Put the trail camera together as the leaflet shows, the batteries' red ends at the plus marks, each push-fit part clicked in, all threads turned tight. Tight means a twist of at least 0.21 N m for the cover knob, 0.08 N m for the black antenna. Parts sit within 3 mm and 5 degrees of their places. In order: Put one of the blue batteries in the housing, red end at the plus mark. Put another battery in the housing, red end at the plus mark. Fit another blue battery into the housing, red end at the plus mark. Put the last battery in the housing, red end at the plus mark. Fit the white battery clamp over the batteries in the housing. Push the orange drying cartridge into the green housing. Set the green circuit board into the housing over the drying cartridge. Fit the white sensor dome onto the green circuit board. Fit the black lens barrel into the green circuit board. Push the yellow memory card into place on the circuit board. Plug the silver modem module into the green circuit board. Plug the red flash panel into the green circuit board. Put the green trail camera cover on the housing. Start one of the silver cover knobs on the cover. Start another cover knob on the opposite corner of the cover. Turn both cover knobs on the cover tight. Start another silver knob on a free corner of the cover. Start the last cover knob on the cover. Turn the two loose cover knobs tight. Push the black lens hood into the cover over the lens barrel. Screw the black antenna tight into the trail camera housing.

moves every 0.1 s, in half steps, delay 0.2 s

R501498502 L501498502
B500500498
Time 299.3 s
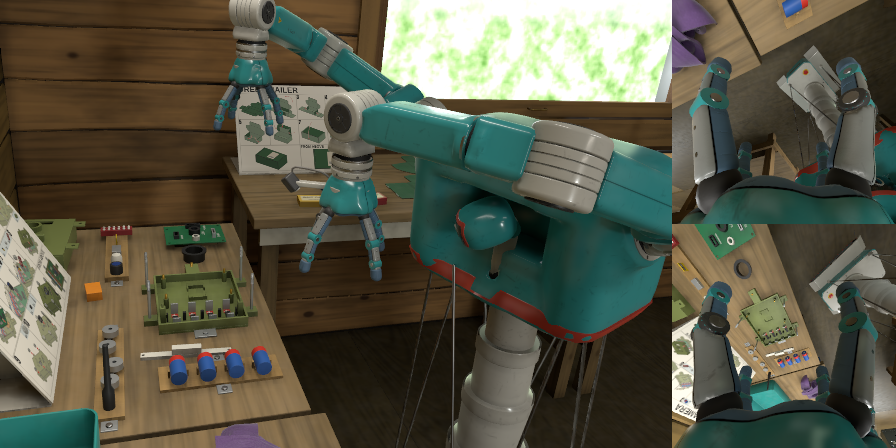C522 R462572568500600500562500422126t500427623i572500623m500572623r428500623e499544625 L510598469500600500438500578126t500573623i573500623m500427623r427500623e568546427

B500500493
B499500485
B499500476
R505496504 B499499469
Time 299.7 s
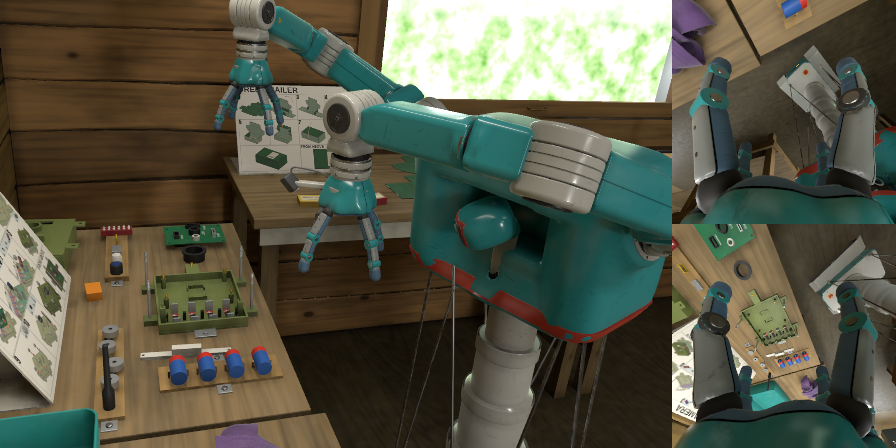C522 R463572569500600500561500421126t500427623i572500623m500572623r428500623e499544625 L510598470500600500439500579126t500573623i573500623m500427623r427500623e568546427

B499498463
R500498500 B499497457
L498498501 B498496450
R501498502 B498495445
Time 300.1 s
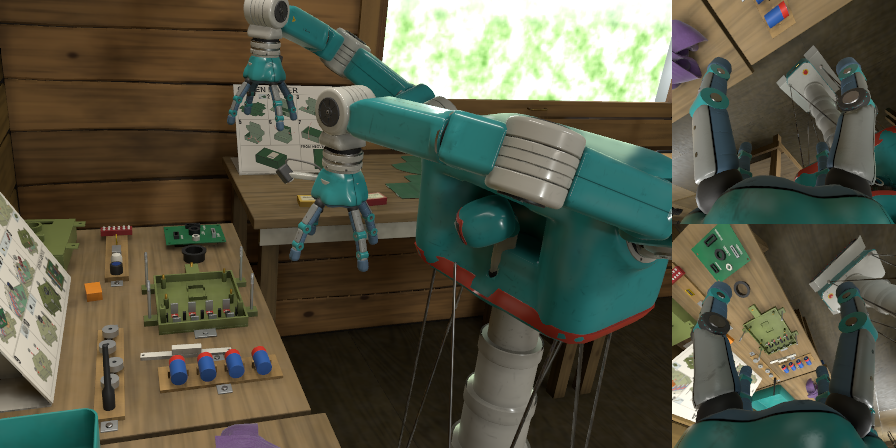C522 R470572583500600500552500415126t500427623i572500623m500572623r428500623e513544635 L506598479500600500448500585126t500573623i573500623m500427623r427500623e558546430

B498493439
R499498503 B498491434
B497490429
L501498502 B497488426
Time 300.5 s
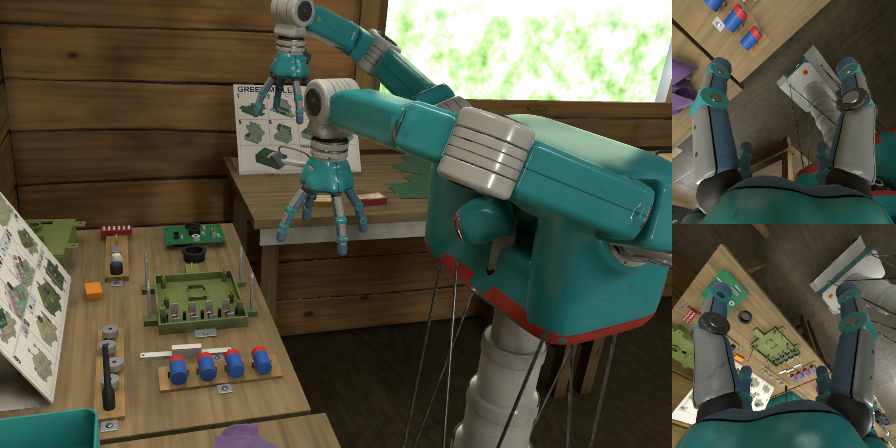C522 R484572604500600500536500407126t500427623i572500623m500572623r428500623e535544648 L500598496500600500463500593126t500573623i573500623m500427623r427500623e544546438

B496485423
B496483420
B496481417
B497478414
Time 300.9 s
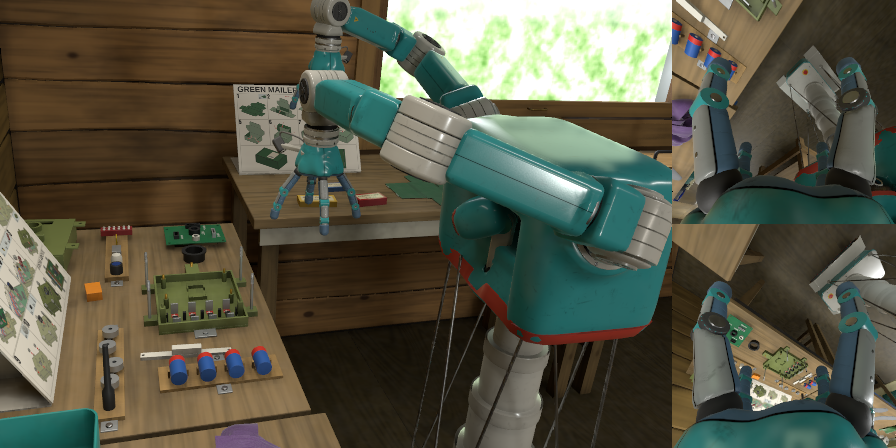C522 R506572626500600500515500401126t500427623i572500623m500572623r428500623e565544657 L498598516500600500485500599126t500573623i573500623m500427623r427500623e528546451

R501498502 B498475415
B499473414
B500470416
L500498500 B501468416
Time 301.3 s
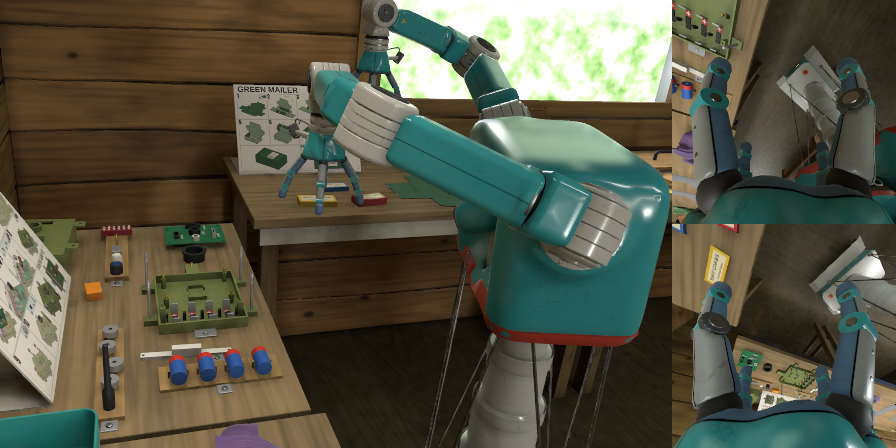C522 R536572644500600500490500400126t500427623i572500623m500572623r428500623e601544660 L501598540500600500509500600126t500573623i573500623m500427623r427500623e514546469

B502466417
B503463429
B503460439
B503459443
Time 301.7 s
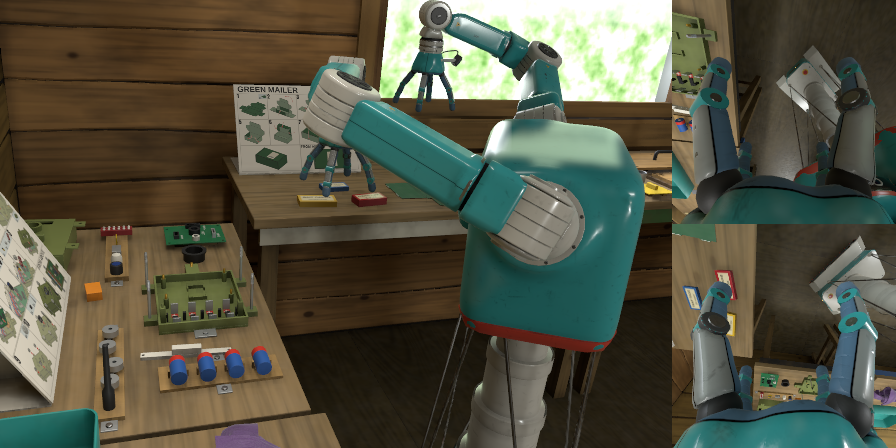C522 R567572655500600500467500406126t500427623i572500623m500572623r428500623e630544655 L509598561499600500533500595126t500573623i573500623m500427623r427500623e505546487

B502457448
R498498501 B502455451
B501453454
B501451461
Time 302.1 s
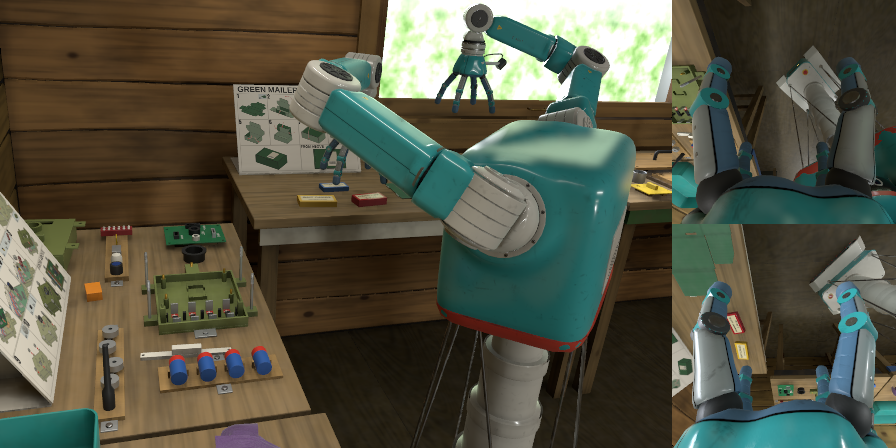C522 R596572658500600500447500415126t500427623i572500623m500572623r428500623e661544642 L519598580500600500553500585126t500573623i573500623m500427623r427500623e498546511

B501449471
L497498499 B500448473
B500447481
B499446484
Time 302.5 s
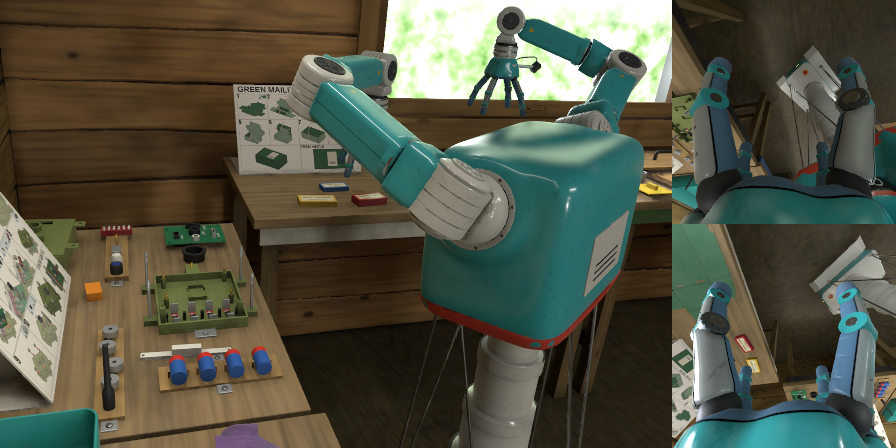C522 R612572657500600500436500423126t500427623i572500623m500572623r428500623e674544634 L526598589500600500564500577126t500573623i573500623m500427623r427500623e497546522

B499445486
R502498499 B499444493
B501443497
B507443502
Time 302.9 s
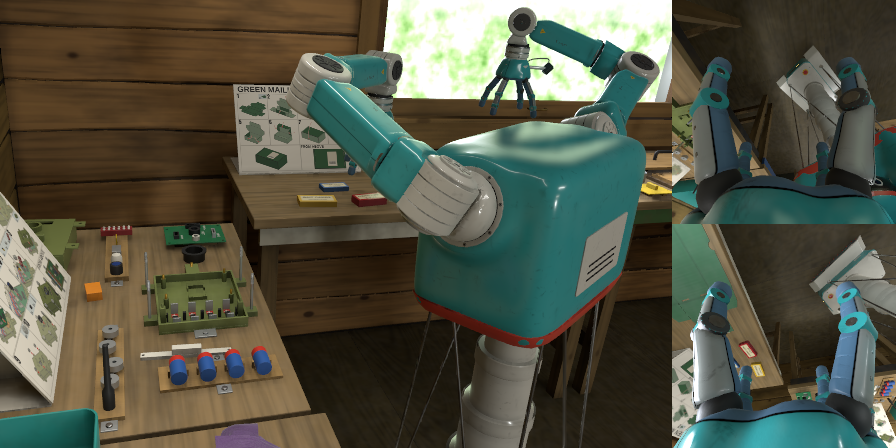C522 R618572656500600500433500426126t500427623i572500623m500572623r428500623e679544630 L528598593500600500567500574126t500573623i573500623m500427623r427500623e496546528

B518443514
R493500504 B529443520
B539444521
R497498502 L496498501 B548445522
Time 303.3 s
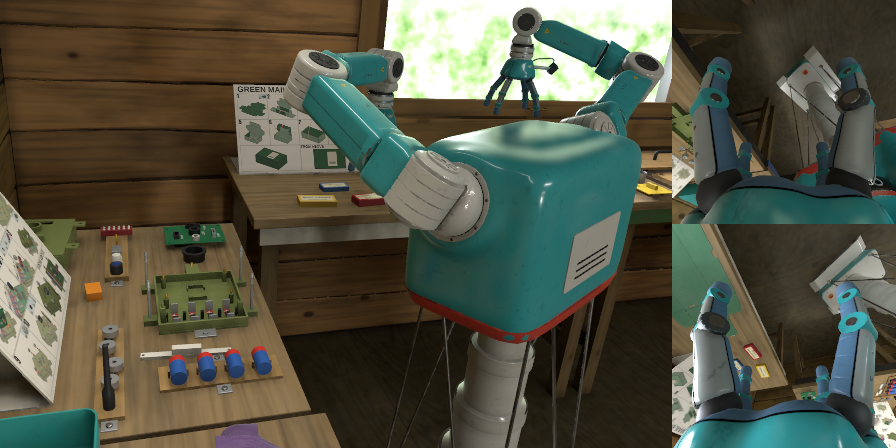C522 R619572659499600500430500428126t500427623i572500623m500572623r428500623e680544629 L527598599499600500570500572126t500573623i573500623m500427623r427500623e493546535

B555446522
L500498500 B560447523
B564448523
B563449524
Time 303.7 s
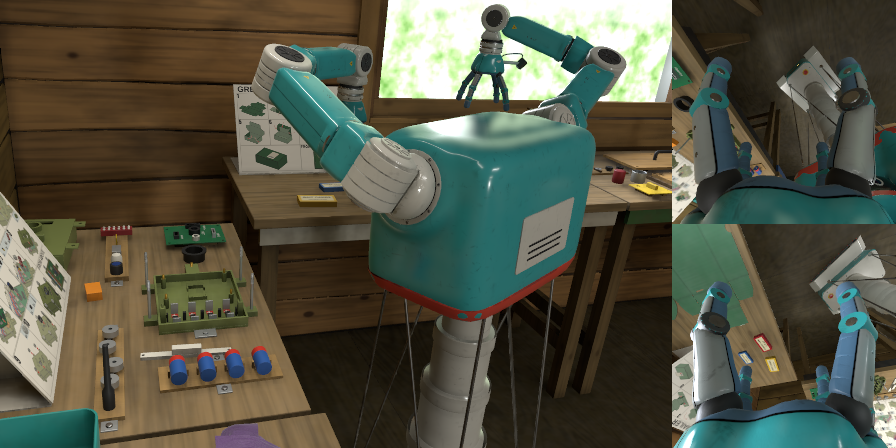C522 R600572677500600500430500428126t500427623i572500623m500572623r428500623e660544649 L508598617499600500570500572126t500573623i573500623m500427623r427500623e473546554

B561450524
B557451524
R502496496 L502496496 B551452525
B541453525
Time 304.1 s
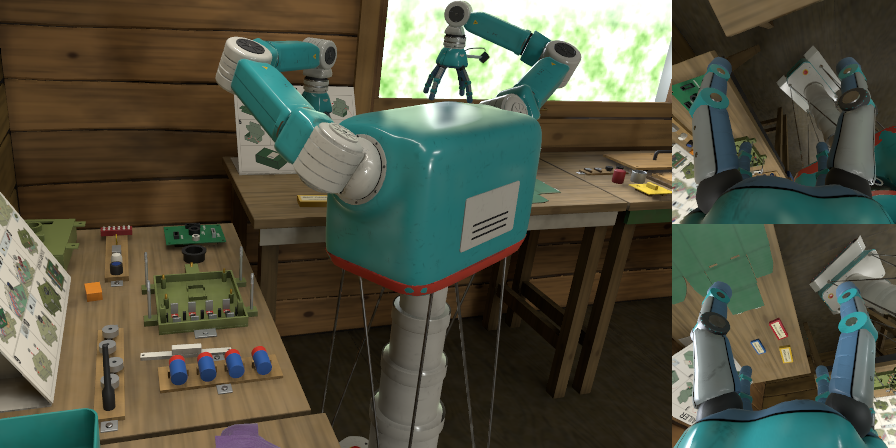C522 R583572694500600500430500428126t500427623i572500623m500572623r428500623e646544663 L491598634500600500570500572126t500573623i573500623m500427623r427500623e459546569

B530453525
B519454525
B508454526
B502454530
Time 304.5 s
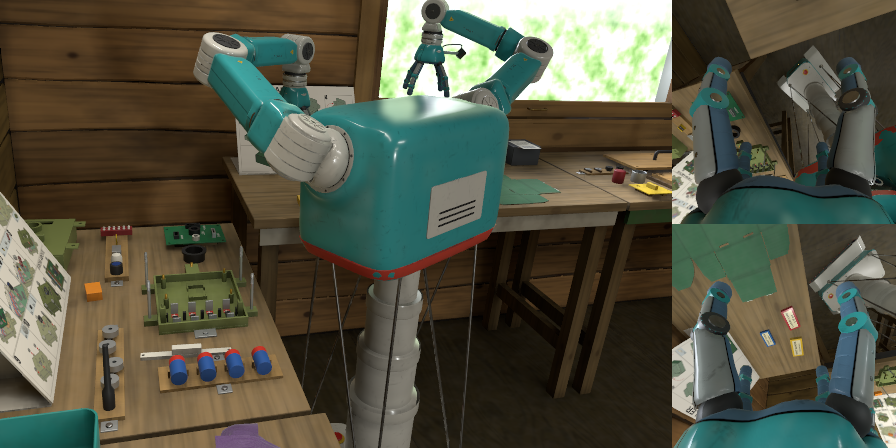C522 R571572706500600500430500428126t500427623i572500623m500572623r428500623e633544676 L479598645500600500570500572126t500573623i573500623m500427623r427500623e445546581

B500455527
B501456523
B502457535
B504457550
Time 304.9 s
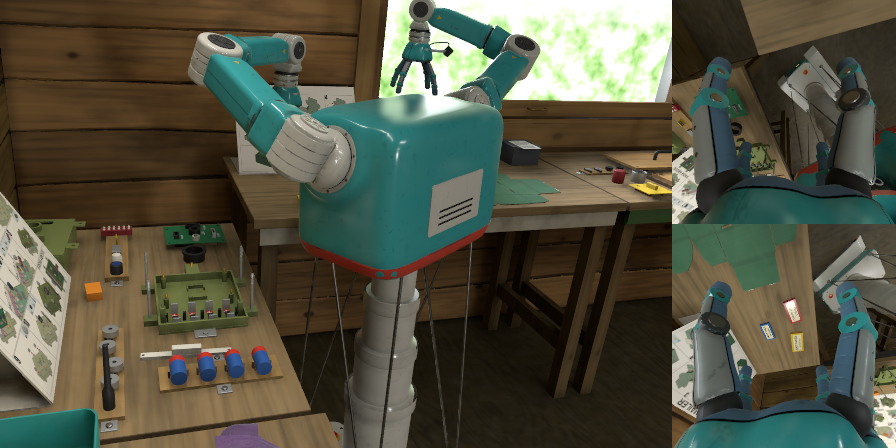C522 R562572709500600500434500425126t500427623i572500623m500572623r428500623e625544683 L474598643500600500566500575126t500573623i573500623m500427623r427500623e443546578

R496496498 L496498498 B505458559
B506459572
R498500501 L499498498 B506461584
B507463588
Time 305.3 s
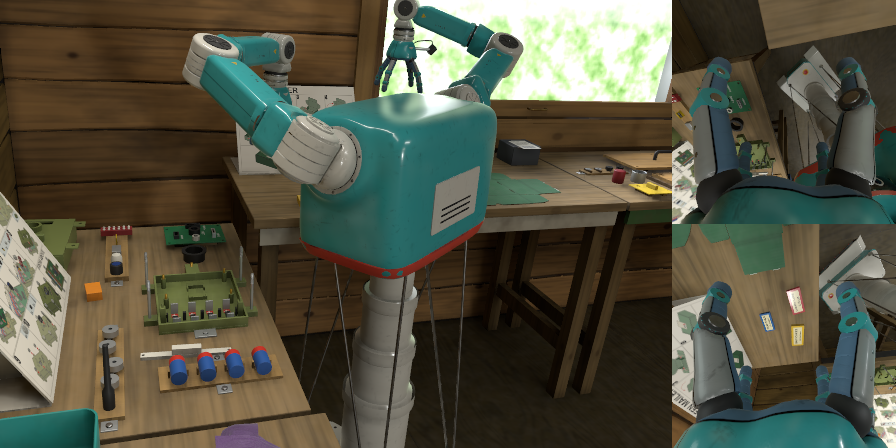C522 R546572712500600500443500418126t500427623i572500623m500572623r428500623e610543693 L465598637499600500557500582126t500573623i573500623m500427623r427500623e441546569

B508466587
R500498500 B509468593
B510471600
B512473604
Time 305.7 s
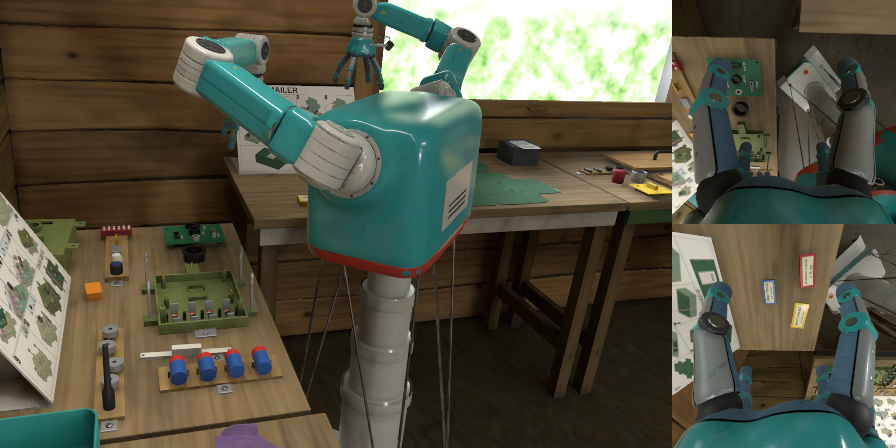C522 R515572713500600500460500408126t500427623i572500623m500572623r428500623e582543707 L451598623499600500540500592126t500573623i573500623m500427623r427500623e441546552

L499498498 B512475606
B513478609
R499498498500498500500 L499498498500498500500 B513481605
B514484601
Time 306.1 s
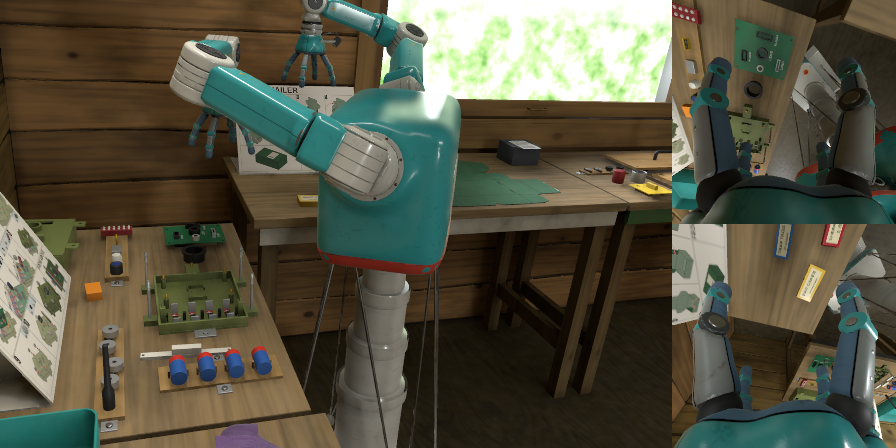C522 R482572706500600500481500402126t500427623i572500623m500572623r428500623e555543715 L439598605500600500519500598126t500573623i573500623m500427623r427500623e444546536

B514486598
B514489593
B514492588
B514494580
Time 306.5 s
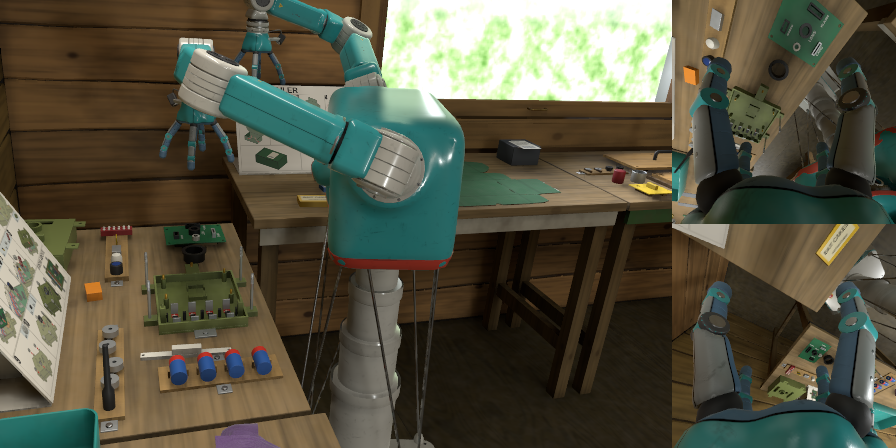C522 R444572689500600500509500400126t500427623i572500623m500572623r428500623e505543716 L430598580500600500490500600126t500573623i573500623m500427623r427500623e455546512

R503498501 B514496573
B513498565
B512500557
B510501548
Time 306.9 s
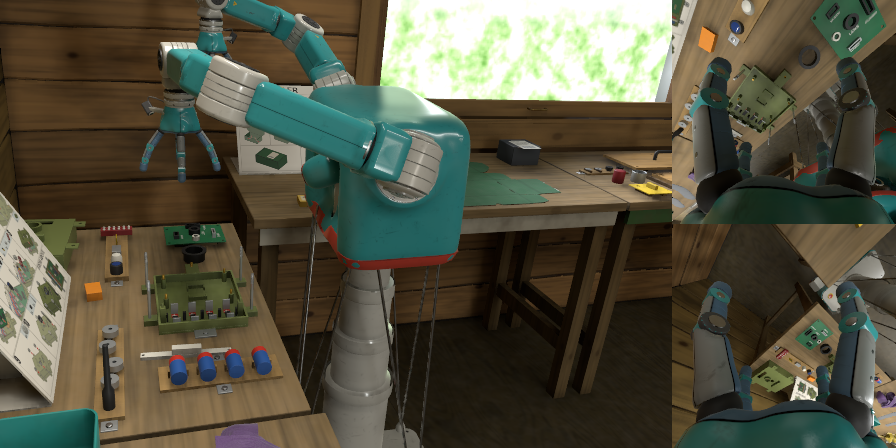C522 R419572670500600500529500404126t500427623i572500623m500572623r428500623e474543709 L427598560500600500471500596126t500573623i573500623m500427623r427500623e465546499

R501498502500502500500 L501498502500502500500 B508503538
B506504528
B504505518
R504496502 B502506509
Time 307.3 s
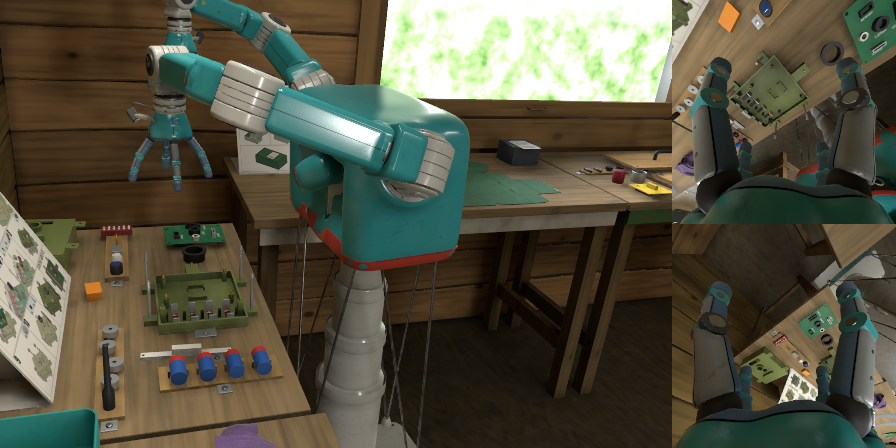C522 R405572656500600500539500408126t500427623i572500623m500572623r428500623e456543702 L426598548500600500461500592126t500573623i573500623m500427623r427500623e471546492

R506496506 L505496504
hold
L501496502
hold
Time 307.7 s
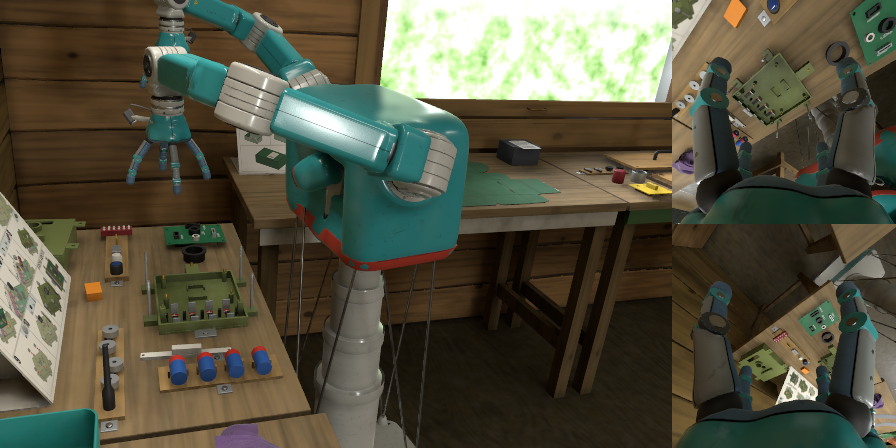C522 R404572655500600500541500409126t500427623i572500623m500572623r428500623e453544701 L426598547500600500459500591126t500573623i573500623m500427623r427500623e472546491

hold
hold
L507504481500496500500t500495500i495500500m500505500r505500500 B500500500
L511512462500492500500t500488500i488500500m500512500r512500500
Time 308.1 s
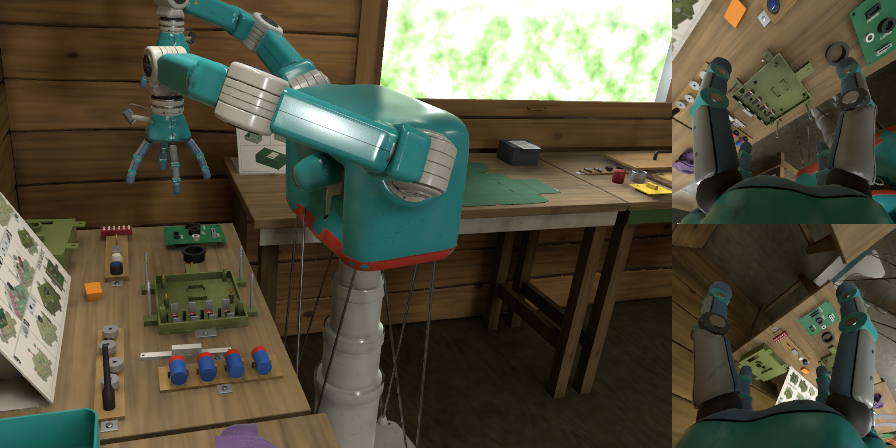C522 R404572655500600500541500409126t500427623i572500623m500572623r428500623e453544701 L426598547500600500459500591126t500573623i573500623m500427623r427500623e472546492

L515520440500486500500t500488500i488500500m500512500r512500500
L519524430500484500500t500490500i489500500m500511500r511500500
L520526425500482500500t500494500i489500500m500511500r511500500
L522526424500482500500t500495500i489500500m500511500r511500500
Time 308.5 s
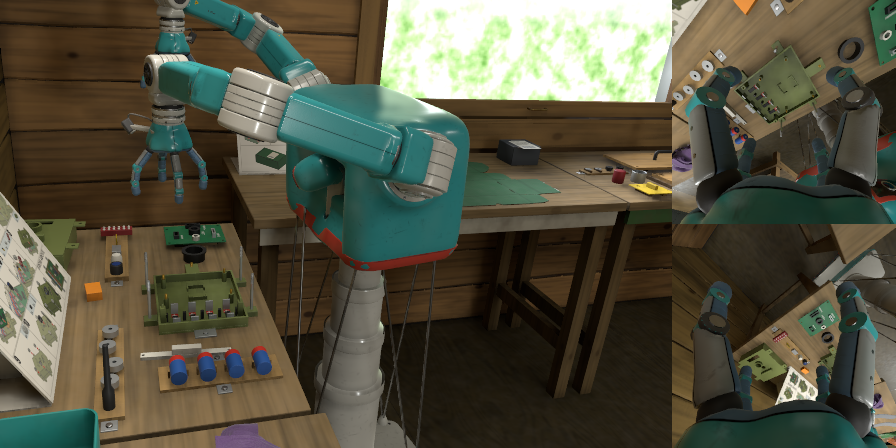C522 R404572655500600500541500409126t500427623i572500623m500572623r428500623e453544701 L428601538500600500453500588109t500561623i561500623m500439623r439500623e474547484

L521528422500482500500t500495500i489500500m500511500r511500500
L519528423500484500500t500494500i489500500m500511500r511500500
L520530425500484500500t500493500i489500500m500511500r511500500
L522530424500482500500t500492500i488500500m500512500r512500500
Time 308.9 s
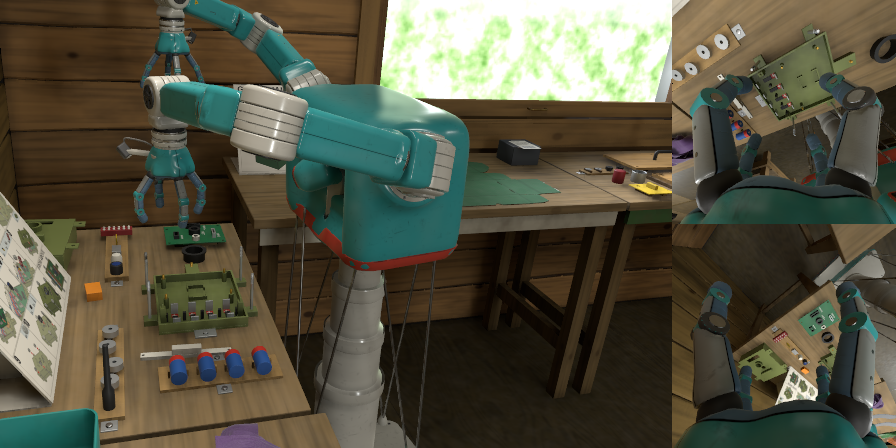C522 R404572655500600500541500409126t500427623i572500623m500572623r428500623e453544701 L433608521500600500441500581090t500554624i549500623m500451623r451500623e480549470

L522530424499482498500t500491500i488500500m500512500r512500500
L520532425499482498500t500491500i495500500m500505500r505500500
L518532426500482500500t500490500i494500500m500506500r506500500
L520532425500482500500t500491500i498500500m500502500r502500500e543510460
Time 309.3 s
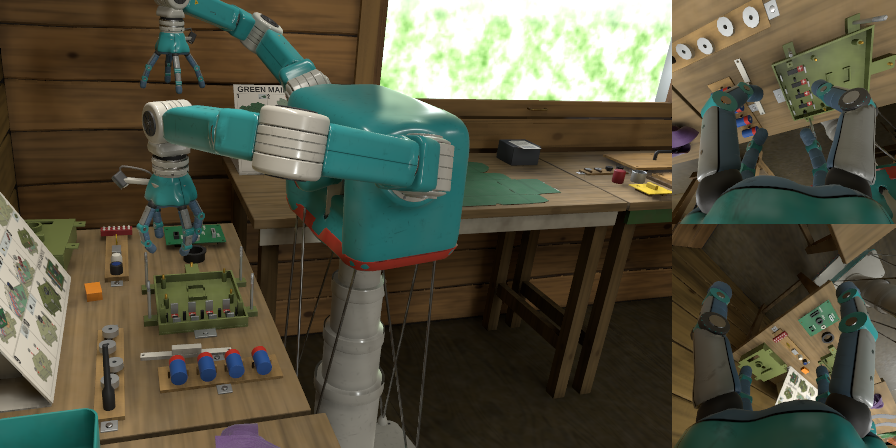C522 R404572655500600500541500409126t500427623i572500623m500572623r428500623e453544701 L437615504500600500431500573068t500545624i536500624m500464624r464500624e489553457

L521534426500482500500t500489498i481500495m500519495r519500495
L519536427500484500500t500497500i498500500m500502500r502500500
L519538427500484500500t500491498i489500497m500511497r511500497
L518542429500482500500t500500501i507500501m500493501r493500501
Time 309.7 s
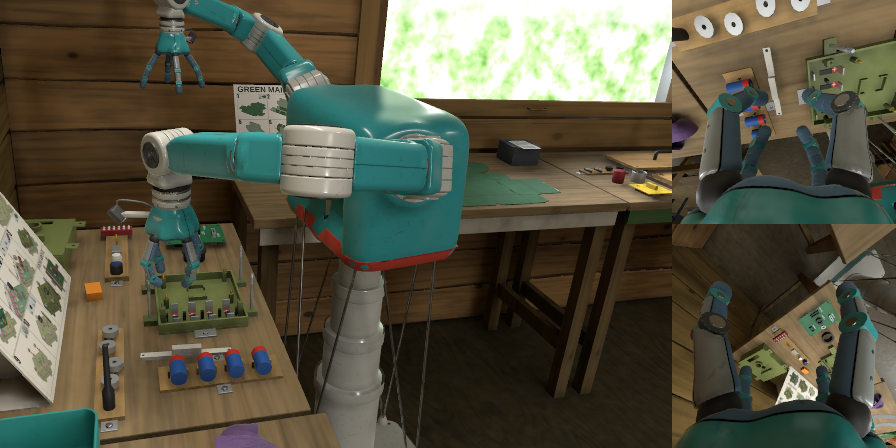C522 R404572655500600500541500409126t500427623i572500623m500572623r428500623e453544701 L441623488500600500422500563046t500533623i527500622m500473622r473500622e498556448

L517544434498482501500i506500501m500494501r494500501
L515544442498484501500t500503501
L513538458500488500500
L510532472500490500500
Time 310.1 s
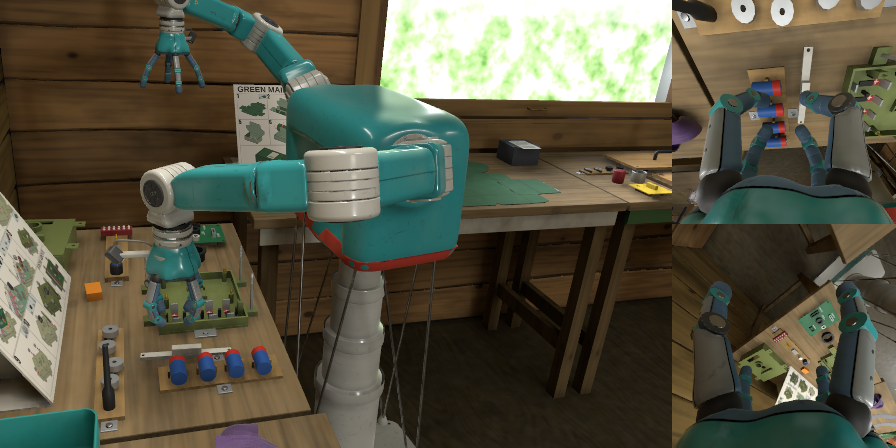C522 R404572655500600500541500409126t500427623i572500623m500572623r428500623e453544701 L445634472500600500414500551049t500532623i531500623m500469623r469500623e508562441

L505524485
L501516494500496500500
L502506499
hold
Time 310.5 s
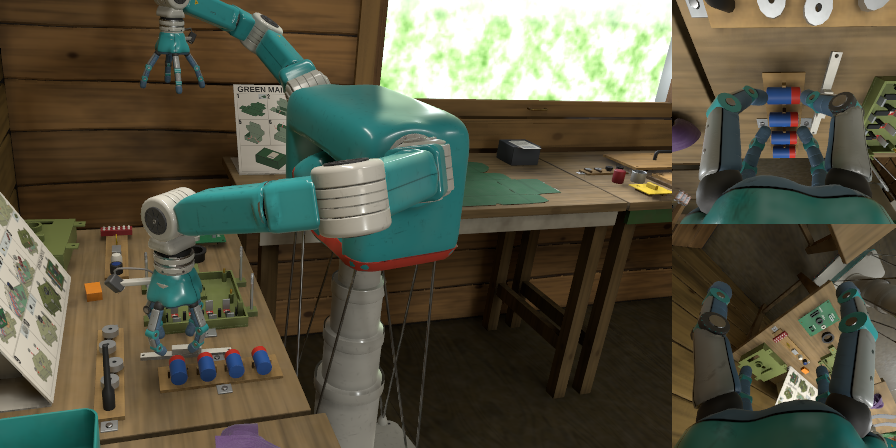C522 R404572655500600500541500409126t500427623i572500623m500572623r428500623e453544701 L446640468500600500412500547051t500532623i532500623m500468623r468500623e509565440

hold
hold
hold
hold
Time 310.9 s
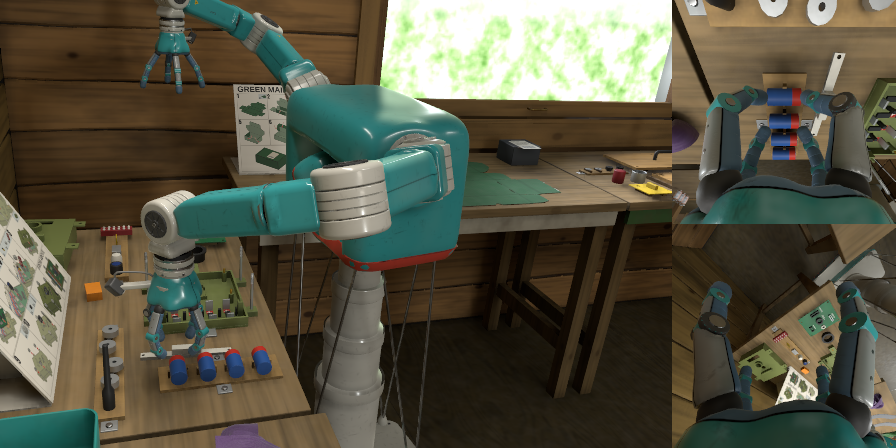C522 R404572655500600500541500409126t500427623i572500623m500572623r428500623e453544701 L447640468500600500411500546051t500532623i532500623m500468623r468500623e509565440

hold
L501494502
hold
hold
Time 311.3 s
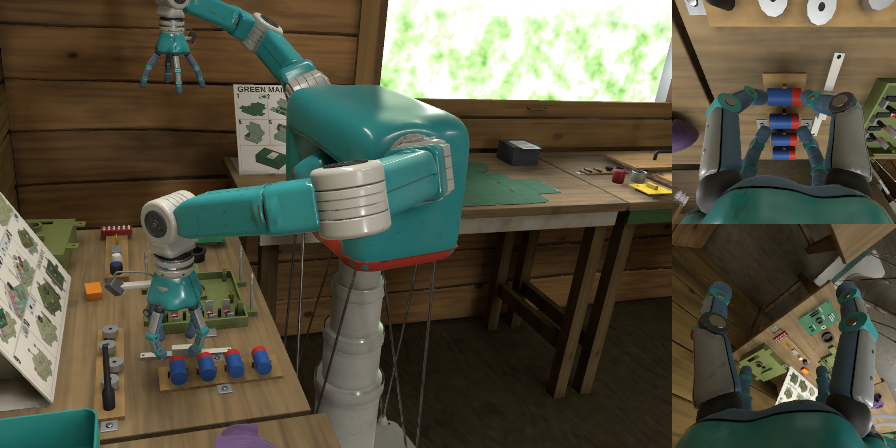C522 R404572655500600500541500409126t500427623i572500623m500572623r428500623e453544701 L447640468500600500411500546051t500532623i532500623m500468623r468500623e509565440

hold
L503516501
L504532502500502500500
L504540502
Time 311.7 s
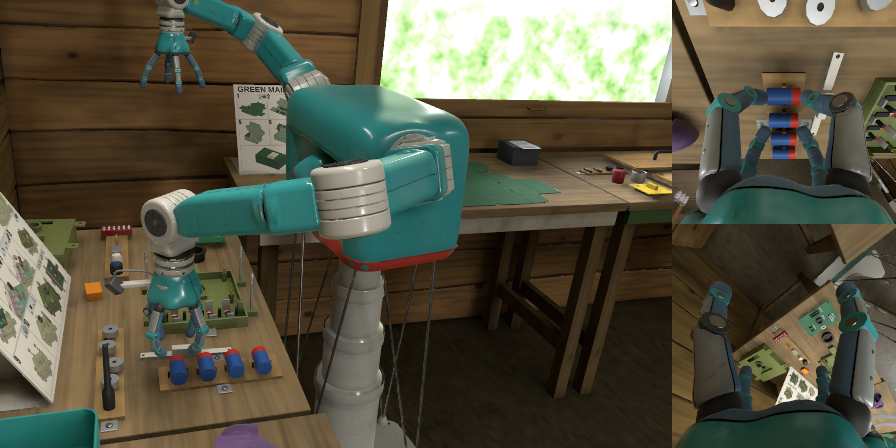C522 R404572655500600500541500409126t500427623i572500623m500572623r428500623e453544701 L447640468500600500411500546051t500532623i532500623m500468623r468500623e509565440

L501538502
L503530501e492510503
L502518499
L500506500
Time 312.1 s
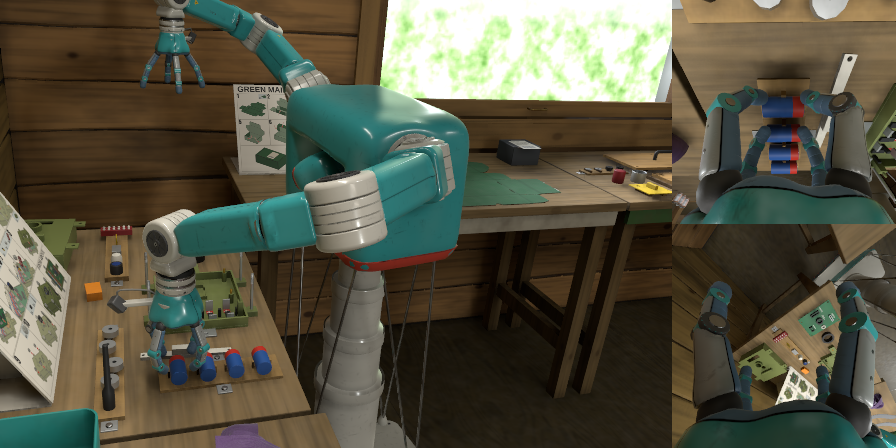C522 R404572655500600500541500409126t500427623i572500623m500572623r428500623e453544701 L447649468501600500412500547051t500532623i532500623m500468623r468500623e508569440

hold
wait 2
Lt500494500i495500500m500505500r505500500
hold
Lt500494500i495500500m500505500r505500500
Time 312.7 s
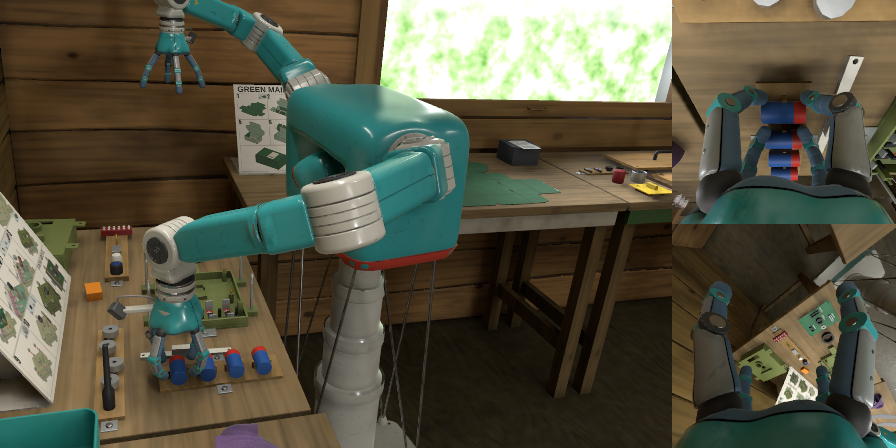C522 R404572655500600500541500409126t500427623i572500623m500572623r428500623e453544701 L447651468500600500412500547051t500532623i532500623m500468623r468500623e507569440

Lt500494500i495500500m500505500r505500500
Lt500494500i495500500m500505500r505500500
Lt500494500i495500500m500505500r505500500
Lt500494500i495500500m500505500r505500500
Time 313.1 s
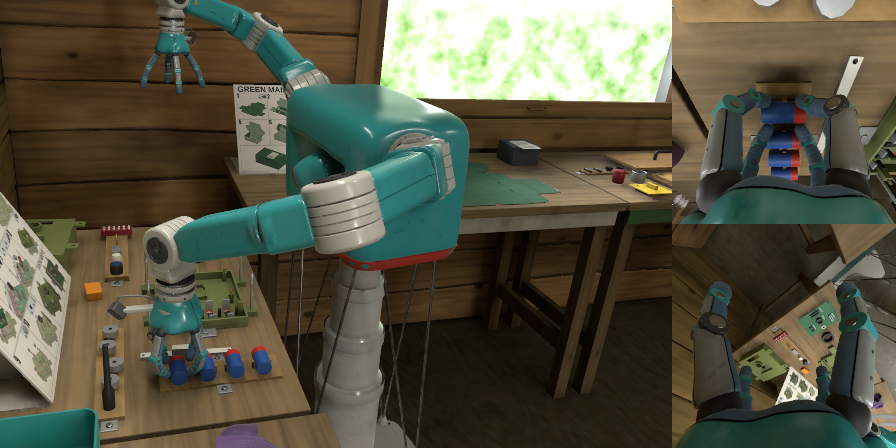C522 R404572655500600500541500409126t500427623i572500623m500572623r428500623e453543701 L447651468500600500412500547039t500525623i527500623m500473623r473500623e507569440

Lt500500499i495500500m500500499r501500500
Lt500500499i495500500
Lt500489495i489500495m500513494r513500494
Lt500473486i468500480m500534480r534500479
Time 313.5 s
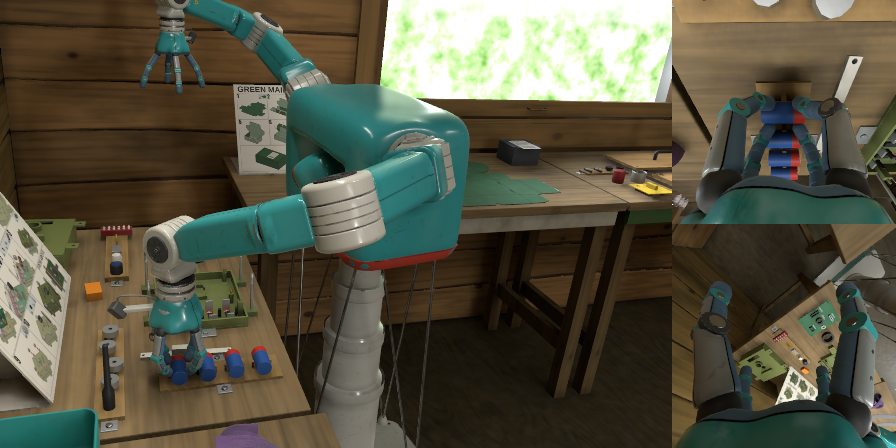C522 R404572655500600500541500409126t500427623i572500623m500572623r428500623e453543701 L447650468500600500412500547033t500522624i522500624m500476623r476500624e507569440

Lt500465475i457500461m500546463r545500462
L501492502t500465474i456500459m500546461r546500460
L501478502t500465473i455500458m500547459r546500458
L500464507t500465472i455500456m500547457r547500456
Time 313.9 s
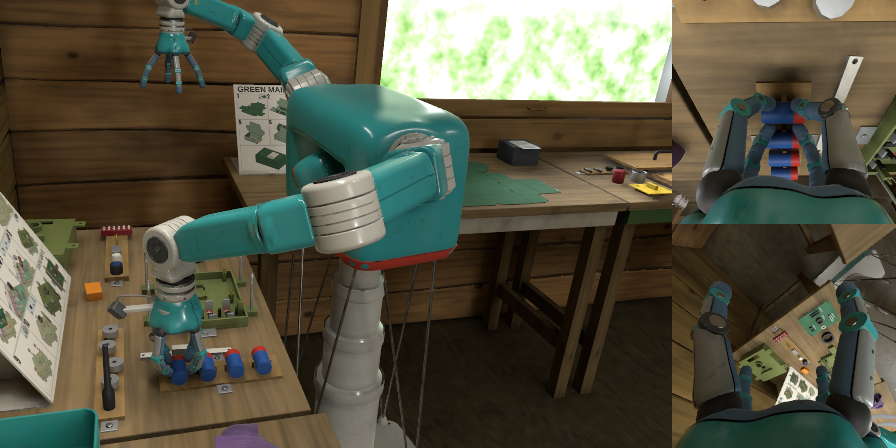C522 R404572655500600500541500409126t500427623i572500623m500572623r428500623e453543701 L447650468500600500412500547030t500519623i521500624m500476623r476500623e507569440

L498454518t500464471i455500455m500548456r547500455
L491448542t500463468i453500451m500549452r548500451
L485448565
L480454582
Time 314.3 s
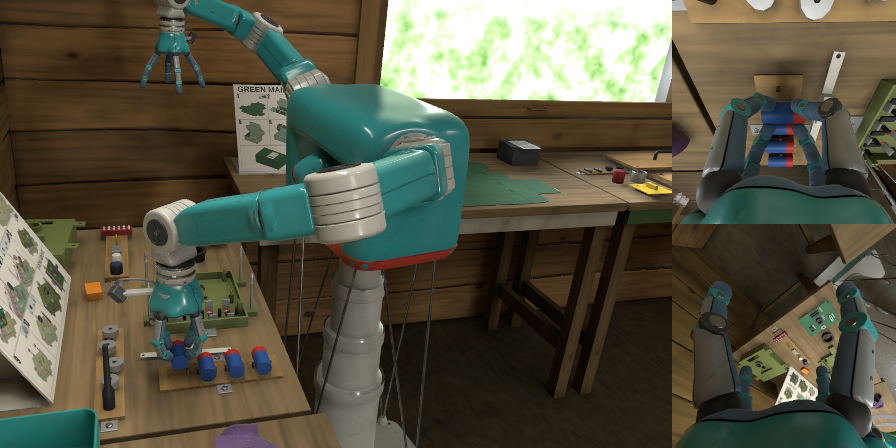C522 R404572655500600500541500409126t500427623i572500623m500572623r428500623e453543701 L446642473500600500412500547030t500519623i521500624m500476623r476500624e507565441

L479462592
L479472595
L480480597
L479494592e440498554
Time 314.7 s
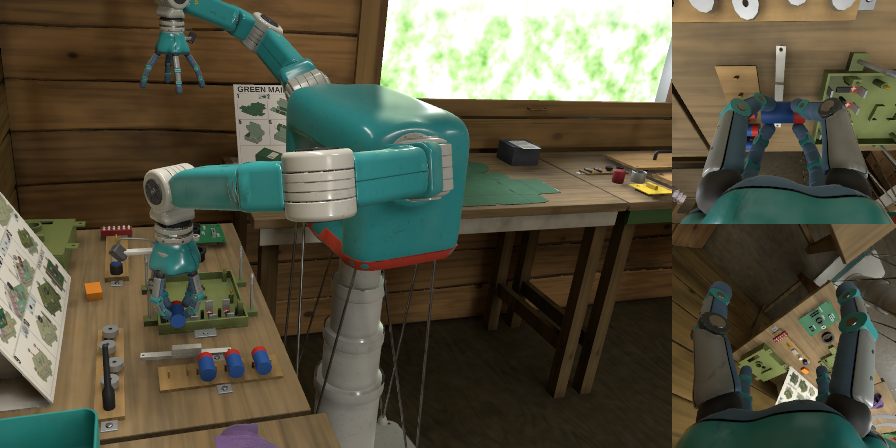C522 R404572655500600500541500409126t500427623i572500623m500572623r428500623e453543701 L442634489500600500412500547030t500519623i521500624m500476623r476500623e499563446

L481514584500498500500e446504552
L486530566e456518543
L493538540
L498538518
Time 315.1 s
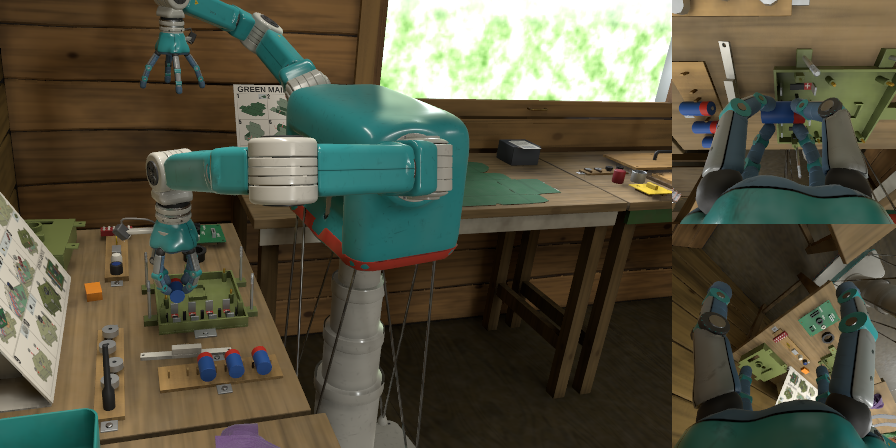C522 R404572655500600500541500409126t500427623i572500623m500572623r428500623e453544701 L437636508500600500411500547030t500519623i521500624m500476623r476500623e487562457

L500526507
L501514502
L500504500
hold
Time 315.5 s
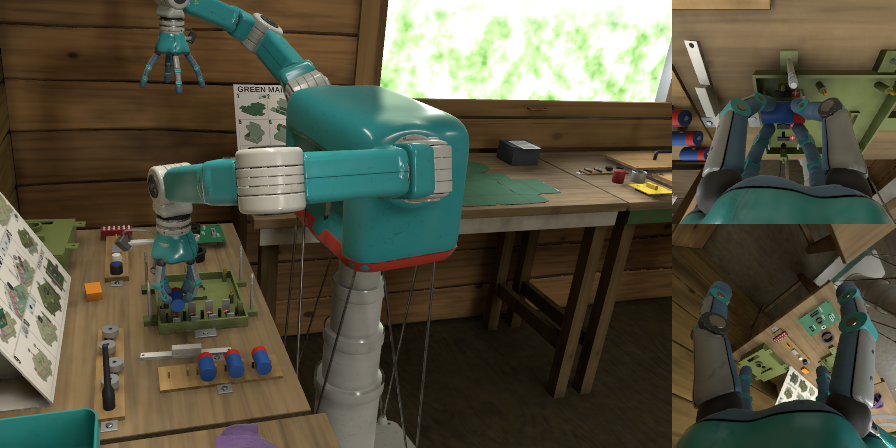C522 R404572655500600500541500409126t500427623i572500623m500572623r428500623e453544701 L436643512500600500411500546030t500519623i521500624m500476623r476500623e482568461

hold
hold
hold
hold
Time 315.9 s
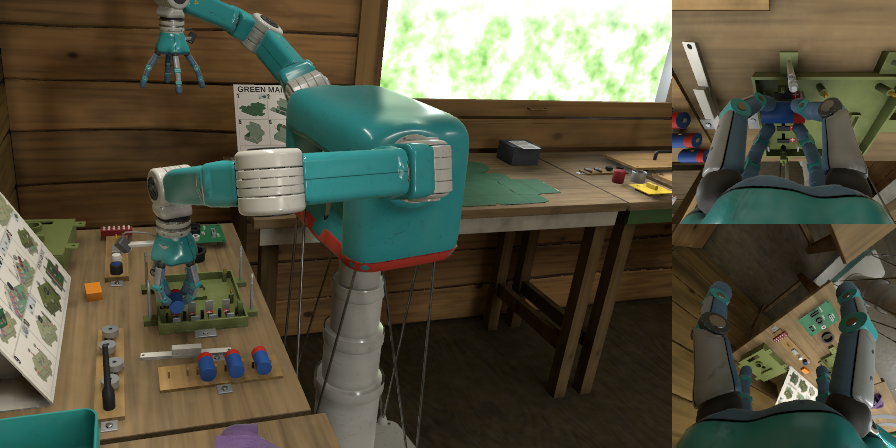C522 R404572655500600500541500409126t500427623i572500623m500572623r428500623e453544701 L436643512500600500411500546030t500519623i521500624m500476623r476500623e482568461

hold
L502506499503498501500
L502514499506498501500
L501518497504498502500
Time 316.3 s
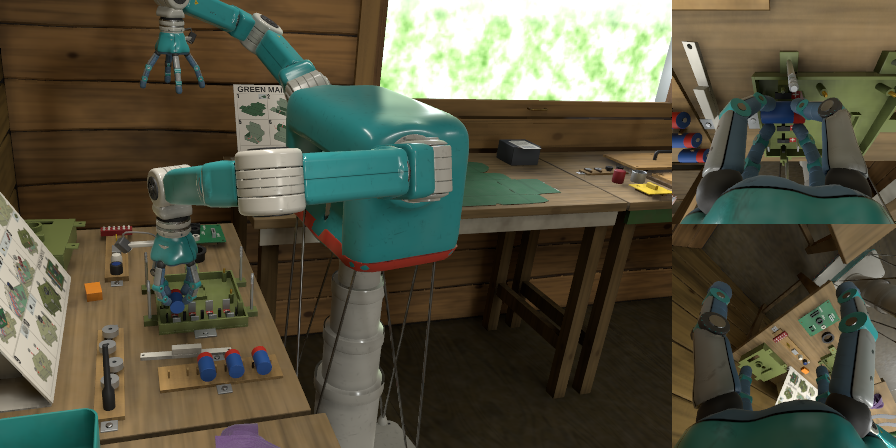C522 R404572655500600500541500409126t500427623i572500623m500572623r428500623e453544701 L436644512500600501411500546030t500519623i521500624m500476623r476500623e482568461

L500516500
L501516502
L501514502
L502514503
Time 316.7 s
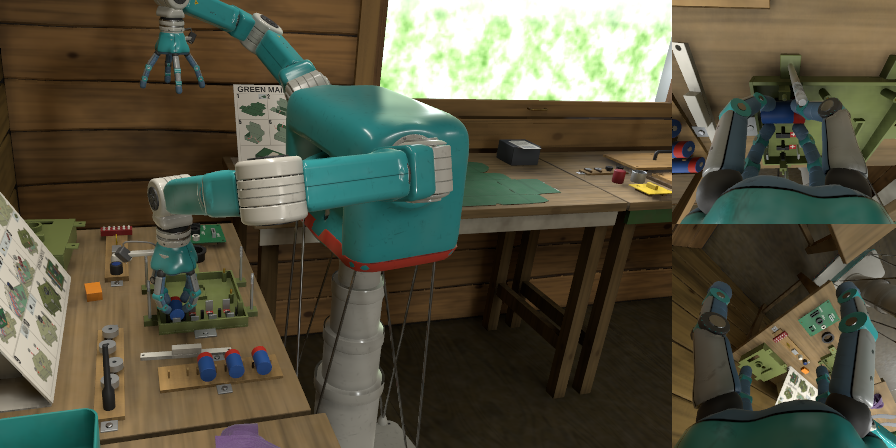C522 R404572655500600500541500409126t500427623i572500623m500572623r428500623e453544701 L436647511499600502411498545030t500519623i521500624m500476623r476500623e483570460

hold
hold
hold
L504514502
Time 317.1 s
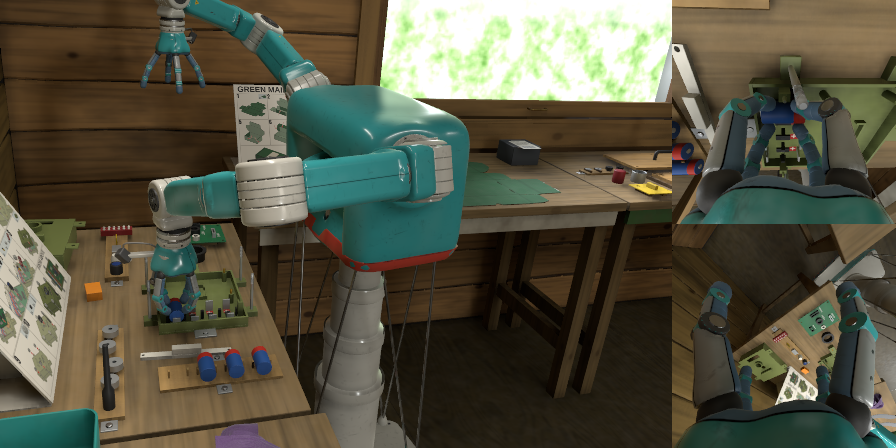C522 R404572655500600500541500409126t500427623i572500623m500572623r428500623e453544701 L436648511499600502411498545030t500519623i521500624m500476623r476500623e483571460

L504518502
L504522502
L504524502
hold
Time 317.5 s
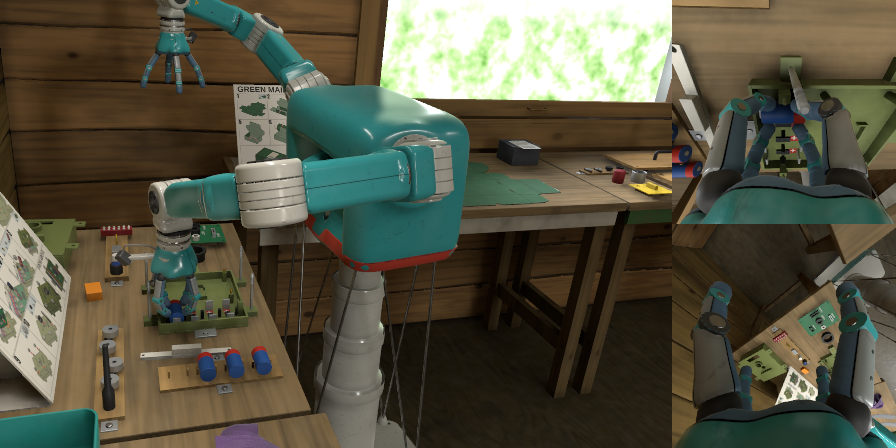C522 R404572655500600500541500409126t500427623i572500623m500572623r428500623e453544701 L436649511499600502411498545030t500519623i521500624m500476623r476500623e483572460

hold
hold
L504512502t500466473i455500457m500547458r546500457
L504502502t500481488i471500480m500531481r531500480
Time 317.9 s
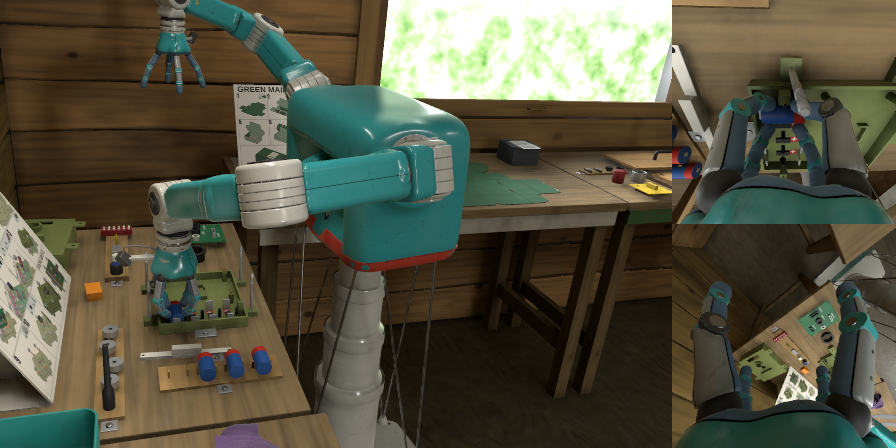C522 R404572655500600500541500409126t500427623i572500623m500572623r428500623e453544701 L436650511498600502411498545030t500519623i521500624m500476623r476500623e482572460

L504500502t500504499i499500497m500504497r503500497
Lt500513501i511500500m500492500r491500500
L502498503t500515501i512500500m500490500r490500500
L501496502t500514502i513500501m500489501r489500501
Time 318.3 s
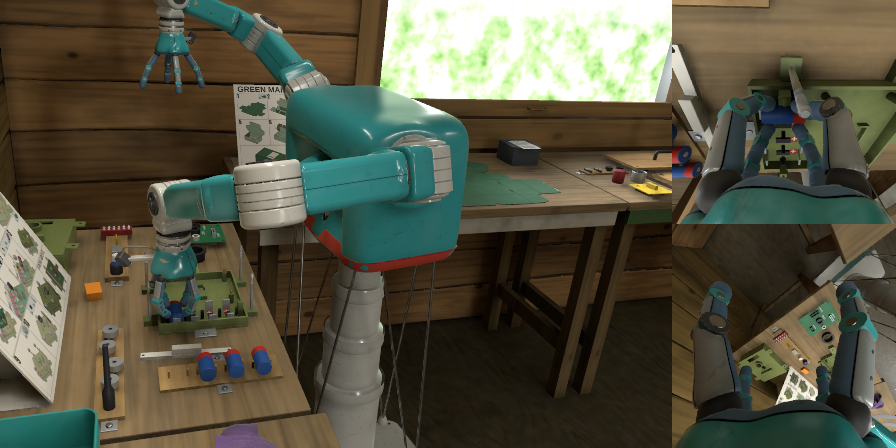C522 R404572655500600500541500409126t500427623i572500623m500572623r428500623e453544701 L436650511499600502411498545031t500520622i522500623m500476623r476500623e482572460

Lt500505500i506500500m500495500r495500500
L502494499t500499500i501500500m500499500
L506484501
L513472501
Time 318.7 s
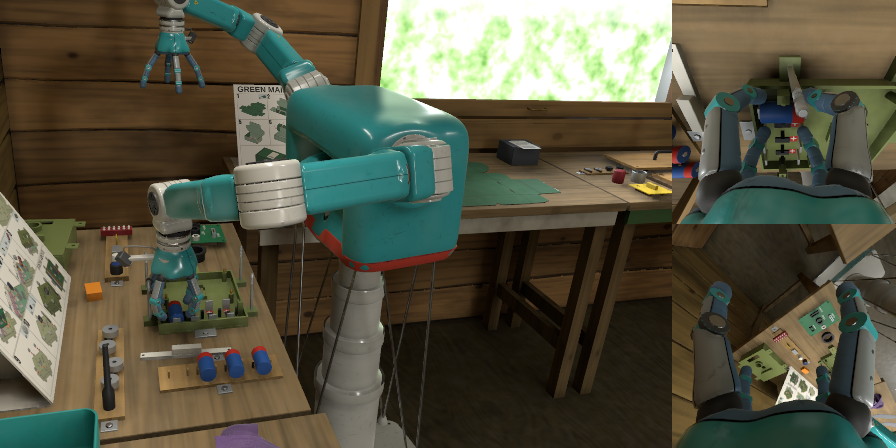C522 R404572655500600500541500409126t500427623i572500623m500572623r428500623e453544701 L436650512499600503411498545053t500535623i534500623m500468623r468500623e482572460

L528462499i499500500r501500500
L546456489
L556456466499502498500
L557458441
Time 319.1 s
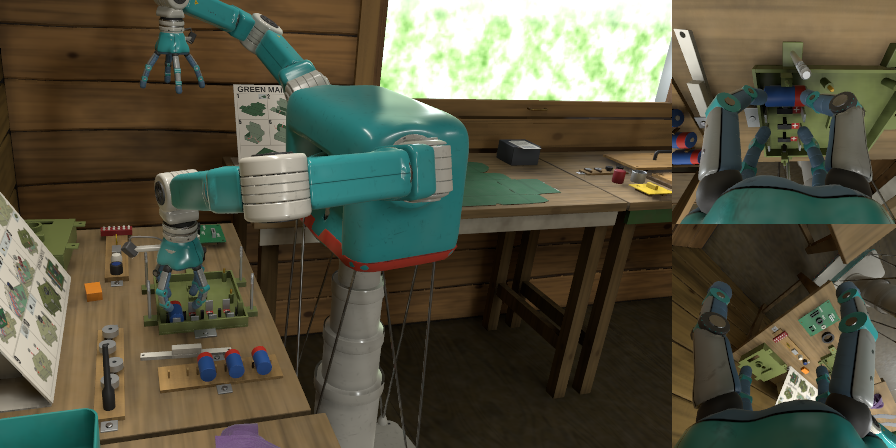C522 R404572655500600500541500409126t500427623i572500623m500572623r428500623e453544701 L442643511499600503411498545051t500532623i533500623m500468623r468500623e486567457

L552470418
L543482405497500499500e578476447
L536494398
L527500399
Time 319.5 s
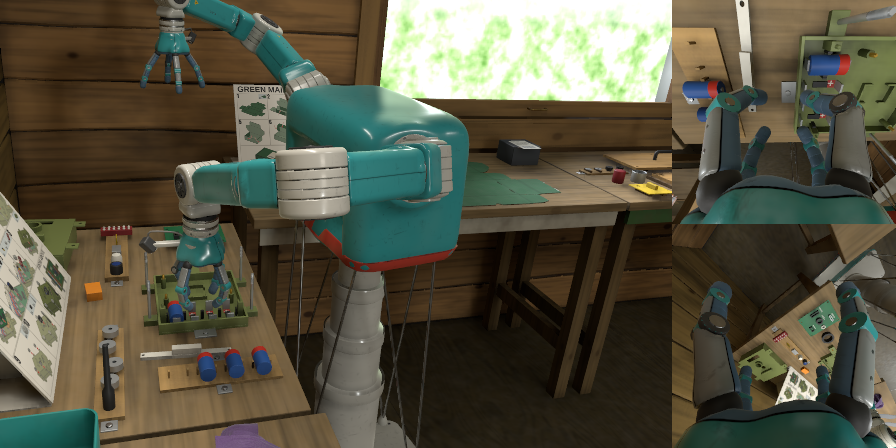C522 R404572655500600500541500409126t500427623i572500623m500572623r428500623e453544701 L452637497499600502411499546051t500532623i532500623m500468623r468500623e497563448

L521508408499500498500
L514512426497502499500
L509512451
L504510473
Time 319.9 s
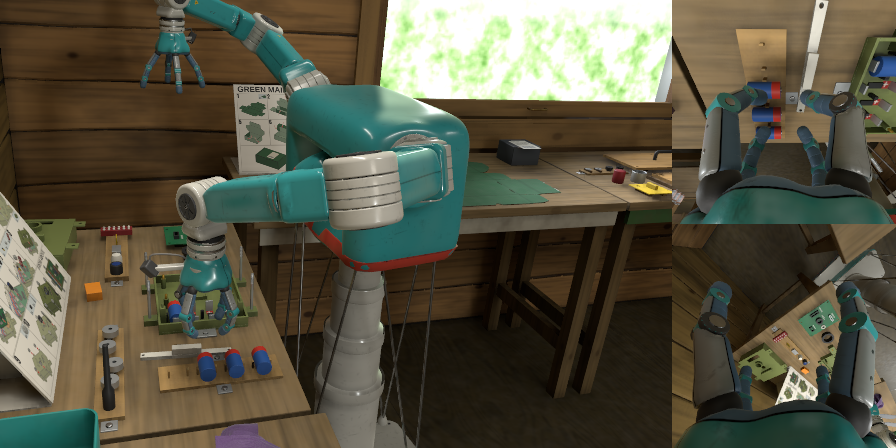C522 R404572655500600500541500409126t500427623i572500623m500572623r428500623e453544701 L457638475500600500412500547051t500532623i532500623m500468623r468500623e515561438

L502506489
hold
hold
hold
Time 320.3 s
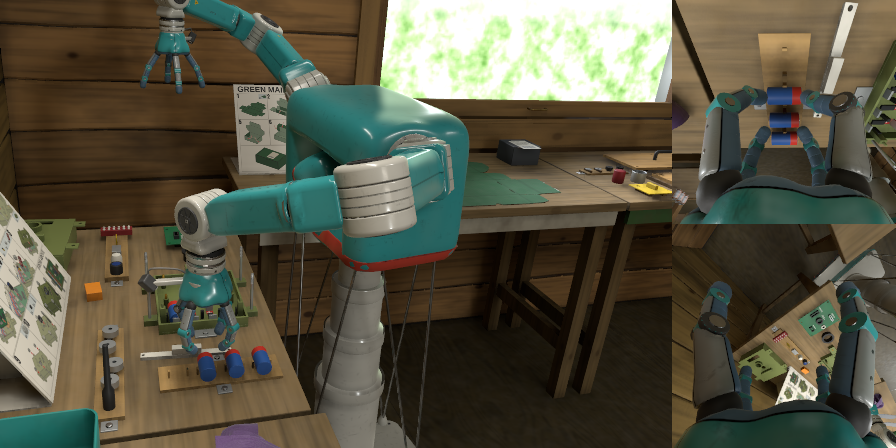C522 R404572655500600500541500409126t500427623i572500623m500572623r428500623e453544701 L458640471500600500412500547051t500532623i532500623m500468623r468500623e517562437

hold
L501514502500498500500
L502534503
L502542503
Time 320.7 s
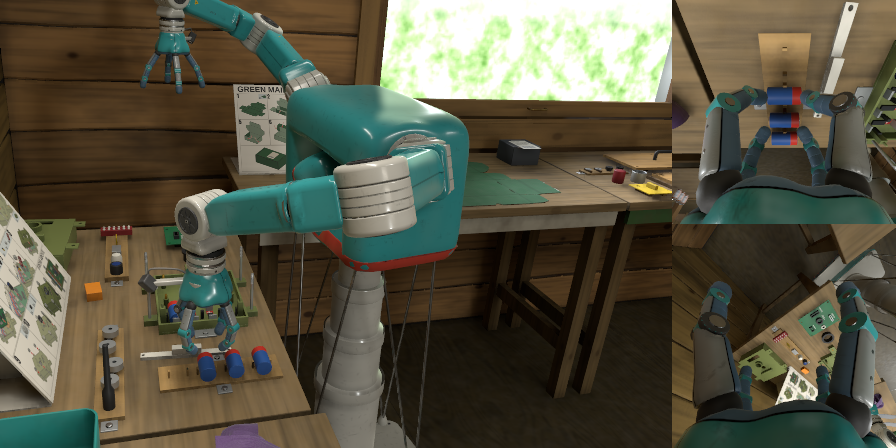C522 R404572655500600500541500409126t500427623i572500623m500572623r428500623e453544701 L458640472500600500412500547051t500532623i532500623m500468623r468500623e517562437

L501540502
L502530499
L500518500e492504503
L501508502
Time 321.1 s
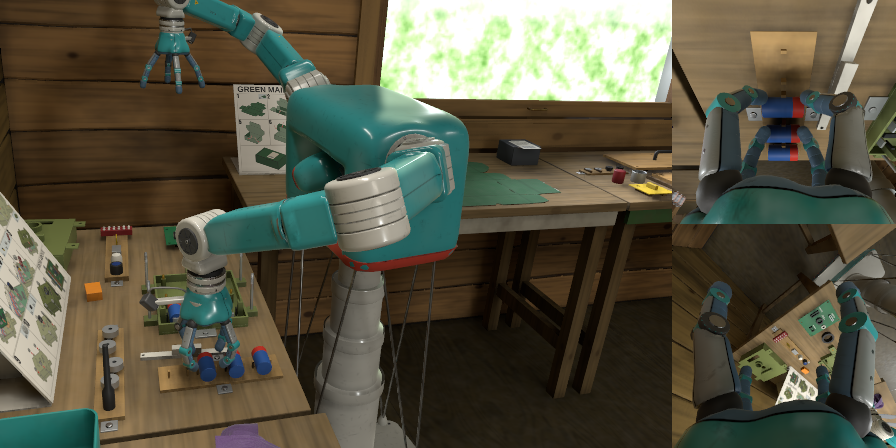C522 R404572655500600500541500409126t500427623i572500623m500572623r428500623e453544701 L458649472500600500411500546051t500532623i532500623m500468623r468500623e515567437

hold
L503500501
hold
hold
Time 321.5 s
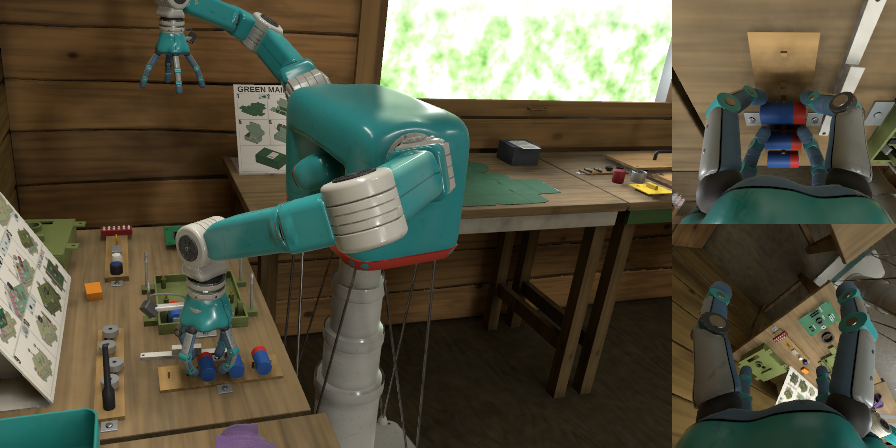C522 R404572655500600500541500409126t500427623i572500623m500572623r428500623e453543701 L458651472500600500411500546051t500532623i532500623m500468623r468500623e514567438

hold
Lt500495500i495500500m500504500r504500500
hold
Lt500495500i495500500m500504500r504500500
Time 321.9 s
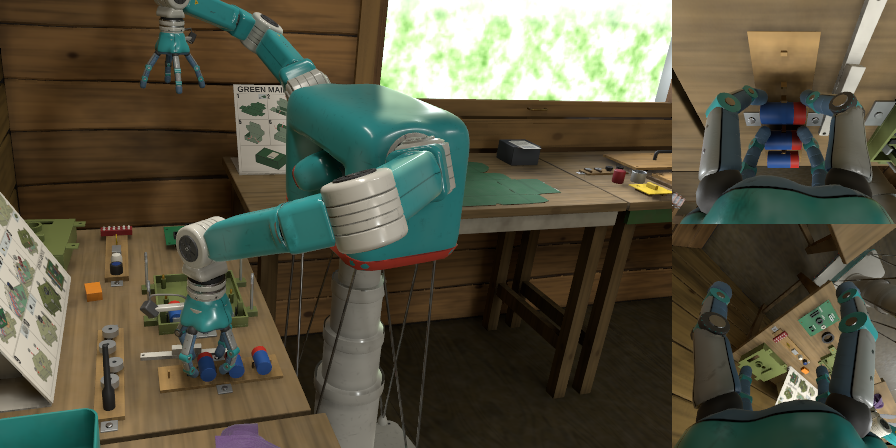C522 R404572655500600500541500409126t500427623i572500623m500572623r428500623e453543701 L458651472500600500411500546051t500532623i532500623m500468623r468500623e514567438

Lt500495500i495500500m500504500r504500500
Lt500495500i495500500m500504500r504500500
Lt500495500i495500500m500504500r504500500
Lt500497500i495500500m500504500r504500500
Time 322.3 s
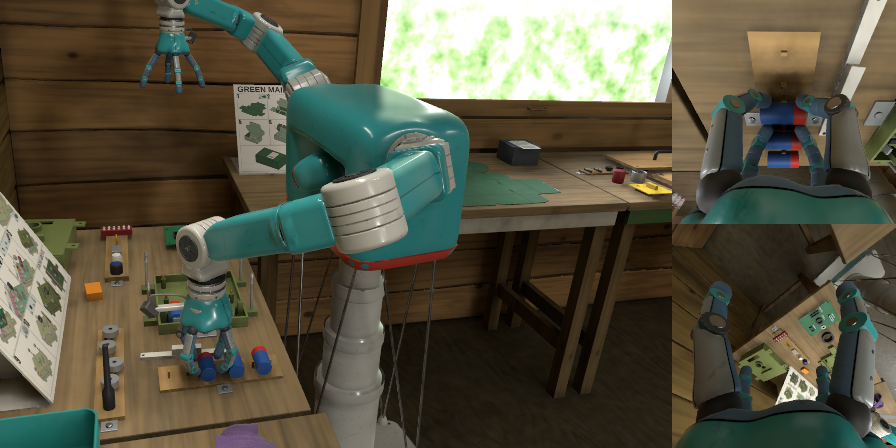C522 R404572655500600500541500409126t500427623i572500623m500572623r428500623e453543701 L458651472500600500411500546038t500525623i526500623m500473623r473500623e514567438

Lt500501500i499500500m500504500r499500500
Lt500498499i498500499m500501499r502500499
Lt500482492i476500488m500522490r523500489
Lt500468480i459500470m500539472r541500471
Lt500473483i463500473m500536475r537500475
L500490500t500474483i462500472m500537474r538500474
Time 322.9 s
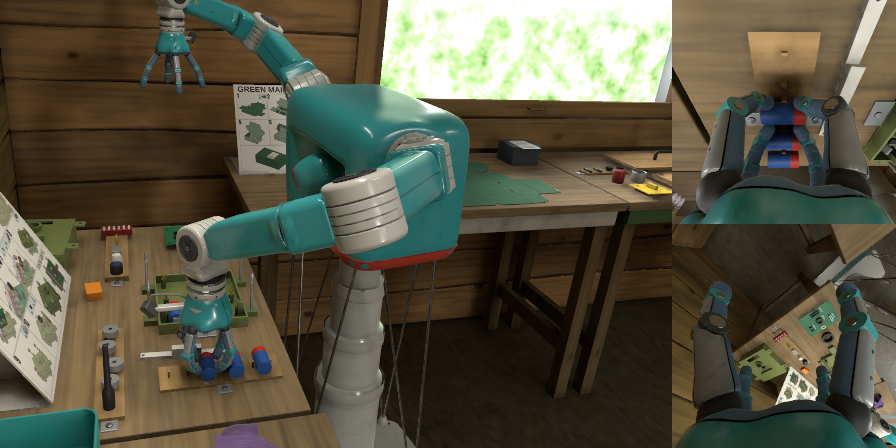C522 R404572655500600500541500409126t500427623i572500623m500572623r428500623e453543701 L458651472500600500411500546032t500522623i523500623m500476622r476500622e514567438

L500476500t500473482i461500471m500538473r538500473
L501464509r539500473
L498460523
L495462547t500472481i459500468m500540470r540500470
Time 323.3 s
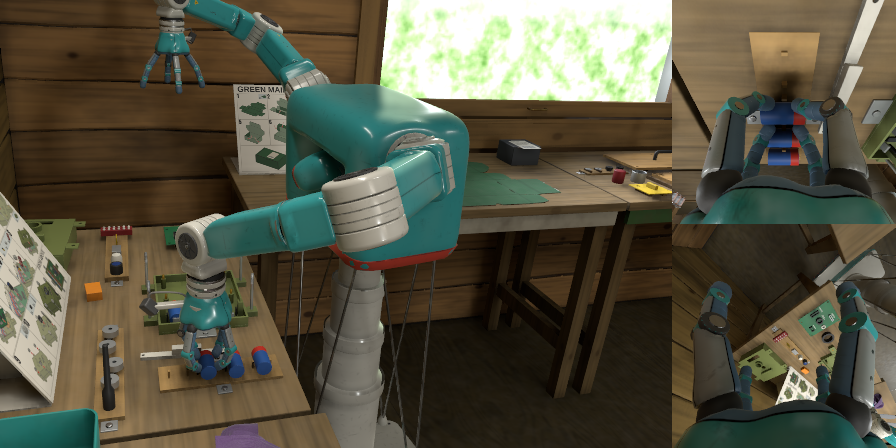C522 R404572655500600500541500409126t500427623i572500623m500572623r428500623e453543701 L458649472500600500411500546030t500520622i523500623m500476622r476500623e514566438

L490470576t500471480i458500467m500541469r541500468
L489478596t500470479i458500465m500541467r542500467
L487484604t500470478i457500464m500542466r543500466
L487490604t500469477i457500463m500543465r543500464e426496548
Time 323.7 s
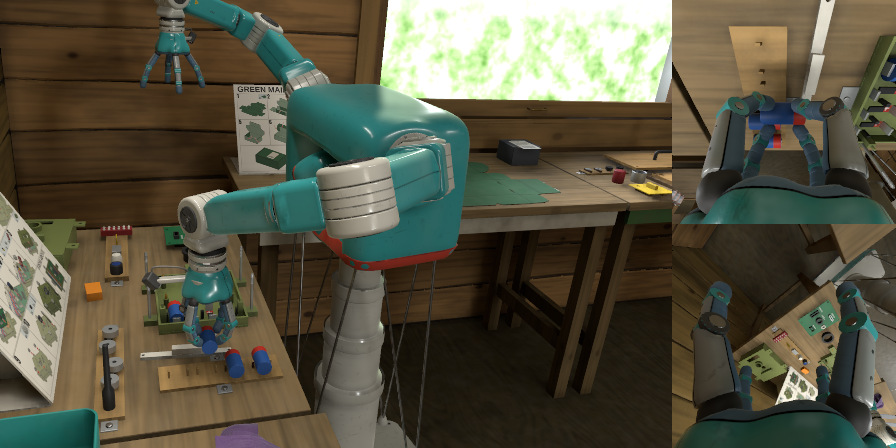C522 R404572655500600500541500409126t500427623i572500623m500572623r428500623e453543701 L456642484500600500411500546030t500520622i523500623m500476623r476500623e506564442

L489498603i456500462m500543464e427504553
L489502596t500468476i456500461m500544463r544500462e434510553
L492506579t500467475i455500459m500544461r545500461e447510547
L495510554t500467474i455500458m500545460r545500460
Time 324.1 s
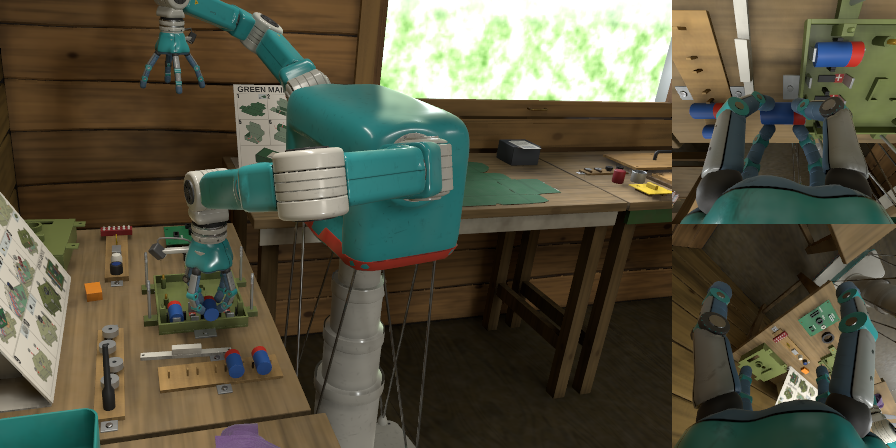C522 R404572655500600500541500409126t500427623i572500623m500572623r428500623e453543701 L453640504500600500411500546030t500520622i523500623m500476623r476500623e494564449

L497512528i454500457m500545459r546500459
L501510509t500466472i454500455m500546457r546500457
L501504502
L500498500500502500500t500465471i453500453m500546455r547500455
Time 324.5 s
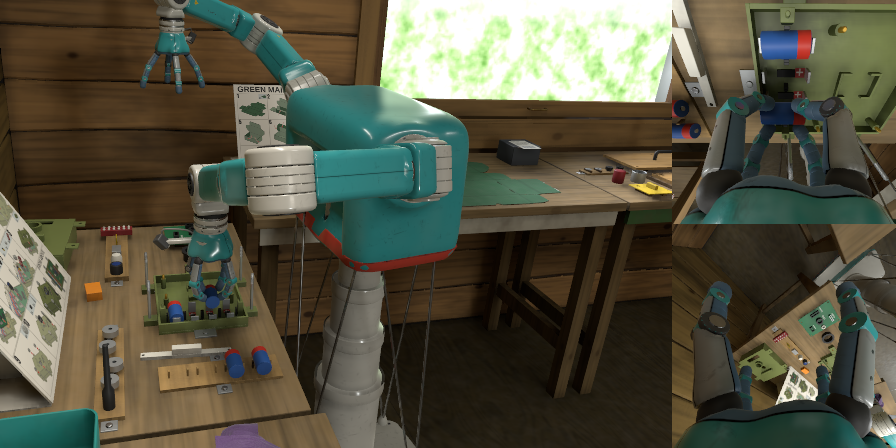C522 R404572655500600500541500409126t500427623i572500623m500572623r428500623e453544701 L452643516500600500411500546030t500520622i523500623m500476623r476500623e486566457

hold
hold
hold
hold
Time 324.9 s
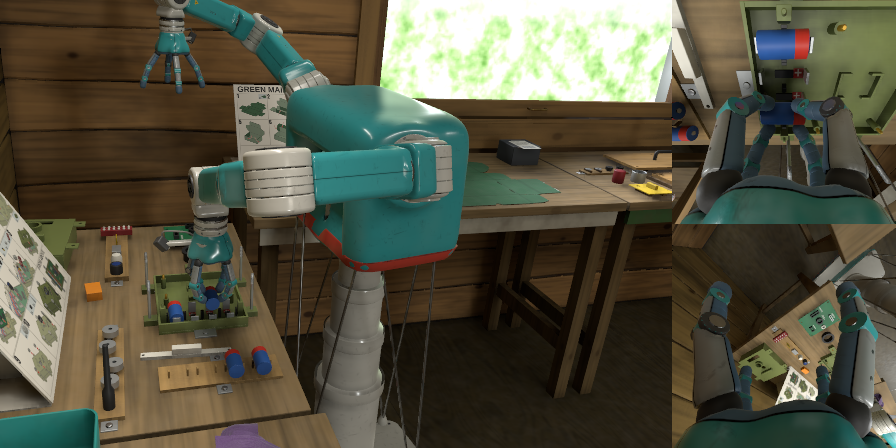C522 R404572655500600500541500409126t500427623i572500623m500572623r428500623e453544701 L452644516500600500412500547030t500520622i523500623m500476623r476500623e485567457

L503498501
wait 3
L501506502500496500500
L501514504500494500500
L502520503
L501518502
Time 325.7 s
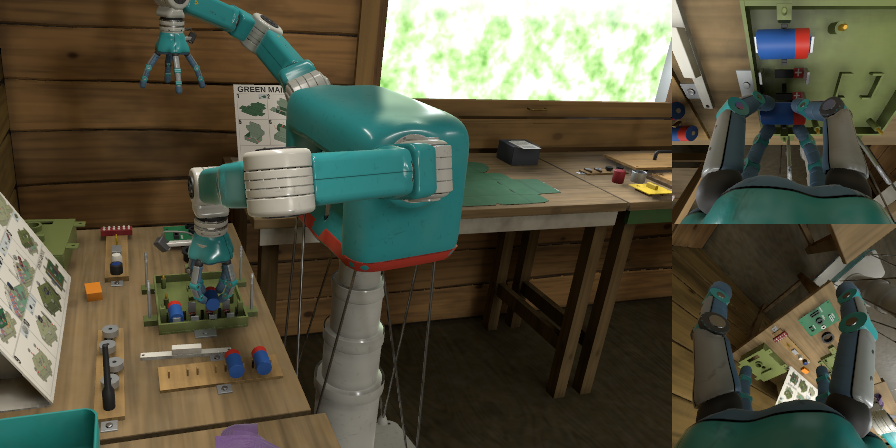C522 R404572655500600500541500409126t500427623i572500623m500572623r428500623e453544701 L452644516500600500411500546030t500520622i523500623m500476623r476500623e485567457

L500518500
L501516502
L504514502
hold
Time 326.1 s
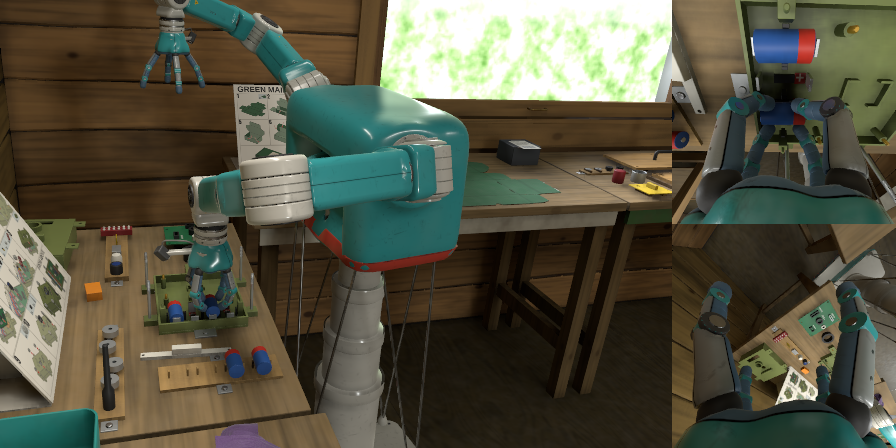C522 R404572655500600500541500409126t500427623i572500623m500572623r428500623e453544701 L452649516500600500410500544030t500520622i523500623m500476623r476500623e485570458

hold
hold
L502506503
L502510503
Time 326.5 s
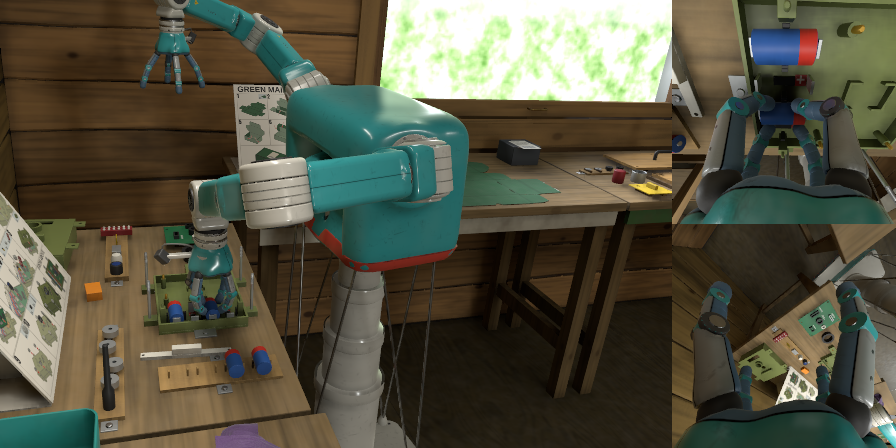C522 R404572655500600500541500409126t500427623i572500623m500572623r428500623e453544701 L452650516500600500410500544030t500520622i522500623m500476623r476500623e485571458

L504514502
L504518502
hold
hold
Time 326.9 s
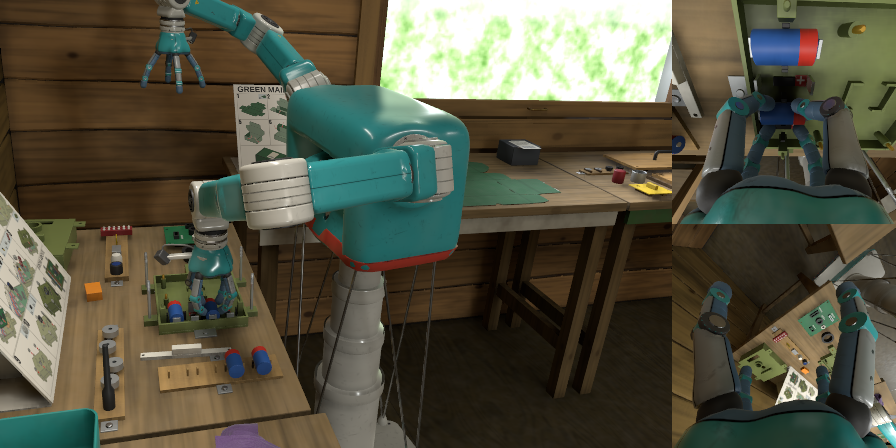C522 R404572655500600500541500409126t500427623i572500623m500572623r428500623e453544701 L452650516499600500410500544030t500520622i523500623m500476623r476500623e484571458

L504510502t500468476i456500460m500544461r545500461
L504502502t500483489i471500481m500529482r530500482
L504500502t500504500i498500498m500503498r503500498
L504498502t500512501i510500500m500492500r492500500
Lt500514502i511500501m500490501r490500501
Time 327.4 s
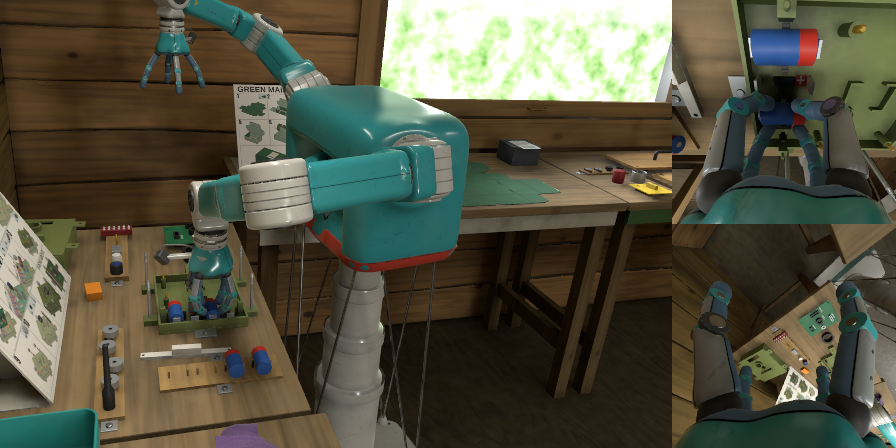C522 R404572655500600500541500409126t500427623i572500623m500572623r428500623e453544701 L452650516500600500410500545031t500520621i523500623m500476623r476500623e484571458

L503496501t500513502i512500501m500489501r489500501
Lt500505501i506500501m500495501r495500501
L501494497i502500501r495500501
L501484497i502500500m500497501
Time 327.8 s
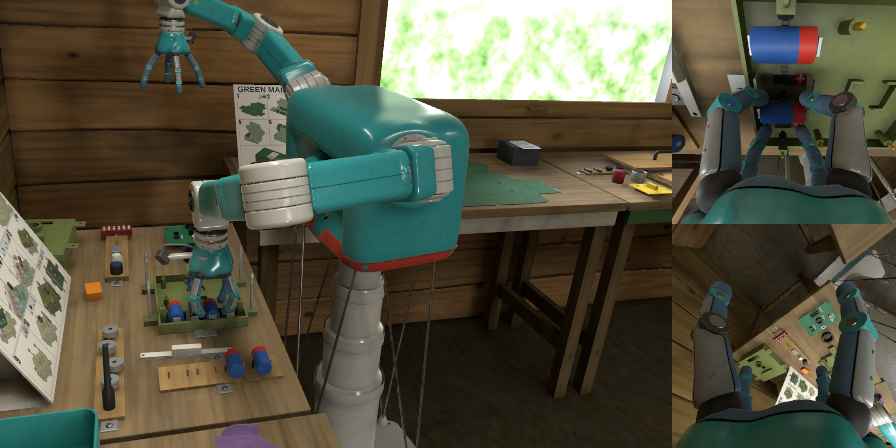C522 R404572655500600500541500409126t500427623i572500623m500572623r428500623e453544701 L452650517500600500410500545048t500531623i532500623m500470623r470500623e484571458

L501472494r496500501
L508464480t500499500i500500499m500499500r499500500
L518462462i499500500r501500500
L527464439m500501500
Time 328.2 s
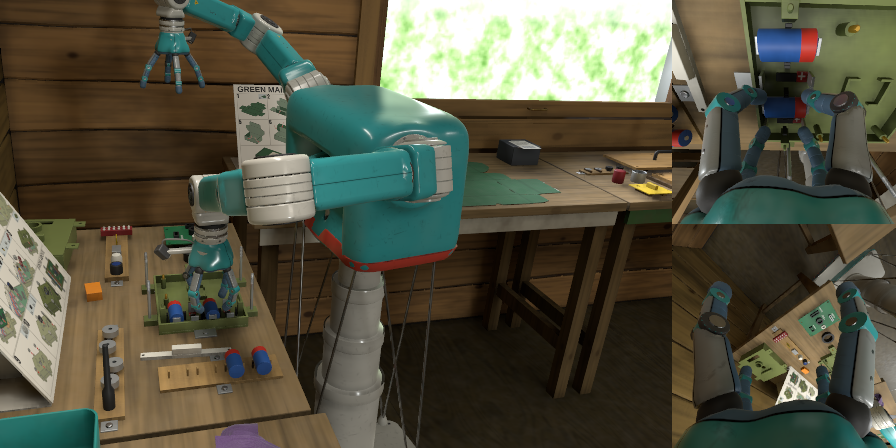C522 R404572655500600500541500409126t500427623i572500623m500572623r428500623e453544701 L452646516500600500411500545053t500534623i533500623m500467624r466500624e485569457

L532470422500502500500
L536476412e578472447
L537484411
L538490408
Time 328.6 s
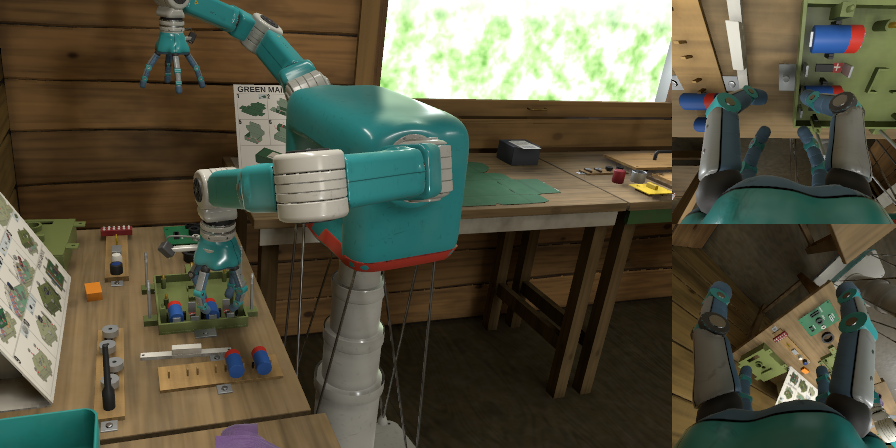C522 R404572655500600500541500409126t500427623i572500623m500572623r428500623e453544701 L458640501500600500411500545051t500533623i532500623m500468623r467500623e496564448

L537496411500502500500
L532498424
L525502443
L515506464
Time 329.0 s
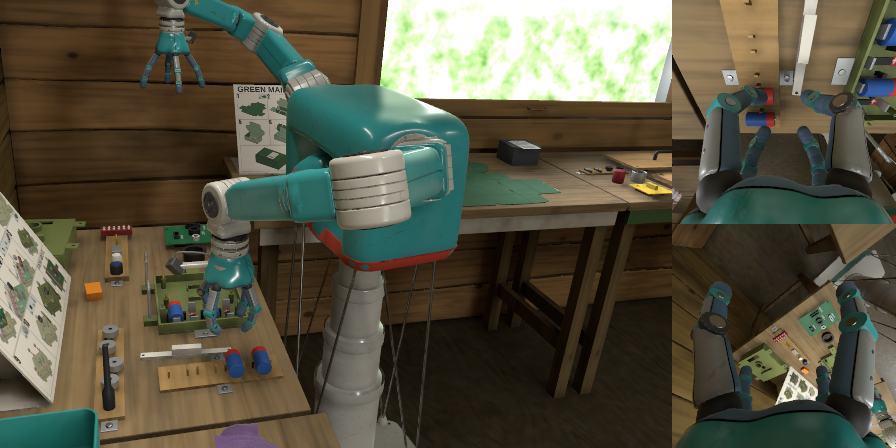C522 R404572655500600500541500409126t500427623i572500623m500572623r428500623e453544701 L466638482500600500411500546051t500532623i532500623m500468623r467500623e515560438

L508506480
L505504492
L503500498
hold
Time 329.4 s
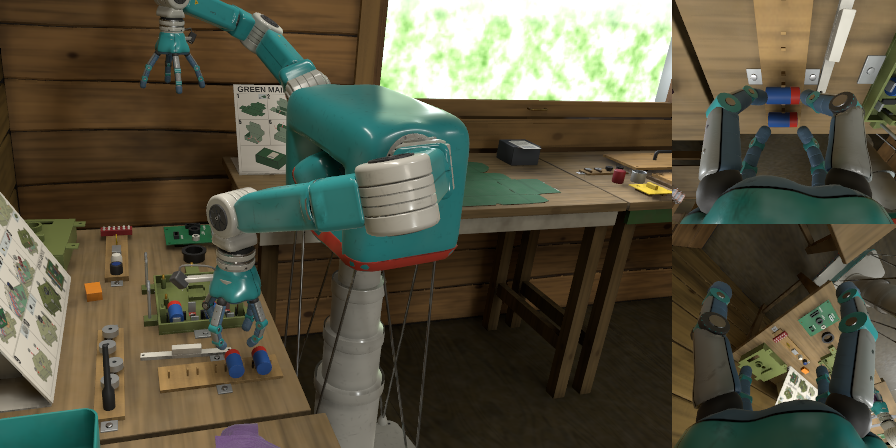C522 R404572655500600500541500409126t500427623i572500623m500572623r428500623e453544701 L469640475500600500411500546051t500532623i532500623m500468623r467500623e523561435

hold
hold
L501516502500502500500
L501534502
L502542499
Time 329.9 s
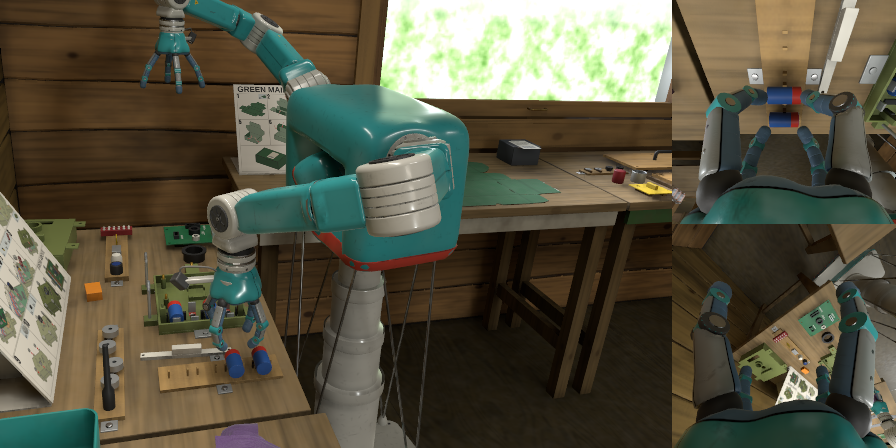C522 R404572655500600500541500409126t500427623i572500623m500572623r428500623e453544701 L469640475500600500411500546051t500532623i532500623m500468623r467500623e523561435

L500540500
L501530502e489512502
L501518502
L501506502
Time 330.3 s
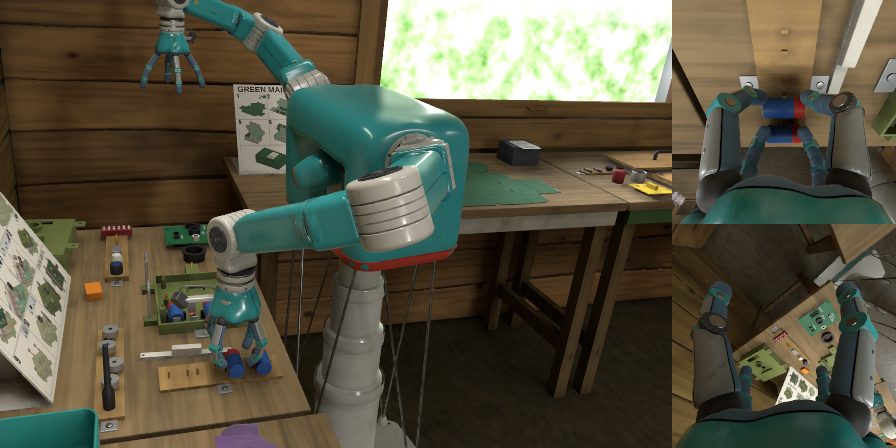C522 R404572655500600500541500409126t500427623i572500623m500572623r428500623e453544701 L469649475500600500412500547051t500532623i532500623m500468623r467500623e521565435

hold
hold
L500498500
Lt500495500i496500500m500505500r505500500
Li495500500m500506500r506500500
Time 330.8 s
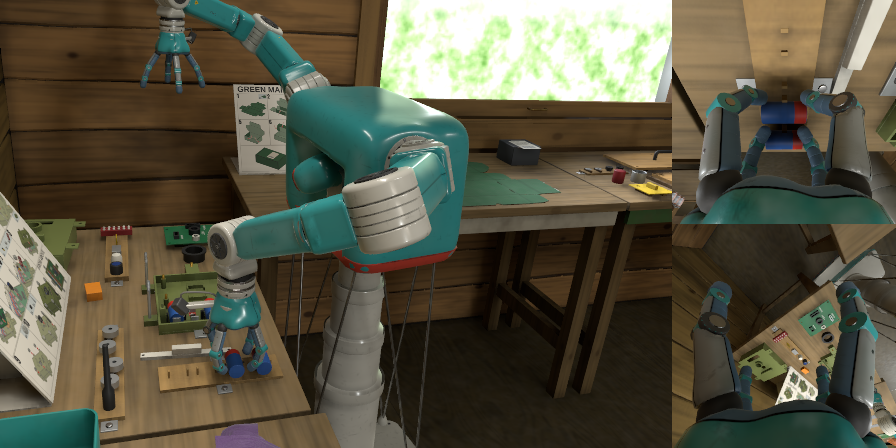C522 R404572655500600500541500409126t500427623i572500623m500572623r428500623e453544700 L469651475500600500412500547051t500532623i532500623m500468623r467500623e520566435

Lt500495500i495500500
Lt500495500i495500500m500506500r506500500
Lt500495500i495500500m500506500r506500500
Lt500495500i495500500m500506500r506500500
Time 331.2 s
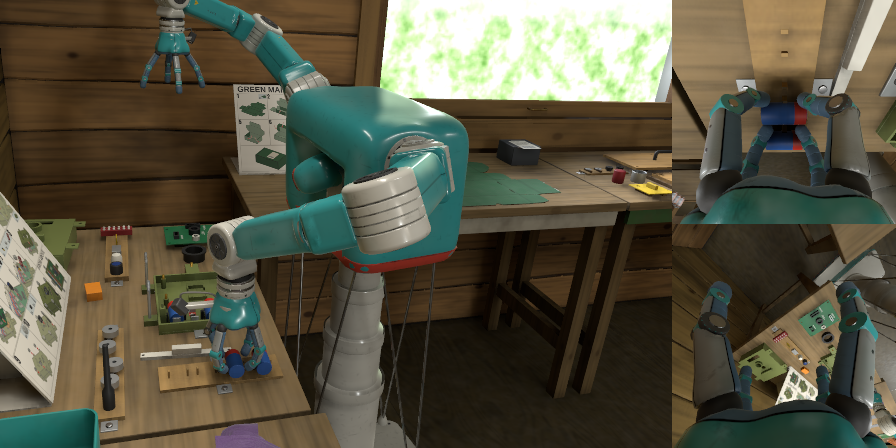C522 R404572655500600500541500409126t500427623i572500623m500572623r428500623e453544700 L469651475500600500412500547041t500527623i528500623m500473623r473500623e520566435

Lt500499500i495500500m500501500r501500500
Lt500491496i488500495m500513494r513500494
Lt500476486i468500480m500534478r534500478
Lt500465474i456500460m500546458r546500459
L501496502t500464472i453500454m500548452r547500453
L501484502t500465472
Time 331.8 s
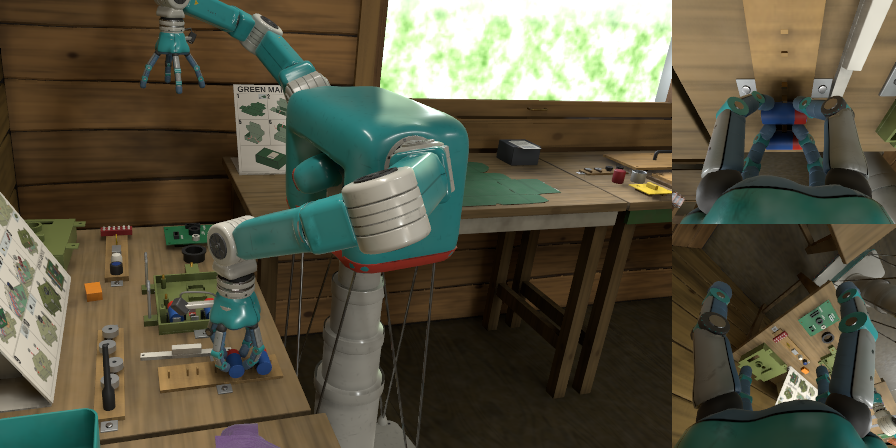C522 R404572655500600500541500409126t500427623i572500623m500572623r428500623e453544700 L469651475500600500412500547031t500521622i523500623m500477623r477500623e520566435

L499468503
L492460513
L483462528
L467468555
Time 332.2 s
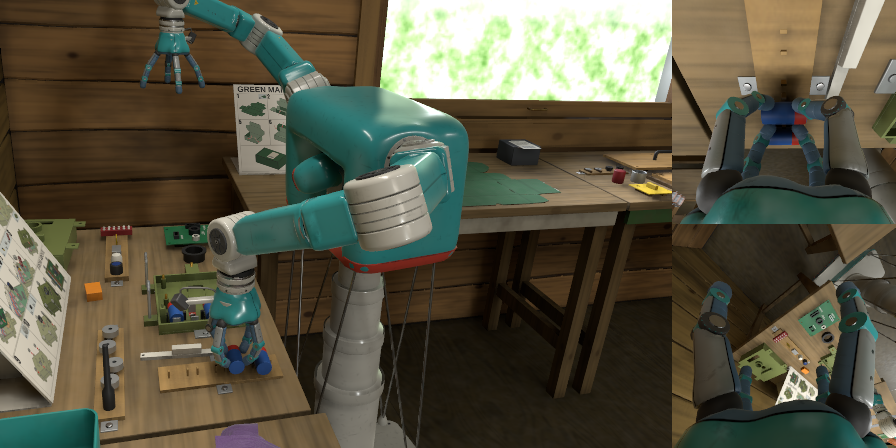C522 R404572655500600500541500409126t500427623i572500623m500572623r428500623e453544700 L469648475500600500412500547030t500521622i523500623m500477623r477500623e521564436

L452474577
L445480588e406500547
L445488591e406502554
L445496591e411510558
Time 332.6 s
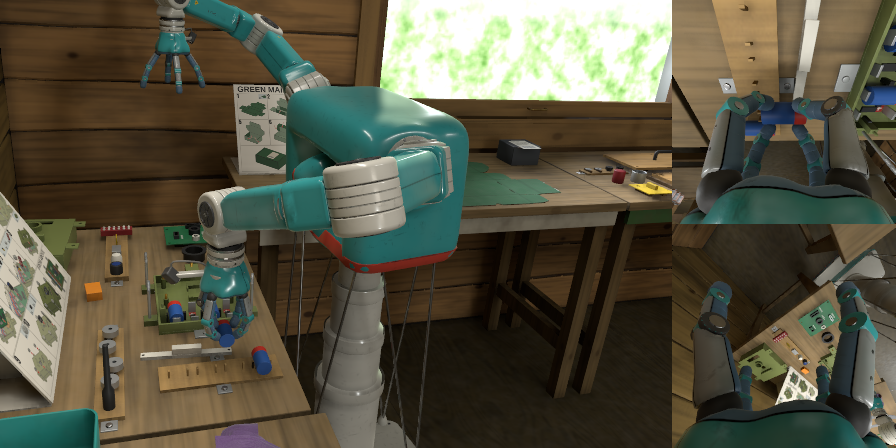C522 R404572655500600500541500409126t500427623i572500623m500572623r428500623e453544700 L460641488500600500412500547030t500521622i523500623m500477623r477500623e506563442

L445500588e417510564
L454504576e433510558
L465508559500498500500e450518547
L478510536e469518530
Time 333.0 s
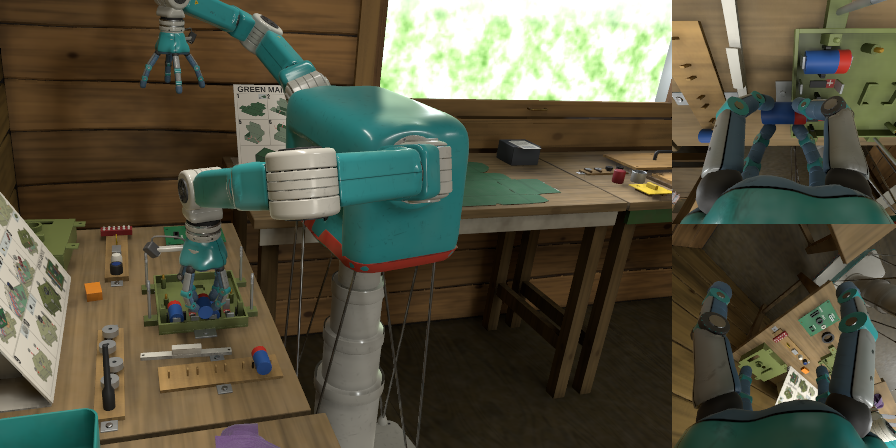C522 R404572655500600500541500409126t500427623i572500623m500572623r428500623e453544700 L449641505500600500412500547030t500521622i523500623m500477623r477500623e491564452

L491512515e485512514
L499508506
hold
hold
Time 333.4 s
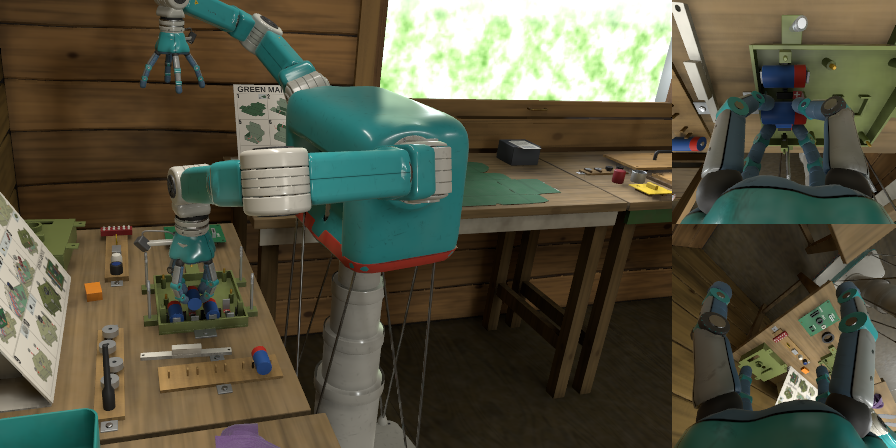C522 R404572655500600500541500409126t500427623i572500623m500572623r428500623e453544700 L444643514500600500411500546030t500521622i523500623m500477623r477500623e484567459

L502496499
hold
hold
hold
L502506499
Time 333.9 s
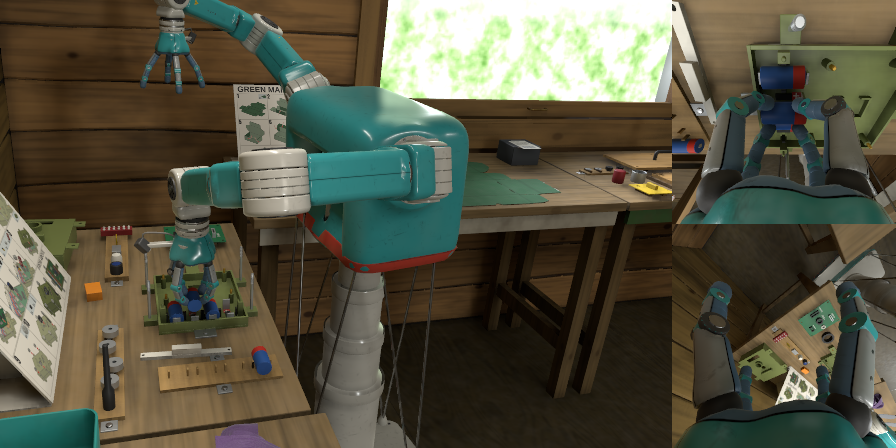C522 R404572655500600500541500409126t500427623i572500623m500572623r428500623e453544700 L444644514500600500411500546030t500521622i523500623m500477623r477500623e484567459

L502514499501498502500
L503518501
L503518501
L501516502
L501514502
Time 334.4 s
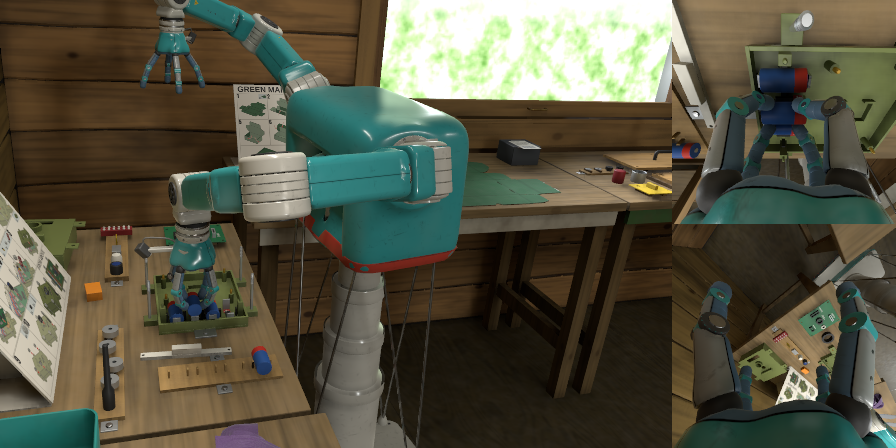C522 R404572655500600500541500409126t500427623i572500623m500572623r428500623e453544700 L444647514500600500411499545030t500521622i523500623m500477623r477500623e484569459

hold
hold
hold
hold
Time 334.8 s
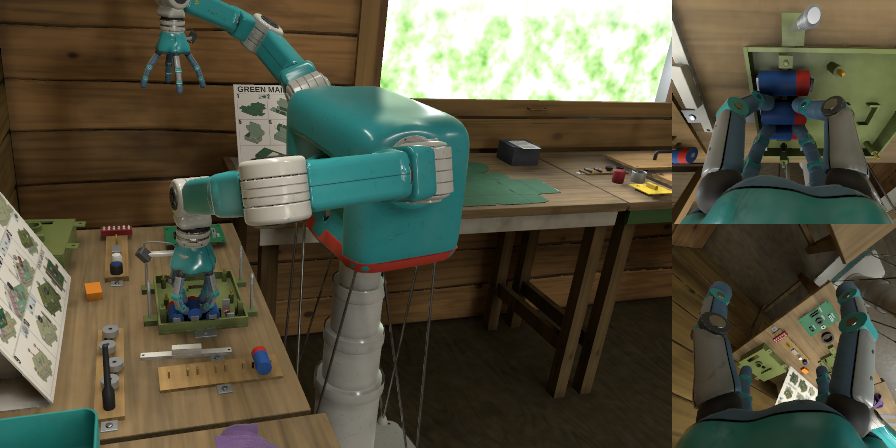C522 R404572655500600500541500409126t500427623i572500623m500572623r428500623e453544700 L444649514499600500411499545030t500521622i523500623m500477623r477500623e484570459

L501504502t500465473i454500455m500547453r547500454
L501498502t500472482i460500469m500541468r541500469
Lt500489495i481500490m500520490r519500490
Lt500503501i500500499m500499499r499500499
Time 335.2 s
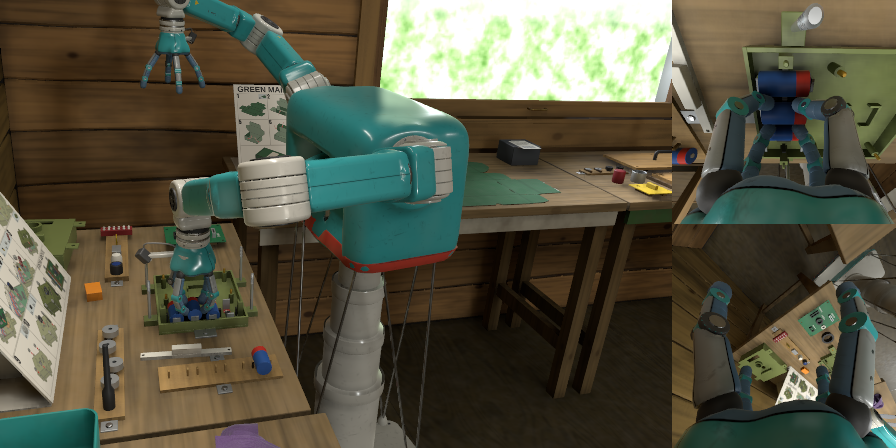C522 R404572655500600500541500409126t500427623i572500623m500572623r428500623e453544700 L444649514500600500411499545030t500521622i523500623m500477623r477500623e484570459

L501496502t500505501i503500500m500496500r496500500
L501494502t500506502
L501486502t500505501i504500501m500496500r496500501
L503478501t500504501i502500500m500497500r498500500
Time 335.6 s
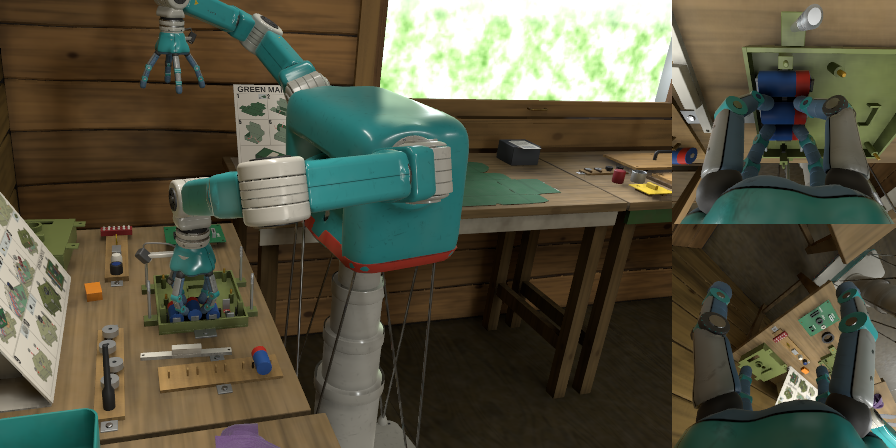C522 R404572655500600500541500409126t500427623i572500623m500572623r428500623e453544700 L444649514500600500411499545035t500524622i525500623m500476623r475500623e484570459

L502482499t500501500i501500500m500499500r500500501
Lt500499500r501500500
Lt500498500i499500500m500501500
hold
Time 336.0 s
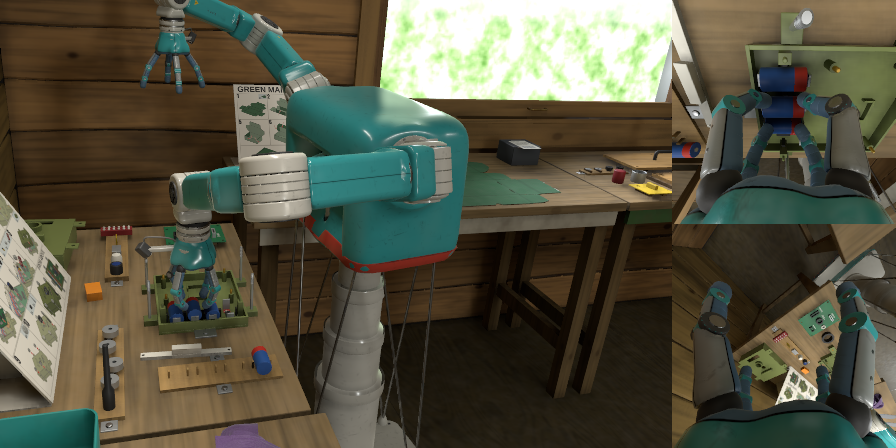C522 R404572655500600500541500409126t500427623i572500623m500572623r428500623e453544700 L444646514500600500411499545040t500527623i527500623m500473623r474500623e484569458

Lt500495500i496500500m500504500r505500500
Lt500494500i495500500m500505500
Lt500494500r505500500
Lt500496500i495500500m500505500r505500500
Lt500497499i496500499m500504499r505500499
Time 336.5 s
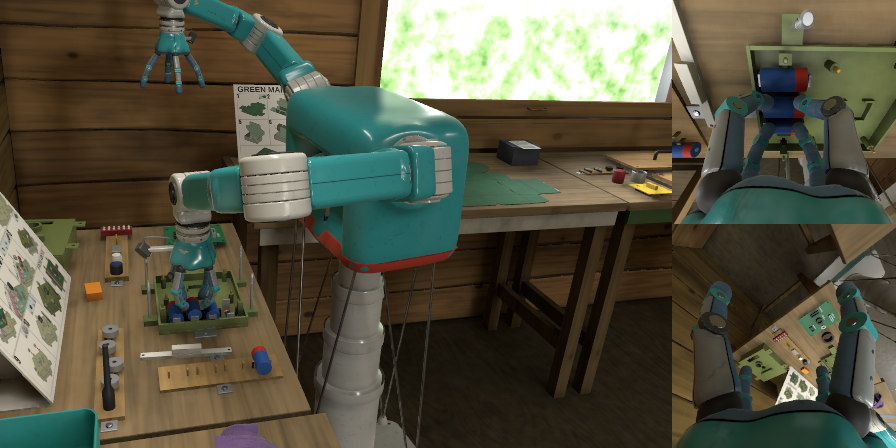C522 R404572655500600500541500409126t500427623i572500623m500572623r428500623e453544700 L444646514500600500411499545031t500521623i523500623m500477623r478500623e484569458

Lt500489495i485500493m500515493r516500493
Lt500497499i496500499m500504499r504500499
L501498502t500492497i490500496m500510496r510500495
L501500502t500505503i506500504m500494504r493500504
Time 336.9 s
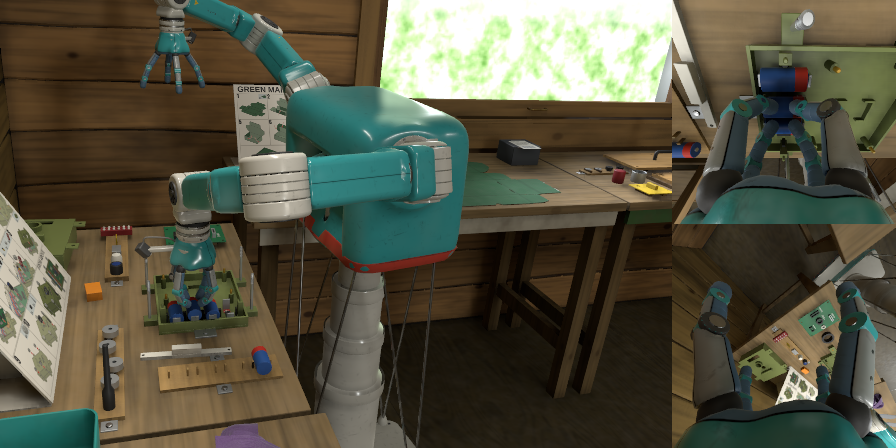C522 R404572655500600500541500409126t500427623i572500623m500572623r428500623e453544700 L444646514500600500411499545016t500515621i514500620m500485620r487500621e484569458

L500508500t500505502r493500503
L502518499
L502526499
L502532499i506500503m500496502r493500503
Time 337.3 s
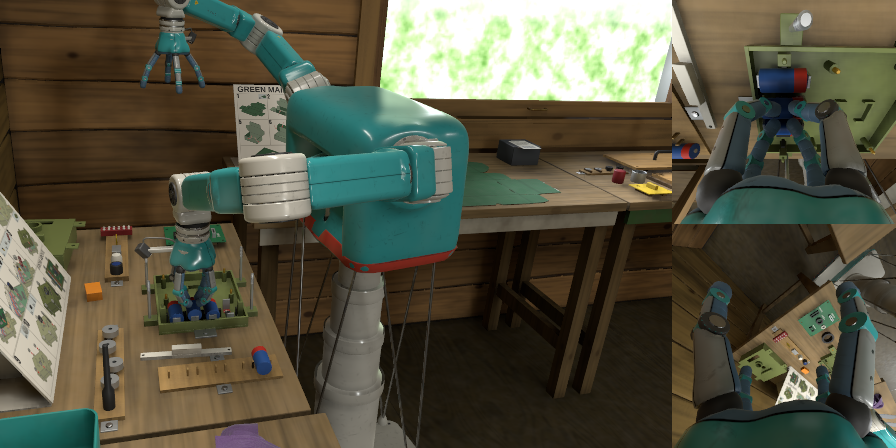C522 R404572655500600500541500409126t500427623i572500623m500572623r428500623e453544700 L444647514499600500411499545020t500518623i514500621m500484622r486500621e484569459

L502526499i507500503r492500504
Li508500504r491500504
Li509500504m500497501r490500504
Li510500505r489500505
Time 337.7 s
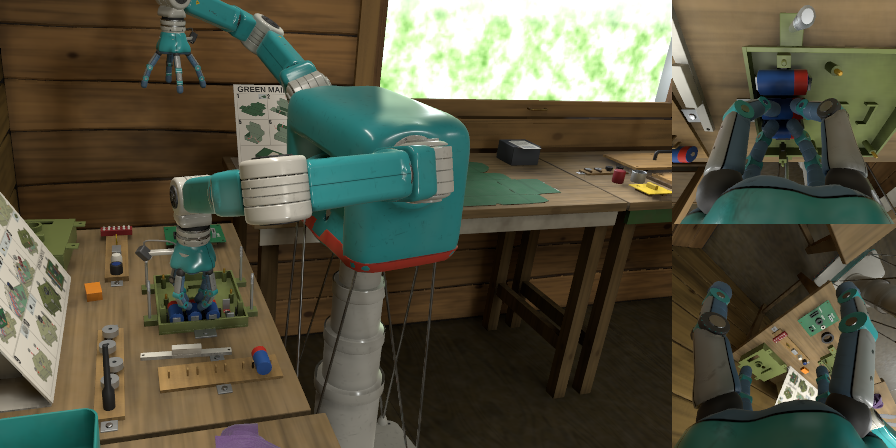C522 R404572655500600500541500409126t500427623i572500623m500572623r428500623e453544700 L444648514499600500411499545023t500519623i515500621m500482622r486500620e484570459

L503522498t500505500i515500505m500492502r483500505
L502510499t500513500i527500504m500482501r472500504
L503494498t500513500i531500504m500483501r468500504
L505476497i519500501m500491500r479500501
L512468492t500506500m500495500r487500500
L523466477t500502500i500500499m500500499r499500499
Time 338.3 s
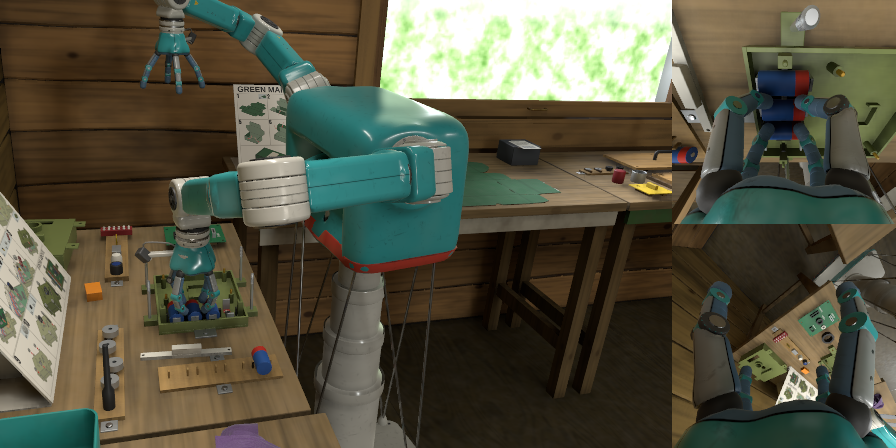C522 R404572655500600500541500409126t500427623i572500623m500572623r428500623e453544700 L444647514500600500411500545048t500529623i533500624m500468623r467500624e484569458

L539466460i494500499r507500499
L557470444i493500499m500501500r508500500
L568476432t500499500e575472444
L572482427499502498500i497500500r504500500e584472445
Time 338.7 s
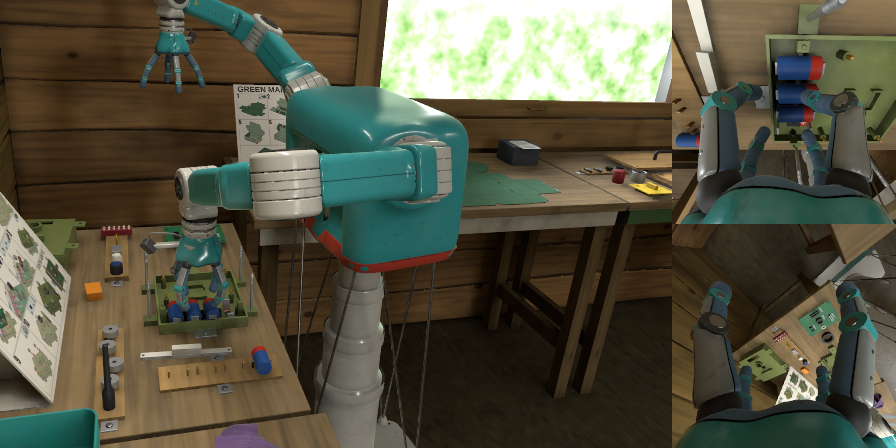C522 R404572655500600500541500409126t500427623i572500623m500572623r428500623e453544700 L449642509499600500411499545052t500533623i538500624m500467623r461500623e489566453

L573488429i498500500
L574492427
L572496427
L564502437
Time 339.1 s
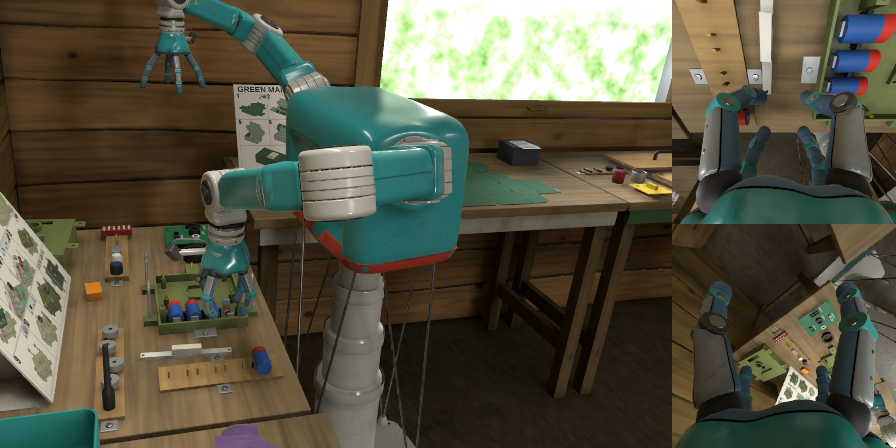C522 R404572655500600500541500409126t500427623i572500623m500572623r428500623e453545700 L464638494500600500411500546051t500532623i533500623m500467623r467500623e507560442

L549504451
L533506466
L518508481500502500500
hold
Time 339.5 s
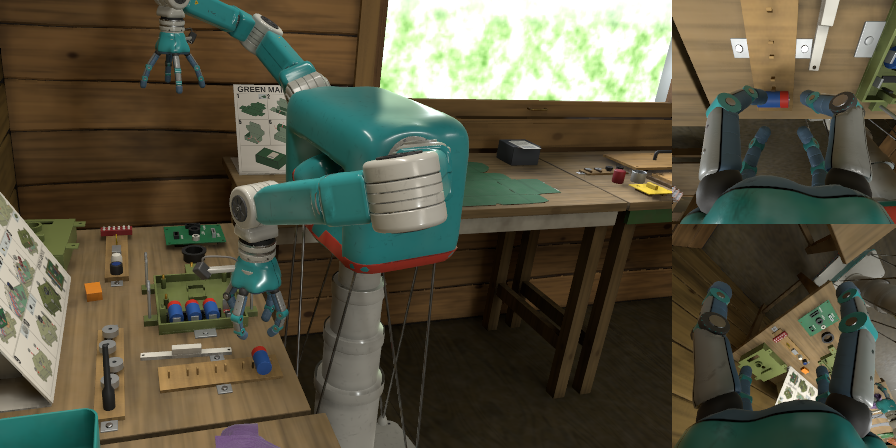C522 R404572655500600500541500409126t500427623i572500623m500572623r428500623e453544700 L477638481500600500411500546051t500532623i532500623m500468623r468500623e527559435

L502500499
hold
hold
hold
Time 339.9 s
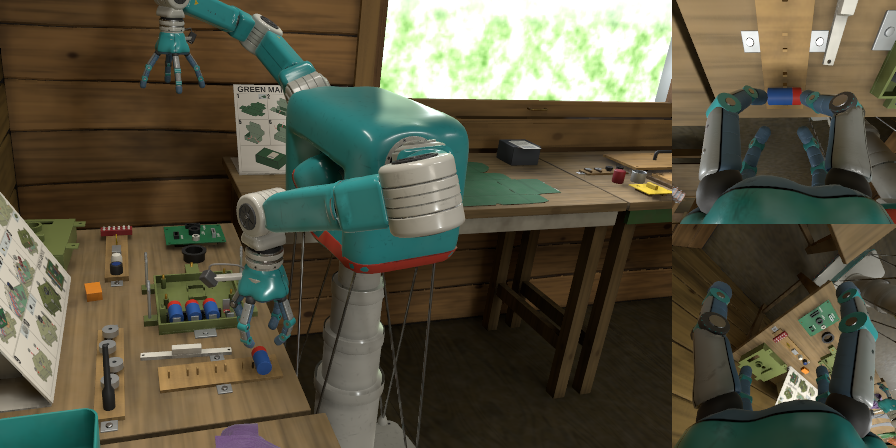C522 R404572655500600500541500409126t500427623i572500623m500572623r428500623e453544700 L480640478500600500412500547051t500532623i532500623m500468623r468500623e530560434

L501516502
L502534503
L504542502e482518502
L503540501
L501530502
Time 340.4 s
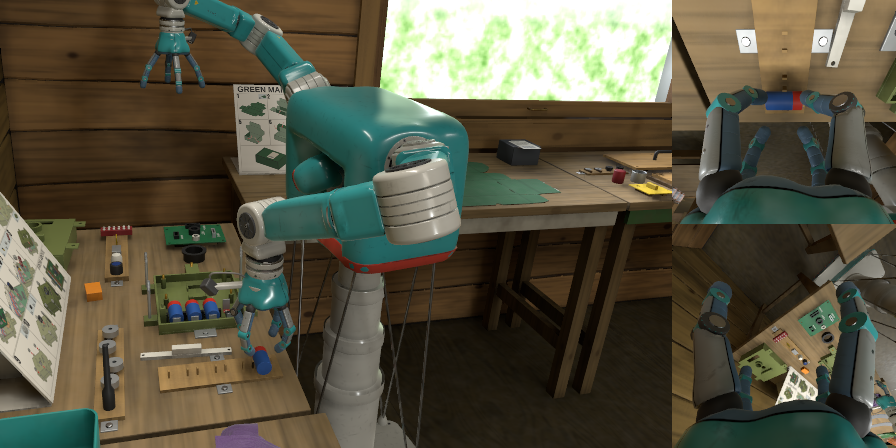C522 R404572655500600500541500409126t500427623i572500623m500572623r428500623e453545700 L480646479500600500412500547051t500532623i532500623m500468623r468500623e528562434

L501520502500498500500
hold
L502502499
hold
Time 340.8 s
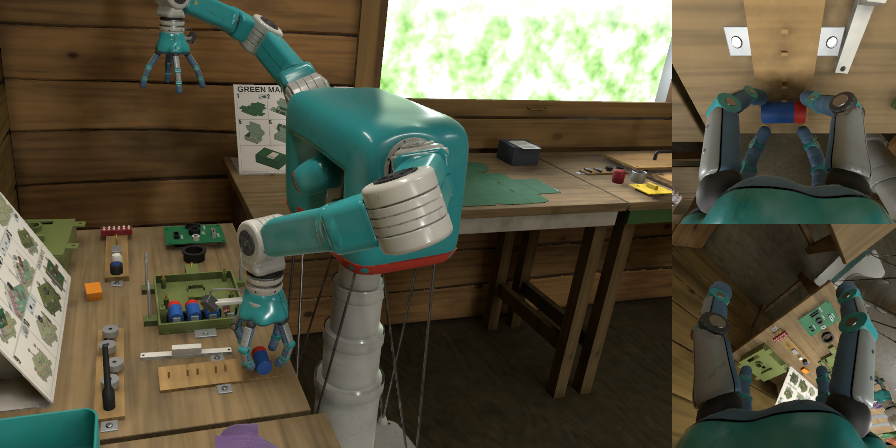C522 R404572655500600500541500409126t500427623i572500623m500572623r428500623e453545700 L480651479500600500411500546051t500532623i532500623m500468623r468500623e526565434

hold
Lt500496500i496500500m500504500r505500500
Li495500500m500505500
Lt500495500i495500500m500505500r505500500
Lt500496500i495500500m500505500r505500500
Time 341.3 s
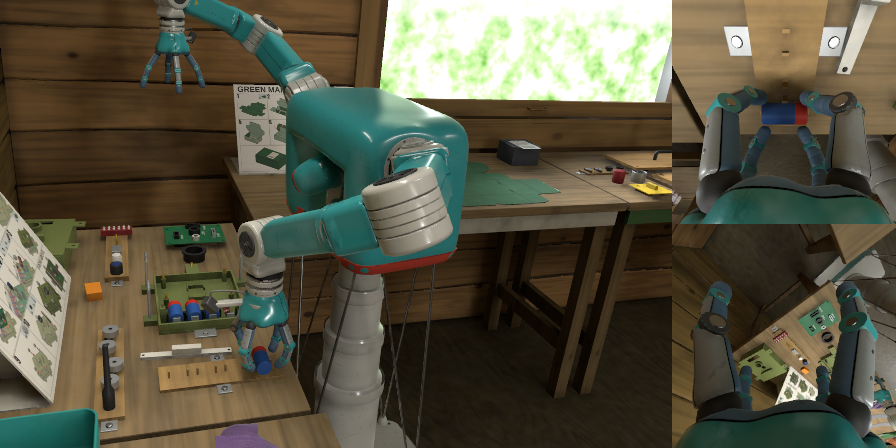C522 R404572655500600500541500409126t500427623i572500623m500572623r428500623e453545700 L480651479500600500411500546050t500531623i532500623m500468623r468500623e527565434

Lt500496500i495500500m500505500r505500500
Lt500496500i495500500m500505500r505500500
Lt500496500i495500500m500505500r506500500
Lt500493497i488500495m500511495r512500495
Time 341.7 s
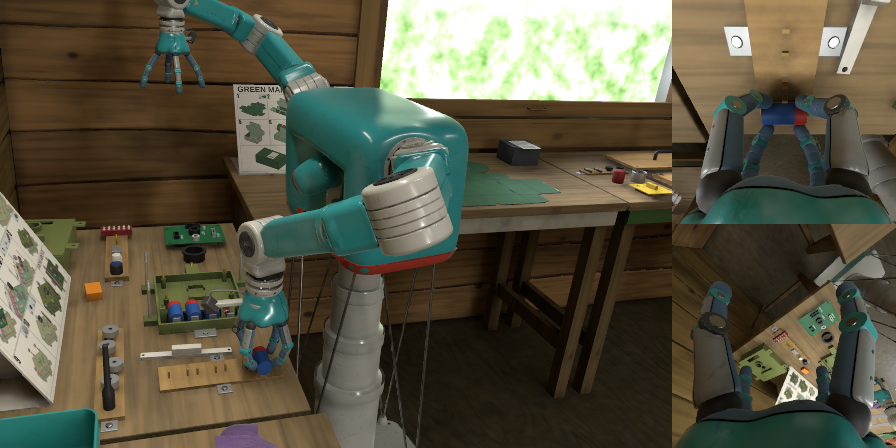C522 R404572655500600500541500409126t500427623i572500623m500572623r428500623e453545700 L480651479500600500411500546035t500524623i525500624m500475624r476500624e527565434

Lt500478488i467500480m500532480r533500480
Lt500466475i455500460m500545460r545500459
L500494500t500465472i453500453m500546454r546500453
L501482502t500466473
L499466503
L494452516
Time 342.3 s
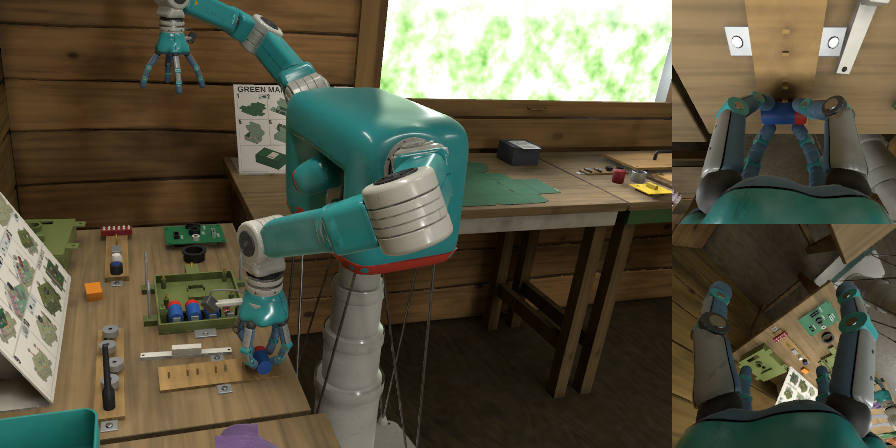C522 R404572655500600500541500409126t500427623i572500623m500572623r428500623e453545700 L480651479500600500411500546031t500521622i523500623m500477623r477500623e527565434

L484442534
L472436556
L464436573
L459444584e414474537
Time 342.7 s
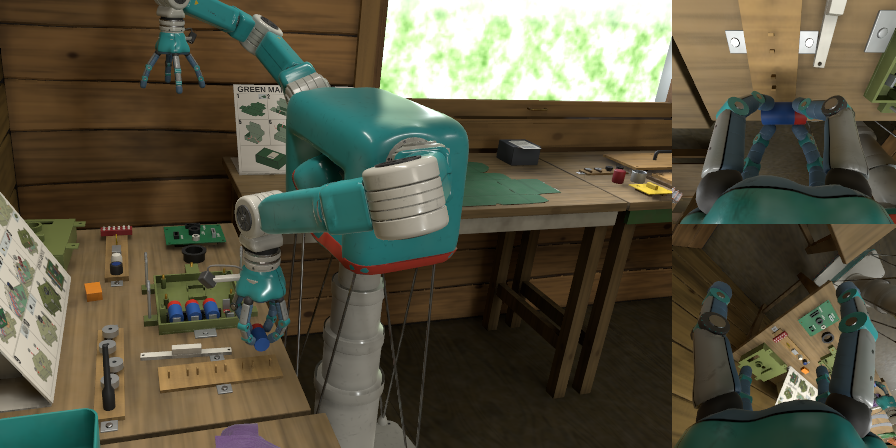C522 R404572655500600500541500409126t500427623i572500623m500572623r428500623e453545700 L476639485500600500411500546031t500521622i523500623m500477623r477500623e523560436

L457456591500502500500e405476548
L456472593
L456490593
L460514578
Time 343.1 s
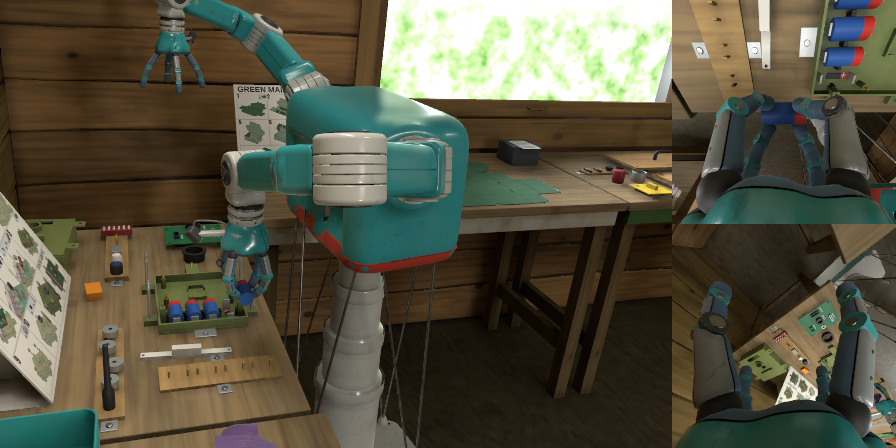C522 R404572655500600500541500409126t500427623i572500623m500572623r428500623e453544700 L468630502500600500412500547031t500521622i523500623m500477623r477500623e508556442

L471536562
L485552539
L492556520
L497544507
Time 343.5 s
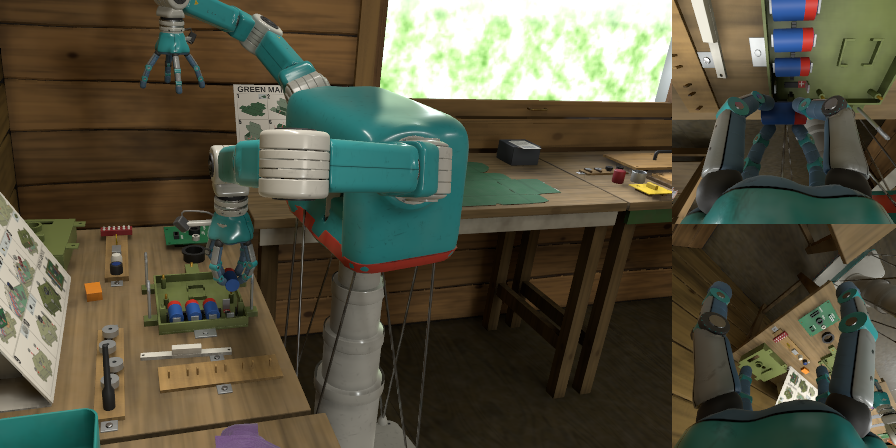C522 R404572655500600500541500409126t500427623i572500623m500572623r428500623e453544700 L460635517500600500412500547031t500521622i523500623m500477623r477500623e490559454

L499526503
L501512502
hold
hold
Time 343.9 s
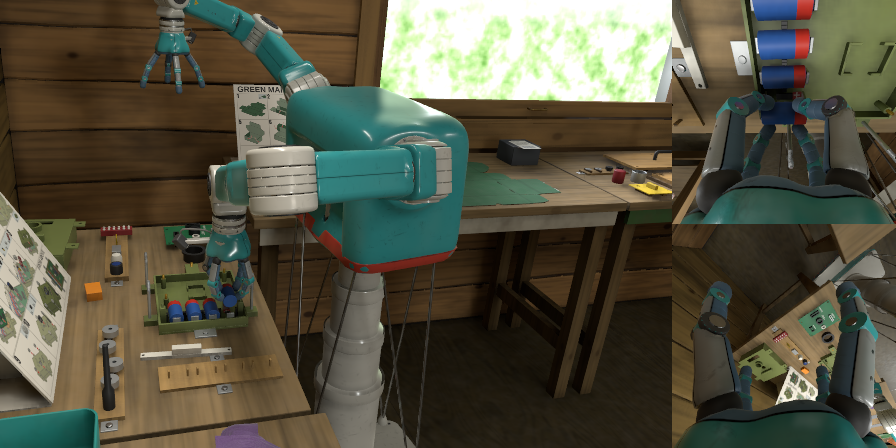C522 R404572655500600500541500409126t500427623i572500623m500572623r428500623e453544700 L459644519500600500412500547031t500521622i523500623m500477623r477500623e486566456

L502496499
hold
hold
hold
L501506502
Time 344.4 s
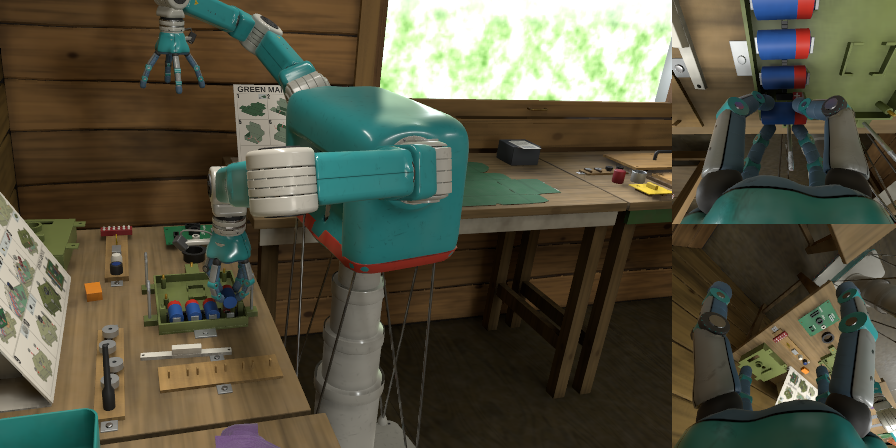C522 R404572655500600500541500409126t500427623i572500623m500572623r428500623e453544700 L460644519500600500412500547031t500521622i523500623m500477623r477500623e486566456

L501514502500498500500
L501518502
L503518501e494506506
L503516501
L500514500
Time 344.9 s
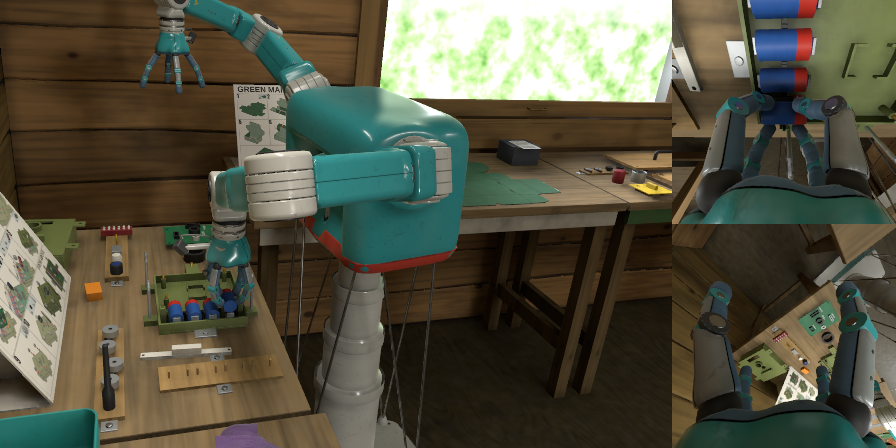C522 R404572655500600500541500409126t500427623i572500623m500572623r428500623e453544700 L460647519500600500411500546031t500521622i523500623m500477623r477500623e486568457

hold
hold
hold
Lt500469477i456500459m500544460r544500459
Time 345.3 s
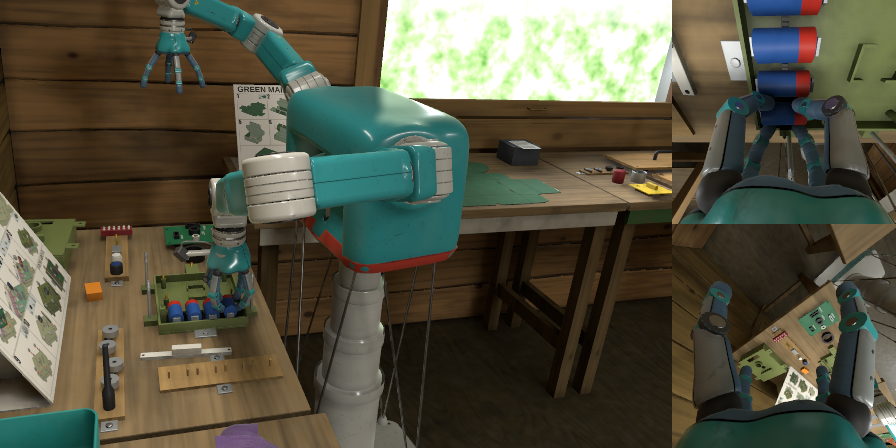C522 R404572655500600500541500409126t500427623i572500623m500572623r428500623e453544700 L460649519500600500411500546031t500521621i523500623m500477623r477500623e485569457

L500498500t500481490i469500480m500531481r531500480
Lt500498500i493500497m500507497r507500497
Lt500505502i503500500m500497500r497500500
L500498500t500506502i504500500m500496500r496500500
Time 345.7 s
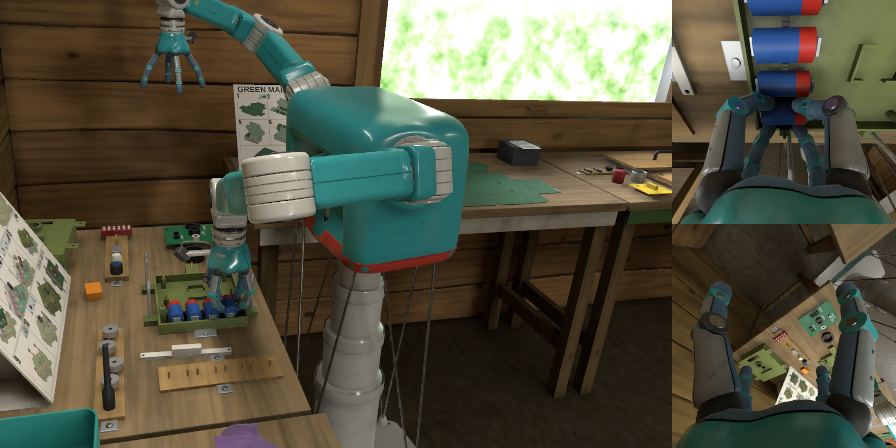C522 R404572655500600500541500409126t500427623i572500623m500572623r428500623e453544700 L460649519500600500411500546031t500521621i523500623m500477623r477500623e485569457

L500496500r495500500
L500488500t500504501i504500501m500497501
L500478500t500504501i504500501m500499500r499500500
L503482501i502500501
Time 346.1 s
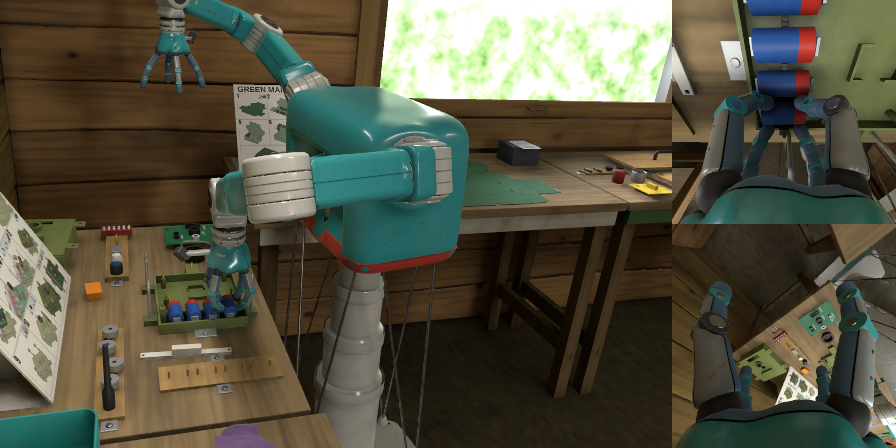C522 R404572655500600500541500409126t500427623i572500623m500572623r428500623e453544700 L460649519500600500411500546037t500525623i524500622m500474623r474500623e485569457

Lt500499500i499500500m500501500r501500500
Li499500500
hold
Lt500495500i495500500m500504500r504500500
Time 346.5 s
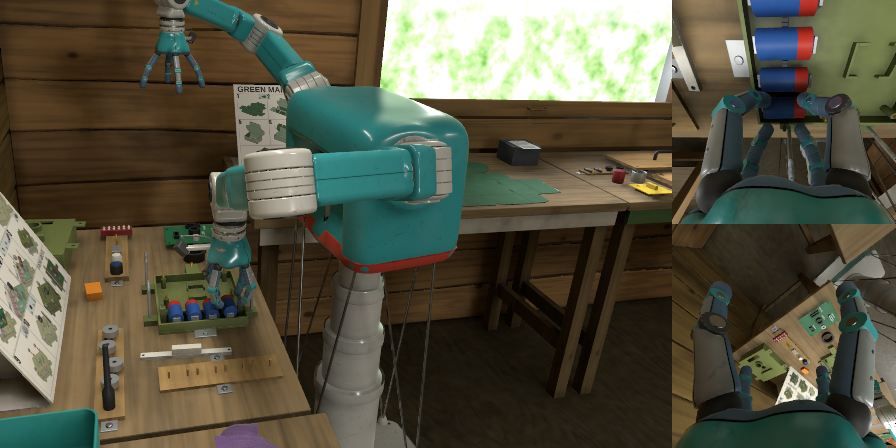C522 R404572655500600500541500409126t500427623i572500623m500572623r428500623e453544700 L460646519500600500411500546040t500527623i527500623m500473623r473500623e486567457

Lt500494500i494500500m500505500r505500500
Lm500505500
L500498500t500495500i495500500m500505500r505500500
Lt500496498i494500498m500505498r505500498
Lt500488495i483500492m500516493r516500493
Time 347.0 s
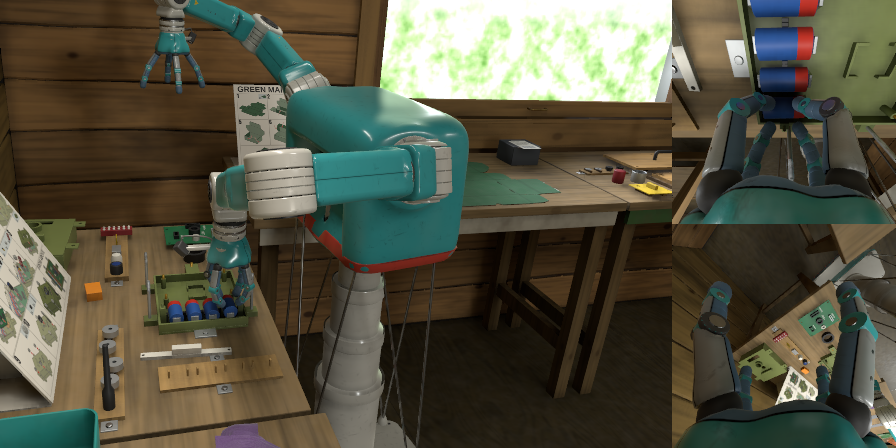C522 R404572655500600500541500409126t500427623i572500623m500572623r428500623e453544700 L460646519500600500411500546030t500521623i522500623m500478623r478500623e486567457

Lt500497499i495500498m500504499r504500499
L501498502t500493497i490500495m500510496r509500496
L501500502t500506503i508500504m500493504r494500504
L501508502r494500503
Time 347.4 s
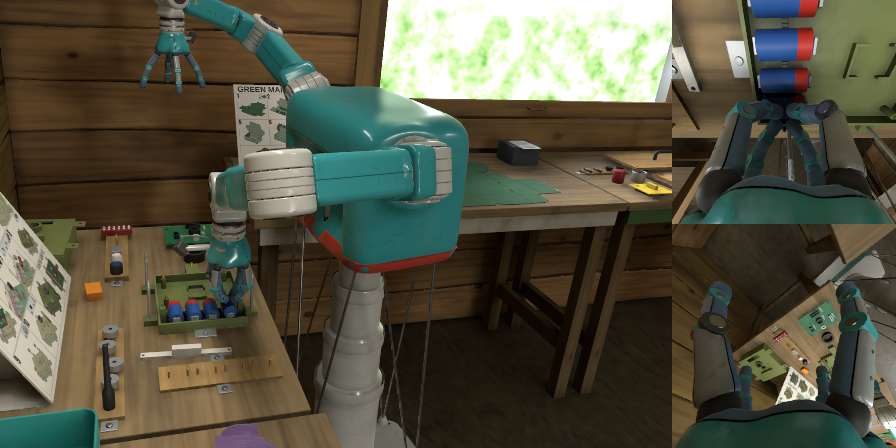C522 R404572655500600500541500409126t500427623i572500623m500572623r428500623e453544700 L460646519500600500411500546012t500513621i511500619m500488620r487500620e486567457

L502514499
L502524499i507500503m500492504
L502528499i508500504m500493503r495500502
L502524499i509500505
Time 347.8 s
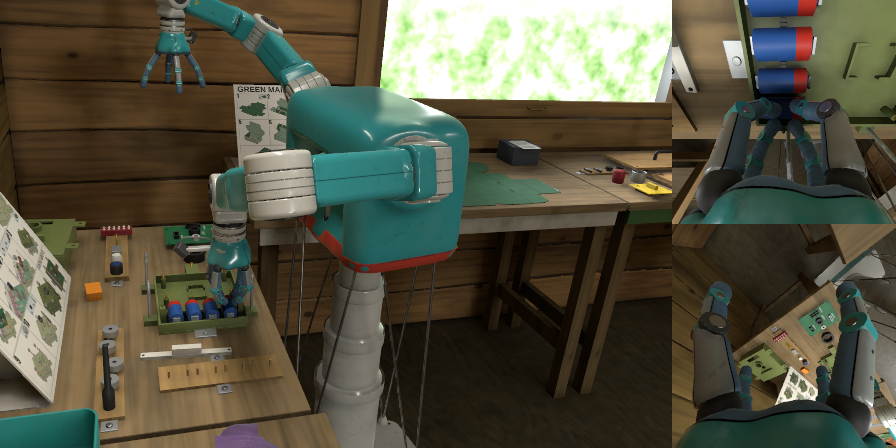C522 R404572655500600500541500409126t500427623i572500623m500572623r428500623e453544700 L460648519500600500411500546021t500518623i513500620m500484622r484500621e485568457

Li510500505m500494502r494500503
Li511500506m500494503
Li513500506m500493503r493500504
L501520497t500505500i519500507m500492502r488500504
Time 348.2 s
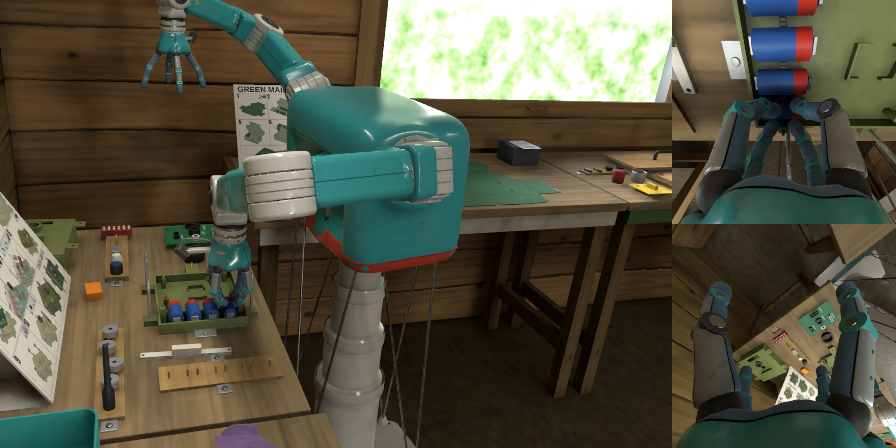C522 R404572655500600500541500409126t500427623i572500623m500572623r428500623e453544700 L460648519500600500411500546022t500519623i513500620m500483622r484500621e485568457

L501508497t500508500i525500507m500494500r482500504
L501494497i528500507m500496499r480500504
L500482493i530500506r492500500
L498470489i511500501r502500499
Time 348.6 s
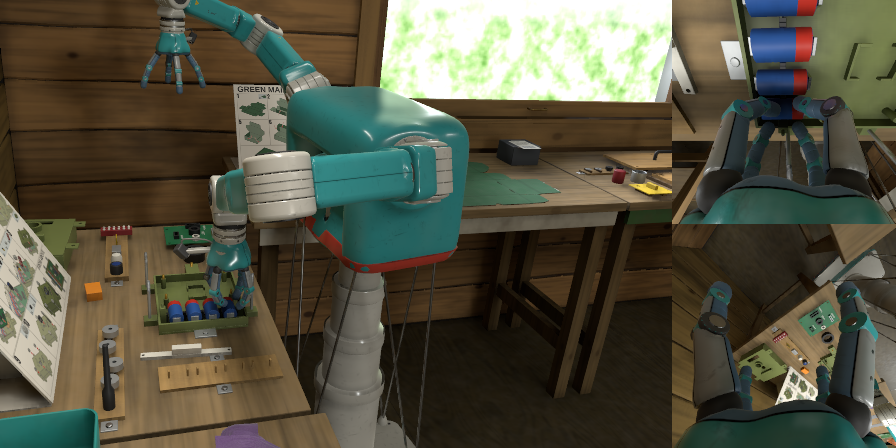C522 R404572655500600500541500409126t500427623i572500623m500572623r428500623e453545700 L460648519500600500411500546036t500524623i523500623m500474624r473500625e485568457

L490468473500502500500i505500499m500500499r506500498
L482472454500504500500i491500498
L472478432500506500500i490500498
L467484417500506500500i491500498
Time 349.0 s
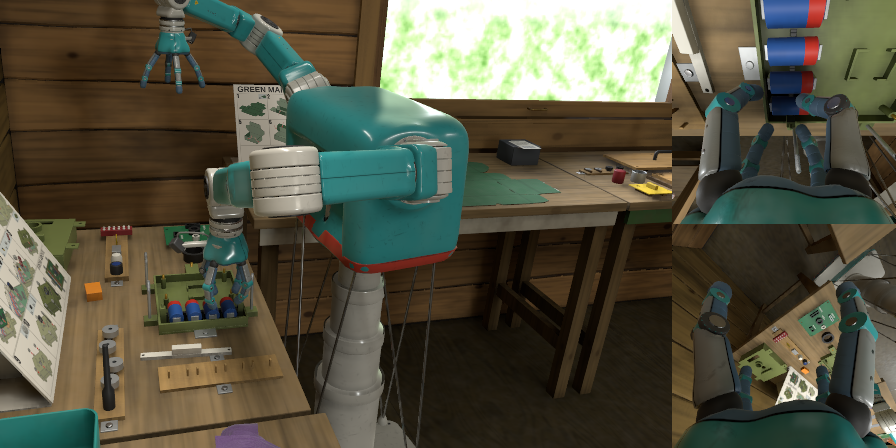C522 R404572655500600500541500409126t500427623i572500623m500572623r428500623e453544700 L458643515500600500412500547040t500527623i537500625m500473623r472500624e488565455

L465492410500506500500
L466500412
L473504427500504500500e526502481
L477506443498504501500i499500500e515498490
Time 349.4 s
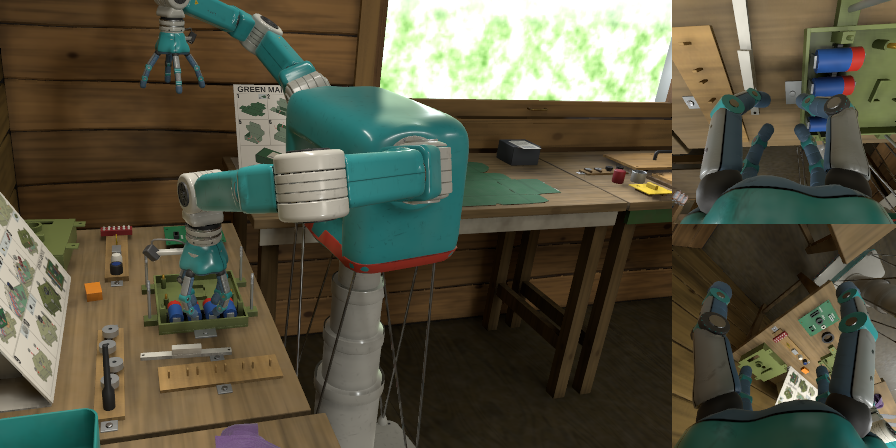C522 R404572655500600500541500409126t500427623i572500623m500572623r428500623e453544700 L451641497501600500414500551039t500527623i528500623m500474623r473500623e496564448

L486510464
L494510480500502500500
L496502491
hold
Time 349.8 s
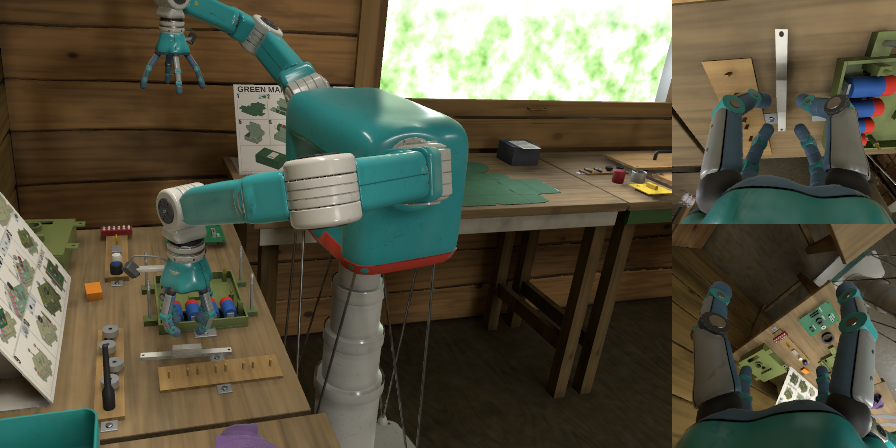C522 R404572655500600500541500409126t500427623i572500623m500572623r428500623e453545700 L447643486501600500415501553039t500527623i527500623m500474623r473500623e500564445

hold
hold
hold
L502516503
L503534505
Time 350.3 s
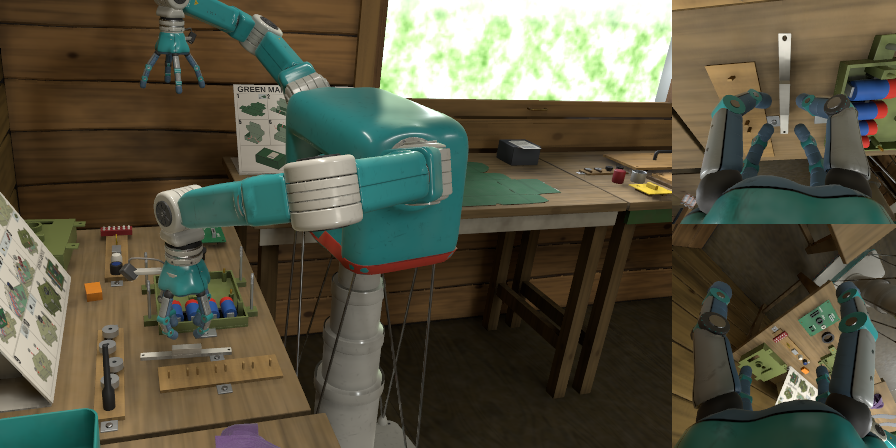C522 R404572655500600500541500409126t500427623i572500623m500572623r428500623e453545700 L446643485500600500415500553039t500527623i527500623m500474623r473500623e501565445

L502544503
L501542502
L503532501
L502518499
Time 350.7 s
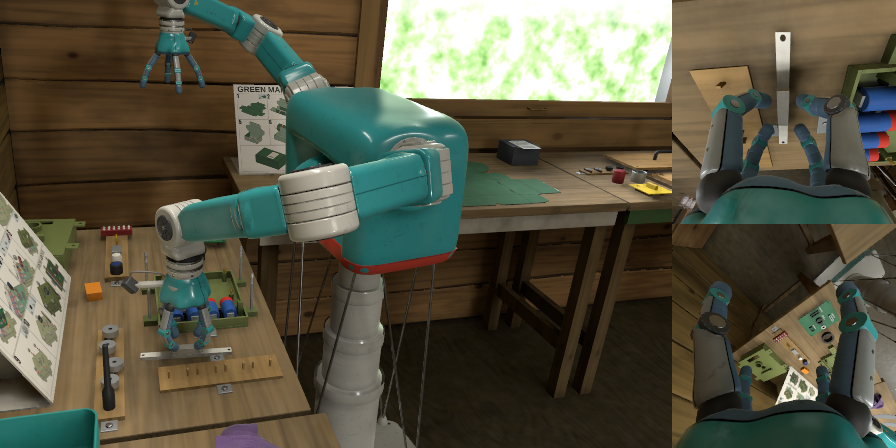C522 R404572655500600500541500409126t500427623i572500623m500572623r428500623e453545700 L447652486500600500415500553039t500527623i527500623m500474623r473500623e499570445

L500508500
hold
L501498502
hold
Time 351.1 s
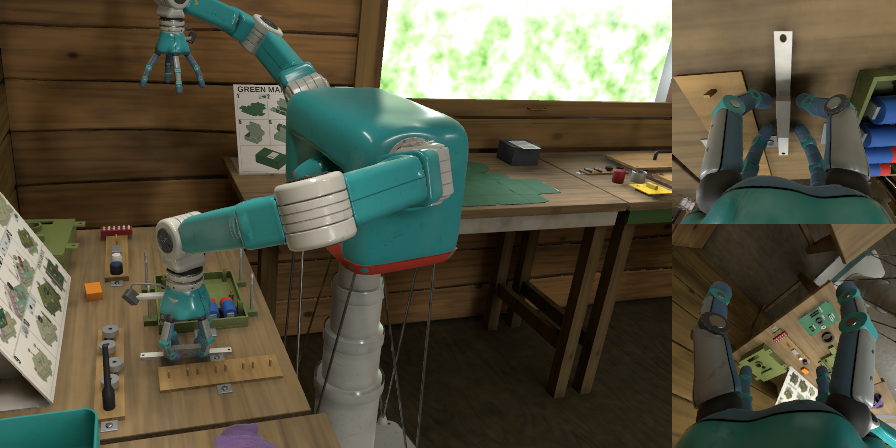C522 R404572655500600500541500409126t500427623i572500623m500572623r428500623e453545700 L447655486500600500415500553039t500527623i527500623m500474623r473500623e498572446

Lt500495500i496500500m500504500r504500500
Lr505500500
Lt500495500i495500500m500504500r505500500
Lt500495500i495500500m500505500r505500500
Lt500495500i495500500r505500500
Lt500495500i495500500m500505500r505500500
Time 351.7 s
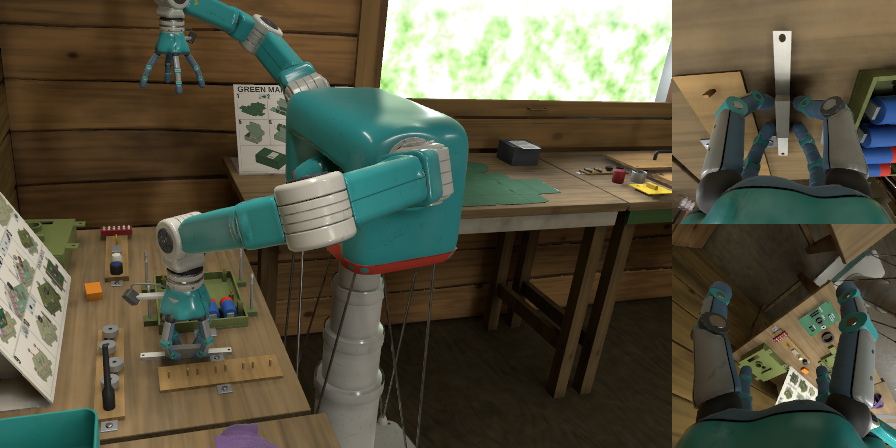C522 R404572655500600500541500409126t500427623i572500623m500572623r428500623e453545700 L447655486500600500415500553031t500522623i523500623m500477623r477500623e498572446

Lt500495500i495500500m500505500r505500500
Lt500495500i495500500m500505500r505500500
Lt500500499i500500499m500500499r505500500
Lt500484491i478500488m500521488r521500488
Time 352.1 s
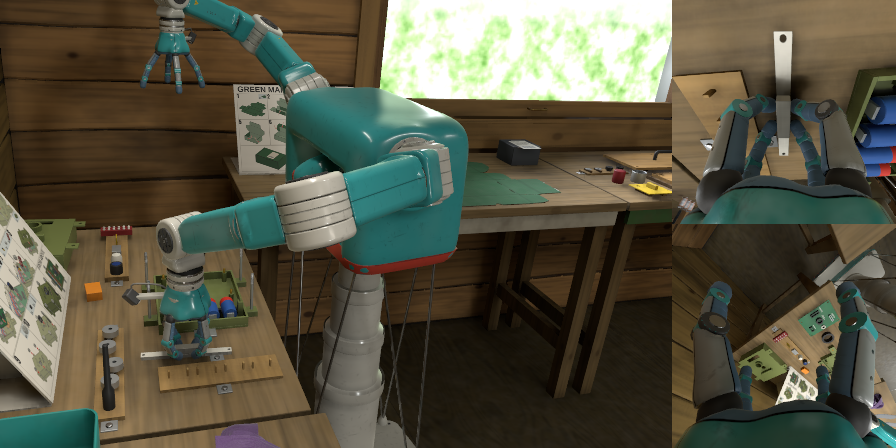C522 R404572655500600500541500409126t500427623i572500623m500572623r428500623e453545700 L447655486500600500415500553022t500517624i519500623m500481623r482500623e498572446

Lt500471478i461500468m500538468r538500468
Lt500464467i455500450m500545451r544500449
L500494500t500466469i456500451m500544452r542500451
L501484502t500467470
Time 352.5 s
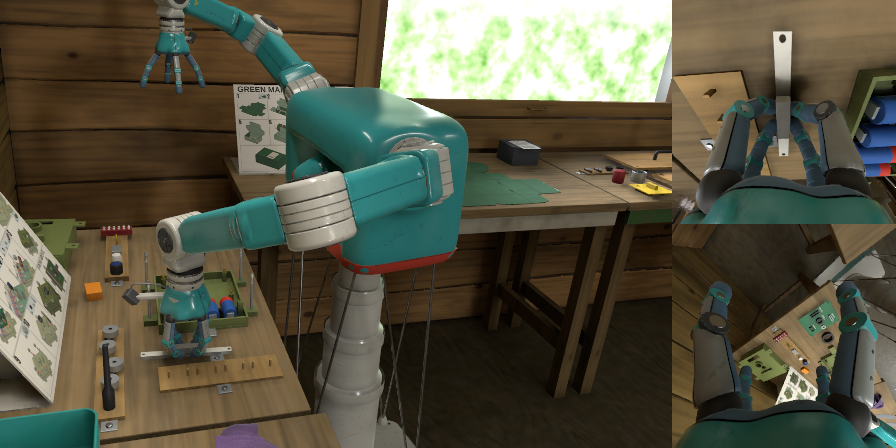C522 R404572655500600500541500409126t500427623i572500623m500572623r428500623e453545700 L447655486500600500415500553017t500514622i516500622m500484622r486500623e498572446

L501470502t500468471
L502456513500498500500
L504448528500496500500
L505448554500496500500
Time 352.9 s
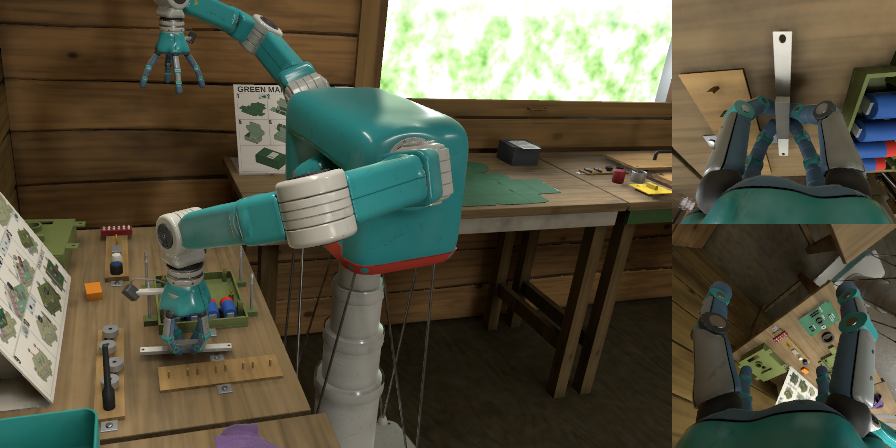C522 R404572655500600500541500409126t500427623i572500623m500572623r428500623e453545700 L447652486500600500415500553015t500512621i516500622m500484622r486500622e499570445

L504454576500494500500
L504464590500494500500
L505476592500494500500e454484542
L505490578
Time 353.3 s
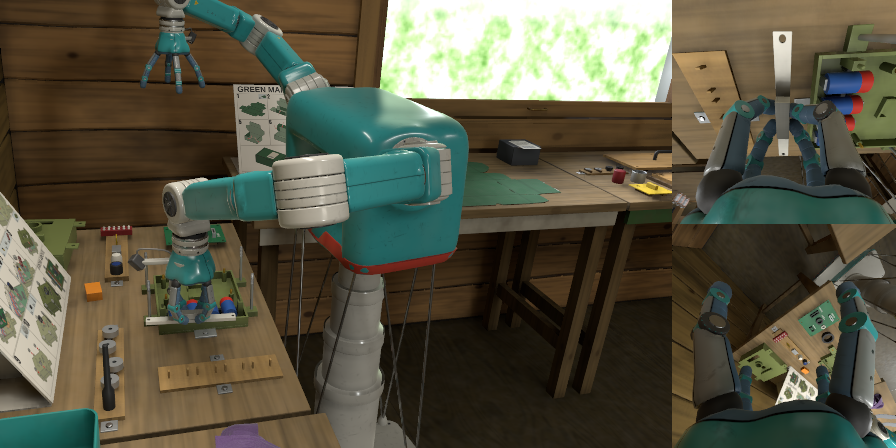C522 R404572655500600500541500409126t500427623i572500623m500572623r428500623e453545700 L447641499500600500413500549015t500512621i516500622m500484622r486500622e493564451

L503498560500496500500
L503508534
L502510513
L502508503t500468472m500544451
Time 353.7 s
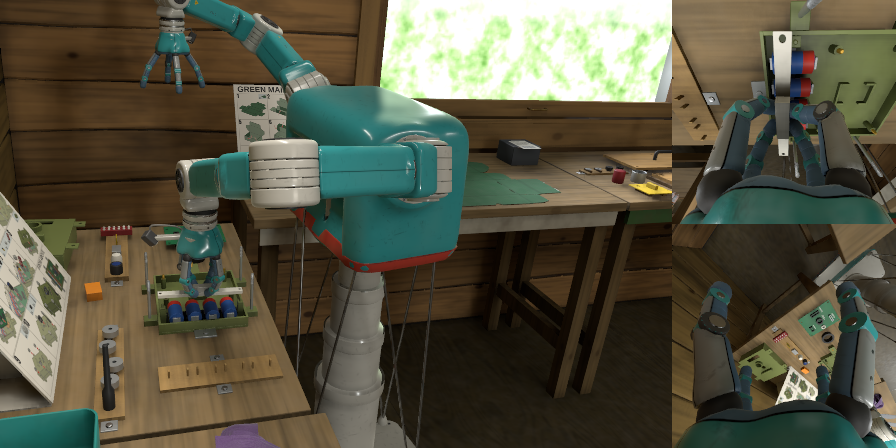C522 R404572655500600500541500409126t500427623i572500623m500572623r428500623e453544700 L448640513500600500412500547015t500512621i516500622m500484622r486500622e486563457

hold
hold
hold
hold
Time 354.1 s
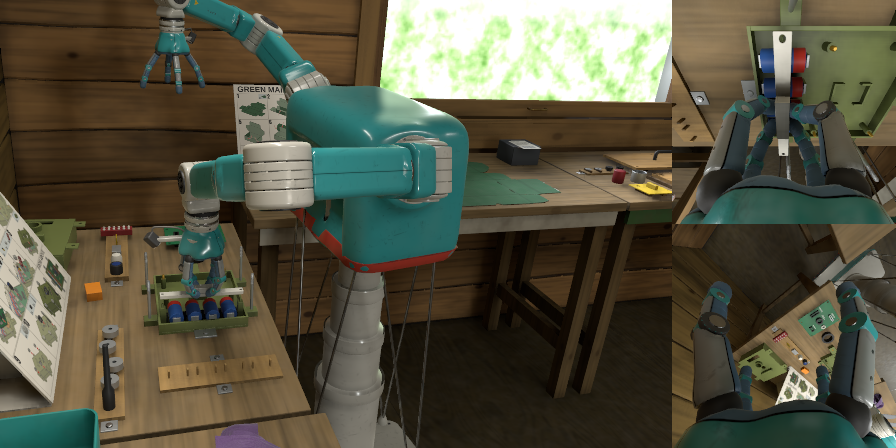C522 R404572655500600500541500409126t500427623i572500623m500572623r428500623e453544700 L448641515500600500411500546015t500512621i516500622m500484622r486500622e485565458

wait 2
L499502503496500498500t500468473i456499450m501544451r542499450
L499506503492500495500
L499510503492500495500
L499514503
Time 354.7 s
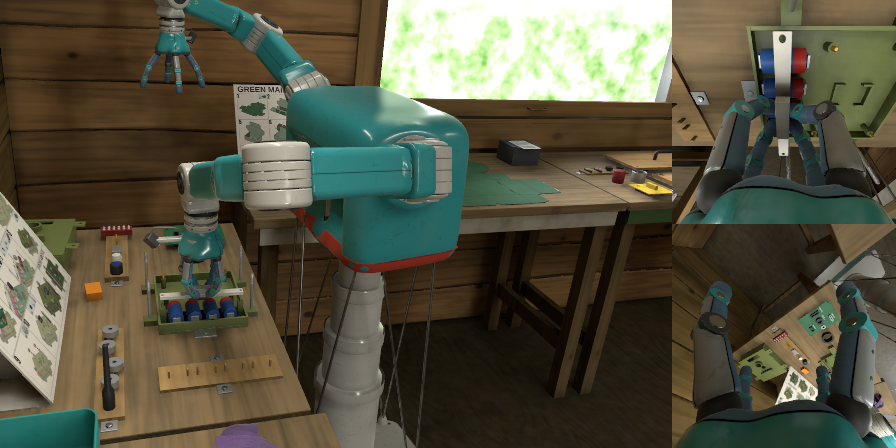C522 R404572655500600500541500409126t500427623i572500623m500572623r428500623e453544700 L448642515502600497411503546015t500513621i516500622m500484622r486500622e484565460

L501516502
L502512499
L500506500t500469473i456499451m501544451r542499450
hold
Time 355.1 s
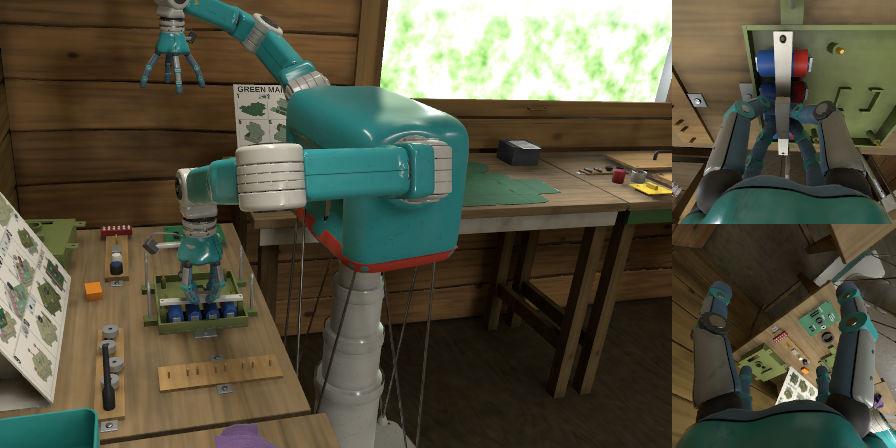C522 R404572655500600500541500409126t500427623i572500623m500572623r428500623e453544700 L448645515503600496411505546015t500513621i516500622m500484622r486500622e482566461

hold
L500506500
L500514500
L500522500
L500530500t500467470m500544452r542500451
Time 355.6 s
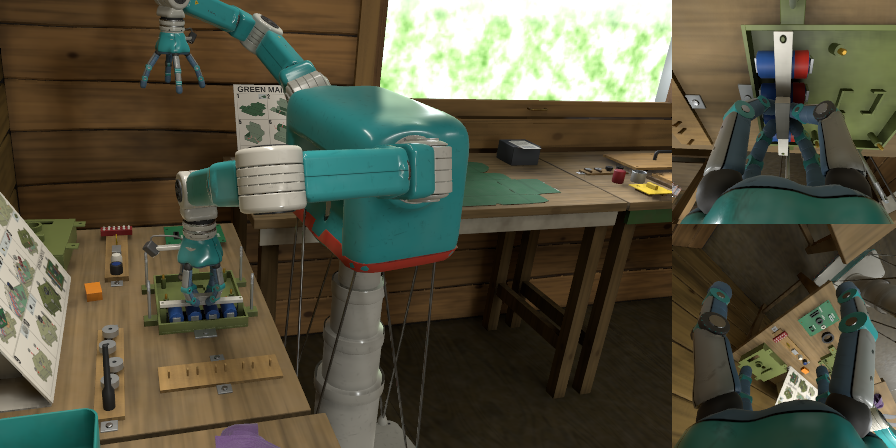C522 R404572655500600500541500409126t500427623i572500623m500572623r428500623e453544700 L447646515503600496411504546015t500513621i516500622m500484622r486500622e482567461

hold
L500528500
hold
hold
R494510473500490500500t500504500i496500500m500496500r504500500 L500516500t500473479i462500467m500538467r537500467
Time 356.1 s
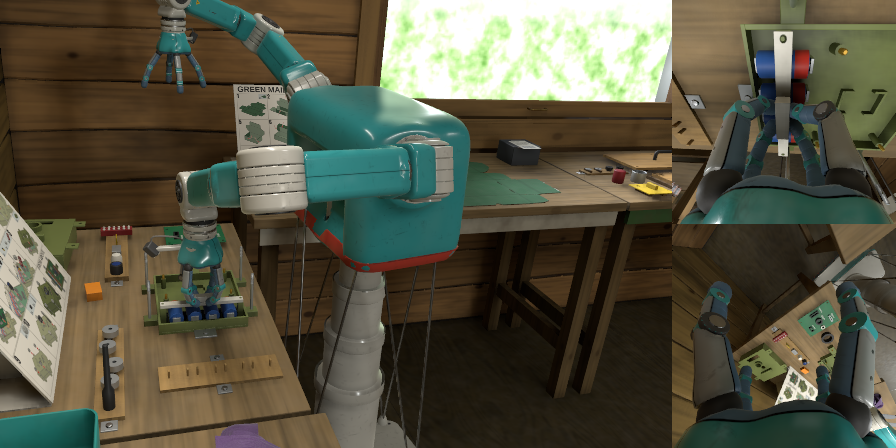C522 R404572655500600500541500409126t500427623i572500623m500572623r428500623e453544701 L448647515503600495411505546015t500512621i516500622m500483622r486500622e482568461

R490522444500480500500t500512500i488500500m500488500r512500500e481478479 L500504500t500490495i484500492m500516492r516500492
R488532419500474500500e471468466 L500500500t500501500i501500500m500499500r499500500
R490536408500468500500t500510499i489500499m500490499r510500499e464462456 Lt500502500i502500500m500498500r498500500
R491538403500466500500t500507499i490500499m500490499r510500499e459456445 Lt500503500i503500500m500497500r496500500
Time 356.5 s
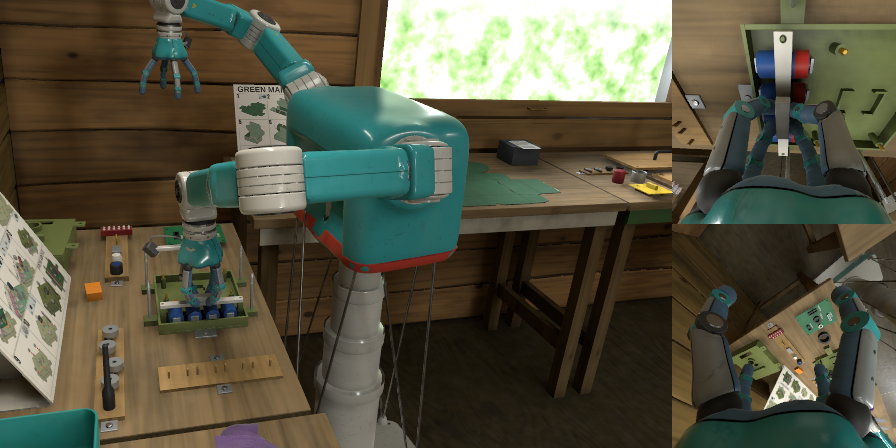C522 R403575647500600500549500413117t500435624i565500624m500565624r435500624e451542698 L448646515503600496412505546017t500513622i517500622m500483622r486500622e482568461

R490542404499466498500t500506500i489500500m500489500r511500500e458458439 L500498500t500503500i503500500m500497500r496500500
R490542404497466499500t500505500i488500500m500488500r512500500 Lt500508500i506500500m500493500r492500500
R491542406498466501500t500506500i487500500m500487500r513500500 L502494499t500509501i507500501m500493501r492500501
R491542406498466501500t500507500i488500500m500488500r512500500 L502484499i505500500m500495500r495500500
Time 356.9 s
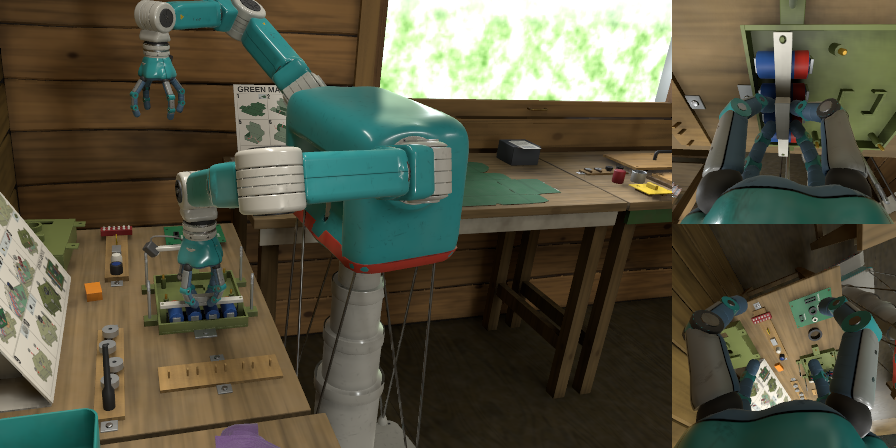C522 R401584626501600501569500428095t500444623i552500623m500553623r447500623e443533687 L447646515503600496412504546024t500517622i520500623m500480622r482500622e482568461

R490542404498466501500t500508500i489500500m500488500r512500500 L502470496t500503501i502500500m500499500r497500500
R491544406498466501500t500508500i495500500m500495500r505500500 L506454491m500501500r499500500
R491544406498466501500t500509500i495500500m500495500r505500500e456498411 L511440481i499500500
R491544406498466501500t500511500 L521434460503500501500
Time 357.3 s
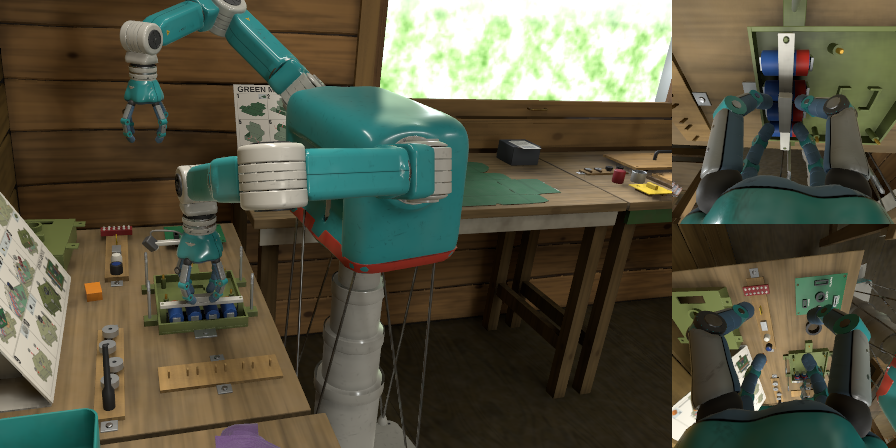C522 R398595603500600500587500451071t500454623i538500623m500538623r462500623e430528665 L448641514503600496411504546037t500525623i525500623m500475623r476500622e484564460

R491544406498466501500t500510499i484500496m500484496r516500496 L530434440
R491546406500466500500t500502500i499500500m500499500r501500500 L536442427503500501500
R490548408500466500500t500508498i489500497m500489497r511500497 L540450422501500502500e584468445
R490550408498466501500t500500501i506500502m500506502r494500502 L542458418501500502500e588470452
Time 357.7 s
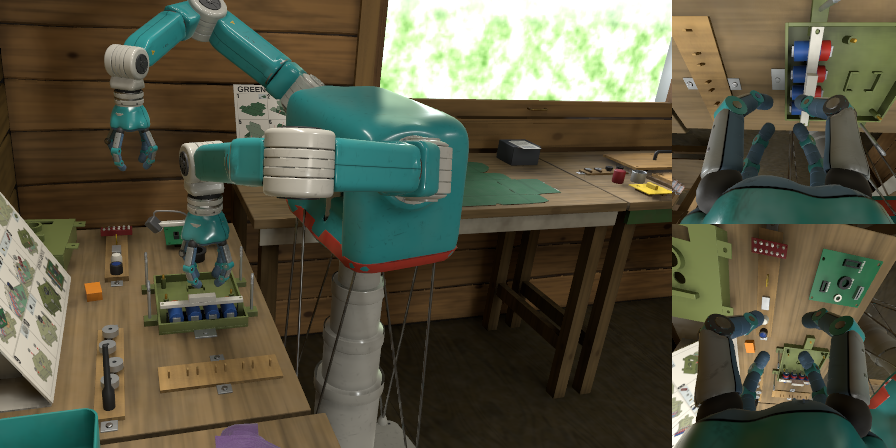C522 R396604584501600500596500472053t500464623i531500622m500531622r469500622e423530651 L452629505502600497411503546036t500525623i525500623m500475623r475500623e492558453

R490548408498466501500i505500501m500505501r495500501 L543464417
R491550410498464501500t500497501 L542470415503500501500
R491552410498464501500 L542476415
R492554412499466503500 L537484425501500502500
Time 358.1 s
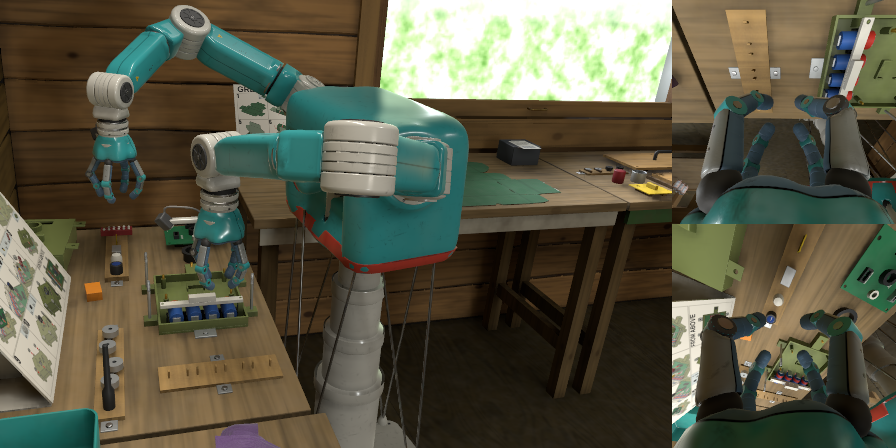C522 R393617562501600500600499501056t500465623i534500623m500534623r466500623e416541626 L462620485501600499411501546036t500525623i525500623m500475623r475500623e516552440

R492556415499466503500 L530492444
R491560417498466501500 L519498464
R492564422498468501500 L512502478
R493562438498470501500 L505502490
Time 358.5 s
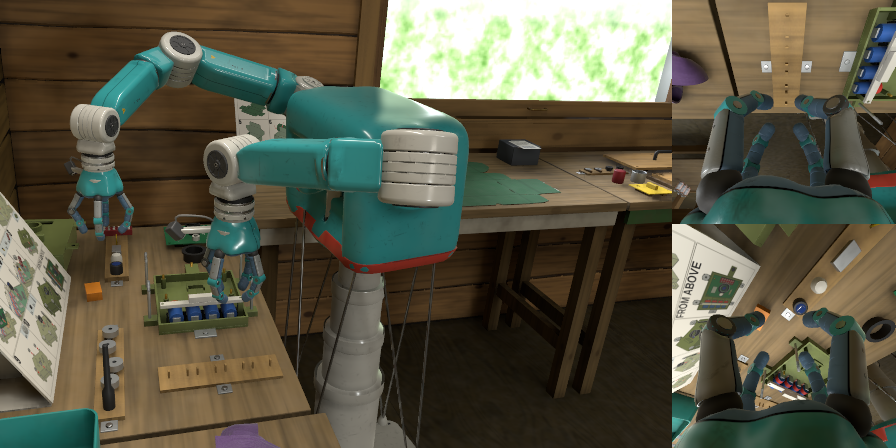C522 R391630543501600500597499526058t500464623i535500623m500535623r465500623e416555607 L469619472500600500411500547036t500525623i525500623m500475623r475500623e530552436

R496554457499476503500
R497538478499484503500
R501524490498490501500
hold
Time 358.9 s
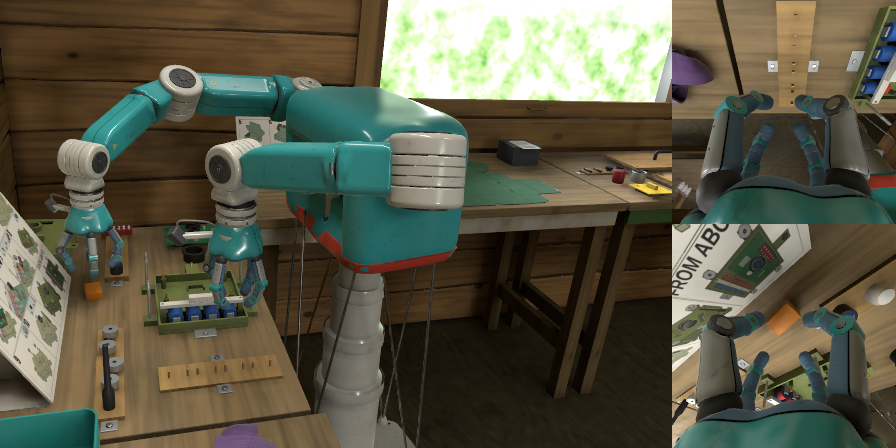C522 R390641533500600500591499542058t500464623i535500623m500535623r465500623e420567596 L469619471500600500411500546036t500525623i525500623m500475623r475500623e531552436

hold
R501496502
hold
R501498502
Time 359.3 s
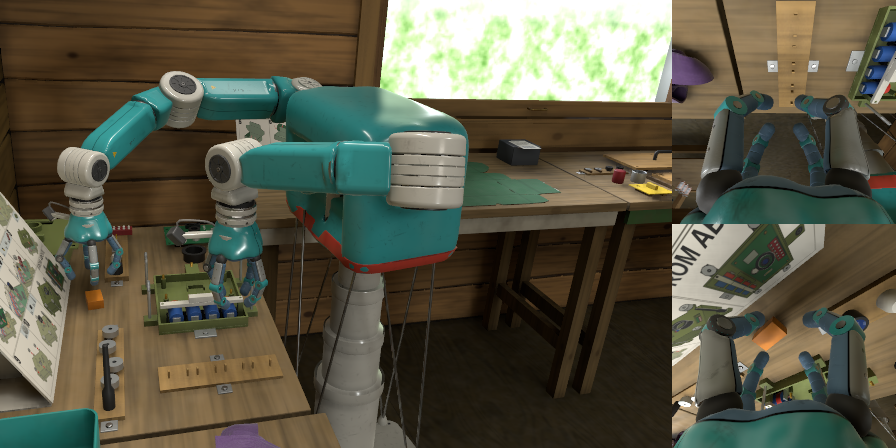C522 R390643532500600500589500545058t500464623i535500623m500535623r465500623e420570595 L469619471500600500411500546036t500525623i525500623m500475623r475500623e531552436

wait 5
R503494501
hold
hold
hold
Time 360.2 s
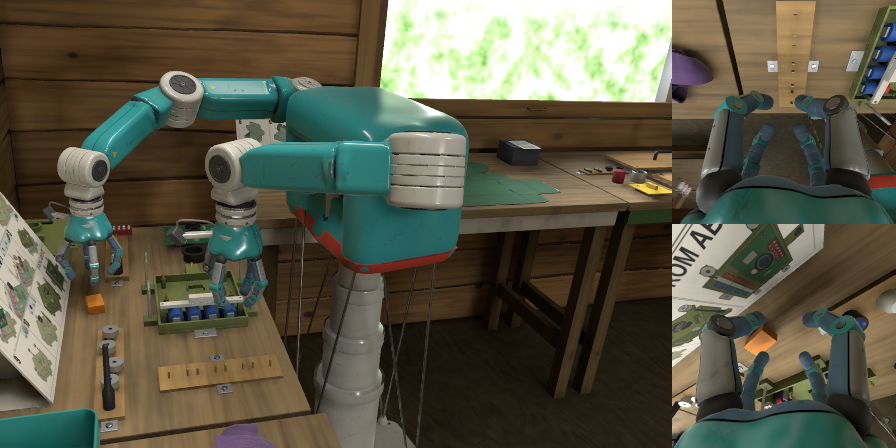C522 R390643532500600500590500545058t500464623i535500623m500535623r465500623e420570595 L469619471500600500411500546036t500525623i525500623m500475623r475500623e531552436

R508494480500498500500
R517490460
R524492449500498500500
R521494452501496502500
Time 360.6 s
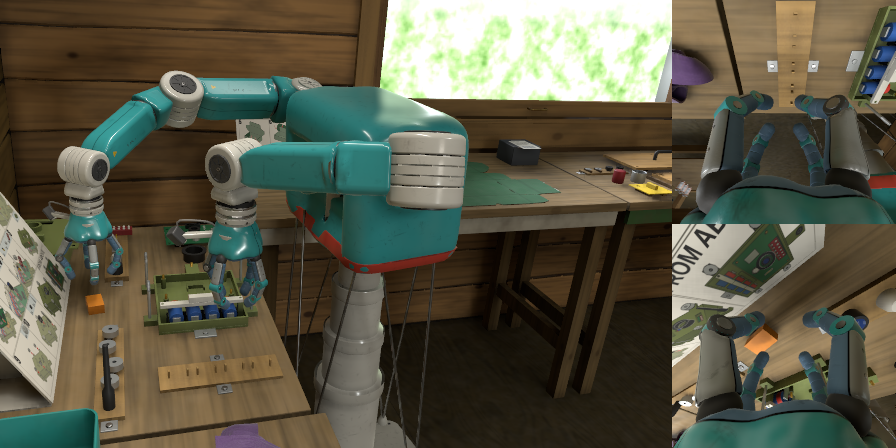C522 R391643530501600500589500545058t500464623i535500623m500535623r465500623e423571591 L469619471500600500411500546036t500525623i525500623m500475623r475500623e531552436

R516500466
R510502479
R505502492
hold
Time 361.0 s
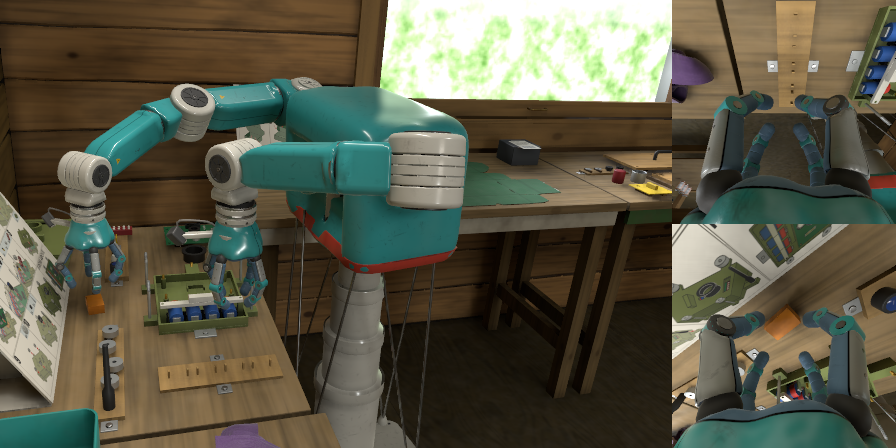C522 R394642521500600500588500547058t500464623i535500623m500535623r465500623e429575583 L469619471500600500411500546036t500525623i525500623m500475623r475500623e531552436

hold
hold
hold
R502512503500502500500
R502528506500506500500
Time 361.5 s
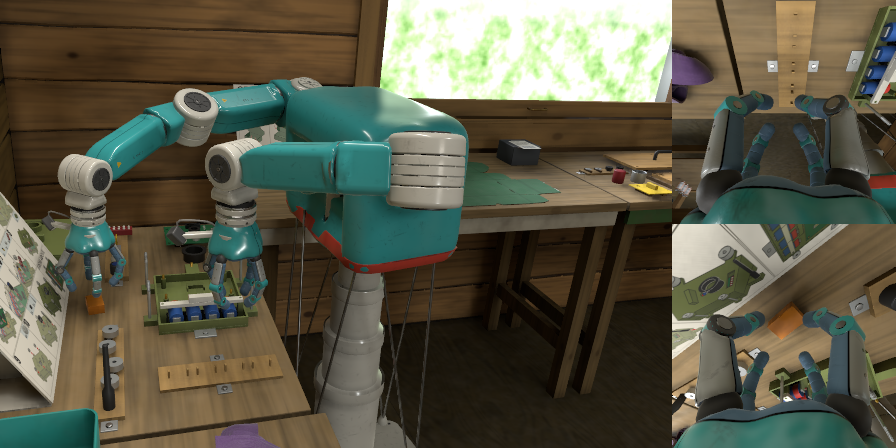C522 R395643520500600500588500547058t500464623i535500623m500535623r465500623e430576582 L469619471500600500411500546036t500525623i525500623m500475623r475500623e531552436

R502536506
R501534502
R503526501498500501500
R501516502
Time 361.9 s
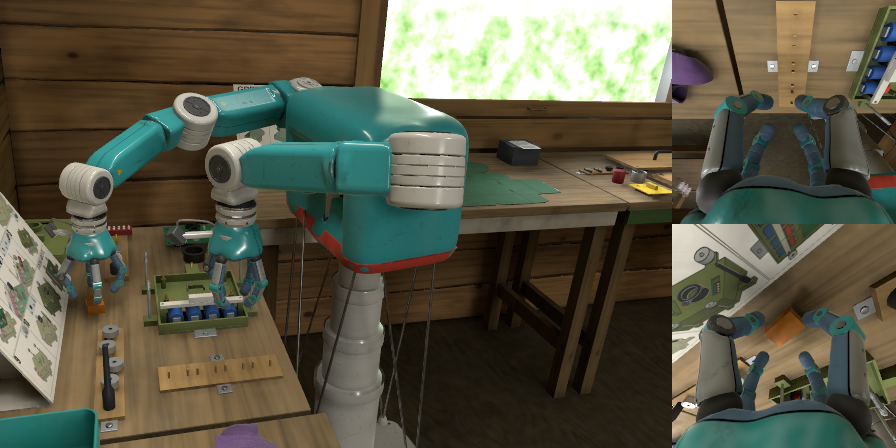C522 R395648521500600500590499544058t500464623i535500623m500535623r465500623e430579582 L469619471500600500411500546036t500525623i525500623m500475623r475500623e531552436

hold
hold
hold
Rt500505500i495500500m500495500r505500500
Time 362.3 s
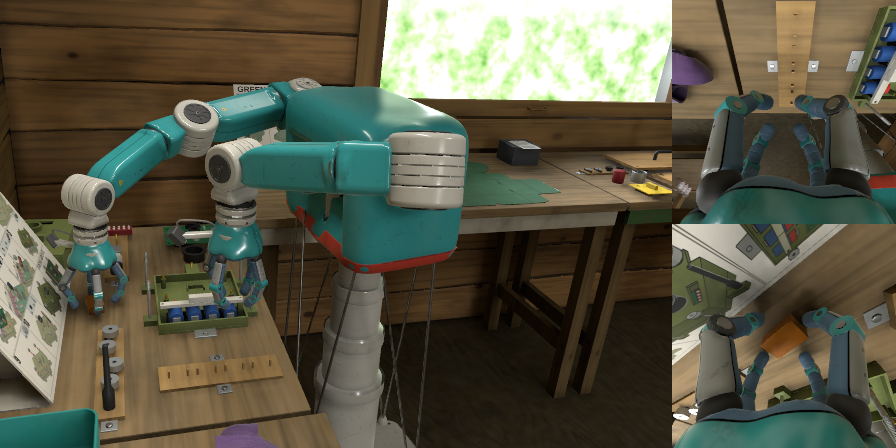C522 R395653521500600500590500544058t500464623i535500623m500535623r465500623e431582582 L469619471500600500411500546036t500525623i525500623m500475623r475500623e531552436

hold
Rt500505500
Rt500505500i495500500m500495500r505500500
Rt500505500i496500500m500495500r505500500
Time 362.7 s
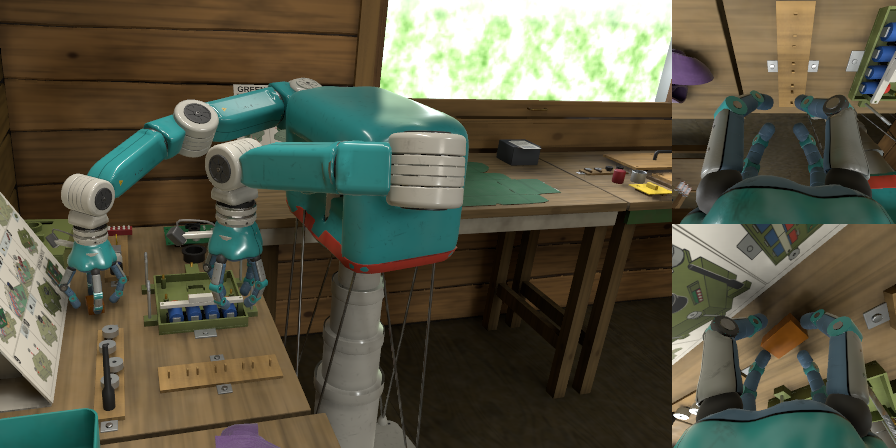C522 R395653521500600500590500544050t500468623i532500623m500532623r468500623e431582582 L469619471500600500411500546036t500525623i525500623m500475623r475500623e531552436

Rt500505500i495500500
Rt500505500i500500501m500495500r500500501
Rt500505500i501500500m500495500r499500500
Rt500505500
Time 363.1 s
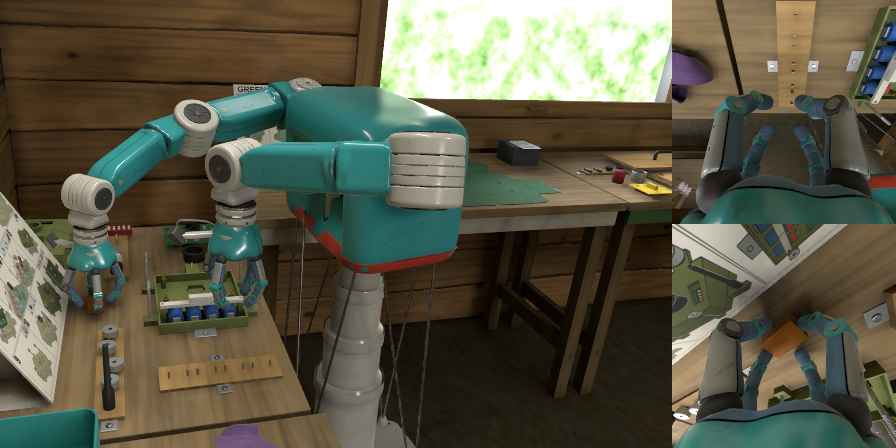C522 R395653521500600500590500544040t500474623i529500623m500527623r471500623e431582582 L469619471500600500411500546036t500525623i525500623m500475623r475500623e531552436

Rt500505500i500500499m500495500
Rt500505500m500495500
Rt500505500m500495500
Rt500501500m500499500r501500500
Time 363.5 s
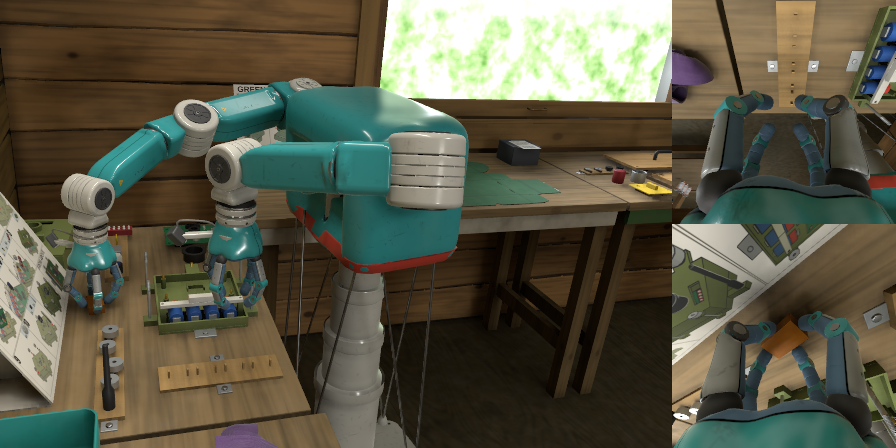C522 R395653521500600500590500544028t500480623i529500623m500521623r470500623e431582582 L469619471500600500411500546036t500525623i525500623m500475623r475500623e531552436

Rt500515492i477500491m500478488r524500490
Rt500528479i459500474m500461469r542500473
Rt500536468i452500457m500454451r548500456
R503490501i453500459m500455453r547500458
R503472501t500534471
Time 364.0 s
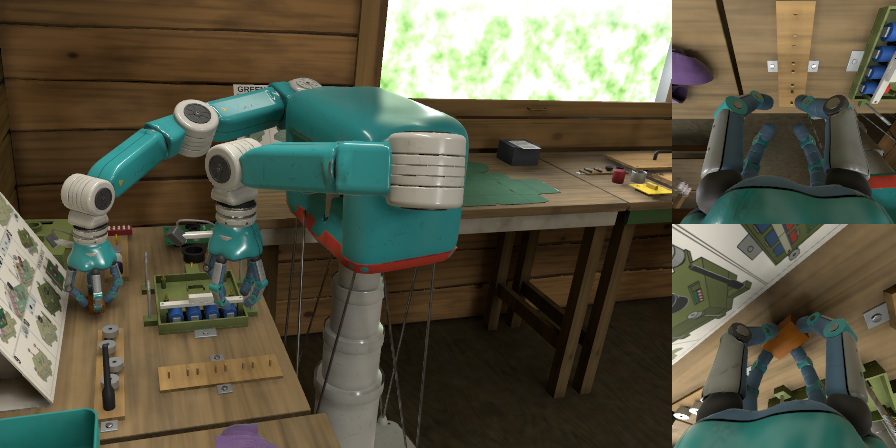C522 R395653521500600500590500544022t500483622i526500622m500519622r474500622e431582582 L469619471500600500411500546036t500525623i525500623m500475623r475500623e531552436

R505448504500502500500r547500459
R514428507500504500500
R533418514500506500500e473412535
R558418522501508497500e478402543
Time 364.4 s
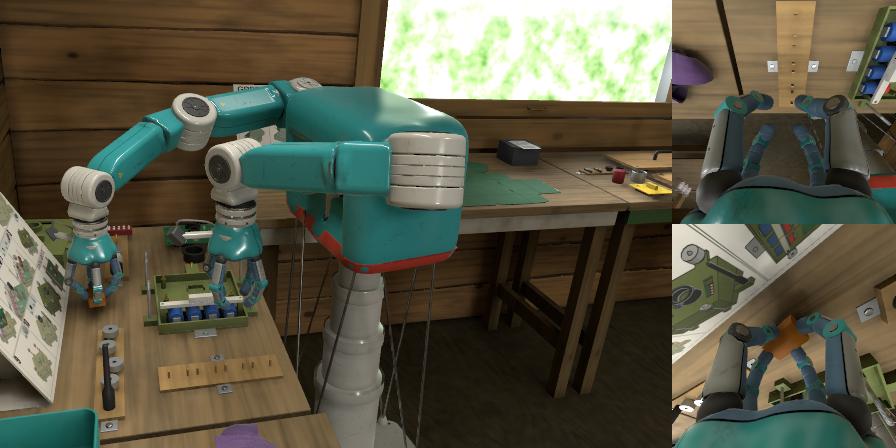C522 R395647521500600500590500544022t500484622i526500622m500519622r474500622e429577584 L469619471500600500411500546036t500525623i525500623m500475623r475500623e531552436

R578432532501508497500
R596458540502508499500
R605482544500508500500
R608504544501508497500
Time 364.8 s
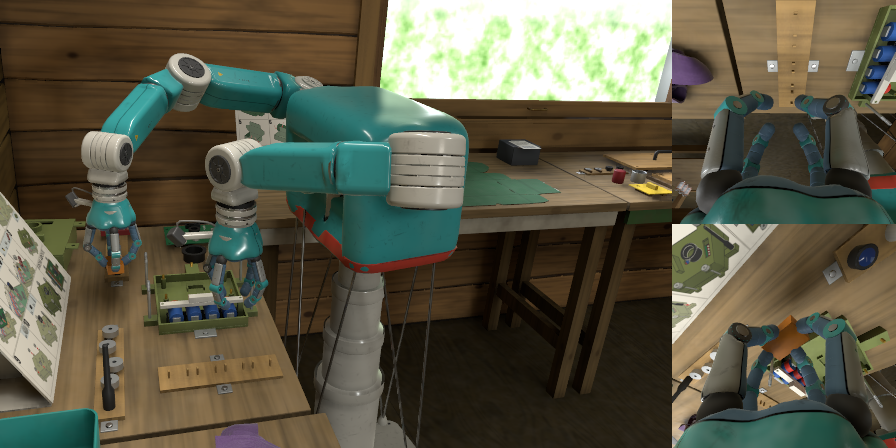C522 R406631526500600500592500539022t500484622i526500622m500519622r474500622e424557593 L469619471500600500411500546036t500525623i525500623m500475623r475500623e531552436

R602526543501506497500
R596544540501506497500
R578556532502506499500
R555564522502506499500
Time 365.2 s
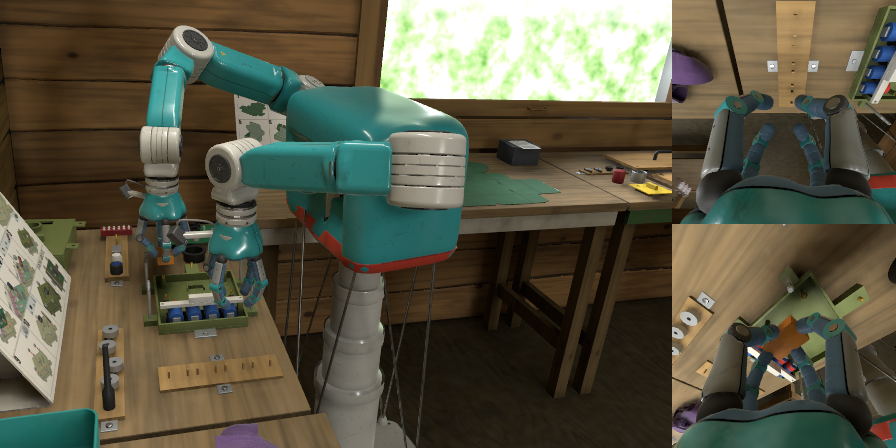C522 R428632535500600500594500534022t500484622i526500622m500519622r474500622e424546599 L469619471500600500411500546036t500525623i525500623m500475623r475500623e531552436

R531556511
R513538506499502498500
R504518502
R503504501
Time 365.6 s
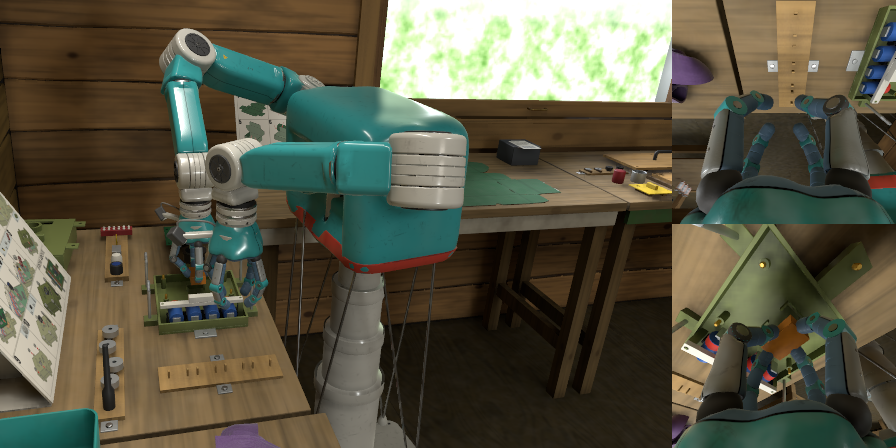C522 R440645539500600500595500530022t500484622i526500622m500519622r474500622e425548595 L469619471500600500411500546036t500525623i525500623m500475623r475500623e531552436

hold
R501498502
hold
hold
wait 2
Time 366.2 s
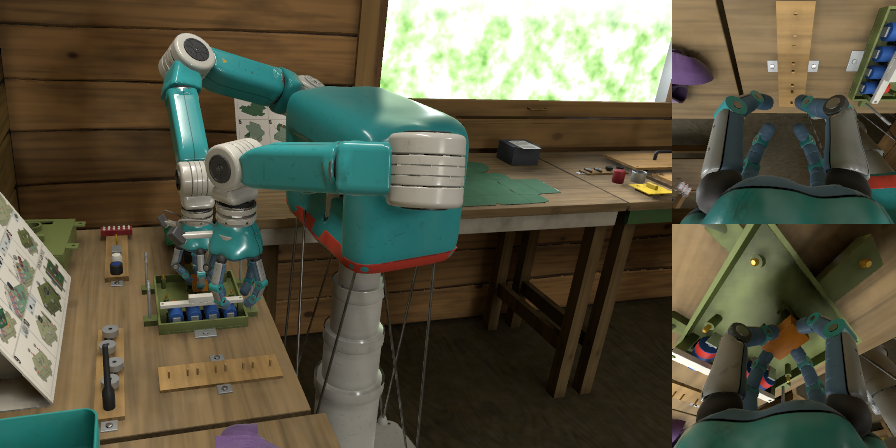C522 R440648540501600500595500530022t500484622i526500622m500519622r474500622e425550594 L469619471500600500411500546036t500525623i525500623m500475623r475500623e531552436

R496504498
R492514495
R495520496501502502500
R499518498
R502510499500500500500
hold
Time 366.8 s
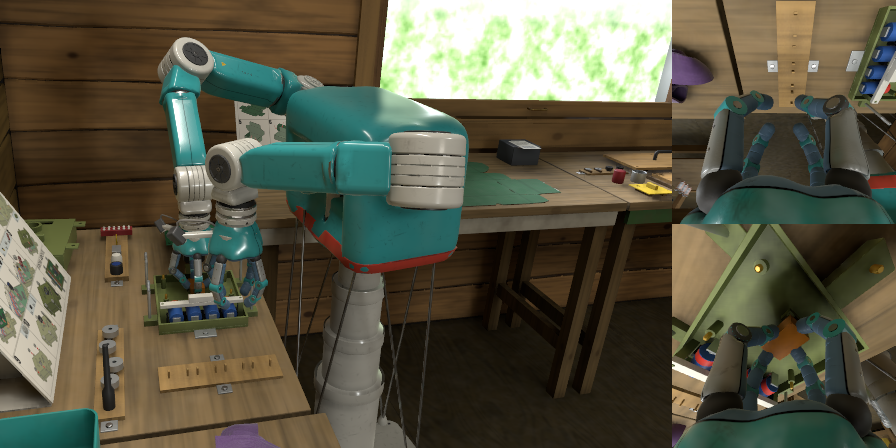C522 R439651539500600500596500529022t500484622i526500622m500519622r474500622e425552593 L469619471500600500411500546036t500525623i525500623m500475623r475500623e531552436

Rr546501460
hold
Rt500527480i460501473m500461468r539501473
R501500502t500510495i484500494m500484492r516500494
Rt500499500i500500501m500501500r500500501
R501500502t500498500i502500500m500502500r499500500
R501500502t500497500i503500500m500503500r498500500
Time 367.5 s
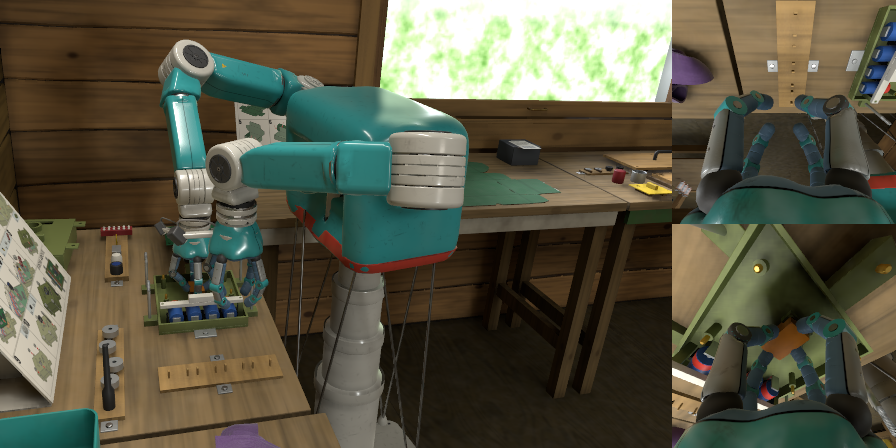C522 R439652539500600500596500529023t500483622i526500622m500519622r474500622e425553593 L469619471500600500411500546036t500525623i525500623m500475623r475500623e531552436

Rt500497499i504500500m500503499r497500499
R501498502t500486500i511500501m500513500r490500500
Rt500487501m500511501r489500501
R502492499i505500501m500509501r494500501
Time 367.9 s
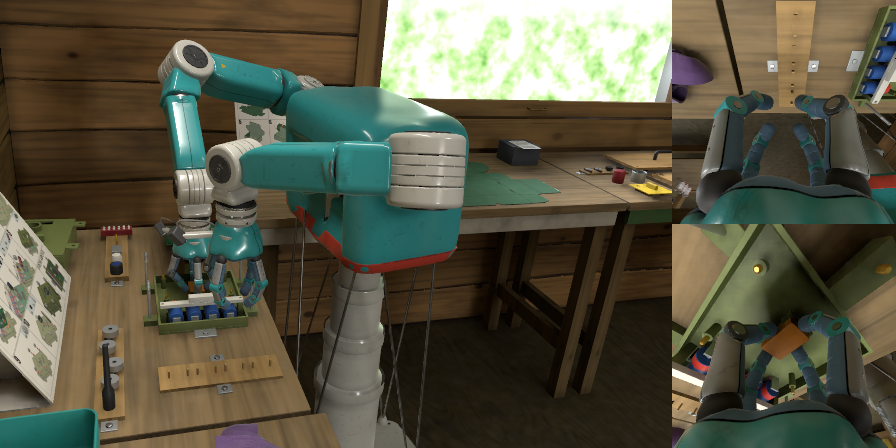C522 R439652539500600500596500530029t500480622i530500622m500522622r471500622e425553593 L469619471500600500411500546036t500525623i525500623m500475623r475500623e531552436

R500480500i499500501r500500501
R501468504500498500500i496500500r504500500
R498462523500490500500
R492460543500482500500
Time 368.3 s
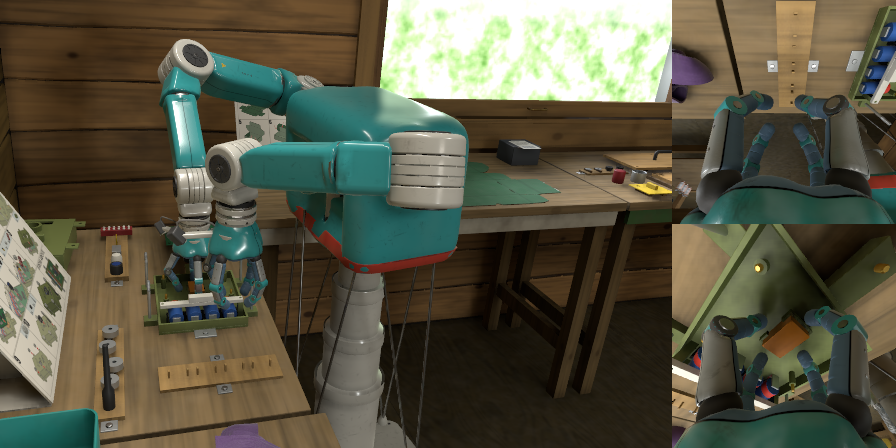C522 R439649539500600500596500529053t500467623i537500623m500533623r463500623e425551594 L469619471500600500411500546036t500525623i525500623m500475623r475500623e531552436

R486462569500476500500
R483468590500470500500
R483474602500468500500
R482480605500468500500e484468592
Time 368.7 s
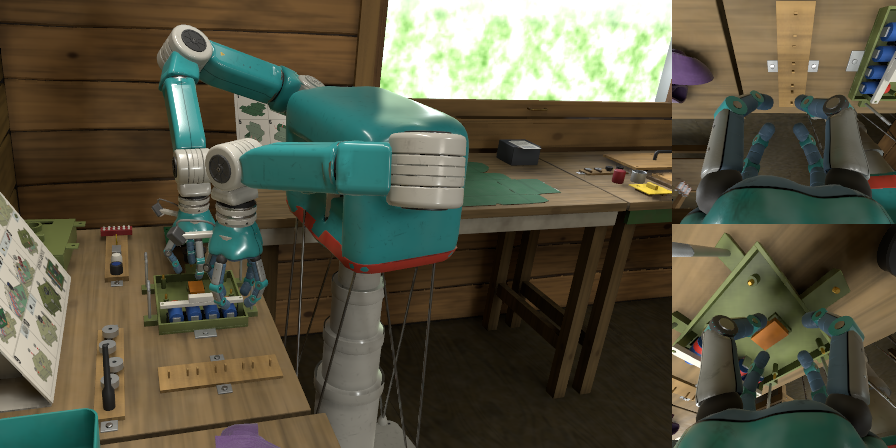C522 R437642550500600500590500543053t500467623i534500623m500533623r466500623e421543607 L469619471500600500411500546036t500525623i525500623m500475623r475500623e531552436

R481482603500468500500e487474597
R481486603500468500500e491482599
R481490606500470500500e497488602
R480492604500470500500
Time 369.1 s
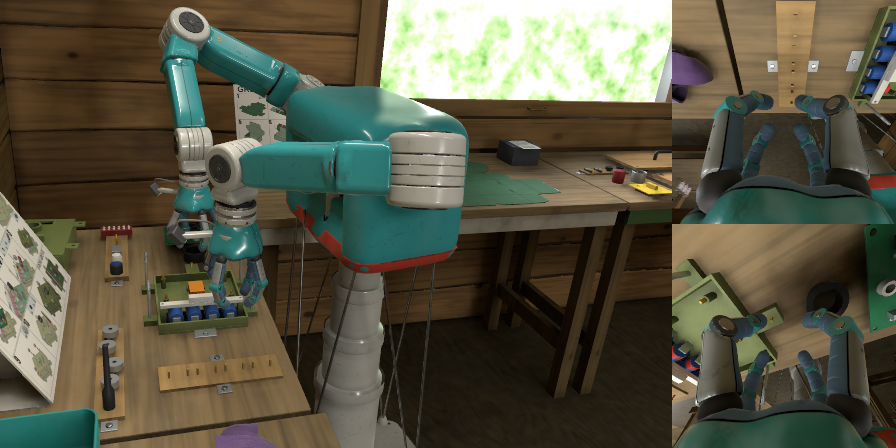C522 R432638572500600499577501564053t500467623i534500623m500533623r466500623e418538628 L469619471500600500411500546036t500525623i525500623m500475623r475500623e531552436

R481494603502468499500
R482496600502468499500
R485500586500472500500e516520604
R488502570500478500500e516526590
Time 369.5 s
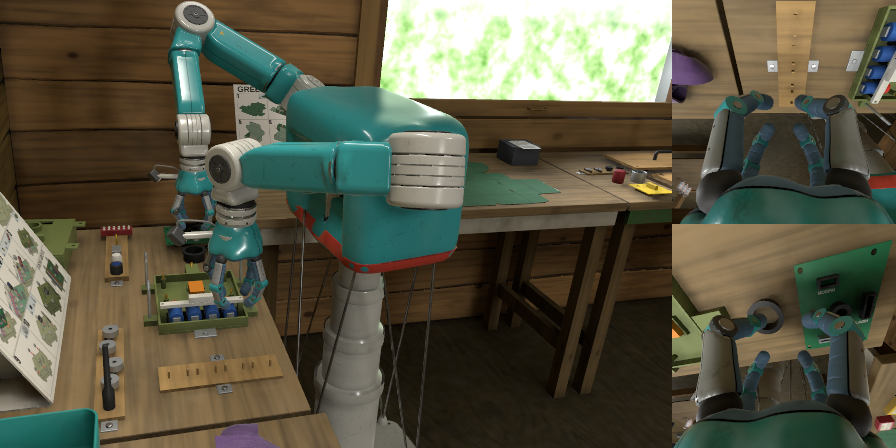C522 R428637592500600500563500578053t500467623i534500623m500533623r466500623e418537646 L469619471500600500411500546036t500525623i525500623m500475623r475500623e531552436

R492504546500486500500e512522559
R494504528500492500500e507516533
R499502513e502510513
R501500504501498502500e499504503
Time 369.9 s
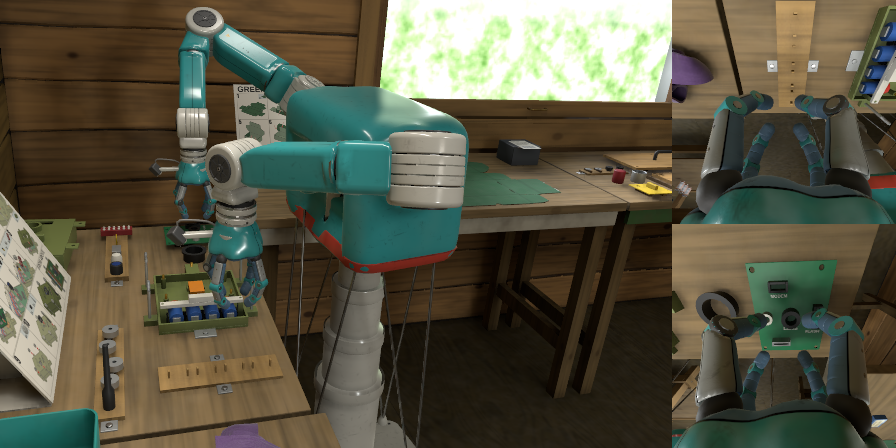C522 R425638607500600499549500587053t500467623i534500623m500533623r466500623e422541665 L469619471500600500411500546036t500525623i525500623m500475623r475500623e531552436

hold
hold
hold
hold
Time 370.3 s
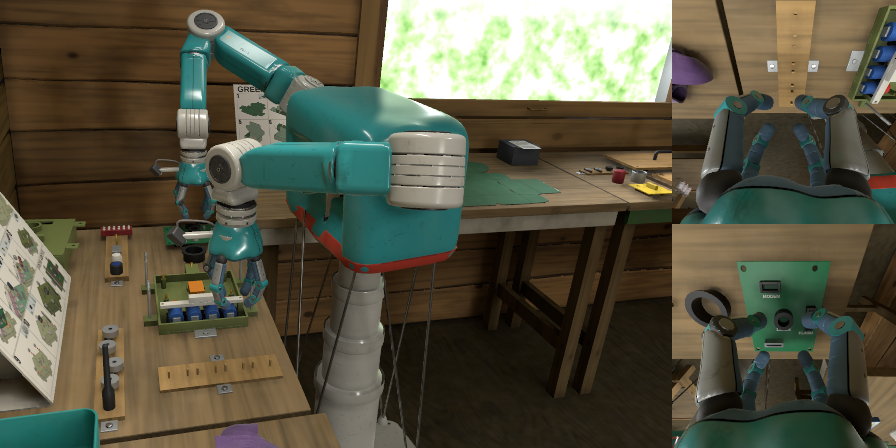C522 R424639609500600500547500588053t500467623i534500623m500533623r466500623e422542667 L469619471500600500411500546036t500525623i525500623m500475623r475500623e531552436

R499516498t500504500i495500500m500495500r505500500
R499534498500498500500
R500542500t500504500m500496500r505500500
R500540500t500508498i489500497m500488497r512500497
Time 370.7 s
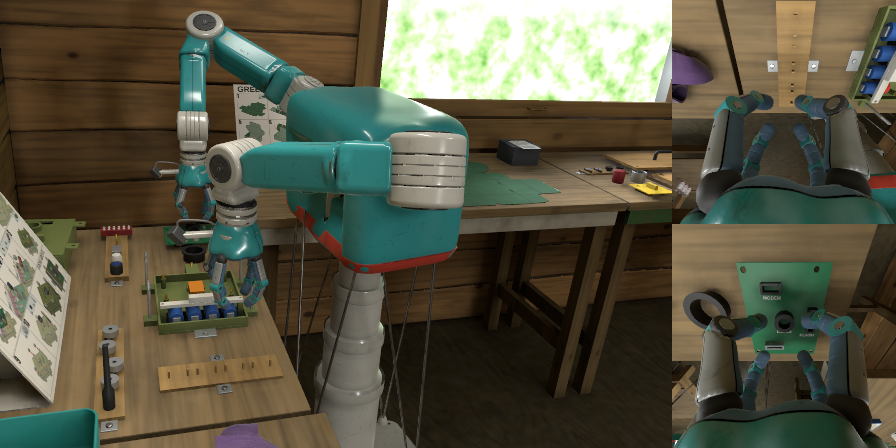C522 R424641609500600500547500588050t500469623i532500623m500532623r468500623e421543666 L469619471500600500411500546036t500525623i525500623m500475623r475500623e531552436

R501532502t500501500i499500500m500499500r501500500
R501520502
hold
R502500499
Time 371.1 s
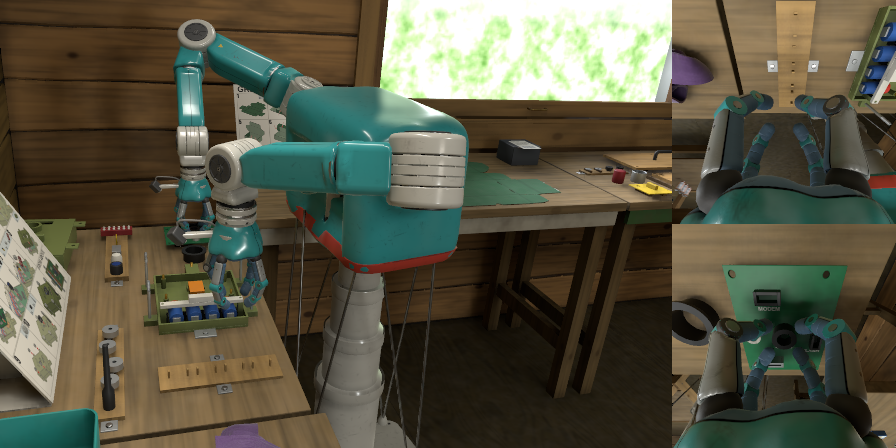C522 R424650609500600500546500589040t500473623i527500622m500526622r473500622e417549663 L469619471500600500411500546036t500525623i525500623m500475623r475500623e531552436

hold
Rm500501500
Rt500504500i496500500m500496500r504500500
hold
Rt500504500i496500500m500495500r505500500
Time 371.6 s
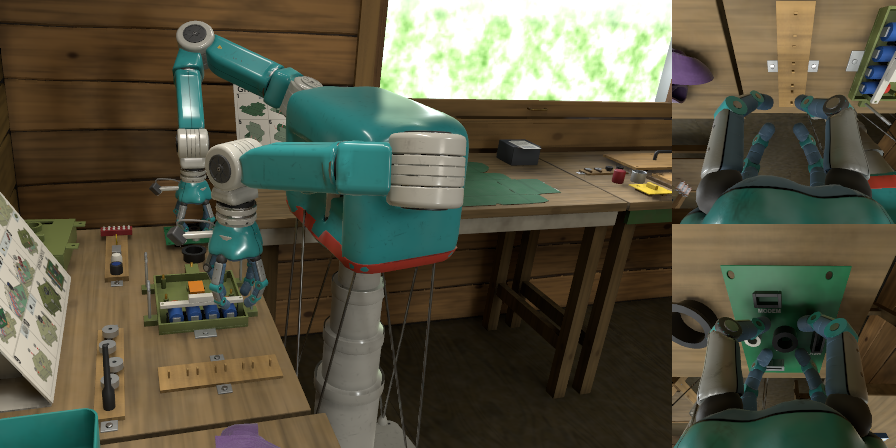C522 R424650608500600500546500589043t500472623i529500623m500528623r471500623e417549662 L469619471500600500411500546036t500525623i525500623m500475623r475500623e531552436

Rt500504500i496500500m500495500r505500500
Rt500504500i496500500m500495500r505500500
Rt500504500i496500500m500495500r505500500
R501498502t500504500i495500500m500495500r505500500
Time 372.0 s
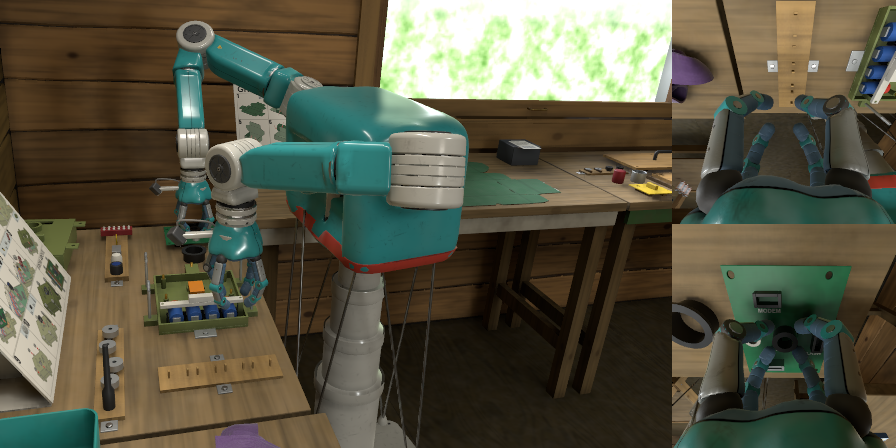C522 R424650609500600500546500589032t500477623i524500623m500523623r477500623e417549662 L469619471500600500411500546036t500525623i525500623m500475623r475500623e531552436

Rt500504500i496500500m500495500r505500500
Rt500501500i495500500m500499500r505500500
Rt500503499i495500498m500494498r505500498
Rt500511494i484500492m500483491r516500492
Rt500518490i475500485m500474484r525500484
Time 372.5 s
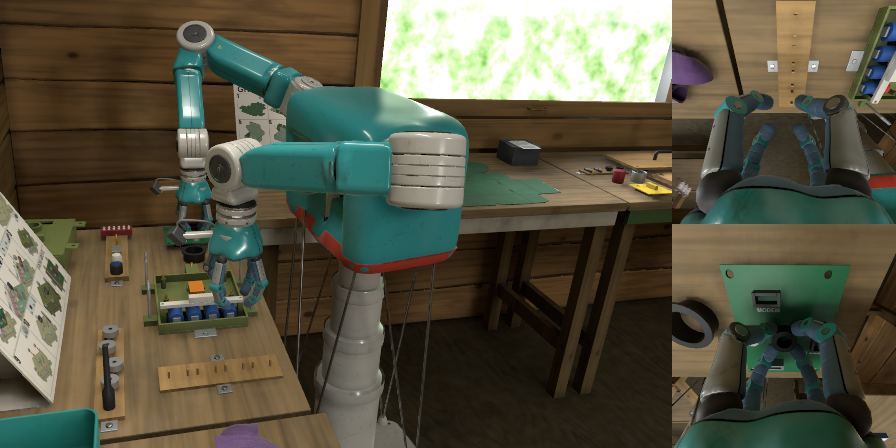C522 R424650609500600500546500589026t500480623i520500624m500519624r482500624e417549662 L469619471500600500411500546036t500525623i525500623m500475623r475500623e531552436

R500496500t500520488i472500482m500472482r527500482
R500482500t500519489i473500483r526500483
R501468497m500475484r524500485
R507464481t500517491i475500486m500479488r520500489
R511466459t500514493i480500489m500484491r515500492
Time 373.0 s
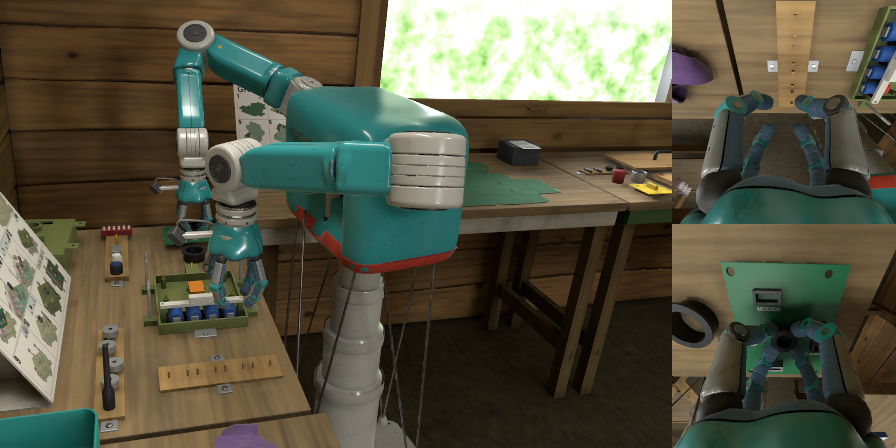C522 R424648609500600500547500588021t500481622i519500623m500515622r485500621e418548664 L469619471500600500411500546036t500525623i525500623m500475623r475500623e531552436

R514470431t500516492i477500487m501481490r518500490
R519476409t500518491i474499485m501479488r521499488
R523482396t500520489i472499482m501476485r523499486
R525486395i472499482m501476485r523499486e488496393
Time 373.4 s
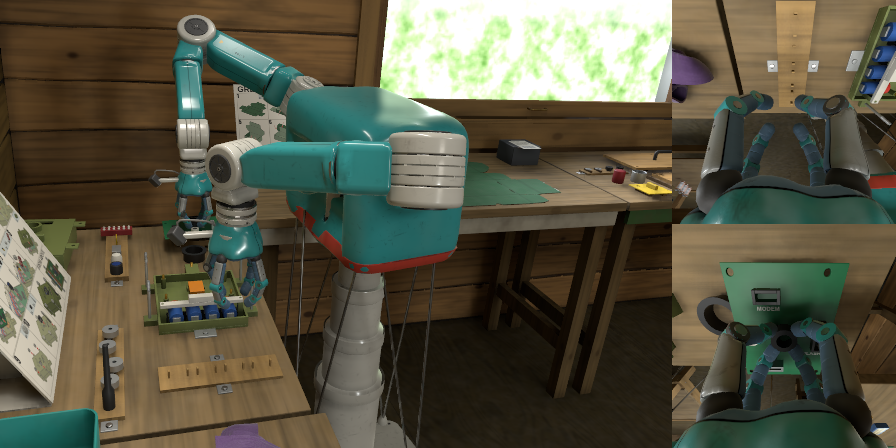C522 R426642598500600500546500589021t500481623i519500623m500516622r484500622e416545651 L469619471500600500411500546036t500525623i525500623m500475623r475500623e531552436

R523490396i472499482m501476485r523499486e495500393
R523492396i472499482m501477485r523499486e501506396
R523494396i472499482m501477485r523499486e506512400
R522496395t500515492i479499488m502484491r515498492e511516404
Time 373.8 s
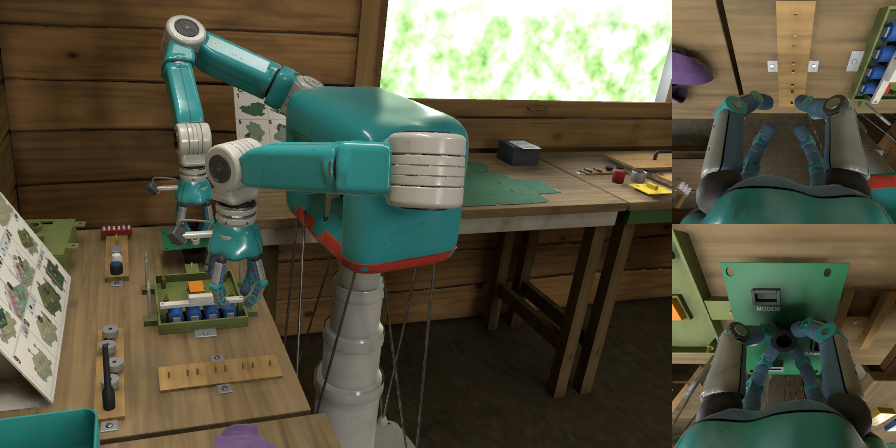C522 R431639575500600500546500589021t500481623i519500623m500515622r485500622e414545628 L469619471500600499411500546036t500525623i525500623m500475623r475500623e531552436

R524500394i479498489m502485493r515498493e517520405
R524502398i479498488m502485492r515498492
R520504413i479498489m502484492r515498492
R516506432t500515493i479498489m502484492r516498492
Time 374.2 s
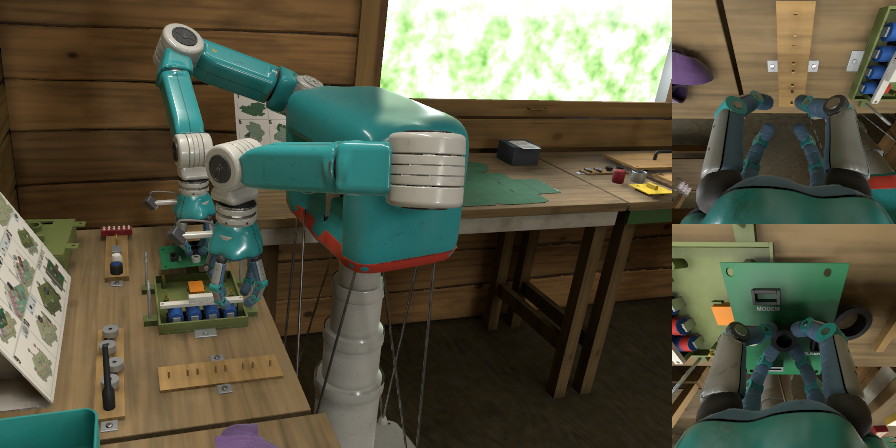C522 R436639555500600500546500589022t500481623i519500623m500516622r484500622e417548612 L469619471500600500411500546036t500525623i525500623m500475623r475500623e531552436

R510510460i479498489m502484492r516498492
R507512481i479498489m502484492r515498492
Ri479498489m502484492r515498492
R500500500i479497489m503484492r515497492
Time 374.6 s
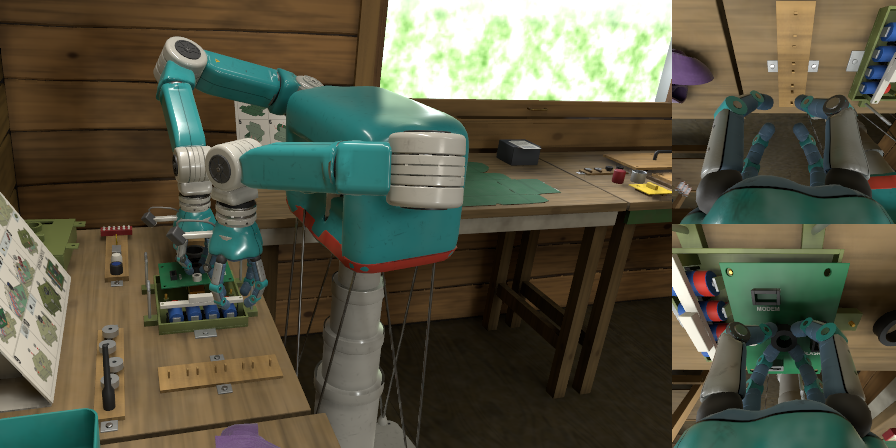C522 R439641540501600500546499589022t500481623i519500623m500516622r484500622e421553600 L469619471500600500411500546036t500525623i525500623m500475623r475500623e531552436

Ri479497488m503484492r515497492
Ri479497488m503484492r515497492
Rt500515492i479497488m503484492r515497492
Ri479497488m503484492r515497492
Ri479497488m503484492r515497492
Ri479497488m503485492r515497492
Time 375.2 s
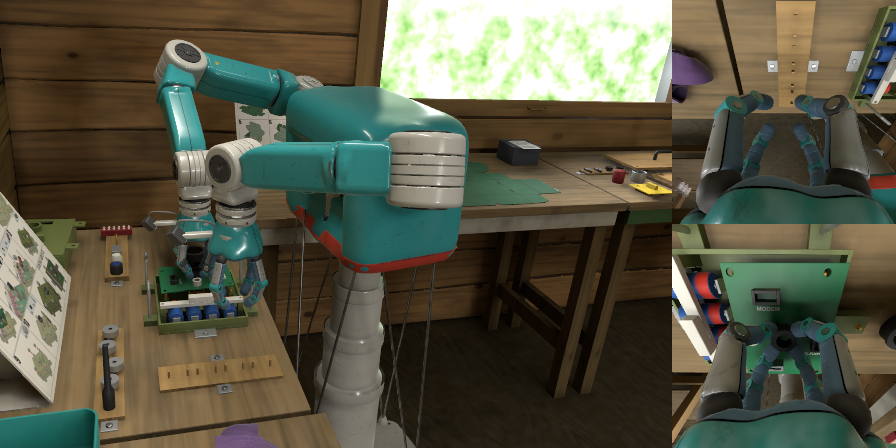C522 R439642539500600500546500589022t500481623i519500623m500516622r484500622e421554599 L469619471500600500411500546036t500525623i525500623m500475623r475500623e531552436

Ri478497488m503485492r515497492
Ri478497488m503485492r515497492
Ri478497488m503485492r515497492
R504502502497502502500t501516492i478497488m503485493r515497493
R507508503496502505500i478497488m503485493r515497493
R507512503i478497488m503485493r514496493
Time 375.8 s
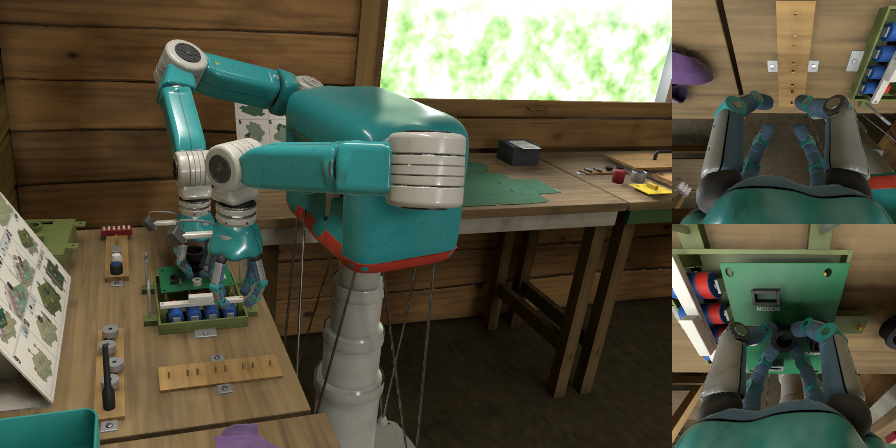C522 R439643539500600499547501588022t500481623i519500623m500516622r484500622e421554599 L469619471500600500411500546036t500525623i525500623m500475623r475500623e531552436

R504514502498500501500i478497487m503485492r515496492
R501514502i478497487m503485492r515496492
R501512502i478497487m503485492r515496492
Ri478497487m503485492r515496492
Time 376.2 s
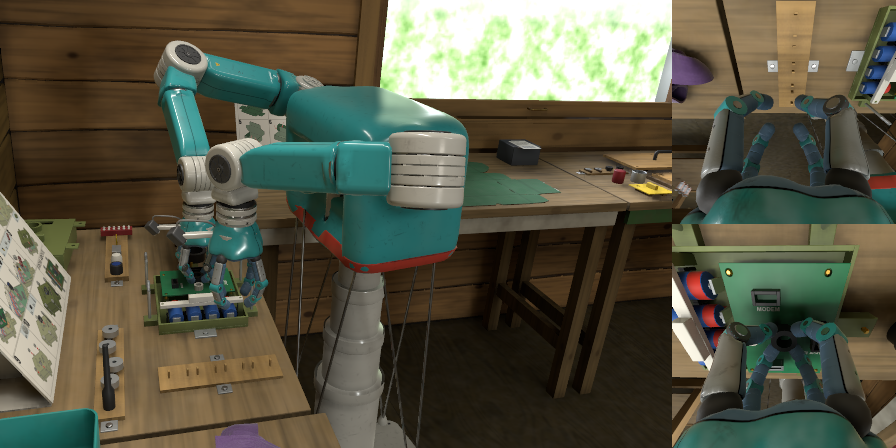C522 R440646539498600498547503588022t500481623i519500623m500516622r484500622e421554598 L469619471500600500411500546036t500525623i525500623m500475623r475500623e531552436

Ri478496488m504485493r514496493
Rt501518490i475496486m504483491r517496491
Rt501516491i478496488m504486493r514496493
Rt500513493i482498490m503488494r512497494
Rt500505498i493499497m501496498r504499498
Rt500499500i501500500m500501500r499500500
Rt500498500i502500500m500502500r498500500
R501498502t500497500i503500500m500503500r497500500
Rt500496500i504500500m500504500r496500500
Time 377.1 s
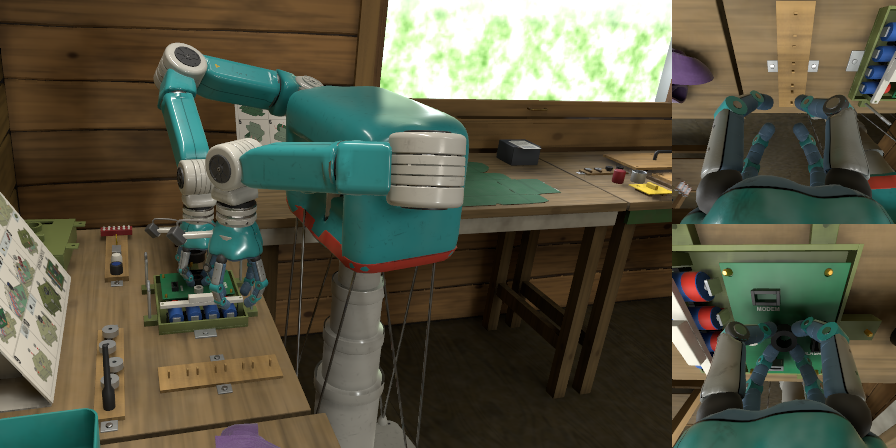C522 R440647539498600498547503588026t500479623i521500623m500518622r482500622e421555598 L469619471500600500411500546036t500525623i525500623m500475623r475500623e531552436

Rt500494500i506500500m500508500r492500500
R502496499t500496500i504500500
hold
R499496498
R499494498
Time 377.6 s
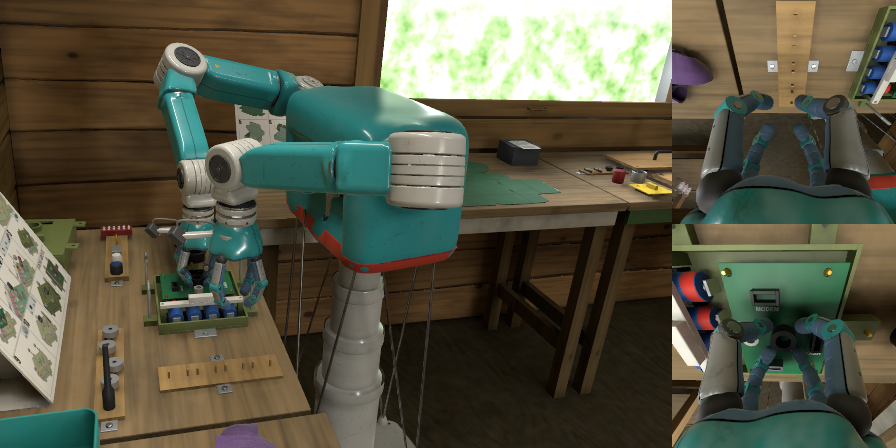C522 R440647539498600498547503588038t500473623i526500623m500525622r475500622e421555598 L469619471500600500411500546036t500525623i525500623m500475623r475500623e531552436

R500482500
R498466501
R490448507
R475436514
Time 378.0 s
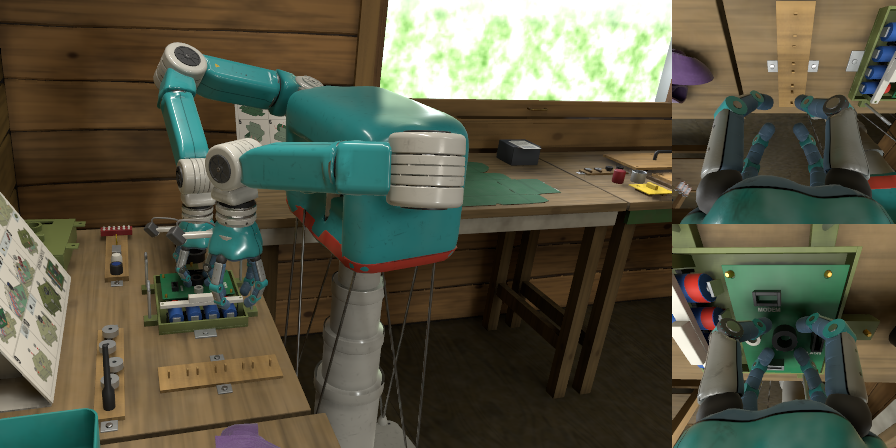C522 R440646539498600498547503588040t500473623i527500623m500526622r474500623e421555598 L469619471500600500411500546036t500525623i525500623m500475623r475500623e531552436

R453436526
R431446538502500499500
R415462546
R408478549
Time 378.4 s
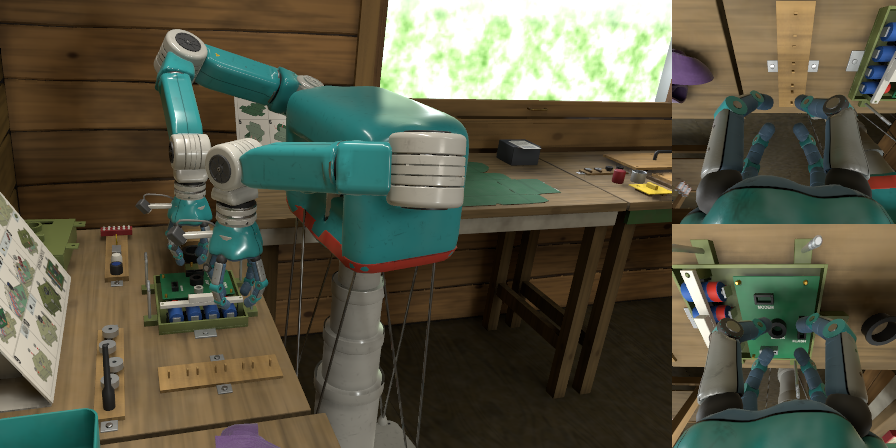C522 R432632543498600498547503588040t500473623i527500623m500526622r474500623e418547609 L469619471500600500411500546036t500525623i525500623m500475623r475500623e531552436

R404492551502500499500
R404504551e484514549
R406514550
R412522548
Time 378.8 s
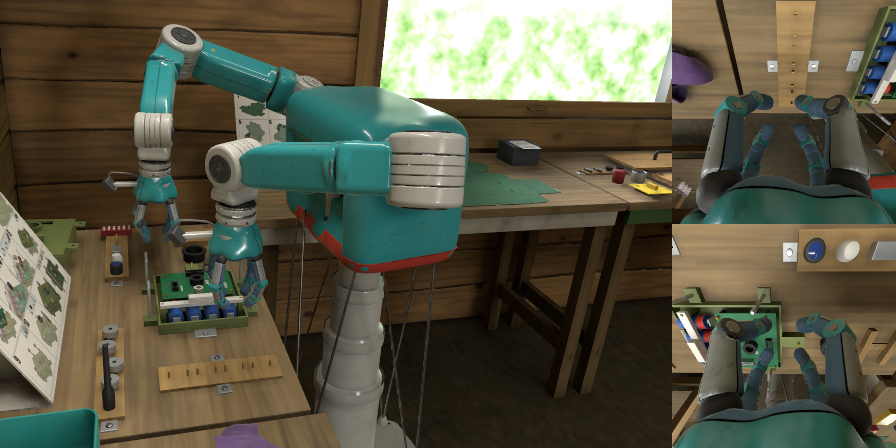C522 R414629552500600499547501588040t500473623i527500623m500526622r474500623e414548620 L469619471500600500411500546036t500525623i525500623m500475623r475500623e531552436

R425532542503500501500
R443536533
R469530518
R487520509
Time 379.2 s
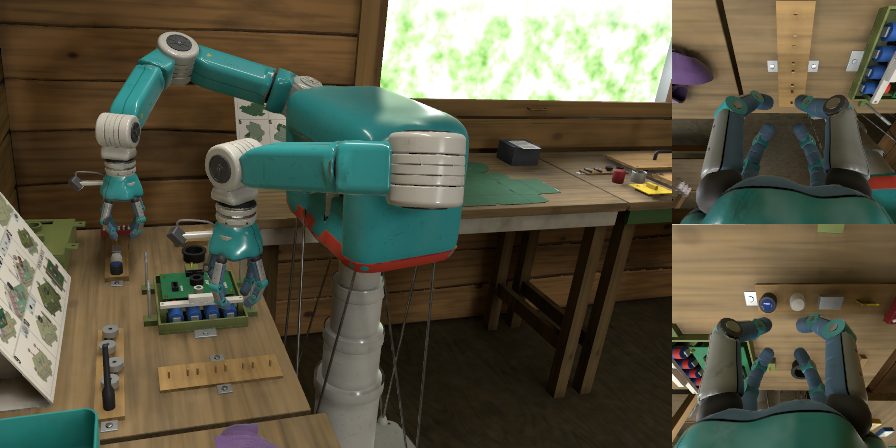C522 R395634562500600500547500588040t500473623i527500623m500526622r474500623e411554627 L469619471500600500411500546036t500525623i525500623m500475623r475500623e531552436

R497510502
hold
hold
hold
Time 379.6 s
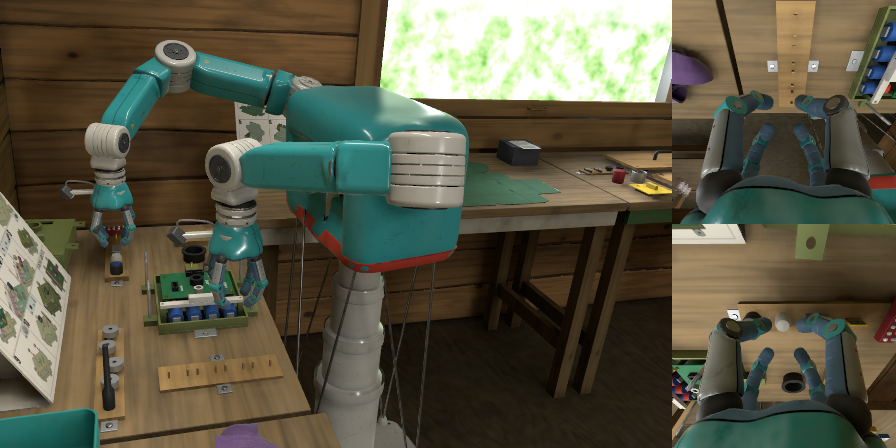C522 R391639565500600500547500588040t500473623i527500623m500526622r474500623e410558628 L469619471500600500411500546036t500525623i525500623m500475623r475500623e531552436

hold
R504514499
R507534500
R506542501
R504538502
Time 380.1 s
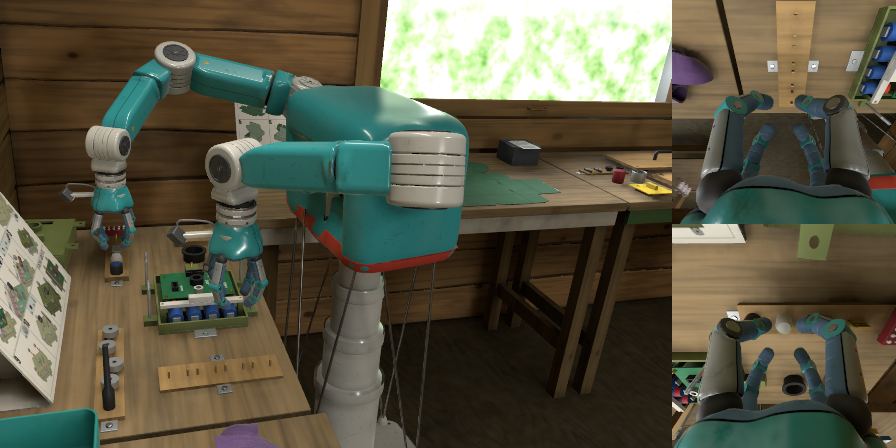C522 R391642565500600500547500588040t500473623i527500623m500526622r474500623e410558628 L469619471500600500411500546036t500525623i525500623m500475623r475500623e531552436

R503530501
R503518501
R503508501
hold
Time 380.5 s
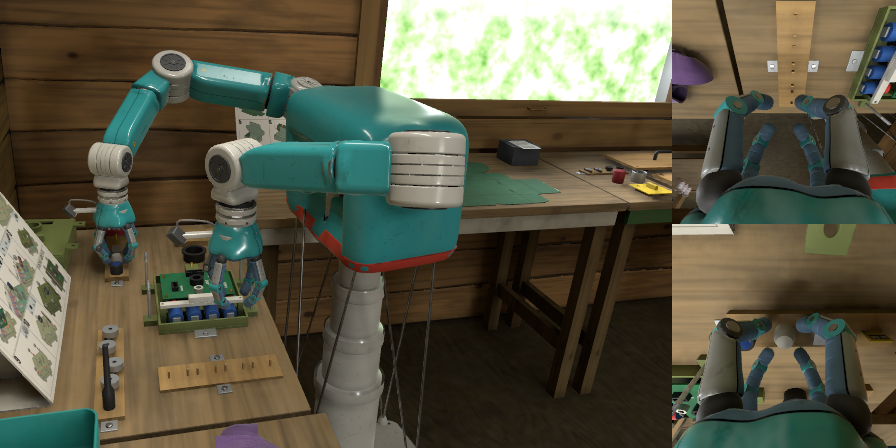C522 R391650565500600500548500588040t500473623i527500623m500526622r474500623e410564626 L469619471500600500411500546036t500525623i525500623m500475623r475500623e531552436

hold
R500496500
Rt500504500i497500500m500497500r503500500
Rt500505500i496500500
Rr504500500
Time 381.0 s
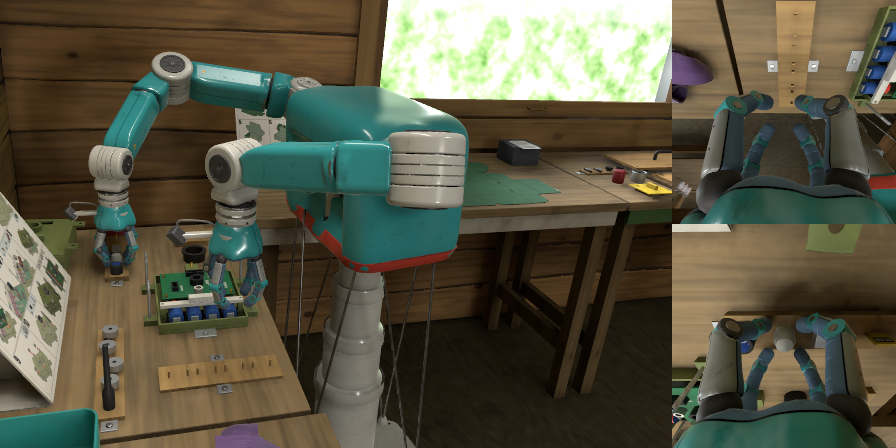C522 R391651565500600500548500588040t500473623i527500623m500526622r474500623e410564626 L469619471500600500411500546036t500525623i525500623m500475623r475500623e531552436

Rt500505500i496500500m500497500r504500500
Rt500505500i496500500m500497500
Ri496500500m500497500r504500500
Rt500505500i496500500m500497500
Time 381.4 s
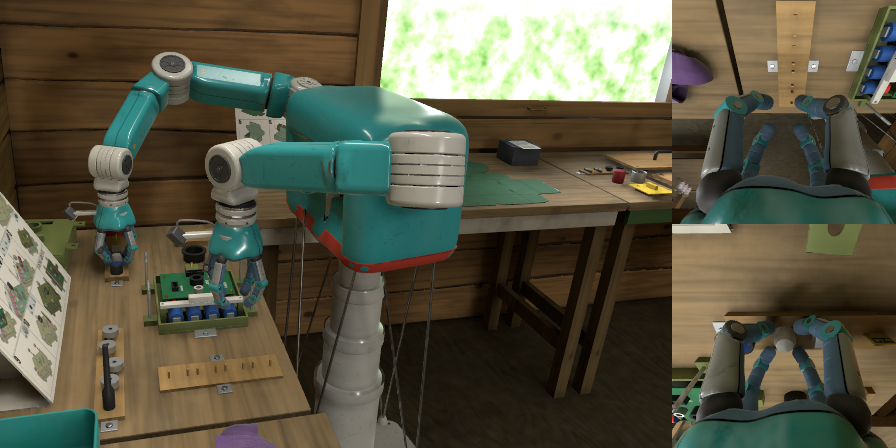C522 R391651564500600500548500588030t500479623i522500623m500523622r478500623e410564626 L469619471500600500411500546036t500525623i525500623m500475623r475500623e531552436

Rt500505500i496500500m500496500r504500500
Rt500505500i496500500r504500500
Rt500499500i501500500m500496501
Ri501500500m500501501r504500501
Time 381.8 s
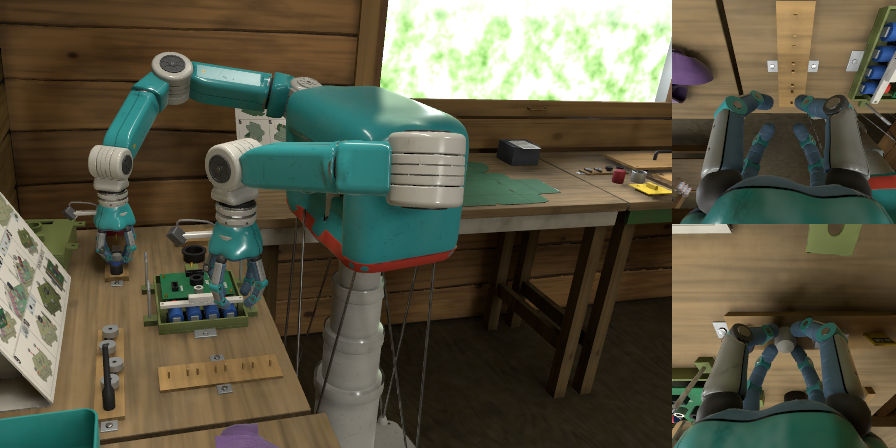C522 R391651564500600500548500588023t500484623i519500623m500520623r481500623e410564626 L469619471500600500411500546036t500525623i525500623m500475623r475500623e531552436

Rm500501500r504500500
Rr502500500
Rt500516492i479500489m500478488r519500488
Rt500525484i467500477m500466477r531500476
Rt500521487i470500481m500470481r528500480
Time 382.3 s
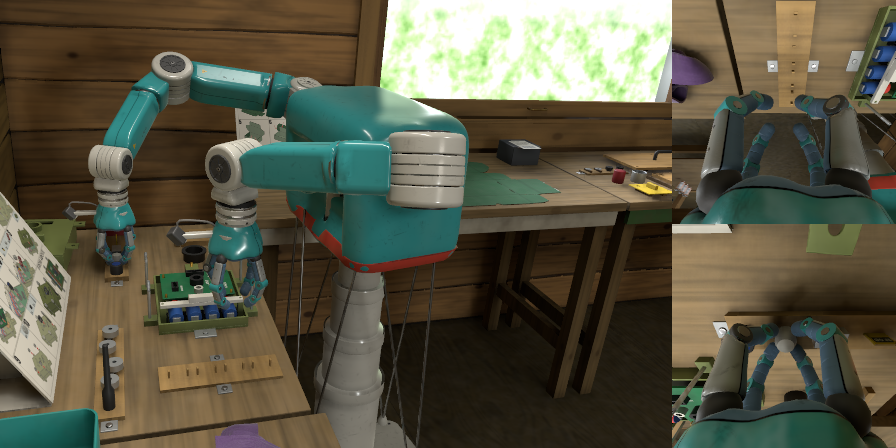C522 R391650564500600500548500588024t500483623i520500623m500520623r484500624e410564626 L469619471500600500411500546036t500525623i525500623m500475623r475500623e531552436

R501494502t500524484i467500476m500467476r531500476
R501482502t500527481i463500471m500463471r535500471
R503466501
R509448496
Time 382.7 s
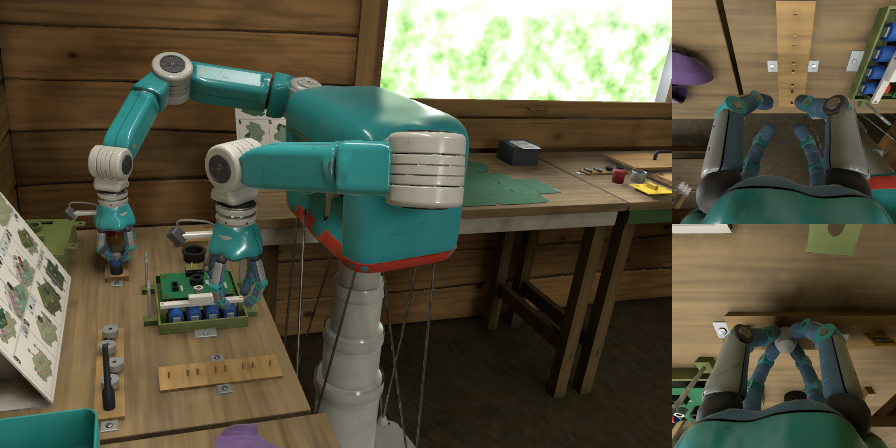C522 R391650564500600500548500588017t500486622i517500622m500516622r486500622e410563626 L469619471500600500411500546036t500525623i525500623m500475623r475500623e531552436

R518436488
R537432473e511456488
R559438462e514456474
R575450451e516462463
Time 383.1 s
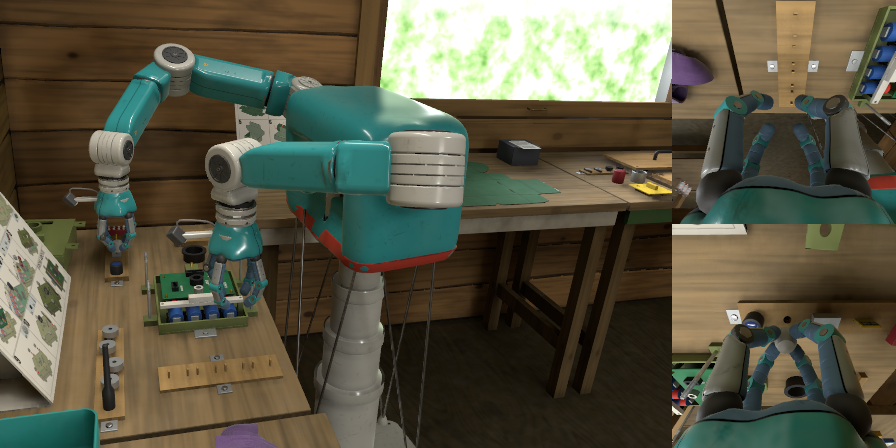C522 R393641563500600500547500588017t500486622i517500622m500516622r487500622e410558627 L469619471500600500411500546036t500525623i525500623m500475623r475500623e531552436

R582464446
R585480444
R589488442
R589496442499500498500
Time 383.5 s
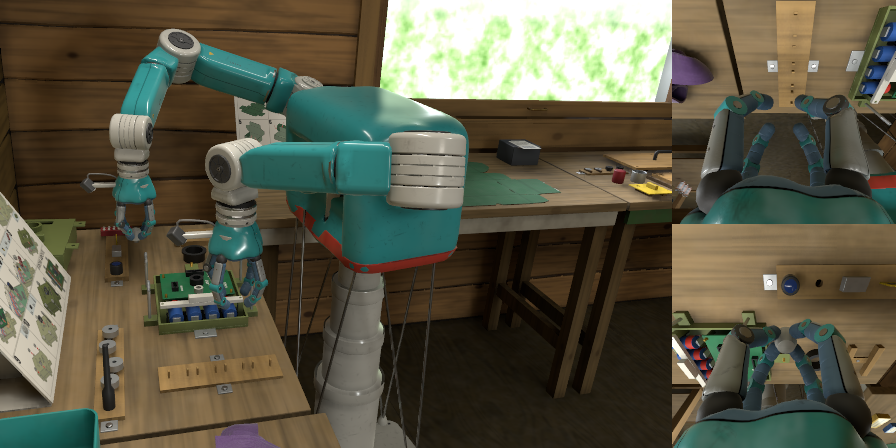C522 R408630553500600500547500588017t500486622i517500622m500516622r487500622e414550620 L469619471500600500411500546036t500525623i525500623m500475623r475500623e531552436

R587504443
R587516443
R583522444
R566530455
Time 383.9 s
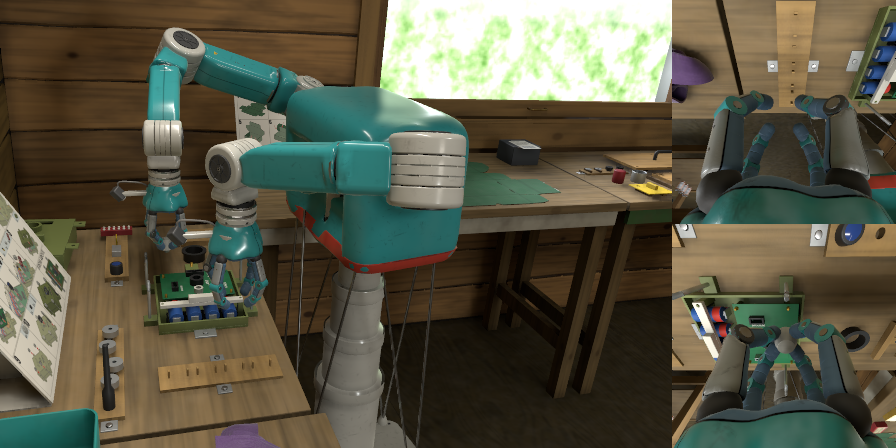C522 R429630539500600500547500588017t500486622i517500622m500516622r487500622e420549603 L469619471500600500411500546036t500525623i525500623m500475623r475500623e531552436

R547534469
R526530485
R509520496
R503510501
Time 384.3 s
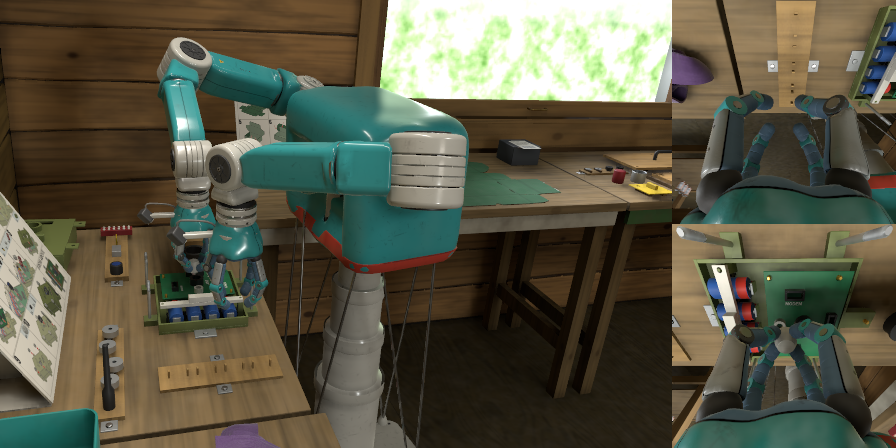C522 R441637531500600500547500588017t500486622i517500622m500516622r487500622e424553594 L469619471500600500411500546036t500525623i525500623m500475623r475500623e531552436

hold
hold
hold
hold
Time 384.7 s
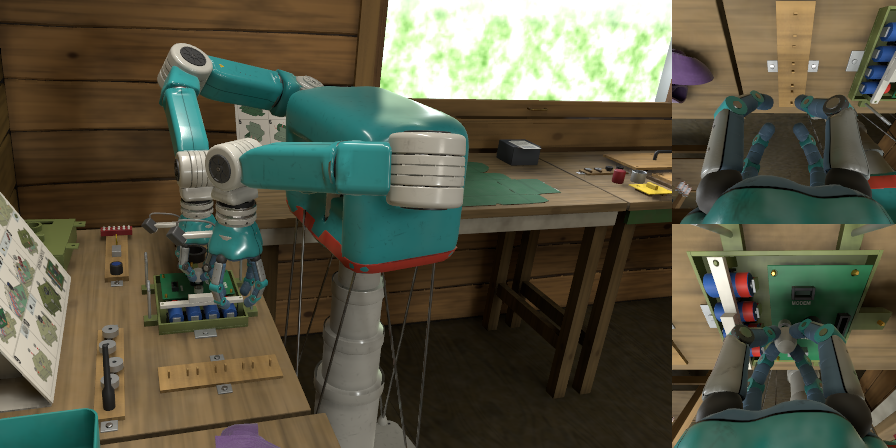C522 R442640530500600500547500588017t500486622i517500622m500516622r487500622e425555593 L469619471500600500411500546036t500525623i525500623m500475623r475500623e531552436

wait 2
R503504501
R504514502e505502492
R503518501r534500472e505506490
R503514501e499512496
R503508501e501508494
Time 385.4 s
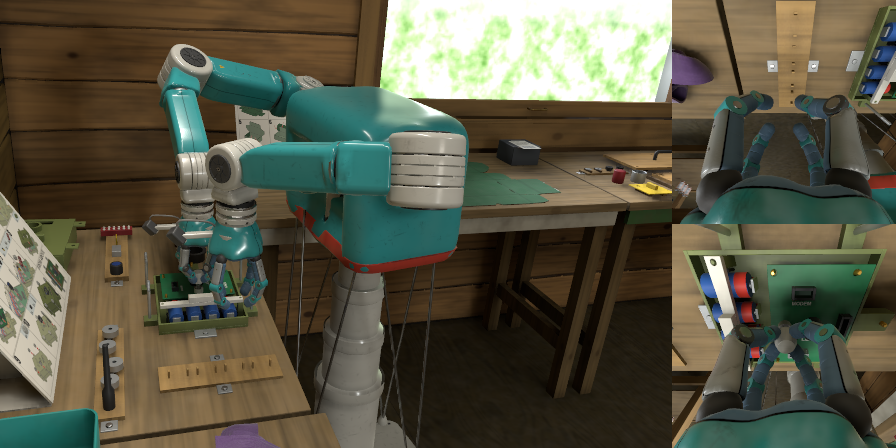C522 R442642530500600500547500588017t500486622i517500622m500516622r487500622e425555592 L469619471500600500411500546036t500525623i525500623m500475623r475500623e531552436

Re501504497
Rt500528479i462500468m499462468r536500470
Rt500527480i464500470m499463470r534500472
Rm499463470
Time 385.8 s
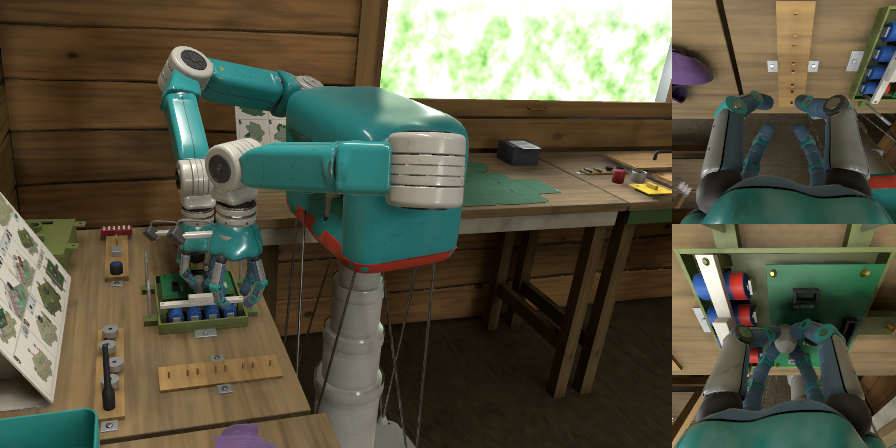C522 R442644530500600500547500588017t500486622i517500622m500516622r486500622e425556591 L469619471500600500411500546036t500525623i525500623m500475623r475500623e531552436

R501506502i464500471m499463471
R501514502
R501520502t500528479i462500468m499462467r536500469
R501526502t500530475i459500462m499459461r539500463
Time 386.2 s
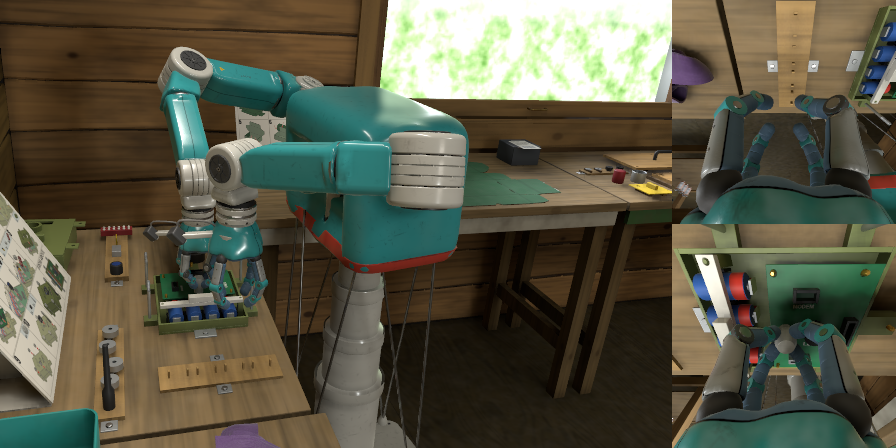C522 R442644530500600500547500588017t500486622i517500622m500516622r486500622e425556591 L469619471500600500411500546036t500525623i525500623m500475623r475500623e531552436

R501528502t500533472i457500457m500457456r541500456
R501526502502498499500t500534469i456500454m500456453r542500453
Rm500456454
hold
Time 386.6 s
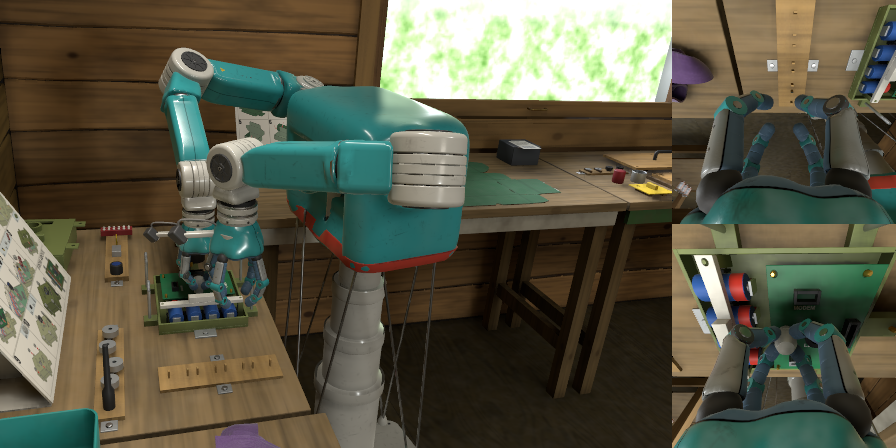C522 R442645530500600499547501588016t500487621i517500621m500516621r487500621e425557591 L470619471500600499411500546036t500525623i525500623m500475623r475500623e531552436

hold
R501526502
R501528502
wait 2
R501514502t500519488i472500482m500471482r527500481
R501502502t500499500i499500500m500499500r501500500
R501500502t500499500i501500500m500501500r499500500
Rt500498500i502500500m500502500r498500500
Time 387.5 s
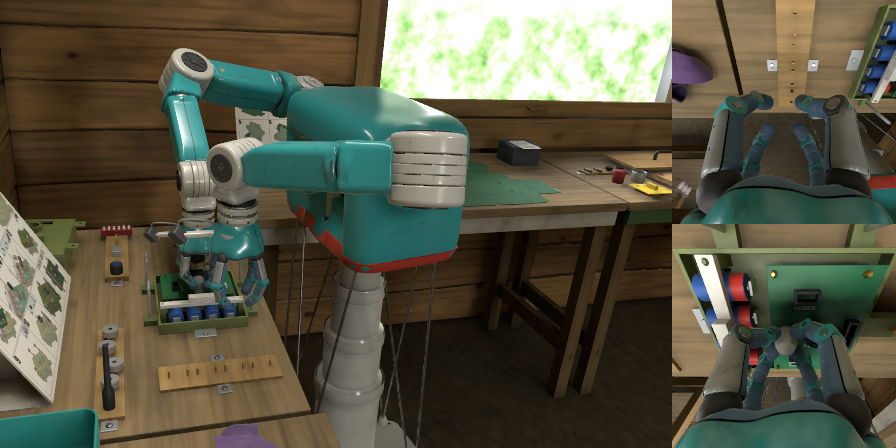C522 R442645530500600500547501588017t500486621i517500621m500516621r487500621e425557591 L470619471500600499411500546036t500525623i525500623m500475623r475500623e531552436

Rt500498500i502500500m500502500r498500500
R499500503t500492500i507500500m500508500r491500500
R499498503t500489501i510500501m500510501r488500501
R499494503i507500501m500507501
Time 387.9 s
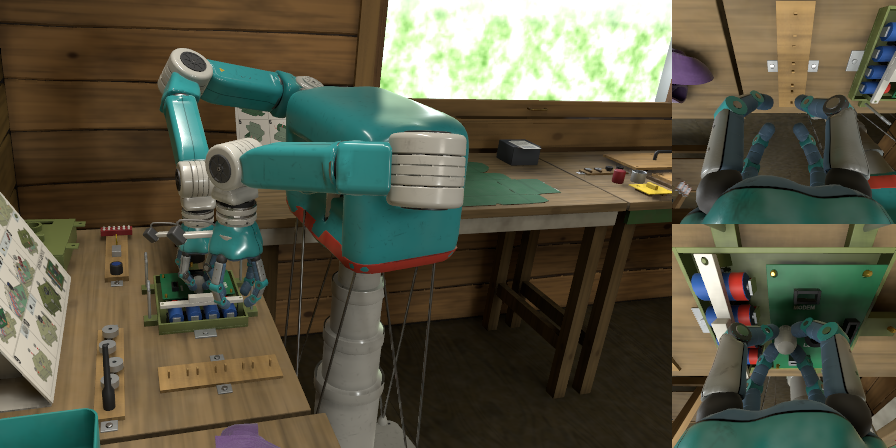C522 R442645530500600500547500588023t500483622i520500622m500519622r484500622e425557591 L469619471500600500411500546036t500525623i525500623m500475623r475500623e531552436

R501480502t500495501r494500501
R499466503
R490450507
R477440513
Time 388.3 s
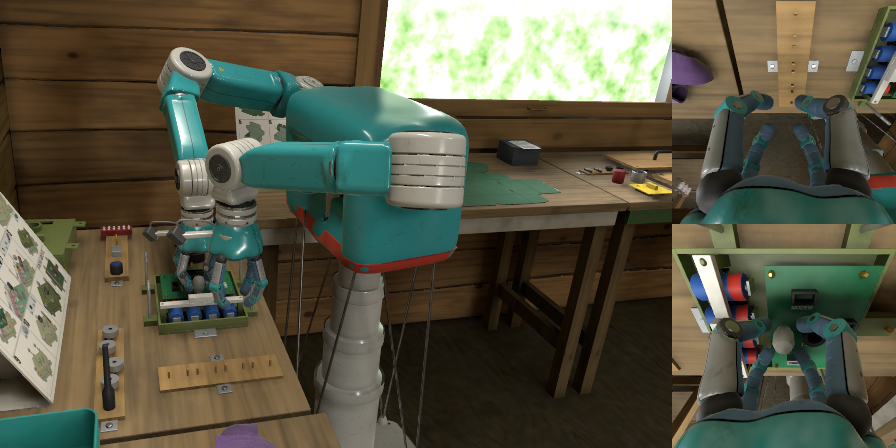C522 R442642531500600500547500588041t500473623i527500623m500527623r473500623e424555592 L469619471500600500411500546036t500525623i525500623m500475623r475500623e531552436

R453442523
R431452533m500501500
R415468541
R408484546
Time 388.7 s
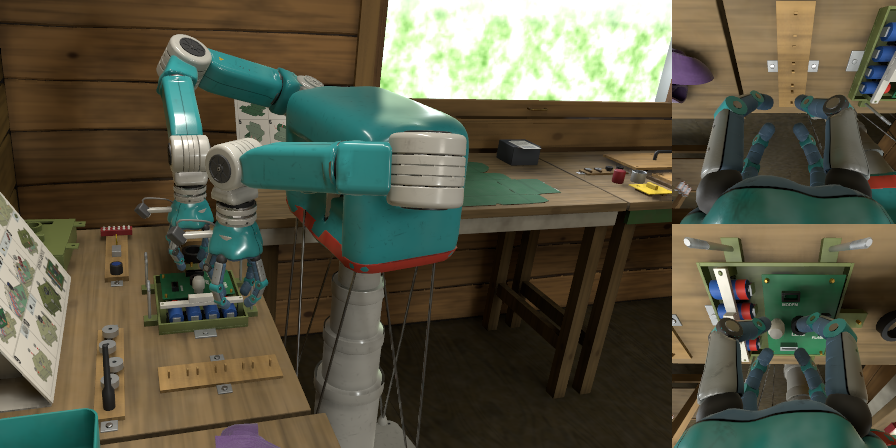C522 R435631534500600500547500588041t500472623i527500623m500527623r473500623e421549601 L469619471500600500411500546036t500525623i525500623m500475623r475500623e531552436

R405498548
R405508548
R406520547e482518538
R411528544e484526530
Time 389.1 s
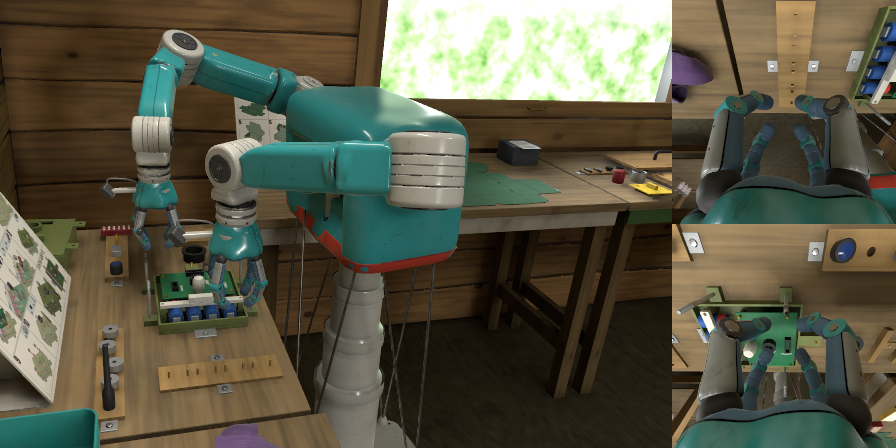C522 R417628543501600500547500588042t500472623i527500623m500528623r473500623e417550610 L469619471500600500411500546036t500525623i525500623m500475623r475500623e531552436

R428532535
R447536528
R470530517499500503500
R488522508
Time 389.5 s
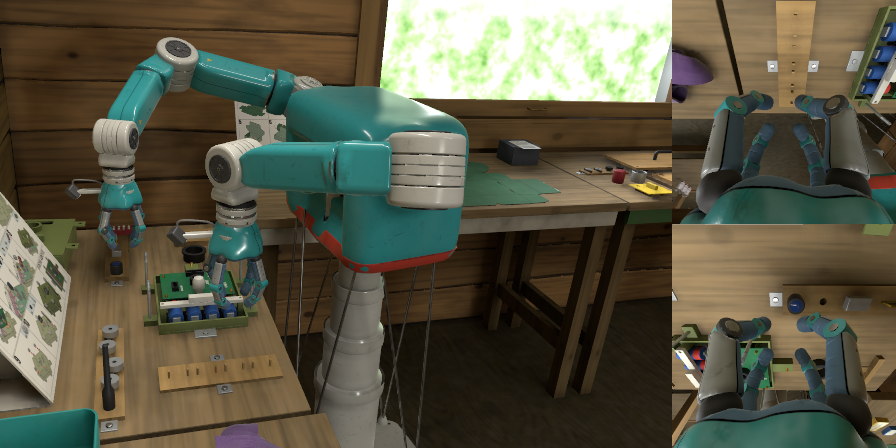C522 R398634552501600500547499588042t500472623i527500623m500528623r473500623e413556618 L469619471500600500411500546036t500525623i525500623m500475623r475500623e531552436

R497510502
hold
R503498501
hold
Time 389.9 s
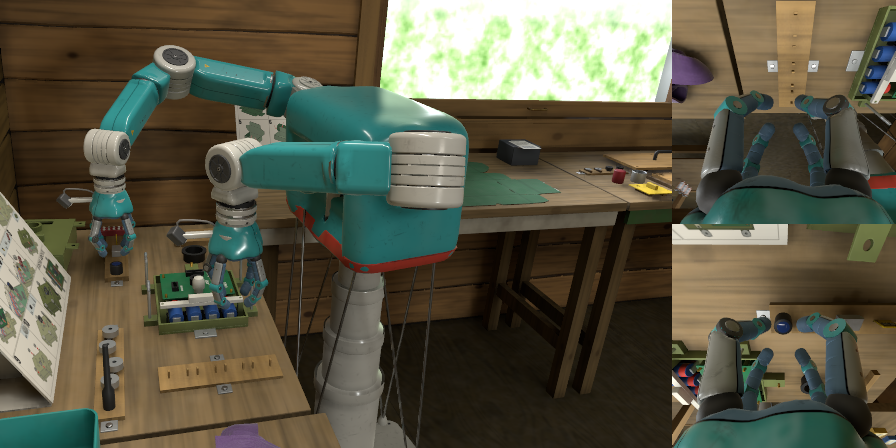C522 R394640554500600500547500588042t500472623i527500623m500528623r473500623e412560619 L469619471500600500411500546036t500525623i525500623m500475623r475500623e531552436

hold
hold
R506514501
R509532499
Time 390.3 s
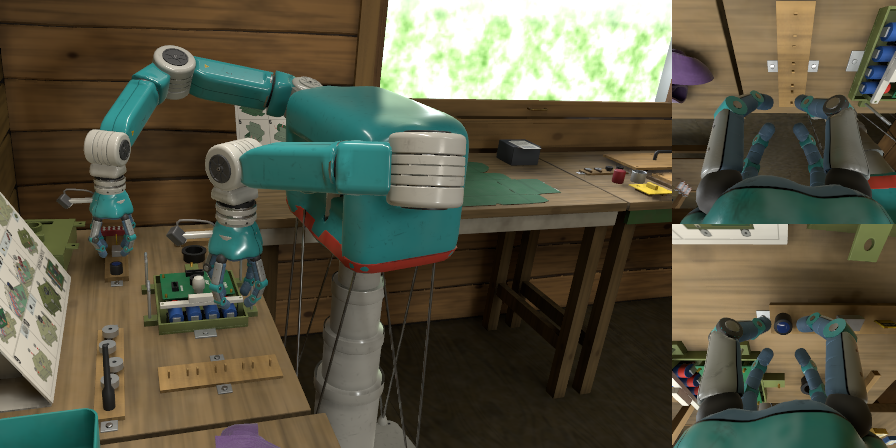C522 R394640554500600500547500588042t500472623i527500623m500528623r473500623e412559619 L469619471500600500411500546036t500525623i525500623m500475623r475500623e531552436

R507542500
R504540499
R504530502
R503518501500498500500
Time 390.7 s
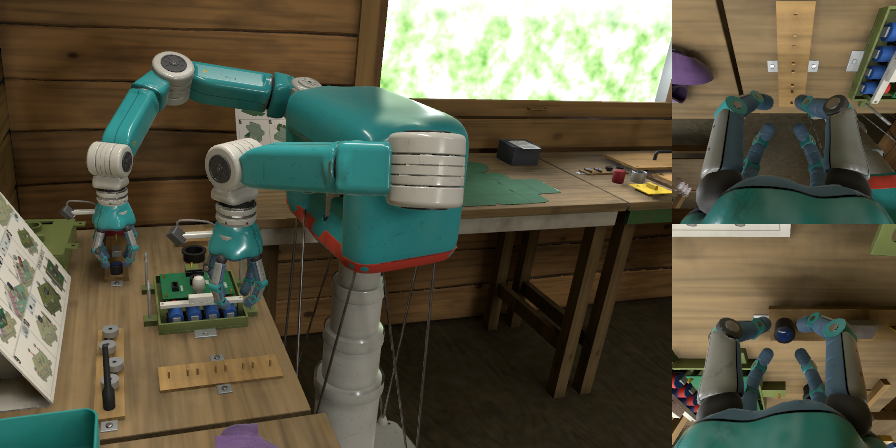C522 R395648554500600500547500588042t500472623i527500623m500528623r473500623e411564617 L469619471500600500411500546036t500525623i525500623m500475623r475500623e531552436

hold
hold
hold
R501498502t500505500i496500500m500496500r504500500
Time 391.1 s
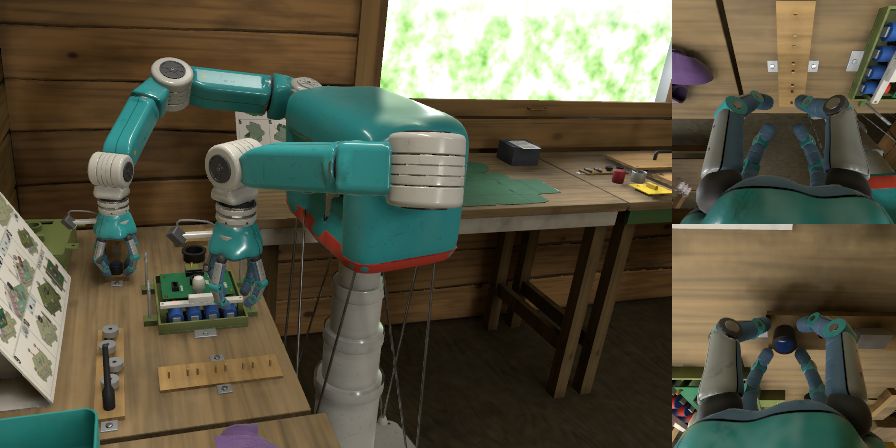C522 R395651554500600500546500589042t500472623i527500623m500528623r473500623e411566617 L469619471500600500411500546036t500525623i525500623m500475623r475500623e531552436

hold
Rt500505500i496500500m500496500r505500500
Rt500505500i496500500m500495500r505500500
Rt500505500i496500500r505500500
Rt500505500i496500500m500495500r505500500
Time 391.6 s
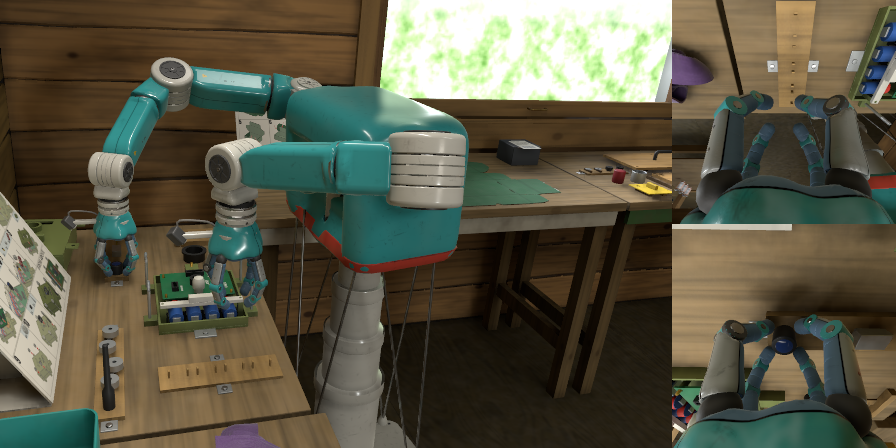C522 R395651554500600500546500589034t500477623i524500623m500524623r477500623e411566617 L469619471500600500411500546036t500525623i525500623m500475623r475500623e531552436

Rt500505500i496500500m500495500r505500500
Rt500501500i496500500m500495500r505500500
Ri495500500m500495500r505500500
Ri501500500m500499500r505500500
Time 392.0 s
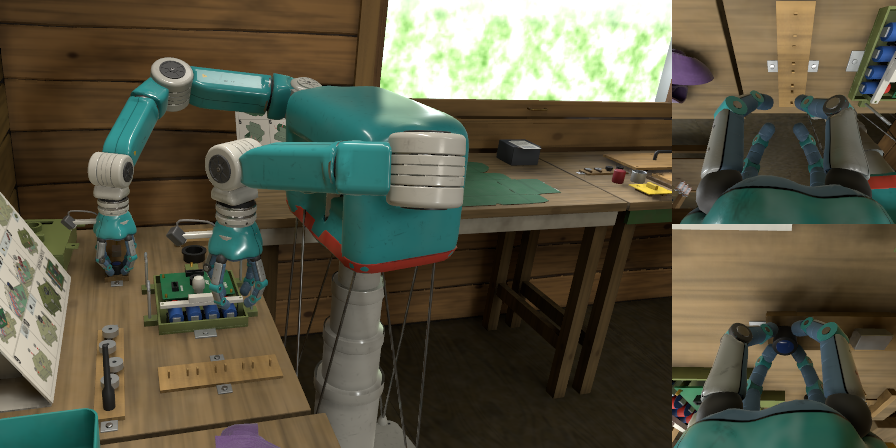C522 R395651554500600500546500589024t500482624i520500623m500519623r483500623e411566617 L469619471500600500411500546036t500525623i525500623m500475623r475500623e531552436

Rt500511495i488500494m500488494r511500494
Rt500526485i468500478m500468478r531500477
Rt500530479i461500468m500462468r537500467
Ri462500470m500463470r536500470
R501488502r535500470
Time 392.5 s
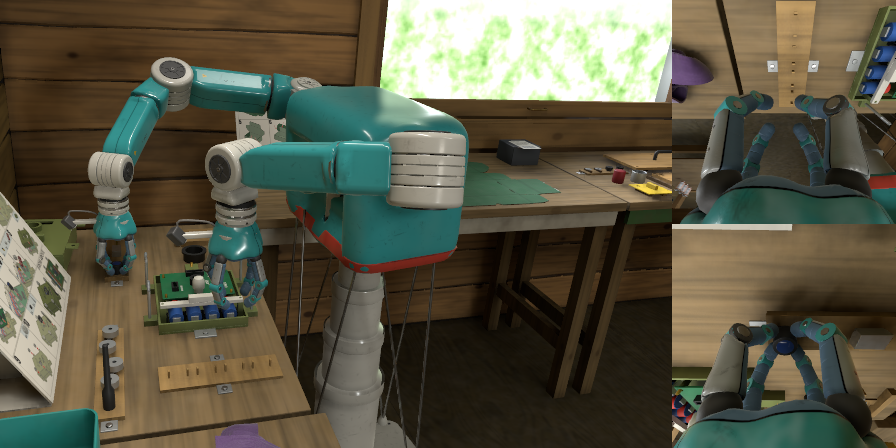C522 R395651554500600500546500589020t500483623i518500623m500517623r485500623e411566617 L469619471500600500411500546036t500525623i525500623m500475623r475500623e531552436

R501476502
R507464503
R518458505
R535450503
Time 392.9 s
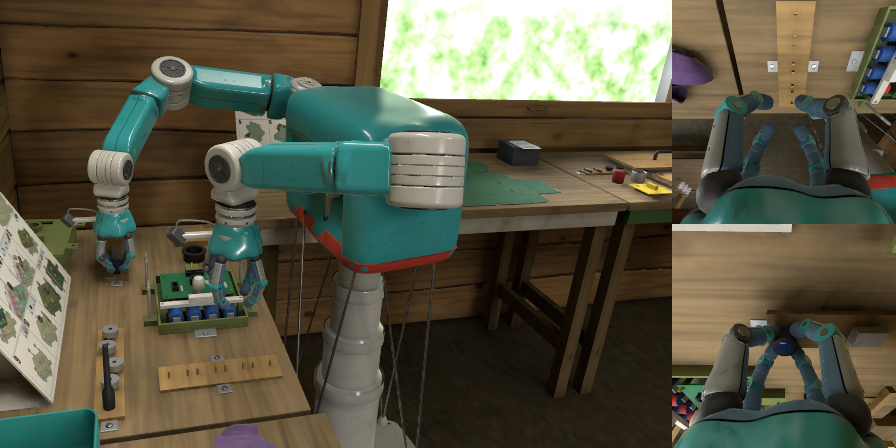C522 R395649554500600500546500589019t500484623i518500622m500516622r486500622e411565617 L469619471500600500411500546036t500525623i525500623m500475623r475500623e531552436

R556440502
R573440495
R586450485e517448489
R591464474e519460471
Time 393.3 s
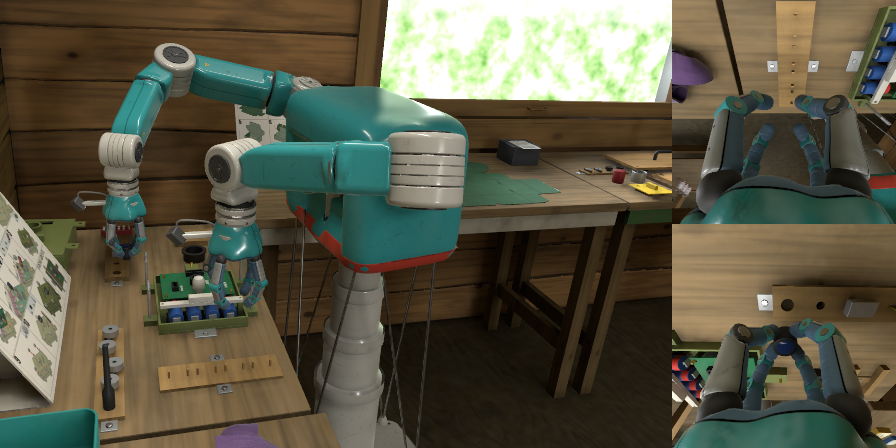C522 R404637554500600500546500589019t500484623i518500622m500516622r486500622e413554620 L469619471500600500411500546036t500525623i525500623m500475623r475500623e531552436

R592480466
R592496461501502497500
R589508456
R578518459
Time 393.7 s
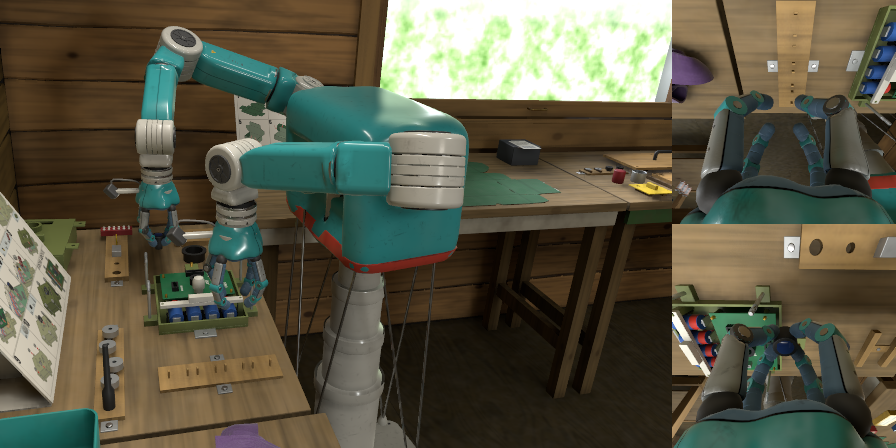C522 R421632550500600500546500589019t500484623i518500622m500516622r486500622e416548615 L469619471500600500411500546036t500525623i525500623m500475623r475500623e531552436

R559524466
R538522478
R520520490
R507512496
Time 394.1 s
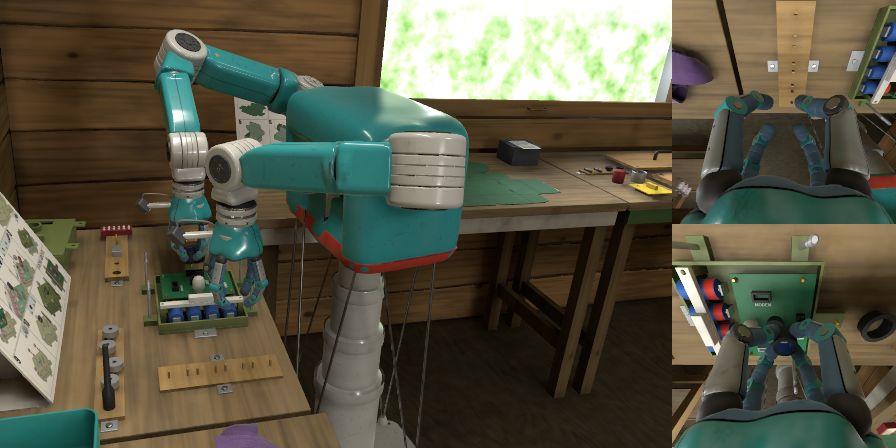C522 R437635541500600500547500588019t500484623i518500622m500516622r486500622e420550603 L469619471500600500411500546036t500525623i525500623m500475623r475500623e531552436

hold
R501500502
hold
hold
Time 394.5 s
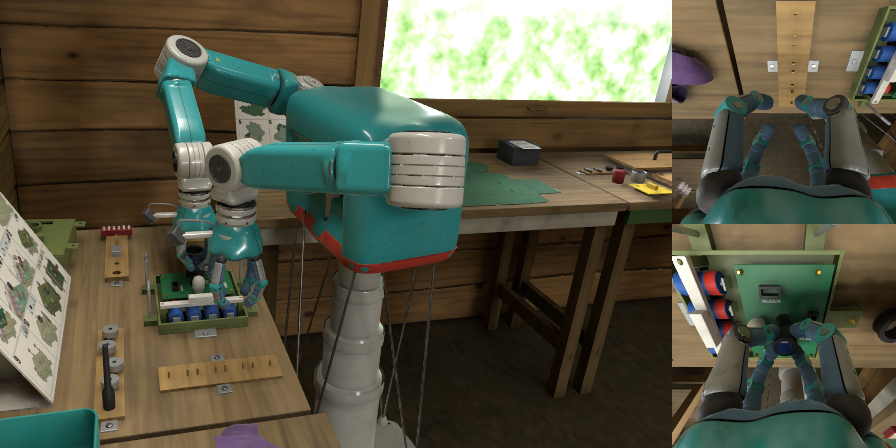C522 R439638539501600500547500588019t500484623i518500622m500516622r486500622e421552600 L469619471500600500411500546036t500525623i525500623m500475623r475500623e531552436

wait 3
R503506501
R504516499
R504520499
R502518499
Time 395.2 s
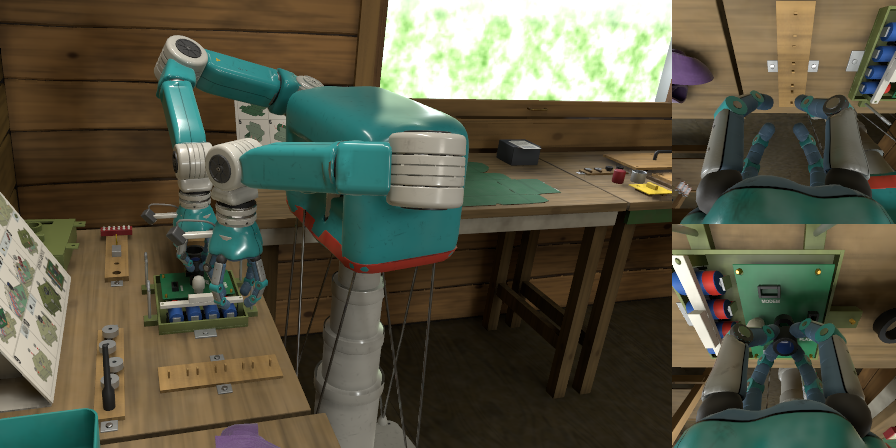C522 R439639539500600500547500588019t500484623i518500622m500516622r486500622e421552600 L469619471500600500411500546036t500525623i525500623m500475623r475500623e531552436

R501512502t500529479i461500468m501462467r537500468
Rt500532475i458500462m501459461r539500462
Rt500534471i456500456m501457455r542500456
Rt500535469i455500453m501456452r542500453
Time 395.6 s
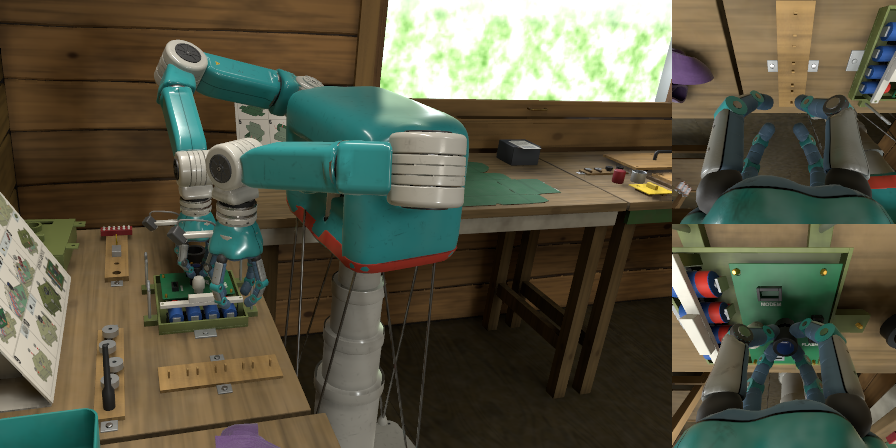C522 R440642539500600500547500588019t500484622i518500622m500516622r486500622e421554599 L470619471500600500411500546036t500525623i525500623m500475623r475500623e531552436

R501508502m501456453
R501514502m501456453
R502522503
R502530503
R502534503
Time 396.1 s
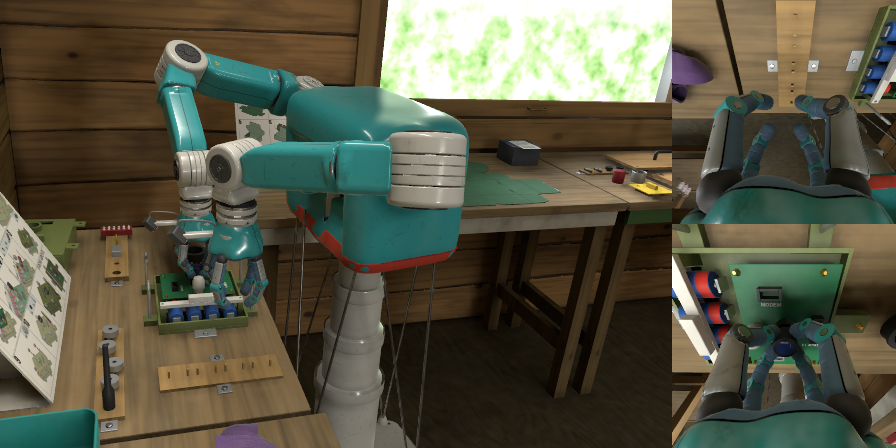C522 R440643539500600500547500588018t500485622i518500622m500516622r486500621e421554599 L470619471500600500411500546036t500525623i525500623m500475623r475500623e531552436

R502528503
R502528503502498499500
hold
hold
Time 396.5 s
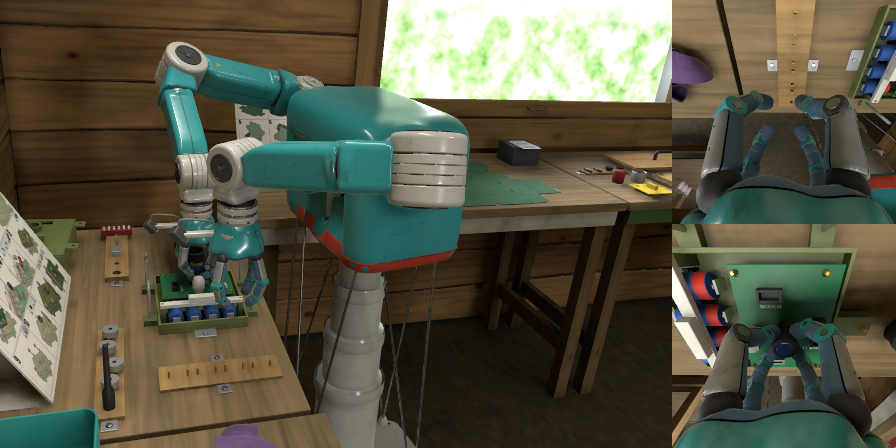C522 R440644539500600499547501588018t500485622i517500621m500516621r486500621e421555598 L470619471500600499411500546036t500525623i525500623m500475623r475500623e531552436

R501514502t500520487i471500482m500471481r528500481
R501502502t500501500i499500500m500499500r501500500
R501500502t500499500i501500500m500501500r499500500
Rt500498500i502500500m500502500r498500500
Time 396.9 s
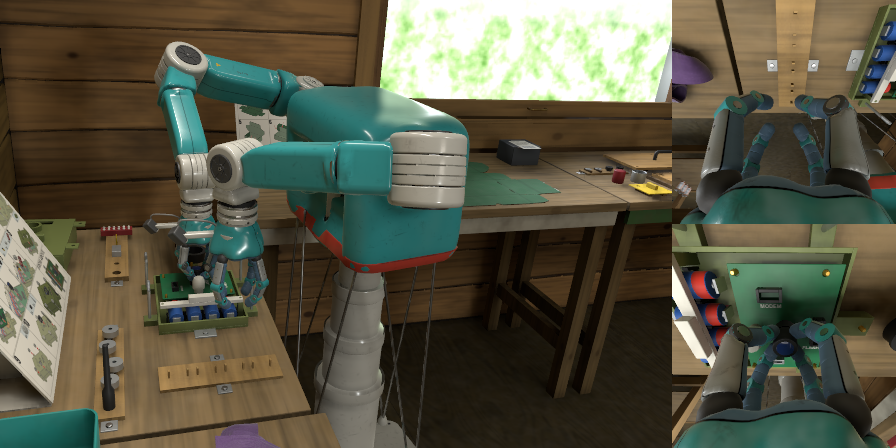C522 R440644539500600500546500589020t500484622i518500622m500517622r485500622e421555598 L469619471500600500411500546036t500525623i525500623m500475623r475500623e531552436

R499500503t500497499i502500499m500502499r498500499
Rt500494500i505500500m500506500r493500500
R499498503t500493501i507500501m500507501r491500501
R499494503i504500501r492500501
R501482502i502500501m500503501r496500501
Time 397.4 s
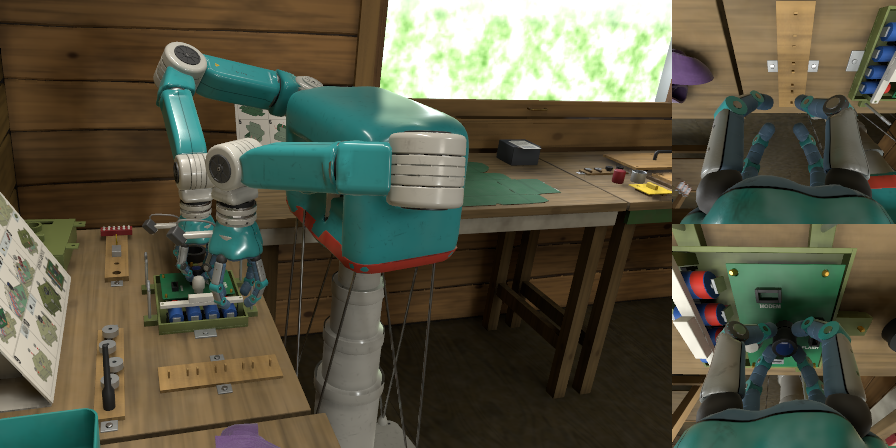C522 R440644539500600500546500589029t500478622i522500622m500521622r480500622e421555599 L469619471500600500411500546036t500525623i525500623m500475623r475500623e531552436

R498468501500496500500
R491456508500484500500
R480448518500470500500
R462450537500458500500
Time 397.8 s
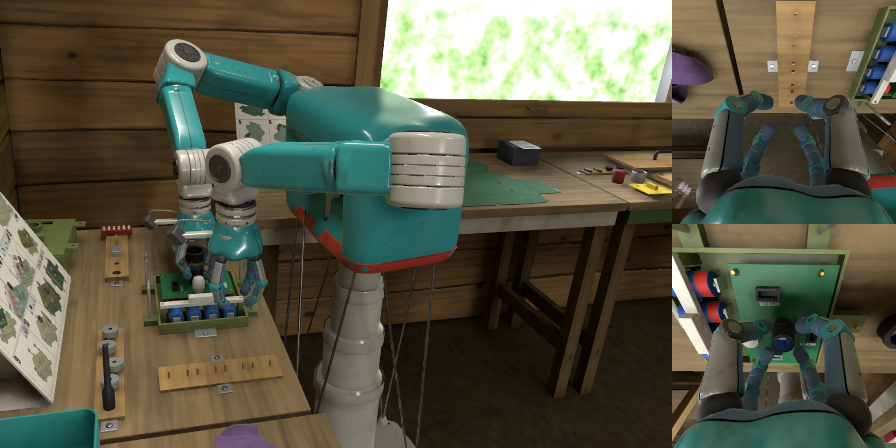C522 R439641539500600500545500589037t500475623i526500623m500525623r475500623e420553600 L469619471500600500411500546036t500525623i525500623m500475623r475500623e531552436

R446460552498450501500e478482569
R433474563498446501500e477492577
R427484567500444500500e478502579
R425494568500442500500
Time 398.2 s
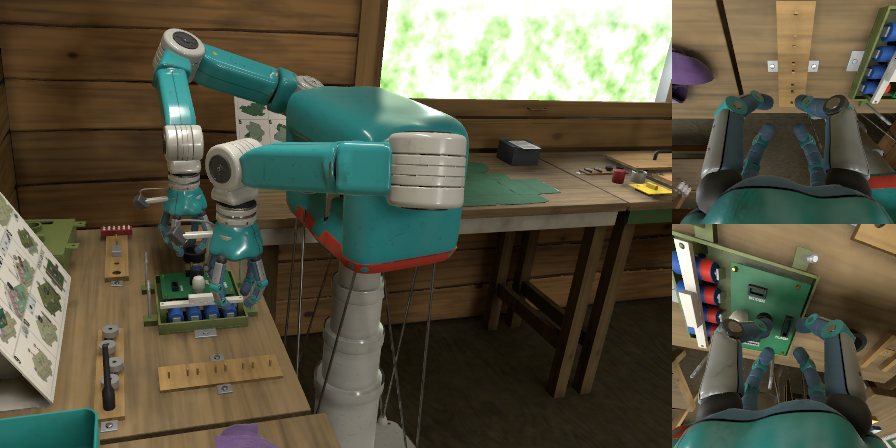C522 R429631548500600499513501599038t500474623i525500623m500525623r474500623e416548615 L469619471500600500411500546036t500525623i525500623m500475623r475500623e531552436

R426500570500442500500
R426504570500442500500
R425508568500442500500
R427512567499442503500
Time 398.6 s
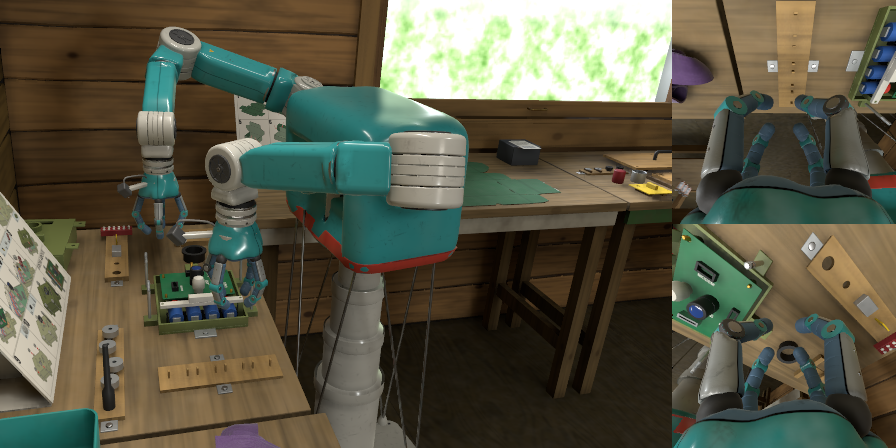C522 R415630561501600500476500597038t500474623i525500623m500525623r474500623e412550628 L469619471500600500411500546036t500525623i525500623m500475623r475500623e531552436

R427514567499442503500
R427516567500442500500e500520550
R430520565500444500500e501516542
R441520556499452503500e500520533
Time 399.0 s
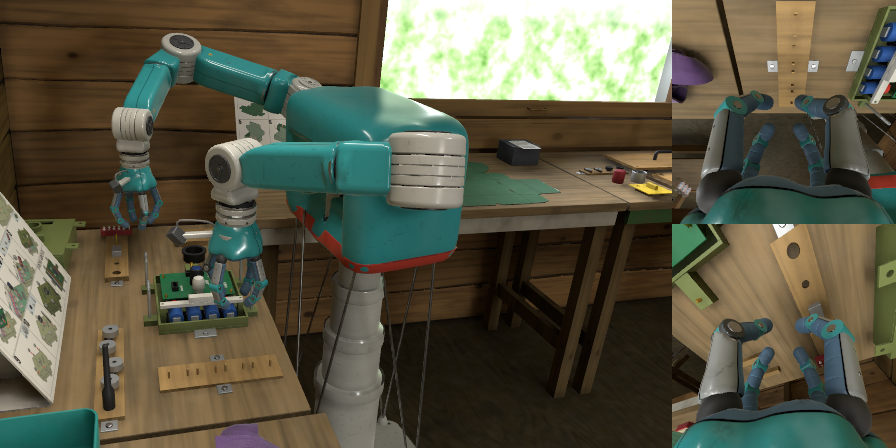C522 R397633578500600500434500575038t500474623i525500623m500525623r474500623e411556645 L469619471500600500411500546036t500525623i525500623m500475623r475500623e531552436

R454518542499462503500e500520526
R470514527500474500500
R484510515500484500500
R494504506500492500500
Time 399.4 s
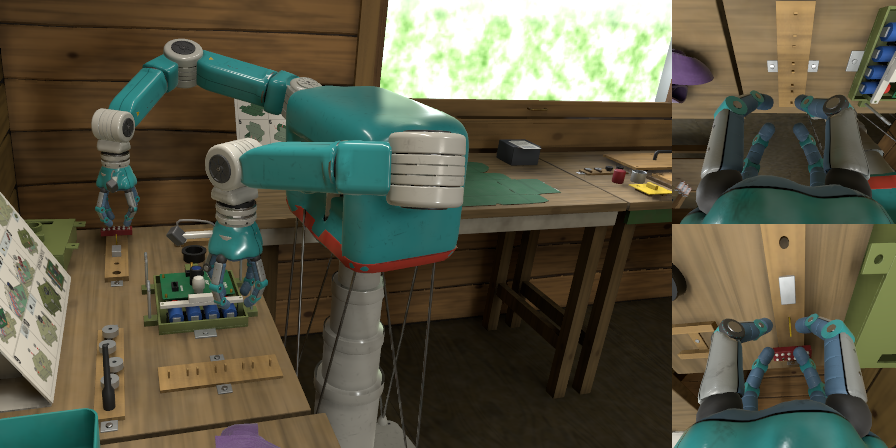C522 R385637588500600500415500552038t500474623i525500623m500525623r474500623e411559651 L469619471500600500411500546036t500525623i525500623m500475623r475500623e531552436

hold
hold
hold
hold
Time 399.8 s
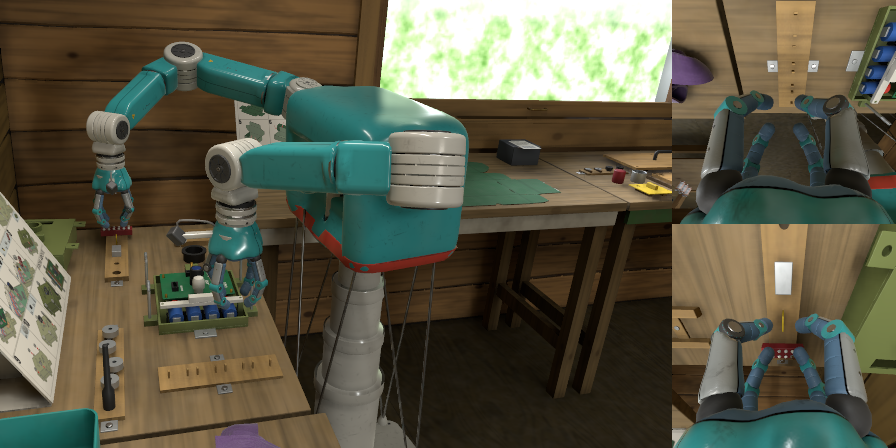C522 R383639590501600500411501546038t500474623i525500623m500525623r474500623e411561651 L469619471500600500411500546036t500525623i525500623m500475623r475500623e531552436

R504514502t500503499i496500499m500496499r504500499
R504532502500502500500t500514494i480500491m500480491r520500491
R504542502t500504498i495500498m500495498r505500498
R503538501t500514494i481500491m500481491r519500491
R503528501t500495503i508500504m500508504r492500504
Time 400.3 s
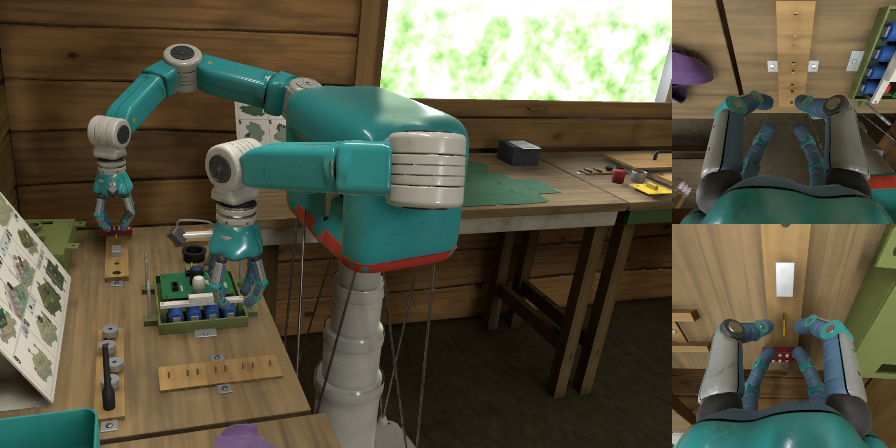C522 R383643590501600500411501546029t500478622i521500622m500521622r479500622e411563651 L469619471500600500411500546036t500525623i525500623m500475623r475500623e531552436

R501518502t500503500i495500499m500495499r505500499
Rt500492504i511500506m500511506r489500506
hold
hold
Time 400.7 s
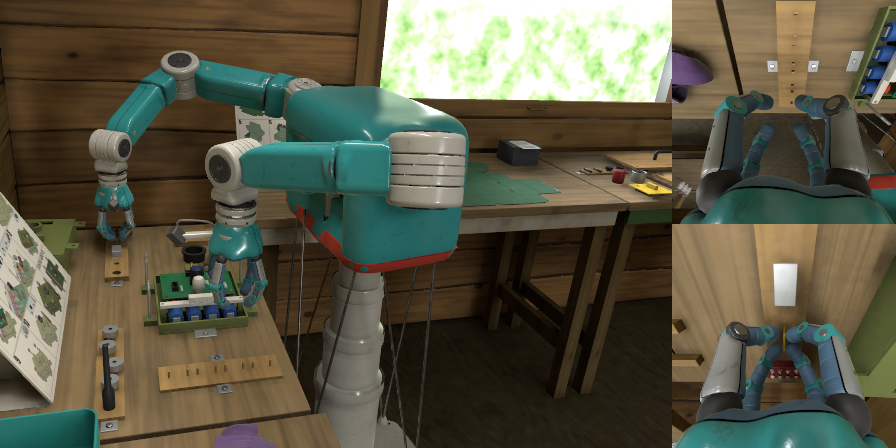C522 R383650590501600500412501547017t500483621i514500620m500513620r486500620e410567650 L469619471500600500411500546036t500525623i525500623m500475623r475500623e531552436

Rt500502501i498500501m500498501r501500501
Rr504500500
R503498501t500504500i495500500m500495500r505500500
Rt500505500i495500500m500495500r505500500
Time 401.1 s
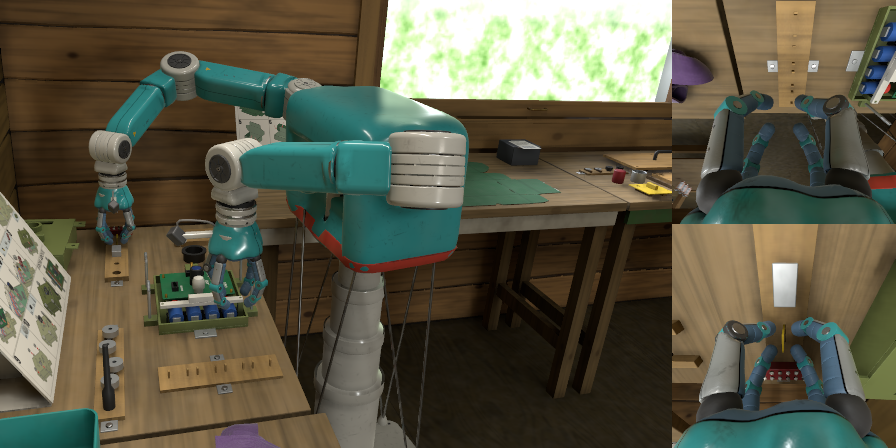C522 R383650590501600500412501547028t500479623i520500623m500520623r480500623e410566650 L469619471500600500411500546036t500525623i525500623m500475623r475500623e531552436

Rt500505500i495500500m500495500r505500500
Rt500505500i495500500m500495500r505500500
Rt500505500i495500500m500495500r505500500
Rt500505500i495500500m500495500r505500500
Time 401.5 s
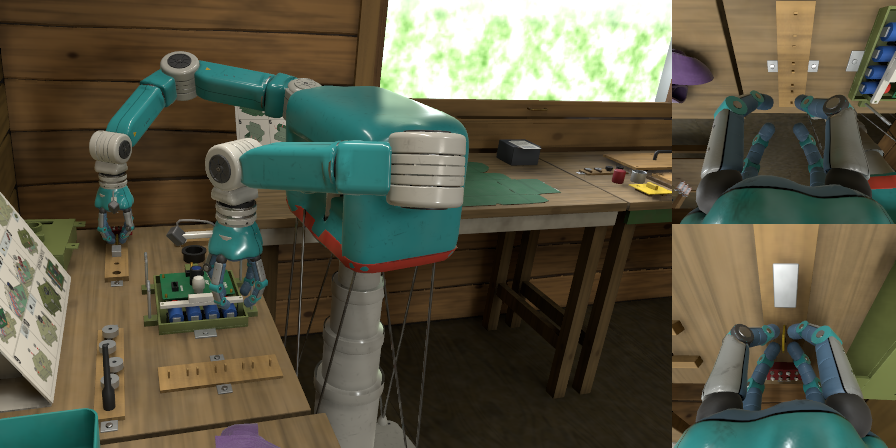C522 R383650590500600500412500547016t500485623i514500623m500514623r485500623e410566650 L469619471500600500411500546036t500525623i525500623m500475623r475500623e531552436

Rt500505500i494500500m500494500r505500500
Rt500505500i494500500m500494500r506500500
Rt500507496i488500493m500488493r512500493
Rt500522484i469500473m500469473r531500474
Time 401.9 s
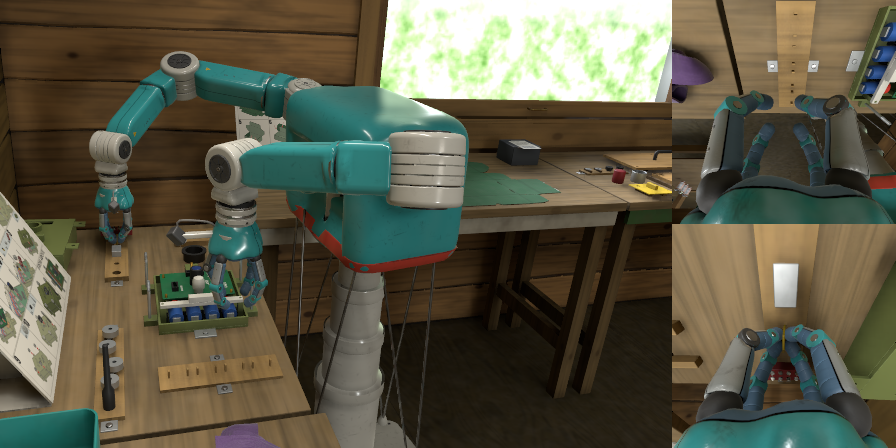C522 R383650590501600500412500547006t500490623i510500624m500510624r490500624e410566650 L469619471500600500411500546036t500525623i525500623m500475623r475500623e531552436

Rt500532469i459500449m500459449r541500450
Rt500533466i459500444m500459444r541500445
R503494501i459500445m500459445
R503482501t500531469
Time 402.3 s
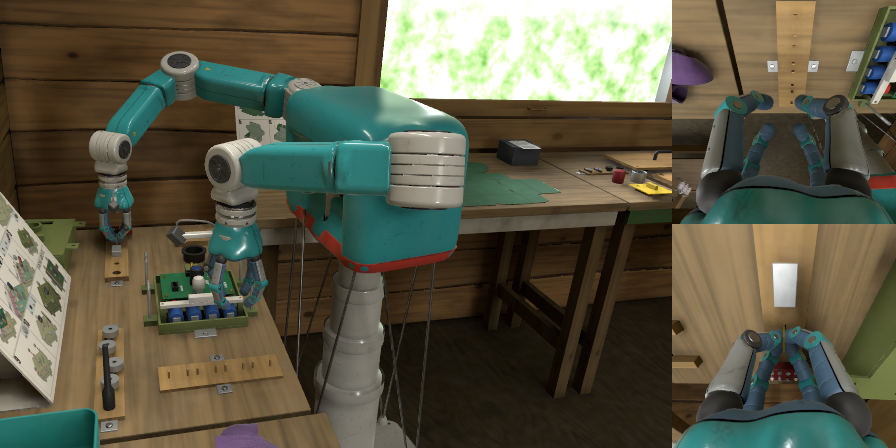C522 R383650590500600500412500547000t500494622i507500623m500507623r493500622e410566650 L469619471500600500411500546036t500525623i525500623m500475623r475500623e531552436

R504468499r541500446
R511454495t500530469
R520448487
R540448469
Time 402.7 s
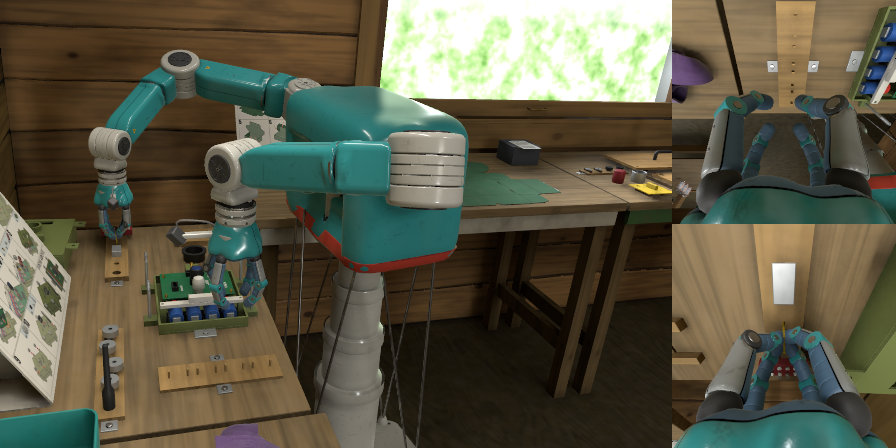C522 R384646590501600500412501547000t500494621i506500622m500507623r493500622e410564651 L469619471500600500411500546036t500525623i525500623m500475623r475500623e531552436

R562452452e504462476
R575460444e501466466
R579468441
R582474439
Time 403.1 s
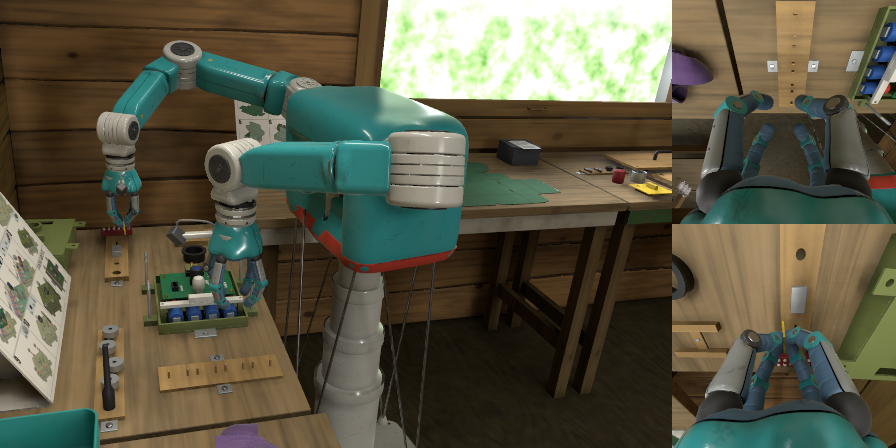C522 R394636582500600500411500547000t500494621i506500622m500507623r493500622e411557646 L469619471500600500411500546036t500525623i525500623m500475623r475500623e531552436

R584480438
R584484438
R584488438
R583492441e509486430
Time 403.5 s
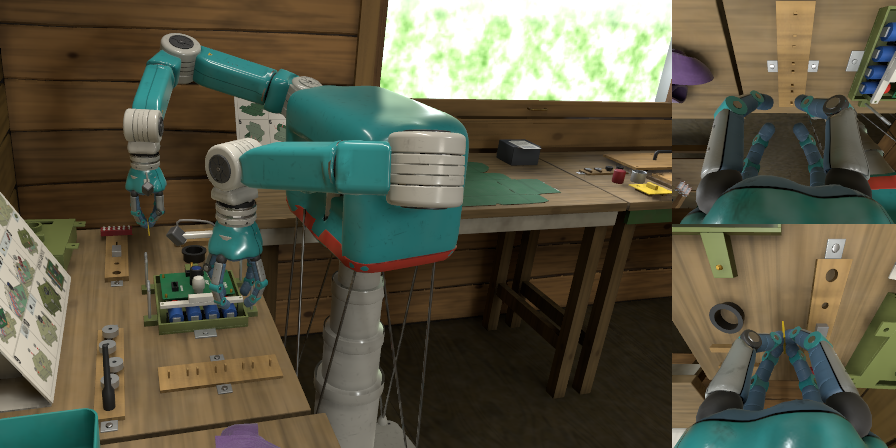C522 R409632570500600500411500547000t500494621i506500622m500507623r493500622e411554638 L469619471500600500411500546036t500525623i525500623m500475623r475500623e531552436

R584494438
R584498438t500530471
R584500438
R582506439
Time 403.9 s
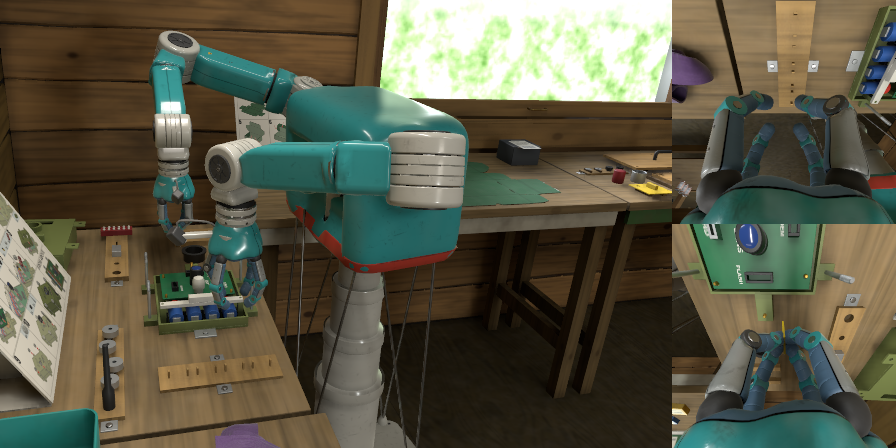C522 R427630557500600500411500546000t500494621i506500622m500507623r493500622e413552623 L469619471500600500411500546036t500525623i525500623m500475623r475500623e531552436

R580512440
R566520452
R549524465
R527522482
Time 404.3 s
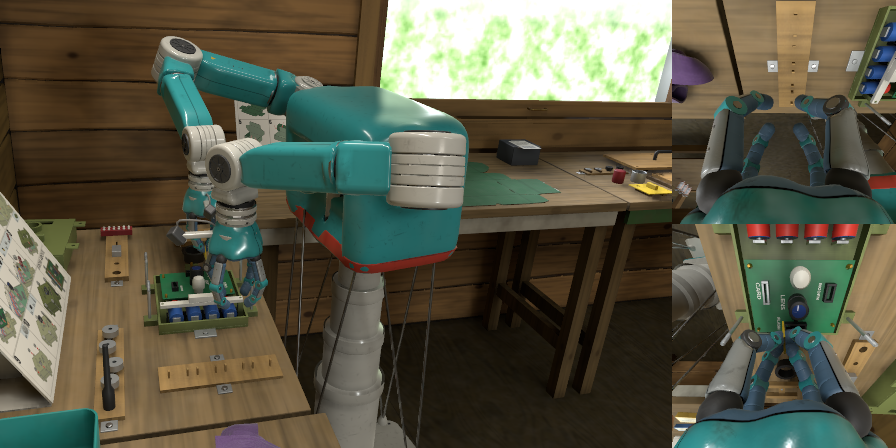C522 R444632544500600500411500546000t500494621i506500622m500507623r493500622e418553605 L469619471500600500411500546036t500525623i525500623m500475623r475500623e531552436

R510518493
R503510501
Rm500459443r541501445
hold
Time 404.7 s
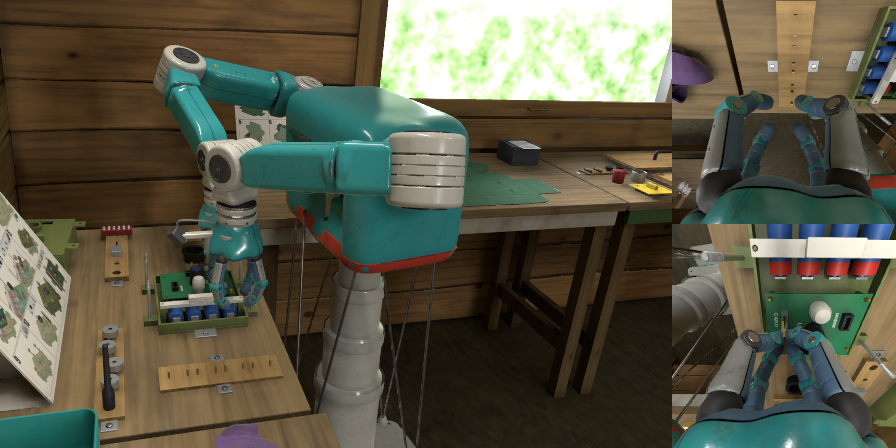C522 R451637539500600500412500547000t500494621i506500622m500507623r493500622e421557598 L469619471500600500411500546036t500525623i525500623m500475623r475500623e531552436

hold
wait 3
R500500500502500503500
R501504497503502508500e512488485
R502508499
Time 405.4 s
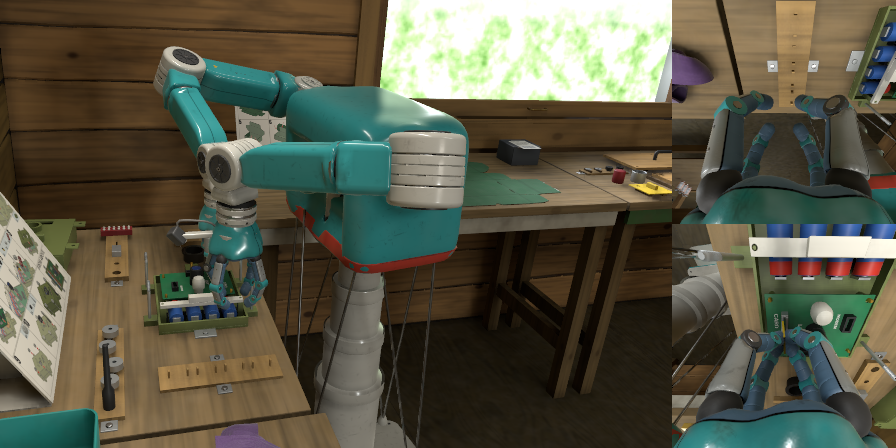C522 R451638539499600500411499547000t500494621i506500622m500507623r493500622e421557597 L469619471500600500411500546036t500525623i525500623m500475623r475500623e531552436

R502510499501502504500t500529472i459501446r541501445
R501512502
R501510502
R501508502
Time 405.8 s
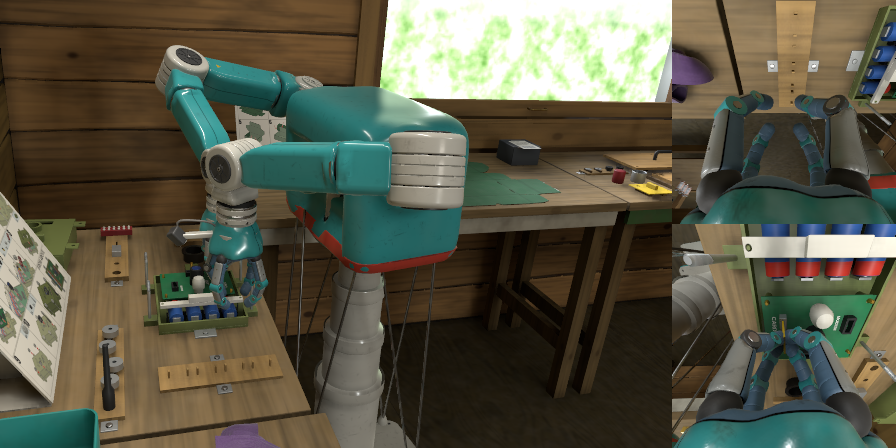C522 R451640538495600501412496548000t500494621i506500622m500507623r493500622e422556595 L469619471500600500411500546036t500525623i525500623m500475623r475500623e531552436

hold
hold
R501500502
R501494502
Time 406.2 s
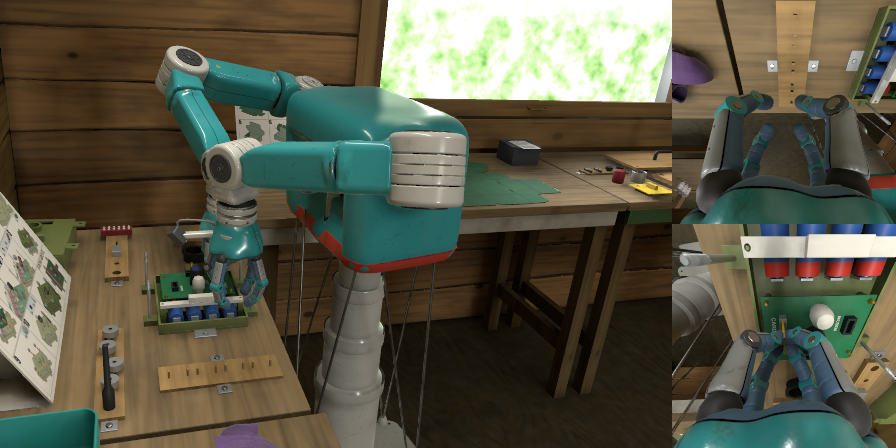C522 R451640538495600500412496548000t500494621i506500622m500507623r493500622e422556595 L469619471500600500411500546036t500525623i525500623m500475623r475500623e531552436

R500490500
R500486500
R501488502
R503492501
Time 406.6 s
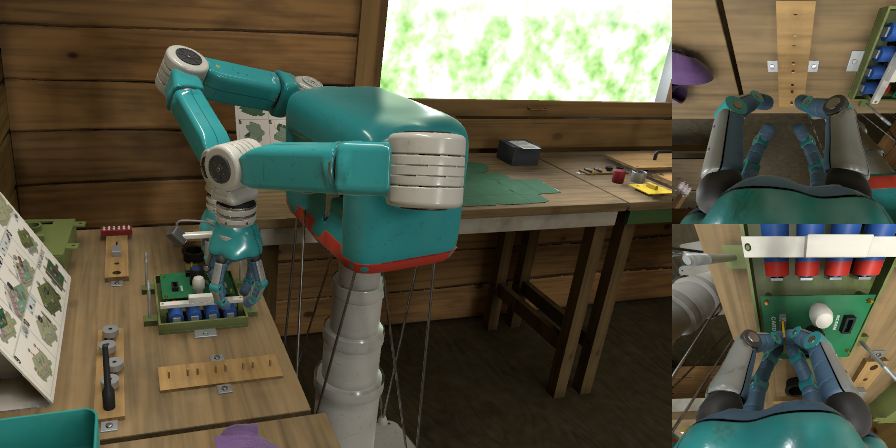C522 R451639538496600501412496548000t500494621i506500622m500507623r493500622e422556595 L469619471500600500411500546036t500525623i525500623m500475623r475500623e531552436

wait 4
Rt500529473i459501445m500459442r541501444
hold
hold
R501504502
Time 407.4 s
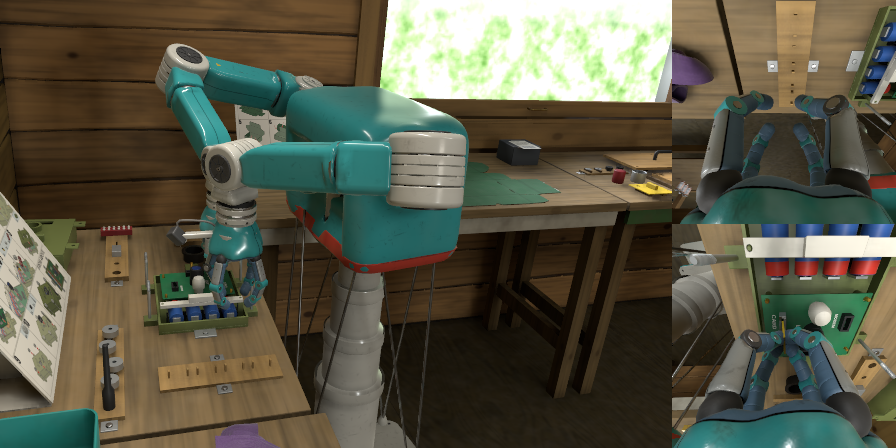C522 R451638538496600501412496548000t500494621i506500622m500507623r493500622e422555596 L469619471500600500411500546036t500525623i525500623m500475623r475500623e531552436

R501510502
R501512502
R500510500t500528474i459501445r541501444
R500506500i459501445r541501444
Ri459501445r541501444
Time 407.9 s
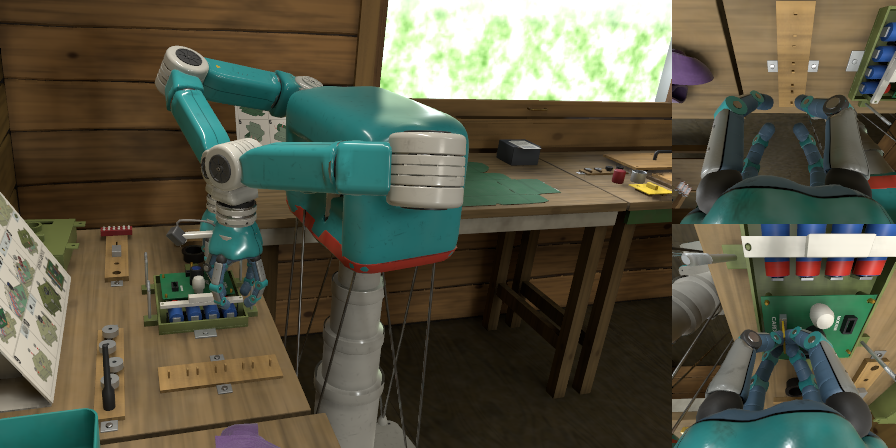C522 R451640538496600501412496548000t500494621i506500622m500507623r493500622e422556595 L469619471500600500411500546036t500525623i525500623m500475623r475500623e531552436

Ri459501445r541501444
Ri459501445r541501444
R501500502i459501445r541501444
R501510502i459501445r541501444
R501520502i459501445r541501443
R501524502i459501445m500459441r541501443
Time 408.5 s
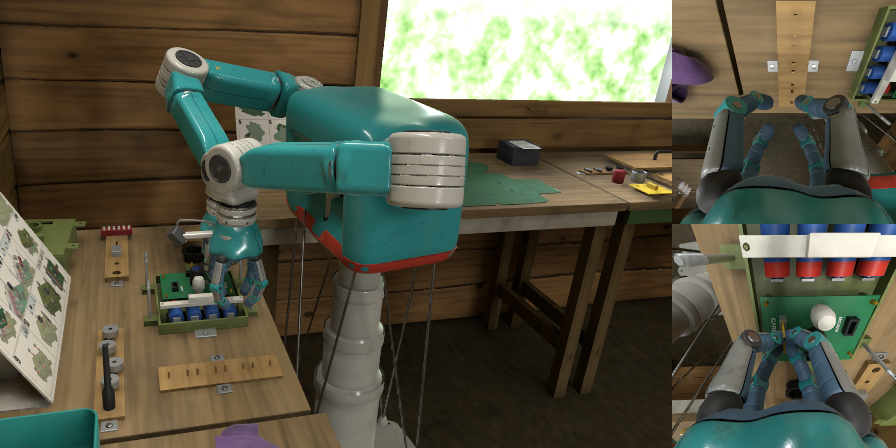C522 R451641538496600501412496548000t500494621i506500622m500507623r493500622e422557595 L469619471500600500411500546036t500525623i525500623m500475623r475500623e531552436

R501526502i459501445r541501443
R501526502t500531468m500459445r541500446
hold
hold
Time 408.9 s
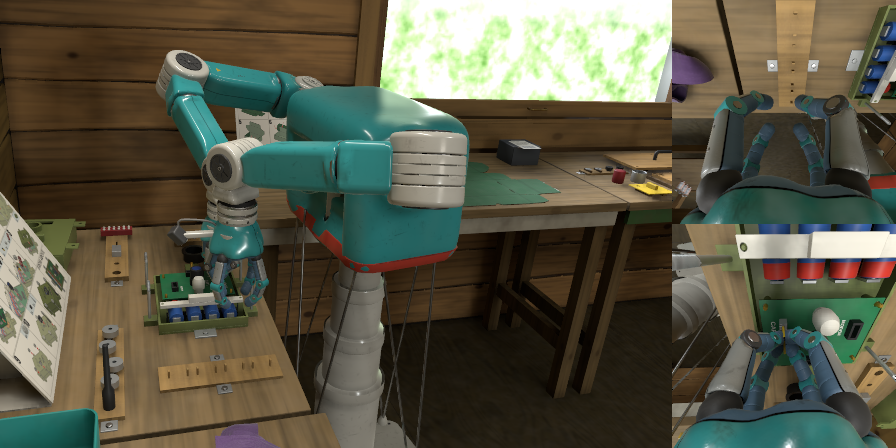C522 R451643538495600501412495548000t500494621i506500622m500507622r493500622e422559594 L470619471500600499411500546036t500525623i525500623m500475623r475500623e531552436

hold
hold
R502526503
R502528503
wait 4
R502514503t500523480i465500465m500465464r535500465
R502502503t500508495i487500492m500487492r513500492
R501500502t500499500i501500500m500501500r499500500
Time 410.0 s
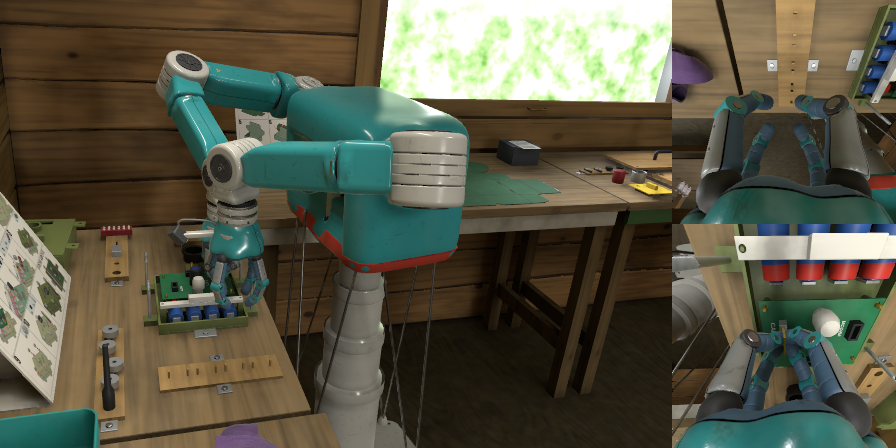C522 R451644538495600500412495548000t500495620i506500622m500507622r493500622e422559594 L470619471500600499411500546036t500525623i525500623m500475623r475500623e531552436

Rt500498500i502500500m500502500r498500500
R501500504t500497500i503500500m500503500r497500500
R500500507t500496500i505500500m500505500r495500500
R500498507t500484501i516500500m500516500r484500500
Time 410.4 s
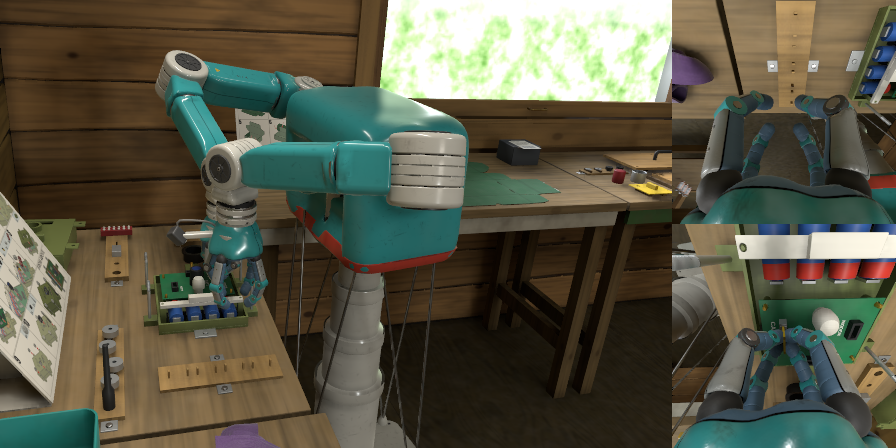C522 R451643538495600501412496548003t500492621i508500623m500509623r492500623e422559594 L469619471500600500411500546036t500525623i525500623m500475623r475500623e531552436

R500494507t500474501i524500499m500525499r476500500
R501482504t500481501i519500500m500519500r482500500
R497468502500504500500t500491501i511500501m500511501
R480458510500510500500t500500501i503500501m500503501
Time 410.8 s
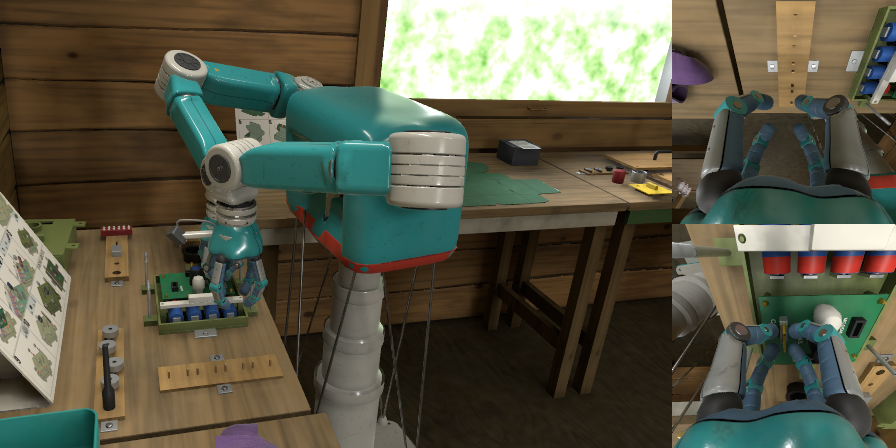C522 R451643540495600501412496548030t500478622i520500623m500521623r480500623e422558595 L469619471500600500411500546036t500525623i525500623m500475623r475500623e531552436

R459456525500518500500r499500501
R435464540499524498500m500499500
R417472549501528497500
R407480556501530497500
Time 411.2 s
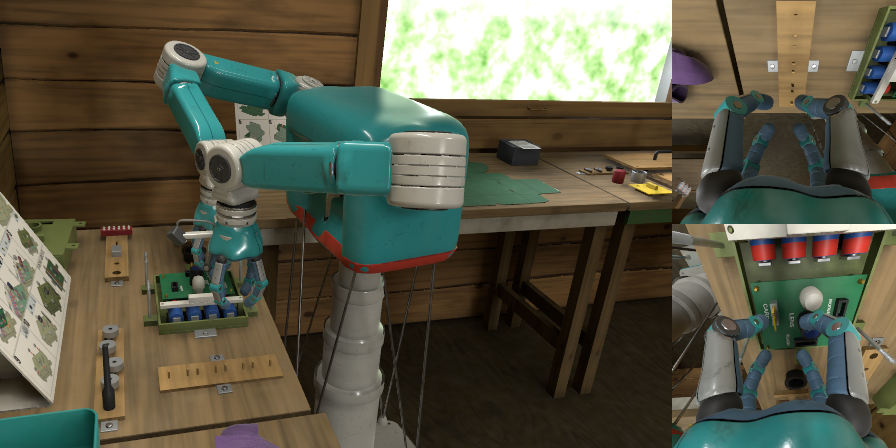C522 R446636542496600501416496554049t500469623i531500623m500531623r469500623e420554601 L469619471500600500411500546036t500525623i525500623m500475623r475500623e531552436

R405486555500530500500e479492578
R405492555500530500500e484498570
R406496554499530498500e487500568
R406502557499532498500
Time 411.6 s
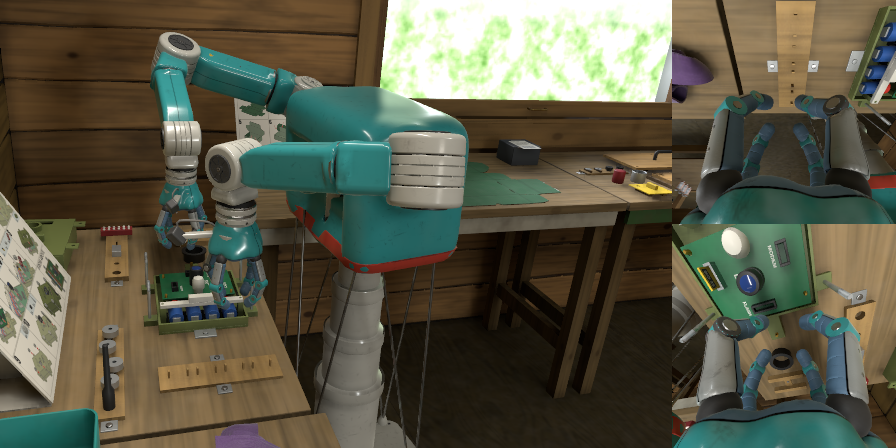C522 R427631553498600501430497571048t500469623i531500623m500531623r469500623e414551618 L469619471500600500411500546036t500525623i525500623m500475623r475500623e531552436

R406506557500532500500
R406510557500530500500
R410516552498528501500
R423522546498526501500
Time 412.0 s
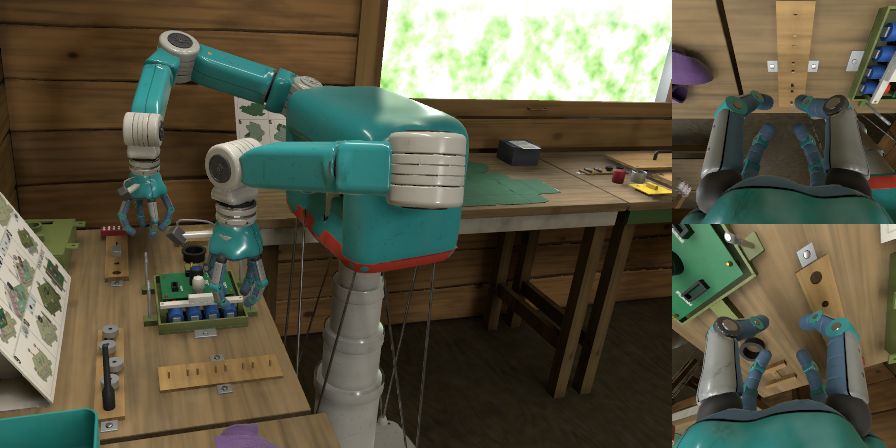C522 R403632567499600501450499587048t500470623i531500623m500531623r469500623e411554634 L469619471500600500411500546036t500525623i525500623m500475623r475500623e531552436

R439526538500522500500
R462524522500516500500
R483520511500510500500
R498510504
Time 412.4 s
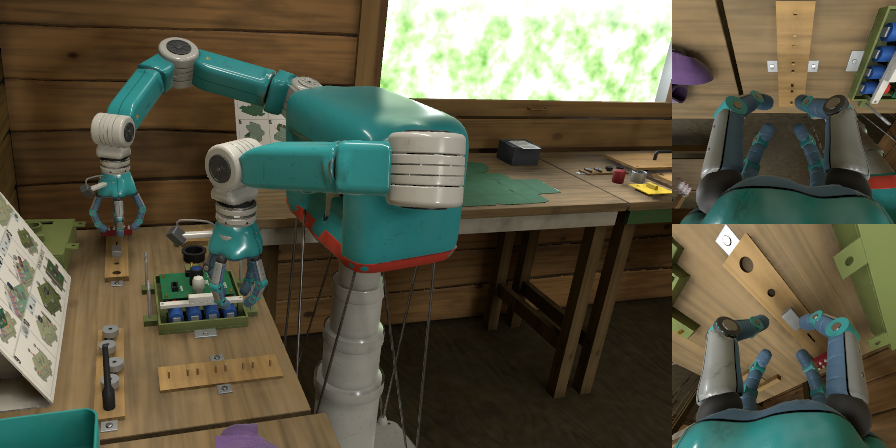C522 R388638576500600500467500594048t500470623i531500623m500531623r469500623e410559639 L469619471500600500411500546036t500525623i525500623m500475623r475500623e531552436

hold
hold
hold
hold
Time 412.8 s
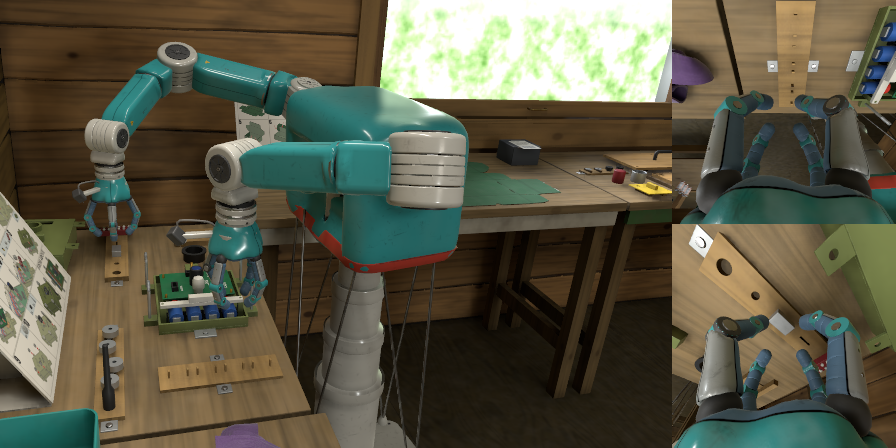C522 R387640577500600500470500595048t500470623i531500623m500531623r469500623e410560639 L469619471500600500411500546036t500525623i525500623m500475623r475500623e531552436

R504514499498502501500
R507532500
R507542503500502500500
R504540502
R503530501
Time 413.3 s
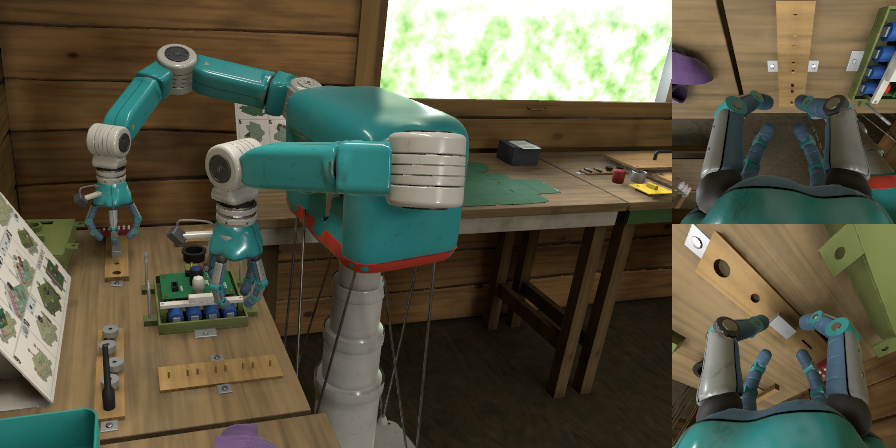C522 R387645577500600500471500596048t500470623i531500623m500531623r469500623e409563639 L469619471500600500411500546036t500525623i525500623m500475623r475500623e531552436

R503518501
hold
R500500500
hold
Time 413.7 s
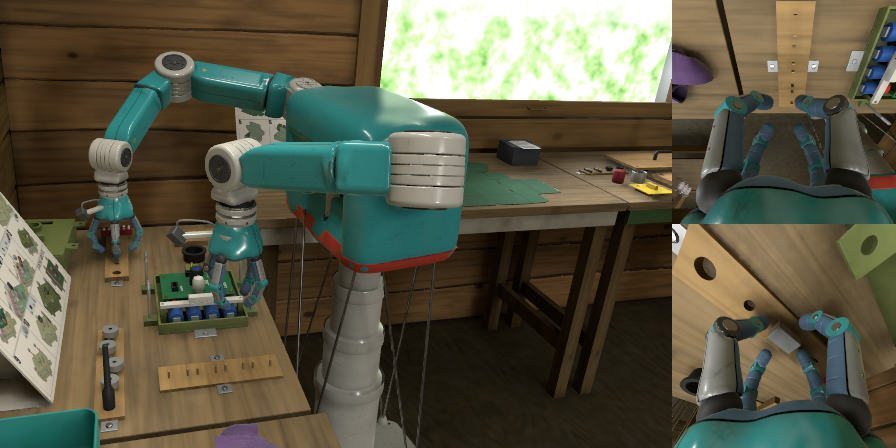C522 R387651577500600500471500596048t500470623i531500623m500531623r469500623e409566638 L469619471500600500411500546036t500525623i525500623m500475623r475500623e531552436

hold
Rt500505500i496500500m500495500r505500500
Ri495500500r506500500
Rt500506500i495500500m500495500
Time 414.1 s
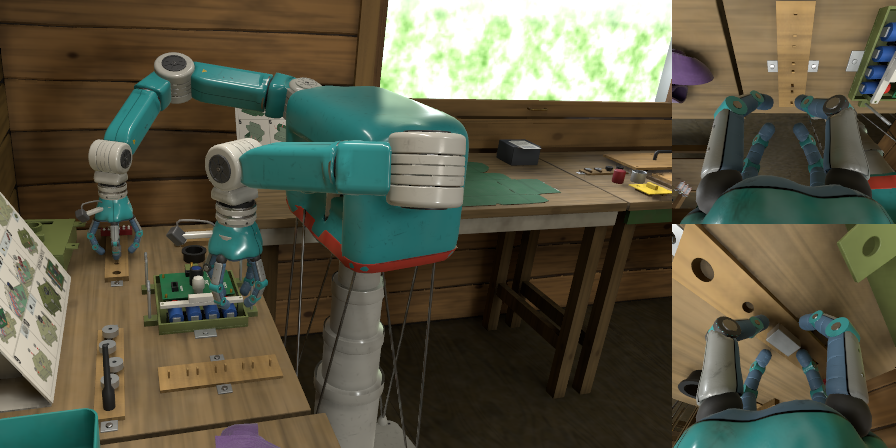C522 R387651577500600500471500596048t500470623i531500623m500531623r469500623e409566638 L469619471500600500411500546036t500525623i525500623m500475623r475500623e531552436

Rt500506500i495500500m500494500r506500500
Rt500505500i495500500m500494500r506500500
Rt500505500i495500500m500494500r506500500
Ri495500500m500499500r506500500
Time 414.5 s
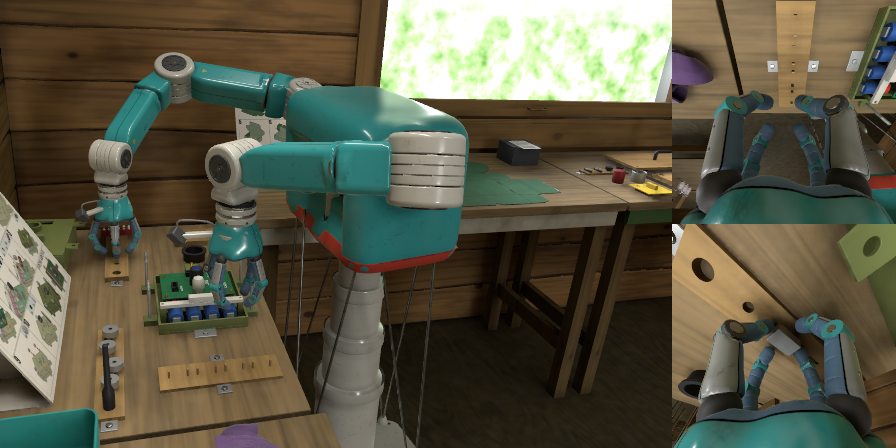C522 R387651577500600500471500596034t500477623i525500623m500525623r476500624e409566638 L469619471500600500411500546036t500525623i525500623m500475623r475500623e531552436

Rt500501500i495500500r506500500
R503498501t500500499i495500500r506500499
Ri495500500r506500499
Ri494500499r506500499
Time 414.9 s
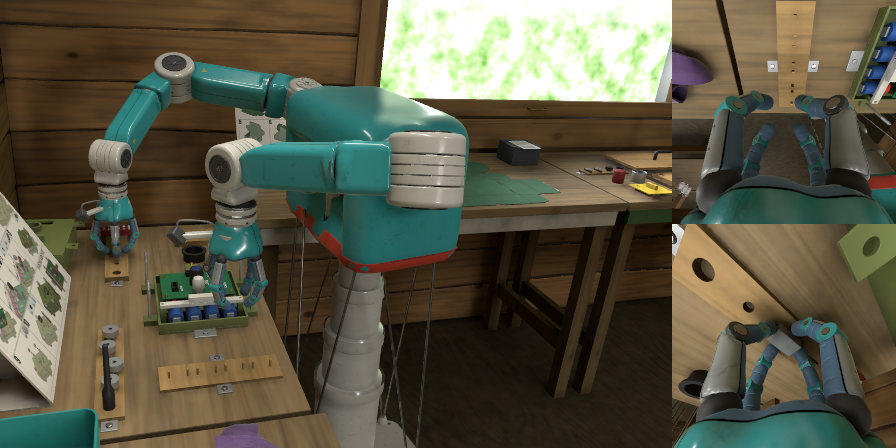C522 R387651577500600500471500596032t500479624i520500623m500524624r482500624e409566638 L469619471500600500411500546036t500525623i525500623m500475623r475500623e531552436

Ri494500500r501500500
Ri499500499m500497499r502500499
Rt500517492i478500486m500475487r523500485
Rt500529481i463500467m500459469r539500466
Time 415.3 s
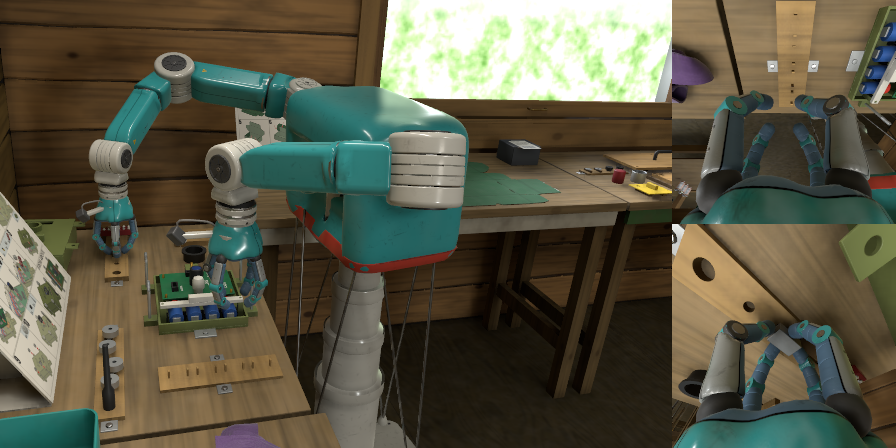C522 R387651577500600500471500596033t500478623i516500624m500524624r485500624e409566638 L469619471500600500411500546036t500525623i525500623m500475623r475500623e531552436

Rt500529481i463500468
R501494502t500527482i464500470m500462471r537500468
R501482502m500462472
R503466498
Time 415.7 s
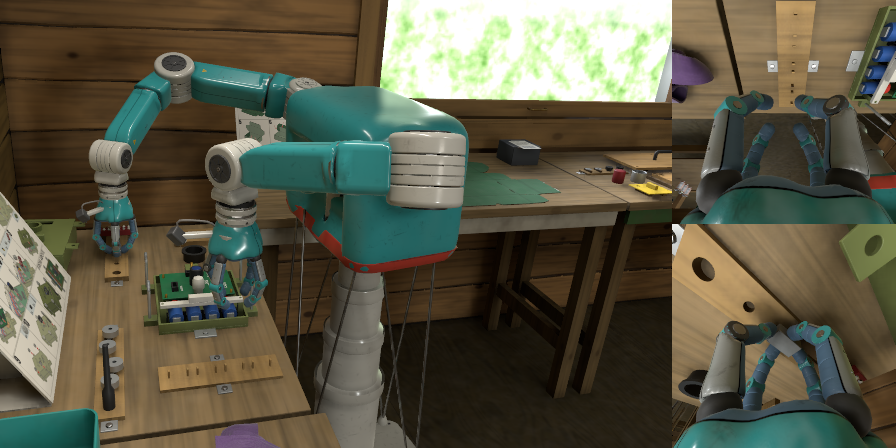C522 R387651577500600500471500596027t500481622i514500622m500521622r487500622e409566638 L469619471500600500411500546036t500525623i525500623m500475623r475500623e531552436

R513450484e505468492
R530440469
R548436449
R561438436
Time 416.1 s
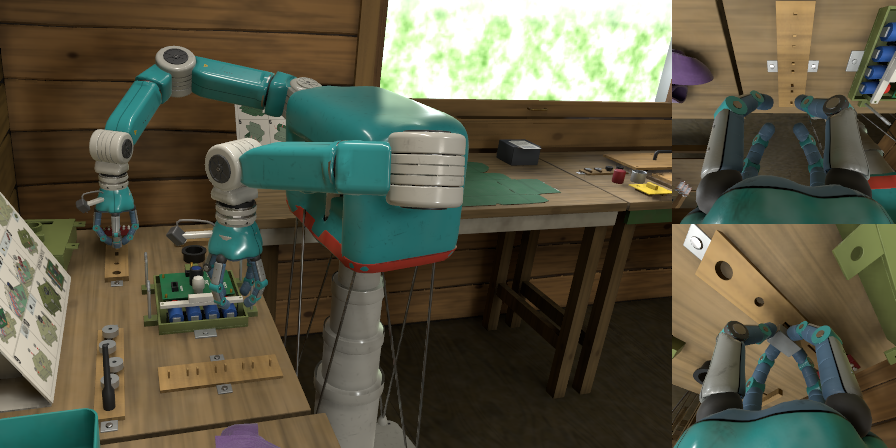C522 R390642573500600500471500596027t500481622i514500622m500521622r487500622e410560637 L469619471500600500411500546036t500525623i525500623m500475623r475500623e531552436

R568446429
R572452427
R574460423
R574468423e519480427
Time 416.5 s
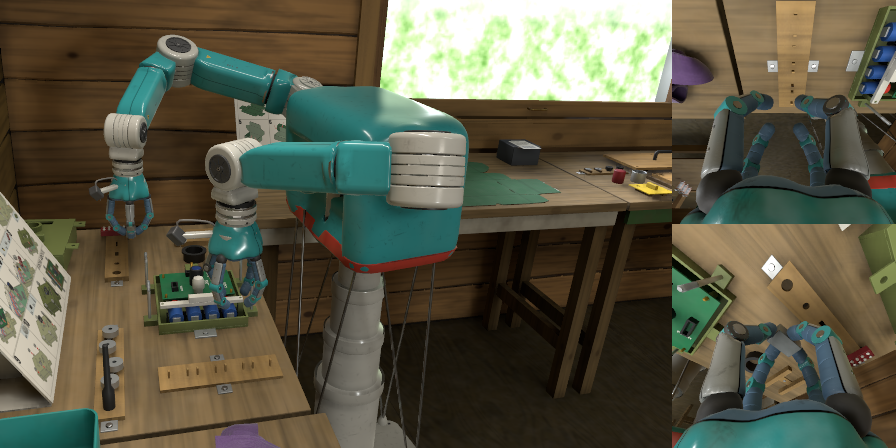C522 R402632561500600500471500596027t500481622i514500622m500521622r487500622e411555629 L469619471500600500411500546036t500525623i525500623m500475623r475500623e531552436

R574480423e523486423
R576492422499500498500e525496421
R568514429
R557534441
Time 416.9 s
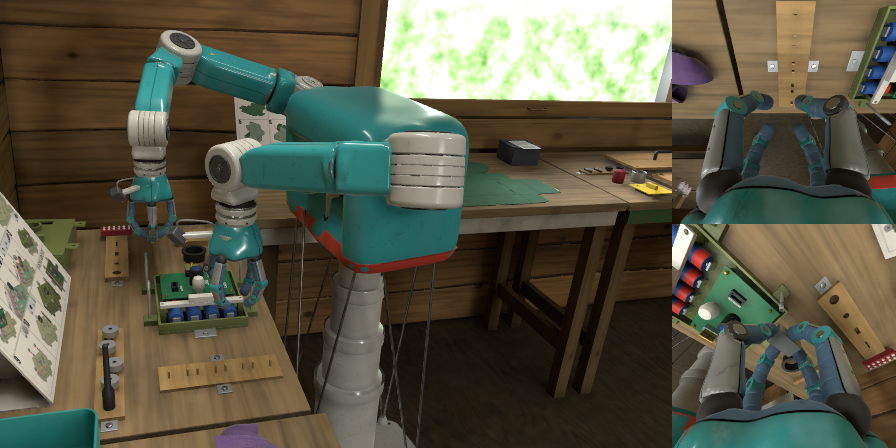C522 R420626542500600500471500596027t500481622i514500622m500521622r487500622e417551610 L469619471500600500411500546036t500525623i525500623m500475623r475500623e531552436

R540550462500498500500
R523554480
R511544491
R503526498
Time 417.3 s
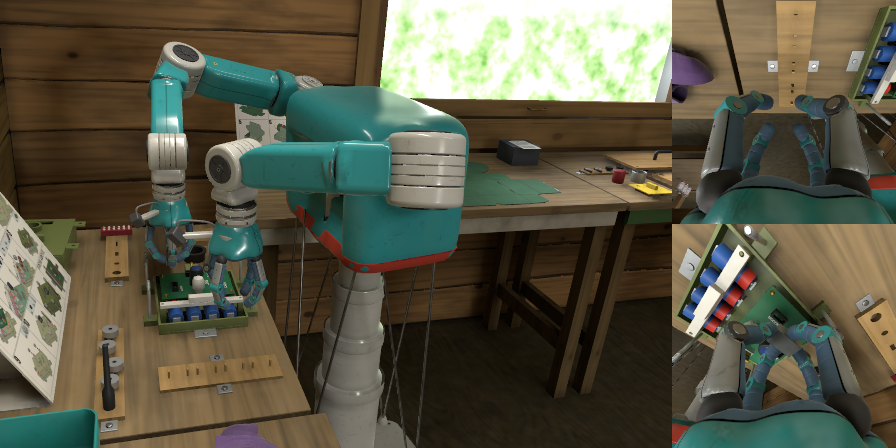C522 R429636532500600500470500595027t500481622i514500622m500521622r487500622e420557599 L469619471500600500411500546036t500525623i525500623m500475623r475500623e531552436

R501510502
R501502502
R501498502
hold
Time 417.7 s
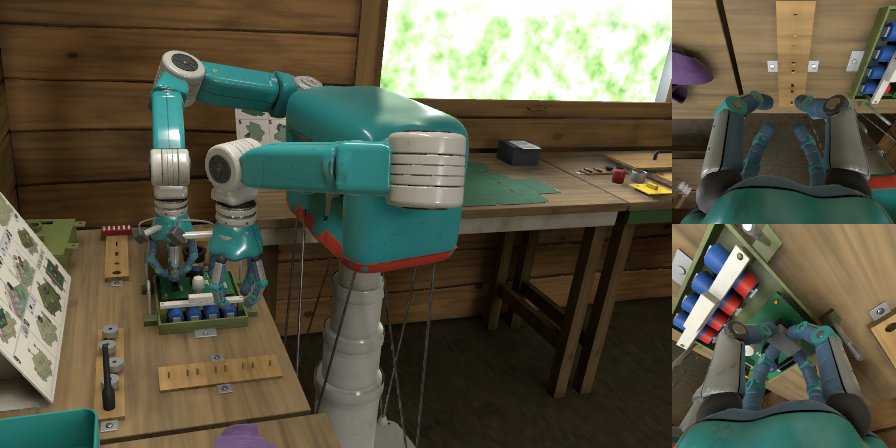C522 R430640532500600500470500595027t500481622i514500622m500521622r487500622e420559598 L469619471500600500411500546036t500525623i525500623m500475623r475500623e531552436

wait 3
R503508501
R506518501500498500500
R504522502
R503518501i465500472m499462472
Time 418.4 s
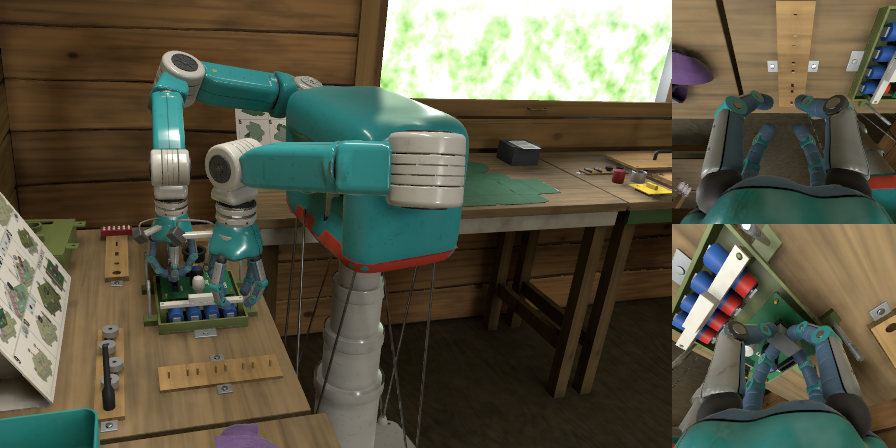C522 R430641532500600500470500595027t500481622i514500622m500521622r487500622e420560598 L469619471500600500411500546036t500525623i525500623m500475623r475500623e531552436

R501514502t500530479i462500465m499458466r540500461
Rt500532475i459500459m499456460r542500455
Rt500535472i457500453m499454454r543500449
Rm499454455
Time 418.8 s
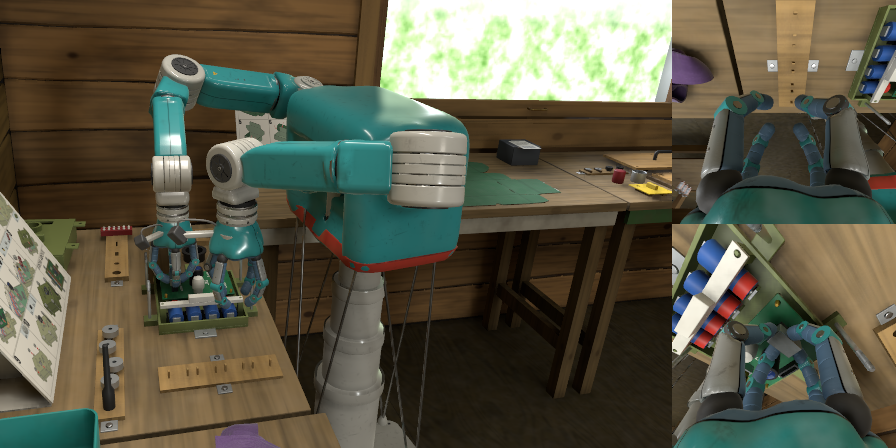C522 R430644532500600500469500595027t500481622i513500622m500521622r487500622e420561597 L470619471500600500411500546036t500525623i525500623m500475623r475500623e531552436

R501514502m499454455r543500450
R501520502i458500454m499454455
R501526502
R501530502i457500452r543500451
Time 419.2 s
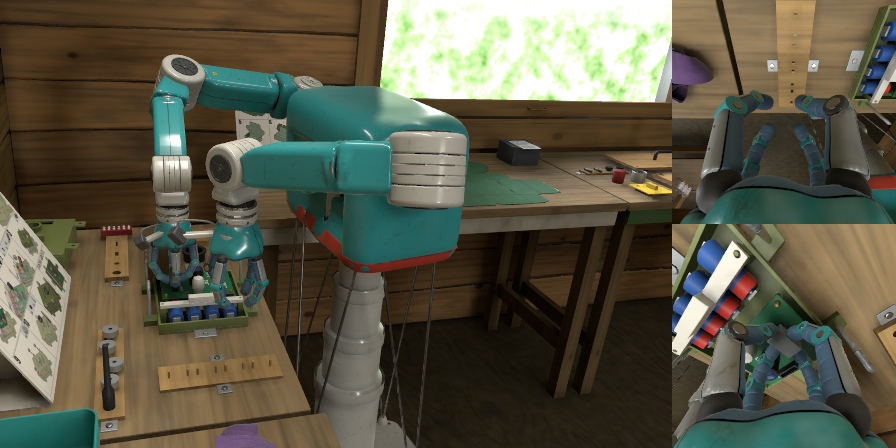C522 R430644532500600500469500595027t500481622i513500621m500521622r487500622e420562597 L470619471500600500411500546036t500525623i525500623m500475623r475500623e531552436

R501536502
hold
hold
hold
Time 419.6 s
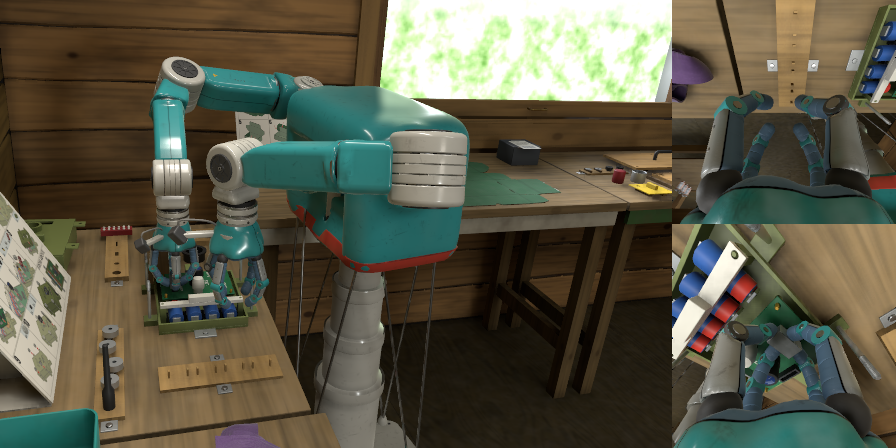C522 R430645532500600499469501595027t500481621i513500621m500521622r487500621e420563597 L470619471500600499411500546036t500525623i525500623m500475623r475500623e531552436

R499514503t500528481i463500468m500460470r537500467
R499502503t500511495i484500492m500483493r516500492
R499500503t500499500i500500501m500500501r500500501
Rt500498500i501500500m500502500r499500500
R500502500t500498499i502500499m500503499r498500499
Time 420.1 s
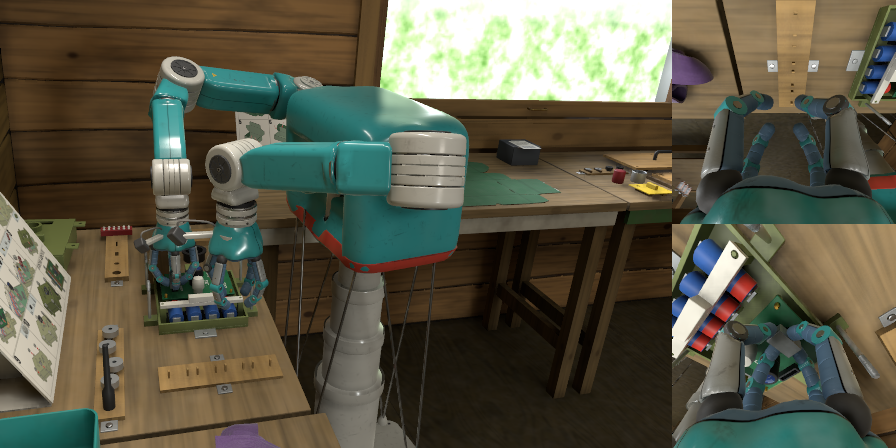C522 R430645532500600500469500595028t500480622i514500622m500522622r486500622e420562597 L469619471500600500411500546036t500525623i525500623m500475623r475500623e531552436

R499502498t500497499i503500499m500503499r497500499
R497498499t500487501i518500500m500512500r482500500
R496494498i518500501m500512501r479500500
R499482498t500493501i514500501m500508501r478500500
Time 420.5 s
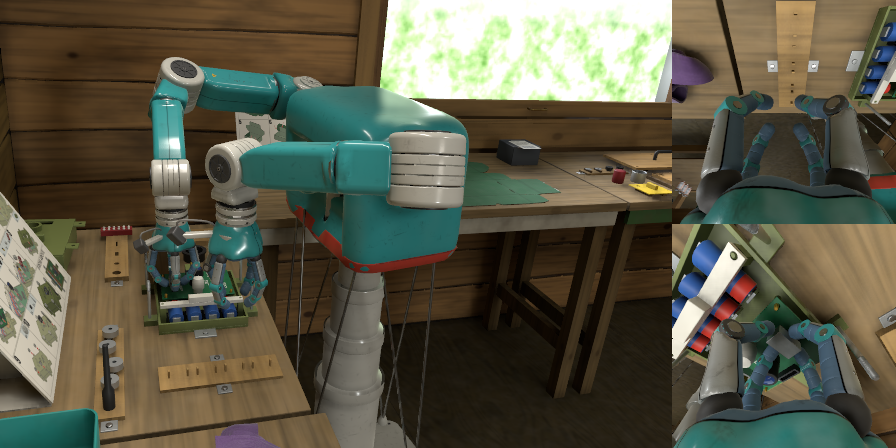C522 R430645532501600500469500595035t500477621i517500622m500525622r483500622e420563597 L469619471500600500411500546036t500525623i525500623m500475623r475500623e531552436

R501466502500496500500m500502501r482500500
R495446510498492501500r487500499
R488436522500486500500
R472438542500482500500m500499500r504500501
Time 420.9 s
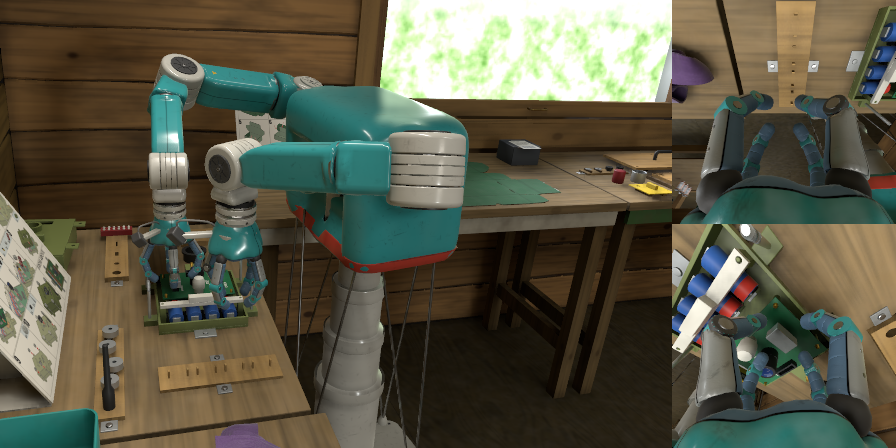C522 R429640532500600500468500595054t500467623i532500623m500534623r461500622e420561597 L469619471500600500411500546036t500525623i525500623m500475623r475500623e531552436

R458446561500478500500t500500501r508500502
R449462576500476500500r509500502
R445476584500476500500e479482585
R443488588500476500500e482490586
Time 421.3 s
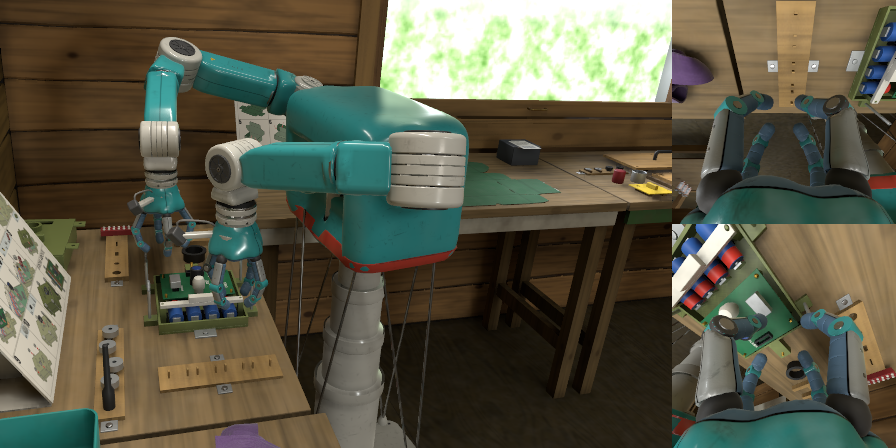C522 R422628542500600500455500589053t500467623i533500623m500533623r462500623e417553608 L469619471500600500411500546036t500525623i525500623m500475623r475500623e531552436

R441496589500476500500e485500586
R441504589500476500500e488508584
R441510589500476500500e493510581
R443514588500476500500
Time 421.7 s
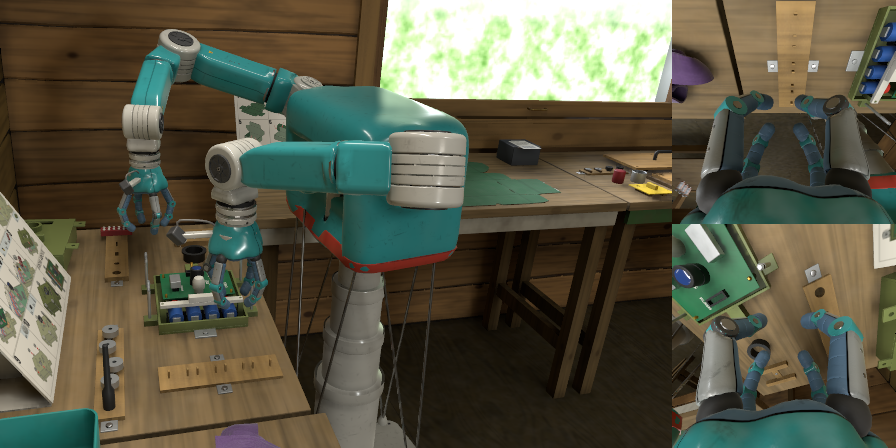C522 R409627561500600499439501579053t500467624i533500623m500533623r466500624e412551627 L469619471500600500411500546036t500525623i525500623m500475623r475500623e531552436

R443516588501476502500
R442518586501476502500
R442522586500476500500
R443526585500476500500
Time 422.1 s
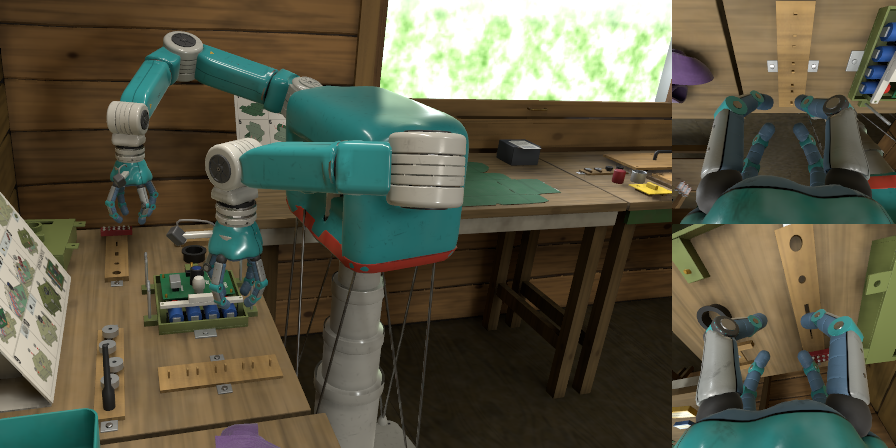C522 R396630580500600500426500567053t500467624i533500623m500533623r466500624e411554644 L469619471500600500411500546036t500525623i525500623m500475623r475500623e531552436

R445528584501476502500
R453524571501480502500e509512539
R462522556500484500500e506508524
R476518537500488500500e503510515
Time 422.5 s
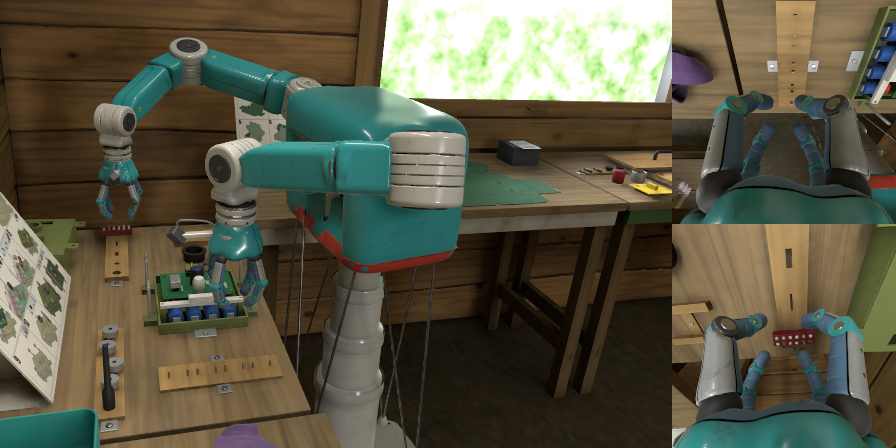C522 R384637598500600500415500553053t500467624i533500623m500533623r466500624e413559657 L469619471500600500411500546036t500525623i525500623m500475623r475500623e531552436

R488512522
R494504509
R499500503500498500500
hold
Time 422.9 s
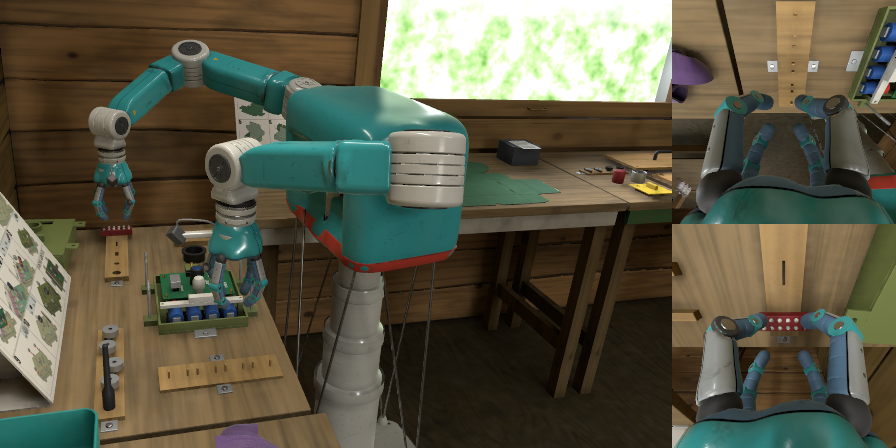C522 R379641605500600500412500548053t500467624i533500623m500533623r466500624e414561662 L469619471500600500411500546036t500525623i525500623m500475623r475500623e531552436

hold
hold
R503516498
R505534497
R504542499
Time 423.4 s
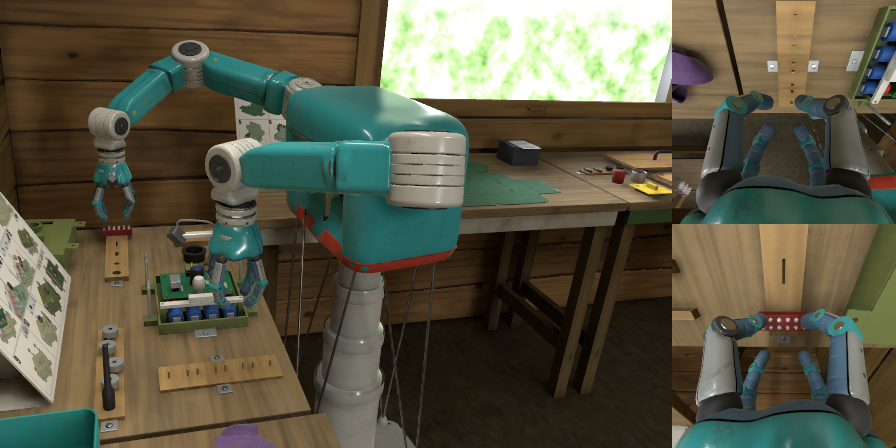C522 R379641605501600500412501547053t500467624i533500623m500533623r466500624e414561662 L469619471500600500411500546036t500525623i525500623m500475623r475500623e531552436

R503538501
R502528499
R502518499
hold
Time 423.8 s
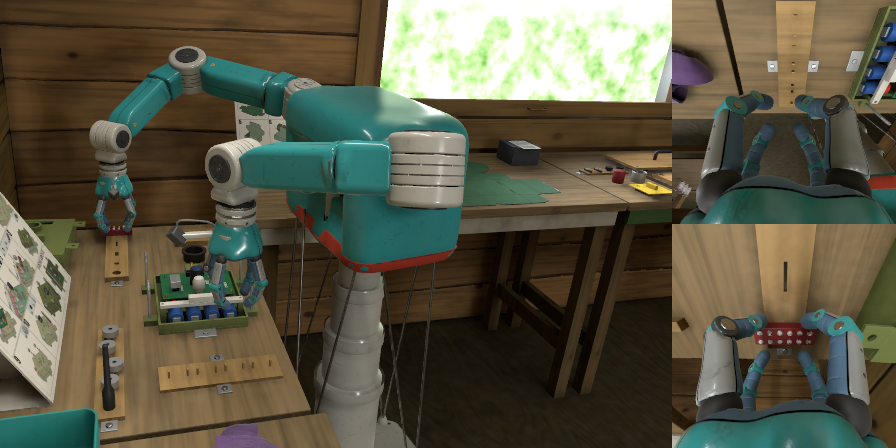C522 R379650604501600500412501547053t500467624i533500623m500533623r466500624e412566660 L469619471500600500411500546036t500525623i525500623m500475623r475500623e531552436

R501500502
hold
Rr501500500
Rt500505500i497500501m500496500r505500500
Rt500506500i496500501m500495500r506500500
Rt500506500i495500500m500495500
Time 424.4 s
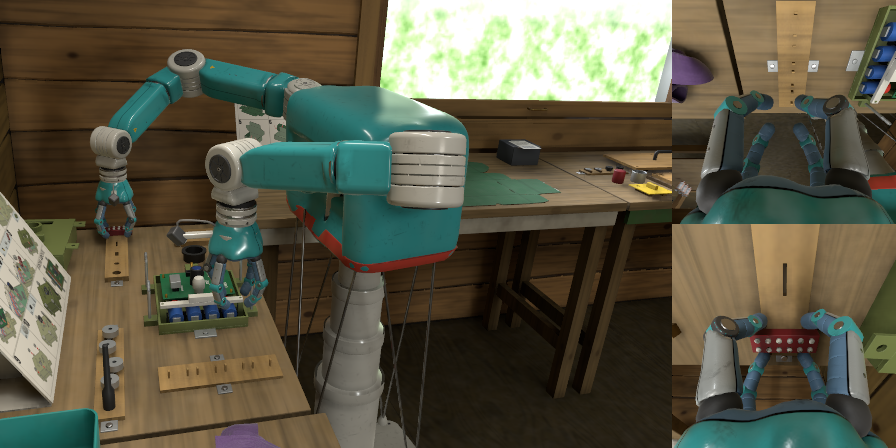C522 R379651604500600500412500547052t500468624i533500623m500533623r467500623e412566659 L469619471500600500411500546036t500525623i525500623m500475623r475500623e531552436

R503500501t500506500i494500500m500495500r506500500
Rt500506500i494500500m500495500r506500500
Rt500506500i494500500m500495500r506500500
Rt500506500i494500500m500495500r506500500
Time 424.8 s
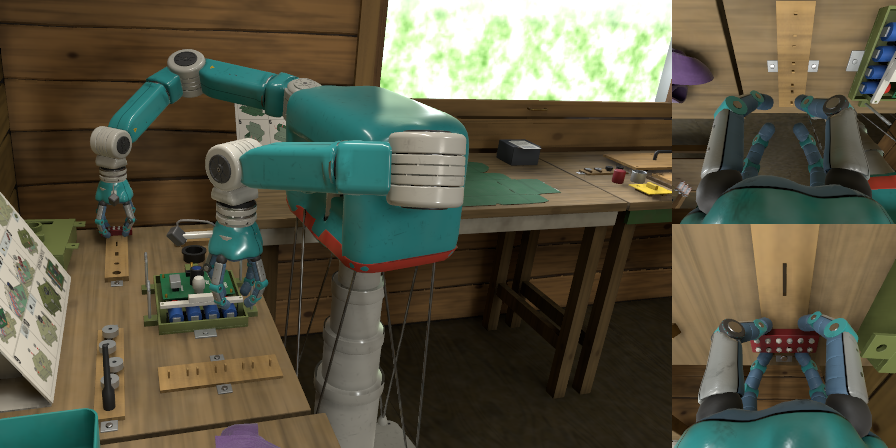C522 R379651604500600500412500547038t500476624i527500623m500527623r472500624e412566660 L469619471500600500411500546036t500525623i525500623m500475623r475500623e531552436

Rt500501500i494500500m500497500r501500500
Rt500503499i498500499m500498499r503500499
Rt500519491i477500488m500476488r525500488
Rt500532478i460500470m500459470r543500469
Rt500539467i453500453m500452453r549500452
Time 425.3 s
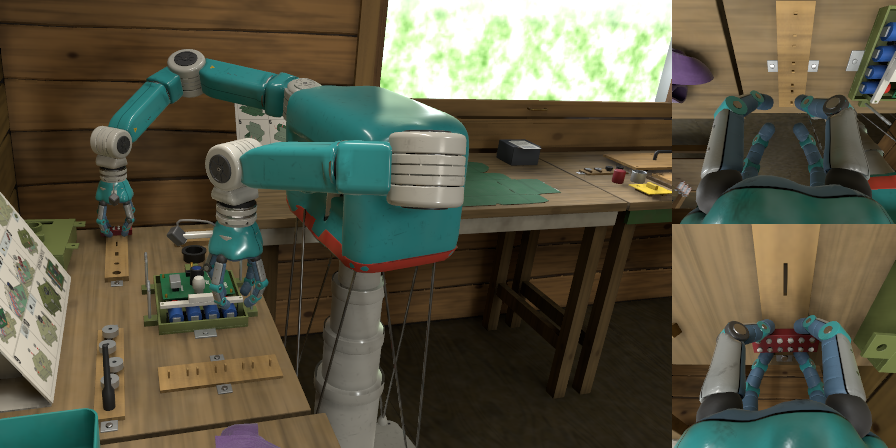C522 R379651604500600500412500547035t500478624i524500624m500525624r474500624e412566660 L469619471500600500411500546036t500525623i525500623m500475623r475500623e531552436

R501498502i455500455m500453455r548500453
R500484500t500536469
R502470499t500536470r548500454
R514462488r547500454
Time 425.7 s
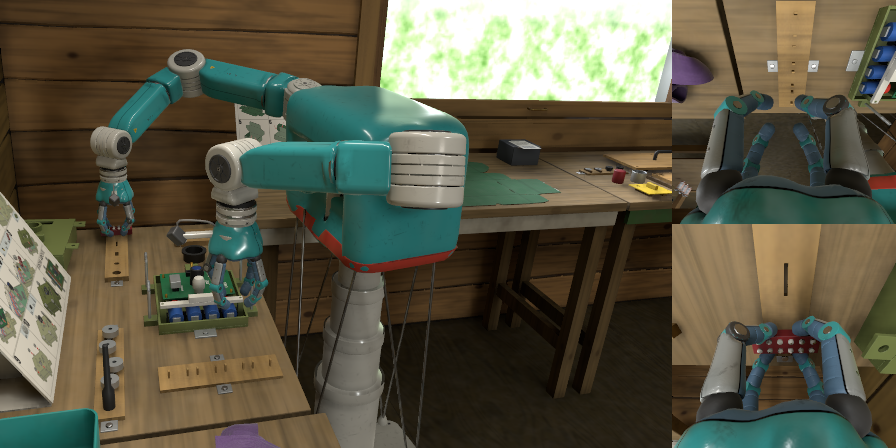C522 R379651604501600500412501547029t500481622i521500622m500523622r476500623e412566660 L469619471500600500411500546036t500525623i525500623m500475623r475500623e531552436

R529462474
R549466454
R565470438e495474467
R575476429e492478455
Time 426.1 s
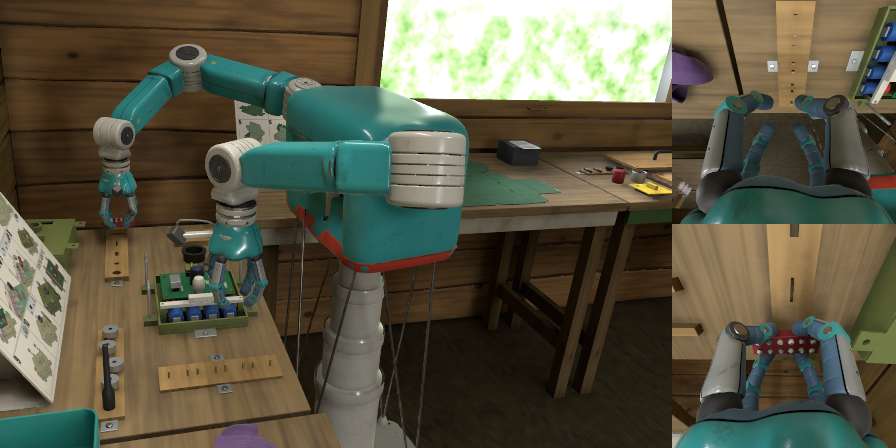C522 R385643599500600500412500547029t500481622i521500622m500523622r477500623e413562659 L469619471500600500411500546036t500525623i525500623m500475623r475500623e531552436

R577480428
R577484428
R577488428
R576490426
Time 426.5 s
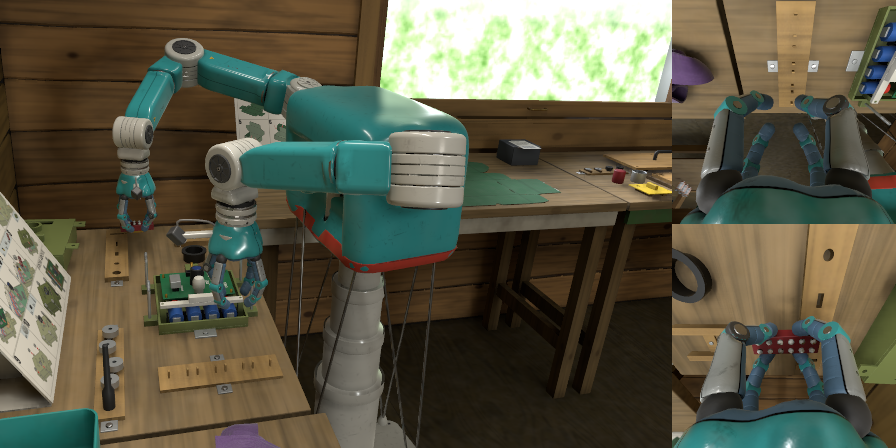C522 R401639583500600500412500547029t500481622i521500622m500523622r477500623e411558649 L469619471500600500411500546036t500525623i525500623m500475623r475500623e531552436

R576490426499500498500
R577492428e501494421
R577496428
R577498428
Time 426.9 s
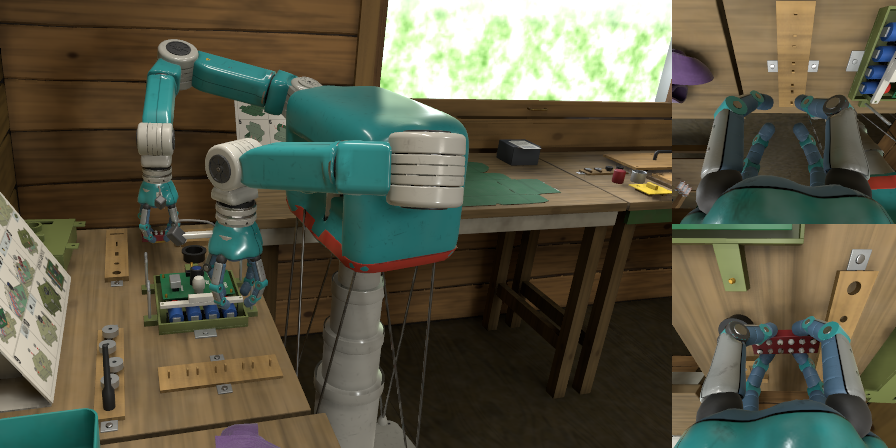C522 R415638569500600500412500547029t500481622i521500622m500523622r477500623e410558638 L469619471500600500411500546036t500525623i525500623m500475623r475500623e531552436

R574500430
R563502440
R549504454
R530508473
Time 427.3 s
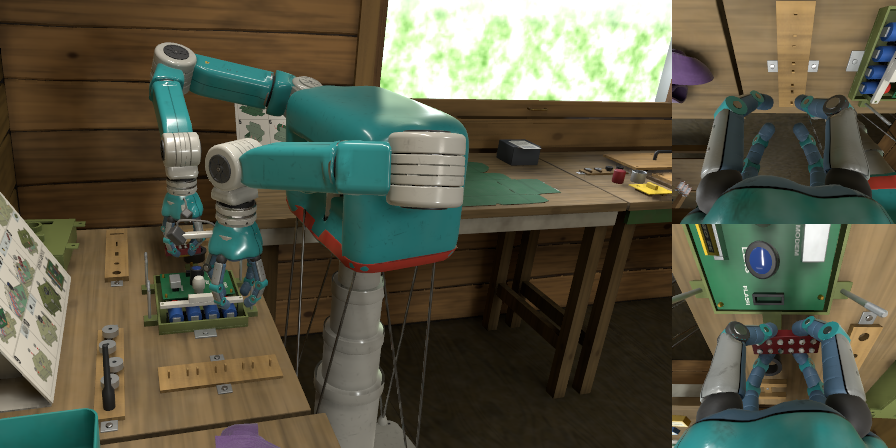C522 R431639554500600500412500547029t500481622i521500622m500523622r477500623e412558620 L469619471500600500411500546036t500525623i525500623m500475623r475500623e531552436

R514510488
R506506498
R503500501
hold
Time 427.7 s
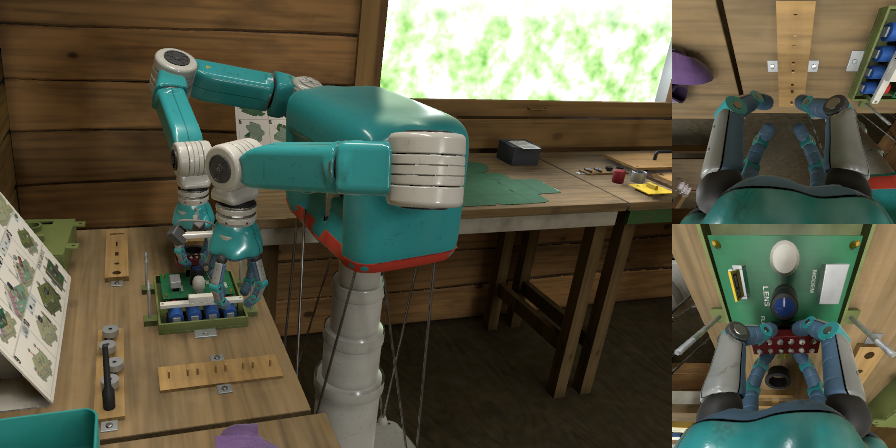C522 R437641548500600500412500547029t500481622i521500622m500523622r477500623e414560611 L469619471500600500411500546036t500525623i525500623m500475623r475500623e531552436

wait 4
R503504501500504500500t500535471i455501455m499453454r547501454
R503512501498506501500
R501516502498504501500
R501516502
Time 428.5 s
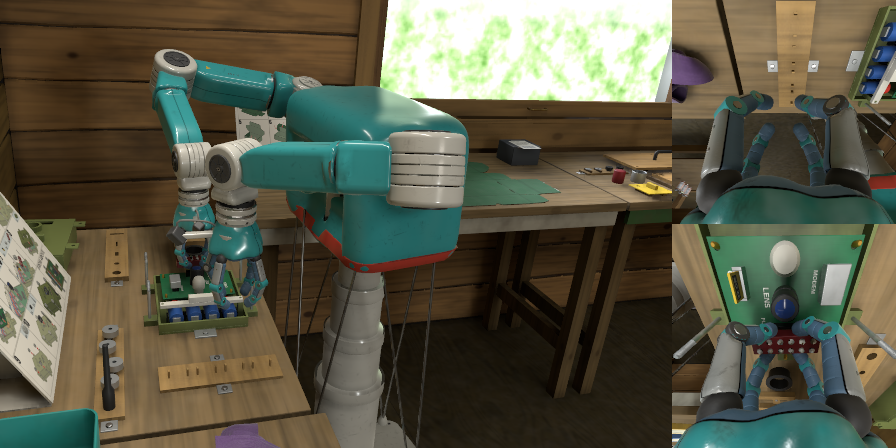C522 R437642548500600499412501548029t500481622i521500622m500523622r477500623e414560611 L469619471500600500411500546036t500525623i525500623m500475623r475500623e531552436

hold
hold
hold
R501508502
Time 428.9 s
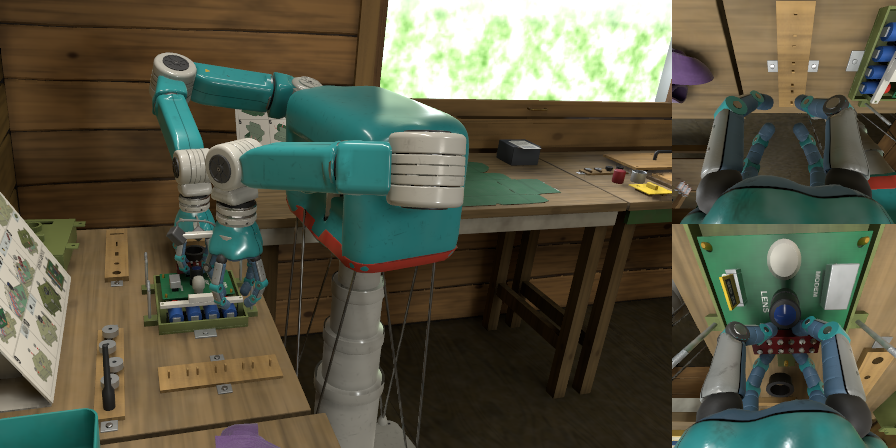C522 R437645548500600499413501549029t500481622i521500622m500523622r477500623e414562611 L469619471500600500411500546036t500525623i525500623m500475623r475500623e531552436

R501516502e501506494
R501522502
R501528502t500536470m500453455r547500455
R501528502
Ri456500457m500455458r546500457
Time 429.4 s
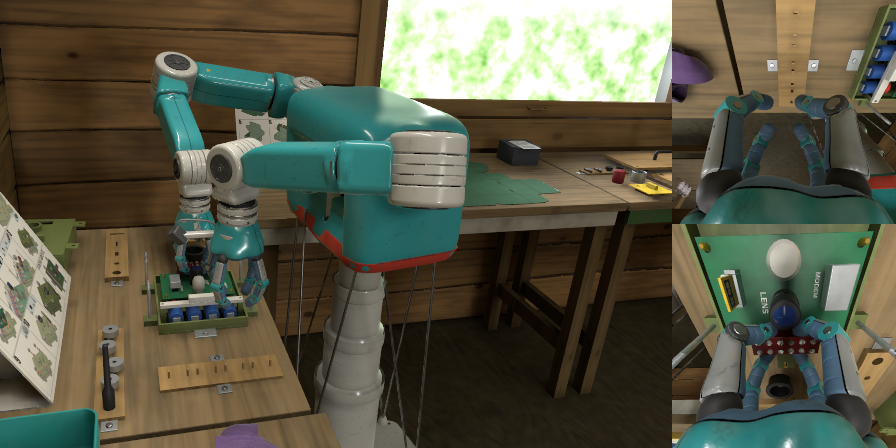C522 R437645548499600498413500549028t500481622i520500621m500522621r477500622e414562610 L470619471500600500411500546036t500525623i525500623m500475623r475500623e531552436

hold
hold
R501526502
R501528502
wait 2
R501514502t500521488i472500483m500471483r530500483
R501504502t500500501i499500500m500499500r501500500
R501500502t500499500i501500500m500501500r499500500
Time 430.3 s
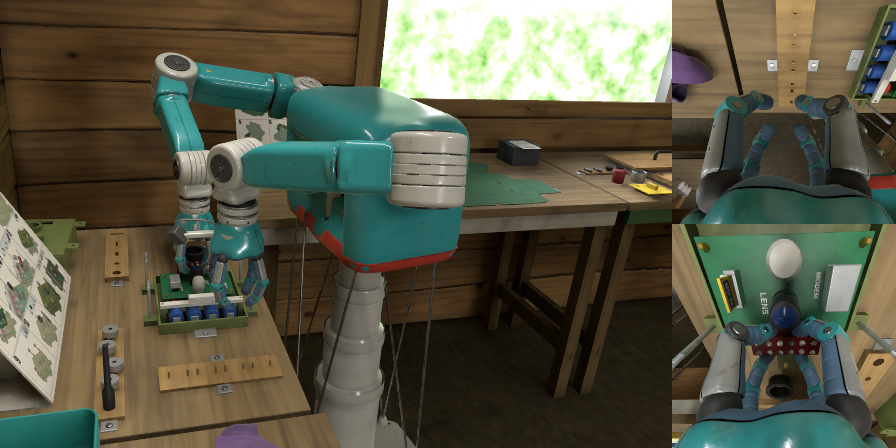C522 R437645548500600498413500549028t500481622i520500621m500522621r477500622e414562610 L470619471500600499411500546036t500525623i525500623m500475623r475500623e531552436

Rt500498500i502500500m500502500r499500500
Rt500497499i502500500m500502500r498500500
R501500502t500491499i507500500m500507500r493500500
Rt500488500i511500501m500510501r490500501
R501494502t500489501i511500501m500510501r490500501
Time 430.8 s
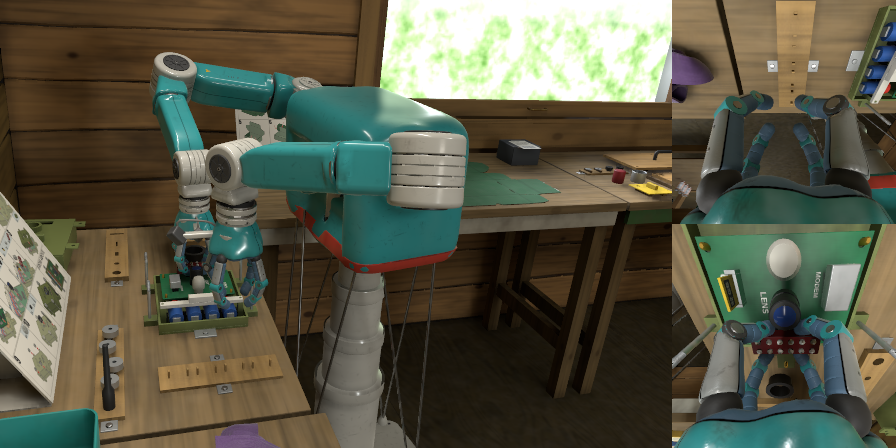C522 R437645548500600499413501549036t500477622i524500622m500526622r474500622e414562610 L469619471500600500411500546036t500525623i525500623m500475623r475500623e531552436

R501482502t500495501i506500501m500504501r497500501
R499466503500504500500t500500501i502500500
R489454505500516500500r502500500
R471448510500530500500t500501500i499500500m500499500
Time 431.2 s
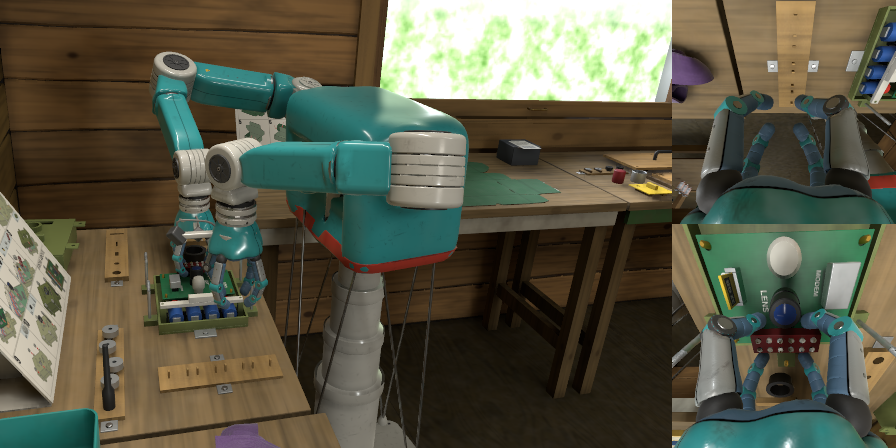C522 R437644548500600499413501549056t500466623i534500623m500535623r465500623e414561611 L469619471500600500411500546036t500525623i525500623m500475623r475500623e531552436

R442450517500544500500
R418458525500552500500
R405468531502556499500
R401476531503558501500e496488541
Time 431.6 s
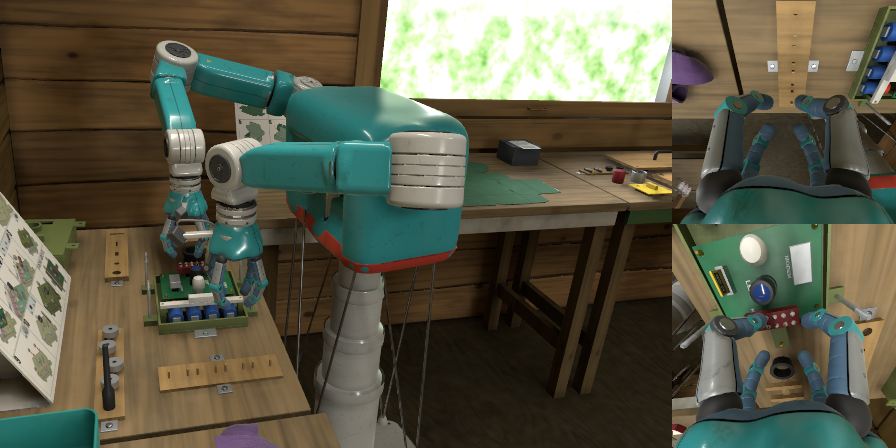C522 R430634551500600499425501566054t500467623i533500623m500534623r466500623e413556617 L469619471500600500411500546036t500525623i525500623m500475623r475500623e531552436

R399484532503558501500e498492533
R398486531501556502500
R399490532500556500500
R399494532500556500500
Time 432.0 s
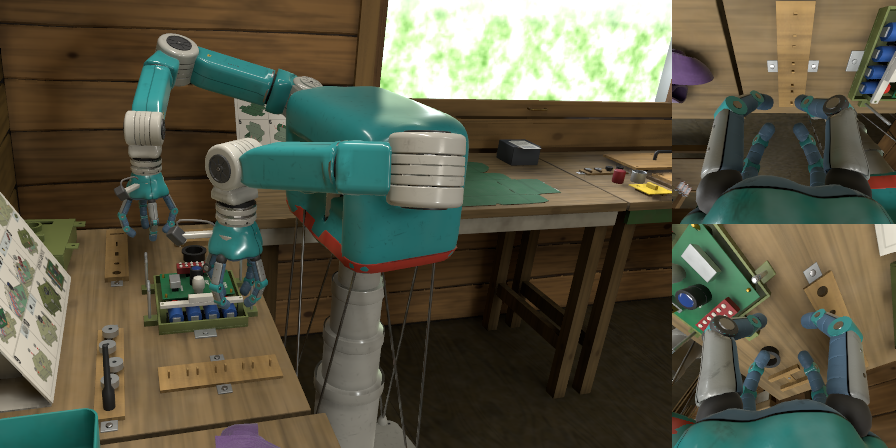C522 R409629557500600500459500591054t500467623i533500623m500534623r466500623e412553626 L469619471500600500411500546036t500525623i525500623m500475623r475500623e531552436

R398496534501558502500
R398498531501556502500
R401502531501556502500
R404504532501556502500
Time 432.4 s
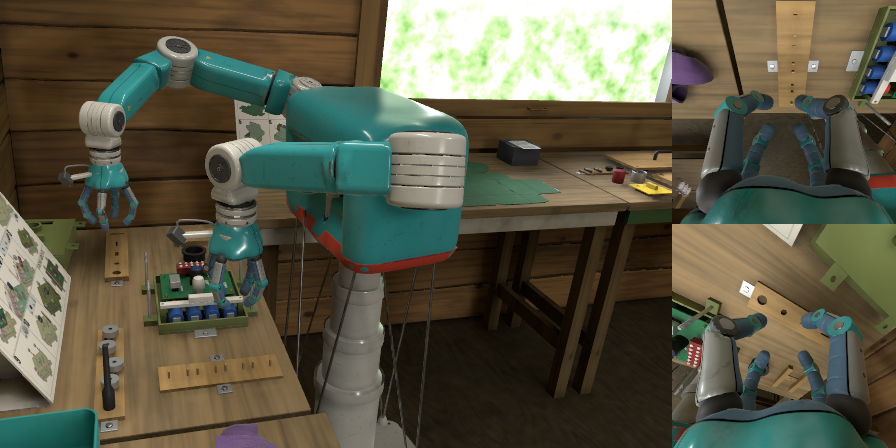C522 R384628565500600500506500600054t500467623i533500623m500534623r467500623e411557629 L469619471500600500411500546036t500525623i525500623m500475623r475500623e531552436

R415504527501548502500
R432506520499538503500
R455506515499526503500
R473506510500516500500
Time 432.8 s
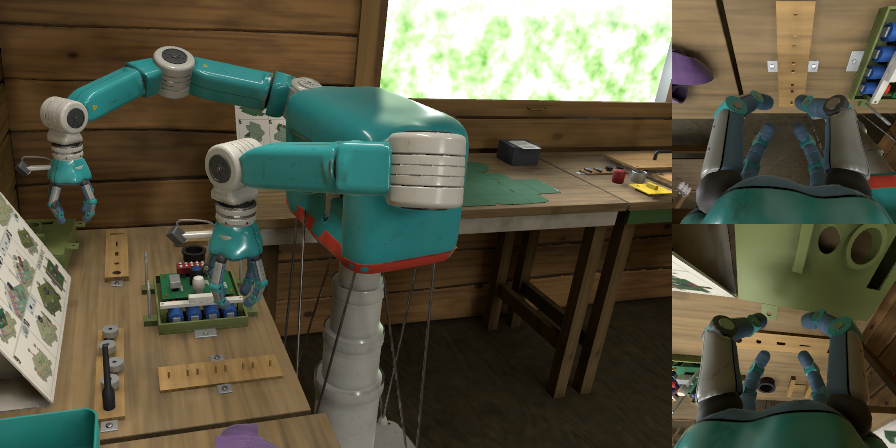C522 R364629571501600500543500590054t500467623i533500623m500534623r467500623e410563624 L469619471500600500411500546036t500525623i525500623m500475623r475500623e531552436

R489502505500508500500
hold
hold
hold
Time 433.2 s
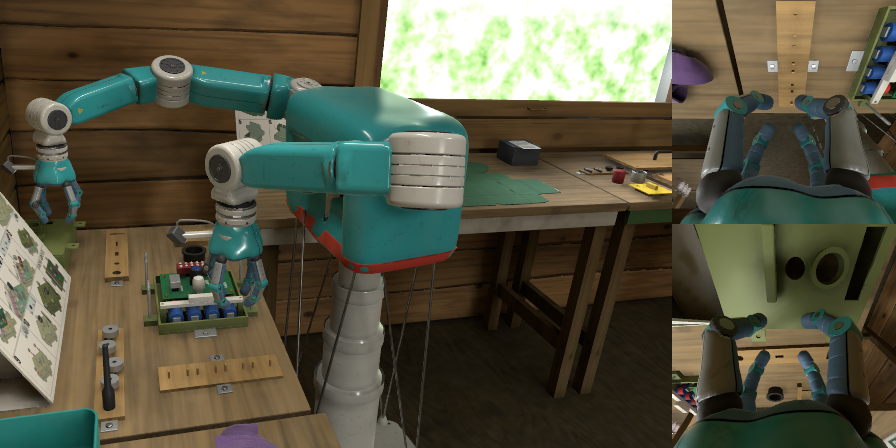C522 R359631573501600500553500585054t500467623i533500623m500534623r467500623e410565622 L469619471500600500411500546036t500525623i525500623m500475623r475500623e531552436

B501500500
B510500500
B525500500
B536500500
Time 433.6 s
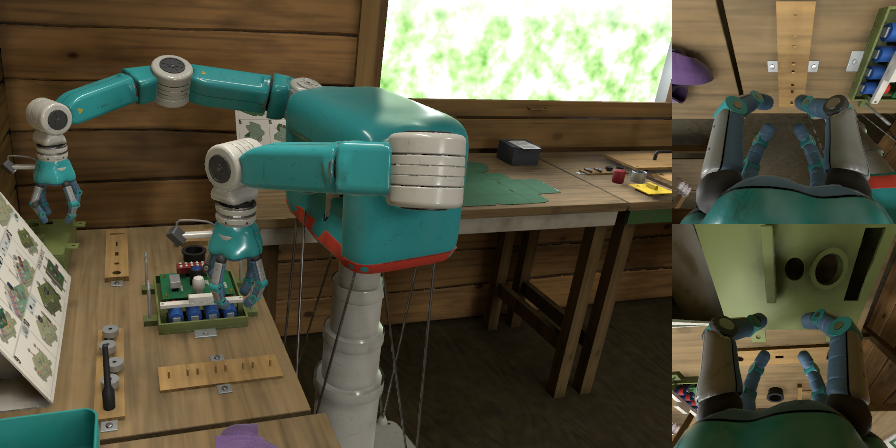C522 R359630573500600500553500585054t500467623i533500623m500534623r467500623e410565622 L469619470500600500411500546036t500525623i525500623m500475623r475500623e531552436

B539500501
B533500501
B519500501
hold
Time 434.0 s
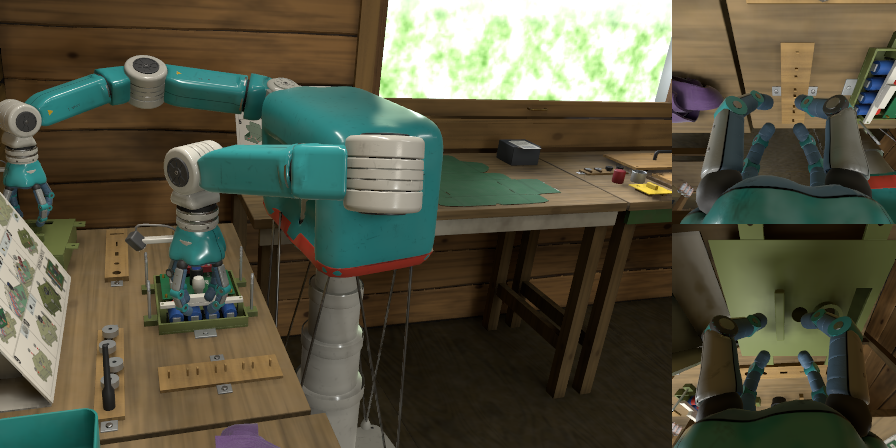C522 R344631566501600500553500585054t500467623i533500623m500534623r467500623e398565617 L455619464500600500411501546036t500525623i525500623m500475623r475500623e519552430

hold
hold
hold
hold
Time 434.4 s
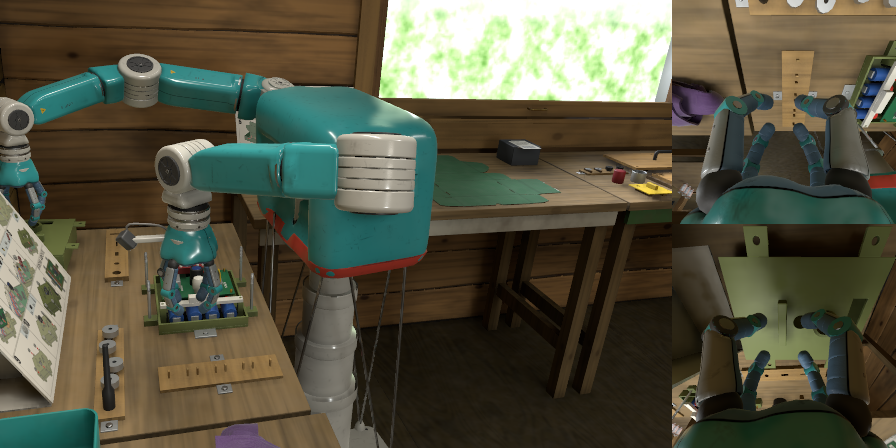C522 R342630565500600500553500585054t500467623i533500623m500534623r467500623e393565615 L453619463500600500411500546036t500525623i525500623m500475623r475500623e514552428

hold
hold
hold
R510514501t500502500i498500500m500498500r502500500
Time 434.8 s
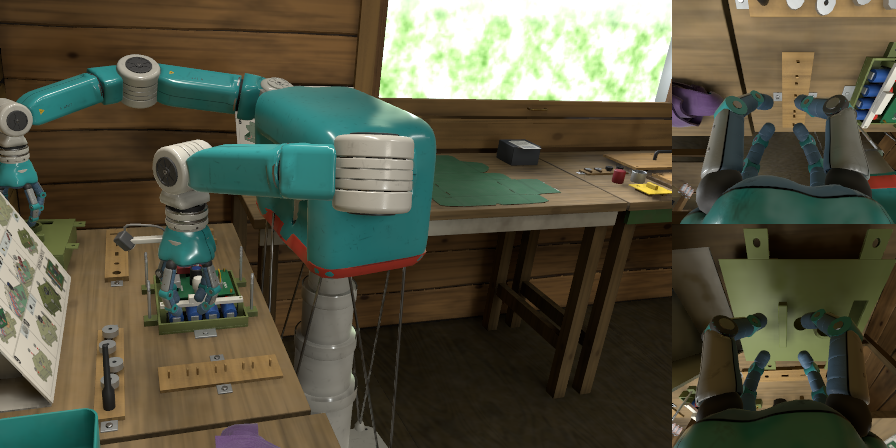C522 R342631565500600500553500585054t500467623i533500623m500534623r467500623e393565615 L453619463500600500411500546036t500525623i525500623m500475623r475500623e514552428

R518530502t500505500i495500500m500495500r505500500
R514538503r505500500
R507538503t500505500i495500500m500495500r505500500
R504530499t500503499i495500499m500495499r505500499
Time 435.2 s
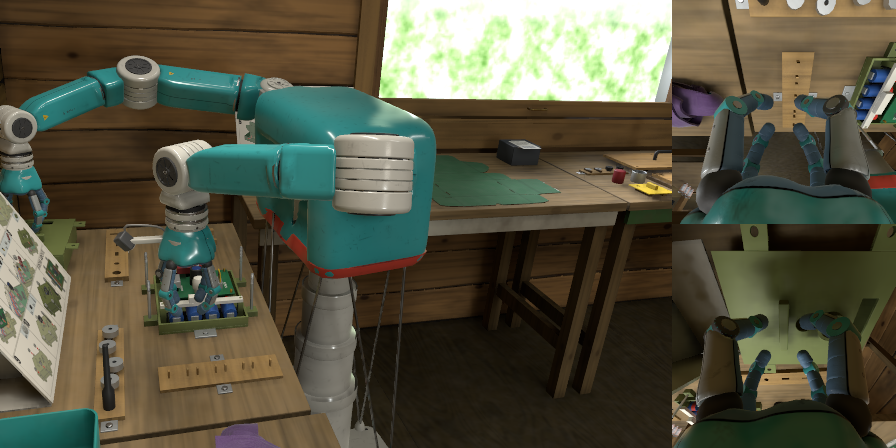C522 R344636565500600500553500585046t500471623i530500623m500530623r470500623e393567616 L453619463500600500411500546036t500525623i525500623m500475623r475500623e514552428

R503518501t500513495i481500493m500481493r519500493
Rt500504499i495500499m500495499r506500499
R501500502t500510497i486500495m500486495r514500495
Rt500494503i509500503m500508503r492500503
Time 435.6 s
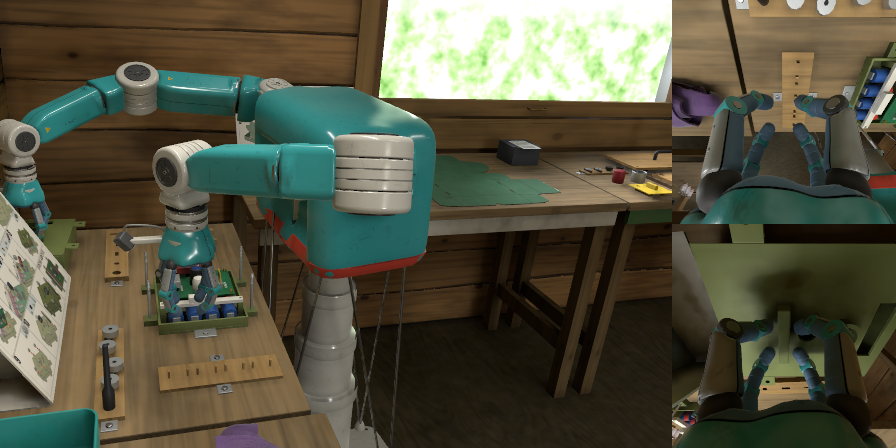C522 R345641565500600500553500585029t500478621i520500620m500520620r480500621e393570616 L453619463500600500411500546036t500525623i525500623m500475623r475500623e514552428

Rm500508503
Rt500498502i507500503m500507503r494500503
Rt500503501i503500502m500503502r497500502
Ri502500501m500501501r499500501
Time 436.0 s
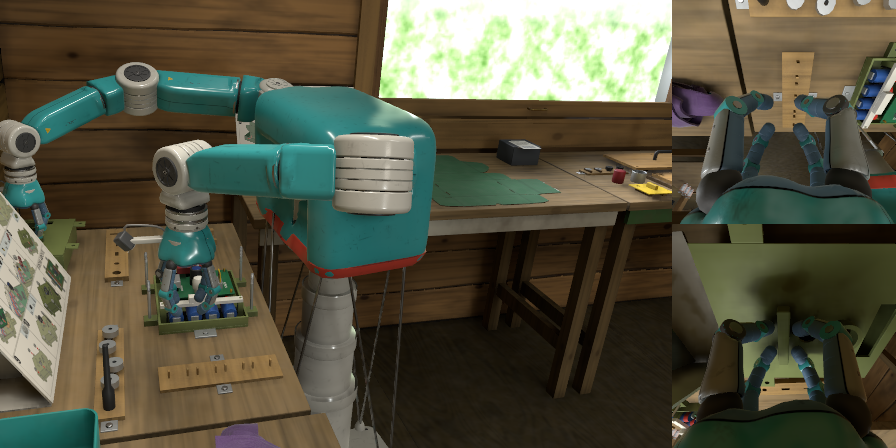C522 R345641565500600500553500585035t500476623i524500622m500524623r476500623e393570616 L453619463500600500411500546036t500525623i525500623m500475623r475500623e514552428

Rt500505500r499500500
Rt500505500i501500500
Rt500505500
Rt500505500
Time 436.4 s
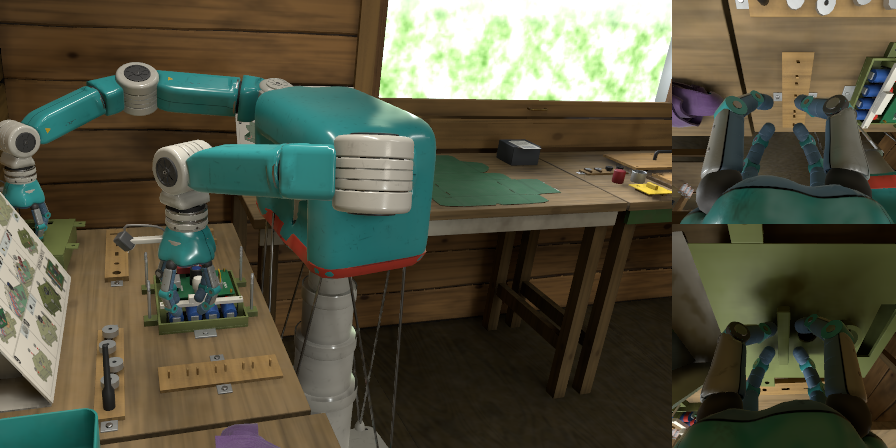C522 R345641565500600500553500585030t500482623i526500623m500525623r476500623e393570616 L453619463500600500411500546036t500525623i525500623m500475623r475500623e514552428

Rt500504498i493500498m500493498r507500498
Rt500515490i475500487m500474487r525500487
Rt500526479i460500471m500459470r540500471
Rt500528476i462500467m500461465r538500466
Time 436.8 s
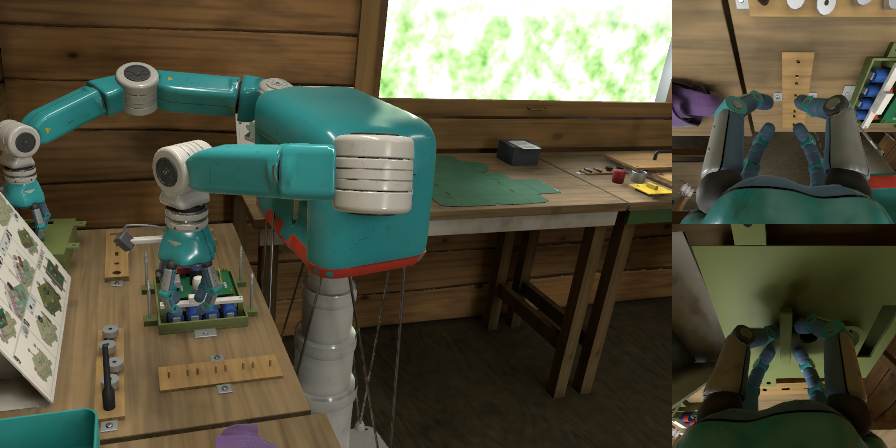C522 R345641565500600500553500585023t500486623i523500622m500522623r478500622e393570616 L453619463500600500411500546036t500525623i525500623m500475623r475500623e514552428

Rt500528476i463500467m500463466r533500470
R502492499i462500466m500462464r534500469
R506480501t500528475i462500464m500461462r535500467
R514464503i461500463m500461461r535500466
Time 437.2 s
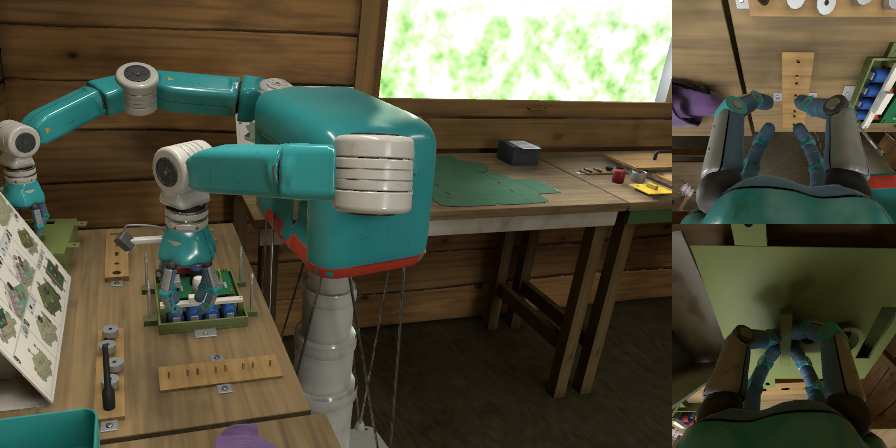C522 R345641565500600500553499585013t500490620i517500620m500516620r487500618e393570616 L453619463500600500411500546036t500525623i525500623m500475623r475500623e514552428

R532446508t500528474i461500461m500460459r535500464
R550432510500498500500r535500464
R563420512
R573416510499498498500
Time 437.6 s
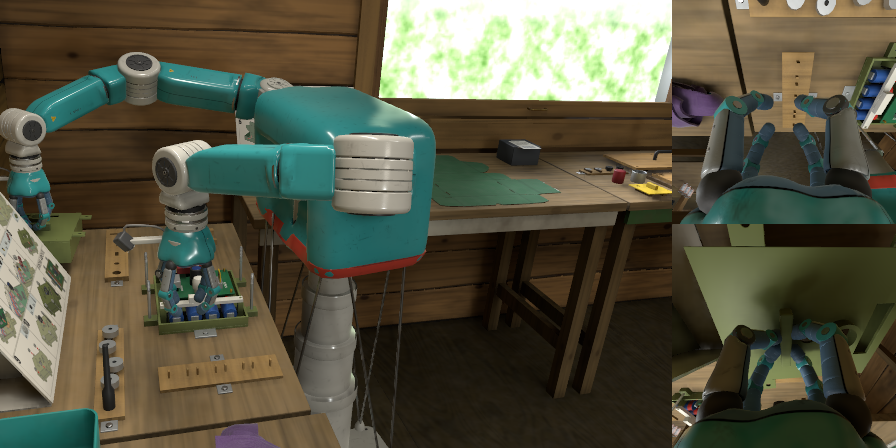C522 R351632567500600500552500585013t500490619i517500620m500516621r487500618e393561623 L453619463500600500411500546036t500525623i525500623m500475623r475500623e515552428

R580418505
R582424501
R585428495
R591432489502498499500e520450513
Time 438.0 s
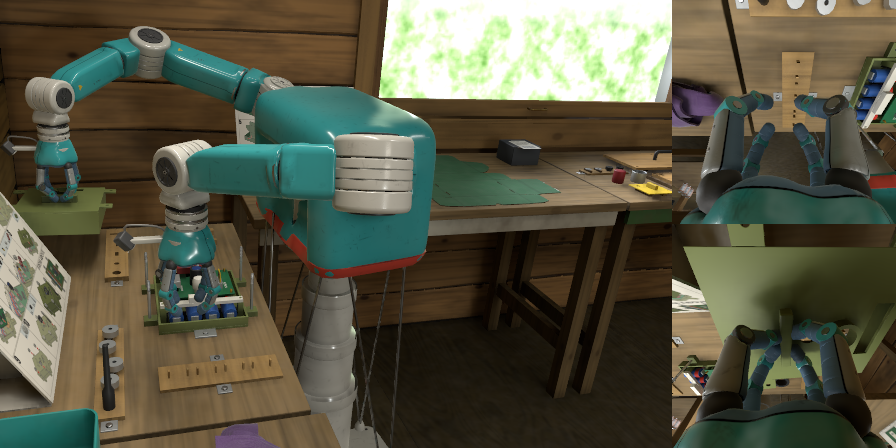C522 R365617568500600499551500586013t500490619i517500620m500516621r487500618e395551631 L453619463500600500411500546036t500525623i525500623m500475623r475500623e514552428

R593440482e521452503
R595448476e519458492
R596458468499498498500e517464482
R598466460
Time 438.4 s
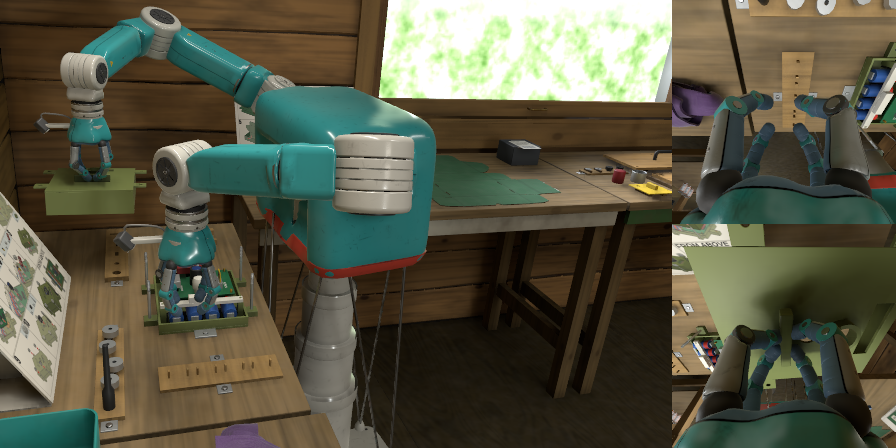C522 R384604565500600500550500586013t500490619i517500620m500516621r487500618e399540634 L453619463500600500411500546036t500525623i525500623m500475623r475500623e514552428

R598476453
R596486449
R594496443502498499500
R590504441
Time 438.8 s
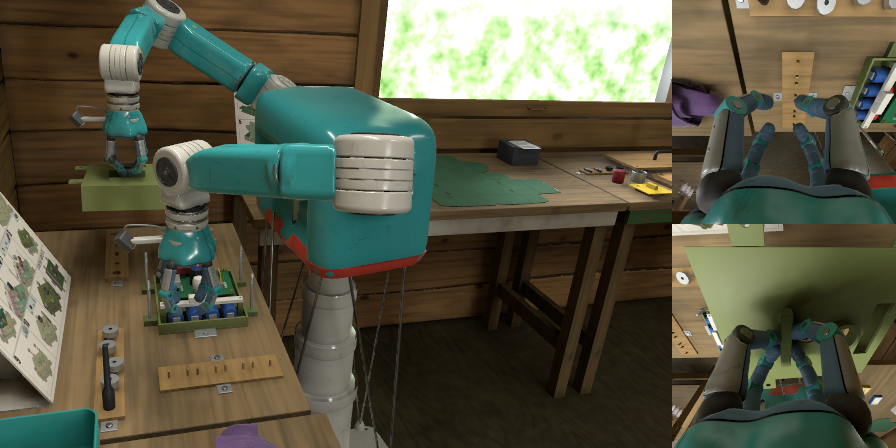C522 R405598556500600499549501587013t500490619i517500620m500516621r487500618e403533629 L453619463500600500411500546036t500525623i525500623m500475623r475500623e514552428

R588512438500498500500
R584520435e526492416
R580526433500498500500
R576532434
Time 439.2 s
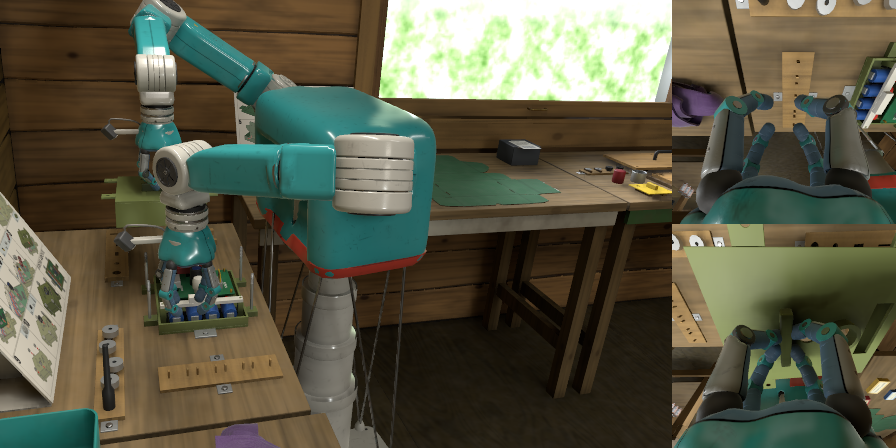C522 R426602541500600500548500588013t500490619i517500620m500516621r487500618e408530608 L453619463500600500411500546036t500525623i525500623m500475623r475500623e514552428

R569540433
R560546439
R542554458500498500500
R521558481
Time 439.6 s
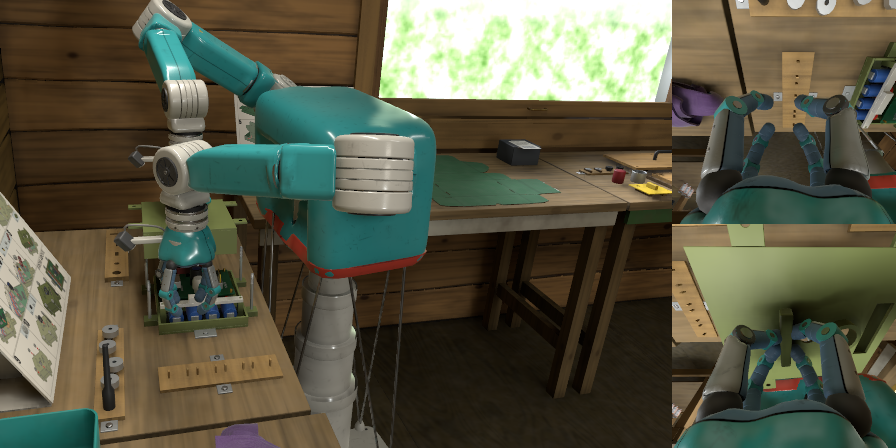C522 R439609528500600500548500588013t500490619i517500620m500516621r487500618e413532594 L453619463500600500411500546036t500525623i525500623m500475623r475500623e514552428

R507562496
R503560501
R503544501
R501524502
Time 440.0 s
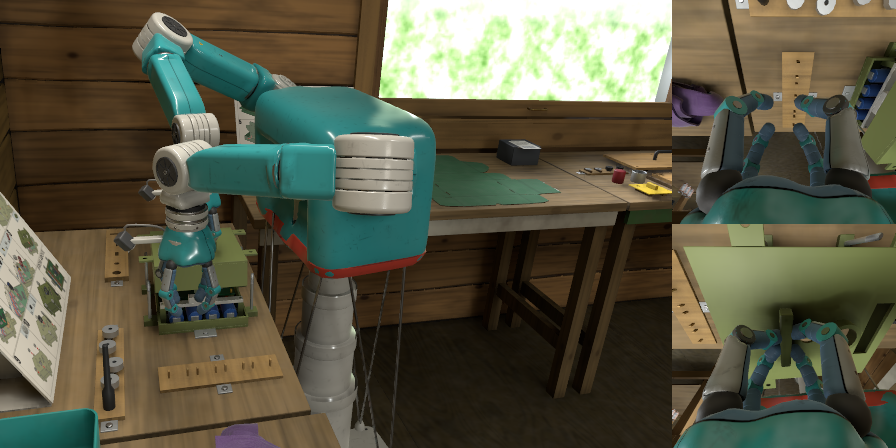C522 R443625524500600500547500588013t500490619i517500620m500516621r487500618e415541583 L453619463500600500411500546036t500525623i525500623m500475623r475500623e515552428

R501508502
hold
hold
hold
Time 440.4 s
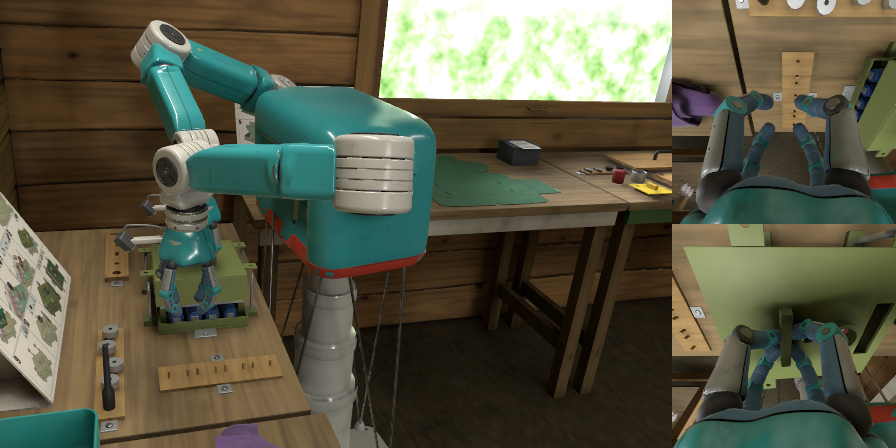C522 R444629524500600500547500588013t500490619i517500620m500516621r487500618e415543581 L453619463500600500411500546036t500525623i525500623m500475623r475500623e515552428

R501496502
hold
hold
R503500498506500501500
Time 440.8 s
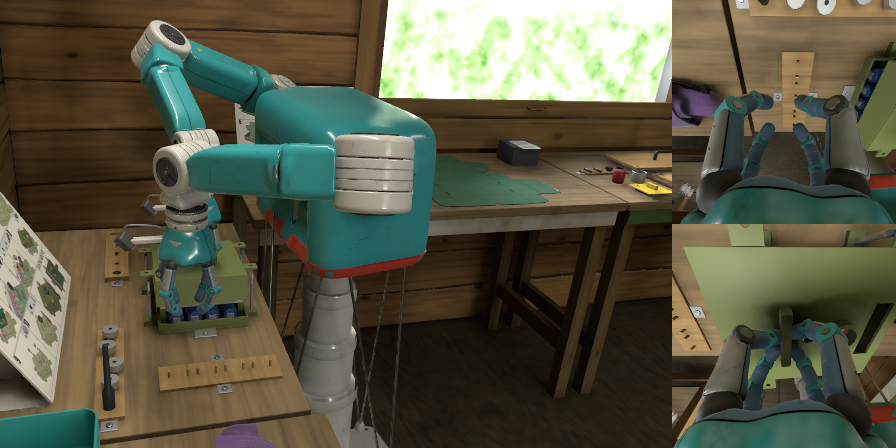C522 R444629524500600500547500588013t500490619i517500620m500516621r487500618e415543582 L453619463500600500411500546036t500525623i525500623m500475623r475500623e515552428

R505506497512500504500
R506512498512500504500
R504516499508500505500
R503518501
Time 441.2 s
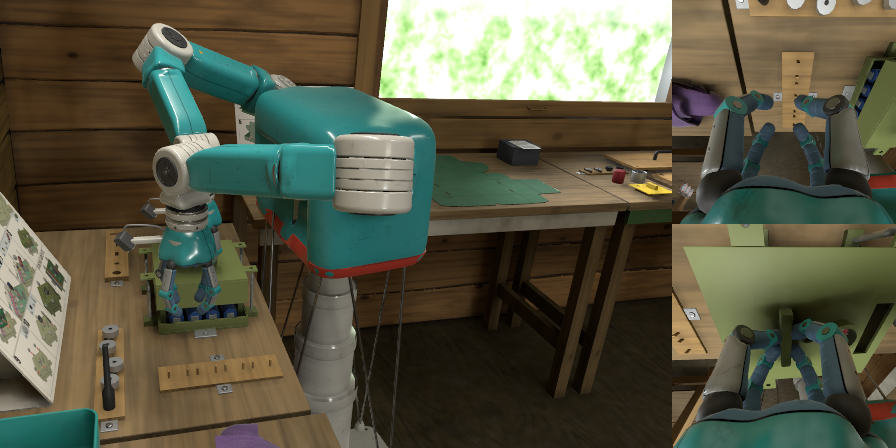C522 R444630523499600505547496588013t500490619i517500620m500516621r487500618e416544579 L453619463500600500411500546036t500525623i525500623m500475623r475500623e515552428

R500520500
R500518500
R501516502
hold
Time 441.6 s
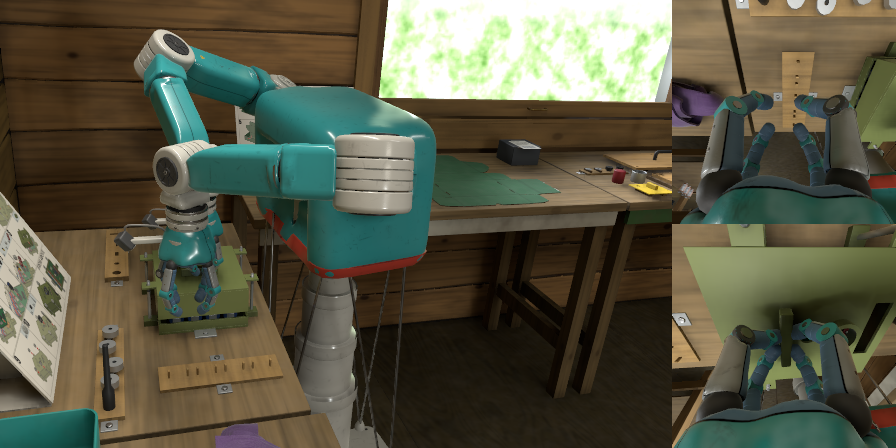C522 R444635523498600508547494588013t500490619i517500620m500517621r487500618e418548576 L453619463500600500411500546036t500525623i525500623m500475623r475500623e515552428

hold
hold
hold
R500498500r535500465 L474500505500480500500t500503500i504500500m500496500r496500500
R500496500t500520484i468500474m500467473r528500478 L446502509500456500500
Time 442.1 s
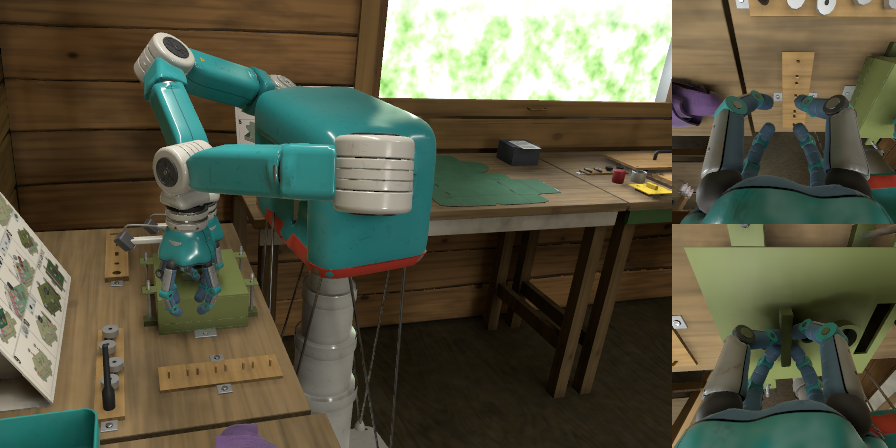C522 R444636523497600508547494588013t500490619i517500620m500516621r487500618e418548576 L453619463500600500411500546036t500525623i525500623m500475623r475500623e515552428

Rt500502497i488500494m500487493r508500496 L421506514500436500500t500503500
Rt500487503i506500502m500506502r490500504 L407508515500424500500
Rt500485504i509500503m500509503r487500505 L403510516498420501500
Rt500484504i510500503m500510502r485500505 L400510515498418501500e412506541
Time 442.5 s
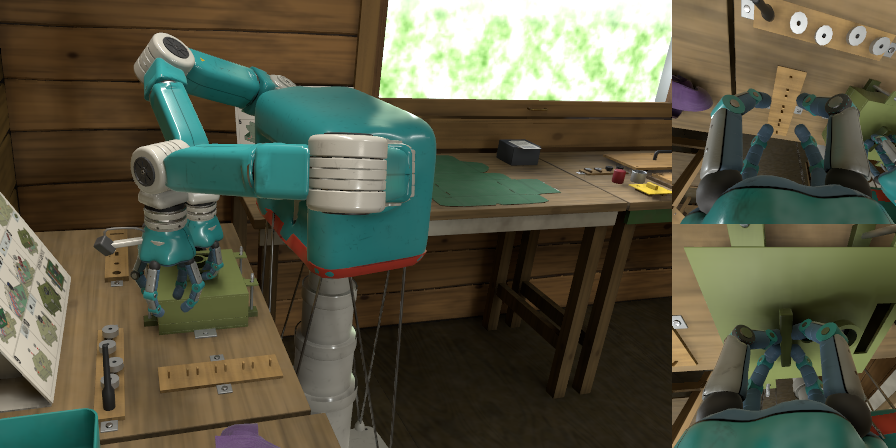C522 R444636523498600508547494588015t500489619i517500620m500517621r487500618e418548576 L440620465500600500401500512042t500528623i528500623m500472623r472500623e499554432

R502498503t500492502m500507502r491500503 L400510515498418501500
R501496504t500497501i502500501m500502500r497500501 L401512517499418503500
R501484504t500499501 L403516516501418502500
R499468506t500503499i495500498m500495498r505500498 L406518514500420500500
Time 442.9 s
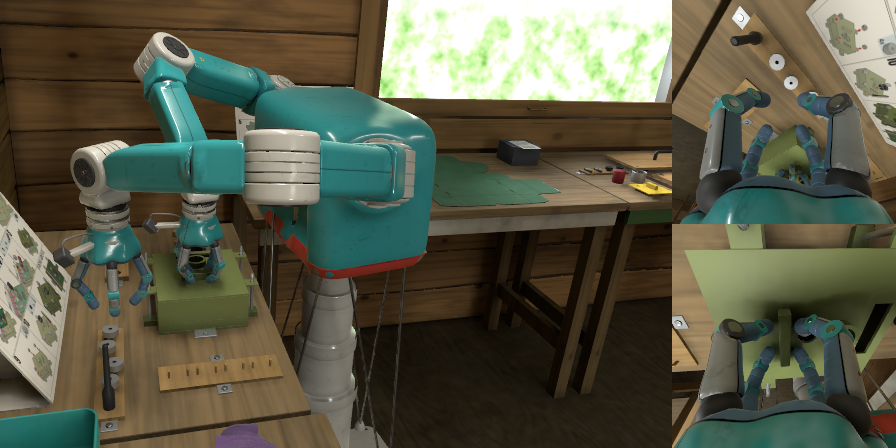C522 R444636524497600507547495588038t500474623i526500623m500526623r475500623e418548576 L418623468501600499412500453043t500528623i528500623m500472623r471500623e481557442

R489454524499500498500t500501500i499500500m500499500r501500500 L419518512498430501500
R476450547t500501500e477456553 L438518512498444501500
R463456572497500499500 L461516506499462503500
R454462587497500499500 L481514503499476503500
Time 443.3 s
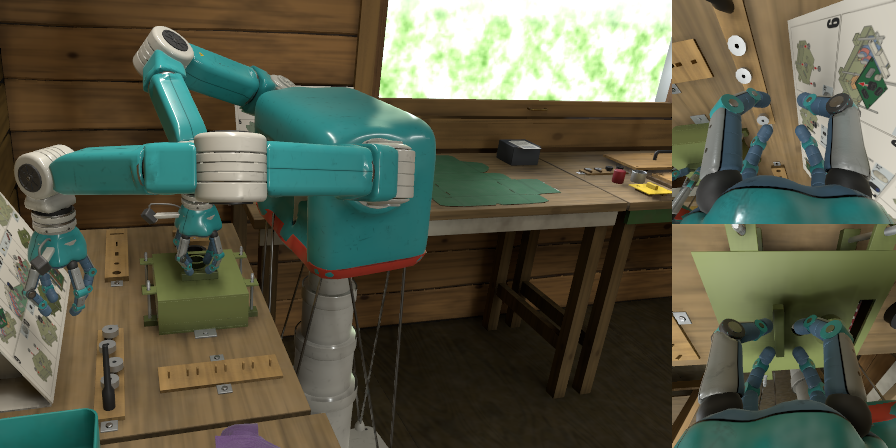C522 R443630526498600507547495588035t500475623i523500622m500523622r477500622e416544580 L401627470501600500445500416043t500528623i528500623m500472623r471500623e469561451

R450468595 L493506500
R449472598499500498500
R448478599499500498500 L503498501500500500500
R448480599497500499500
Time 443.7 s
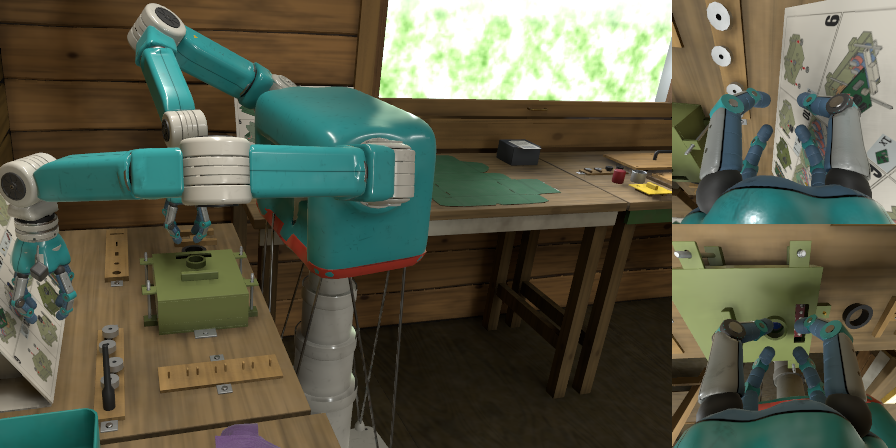C522 R432622546498600505547496588036t500475623i524500623m500524623r475500623e407534604 L394631471500600500463500407043t500528623i528500623m500472623r471500623e464564456

R448482599497500499500
R448484599e495498620
R448486599499500498500e505502621
R448488599497500499500e513510623
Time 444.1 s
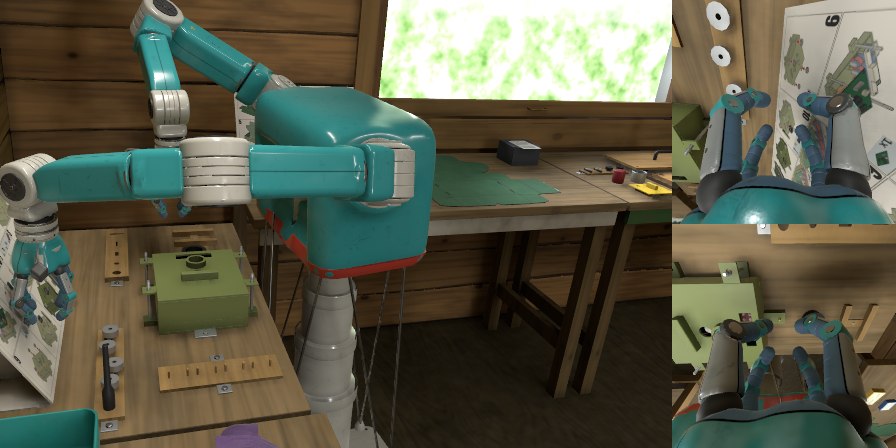C522 R421619564499600503547498588036t500475623i524500623m500524623r475500623e403533624 L395631471500600500463500407043t500528623i528500623m500472623r471500623e464564456

R448492599497500499500e522518622
R448494596e528522613
R453496586498500501500e532522596
R462498570
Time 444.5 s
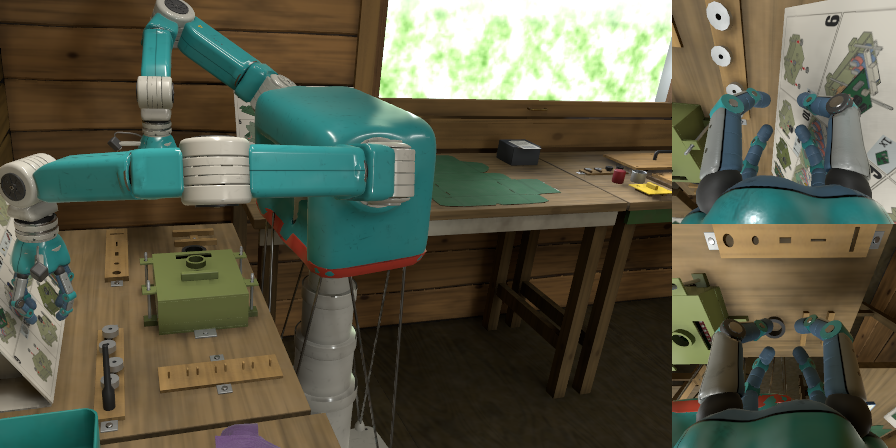C522 R409617585500600501547499588036t500475623i525500623m500524623r475500623e405535651 L395631471500600500463500407043t500528623i528500623m500472623r471500623e464564456

R475502550500500500500
R485504529
R493502512
hold
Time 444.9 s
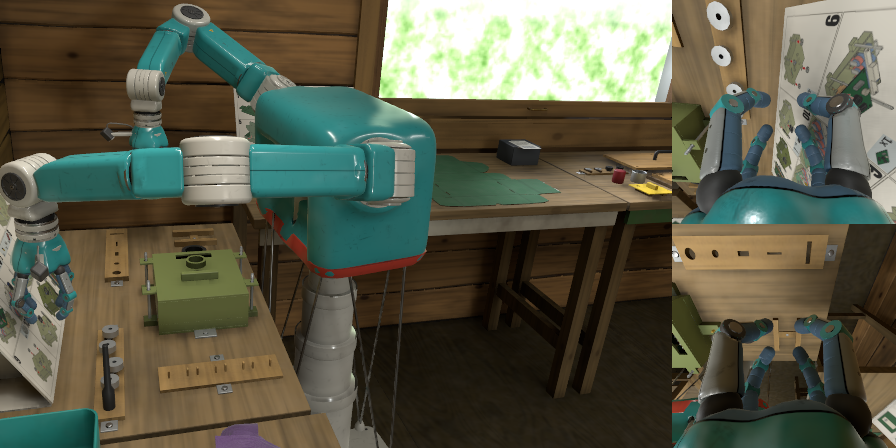C522 R401617602500600500547500588036t500475623i525500623m500524623r475500623e412540669 L395631471500600500463500407043t500528623i528500623m500472623r471500623e464564456

hold
hold
B496500497
R503498501 B484500491
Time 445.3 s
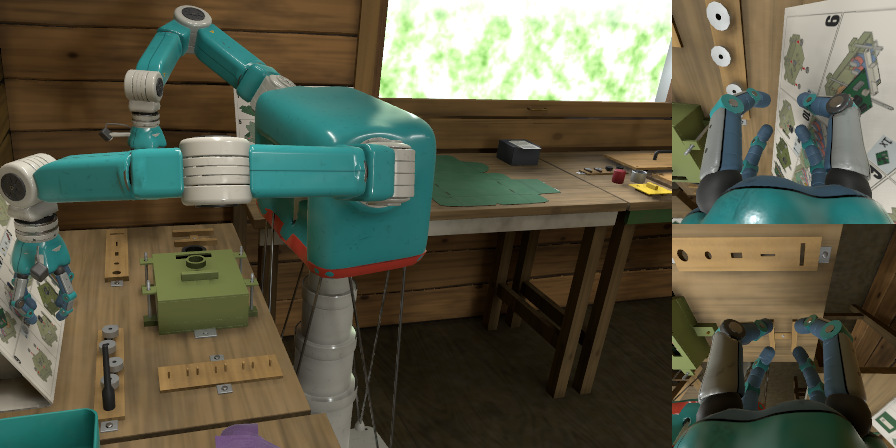C522 R400618602500600500547500588036t500475623i525500623m500524623r475500623e412540669 L395631471500600500463500407043t500528623i528500623m500472623r471500623e464564456

B469500482
B456500476
L505492504 B451500472
R501496502 B454499470
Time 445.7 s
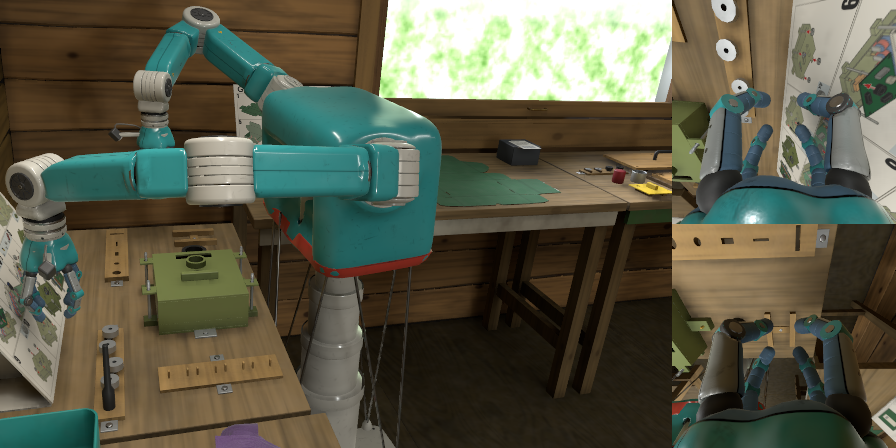C522 R407618607501600500549499587036t500475623i525500623m500524623r475500623e421540674 L398631476501600500461500408043t500528623i528500623m500472623r471500623e468564460

B463498473
R497500499 B478497479
hold
R496500498 L496500498
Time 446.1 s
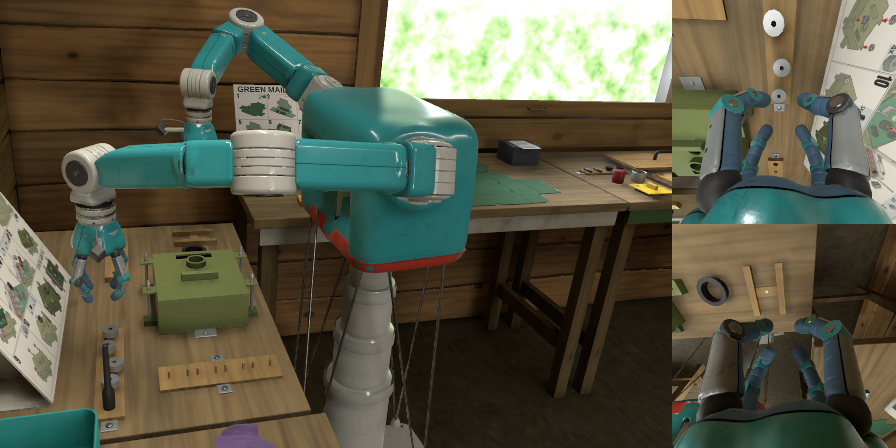C522 R428617620500600500554500584036t500475623i525500623m500524623r475500623e444540685 L412630490500600500456500410043t500528623i528500623m500472623r471500623e479564469

hold
hold
hold
hold
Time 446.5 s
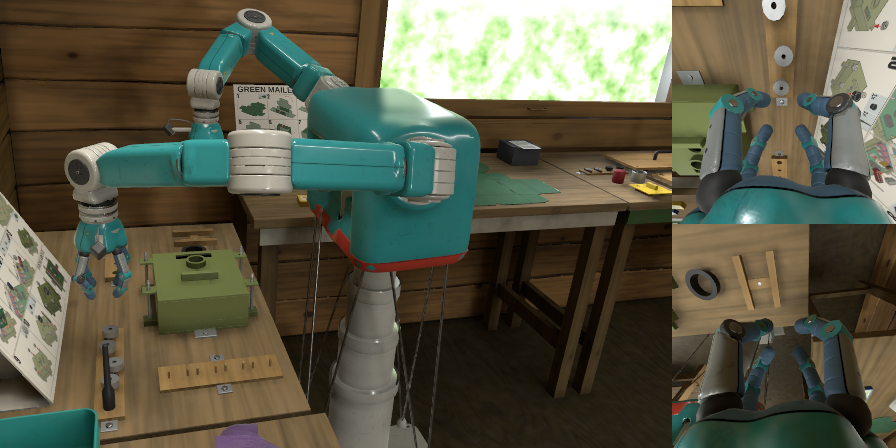C522 R430618623500600500556500583036t500475623i525500623m500524623r475500623e449540688 L411631493500600500453500412043t500528623i528500623m500472623r471500623e478564471

hold
hold
hold
hold
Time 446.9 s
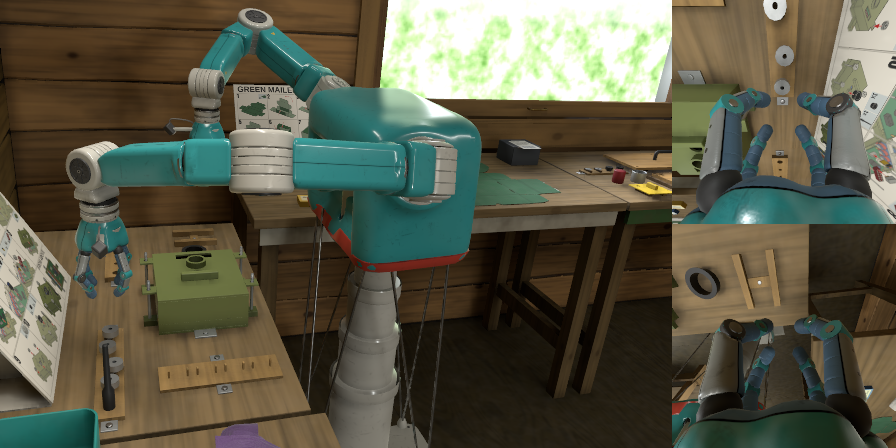C522 R430618623500600500556500583036t500475623i525500623m500524623r475500623e449540688 L411631493500600500453500412043t500528623i528500623m500472623r471500623e478564471

L501516502 B500500500
L504534502
L504542502
L503538501
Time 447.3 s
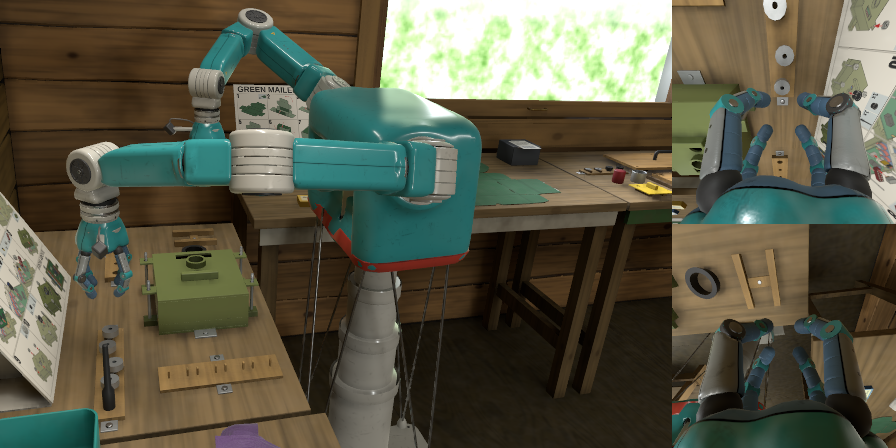C522 R430618623500600500556500583036t500475623i525500623m500524623r475500623e449540688 L411632493500600500453500412043t500528623i528500623m500472623r471500623e478565471

L503530501
L503518501
L501506502
hold
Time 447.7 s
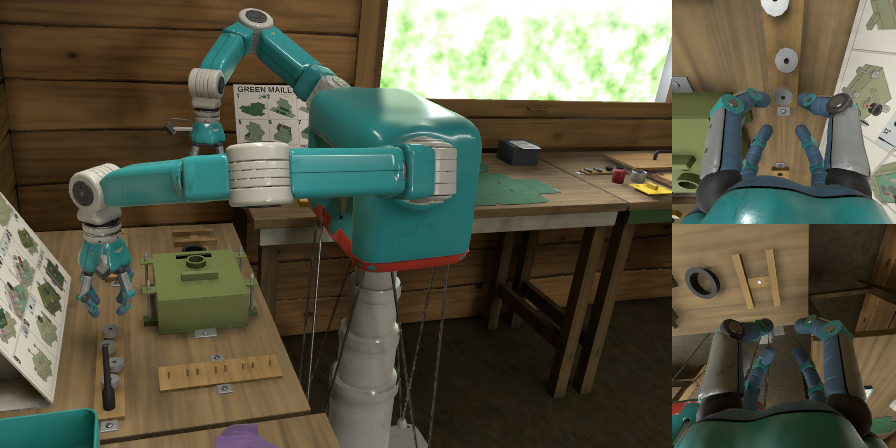C522 R430618623500600500556500583036t500475623i525500623m500524623r475500623e449540688 L411641493500600500453500412043t500528623i528500623m500472623r471500623e477569471

hold
hold
hold
L503514501
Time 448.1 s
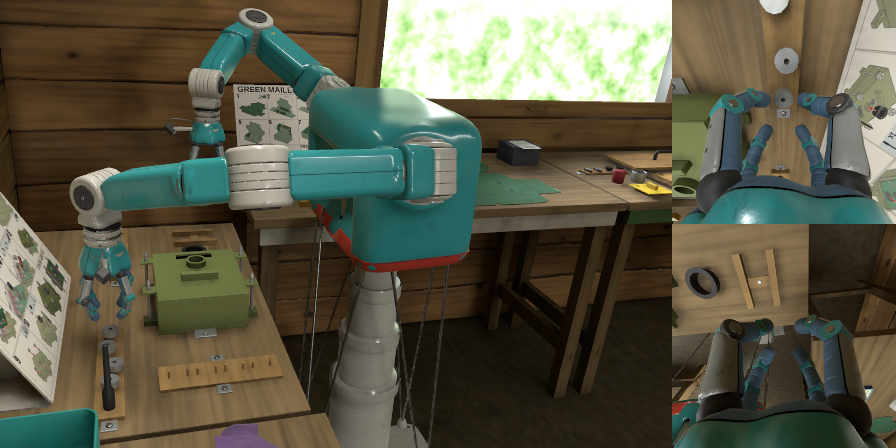C522 R430618623500600500556500583036t500475623i525500623m500524623r475500623e449540688 L411642494500600500453500412043t500528623i528500623m500472623r471500623e477570471

L503534501
L503542501
L501538502
L503530501
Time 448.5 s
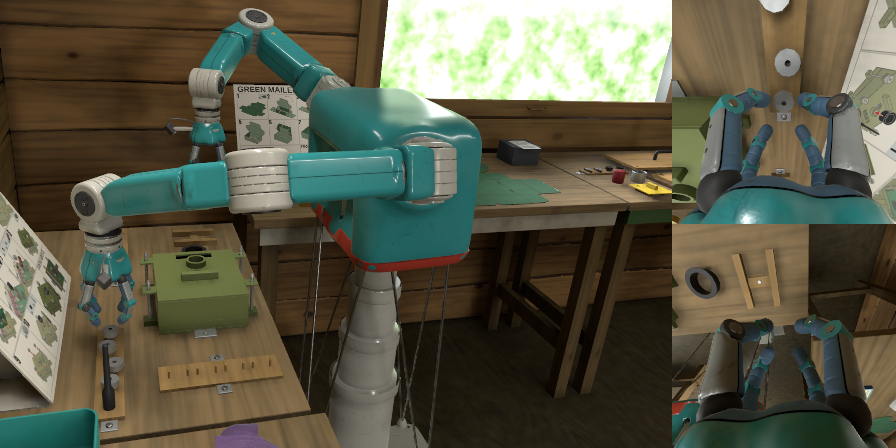C522 R430618623500600500556500583036t500475623i525500623m500524623r475500623e449540688 L411646494500600500453500412043t500528623i528500623m500472623r471500623e477572472

L503518501
L502506499
hold
hold
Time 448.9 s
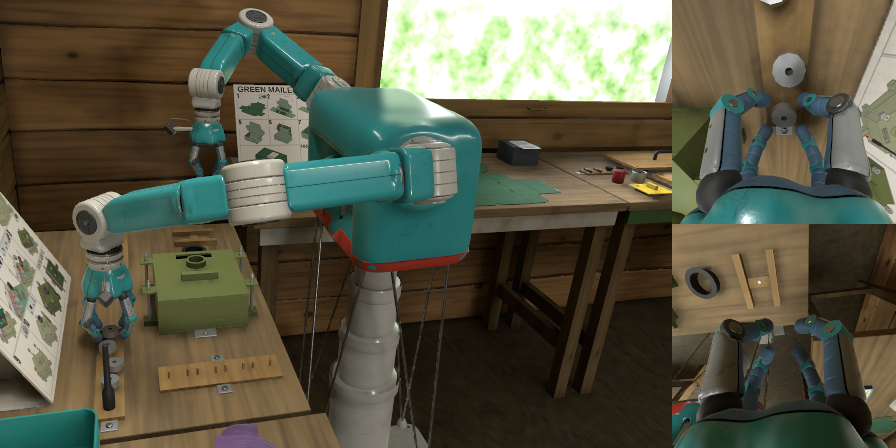C522 R430618623500600500556500583036t500475623i525500623m500524623r475500623e449540688 L411653494500600500453500412043t500528623i528500623m500472623r471500623e476576472

Lt500496500i496500500m500504500r503500500
Lr504500500
Lt500495500i496500500m500504500
Lt500495500i496500500m500505500r504500500
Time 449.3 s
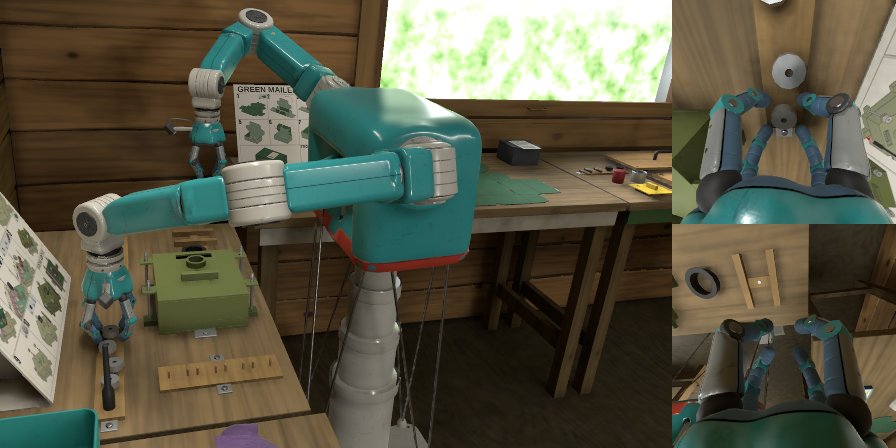C522 R430618623500600500556500583036t500475623i525500623m500524623r475500623e449540688 L411653494500600500453500412040t500526623i527500623m500473623r472500623e476577472

Lt500496500i496500500r504500500
Lt500496500i496500500m500504500
Lt500496500i496500500m500505500r504500500
Lt500496500i496500500r504500500
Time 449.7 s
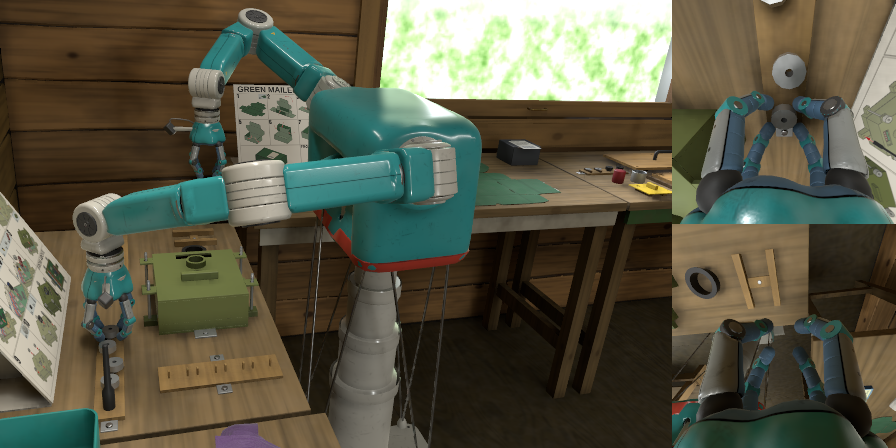C522 R430618623500600500556500583036t500475623i525500623m500524623r475500623e449540688 L411653494500600500453500412031t500521623i523500623m500477623r476500623e476577472

Lt500495500i496500500m500505500
Lt500501500i495500500m500500499r504500500
Lt500501500i495500500m500500499r504500501
Lt500497498i497500498m500505498r502500499
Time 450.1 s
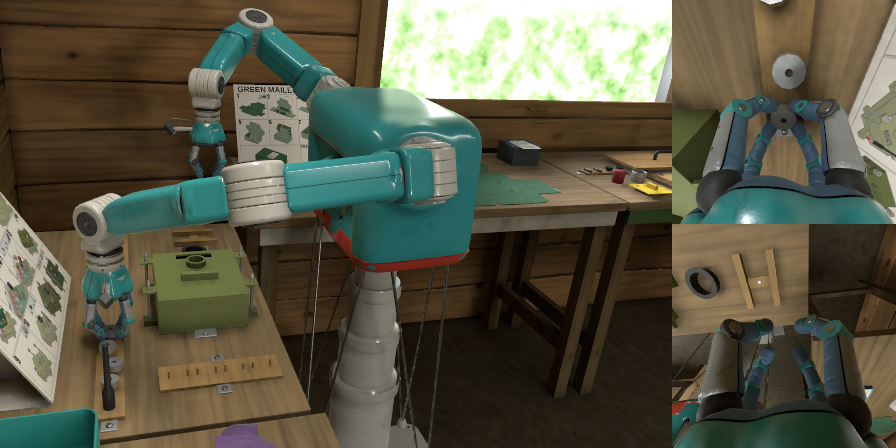C522 R430618623500600500556500583036t500475623i525500623m500524623r475500623e449540688 L411653494500600500453500412024t500518624i519500623m500480624r480500623e476577472

Lt500490496i490500494m500513495r510500495
Lt500486493i483500490m500519491r517500490
L501496502t500485493i481500490m500521490r519500490
L501480502m500520490
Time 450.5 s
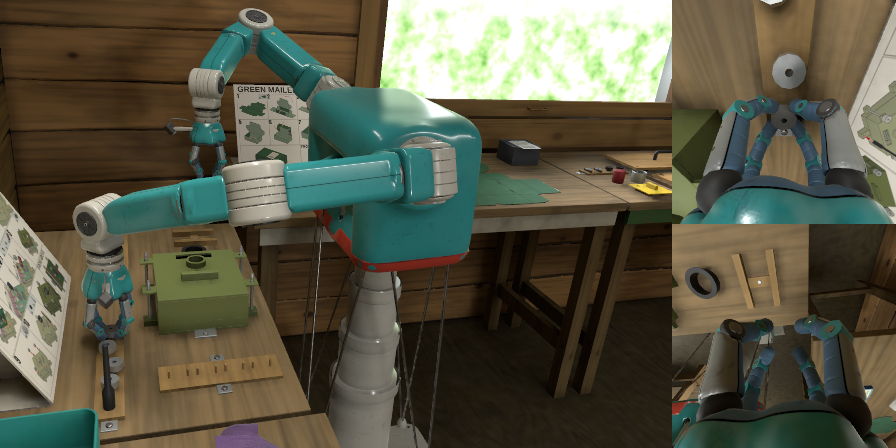C522 R430618623500600500556500583036t500475623i525500623m500524623r475500623e449540688 L411653494500600500453500412022t500517623i517500623m500481623r481500623e476577472

L502460503
L507436507
L516420518
L530412535
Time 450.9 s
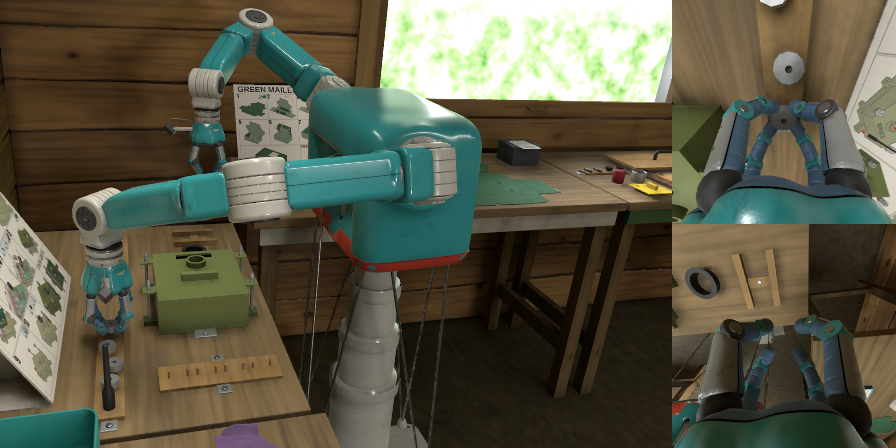C522 R430618623500600500556500583036t500475623i525500623m500524623r475500623e449540688 L411649494500600500453500412020t500516623i517500622m500482623r482500622e477574472

L544416553
L555430566
L563446574
L569462579
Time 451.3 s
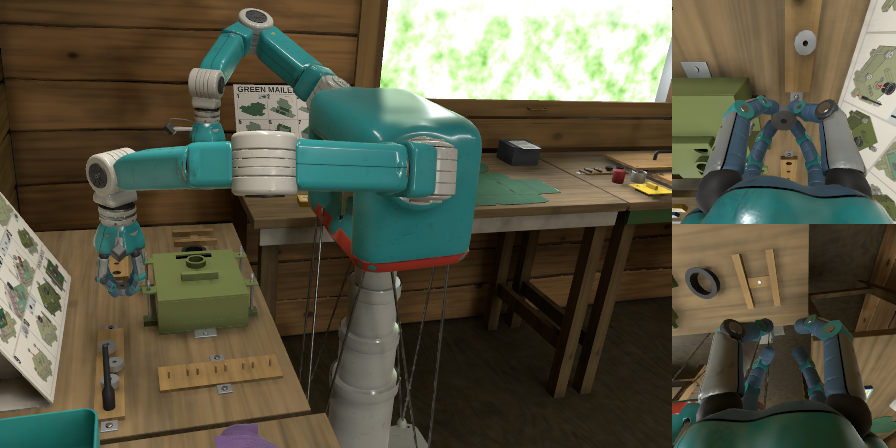C522 R430618623500600500556500583036t500475623i525500623m500524623r475500623e449540688 L417632501500600500453500412020t500516623i517500622m500482623r482500622e480563469

L572474584
L573484586
L573492586
L573500586e487478535
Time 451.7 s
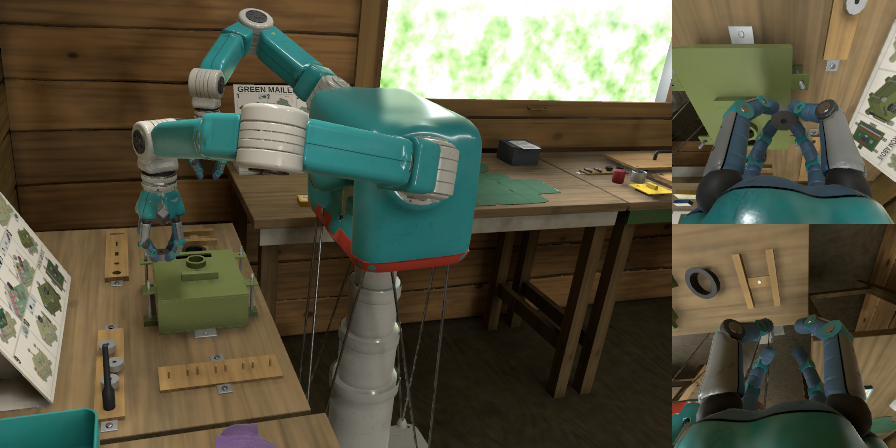C522 R430618623500600500556500583036t500475623i525500623m500524623r475500623e449540688 L431624518500600499453499412020t500516623i517500622m500482623r482500622e482554469

L572504584i483500491m500521489r517500492
L572510584
L571516583
L562518572
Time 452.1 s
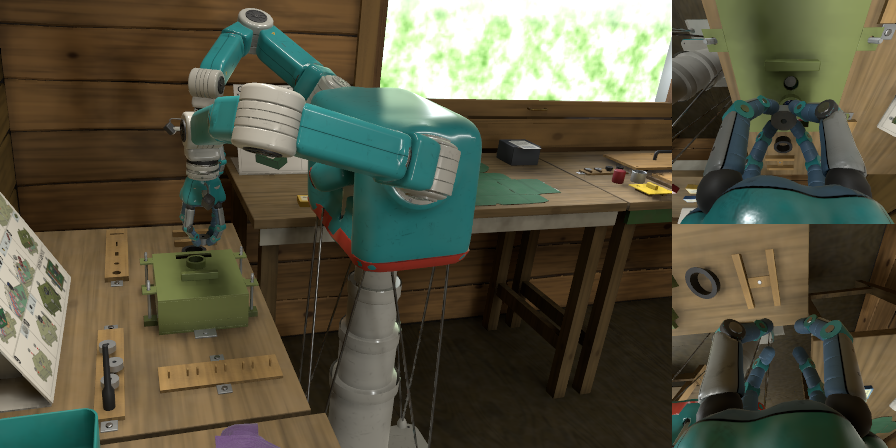C522 R430618623500600500556500583036t500475623i525500623m500524623r475500623e449540688 L448624539500600499453499412020t500516623i517500622m500482623r482500622e478549478

L549518556
L530518535
L513516516
L505508504
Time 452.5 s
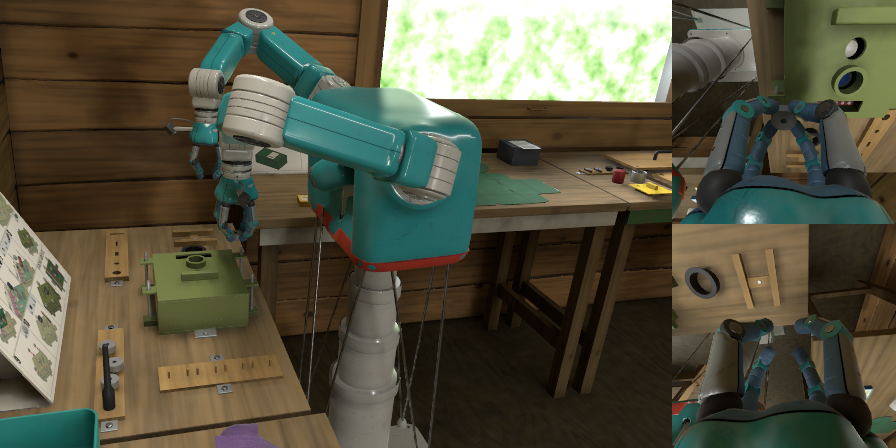C522 R430618623500600500556500583036t500475623i525500623m500524623r475500623e449540688 L459628552500600500453500412020t500516623i517500622m500482623r482500623e475549486

hold
hold
hold
L500498500
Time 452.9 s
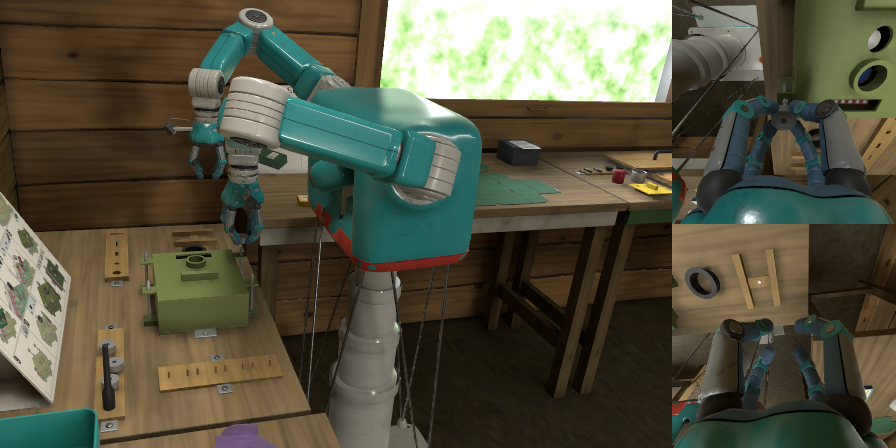C522 R430618623500600500556500583036t500475623i525500623m500524623r475500623e449540688 L461631554500600500453500412020t500516623i517500622m500482623r482500623e474550488

hold
hold
hold
L500506500
L499514498
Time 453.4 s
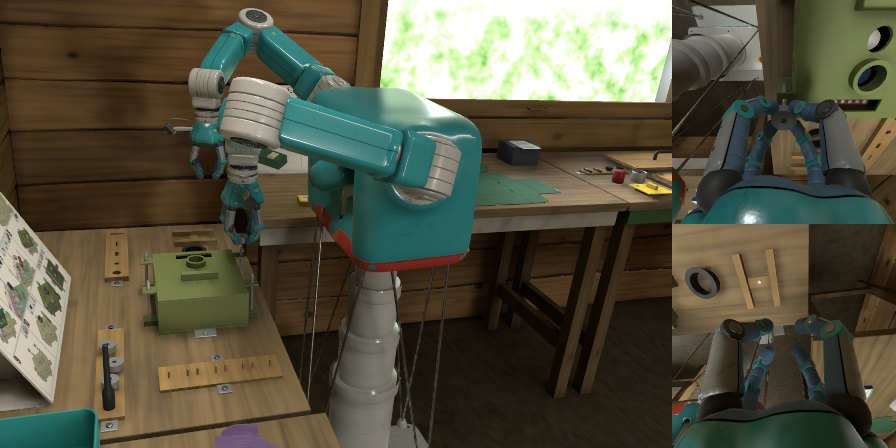C522 R430618623500600500556500583036t500475623i525500623m500524623r475500623e449540688 L461631554500600500453500412020t500516623i517500622m500482623r482500623e474551488

L499518498t500485492i484500492m500521488
L500518500
L500518500
L500514500
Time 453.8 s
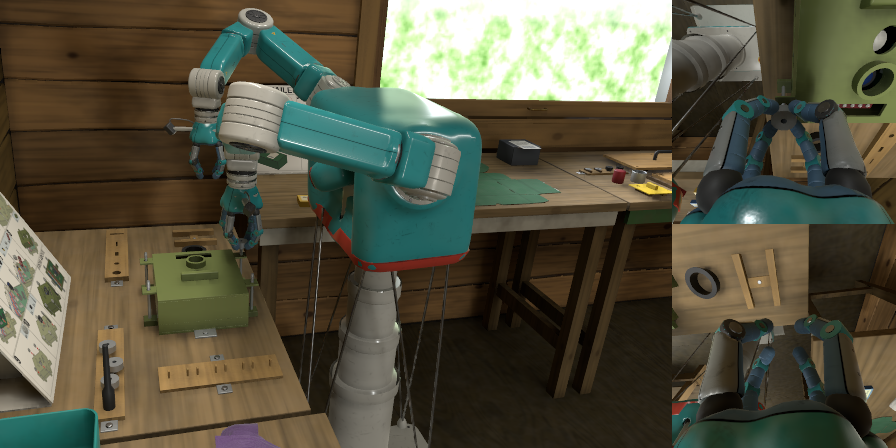C522 R430618623500600500556500583036t500475623i524500623m500524623r475500623e449540688 L460635554500600500453500412020t500516623i517500622m500482623r482500623e473553489

L500506500
L500500500
hold
Lr516500492
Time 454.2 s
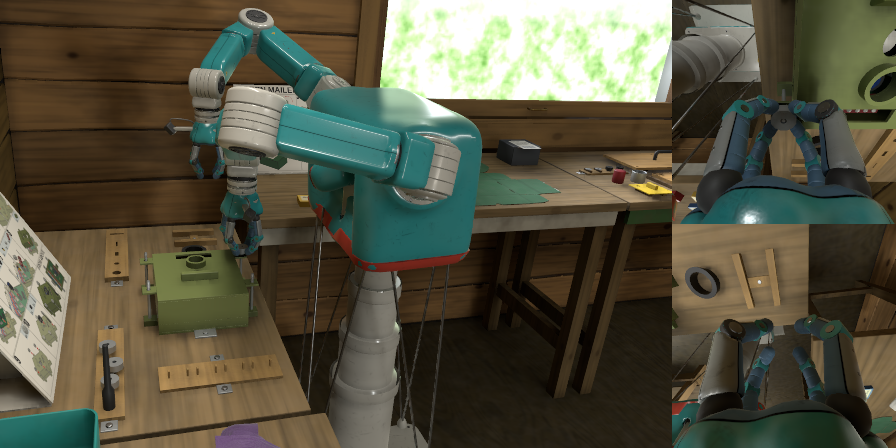C522 R430618623500600500556500583036t500475623i525500623m500524623r475500623e449540688 L461637554500600500453500412020t500516623i517500622m500482622r483500622e472554489

L500500500500506500500
L500500500500536500500
L500500500500570500500
L500500500500594500500
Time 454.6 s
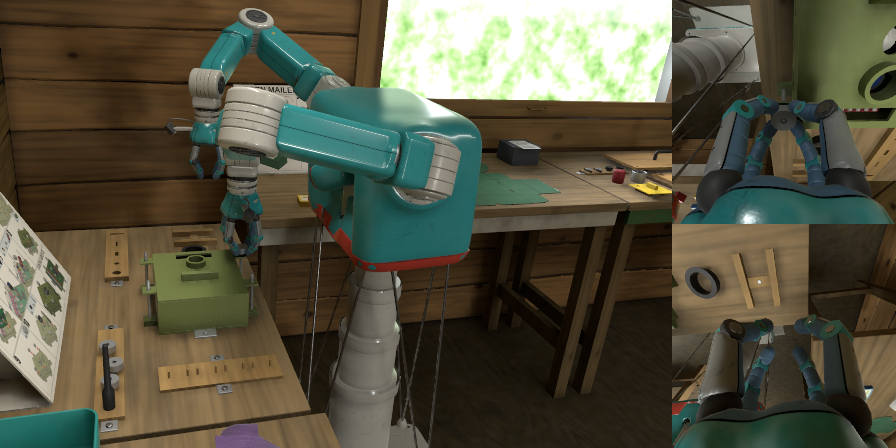C522 R430618623500600500556500583036t500475623i525500623m500524623r475500623e449540688 L461637554500600500444500417020t500516623i517500622m500482622r483500622e472555489

L500500500500604500500
L500500500500610500500
L500500500500610500500e499508498
L500500500500610500500
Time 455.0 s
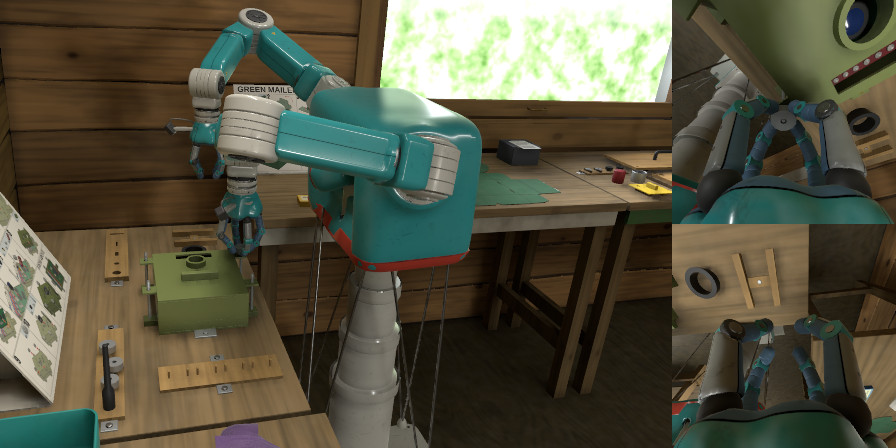C522 R430618623500600500556500583036t500475623i525500623m500524623r475500623e449540688 L460637554500600500406500466020t500516623i517500622m500482622r483500622e472557488

L502500499500610500500
L502500499500610500500i484499492m501522487r515499492
L502500499500610500500
L502498499500610500500
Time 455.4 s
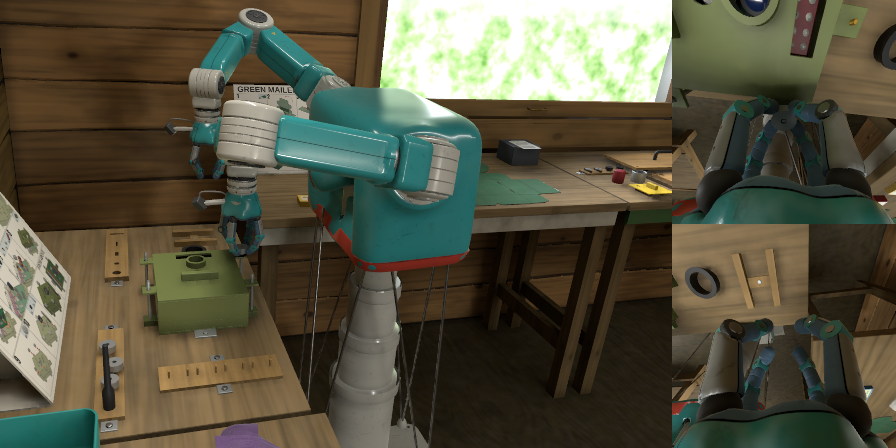C522 R430618623500600500556500583036t500475623i525500623m500524623r475500623e449540688 L460637554500600500415500552020t500516623i517500622m500482622r482500623e472559487

L501498497500610500500
L501500497500610500500e501502497
L501498497500608500500
L501498497500608500500
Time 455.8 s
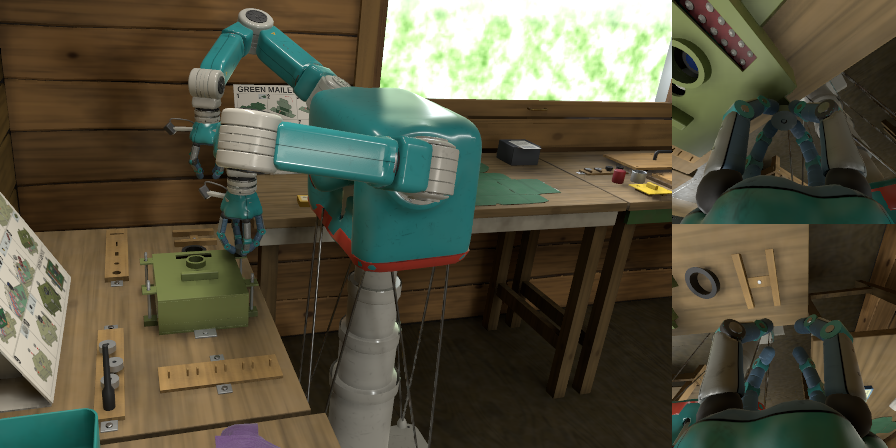C522 R430618623500600500556500583036t500475623i525500623m500524623r475500623e449541688 L460637554500600500479500598020t500516623i516500622m500483622r482500622e472561486

L501498497500608500500
L501498497500608500500
L501498497500608500500
L501498497500610500500
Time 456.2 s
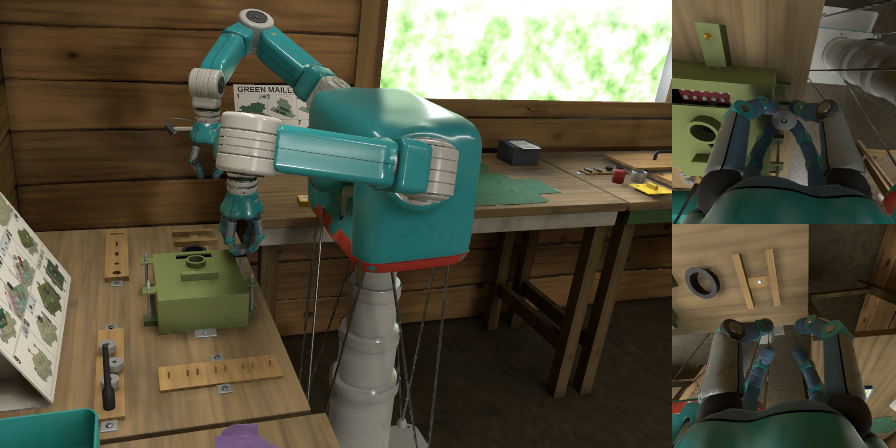C522 R430618623500600500556500583036t500475623i525500623m500524623r475500623e449541688 L461637554500600500547500588020t500516623i517500622m500483622r482500622e472562486

L501498497500610500500e500500500
L499498498500608500500
L499498498500608500500
L499498498501608502500
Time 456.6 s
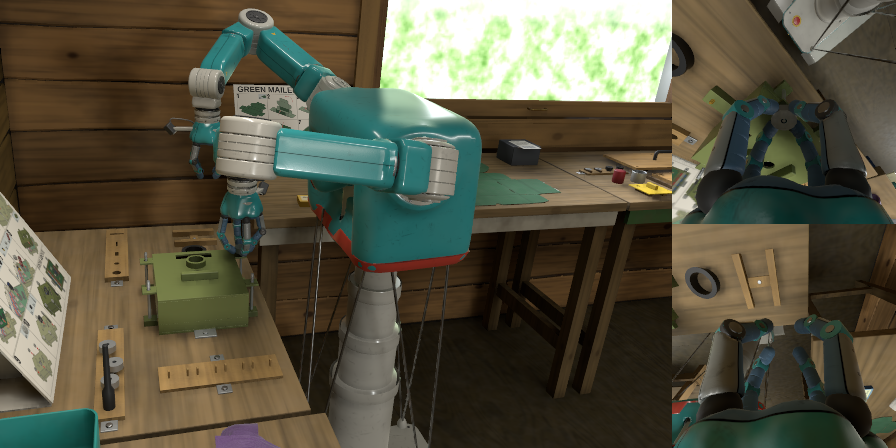C522 R430618623500600500556500583036t500475623i525500623m500524623r475500623e449541688 L461637554501600500596499528020t500516623i517500622m500483622r482500622e471563485

L499498498501608502500i485499493r515499494
L499498498500610500500
L499498498500608500500
L499498498500600500500e500500500
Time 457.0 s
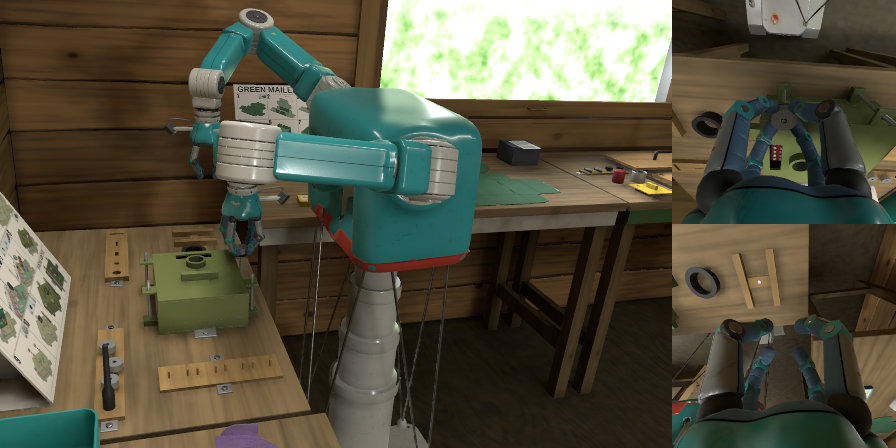C522 R430618623500600500556500583036t500475623i525500623m500524623r475500623e449541688 L461637554500600500587500450020t500516623i517500623m500483622r482500623e471565485

L499498498501588502500
L499498498501554502500
L499498498500520500500
hold
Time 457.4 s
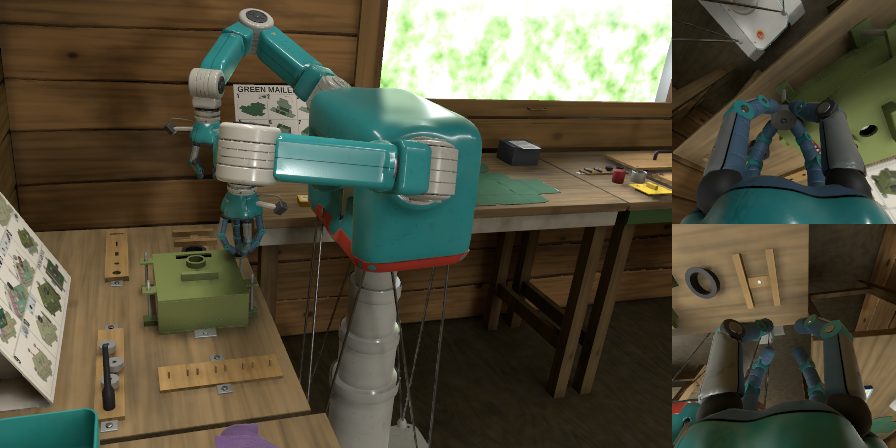C522 R430618623500600500556500583036t500475623i525500623m500524623r475500623e449540688 L461637554500600500534500406020t500516623i517500623m500483622r483500623e471566485

hold
L499500498t500488494i488500495m501517491r511500495
Lt500496498i496500498m500506497r504500498
Lt500501500i501500500m500499500r499500500
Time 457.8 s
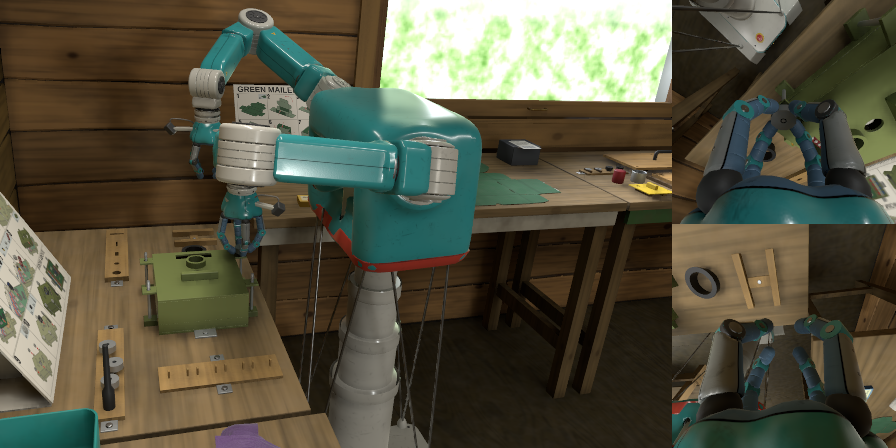C522 R430618623500600500556500583036t500475623i525500623m500524623r475500623e449540688 L461637554501600500532500405020t500516623i517500623m500483622r483500623e471566485

Lt500502500i502500500m500498500r498500500
Lt500503500i503500500m500497500r497500500
L500498500t500504500i504500500m500496500r496500500
Lt500509500i509500500m500490500r491500500
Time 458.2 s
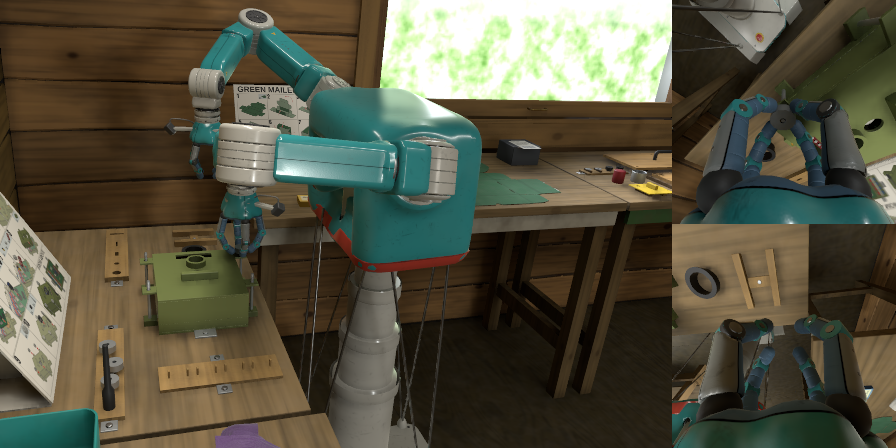C522 R430618623500600500556500583036t500475623i525500623m500524623r475500623e449540688 L460637553501600500533500405025t500519623i520500623m500480623r481500623e471566485

L501492502t500508500m500493500
L503480501500498500500i506500500
L501468497500490500500i502500500
L490462485500466500500t500501500
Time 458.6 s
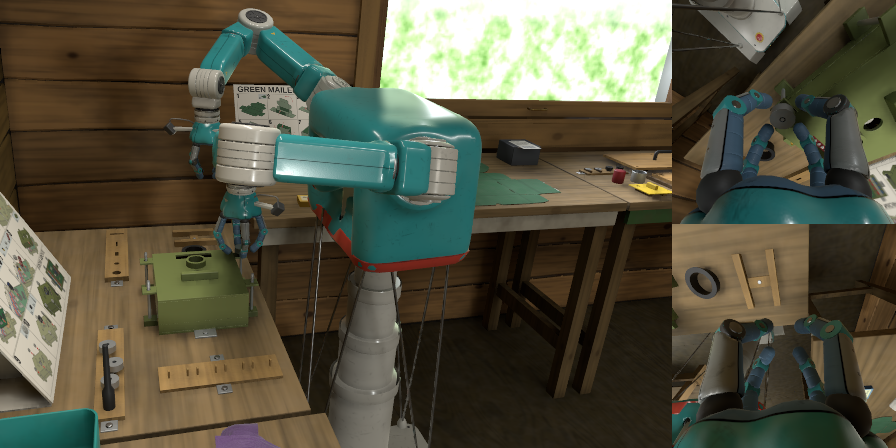C522 R430618623500600500556500583036t500475623i525500623m500524623r475500623e449540688 L460635553501600500533500406041t500527623i528500623m500472623r473500623e472565485

L480462470498442501500
L472468454498424501500m500500501
L465474446500416500500e521480460
L462480441500412500500e523480461
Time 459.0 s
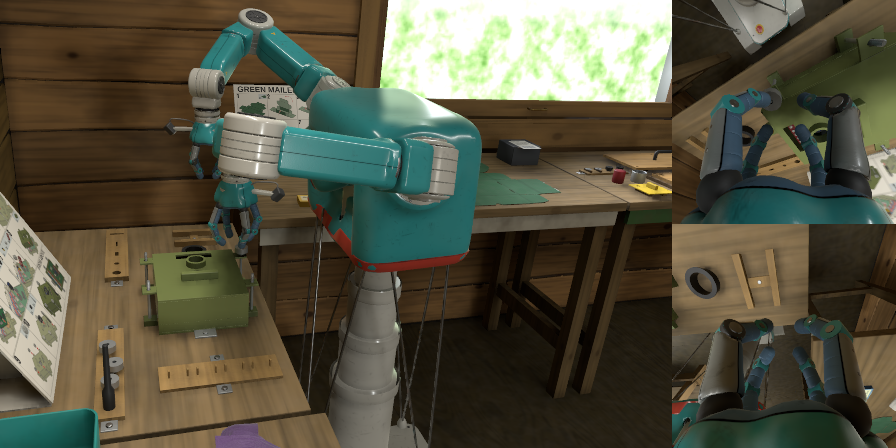C522 R430618623500600500556500583036t500475623i525500623m500524623r475500623e449540688 L457629549500600499560499420042t500528623i528500623m500472623r472500623e473561482

L461484440500412500500
L462488439500414500500
L461492437498412501500
L461494437498412501500
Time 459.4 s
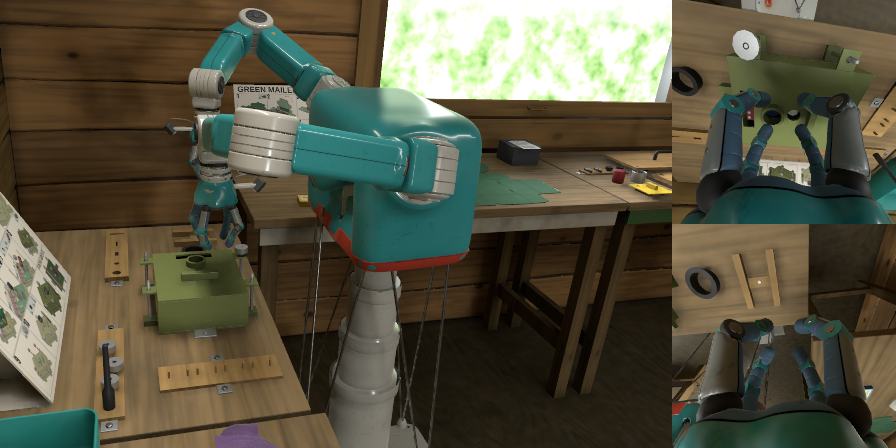C522 R430618623500600500556500583036t500475623i525500623m500524623r475500623e449540688 L448625534500600500598500481043t500528623i528500623m500472624r472500623e479557471

L461494440500412500500
L461496440500412500500e516494480
L459500438500412500500e513494484
L461500440498412501500
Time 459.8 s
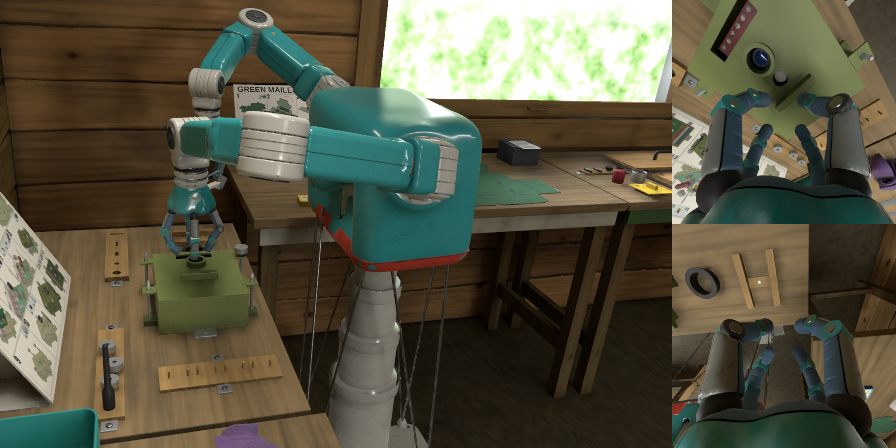C522 R430618623500600500556500583036t500475623i525500623m500524623r475500623e449540688 L440624523500600500593500538043t500528623i528500623m500472624r472500623e482557467

L461502440498412501500
L462504439500414500500
L461506437500412500500
L462510439498412501500
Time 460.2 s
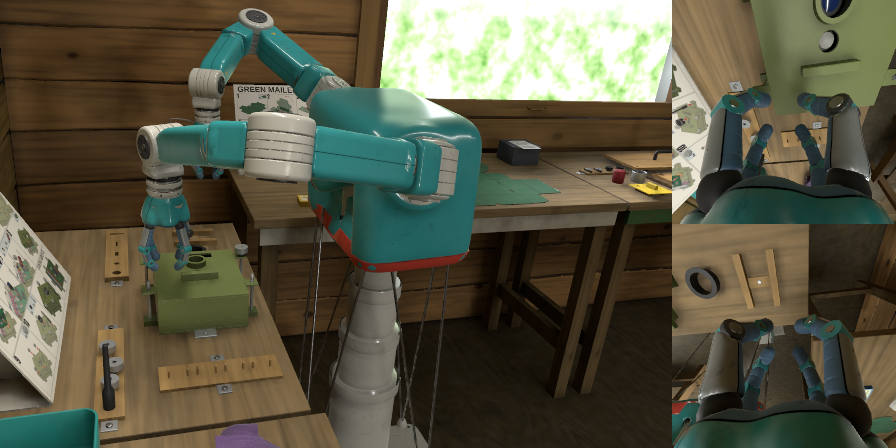C522 R430618623500600500556500583036t500475623i525500623m500524623r475500623e449540688 L431626507500600500543500590043t500528623i528500623m500472624r472500623e485557463

L462514441498412501500
L463516443500414500500e493510504
L463520443500412500500e493510507
L464526445498412501500
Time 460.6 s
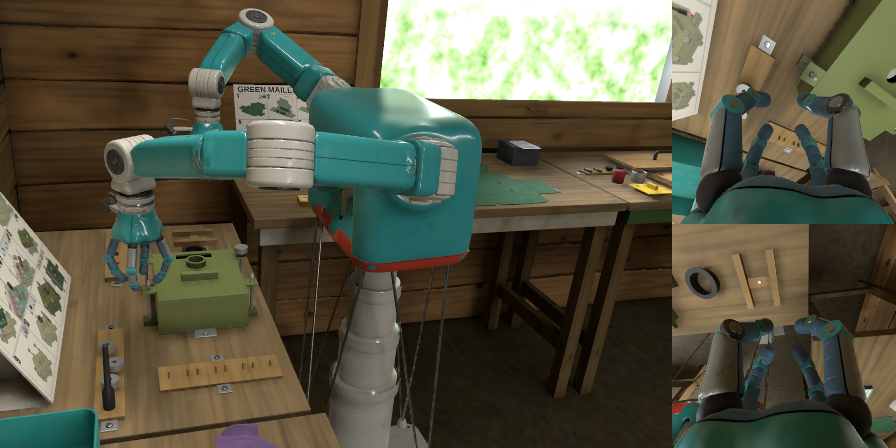C522 R430618623500600500556500583036t500475623i525500623m500524623r475500623e449540688 L423628496500600500487500599043t500528623i528500623m500472624r472500623e485559462

L469534449498414501500
L476538460498424501500
L484538472498434501500
L491530487500452500500
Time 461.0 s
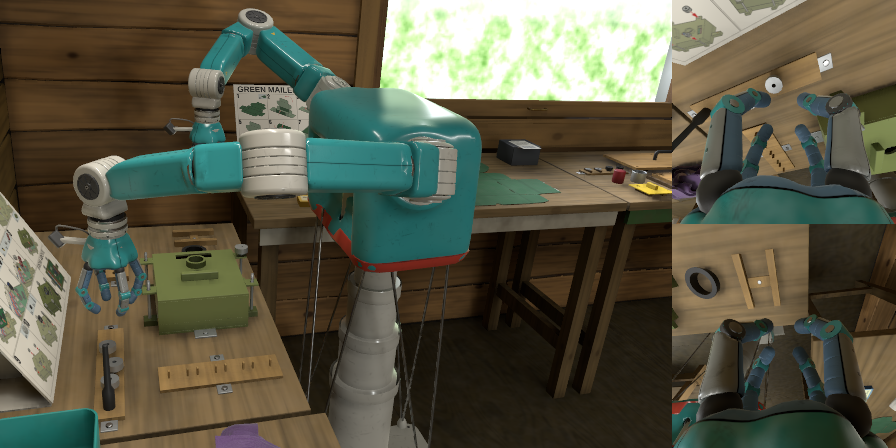C522 R430618623500600500556500583036t500475623i525500623m500524623r475500623e449540688 L416635484501600500430500571043t500528623i528500623m500472624r472500623e483563464

L497518495501472502500
L500508500498488501500
L502500499498496501500
hold
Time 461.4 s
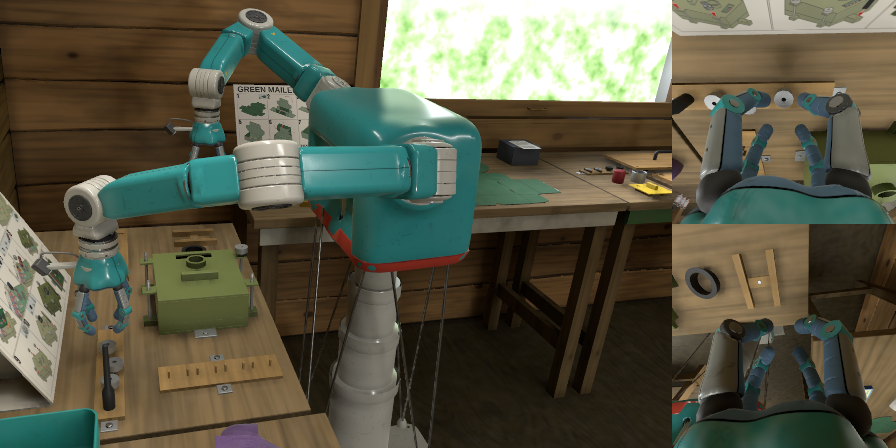C522 R430618623500600500556500583036t500475623i525500623m500524623r475500623e449540688 L414641481500600500412500547043t500528623i528500623m500472624r472500623e481567466

L503496501
hold
hold
hold
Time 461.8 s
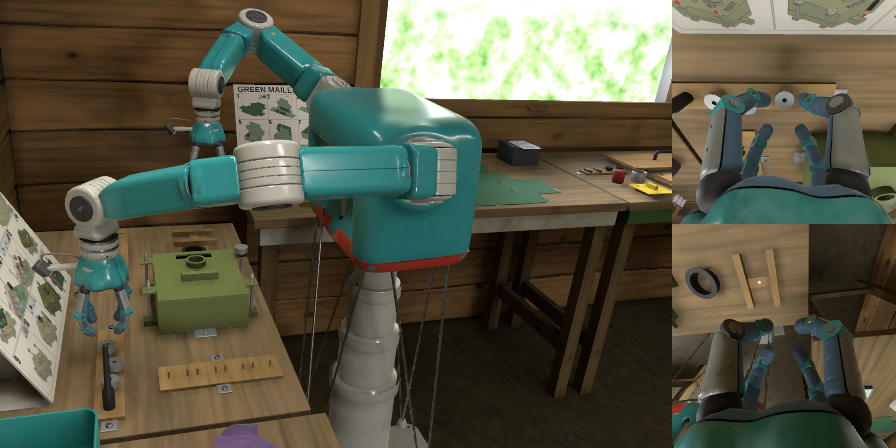C522 R430618623500600500556500583036t500475623i525500623m500524623r475500623e449540688 L414642481500600500411500546043t500528623i528500623m500472624r472500623e481567465

L501516502
L504534502
L504544502
L504540502
L501530502
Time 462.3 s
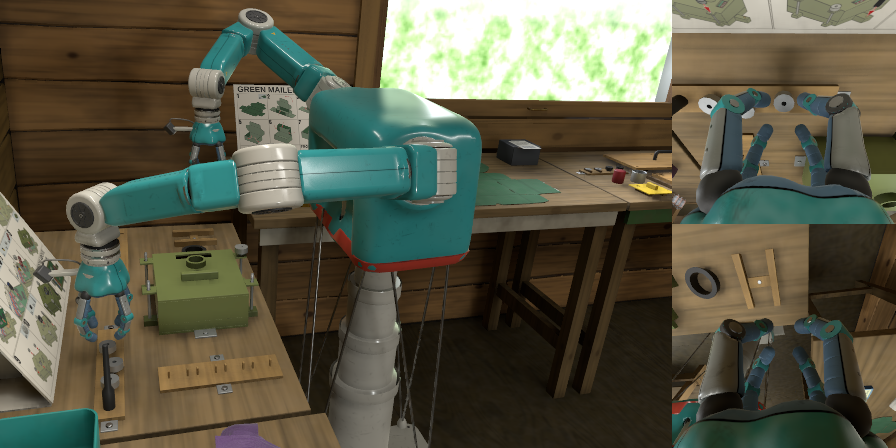C522 R430618623500600500556500583036t500475623i525500623m500524623r475500623e449540688 L414645482500600500411500546043t500528623i528500623m500472624r472500623e481569466

L501518502
L502508499
hold
hold
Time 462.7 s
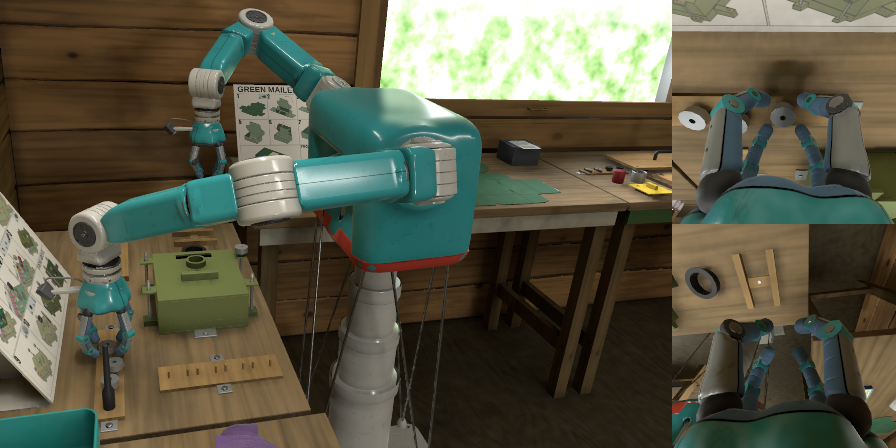C522 R430618623500600500556500583036t500475623i525500623m500524623r475500623e449540688 L414653482500600500411500546043t500528623i528500623m500472624r472500623e480574467

hold
Rt500499500i501500500m500502500r499500500 Lt500496500i496500500m500505500r504500500
Lt500495500i495500500m500506500
Rm500501500 Li495500500m500506500r505500500
Lt500495500i495500500m500506500r505500500
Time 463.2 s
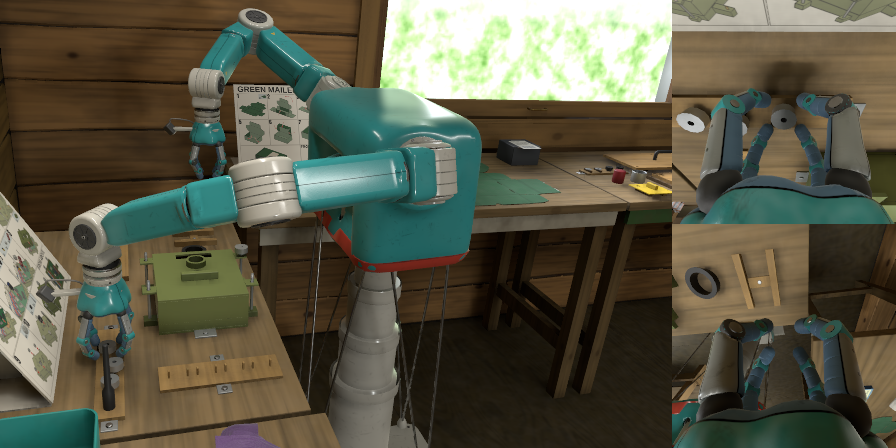C522 R430618623500600500556500583037t500475623i525500623m500525623r475500623e449540688 L414653482500600500411500546039t500526623i527500623m500474624r473500623e480574467

Lt500495500i495500500m500506500r505500500
Lt500495500i495500500m500506500r505500500
Lt500495500i495500500m500506499r505500500
Lt500501500i494500500m500502499r505500500
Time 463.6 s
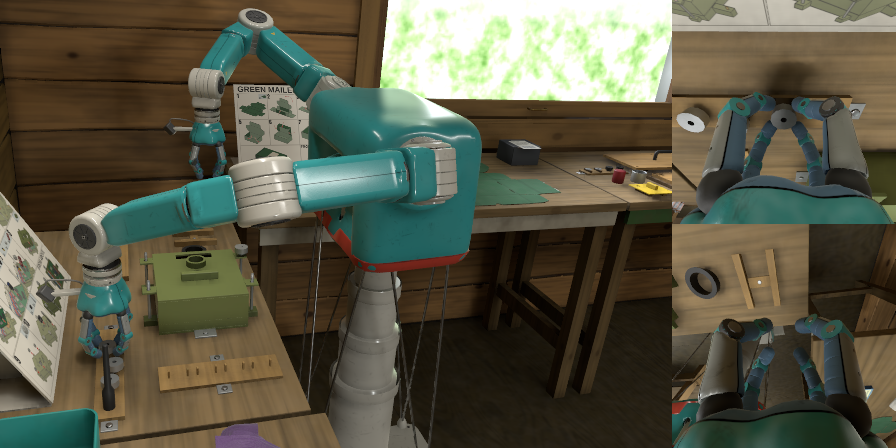C522 R430618623500600500556500583038t500474623i525500623m500526623r475500623e449540688 L414653482500600500411500546026t500520623i521500623m500481624r479500623e480574467

Lt500501500i499500500r505500500
Lt500494497i492500496m500510496r507500497
Lt500488495i485500492m500517492r514500493
Lt500484492i479500488m500522488r520500488
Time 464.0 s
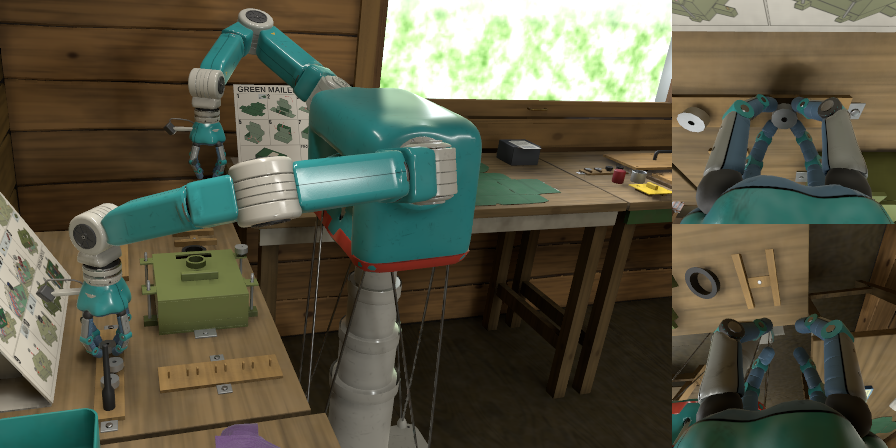C522 R430618623500600500556500583038t500474623i525500623m500526623r475500623e449540688 L414653482500600500411500546025t500520623i519500624m500482624r482500624e480574466

R503498498500496500500 L501494502500498500500t500486493i480500489r519500489
R507498486500476500500 L501480502500492500500
R514498470500452500500 L502464503500482500500r518500490
R519498456498430501500 L506446513500460500500i481500490
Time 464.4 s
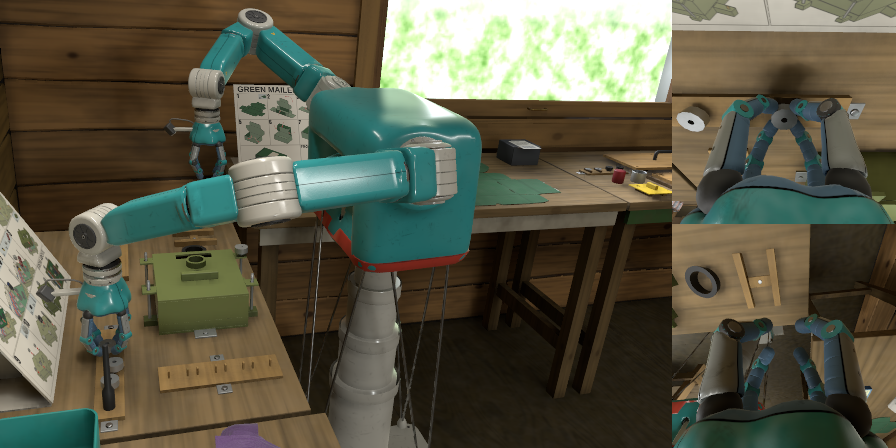C522 R431618622500600500550500586038t500474623i525500623m500526623r475500623e448540687 L414652482500600500410500544021t500518623i518500623m500483623r483500623e480573466

R524498449498416501500e472492456 L513432527500436500500
R525498448498412501500e472492449 L519426547500420500500
R526498445499412498500e470496450 L524432563500414500500
R526500445499412498500e470502448 L528444575500410500500e501440521
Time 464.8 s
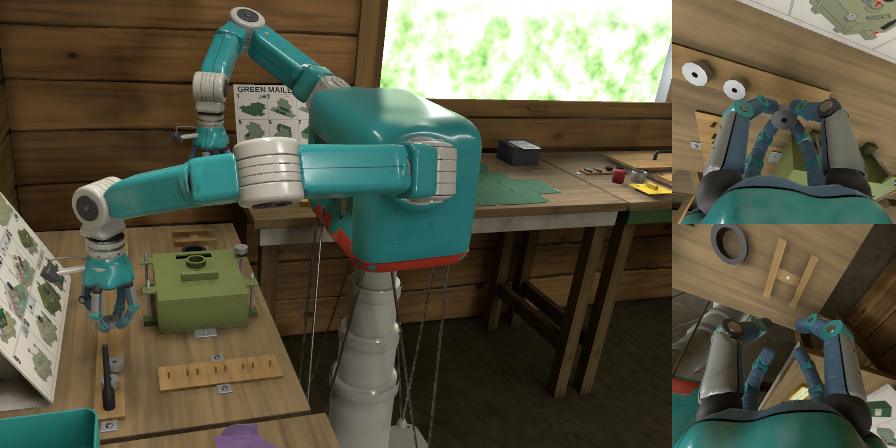C522 R435618611500600500494500600038t500474623i525500623m500526623r475500623e443539678 L416639487500600500400500503021t500518623i518500623m500483623r483500623e482563466

R524500446498412501500e473502448 L529454581500410500500
R524500446498410501500e474504445 L530468576502418499500
R524500446497410499500e477506446 L526482565502432499500
R524500446497412499500e478508445 L517498541500454500500
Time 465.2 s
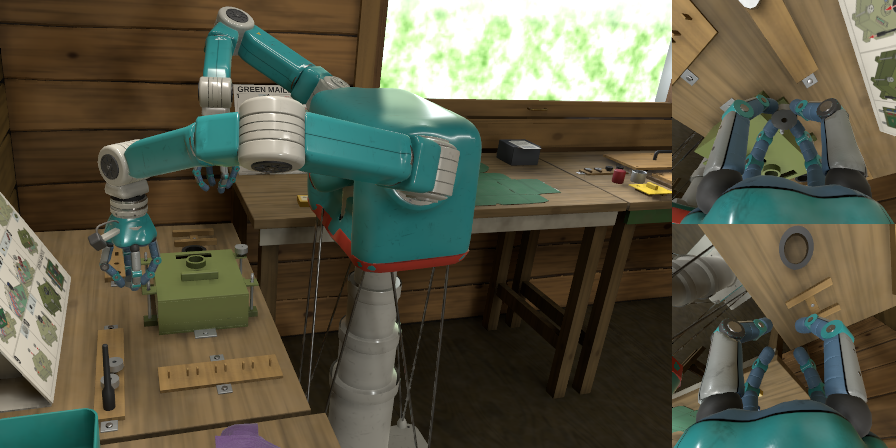C522 R440618601500600500441500581038t500474623i525500623m500526623r475500623e438539669 L421630502500600499414499449021t500518623i518500623m500483623r483500623e482554469

R524500446498412501500e480508444 L509508521499476498500
R524500446498410501500e482510443
R524502446499410498500e483514442
R524502446499412498500e485518441 L502498499
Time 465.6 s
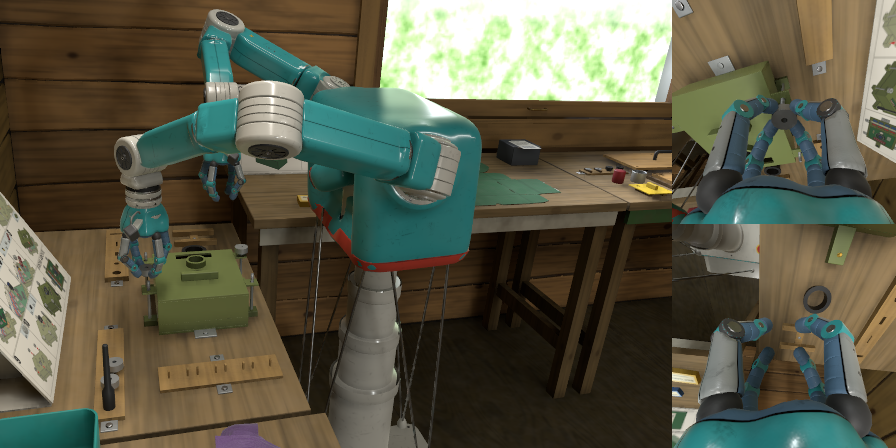C522 R445619589500600500404500527038t500474623i525500623m500526623r475500623e433540657 L424630510501600499432500426021t500518623i518500623m500483623r483500623e480550474

R524502446498412501500e488516441
R524502446498410501500e491516442
R524502446497410499500e493518442
R524502446497410499500e496520443
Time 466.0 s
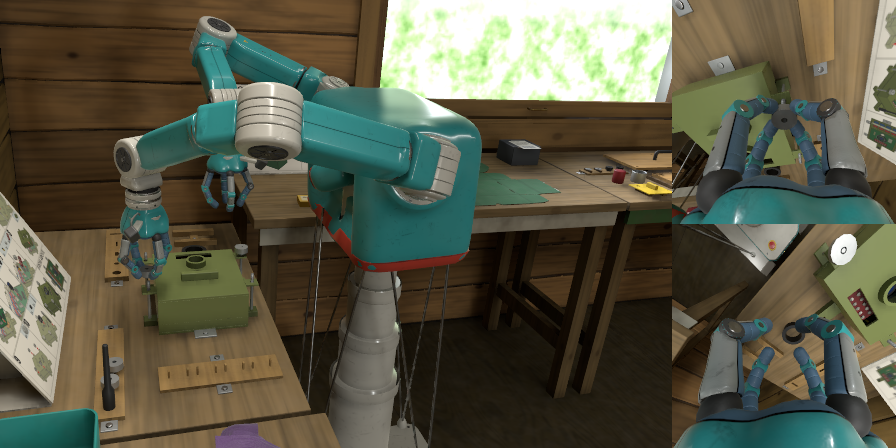C522 R449620577500600500408500462038t500474623i525500623m500526623r475500623e430544644 L424630509501600500432500426021t500518623i518500623m500483623r483500623e480550474

R524502446498410501500e498520442
R524504446498412501500e500522442
R523506447498412501500e502526444
R521508452498418501500e503524450
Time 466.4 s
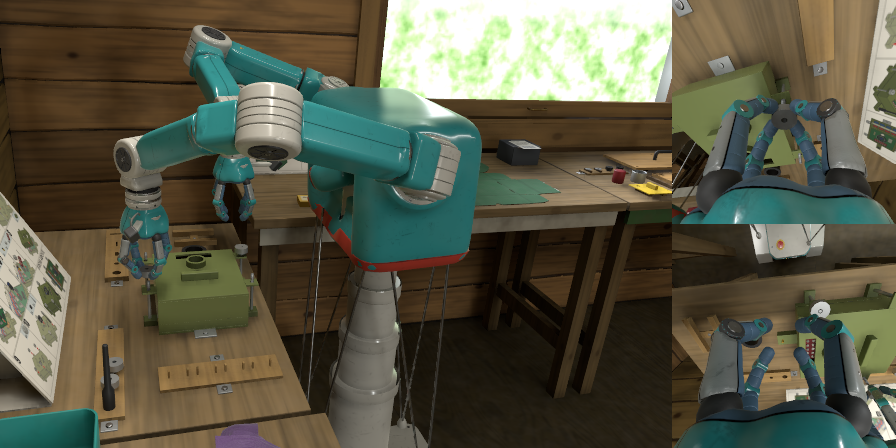C522 R455621564500600500458500409038t500474623i525500623m500526623r475500623e430549628 L424630509501600500432500426021t500518623i518500623m500483623r483500623e480550474

R519508459498430501500e505520456
R514510474500450500500e504518469 Lm500521488
R508508487499470498500e502510484 Lr517499491
R504504495e499504498
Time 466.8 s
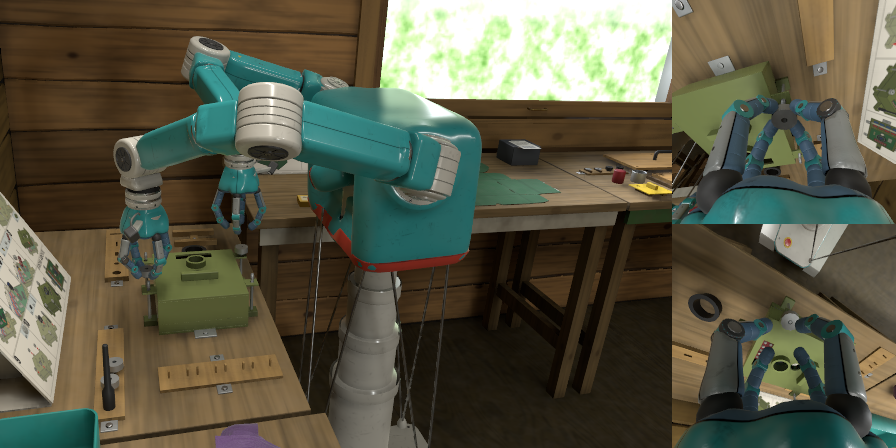C522 R459623555500600501508501400038t500474623i525500623m500526623r475500623e430553619 L424630509501600500432500426021t500518623i518500623m500483623r483500623e480550474

R502498499498496501500
hold
hold
L501496502
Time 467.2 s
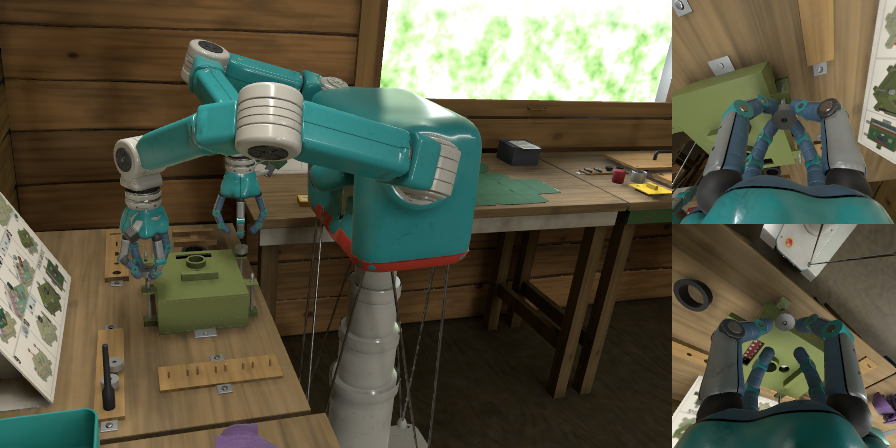C522 R459624554500600500515500401038t500474623i525500623m500526623r475500623e431554618 L424630509501600500432500426021t500518623i518500623m500484623r483500623e480550474

hold
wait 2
R504516502 L504506502
R507534503 L504514502
R507540503 L502520503t500486493i482499491r517499491
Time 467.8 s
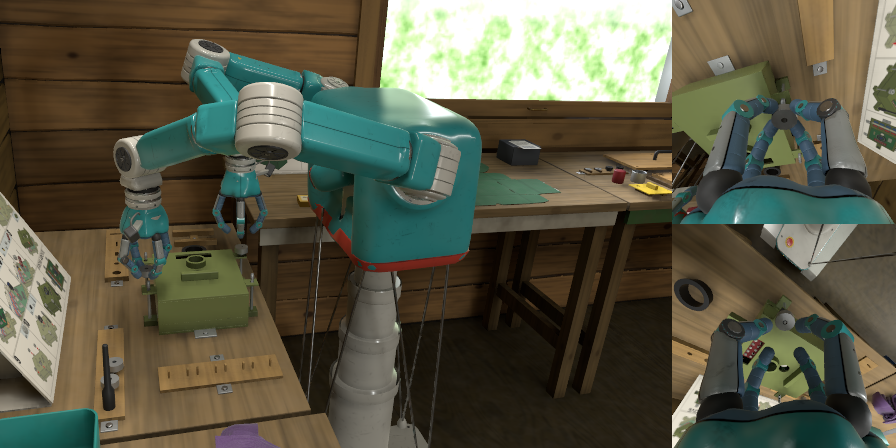C522 R459625554500600500515500401038t500474623i525500623m500526623r475500623e430555618 L424631510501600500432500426021t500518623i518500623m500484623r483500623e480550474

R504538502 L501520502
R504530502 L503518501
R501518502 L502516499
R503506501
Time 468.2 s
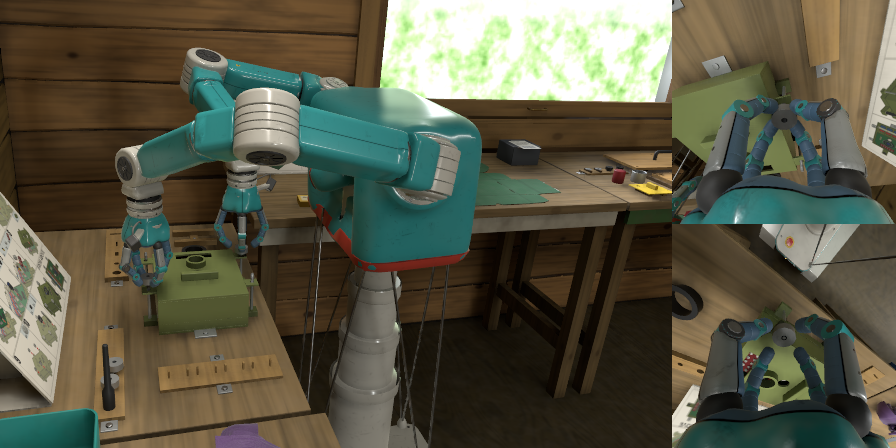C522 R460633555500600500515500401038t500474623i525500623m500526623r475500623e430559617 L424635510501600500432500426021t500518623i518500623m500484623r483500623e479552474

R503500501 L501500502
L500500500
R500498500
L500500500501506502500
L500500500501536502500
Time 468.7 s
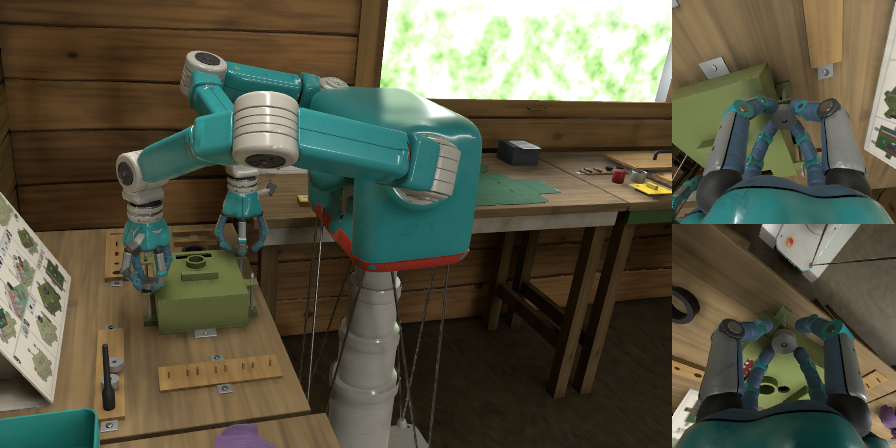C522 R460635555500600500514500401038t500474623i525500623m500526623r475500623e430560617 L424637510501600499432500426021t500518622i518500623m500483623r483500623e479553474

L500500500500572500500
L500500500500598500500i482499491m500522488r516499491
L500500500500608500500i482499491r516499491
L500500500500612500500i482499491r516499492
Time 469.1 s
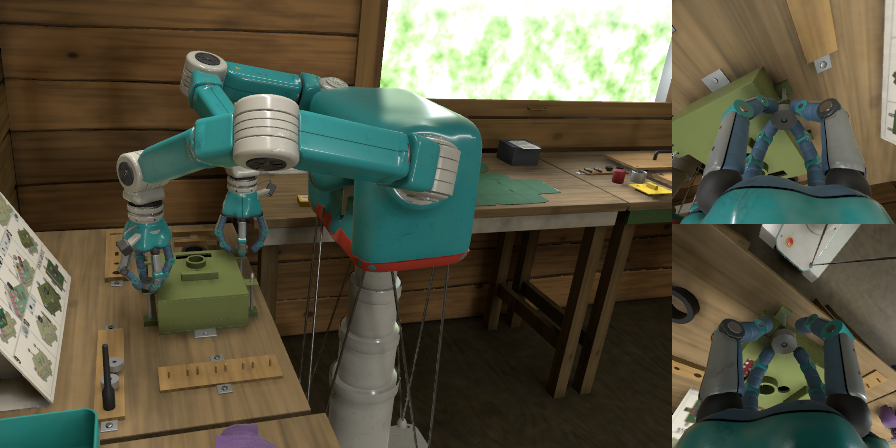C522 R460635555500600500515500401038t500474623i525500623m500526623r475500623e430560617 L424637510500600500411500455021t500518622i518500623m500483623r483500622e479556472

L500500500500614500500i482499491r516499492
L500500500500614500500i482499491r516499492
L500500500500612500500i482499491r516499492
L499500503502612499500i482499491r517499491e499510498
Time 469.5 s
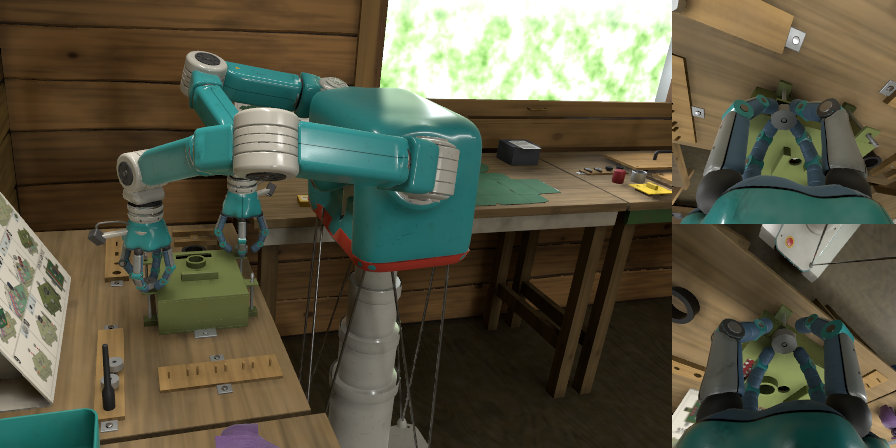C522 R460635555500600500515500401038t500474623i525500623m500526623r475500623e430560617 L424637510500600499403500524021t500518622i518500623m500483623r483500622e479558471

L499500503502614499500i482499491r517499491
L499500503500612500500i482498491r517498491
L499500503501612502500i482498491m500522487r516498491
L501500502503612501500i482498491r517498491
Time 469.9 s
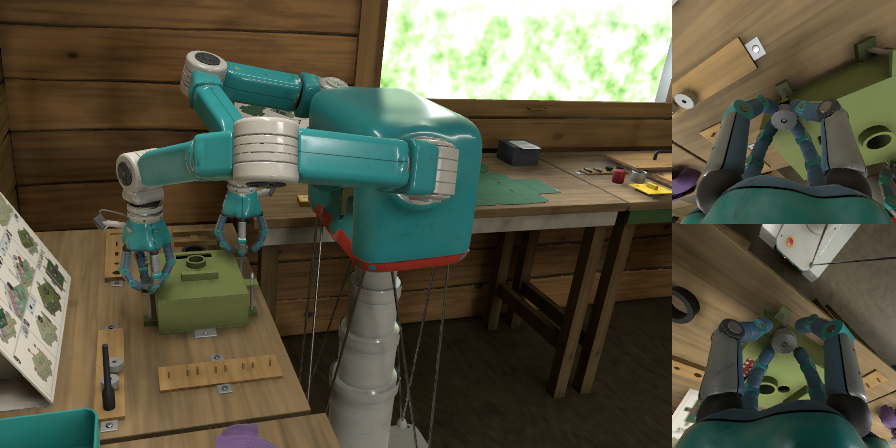C522 R460635555500600500515500401038t500474623i525500623m500526623r475500623e430560617 L424637510501600499452501588021t500517622i518500623m500483623r483500622e479561470

L501500502502614499500i483498491r517498491
L499498503500614500500i483498491r517498492
L502500503500614500500i483498491r517498492
L502500503500612500500i483498492r517498492e500504500
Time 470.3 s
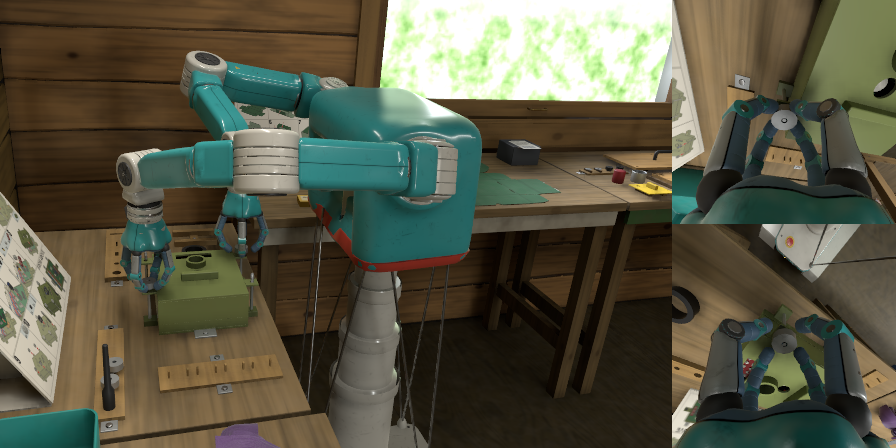C522 R460635555500600500515500401038t500474623i525500623m500526623r475500623e430560617 L424637510500600500541500591021t500518622i517500623m500484623r483500622e480564468

L502498503500614500500i483498491r517498491
L502498503500614500500i483498492r517498492
L501500502500612500500i483498491r517498491
L501498502500606500500i483498491r517498491
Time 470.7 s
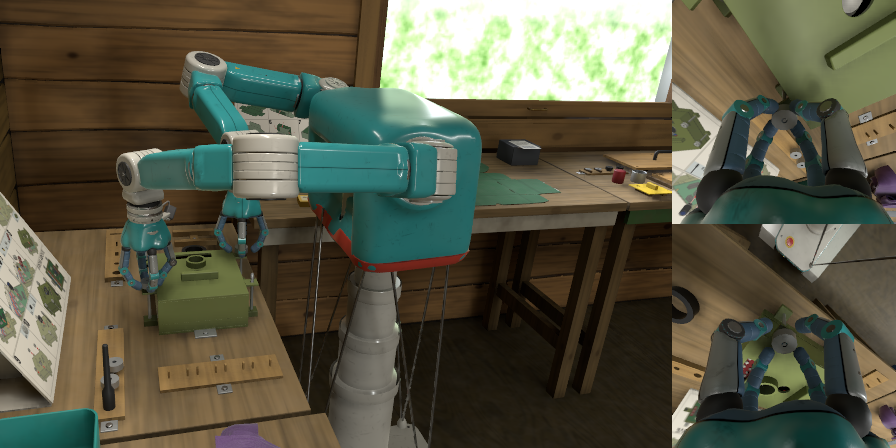C522 R460635555500600500515500401038t500474623i525500623m500526623r475500623e430560617 L424637510500600499591500541021t500518622i517500623m500484623r483500623e480565468

L501498502500590500500i483498492r517498492
L501500502500554500500i483498492r517498492
L503498501500520500500i483498492r517498492
L503498501500504500500i483498492r516498492
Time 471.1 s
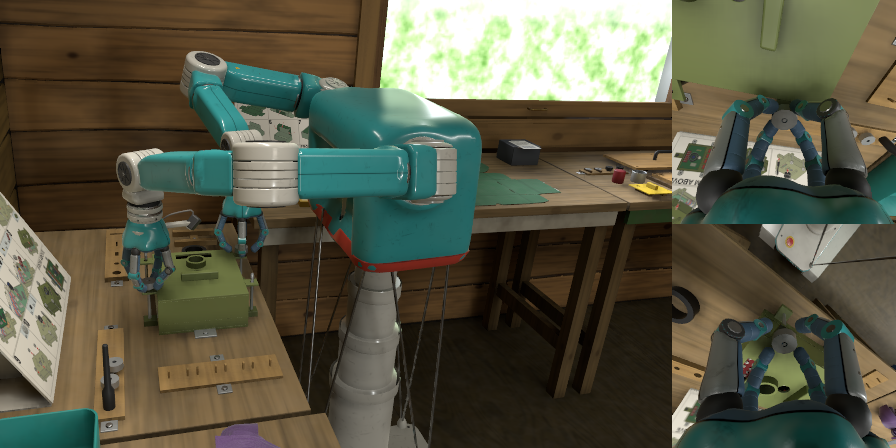C522 R460635555500600500515500401038t500474623i525500623m500526623r475500623e430560617 L424637510500600499594500467021t500518623i517500623m500484623r483500623e480567467

Li483498491m499522487r517498491
Lt500489495i487498494m499517491r513498494
L501500502500496500500t500496498i495499498m500506497r504499498
L503500501500494500500t500501500i501500500m500499500r499500500
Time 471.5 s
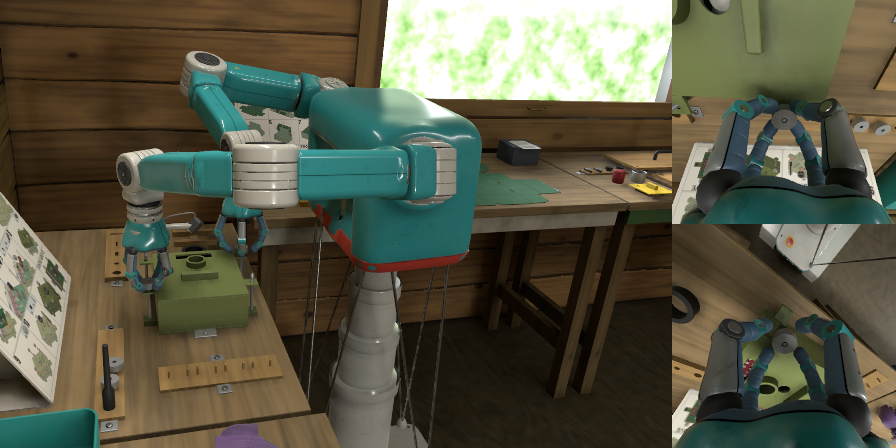C522 R459635555500600500515500401038t500474623i525500623m500526623r475500623e430560617 L424637510500600500591500459021t500518623i518500623m500484623r483500623e480568467

L503498501500494500500t500502500i502500500m500498500r498500500
L503498501500494500500t500503500i503500500m500497500r497500500
L503498501500492500500t500504500i504500500m500497500r496500500
L503496501500484500500m500497500
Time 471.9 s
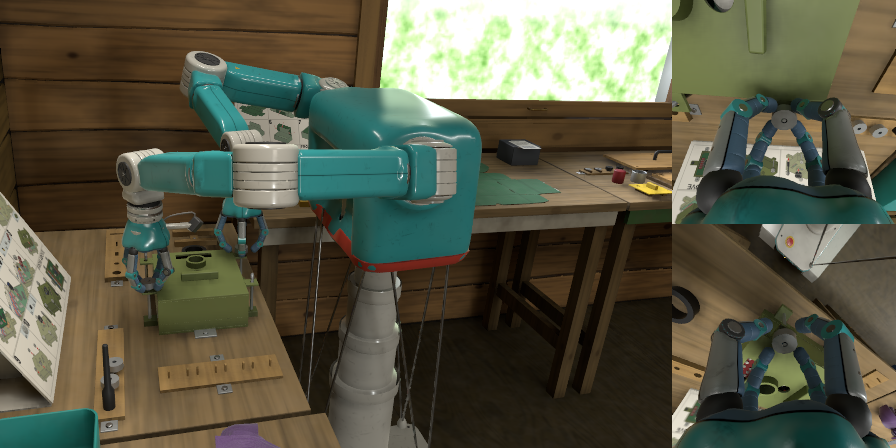C522 R459635555500600500515500401038t500474623i525500623m500526623r475500623e430560617 L424637510500600500593500463026t500520623i520500623m500481623r480500623e480568467

L502496499500456500500t500501500i503500500m500497500r497500500
L502496499500426500500t500501500m500497500e501488502
L500496500500404500500
L501496502498394501500i501500500
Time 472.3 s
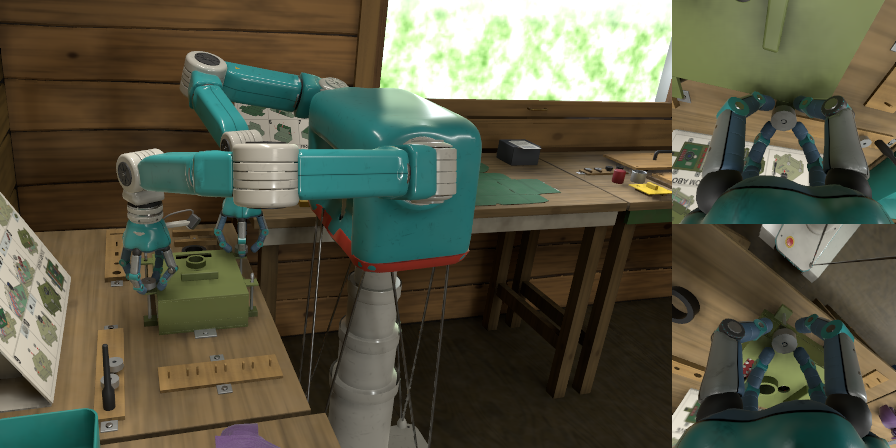C522 R459635555500600500515500401038t500474623i525500623m500526623r475500623e430560617 L424637510501600500599499485031t500523623i523500623m500478623r477500623e480567467

L503498501498392501500
L501496502500390500500
L501496502500390500500
L501498502500390500500
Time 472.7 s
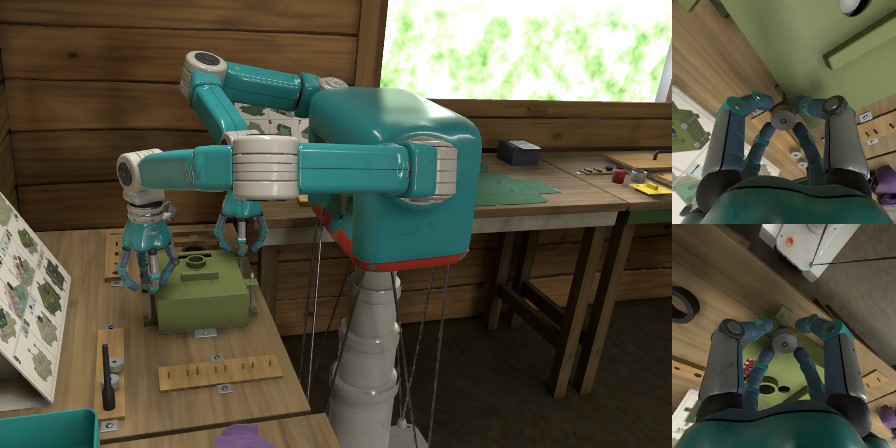C522 R459635555500600500515500401038t500474623i525500623m500526623r475500623e430560617 L424637510500600500575500567034t500524623i524500623m500476623r476500623e480565468

L503498501500390500500e499484506
L502496499500390500500
L503496501498390501500
L503498501498390501500
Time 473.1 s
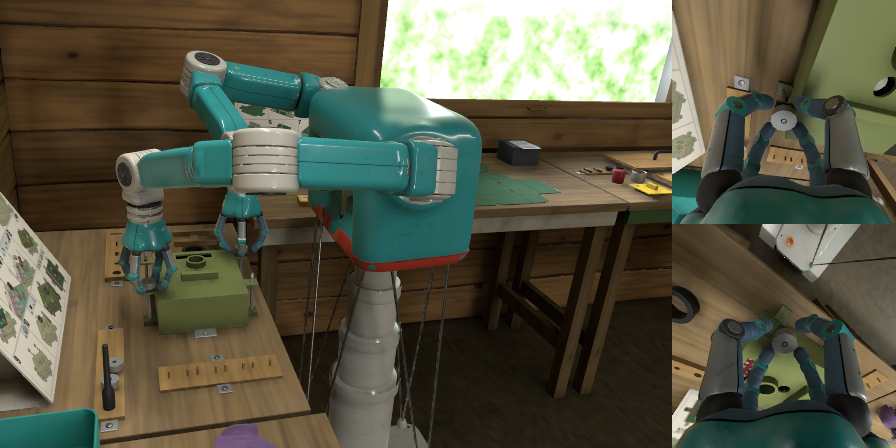C522 R459635555500600500515500401038t500474623i525500623m500526623r475500623e430560617 L424637510501600500513500599034t500524623i524500623m500476623r476500623e480563469

L501498502500392500500
L500496500500390500500
L502496499500390500500
L503496501500390500500e498484508
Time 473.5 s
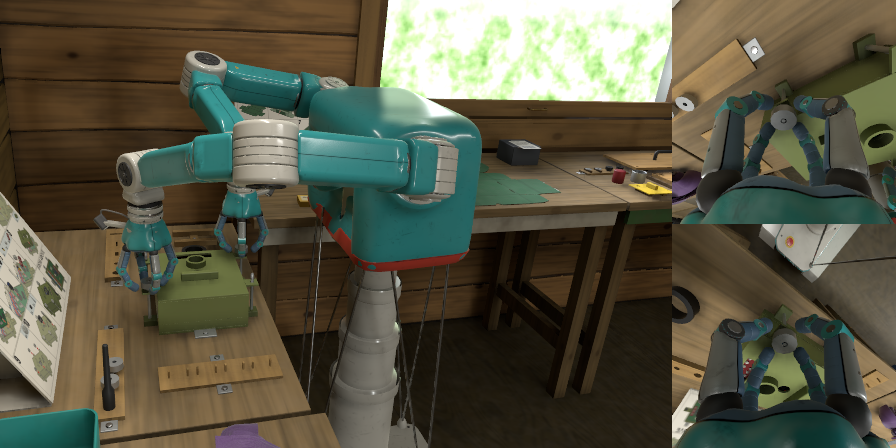C522 R459635555500600500515500401038t500474623i525500623m500526623r475500623e430560617 L424637510500600500437500578034t500524623i524500623m500476623r476500623e480561469

L503498501500390500500
L501496502498390501500
L501496502498390501500
L503498501500392500500
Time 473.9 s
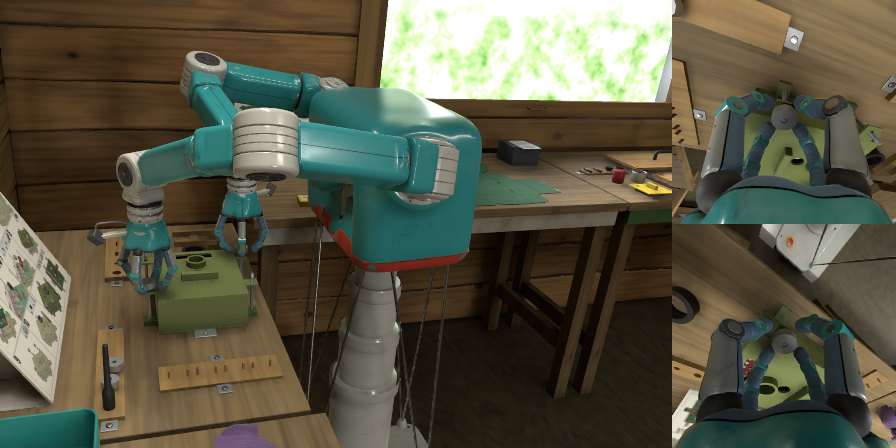C522 R459635555500600500515500401038t500474623i525500623m500526623r475500623e430560617 L424637510500600500400500497034t500524623i524500623m500476623r476500623e479557471

L502498499500392500500
L500498500500390500500e499482513
L501496502500390500500
L501496502500392500500
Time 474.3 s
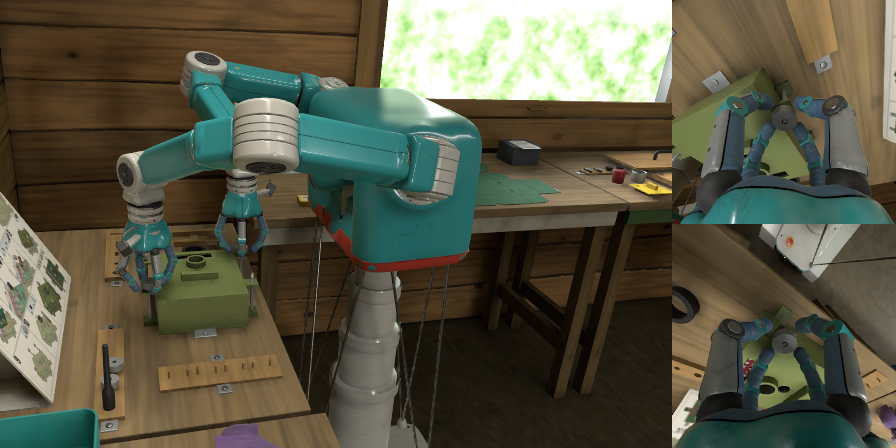C522 R459635555500600500515500401038t500474623i525500623m500526623r475500623e430560617 L424637510500600500426500433034t500524623i524500623m500476623r476500623e479555472

L503496501500398500500
L502496499500412500500
L501496502500446500500
L501498502500480500500
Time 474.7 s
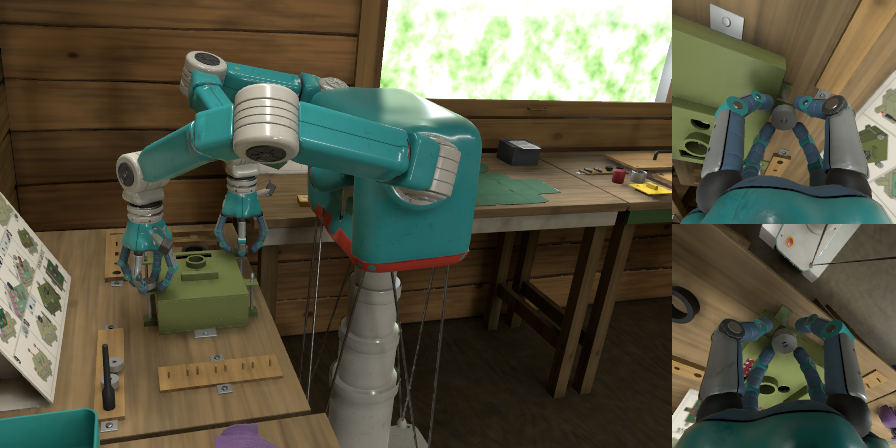C522 R459635555500600500515500401038t500474623i525500623m500526623r475500623e430560617 L424637510500600500501500400034t500524623i524500623m500476623r476500623e479550476

hold
hold
Rt500505500i495500500m500496500r505500500 L502496499500500500500t500496500i496500500m500504500r504500500
Rt500506500m500495500 Li495500500m500505500r505500500
Ri495500500r506500500 Lt500496500i495500500m500505500
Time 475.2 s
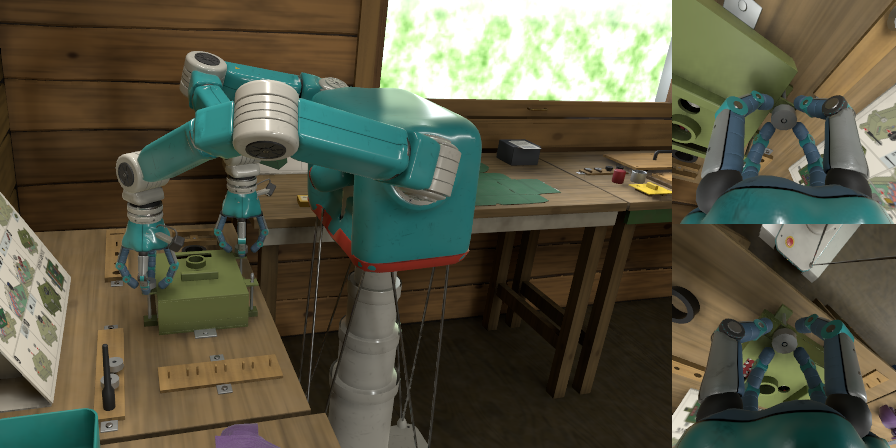C522 R459635555500600500515500401038t500474623i525500623m500526623r475500623e430560617 L424637510500600500510500400034t500524623i524500623m500476623r476500623e479550476

Rt500506500i494500500m500495500r506500500 Lt500496500i495500500m500505500r505500500
Rt500506500i494500500m500495500r506500500 Lt500496500i495500500m500505500r505500500
Rt500506500i494500500m500495500r506500500 Lt500496500i495500500m500501500r505500500
Rt500502499i498500499m500499499r502500499 Lt500496498i493500497m500507497r507500497
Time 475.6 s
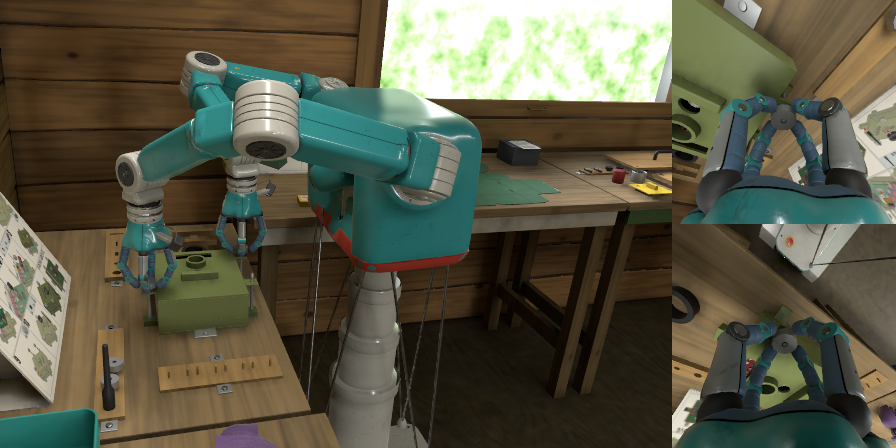C522 R459635555500600500515500401026t500481623i519500623m500521623r481500624e430560617 L424637510500600500510500400024t500519623i519500623m500481624r481500623e479550476

Rt500509495i487500493m500487494r514500493 Lt500488493i481500489m500520489r518500489
Rt500517490i476500485m500476486r525500484 Lt500481488i471500480m500530480r528500480
Rt500522486i469500478m500469479r532500477 Lt500480487i470500479m500531479r530500479
R503496501500506500500t500519489i473500483m500473483r528500482 L501496502500506500500t500481488r529500480
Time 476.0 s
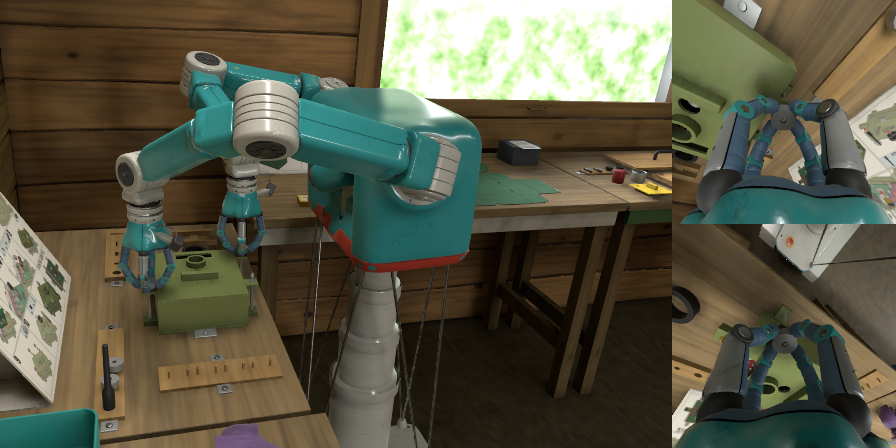C522 R459635555500600500515500401021t500484623i517500623m500519623r483500623e430560617 L424637510500600500510500400020t500516622i517500623m500483623r483500622e479550476

R503496501502538499500t500514492i478500487m500478488r523500487 L501496502500538500500
R503496501502574499500i478500488 L501496502500574500500
R503496501501596502500e503484498 L503496501500596500500
R501496502501606502500 L503496501501606502500
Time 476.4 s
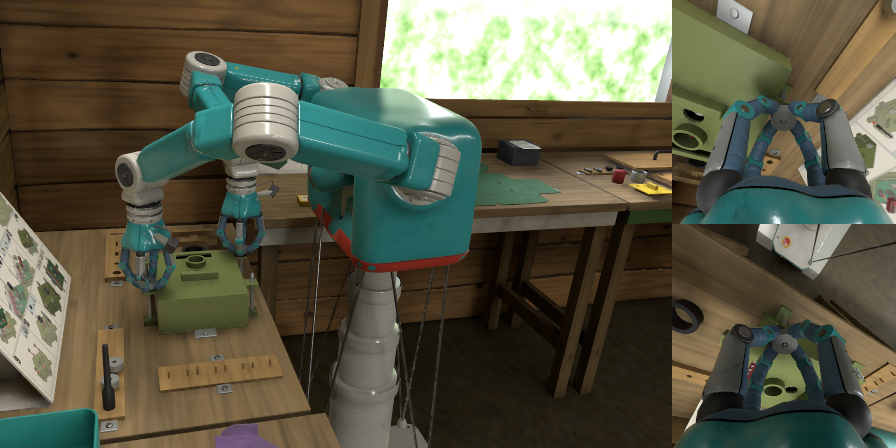C522 R460635555501600500496500400020t500485623i516500623m500518622r483500623e430560616 L424637510501600500491500400020t500516622i517500623m500483623r484500622e479551476

R501496502502610499500 L503496501501610502500
R501496502502612499500t500516491i476500486m500477487r524500486 L503496501500612500500
R501496502503612501500t500518489i474500483m500474484r527500483e505484497 L503496501500612500500e499508496
R499496503503612501500t500520488i471500481m500472482r529500481 L503496501500610500500
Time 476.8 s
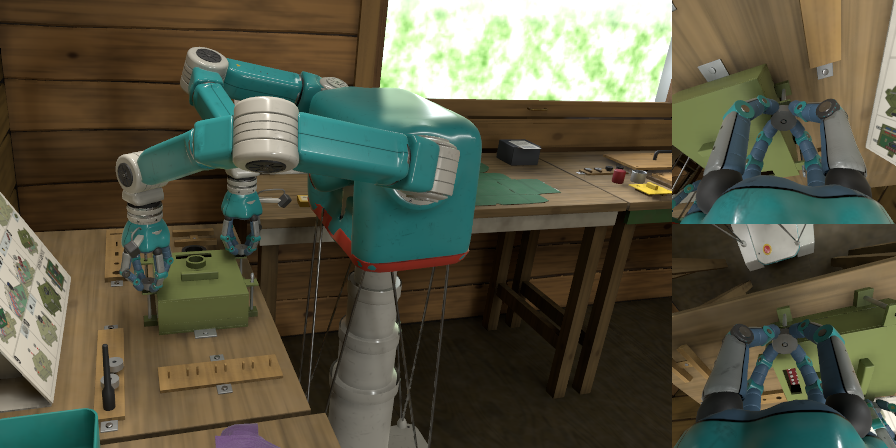C522 R460635555501600500420500440020t500485623i517500623m500518622r483500623e430558616 L424637510500600500417500444020t500516622i517500622m500483623r484500622e479556472

R499496503503612501500t500521487i470500479m500470481r530500480 L503496501498610501500
R499496503503612501500 L503496501500612500500
R499496503503610501500m500471481e507480496 L503496501500612500500
R498496504501610502500 L503496501501610502500
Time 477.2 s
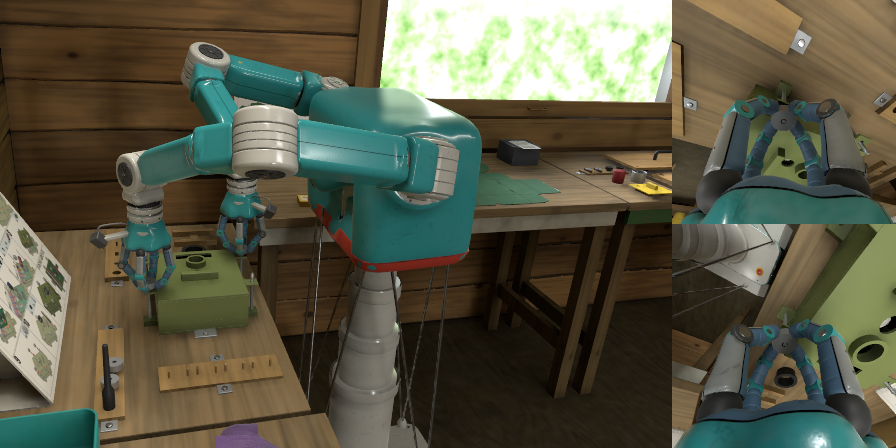C522 R460635554501600500402501518020t500485623i517500623m500518622r484500623e431555615 L424637510500600499403501523020t500516622i517500622m500483622r484500622e479558471

R499496506501612502500 L503494501500612500500
R499496506503612501500 L503496501500612500500
R499494506503612501500e508480497 L503496501500612500500
R499496506503612501500 L503494501500610500500
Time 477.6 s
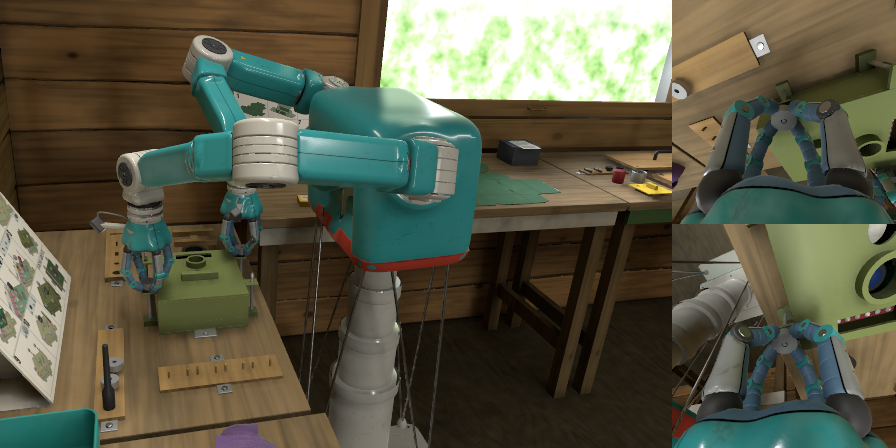C522 R460635554500600499438501578020t500485623i517500623m500518622r483500623e433552614 L424637510500600499442501581020t500516622i517500622m500483622r484500622e479560470

R500496507503612501500e511476495 L503494501500610500500
R500494507503610501500 L503496501500610500500
R500494507503612501500 L503494501500612500500e501506497
R500496507502612499500 L503494501500612500500
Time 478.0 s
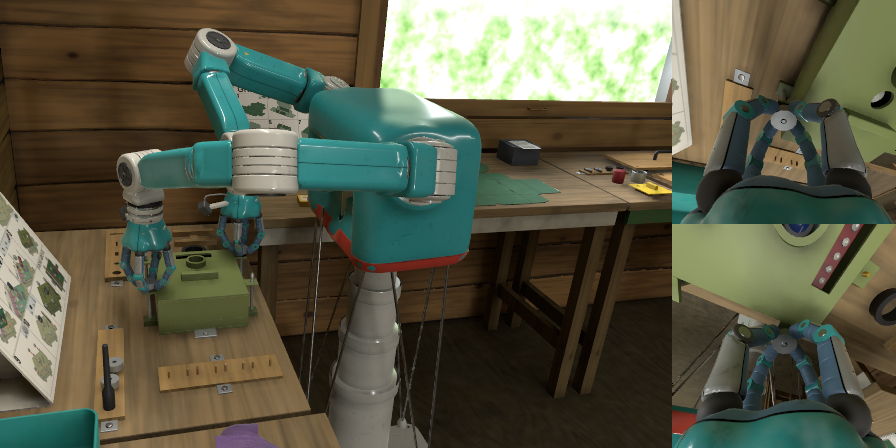C522 R460635554500600499515500599020t500485623i516500622m500518622r483500623e435548613 L424637510500600500520500598020t500516622i517500622m500483622r484500622e480563468

R500494507503610501500 L503494501500612500500
R502494506503610501500e518472488 L503494501500612500500
R502494506503612501500 L501494502500612500500
R501494504503612501500 L501494502500610500500
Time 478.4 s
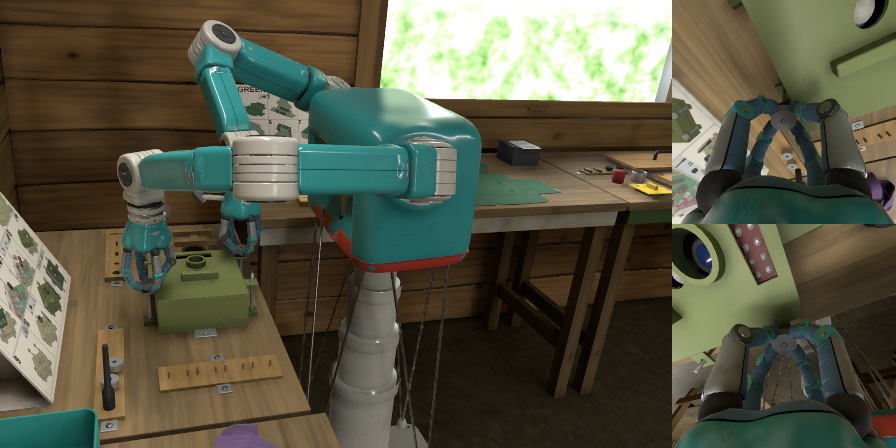C522 R460635554500600500582500557020t500485623i516500622m500518622r483500623e437543611 L424637510500600500586500552020t500516622i517500622m500483622r484500622e480565468

R501494504503612501500 L501494502500602500500
R501494504502610499500 L501494502500590500500e500500500
R501494504502604499500 L501494502500556500500
R498494504501590502500
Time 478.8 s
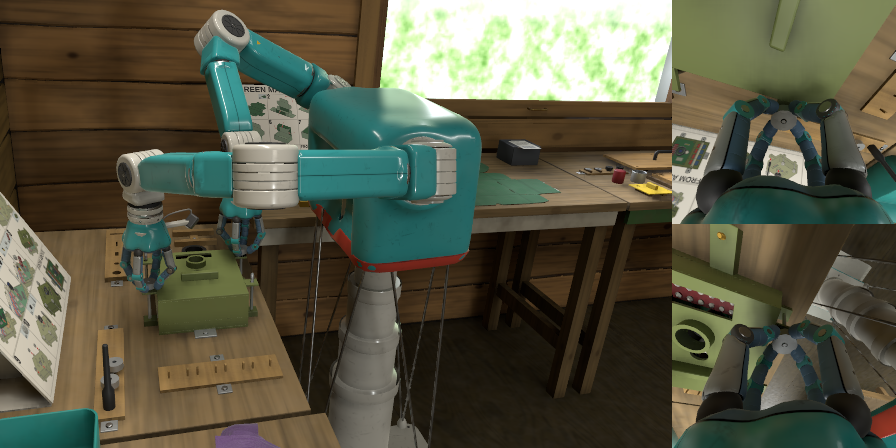C522 R460635554500600500595500469020t500485623i516500622m500518622r483500623e443536607 L424637510500600500595500470020t500516622i517500622m500483622r484500622e480567467

R498494504501556502500t500520487i471500480r531500478
L503494501500500500500
hold
hold
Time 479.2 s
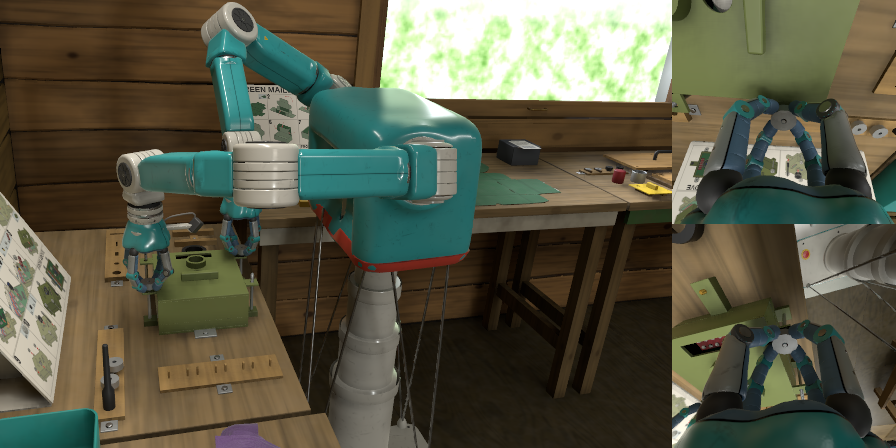C522 R460636554500600500573500432020t500485622i516500622m500518623r483500623e446533605 L424637510500600500592500461020t500516622i517500622m500483622r484500622e480567467

R499494503501496502500t500510495i484500492m500484492r517500491 L501494502500498500500t500490495i484500492m500516492r516500492
R499494503500494500500t500500501i499500500m500499500r501500500 L501494502500494500500t500501500i499500500m500501500r501500500
R499494503500494500500t500499500i501500500m500501500r499500500 L501494502500494500500t500501500i501500500m500499500r499500500
R499494503500494500500t500498500i502500500m500502500r498500500 L501496502500494500500t500502500i502500500m500498500r498500500
R501496502501490502500t500497499i503500499m500503499r497500499 L501496502500492500500t500503499i503500499m500497499r497500499
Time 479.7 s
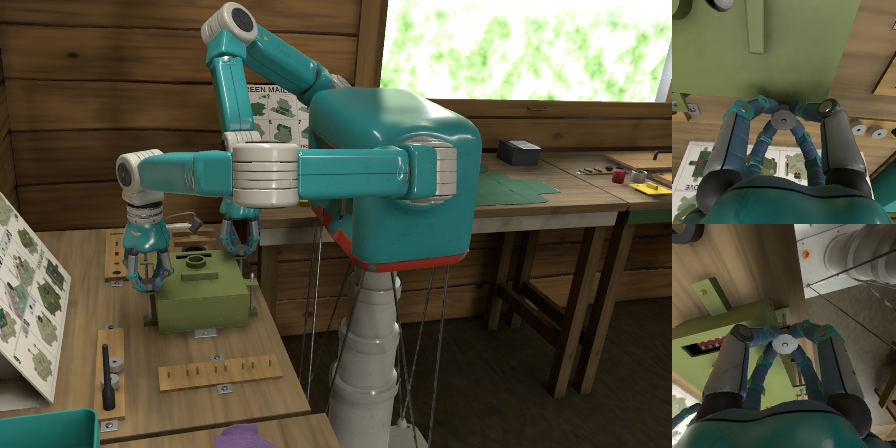C522 R460635554500600500574500433021t500484623i517500623m500519623r483500623e446533606 L424637510500600500593500463021t500517622i517500623m500482623r483500623e480567467

R503498501500482500500t500494499i505500499m500504499r495500499 L501496502500484500500i503500499m500497499r497500499
R504498499500456500500t500494500i505500500m500504500 L503498501500456500500t500503500m500497500
R502498499500426500500m500502500 L503498501500426500500i503500500m500497500r497500500
R502498499498404501500t500497501 L502498499498404501500t500502501
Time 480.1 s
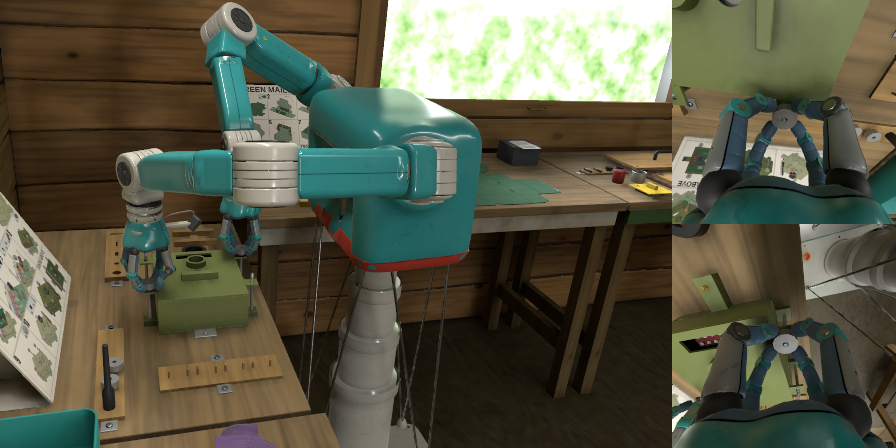C522 R460635555500600500581500442030t500480622i521500622m500523623r478500623e444534606 L424637510500600500597500474028t500521622i521500622m500479622r479500622e480567467

R503496501497394499500m500499500 L500496500498394501500i502500501m500498501r498500501
R504496502499390498500e484516513 L501496502500392500500e499488506
R503498501500390500500e484524508 L503498501500390500500t500501501r499500501
R502498499498390501500 L503498501500390500500r499500500
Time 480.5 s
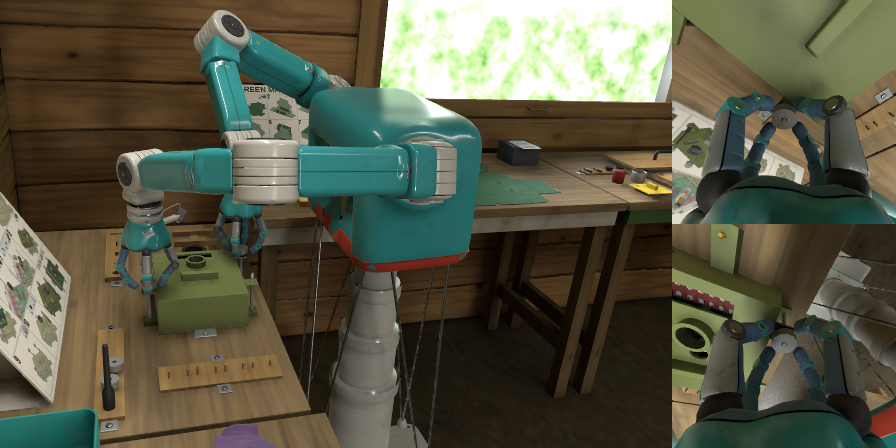C522 R460635554500600500600500499035t500476623i524500623m500525623r476500623e441539609 L424637510500600499594500534032t500523622i523500623m500477623r477500622e480566467

R501498502497390499500 L503498501500390500500
R503498501497390499500 L501496502500390500500
R503498501498390501500 L502496499500390500500
R503496501498390501500 L502496499500390500500
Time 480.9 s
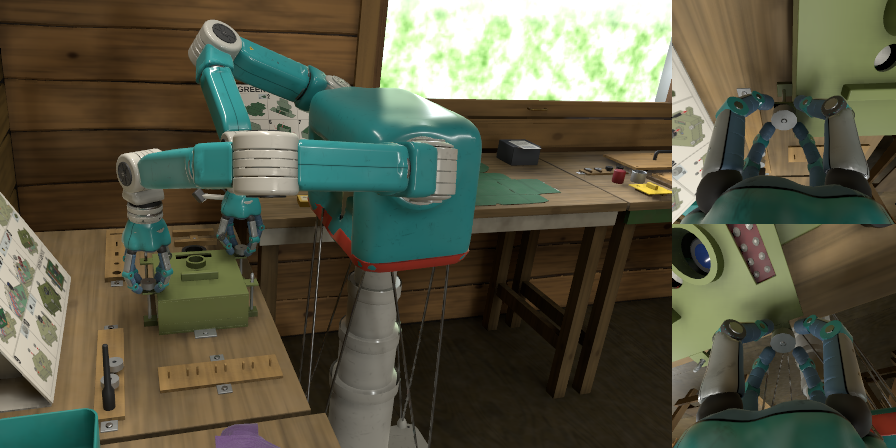C522 R460635555501600500561500579035t500476623i524500623m500524623r476500623e436546612 L424637510500600500530500595034t500524623i524500623m500476624r476500623e480563468

R503496501500390500500e492516505 L501496502500390500500e498484508
R502498499498390501500 L501496502500390500500
R503498501497390499500 L503498501498390501500
R503496501499390498500 L502498499498390501500
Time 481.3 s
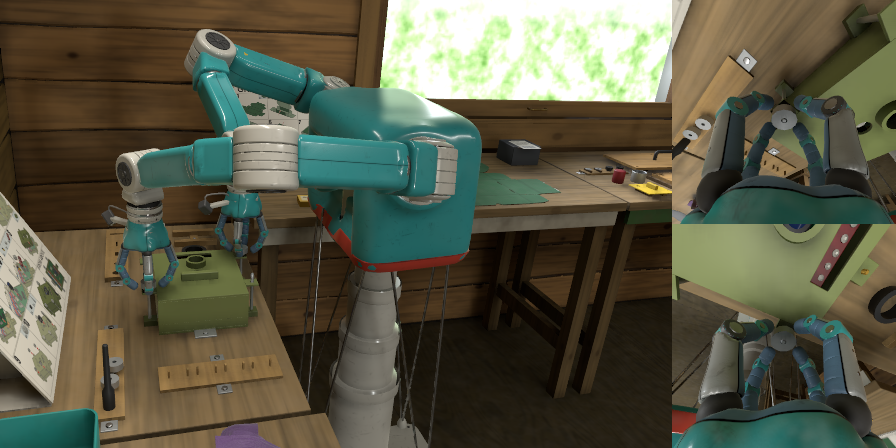C522 R460635555500600500495500600035t500476623i524500623m500524623r476500623e434549613 L424637510500600500461500592034t500524623i524500623m500476624r476500623e480561469

R501498502498390501500e493516504 L501496502500390500500
R502498499498390501500 L501496502500390500500
R503498501498390501500 L503496501500390500500
R503498501499392498500e495512503 L502498499500392500500
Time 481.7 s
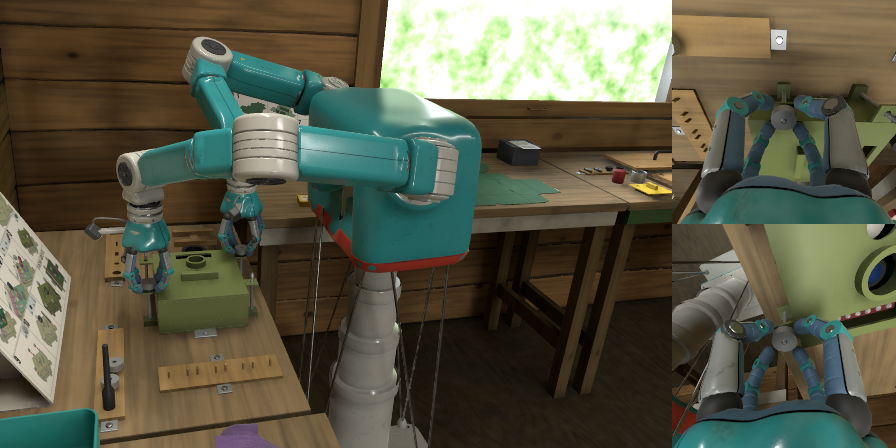C522 R460635555500600500424500565035t500476623i524500623m500524623r476500623e432553614 L424637510500600500406500535034t500524623i524500623m500476624r476500623e479559470

R503496501499392498500 L500498500500390500500
R503496501498390501500 L501496502500390500500
R501498502498388501500 L503496501500390500500e499480513
R500498500497390499500 L503496501500390500500
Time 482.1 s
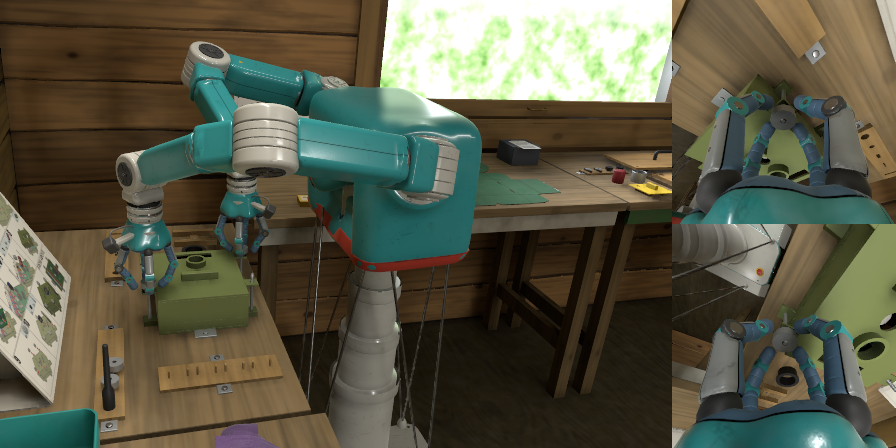C522 R460635555501600500402501480035t500476623i524500623m500524623r476500623e431556615 L424637510500600500415500447034t500524623i524500623m500476624r476500623e479555472

R502498499497392499500 L501496502500390500500
R503496501498398501500e498506501 L501498502500398500500
R503498501500410500500 L502498499500412500500
R503498501500446500500 L502496499500446500500
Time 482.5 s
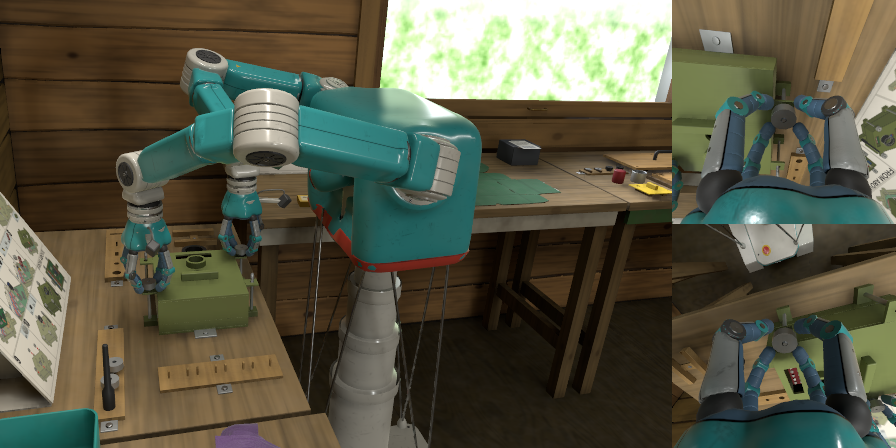C522 R460635554501600500439500421035t500476623i524500623m500524623r476500623e430559616 L424637510500600500471500404034t500524623i524500623m500476624r476500623e479552474

R503498501500482500500
hold
hold
Rt500504500i496500500m500496500r503500500 Lt500495500i495500500m500505500r504500500
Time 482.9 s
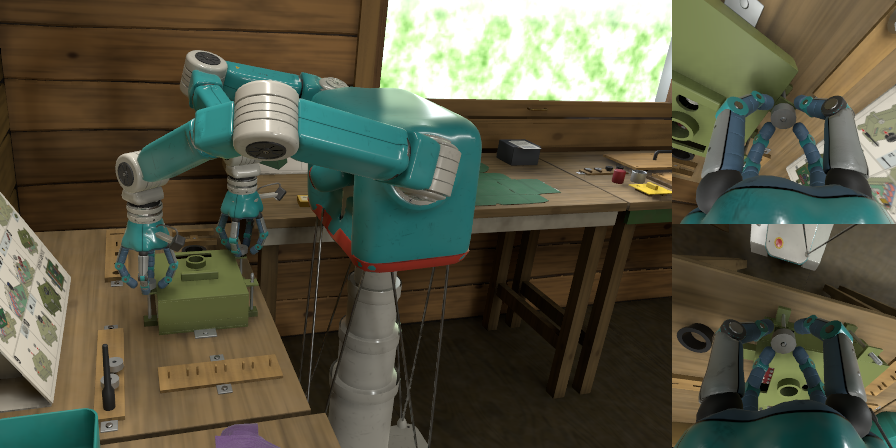C522 R460635555501600500477500403035t500476623i524500623m500524623r476500623e430560616 L424637510500600500513500401034t500524623i524500623m500476624r476500623e479550476

Rt500505500r504500500 Lt500494500m500506500
Rt500505500i495500500m500496500 Lt500494500i494500500m500506500r505500500
Rt500505500i495500500m500495500r504500500 Lt500494499i494500499m500506499r505500500
Rt500505500i495500500r499500500 Lt500500499i499500499m500502499r505500500
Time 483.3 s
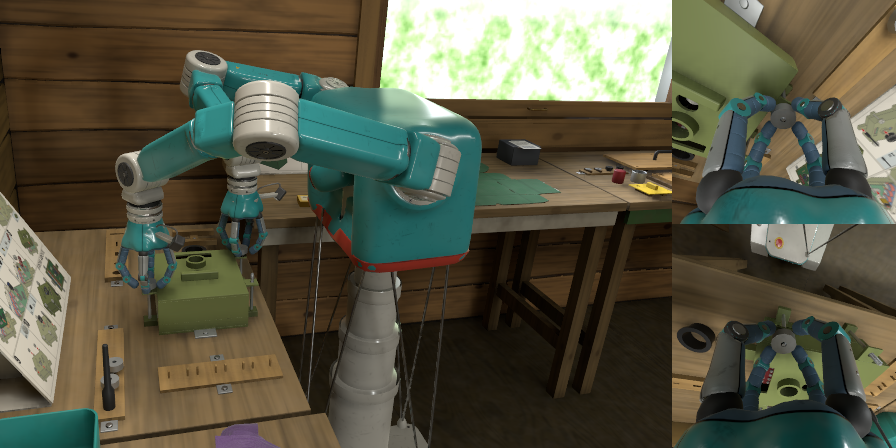C522 R460635555500600500477500403029t500480623i521500623m500521623r478500623e430560616 L424637510500600500512500401026t500520624i521500624m500480624r479500623e479550476

Rt500501500i495500500m500499500r499500500 Lt500500499i500500499r505500500
Ri495500500m500501500 Lt500494498i492500497m500508497r505500498
R500498500t500509495i489500494m500487494r513500495 Lt500485494i480500491m500519491r516500492
Rt500516491i480500488m500477488r522500489 Lt500481491i474500486m500525486r522500487
Rt500518491i478500486m500476487r524500488
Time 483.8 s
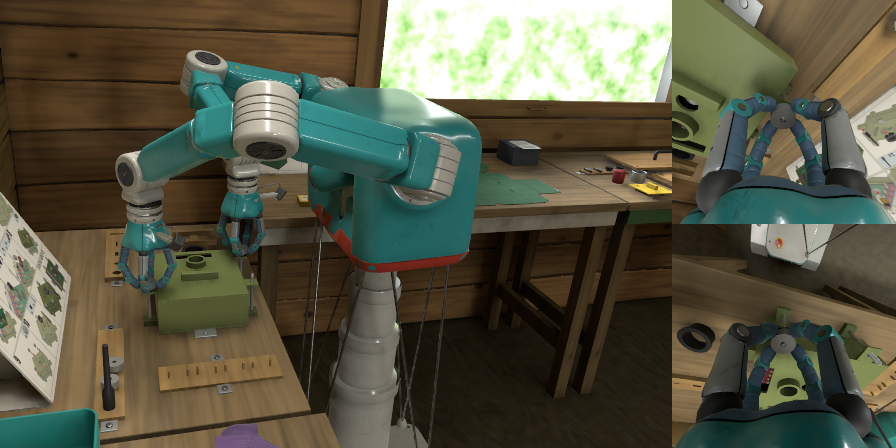C522 R460635555501600500477500403026t500481624i517500624m500520624r478500623e430560616 L424637510500600500512500401024t500519623i520500623m500481623r482500623e479550476

R500496500500506500500t500518490i477500485m500474485r525500486 L501496502500506500500i476500487
R500496500500538500500t500520489i474500483m500472483r527500484 L501496502500538500500i477500487
R500496500501574502500t500521487i472500481m500469480r530500481 L501496502500574500500
R498496501501598502500e505482497 L503496501500596500500
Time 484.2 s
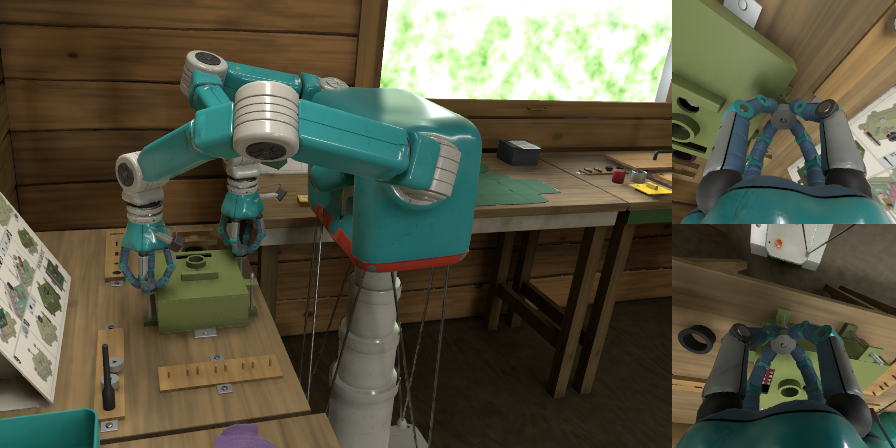C522 R460635555501600500467501406021t500484622i515500622m500518623r480500622e430560616 L424637510500600500501500400021t500517623i518500623m500483623r483500623e479551476

R498496501501608502500i473500481 L503496501500606500500
R497496502503612501500t500520488 L503496501500610500500
R498496504502614499500 L503496501500612500500t500481489i475500485m500526484r524500485
R498496504503614501500 L503496501500612500500t500483490i476500487m501524486r522500487
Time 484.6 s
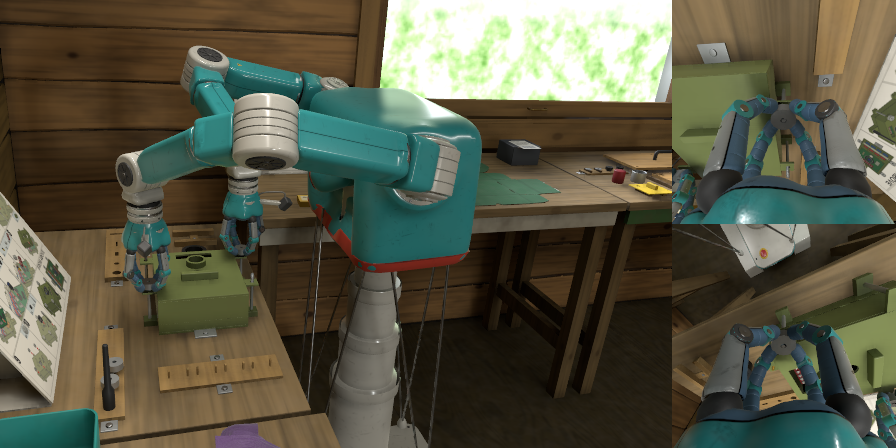C522 R460635554500600500416500445020t500485622i514500622m500518623r480500622e431557615 L424637510500600500440500420021t500517623i518500623m500483623r483500623e479554474

R499496506503614501500e506482498 L503496501500612500500t500482490i476500486e500510493
R500496507503614501500 L502496499500612500500t500484491i477500488m501523487r521500488
R500496507503614501500 L502496499500612500500t500482489i475500485m501526484r524500485
R501496509503614501500 L502496499501612502500t500480488i472500483m501529482r526500483
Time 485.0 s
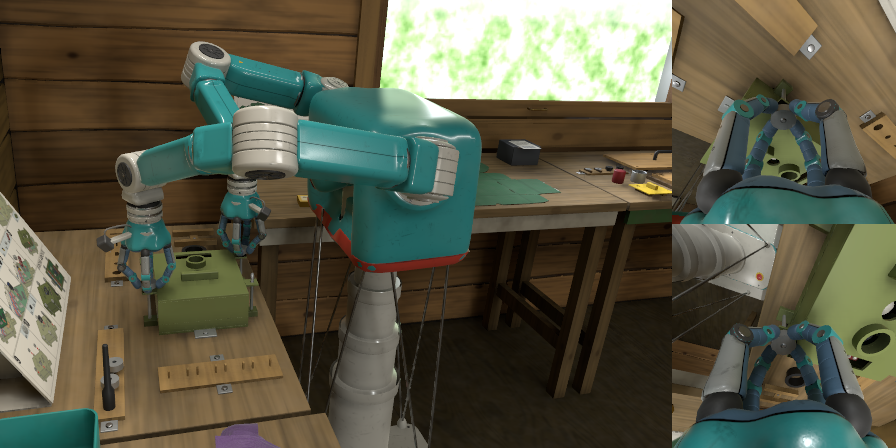C522 R460635554500600500406500535020t500485622i514500622m500518623r480500622e432554614 L424637510501600500400501501021t500517623i518500623m500483623r483500623e479558471

R503496508503614501500e508476497 L502496499501612502500t500478486i470500480m501531479r529500480
R503496508502614499500 L502496499500612500500t500478487
R505494508502614499500 L500496500498612501500
R505494508502614499500 L500496500499612503500
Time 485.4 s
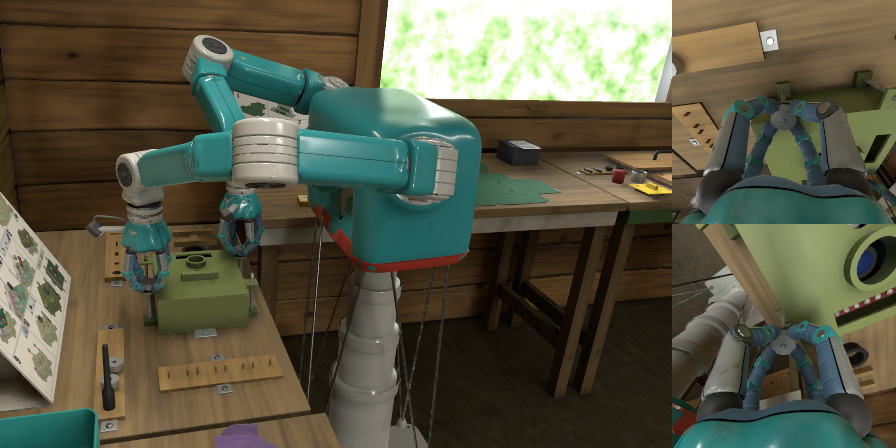C522 R459635554500600500453500588020t500485622i514500622m500518623r480500622e433552613 L424637510500600500425500567020t500517623i518500623m500483623r483500623e480560470

R506496506504612499500 L500494500501612502500e499506498
R506496506503612498500 L500494500500612500500
R508494505502614499500e515474490 L500494500500612500500
R508494505502614499500e518470488 L500494500501612502500
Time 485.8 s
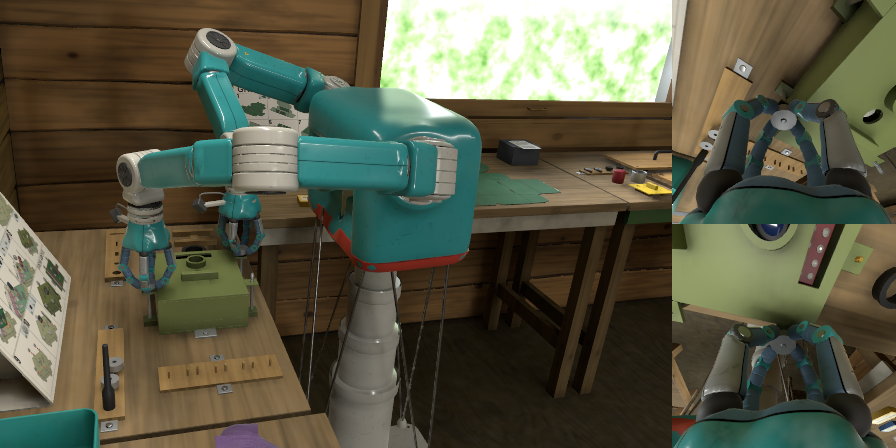C522 R459635554500600500532500595020t500485622i514500622m500518623r480500622e435548612 L424637510500600500499500600020t500517623i517500623m500483623r483500622e480563469

R507494503503612501500i474501482m499469480r531501481 L500494500501610502500
R506494501503614501500i474501482m499469479r531501481 L501494502500612500500
R506494501500614500500 L501494502500612500500
R504494499500614500500i474501481m499469479r531501480 L501494502501612502500
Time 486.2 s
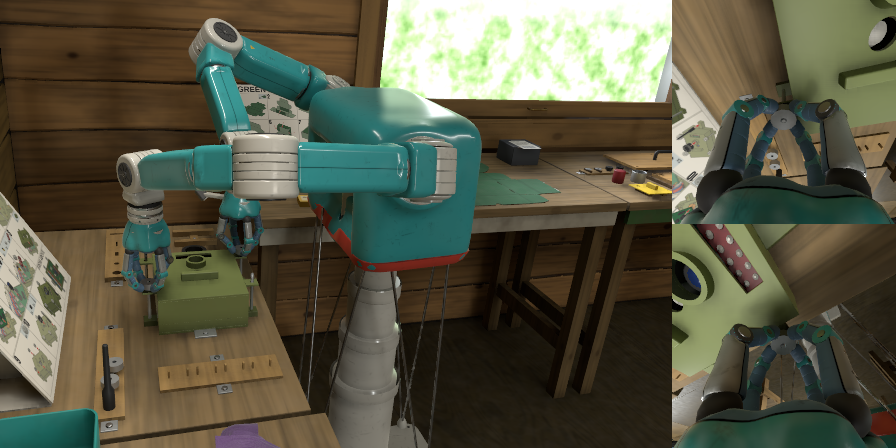C522 R459635555500600501595500530020t500485622i514500622m500518623r480500622e439541610 L424637510501600500579500561020t500517623i518500623m500483623r483500622e480565468

R503494498500612500500i474501481m499469479r531501480 L501494502501612502500
R503494498501604502500i474501481m499469479r531501480 L501494502500604500500e500502500
R501494497501592502500i474501482m498469479r531501480 L501494502500592500500t500483492i477500488m501523487r522500487
R501494497500556500500i474502482m498469479r531501480 L501494502500556500500t500484491i478500488m501522487r521500487
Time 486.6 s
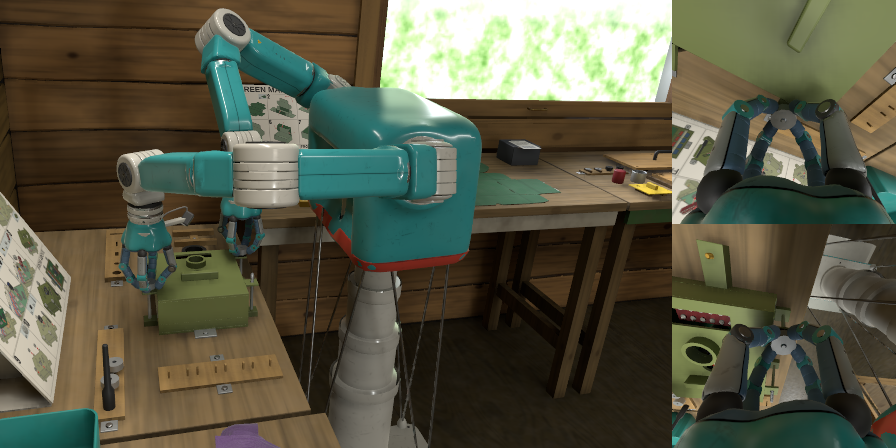C522 R460636555500600500588500452020t500485622i514500622m500519623r480500622e443536607 L424637510500600500599500486020t500517623i518500623m500483623r483500622e480567467

R498494497500520500500i474502482m498469479r531502480 L501494502500520500500m501523487
Ri474502482m498469479r530502480 Lm501523487
Ri474502482m498469479r530502480 Lt500482490i476500486m501524486r523500486
Rt500515492i479502488m499475486r524501487 Lt500486493i480500490m501520490r519500490
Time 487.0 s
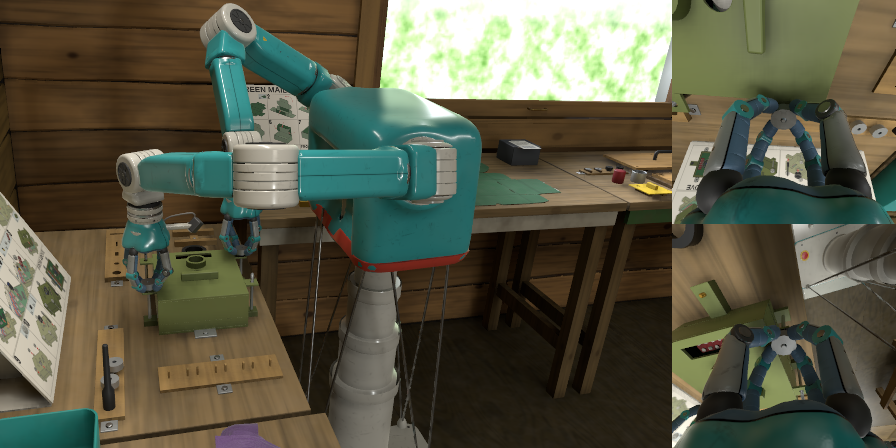C522 R460636555501600501573500432020t500485622i514500622m500519623r480500622e445534606 L424637510500600500592500461021t500517623i518500623m500483623r483500623e480568467

R498494497498498501500t500505498i492501497m499491497r509501497 L501496502500496500500t500495498i493500497m500507497r507500497
R498494497498494501500t500499500i501500500m500501500r499500500 L501496502500494500500t500501500i501500500m500499500r499500500
Rt500498500i502500500m500502500r498500500 L501496502500494500500t500502500i502500500m500498500r498500500
R501496497500494500500t500497499i502500499m500503499r497500499 L501496502500494500500t500503500i503500500m500497500r497500500
R502496496500490500500t500497499i503500499m500503499r496500500 L503496501500492500500t500504500i504500500m500496500r497500500
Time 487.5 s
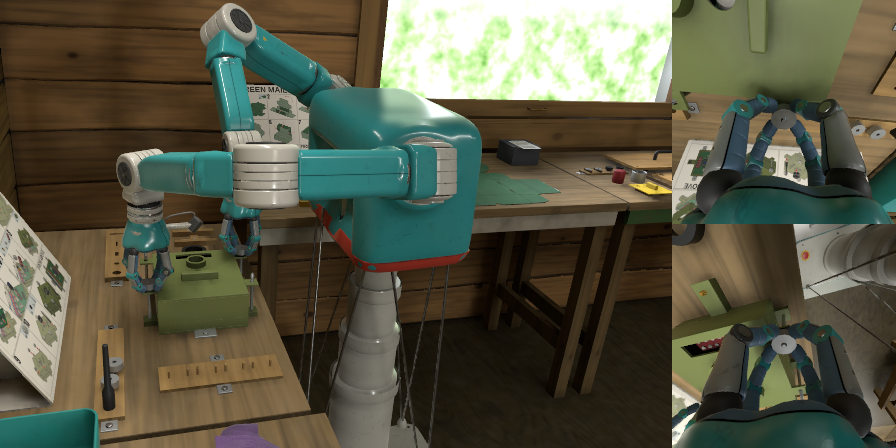C522 R460635555500600500575500433024t500483623i517500623m500521624r479500623e445534606 L424637510500600500593500464024t500519624i519500623m500481624r481500623e480568467

R503496498500484500500t500494499i505500499m500504499 L503498501500484500500t500504500i504500500m500495500r495500500
R503496501500456500500t500495501i506500500m500502501r499500501 L502498499500456500500r497500500
R503498501498424501500m500501501 L502498499500426500500
R503498501497404499500i502500501 L500496500500406500500r499500500
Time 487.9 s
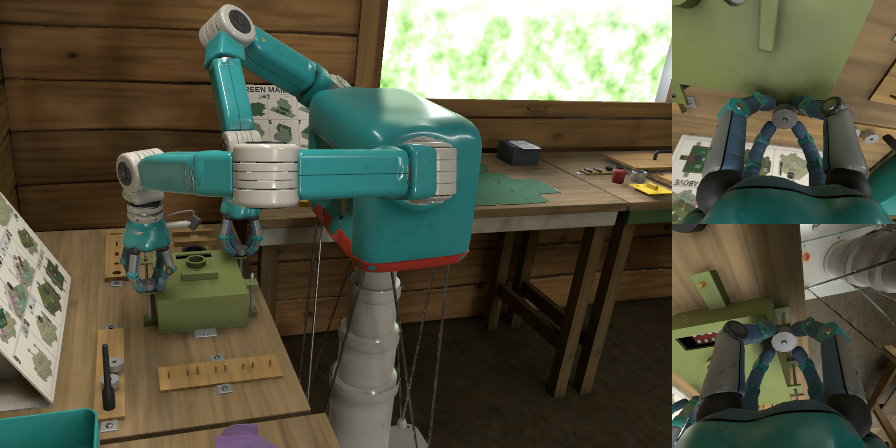C522 R460635554500600501585500447034t500477622i522500622m500524623r475500623e444535607 L424637510500600500598500481033t500524624i523500623m500477623r477500623e480567467

R503498501499394498500e485516510 L503496501500394500500e499488506
R503498501500392500500e482524509 L503496501500390500500
R503498501498390501500 L503498501498390501500
R501498502497390499500 L500498500500392500500
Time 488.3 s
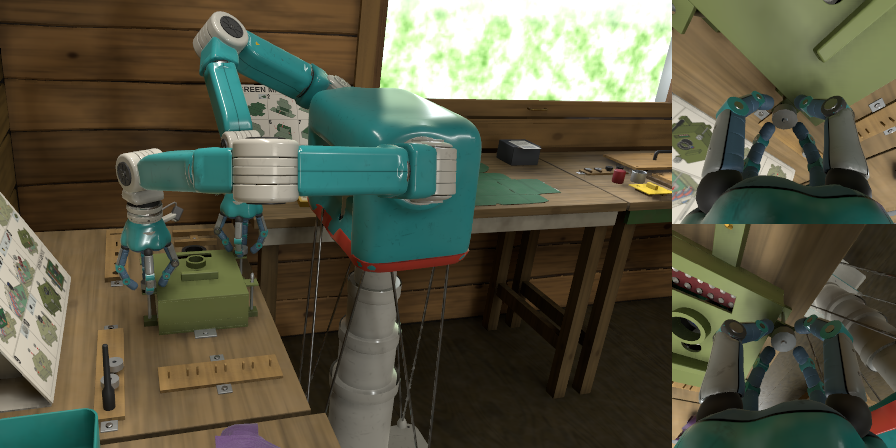C522 R460635554501600500600499510035t500476623i524500623m500524624r476500623e441539608 L424637510500600500590500544035t500524624i524500623m500476624r476500623e480566467

R501496502497390499500 L501498502500390500500
R504496499498390501500 L503496501500390500500
R504498499498390501500 L503496501500390500500
R503498501498390501500e492518505 L502496499500390500500e498484504
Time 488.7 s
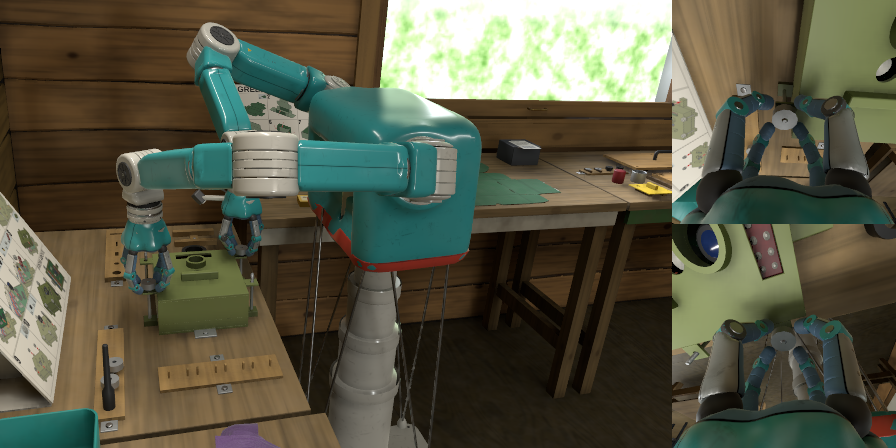C522 R460635554501600500561500579035t500476623i524500623m500524624r476500623e436545611 L424637510500600500530500595035t500524624i524500623m500476624r476500623e480564468

R500498500499390498500 L500498500500390500500
R500498500500392500500 L501496502500390500500
R503498501498390501500 L503498501500390500500
R503496501497390499500e493514507 L503496501500390500500
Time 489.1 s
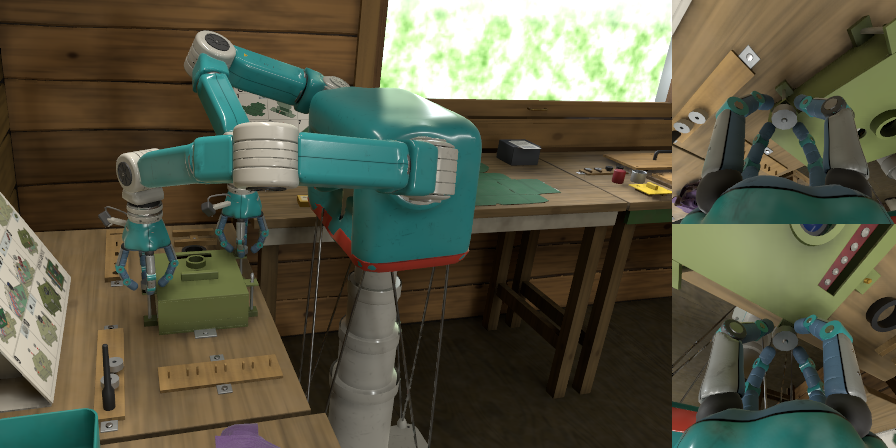C522 R460635554500600501475500597035t500476623i524500623m500524624r476500623e433551613 L424637510500600500443500582035t500524624i524500623m500476624r476500623e480561469

R503496501497390499500 L503496501499390498500
R503498501497390499500 L501496502500390500500
R501498502498390501500 L500498500500392500500e498482511
R500496500498392501500 L502496499498392501500
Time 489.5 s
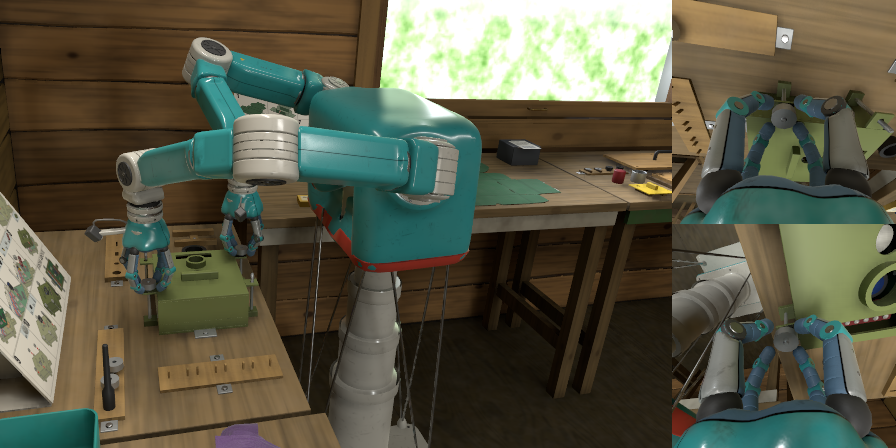C522 R460635554501600500412501548035t500476623i524500623m500524624r476500623e432554614 L424637510500600500401500514035t500524624i524500623m500476624r476500623e479559470

R503498501500390500500e497510499 L503496501498390501500
R503498501500390500500 L501496502500390500500
R502498499497390499500 L501498502500390500500
R502498499497390499500 L503498501500390500500
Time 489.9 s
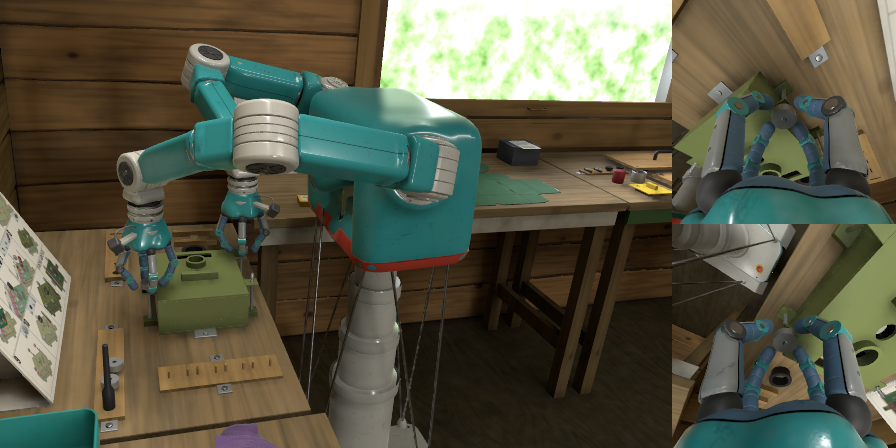C522 R460635554500600500405500470035t500476623i524500623m500524624r476500623e431557615 L424637510500600500421500438035t500524624i524500623m500476624r476500623e479555473

R501498502498392501500 L501496502500392500500
R503496501498398501500 L502496499500398500500
R503496501500410500500e498506501 L502496499500410500500
R503498501500444500500 L501498502500446500500
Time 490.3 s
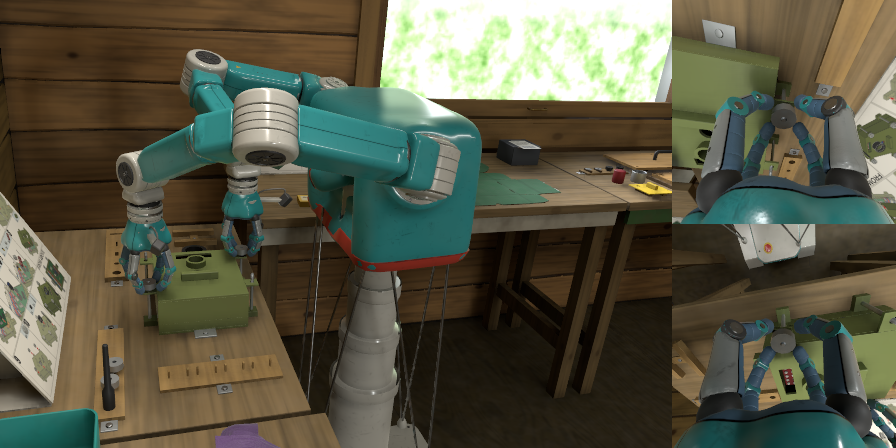C522 R460635554500600500447500415035t500476623i524500623m500524624r476500623e430559616 L424637510500600500480500402035t500524624i524500623m500476624r476500623e479552474

R502498499 L501498502500480500500
hold
hold
Rt500505500i495500500m500495500r504500500 Lt500494500i495500500m500505500r505500500
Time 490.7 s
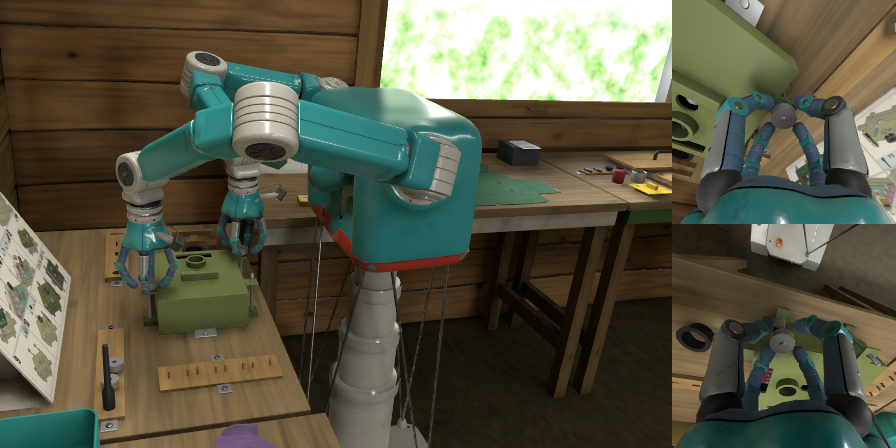C522 R460635554500600500478500403035t500476623i524500623m500524624r476500623e430560616 L424637510500600500513500401035t500524624i524500623m500476624r476500623e479551476

Rt500506500m500494500r505500500 L502496499i494500500m500506500
Rt500506500i494500500m500494500r505500500 Lt500493500r505500500
Rt500506500i494500500m500494500r501500500 Lt500493500i494500500m500506500r506500500
Rt500506500i494500500m500494500 Lt500498499i499500499m500502499
Rt500501499i494500499m500498499
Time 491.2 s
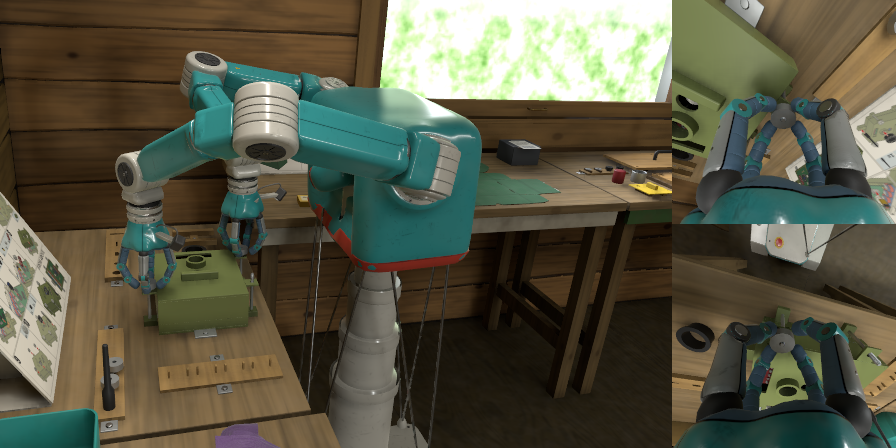C522 R460635554500600500477500403025t500481624i519500623m500520624r479500624e430560616 L424637510500600500513500401025t500519624i520500624m500480624r480500623e479551476

Rt500500499i494500500 Lt500489494i486500493m500514493r512500493
Rt500508496i492500496m500489495r510500496 Lt500480490i474500486m500525486r523500486
Rt500517492i481500489m500477488r521500490 Lt500480490i474500486m500526486r523500486
Rt500520490i477500485m500473485r525500486 Lt500482491i476500487m500524487
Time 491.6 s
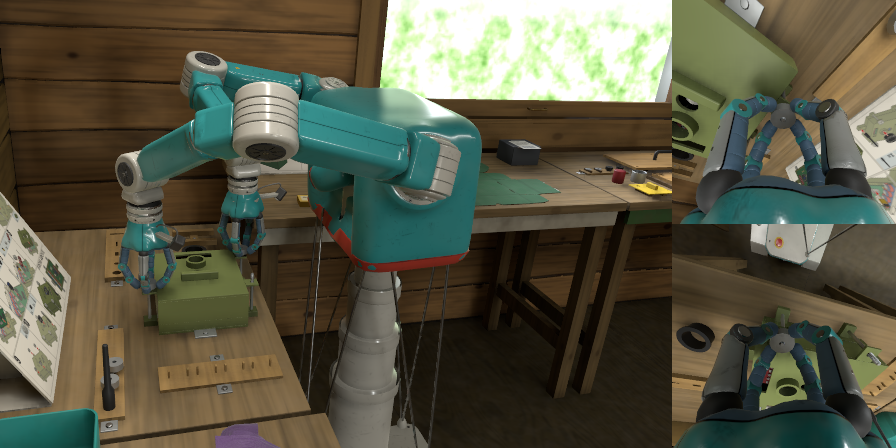C522 R460635554500600500477500403024t500481624i515500624m500519624r478500624e430560616 L424637510500600500513500401022t500517623i519500623m500481623r483500623e479551476

R501496502500506500500r524500487 L501496502500506500500
R503496501500536500500 L501496502500538500500t500482490i476500486m500525486r523500486
R503496501500570500500 L501496502500574500500t500481490i475500486
R501496502500590500500e505484497 L503496501500598500500t500480488i473500484m500527484r525500484
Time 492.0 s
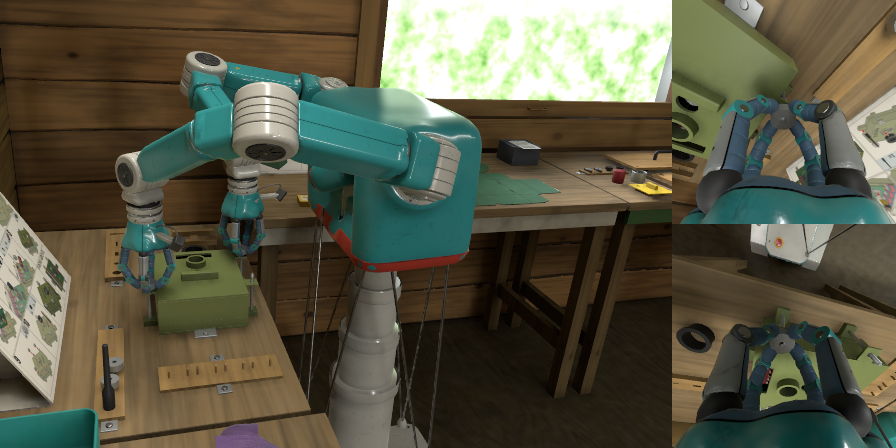C522 R460635554500600500473500404020t500484623i514500623m500517623r480500623e430560616 L424637510501600500508500400020t500516623i518500623m500482623r483500623e479551475

R501496502503600501500 L503496501501606502500
R502496503503604501500t500519490i476500485m500473484r525500486 L503496501501610502500t500479488i472500483m500528483r526500484
R502496503502606499500t500521488i474500482m500470481r527500484 L503496501500612500500m500528482r526500483
R503496505502606499500t500523486i471500479m500467478r530500481 L503496501500612500500i472500482r527500482e498510497
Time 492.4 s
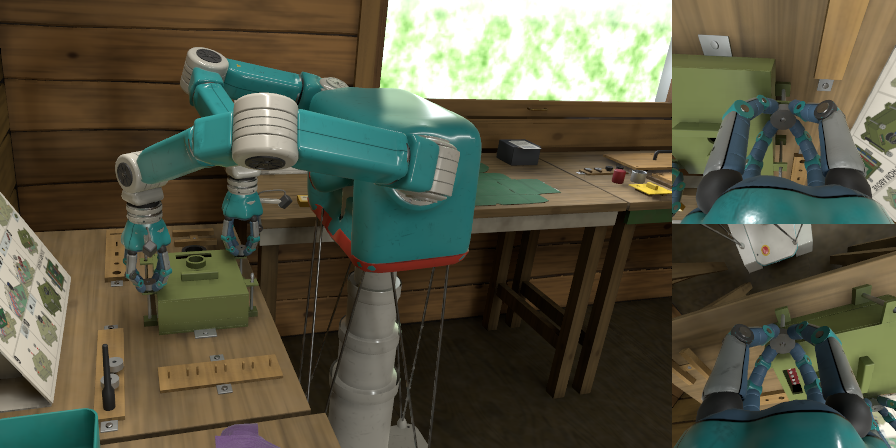C522 R460635554500600500425500434020t500484623i514500623m500517624r481500623e431558615 L424637510500600500449500414020t500516623i517500623m500482623r483500623e479554473

R503496505503606501500i470500478 L503496501500612500500t500478486i470500481m500530480r529500481
R505496504503606501500 L503496501500612500500t500477486i470500480m500531479r529500480
R505496504503606501500e507484493 L503494501500612500500
R506496506502606499500 L503494501501612502500
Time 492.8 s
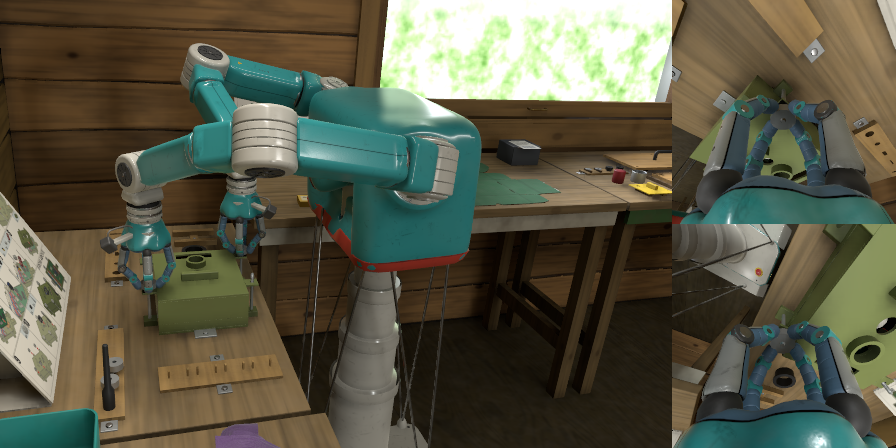C522 R460635554500600500401500516020t500484623i514500623m500517623r481500623e431555614 L424637510501600500400501490020t500516623i517500623m500482623r484500623e479558471

R508496505502604499500 L502496499501612502500
R508496505502604499500 L502494499500614500500
R508496505502606499500e511480491 L502494499500612500500
R509496503502606499500e512476490 L502496499501612502500
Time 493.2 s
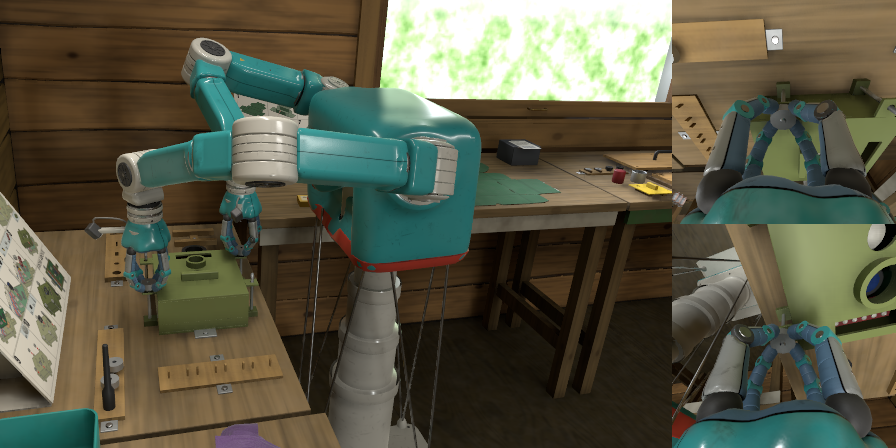C522 R459635554500600500434500575020t500484623i514500623m500517623r481500623e432553614 L424637510500600500419500559020t500516623i517500623m500482623r483500623e480560470

R508496502503606498500 L502494499501612502500
R508496502502604499500 L502494499500612500500
R508496502502606499500 L500494500500612500500e498504501
R510494501502606499500 L500494500501612502500
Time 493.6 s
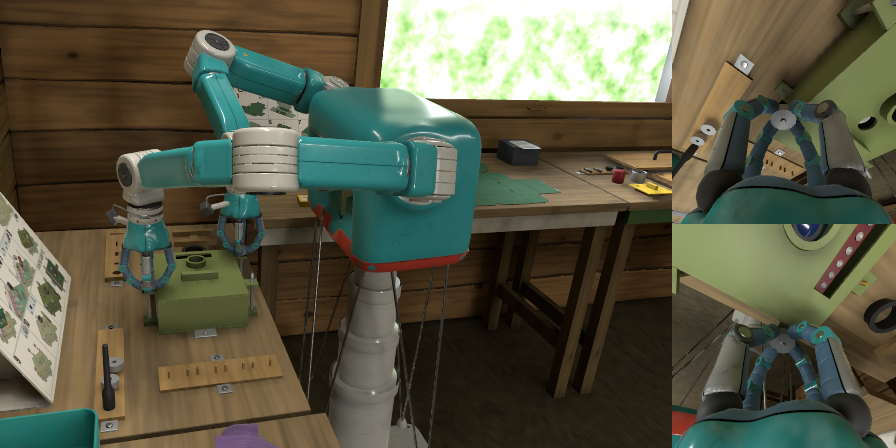C522 R459635554500600500506500600020t500484623i514500623m500517623r481500623e434549613 L424637510500600500489500599020t500516623i517500623m500483623r483500623e480563468

R509496499502606499500 L500494500501612502500
R507496500502604499500 L500494500500612500500
R506494498500604500500e518474488 L500494500500612500500
R506494498500600500500 L500494500501614502500
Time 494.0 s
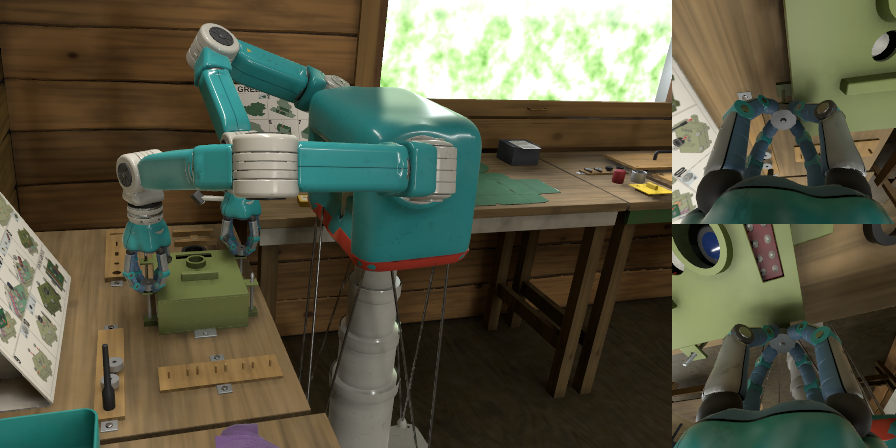C522 R459635555500600501580500560020t500484623i514500623m500517623r481500623e437544611 L424637510501600500573500569020t500516623i517500623m500483623r484500623e480566468

R505494497500588500500 L501494502501612502500
R505496497499554498500 L501494502500606500500
R503496498499522498500 L501494502500592500500
L501494502501556502500e498498501
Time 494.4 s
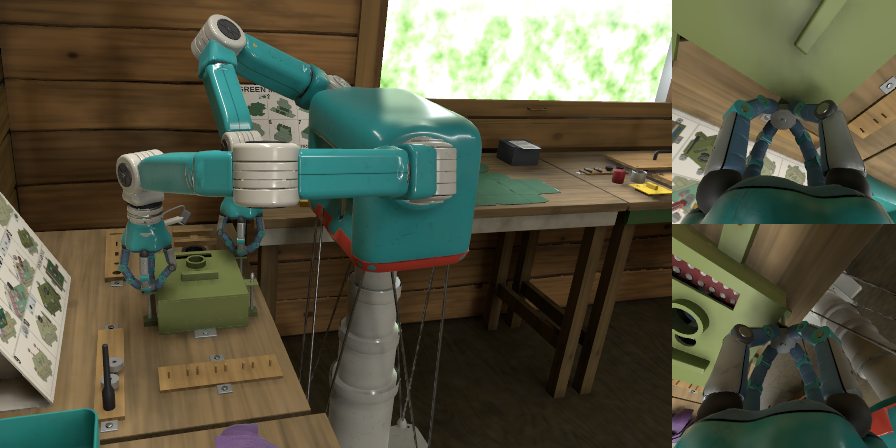C522 R460635555500600500600500503020t500484623i514500623m500517623r481500623e440540609 L424637510500600500600500503020t500516623i517500623m500483623r484500622e480567467

L501494502501522502500
R503496498500502500500
hold
L501494502500500500500t500482490i477500487m500524486r523500486
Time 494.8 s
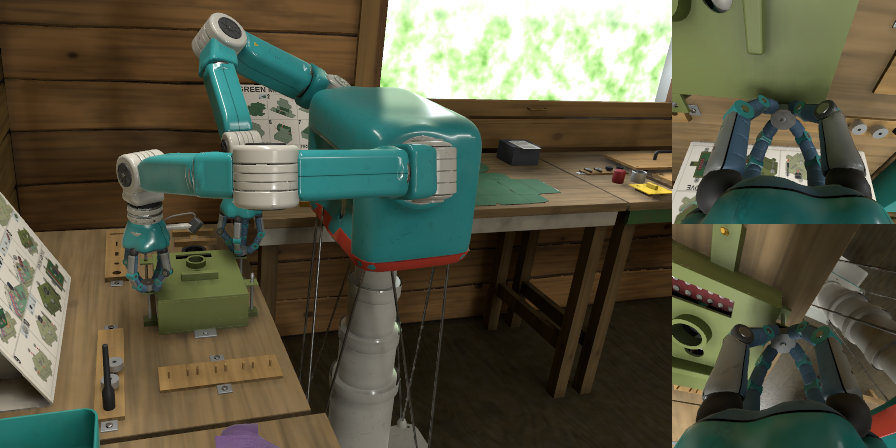C522 R460635555500600500600500495020t500484623i514500623m500517623r481500623e440539609 L424637510500600500592500460020t500516623i517500623m500483623r484500622e480568467

L501494502500498500500t500494497i491500496m500509496r509500496
L501494502500496500500t500501500i501500500m500499500r499500500
Ri469500477 L501494502498496501500t500502500i502500500m500498500r498500500
L501496502498494501500t500503500i503500500m500497500r497500500
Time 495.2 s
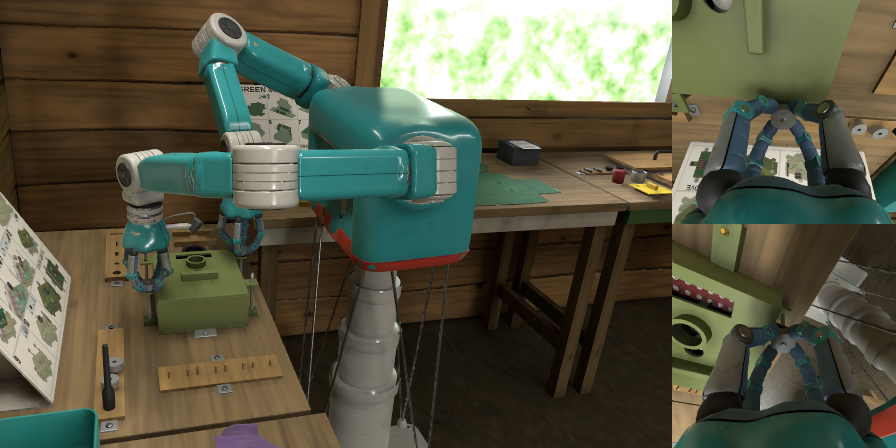C522 R460635555500600500600500495020t500484623i514500623m500517623r481500623e440539609 L424637510500600500593500462022t500518624i518500623m500482623r482500623e480568467

L503498501500492500500t500503499i504500499m500496499r497500499
L503498501500484500500t500505499i505500500m500495500r495500500
L504498499500456500500i504500500
L503498501500426500500
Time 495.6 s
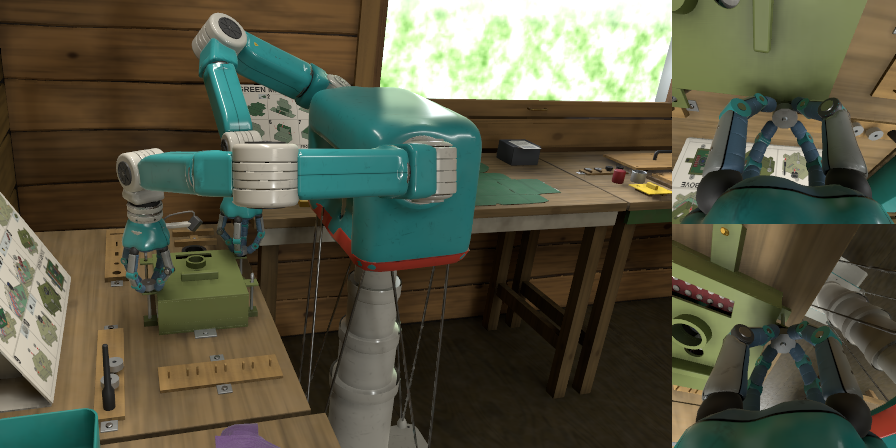C522 R460635555500600500600500495020t500484623i514500623m500517623r481500623e440539609 L424637510500600500595500467028t500521623i521500623m500479623r480500623e480567467

L502496499500406500500t500501500
L502496499500396500500
Re502500499 L503496501500392500500e499488503
L503496501500392500500
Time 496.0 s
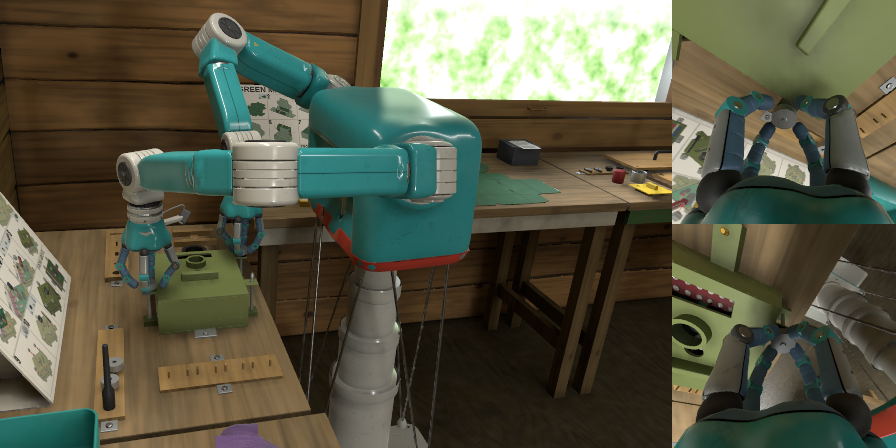C522 R460635555500600500600500495020t500484623i514500623m500517623r481500623e440539609 L424637510500600500597500523035t500525623i524500623m500476623r476500623e480567467

L503496501500398500500
L502498499500410500500
L502498499500446500500
hold
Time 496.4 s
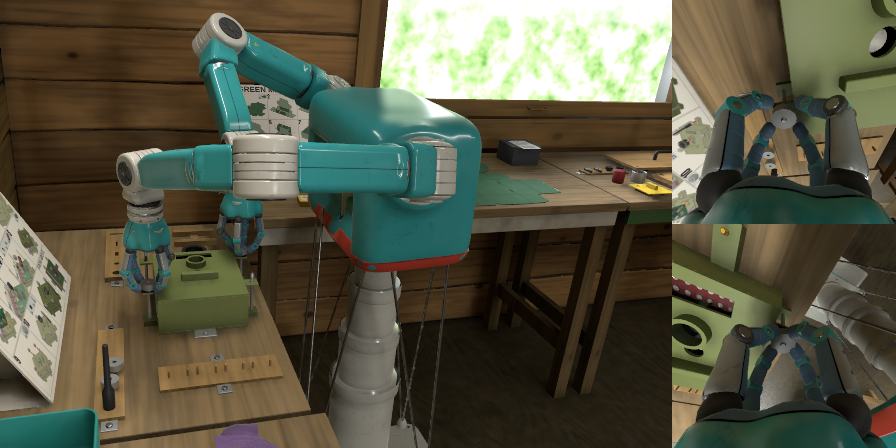C522 R460635555500600500600500495020t500484623i514500623m500517623r481500623e440539609 L424637510500600500554500584035t500525623i524500623m500476623r476500623e480565468

hold
Ri469499476m501468479r529499482
Lt500496500i496500500m500504500r504500500
Lt500495500i495500500r505500500
Lm500504500
Lt500495500i495500500m500505500r505500500
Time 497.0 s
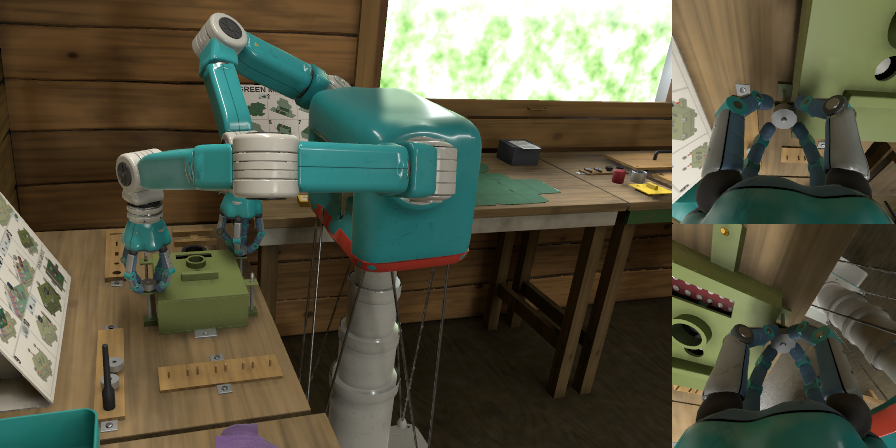C522 R460635555500600500600500495020t500484623i514500623m500517623r481500623e440539609 L424637510500600500540500592032t500523623i523500623m500477623r477500623e480565468

Lt500495500i495500500r505500500
Lt500495500i495500500m500505500r505500500
Lt500496499i495500498m500505498r506500498
Lt500488494i483500491m500517491r517500491
Lt500481488i472500482m500528482r528500482
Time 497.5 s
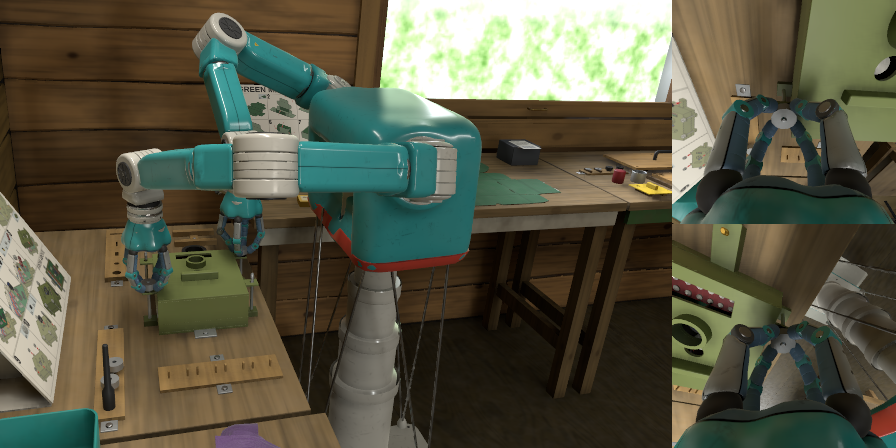C522 R460635555500600500600500495020t500484623i514500623m500517623r481500623e440539609 L424637510500600500540500592023t500518624i518500624m500481624r482500624e480565468

Ri469499476m501468479r529499482 Lt500478486i470500479m500530480r530500479
Ri469499476m501468479r529499482 L503496501498502501500t500479487
Ri469499476m501468479r529499482 L503496501498522501500t500480487i471500480
Ri469499476m501468479r529499482 L503496501500542500500
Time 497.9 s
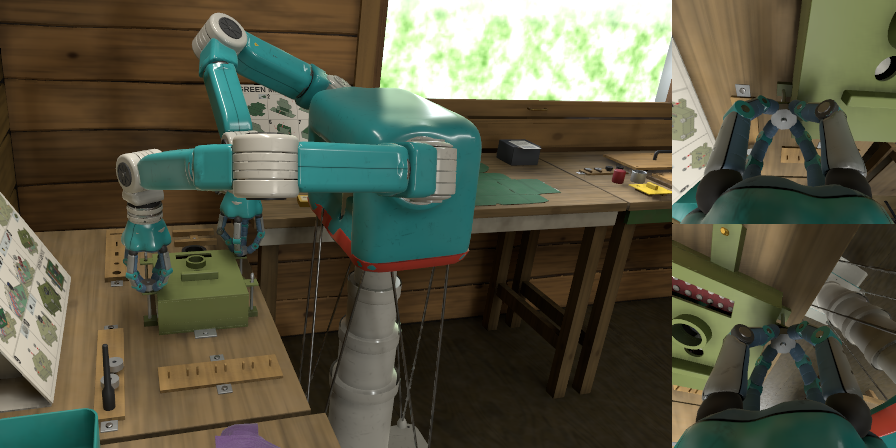C522 R460635555500600500600500495020t500484623i514500623m500517623r481500623e440539609 L424637510500600500541500591019t500516623i517500623m500483622r483500623e480565468

Ri469499476m501468479r529499482 L503496501500552500500
Ri469499476m501468479r529499482 L503496501500552500500
Ri469499476m501468479r529499482 L503496501500534500500
Ri469499476m502468479r529499482
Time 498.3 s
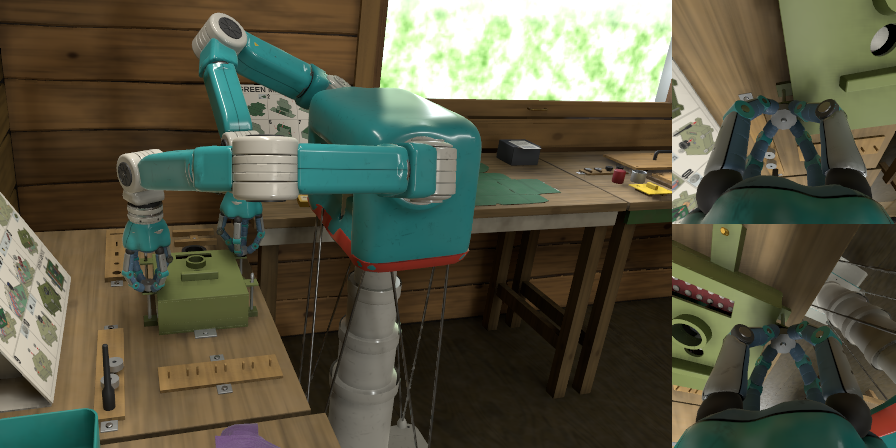C522 R460635555500600500600500495020t500484623i514500623m500517623r481500623e440539609 L424637510500600499565500576019t500516622i517500622m500483622r484500622e480565468

Ri469499476m502468479r529499482 L503494501500504500500
Ri469499476m502468479r529499482
Ri469499476m502468479r529499482
Ri469499476m502468479r529499482
Ri469499476m502468479r529499482
Ri469499476m502468479r529499482
Ri469499476m502468479r529499482 L503492501
Ri469499476m502468479r529499482
Ri469499476m502468479r529499482
Ri469499476m502468479r529499482
Ri469499475m502468479r529499482
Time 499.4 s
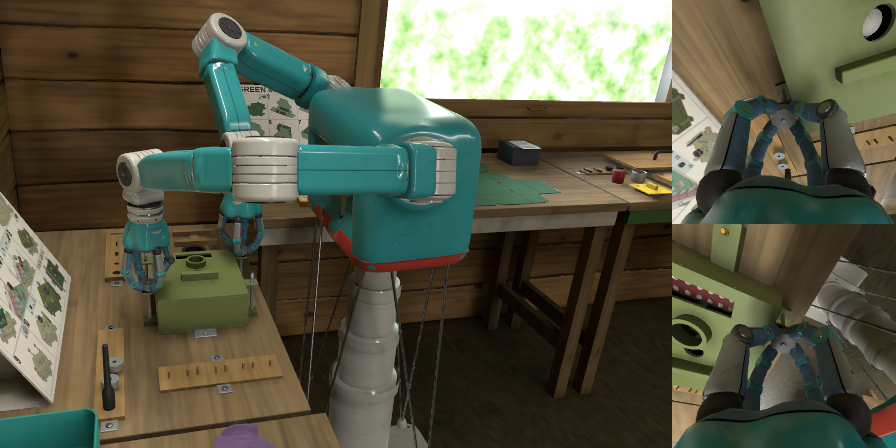C522 R460635555500600500600500495020t500484623i514500623m500517624r481500623e440539609 L424637510500600499572500569020t500516622i517500623m500483622r484500623e480566468

Rt500512494i482499490m501482492r516499493 L504494499t500490495i484500492m500516492r516500492
Rt500499500i499500500m500499500r501500500 Lt500499500i499500500m500501500r501500500
Rt500498500i501500500m500501500r499500500 Lt500501500i501500500m500499500r499500500
Rt500497500i502500500m500502500r497500500 Lt500502500i502500500m500498500r497500500
Rt500497499i502500499m500503499r496500499 Lt500503499i503500499m500497499r496500499
Rt500494499i508500499m500507499r493500500 Lt500508499i507500499m500493499r492500499
R503488501i508500499m500506499r495500500 L503488501500498500500t500509500i509500499m500491499r491500500
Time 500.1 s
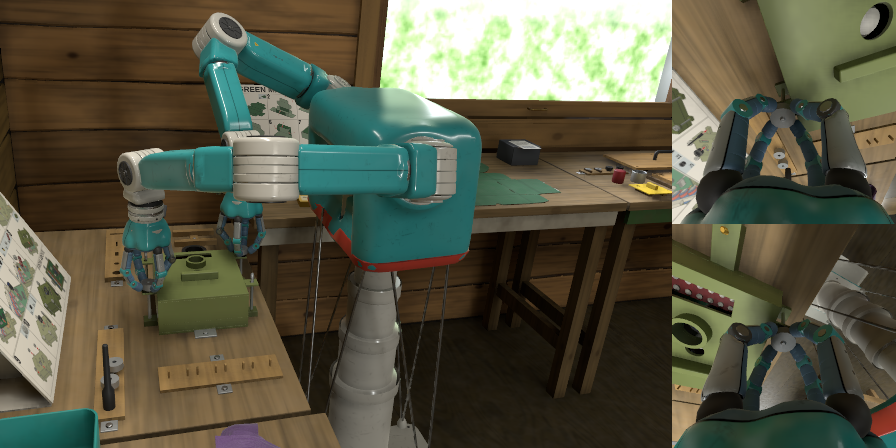C522 R460635554500600500600500494025t500481624i518500624m500519624r479500623e440539609 L425637510500600499573500569025t500519623i520500623m500480623r481500623e480566467

R503476501r498500500 L502474499500496500500i507500501m500493501
R495462508i503500500m500502500 L500468486500480500500i504500501m500496501e507476496
R484454523r501500500 L498470463500454500500
R469452544i499500500 L496478438500432500500
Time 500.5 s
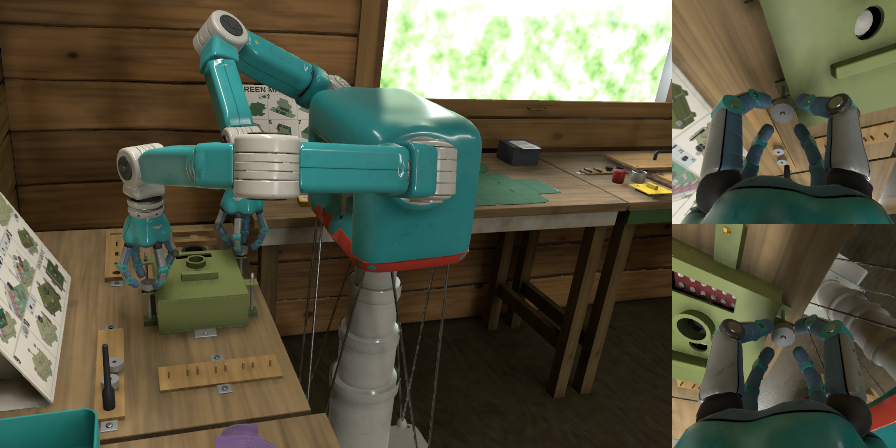C522 R460632554501600500600500494036t500475623i525500623m500525623r474500623e440538610 L425633509500600500571500571041t500527623i528500623m500473623r473500623e480564467

R456456565 L495486422500418500500
R448462577 L493496416500412500500
R444470582 L494504413500410500500
R442476583 L494512413498408501500
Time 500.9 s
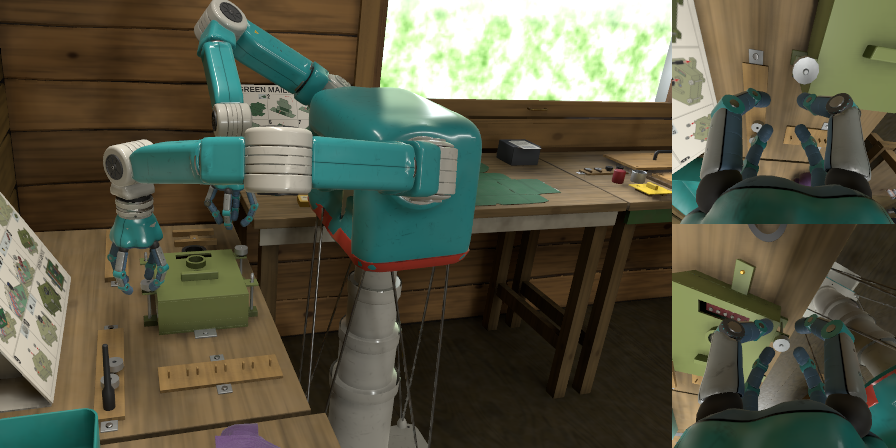C522 R452623565500600500600500494037t500475623i525500623m500525623r475500623e438533622 L423630495500600500526500597043t500528623i528500623m500472623r472500623e484561463

R442480583 L494520418498410501500
R440482584 L495528427500414500500
R440484584 L497536440500422500500
R442488583 L498536461498440501500
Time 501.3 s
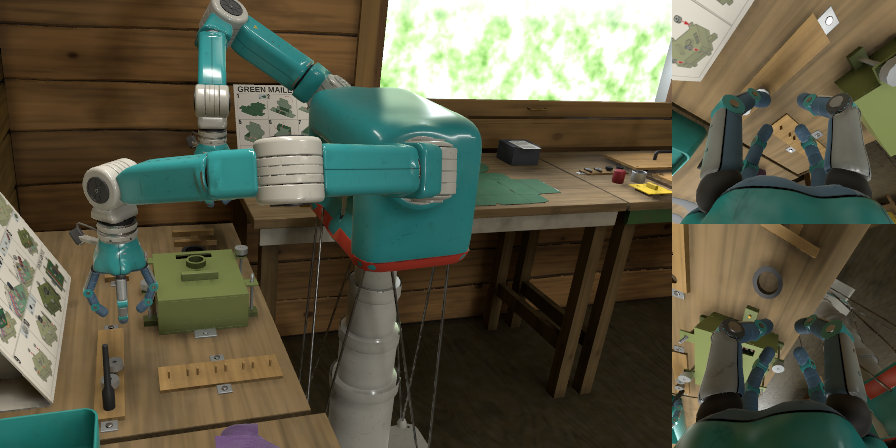C522 R437618585500600500600500494037t500475623i524500623m500525623r475500623e437532650 L422635475500600500452500588043t500528623i528500623m500472623r472500623e489564457

R442492586e518510582 L501528483498462501500e497508502
R446494578 L499516496500480500500
R456496565 L502504499500492500500
R467500545
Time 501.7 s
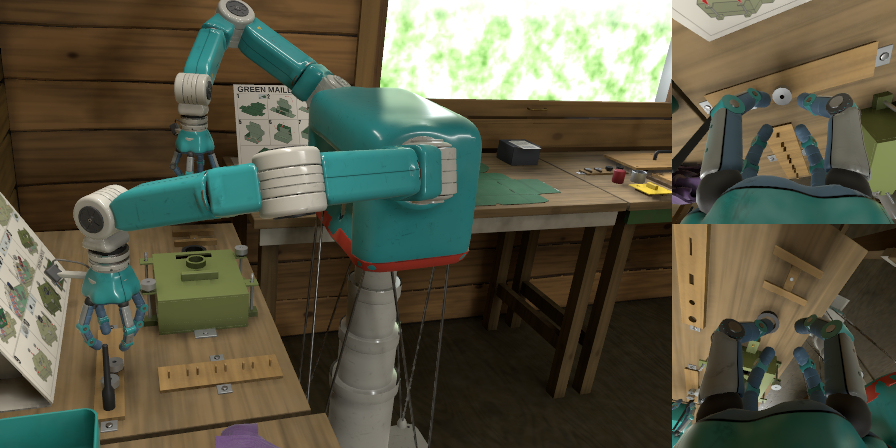C522 R426617601501600500600499494037t500475623i524500623m500525623r475500623e439534664 L421641470500600500428500569043t500528623i528500623m500472623r472500623e489566456

R481504529
R491504515 L501496502
R497500507
hold
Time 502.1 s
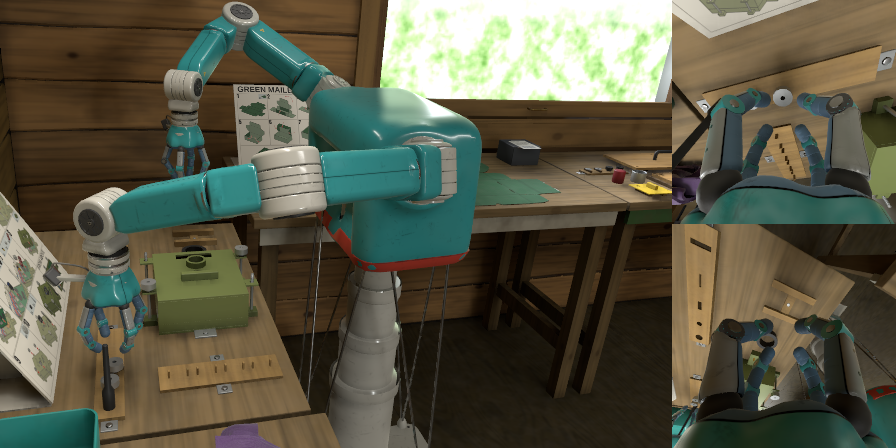C522 R420617610501600500600499494037t500475623i524500623m500525623r475500623e441536673 L421642470500600500426500568043t500528623i528500623m500472623r472500623e489566456

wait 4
L500498500
hold
hold
L503498501
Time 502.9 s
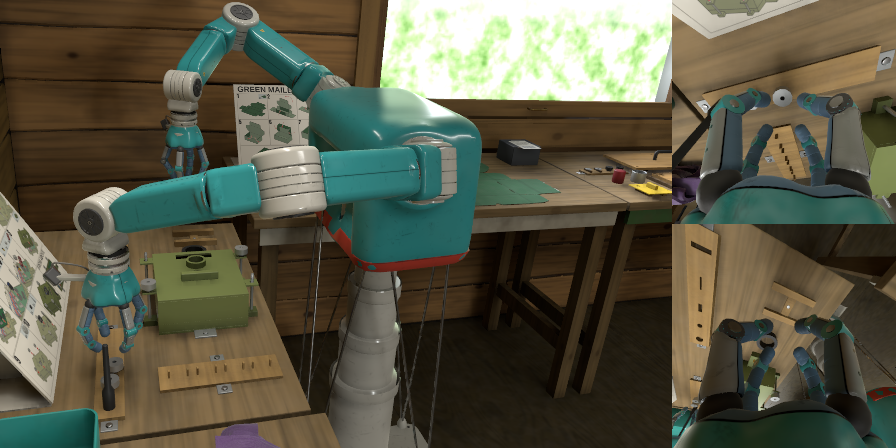C522 R419617611501600500600499494037t500475623i524500623m500525623r475500623e441537673 L421642470500600500426500568043t500528623i528500623m500472623r472500623e489566456

hold
L502508499
L499524498
L499536498
L502540499
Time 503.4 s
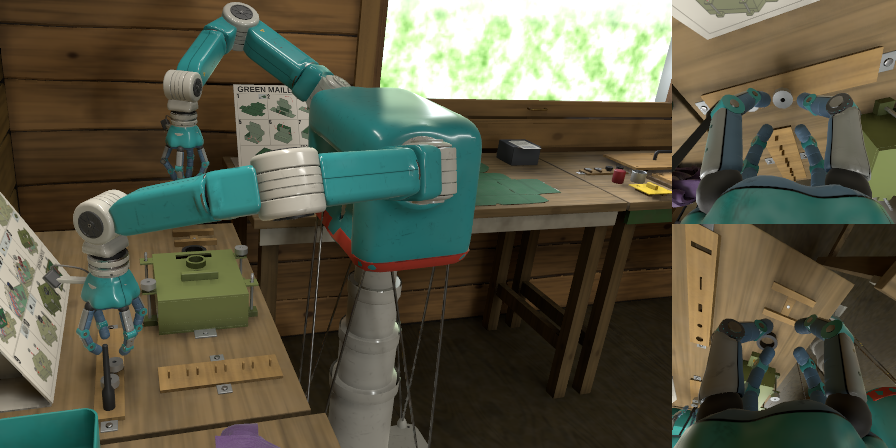C522 R420617611501600500600499494037t500475623i524500623m500525623r475500623e441537673 L421643470500600500426500568043t500528623i528500623m500472623r472500623e489567456

L503536501
L503526501
L502512499
hold
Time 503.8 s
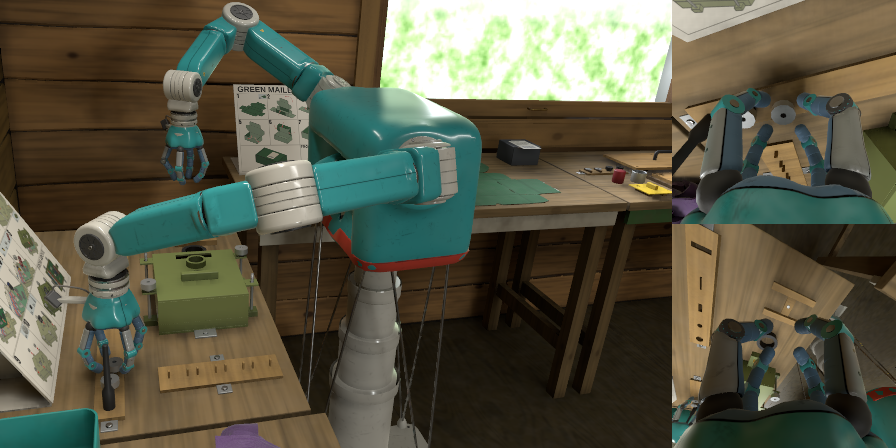C522 R420617611501600500600499494037t500475623i524500623m500525623r475500623e441537673 L421653469501600500426500568043t500528623i528500623m500472623r472500623e487573457

L501498502
hold
hold
Lt500496501i494500500m500505500r504500501
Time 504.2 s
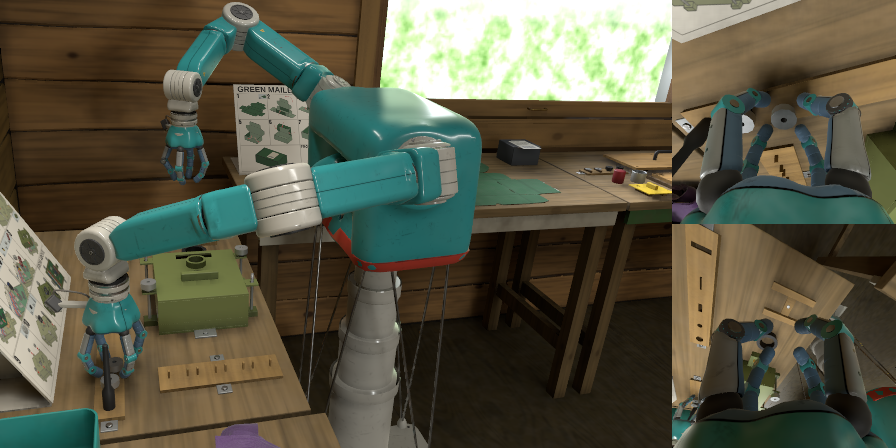C522 R419617611501600500600499494037t500475623i524500623m500525623r475500623e441537673 L421653469500600500426500568043t500528623i528500623m500472623r472500623e487573458

hold
Lt500496500i494500500m500505500r504500500
Lt500494500i494500500m500506500r506500500
Lt500494500i494500500m500505500r506500500
Lt500495500i494500500m500506500
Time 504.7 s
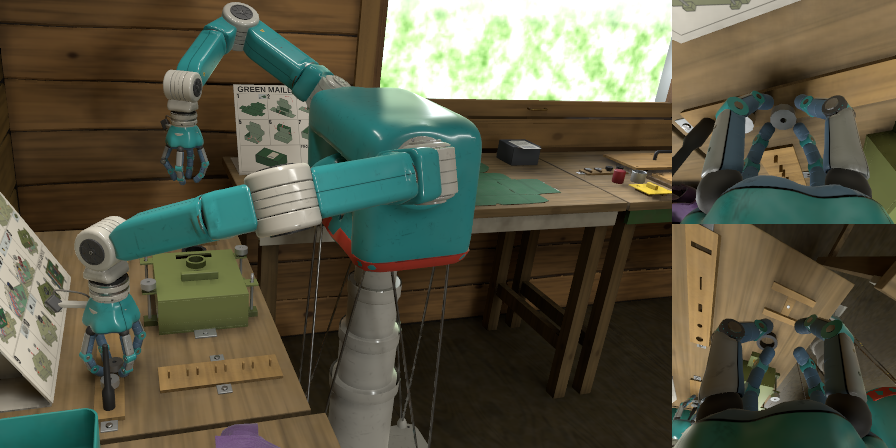C522 R419617611501600500600499494037t500475623i524500623m500525623r475500623e441537673 L421653470500600500426500568035t500524624i523500624m500476623r475500624e487573458

Lt500494500i494500500m500506500r506500500
Lt500494500i494500500m500506500r506500500
Lt500497499i495500498m500505498r505500498
Lt500492495i487500493m500512493r512500493
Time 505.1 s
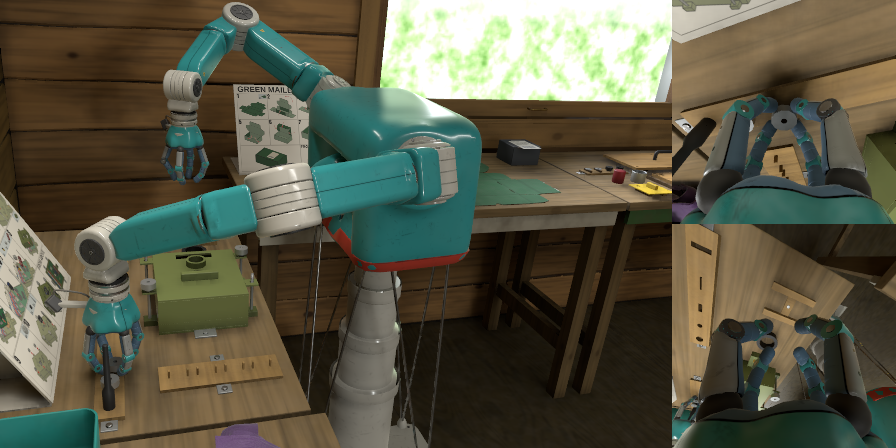C522 R419617611501600500600499494037t500475623i524500623m500525623r475500623e441537673 L421653470500600500426500568024t500519624i518500624m500481624r480500624e487573458

Lt500487492i480500488m500520489r519500489
Lt500486492i479500487m500520488r521500488
L501488502500496500500i480500488m500520489r520500489
L501472502500490500500
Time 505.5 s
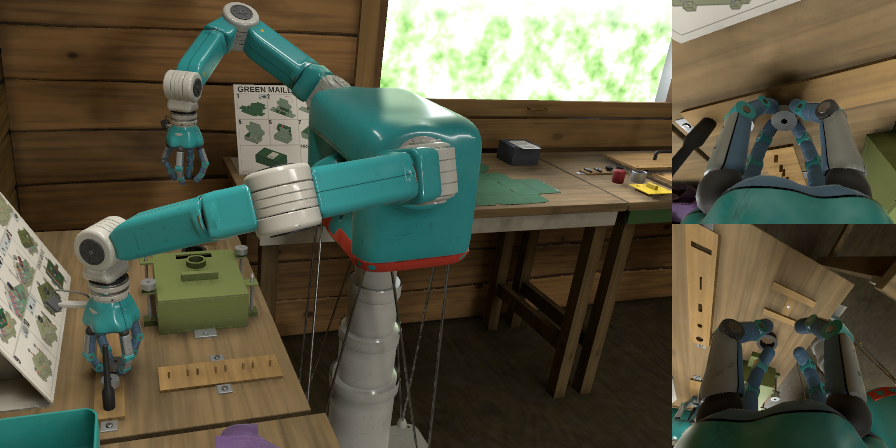C522 R419618611501600500600499494037t500475623i524500623m500525623r475500623e441537673 L421653469500600500426500568021t500517623i516500623m500483623r482500623e487573458

L500454512500476500500i481500489
L499438527498456501500
L498432552500436500500
L496436574500424500500
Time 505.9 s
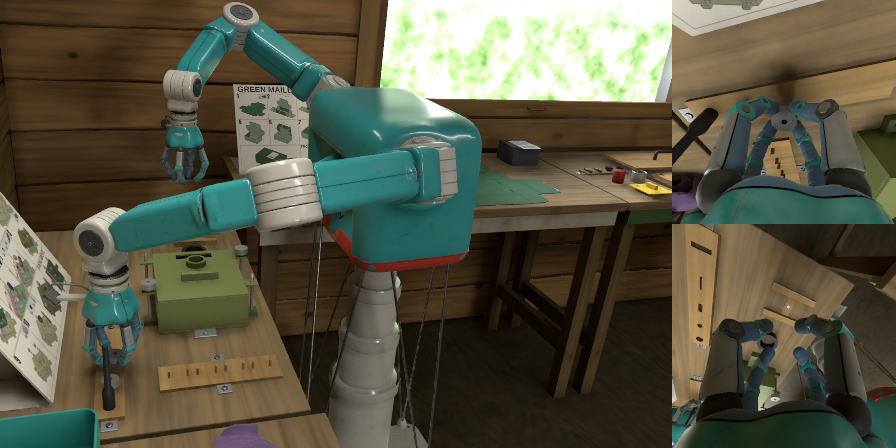C522 R419617610501600500600499494037t500475623i524500623m500525623r475500623e441537673 L421647471500600500418500557020t500517623i516500623m500483623r482500623e487568458

L495446594500418500500
L493456603500416500500
L494464607500414500500e470464556
L494472607500416500500
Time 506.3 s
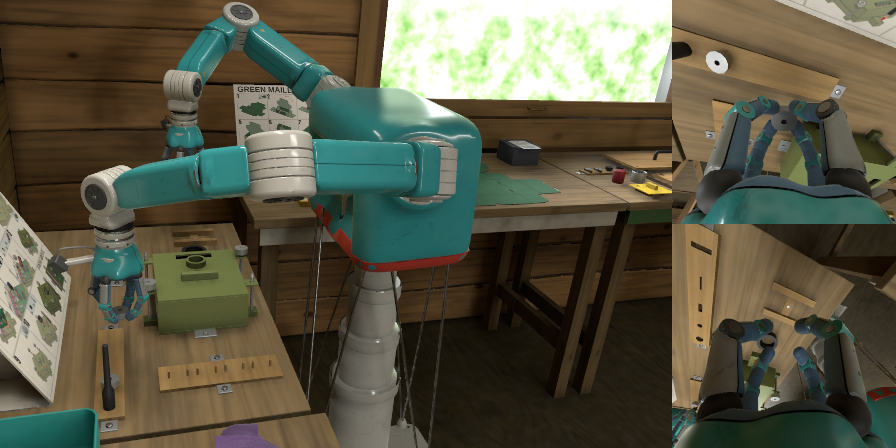C522 R420617611501600500600499494037t500475623i524500623m500525623r475500623e441537673 L420636485500600500401500513020t500517623i516500623m500483623r482500623e485561462

L493478610500416500500
L493482610500414500500
L492486608500414500500
L493490610500416500500
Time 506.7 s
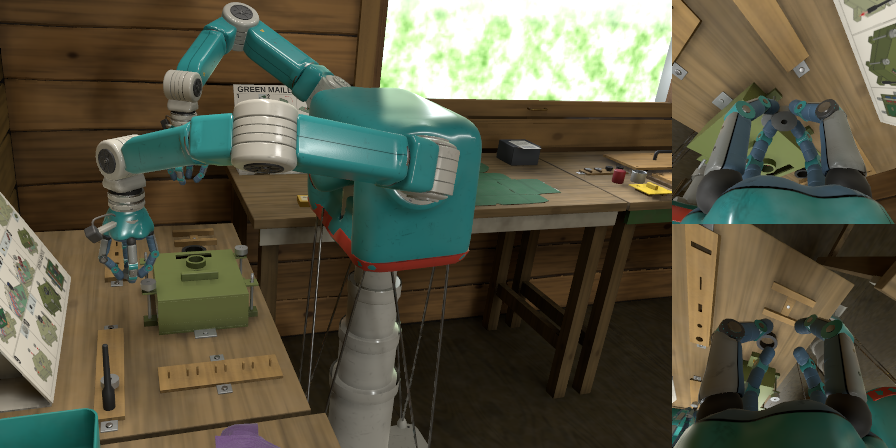C522 R420618611501600500600499494037t500475623i524500623m500525623r475500623e441537673 L417629511500600499416500446020t500517623i516500623m500483623r482500623e476554479

L495496601500422500500
L495500584500434500500
L498506559501452502500
L499510532501472502500
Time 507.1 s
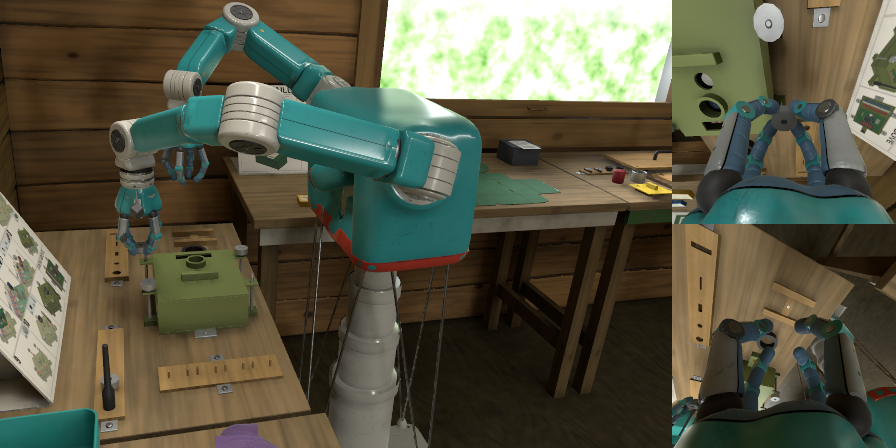C522 R419617611501600500600499494037t500475623i524500623m500525623r475500623e441537673 L415628531500600499455500411020t500517623i516500623m500483623r482500623e472553492

L500508512500488500500
hold
hold
L503498501
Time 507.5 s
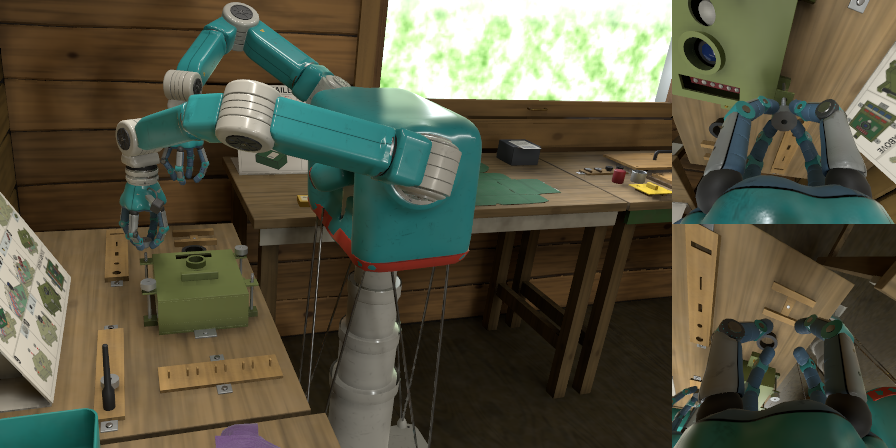C522 R419617611501600500600499494037t500475623i524500623m500525623r475500623e441537673 L415631540500600499479499402020t500517623i516500623m500483623r482500623e470555499

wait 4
L502504499
L502514496
L503520498
L502520499
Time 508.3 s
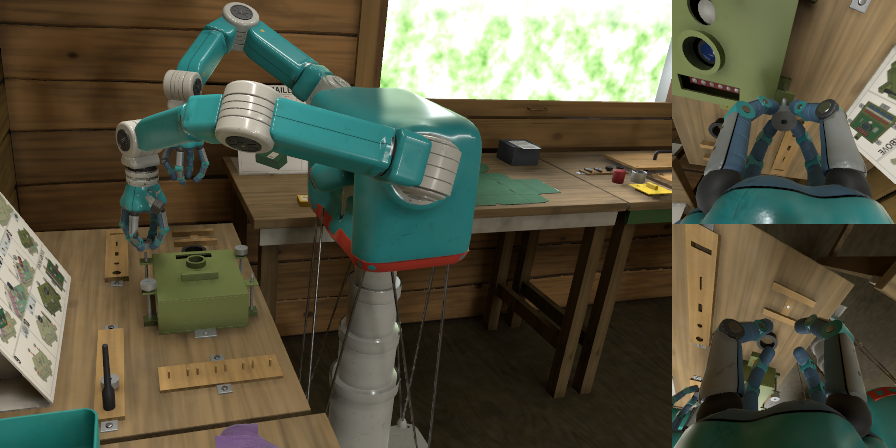C522 R420617611501600500600499494037t500475623i524500623m500525623r475500623e441537673 L415632539500600500478500402020t500517623i516500623m500483623r482500623e470556499

L502518499
L500516500
hold
L502500499r519500490
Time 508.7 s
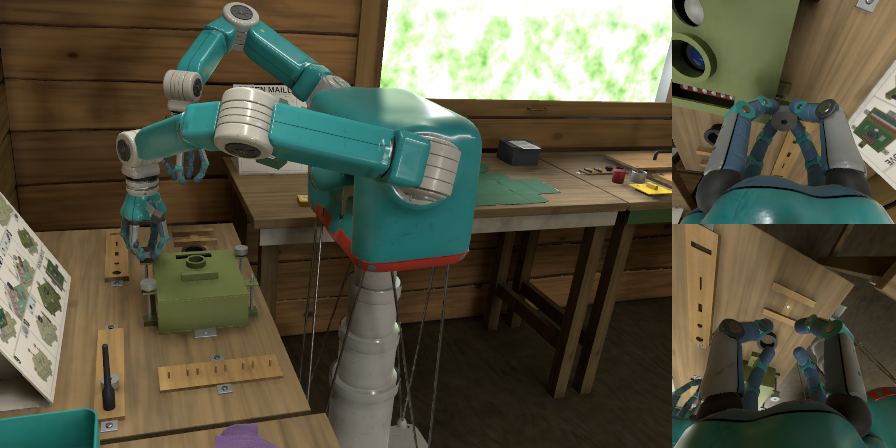C522 R419618611501600500600499494037t500475623i524500623m500525623r475500623e441537673 L415636539500600500478500402020t500517623i516500623m500483623r482500623e469558499

hold
hold
L502500499500536500500
L502500499500572500500
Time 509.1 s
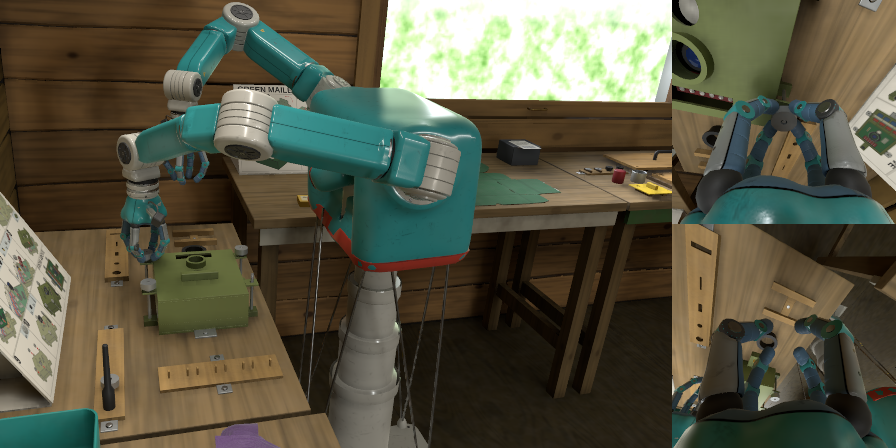C522 R420617611501600500600499494037t500475623i524500623m500525623r475500623e441537673 L415637539500600500478500402020t500517623i516500623m500483623r482500623e469558499

L502500499500594500500
L502500499500604500500
L502500499500606500500
L502500499500606500500
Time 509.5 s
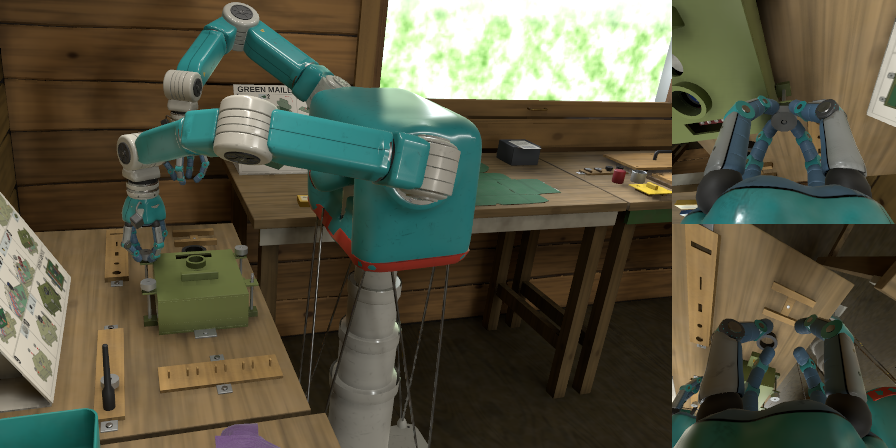C522 R420617611501600500600499494037t500475623i524500623m500525623r475500623e441537673 L415637539500600500425500434020t500517623i516500623m500483623r482500623e469561497

L502500499500608500500
L502500499500608500500
L502500499500608500500
L502500499500608500500
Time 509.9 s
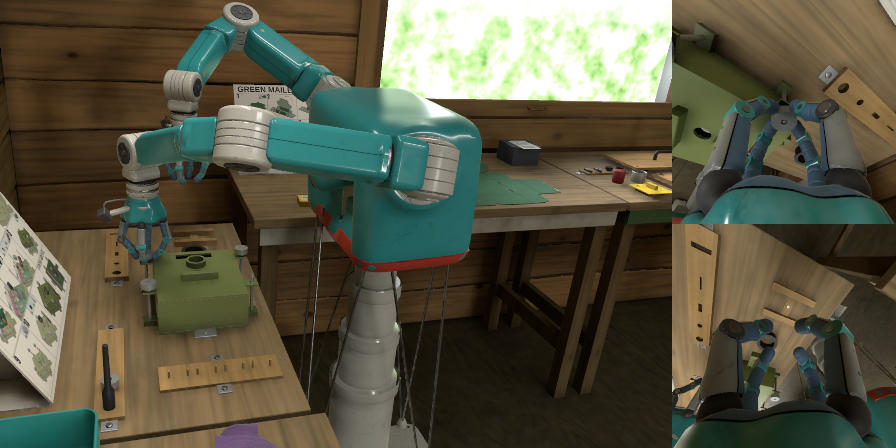C522 R420617611501600500600499494037t500475623i524500623m500525623r475500623e441537673 L415637539500600500400500506020t500517623i516500623m500483623r482500623e469564496

L502500499500606500500
L503500498500606500500
L503500498500608500500e501506497
L503500498500608500500
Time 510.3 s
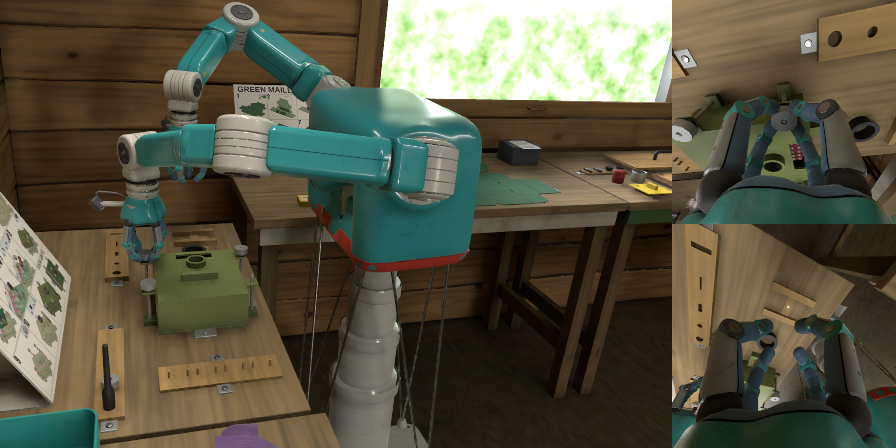C522 R420617611501600500600499494037t500475623i524500623m500525623r475500623e441537673 L415637539500600500433500575020t500517623i516500623m500483623r482500623e469566495

L503500498500608500500
L503500498500606500500
L503500498499608498500
L503500498499608498500
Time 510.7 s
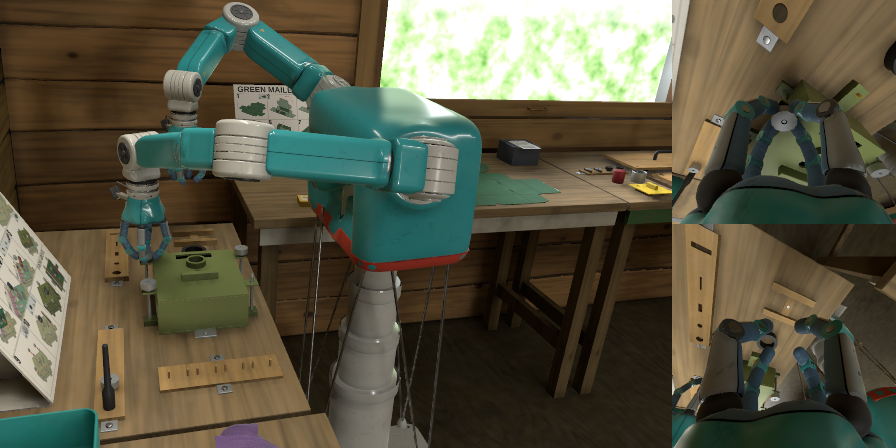C522 R419618611501600500600499494037t500475623i524500623m500525623r475500623e441537673 L415637539500600500506500600020t500517623i516500623m500483623r482500623e469568494

L503500498500608500500
L503500498500606500500
L502500496500608500500
L502500496500608500500
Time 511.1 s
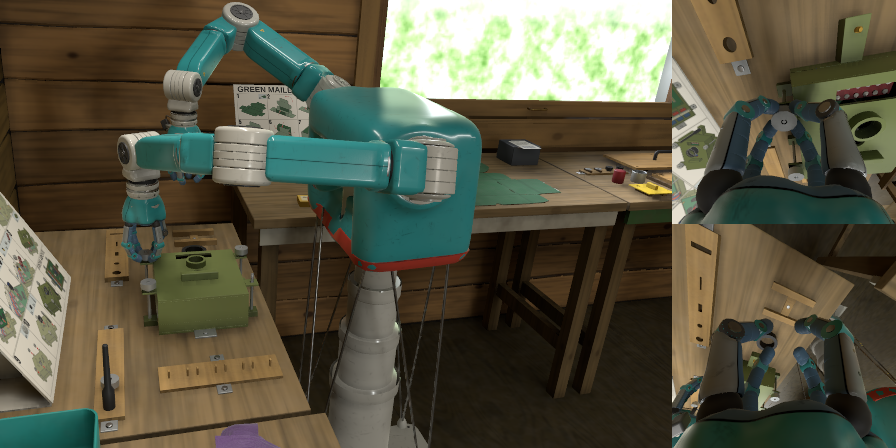C522 R420618611501600500600499494037t500475623i524500623m500525623r475500623e441537673 L415637540500600500568500573020t500517623i516500623m500483623r483500623e469569494

L502500496500606500500
L501500497500606500500
L501500497500600500500r518500491
L501500497500586500500
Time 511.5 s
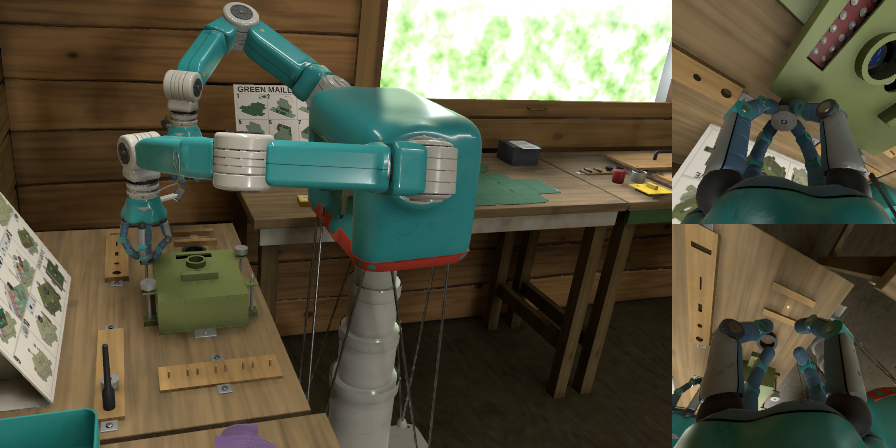C522 R420617611501600500600499494037t500475623i524500623m500525623r475500623e441537673 L415637540500600500600500504020t500517623i516500623m500483623r483500623e469571493

L501500497498552501500
L501500497498520501500
hold
hold
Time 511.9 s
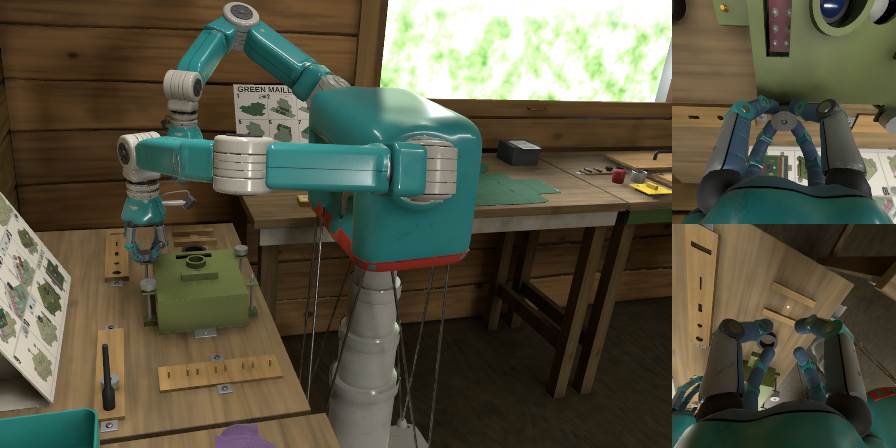C522 R420617611501600500600499494037t500475623i524500623m500525623r475500623e441537673 L415637540500600500589500455020t500517623i516500623m500483623r483500623e469572493

Lt500490495i485500493m500515493r514500494
Lt500497498i495500498m500505498r505500498
Lt500501500i501500500m500499500r499500500
Lt500502500i502500500m500498500r498500500
Lt500503500i503500500m500497500r497500500
L502498499t500504500i503500500m500496500r496500500
Lt500509500i510500499m500491500r492500500
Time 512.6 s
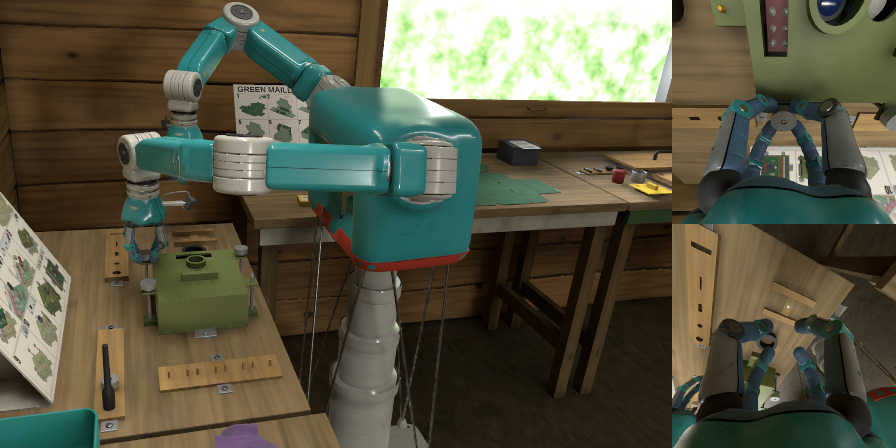C522 R420618611501600500600499494037t500475623i524500623m500525623r475500623e441537673 L415637539500600500589500455025t500519623i520500623m500480623r481500623e469572493

L503492501
L503480501500498500500i507500500m500494500r494500500
L507468500500492500500i503500500
L519460497500474500500
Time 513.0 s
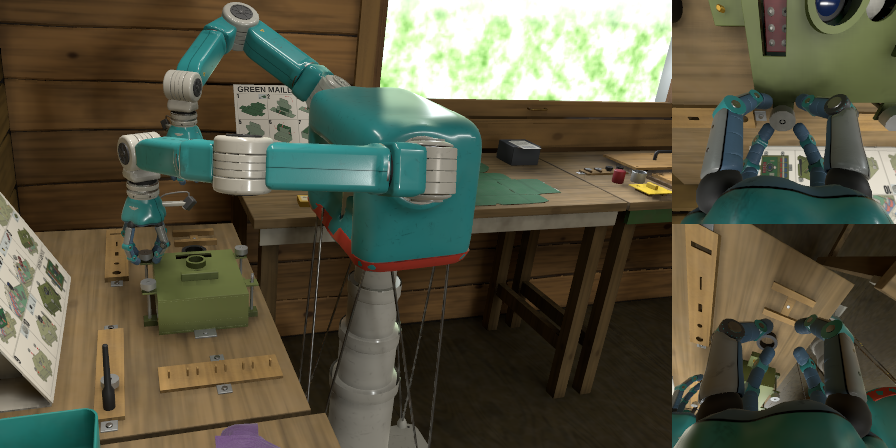C522 R419617611501600500600499494037t500475623i524500623m500525623r475500623e441537673 L415636539500600500589500455042t500528623i528500623m500472623r473500623e469571492

L533456488500456500500
L535460463500438500500e521460448
L532466436500426500500
L526480416499416498500
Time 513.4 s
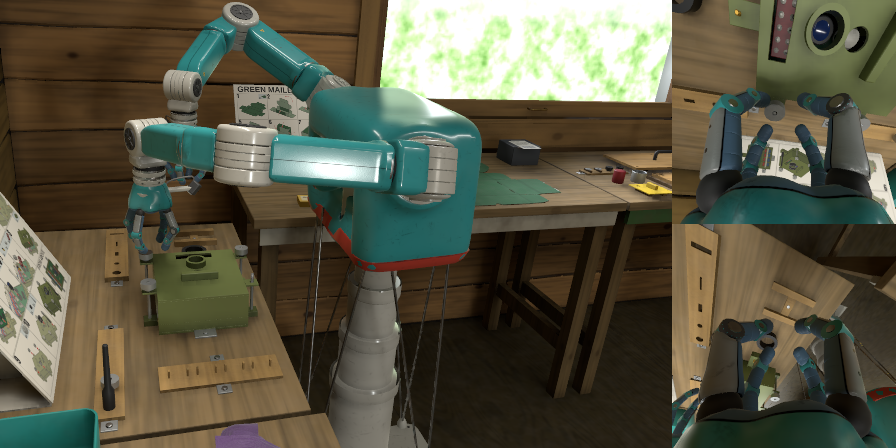C522 R420618611501600500600499494037t500475623i524500623m500525623r475500623e441537673 L420628536500600500599500484043t500528623i529500623m500472623r472500623e471564485

L517490405500410500500
L512500401500410500500
L506506400500410500500
L505510401500408500500
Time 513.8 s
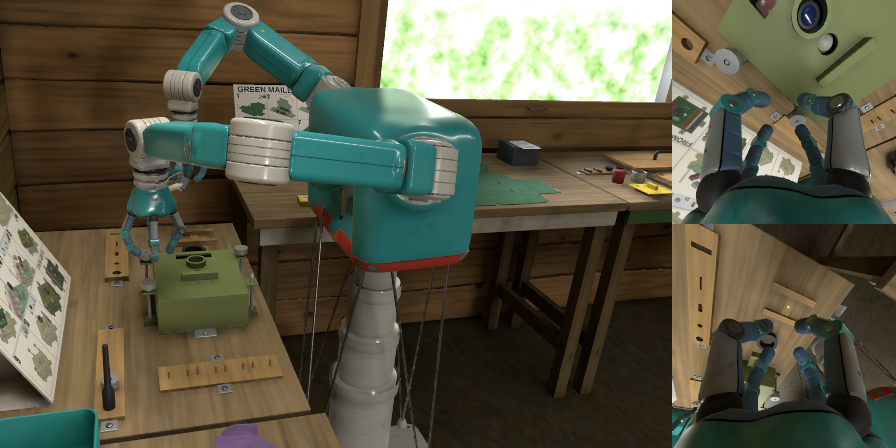C522 R419617611501600500600499494037t500475623i524500623m500525623r475500623e441537673 L424626516500600500589501546043t500528623i529500623m500472623r472500623e479561470

L501514403500410500500
L499516403500410500500e531502460
L498518401500410500500e527500468
L498520401500410500500
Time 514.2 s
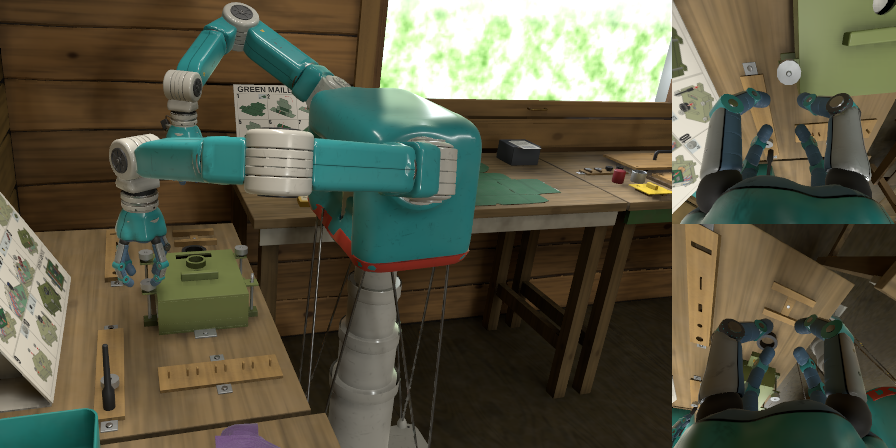C522 R419617611501600500600499494037t500475623i524500623m500525623r475500623e441537673 L425629495500600500540500592043t500528623i529500623m500472623r472500623e486561460

L495522405500410500500
L495524405500410500500
L494528406500410500500
L494528418498420501500
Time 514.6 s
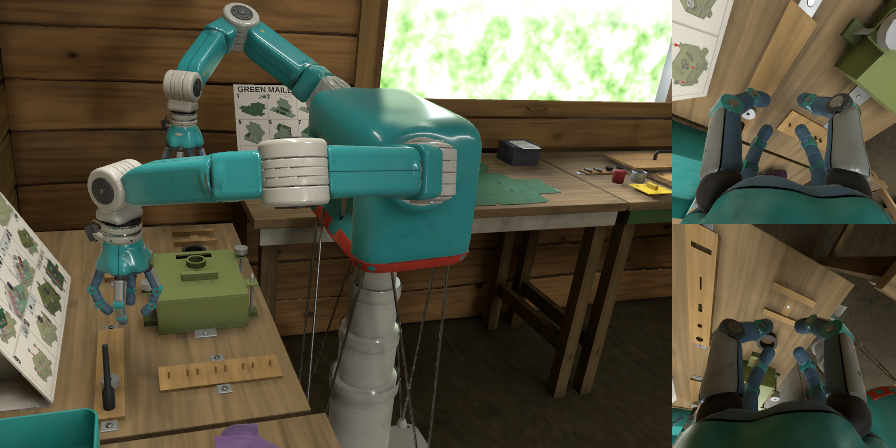C522 R420617611501600500600499494037t500475623i524500623m500525623r475500623e441537673 L424634476500600500482500598043t500528623i529500623m500472623r472500623e490562456

L495526434497434499500
L498520456500454500500
L499516477500472500500
L499506491498486501500
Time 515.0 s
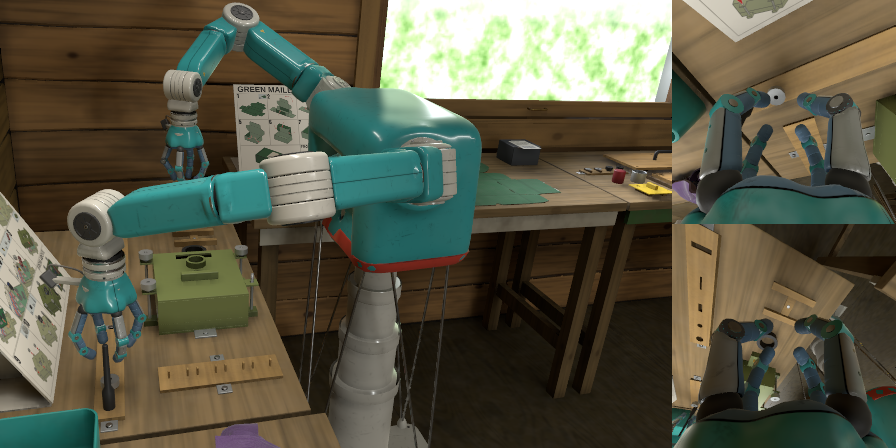C522 R419617611501600500600499494037t500475623i524500623m500525623r475500623e441537673 L423640460500600500433500574043t500528623i529500623m500472623r472500623e492567453

L500500500
hold
L503496501
hold
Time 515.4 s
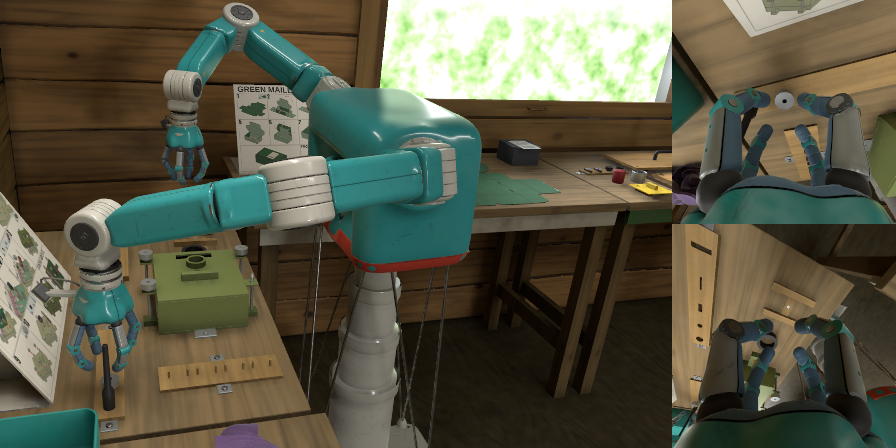C522 R420617611501600500600499494037t500475623i524500623m500525623r475500623e441537673 L422642458500600499426500567043t500528623i529500623m500472623r472500623e492569453

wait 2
L504516502
L504534502
L504542502
L503536501
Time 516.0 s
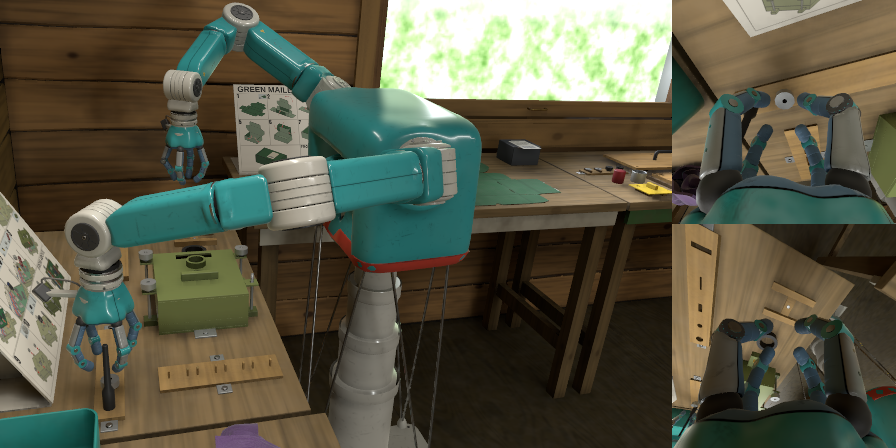C522 R420617611501600500600499494037t500475623i524500623m500525623r475500623e441537673 L423643458500600499426500568043t500528623i529500623m500472623r472500623e492569453

L503528501
L503518501
L501508502
hold
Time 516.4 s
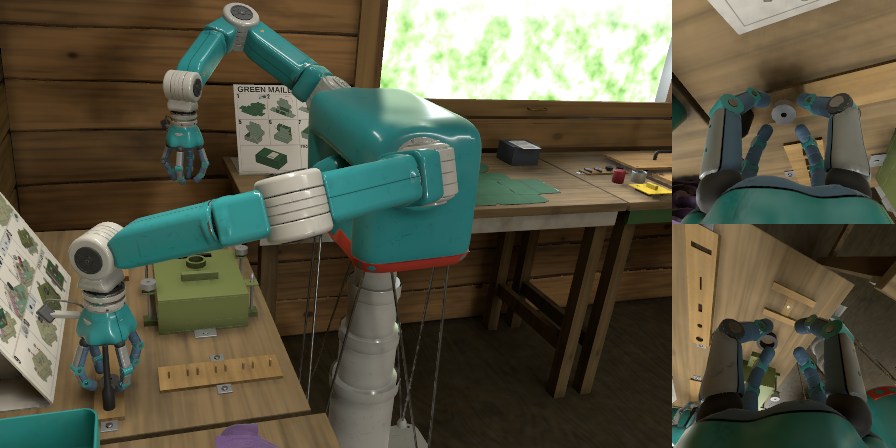C522 R420618611501600500600499494037t500475623i524500623m500525623r475500623e441537673 L423652458500600499426500568043t500528623i529500623m500472623r472500623e491574454

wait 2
Rt500499500i501500500r499500500 Lt500496500i496500500m500505500r504500500
hold
Lt500496500m500505500r504500500
Lt500496500i496500500m500505500r505500500
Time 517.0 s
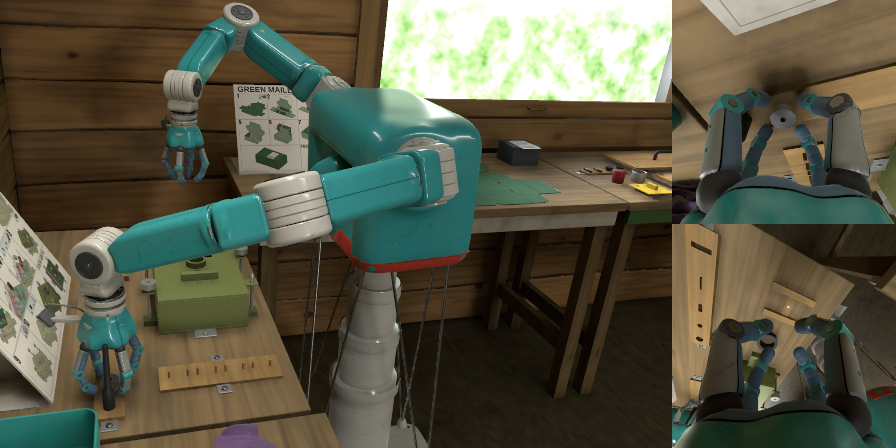C522 R419617611501600500600499494037t500475623i524500623m500525623r475500623e441537673 L423653458500600499426500568042t500528623i528500623m500472623r472500623e491575454

Lt500496500i496500500m500505500
Lt500496500i496500500m500505500r504500500
Lt500496500i496500500m500505500r505500500
Lt500496500i496500500m500505500
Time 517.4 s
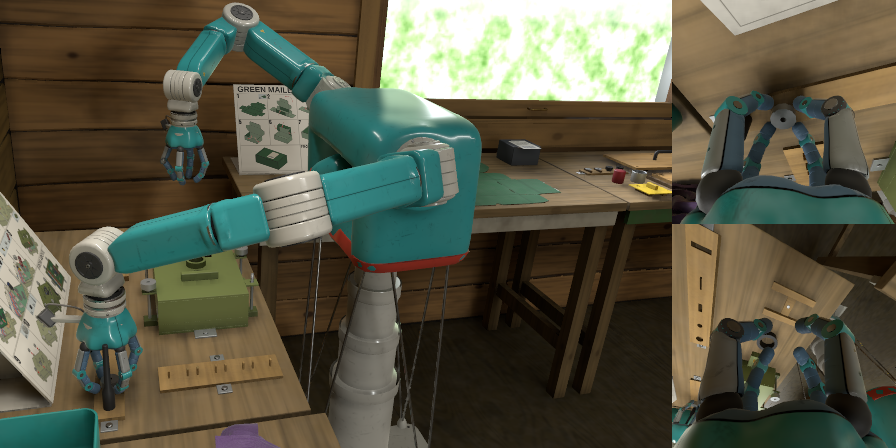C522 R419617611501600500600499494038t500474623i525500623m500525623r474500623e441537673 L423653458500600499426500568029t500521623i523500623m500479623r478500623e491575454

Lt500496500i496500500m500505500r505500500
Lt500501500i496500500m500501500r505500500
Li501500500r503500500
Lt500494498i493500497m500509496r507500497
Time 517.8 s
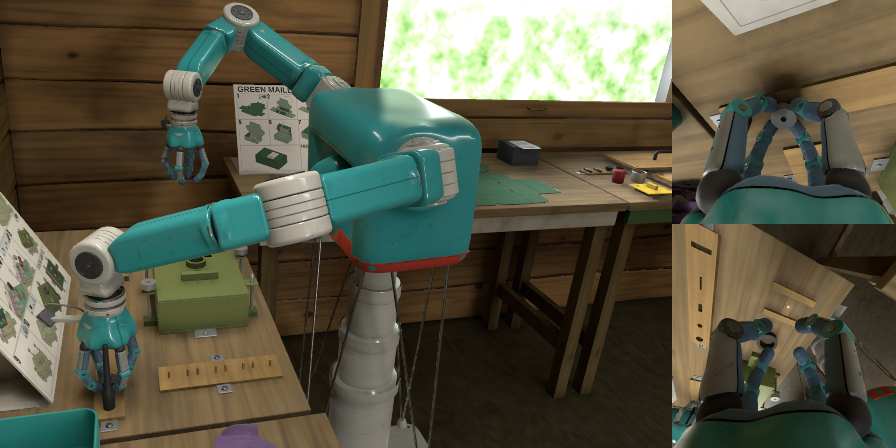C522 R420617611501600500600499494038t500474623i525500623m500525623r474500623e441537673 L423653458500600499426500568024t500519623i519500623m500482624r482500624e491575454

Lt500488495i485500493m500517492r514500492
Lt500485493i480500489m500522488r519500488
R502498492498486501500 L503490501500498500500i481500490r519500489
R500498478498464501500 L503474501500492500500r518500490
R499498465500440500500e483500466 L509458511500480500500
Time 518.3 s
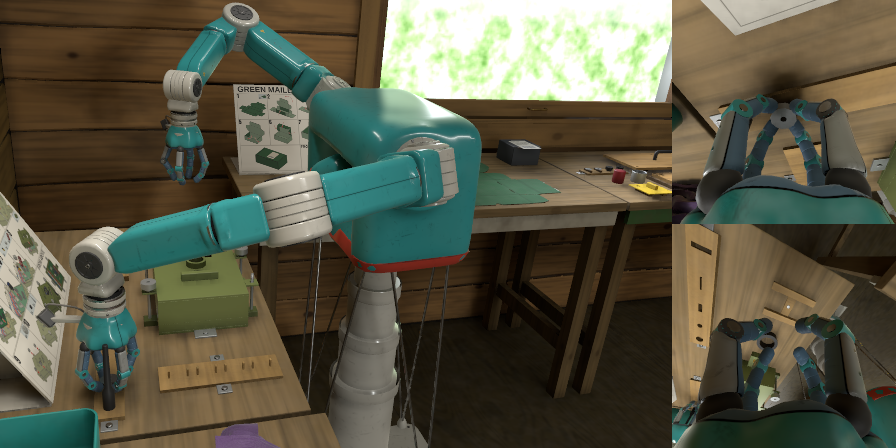C522 R419618611501600500600499494038t500474623i525500623m500525623r474500623e441537673 L423653458500600499426500568020t500517623i518500623m500483623r484500623e491575454

R498498456500422500500 L521448529500462500500
R499498451498414501500 L535446546500446500500
R498500449498412501500 L547448565500434500500e526442488
R496500450498410501500 L556454578500428500500
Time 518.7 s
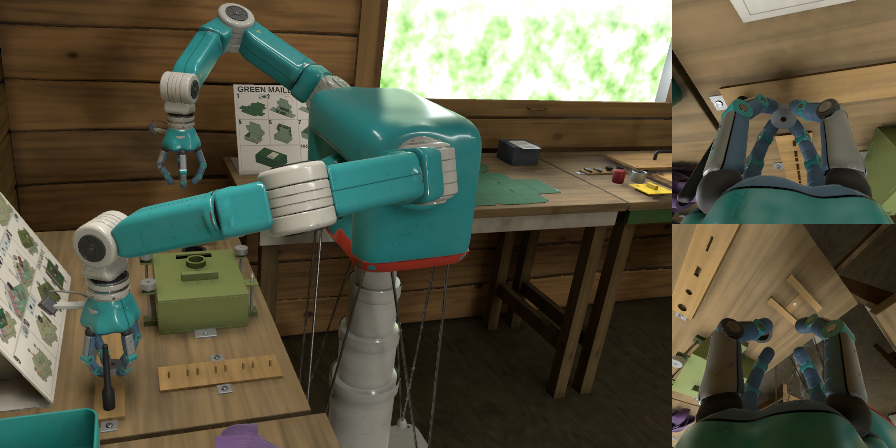C522 R419618602501600500591499541038t500474623i525500623m500525623r474500623e437538665 L426644462500600499414500551020t500517623i518500622m500484623r484500622e494566451

R496500450500410500500 L561462582500426500500
R498500449500410500500e482514454 L562468584502424499500
R498500449498410501500e485512455 L562472584502426499500
R498500449498410501500 L563474585500426500500
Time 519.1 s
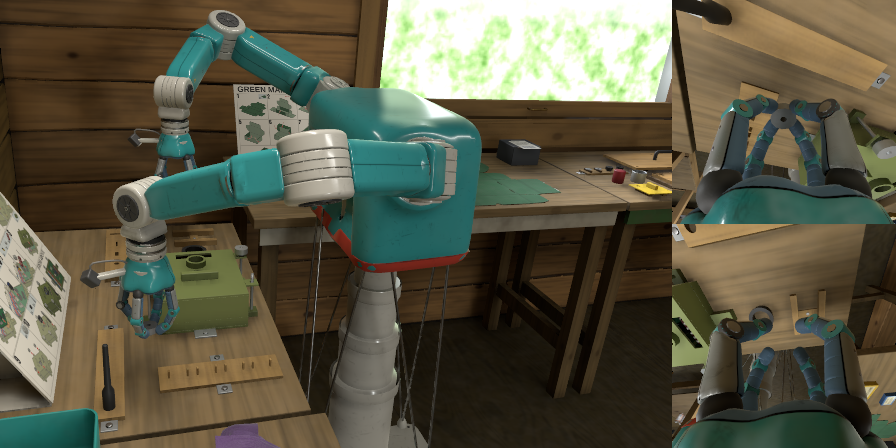C522 R418618591501600501546499589038t500474623i525500623m500525623r474500623e432542656 L438636479500600499400500501020t500517623i518500622m500484623r484500622e499555450

R498500449498410501500 L563476585500424500500
R498500449498410501500 L563480585502424499500
R498500449498410501500 L563484585502424499500r517500491
R496500450500410500500e492518455 L563486585499424498500
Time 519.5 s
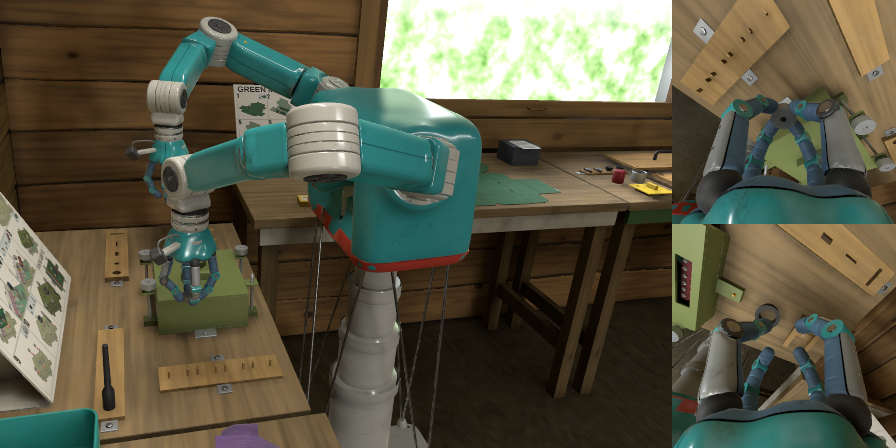C522 R417619581500600501490499599038t500474623i525500623m500525623r474500623e430545649 L449631495499600499411499455020t500517623i518500622m500484623r484500622e499550452

R496500450500410500500e494518454 L564488587499424498500
R498500449498410501500e494522454 L559492579500432500500
R498502449498410501500e496524457 L547496565500444500500
R498502449498410501500e499520451 L533502547502458499500
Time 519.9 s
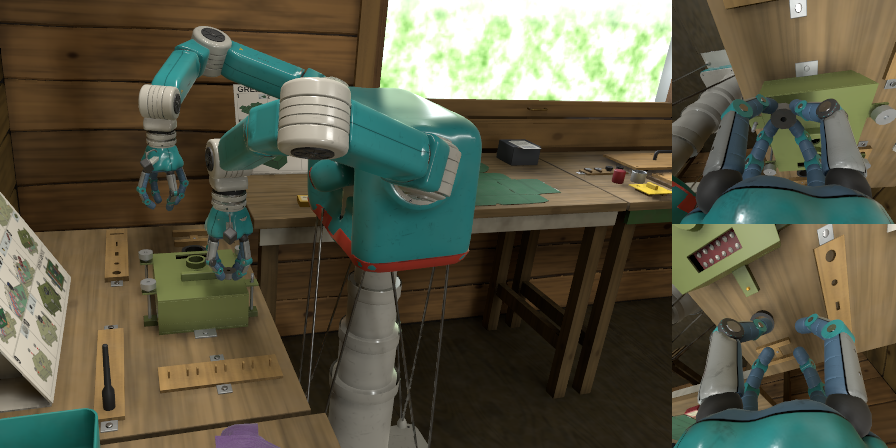C522 R416619569500600501425500566038t500474623i525500623m500525623r474500623e428551637 L464629515500600499453499412020t500517623i518500622m500484623r484500622e494542460

R498502449500410500500 L519508526502476499500
R497502447500410500500 L508508509500490500500
R498502449498410501500 L504504502500496500500
R496504450498410501500
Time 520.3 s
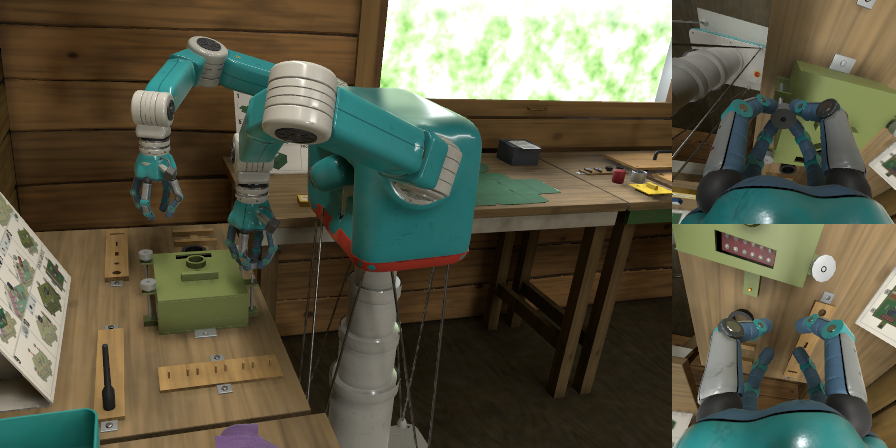C522 R415620559500600500401500513038t500474623i525500623m500525623r474500623e428554629 L469630524500600500477500403020t500517623i518500622m500484623r484500622e491541465

R496504450498410501500
R497506452500414500500
R499508458500422500500
R501508468498440501500
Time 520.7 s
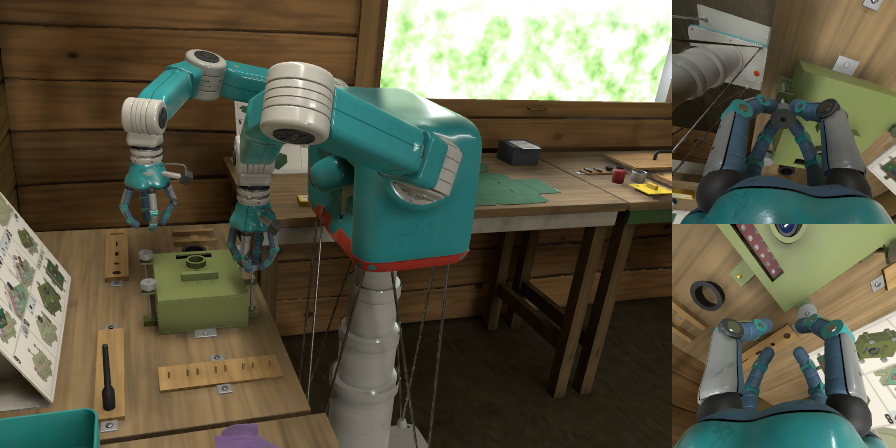C522 R414621547501600500418500442038t500474623i525500623m500525623r474500623e430562615 L470631524500600500478500402020t500517623i518500622m500484623r484500622e490541465

R501506483499460503500 Lt500486493i482499491r516499492
R500504493499478503500
R501502497500492500500
hold
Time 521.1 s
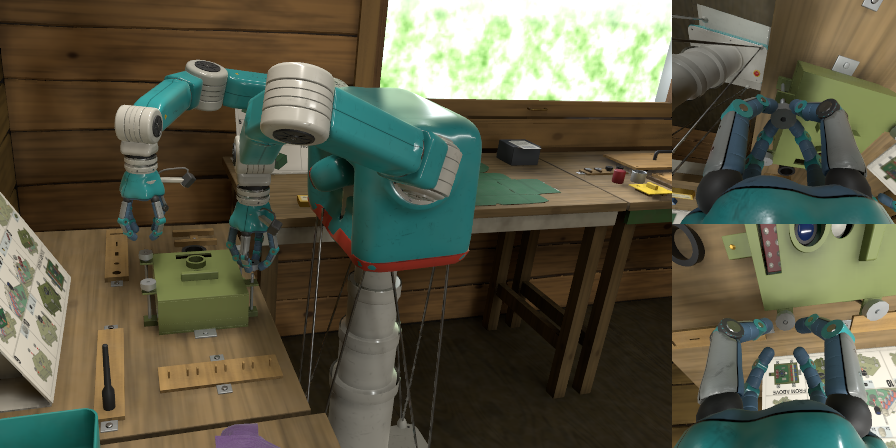C522 R414624541500600500445500417038t500474623i525500623m500525623r474500623e431564610 L470631524500600500478500402020t500517623i518500622m500484623r484500622e490541465

R503496501500500500500
hold
hold
hold
hold
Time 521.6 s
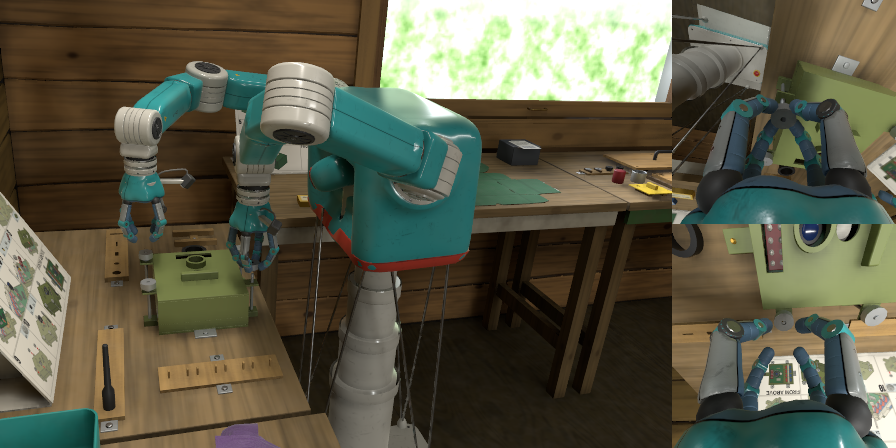C522 R414624541500600500448500414038t500474623i525500623m500525623r474500623e432565610 L470631524500600500478500402020t500517623i518500622m500484623r484500623e490541465

R504514502 L501504502
R506532501 L502512503i482499490m499521488r516499491
R506542501 L502518503i482499490m499521488r516499491
R503540501 L503518501i482499491r516499492
R503530501 L503516501i482499491r516499492
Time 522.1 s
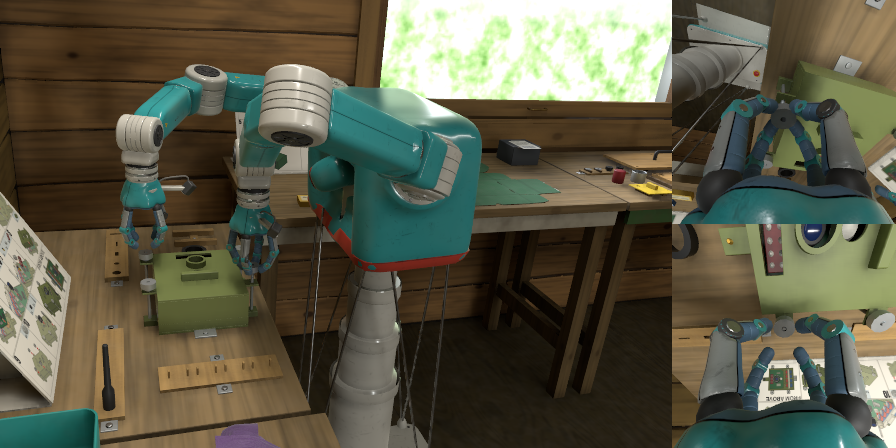C522 R414629541500600500448500415038t500474623i525500623m500525623r474500623e431566610 L470633524500600500478500402020t500517623i518500622m500484623r484500623e489542465

R503518501 L503514501i482499491r516499492e493506507
R503508501 L501508502i482499491r516499492
Li482499491r516499492
Li482499491m499521489r516499492
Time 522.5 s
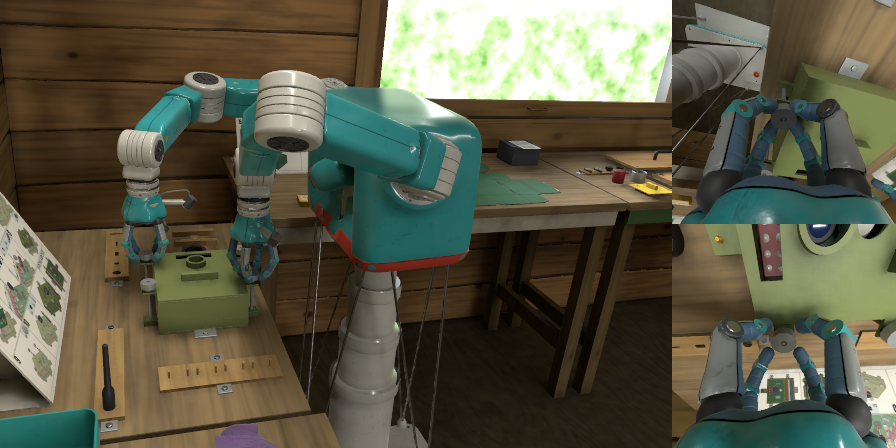C522 R414635541500600500448500415038t500474623i525500623m500525623r474500623e431571610 L470636524500600500478500402020t500517623i518500622m500484623r484500623e487544466

R500496500 Li482499491m499521489r516499492
Li482499491m499521489r516499492
L500498500500506500500t500486492i482499491m499521488r516498492
L500498500500538500500i482498491m499521488r516498492
L500498500500574500500i482498491m499521488r516498492
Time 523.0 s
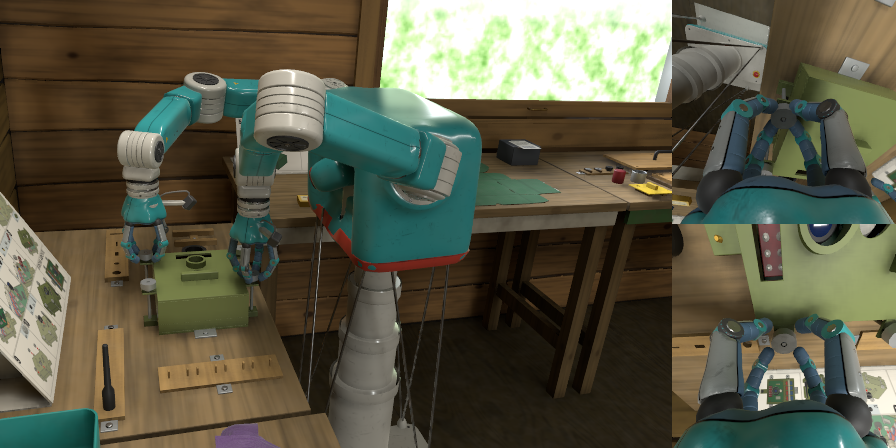C522 R414635541500600500448500415038t500474623i525500623m500525623r474500623e431571610 L470636524500600500478500402020t500517623i518500622m500484623r484500623e487544466

L500498500501596502500i482498491m499521488r516498492e501506497
L500498500501606502500t500486493i482498491m499521488r516498492
L500498500500610500500i482498491m499521488r516498492
L500498500500612500500i482498491m499521488r516498492e499506498
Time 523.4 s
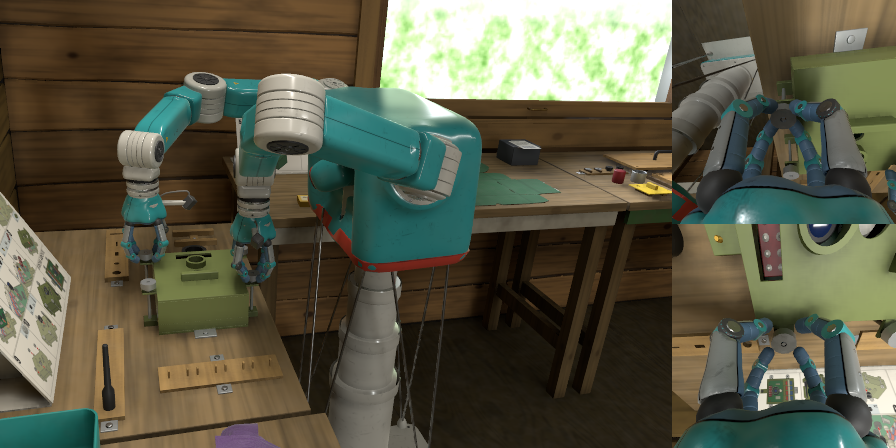C522 R414635541500600500448500415038t500474623i525500623m500525623r474500623e431571610 L470637524500600500437500422020t500517622i518500622m500484623r484500623e488545466

L500498500500612500500i482498491m499521488r516498492
L500498500500612500500i482498491m499521488r516498492
L500498500500612500500i482498491m499521488r516498492e499506496
L498498501501610502500i482498491m499521488r516498492
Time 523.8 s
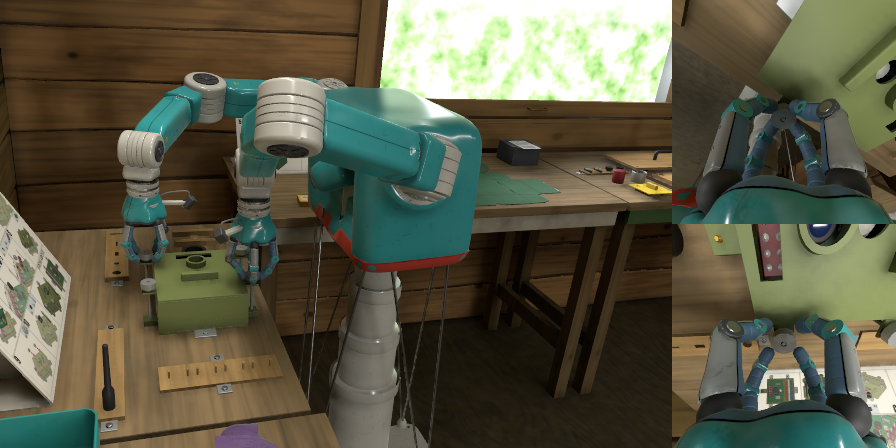C522 R414635541500600500448500415038t500474623i525500623m500525623r474500623e431571610 L470637524500600500400500493020t500517622i518500622m500483623r484500623e488547465

L498498501501612502500i482498491m499521488r516498492
L498498501501612502500i482498491m499521488r516498492e501504497
L498498501500612500500i482498491m499521488r516498492
L498498501500612500500i482498491m499521488r516498492
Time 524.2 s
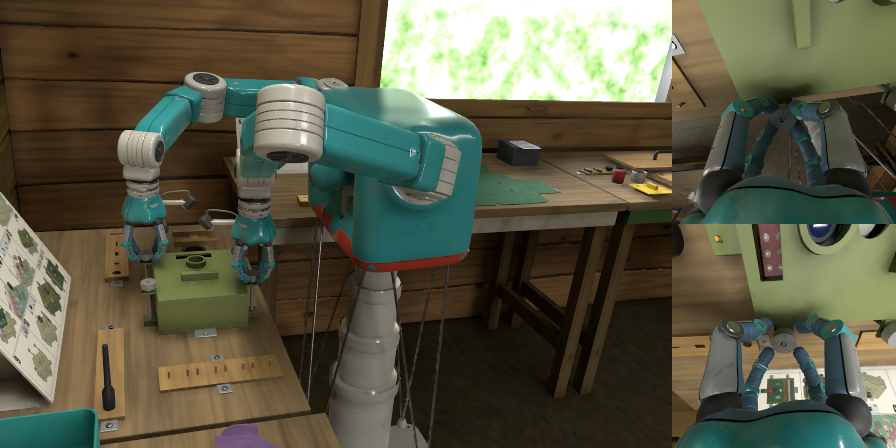C522 R414635541500600500448500415038t500474623i525500623m500525623r474500623e431571610 L470637524500600500435500576020t500517622i518500622m500483623r484500623e488548464

L498498501502610499500i482498491m499521488r516498492e499508498
L498498501502610499500i483498491m499521488r516498492
L499498503501612502500i483498491m498521488r516498492e500502500
L499498503501612502500i483498491m498521488r516497492
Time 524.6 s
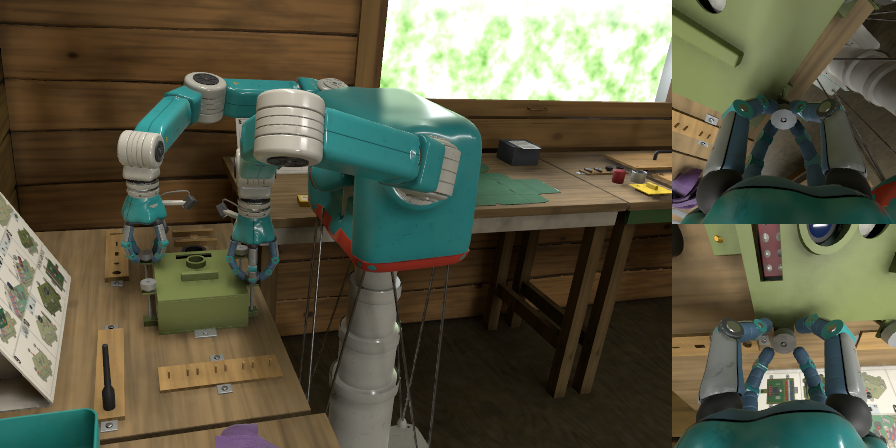C522 R414635541500600500448500415038t500474623i525500623m500525623r474500623e431571610 L470637524501600500511500599020t500517622i518500622m500483623r484500623e488550463

L499498503500612500500i483497491m498521488r516497492
L499498503502612499500i483497491m498521488r516497492e499504498
L499498503502612499500i483497491m498521488r516497491
L499498503501612502500i483497491m498521488r516497491
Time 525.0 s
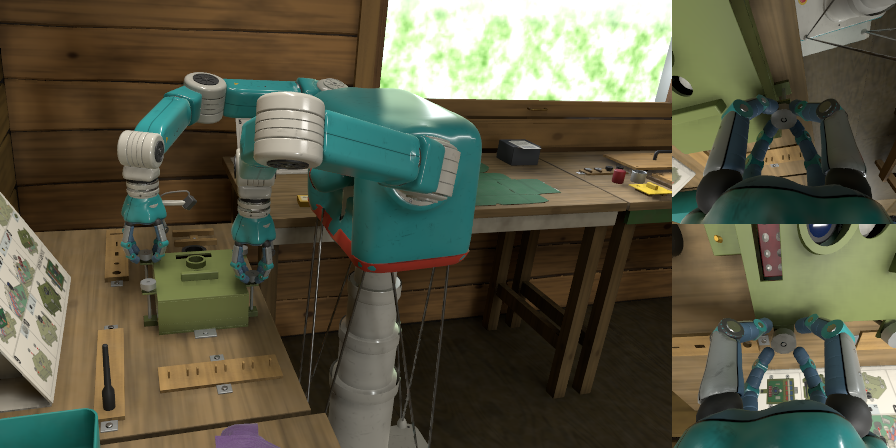C522 R414635541500600500448500415038t500474623i525500623m500525623r474500623e431571610 L470637524500600499574500568020t500517622i518500622m500484623r484500623e488550463

L499498503501612502500i483497491m498521488r516497492
L499496503500612500500i483497491m498521488r516497492e498502501
L499496503500612500500i483497491m498521488r516497492
L501498504500610500500i483497491m498521488r516497492
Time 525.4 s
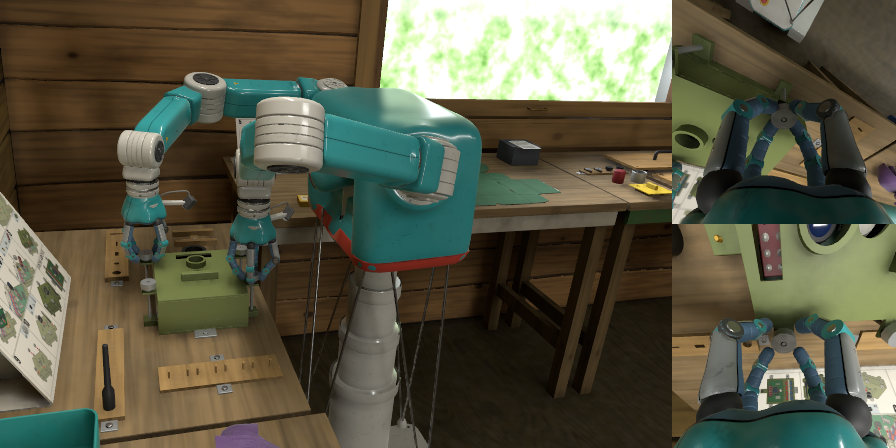C522 R414635541500600500448500415038t500474623i525500623m500525623r474500623e431571610 L470637524500600500600500492020t500517623i518500622m500484623r484500623e488552462

L501498502502604499500i483497491m498521488r516497492e500500500
L501496502500590500500i483497491m498521488r516497492
L501496502500556500500i483497491m498521488r516497492
Li483497491m498521488r516497492
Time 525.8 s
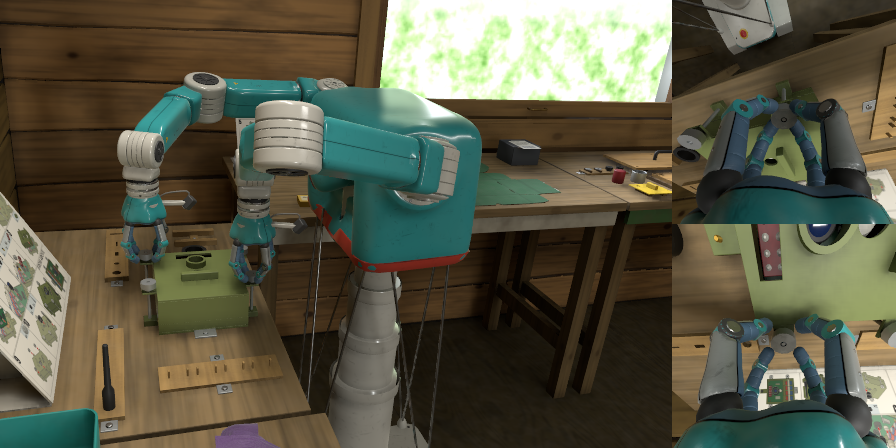C522 R414635541500600500448500415038t500474623i525500623m500525623r474500623e431571610 L470637524501600500557499418020t500517623i518500622m500484623r484500623e488552462

Li483497491m498521488r516497492
Li483497491m498521488r516497492
Lt500489495i487498494m498516492r512498495
L501498502500498500500t500496498i495499498m499506497r504499498
L501498502500496500500t500501500i501500500m500499500r499500500
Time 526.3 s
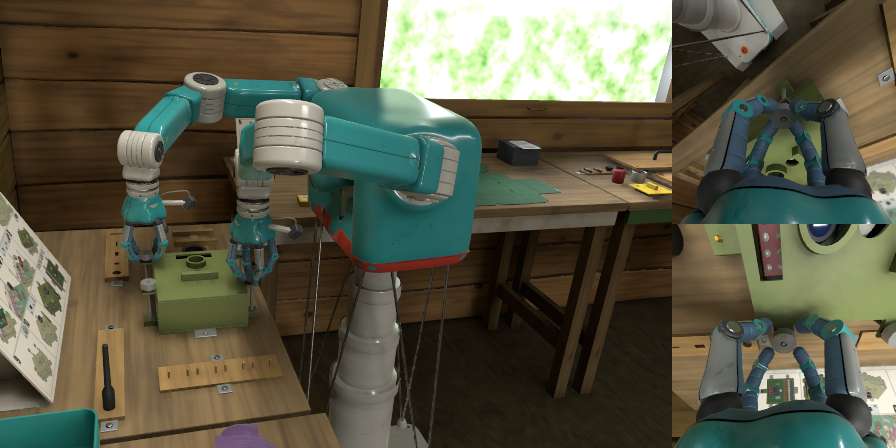C522 R414635541500600500448500415038t500474623i525500623m500525623r474500623e431571610 L470637524501600500543499410020t500517623i518500622m500484623r484500623e488552462

L503496501500494500500t500502500i502500500m500498500r498500500
L503496501500494500500t500503500i503500500m500497500r497500500
L504498502500492500500t500504500i504500500m500496500r496500500
L504498502500484500500t500504500i504500500m500494500r495500500
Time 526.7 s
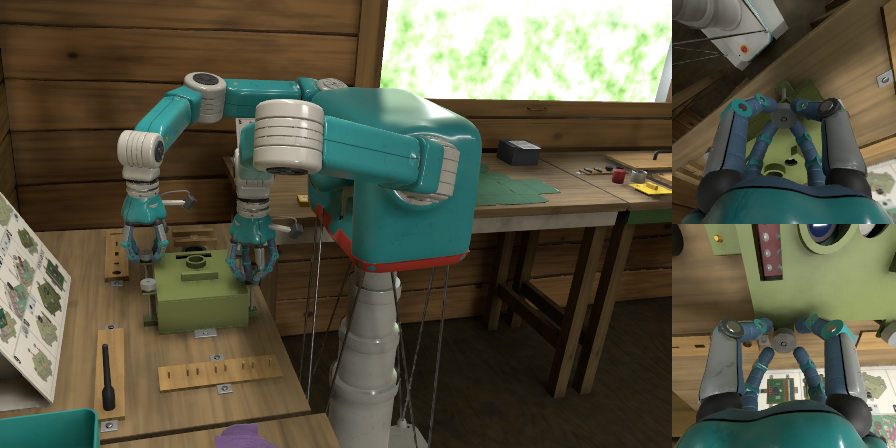C522 R414635541500600500448500415038t500474623i525500623m500525623r474500623e431571610 L470636524501600500546499411025t500520623i520500623m500482623r482500623e488552462

L503498501500456500500
L502498499498424501500m500497500r497500500
L502496499498402501500e499496503
L503496501500392500500
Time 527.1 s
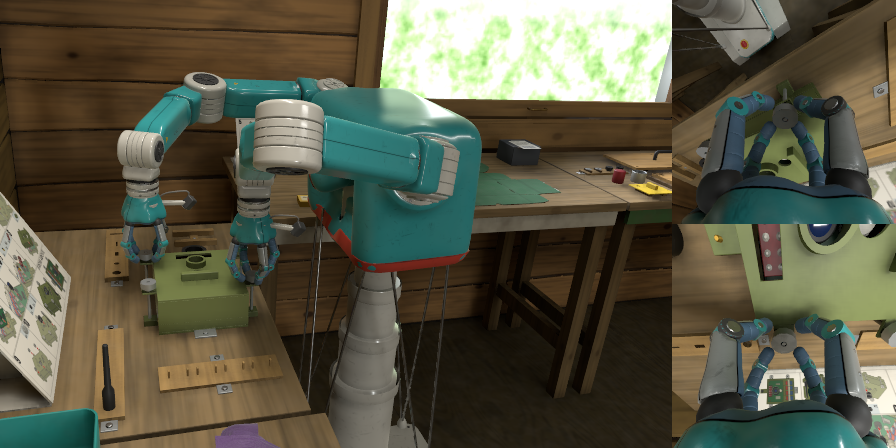C522 R414635541500600500448500415038t500474623i525500623m500525623r474500623e431571610 L470637524501600500559500420033t500524623i524500623m500477623r478500623e488552462

L503498501500388500500e501492502
L503498501500388500500
L501496502498388501500
L501496502498388501500
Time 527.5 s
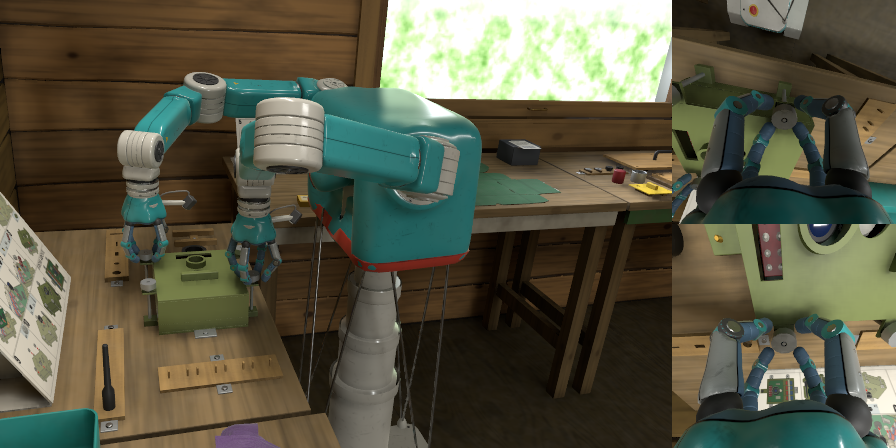C522 R414635541500600500448500415038t500474623i525500623m500525623r474500623e431571610 L470637524501600500600499494035t500524623i524500623m500476623r476500623e488551462

L501498502500388500500e499494503
L503498501501388502500
L502498499498388501500
L502498499500388500500e501492502
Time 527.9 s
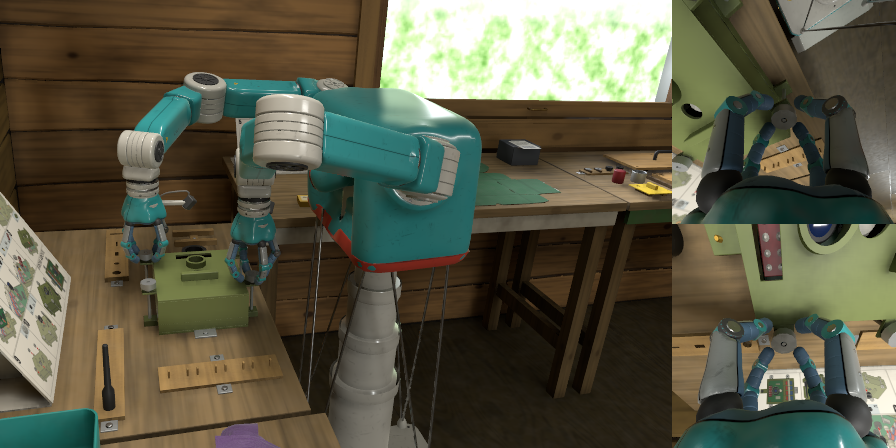C522 R414635541500600500448500415038t500474623i525500623m500525623r474500623e431571610 L470636524501600500572500569035t500524623i524500623m500476623r476500623e488550463

L501498502500388500500
L501496502500388500500
L503496501498388501500
L502498499498388501500e499494506
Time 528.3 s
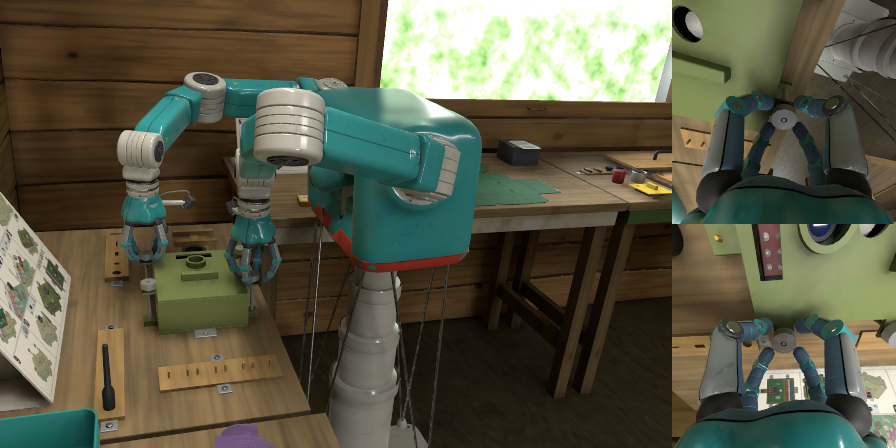C522 R414635541500600500448500415038t500474623i525500623m500525623r474500623e431571610 L470637524500600500497500600035t500524623i524500623m500476623r476500623e488549463

L503498501500388500500
L501498502500386500500
L503496501500386500500e501492504
L503498501498388501500
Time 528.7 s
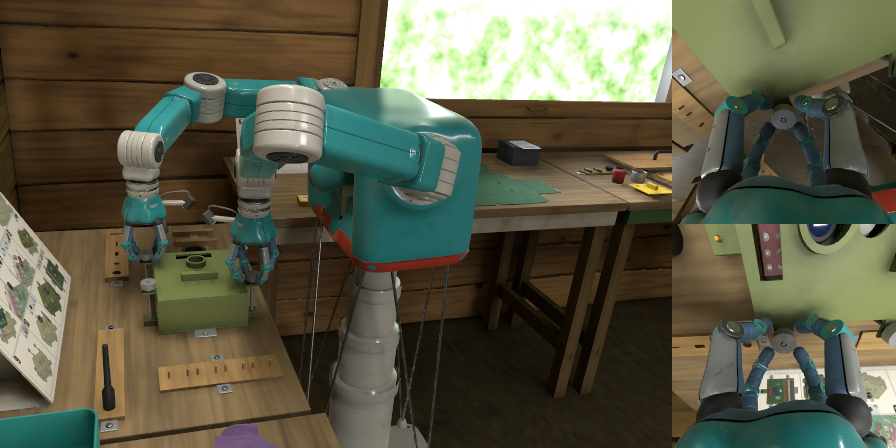C522 R414635541500600500448500415038t500474623i525500623m500525623r474500623e431571610 L470636524500600500425500566035t500524623i524500623m500476623r476500623e488548464

L501496502498390501500
L500498500500388500500e499496506
L500498500500386500500
L503498501500388500500
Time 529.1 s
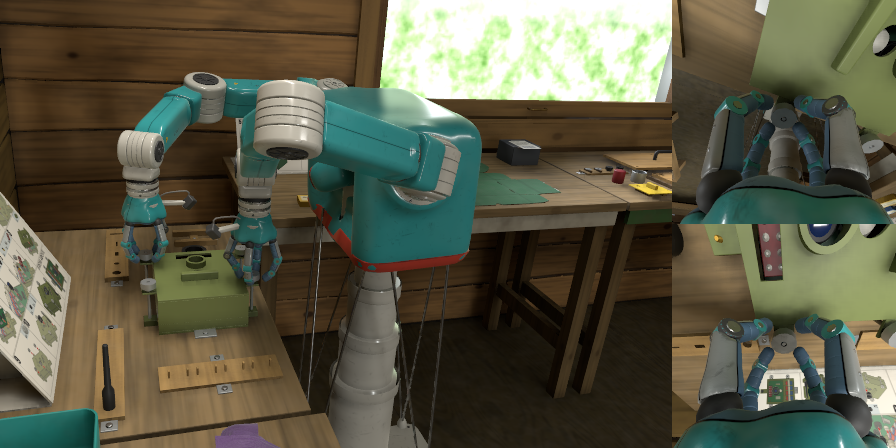C522 R414635541500600500448500415038t500474623i525500623m500525623r474500623e431571610 L470636524500600499400500499035t500524623i524500623m500476623r476500623e488547465

L503496501498388501500e501490504
L502496499498388501500
L501496502500396500500
L501498502500410500500e499492503
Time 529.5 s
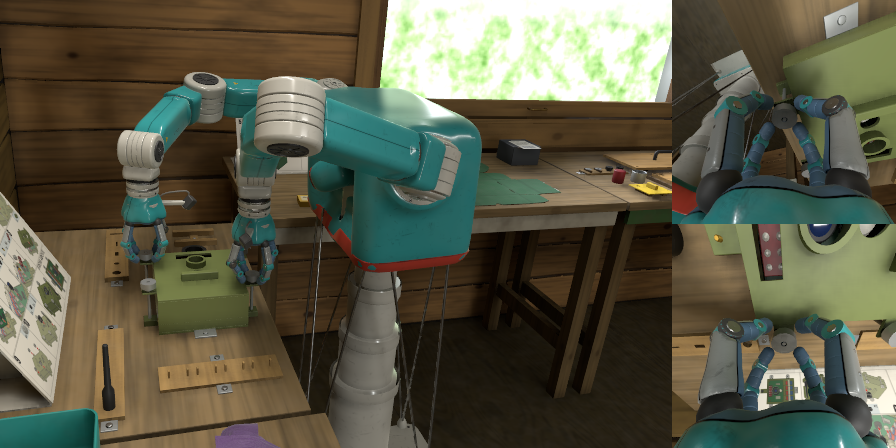C522 R414635541500600500448500415038t500474623i525500623m500525623r474500623e431571610 L470636524500600499442500419035t500524623i524500623m500476623r476500623e488545466

L502498499500444500500
L503498501500480500500
hold
hold
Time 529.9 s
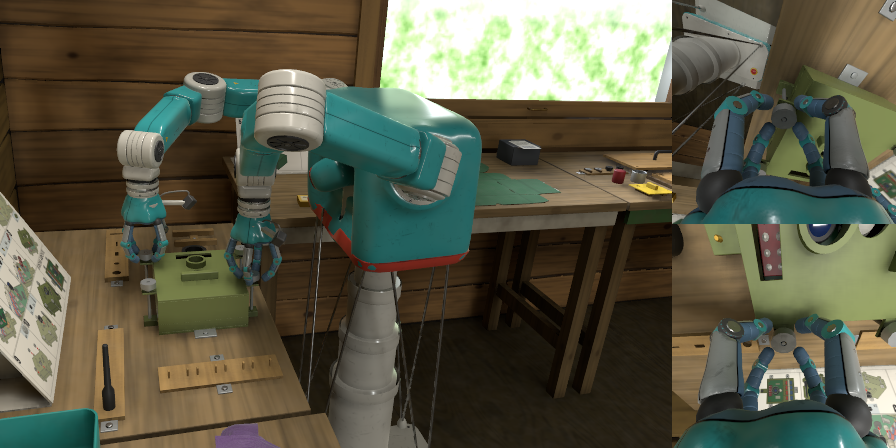C522 R414635541500600500448500415038t500474623i525500623m500525623r474500623e431571610 L470636524500600500491500400035t500524623i524500623m500476623r476500623e488544466

Rt500503500i497500500m500496500r504500500 Lt500496500i497500500m500505500r504500500
Rt500504500i496500500m500495500 Lt500495500i496500500r505500500
Rt500504500m500495500r505500500 Lt500495500i496500500m500505500
Rt500504500i496500500m500495500r505500500 Lt500495500i496500500m500506500r505500500
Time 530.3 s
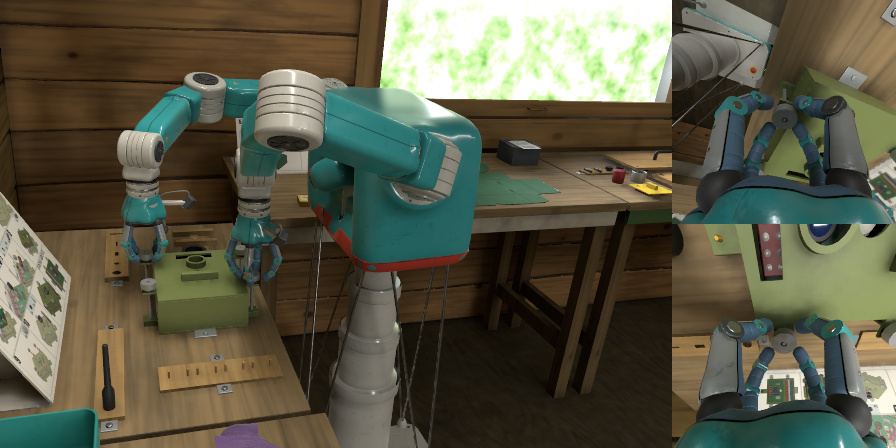C522 R414635541500600500448500415035t500475623i524500623m500524623r476500623e431571610 L470636524500600500491500400031t500522623i523500623m500478623r477500623e488544466

Rt500504500i496500500m500495500r505500500 Lt500500499i496500500m500506500r505500500
Rt500504500i496500500m500495500r505500500 Lt500501500i496500500m500503500r501500500
Rt500504500i496500500m500494500r505500500 Li495500500m500500499r500500499
Rt500501500i496500500m500499499r501500500 Lt500490496i490500495m500513493r513500494
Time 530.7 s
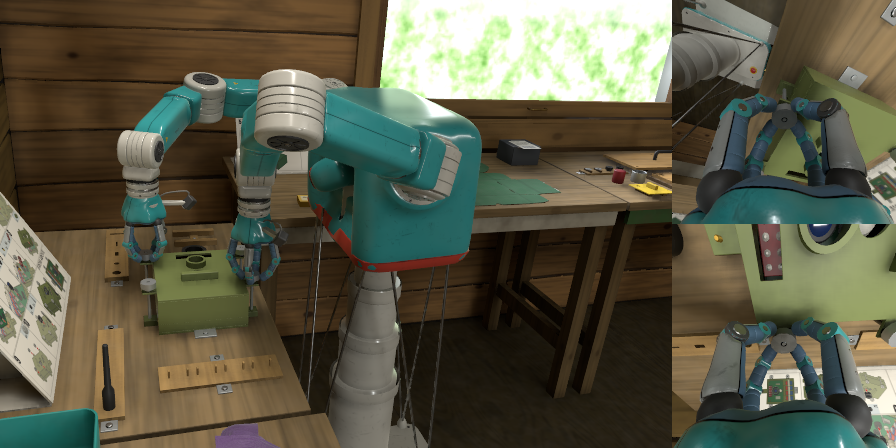C522 R414635541500600500448500415025t500480623i520500623m500519623r481500623e431571610 L470636524500600500491500400025t500520623i519500623m500482624r481500624e488544466

Rt500504498i495500498m500493497r506500497 Lt500483492i480500489m500523487r523500488
Rt500512494i483500491m500481489r519500490 Lt500483492i478500487m500525486r525500487
Rt500519489i474500483m500471482r528500482
Rt500515492i479500488m500476486r523500487 Lm500523487r523500487
R503496501500506500500m500477487 L500496500500506500500
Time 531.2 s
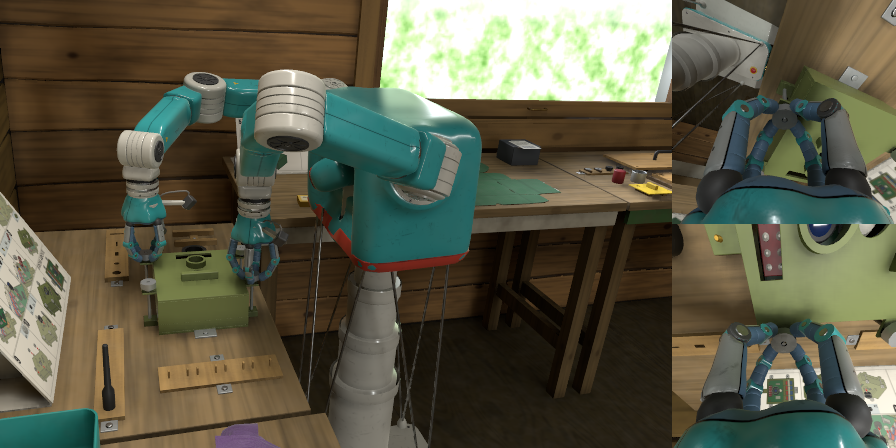C522 R414635541500600500448500415021t500482623i517500623m500517623r483500623e431571610 L470637524500600500491500400021t500518623i517500623m500484623r483500623e488544466

R503496501500538500500 L500496500500536500500
R503496501500572500500 L503496501500568500500
R503496501500596500500e502488499 L503496501500592500500e501502497
R503496501500606500500 L501496502500602500500
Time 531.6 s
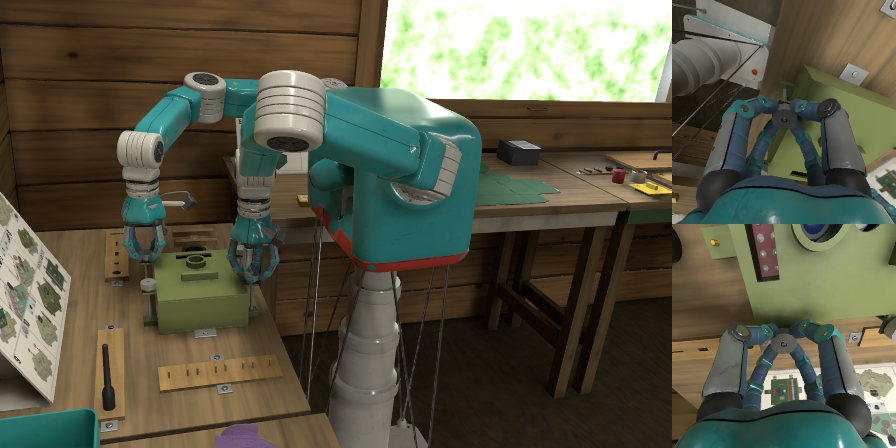C522 R414635541500600500433500426020t500483622i517500622m500516623r483500623e431570610 L470637524501600500473500404021t500518623i517500623m500484623r483500623e488545466

R503496501500610500500 L501496502501606502500
R503496501500612500500 L501496502501606502500
R503496501500612500500 L501496502500606500500t500483491i477500486m500526485r525500485e499504498
R503496501500612500500t500516491i477500486m500475484r525500485 L501496502500606500500t500481489i474500483m501528482r528500482
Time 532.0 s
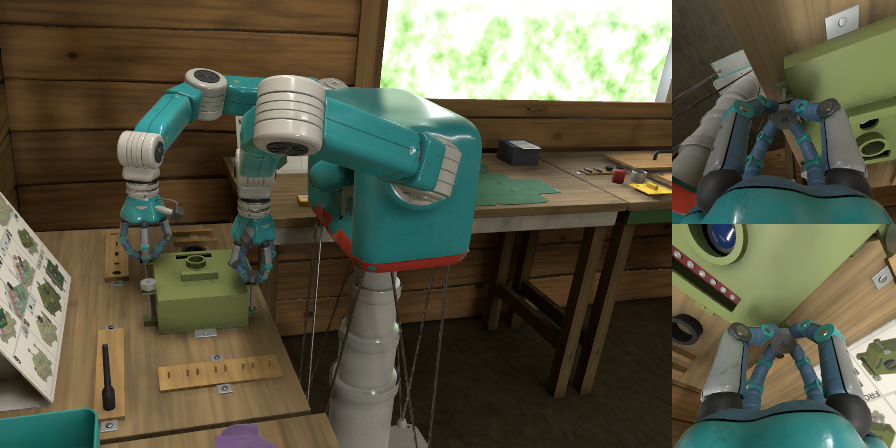C522 R414635541500600500401500484020t500483622i517500622m500516623r483500623e432568609 L470637524500600500421500439021t500518623i517500623m500484623r483500623e488546465

R503496501500612500500t500514492i480500488m500477487r522500487 L501496502500606500500t500479487i471500480m501531478r530500479
R501496502500612500500 L501496502500608500500m501531479e499506498
R501496502500610500500 L501496502500608500500i472499481m501531479
R500496500500610500500 L501496502502606499500t500485492i479499488m501524486r523499487e501502497
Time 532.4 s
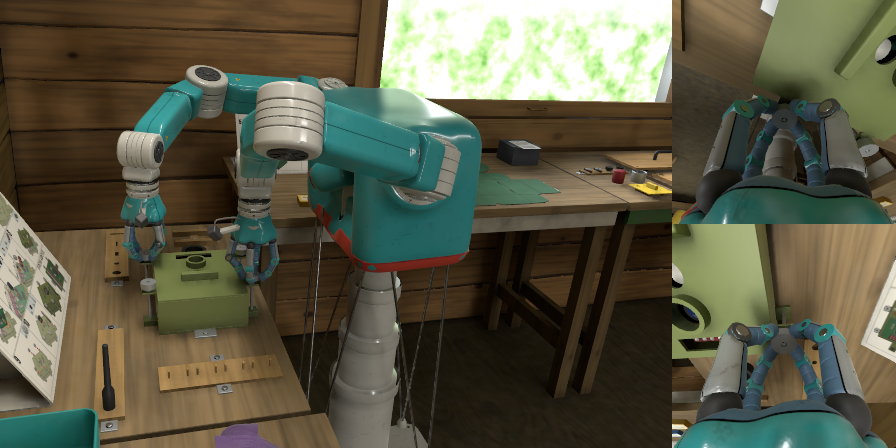C522 R414635541500600501428500570020t500483622i517500622m500516623r483500623e432566609 L470637524500600499403500523020t500517622i517500622m500484623r483500623e488548464

R500496500500612500500 L501496502502606499500t500484491i477499486m501526484r525499485
R501496502498612501500e504480495 L501496502501606502500t500481489i474499483m501529481r528499482
R501496502501612502500t500516491i477500486m500474484r525500485 L502496503501606502500t500483491i477499486m501526484r525499485
R500496500501610502500t500515492i479500488m500477486r523500487 L502496503500606500500t500481490i475499484m501529481r528499482e499504498
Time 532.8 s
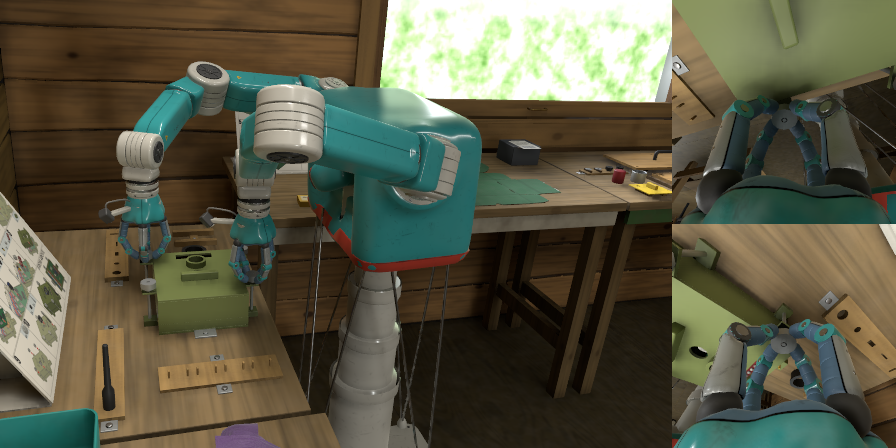C522 R414635541501600500502500600020t500483622i517500622m500516623r483500623e433564608 L470637524501600500447501585020t500517622i517500622m500484623r483500623e488549463

R498496501500612500500t500514493i480500489m500477487r522500488 L502496503500608500500t500479488i472499481m501531478r530499479
R499494503500612500500t500515492i478500488m500476486r523500486 L502496503500608500500i472499481m501531478r530499479e500498500
R499496503500612500500t500517490i476500485m500473483r526500483 L502496503502606499500i472499481m501531478r530499479
R499496503501610502500t500519489i473500483m500471481r529500481 L504494502500606500500i472499482m501531479r530499480
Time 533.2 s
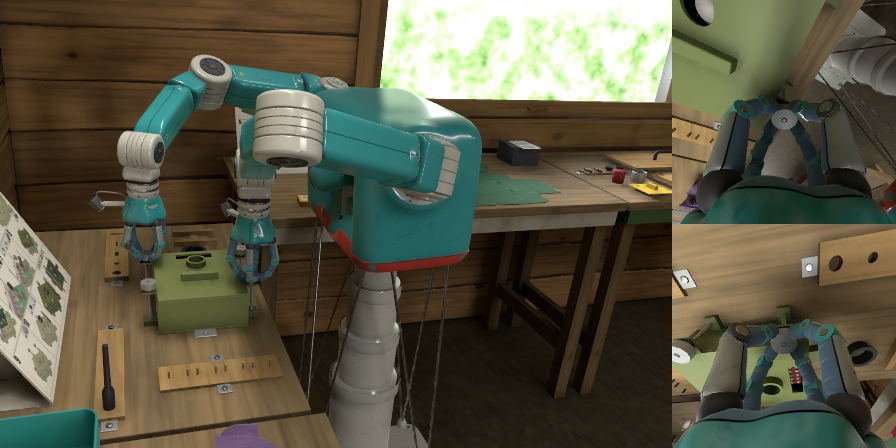C522 R414635541501600500567499574020t500483622i517500622m500516623r483500623e434561607 L470637524500600499513501599020t500517622i517500622m500484623r483500623e488550463

R499494503501612502500t500520488i472500481m500469479r530500479 L504494502500606500500t500481489i475499484m501529481r528499482
R498494504501612502500r530500480 L504496502500608500500t500479487i472499481m501531478r530499479e501500497
R498494504500612500500 L504496502500606500500i472499481m501531478r530499479
R498494504500612500500 L504494502500606500500t500482490i476499485m501528482r527499483
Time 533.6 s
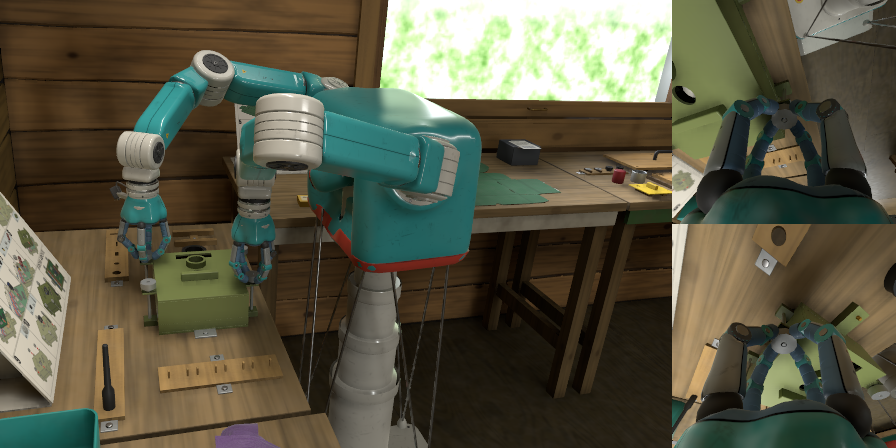C522 R415635540501600500600499491020t500483622i517500622m500516623r484500623e435558605 L470637524500600500585500553020t500517622i517500622m500484623r483500623e488551463

R498494504501610502500 L503494501500606500500t500480489i474499484m501530480r529499481
R498494504501610502500 L503494501500608500500t500479488i472499482m501531478r530499479e500504500
R498494504501604502500 L503494501500608500500t500482490i475498485m502528482r527498483
R498494504501590502500 L503494501499606498500t500484492i479498488m502525485r524498486e500500500
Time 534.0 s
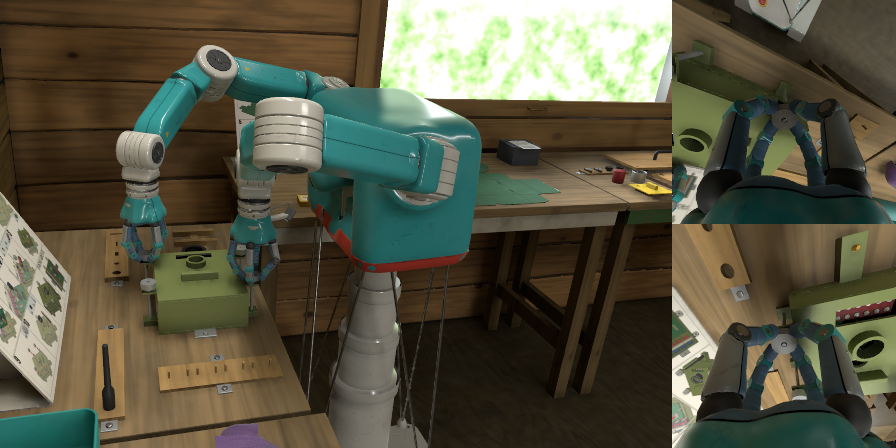C522 R415636540501600500569499428020t500483622i517500622m500516623r484500623e437555603 L470637524500600500599500487020t500517622i517500622m500484623r483500623e488552462

R498494504500556500500 L503494501500598500500t500485492i481498489m502523486r523498487
L503496501500586500500t500484492i479498488m502525485r524498486
R498494504500504500500 L503496501500554500500t500485492i480498489m502523486r523498486
R498494504501500502500 Li480498489m502523486r523498486
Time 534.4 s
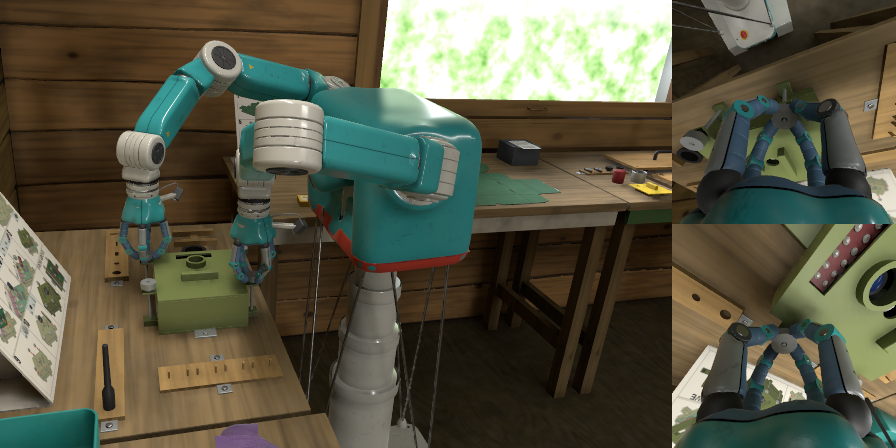C522 R415636540501600500515500401020t500483622i517500622m500516623r484500622e439553602 L470637524500600500562500422020t500518623i517500622m500484623r483500623e488552462

Li481498489m502523486r523498486
Li480498489m502523486r523498486
Rt500515492i478500487m500476486r523500486 Lt500488494i485498492m502518490r518498490
R498494504500496500500t500505497i492500496m500491496r508500496 L503494501500498500500t500496498i495499498m501507497r506499497
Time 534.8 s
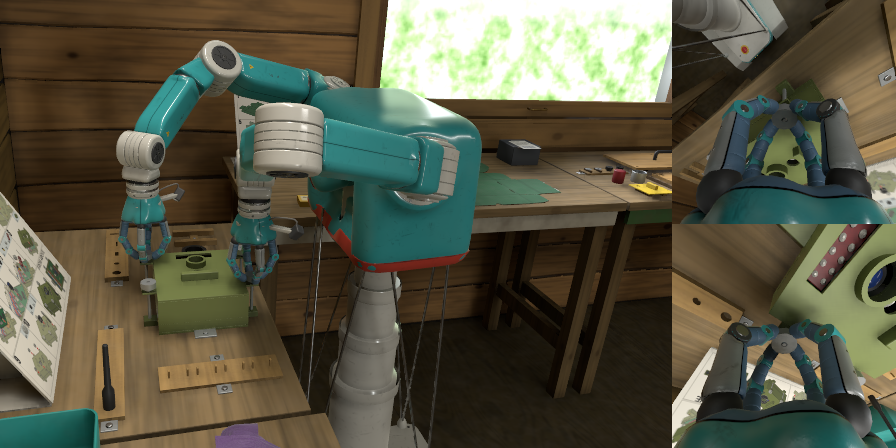C522 R415636540501600500513500401020t500483622i517500622m500516623r484500622e439553602 L470637524500600500542500409020t500518623i517500622m500484623r483500623e488553461

R498494504500494500500t500499500i501500500m500501500r499500500 L503494501500494500500t500501500i501500500m500499500r499500500
R499494503501494502500t500498500i502500500m500502500r498500500 L503496501500494500500t500502500i502500500m500498500r498500500
R499496503501492502500t500497500i502500500m500503500r497500500 L502496499500494500500t500503500i503500500m500497500r497500500e501492504
R502496503500490500500t500496500i503500500m500503500r496500500 L502496499500492500500t500504500i504500500m500497500r497500500e501492502
R504496502500484500500t500497500i502500499m500502499 L502496499500484500500t500504500i504500500m500494499r496500499
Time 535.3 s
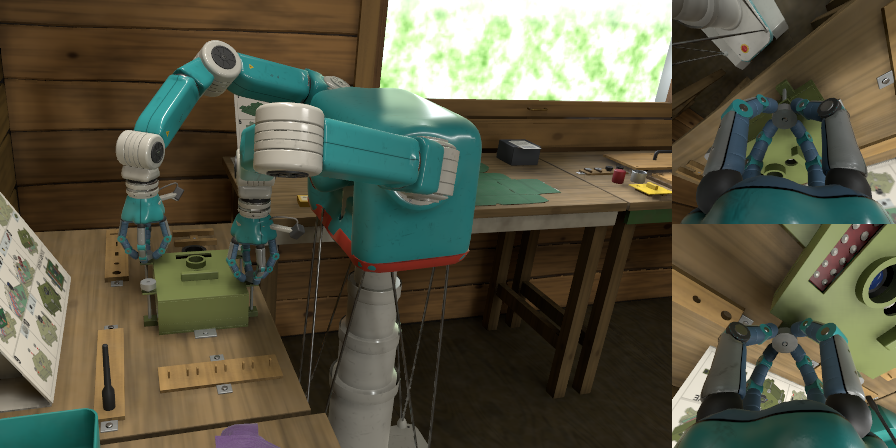C522 R414635540500600500516500401025t500481622i520500623m500519624r482500623e439553602 L470637524500600500545500411025t500520623i519500623m500481624r480500623e488552461

R504498499500456500500t500499500m500502499 L501498502500456500500m500496500r497500500
R504498499500424500500 L501498502500424500500i502500500m500497500
R501498502500404500500t500499500i501500500m500503500r498500500 L501498502500402500500e499496503
R503498501500396500500t500498501i501500501r498500500 L502498499498392501500i501500500
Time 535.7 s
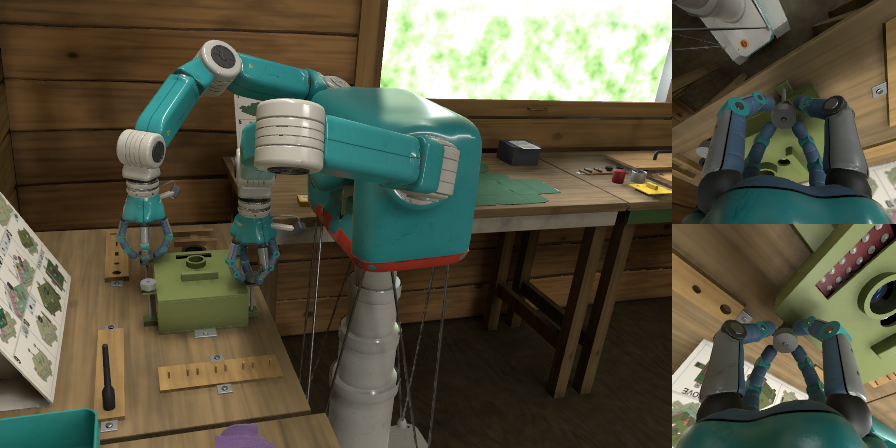C522 R415635540500600500532500405030t500478622i522500622m500521623r479500623e438553602 L470636524500600500560500420033t500524623i523500623m500477623r477500623e488552461

R502496499500392500500i501500501r498500500 L503498501498390501500
R502496499500390500500i501500501 L501496502500390500500e499496503
R503498501500390500500r499500500 L501496502500388500500
R503498501500390500500 L500496500500386500500
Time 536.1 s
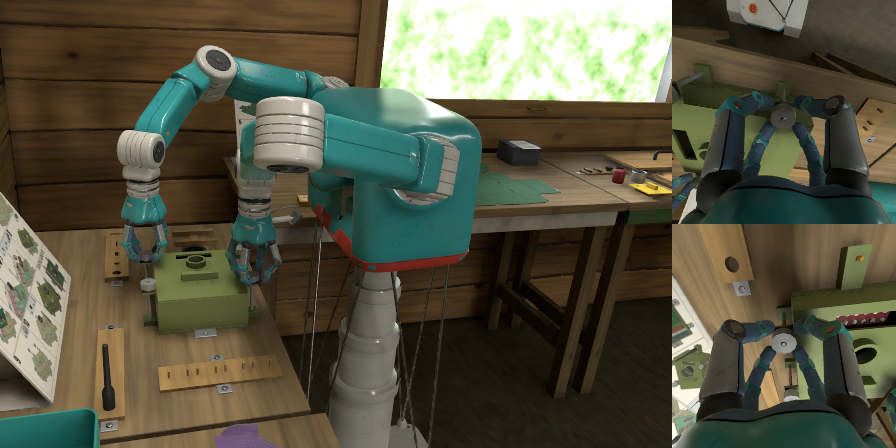C522 R414635540500600500592500462034t500476623i523500623m500524623r477500623e435558605 L470637524500600499600500493035t500524623i524500623m500476623r476500623e488551462

R503496501500390500500 L503498501500388500500e499494503
R503496501500390500500 L503498501500388500500
R503498501498390501500 L503498501500388500500
R502498499498390501500 L502498499500388500500e501494504
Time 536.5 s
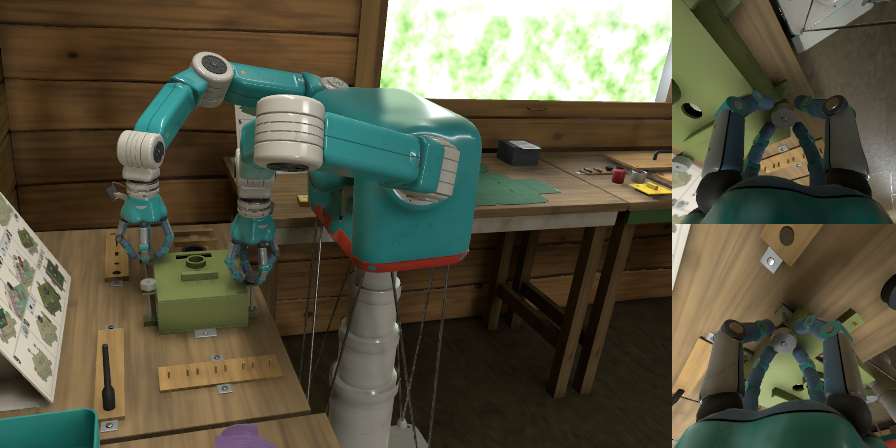C522 R415635540501600501595499531035t500476623i524500623m500524623r476500623e434560606 L470636524500600500579500562035t500524623i524500623m500476623r476500623e488550462

R502498499500390500500 L502498499498388501500
R503496501500390500500e498506501 L501496502498388501500
R503496501500390500500 L503496501500388500500
R500496500498390501500 L503496501500388500500
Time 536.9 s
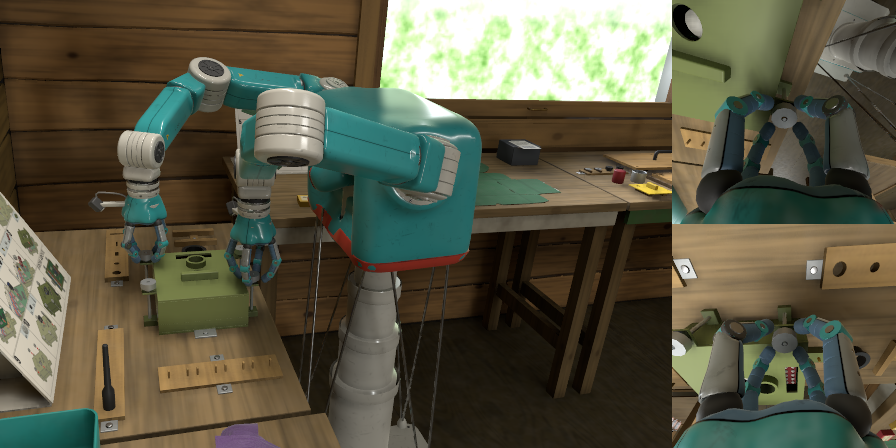C522 R414635540500600500542500591035t500476623i524500623m500524623r476500623e433563607 L470637524500600500508500600035t500524623i524500623m500476623r476500623e488549463

R501498502500390500500 L503498501500388500500e499496506
R503498501500390500500 L501498502500388500500
R503498501500390500500 L501498502498388501500
R502498499500390500500 L502498499498388501500e499492506
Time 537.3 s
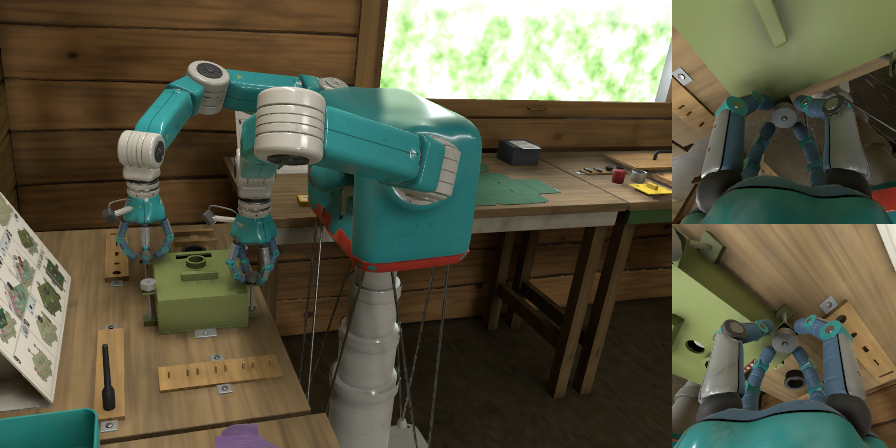C522 R414635541500600500463500593035t500476623i524500623m500524623r476500623e432565608 L470636524500600500432500573035t500524623i524500623m500476623r476500623e488548463

R503496501500390500500 L500496500500388500500
R503496501498390501500 L501496502500386500500
R503496501498392501500 L503498501500388500500e501490504
R500498500500392500500 L503498501498388501500
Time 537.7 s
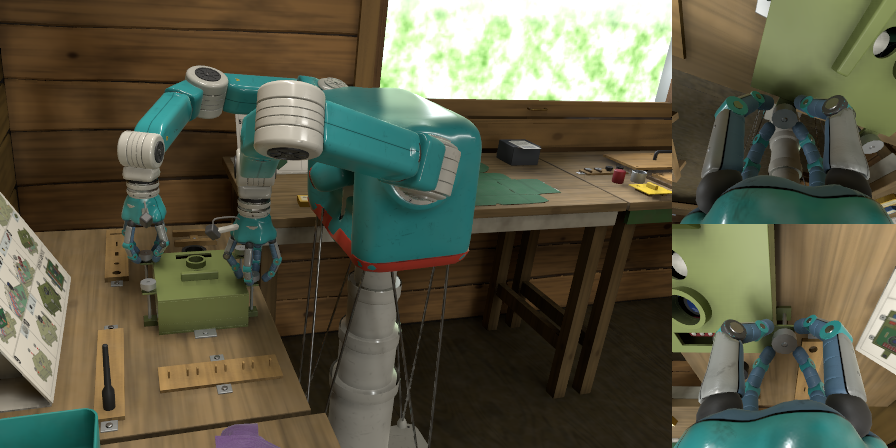C522 R414635541500600501407500537035t500476623i524500623m500524623r476500623e432567609 L470636524500600500400500499035t500524623i524500623m500476623r476500623e488547464

R500498500500398500500 L501496502498388501500
R503496501500410500500 L500498500500388500500
R503496501500446500500 L502498499500396500500e501494504
R503498501500480500500 L503498501500410500500
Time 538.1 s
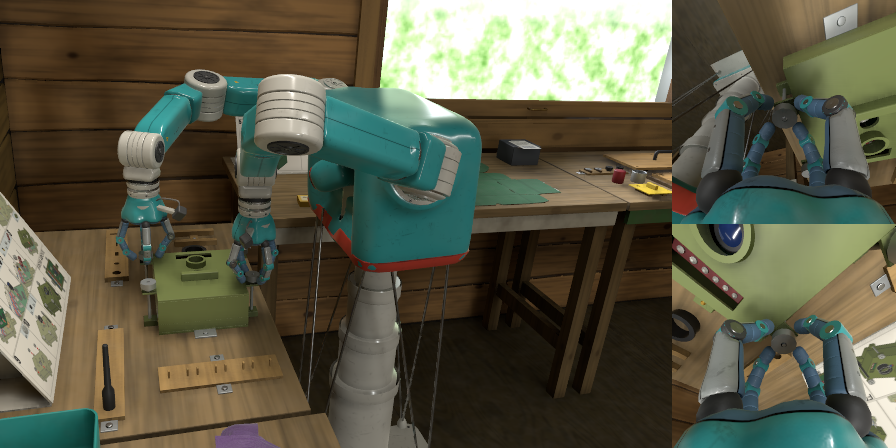C522 R414635540500600500412500453035t500476623i524500623m500524623r476500623e431570610 L470636524500600500441500419035t500524623i524500623m500476623r476500623e488545465

L503496501500444500500
hold
hold
hold
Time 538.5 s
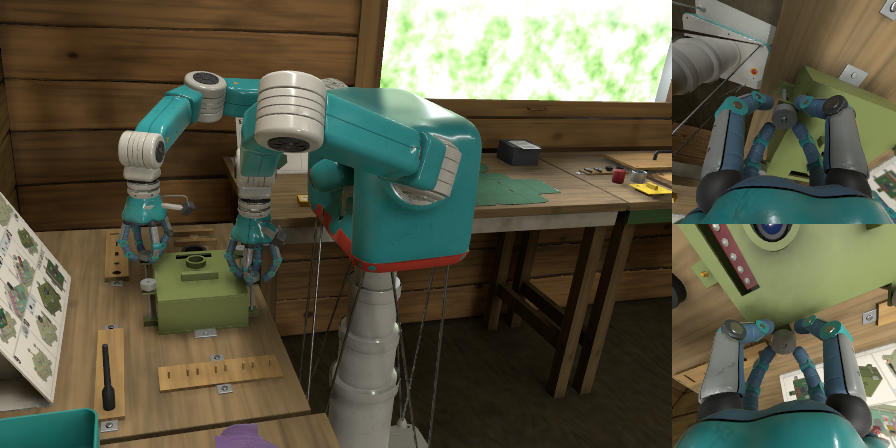C522 R415635541500600500421500439035t500476623i524500623m500524623r476500623e431570610 L470636524500600500491500400035t500524623i524500623m500476623r476500623e488544466

Rt500504500i496500500m500496500r504500500 Lt500496500i497500500m500504500r504500500
Rt500505500i495500500m500495500 Lt500495500i496500500m500505500r505500500
Rt500505500i495500500r505500500 Li496500500m500505500r505500500
Rt500505500i495500500m500495500r505500500 L501498502t500495500i496500500m500506500r505500500
Rt500505500i495500500m500495500r499500500 Lt500495500i496500500m500501500r501500500
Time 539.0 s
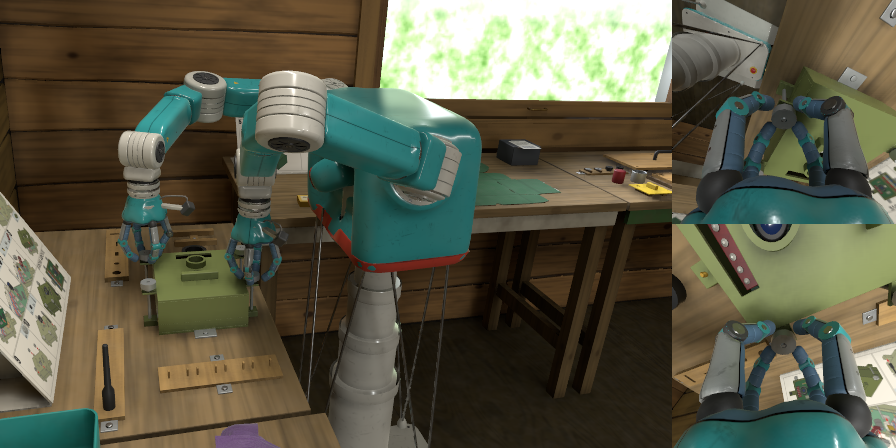C522 R415635541500600500421500439028t500480623i521500623m500521623r479500623e431570610 L470636524500600500491500400028t500520623i521500623m500479623r479500623e488544466

Rt500501500i495500500m500499500r499500500 Lt500500499i496500500
Lt500495498i494500498m500508497r508500497
Rt500510495i488500494m500487494r515500494 Lt500487493i483500491m500521489r521500489
Rt500517491i480500487m500477487r524500488 Lt500483491i478500487m500525486r525500486
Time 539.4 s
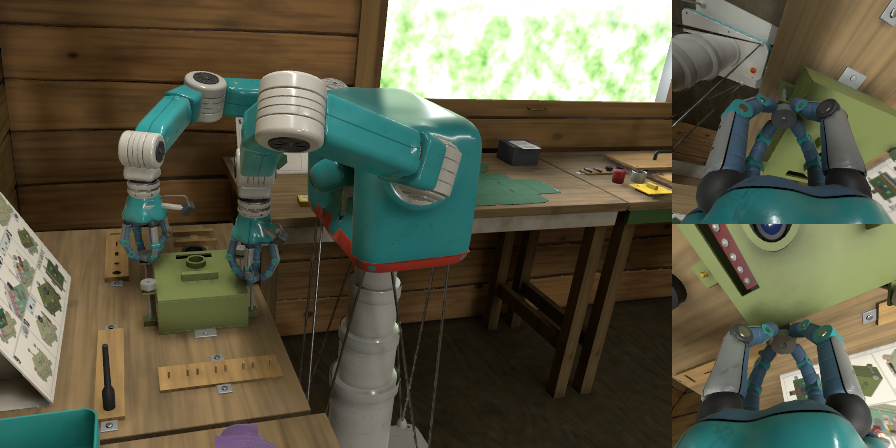C522 R415635541500600500421500439025t500482624i517500624m500520624r478500624e431570610 L470636524500600500491500400026t500519623i519500623m500480624r480500624e488544466

Rt500518490i478500486m500476486r525500487
R500496500500506500500t500516491m500477487r523500488 L503496501500506500500t500485492m500523487
R500496500500538500500 L503496501500536500500
R500494500500574500500 L503496501500570500500
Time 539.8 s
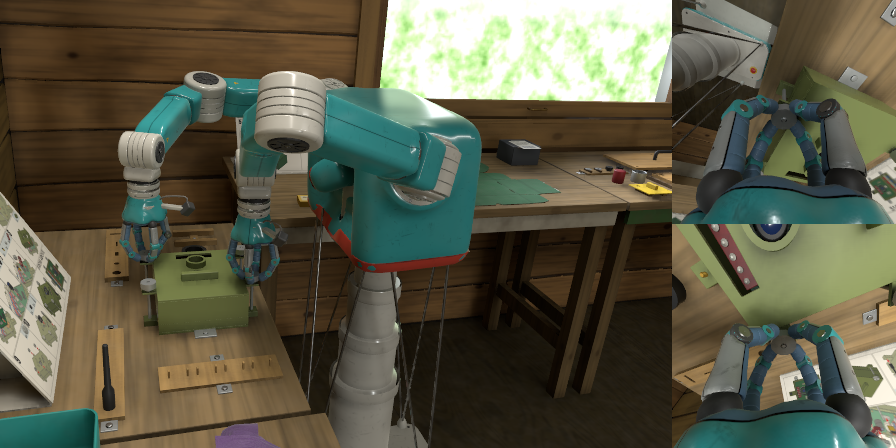C522 R415635541501600500420501439021t500484623i515500623m500518623r481500623e431570610 L470637524500600500491500400021t500517622i517500622m500482623r482500623e488545466

R501494502500598500500t500517491i478500487m500476487r524500487e503486498 L503496501500592500500t500484491i479500487m500524486r524500486e499504498
R501496502500608500500 L503496501500602500500i478500487m500525486
R501496502501610502500 L503496501500604500500t500483491m500525485r525500485
R501496502501612502500t500519489i475500483m500473483r526500484 L503496501500606500500t500482490i476500486m500527484r527500484e501504497
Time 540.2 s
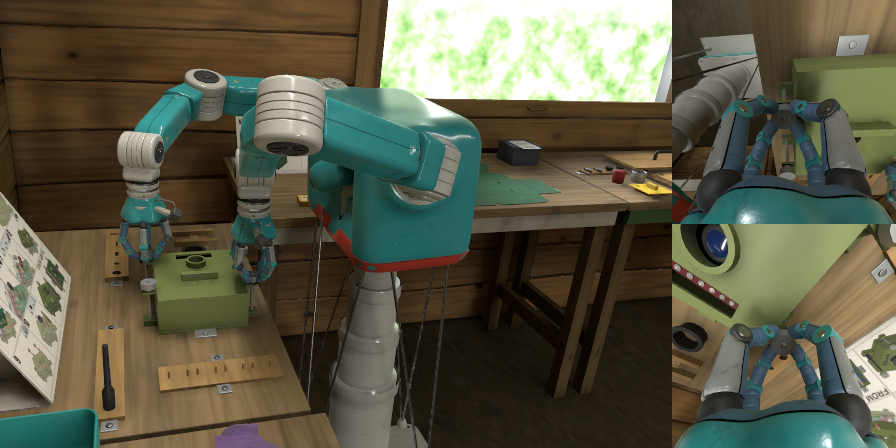C522 R414635540501600500400501492021t500484623i515500623m500518623r481500623e431569609 L470637524500600500441500419021t500517622i517500622m500482623r482500623e488546465

R502494503500612500500t500521487i472500481m500471481r529500482 L503496501500606500500t500480488i474500483m500529481r529500481
R502494503500612500500t500522487i471500480m500469480r530500481 L503496501500606500500t500479488i472500482m500530480r530500480
R504496502500612500500 L503496501500606500500e499506498
R504494502500612500500m500470480 L503496501501606502500
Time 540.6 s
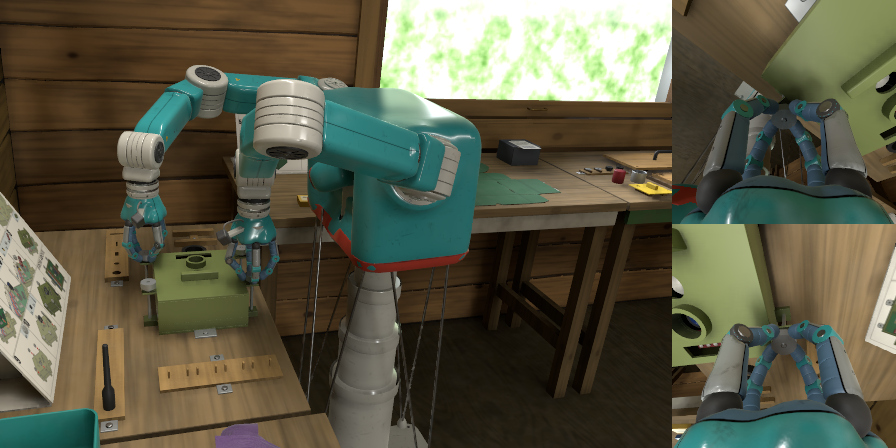C522 R414635540500600500426500568020t500484623i515500623m500518623r482500623e432567609 L470637524501600500401500484021t500517622i517500622m500483623r483500623e488547465

R505494504500612500500 L503496501500606500500e501502497
R506494501502612499500 L503494501500606500500
R506494501500612500500 L503496501500606500500
R506494501500612500500e506482494 L503496501500606500500e501502497
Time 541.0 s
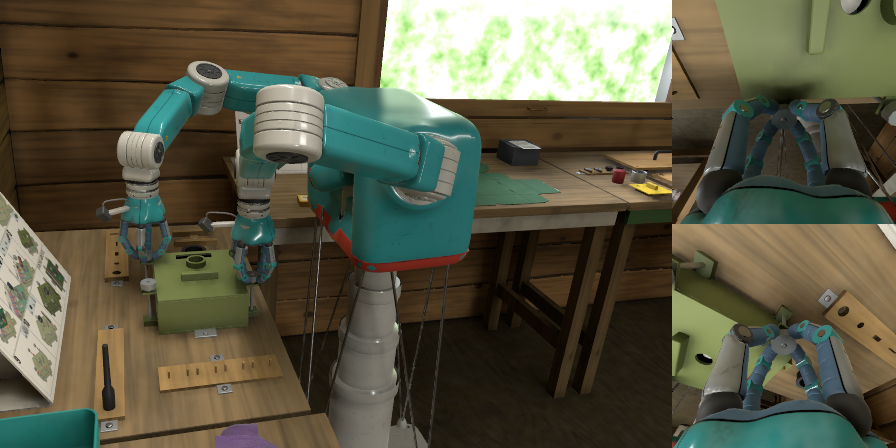C522 R414636540500600500510500599020t500484623i515500623m500518623r482500623e433564608 L470637524500600500425501566021t500517622i517500622m500483623r483500623e488548464

R506494501500610500500 L503494501500606500500
R506494501500612500500 L503494501500606500500
R506494501500612500500 L503496501500606500500e501500494
R506494501500612500500 L503494501500606500500
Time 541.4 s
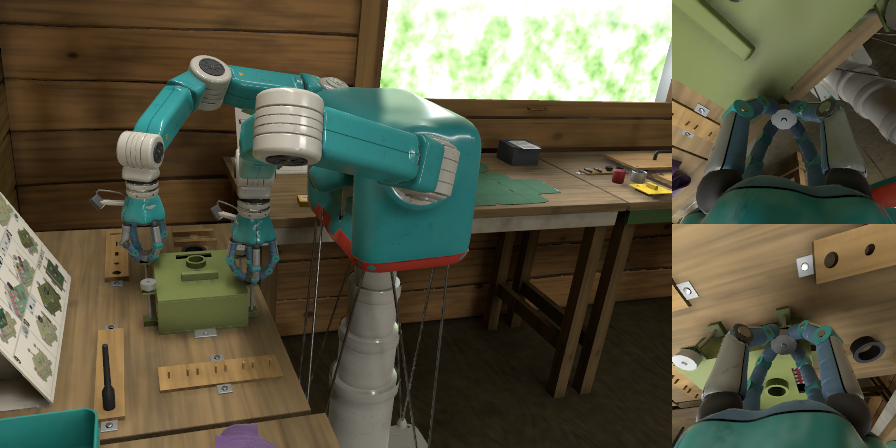C522 R414636541500600500580500560020t500484623i515500623m500518623r482500623e434561607 L470637524500600500493501600021t500517622i517500622m500483623r483500623e488550463

R504494499500612500500 L503494501500608500500
R504494499500610500500 L503494501502606499500e502502496
R504494499500612500500 L503494501500606500500
R503494498500612500500 L503494501500606500500
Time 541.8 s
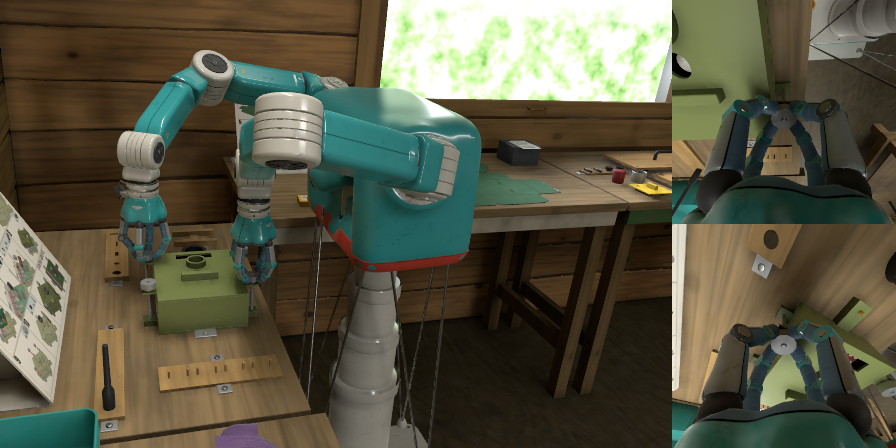C522 R414636541500600500598500482020t500484623i515500623m500518623r482500623e435558605 L470637524501600500566500575021t500517622i517500622m500483623r483500623e488550463

R502494499500612500500 L502494499500608500500e501504497
R502494499498612501500 L502494499503606501500
R500494500498606501500 L503494501501606502500e502500499
R500494500500590500500 L503494501500606500500
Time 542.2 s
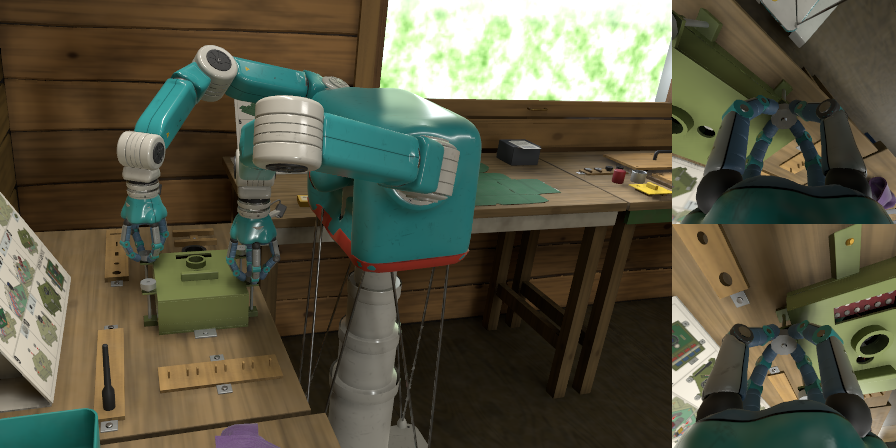C522 R415636541500600501562500421020t500484623i515500623m500518623r482500623e436556604 L470637524500600499599500516021t500517622i517500622m500483623r483500623e488551462

R500494500500554500500 L503494501500606500500
R497494499500520500500 L503494501500606500500e500502500
L503494501500600500500
L503494501500586500500
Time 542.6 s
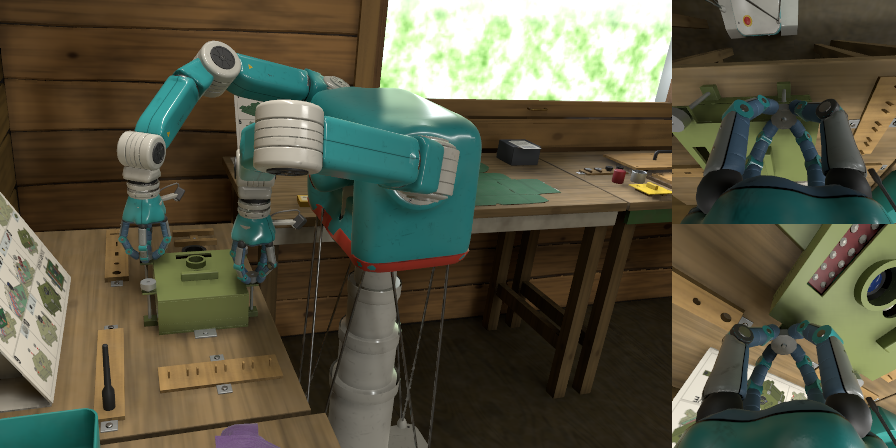C522 R415636541501600500513500401020t500484623i515500623m500518623r482500623e438553602 L470637524500600500581500442021t500517622i517500622m500483623r483500623e488552462

R498494501499500503500 L503494501500552500500
L503494501500520500500
hold
hold
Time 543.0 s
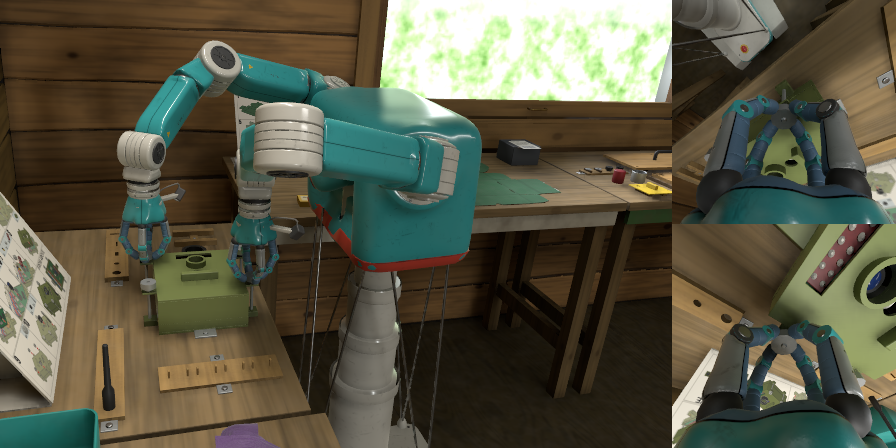C522 R415636541500600500512500401020t500484623i515500623m500518623r482500623e438553602 L470637524500600500543500410021t500517622i517500622m500483623r483500623e488553461

R498494501500496500500t500517491i477500486m501476486r523500487 L503494501500496500500t500484491i478500487m499524486r524500486
R498494501500492500500t500506497i491500496m500491496r508500496 L503494501500494500500t500494497i492500496m500509496r509500496
Rt500499500i501500500m500501500r499500500 L503494501500494500500t500501500i501500500m500499500r499500500
R498494501498494501500t500498500i502500500m500502500r498500500 L501494502500494500500t500502500i502500500m500498500r498500500
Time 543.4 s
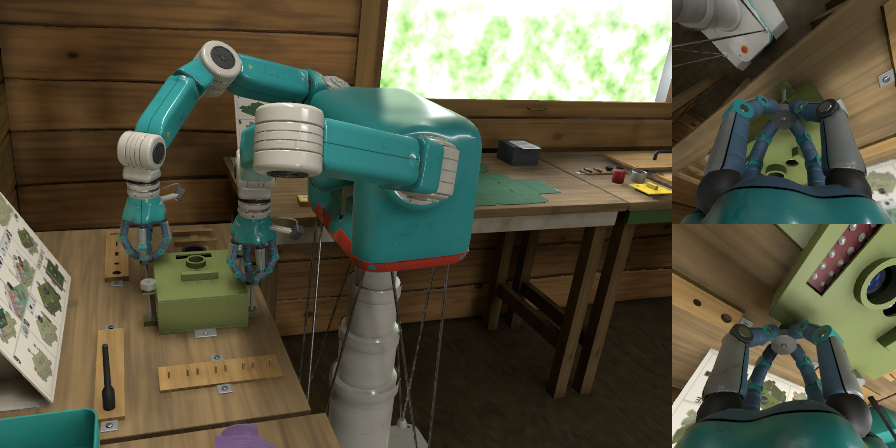C522 R415636541501600500513500401020t500484623i515500623m500518623r482500623e438553602 L470637524500600500544500410021t500517622i517500622m500482623r483500623e488553461

R498494501498490501500t500497500i503500500m500503500r497500500 L501496502500492500500t500503500i503500500m500497500r497500500
R500496500500482500500t500496500i503500500m500503500r496500500 L500496500500484500500t500504500i504500500m500497500r497500500e501490504
R502498499501456502500t500495500i506500499m500505500 L502498499500456500500i503500500m500497500
R503498501500424500500i506500499m500503500 L503498501498426501500m500497500r497500500
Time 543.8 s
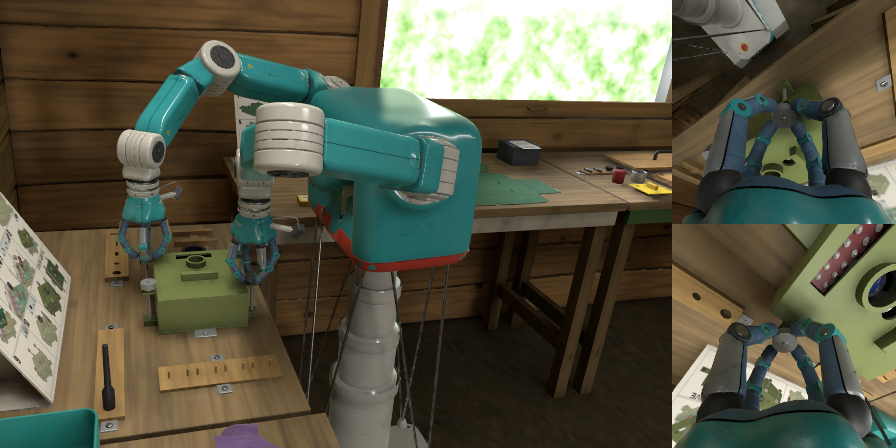C522 R414635540501600500522500402028t500480623i520500624m500521623r478500623e438554603 L470636524500600500551500414028t500521623i520500622m500479623r479500623e488552461

R503498501500404500500i504500500e494508506 L503498501500406500500t500502500i502500500
R501498502500396500500t500499500i501500500 L501496502500398500500
R503496501500390500500 L500498500500394500500
R503496501500390500500 L501498502500394500500i501500501e499494503
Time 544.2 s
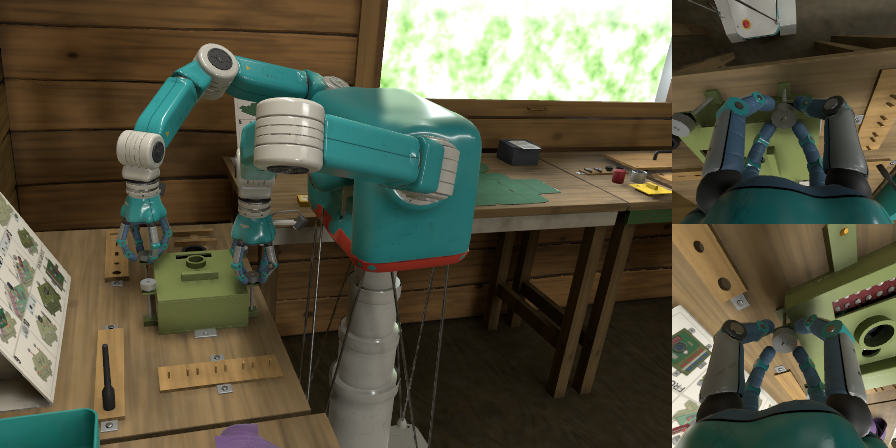C522 R414635540500600500577500436034t500476623i525500623m500524623r476500623e437556604 L470636524500600500592500461033t500523623i523500623m500476623r476500623e488552462

R503498501500390500500 L501498502500394500500
R503498501500390500500 L503496501500394500500
R502498499498390501500 L502498499500392500500e499498503
R502496499498390501500 L502498499500392500500
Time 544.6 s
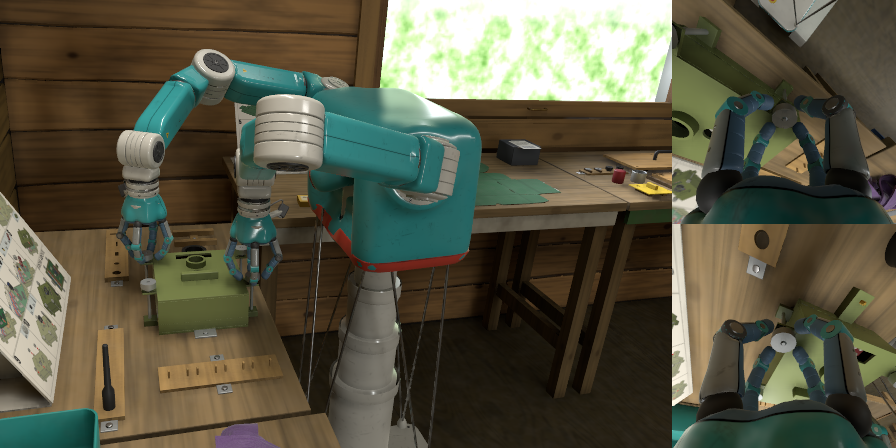C522 R415635541501600500600499502035t500476623i524500623m500524623r476500623e435558605 L470637524500600500596500529034t500524623i524500623m500476623r476500623e488551462

R503496501500390500500 L501496502498392501500
R503496501500390500500 L503496501499394498500e499492506
R503498501500392500500 L503498501500394500500
R501498502498390501500 L503498501500392500500
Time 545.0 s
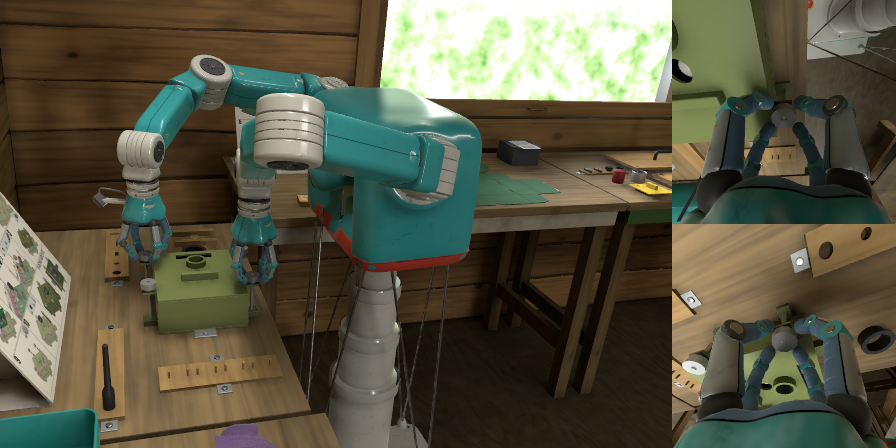C522 R415635540501600500560499580035t500476623i524500623m500524623r476500623e433562607 L470636524500600500538500593034t500524623i524500623m500476623r476500623e488550463

R503498501498390501500 L503498501500392500500
R503496501500390500500 L500496500498394501500e499492506
R502496499500390500500 L500496500498394501500
R503498501500390500500 L501496502500392500500
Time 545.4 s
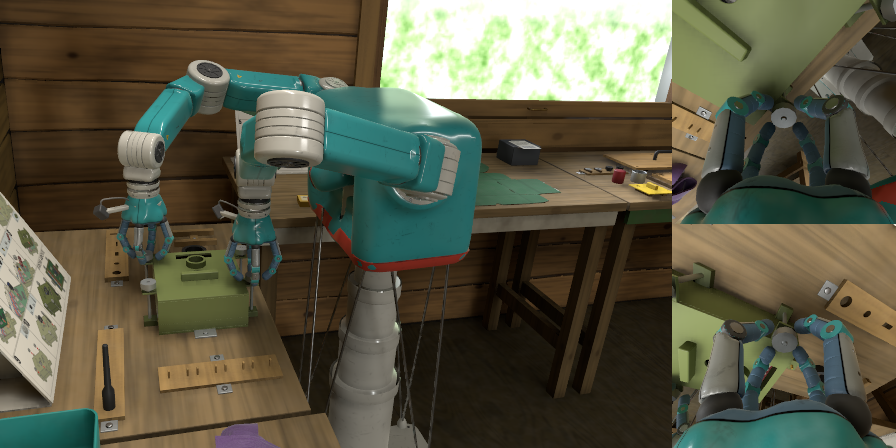C522 R415635540501600500483500599035t500476623i524500623m500524623r476500623e432565608 L470637524500600500460500592034t500524623i524500623m500476623r476500623e488549463

R503498501498390501500 L503498501500392500500e499496506
R502496499498390501500 L503498501500392500500
R501496502500390500500 L503498501500392500500
R503498501500392500500 L502498499500394500500e500492507
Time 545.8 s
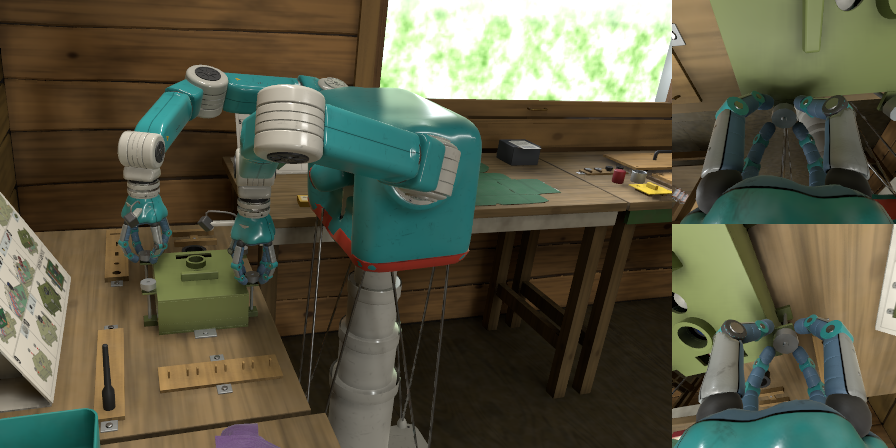C522 R415635540500600500423500563035t500476623i524500623m500524623r476500623e432567609 L470637524500600500411500545034t500524623i524500623m500476623r476500623e488548464

R502498499500390500500 L500498500498400501500
R501496502500390500500 L501496502498414501500
R503496501498398501500 L503496501500448500500
R502498499498410501500 L502496499500480500500
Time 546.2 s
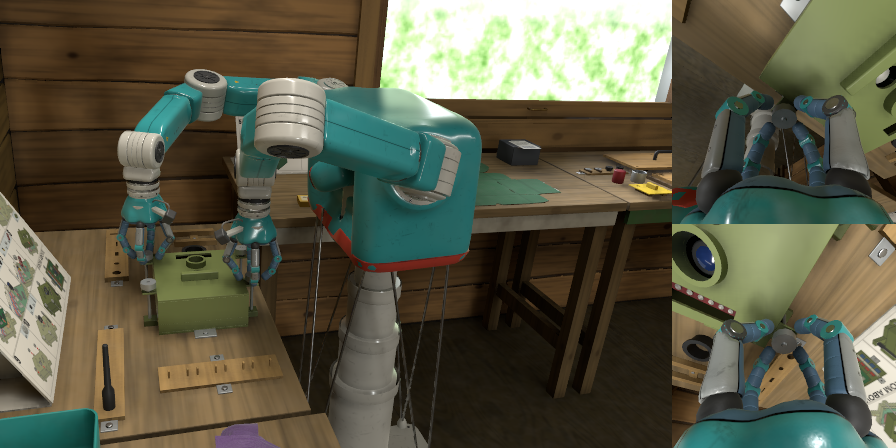C522 R414635541501600500401501488035t500476623i524500623m500524623r476500623e431569609 L470637524500600500404500472034t500524623i524500623m500476623r476500623e488546465

R502498499500446500500
R501496502500480500500 L501498502
R503496501
hold
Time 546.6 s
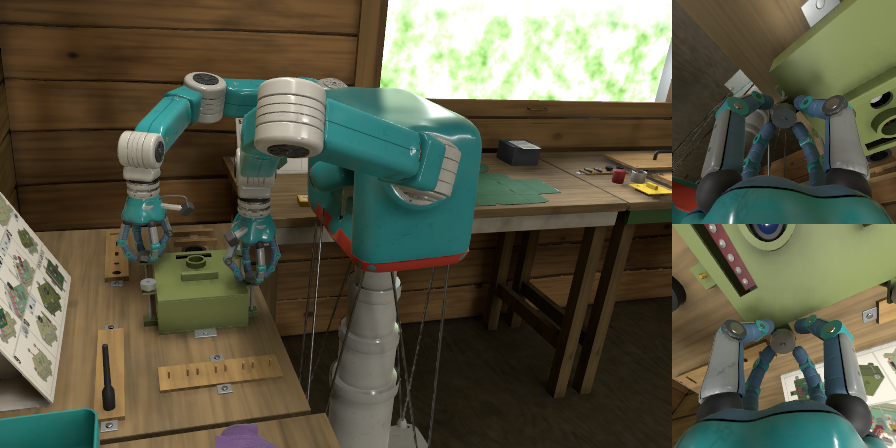C522 R414635540501600500420501440035t500476623i524500623m500524623r476500623e431571610 L470636524500600500410500457034t500524623i524500623m500476623r476500623e488546465

Rt500505500i496500500m500496500r504500500 Lt500497501i495500500m500504500r505500500
Rm500495500r505500500 Lt500496501i494500500m500505500
Rt500505500i496500500m500495500 Lt500495500i494500500m500505500r505500500
Rt500505500i495500500m500495500r501500500 Lt500494500i494500500m500505500r506500500
Rt500505500m500499500 Lt500494500m500505500r506500500
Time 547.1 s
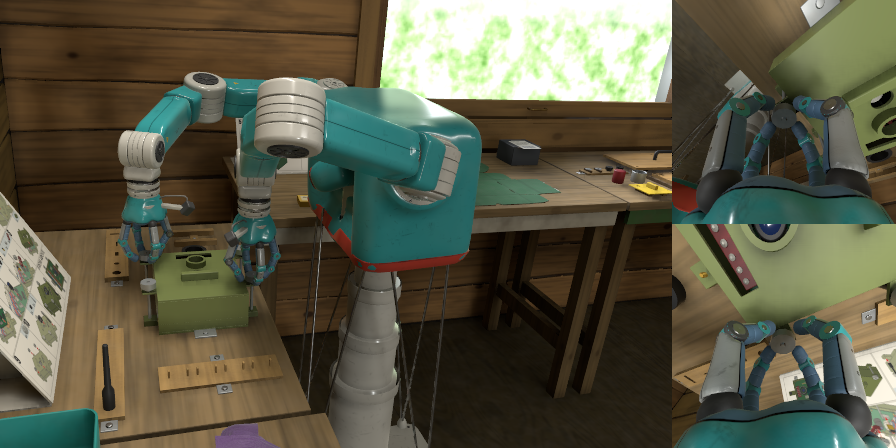C522 R415635540501600500420500439027t500480623i521500623m500521623r478500623e431570610 L470637524500600500410500457028t500521624i520500624m500479623r480500623e488546465

Rt500501499i495500500r500500499 Lt500496498i493500497m500506497r506500497
Rt500500499i495500500 Lt500488493i481500489m500518490r518500490
Ri497500500 Lt500480487i471500480m500528481r528500481
Rt500511496i489500495m500486494r513500495 Lt500478486i469500478m500530479r531500478
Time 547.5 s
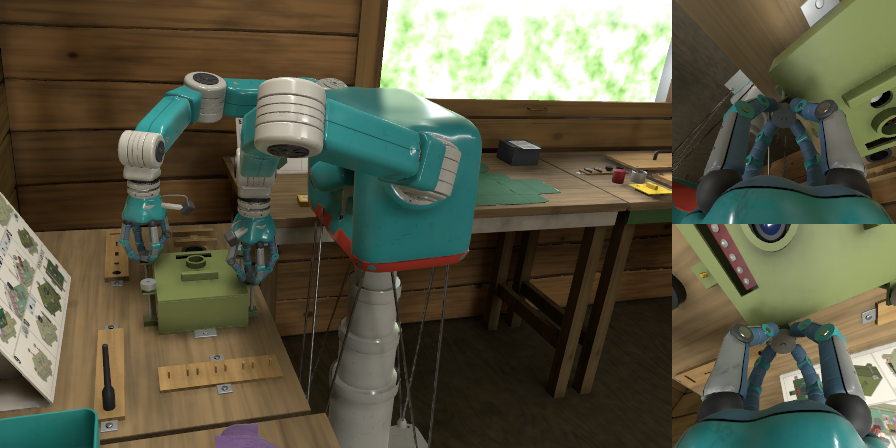C522 R415635540501600500420500439025t500482624i518500623m500521624r478500623e431570610 L470636524500600500410500457023t500518624i518500624m500481624r481500624e488546465

Rt500519491i479500487m500476487r524500488 Lt500479487i470500479m500529480r530500479
R501498502501506502500i479500486m500476487r524500488 L501494502500506500500t500480488i470500480m500529481r530500480
R501496502501536502500t500517491i478500486m500476486r524500487e502488496 L503494501500536500500
R498496501500572500500t500518489i476500484m500473483r527500484 L503494501500570500500
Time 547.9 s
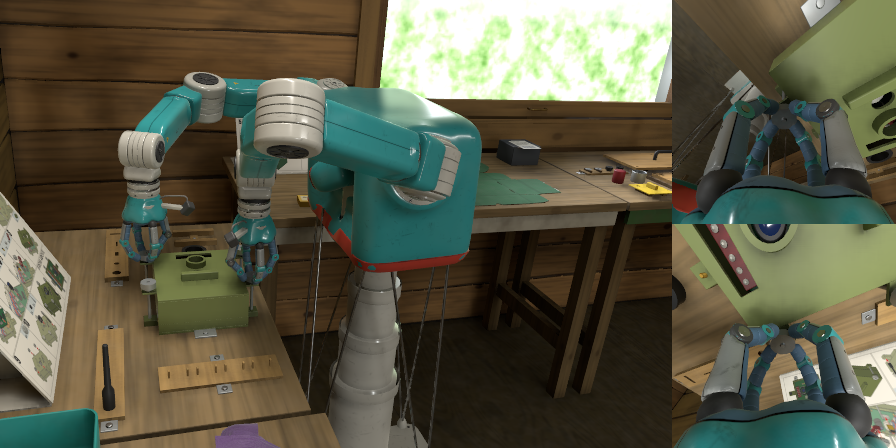C522 R415635540501600500420500439021t500484623i515500623m500519623r479500623e431571610 L470637524500600500410500457020t500517622i517500623m500483622r483500622e488547465

R499496503500594500500t500520488i474500482m500470481r530500482 L503494501500590500500
R499496503500604500500t500521487i473500481m500469480r531500481 L503494501500598500500e502502496
R501496504500608500500 L503494501500602500500
R501496504500610500500 L503494501500604500500
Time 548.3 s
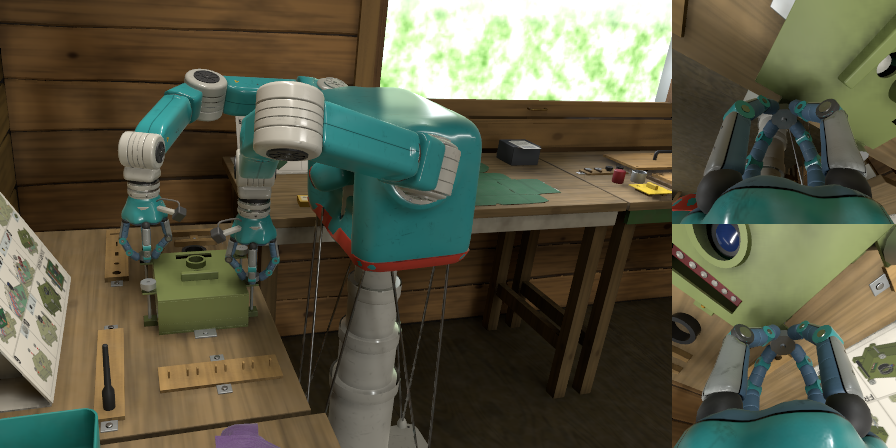C522 R415635540500600500401500488020t500485623i515500622m500519623r480500622e432568609 L470637524500600500400500509020t500517622i516500623m500483622r483500623e488548464

R502496506502610499500 L503494501500604500500e502500496
R503496505502610499500 L503494501500604500500
R504496507500608500500 L503494501500604500500
R506496506500610500500 L503494501500604500500e501504497
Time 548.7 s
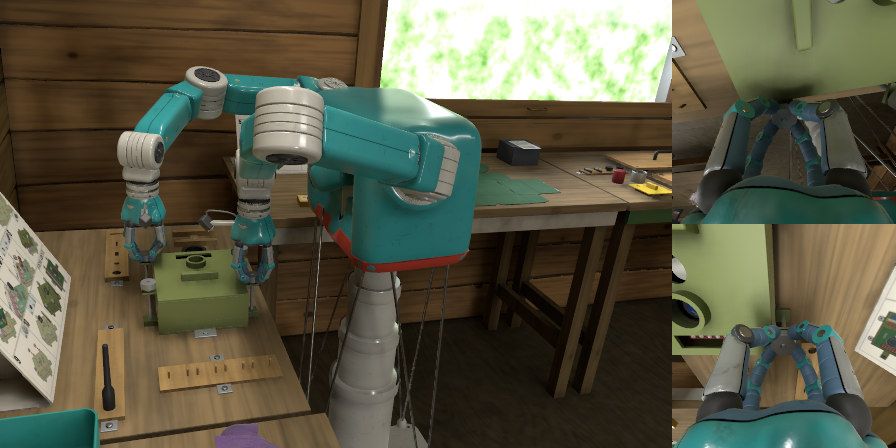C522 R414635540500600500423500563020t500485622i515500622m500519623r480500622e432567608 L470637524500600500434500575020t500517622i516500623m500483622r483500623e488548464

R506496506502610499500 L503494501500604500500
R508496505502608499500 L503494501500604500500
R508496505502608499500e504482495 L503494501500604500500e501502497
R509496503499610498500 L503494501500604500500
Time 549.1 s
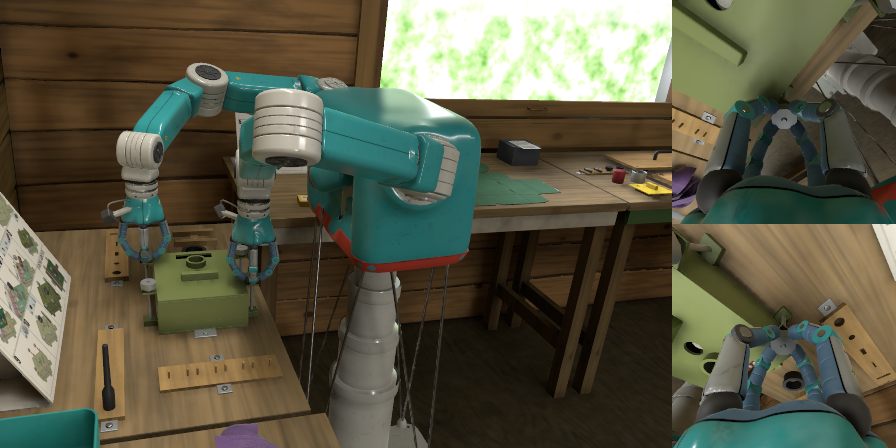C522 R414635540500600500491500600020t500485623i515500622m500519623r480500622e433565608 L470637524500600500505500600020t500517622i517500623m500483622r483500623e488550463

R510496501500610500500 L503494501500606500500
R510494501500608500500 L503494501500604500500e500502500
R510494501500608500500m499469479 L503494501500604500500
R509494499499608498500 L503494501500604500500
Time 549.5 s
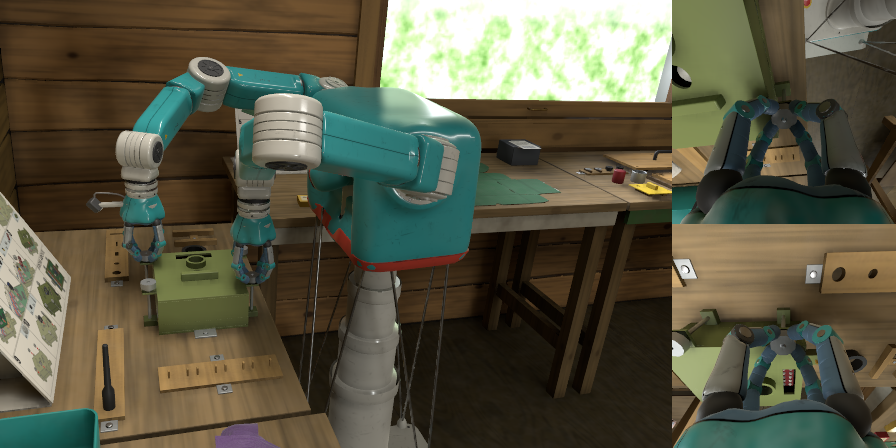C522 R413635541500600500557500582020t500485623i514500622m500519623r480500622e433562607 L470637524500600500566500575020t500517622i517500623m500483622r483500623e488551462

R508494497499608498500 L502494499501598502500e503498498
R508494497500610500500 L503494501500586500500
R507494496500610500500m499469480r530501481 L503494501500554500500
R506494494500608500500i473501481m499469479
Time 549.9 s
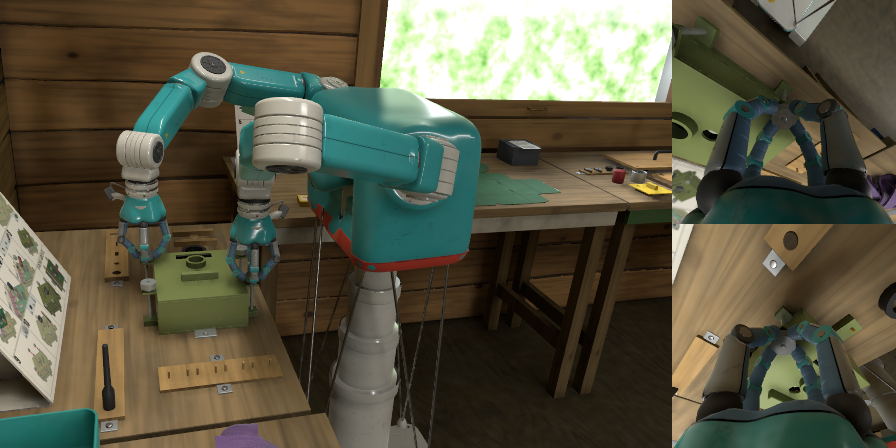C522 R414636541500600500600500507020t500485622i514500622m500519623r480500622e434559606 L470637524500600500600500503021t500517623i517500623m500483622r483500623e488551462

R504494495498610501500m499469480r530501481
R501494494498608501500m499469480r530501481 L502494499500504500500
R499494496498602501500i473501481m498469479r530501481
R501494497500590500500m498469479r528501482e514482488
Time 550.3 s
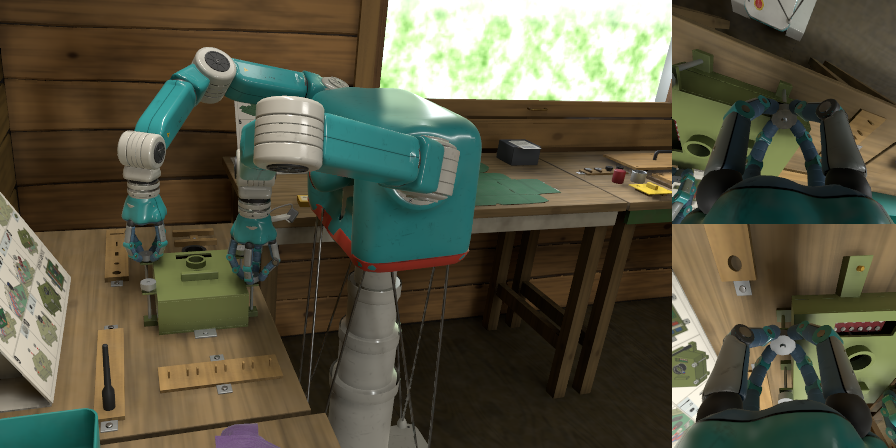C522 R415636541500600501575500434020t500485623i515500622m500518623r481500622e436556604 L470637524500600500599500488021t500517622i517500623m500482623r482500623e488551462

R501494497500556500500i472501480m499469479
R501494497498522501500i472501481m499469480r527501483
Ri472501481m499469480r527501483
Ri472501481m499469480r527501483
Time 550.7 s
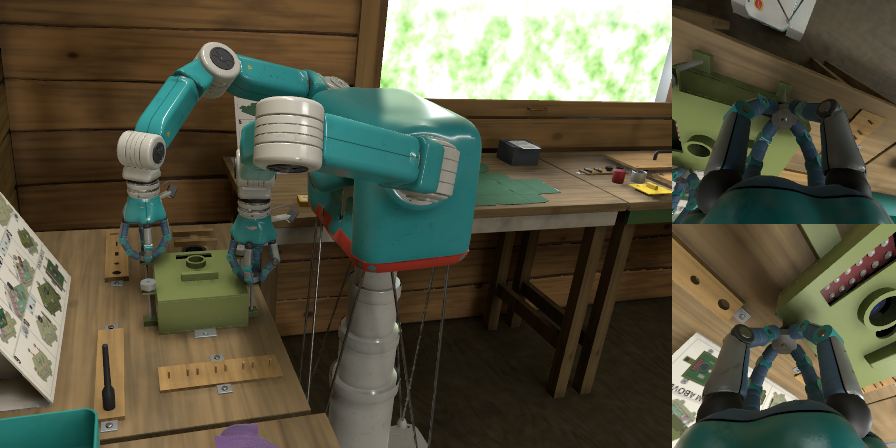C522 R415636541500600501535501406020t500485623i515500622m500518623r482500622e438554602 L470637524500600500599500488021t500517622i517500623m500482623r482500623e488551462

Rt500516491i478501486m499476486r521501488 Lt500484491i476500486m500523486r524500485
R499496498t500506498i492500497m500491497r508500497 L502496499t500494497i491500496m500509496r509500496
Rt500499500i501500500m500501500r499500500 Lt500501500i501500500m500499500r499500500
Rt500498500i502500500m500502500r498500500 Lt500502500i502500500m500498500r498500500
Rt500497499i502500499m500503499r497500499 Lt500503500i503500500m500497500r497500500
R502496499500502500500t500496499i503500499m500504499r496500500 Lt500504500i503500500m500497500r496500500
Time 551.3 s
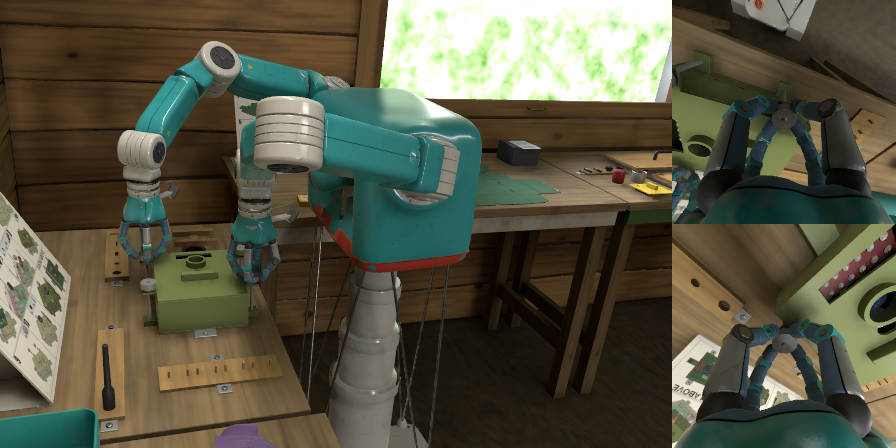C522 R415635541500600500533500406024t500483623i518500623m500520623r481500622e438554603 L470637524500600500599500487026t500519623i519500624m500480623r480500623e488551462

R502494499t500486500i512500500m500512500r487500501 L503494501t500505500i505500499m500496500r496500500
R503482501t500479500i523500500m500519500r479500501 L502482499500498500500t500503500
R503472505500498500500t500478501i523500501m500520501r478500501 L498468497500492500500t500502500i503500500
R510472522500492500500t500486500i516500500m500514500r486500500 L489462479500472500500
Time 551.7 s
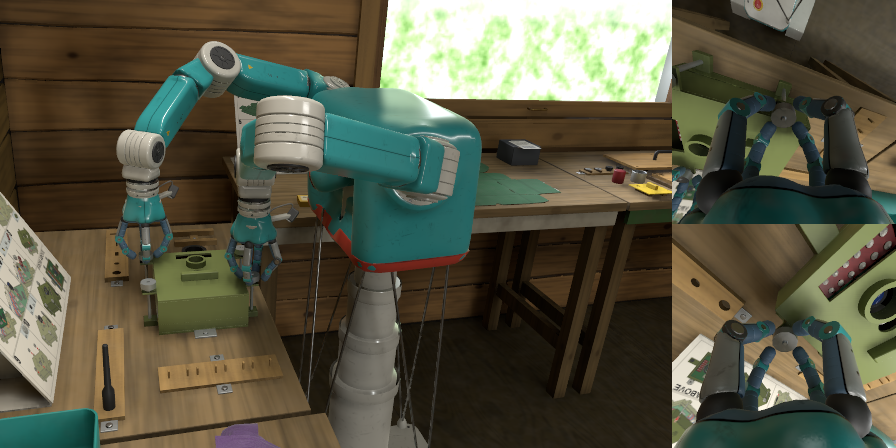C522 R414635540500600500532500405039t500474623i524500623m500526623r474500623e438554602 L470636524500600500599500487033t500524623i523500623m500477623r477500623e488551462

R517480544500486500500 L476462456500450500500
R526490569500478500500 L462466431500432500500e547482462
R533500586500472500500i501500500r499500500 L451472415500418500500e548486464
R535508594501470497500 L446478406498412501500
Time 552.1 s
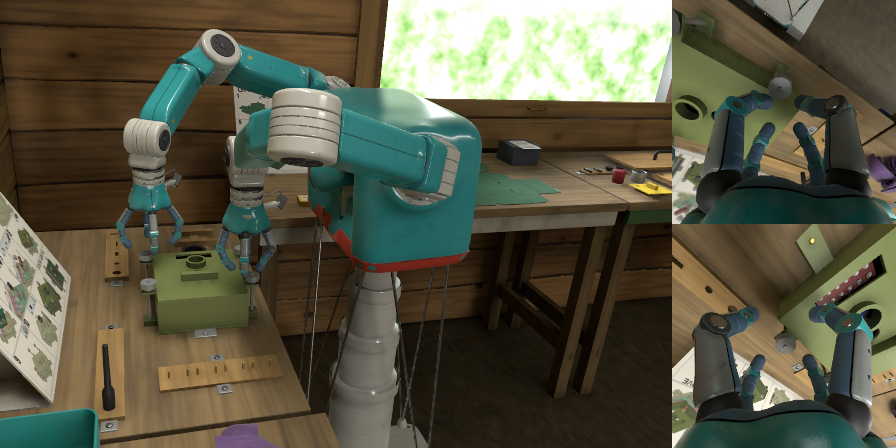C522 R418630549500600500542500409073t500457623i544500623m500543623r457500623e436545611 L465628515500600500598500521035t500525623i525500623m500476623r476500623e496547456

R536514596501470497500 L446482404498412501500
R537520593500470500500 L446486404500412500500
R536522591500470500500 L446486404500412500500e518500488
R530522576502476499500 L446488404498412501500
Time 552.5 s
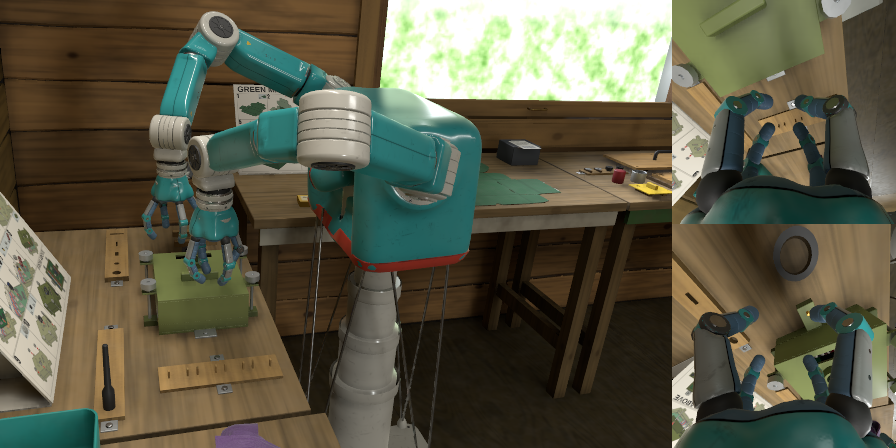C522 R425634569500600500561500421074t500457623i544500623m500543623r457500623e434539627 L453624494500600500564500577035t500525623i525500623m500476623r476500623e504547450

R524522558502480499500 L445490405498412501500
R516520535502486499500 L446494404500412500500
R508516519500492500500 L446494404498412501500
R504508509500496500500 L446496406498412501500
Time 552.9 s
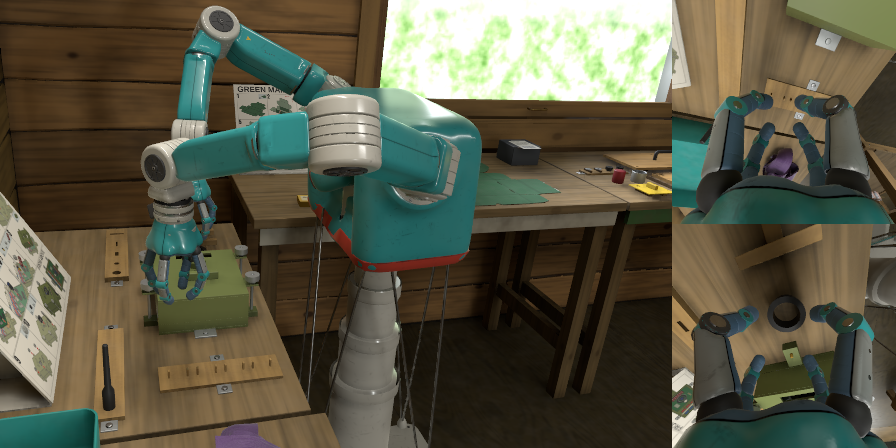C522 R429639581500600500572500430074t500457623i544500623m500543623r457500623e433538635 L443623476500600500511500599035t500525623i525500623m500476623r476500623e506547448

L447498408498414501500e471514514
R502498499 L452500416498424501500
L461502433498438501500
L475504454498456501500
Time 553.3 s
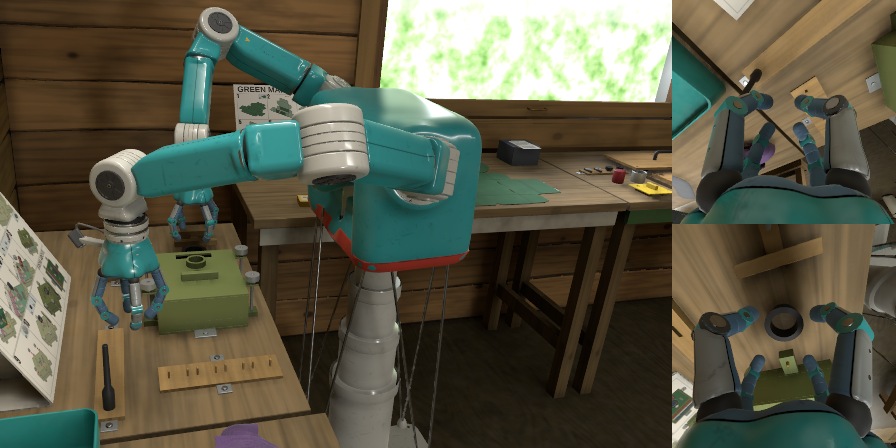C522 R430641583500600500574500432074t500457623i544500623m500543623r457500623e433538636 L431623456500600500449500586035t500525623i525500623m500476623r476500623e502550450

L487504473498474501500
L495502489500488500500
hold
L500496500
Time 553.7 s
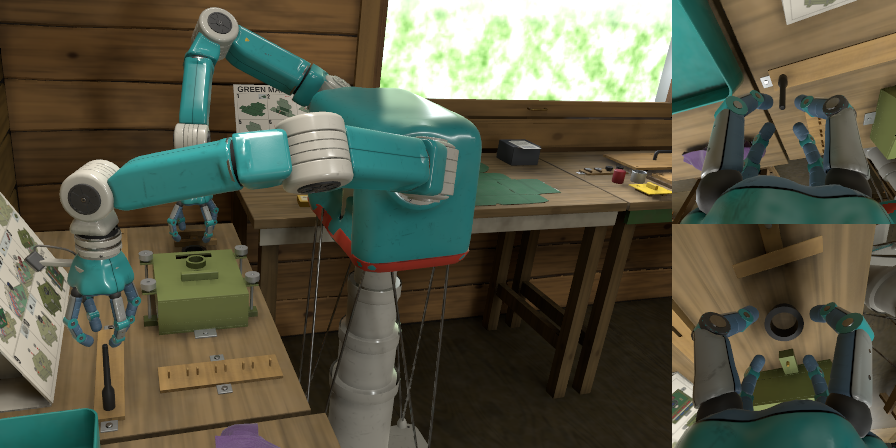C522 R430641583500600500574500432074t500457623i544500623m500543623r457500623e433539636 L426624446501600500427501568035t500525623i525500623m500476623r476500623e497554452

hold
L503496501
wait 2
R502516499 L501514502i499500500m500501500r502500500
R502534496 L501534502t500499500r501500500
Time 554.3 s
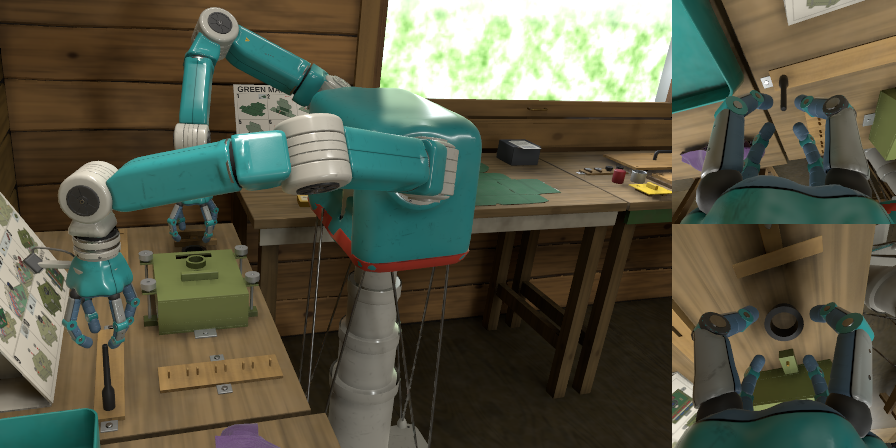C522 R430641583500600500574500432074t500457623i544500623m500543623r457500623e433539636 L426624446501600500426501568035t500525623i525500623m500476623r476500623e496555452

R502542496 L500546500
R502540499 L502548499
R503530501 L503544501
R503518501 L501540502
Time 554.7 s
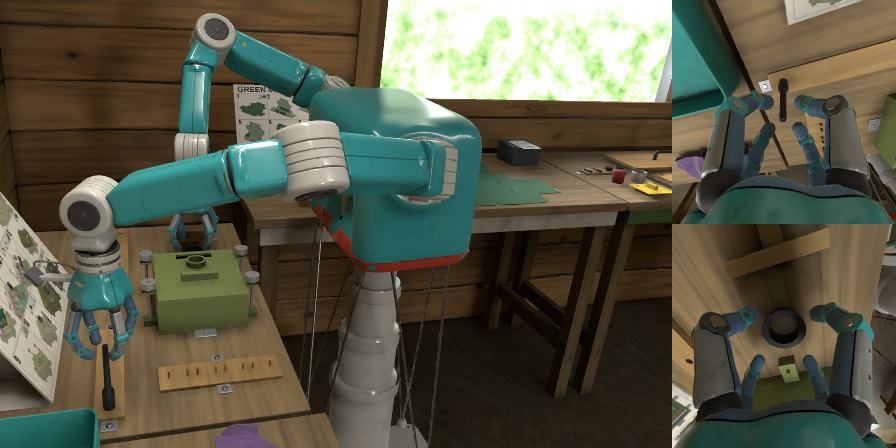C522 R430648582500600501574500432074t500457623i544500623m500543623r457500623e431544632 L426632446501600500426501568034t500524623i524500623m500476623r477500623e495559452

R501508502 L501530502
L501518502
L503506501
hold
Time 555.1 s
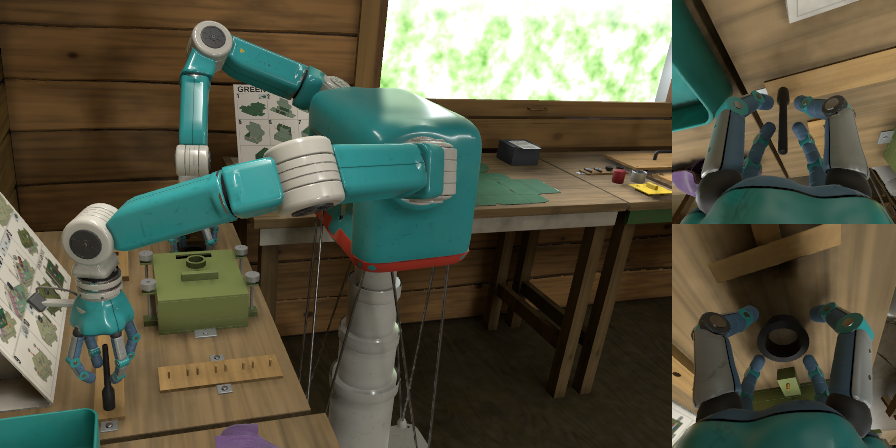C522 R430652582500600500574500432074t500457623i544500623m500543623r457500623e430546631 L426640446501600500426501568034t500524623i524500623m500476623r477500623e494563452

hold
Rt500505500i495500500m500495500r505500500
hold
Rt500505500i495500500m500495500r505500500
Rt500505500i495500500m500495500r505500500
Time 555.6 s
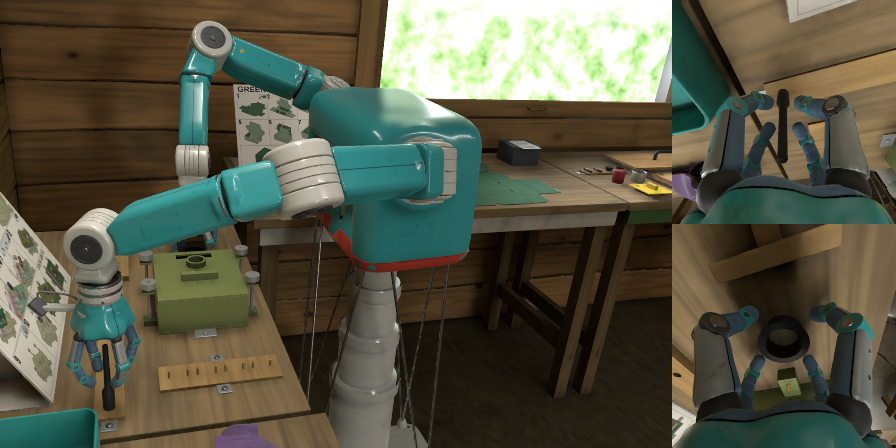C522 R430652582500600500574500432072t500457623i543500623m500543623r457500623e430546631 L426641446501600500426501568034t500524623i524500623m500476623r477500623e494563452

Rt500505500i495500500m500495500r505500500
Rt500505500i495500500m500495500r505500500
Rt500505500i495500500m500495500r505500500
Rt500505500i495500500m500495500r505500500
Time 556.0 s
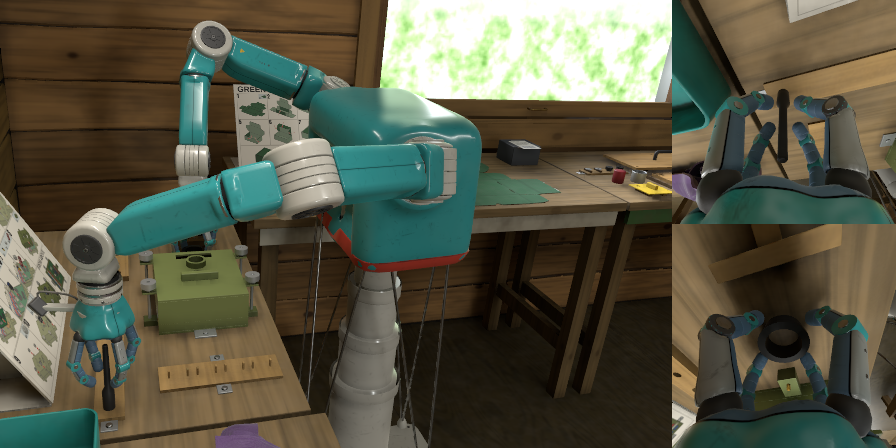C522 R430652582500600500574500432058t500465623i537500623m500536623r464500623e430546631 L426641446501600500426501568034t500524623i524500623m500476623r477500623e494563452

Rt500505500i495500500m500495500r505500500
Rt500501500i495500500m500499500r505500500
Rt500508498i489500497m500488497r511500497
Rt500524489i467500484m500466484r533500484
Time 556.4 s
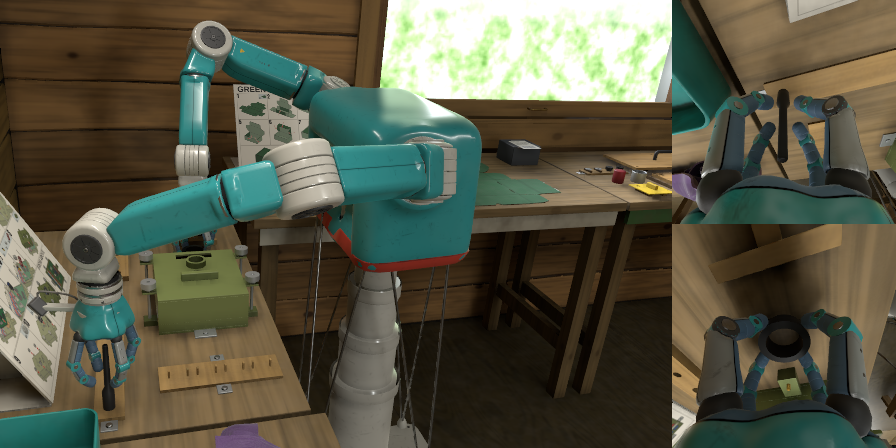C522 R430652582500600500574500432051t500469623i533500623m500533623r467500623e430546631 L426641446501600500426501568034t500524623i524500623m500476623r477500623e494563452

Rt500536477i454500465m500453465r546500465
Rt500536474i453500460m500452459r547500459
R502488499r546500461
R502474499t500534476m500453460
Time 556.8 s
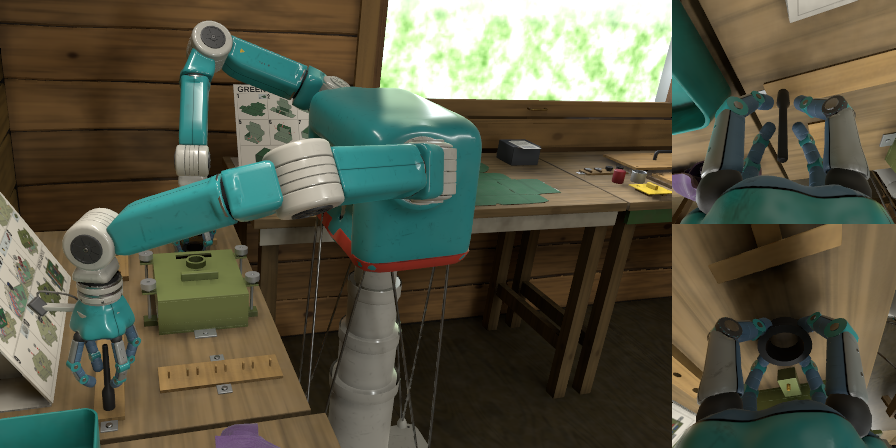C522 R430652582500600500574500432041t500474622i527500622m500528622r473500622e430546631 L426641446501600500426501568034t500524623i524500623m500476623r477500623e494563452

R503454493i454500462
R505436482
R510426460
R514426438
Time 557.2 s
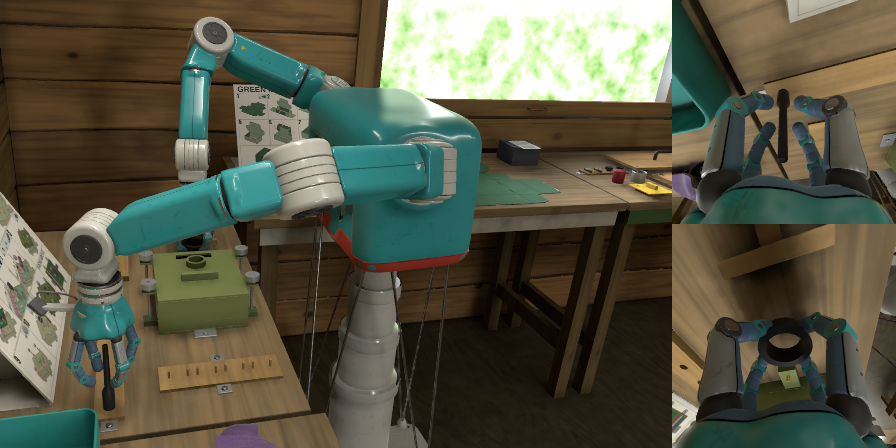C522 R430647582500600500573500432040t500475621i527500621m500528622r473500621e431543632 L426641446501600500426501568034t500524623i524500623m500476623r477500623e494563452

R518436419
R521448405
R524464401
R525474395
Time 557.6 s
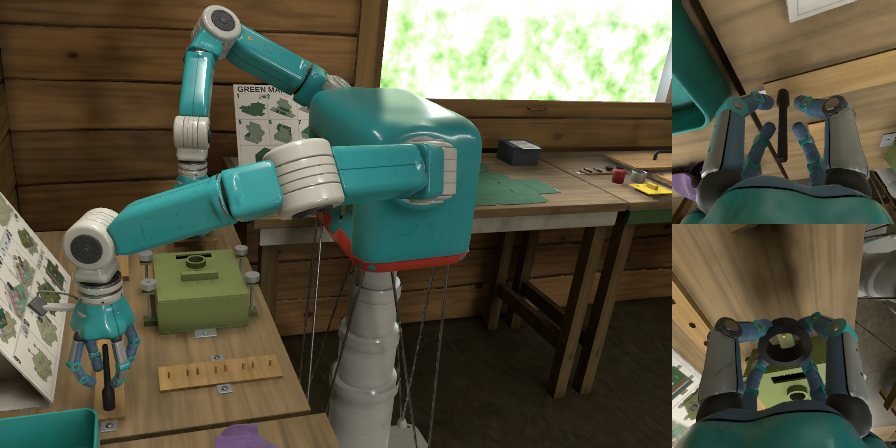C522 R433631567500600500574500432040t500475621i527500621m500528622r473500621e436537624 L426641446501600500426501568034t500524623i524500623m500476623r477500623e494563452

R523484404
R520496418
R515504442
R509510470498500501500
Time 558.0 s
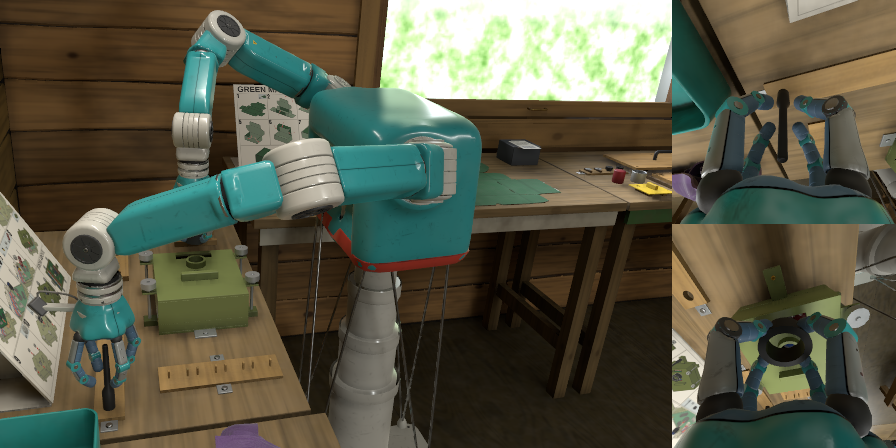C522 R438627546501600501574500432040t500475621i527500621m500528622r473500621e440540607 L426641446501600500426501568034t500524623i524500623m500476623r477500623e494563452

R503510491
hold
hold
hold
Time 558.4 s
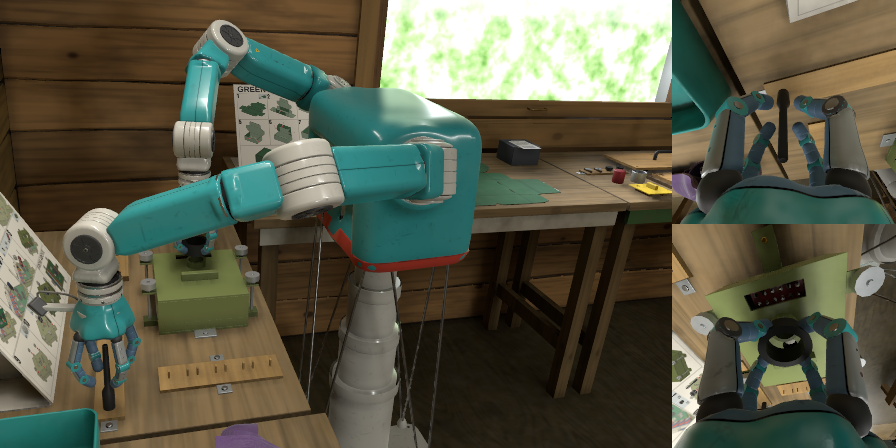C522 R440629540501600500574500432040t500475621i527500621m500528622r473500621e441543604 L426641446501600500426501568034t500524623i524500623m500476623r477500623e494563452

hold
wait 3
R503504498
R503514498
R502518499
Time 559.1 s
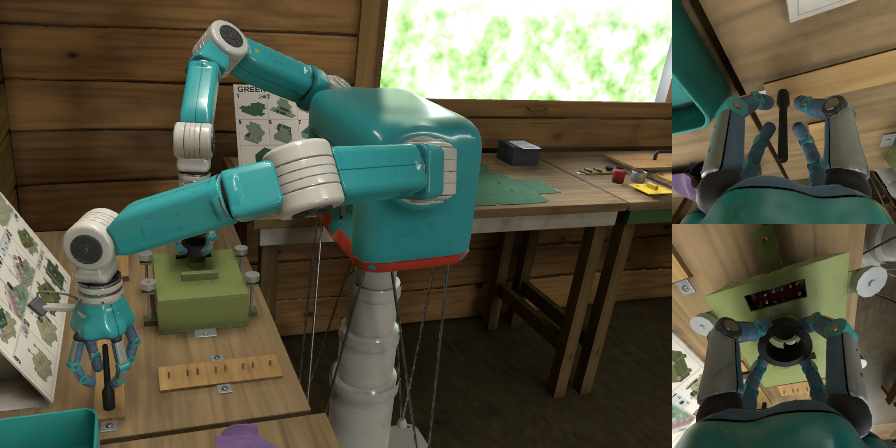C522 R440629540500600500574500432040t500475621i527500621m500528622r473500621e441543603 L426641446501600500426501568034t500524623i524500623m500476623r477500623e494563452

R502516499
R503514501
R503514501
Rt500533477i454501462m500453459r546501462
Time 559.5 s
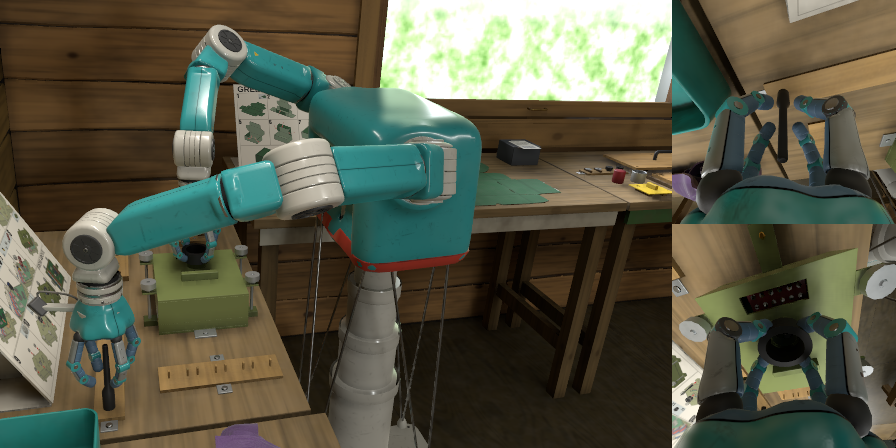C522 R440633539501600500573500432040t500475621i527500621m500528622r473500621e441545602 L426641446501600500426501568034t500524623i524500623m500476623r477500623e494563452

Ri454501462r546501462
Ri454501462r546501462
Ri454501462r546501462
Ri454501462r546501462
R501502502i454501462r546501462
R503510501i454501462r546501462
R503516501i454502462r546502462
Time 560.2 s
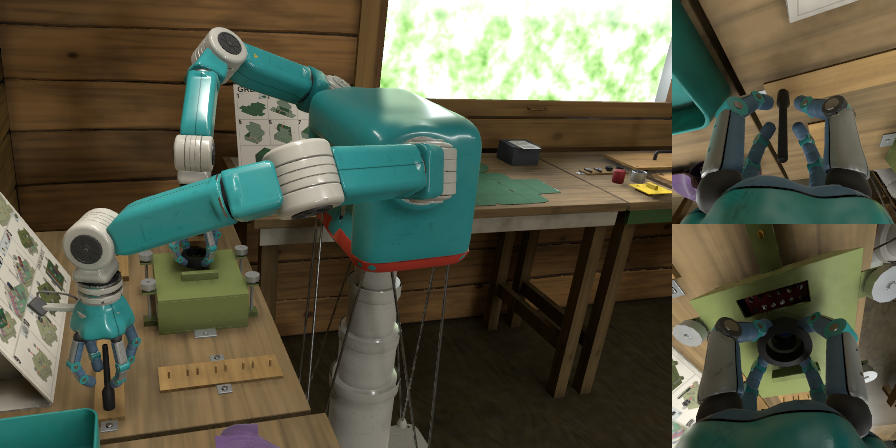C522 R440635539500600500574500432040t500475621i527500621m500528622r473500621e441546602 L426641446501600500426501568034t500524623i524500623m500476623r477500623e494563452

R503524501i454502462m500453460r546502462
R503530501i454502462r546502462
Rt500534476m500454462r545500462
hold
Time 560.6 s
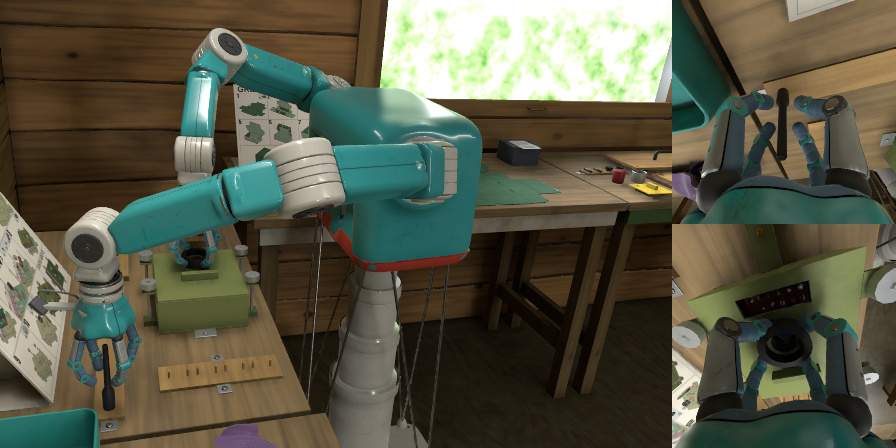C522 R440636539500600499573500432040t500474621i527500621m500527621r473500621e441547601 L426641447501600500426501568034t500524623i524500623m500476623r477500623e494563452

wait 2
Rt500523488i467500482m500467482r532500482 Lt500496500i495500500m500505500r506500500
Rt500504499i493500499m500493499r507500499
Rt500499500i500500501m500500501r499500500 Lt500495500i495500500m500505500
Rt500498500i501500500m500502500r498500500 Lt500495500i494500500m500505500r506500500
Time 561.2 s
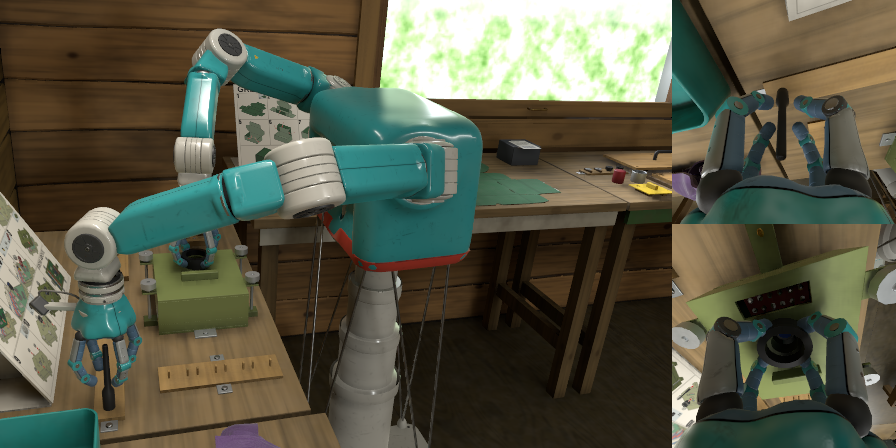C522 R440636539500600499573499432041t500474621i527500621m500528621r473500621e441547602 L426641447501600500426501568030t500522623i522500623m500478623r478500624e494563452

Rt500497500i502500500m500503500r498500500 L499498498t500496500i495500500m500505500r506500500
Rt500494501i506500501m500506501r494500501 Lt500495500i494500500m500505500r506500500
Rt500487502i512500502m500512502r488500502 Lt500495501i494500500m500505500r506500500
Rt500484503i515500503m500515503r485500503 Lt500495501i494500500m500506500r506500500
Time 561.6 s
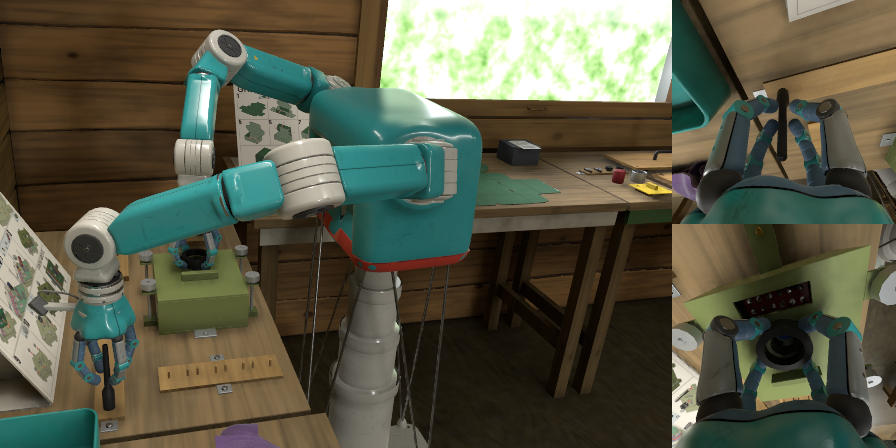C522 R440637539500600500573500432045t500472620i529500620m500529620r471500620e441548601 L426641447501600500426501568019t500516623i516500624m500484623r485500624e494563452

Rt500483503i517500503m500517503r483500503 Lt500495500i494500500m500506500r506500500
Rt500484503i517500503m500516503r484500503 Lt500494499i494500499m500506499r507500499
Rt500487502i515500503m500514502r486500502 Lt500494499i498500499m500506499r502500499
Rt500501501i515500503m500514502r486500502 Lt500498499i495500498m500504498r505500497
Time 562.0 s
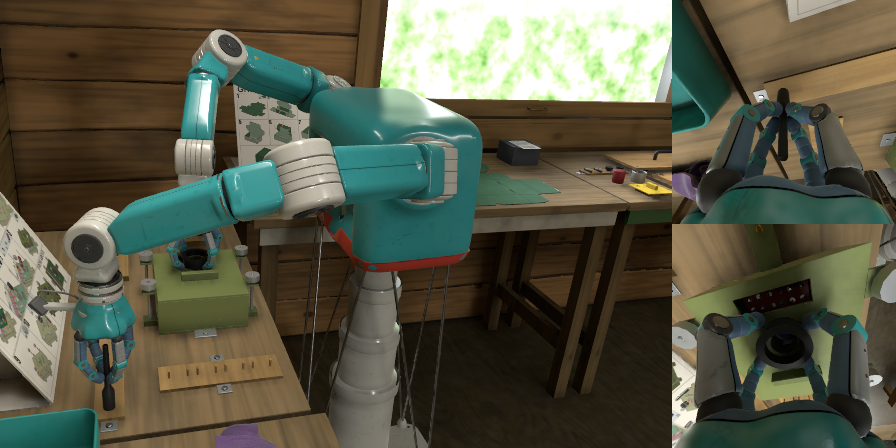C522 R440637539500600499573500432065t500459623i536500621m500537622r463500622e441547601 L426641447500600500426500568008t500511624i511500624m500489624r490500624e494563452

Rt500507499i515500502 Lt500493496i487500493m500512494r513500493
Rt500508499i515500502 Lt500488492i480500488m500519488r520500488
R504524507m500507501 Lt500486491i478500486m500521486r522500486
Ri514500502m500505501r492500501
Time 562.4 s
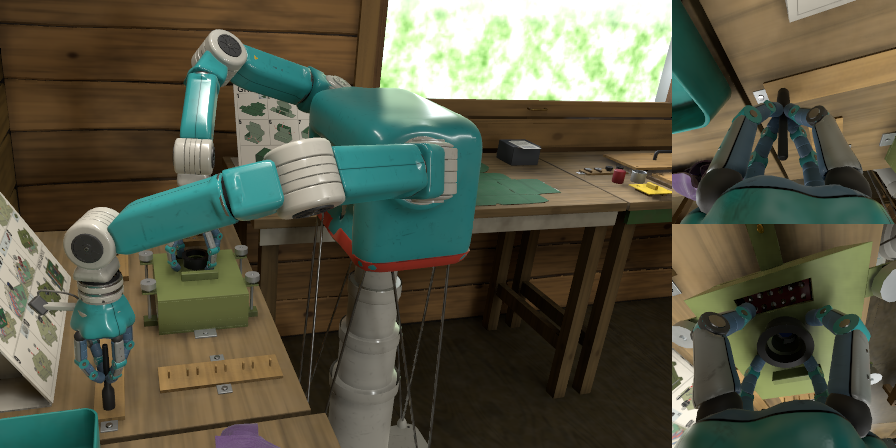C522 R439636538500600499573499432076t500455624i539500622m500544623r457500623e441547601 L426641447501600500426501568005t500509624i510500624m500490624r491500624e494563452

R504518507i515500502m500504501 Lm500520487
R504506507m500502500r493500501
R503498505r495500501
Rm500496500r498500501
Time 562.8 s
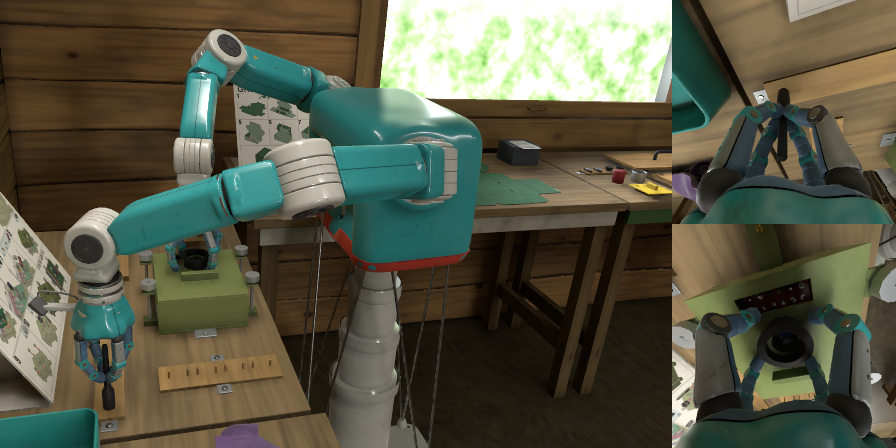C522 R440636539501600499573499432076t500459623i544500624m500548624r454500624e441547602 L426641446501600500426501568004t500508623i510500624m500491623r492500624e494563452

Ri502500500m500494499r501500500
Ri491500499m500493499r502500500
Ri488500499r504500500 Le504510495
Ri487500499r505500500 Le506518491
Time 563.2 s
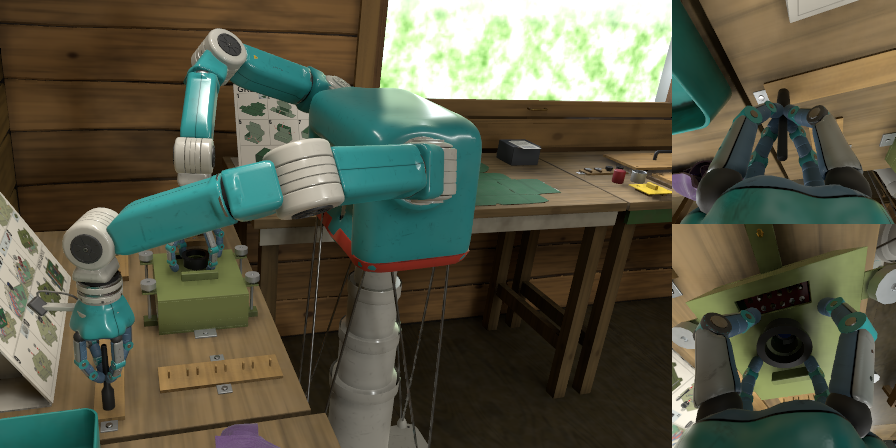C522 R440636539500600500574500432071t500459623i552500624m500543623r452500624e441547602 L426641446501600500426501568004t500508623i510500624m500491623r492500624e494563452

R503498501m500499500r506500499 L503486501
Ri497500499r507500499 L501470502500498500500
Rr506500499 L502450513499486503500
R501496502i501500500r503500500 L504440528500470500500
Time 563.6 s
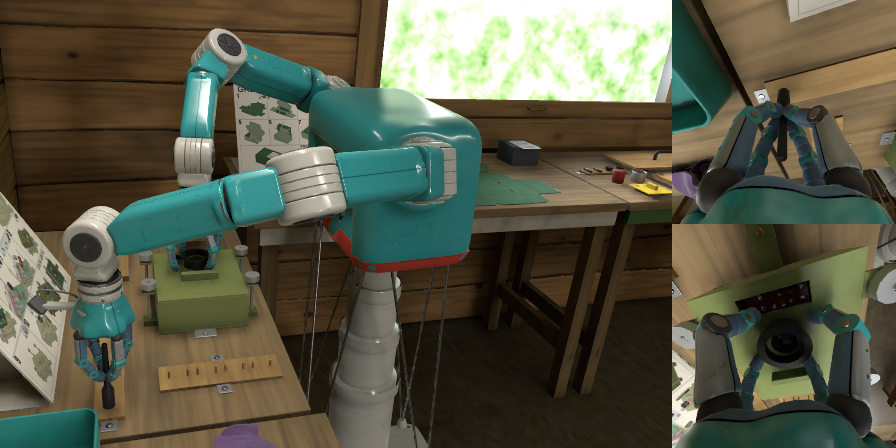C522 R440636539500600500574500432068t500459623i540500623m500541623r456500624e441547602 L426639446501600500426501568004t500508623i510500624m500491623r492500624e495565451

Rr501500500 L505436552500458500500
L506438575500450500500
L508446593500446500500
R503496501 L510456599500444500500
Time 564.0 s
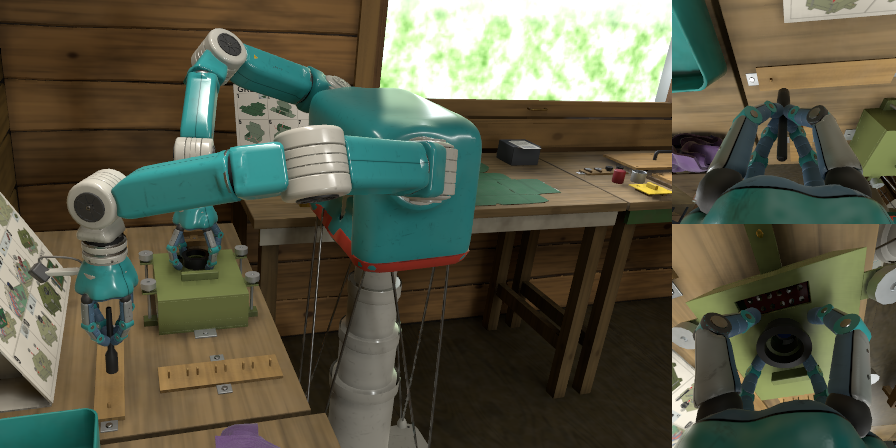C522 R440636539500600500574500432068t500459623i541500623m500541623r460500623e441547602 L427626457500600500410500544004t500508623i510500624m500491623r492500624e497555452

R503484501 L509464602500444500500
R501470502 L507470603502444499500
R497458517 L509474604502444499500
R490450540 L510476606500444500500e476464544
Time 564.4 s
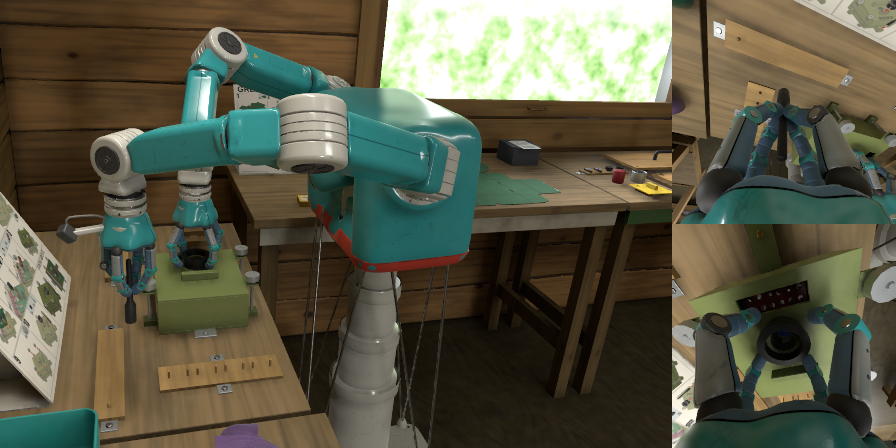C522 R440634539500600500573500432068t500459623i541500623m500541623r460500623e441546602 L428619476500600499400500509004t500508623i510500624m500491623r492500624e496549455

R483450566 L508480607500444500500
R479456588 L508484607500444500500
R475466600 L510488606500444500500
R474470603 L508490607500444500500
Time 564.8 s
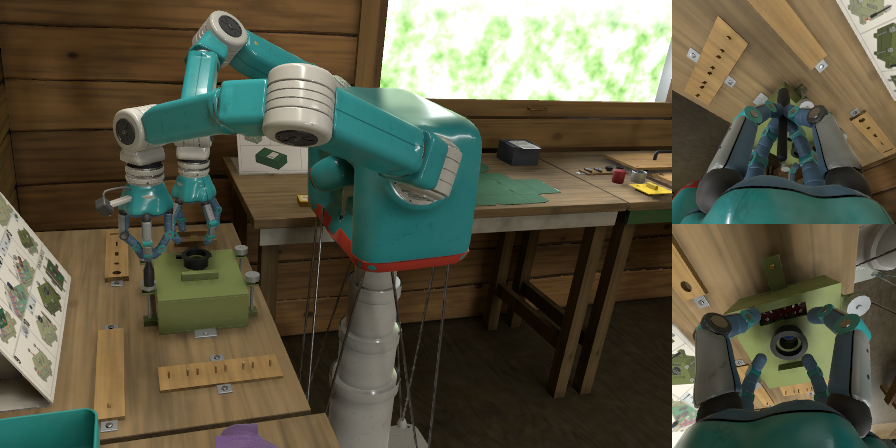C522 R437624550500600500574500432068t500459623i541500623m500541623r460500623e440538611 L429615498500600500405500468004t500508623i510500624m500491623r492500624e491542464

R474474603 L509494609500444500500
R474480603 L511498608500444500500
R475484605 L510504606501444502500
R475486605 L510508606501444502500
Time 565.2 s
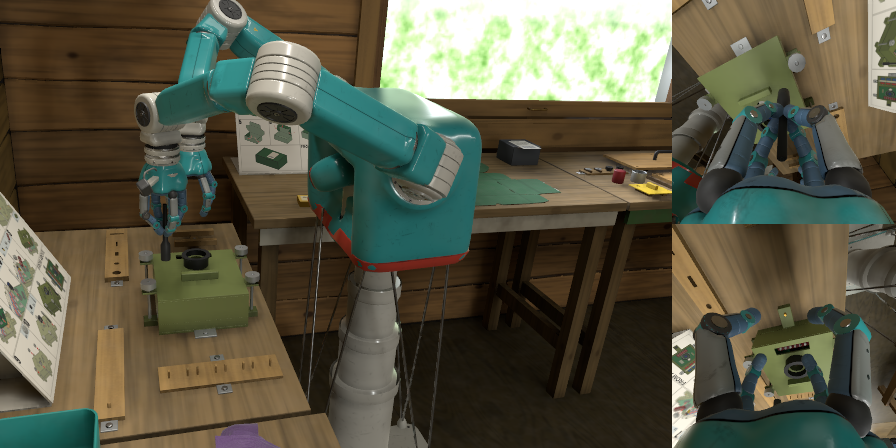C522 R430619574500600500574500432068t500459623i541500623m500541623r460500623e437531637 L431613524500600499429500429004t500508623i510500624m500491623r492500624e483536481

R474486606 L509514604502444499500e479492588
R474490603 L507522603502444499500e479500592
R476494592 L509534597500444500500e480510587
R481498577 L509544590500446500500e483520583
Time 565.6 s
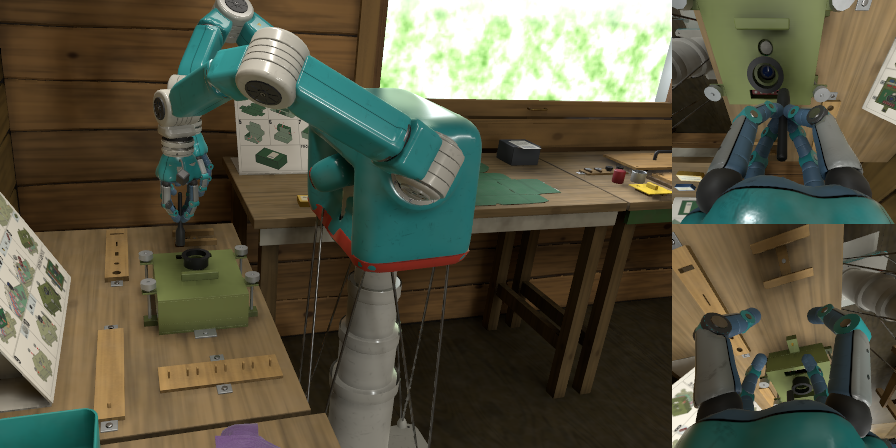C522 R424617597500600500574500432068t500459623i541500623m500541623r460500623e440530659 L432617547501600500464500407004t500508623i510500624m500491623r492500624e478535500

R487502554 L507552565500454500500e484526568
R493504533 L505554540501462502500e485532539
R497502514 L502542518501474502500e488528518
R501500504 L502526506500486500500e493520507
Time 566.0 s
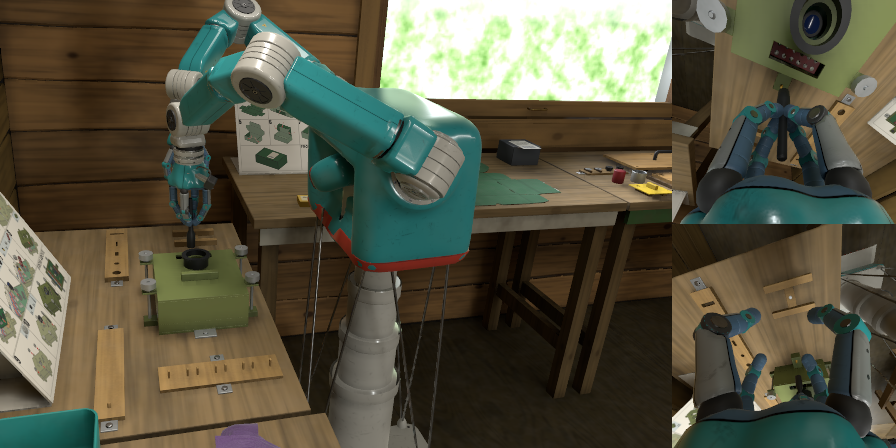C522 R421617610500600500574500432068t500459623i541500623m500541623r460500623e443532670 L433628562500600500498500400004t500508623i510500624m500491623r492500624e474540514

L501510502
L503502501
hold
hold
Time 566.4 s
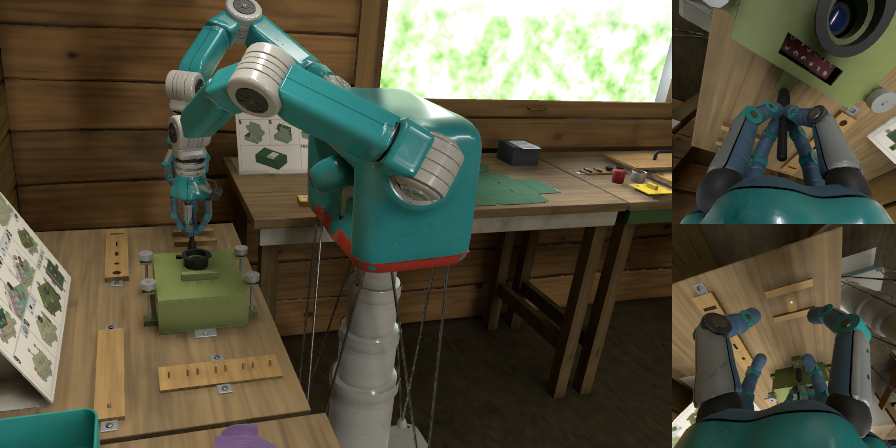C522 R420618610500600500574500432068t500459623i541500623m500541623r460500623e443532671 L433632562500600500504500400004t500508623i510500624m500491623r492500624e473542515

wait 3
L499504498503500501500t500488493i478499486m501520487r520499487
L498512497504500499500
L499514496
L499512498i479499486m501520486r520499487
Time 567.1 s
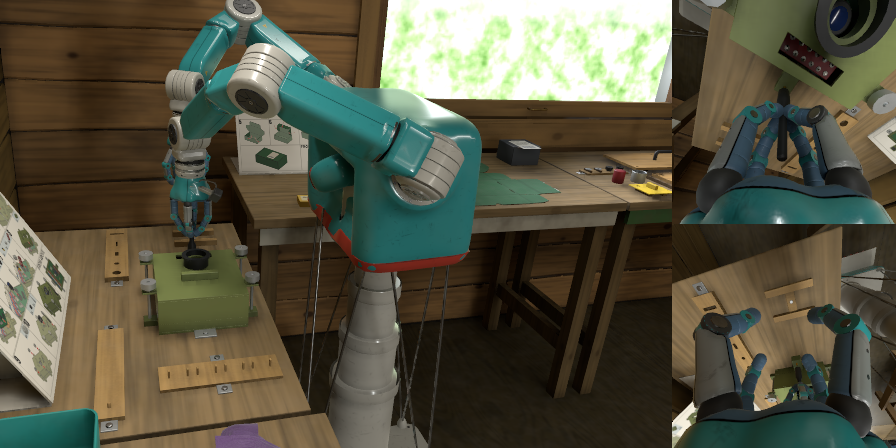C522 R420618610500600500574500432068t500459623i541500623m500541623r460500623e443532671 L433634562501600501504501400004t500508623i509500624m500491623r492500624e473544514

L501514502i479499486m501520486r520499487
L503512501i479499486m501520486r520499487
L502506499i479499486m501520487r520499487
Li479499486m501520487r520499487
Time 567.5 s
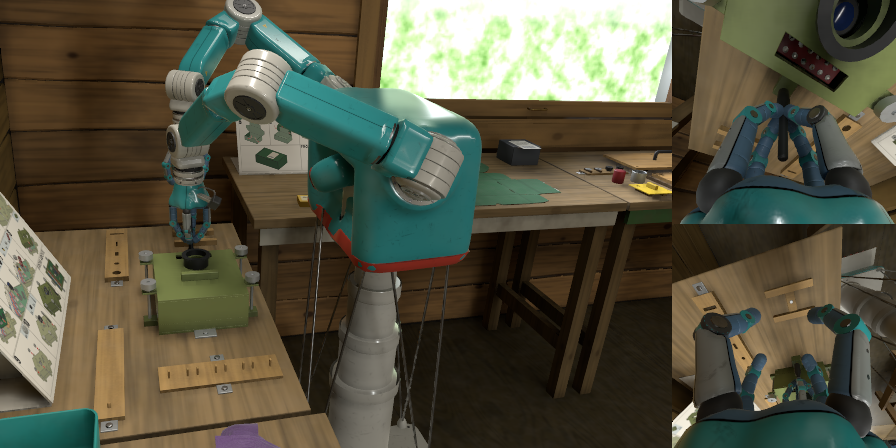C522 R420618610500600500574500432068t500459623i541500623m500541623r460500623e443532671 L432637562501600502504502400004t500508623i509500623m500491623r492500624e472546514

Li479499486m501520487r520499487
Li479499486m501520487r520499487
L500498500500506500500i479499486m501520487r520499487
L500498500500536500500i479499486m501520487r520499487
L502498499500570500500i479499486m501520487r520499487
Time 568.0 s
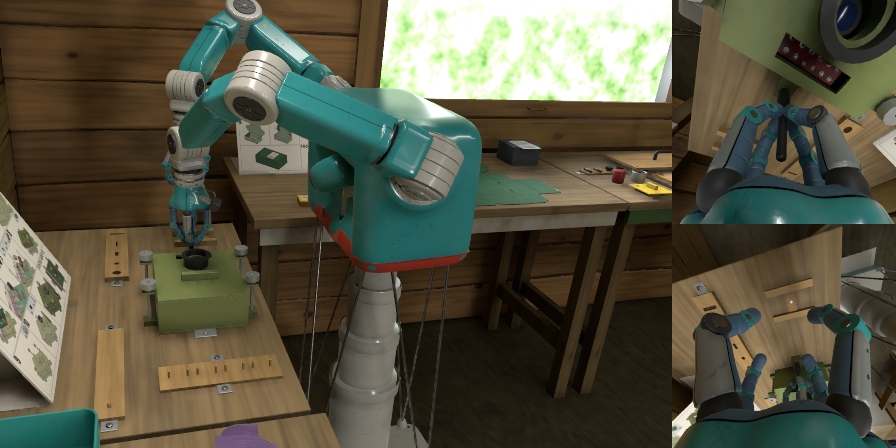C522 R420618610500600500574500432068t500459623i541500623m500541623r460500623e443532671 L433637562501600502503502400004t500508623i510500623m500491623r493500623e472546514

L502498499500592500500i479499486m501520487r520499487
L502498499500604500500i479499486m501520487r520499487
L501498497500606500500i479499486m501520487r520499487
L501498497500608500500i479499486m501520487r520499487
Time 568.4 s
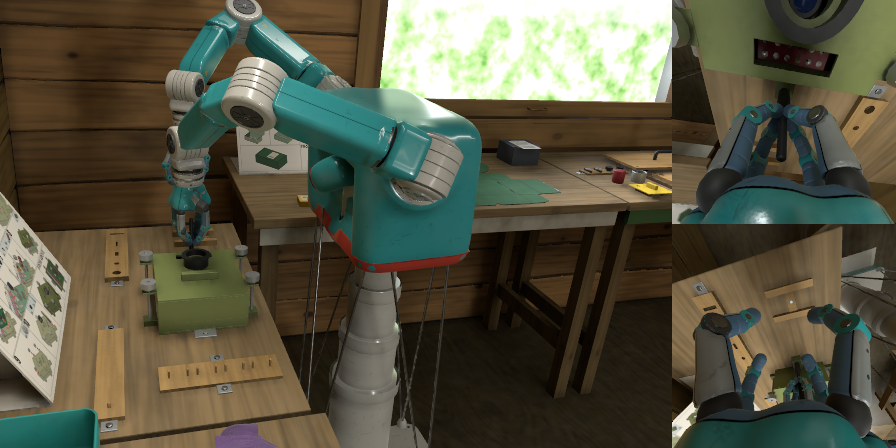C522 R420618610500600500574500432068t500459623i541500623m500541623r460500623e443532671 L433637562502600501460502408004t500508623i509500623m500491623r492500624e471549512

L501498497500608500500i479499486m501520487r520499487
L501498497500608500500i479499486m501520487r520499487
L501498497500606500500i479499486m501520487r520499487
L501498497500606500500i479499486m501520487r520499487
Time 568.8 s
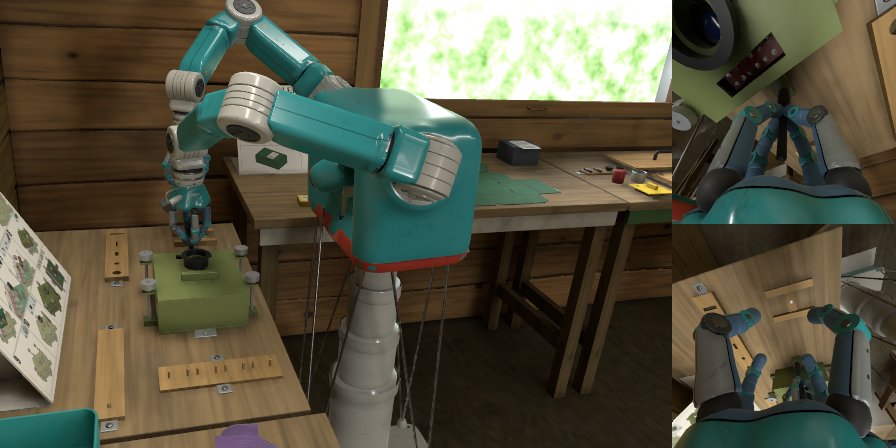C522 R420618610500600500574500432068t500459623i541500623m500541623r460500623e443532671 L433637562502600500407502465004t500508623i509500623m500491623r492500624e469554509

L501498497500608500500i479499487m501520487r520499487
L501498497500608500500i479499487m501520487r520499487
L501498497501606502500i479499487m501520487r520499487
L499498496501606502500t500488492i479499487m501520487r520499487
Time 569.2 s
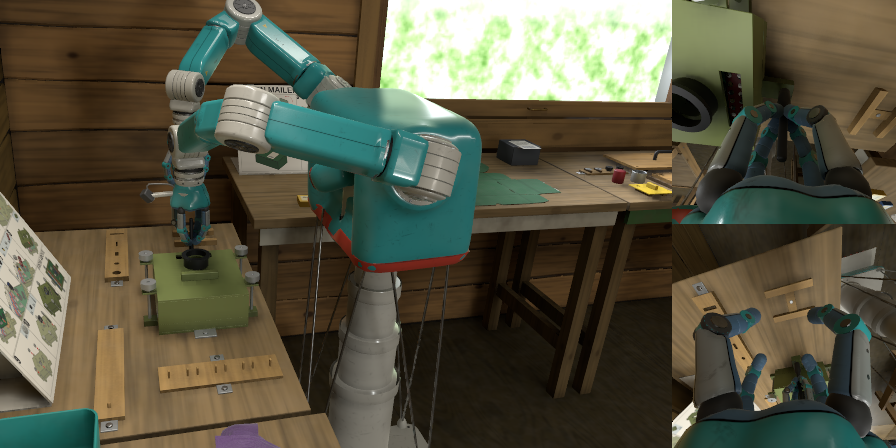C522 R420618610500600500574500432068t500459623i541500623m500541623r460500623e443532671 L433637562502600498414503551004t500508623i509500623m500491623r492500624e468559506

L498496497500608500500i479499487m501520487r520499487
L498498497500608500500i479499487m501520487r520499487e500506493
L499498498501608502500i480499487m501520488r521499487
L499496498499608503500i480499487m501520488r521499487
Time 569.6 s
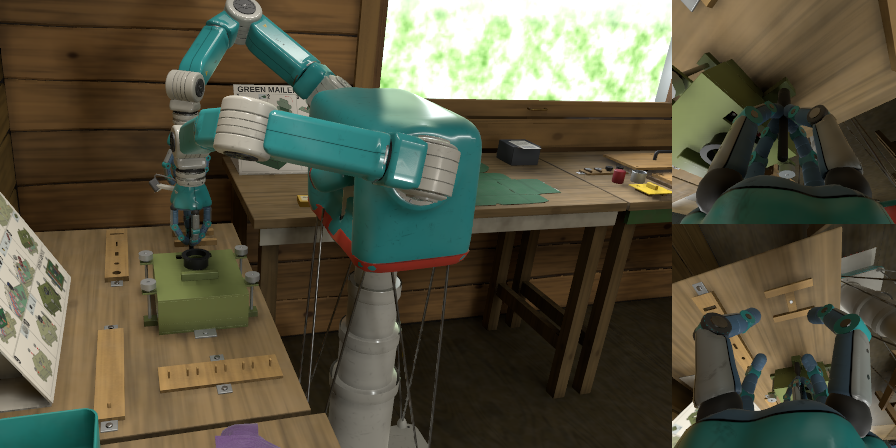C522 R421617610500600500574500432068t500459623i541500623m500541623r460500623e443532671 L433637562500600498466502594004t500509623i509500623m500491623r492500624e468561505

L499496498500608500500i480499487m501519488r521499487
L499496498500606500500i479499487m501519487r521499487
L499496498501608502500
L499496498501608502500
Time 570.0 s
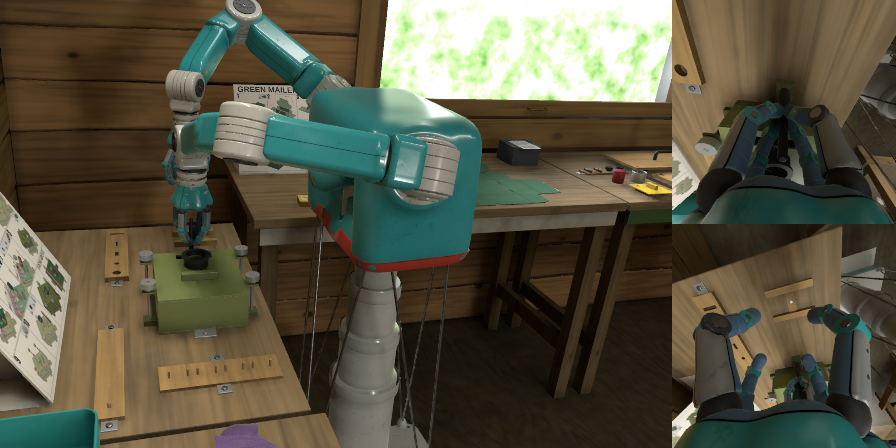C522 R420618610500600500574500432068t500459623i541500623m500541623r460500623e443532671 L433637562499600499552502585004t500509623i509500623m500491623r492500624e468564502

L499496498500608500500
L499496498500608500500
L499496498500606500500
L500496500501606502500
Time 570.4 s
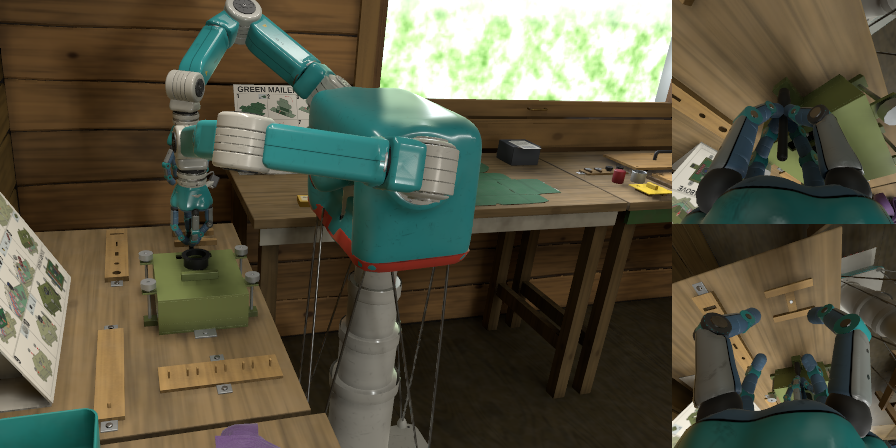C522 R420618610500600500574500432068t500459623i541500623m500541623r460500623e443532671 L433637562498600500595502531004t500509623i509500624m500492623r492500624e468566501

L500496500501600502500
L500496500500588500500
L500496500500552500500
L500496500500520500500i478499485m501519487r520499487
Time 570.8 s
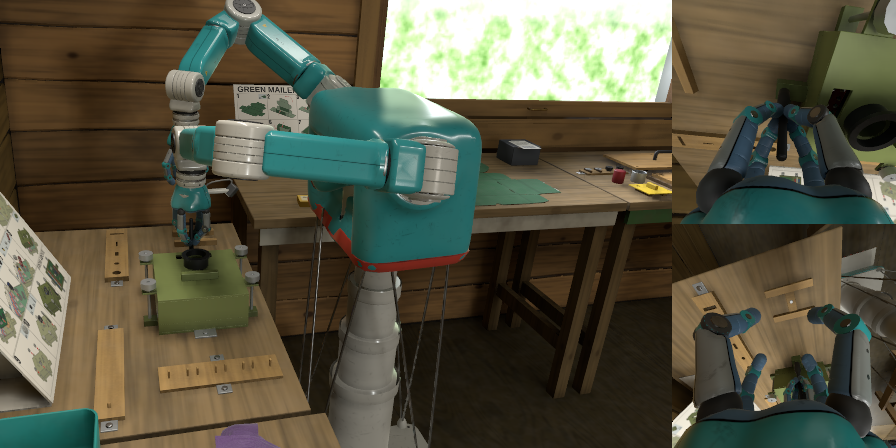C522 R420618610500600500574500432068t500459623i541500623m500541623r460500623e443532671 L433637562499600502586502449004t500509623i510500624m500491623r493500624e468569499

Li478499485m501519487r520499487
Li478499485m501519487r520499487
Lt500491495i483499490m501515491r515499491
L500496500497496499500t500497498i494500497m500505497r505500497
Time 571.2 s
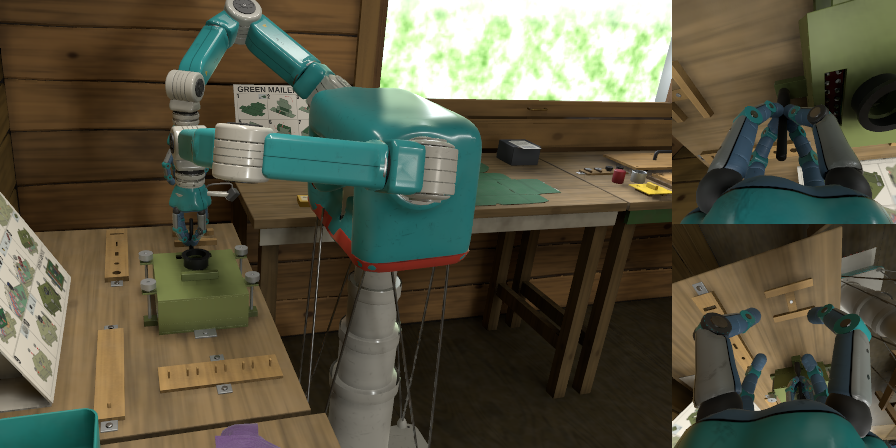C522 R420618610500600500574500432068t500459623i541500623m500541623r460500623e443532671 L433637562499600502577502436004t500509623i510500624m500491623r493500624e468569499

L500496500496492498500t500501500i501500500m500499500r499500500
L500496500497492499500t500502500i502500500m500498500r498500500
L500498500498494501500t500503500i503500500m500497500r497500500
L501498502500492500500t500504500i503500500m500496500r496500500
L503498501500484500500t500505500i504500499m500496500r494500500
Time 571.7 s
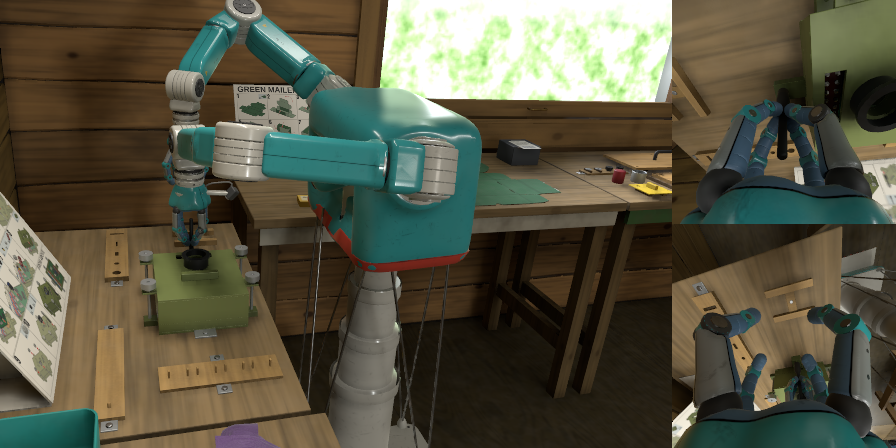C522 R420618610500600500574500432068t500459623i541500623m500541623r460500623e443532671 L432637562500600500579500439008t500511623i512500624m500490623r491500624e467569501

L503498501500456500500t500502500i502500499e499490506
L503496501500426500500t500501500
L501496502500404500500m500499500
L503498501500394500500
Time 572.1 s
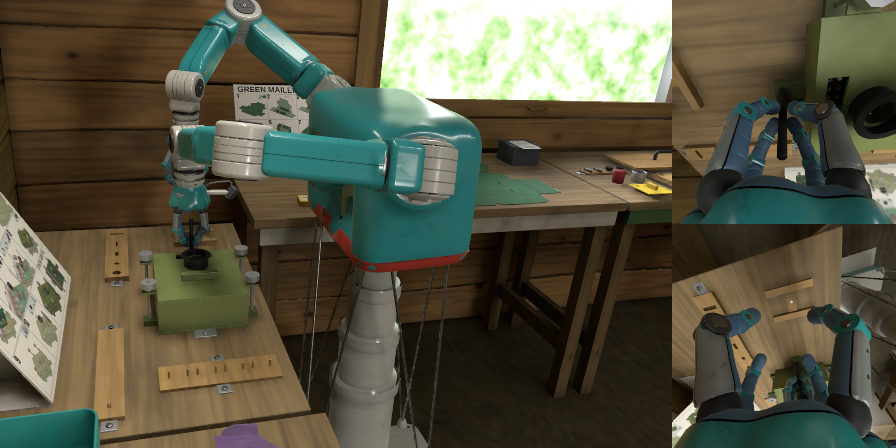C522 R420618610500600500574500432068t500459623i541500623m500541623r460500623e443532671 L432637562500600500592500460016t500515623i516500623m500486623r486500624e467567501

L503498501500392500500
L501496502500392500500
L501496502500390500500
L503498501500390500500
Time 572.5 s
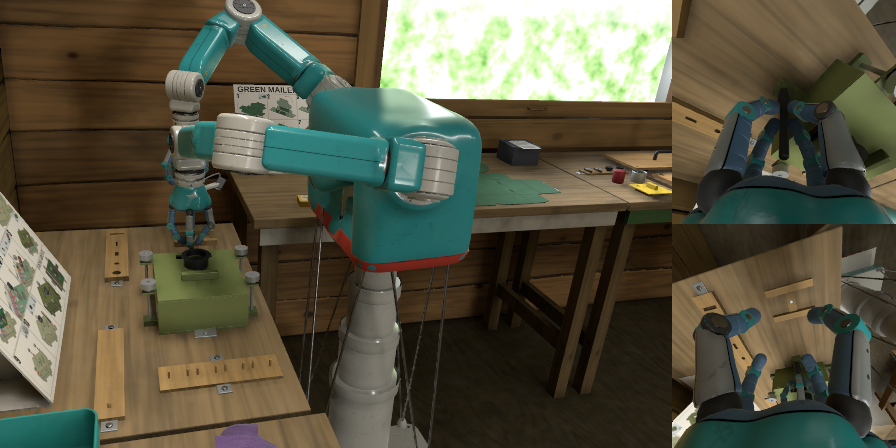C522 R420618610500600500574500432068t500459623i541500623m500541623r460500623e443532671 L433637562500600500597500526016t500515623i516500623m500485623r485500624e468566501

L502498499499390498500
L500496500500390500500e501482509
L501498502498390501500
L503498501498390501500
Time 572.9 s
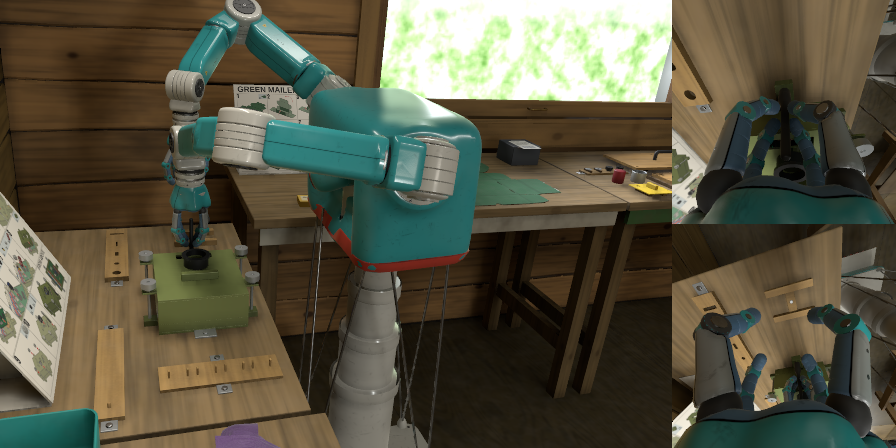C522 R420618610500600500574500432068t500459623i541500623m500541623r460500623e443532671 L432637562500600500548500588016t500515623i516500623m500485623r485500624e468564502

L503498501500390500500
L502496499500390500500
L500496500500392500500
L501496502500390500500
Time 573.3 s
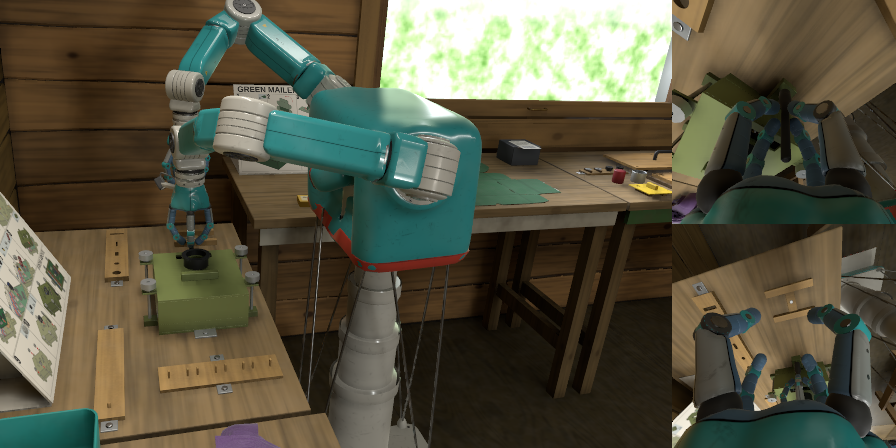C522 R420618610500600500574500432068t500459623i541500623m500541623r460500623e443532671 L433637562500600500469500595016t500515623i516500623m500485623r485500624e468560504

L503498501500390500500
L502498499500390500500e504476514
L502498499500390500500
L501496502498390501500
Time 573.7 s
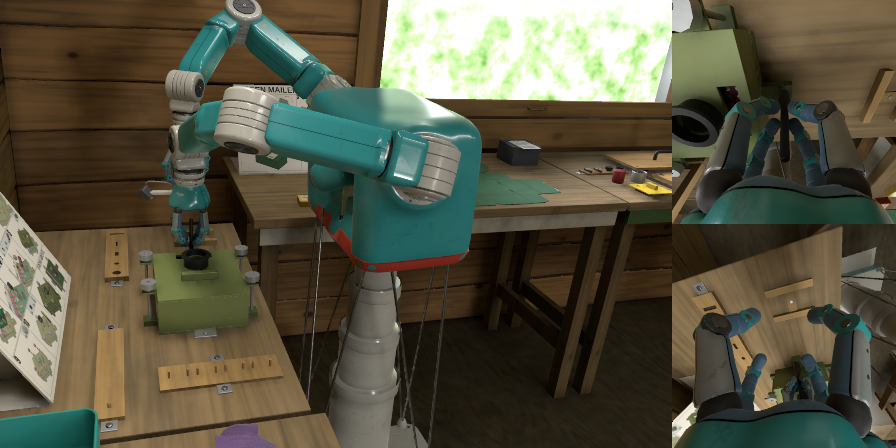C522 R420618610500600500574500432068t500459623i541500623m500541623r460500623e443532671 L433637562500600500406500533016t500515623i516500623m500485623r485500624e469556506

L501496502498390501500
L501496502500390500500
L503498501500392500500
L503498501500392500500
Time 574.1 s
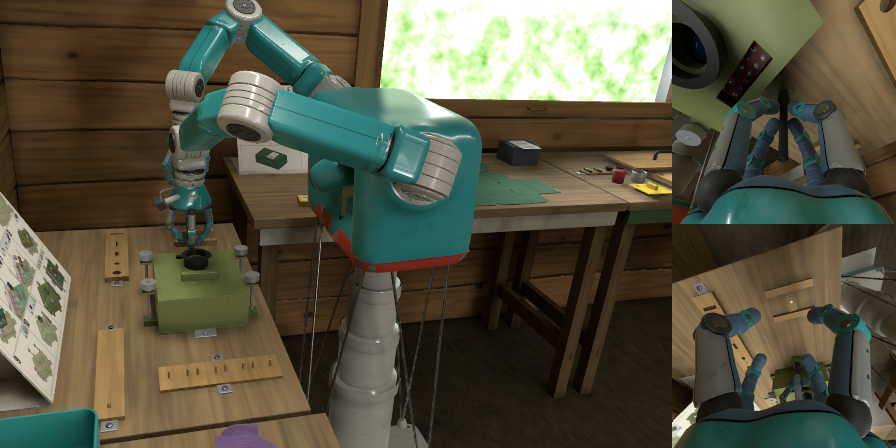C522 R420618610500600500574500432068t500459623i541500623m500541623r460500623e443532671 L432637562500600500407500463016t500515623i516500623m500485623r485500624e470552509

L503496501500398500500
L500496500500412500500
L500498500500446500500
L501498502500480500500
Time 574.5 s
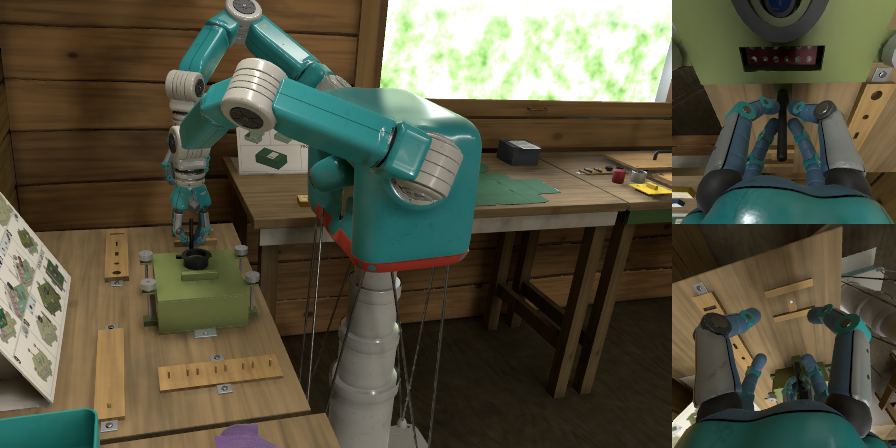C522 R420618610500600500574500432068t500459623i541500623m500541623r460500623e443532671 L433637562500600500460500408016t500515623i516500623m500485623r485500624e471548513

L503498501
L502498499500500500500
Lt500496500i495500500m500504500r505500499
Lt500495500m500505500r506500499
Lt500495500i494500500m500505500
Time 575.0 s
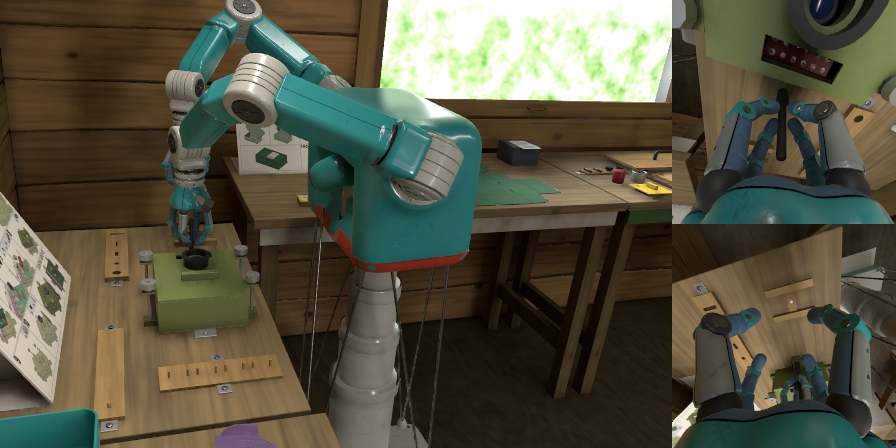C522 R420618610500600500574500432068t500459623i541500623m500541623r460500623e443532671 L432637562500600500484500401016t500515623i516500623m500485623r485500624e471547514

L503496501t500495500i494500500m500506500r505500500
Lt500495500i499500499m500501499r505500500
Lt500495500m500500499r505500500
Lt500496497i490500495m500510495r507500496
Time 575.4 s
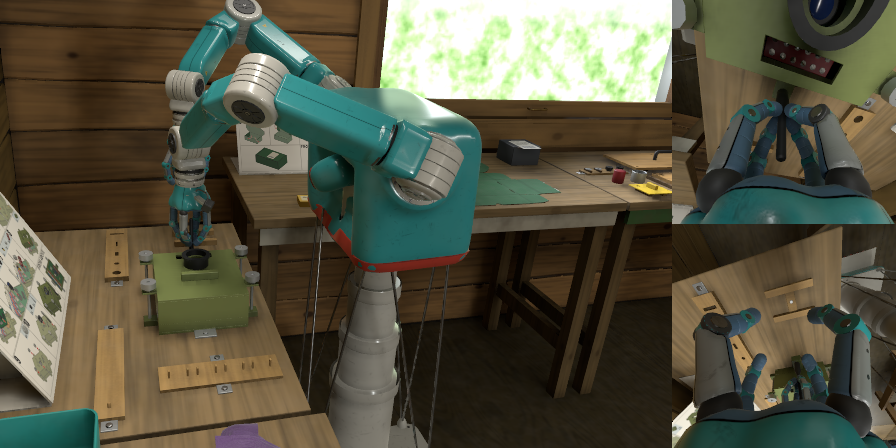C522 R420618610500600500574500432068t500459623i541500623m500541623r460500623e443532671 L433637562500600500484500401008t500510623i511500624m500488624r490500623e471547514

Lt500489492i478500488m500522488r517500488
L501498502500506500500t500486489i474500484m500527483r522500484
L501498502500536500500m500525484r521500485
L503496501500568500500t500487491
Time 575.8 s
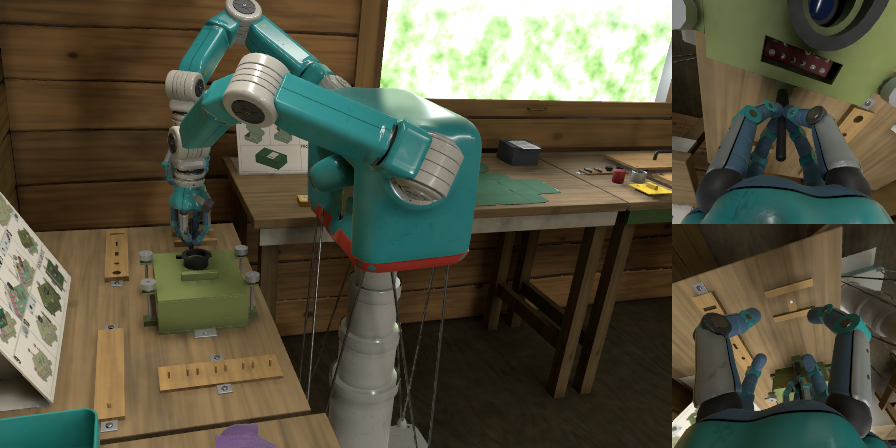C522 R420618610500600500574500432068t500459623i541500623m500541623r460500623e443532671 L432637562500600500483500401004t500507622i510500623m500490624r493500623e471547514

L503496501500590500500
L503496501500600500500t500487492
L502496499500604500500t500486491i475500483m500526482r522500484
L502496499500604500500t500484489i473500480m500528479r524500481
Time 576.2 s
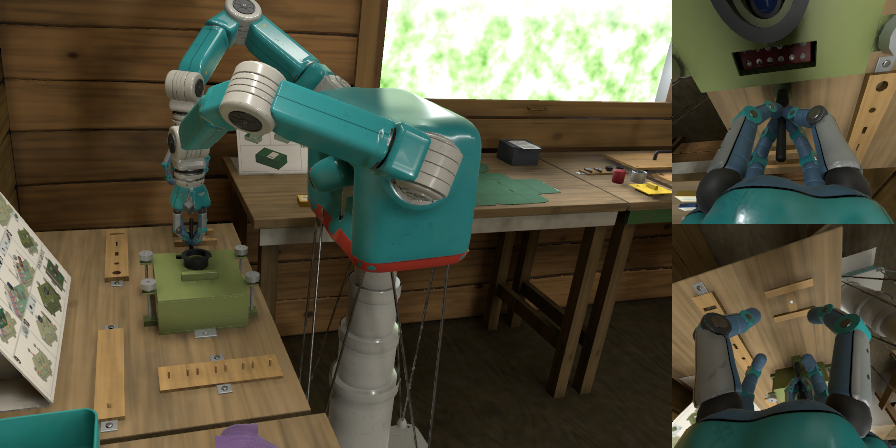C522 R420618610500600500574500432068t500459623i541500623m500541623r460500623e443532671 L432637562500600500436500423003t500507622i509500623m500490623r493500623e470549511

L503496498500604500500t500482487i470499477m500531476r527499478
L503496498500604500500t500481487i469499476m500532475r528499477
L502496496500604500500
L502496496500604500500r528499477
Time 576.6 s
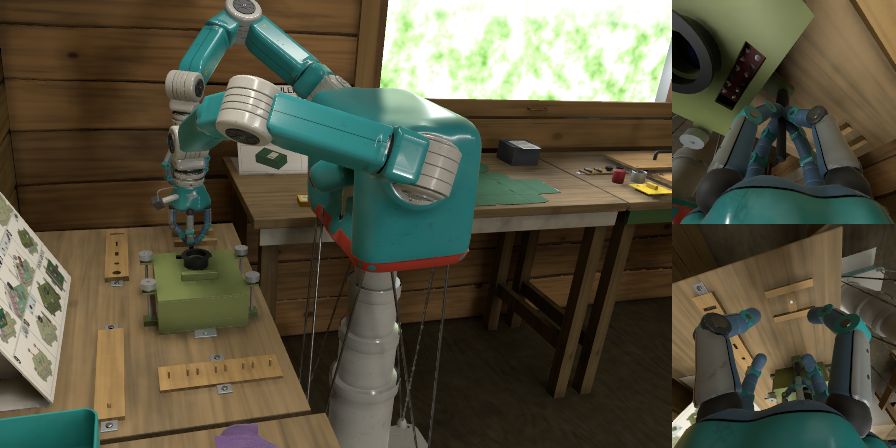C522 R420618610500600500574500432068t500459623i541500623m500541623r460500623e443532671 L432638562501600500400501499003t500507622i509500623m500490623r493500622e469555507

L502496496501604502500
L501496494501604502500
L501496494500604500500e501506490
L499496496498604501500
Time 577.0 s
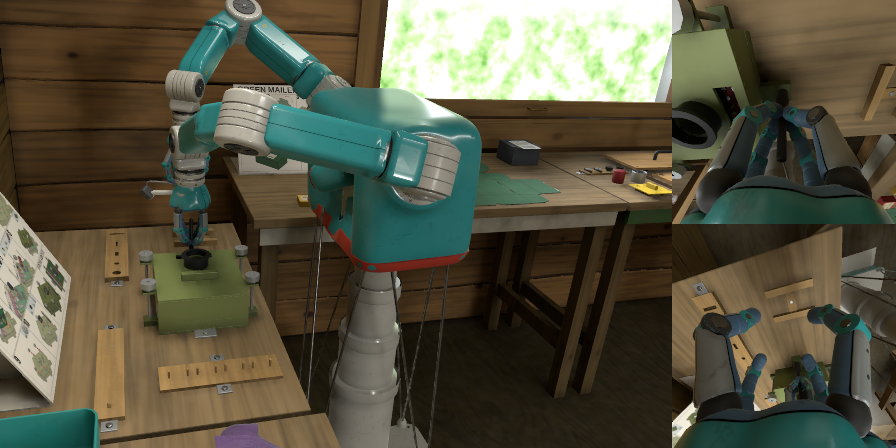C522 R420618610500600500574500432068t500459623i541500623m500541623r460500623e443532671 L433638563500600500428500569003t500507622i509500623m500490623r493500622e468559505

L498496494498604501500
L498496494500604500500
L498496494500604500500
L497496495501604502500
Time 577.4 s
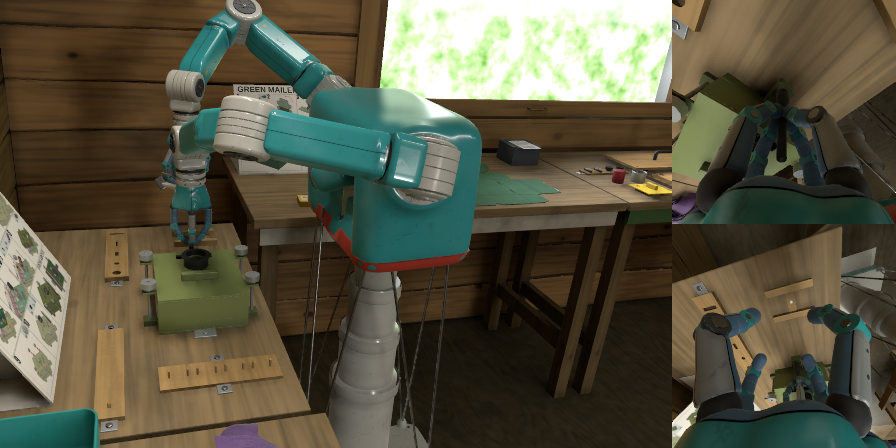C522 R420617610500600500574500432068t500459623i541500623m500541623r460500623e443532671 L433638563500600500487500599003t500507622i509500623m500490623r493500622e468561504

L497494495501602502500
L495494496500602500500
L495496496500604500500
L496494498501604502500i470499477m501531476r528499477
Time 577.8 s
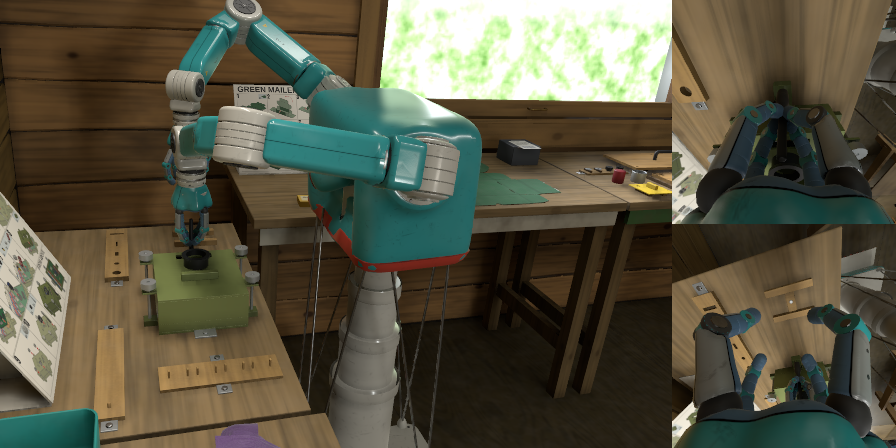C522 R421618610500600500574500432068t500459623i541500623m500541623r460500623e443532671 L433638562500600500560500580003t500507622i509500623m500491623r493500622e468564502

L496494498501604502500
L494494499500604500500
L496494501500604500500
L496494501501602502500
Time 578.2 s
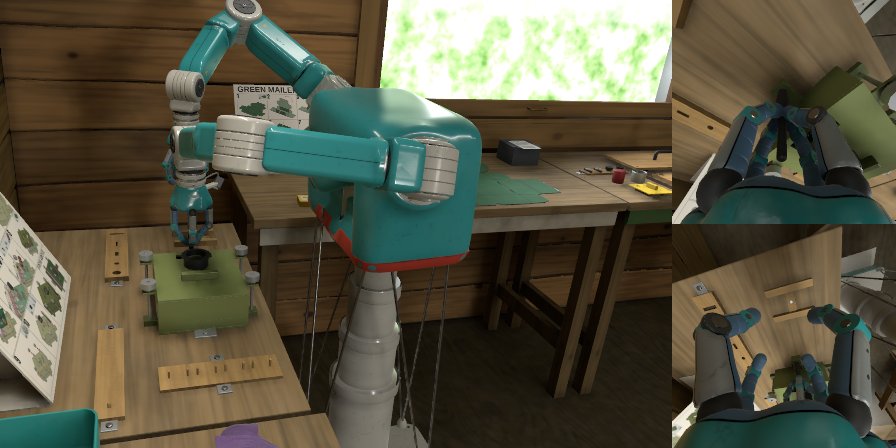C522 R420618610500600500574500432068t500459623i541500623m500541623r460500623e443532671 L433638562501600500599499515003t500507622i509500623m500490623r493500622e467567501

L497494499501598502500e501500497
L498494501501586502500i470499477m501531476r528499477
L498494501500552500500i469499477m501531476r528499477
L498494501500518500500i469499476m501531475r528499476
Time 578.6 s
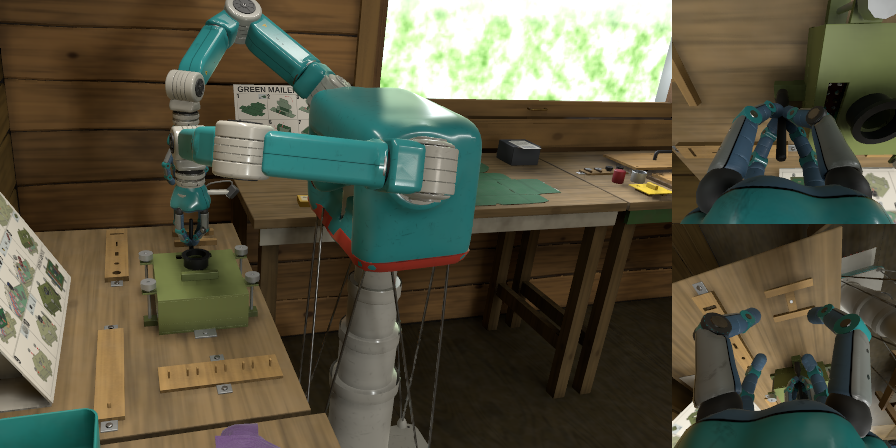C522 R420617610500600500574500432068t500459623i541500623m500541623r460500623e443532671 L433638562500600500584500445003t500507622i509500623m500490623r493500622e467569501

Li469499477m501531476r528499477
Li469499476m501531476r528499477
Lt500486490i476499483m501525483r522499484
L499494503501496502500t500495497i491500495m500509495r508500495
L499494503501494502500t500501500i501500500m500499500r499500500
L498494501498494501500t500502500i502500500m500498500r498500500
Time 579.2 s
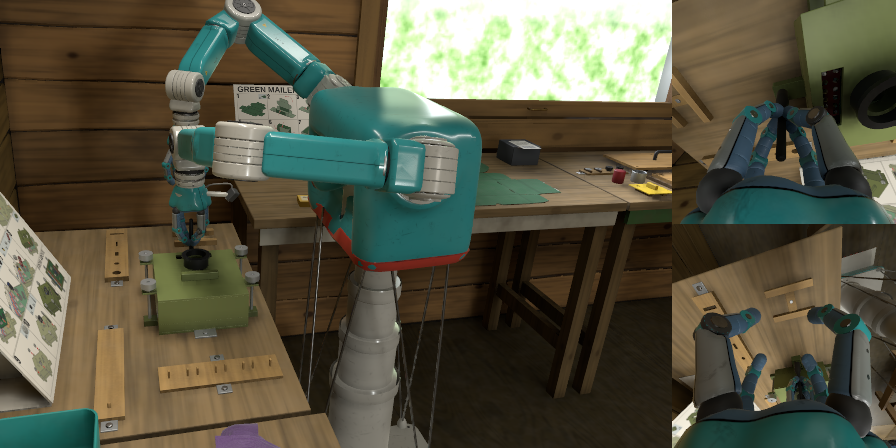C522 R420618610500600500574500432068t500459623i541500623m500541623r460500623e443532670 L433638562501600500574499433003t500507622i510500623m500490623r493500622e467569500

L498496501498492501500t500503500i503500500m500497500r497500500
L501496502500490500500t500503499i503500499m500496499r496500499
L501498502500484500500t500505500i504500499r495500500
L501498502500456500500i502500499
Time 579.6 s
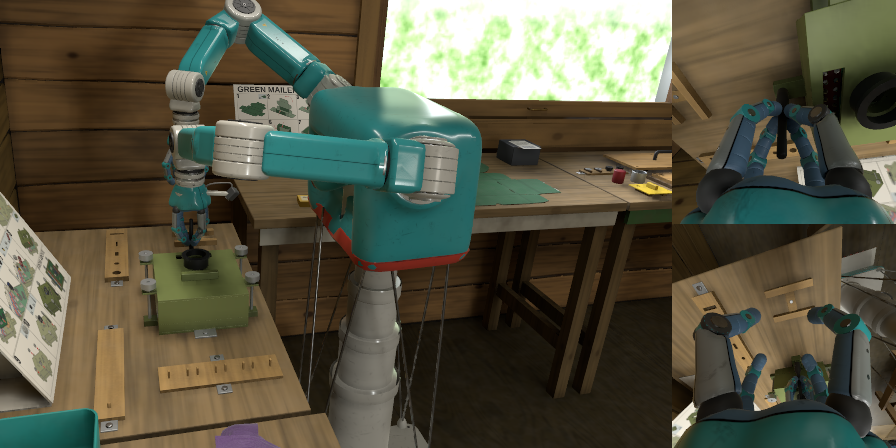C522 R420618610500600500574500432068t500459623i541500623m500541623r460500623e443532670 L432637562500600499577500436008t500510623i513500624m500488624r491500623e467569501

L503498501500424500500r496500501
L502496499500404500500
L502496499500396500500
L501498502500392500500
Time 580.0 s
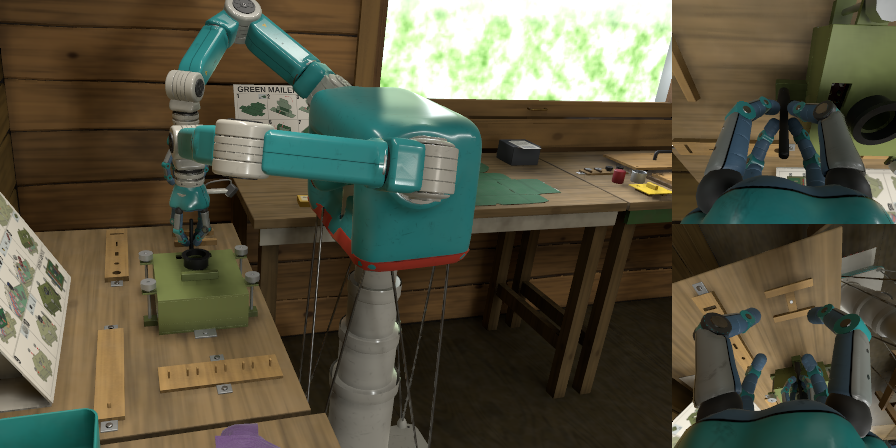C522 R420618610500600500574500432068t500459623i541500623m500541623r460500623e443532670 L432637562500600500593500464016t500515623i515500623m500485623r486500623e467568501

L503498501500390500500e502484506
L503496501498390501500
L501496502500390500500
L501498502500390500500
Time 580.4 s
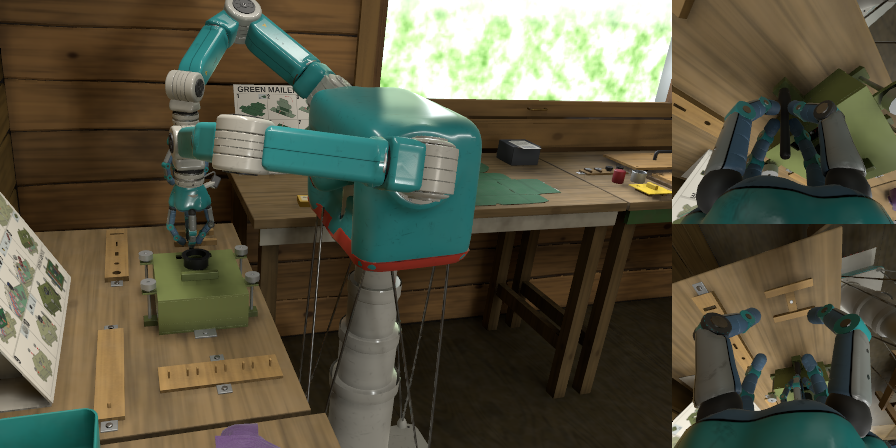C522 R420618610500600500574500432068t500459623i541500623m500541623r460500623e443532671 L432637562500600500587500550017t500515623i515500623m500485623r485500623e468565502

L502498499500390500500
L502496499500390500500
L502496499500390500500
L501496502500390500500
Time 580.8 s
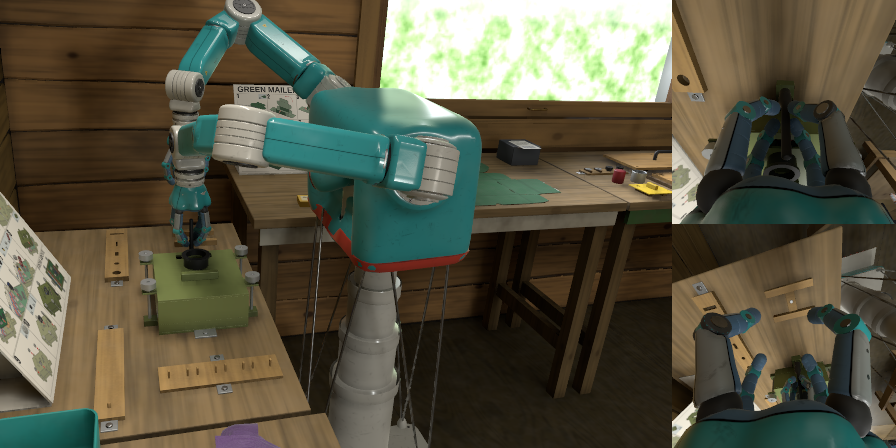C522 R420618610500600500574500432068t500459623i541500623m500541623r460500623e443532671 L432637562500600500523500597017t500515623i515500623m500485623r485500623e468563503

L501498502500390500500
L503498501499390498500
L503498501499390498500e503478515
L501498502498392501500
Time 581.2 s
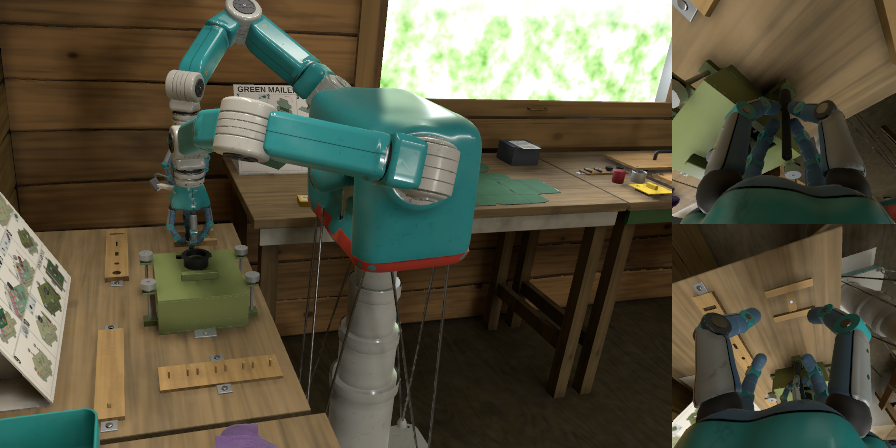C522 R420618610500600500574500432068t500459623i541500623m500541623r460500623e443532671 L432637562500600500445500583017t500515623i515500623m500485623r485500623e468560504

L501496502498390501500
L502498499500390500500
L502496499500390500500
L503498501500390500500
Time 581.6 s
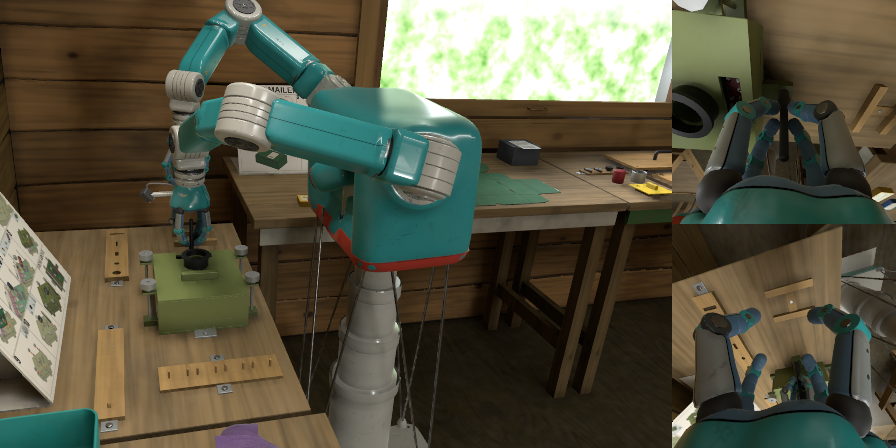C522 R420618610500600500574500432068t500459623i541500623m500541623r460500623e443532671 L433637562500600500404500527017t500515623i515500623m500485623r485500623e469556506

L501496502498390501500
L501498502500390500500
L500496500500392500500
L502498499500398500500
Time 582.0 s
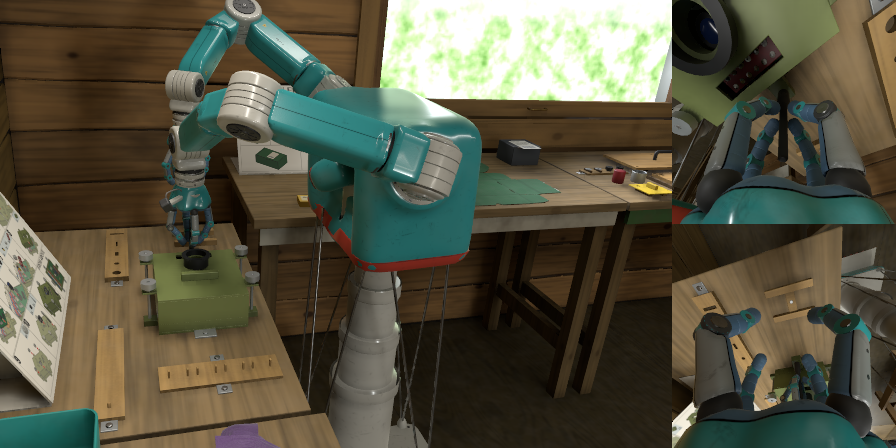C522 R420618610500600500574500432068t500459623i541500623m500541623r460500623e443532671 L433637562500600500414500449017t500515623i515500623m500485623r485500623e470552509

L503496501500412500500
L503496501500446500500
hold
hold
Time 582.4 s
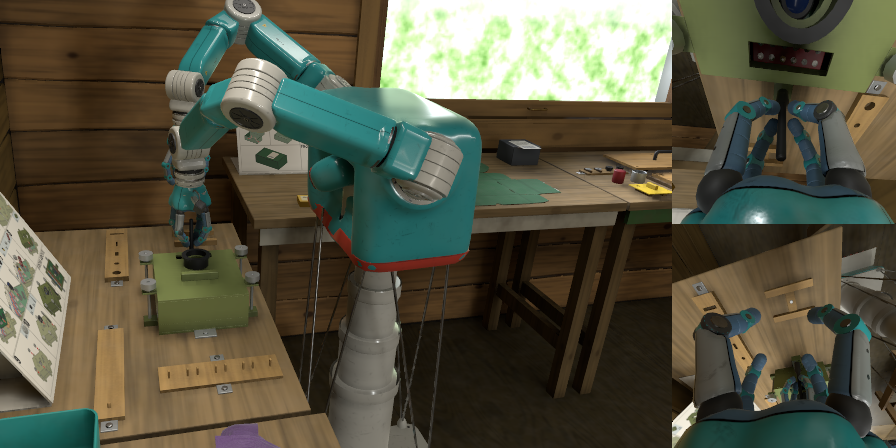C522 R420618610500600500574500432068t500459623i541500623m500541623r460500623e443532671 L433637562500600500476500403017t500515623i515500623m500485623r485500623e471547513

hold
L501498502t500495500i496500500m500504500r505500500
hold
Li496500500m500504500r505500500
Lt500495500i495500500m500505500r505500500
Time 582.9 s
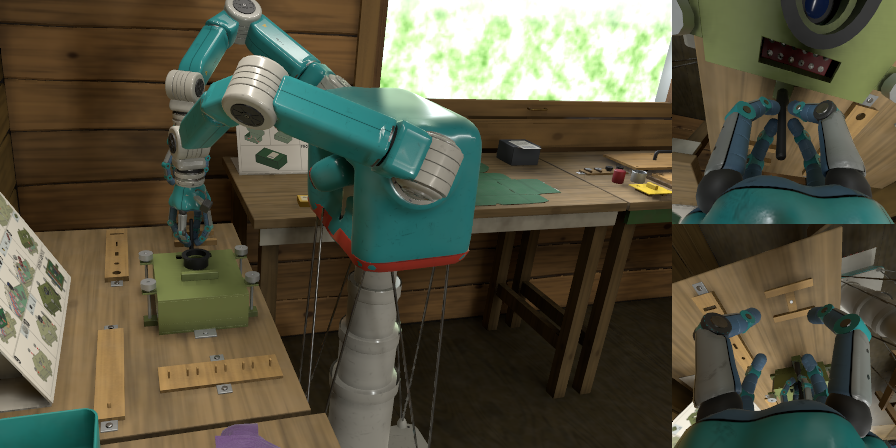C522 R420618610500600500574500432068t500459623i541500623m500541623r460500623e443532671 L432637562500600500480500402014t500513623i514500623m500486623r486500623e471548513

Lt500495500i495500500m500505500r505500500
Li501500500m500500499r505500500
Lt500499499i498500499m500502499r502500499
Lt500491495i486500492m500515492r513500492
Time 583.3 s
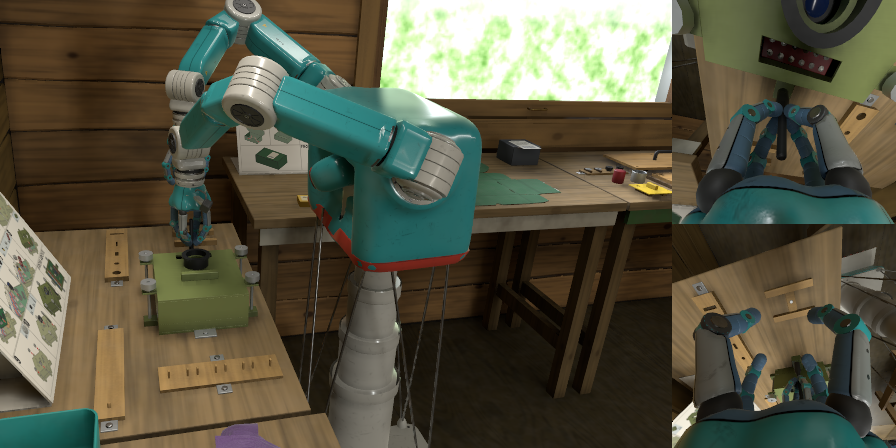C522 R420618610500600500574500432068t500459623i541500623m500541623r460500623e443532671 L432637562500600500479500402007t500509624i511500624m500489624r491500624e471548513

Lt500485490i476500485m500524485r522500484
Li476500484m500524484r522500484
L503496501500520500500t500485490m500523485r521500485
L503496501500556500500r520500486
L503496501500588500500t500486491
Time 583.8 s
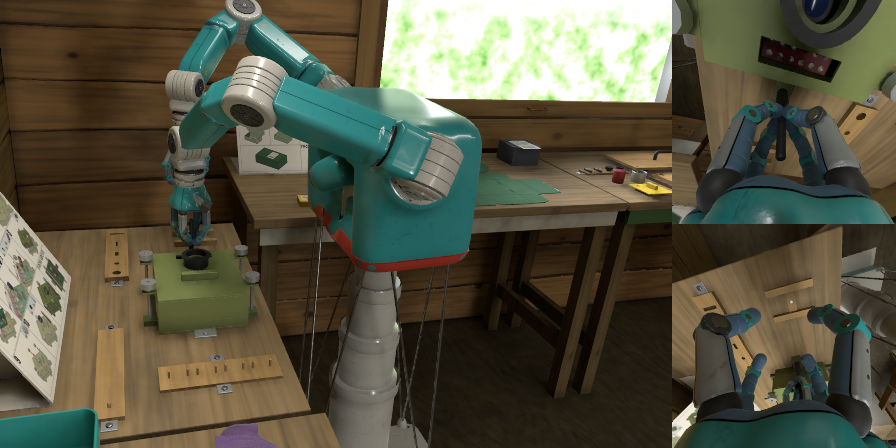C522 R420618610500600500574500432068t500459623i541500623m500541623r460500623e443532671 L432637562500600500478500402003t500507623i510500623m500490623r493500622e471548513

L503496501500604500500t500485490i476500484m500524484r522500485
L502496499500610500500t500483488i473500481m500527481r524500482
L503496498500612500500t500481486i471500478m500529478r527500479
L503496498500612500500i470500476m500531476r528500477
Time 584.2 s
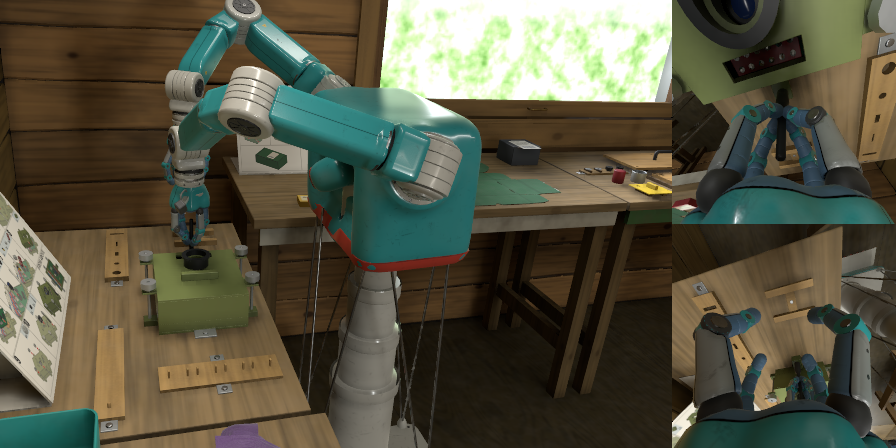C522 R420618610500600500574500432068t500459623i541500623m500541623r460500623e443532671 L432638562500600500417500444003t500507622i510500623m500490623r493500622e470552509

L503496498500612500500t500481486i471500477
L502496496500612500500
L502496496500612500500
L501496494501612502500
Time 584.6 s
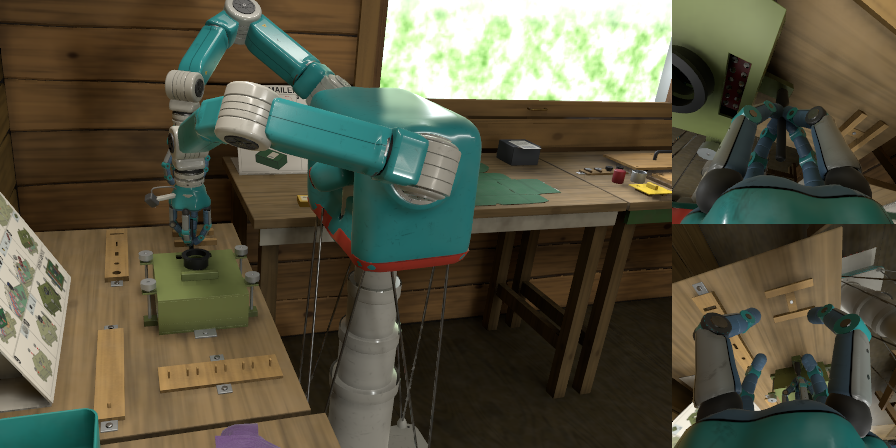C522 R420618610500600500574500432068t500459623i541500623m500541623r460500623e443532671 L432638562501600500401501514003t500506622i509500623m500490623r493500622e469556507

L501494494501612502500e497510492
L501494494498612501500
L498496494498612501500
L498494494501612502500
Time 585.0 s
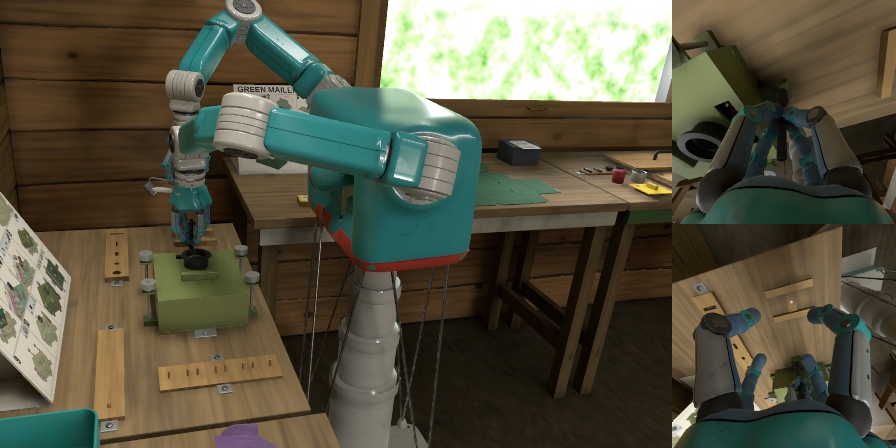C522 R420618610500600500574500432068t500459623i541500623m500541623r460500623e443532671 L433638563501600500452500588003t500506622i509500623m500490623r493500622e468560504

L498494494501612502500
L497494495500610500500
L497494495500610500500
L495494496501612502500
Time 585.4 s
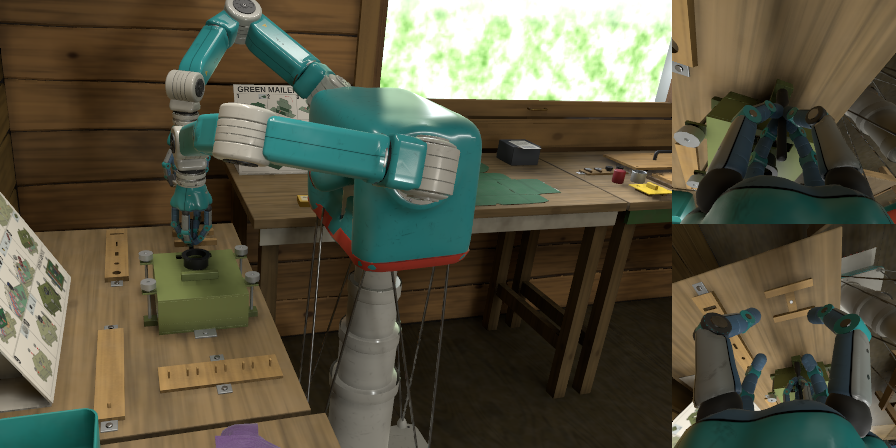C522 R420618610500600500574500432068t500459623i541500623m500541623r460500623e443532671 L433638562501600500532500595003t500506622i509500623m500490623r493500622e468564503

L495494496501612502500
L496494498501612502500
L494494499501612502500
L494494499501612502500
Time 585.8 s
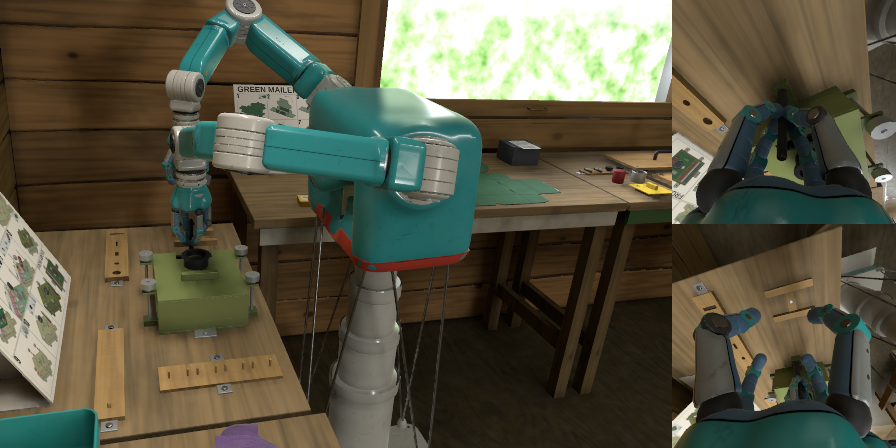C522 R421617610500600500574500432068t500459623i541500623m500541623r460500623e443532671 L433638562501600500592499540003t500507622i509500623m500490623r493500622e467567501

L496494501501612502500e500500500
L496494501501608502500
L497494502501600502500i470499477m501530477r527499478
L498494501500576500500
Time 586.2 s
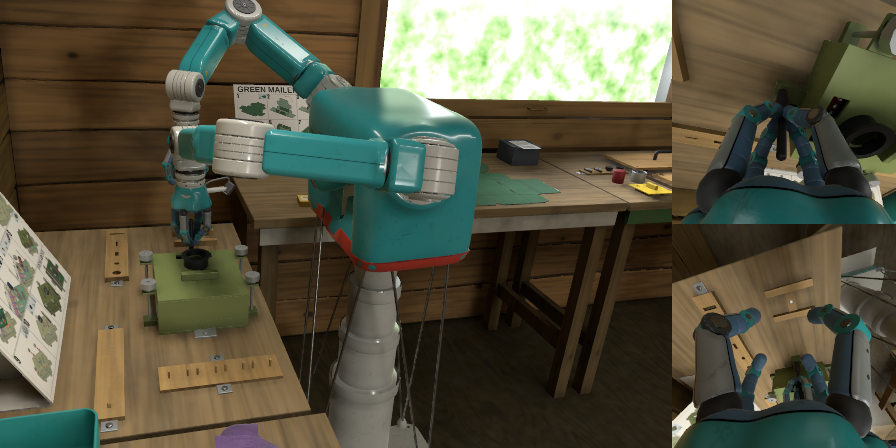C522 R420617610500600500574500432068t500459623i541500623m500541623r460500623e443532671 L433638562500600500592500461003t500507622i510500623m500491623r493500622e467568501

L498494501500536500500i470499477m501530476r527499478
Li470499477m501530476r527499478
Li470499477m501530477r527499479
Li470499476m501530476r527499478
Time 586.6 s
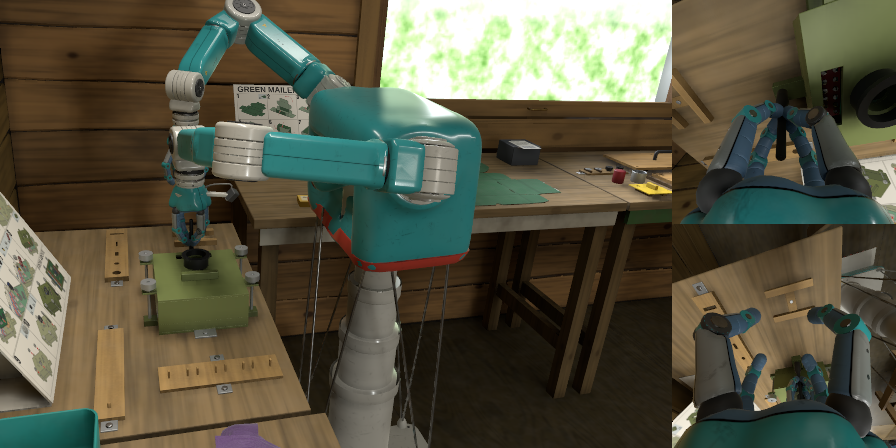C522 R420618610500600500574500432068t500459623i541500623m500541623r460500623e443532671 L433638562501600500573499432003t500507622i510500623m500490623r493500622e467569501

L499494503t500490494i483499490m501517490r515499491
L499494503499494503500t500499500i499500500m500501500r501500500
L499494503499492503500t500501500i501500500m500499500r499500500
L499494503500494500500t500502500i502500500m500497500r498500500
L499496503500492500500t500503499i503500499m500497499r497500499
L500496500500490500500t500505499i504500499m500496499r495500499
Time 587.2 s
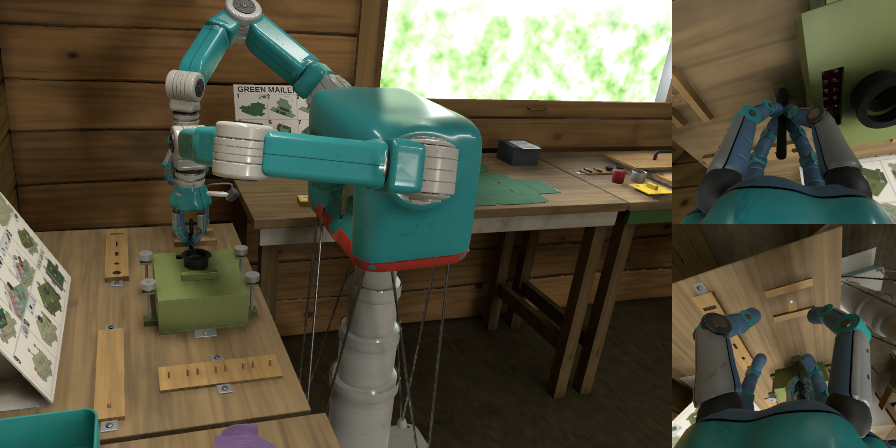C522 R420617610500600500574500432068t500459623i541500623m500541623r460500623e443532671 L433637562500600500575500434007t500509623i512500624m500489624r491500623e467569501

L502498499500470500500t500505499m500497500r494500500
L502498499500438500500t500504500i502500500
L503498501500414500500r497500501
L501496502500398500500
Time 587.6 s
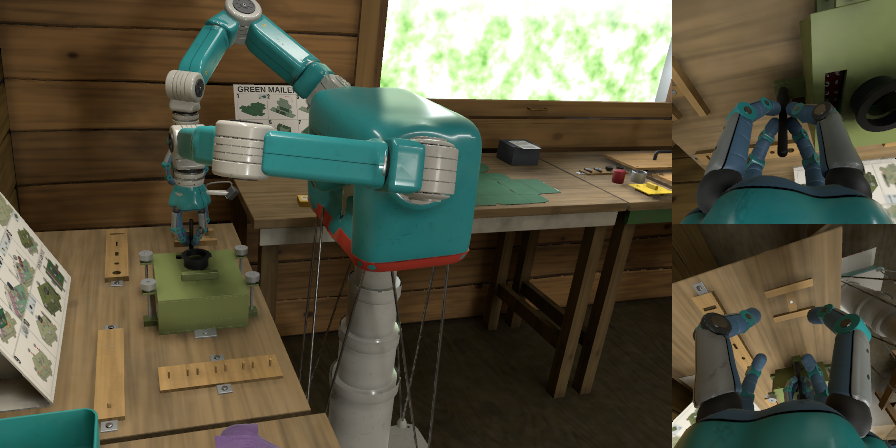C522 R420618610500600500574500432068t500459623i541500623m500541623r460500623e443532671 L432637562500600500582500443014t500514623i515500623m500486623r488500622e467568501

L501496502500392500500
L503498501500390500500
L503498501498390501500
L502496499497390499500
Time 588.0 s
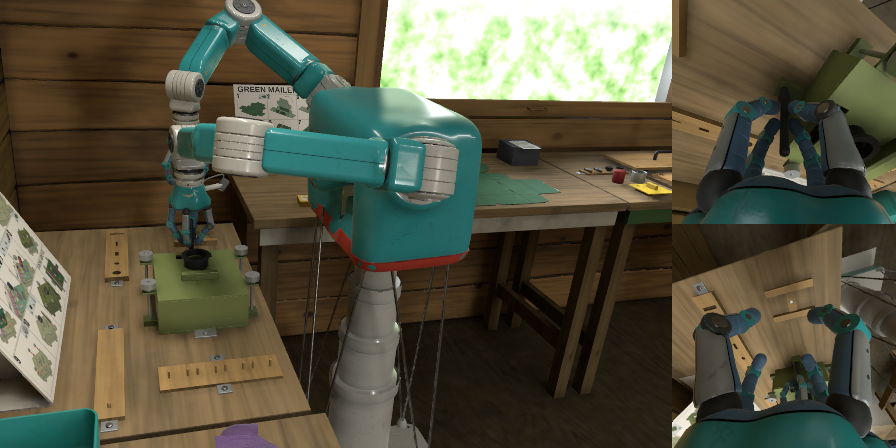C522 R420618610500600500574500432068t500459623i541500623m500541623r460500623e443532671 L432637562500600500599500510017t500516623i516500623m500485623r485500623e467567501

L501496502500390500500e502484506
L501498502500390500500
L502498499500392500500
L502496499500390500500
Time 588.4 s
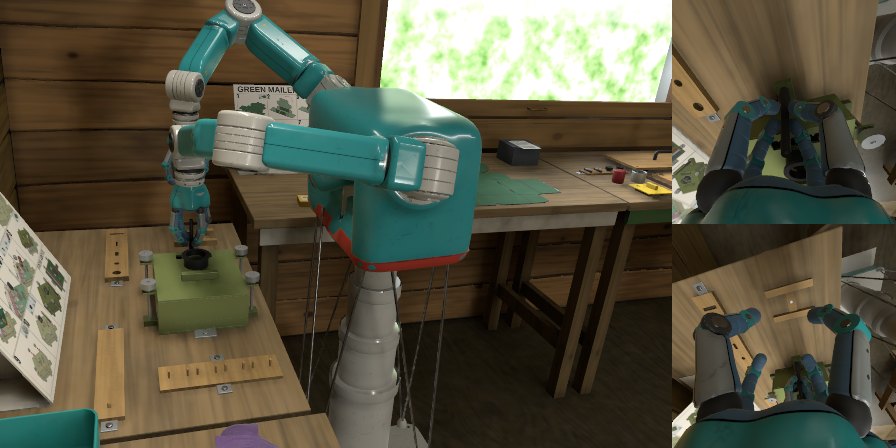C522 R420618610500600500574500432068t500459623i541500623m500541623r460500623e443532671 L432637562500600500561500579017t500516623i516500623m500485623r485500623e468565502

L502496499500390500500
L501498502500390500500
L501498502498390501500
L503498501498390501500
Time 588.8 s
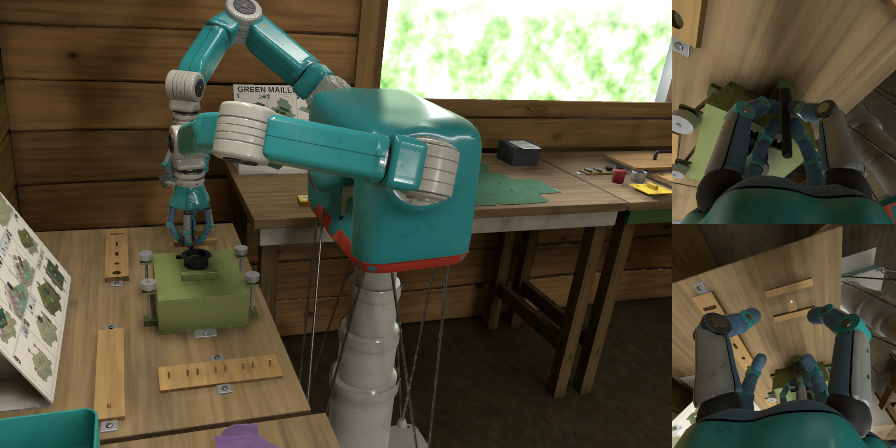C522 R420617610500600500574500432068t500459623i541500623m500541623r460500623e443532671 L432637562500600500484500599017t500516623i516500623m500485623r485500623e468562503

L503496501500392500500e502480511
L502498499500392500500
L500496500500390500500
L501498502500390500500
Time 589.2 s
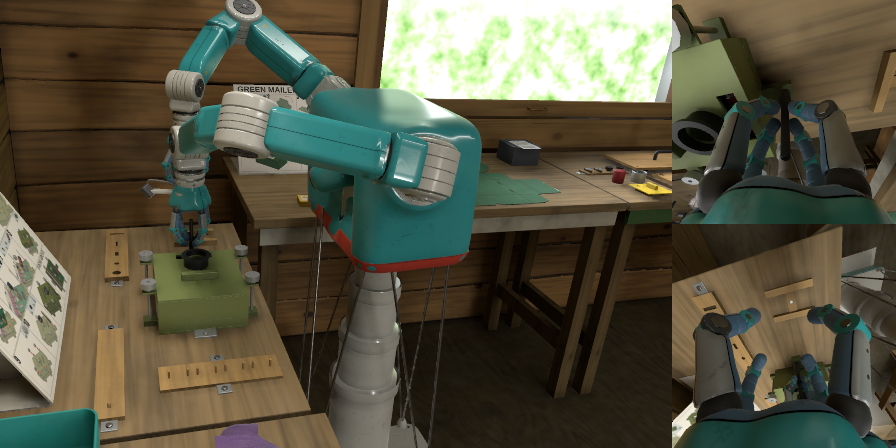C522 R420618610500600500574500432068t500459623i541500623m500541623r460500623e443532671 L433637562500600500417500556017t500516623i516500623m500485623r485500623e468559505

L501496502500390500500
L503496501500390500500
L503498501500390500500
L502498499499390498500e507474522
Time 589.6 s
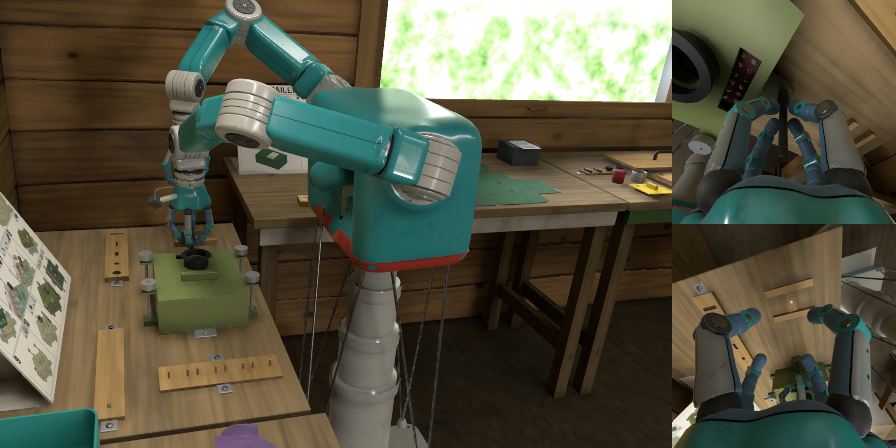C522 R420618610500600500574500432068t500459623i541500623m500541623r460500623e443532671 L432637562500600500405500469017t500516623i516500623m500485623r485500623e469554507

L500496500499394498500
L501496502498402501500
L503498501498426501500
L503498501500464500500
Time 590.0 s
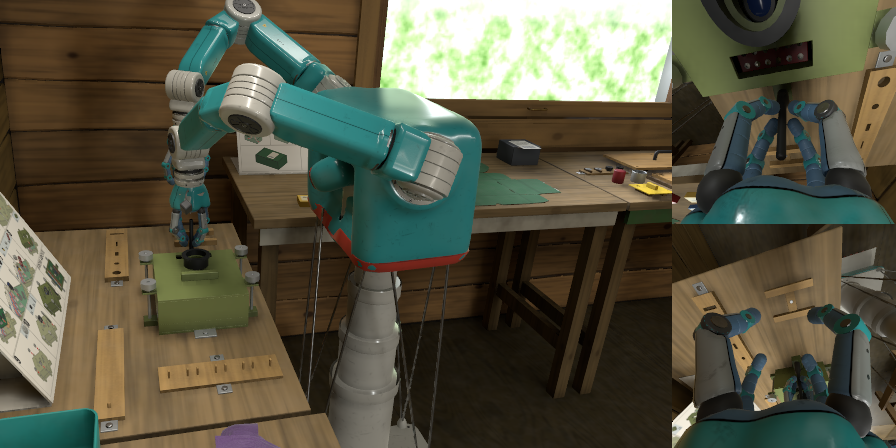C522 R420618610500600500574500432068t500459623i541500623m500541623r460500623e443532671 L432637562501600500455500411017t500516623i516500623m500485623r485500623e471549512

hold
hold
L500496500t500496500i496500500m500504500r504500500
Lr505500500
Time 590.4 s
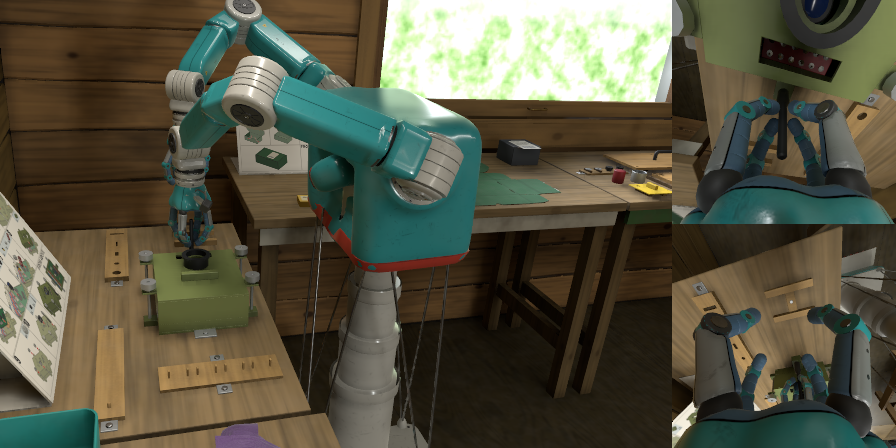C522 R420618610500600500574500432068t500459623i541500623m500541623r460500623e443532671 L433637562500600500478500402017t500516623i516500623m500485623r485500623e471548513

Lt500496500i495500500m500505500r505500500
Lt500496500i495500500m500505500r506500500
Lt500496500i495500500m500500499r506500500
Lt500496501i500500499m500500499r506500500
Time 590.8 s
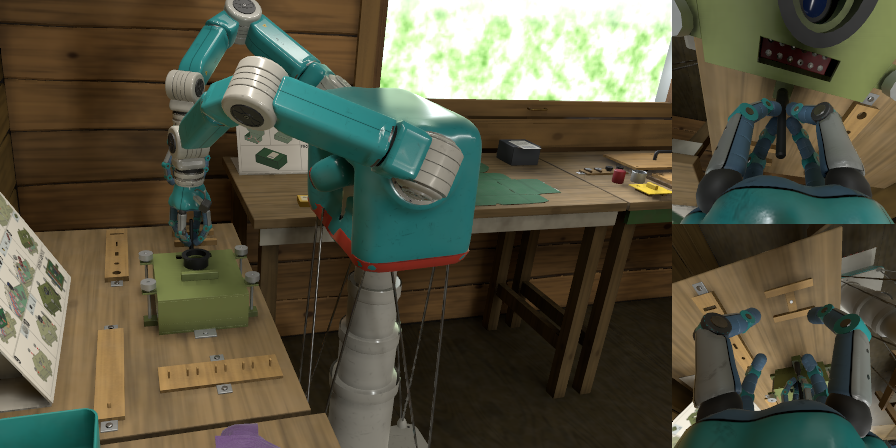C522 R420618610500600500574500432068t500459623i541500623m500541623r460500623e443532671 L432637562500600500478500402010t500512623i512500623m500488623r489500623e471548513

Lt500496500i501500499r501500499
Lt500497498i492500496m500506497r508500496
Lt500490493i480500489m500518490r519500488
Lt500486490i474500484m500524485r525500483
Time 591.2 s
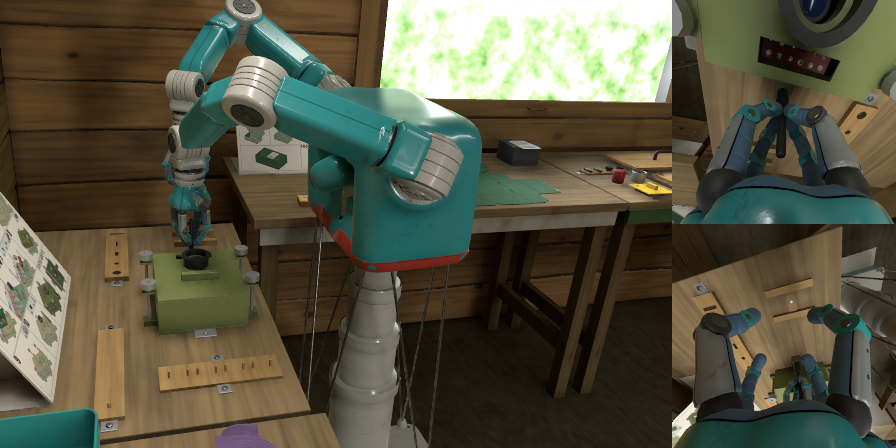C522 R420618610500600500574500432068t500459623i541500623m500541623r460500623e443532671 L432637562500600500478500402006t500508623i511500623m500488623r492500624e471548513

L503498501500506500500i476500485
L503496501500536500500r523500484
L503496501500568500500
L503496501500590500500
L503496501500598500500t500486490i474500482m500525483r526500481
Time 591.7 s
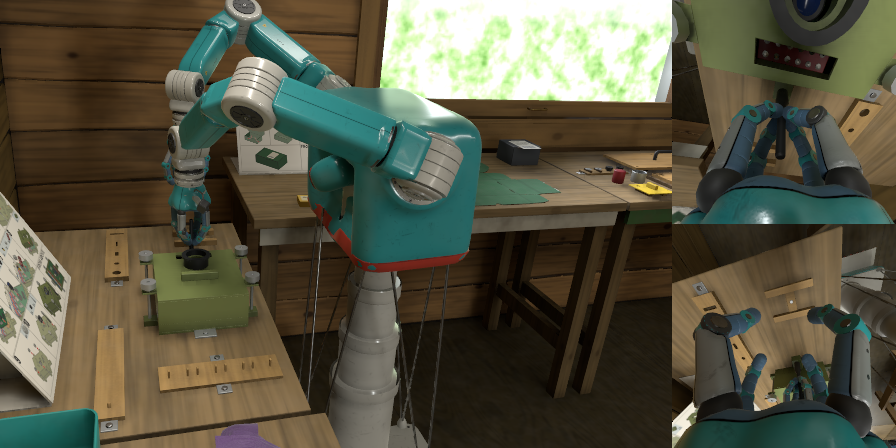C522 R420618610500600500574500432068t500459623i541500623m500541623r460500623e443532671 L432637562500600500468500405003t500507622i510500623m500490622r493500623e471548512

L504496499500602500500t500484488i472499479m500527480r528500477
L503496498500604500500t500482487i469499477m500530478r530499475
L503496498500604500500
L503496498500602500500i470499477
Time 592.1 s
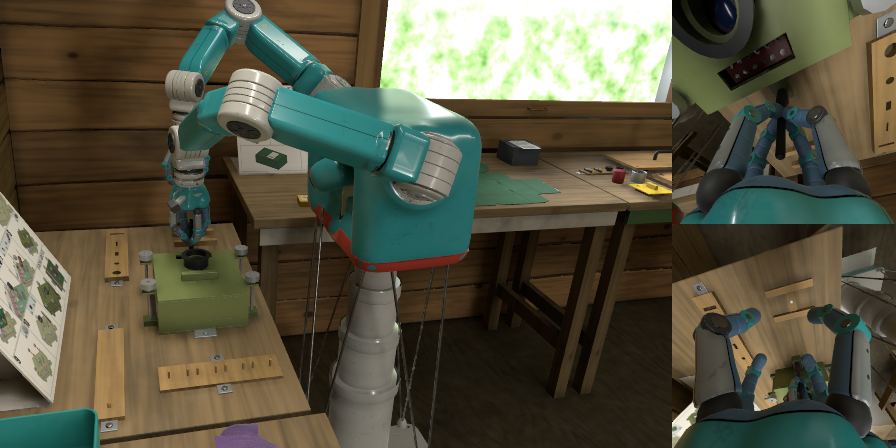C522 R420618610500600500574500432068t500459623i541500623m500541623r460500623e443532671 L432637562500600500414500448003t500506622i509500623m500490622r493500623e470553509

L502496496500604500500
L502496496500604500500
L501496494500602500500
L501496494500602500500
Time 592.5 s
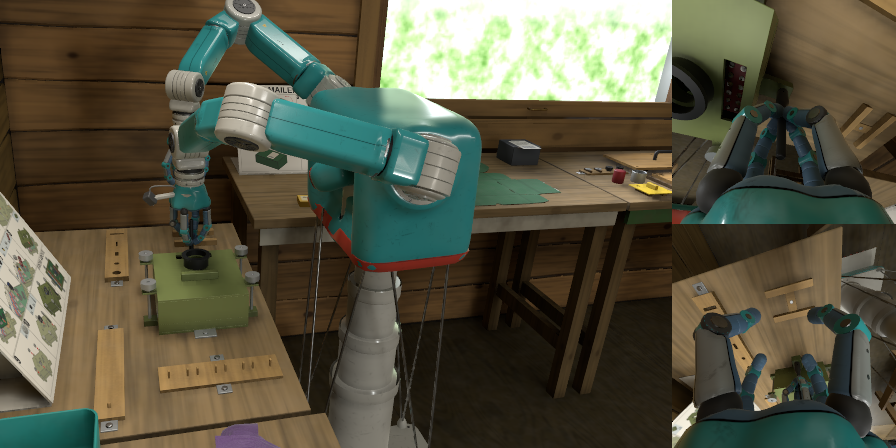C522 R420618610500600500574500432068t500459623i541500623m500541623r460500623e443532671 L432637563500600500403500522003t500506622i509500623m500490623r493500623e469557506

L501496494500604500500
L500496493501604502500
L498496494501604502500
L498496494498602501500i470499476r531499474
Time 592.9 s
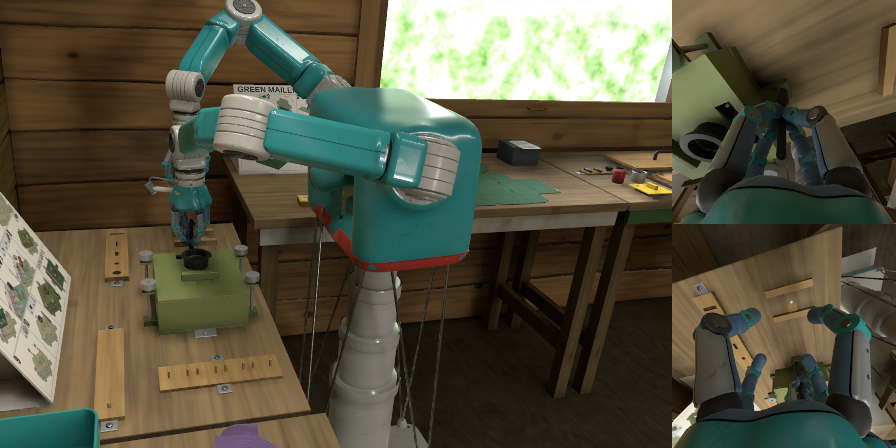C522 R420618610500600500574500432068t500459623i541500623m500541623r460500623e443532671 L433637563501600500445501583003t500506622i509500623m500490622r493500623e468561504

L497496495498602501500i470499477r531499475
L497496495501604502500i470499476r530499474
L496496493501604502500i470499476r530499474e500504493
L495496496500604500500i470499476m500529477r530499475
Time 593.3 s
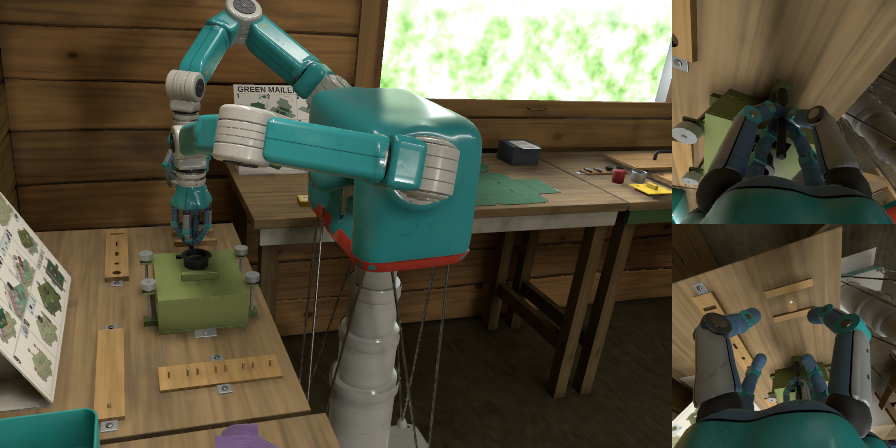C522 R420618610500600500574500432068t500459623i541500623m500541623r460500623e443532671 L433637563501600500517500598003t500506622i509500623m500490623r493500623e468564503

L495496496500604500500i470499476r530499475
L493496497501602502500i469499476r529499475
L494496499501596502500i469499476m501529477r529499476
R500498500 L494496502501586502500i468499475m501528478r528499477
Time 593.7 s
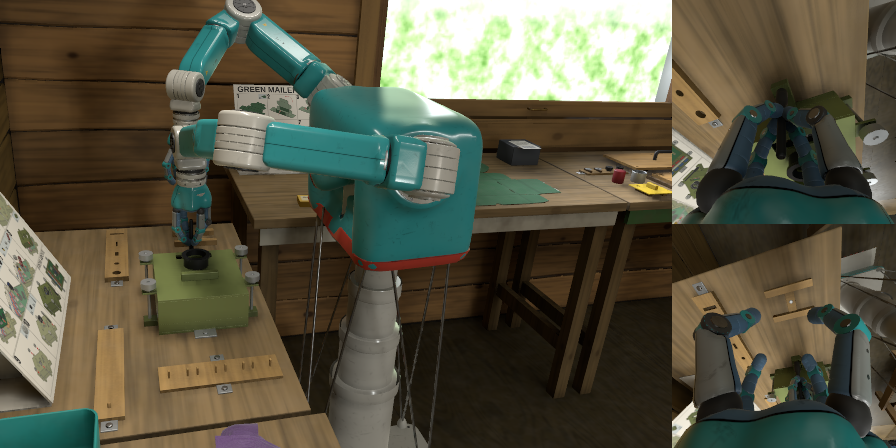C522 R421617610500600500574500432068t500459623i541500623m500541623r460500623e443532670 L434637562501600500581499559002t500506622i510500623m500490623r494500623e468566502

L495496503501554502500i468499475m501528478r527499478
L496496505i467499475m501527479r527499478
Li467499475m501526480r526499479
Li466499475m502525481r526499479
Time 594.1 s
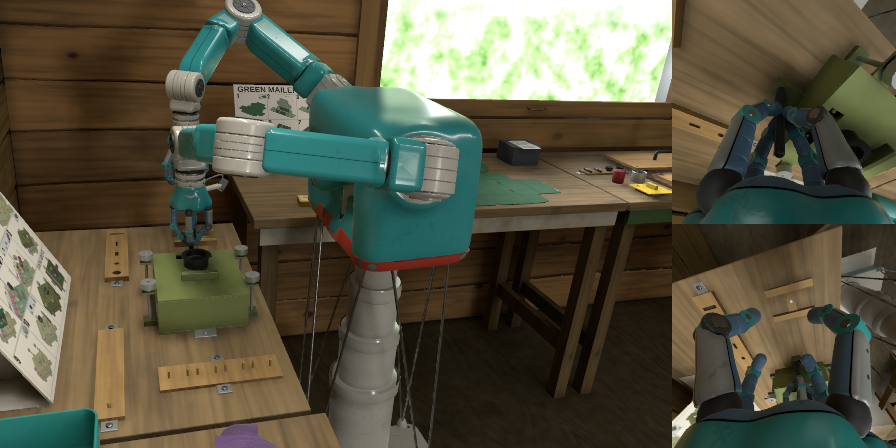C522 R420618610500600500574500432068t500459623i541500623m500541623r460500623e443532670 L433638561500600500600500505001t500507622i512500624m500492622r496500622e467567501

L499496506500506500500t501481487i466499474m502525481r526499479
L499496506500530500500t501481487i466499474m502525480r526499479
L499496506501554502500t501481487i466499474m502525480r526499479
L499496506501566502500t501481486i466499473m503525480r526499479
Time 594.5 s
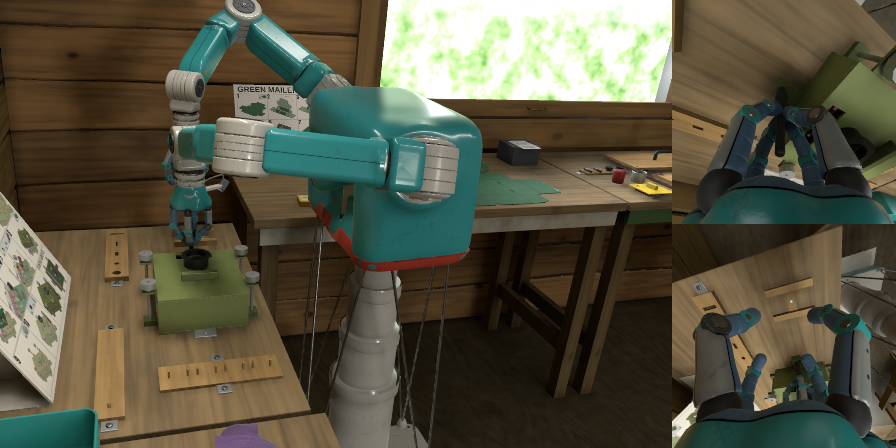C522 R420618610500600500574500432068t500459623i541500623m500541623r460500623e443532670 L433637561501600499600499501001t500507622i512500624m500492622r496500622e467568501

L502496506500566500500t501481486i466499473m503524481r525499480
L502496506500542500500t501481487i465499473m503524482r525499481
Lt501482487i465499473m503524482r524499481
L503496508500504500500t501482487m504524482r524499481
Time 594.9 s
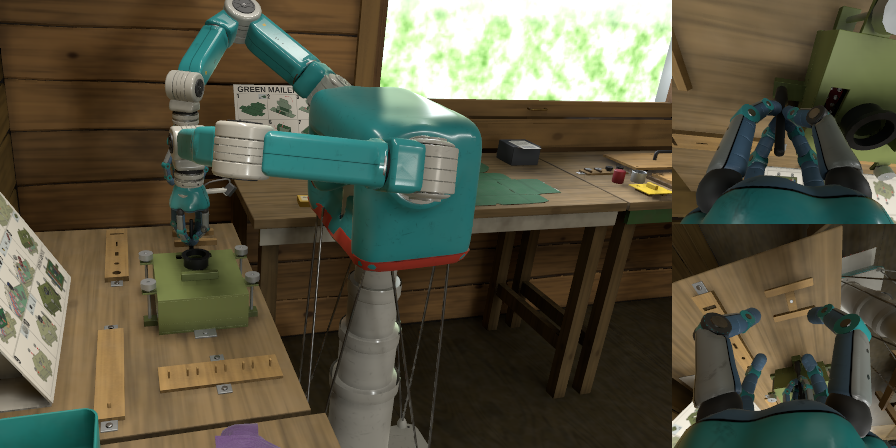C522 R420618610500600500574500432068t500459623i541500623m500541623r460500623e443532670 L432637561500600499592500462000t500507622i513500624m500493621r496500622e467569500

Lt501481486i465500472m504524481
Lt502481486m504523482
Lt501485491i471500481m502518488r519500487
L504496507501498502500t500495497i489500495m501507496r507500496
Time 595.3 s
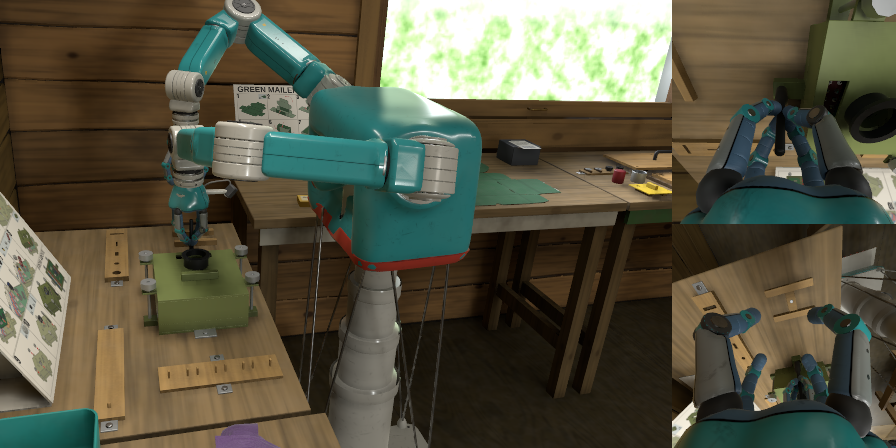C522 R420618610500600500574500432068t500459623i541500623m500541623r460500623e443532670 L432637561501600499590499456000t500507622i513500624m500494621r496500622e467569501

L503496505501496502500t500501500i501500500m500499500r499500500
L503496505500496500500t500502500i502500500m500498500r498500500
L503498505500494500500t500503499i503500499m500497499r497500499
L503498505500492500500t500503499i504500499m500497499r497500499
L502498503500486500500t500505500i502500499m500495500r492500500
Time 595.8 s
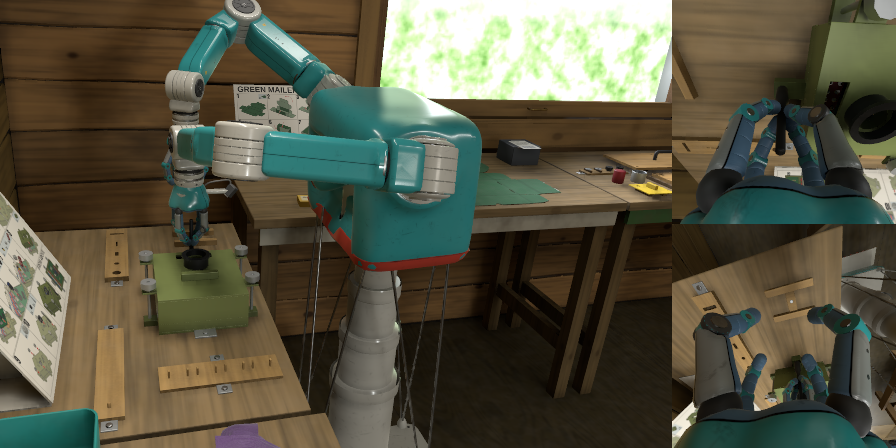C522 R420618610500600500574500432068t500459623i541500623m500541623r460500623e443532670 L432637561500600500591500457005t500510623i515500625m500491622r494500623e467569500

L501496502500460500500i500500499m500494501r491500500
L502496499500432500500i499500500m500496502r493500501
L502498499500414500500r497500501
L503498501500408500500i499500500
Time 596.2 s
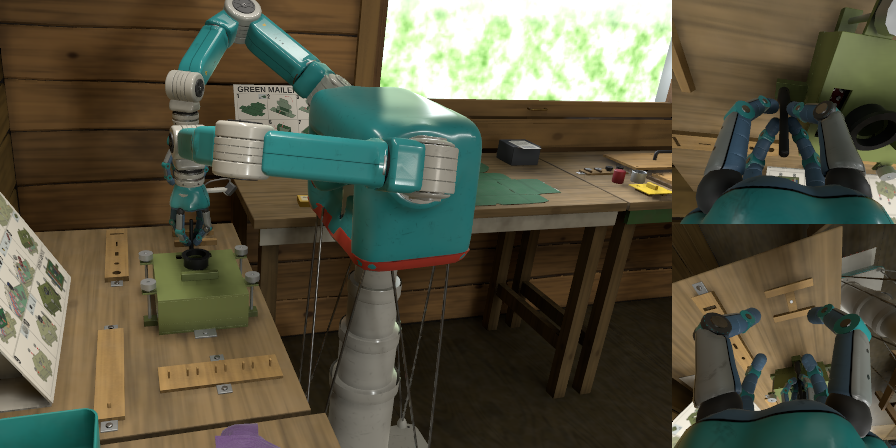C522 R420618610500600500574500432068t500459623i541500623m500541623r460500623e443532670 L432637562500600500596500472014t500514622i517500623m500487622r488500622e467568501

L501496502500410500500e499488506
L501496502500420500500
L502498499500452500500
hold
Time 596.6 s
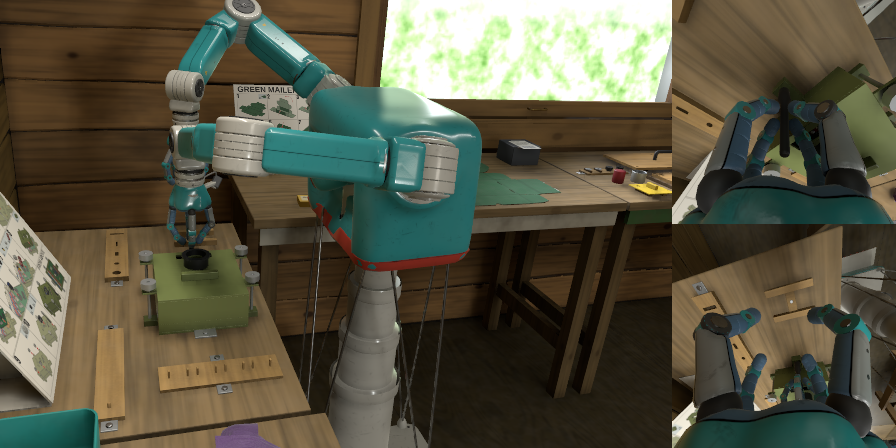C522 R420618610500600500574500432068t500459623i541500623m500541623r460500623e443532670 L432637562500600500593500536017t500515623i516500623m500485623r484500623e467567501

hold
hold
Lt500496501i494500500m500505500r505500500
hold
Lt500496500m500506500r505500500
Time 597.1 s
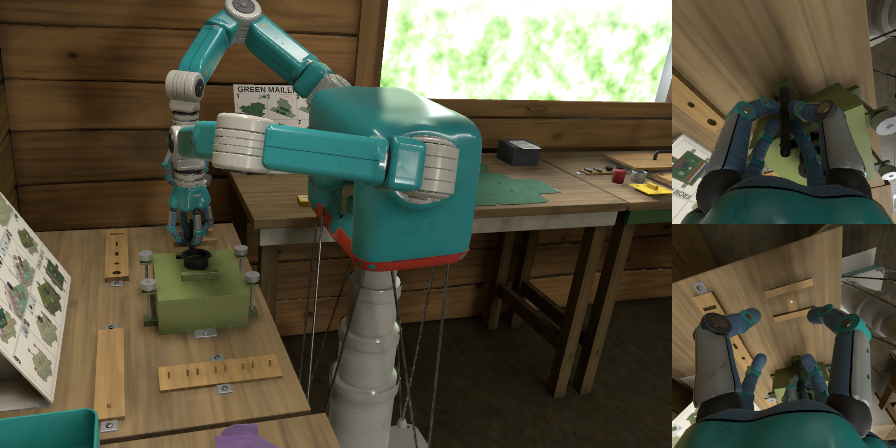C522 R420618610500600500574500432068t500459623i541500623m500541623r460500623e443532670 L432637562500600500584500555017t500515623i516500623m500485623r484500623e468566501

Lt500494500i494500500m500506500r506500500
Lt500499500i494500500m500506500r506500500
Li499500499m500506499r506500499
Lt500494496i492500495m500507496r507500496
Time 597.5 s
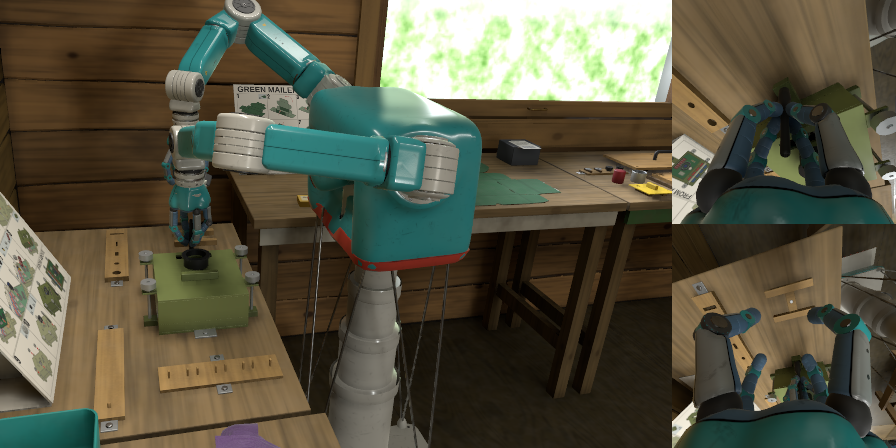C522 R420618610500600500574500432068t500459623i541500623m500541623r460500623e443532670 L433637562500600500584500555008t500512624i511500624m500490624r489500624e468566501

Lt500484492i480500487m500518488r518500488
Lt500478486i470500478m500526479r527500479
Lt500482489i475500483m500522484r522500484
L501496502500516500500i476500484m500521485
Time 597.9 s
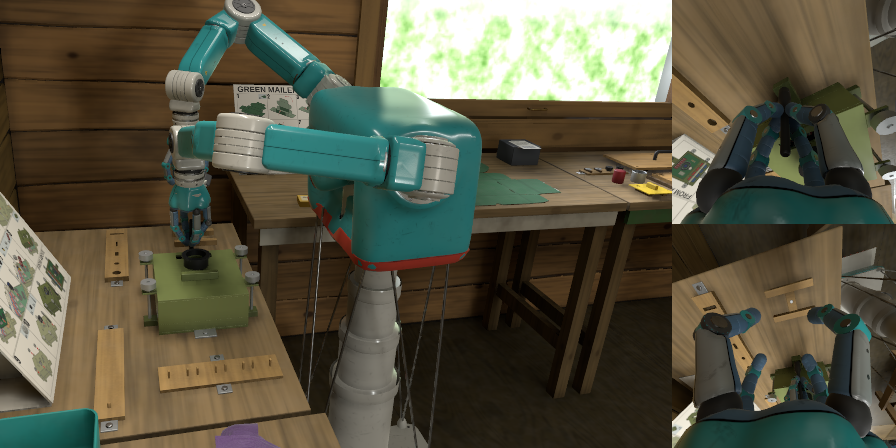C522 R420618610500600500574500432068t500459623i541500623m500541623r460500623e443532670 L432637562500600500584500555004t500510624i509500623m500493623r492500623e468566501

L501496502500544500500r521500485
L501496502500564500500
L503496501498572501500
L503496501498558501500t500480487i474501481m500523483r524501482
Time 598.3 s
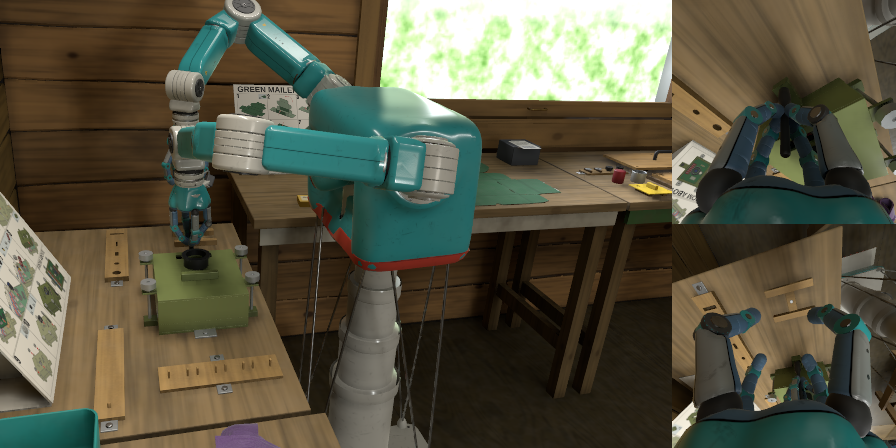C522 R420618610500600500574500432068t500459623i541500623m500541623r460500623e443532670 L432638562501600500591499542003t500510624i509500623m500493623r492500623e467567501

L503496501500528500500t500478486i471501478m500526480r526501480
Lt500476484i469501475m500528477r529501477
L503496501500502500500i469501475r529501477
Li469501476r528501477
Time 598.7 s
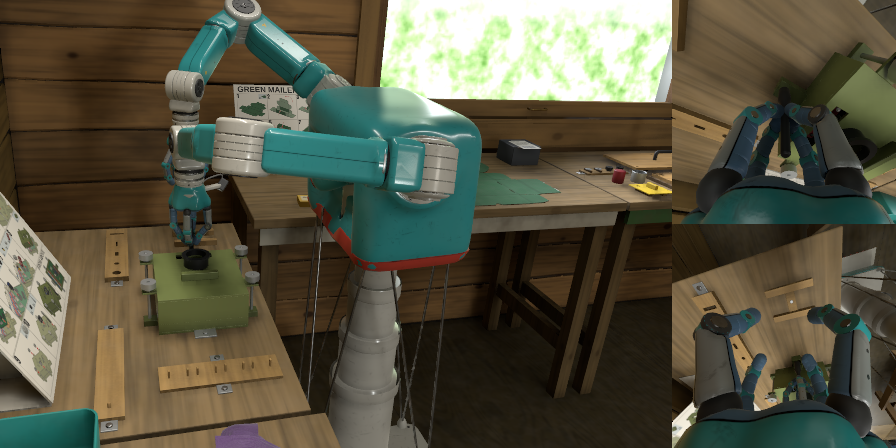C522 R420618610500600500574500432068t500459623i541500623m500541623r460500623e443532670 L432638562500600500600500505003t500510624i509500623m500494623r493500623e467568501

Li469501476m500527478r528501477
Lt500487493i483501490m500515490r516501490
L504498499t500500501i499500500m500501500r501500500
Lt500502500i501500500m500499500r499500500
L504498499t500502500i503500500m500497500r498500500
Lt500503499i503500499m500497499r497500499
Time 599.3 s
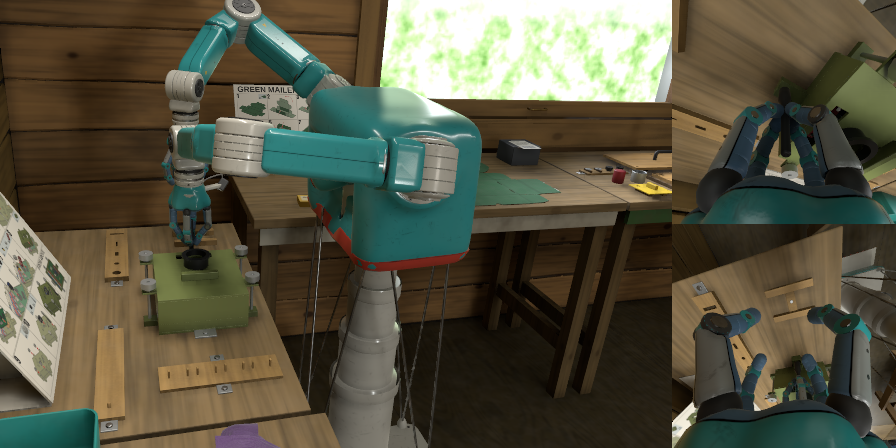C522 R420618610500600500574500432068t500459623i541500623m500541623r460500623e443532670 L432637562500600500600500504006t500512625i510500624m500492623r491500624e467568501

L503496501t500507499i508500499m500491499r491500499
L502488499t500507499i510500499m500488499r490500500
L500474500i507500499m500490500
L500456500i504500500m500494501
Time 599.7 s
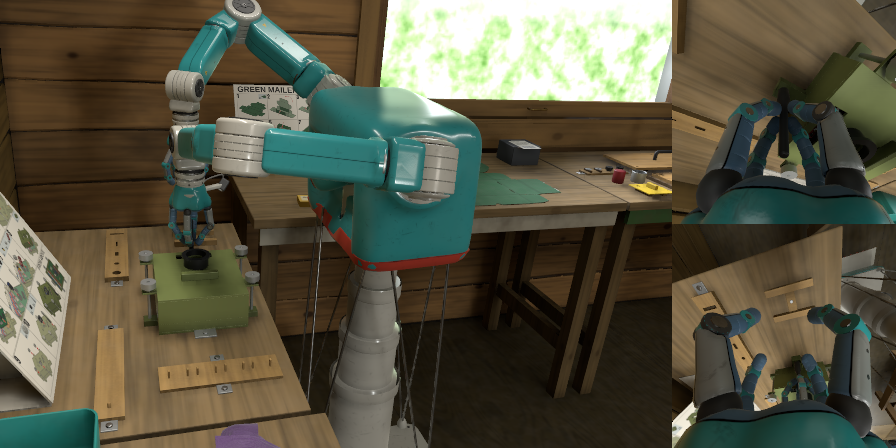C522 R420618610500600500574500432068t500459623i541500623m500541623r460500623e443532670 L433637562500600499600500504019t500518623i516500623m500486622r485500622e467567501

L501438502i501500500m500498501
L502434499
L502442496
L508456480500498500500
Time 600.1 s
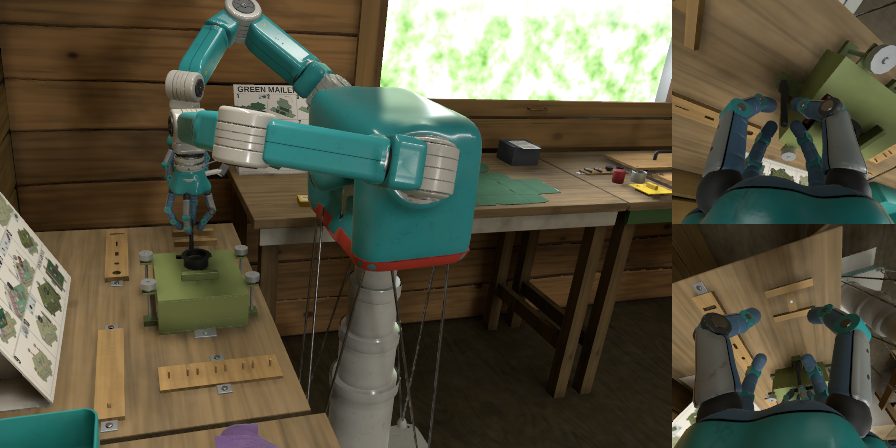C522 R420618610500600500574500432068t500459623i541500623m500541623r460500623e443532670 L432626562500600500600500504027t500520623i520500623m500480623r480500623e468561500

L518466455500496500500
L525476429500494500500
L532482410500492500500e530478414
L536486402500492500500e538480408
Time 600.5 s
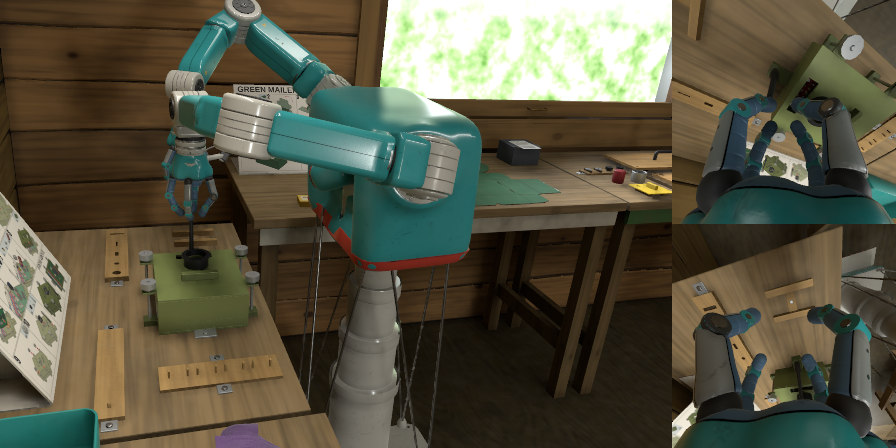C522 R420618610500600500574500432068t500459623i541500623m500541623r460500623e443532670 L435619555500600500600500506027t500520623i520500623m500480623r480500623e470557495

L538488401500492500500e543486409
L537490399500492500500e549494411
L537492399499492498500e556494413
L535496400499492498500e560496420
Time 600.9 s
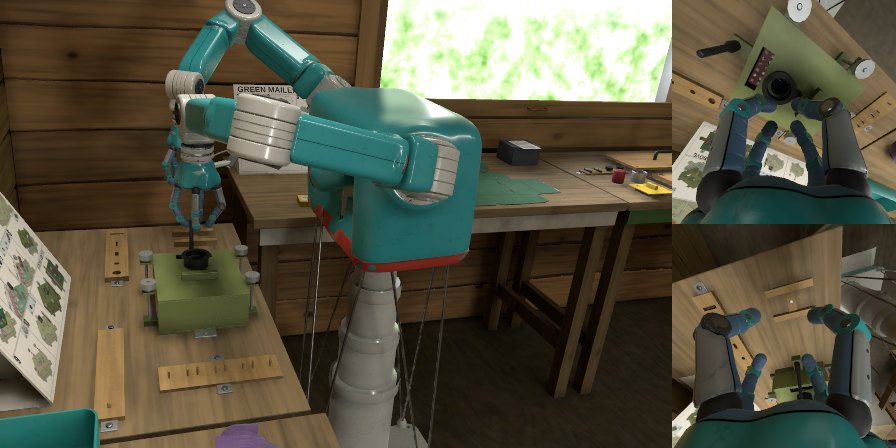C522 R420617610500600500574500432068t500459623i541500623m500541623r460500623e443532671 L443616531499600500599501513027t500520623i520500623m500480623r480500623e481553470

L535496400500492500500e566496426
L537496399500492500500
L537496399500492500500
L535498400499492498500
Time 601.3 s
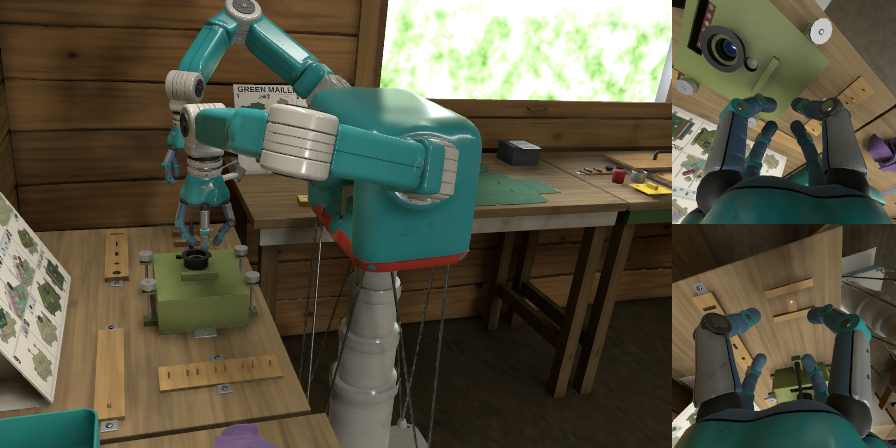C522 R420618610500600500574500432068t500459623i541500623m500541623r460500623e443532670 L451616510500600500598500519027t500520623i520500623m500480623r480500623e496552454

L535500400499492498500
L537500399500492500500
L537502399498492501500e585500461
L534502409498494501500e575496472
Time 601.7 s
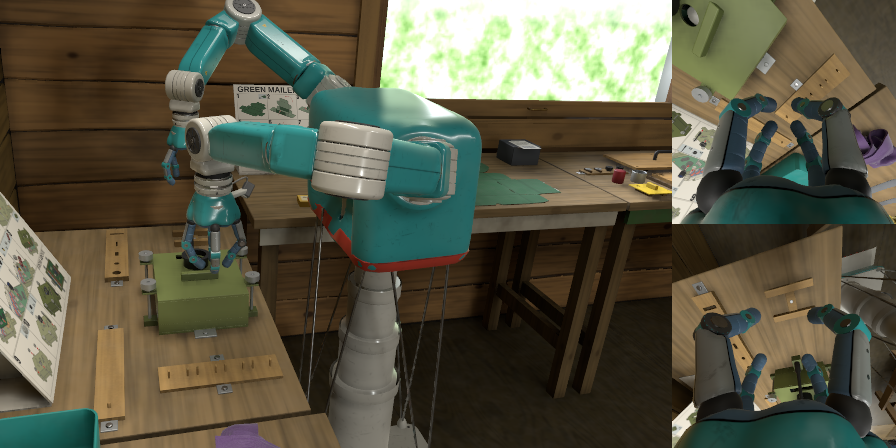C522 R420618610500600500574500432068t500459623i541500623m500541623r460500623e443532671 L459616488500600500597500524027t500520623i520500623m500480623r480500623e514554442

L527504425500494500500
L520506444
L513506465499498498500
L506504484
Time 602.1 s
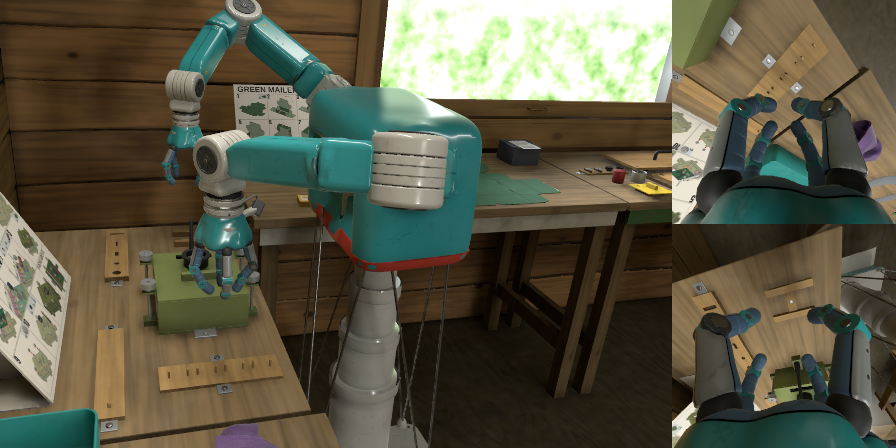C522 R420618610500600500574500432068t500459623i541500623m500541623r460500623e443532670 L465618471500600500596500529027t500520623i520500623m500480623r480500623e528554437

L503500493500498500500
hold
hold
hold
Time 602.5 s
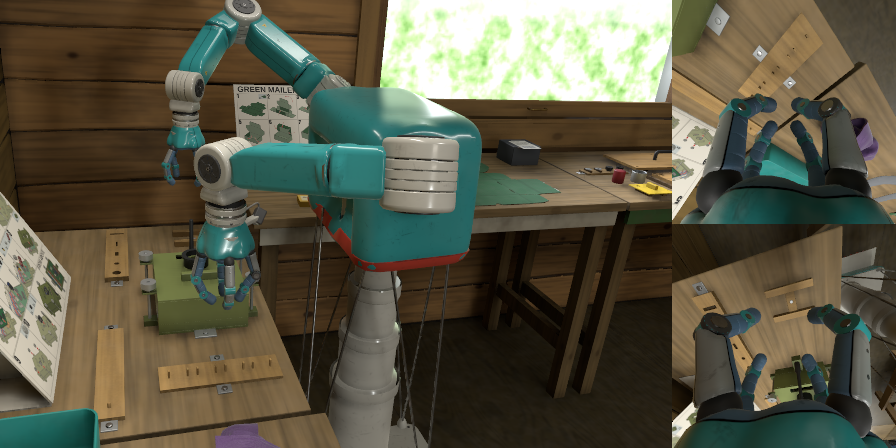C522 R420618610500600500574500432068t500459623i541500623m500541623r460500623e443532670 L466619469500600500596500529027t500520623i520500623m500480623r480500623e529554436

hold
hold
hold
hold
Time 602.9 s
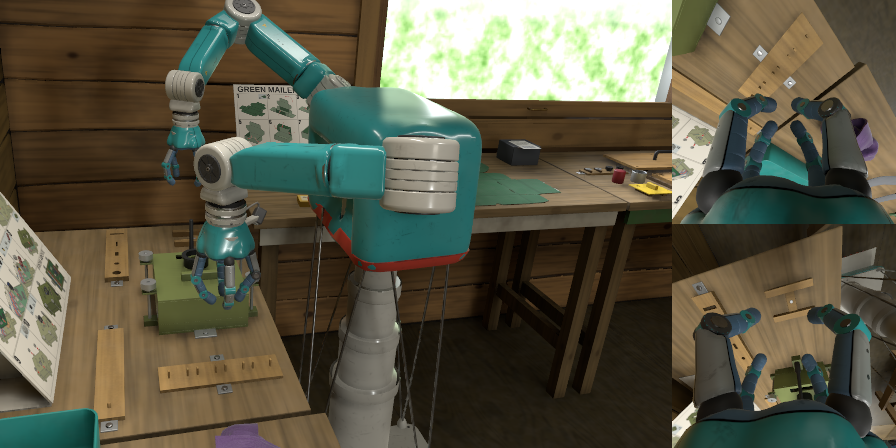C522 R420618610500600500574500432068t500459623i541500623m500541623r460500623e443532670 L466619469500600500596500529027t500520623i520500623m500480623r480500623e529554436

hold
hold
hold
hold
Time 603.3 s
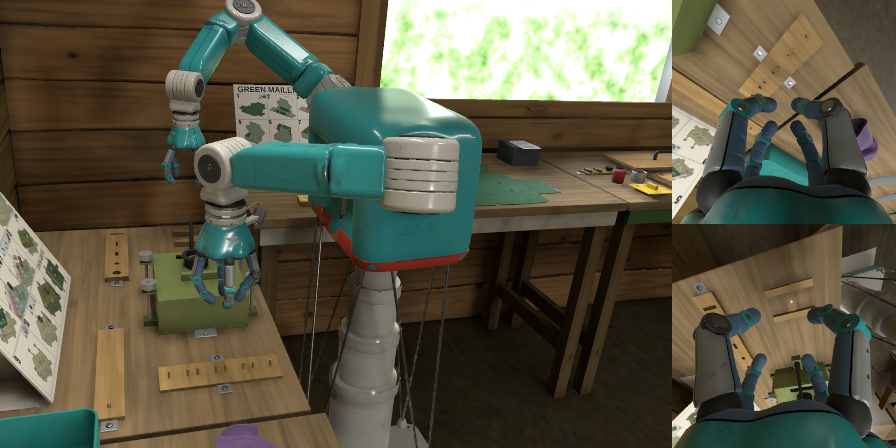C522 R420618610500600500574500432068t500459623i541500623m500541623r460500623e443532670 L466619469500600500596500529027t500520623i520500623m500480623r480500623e529554436

done
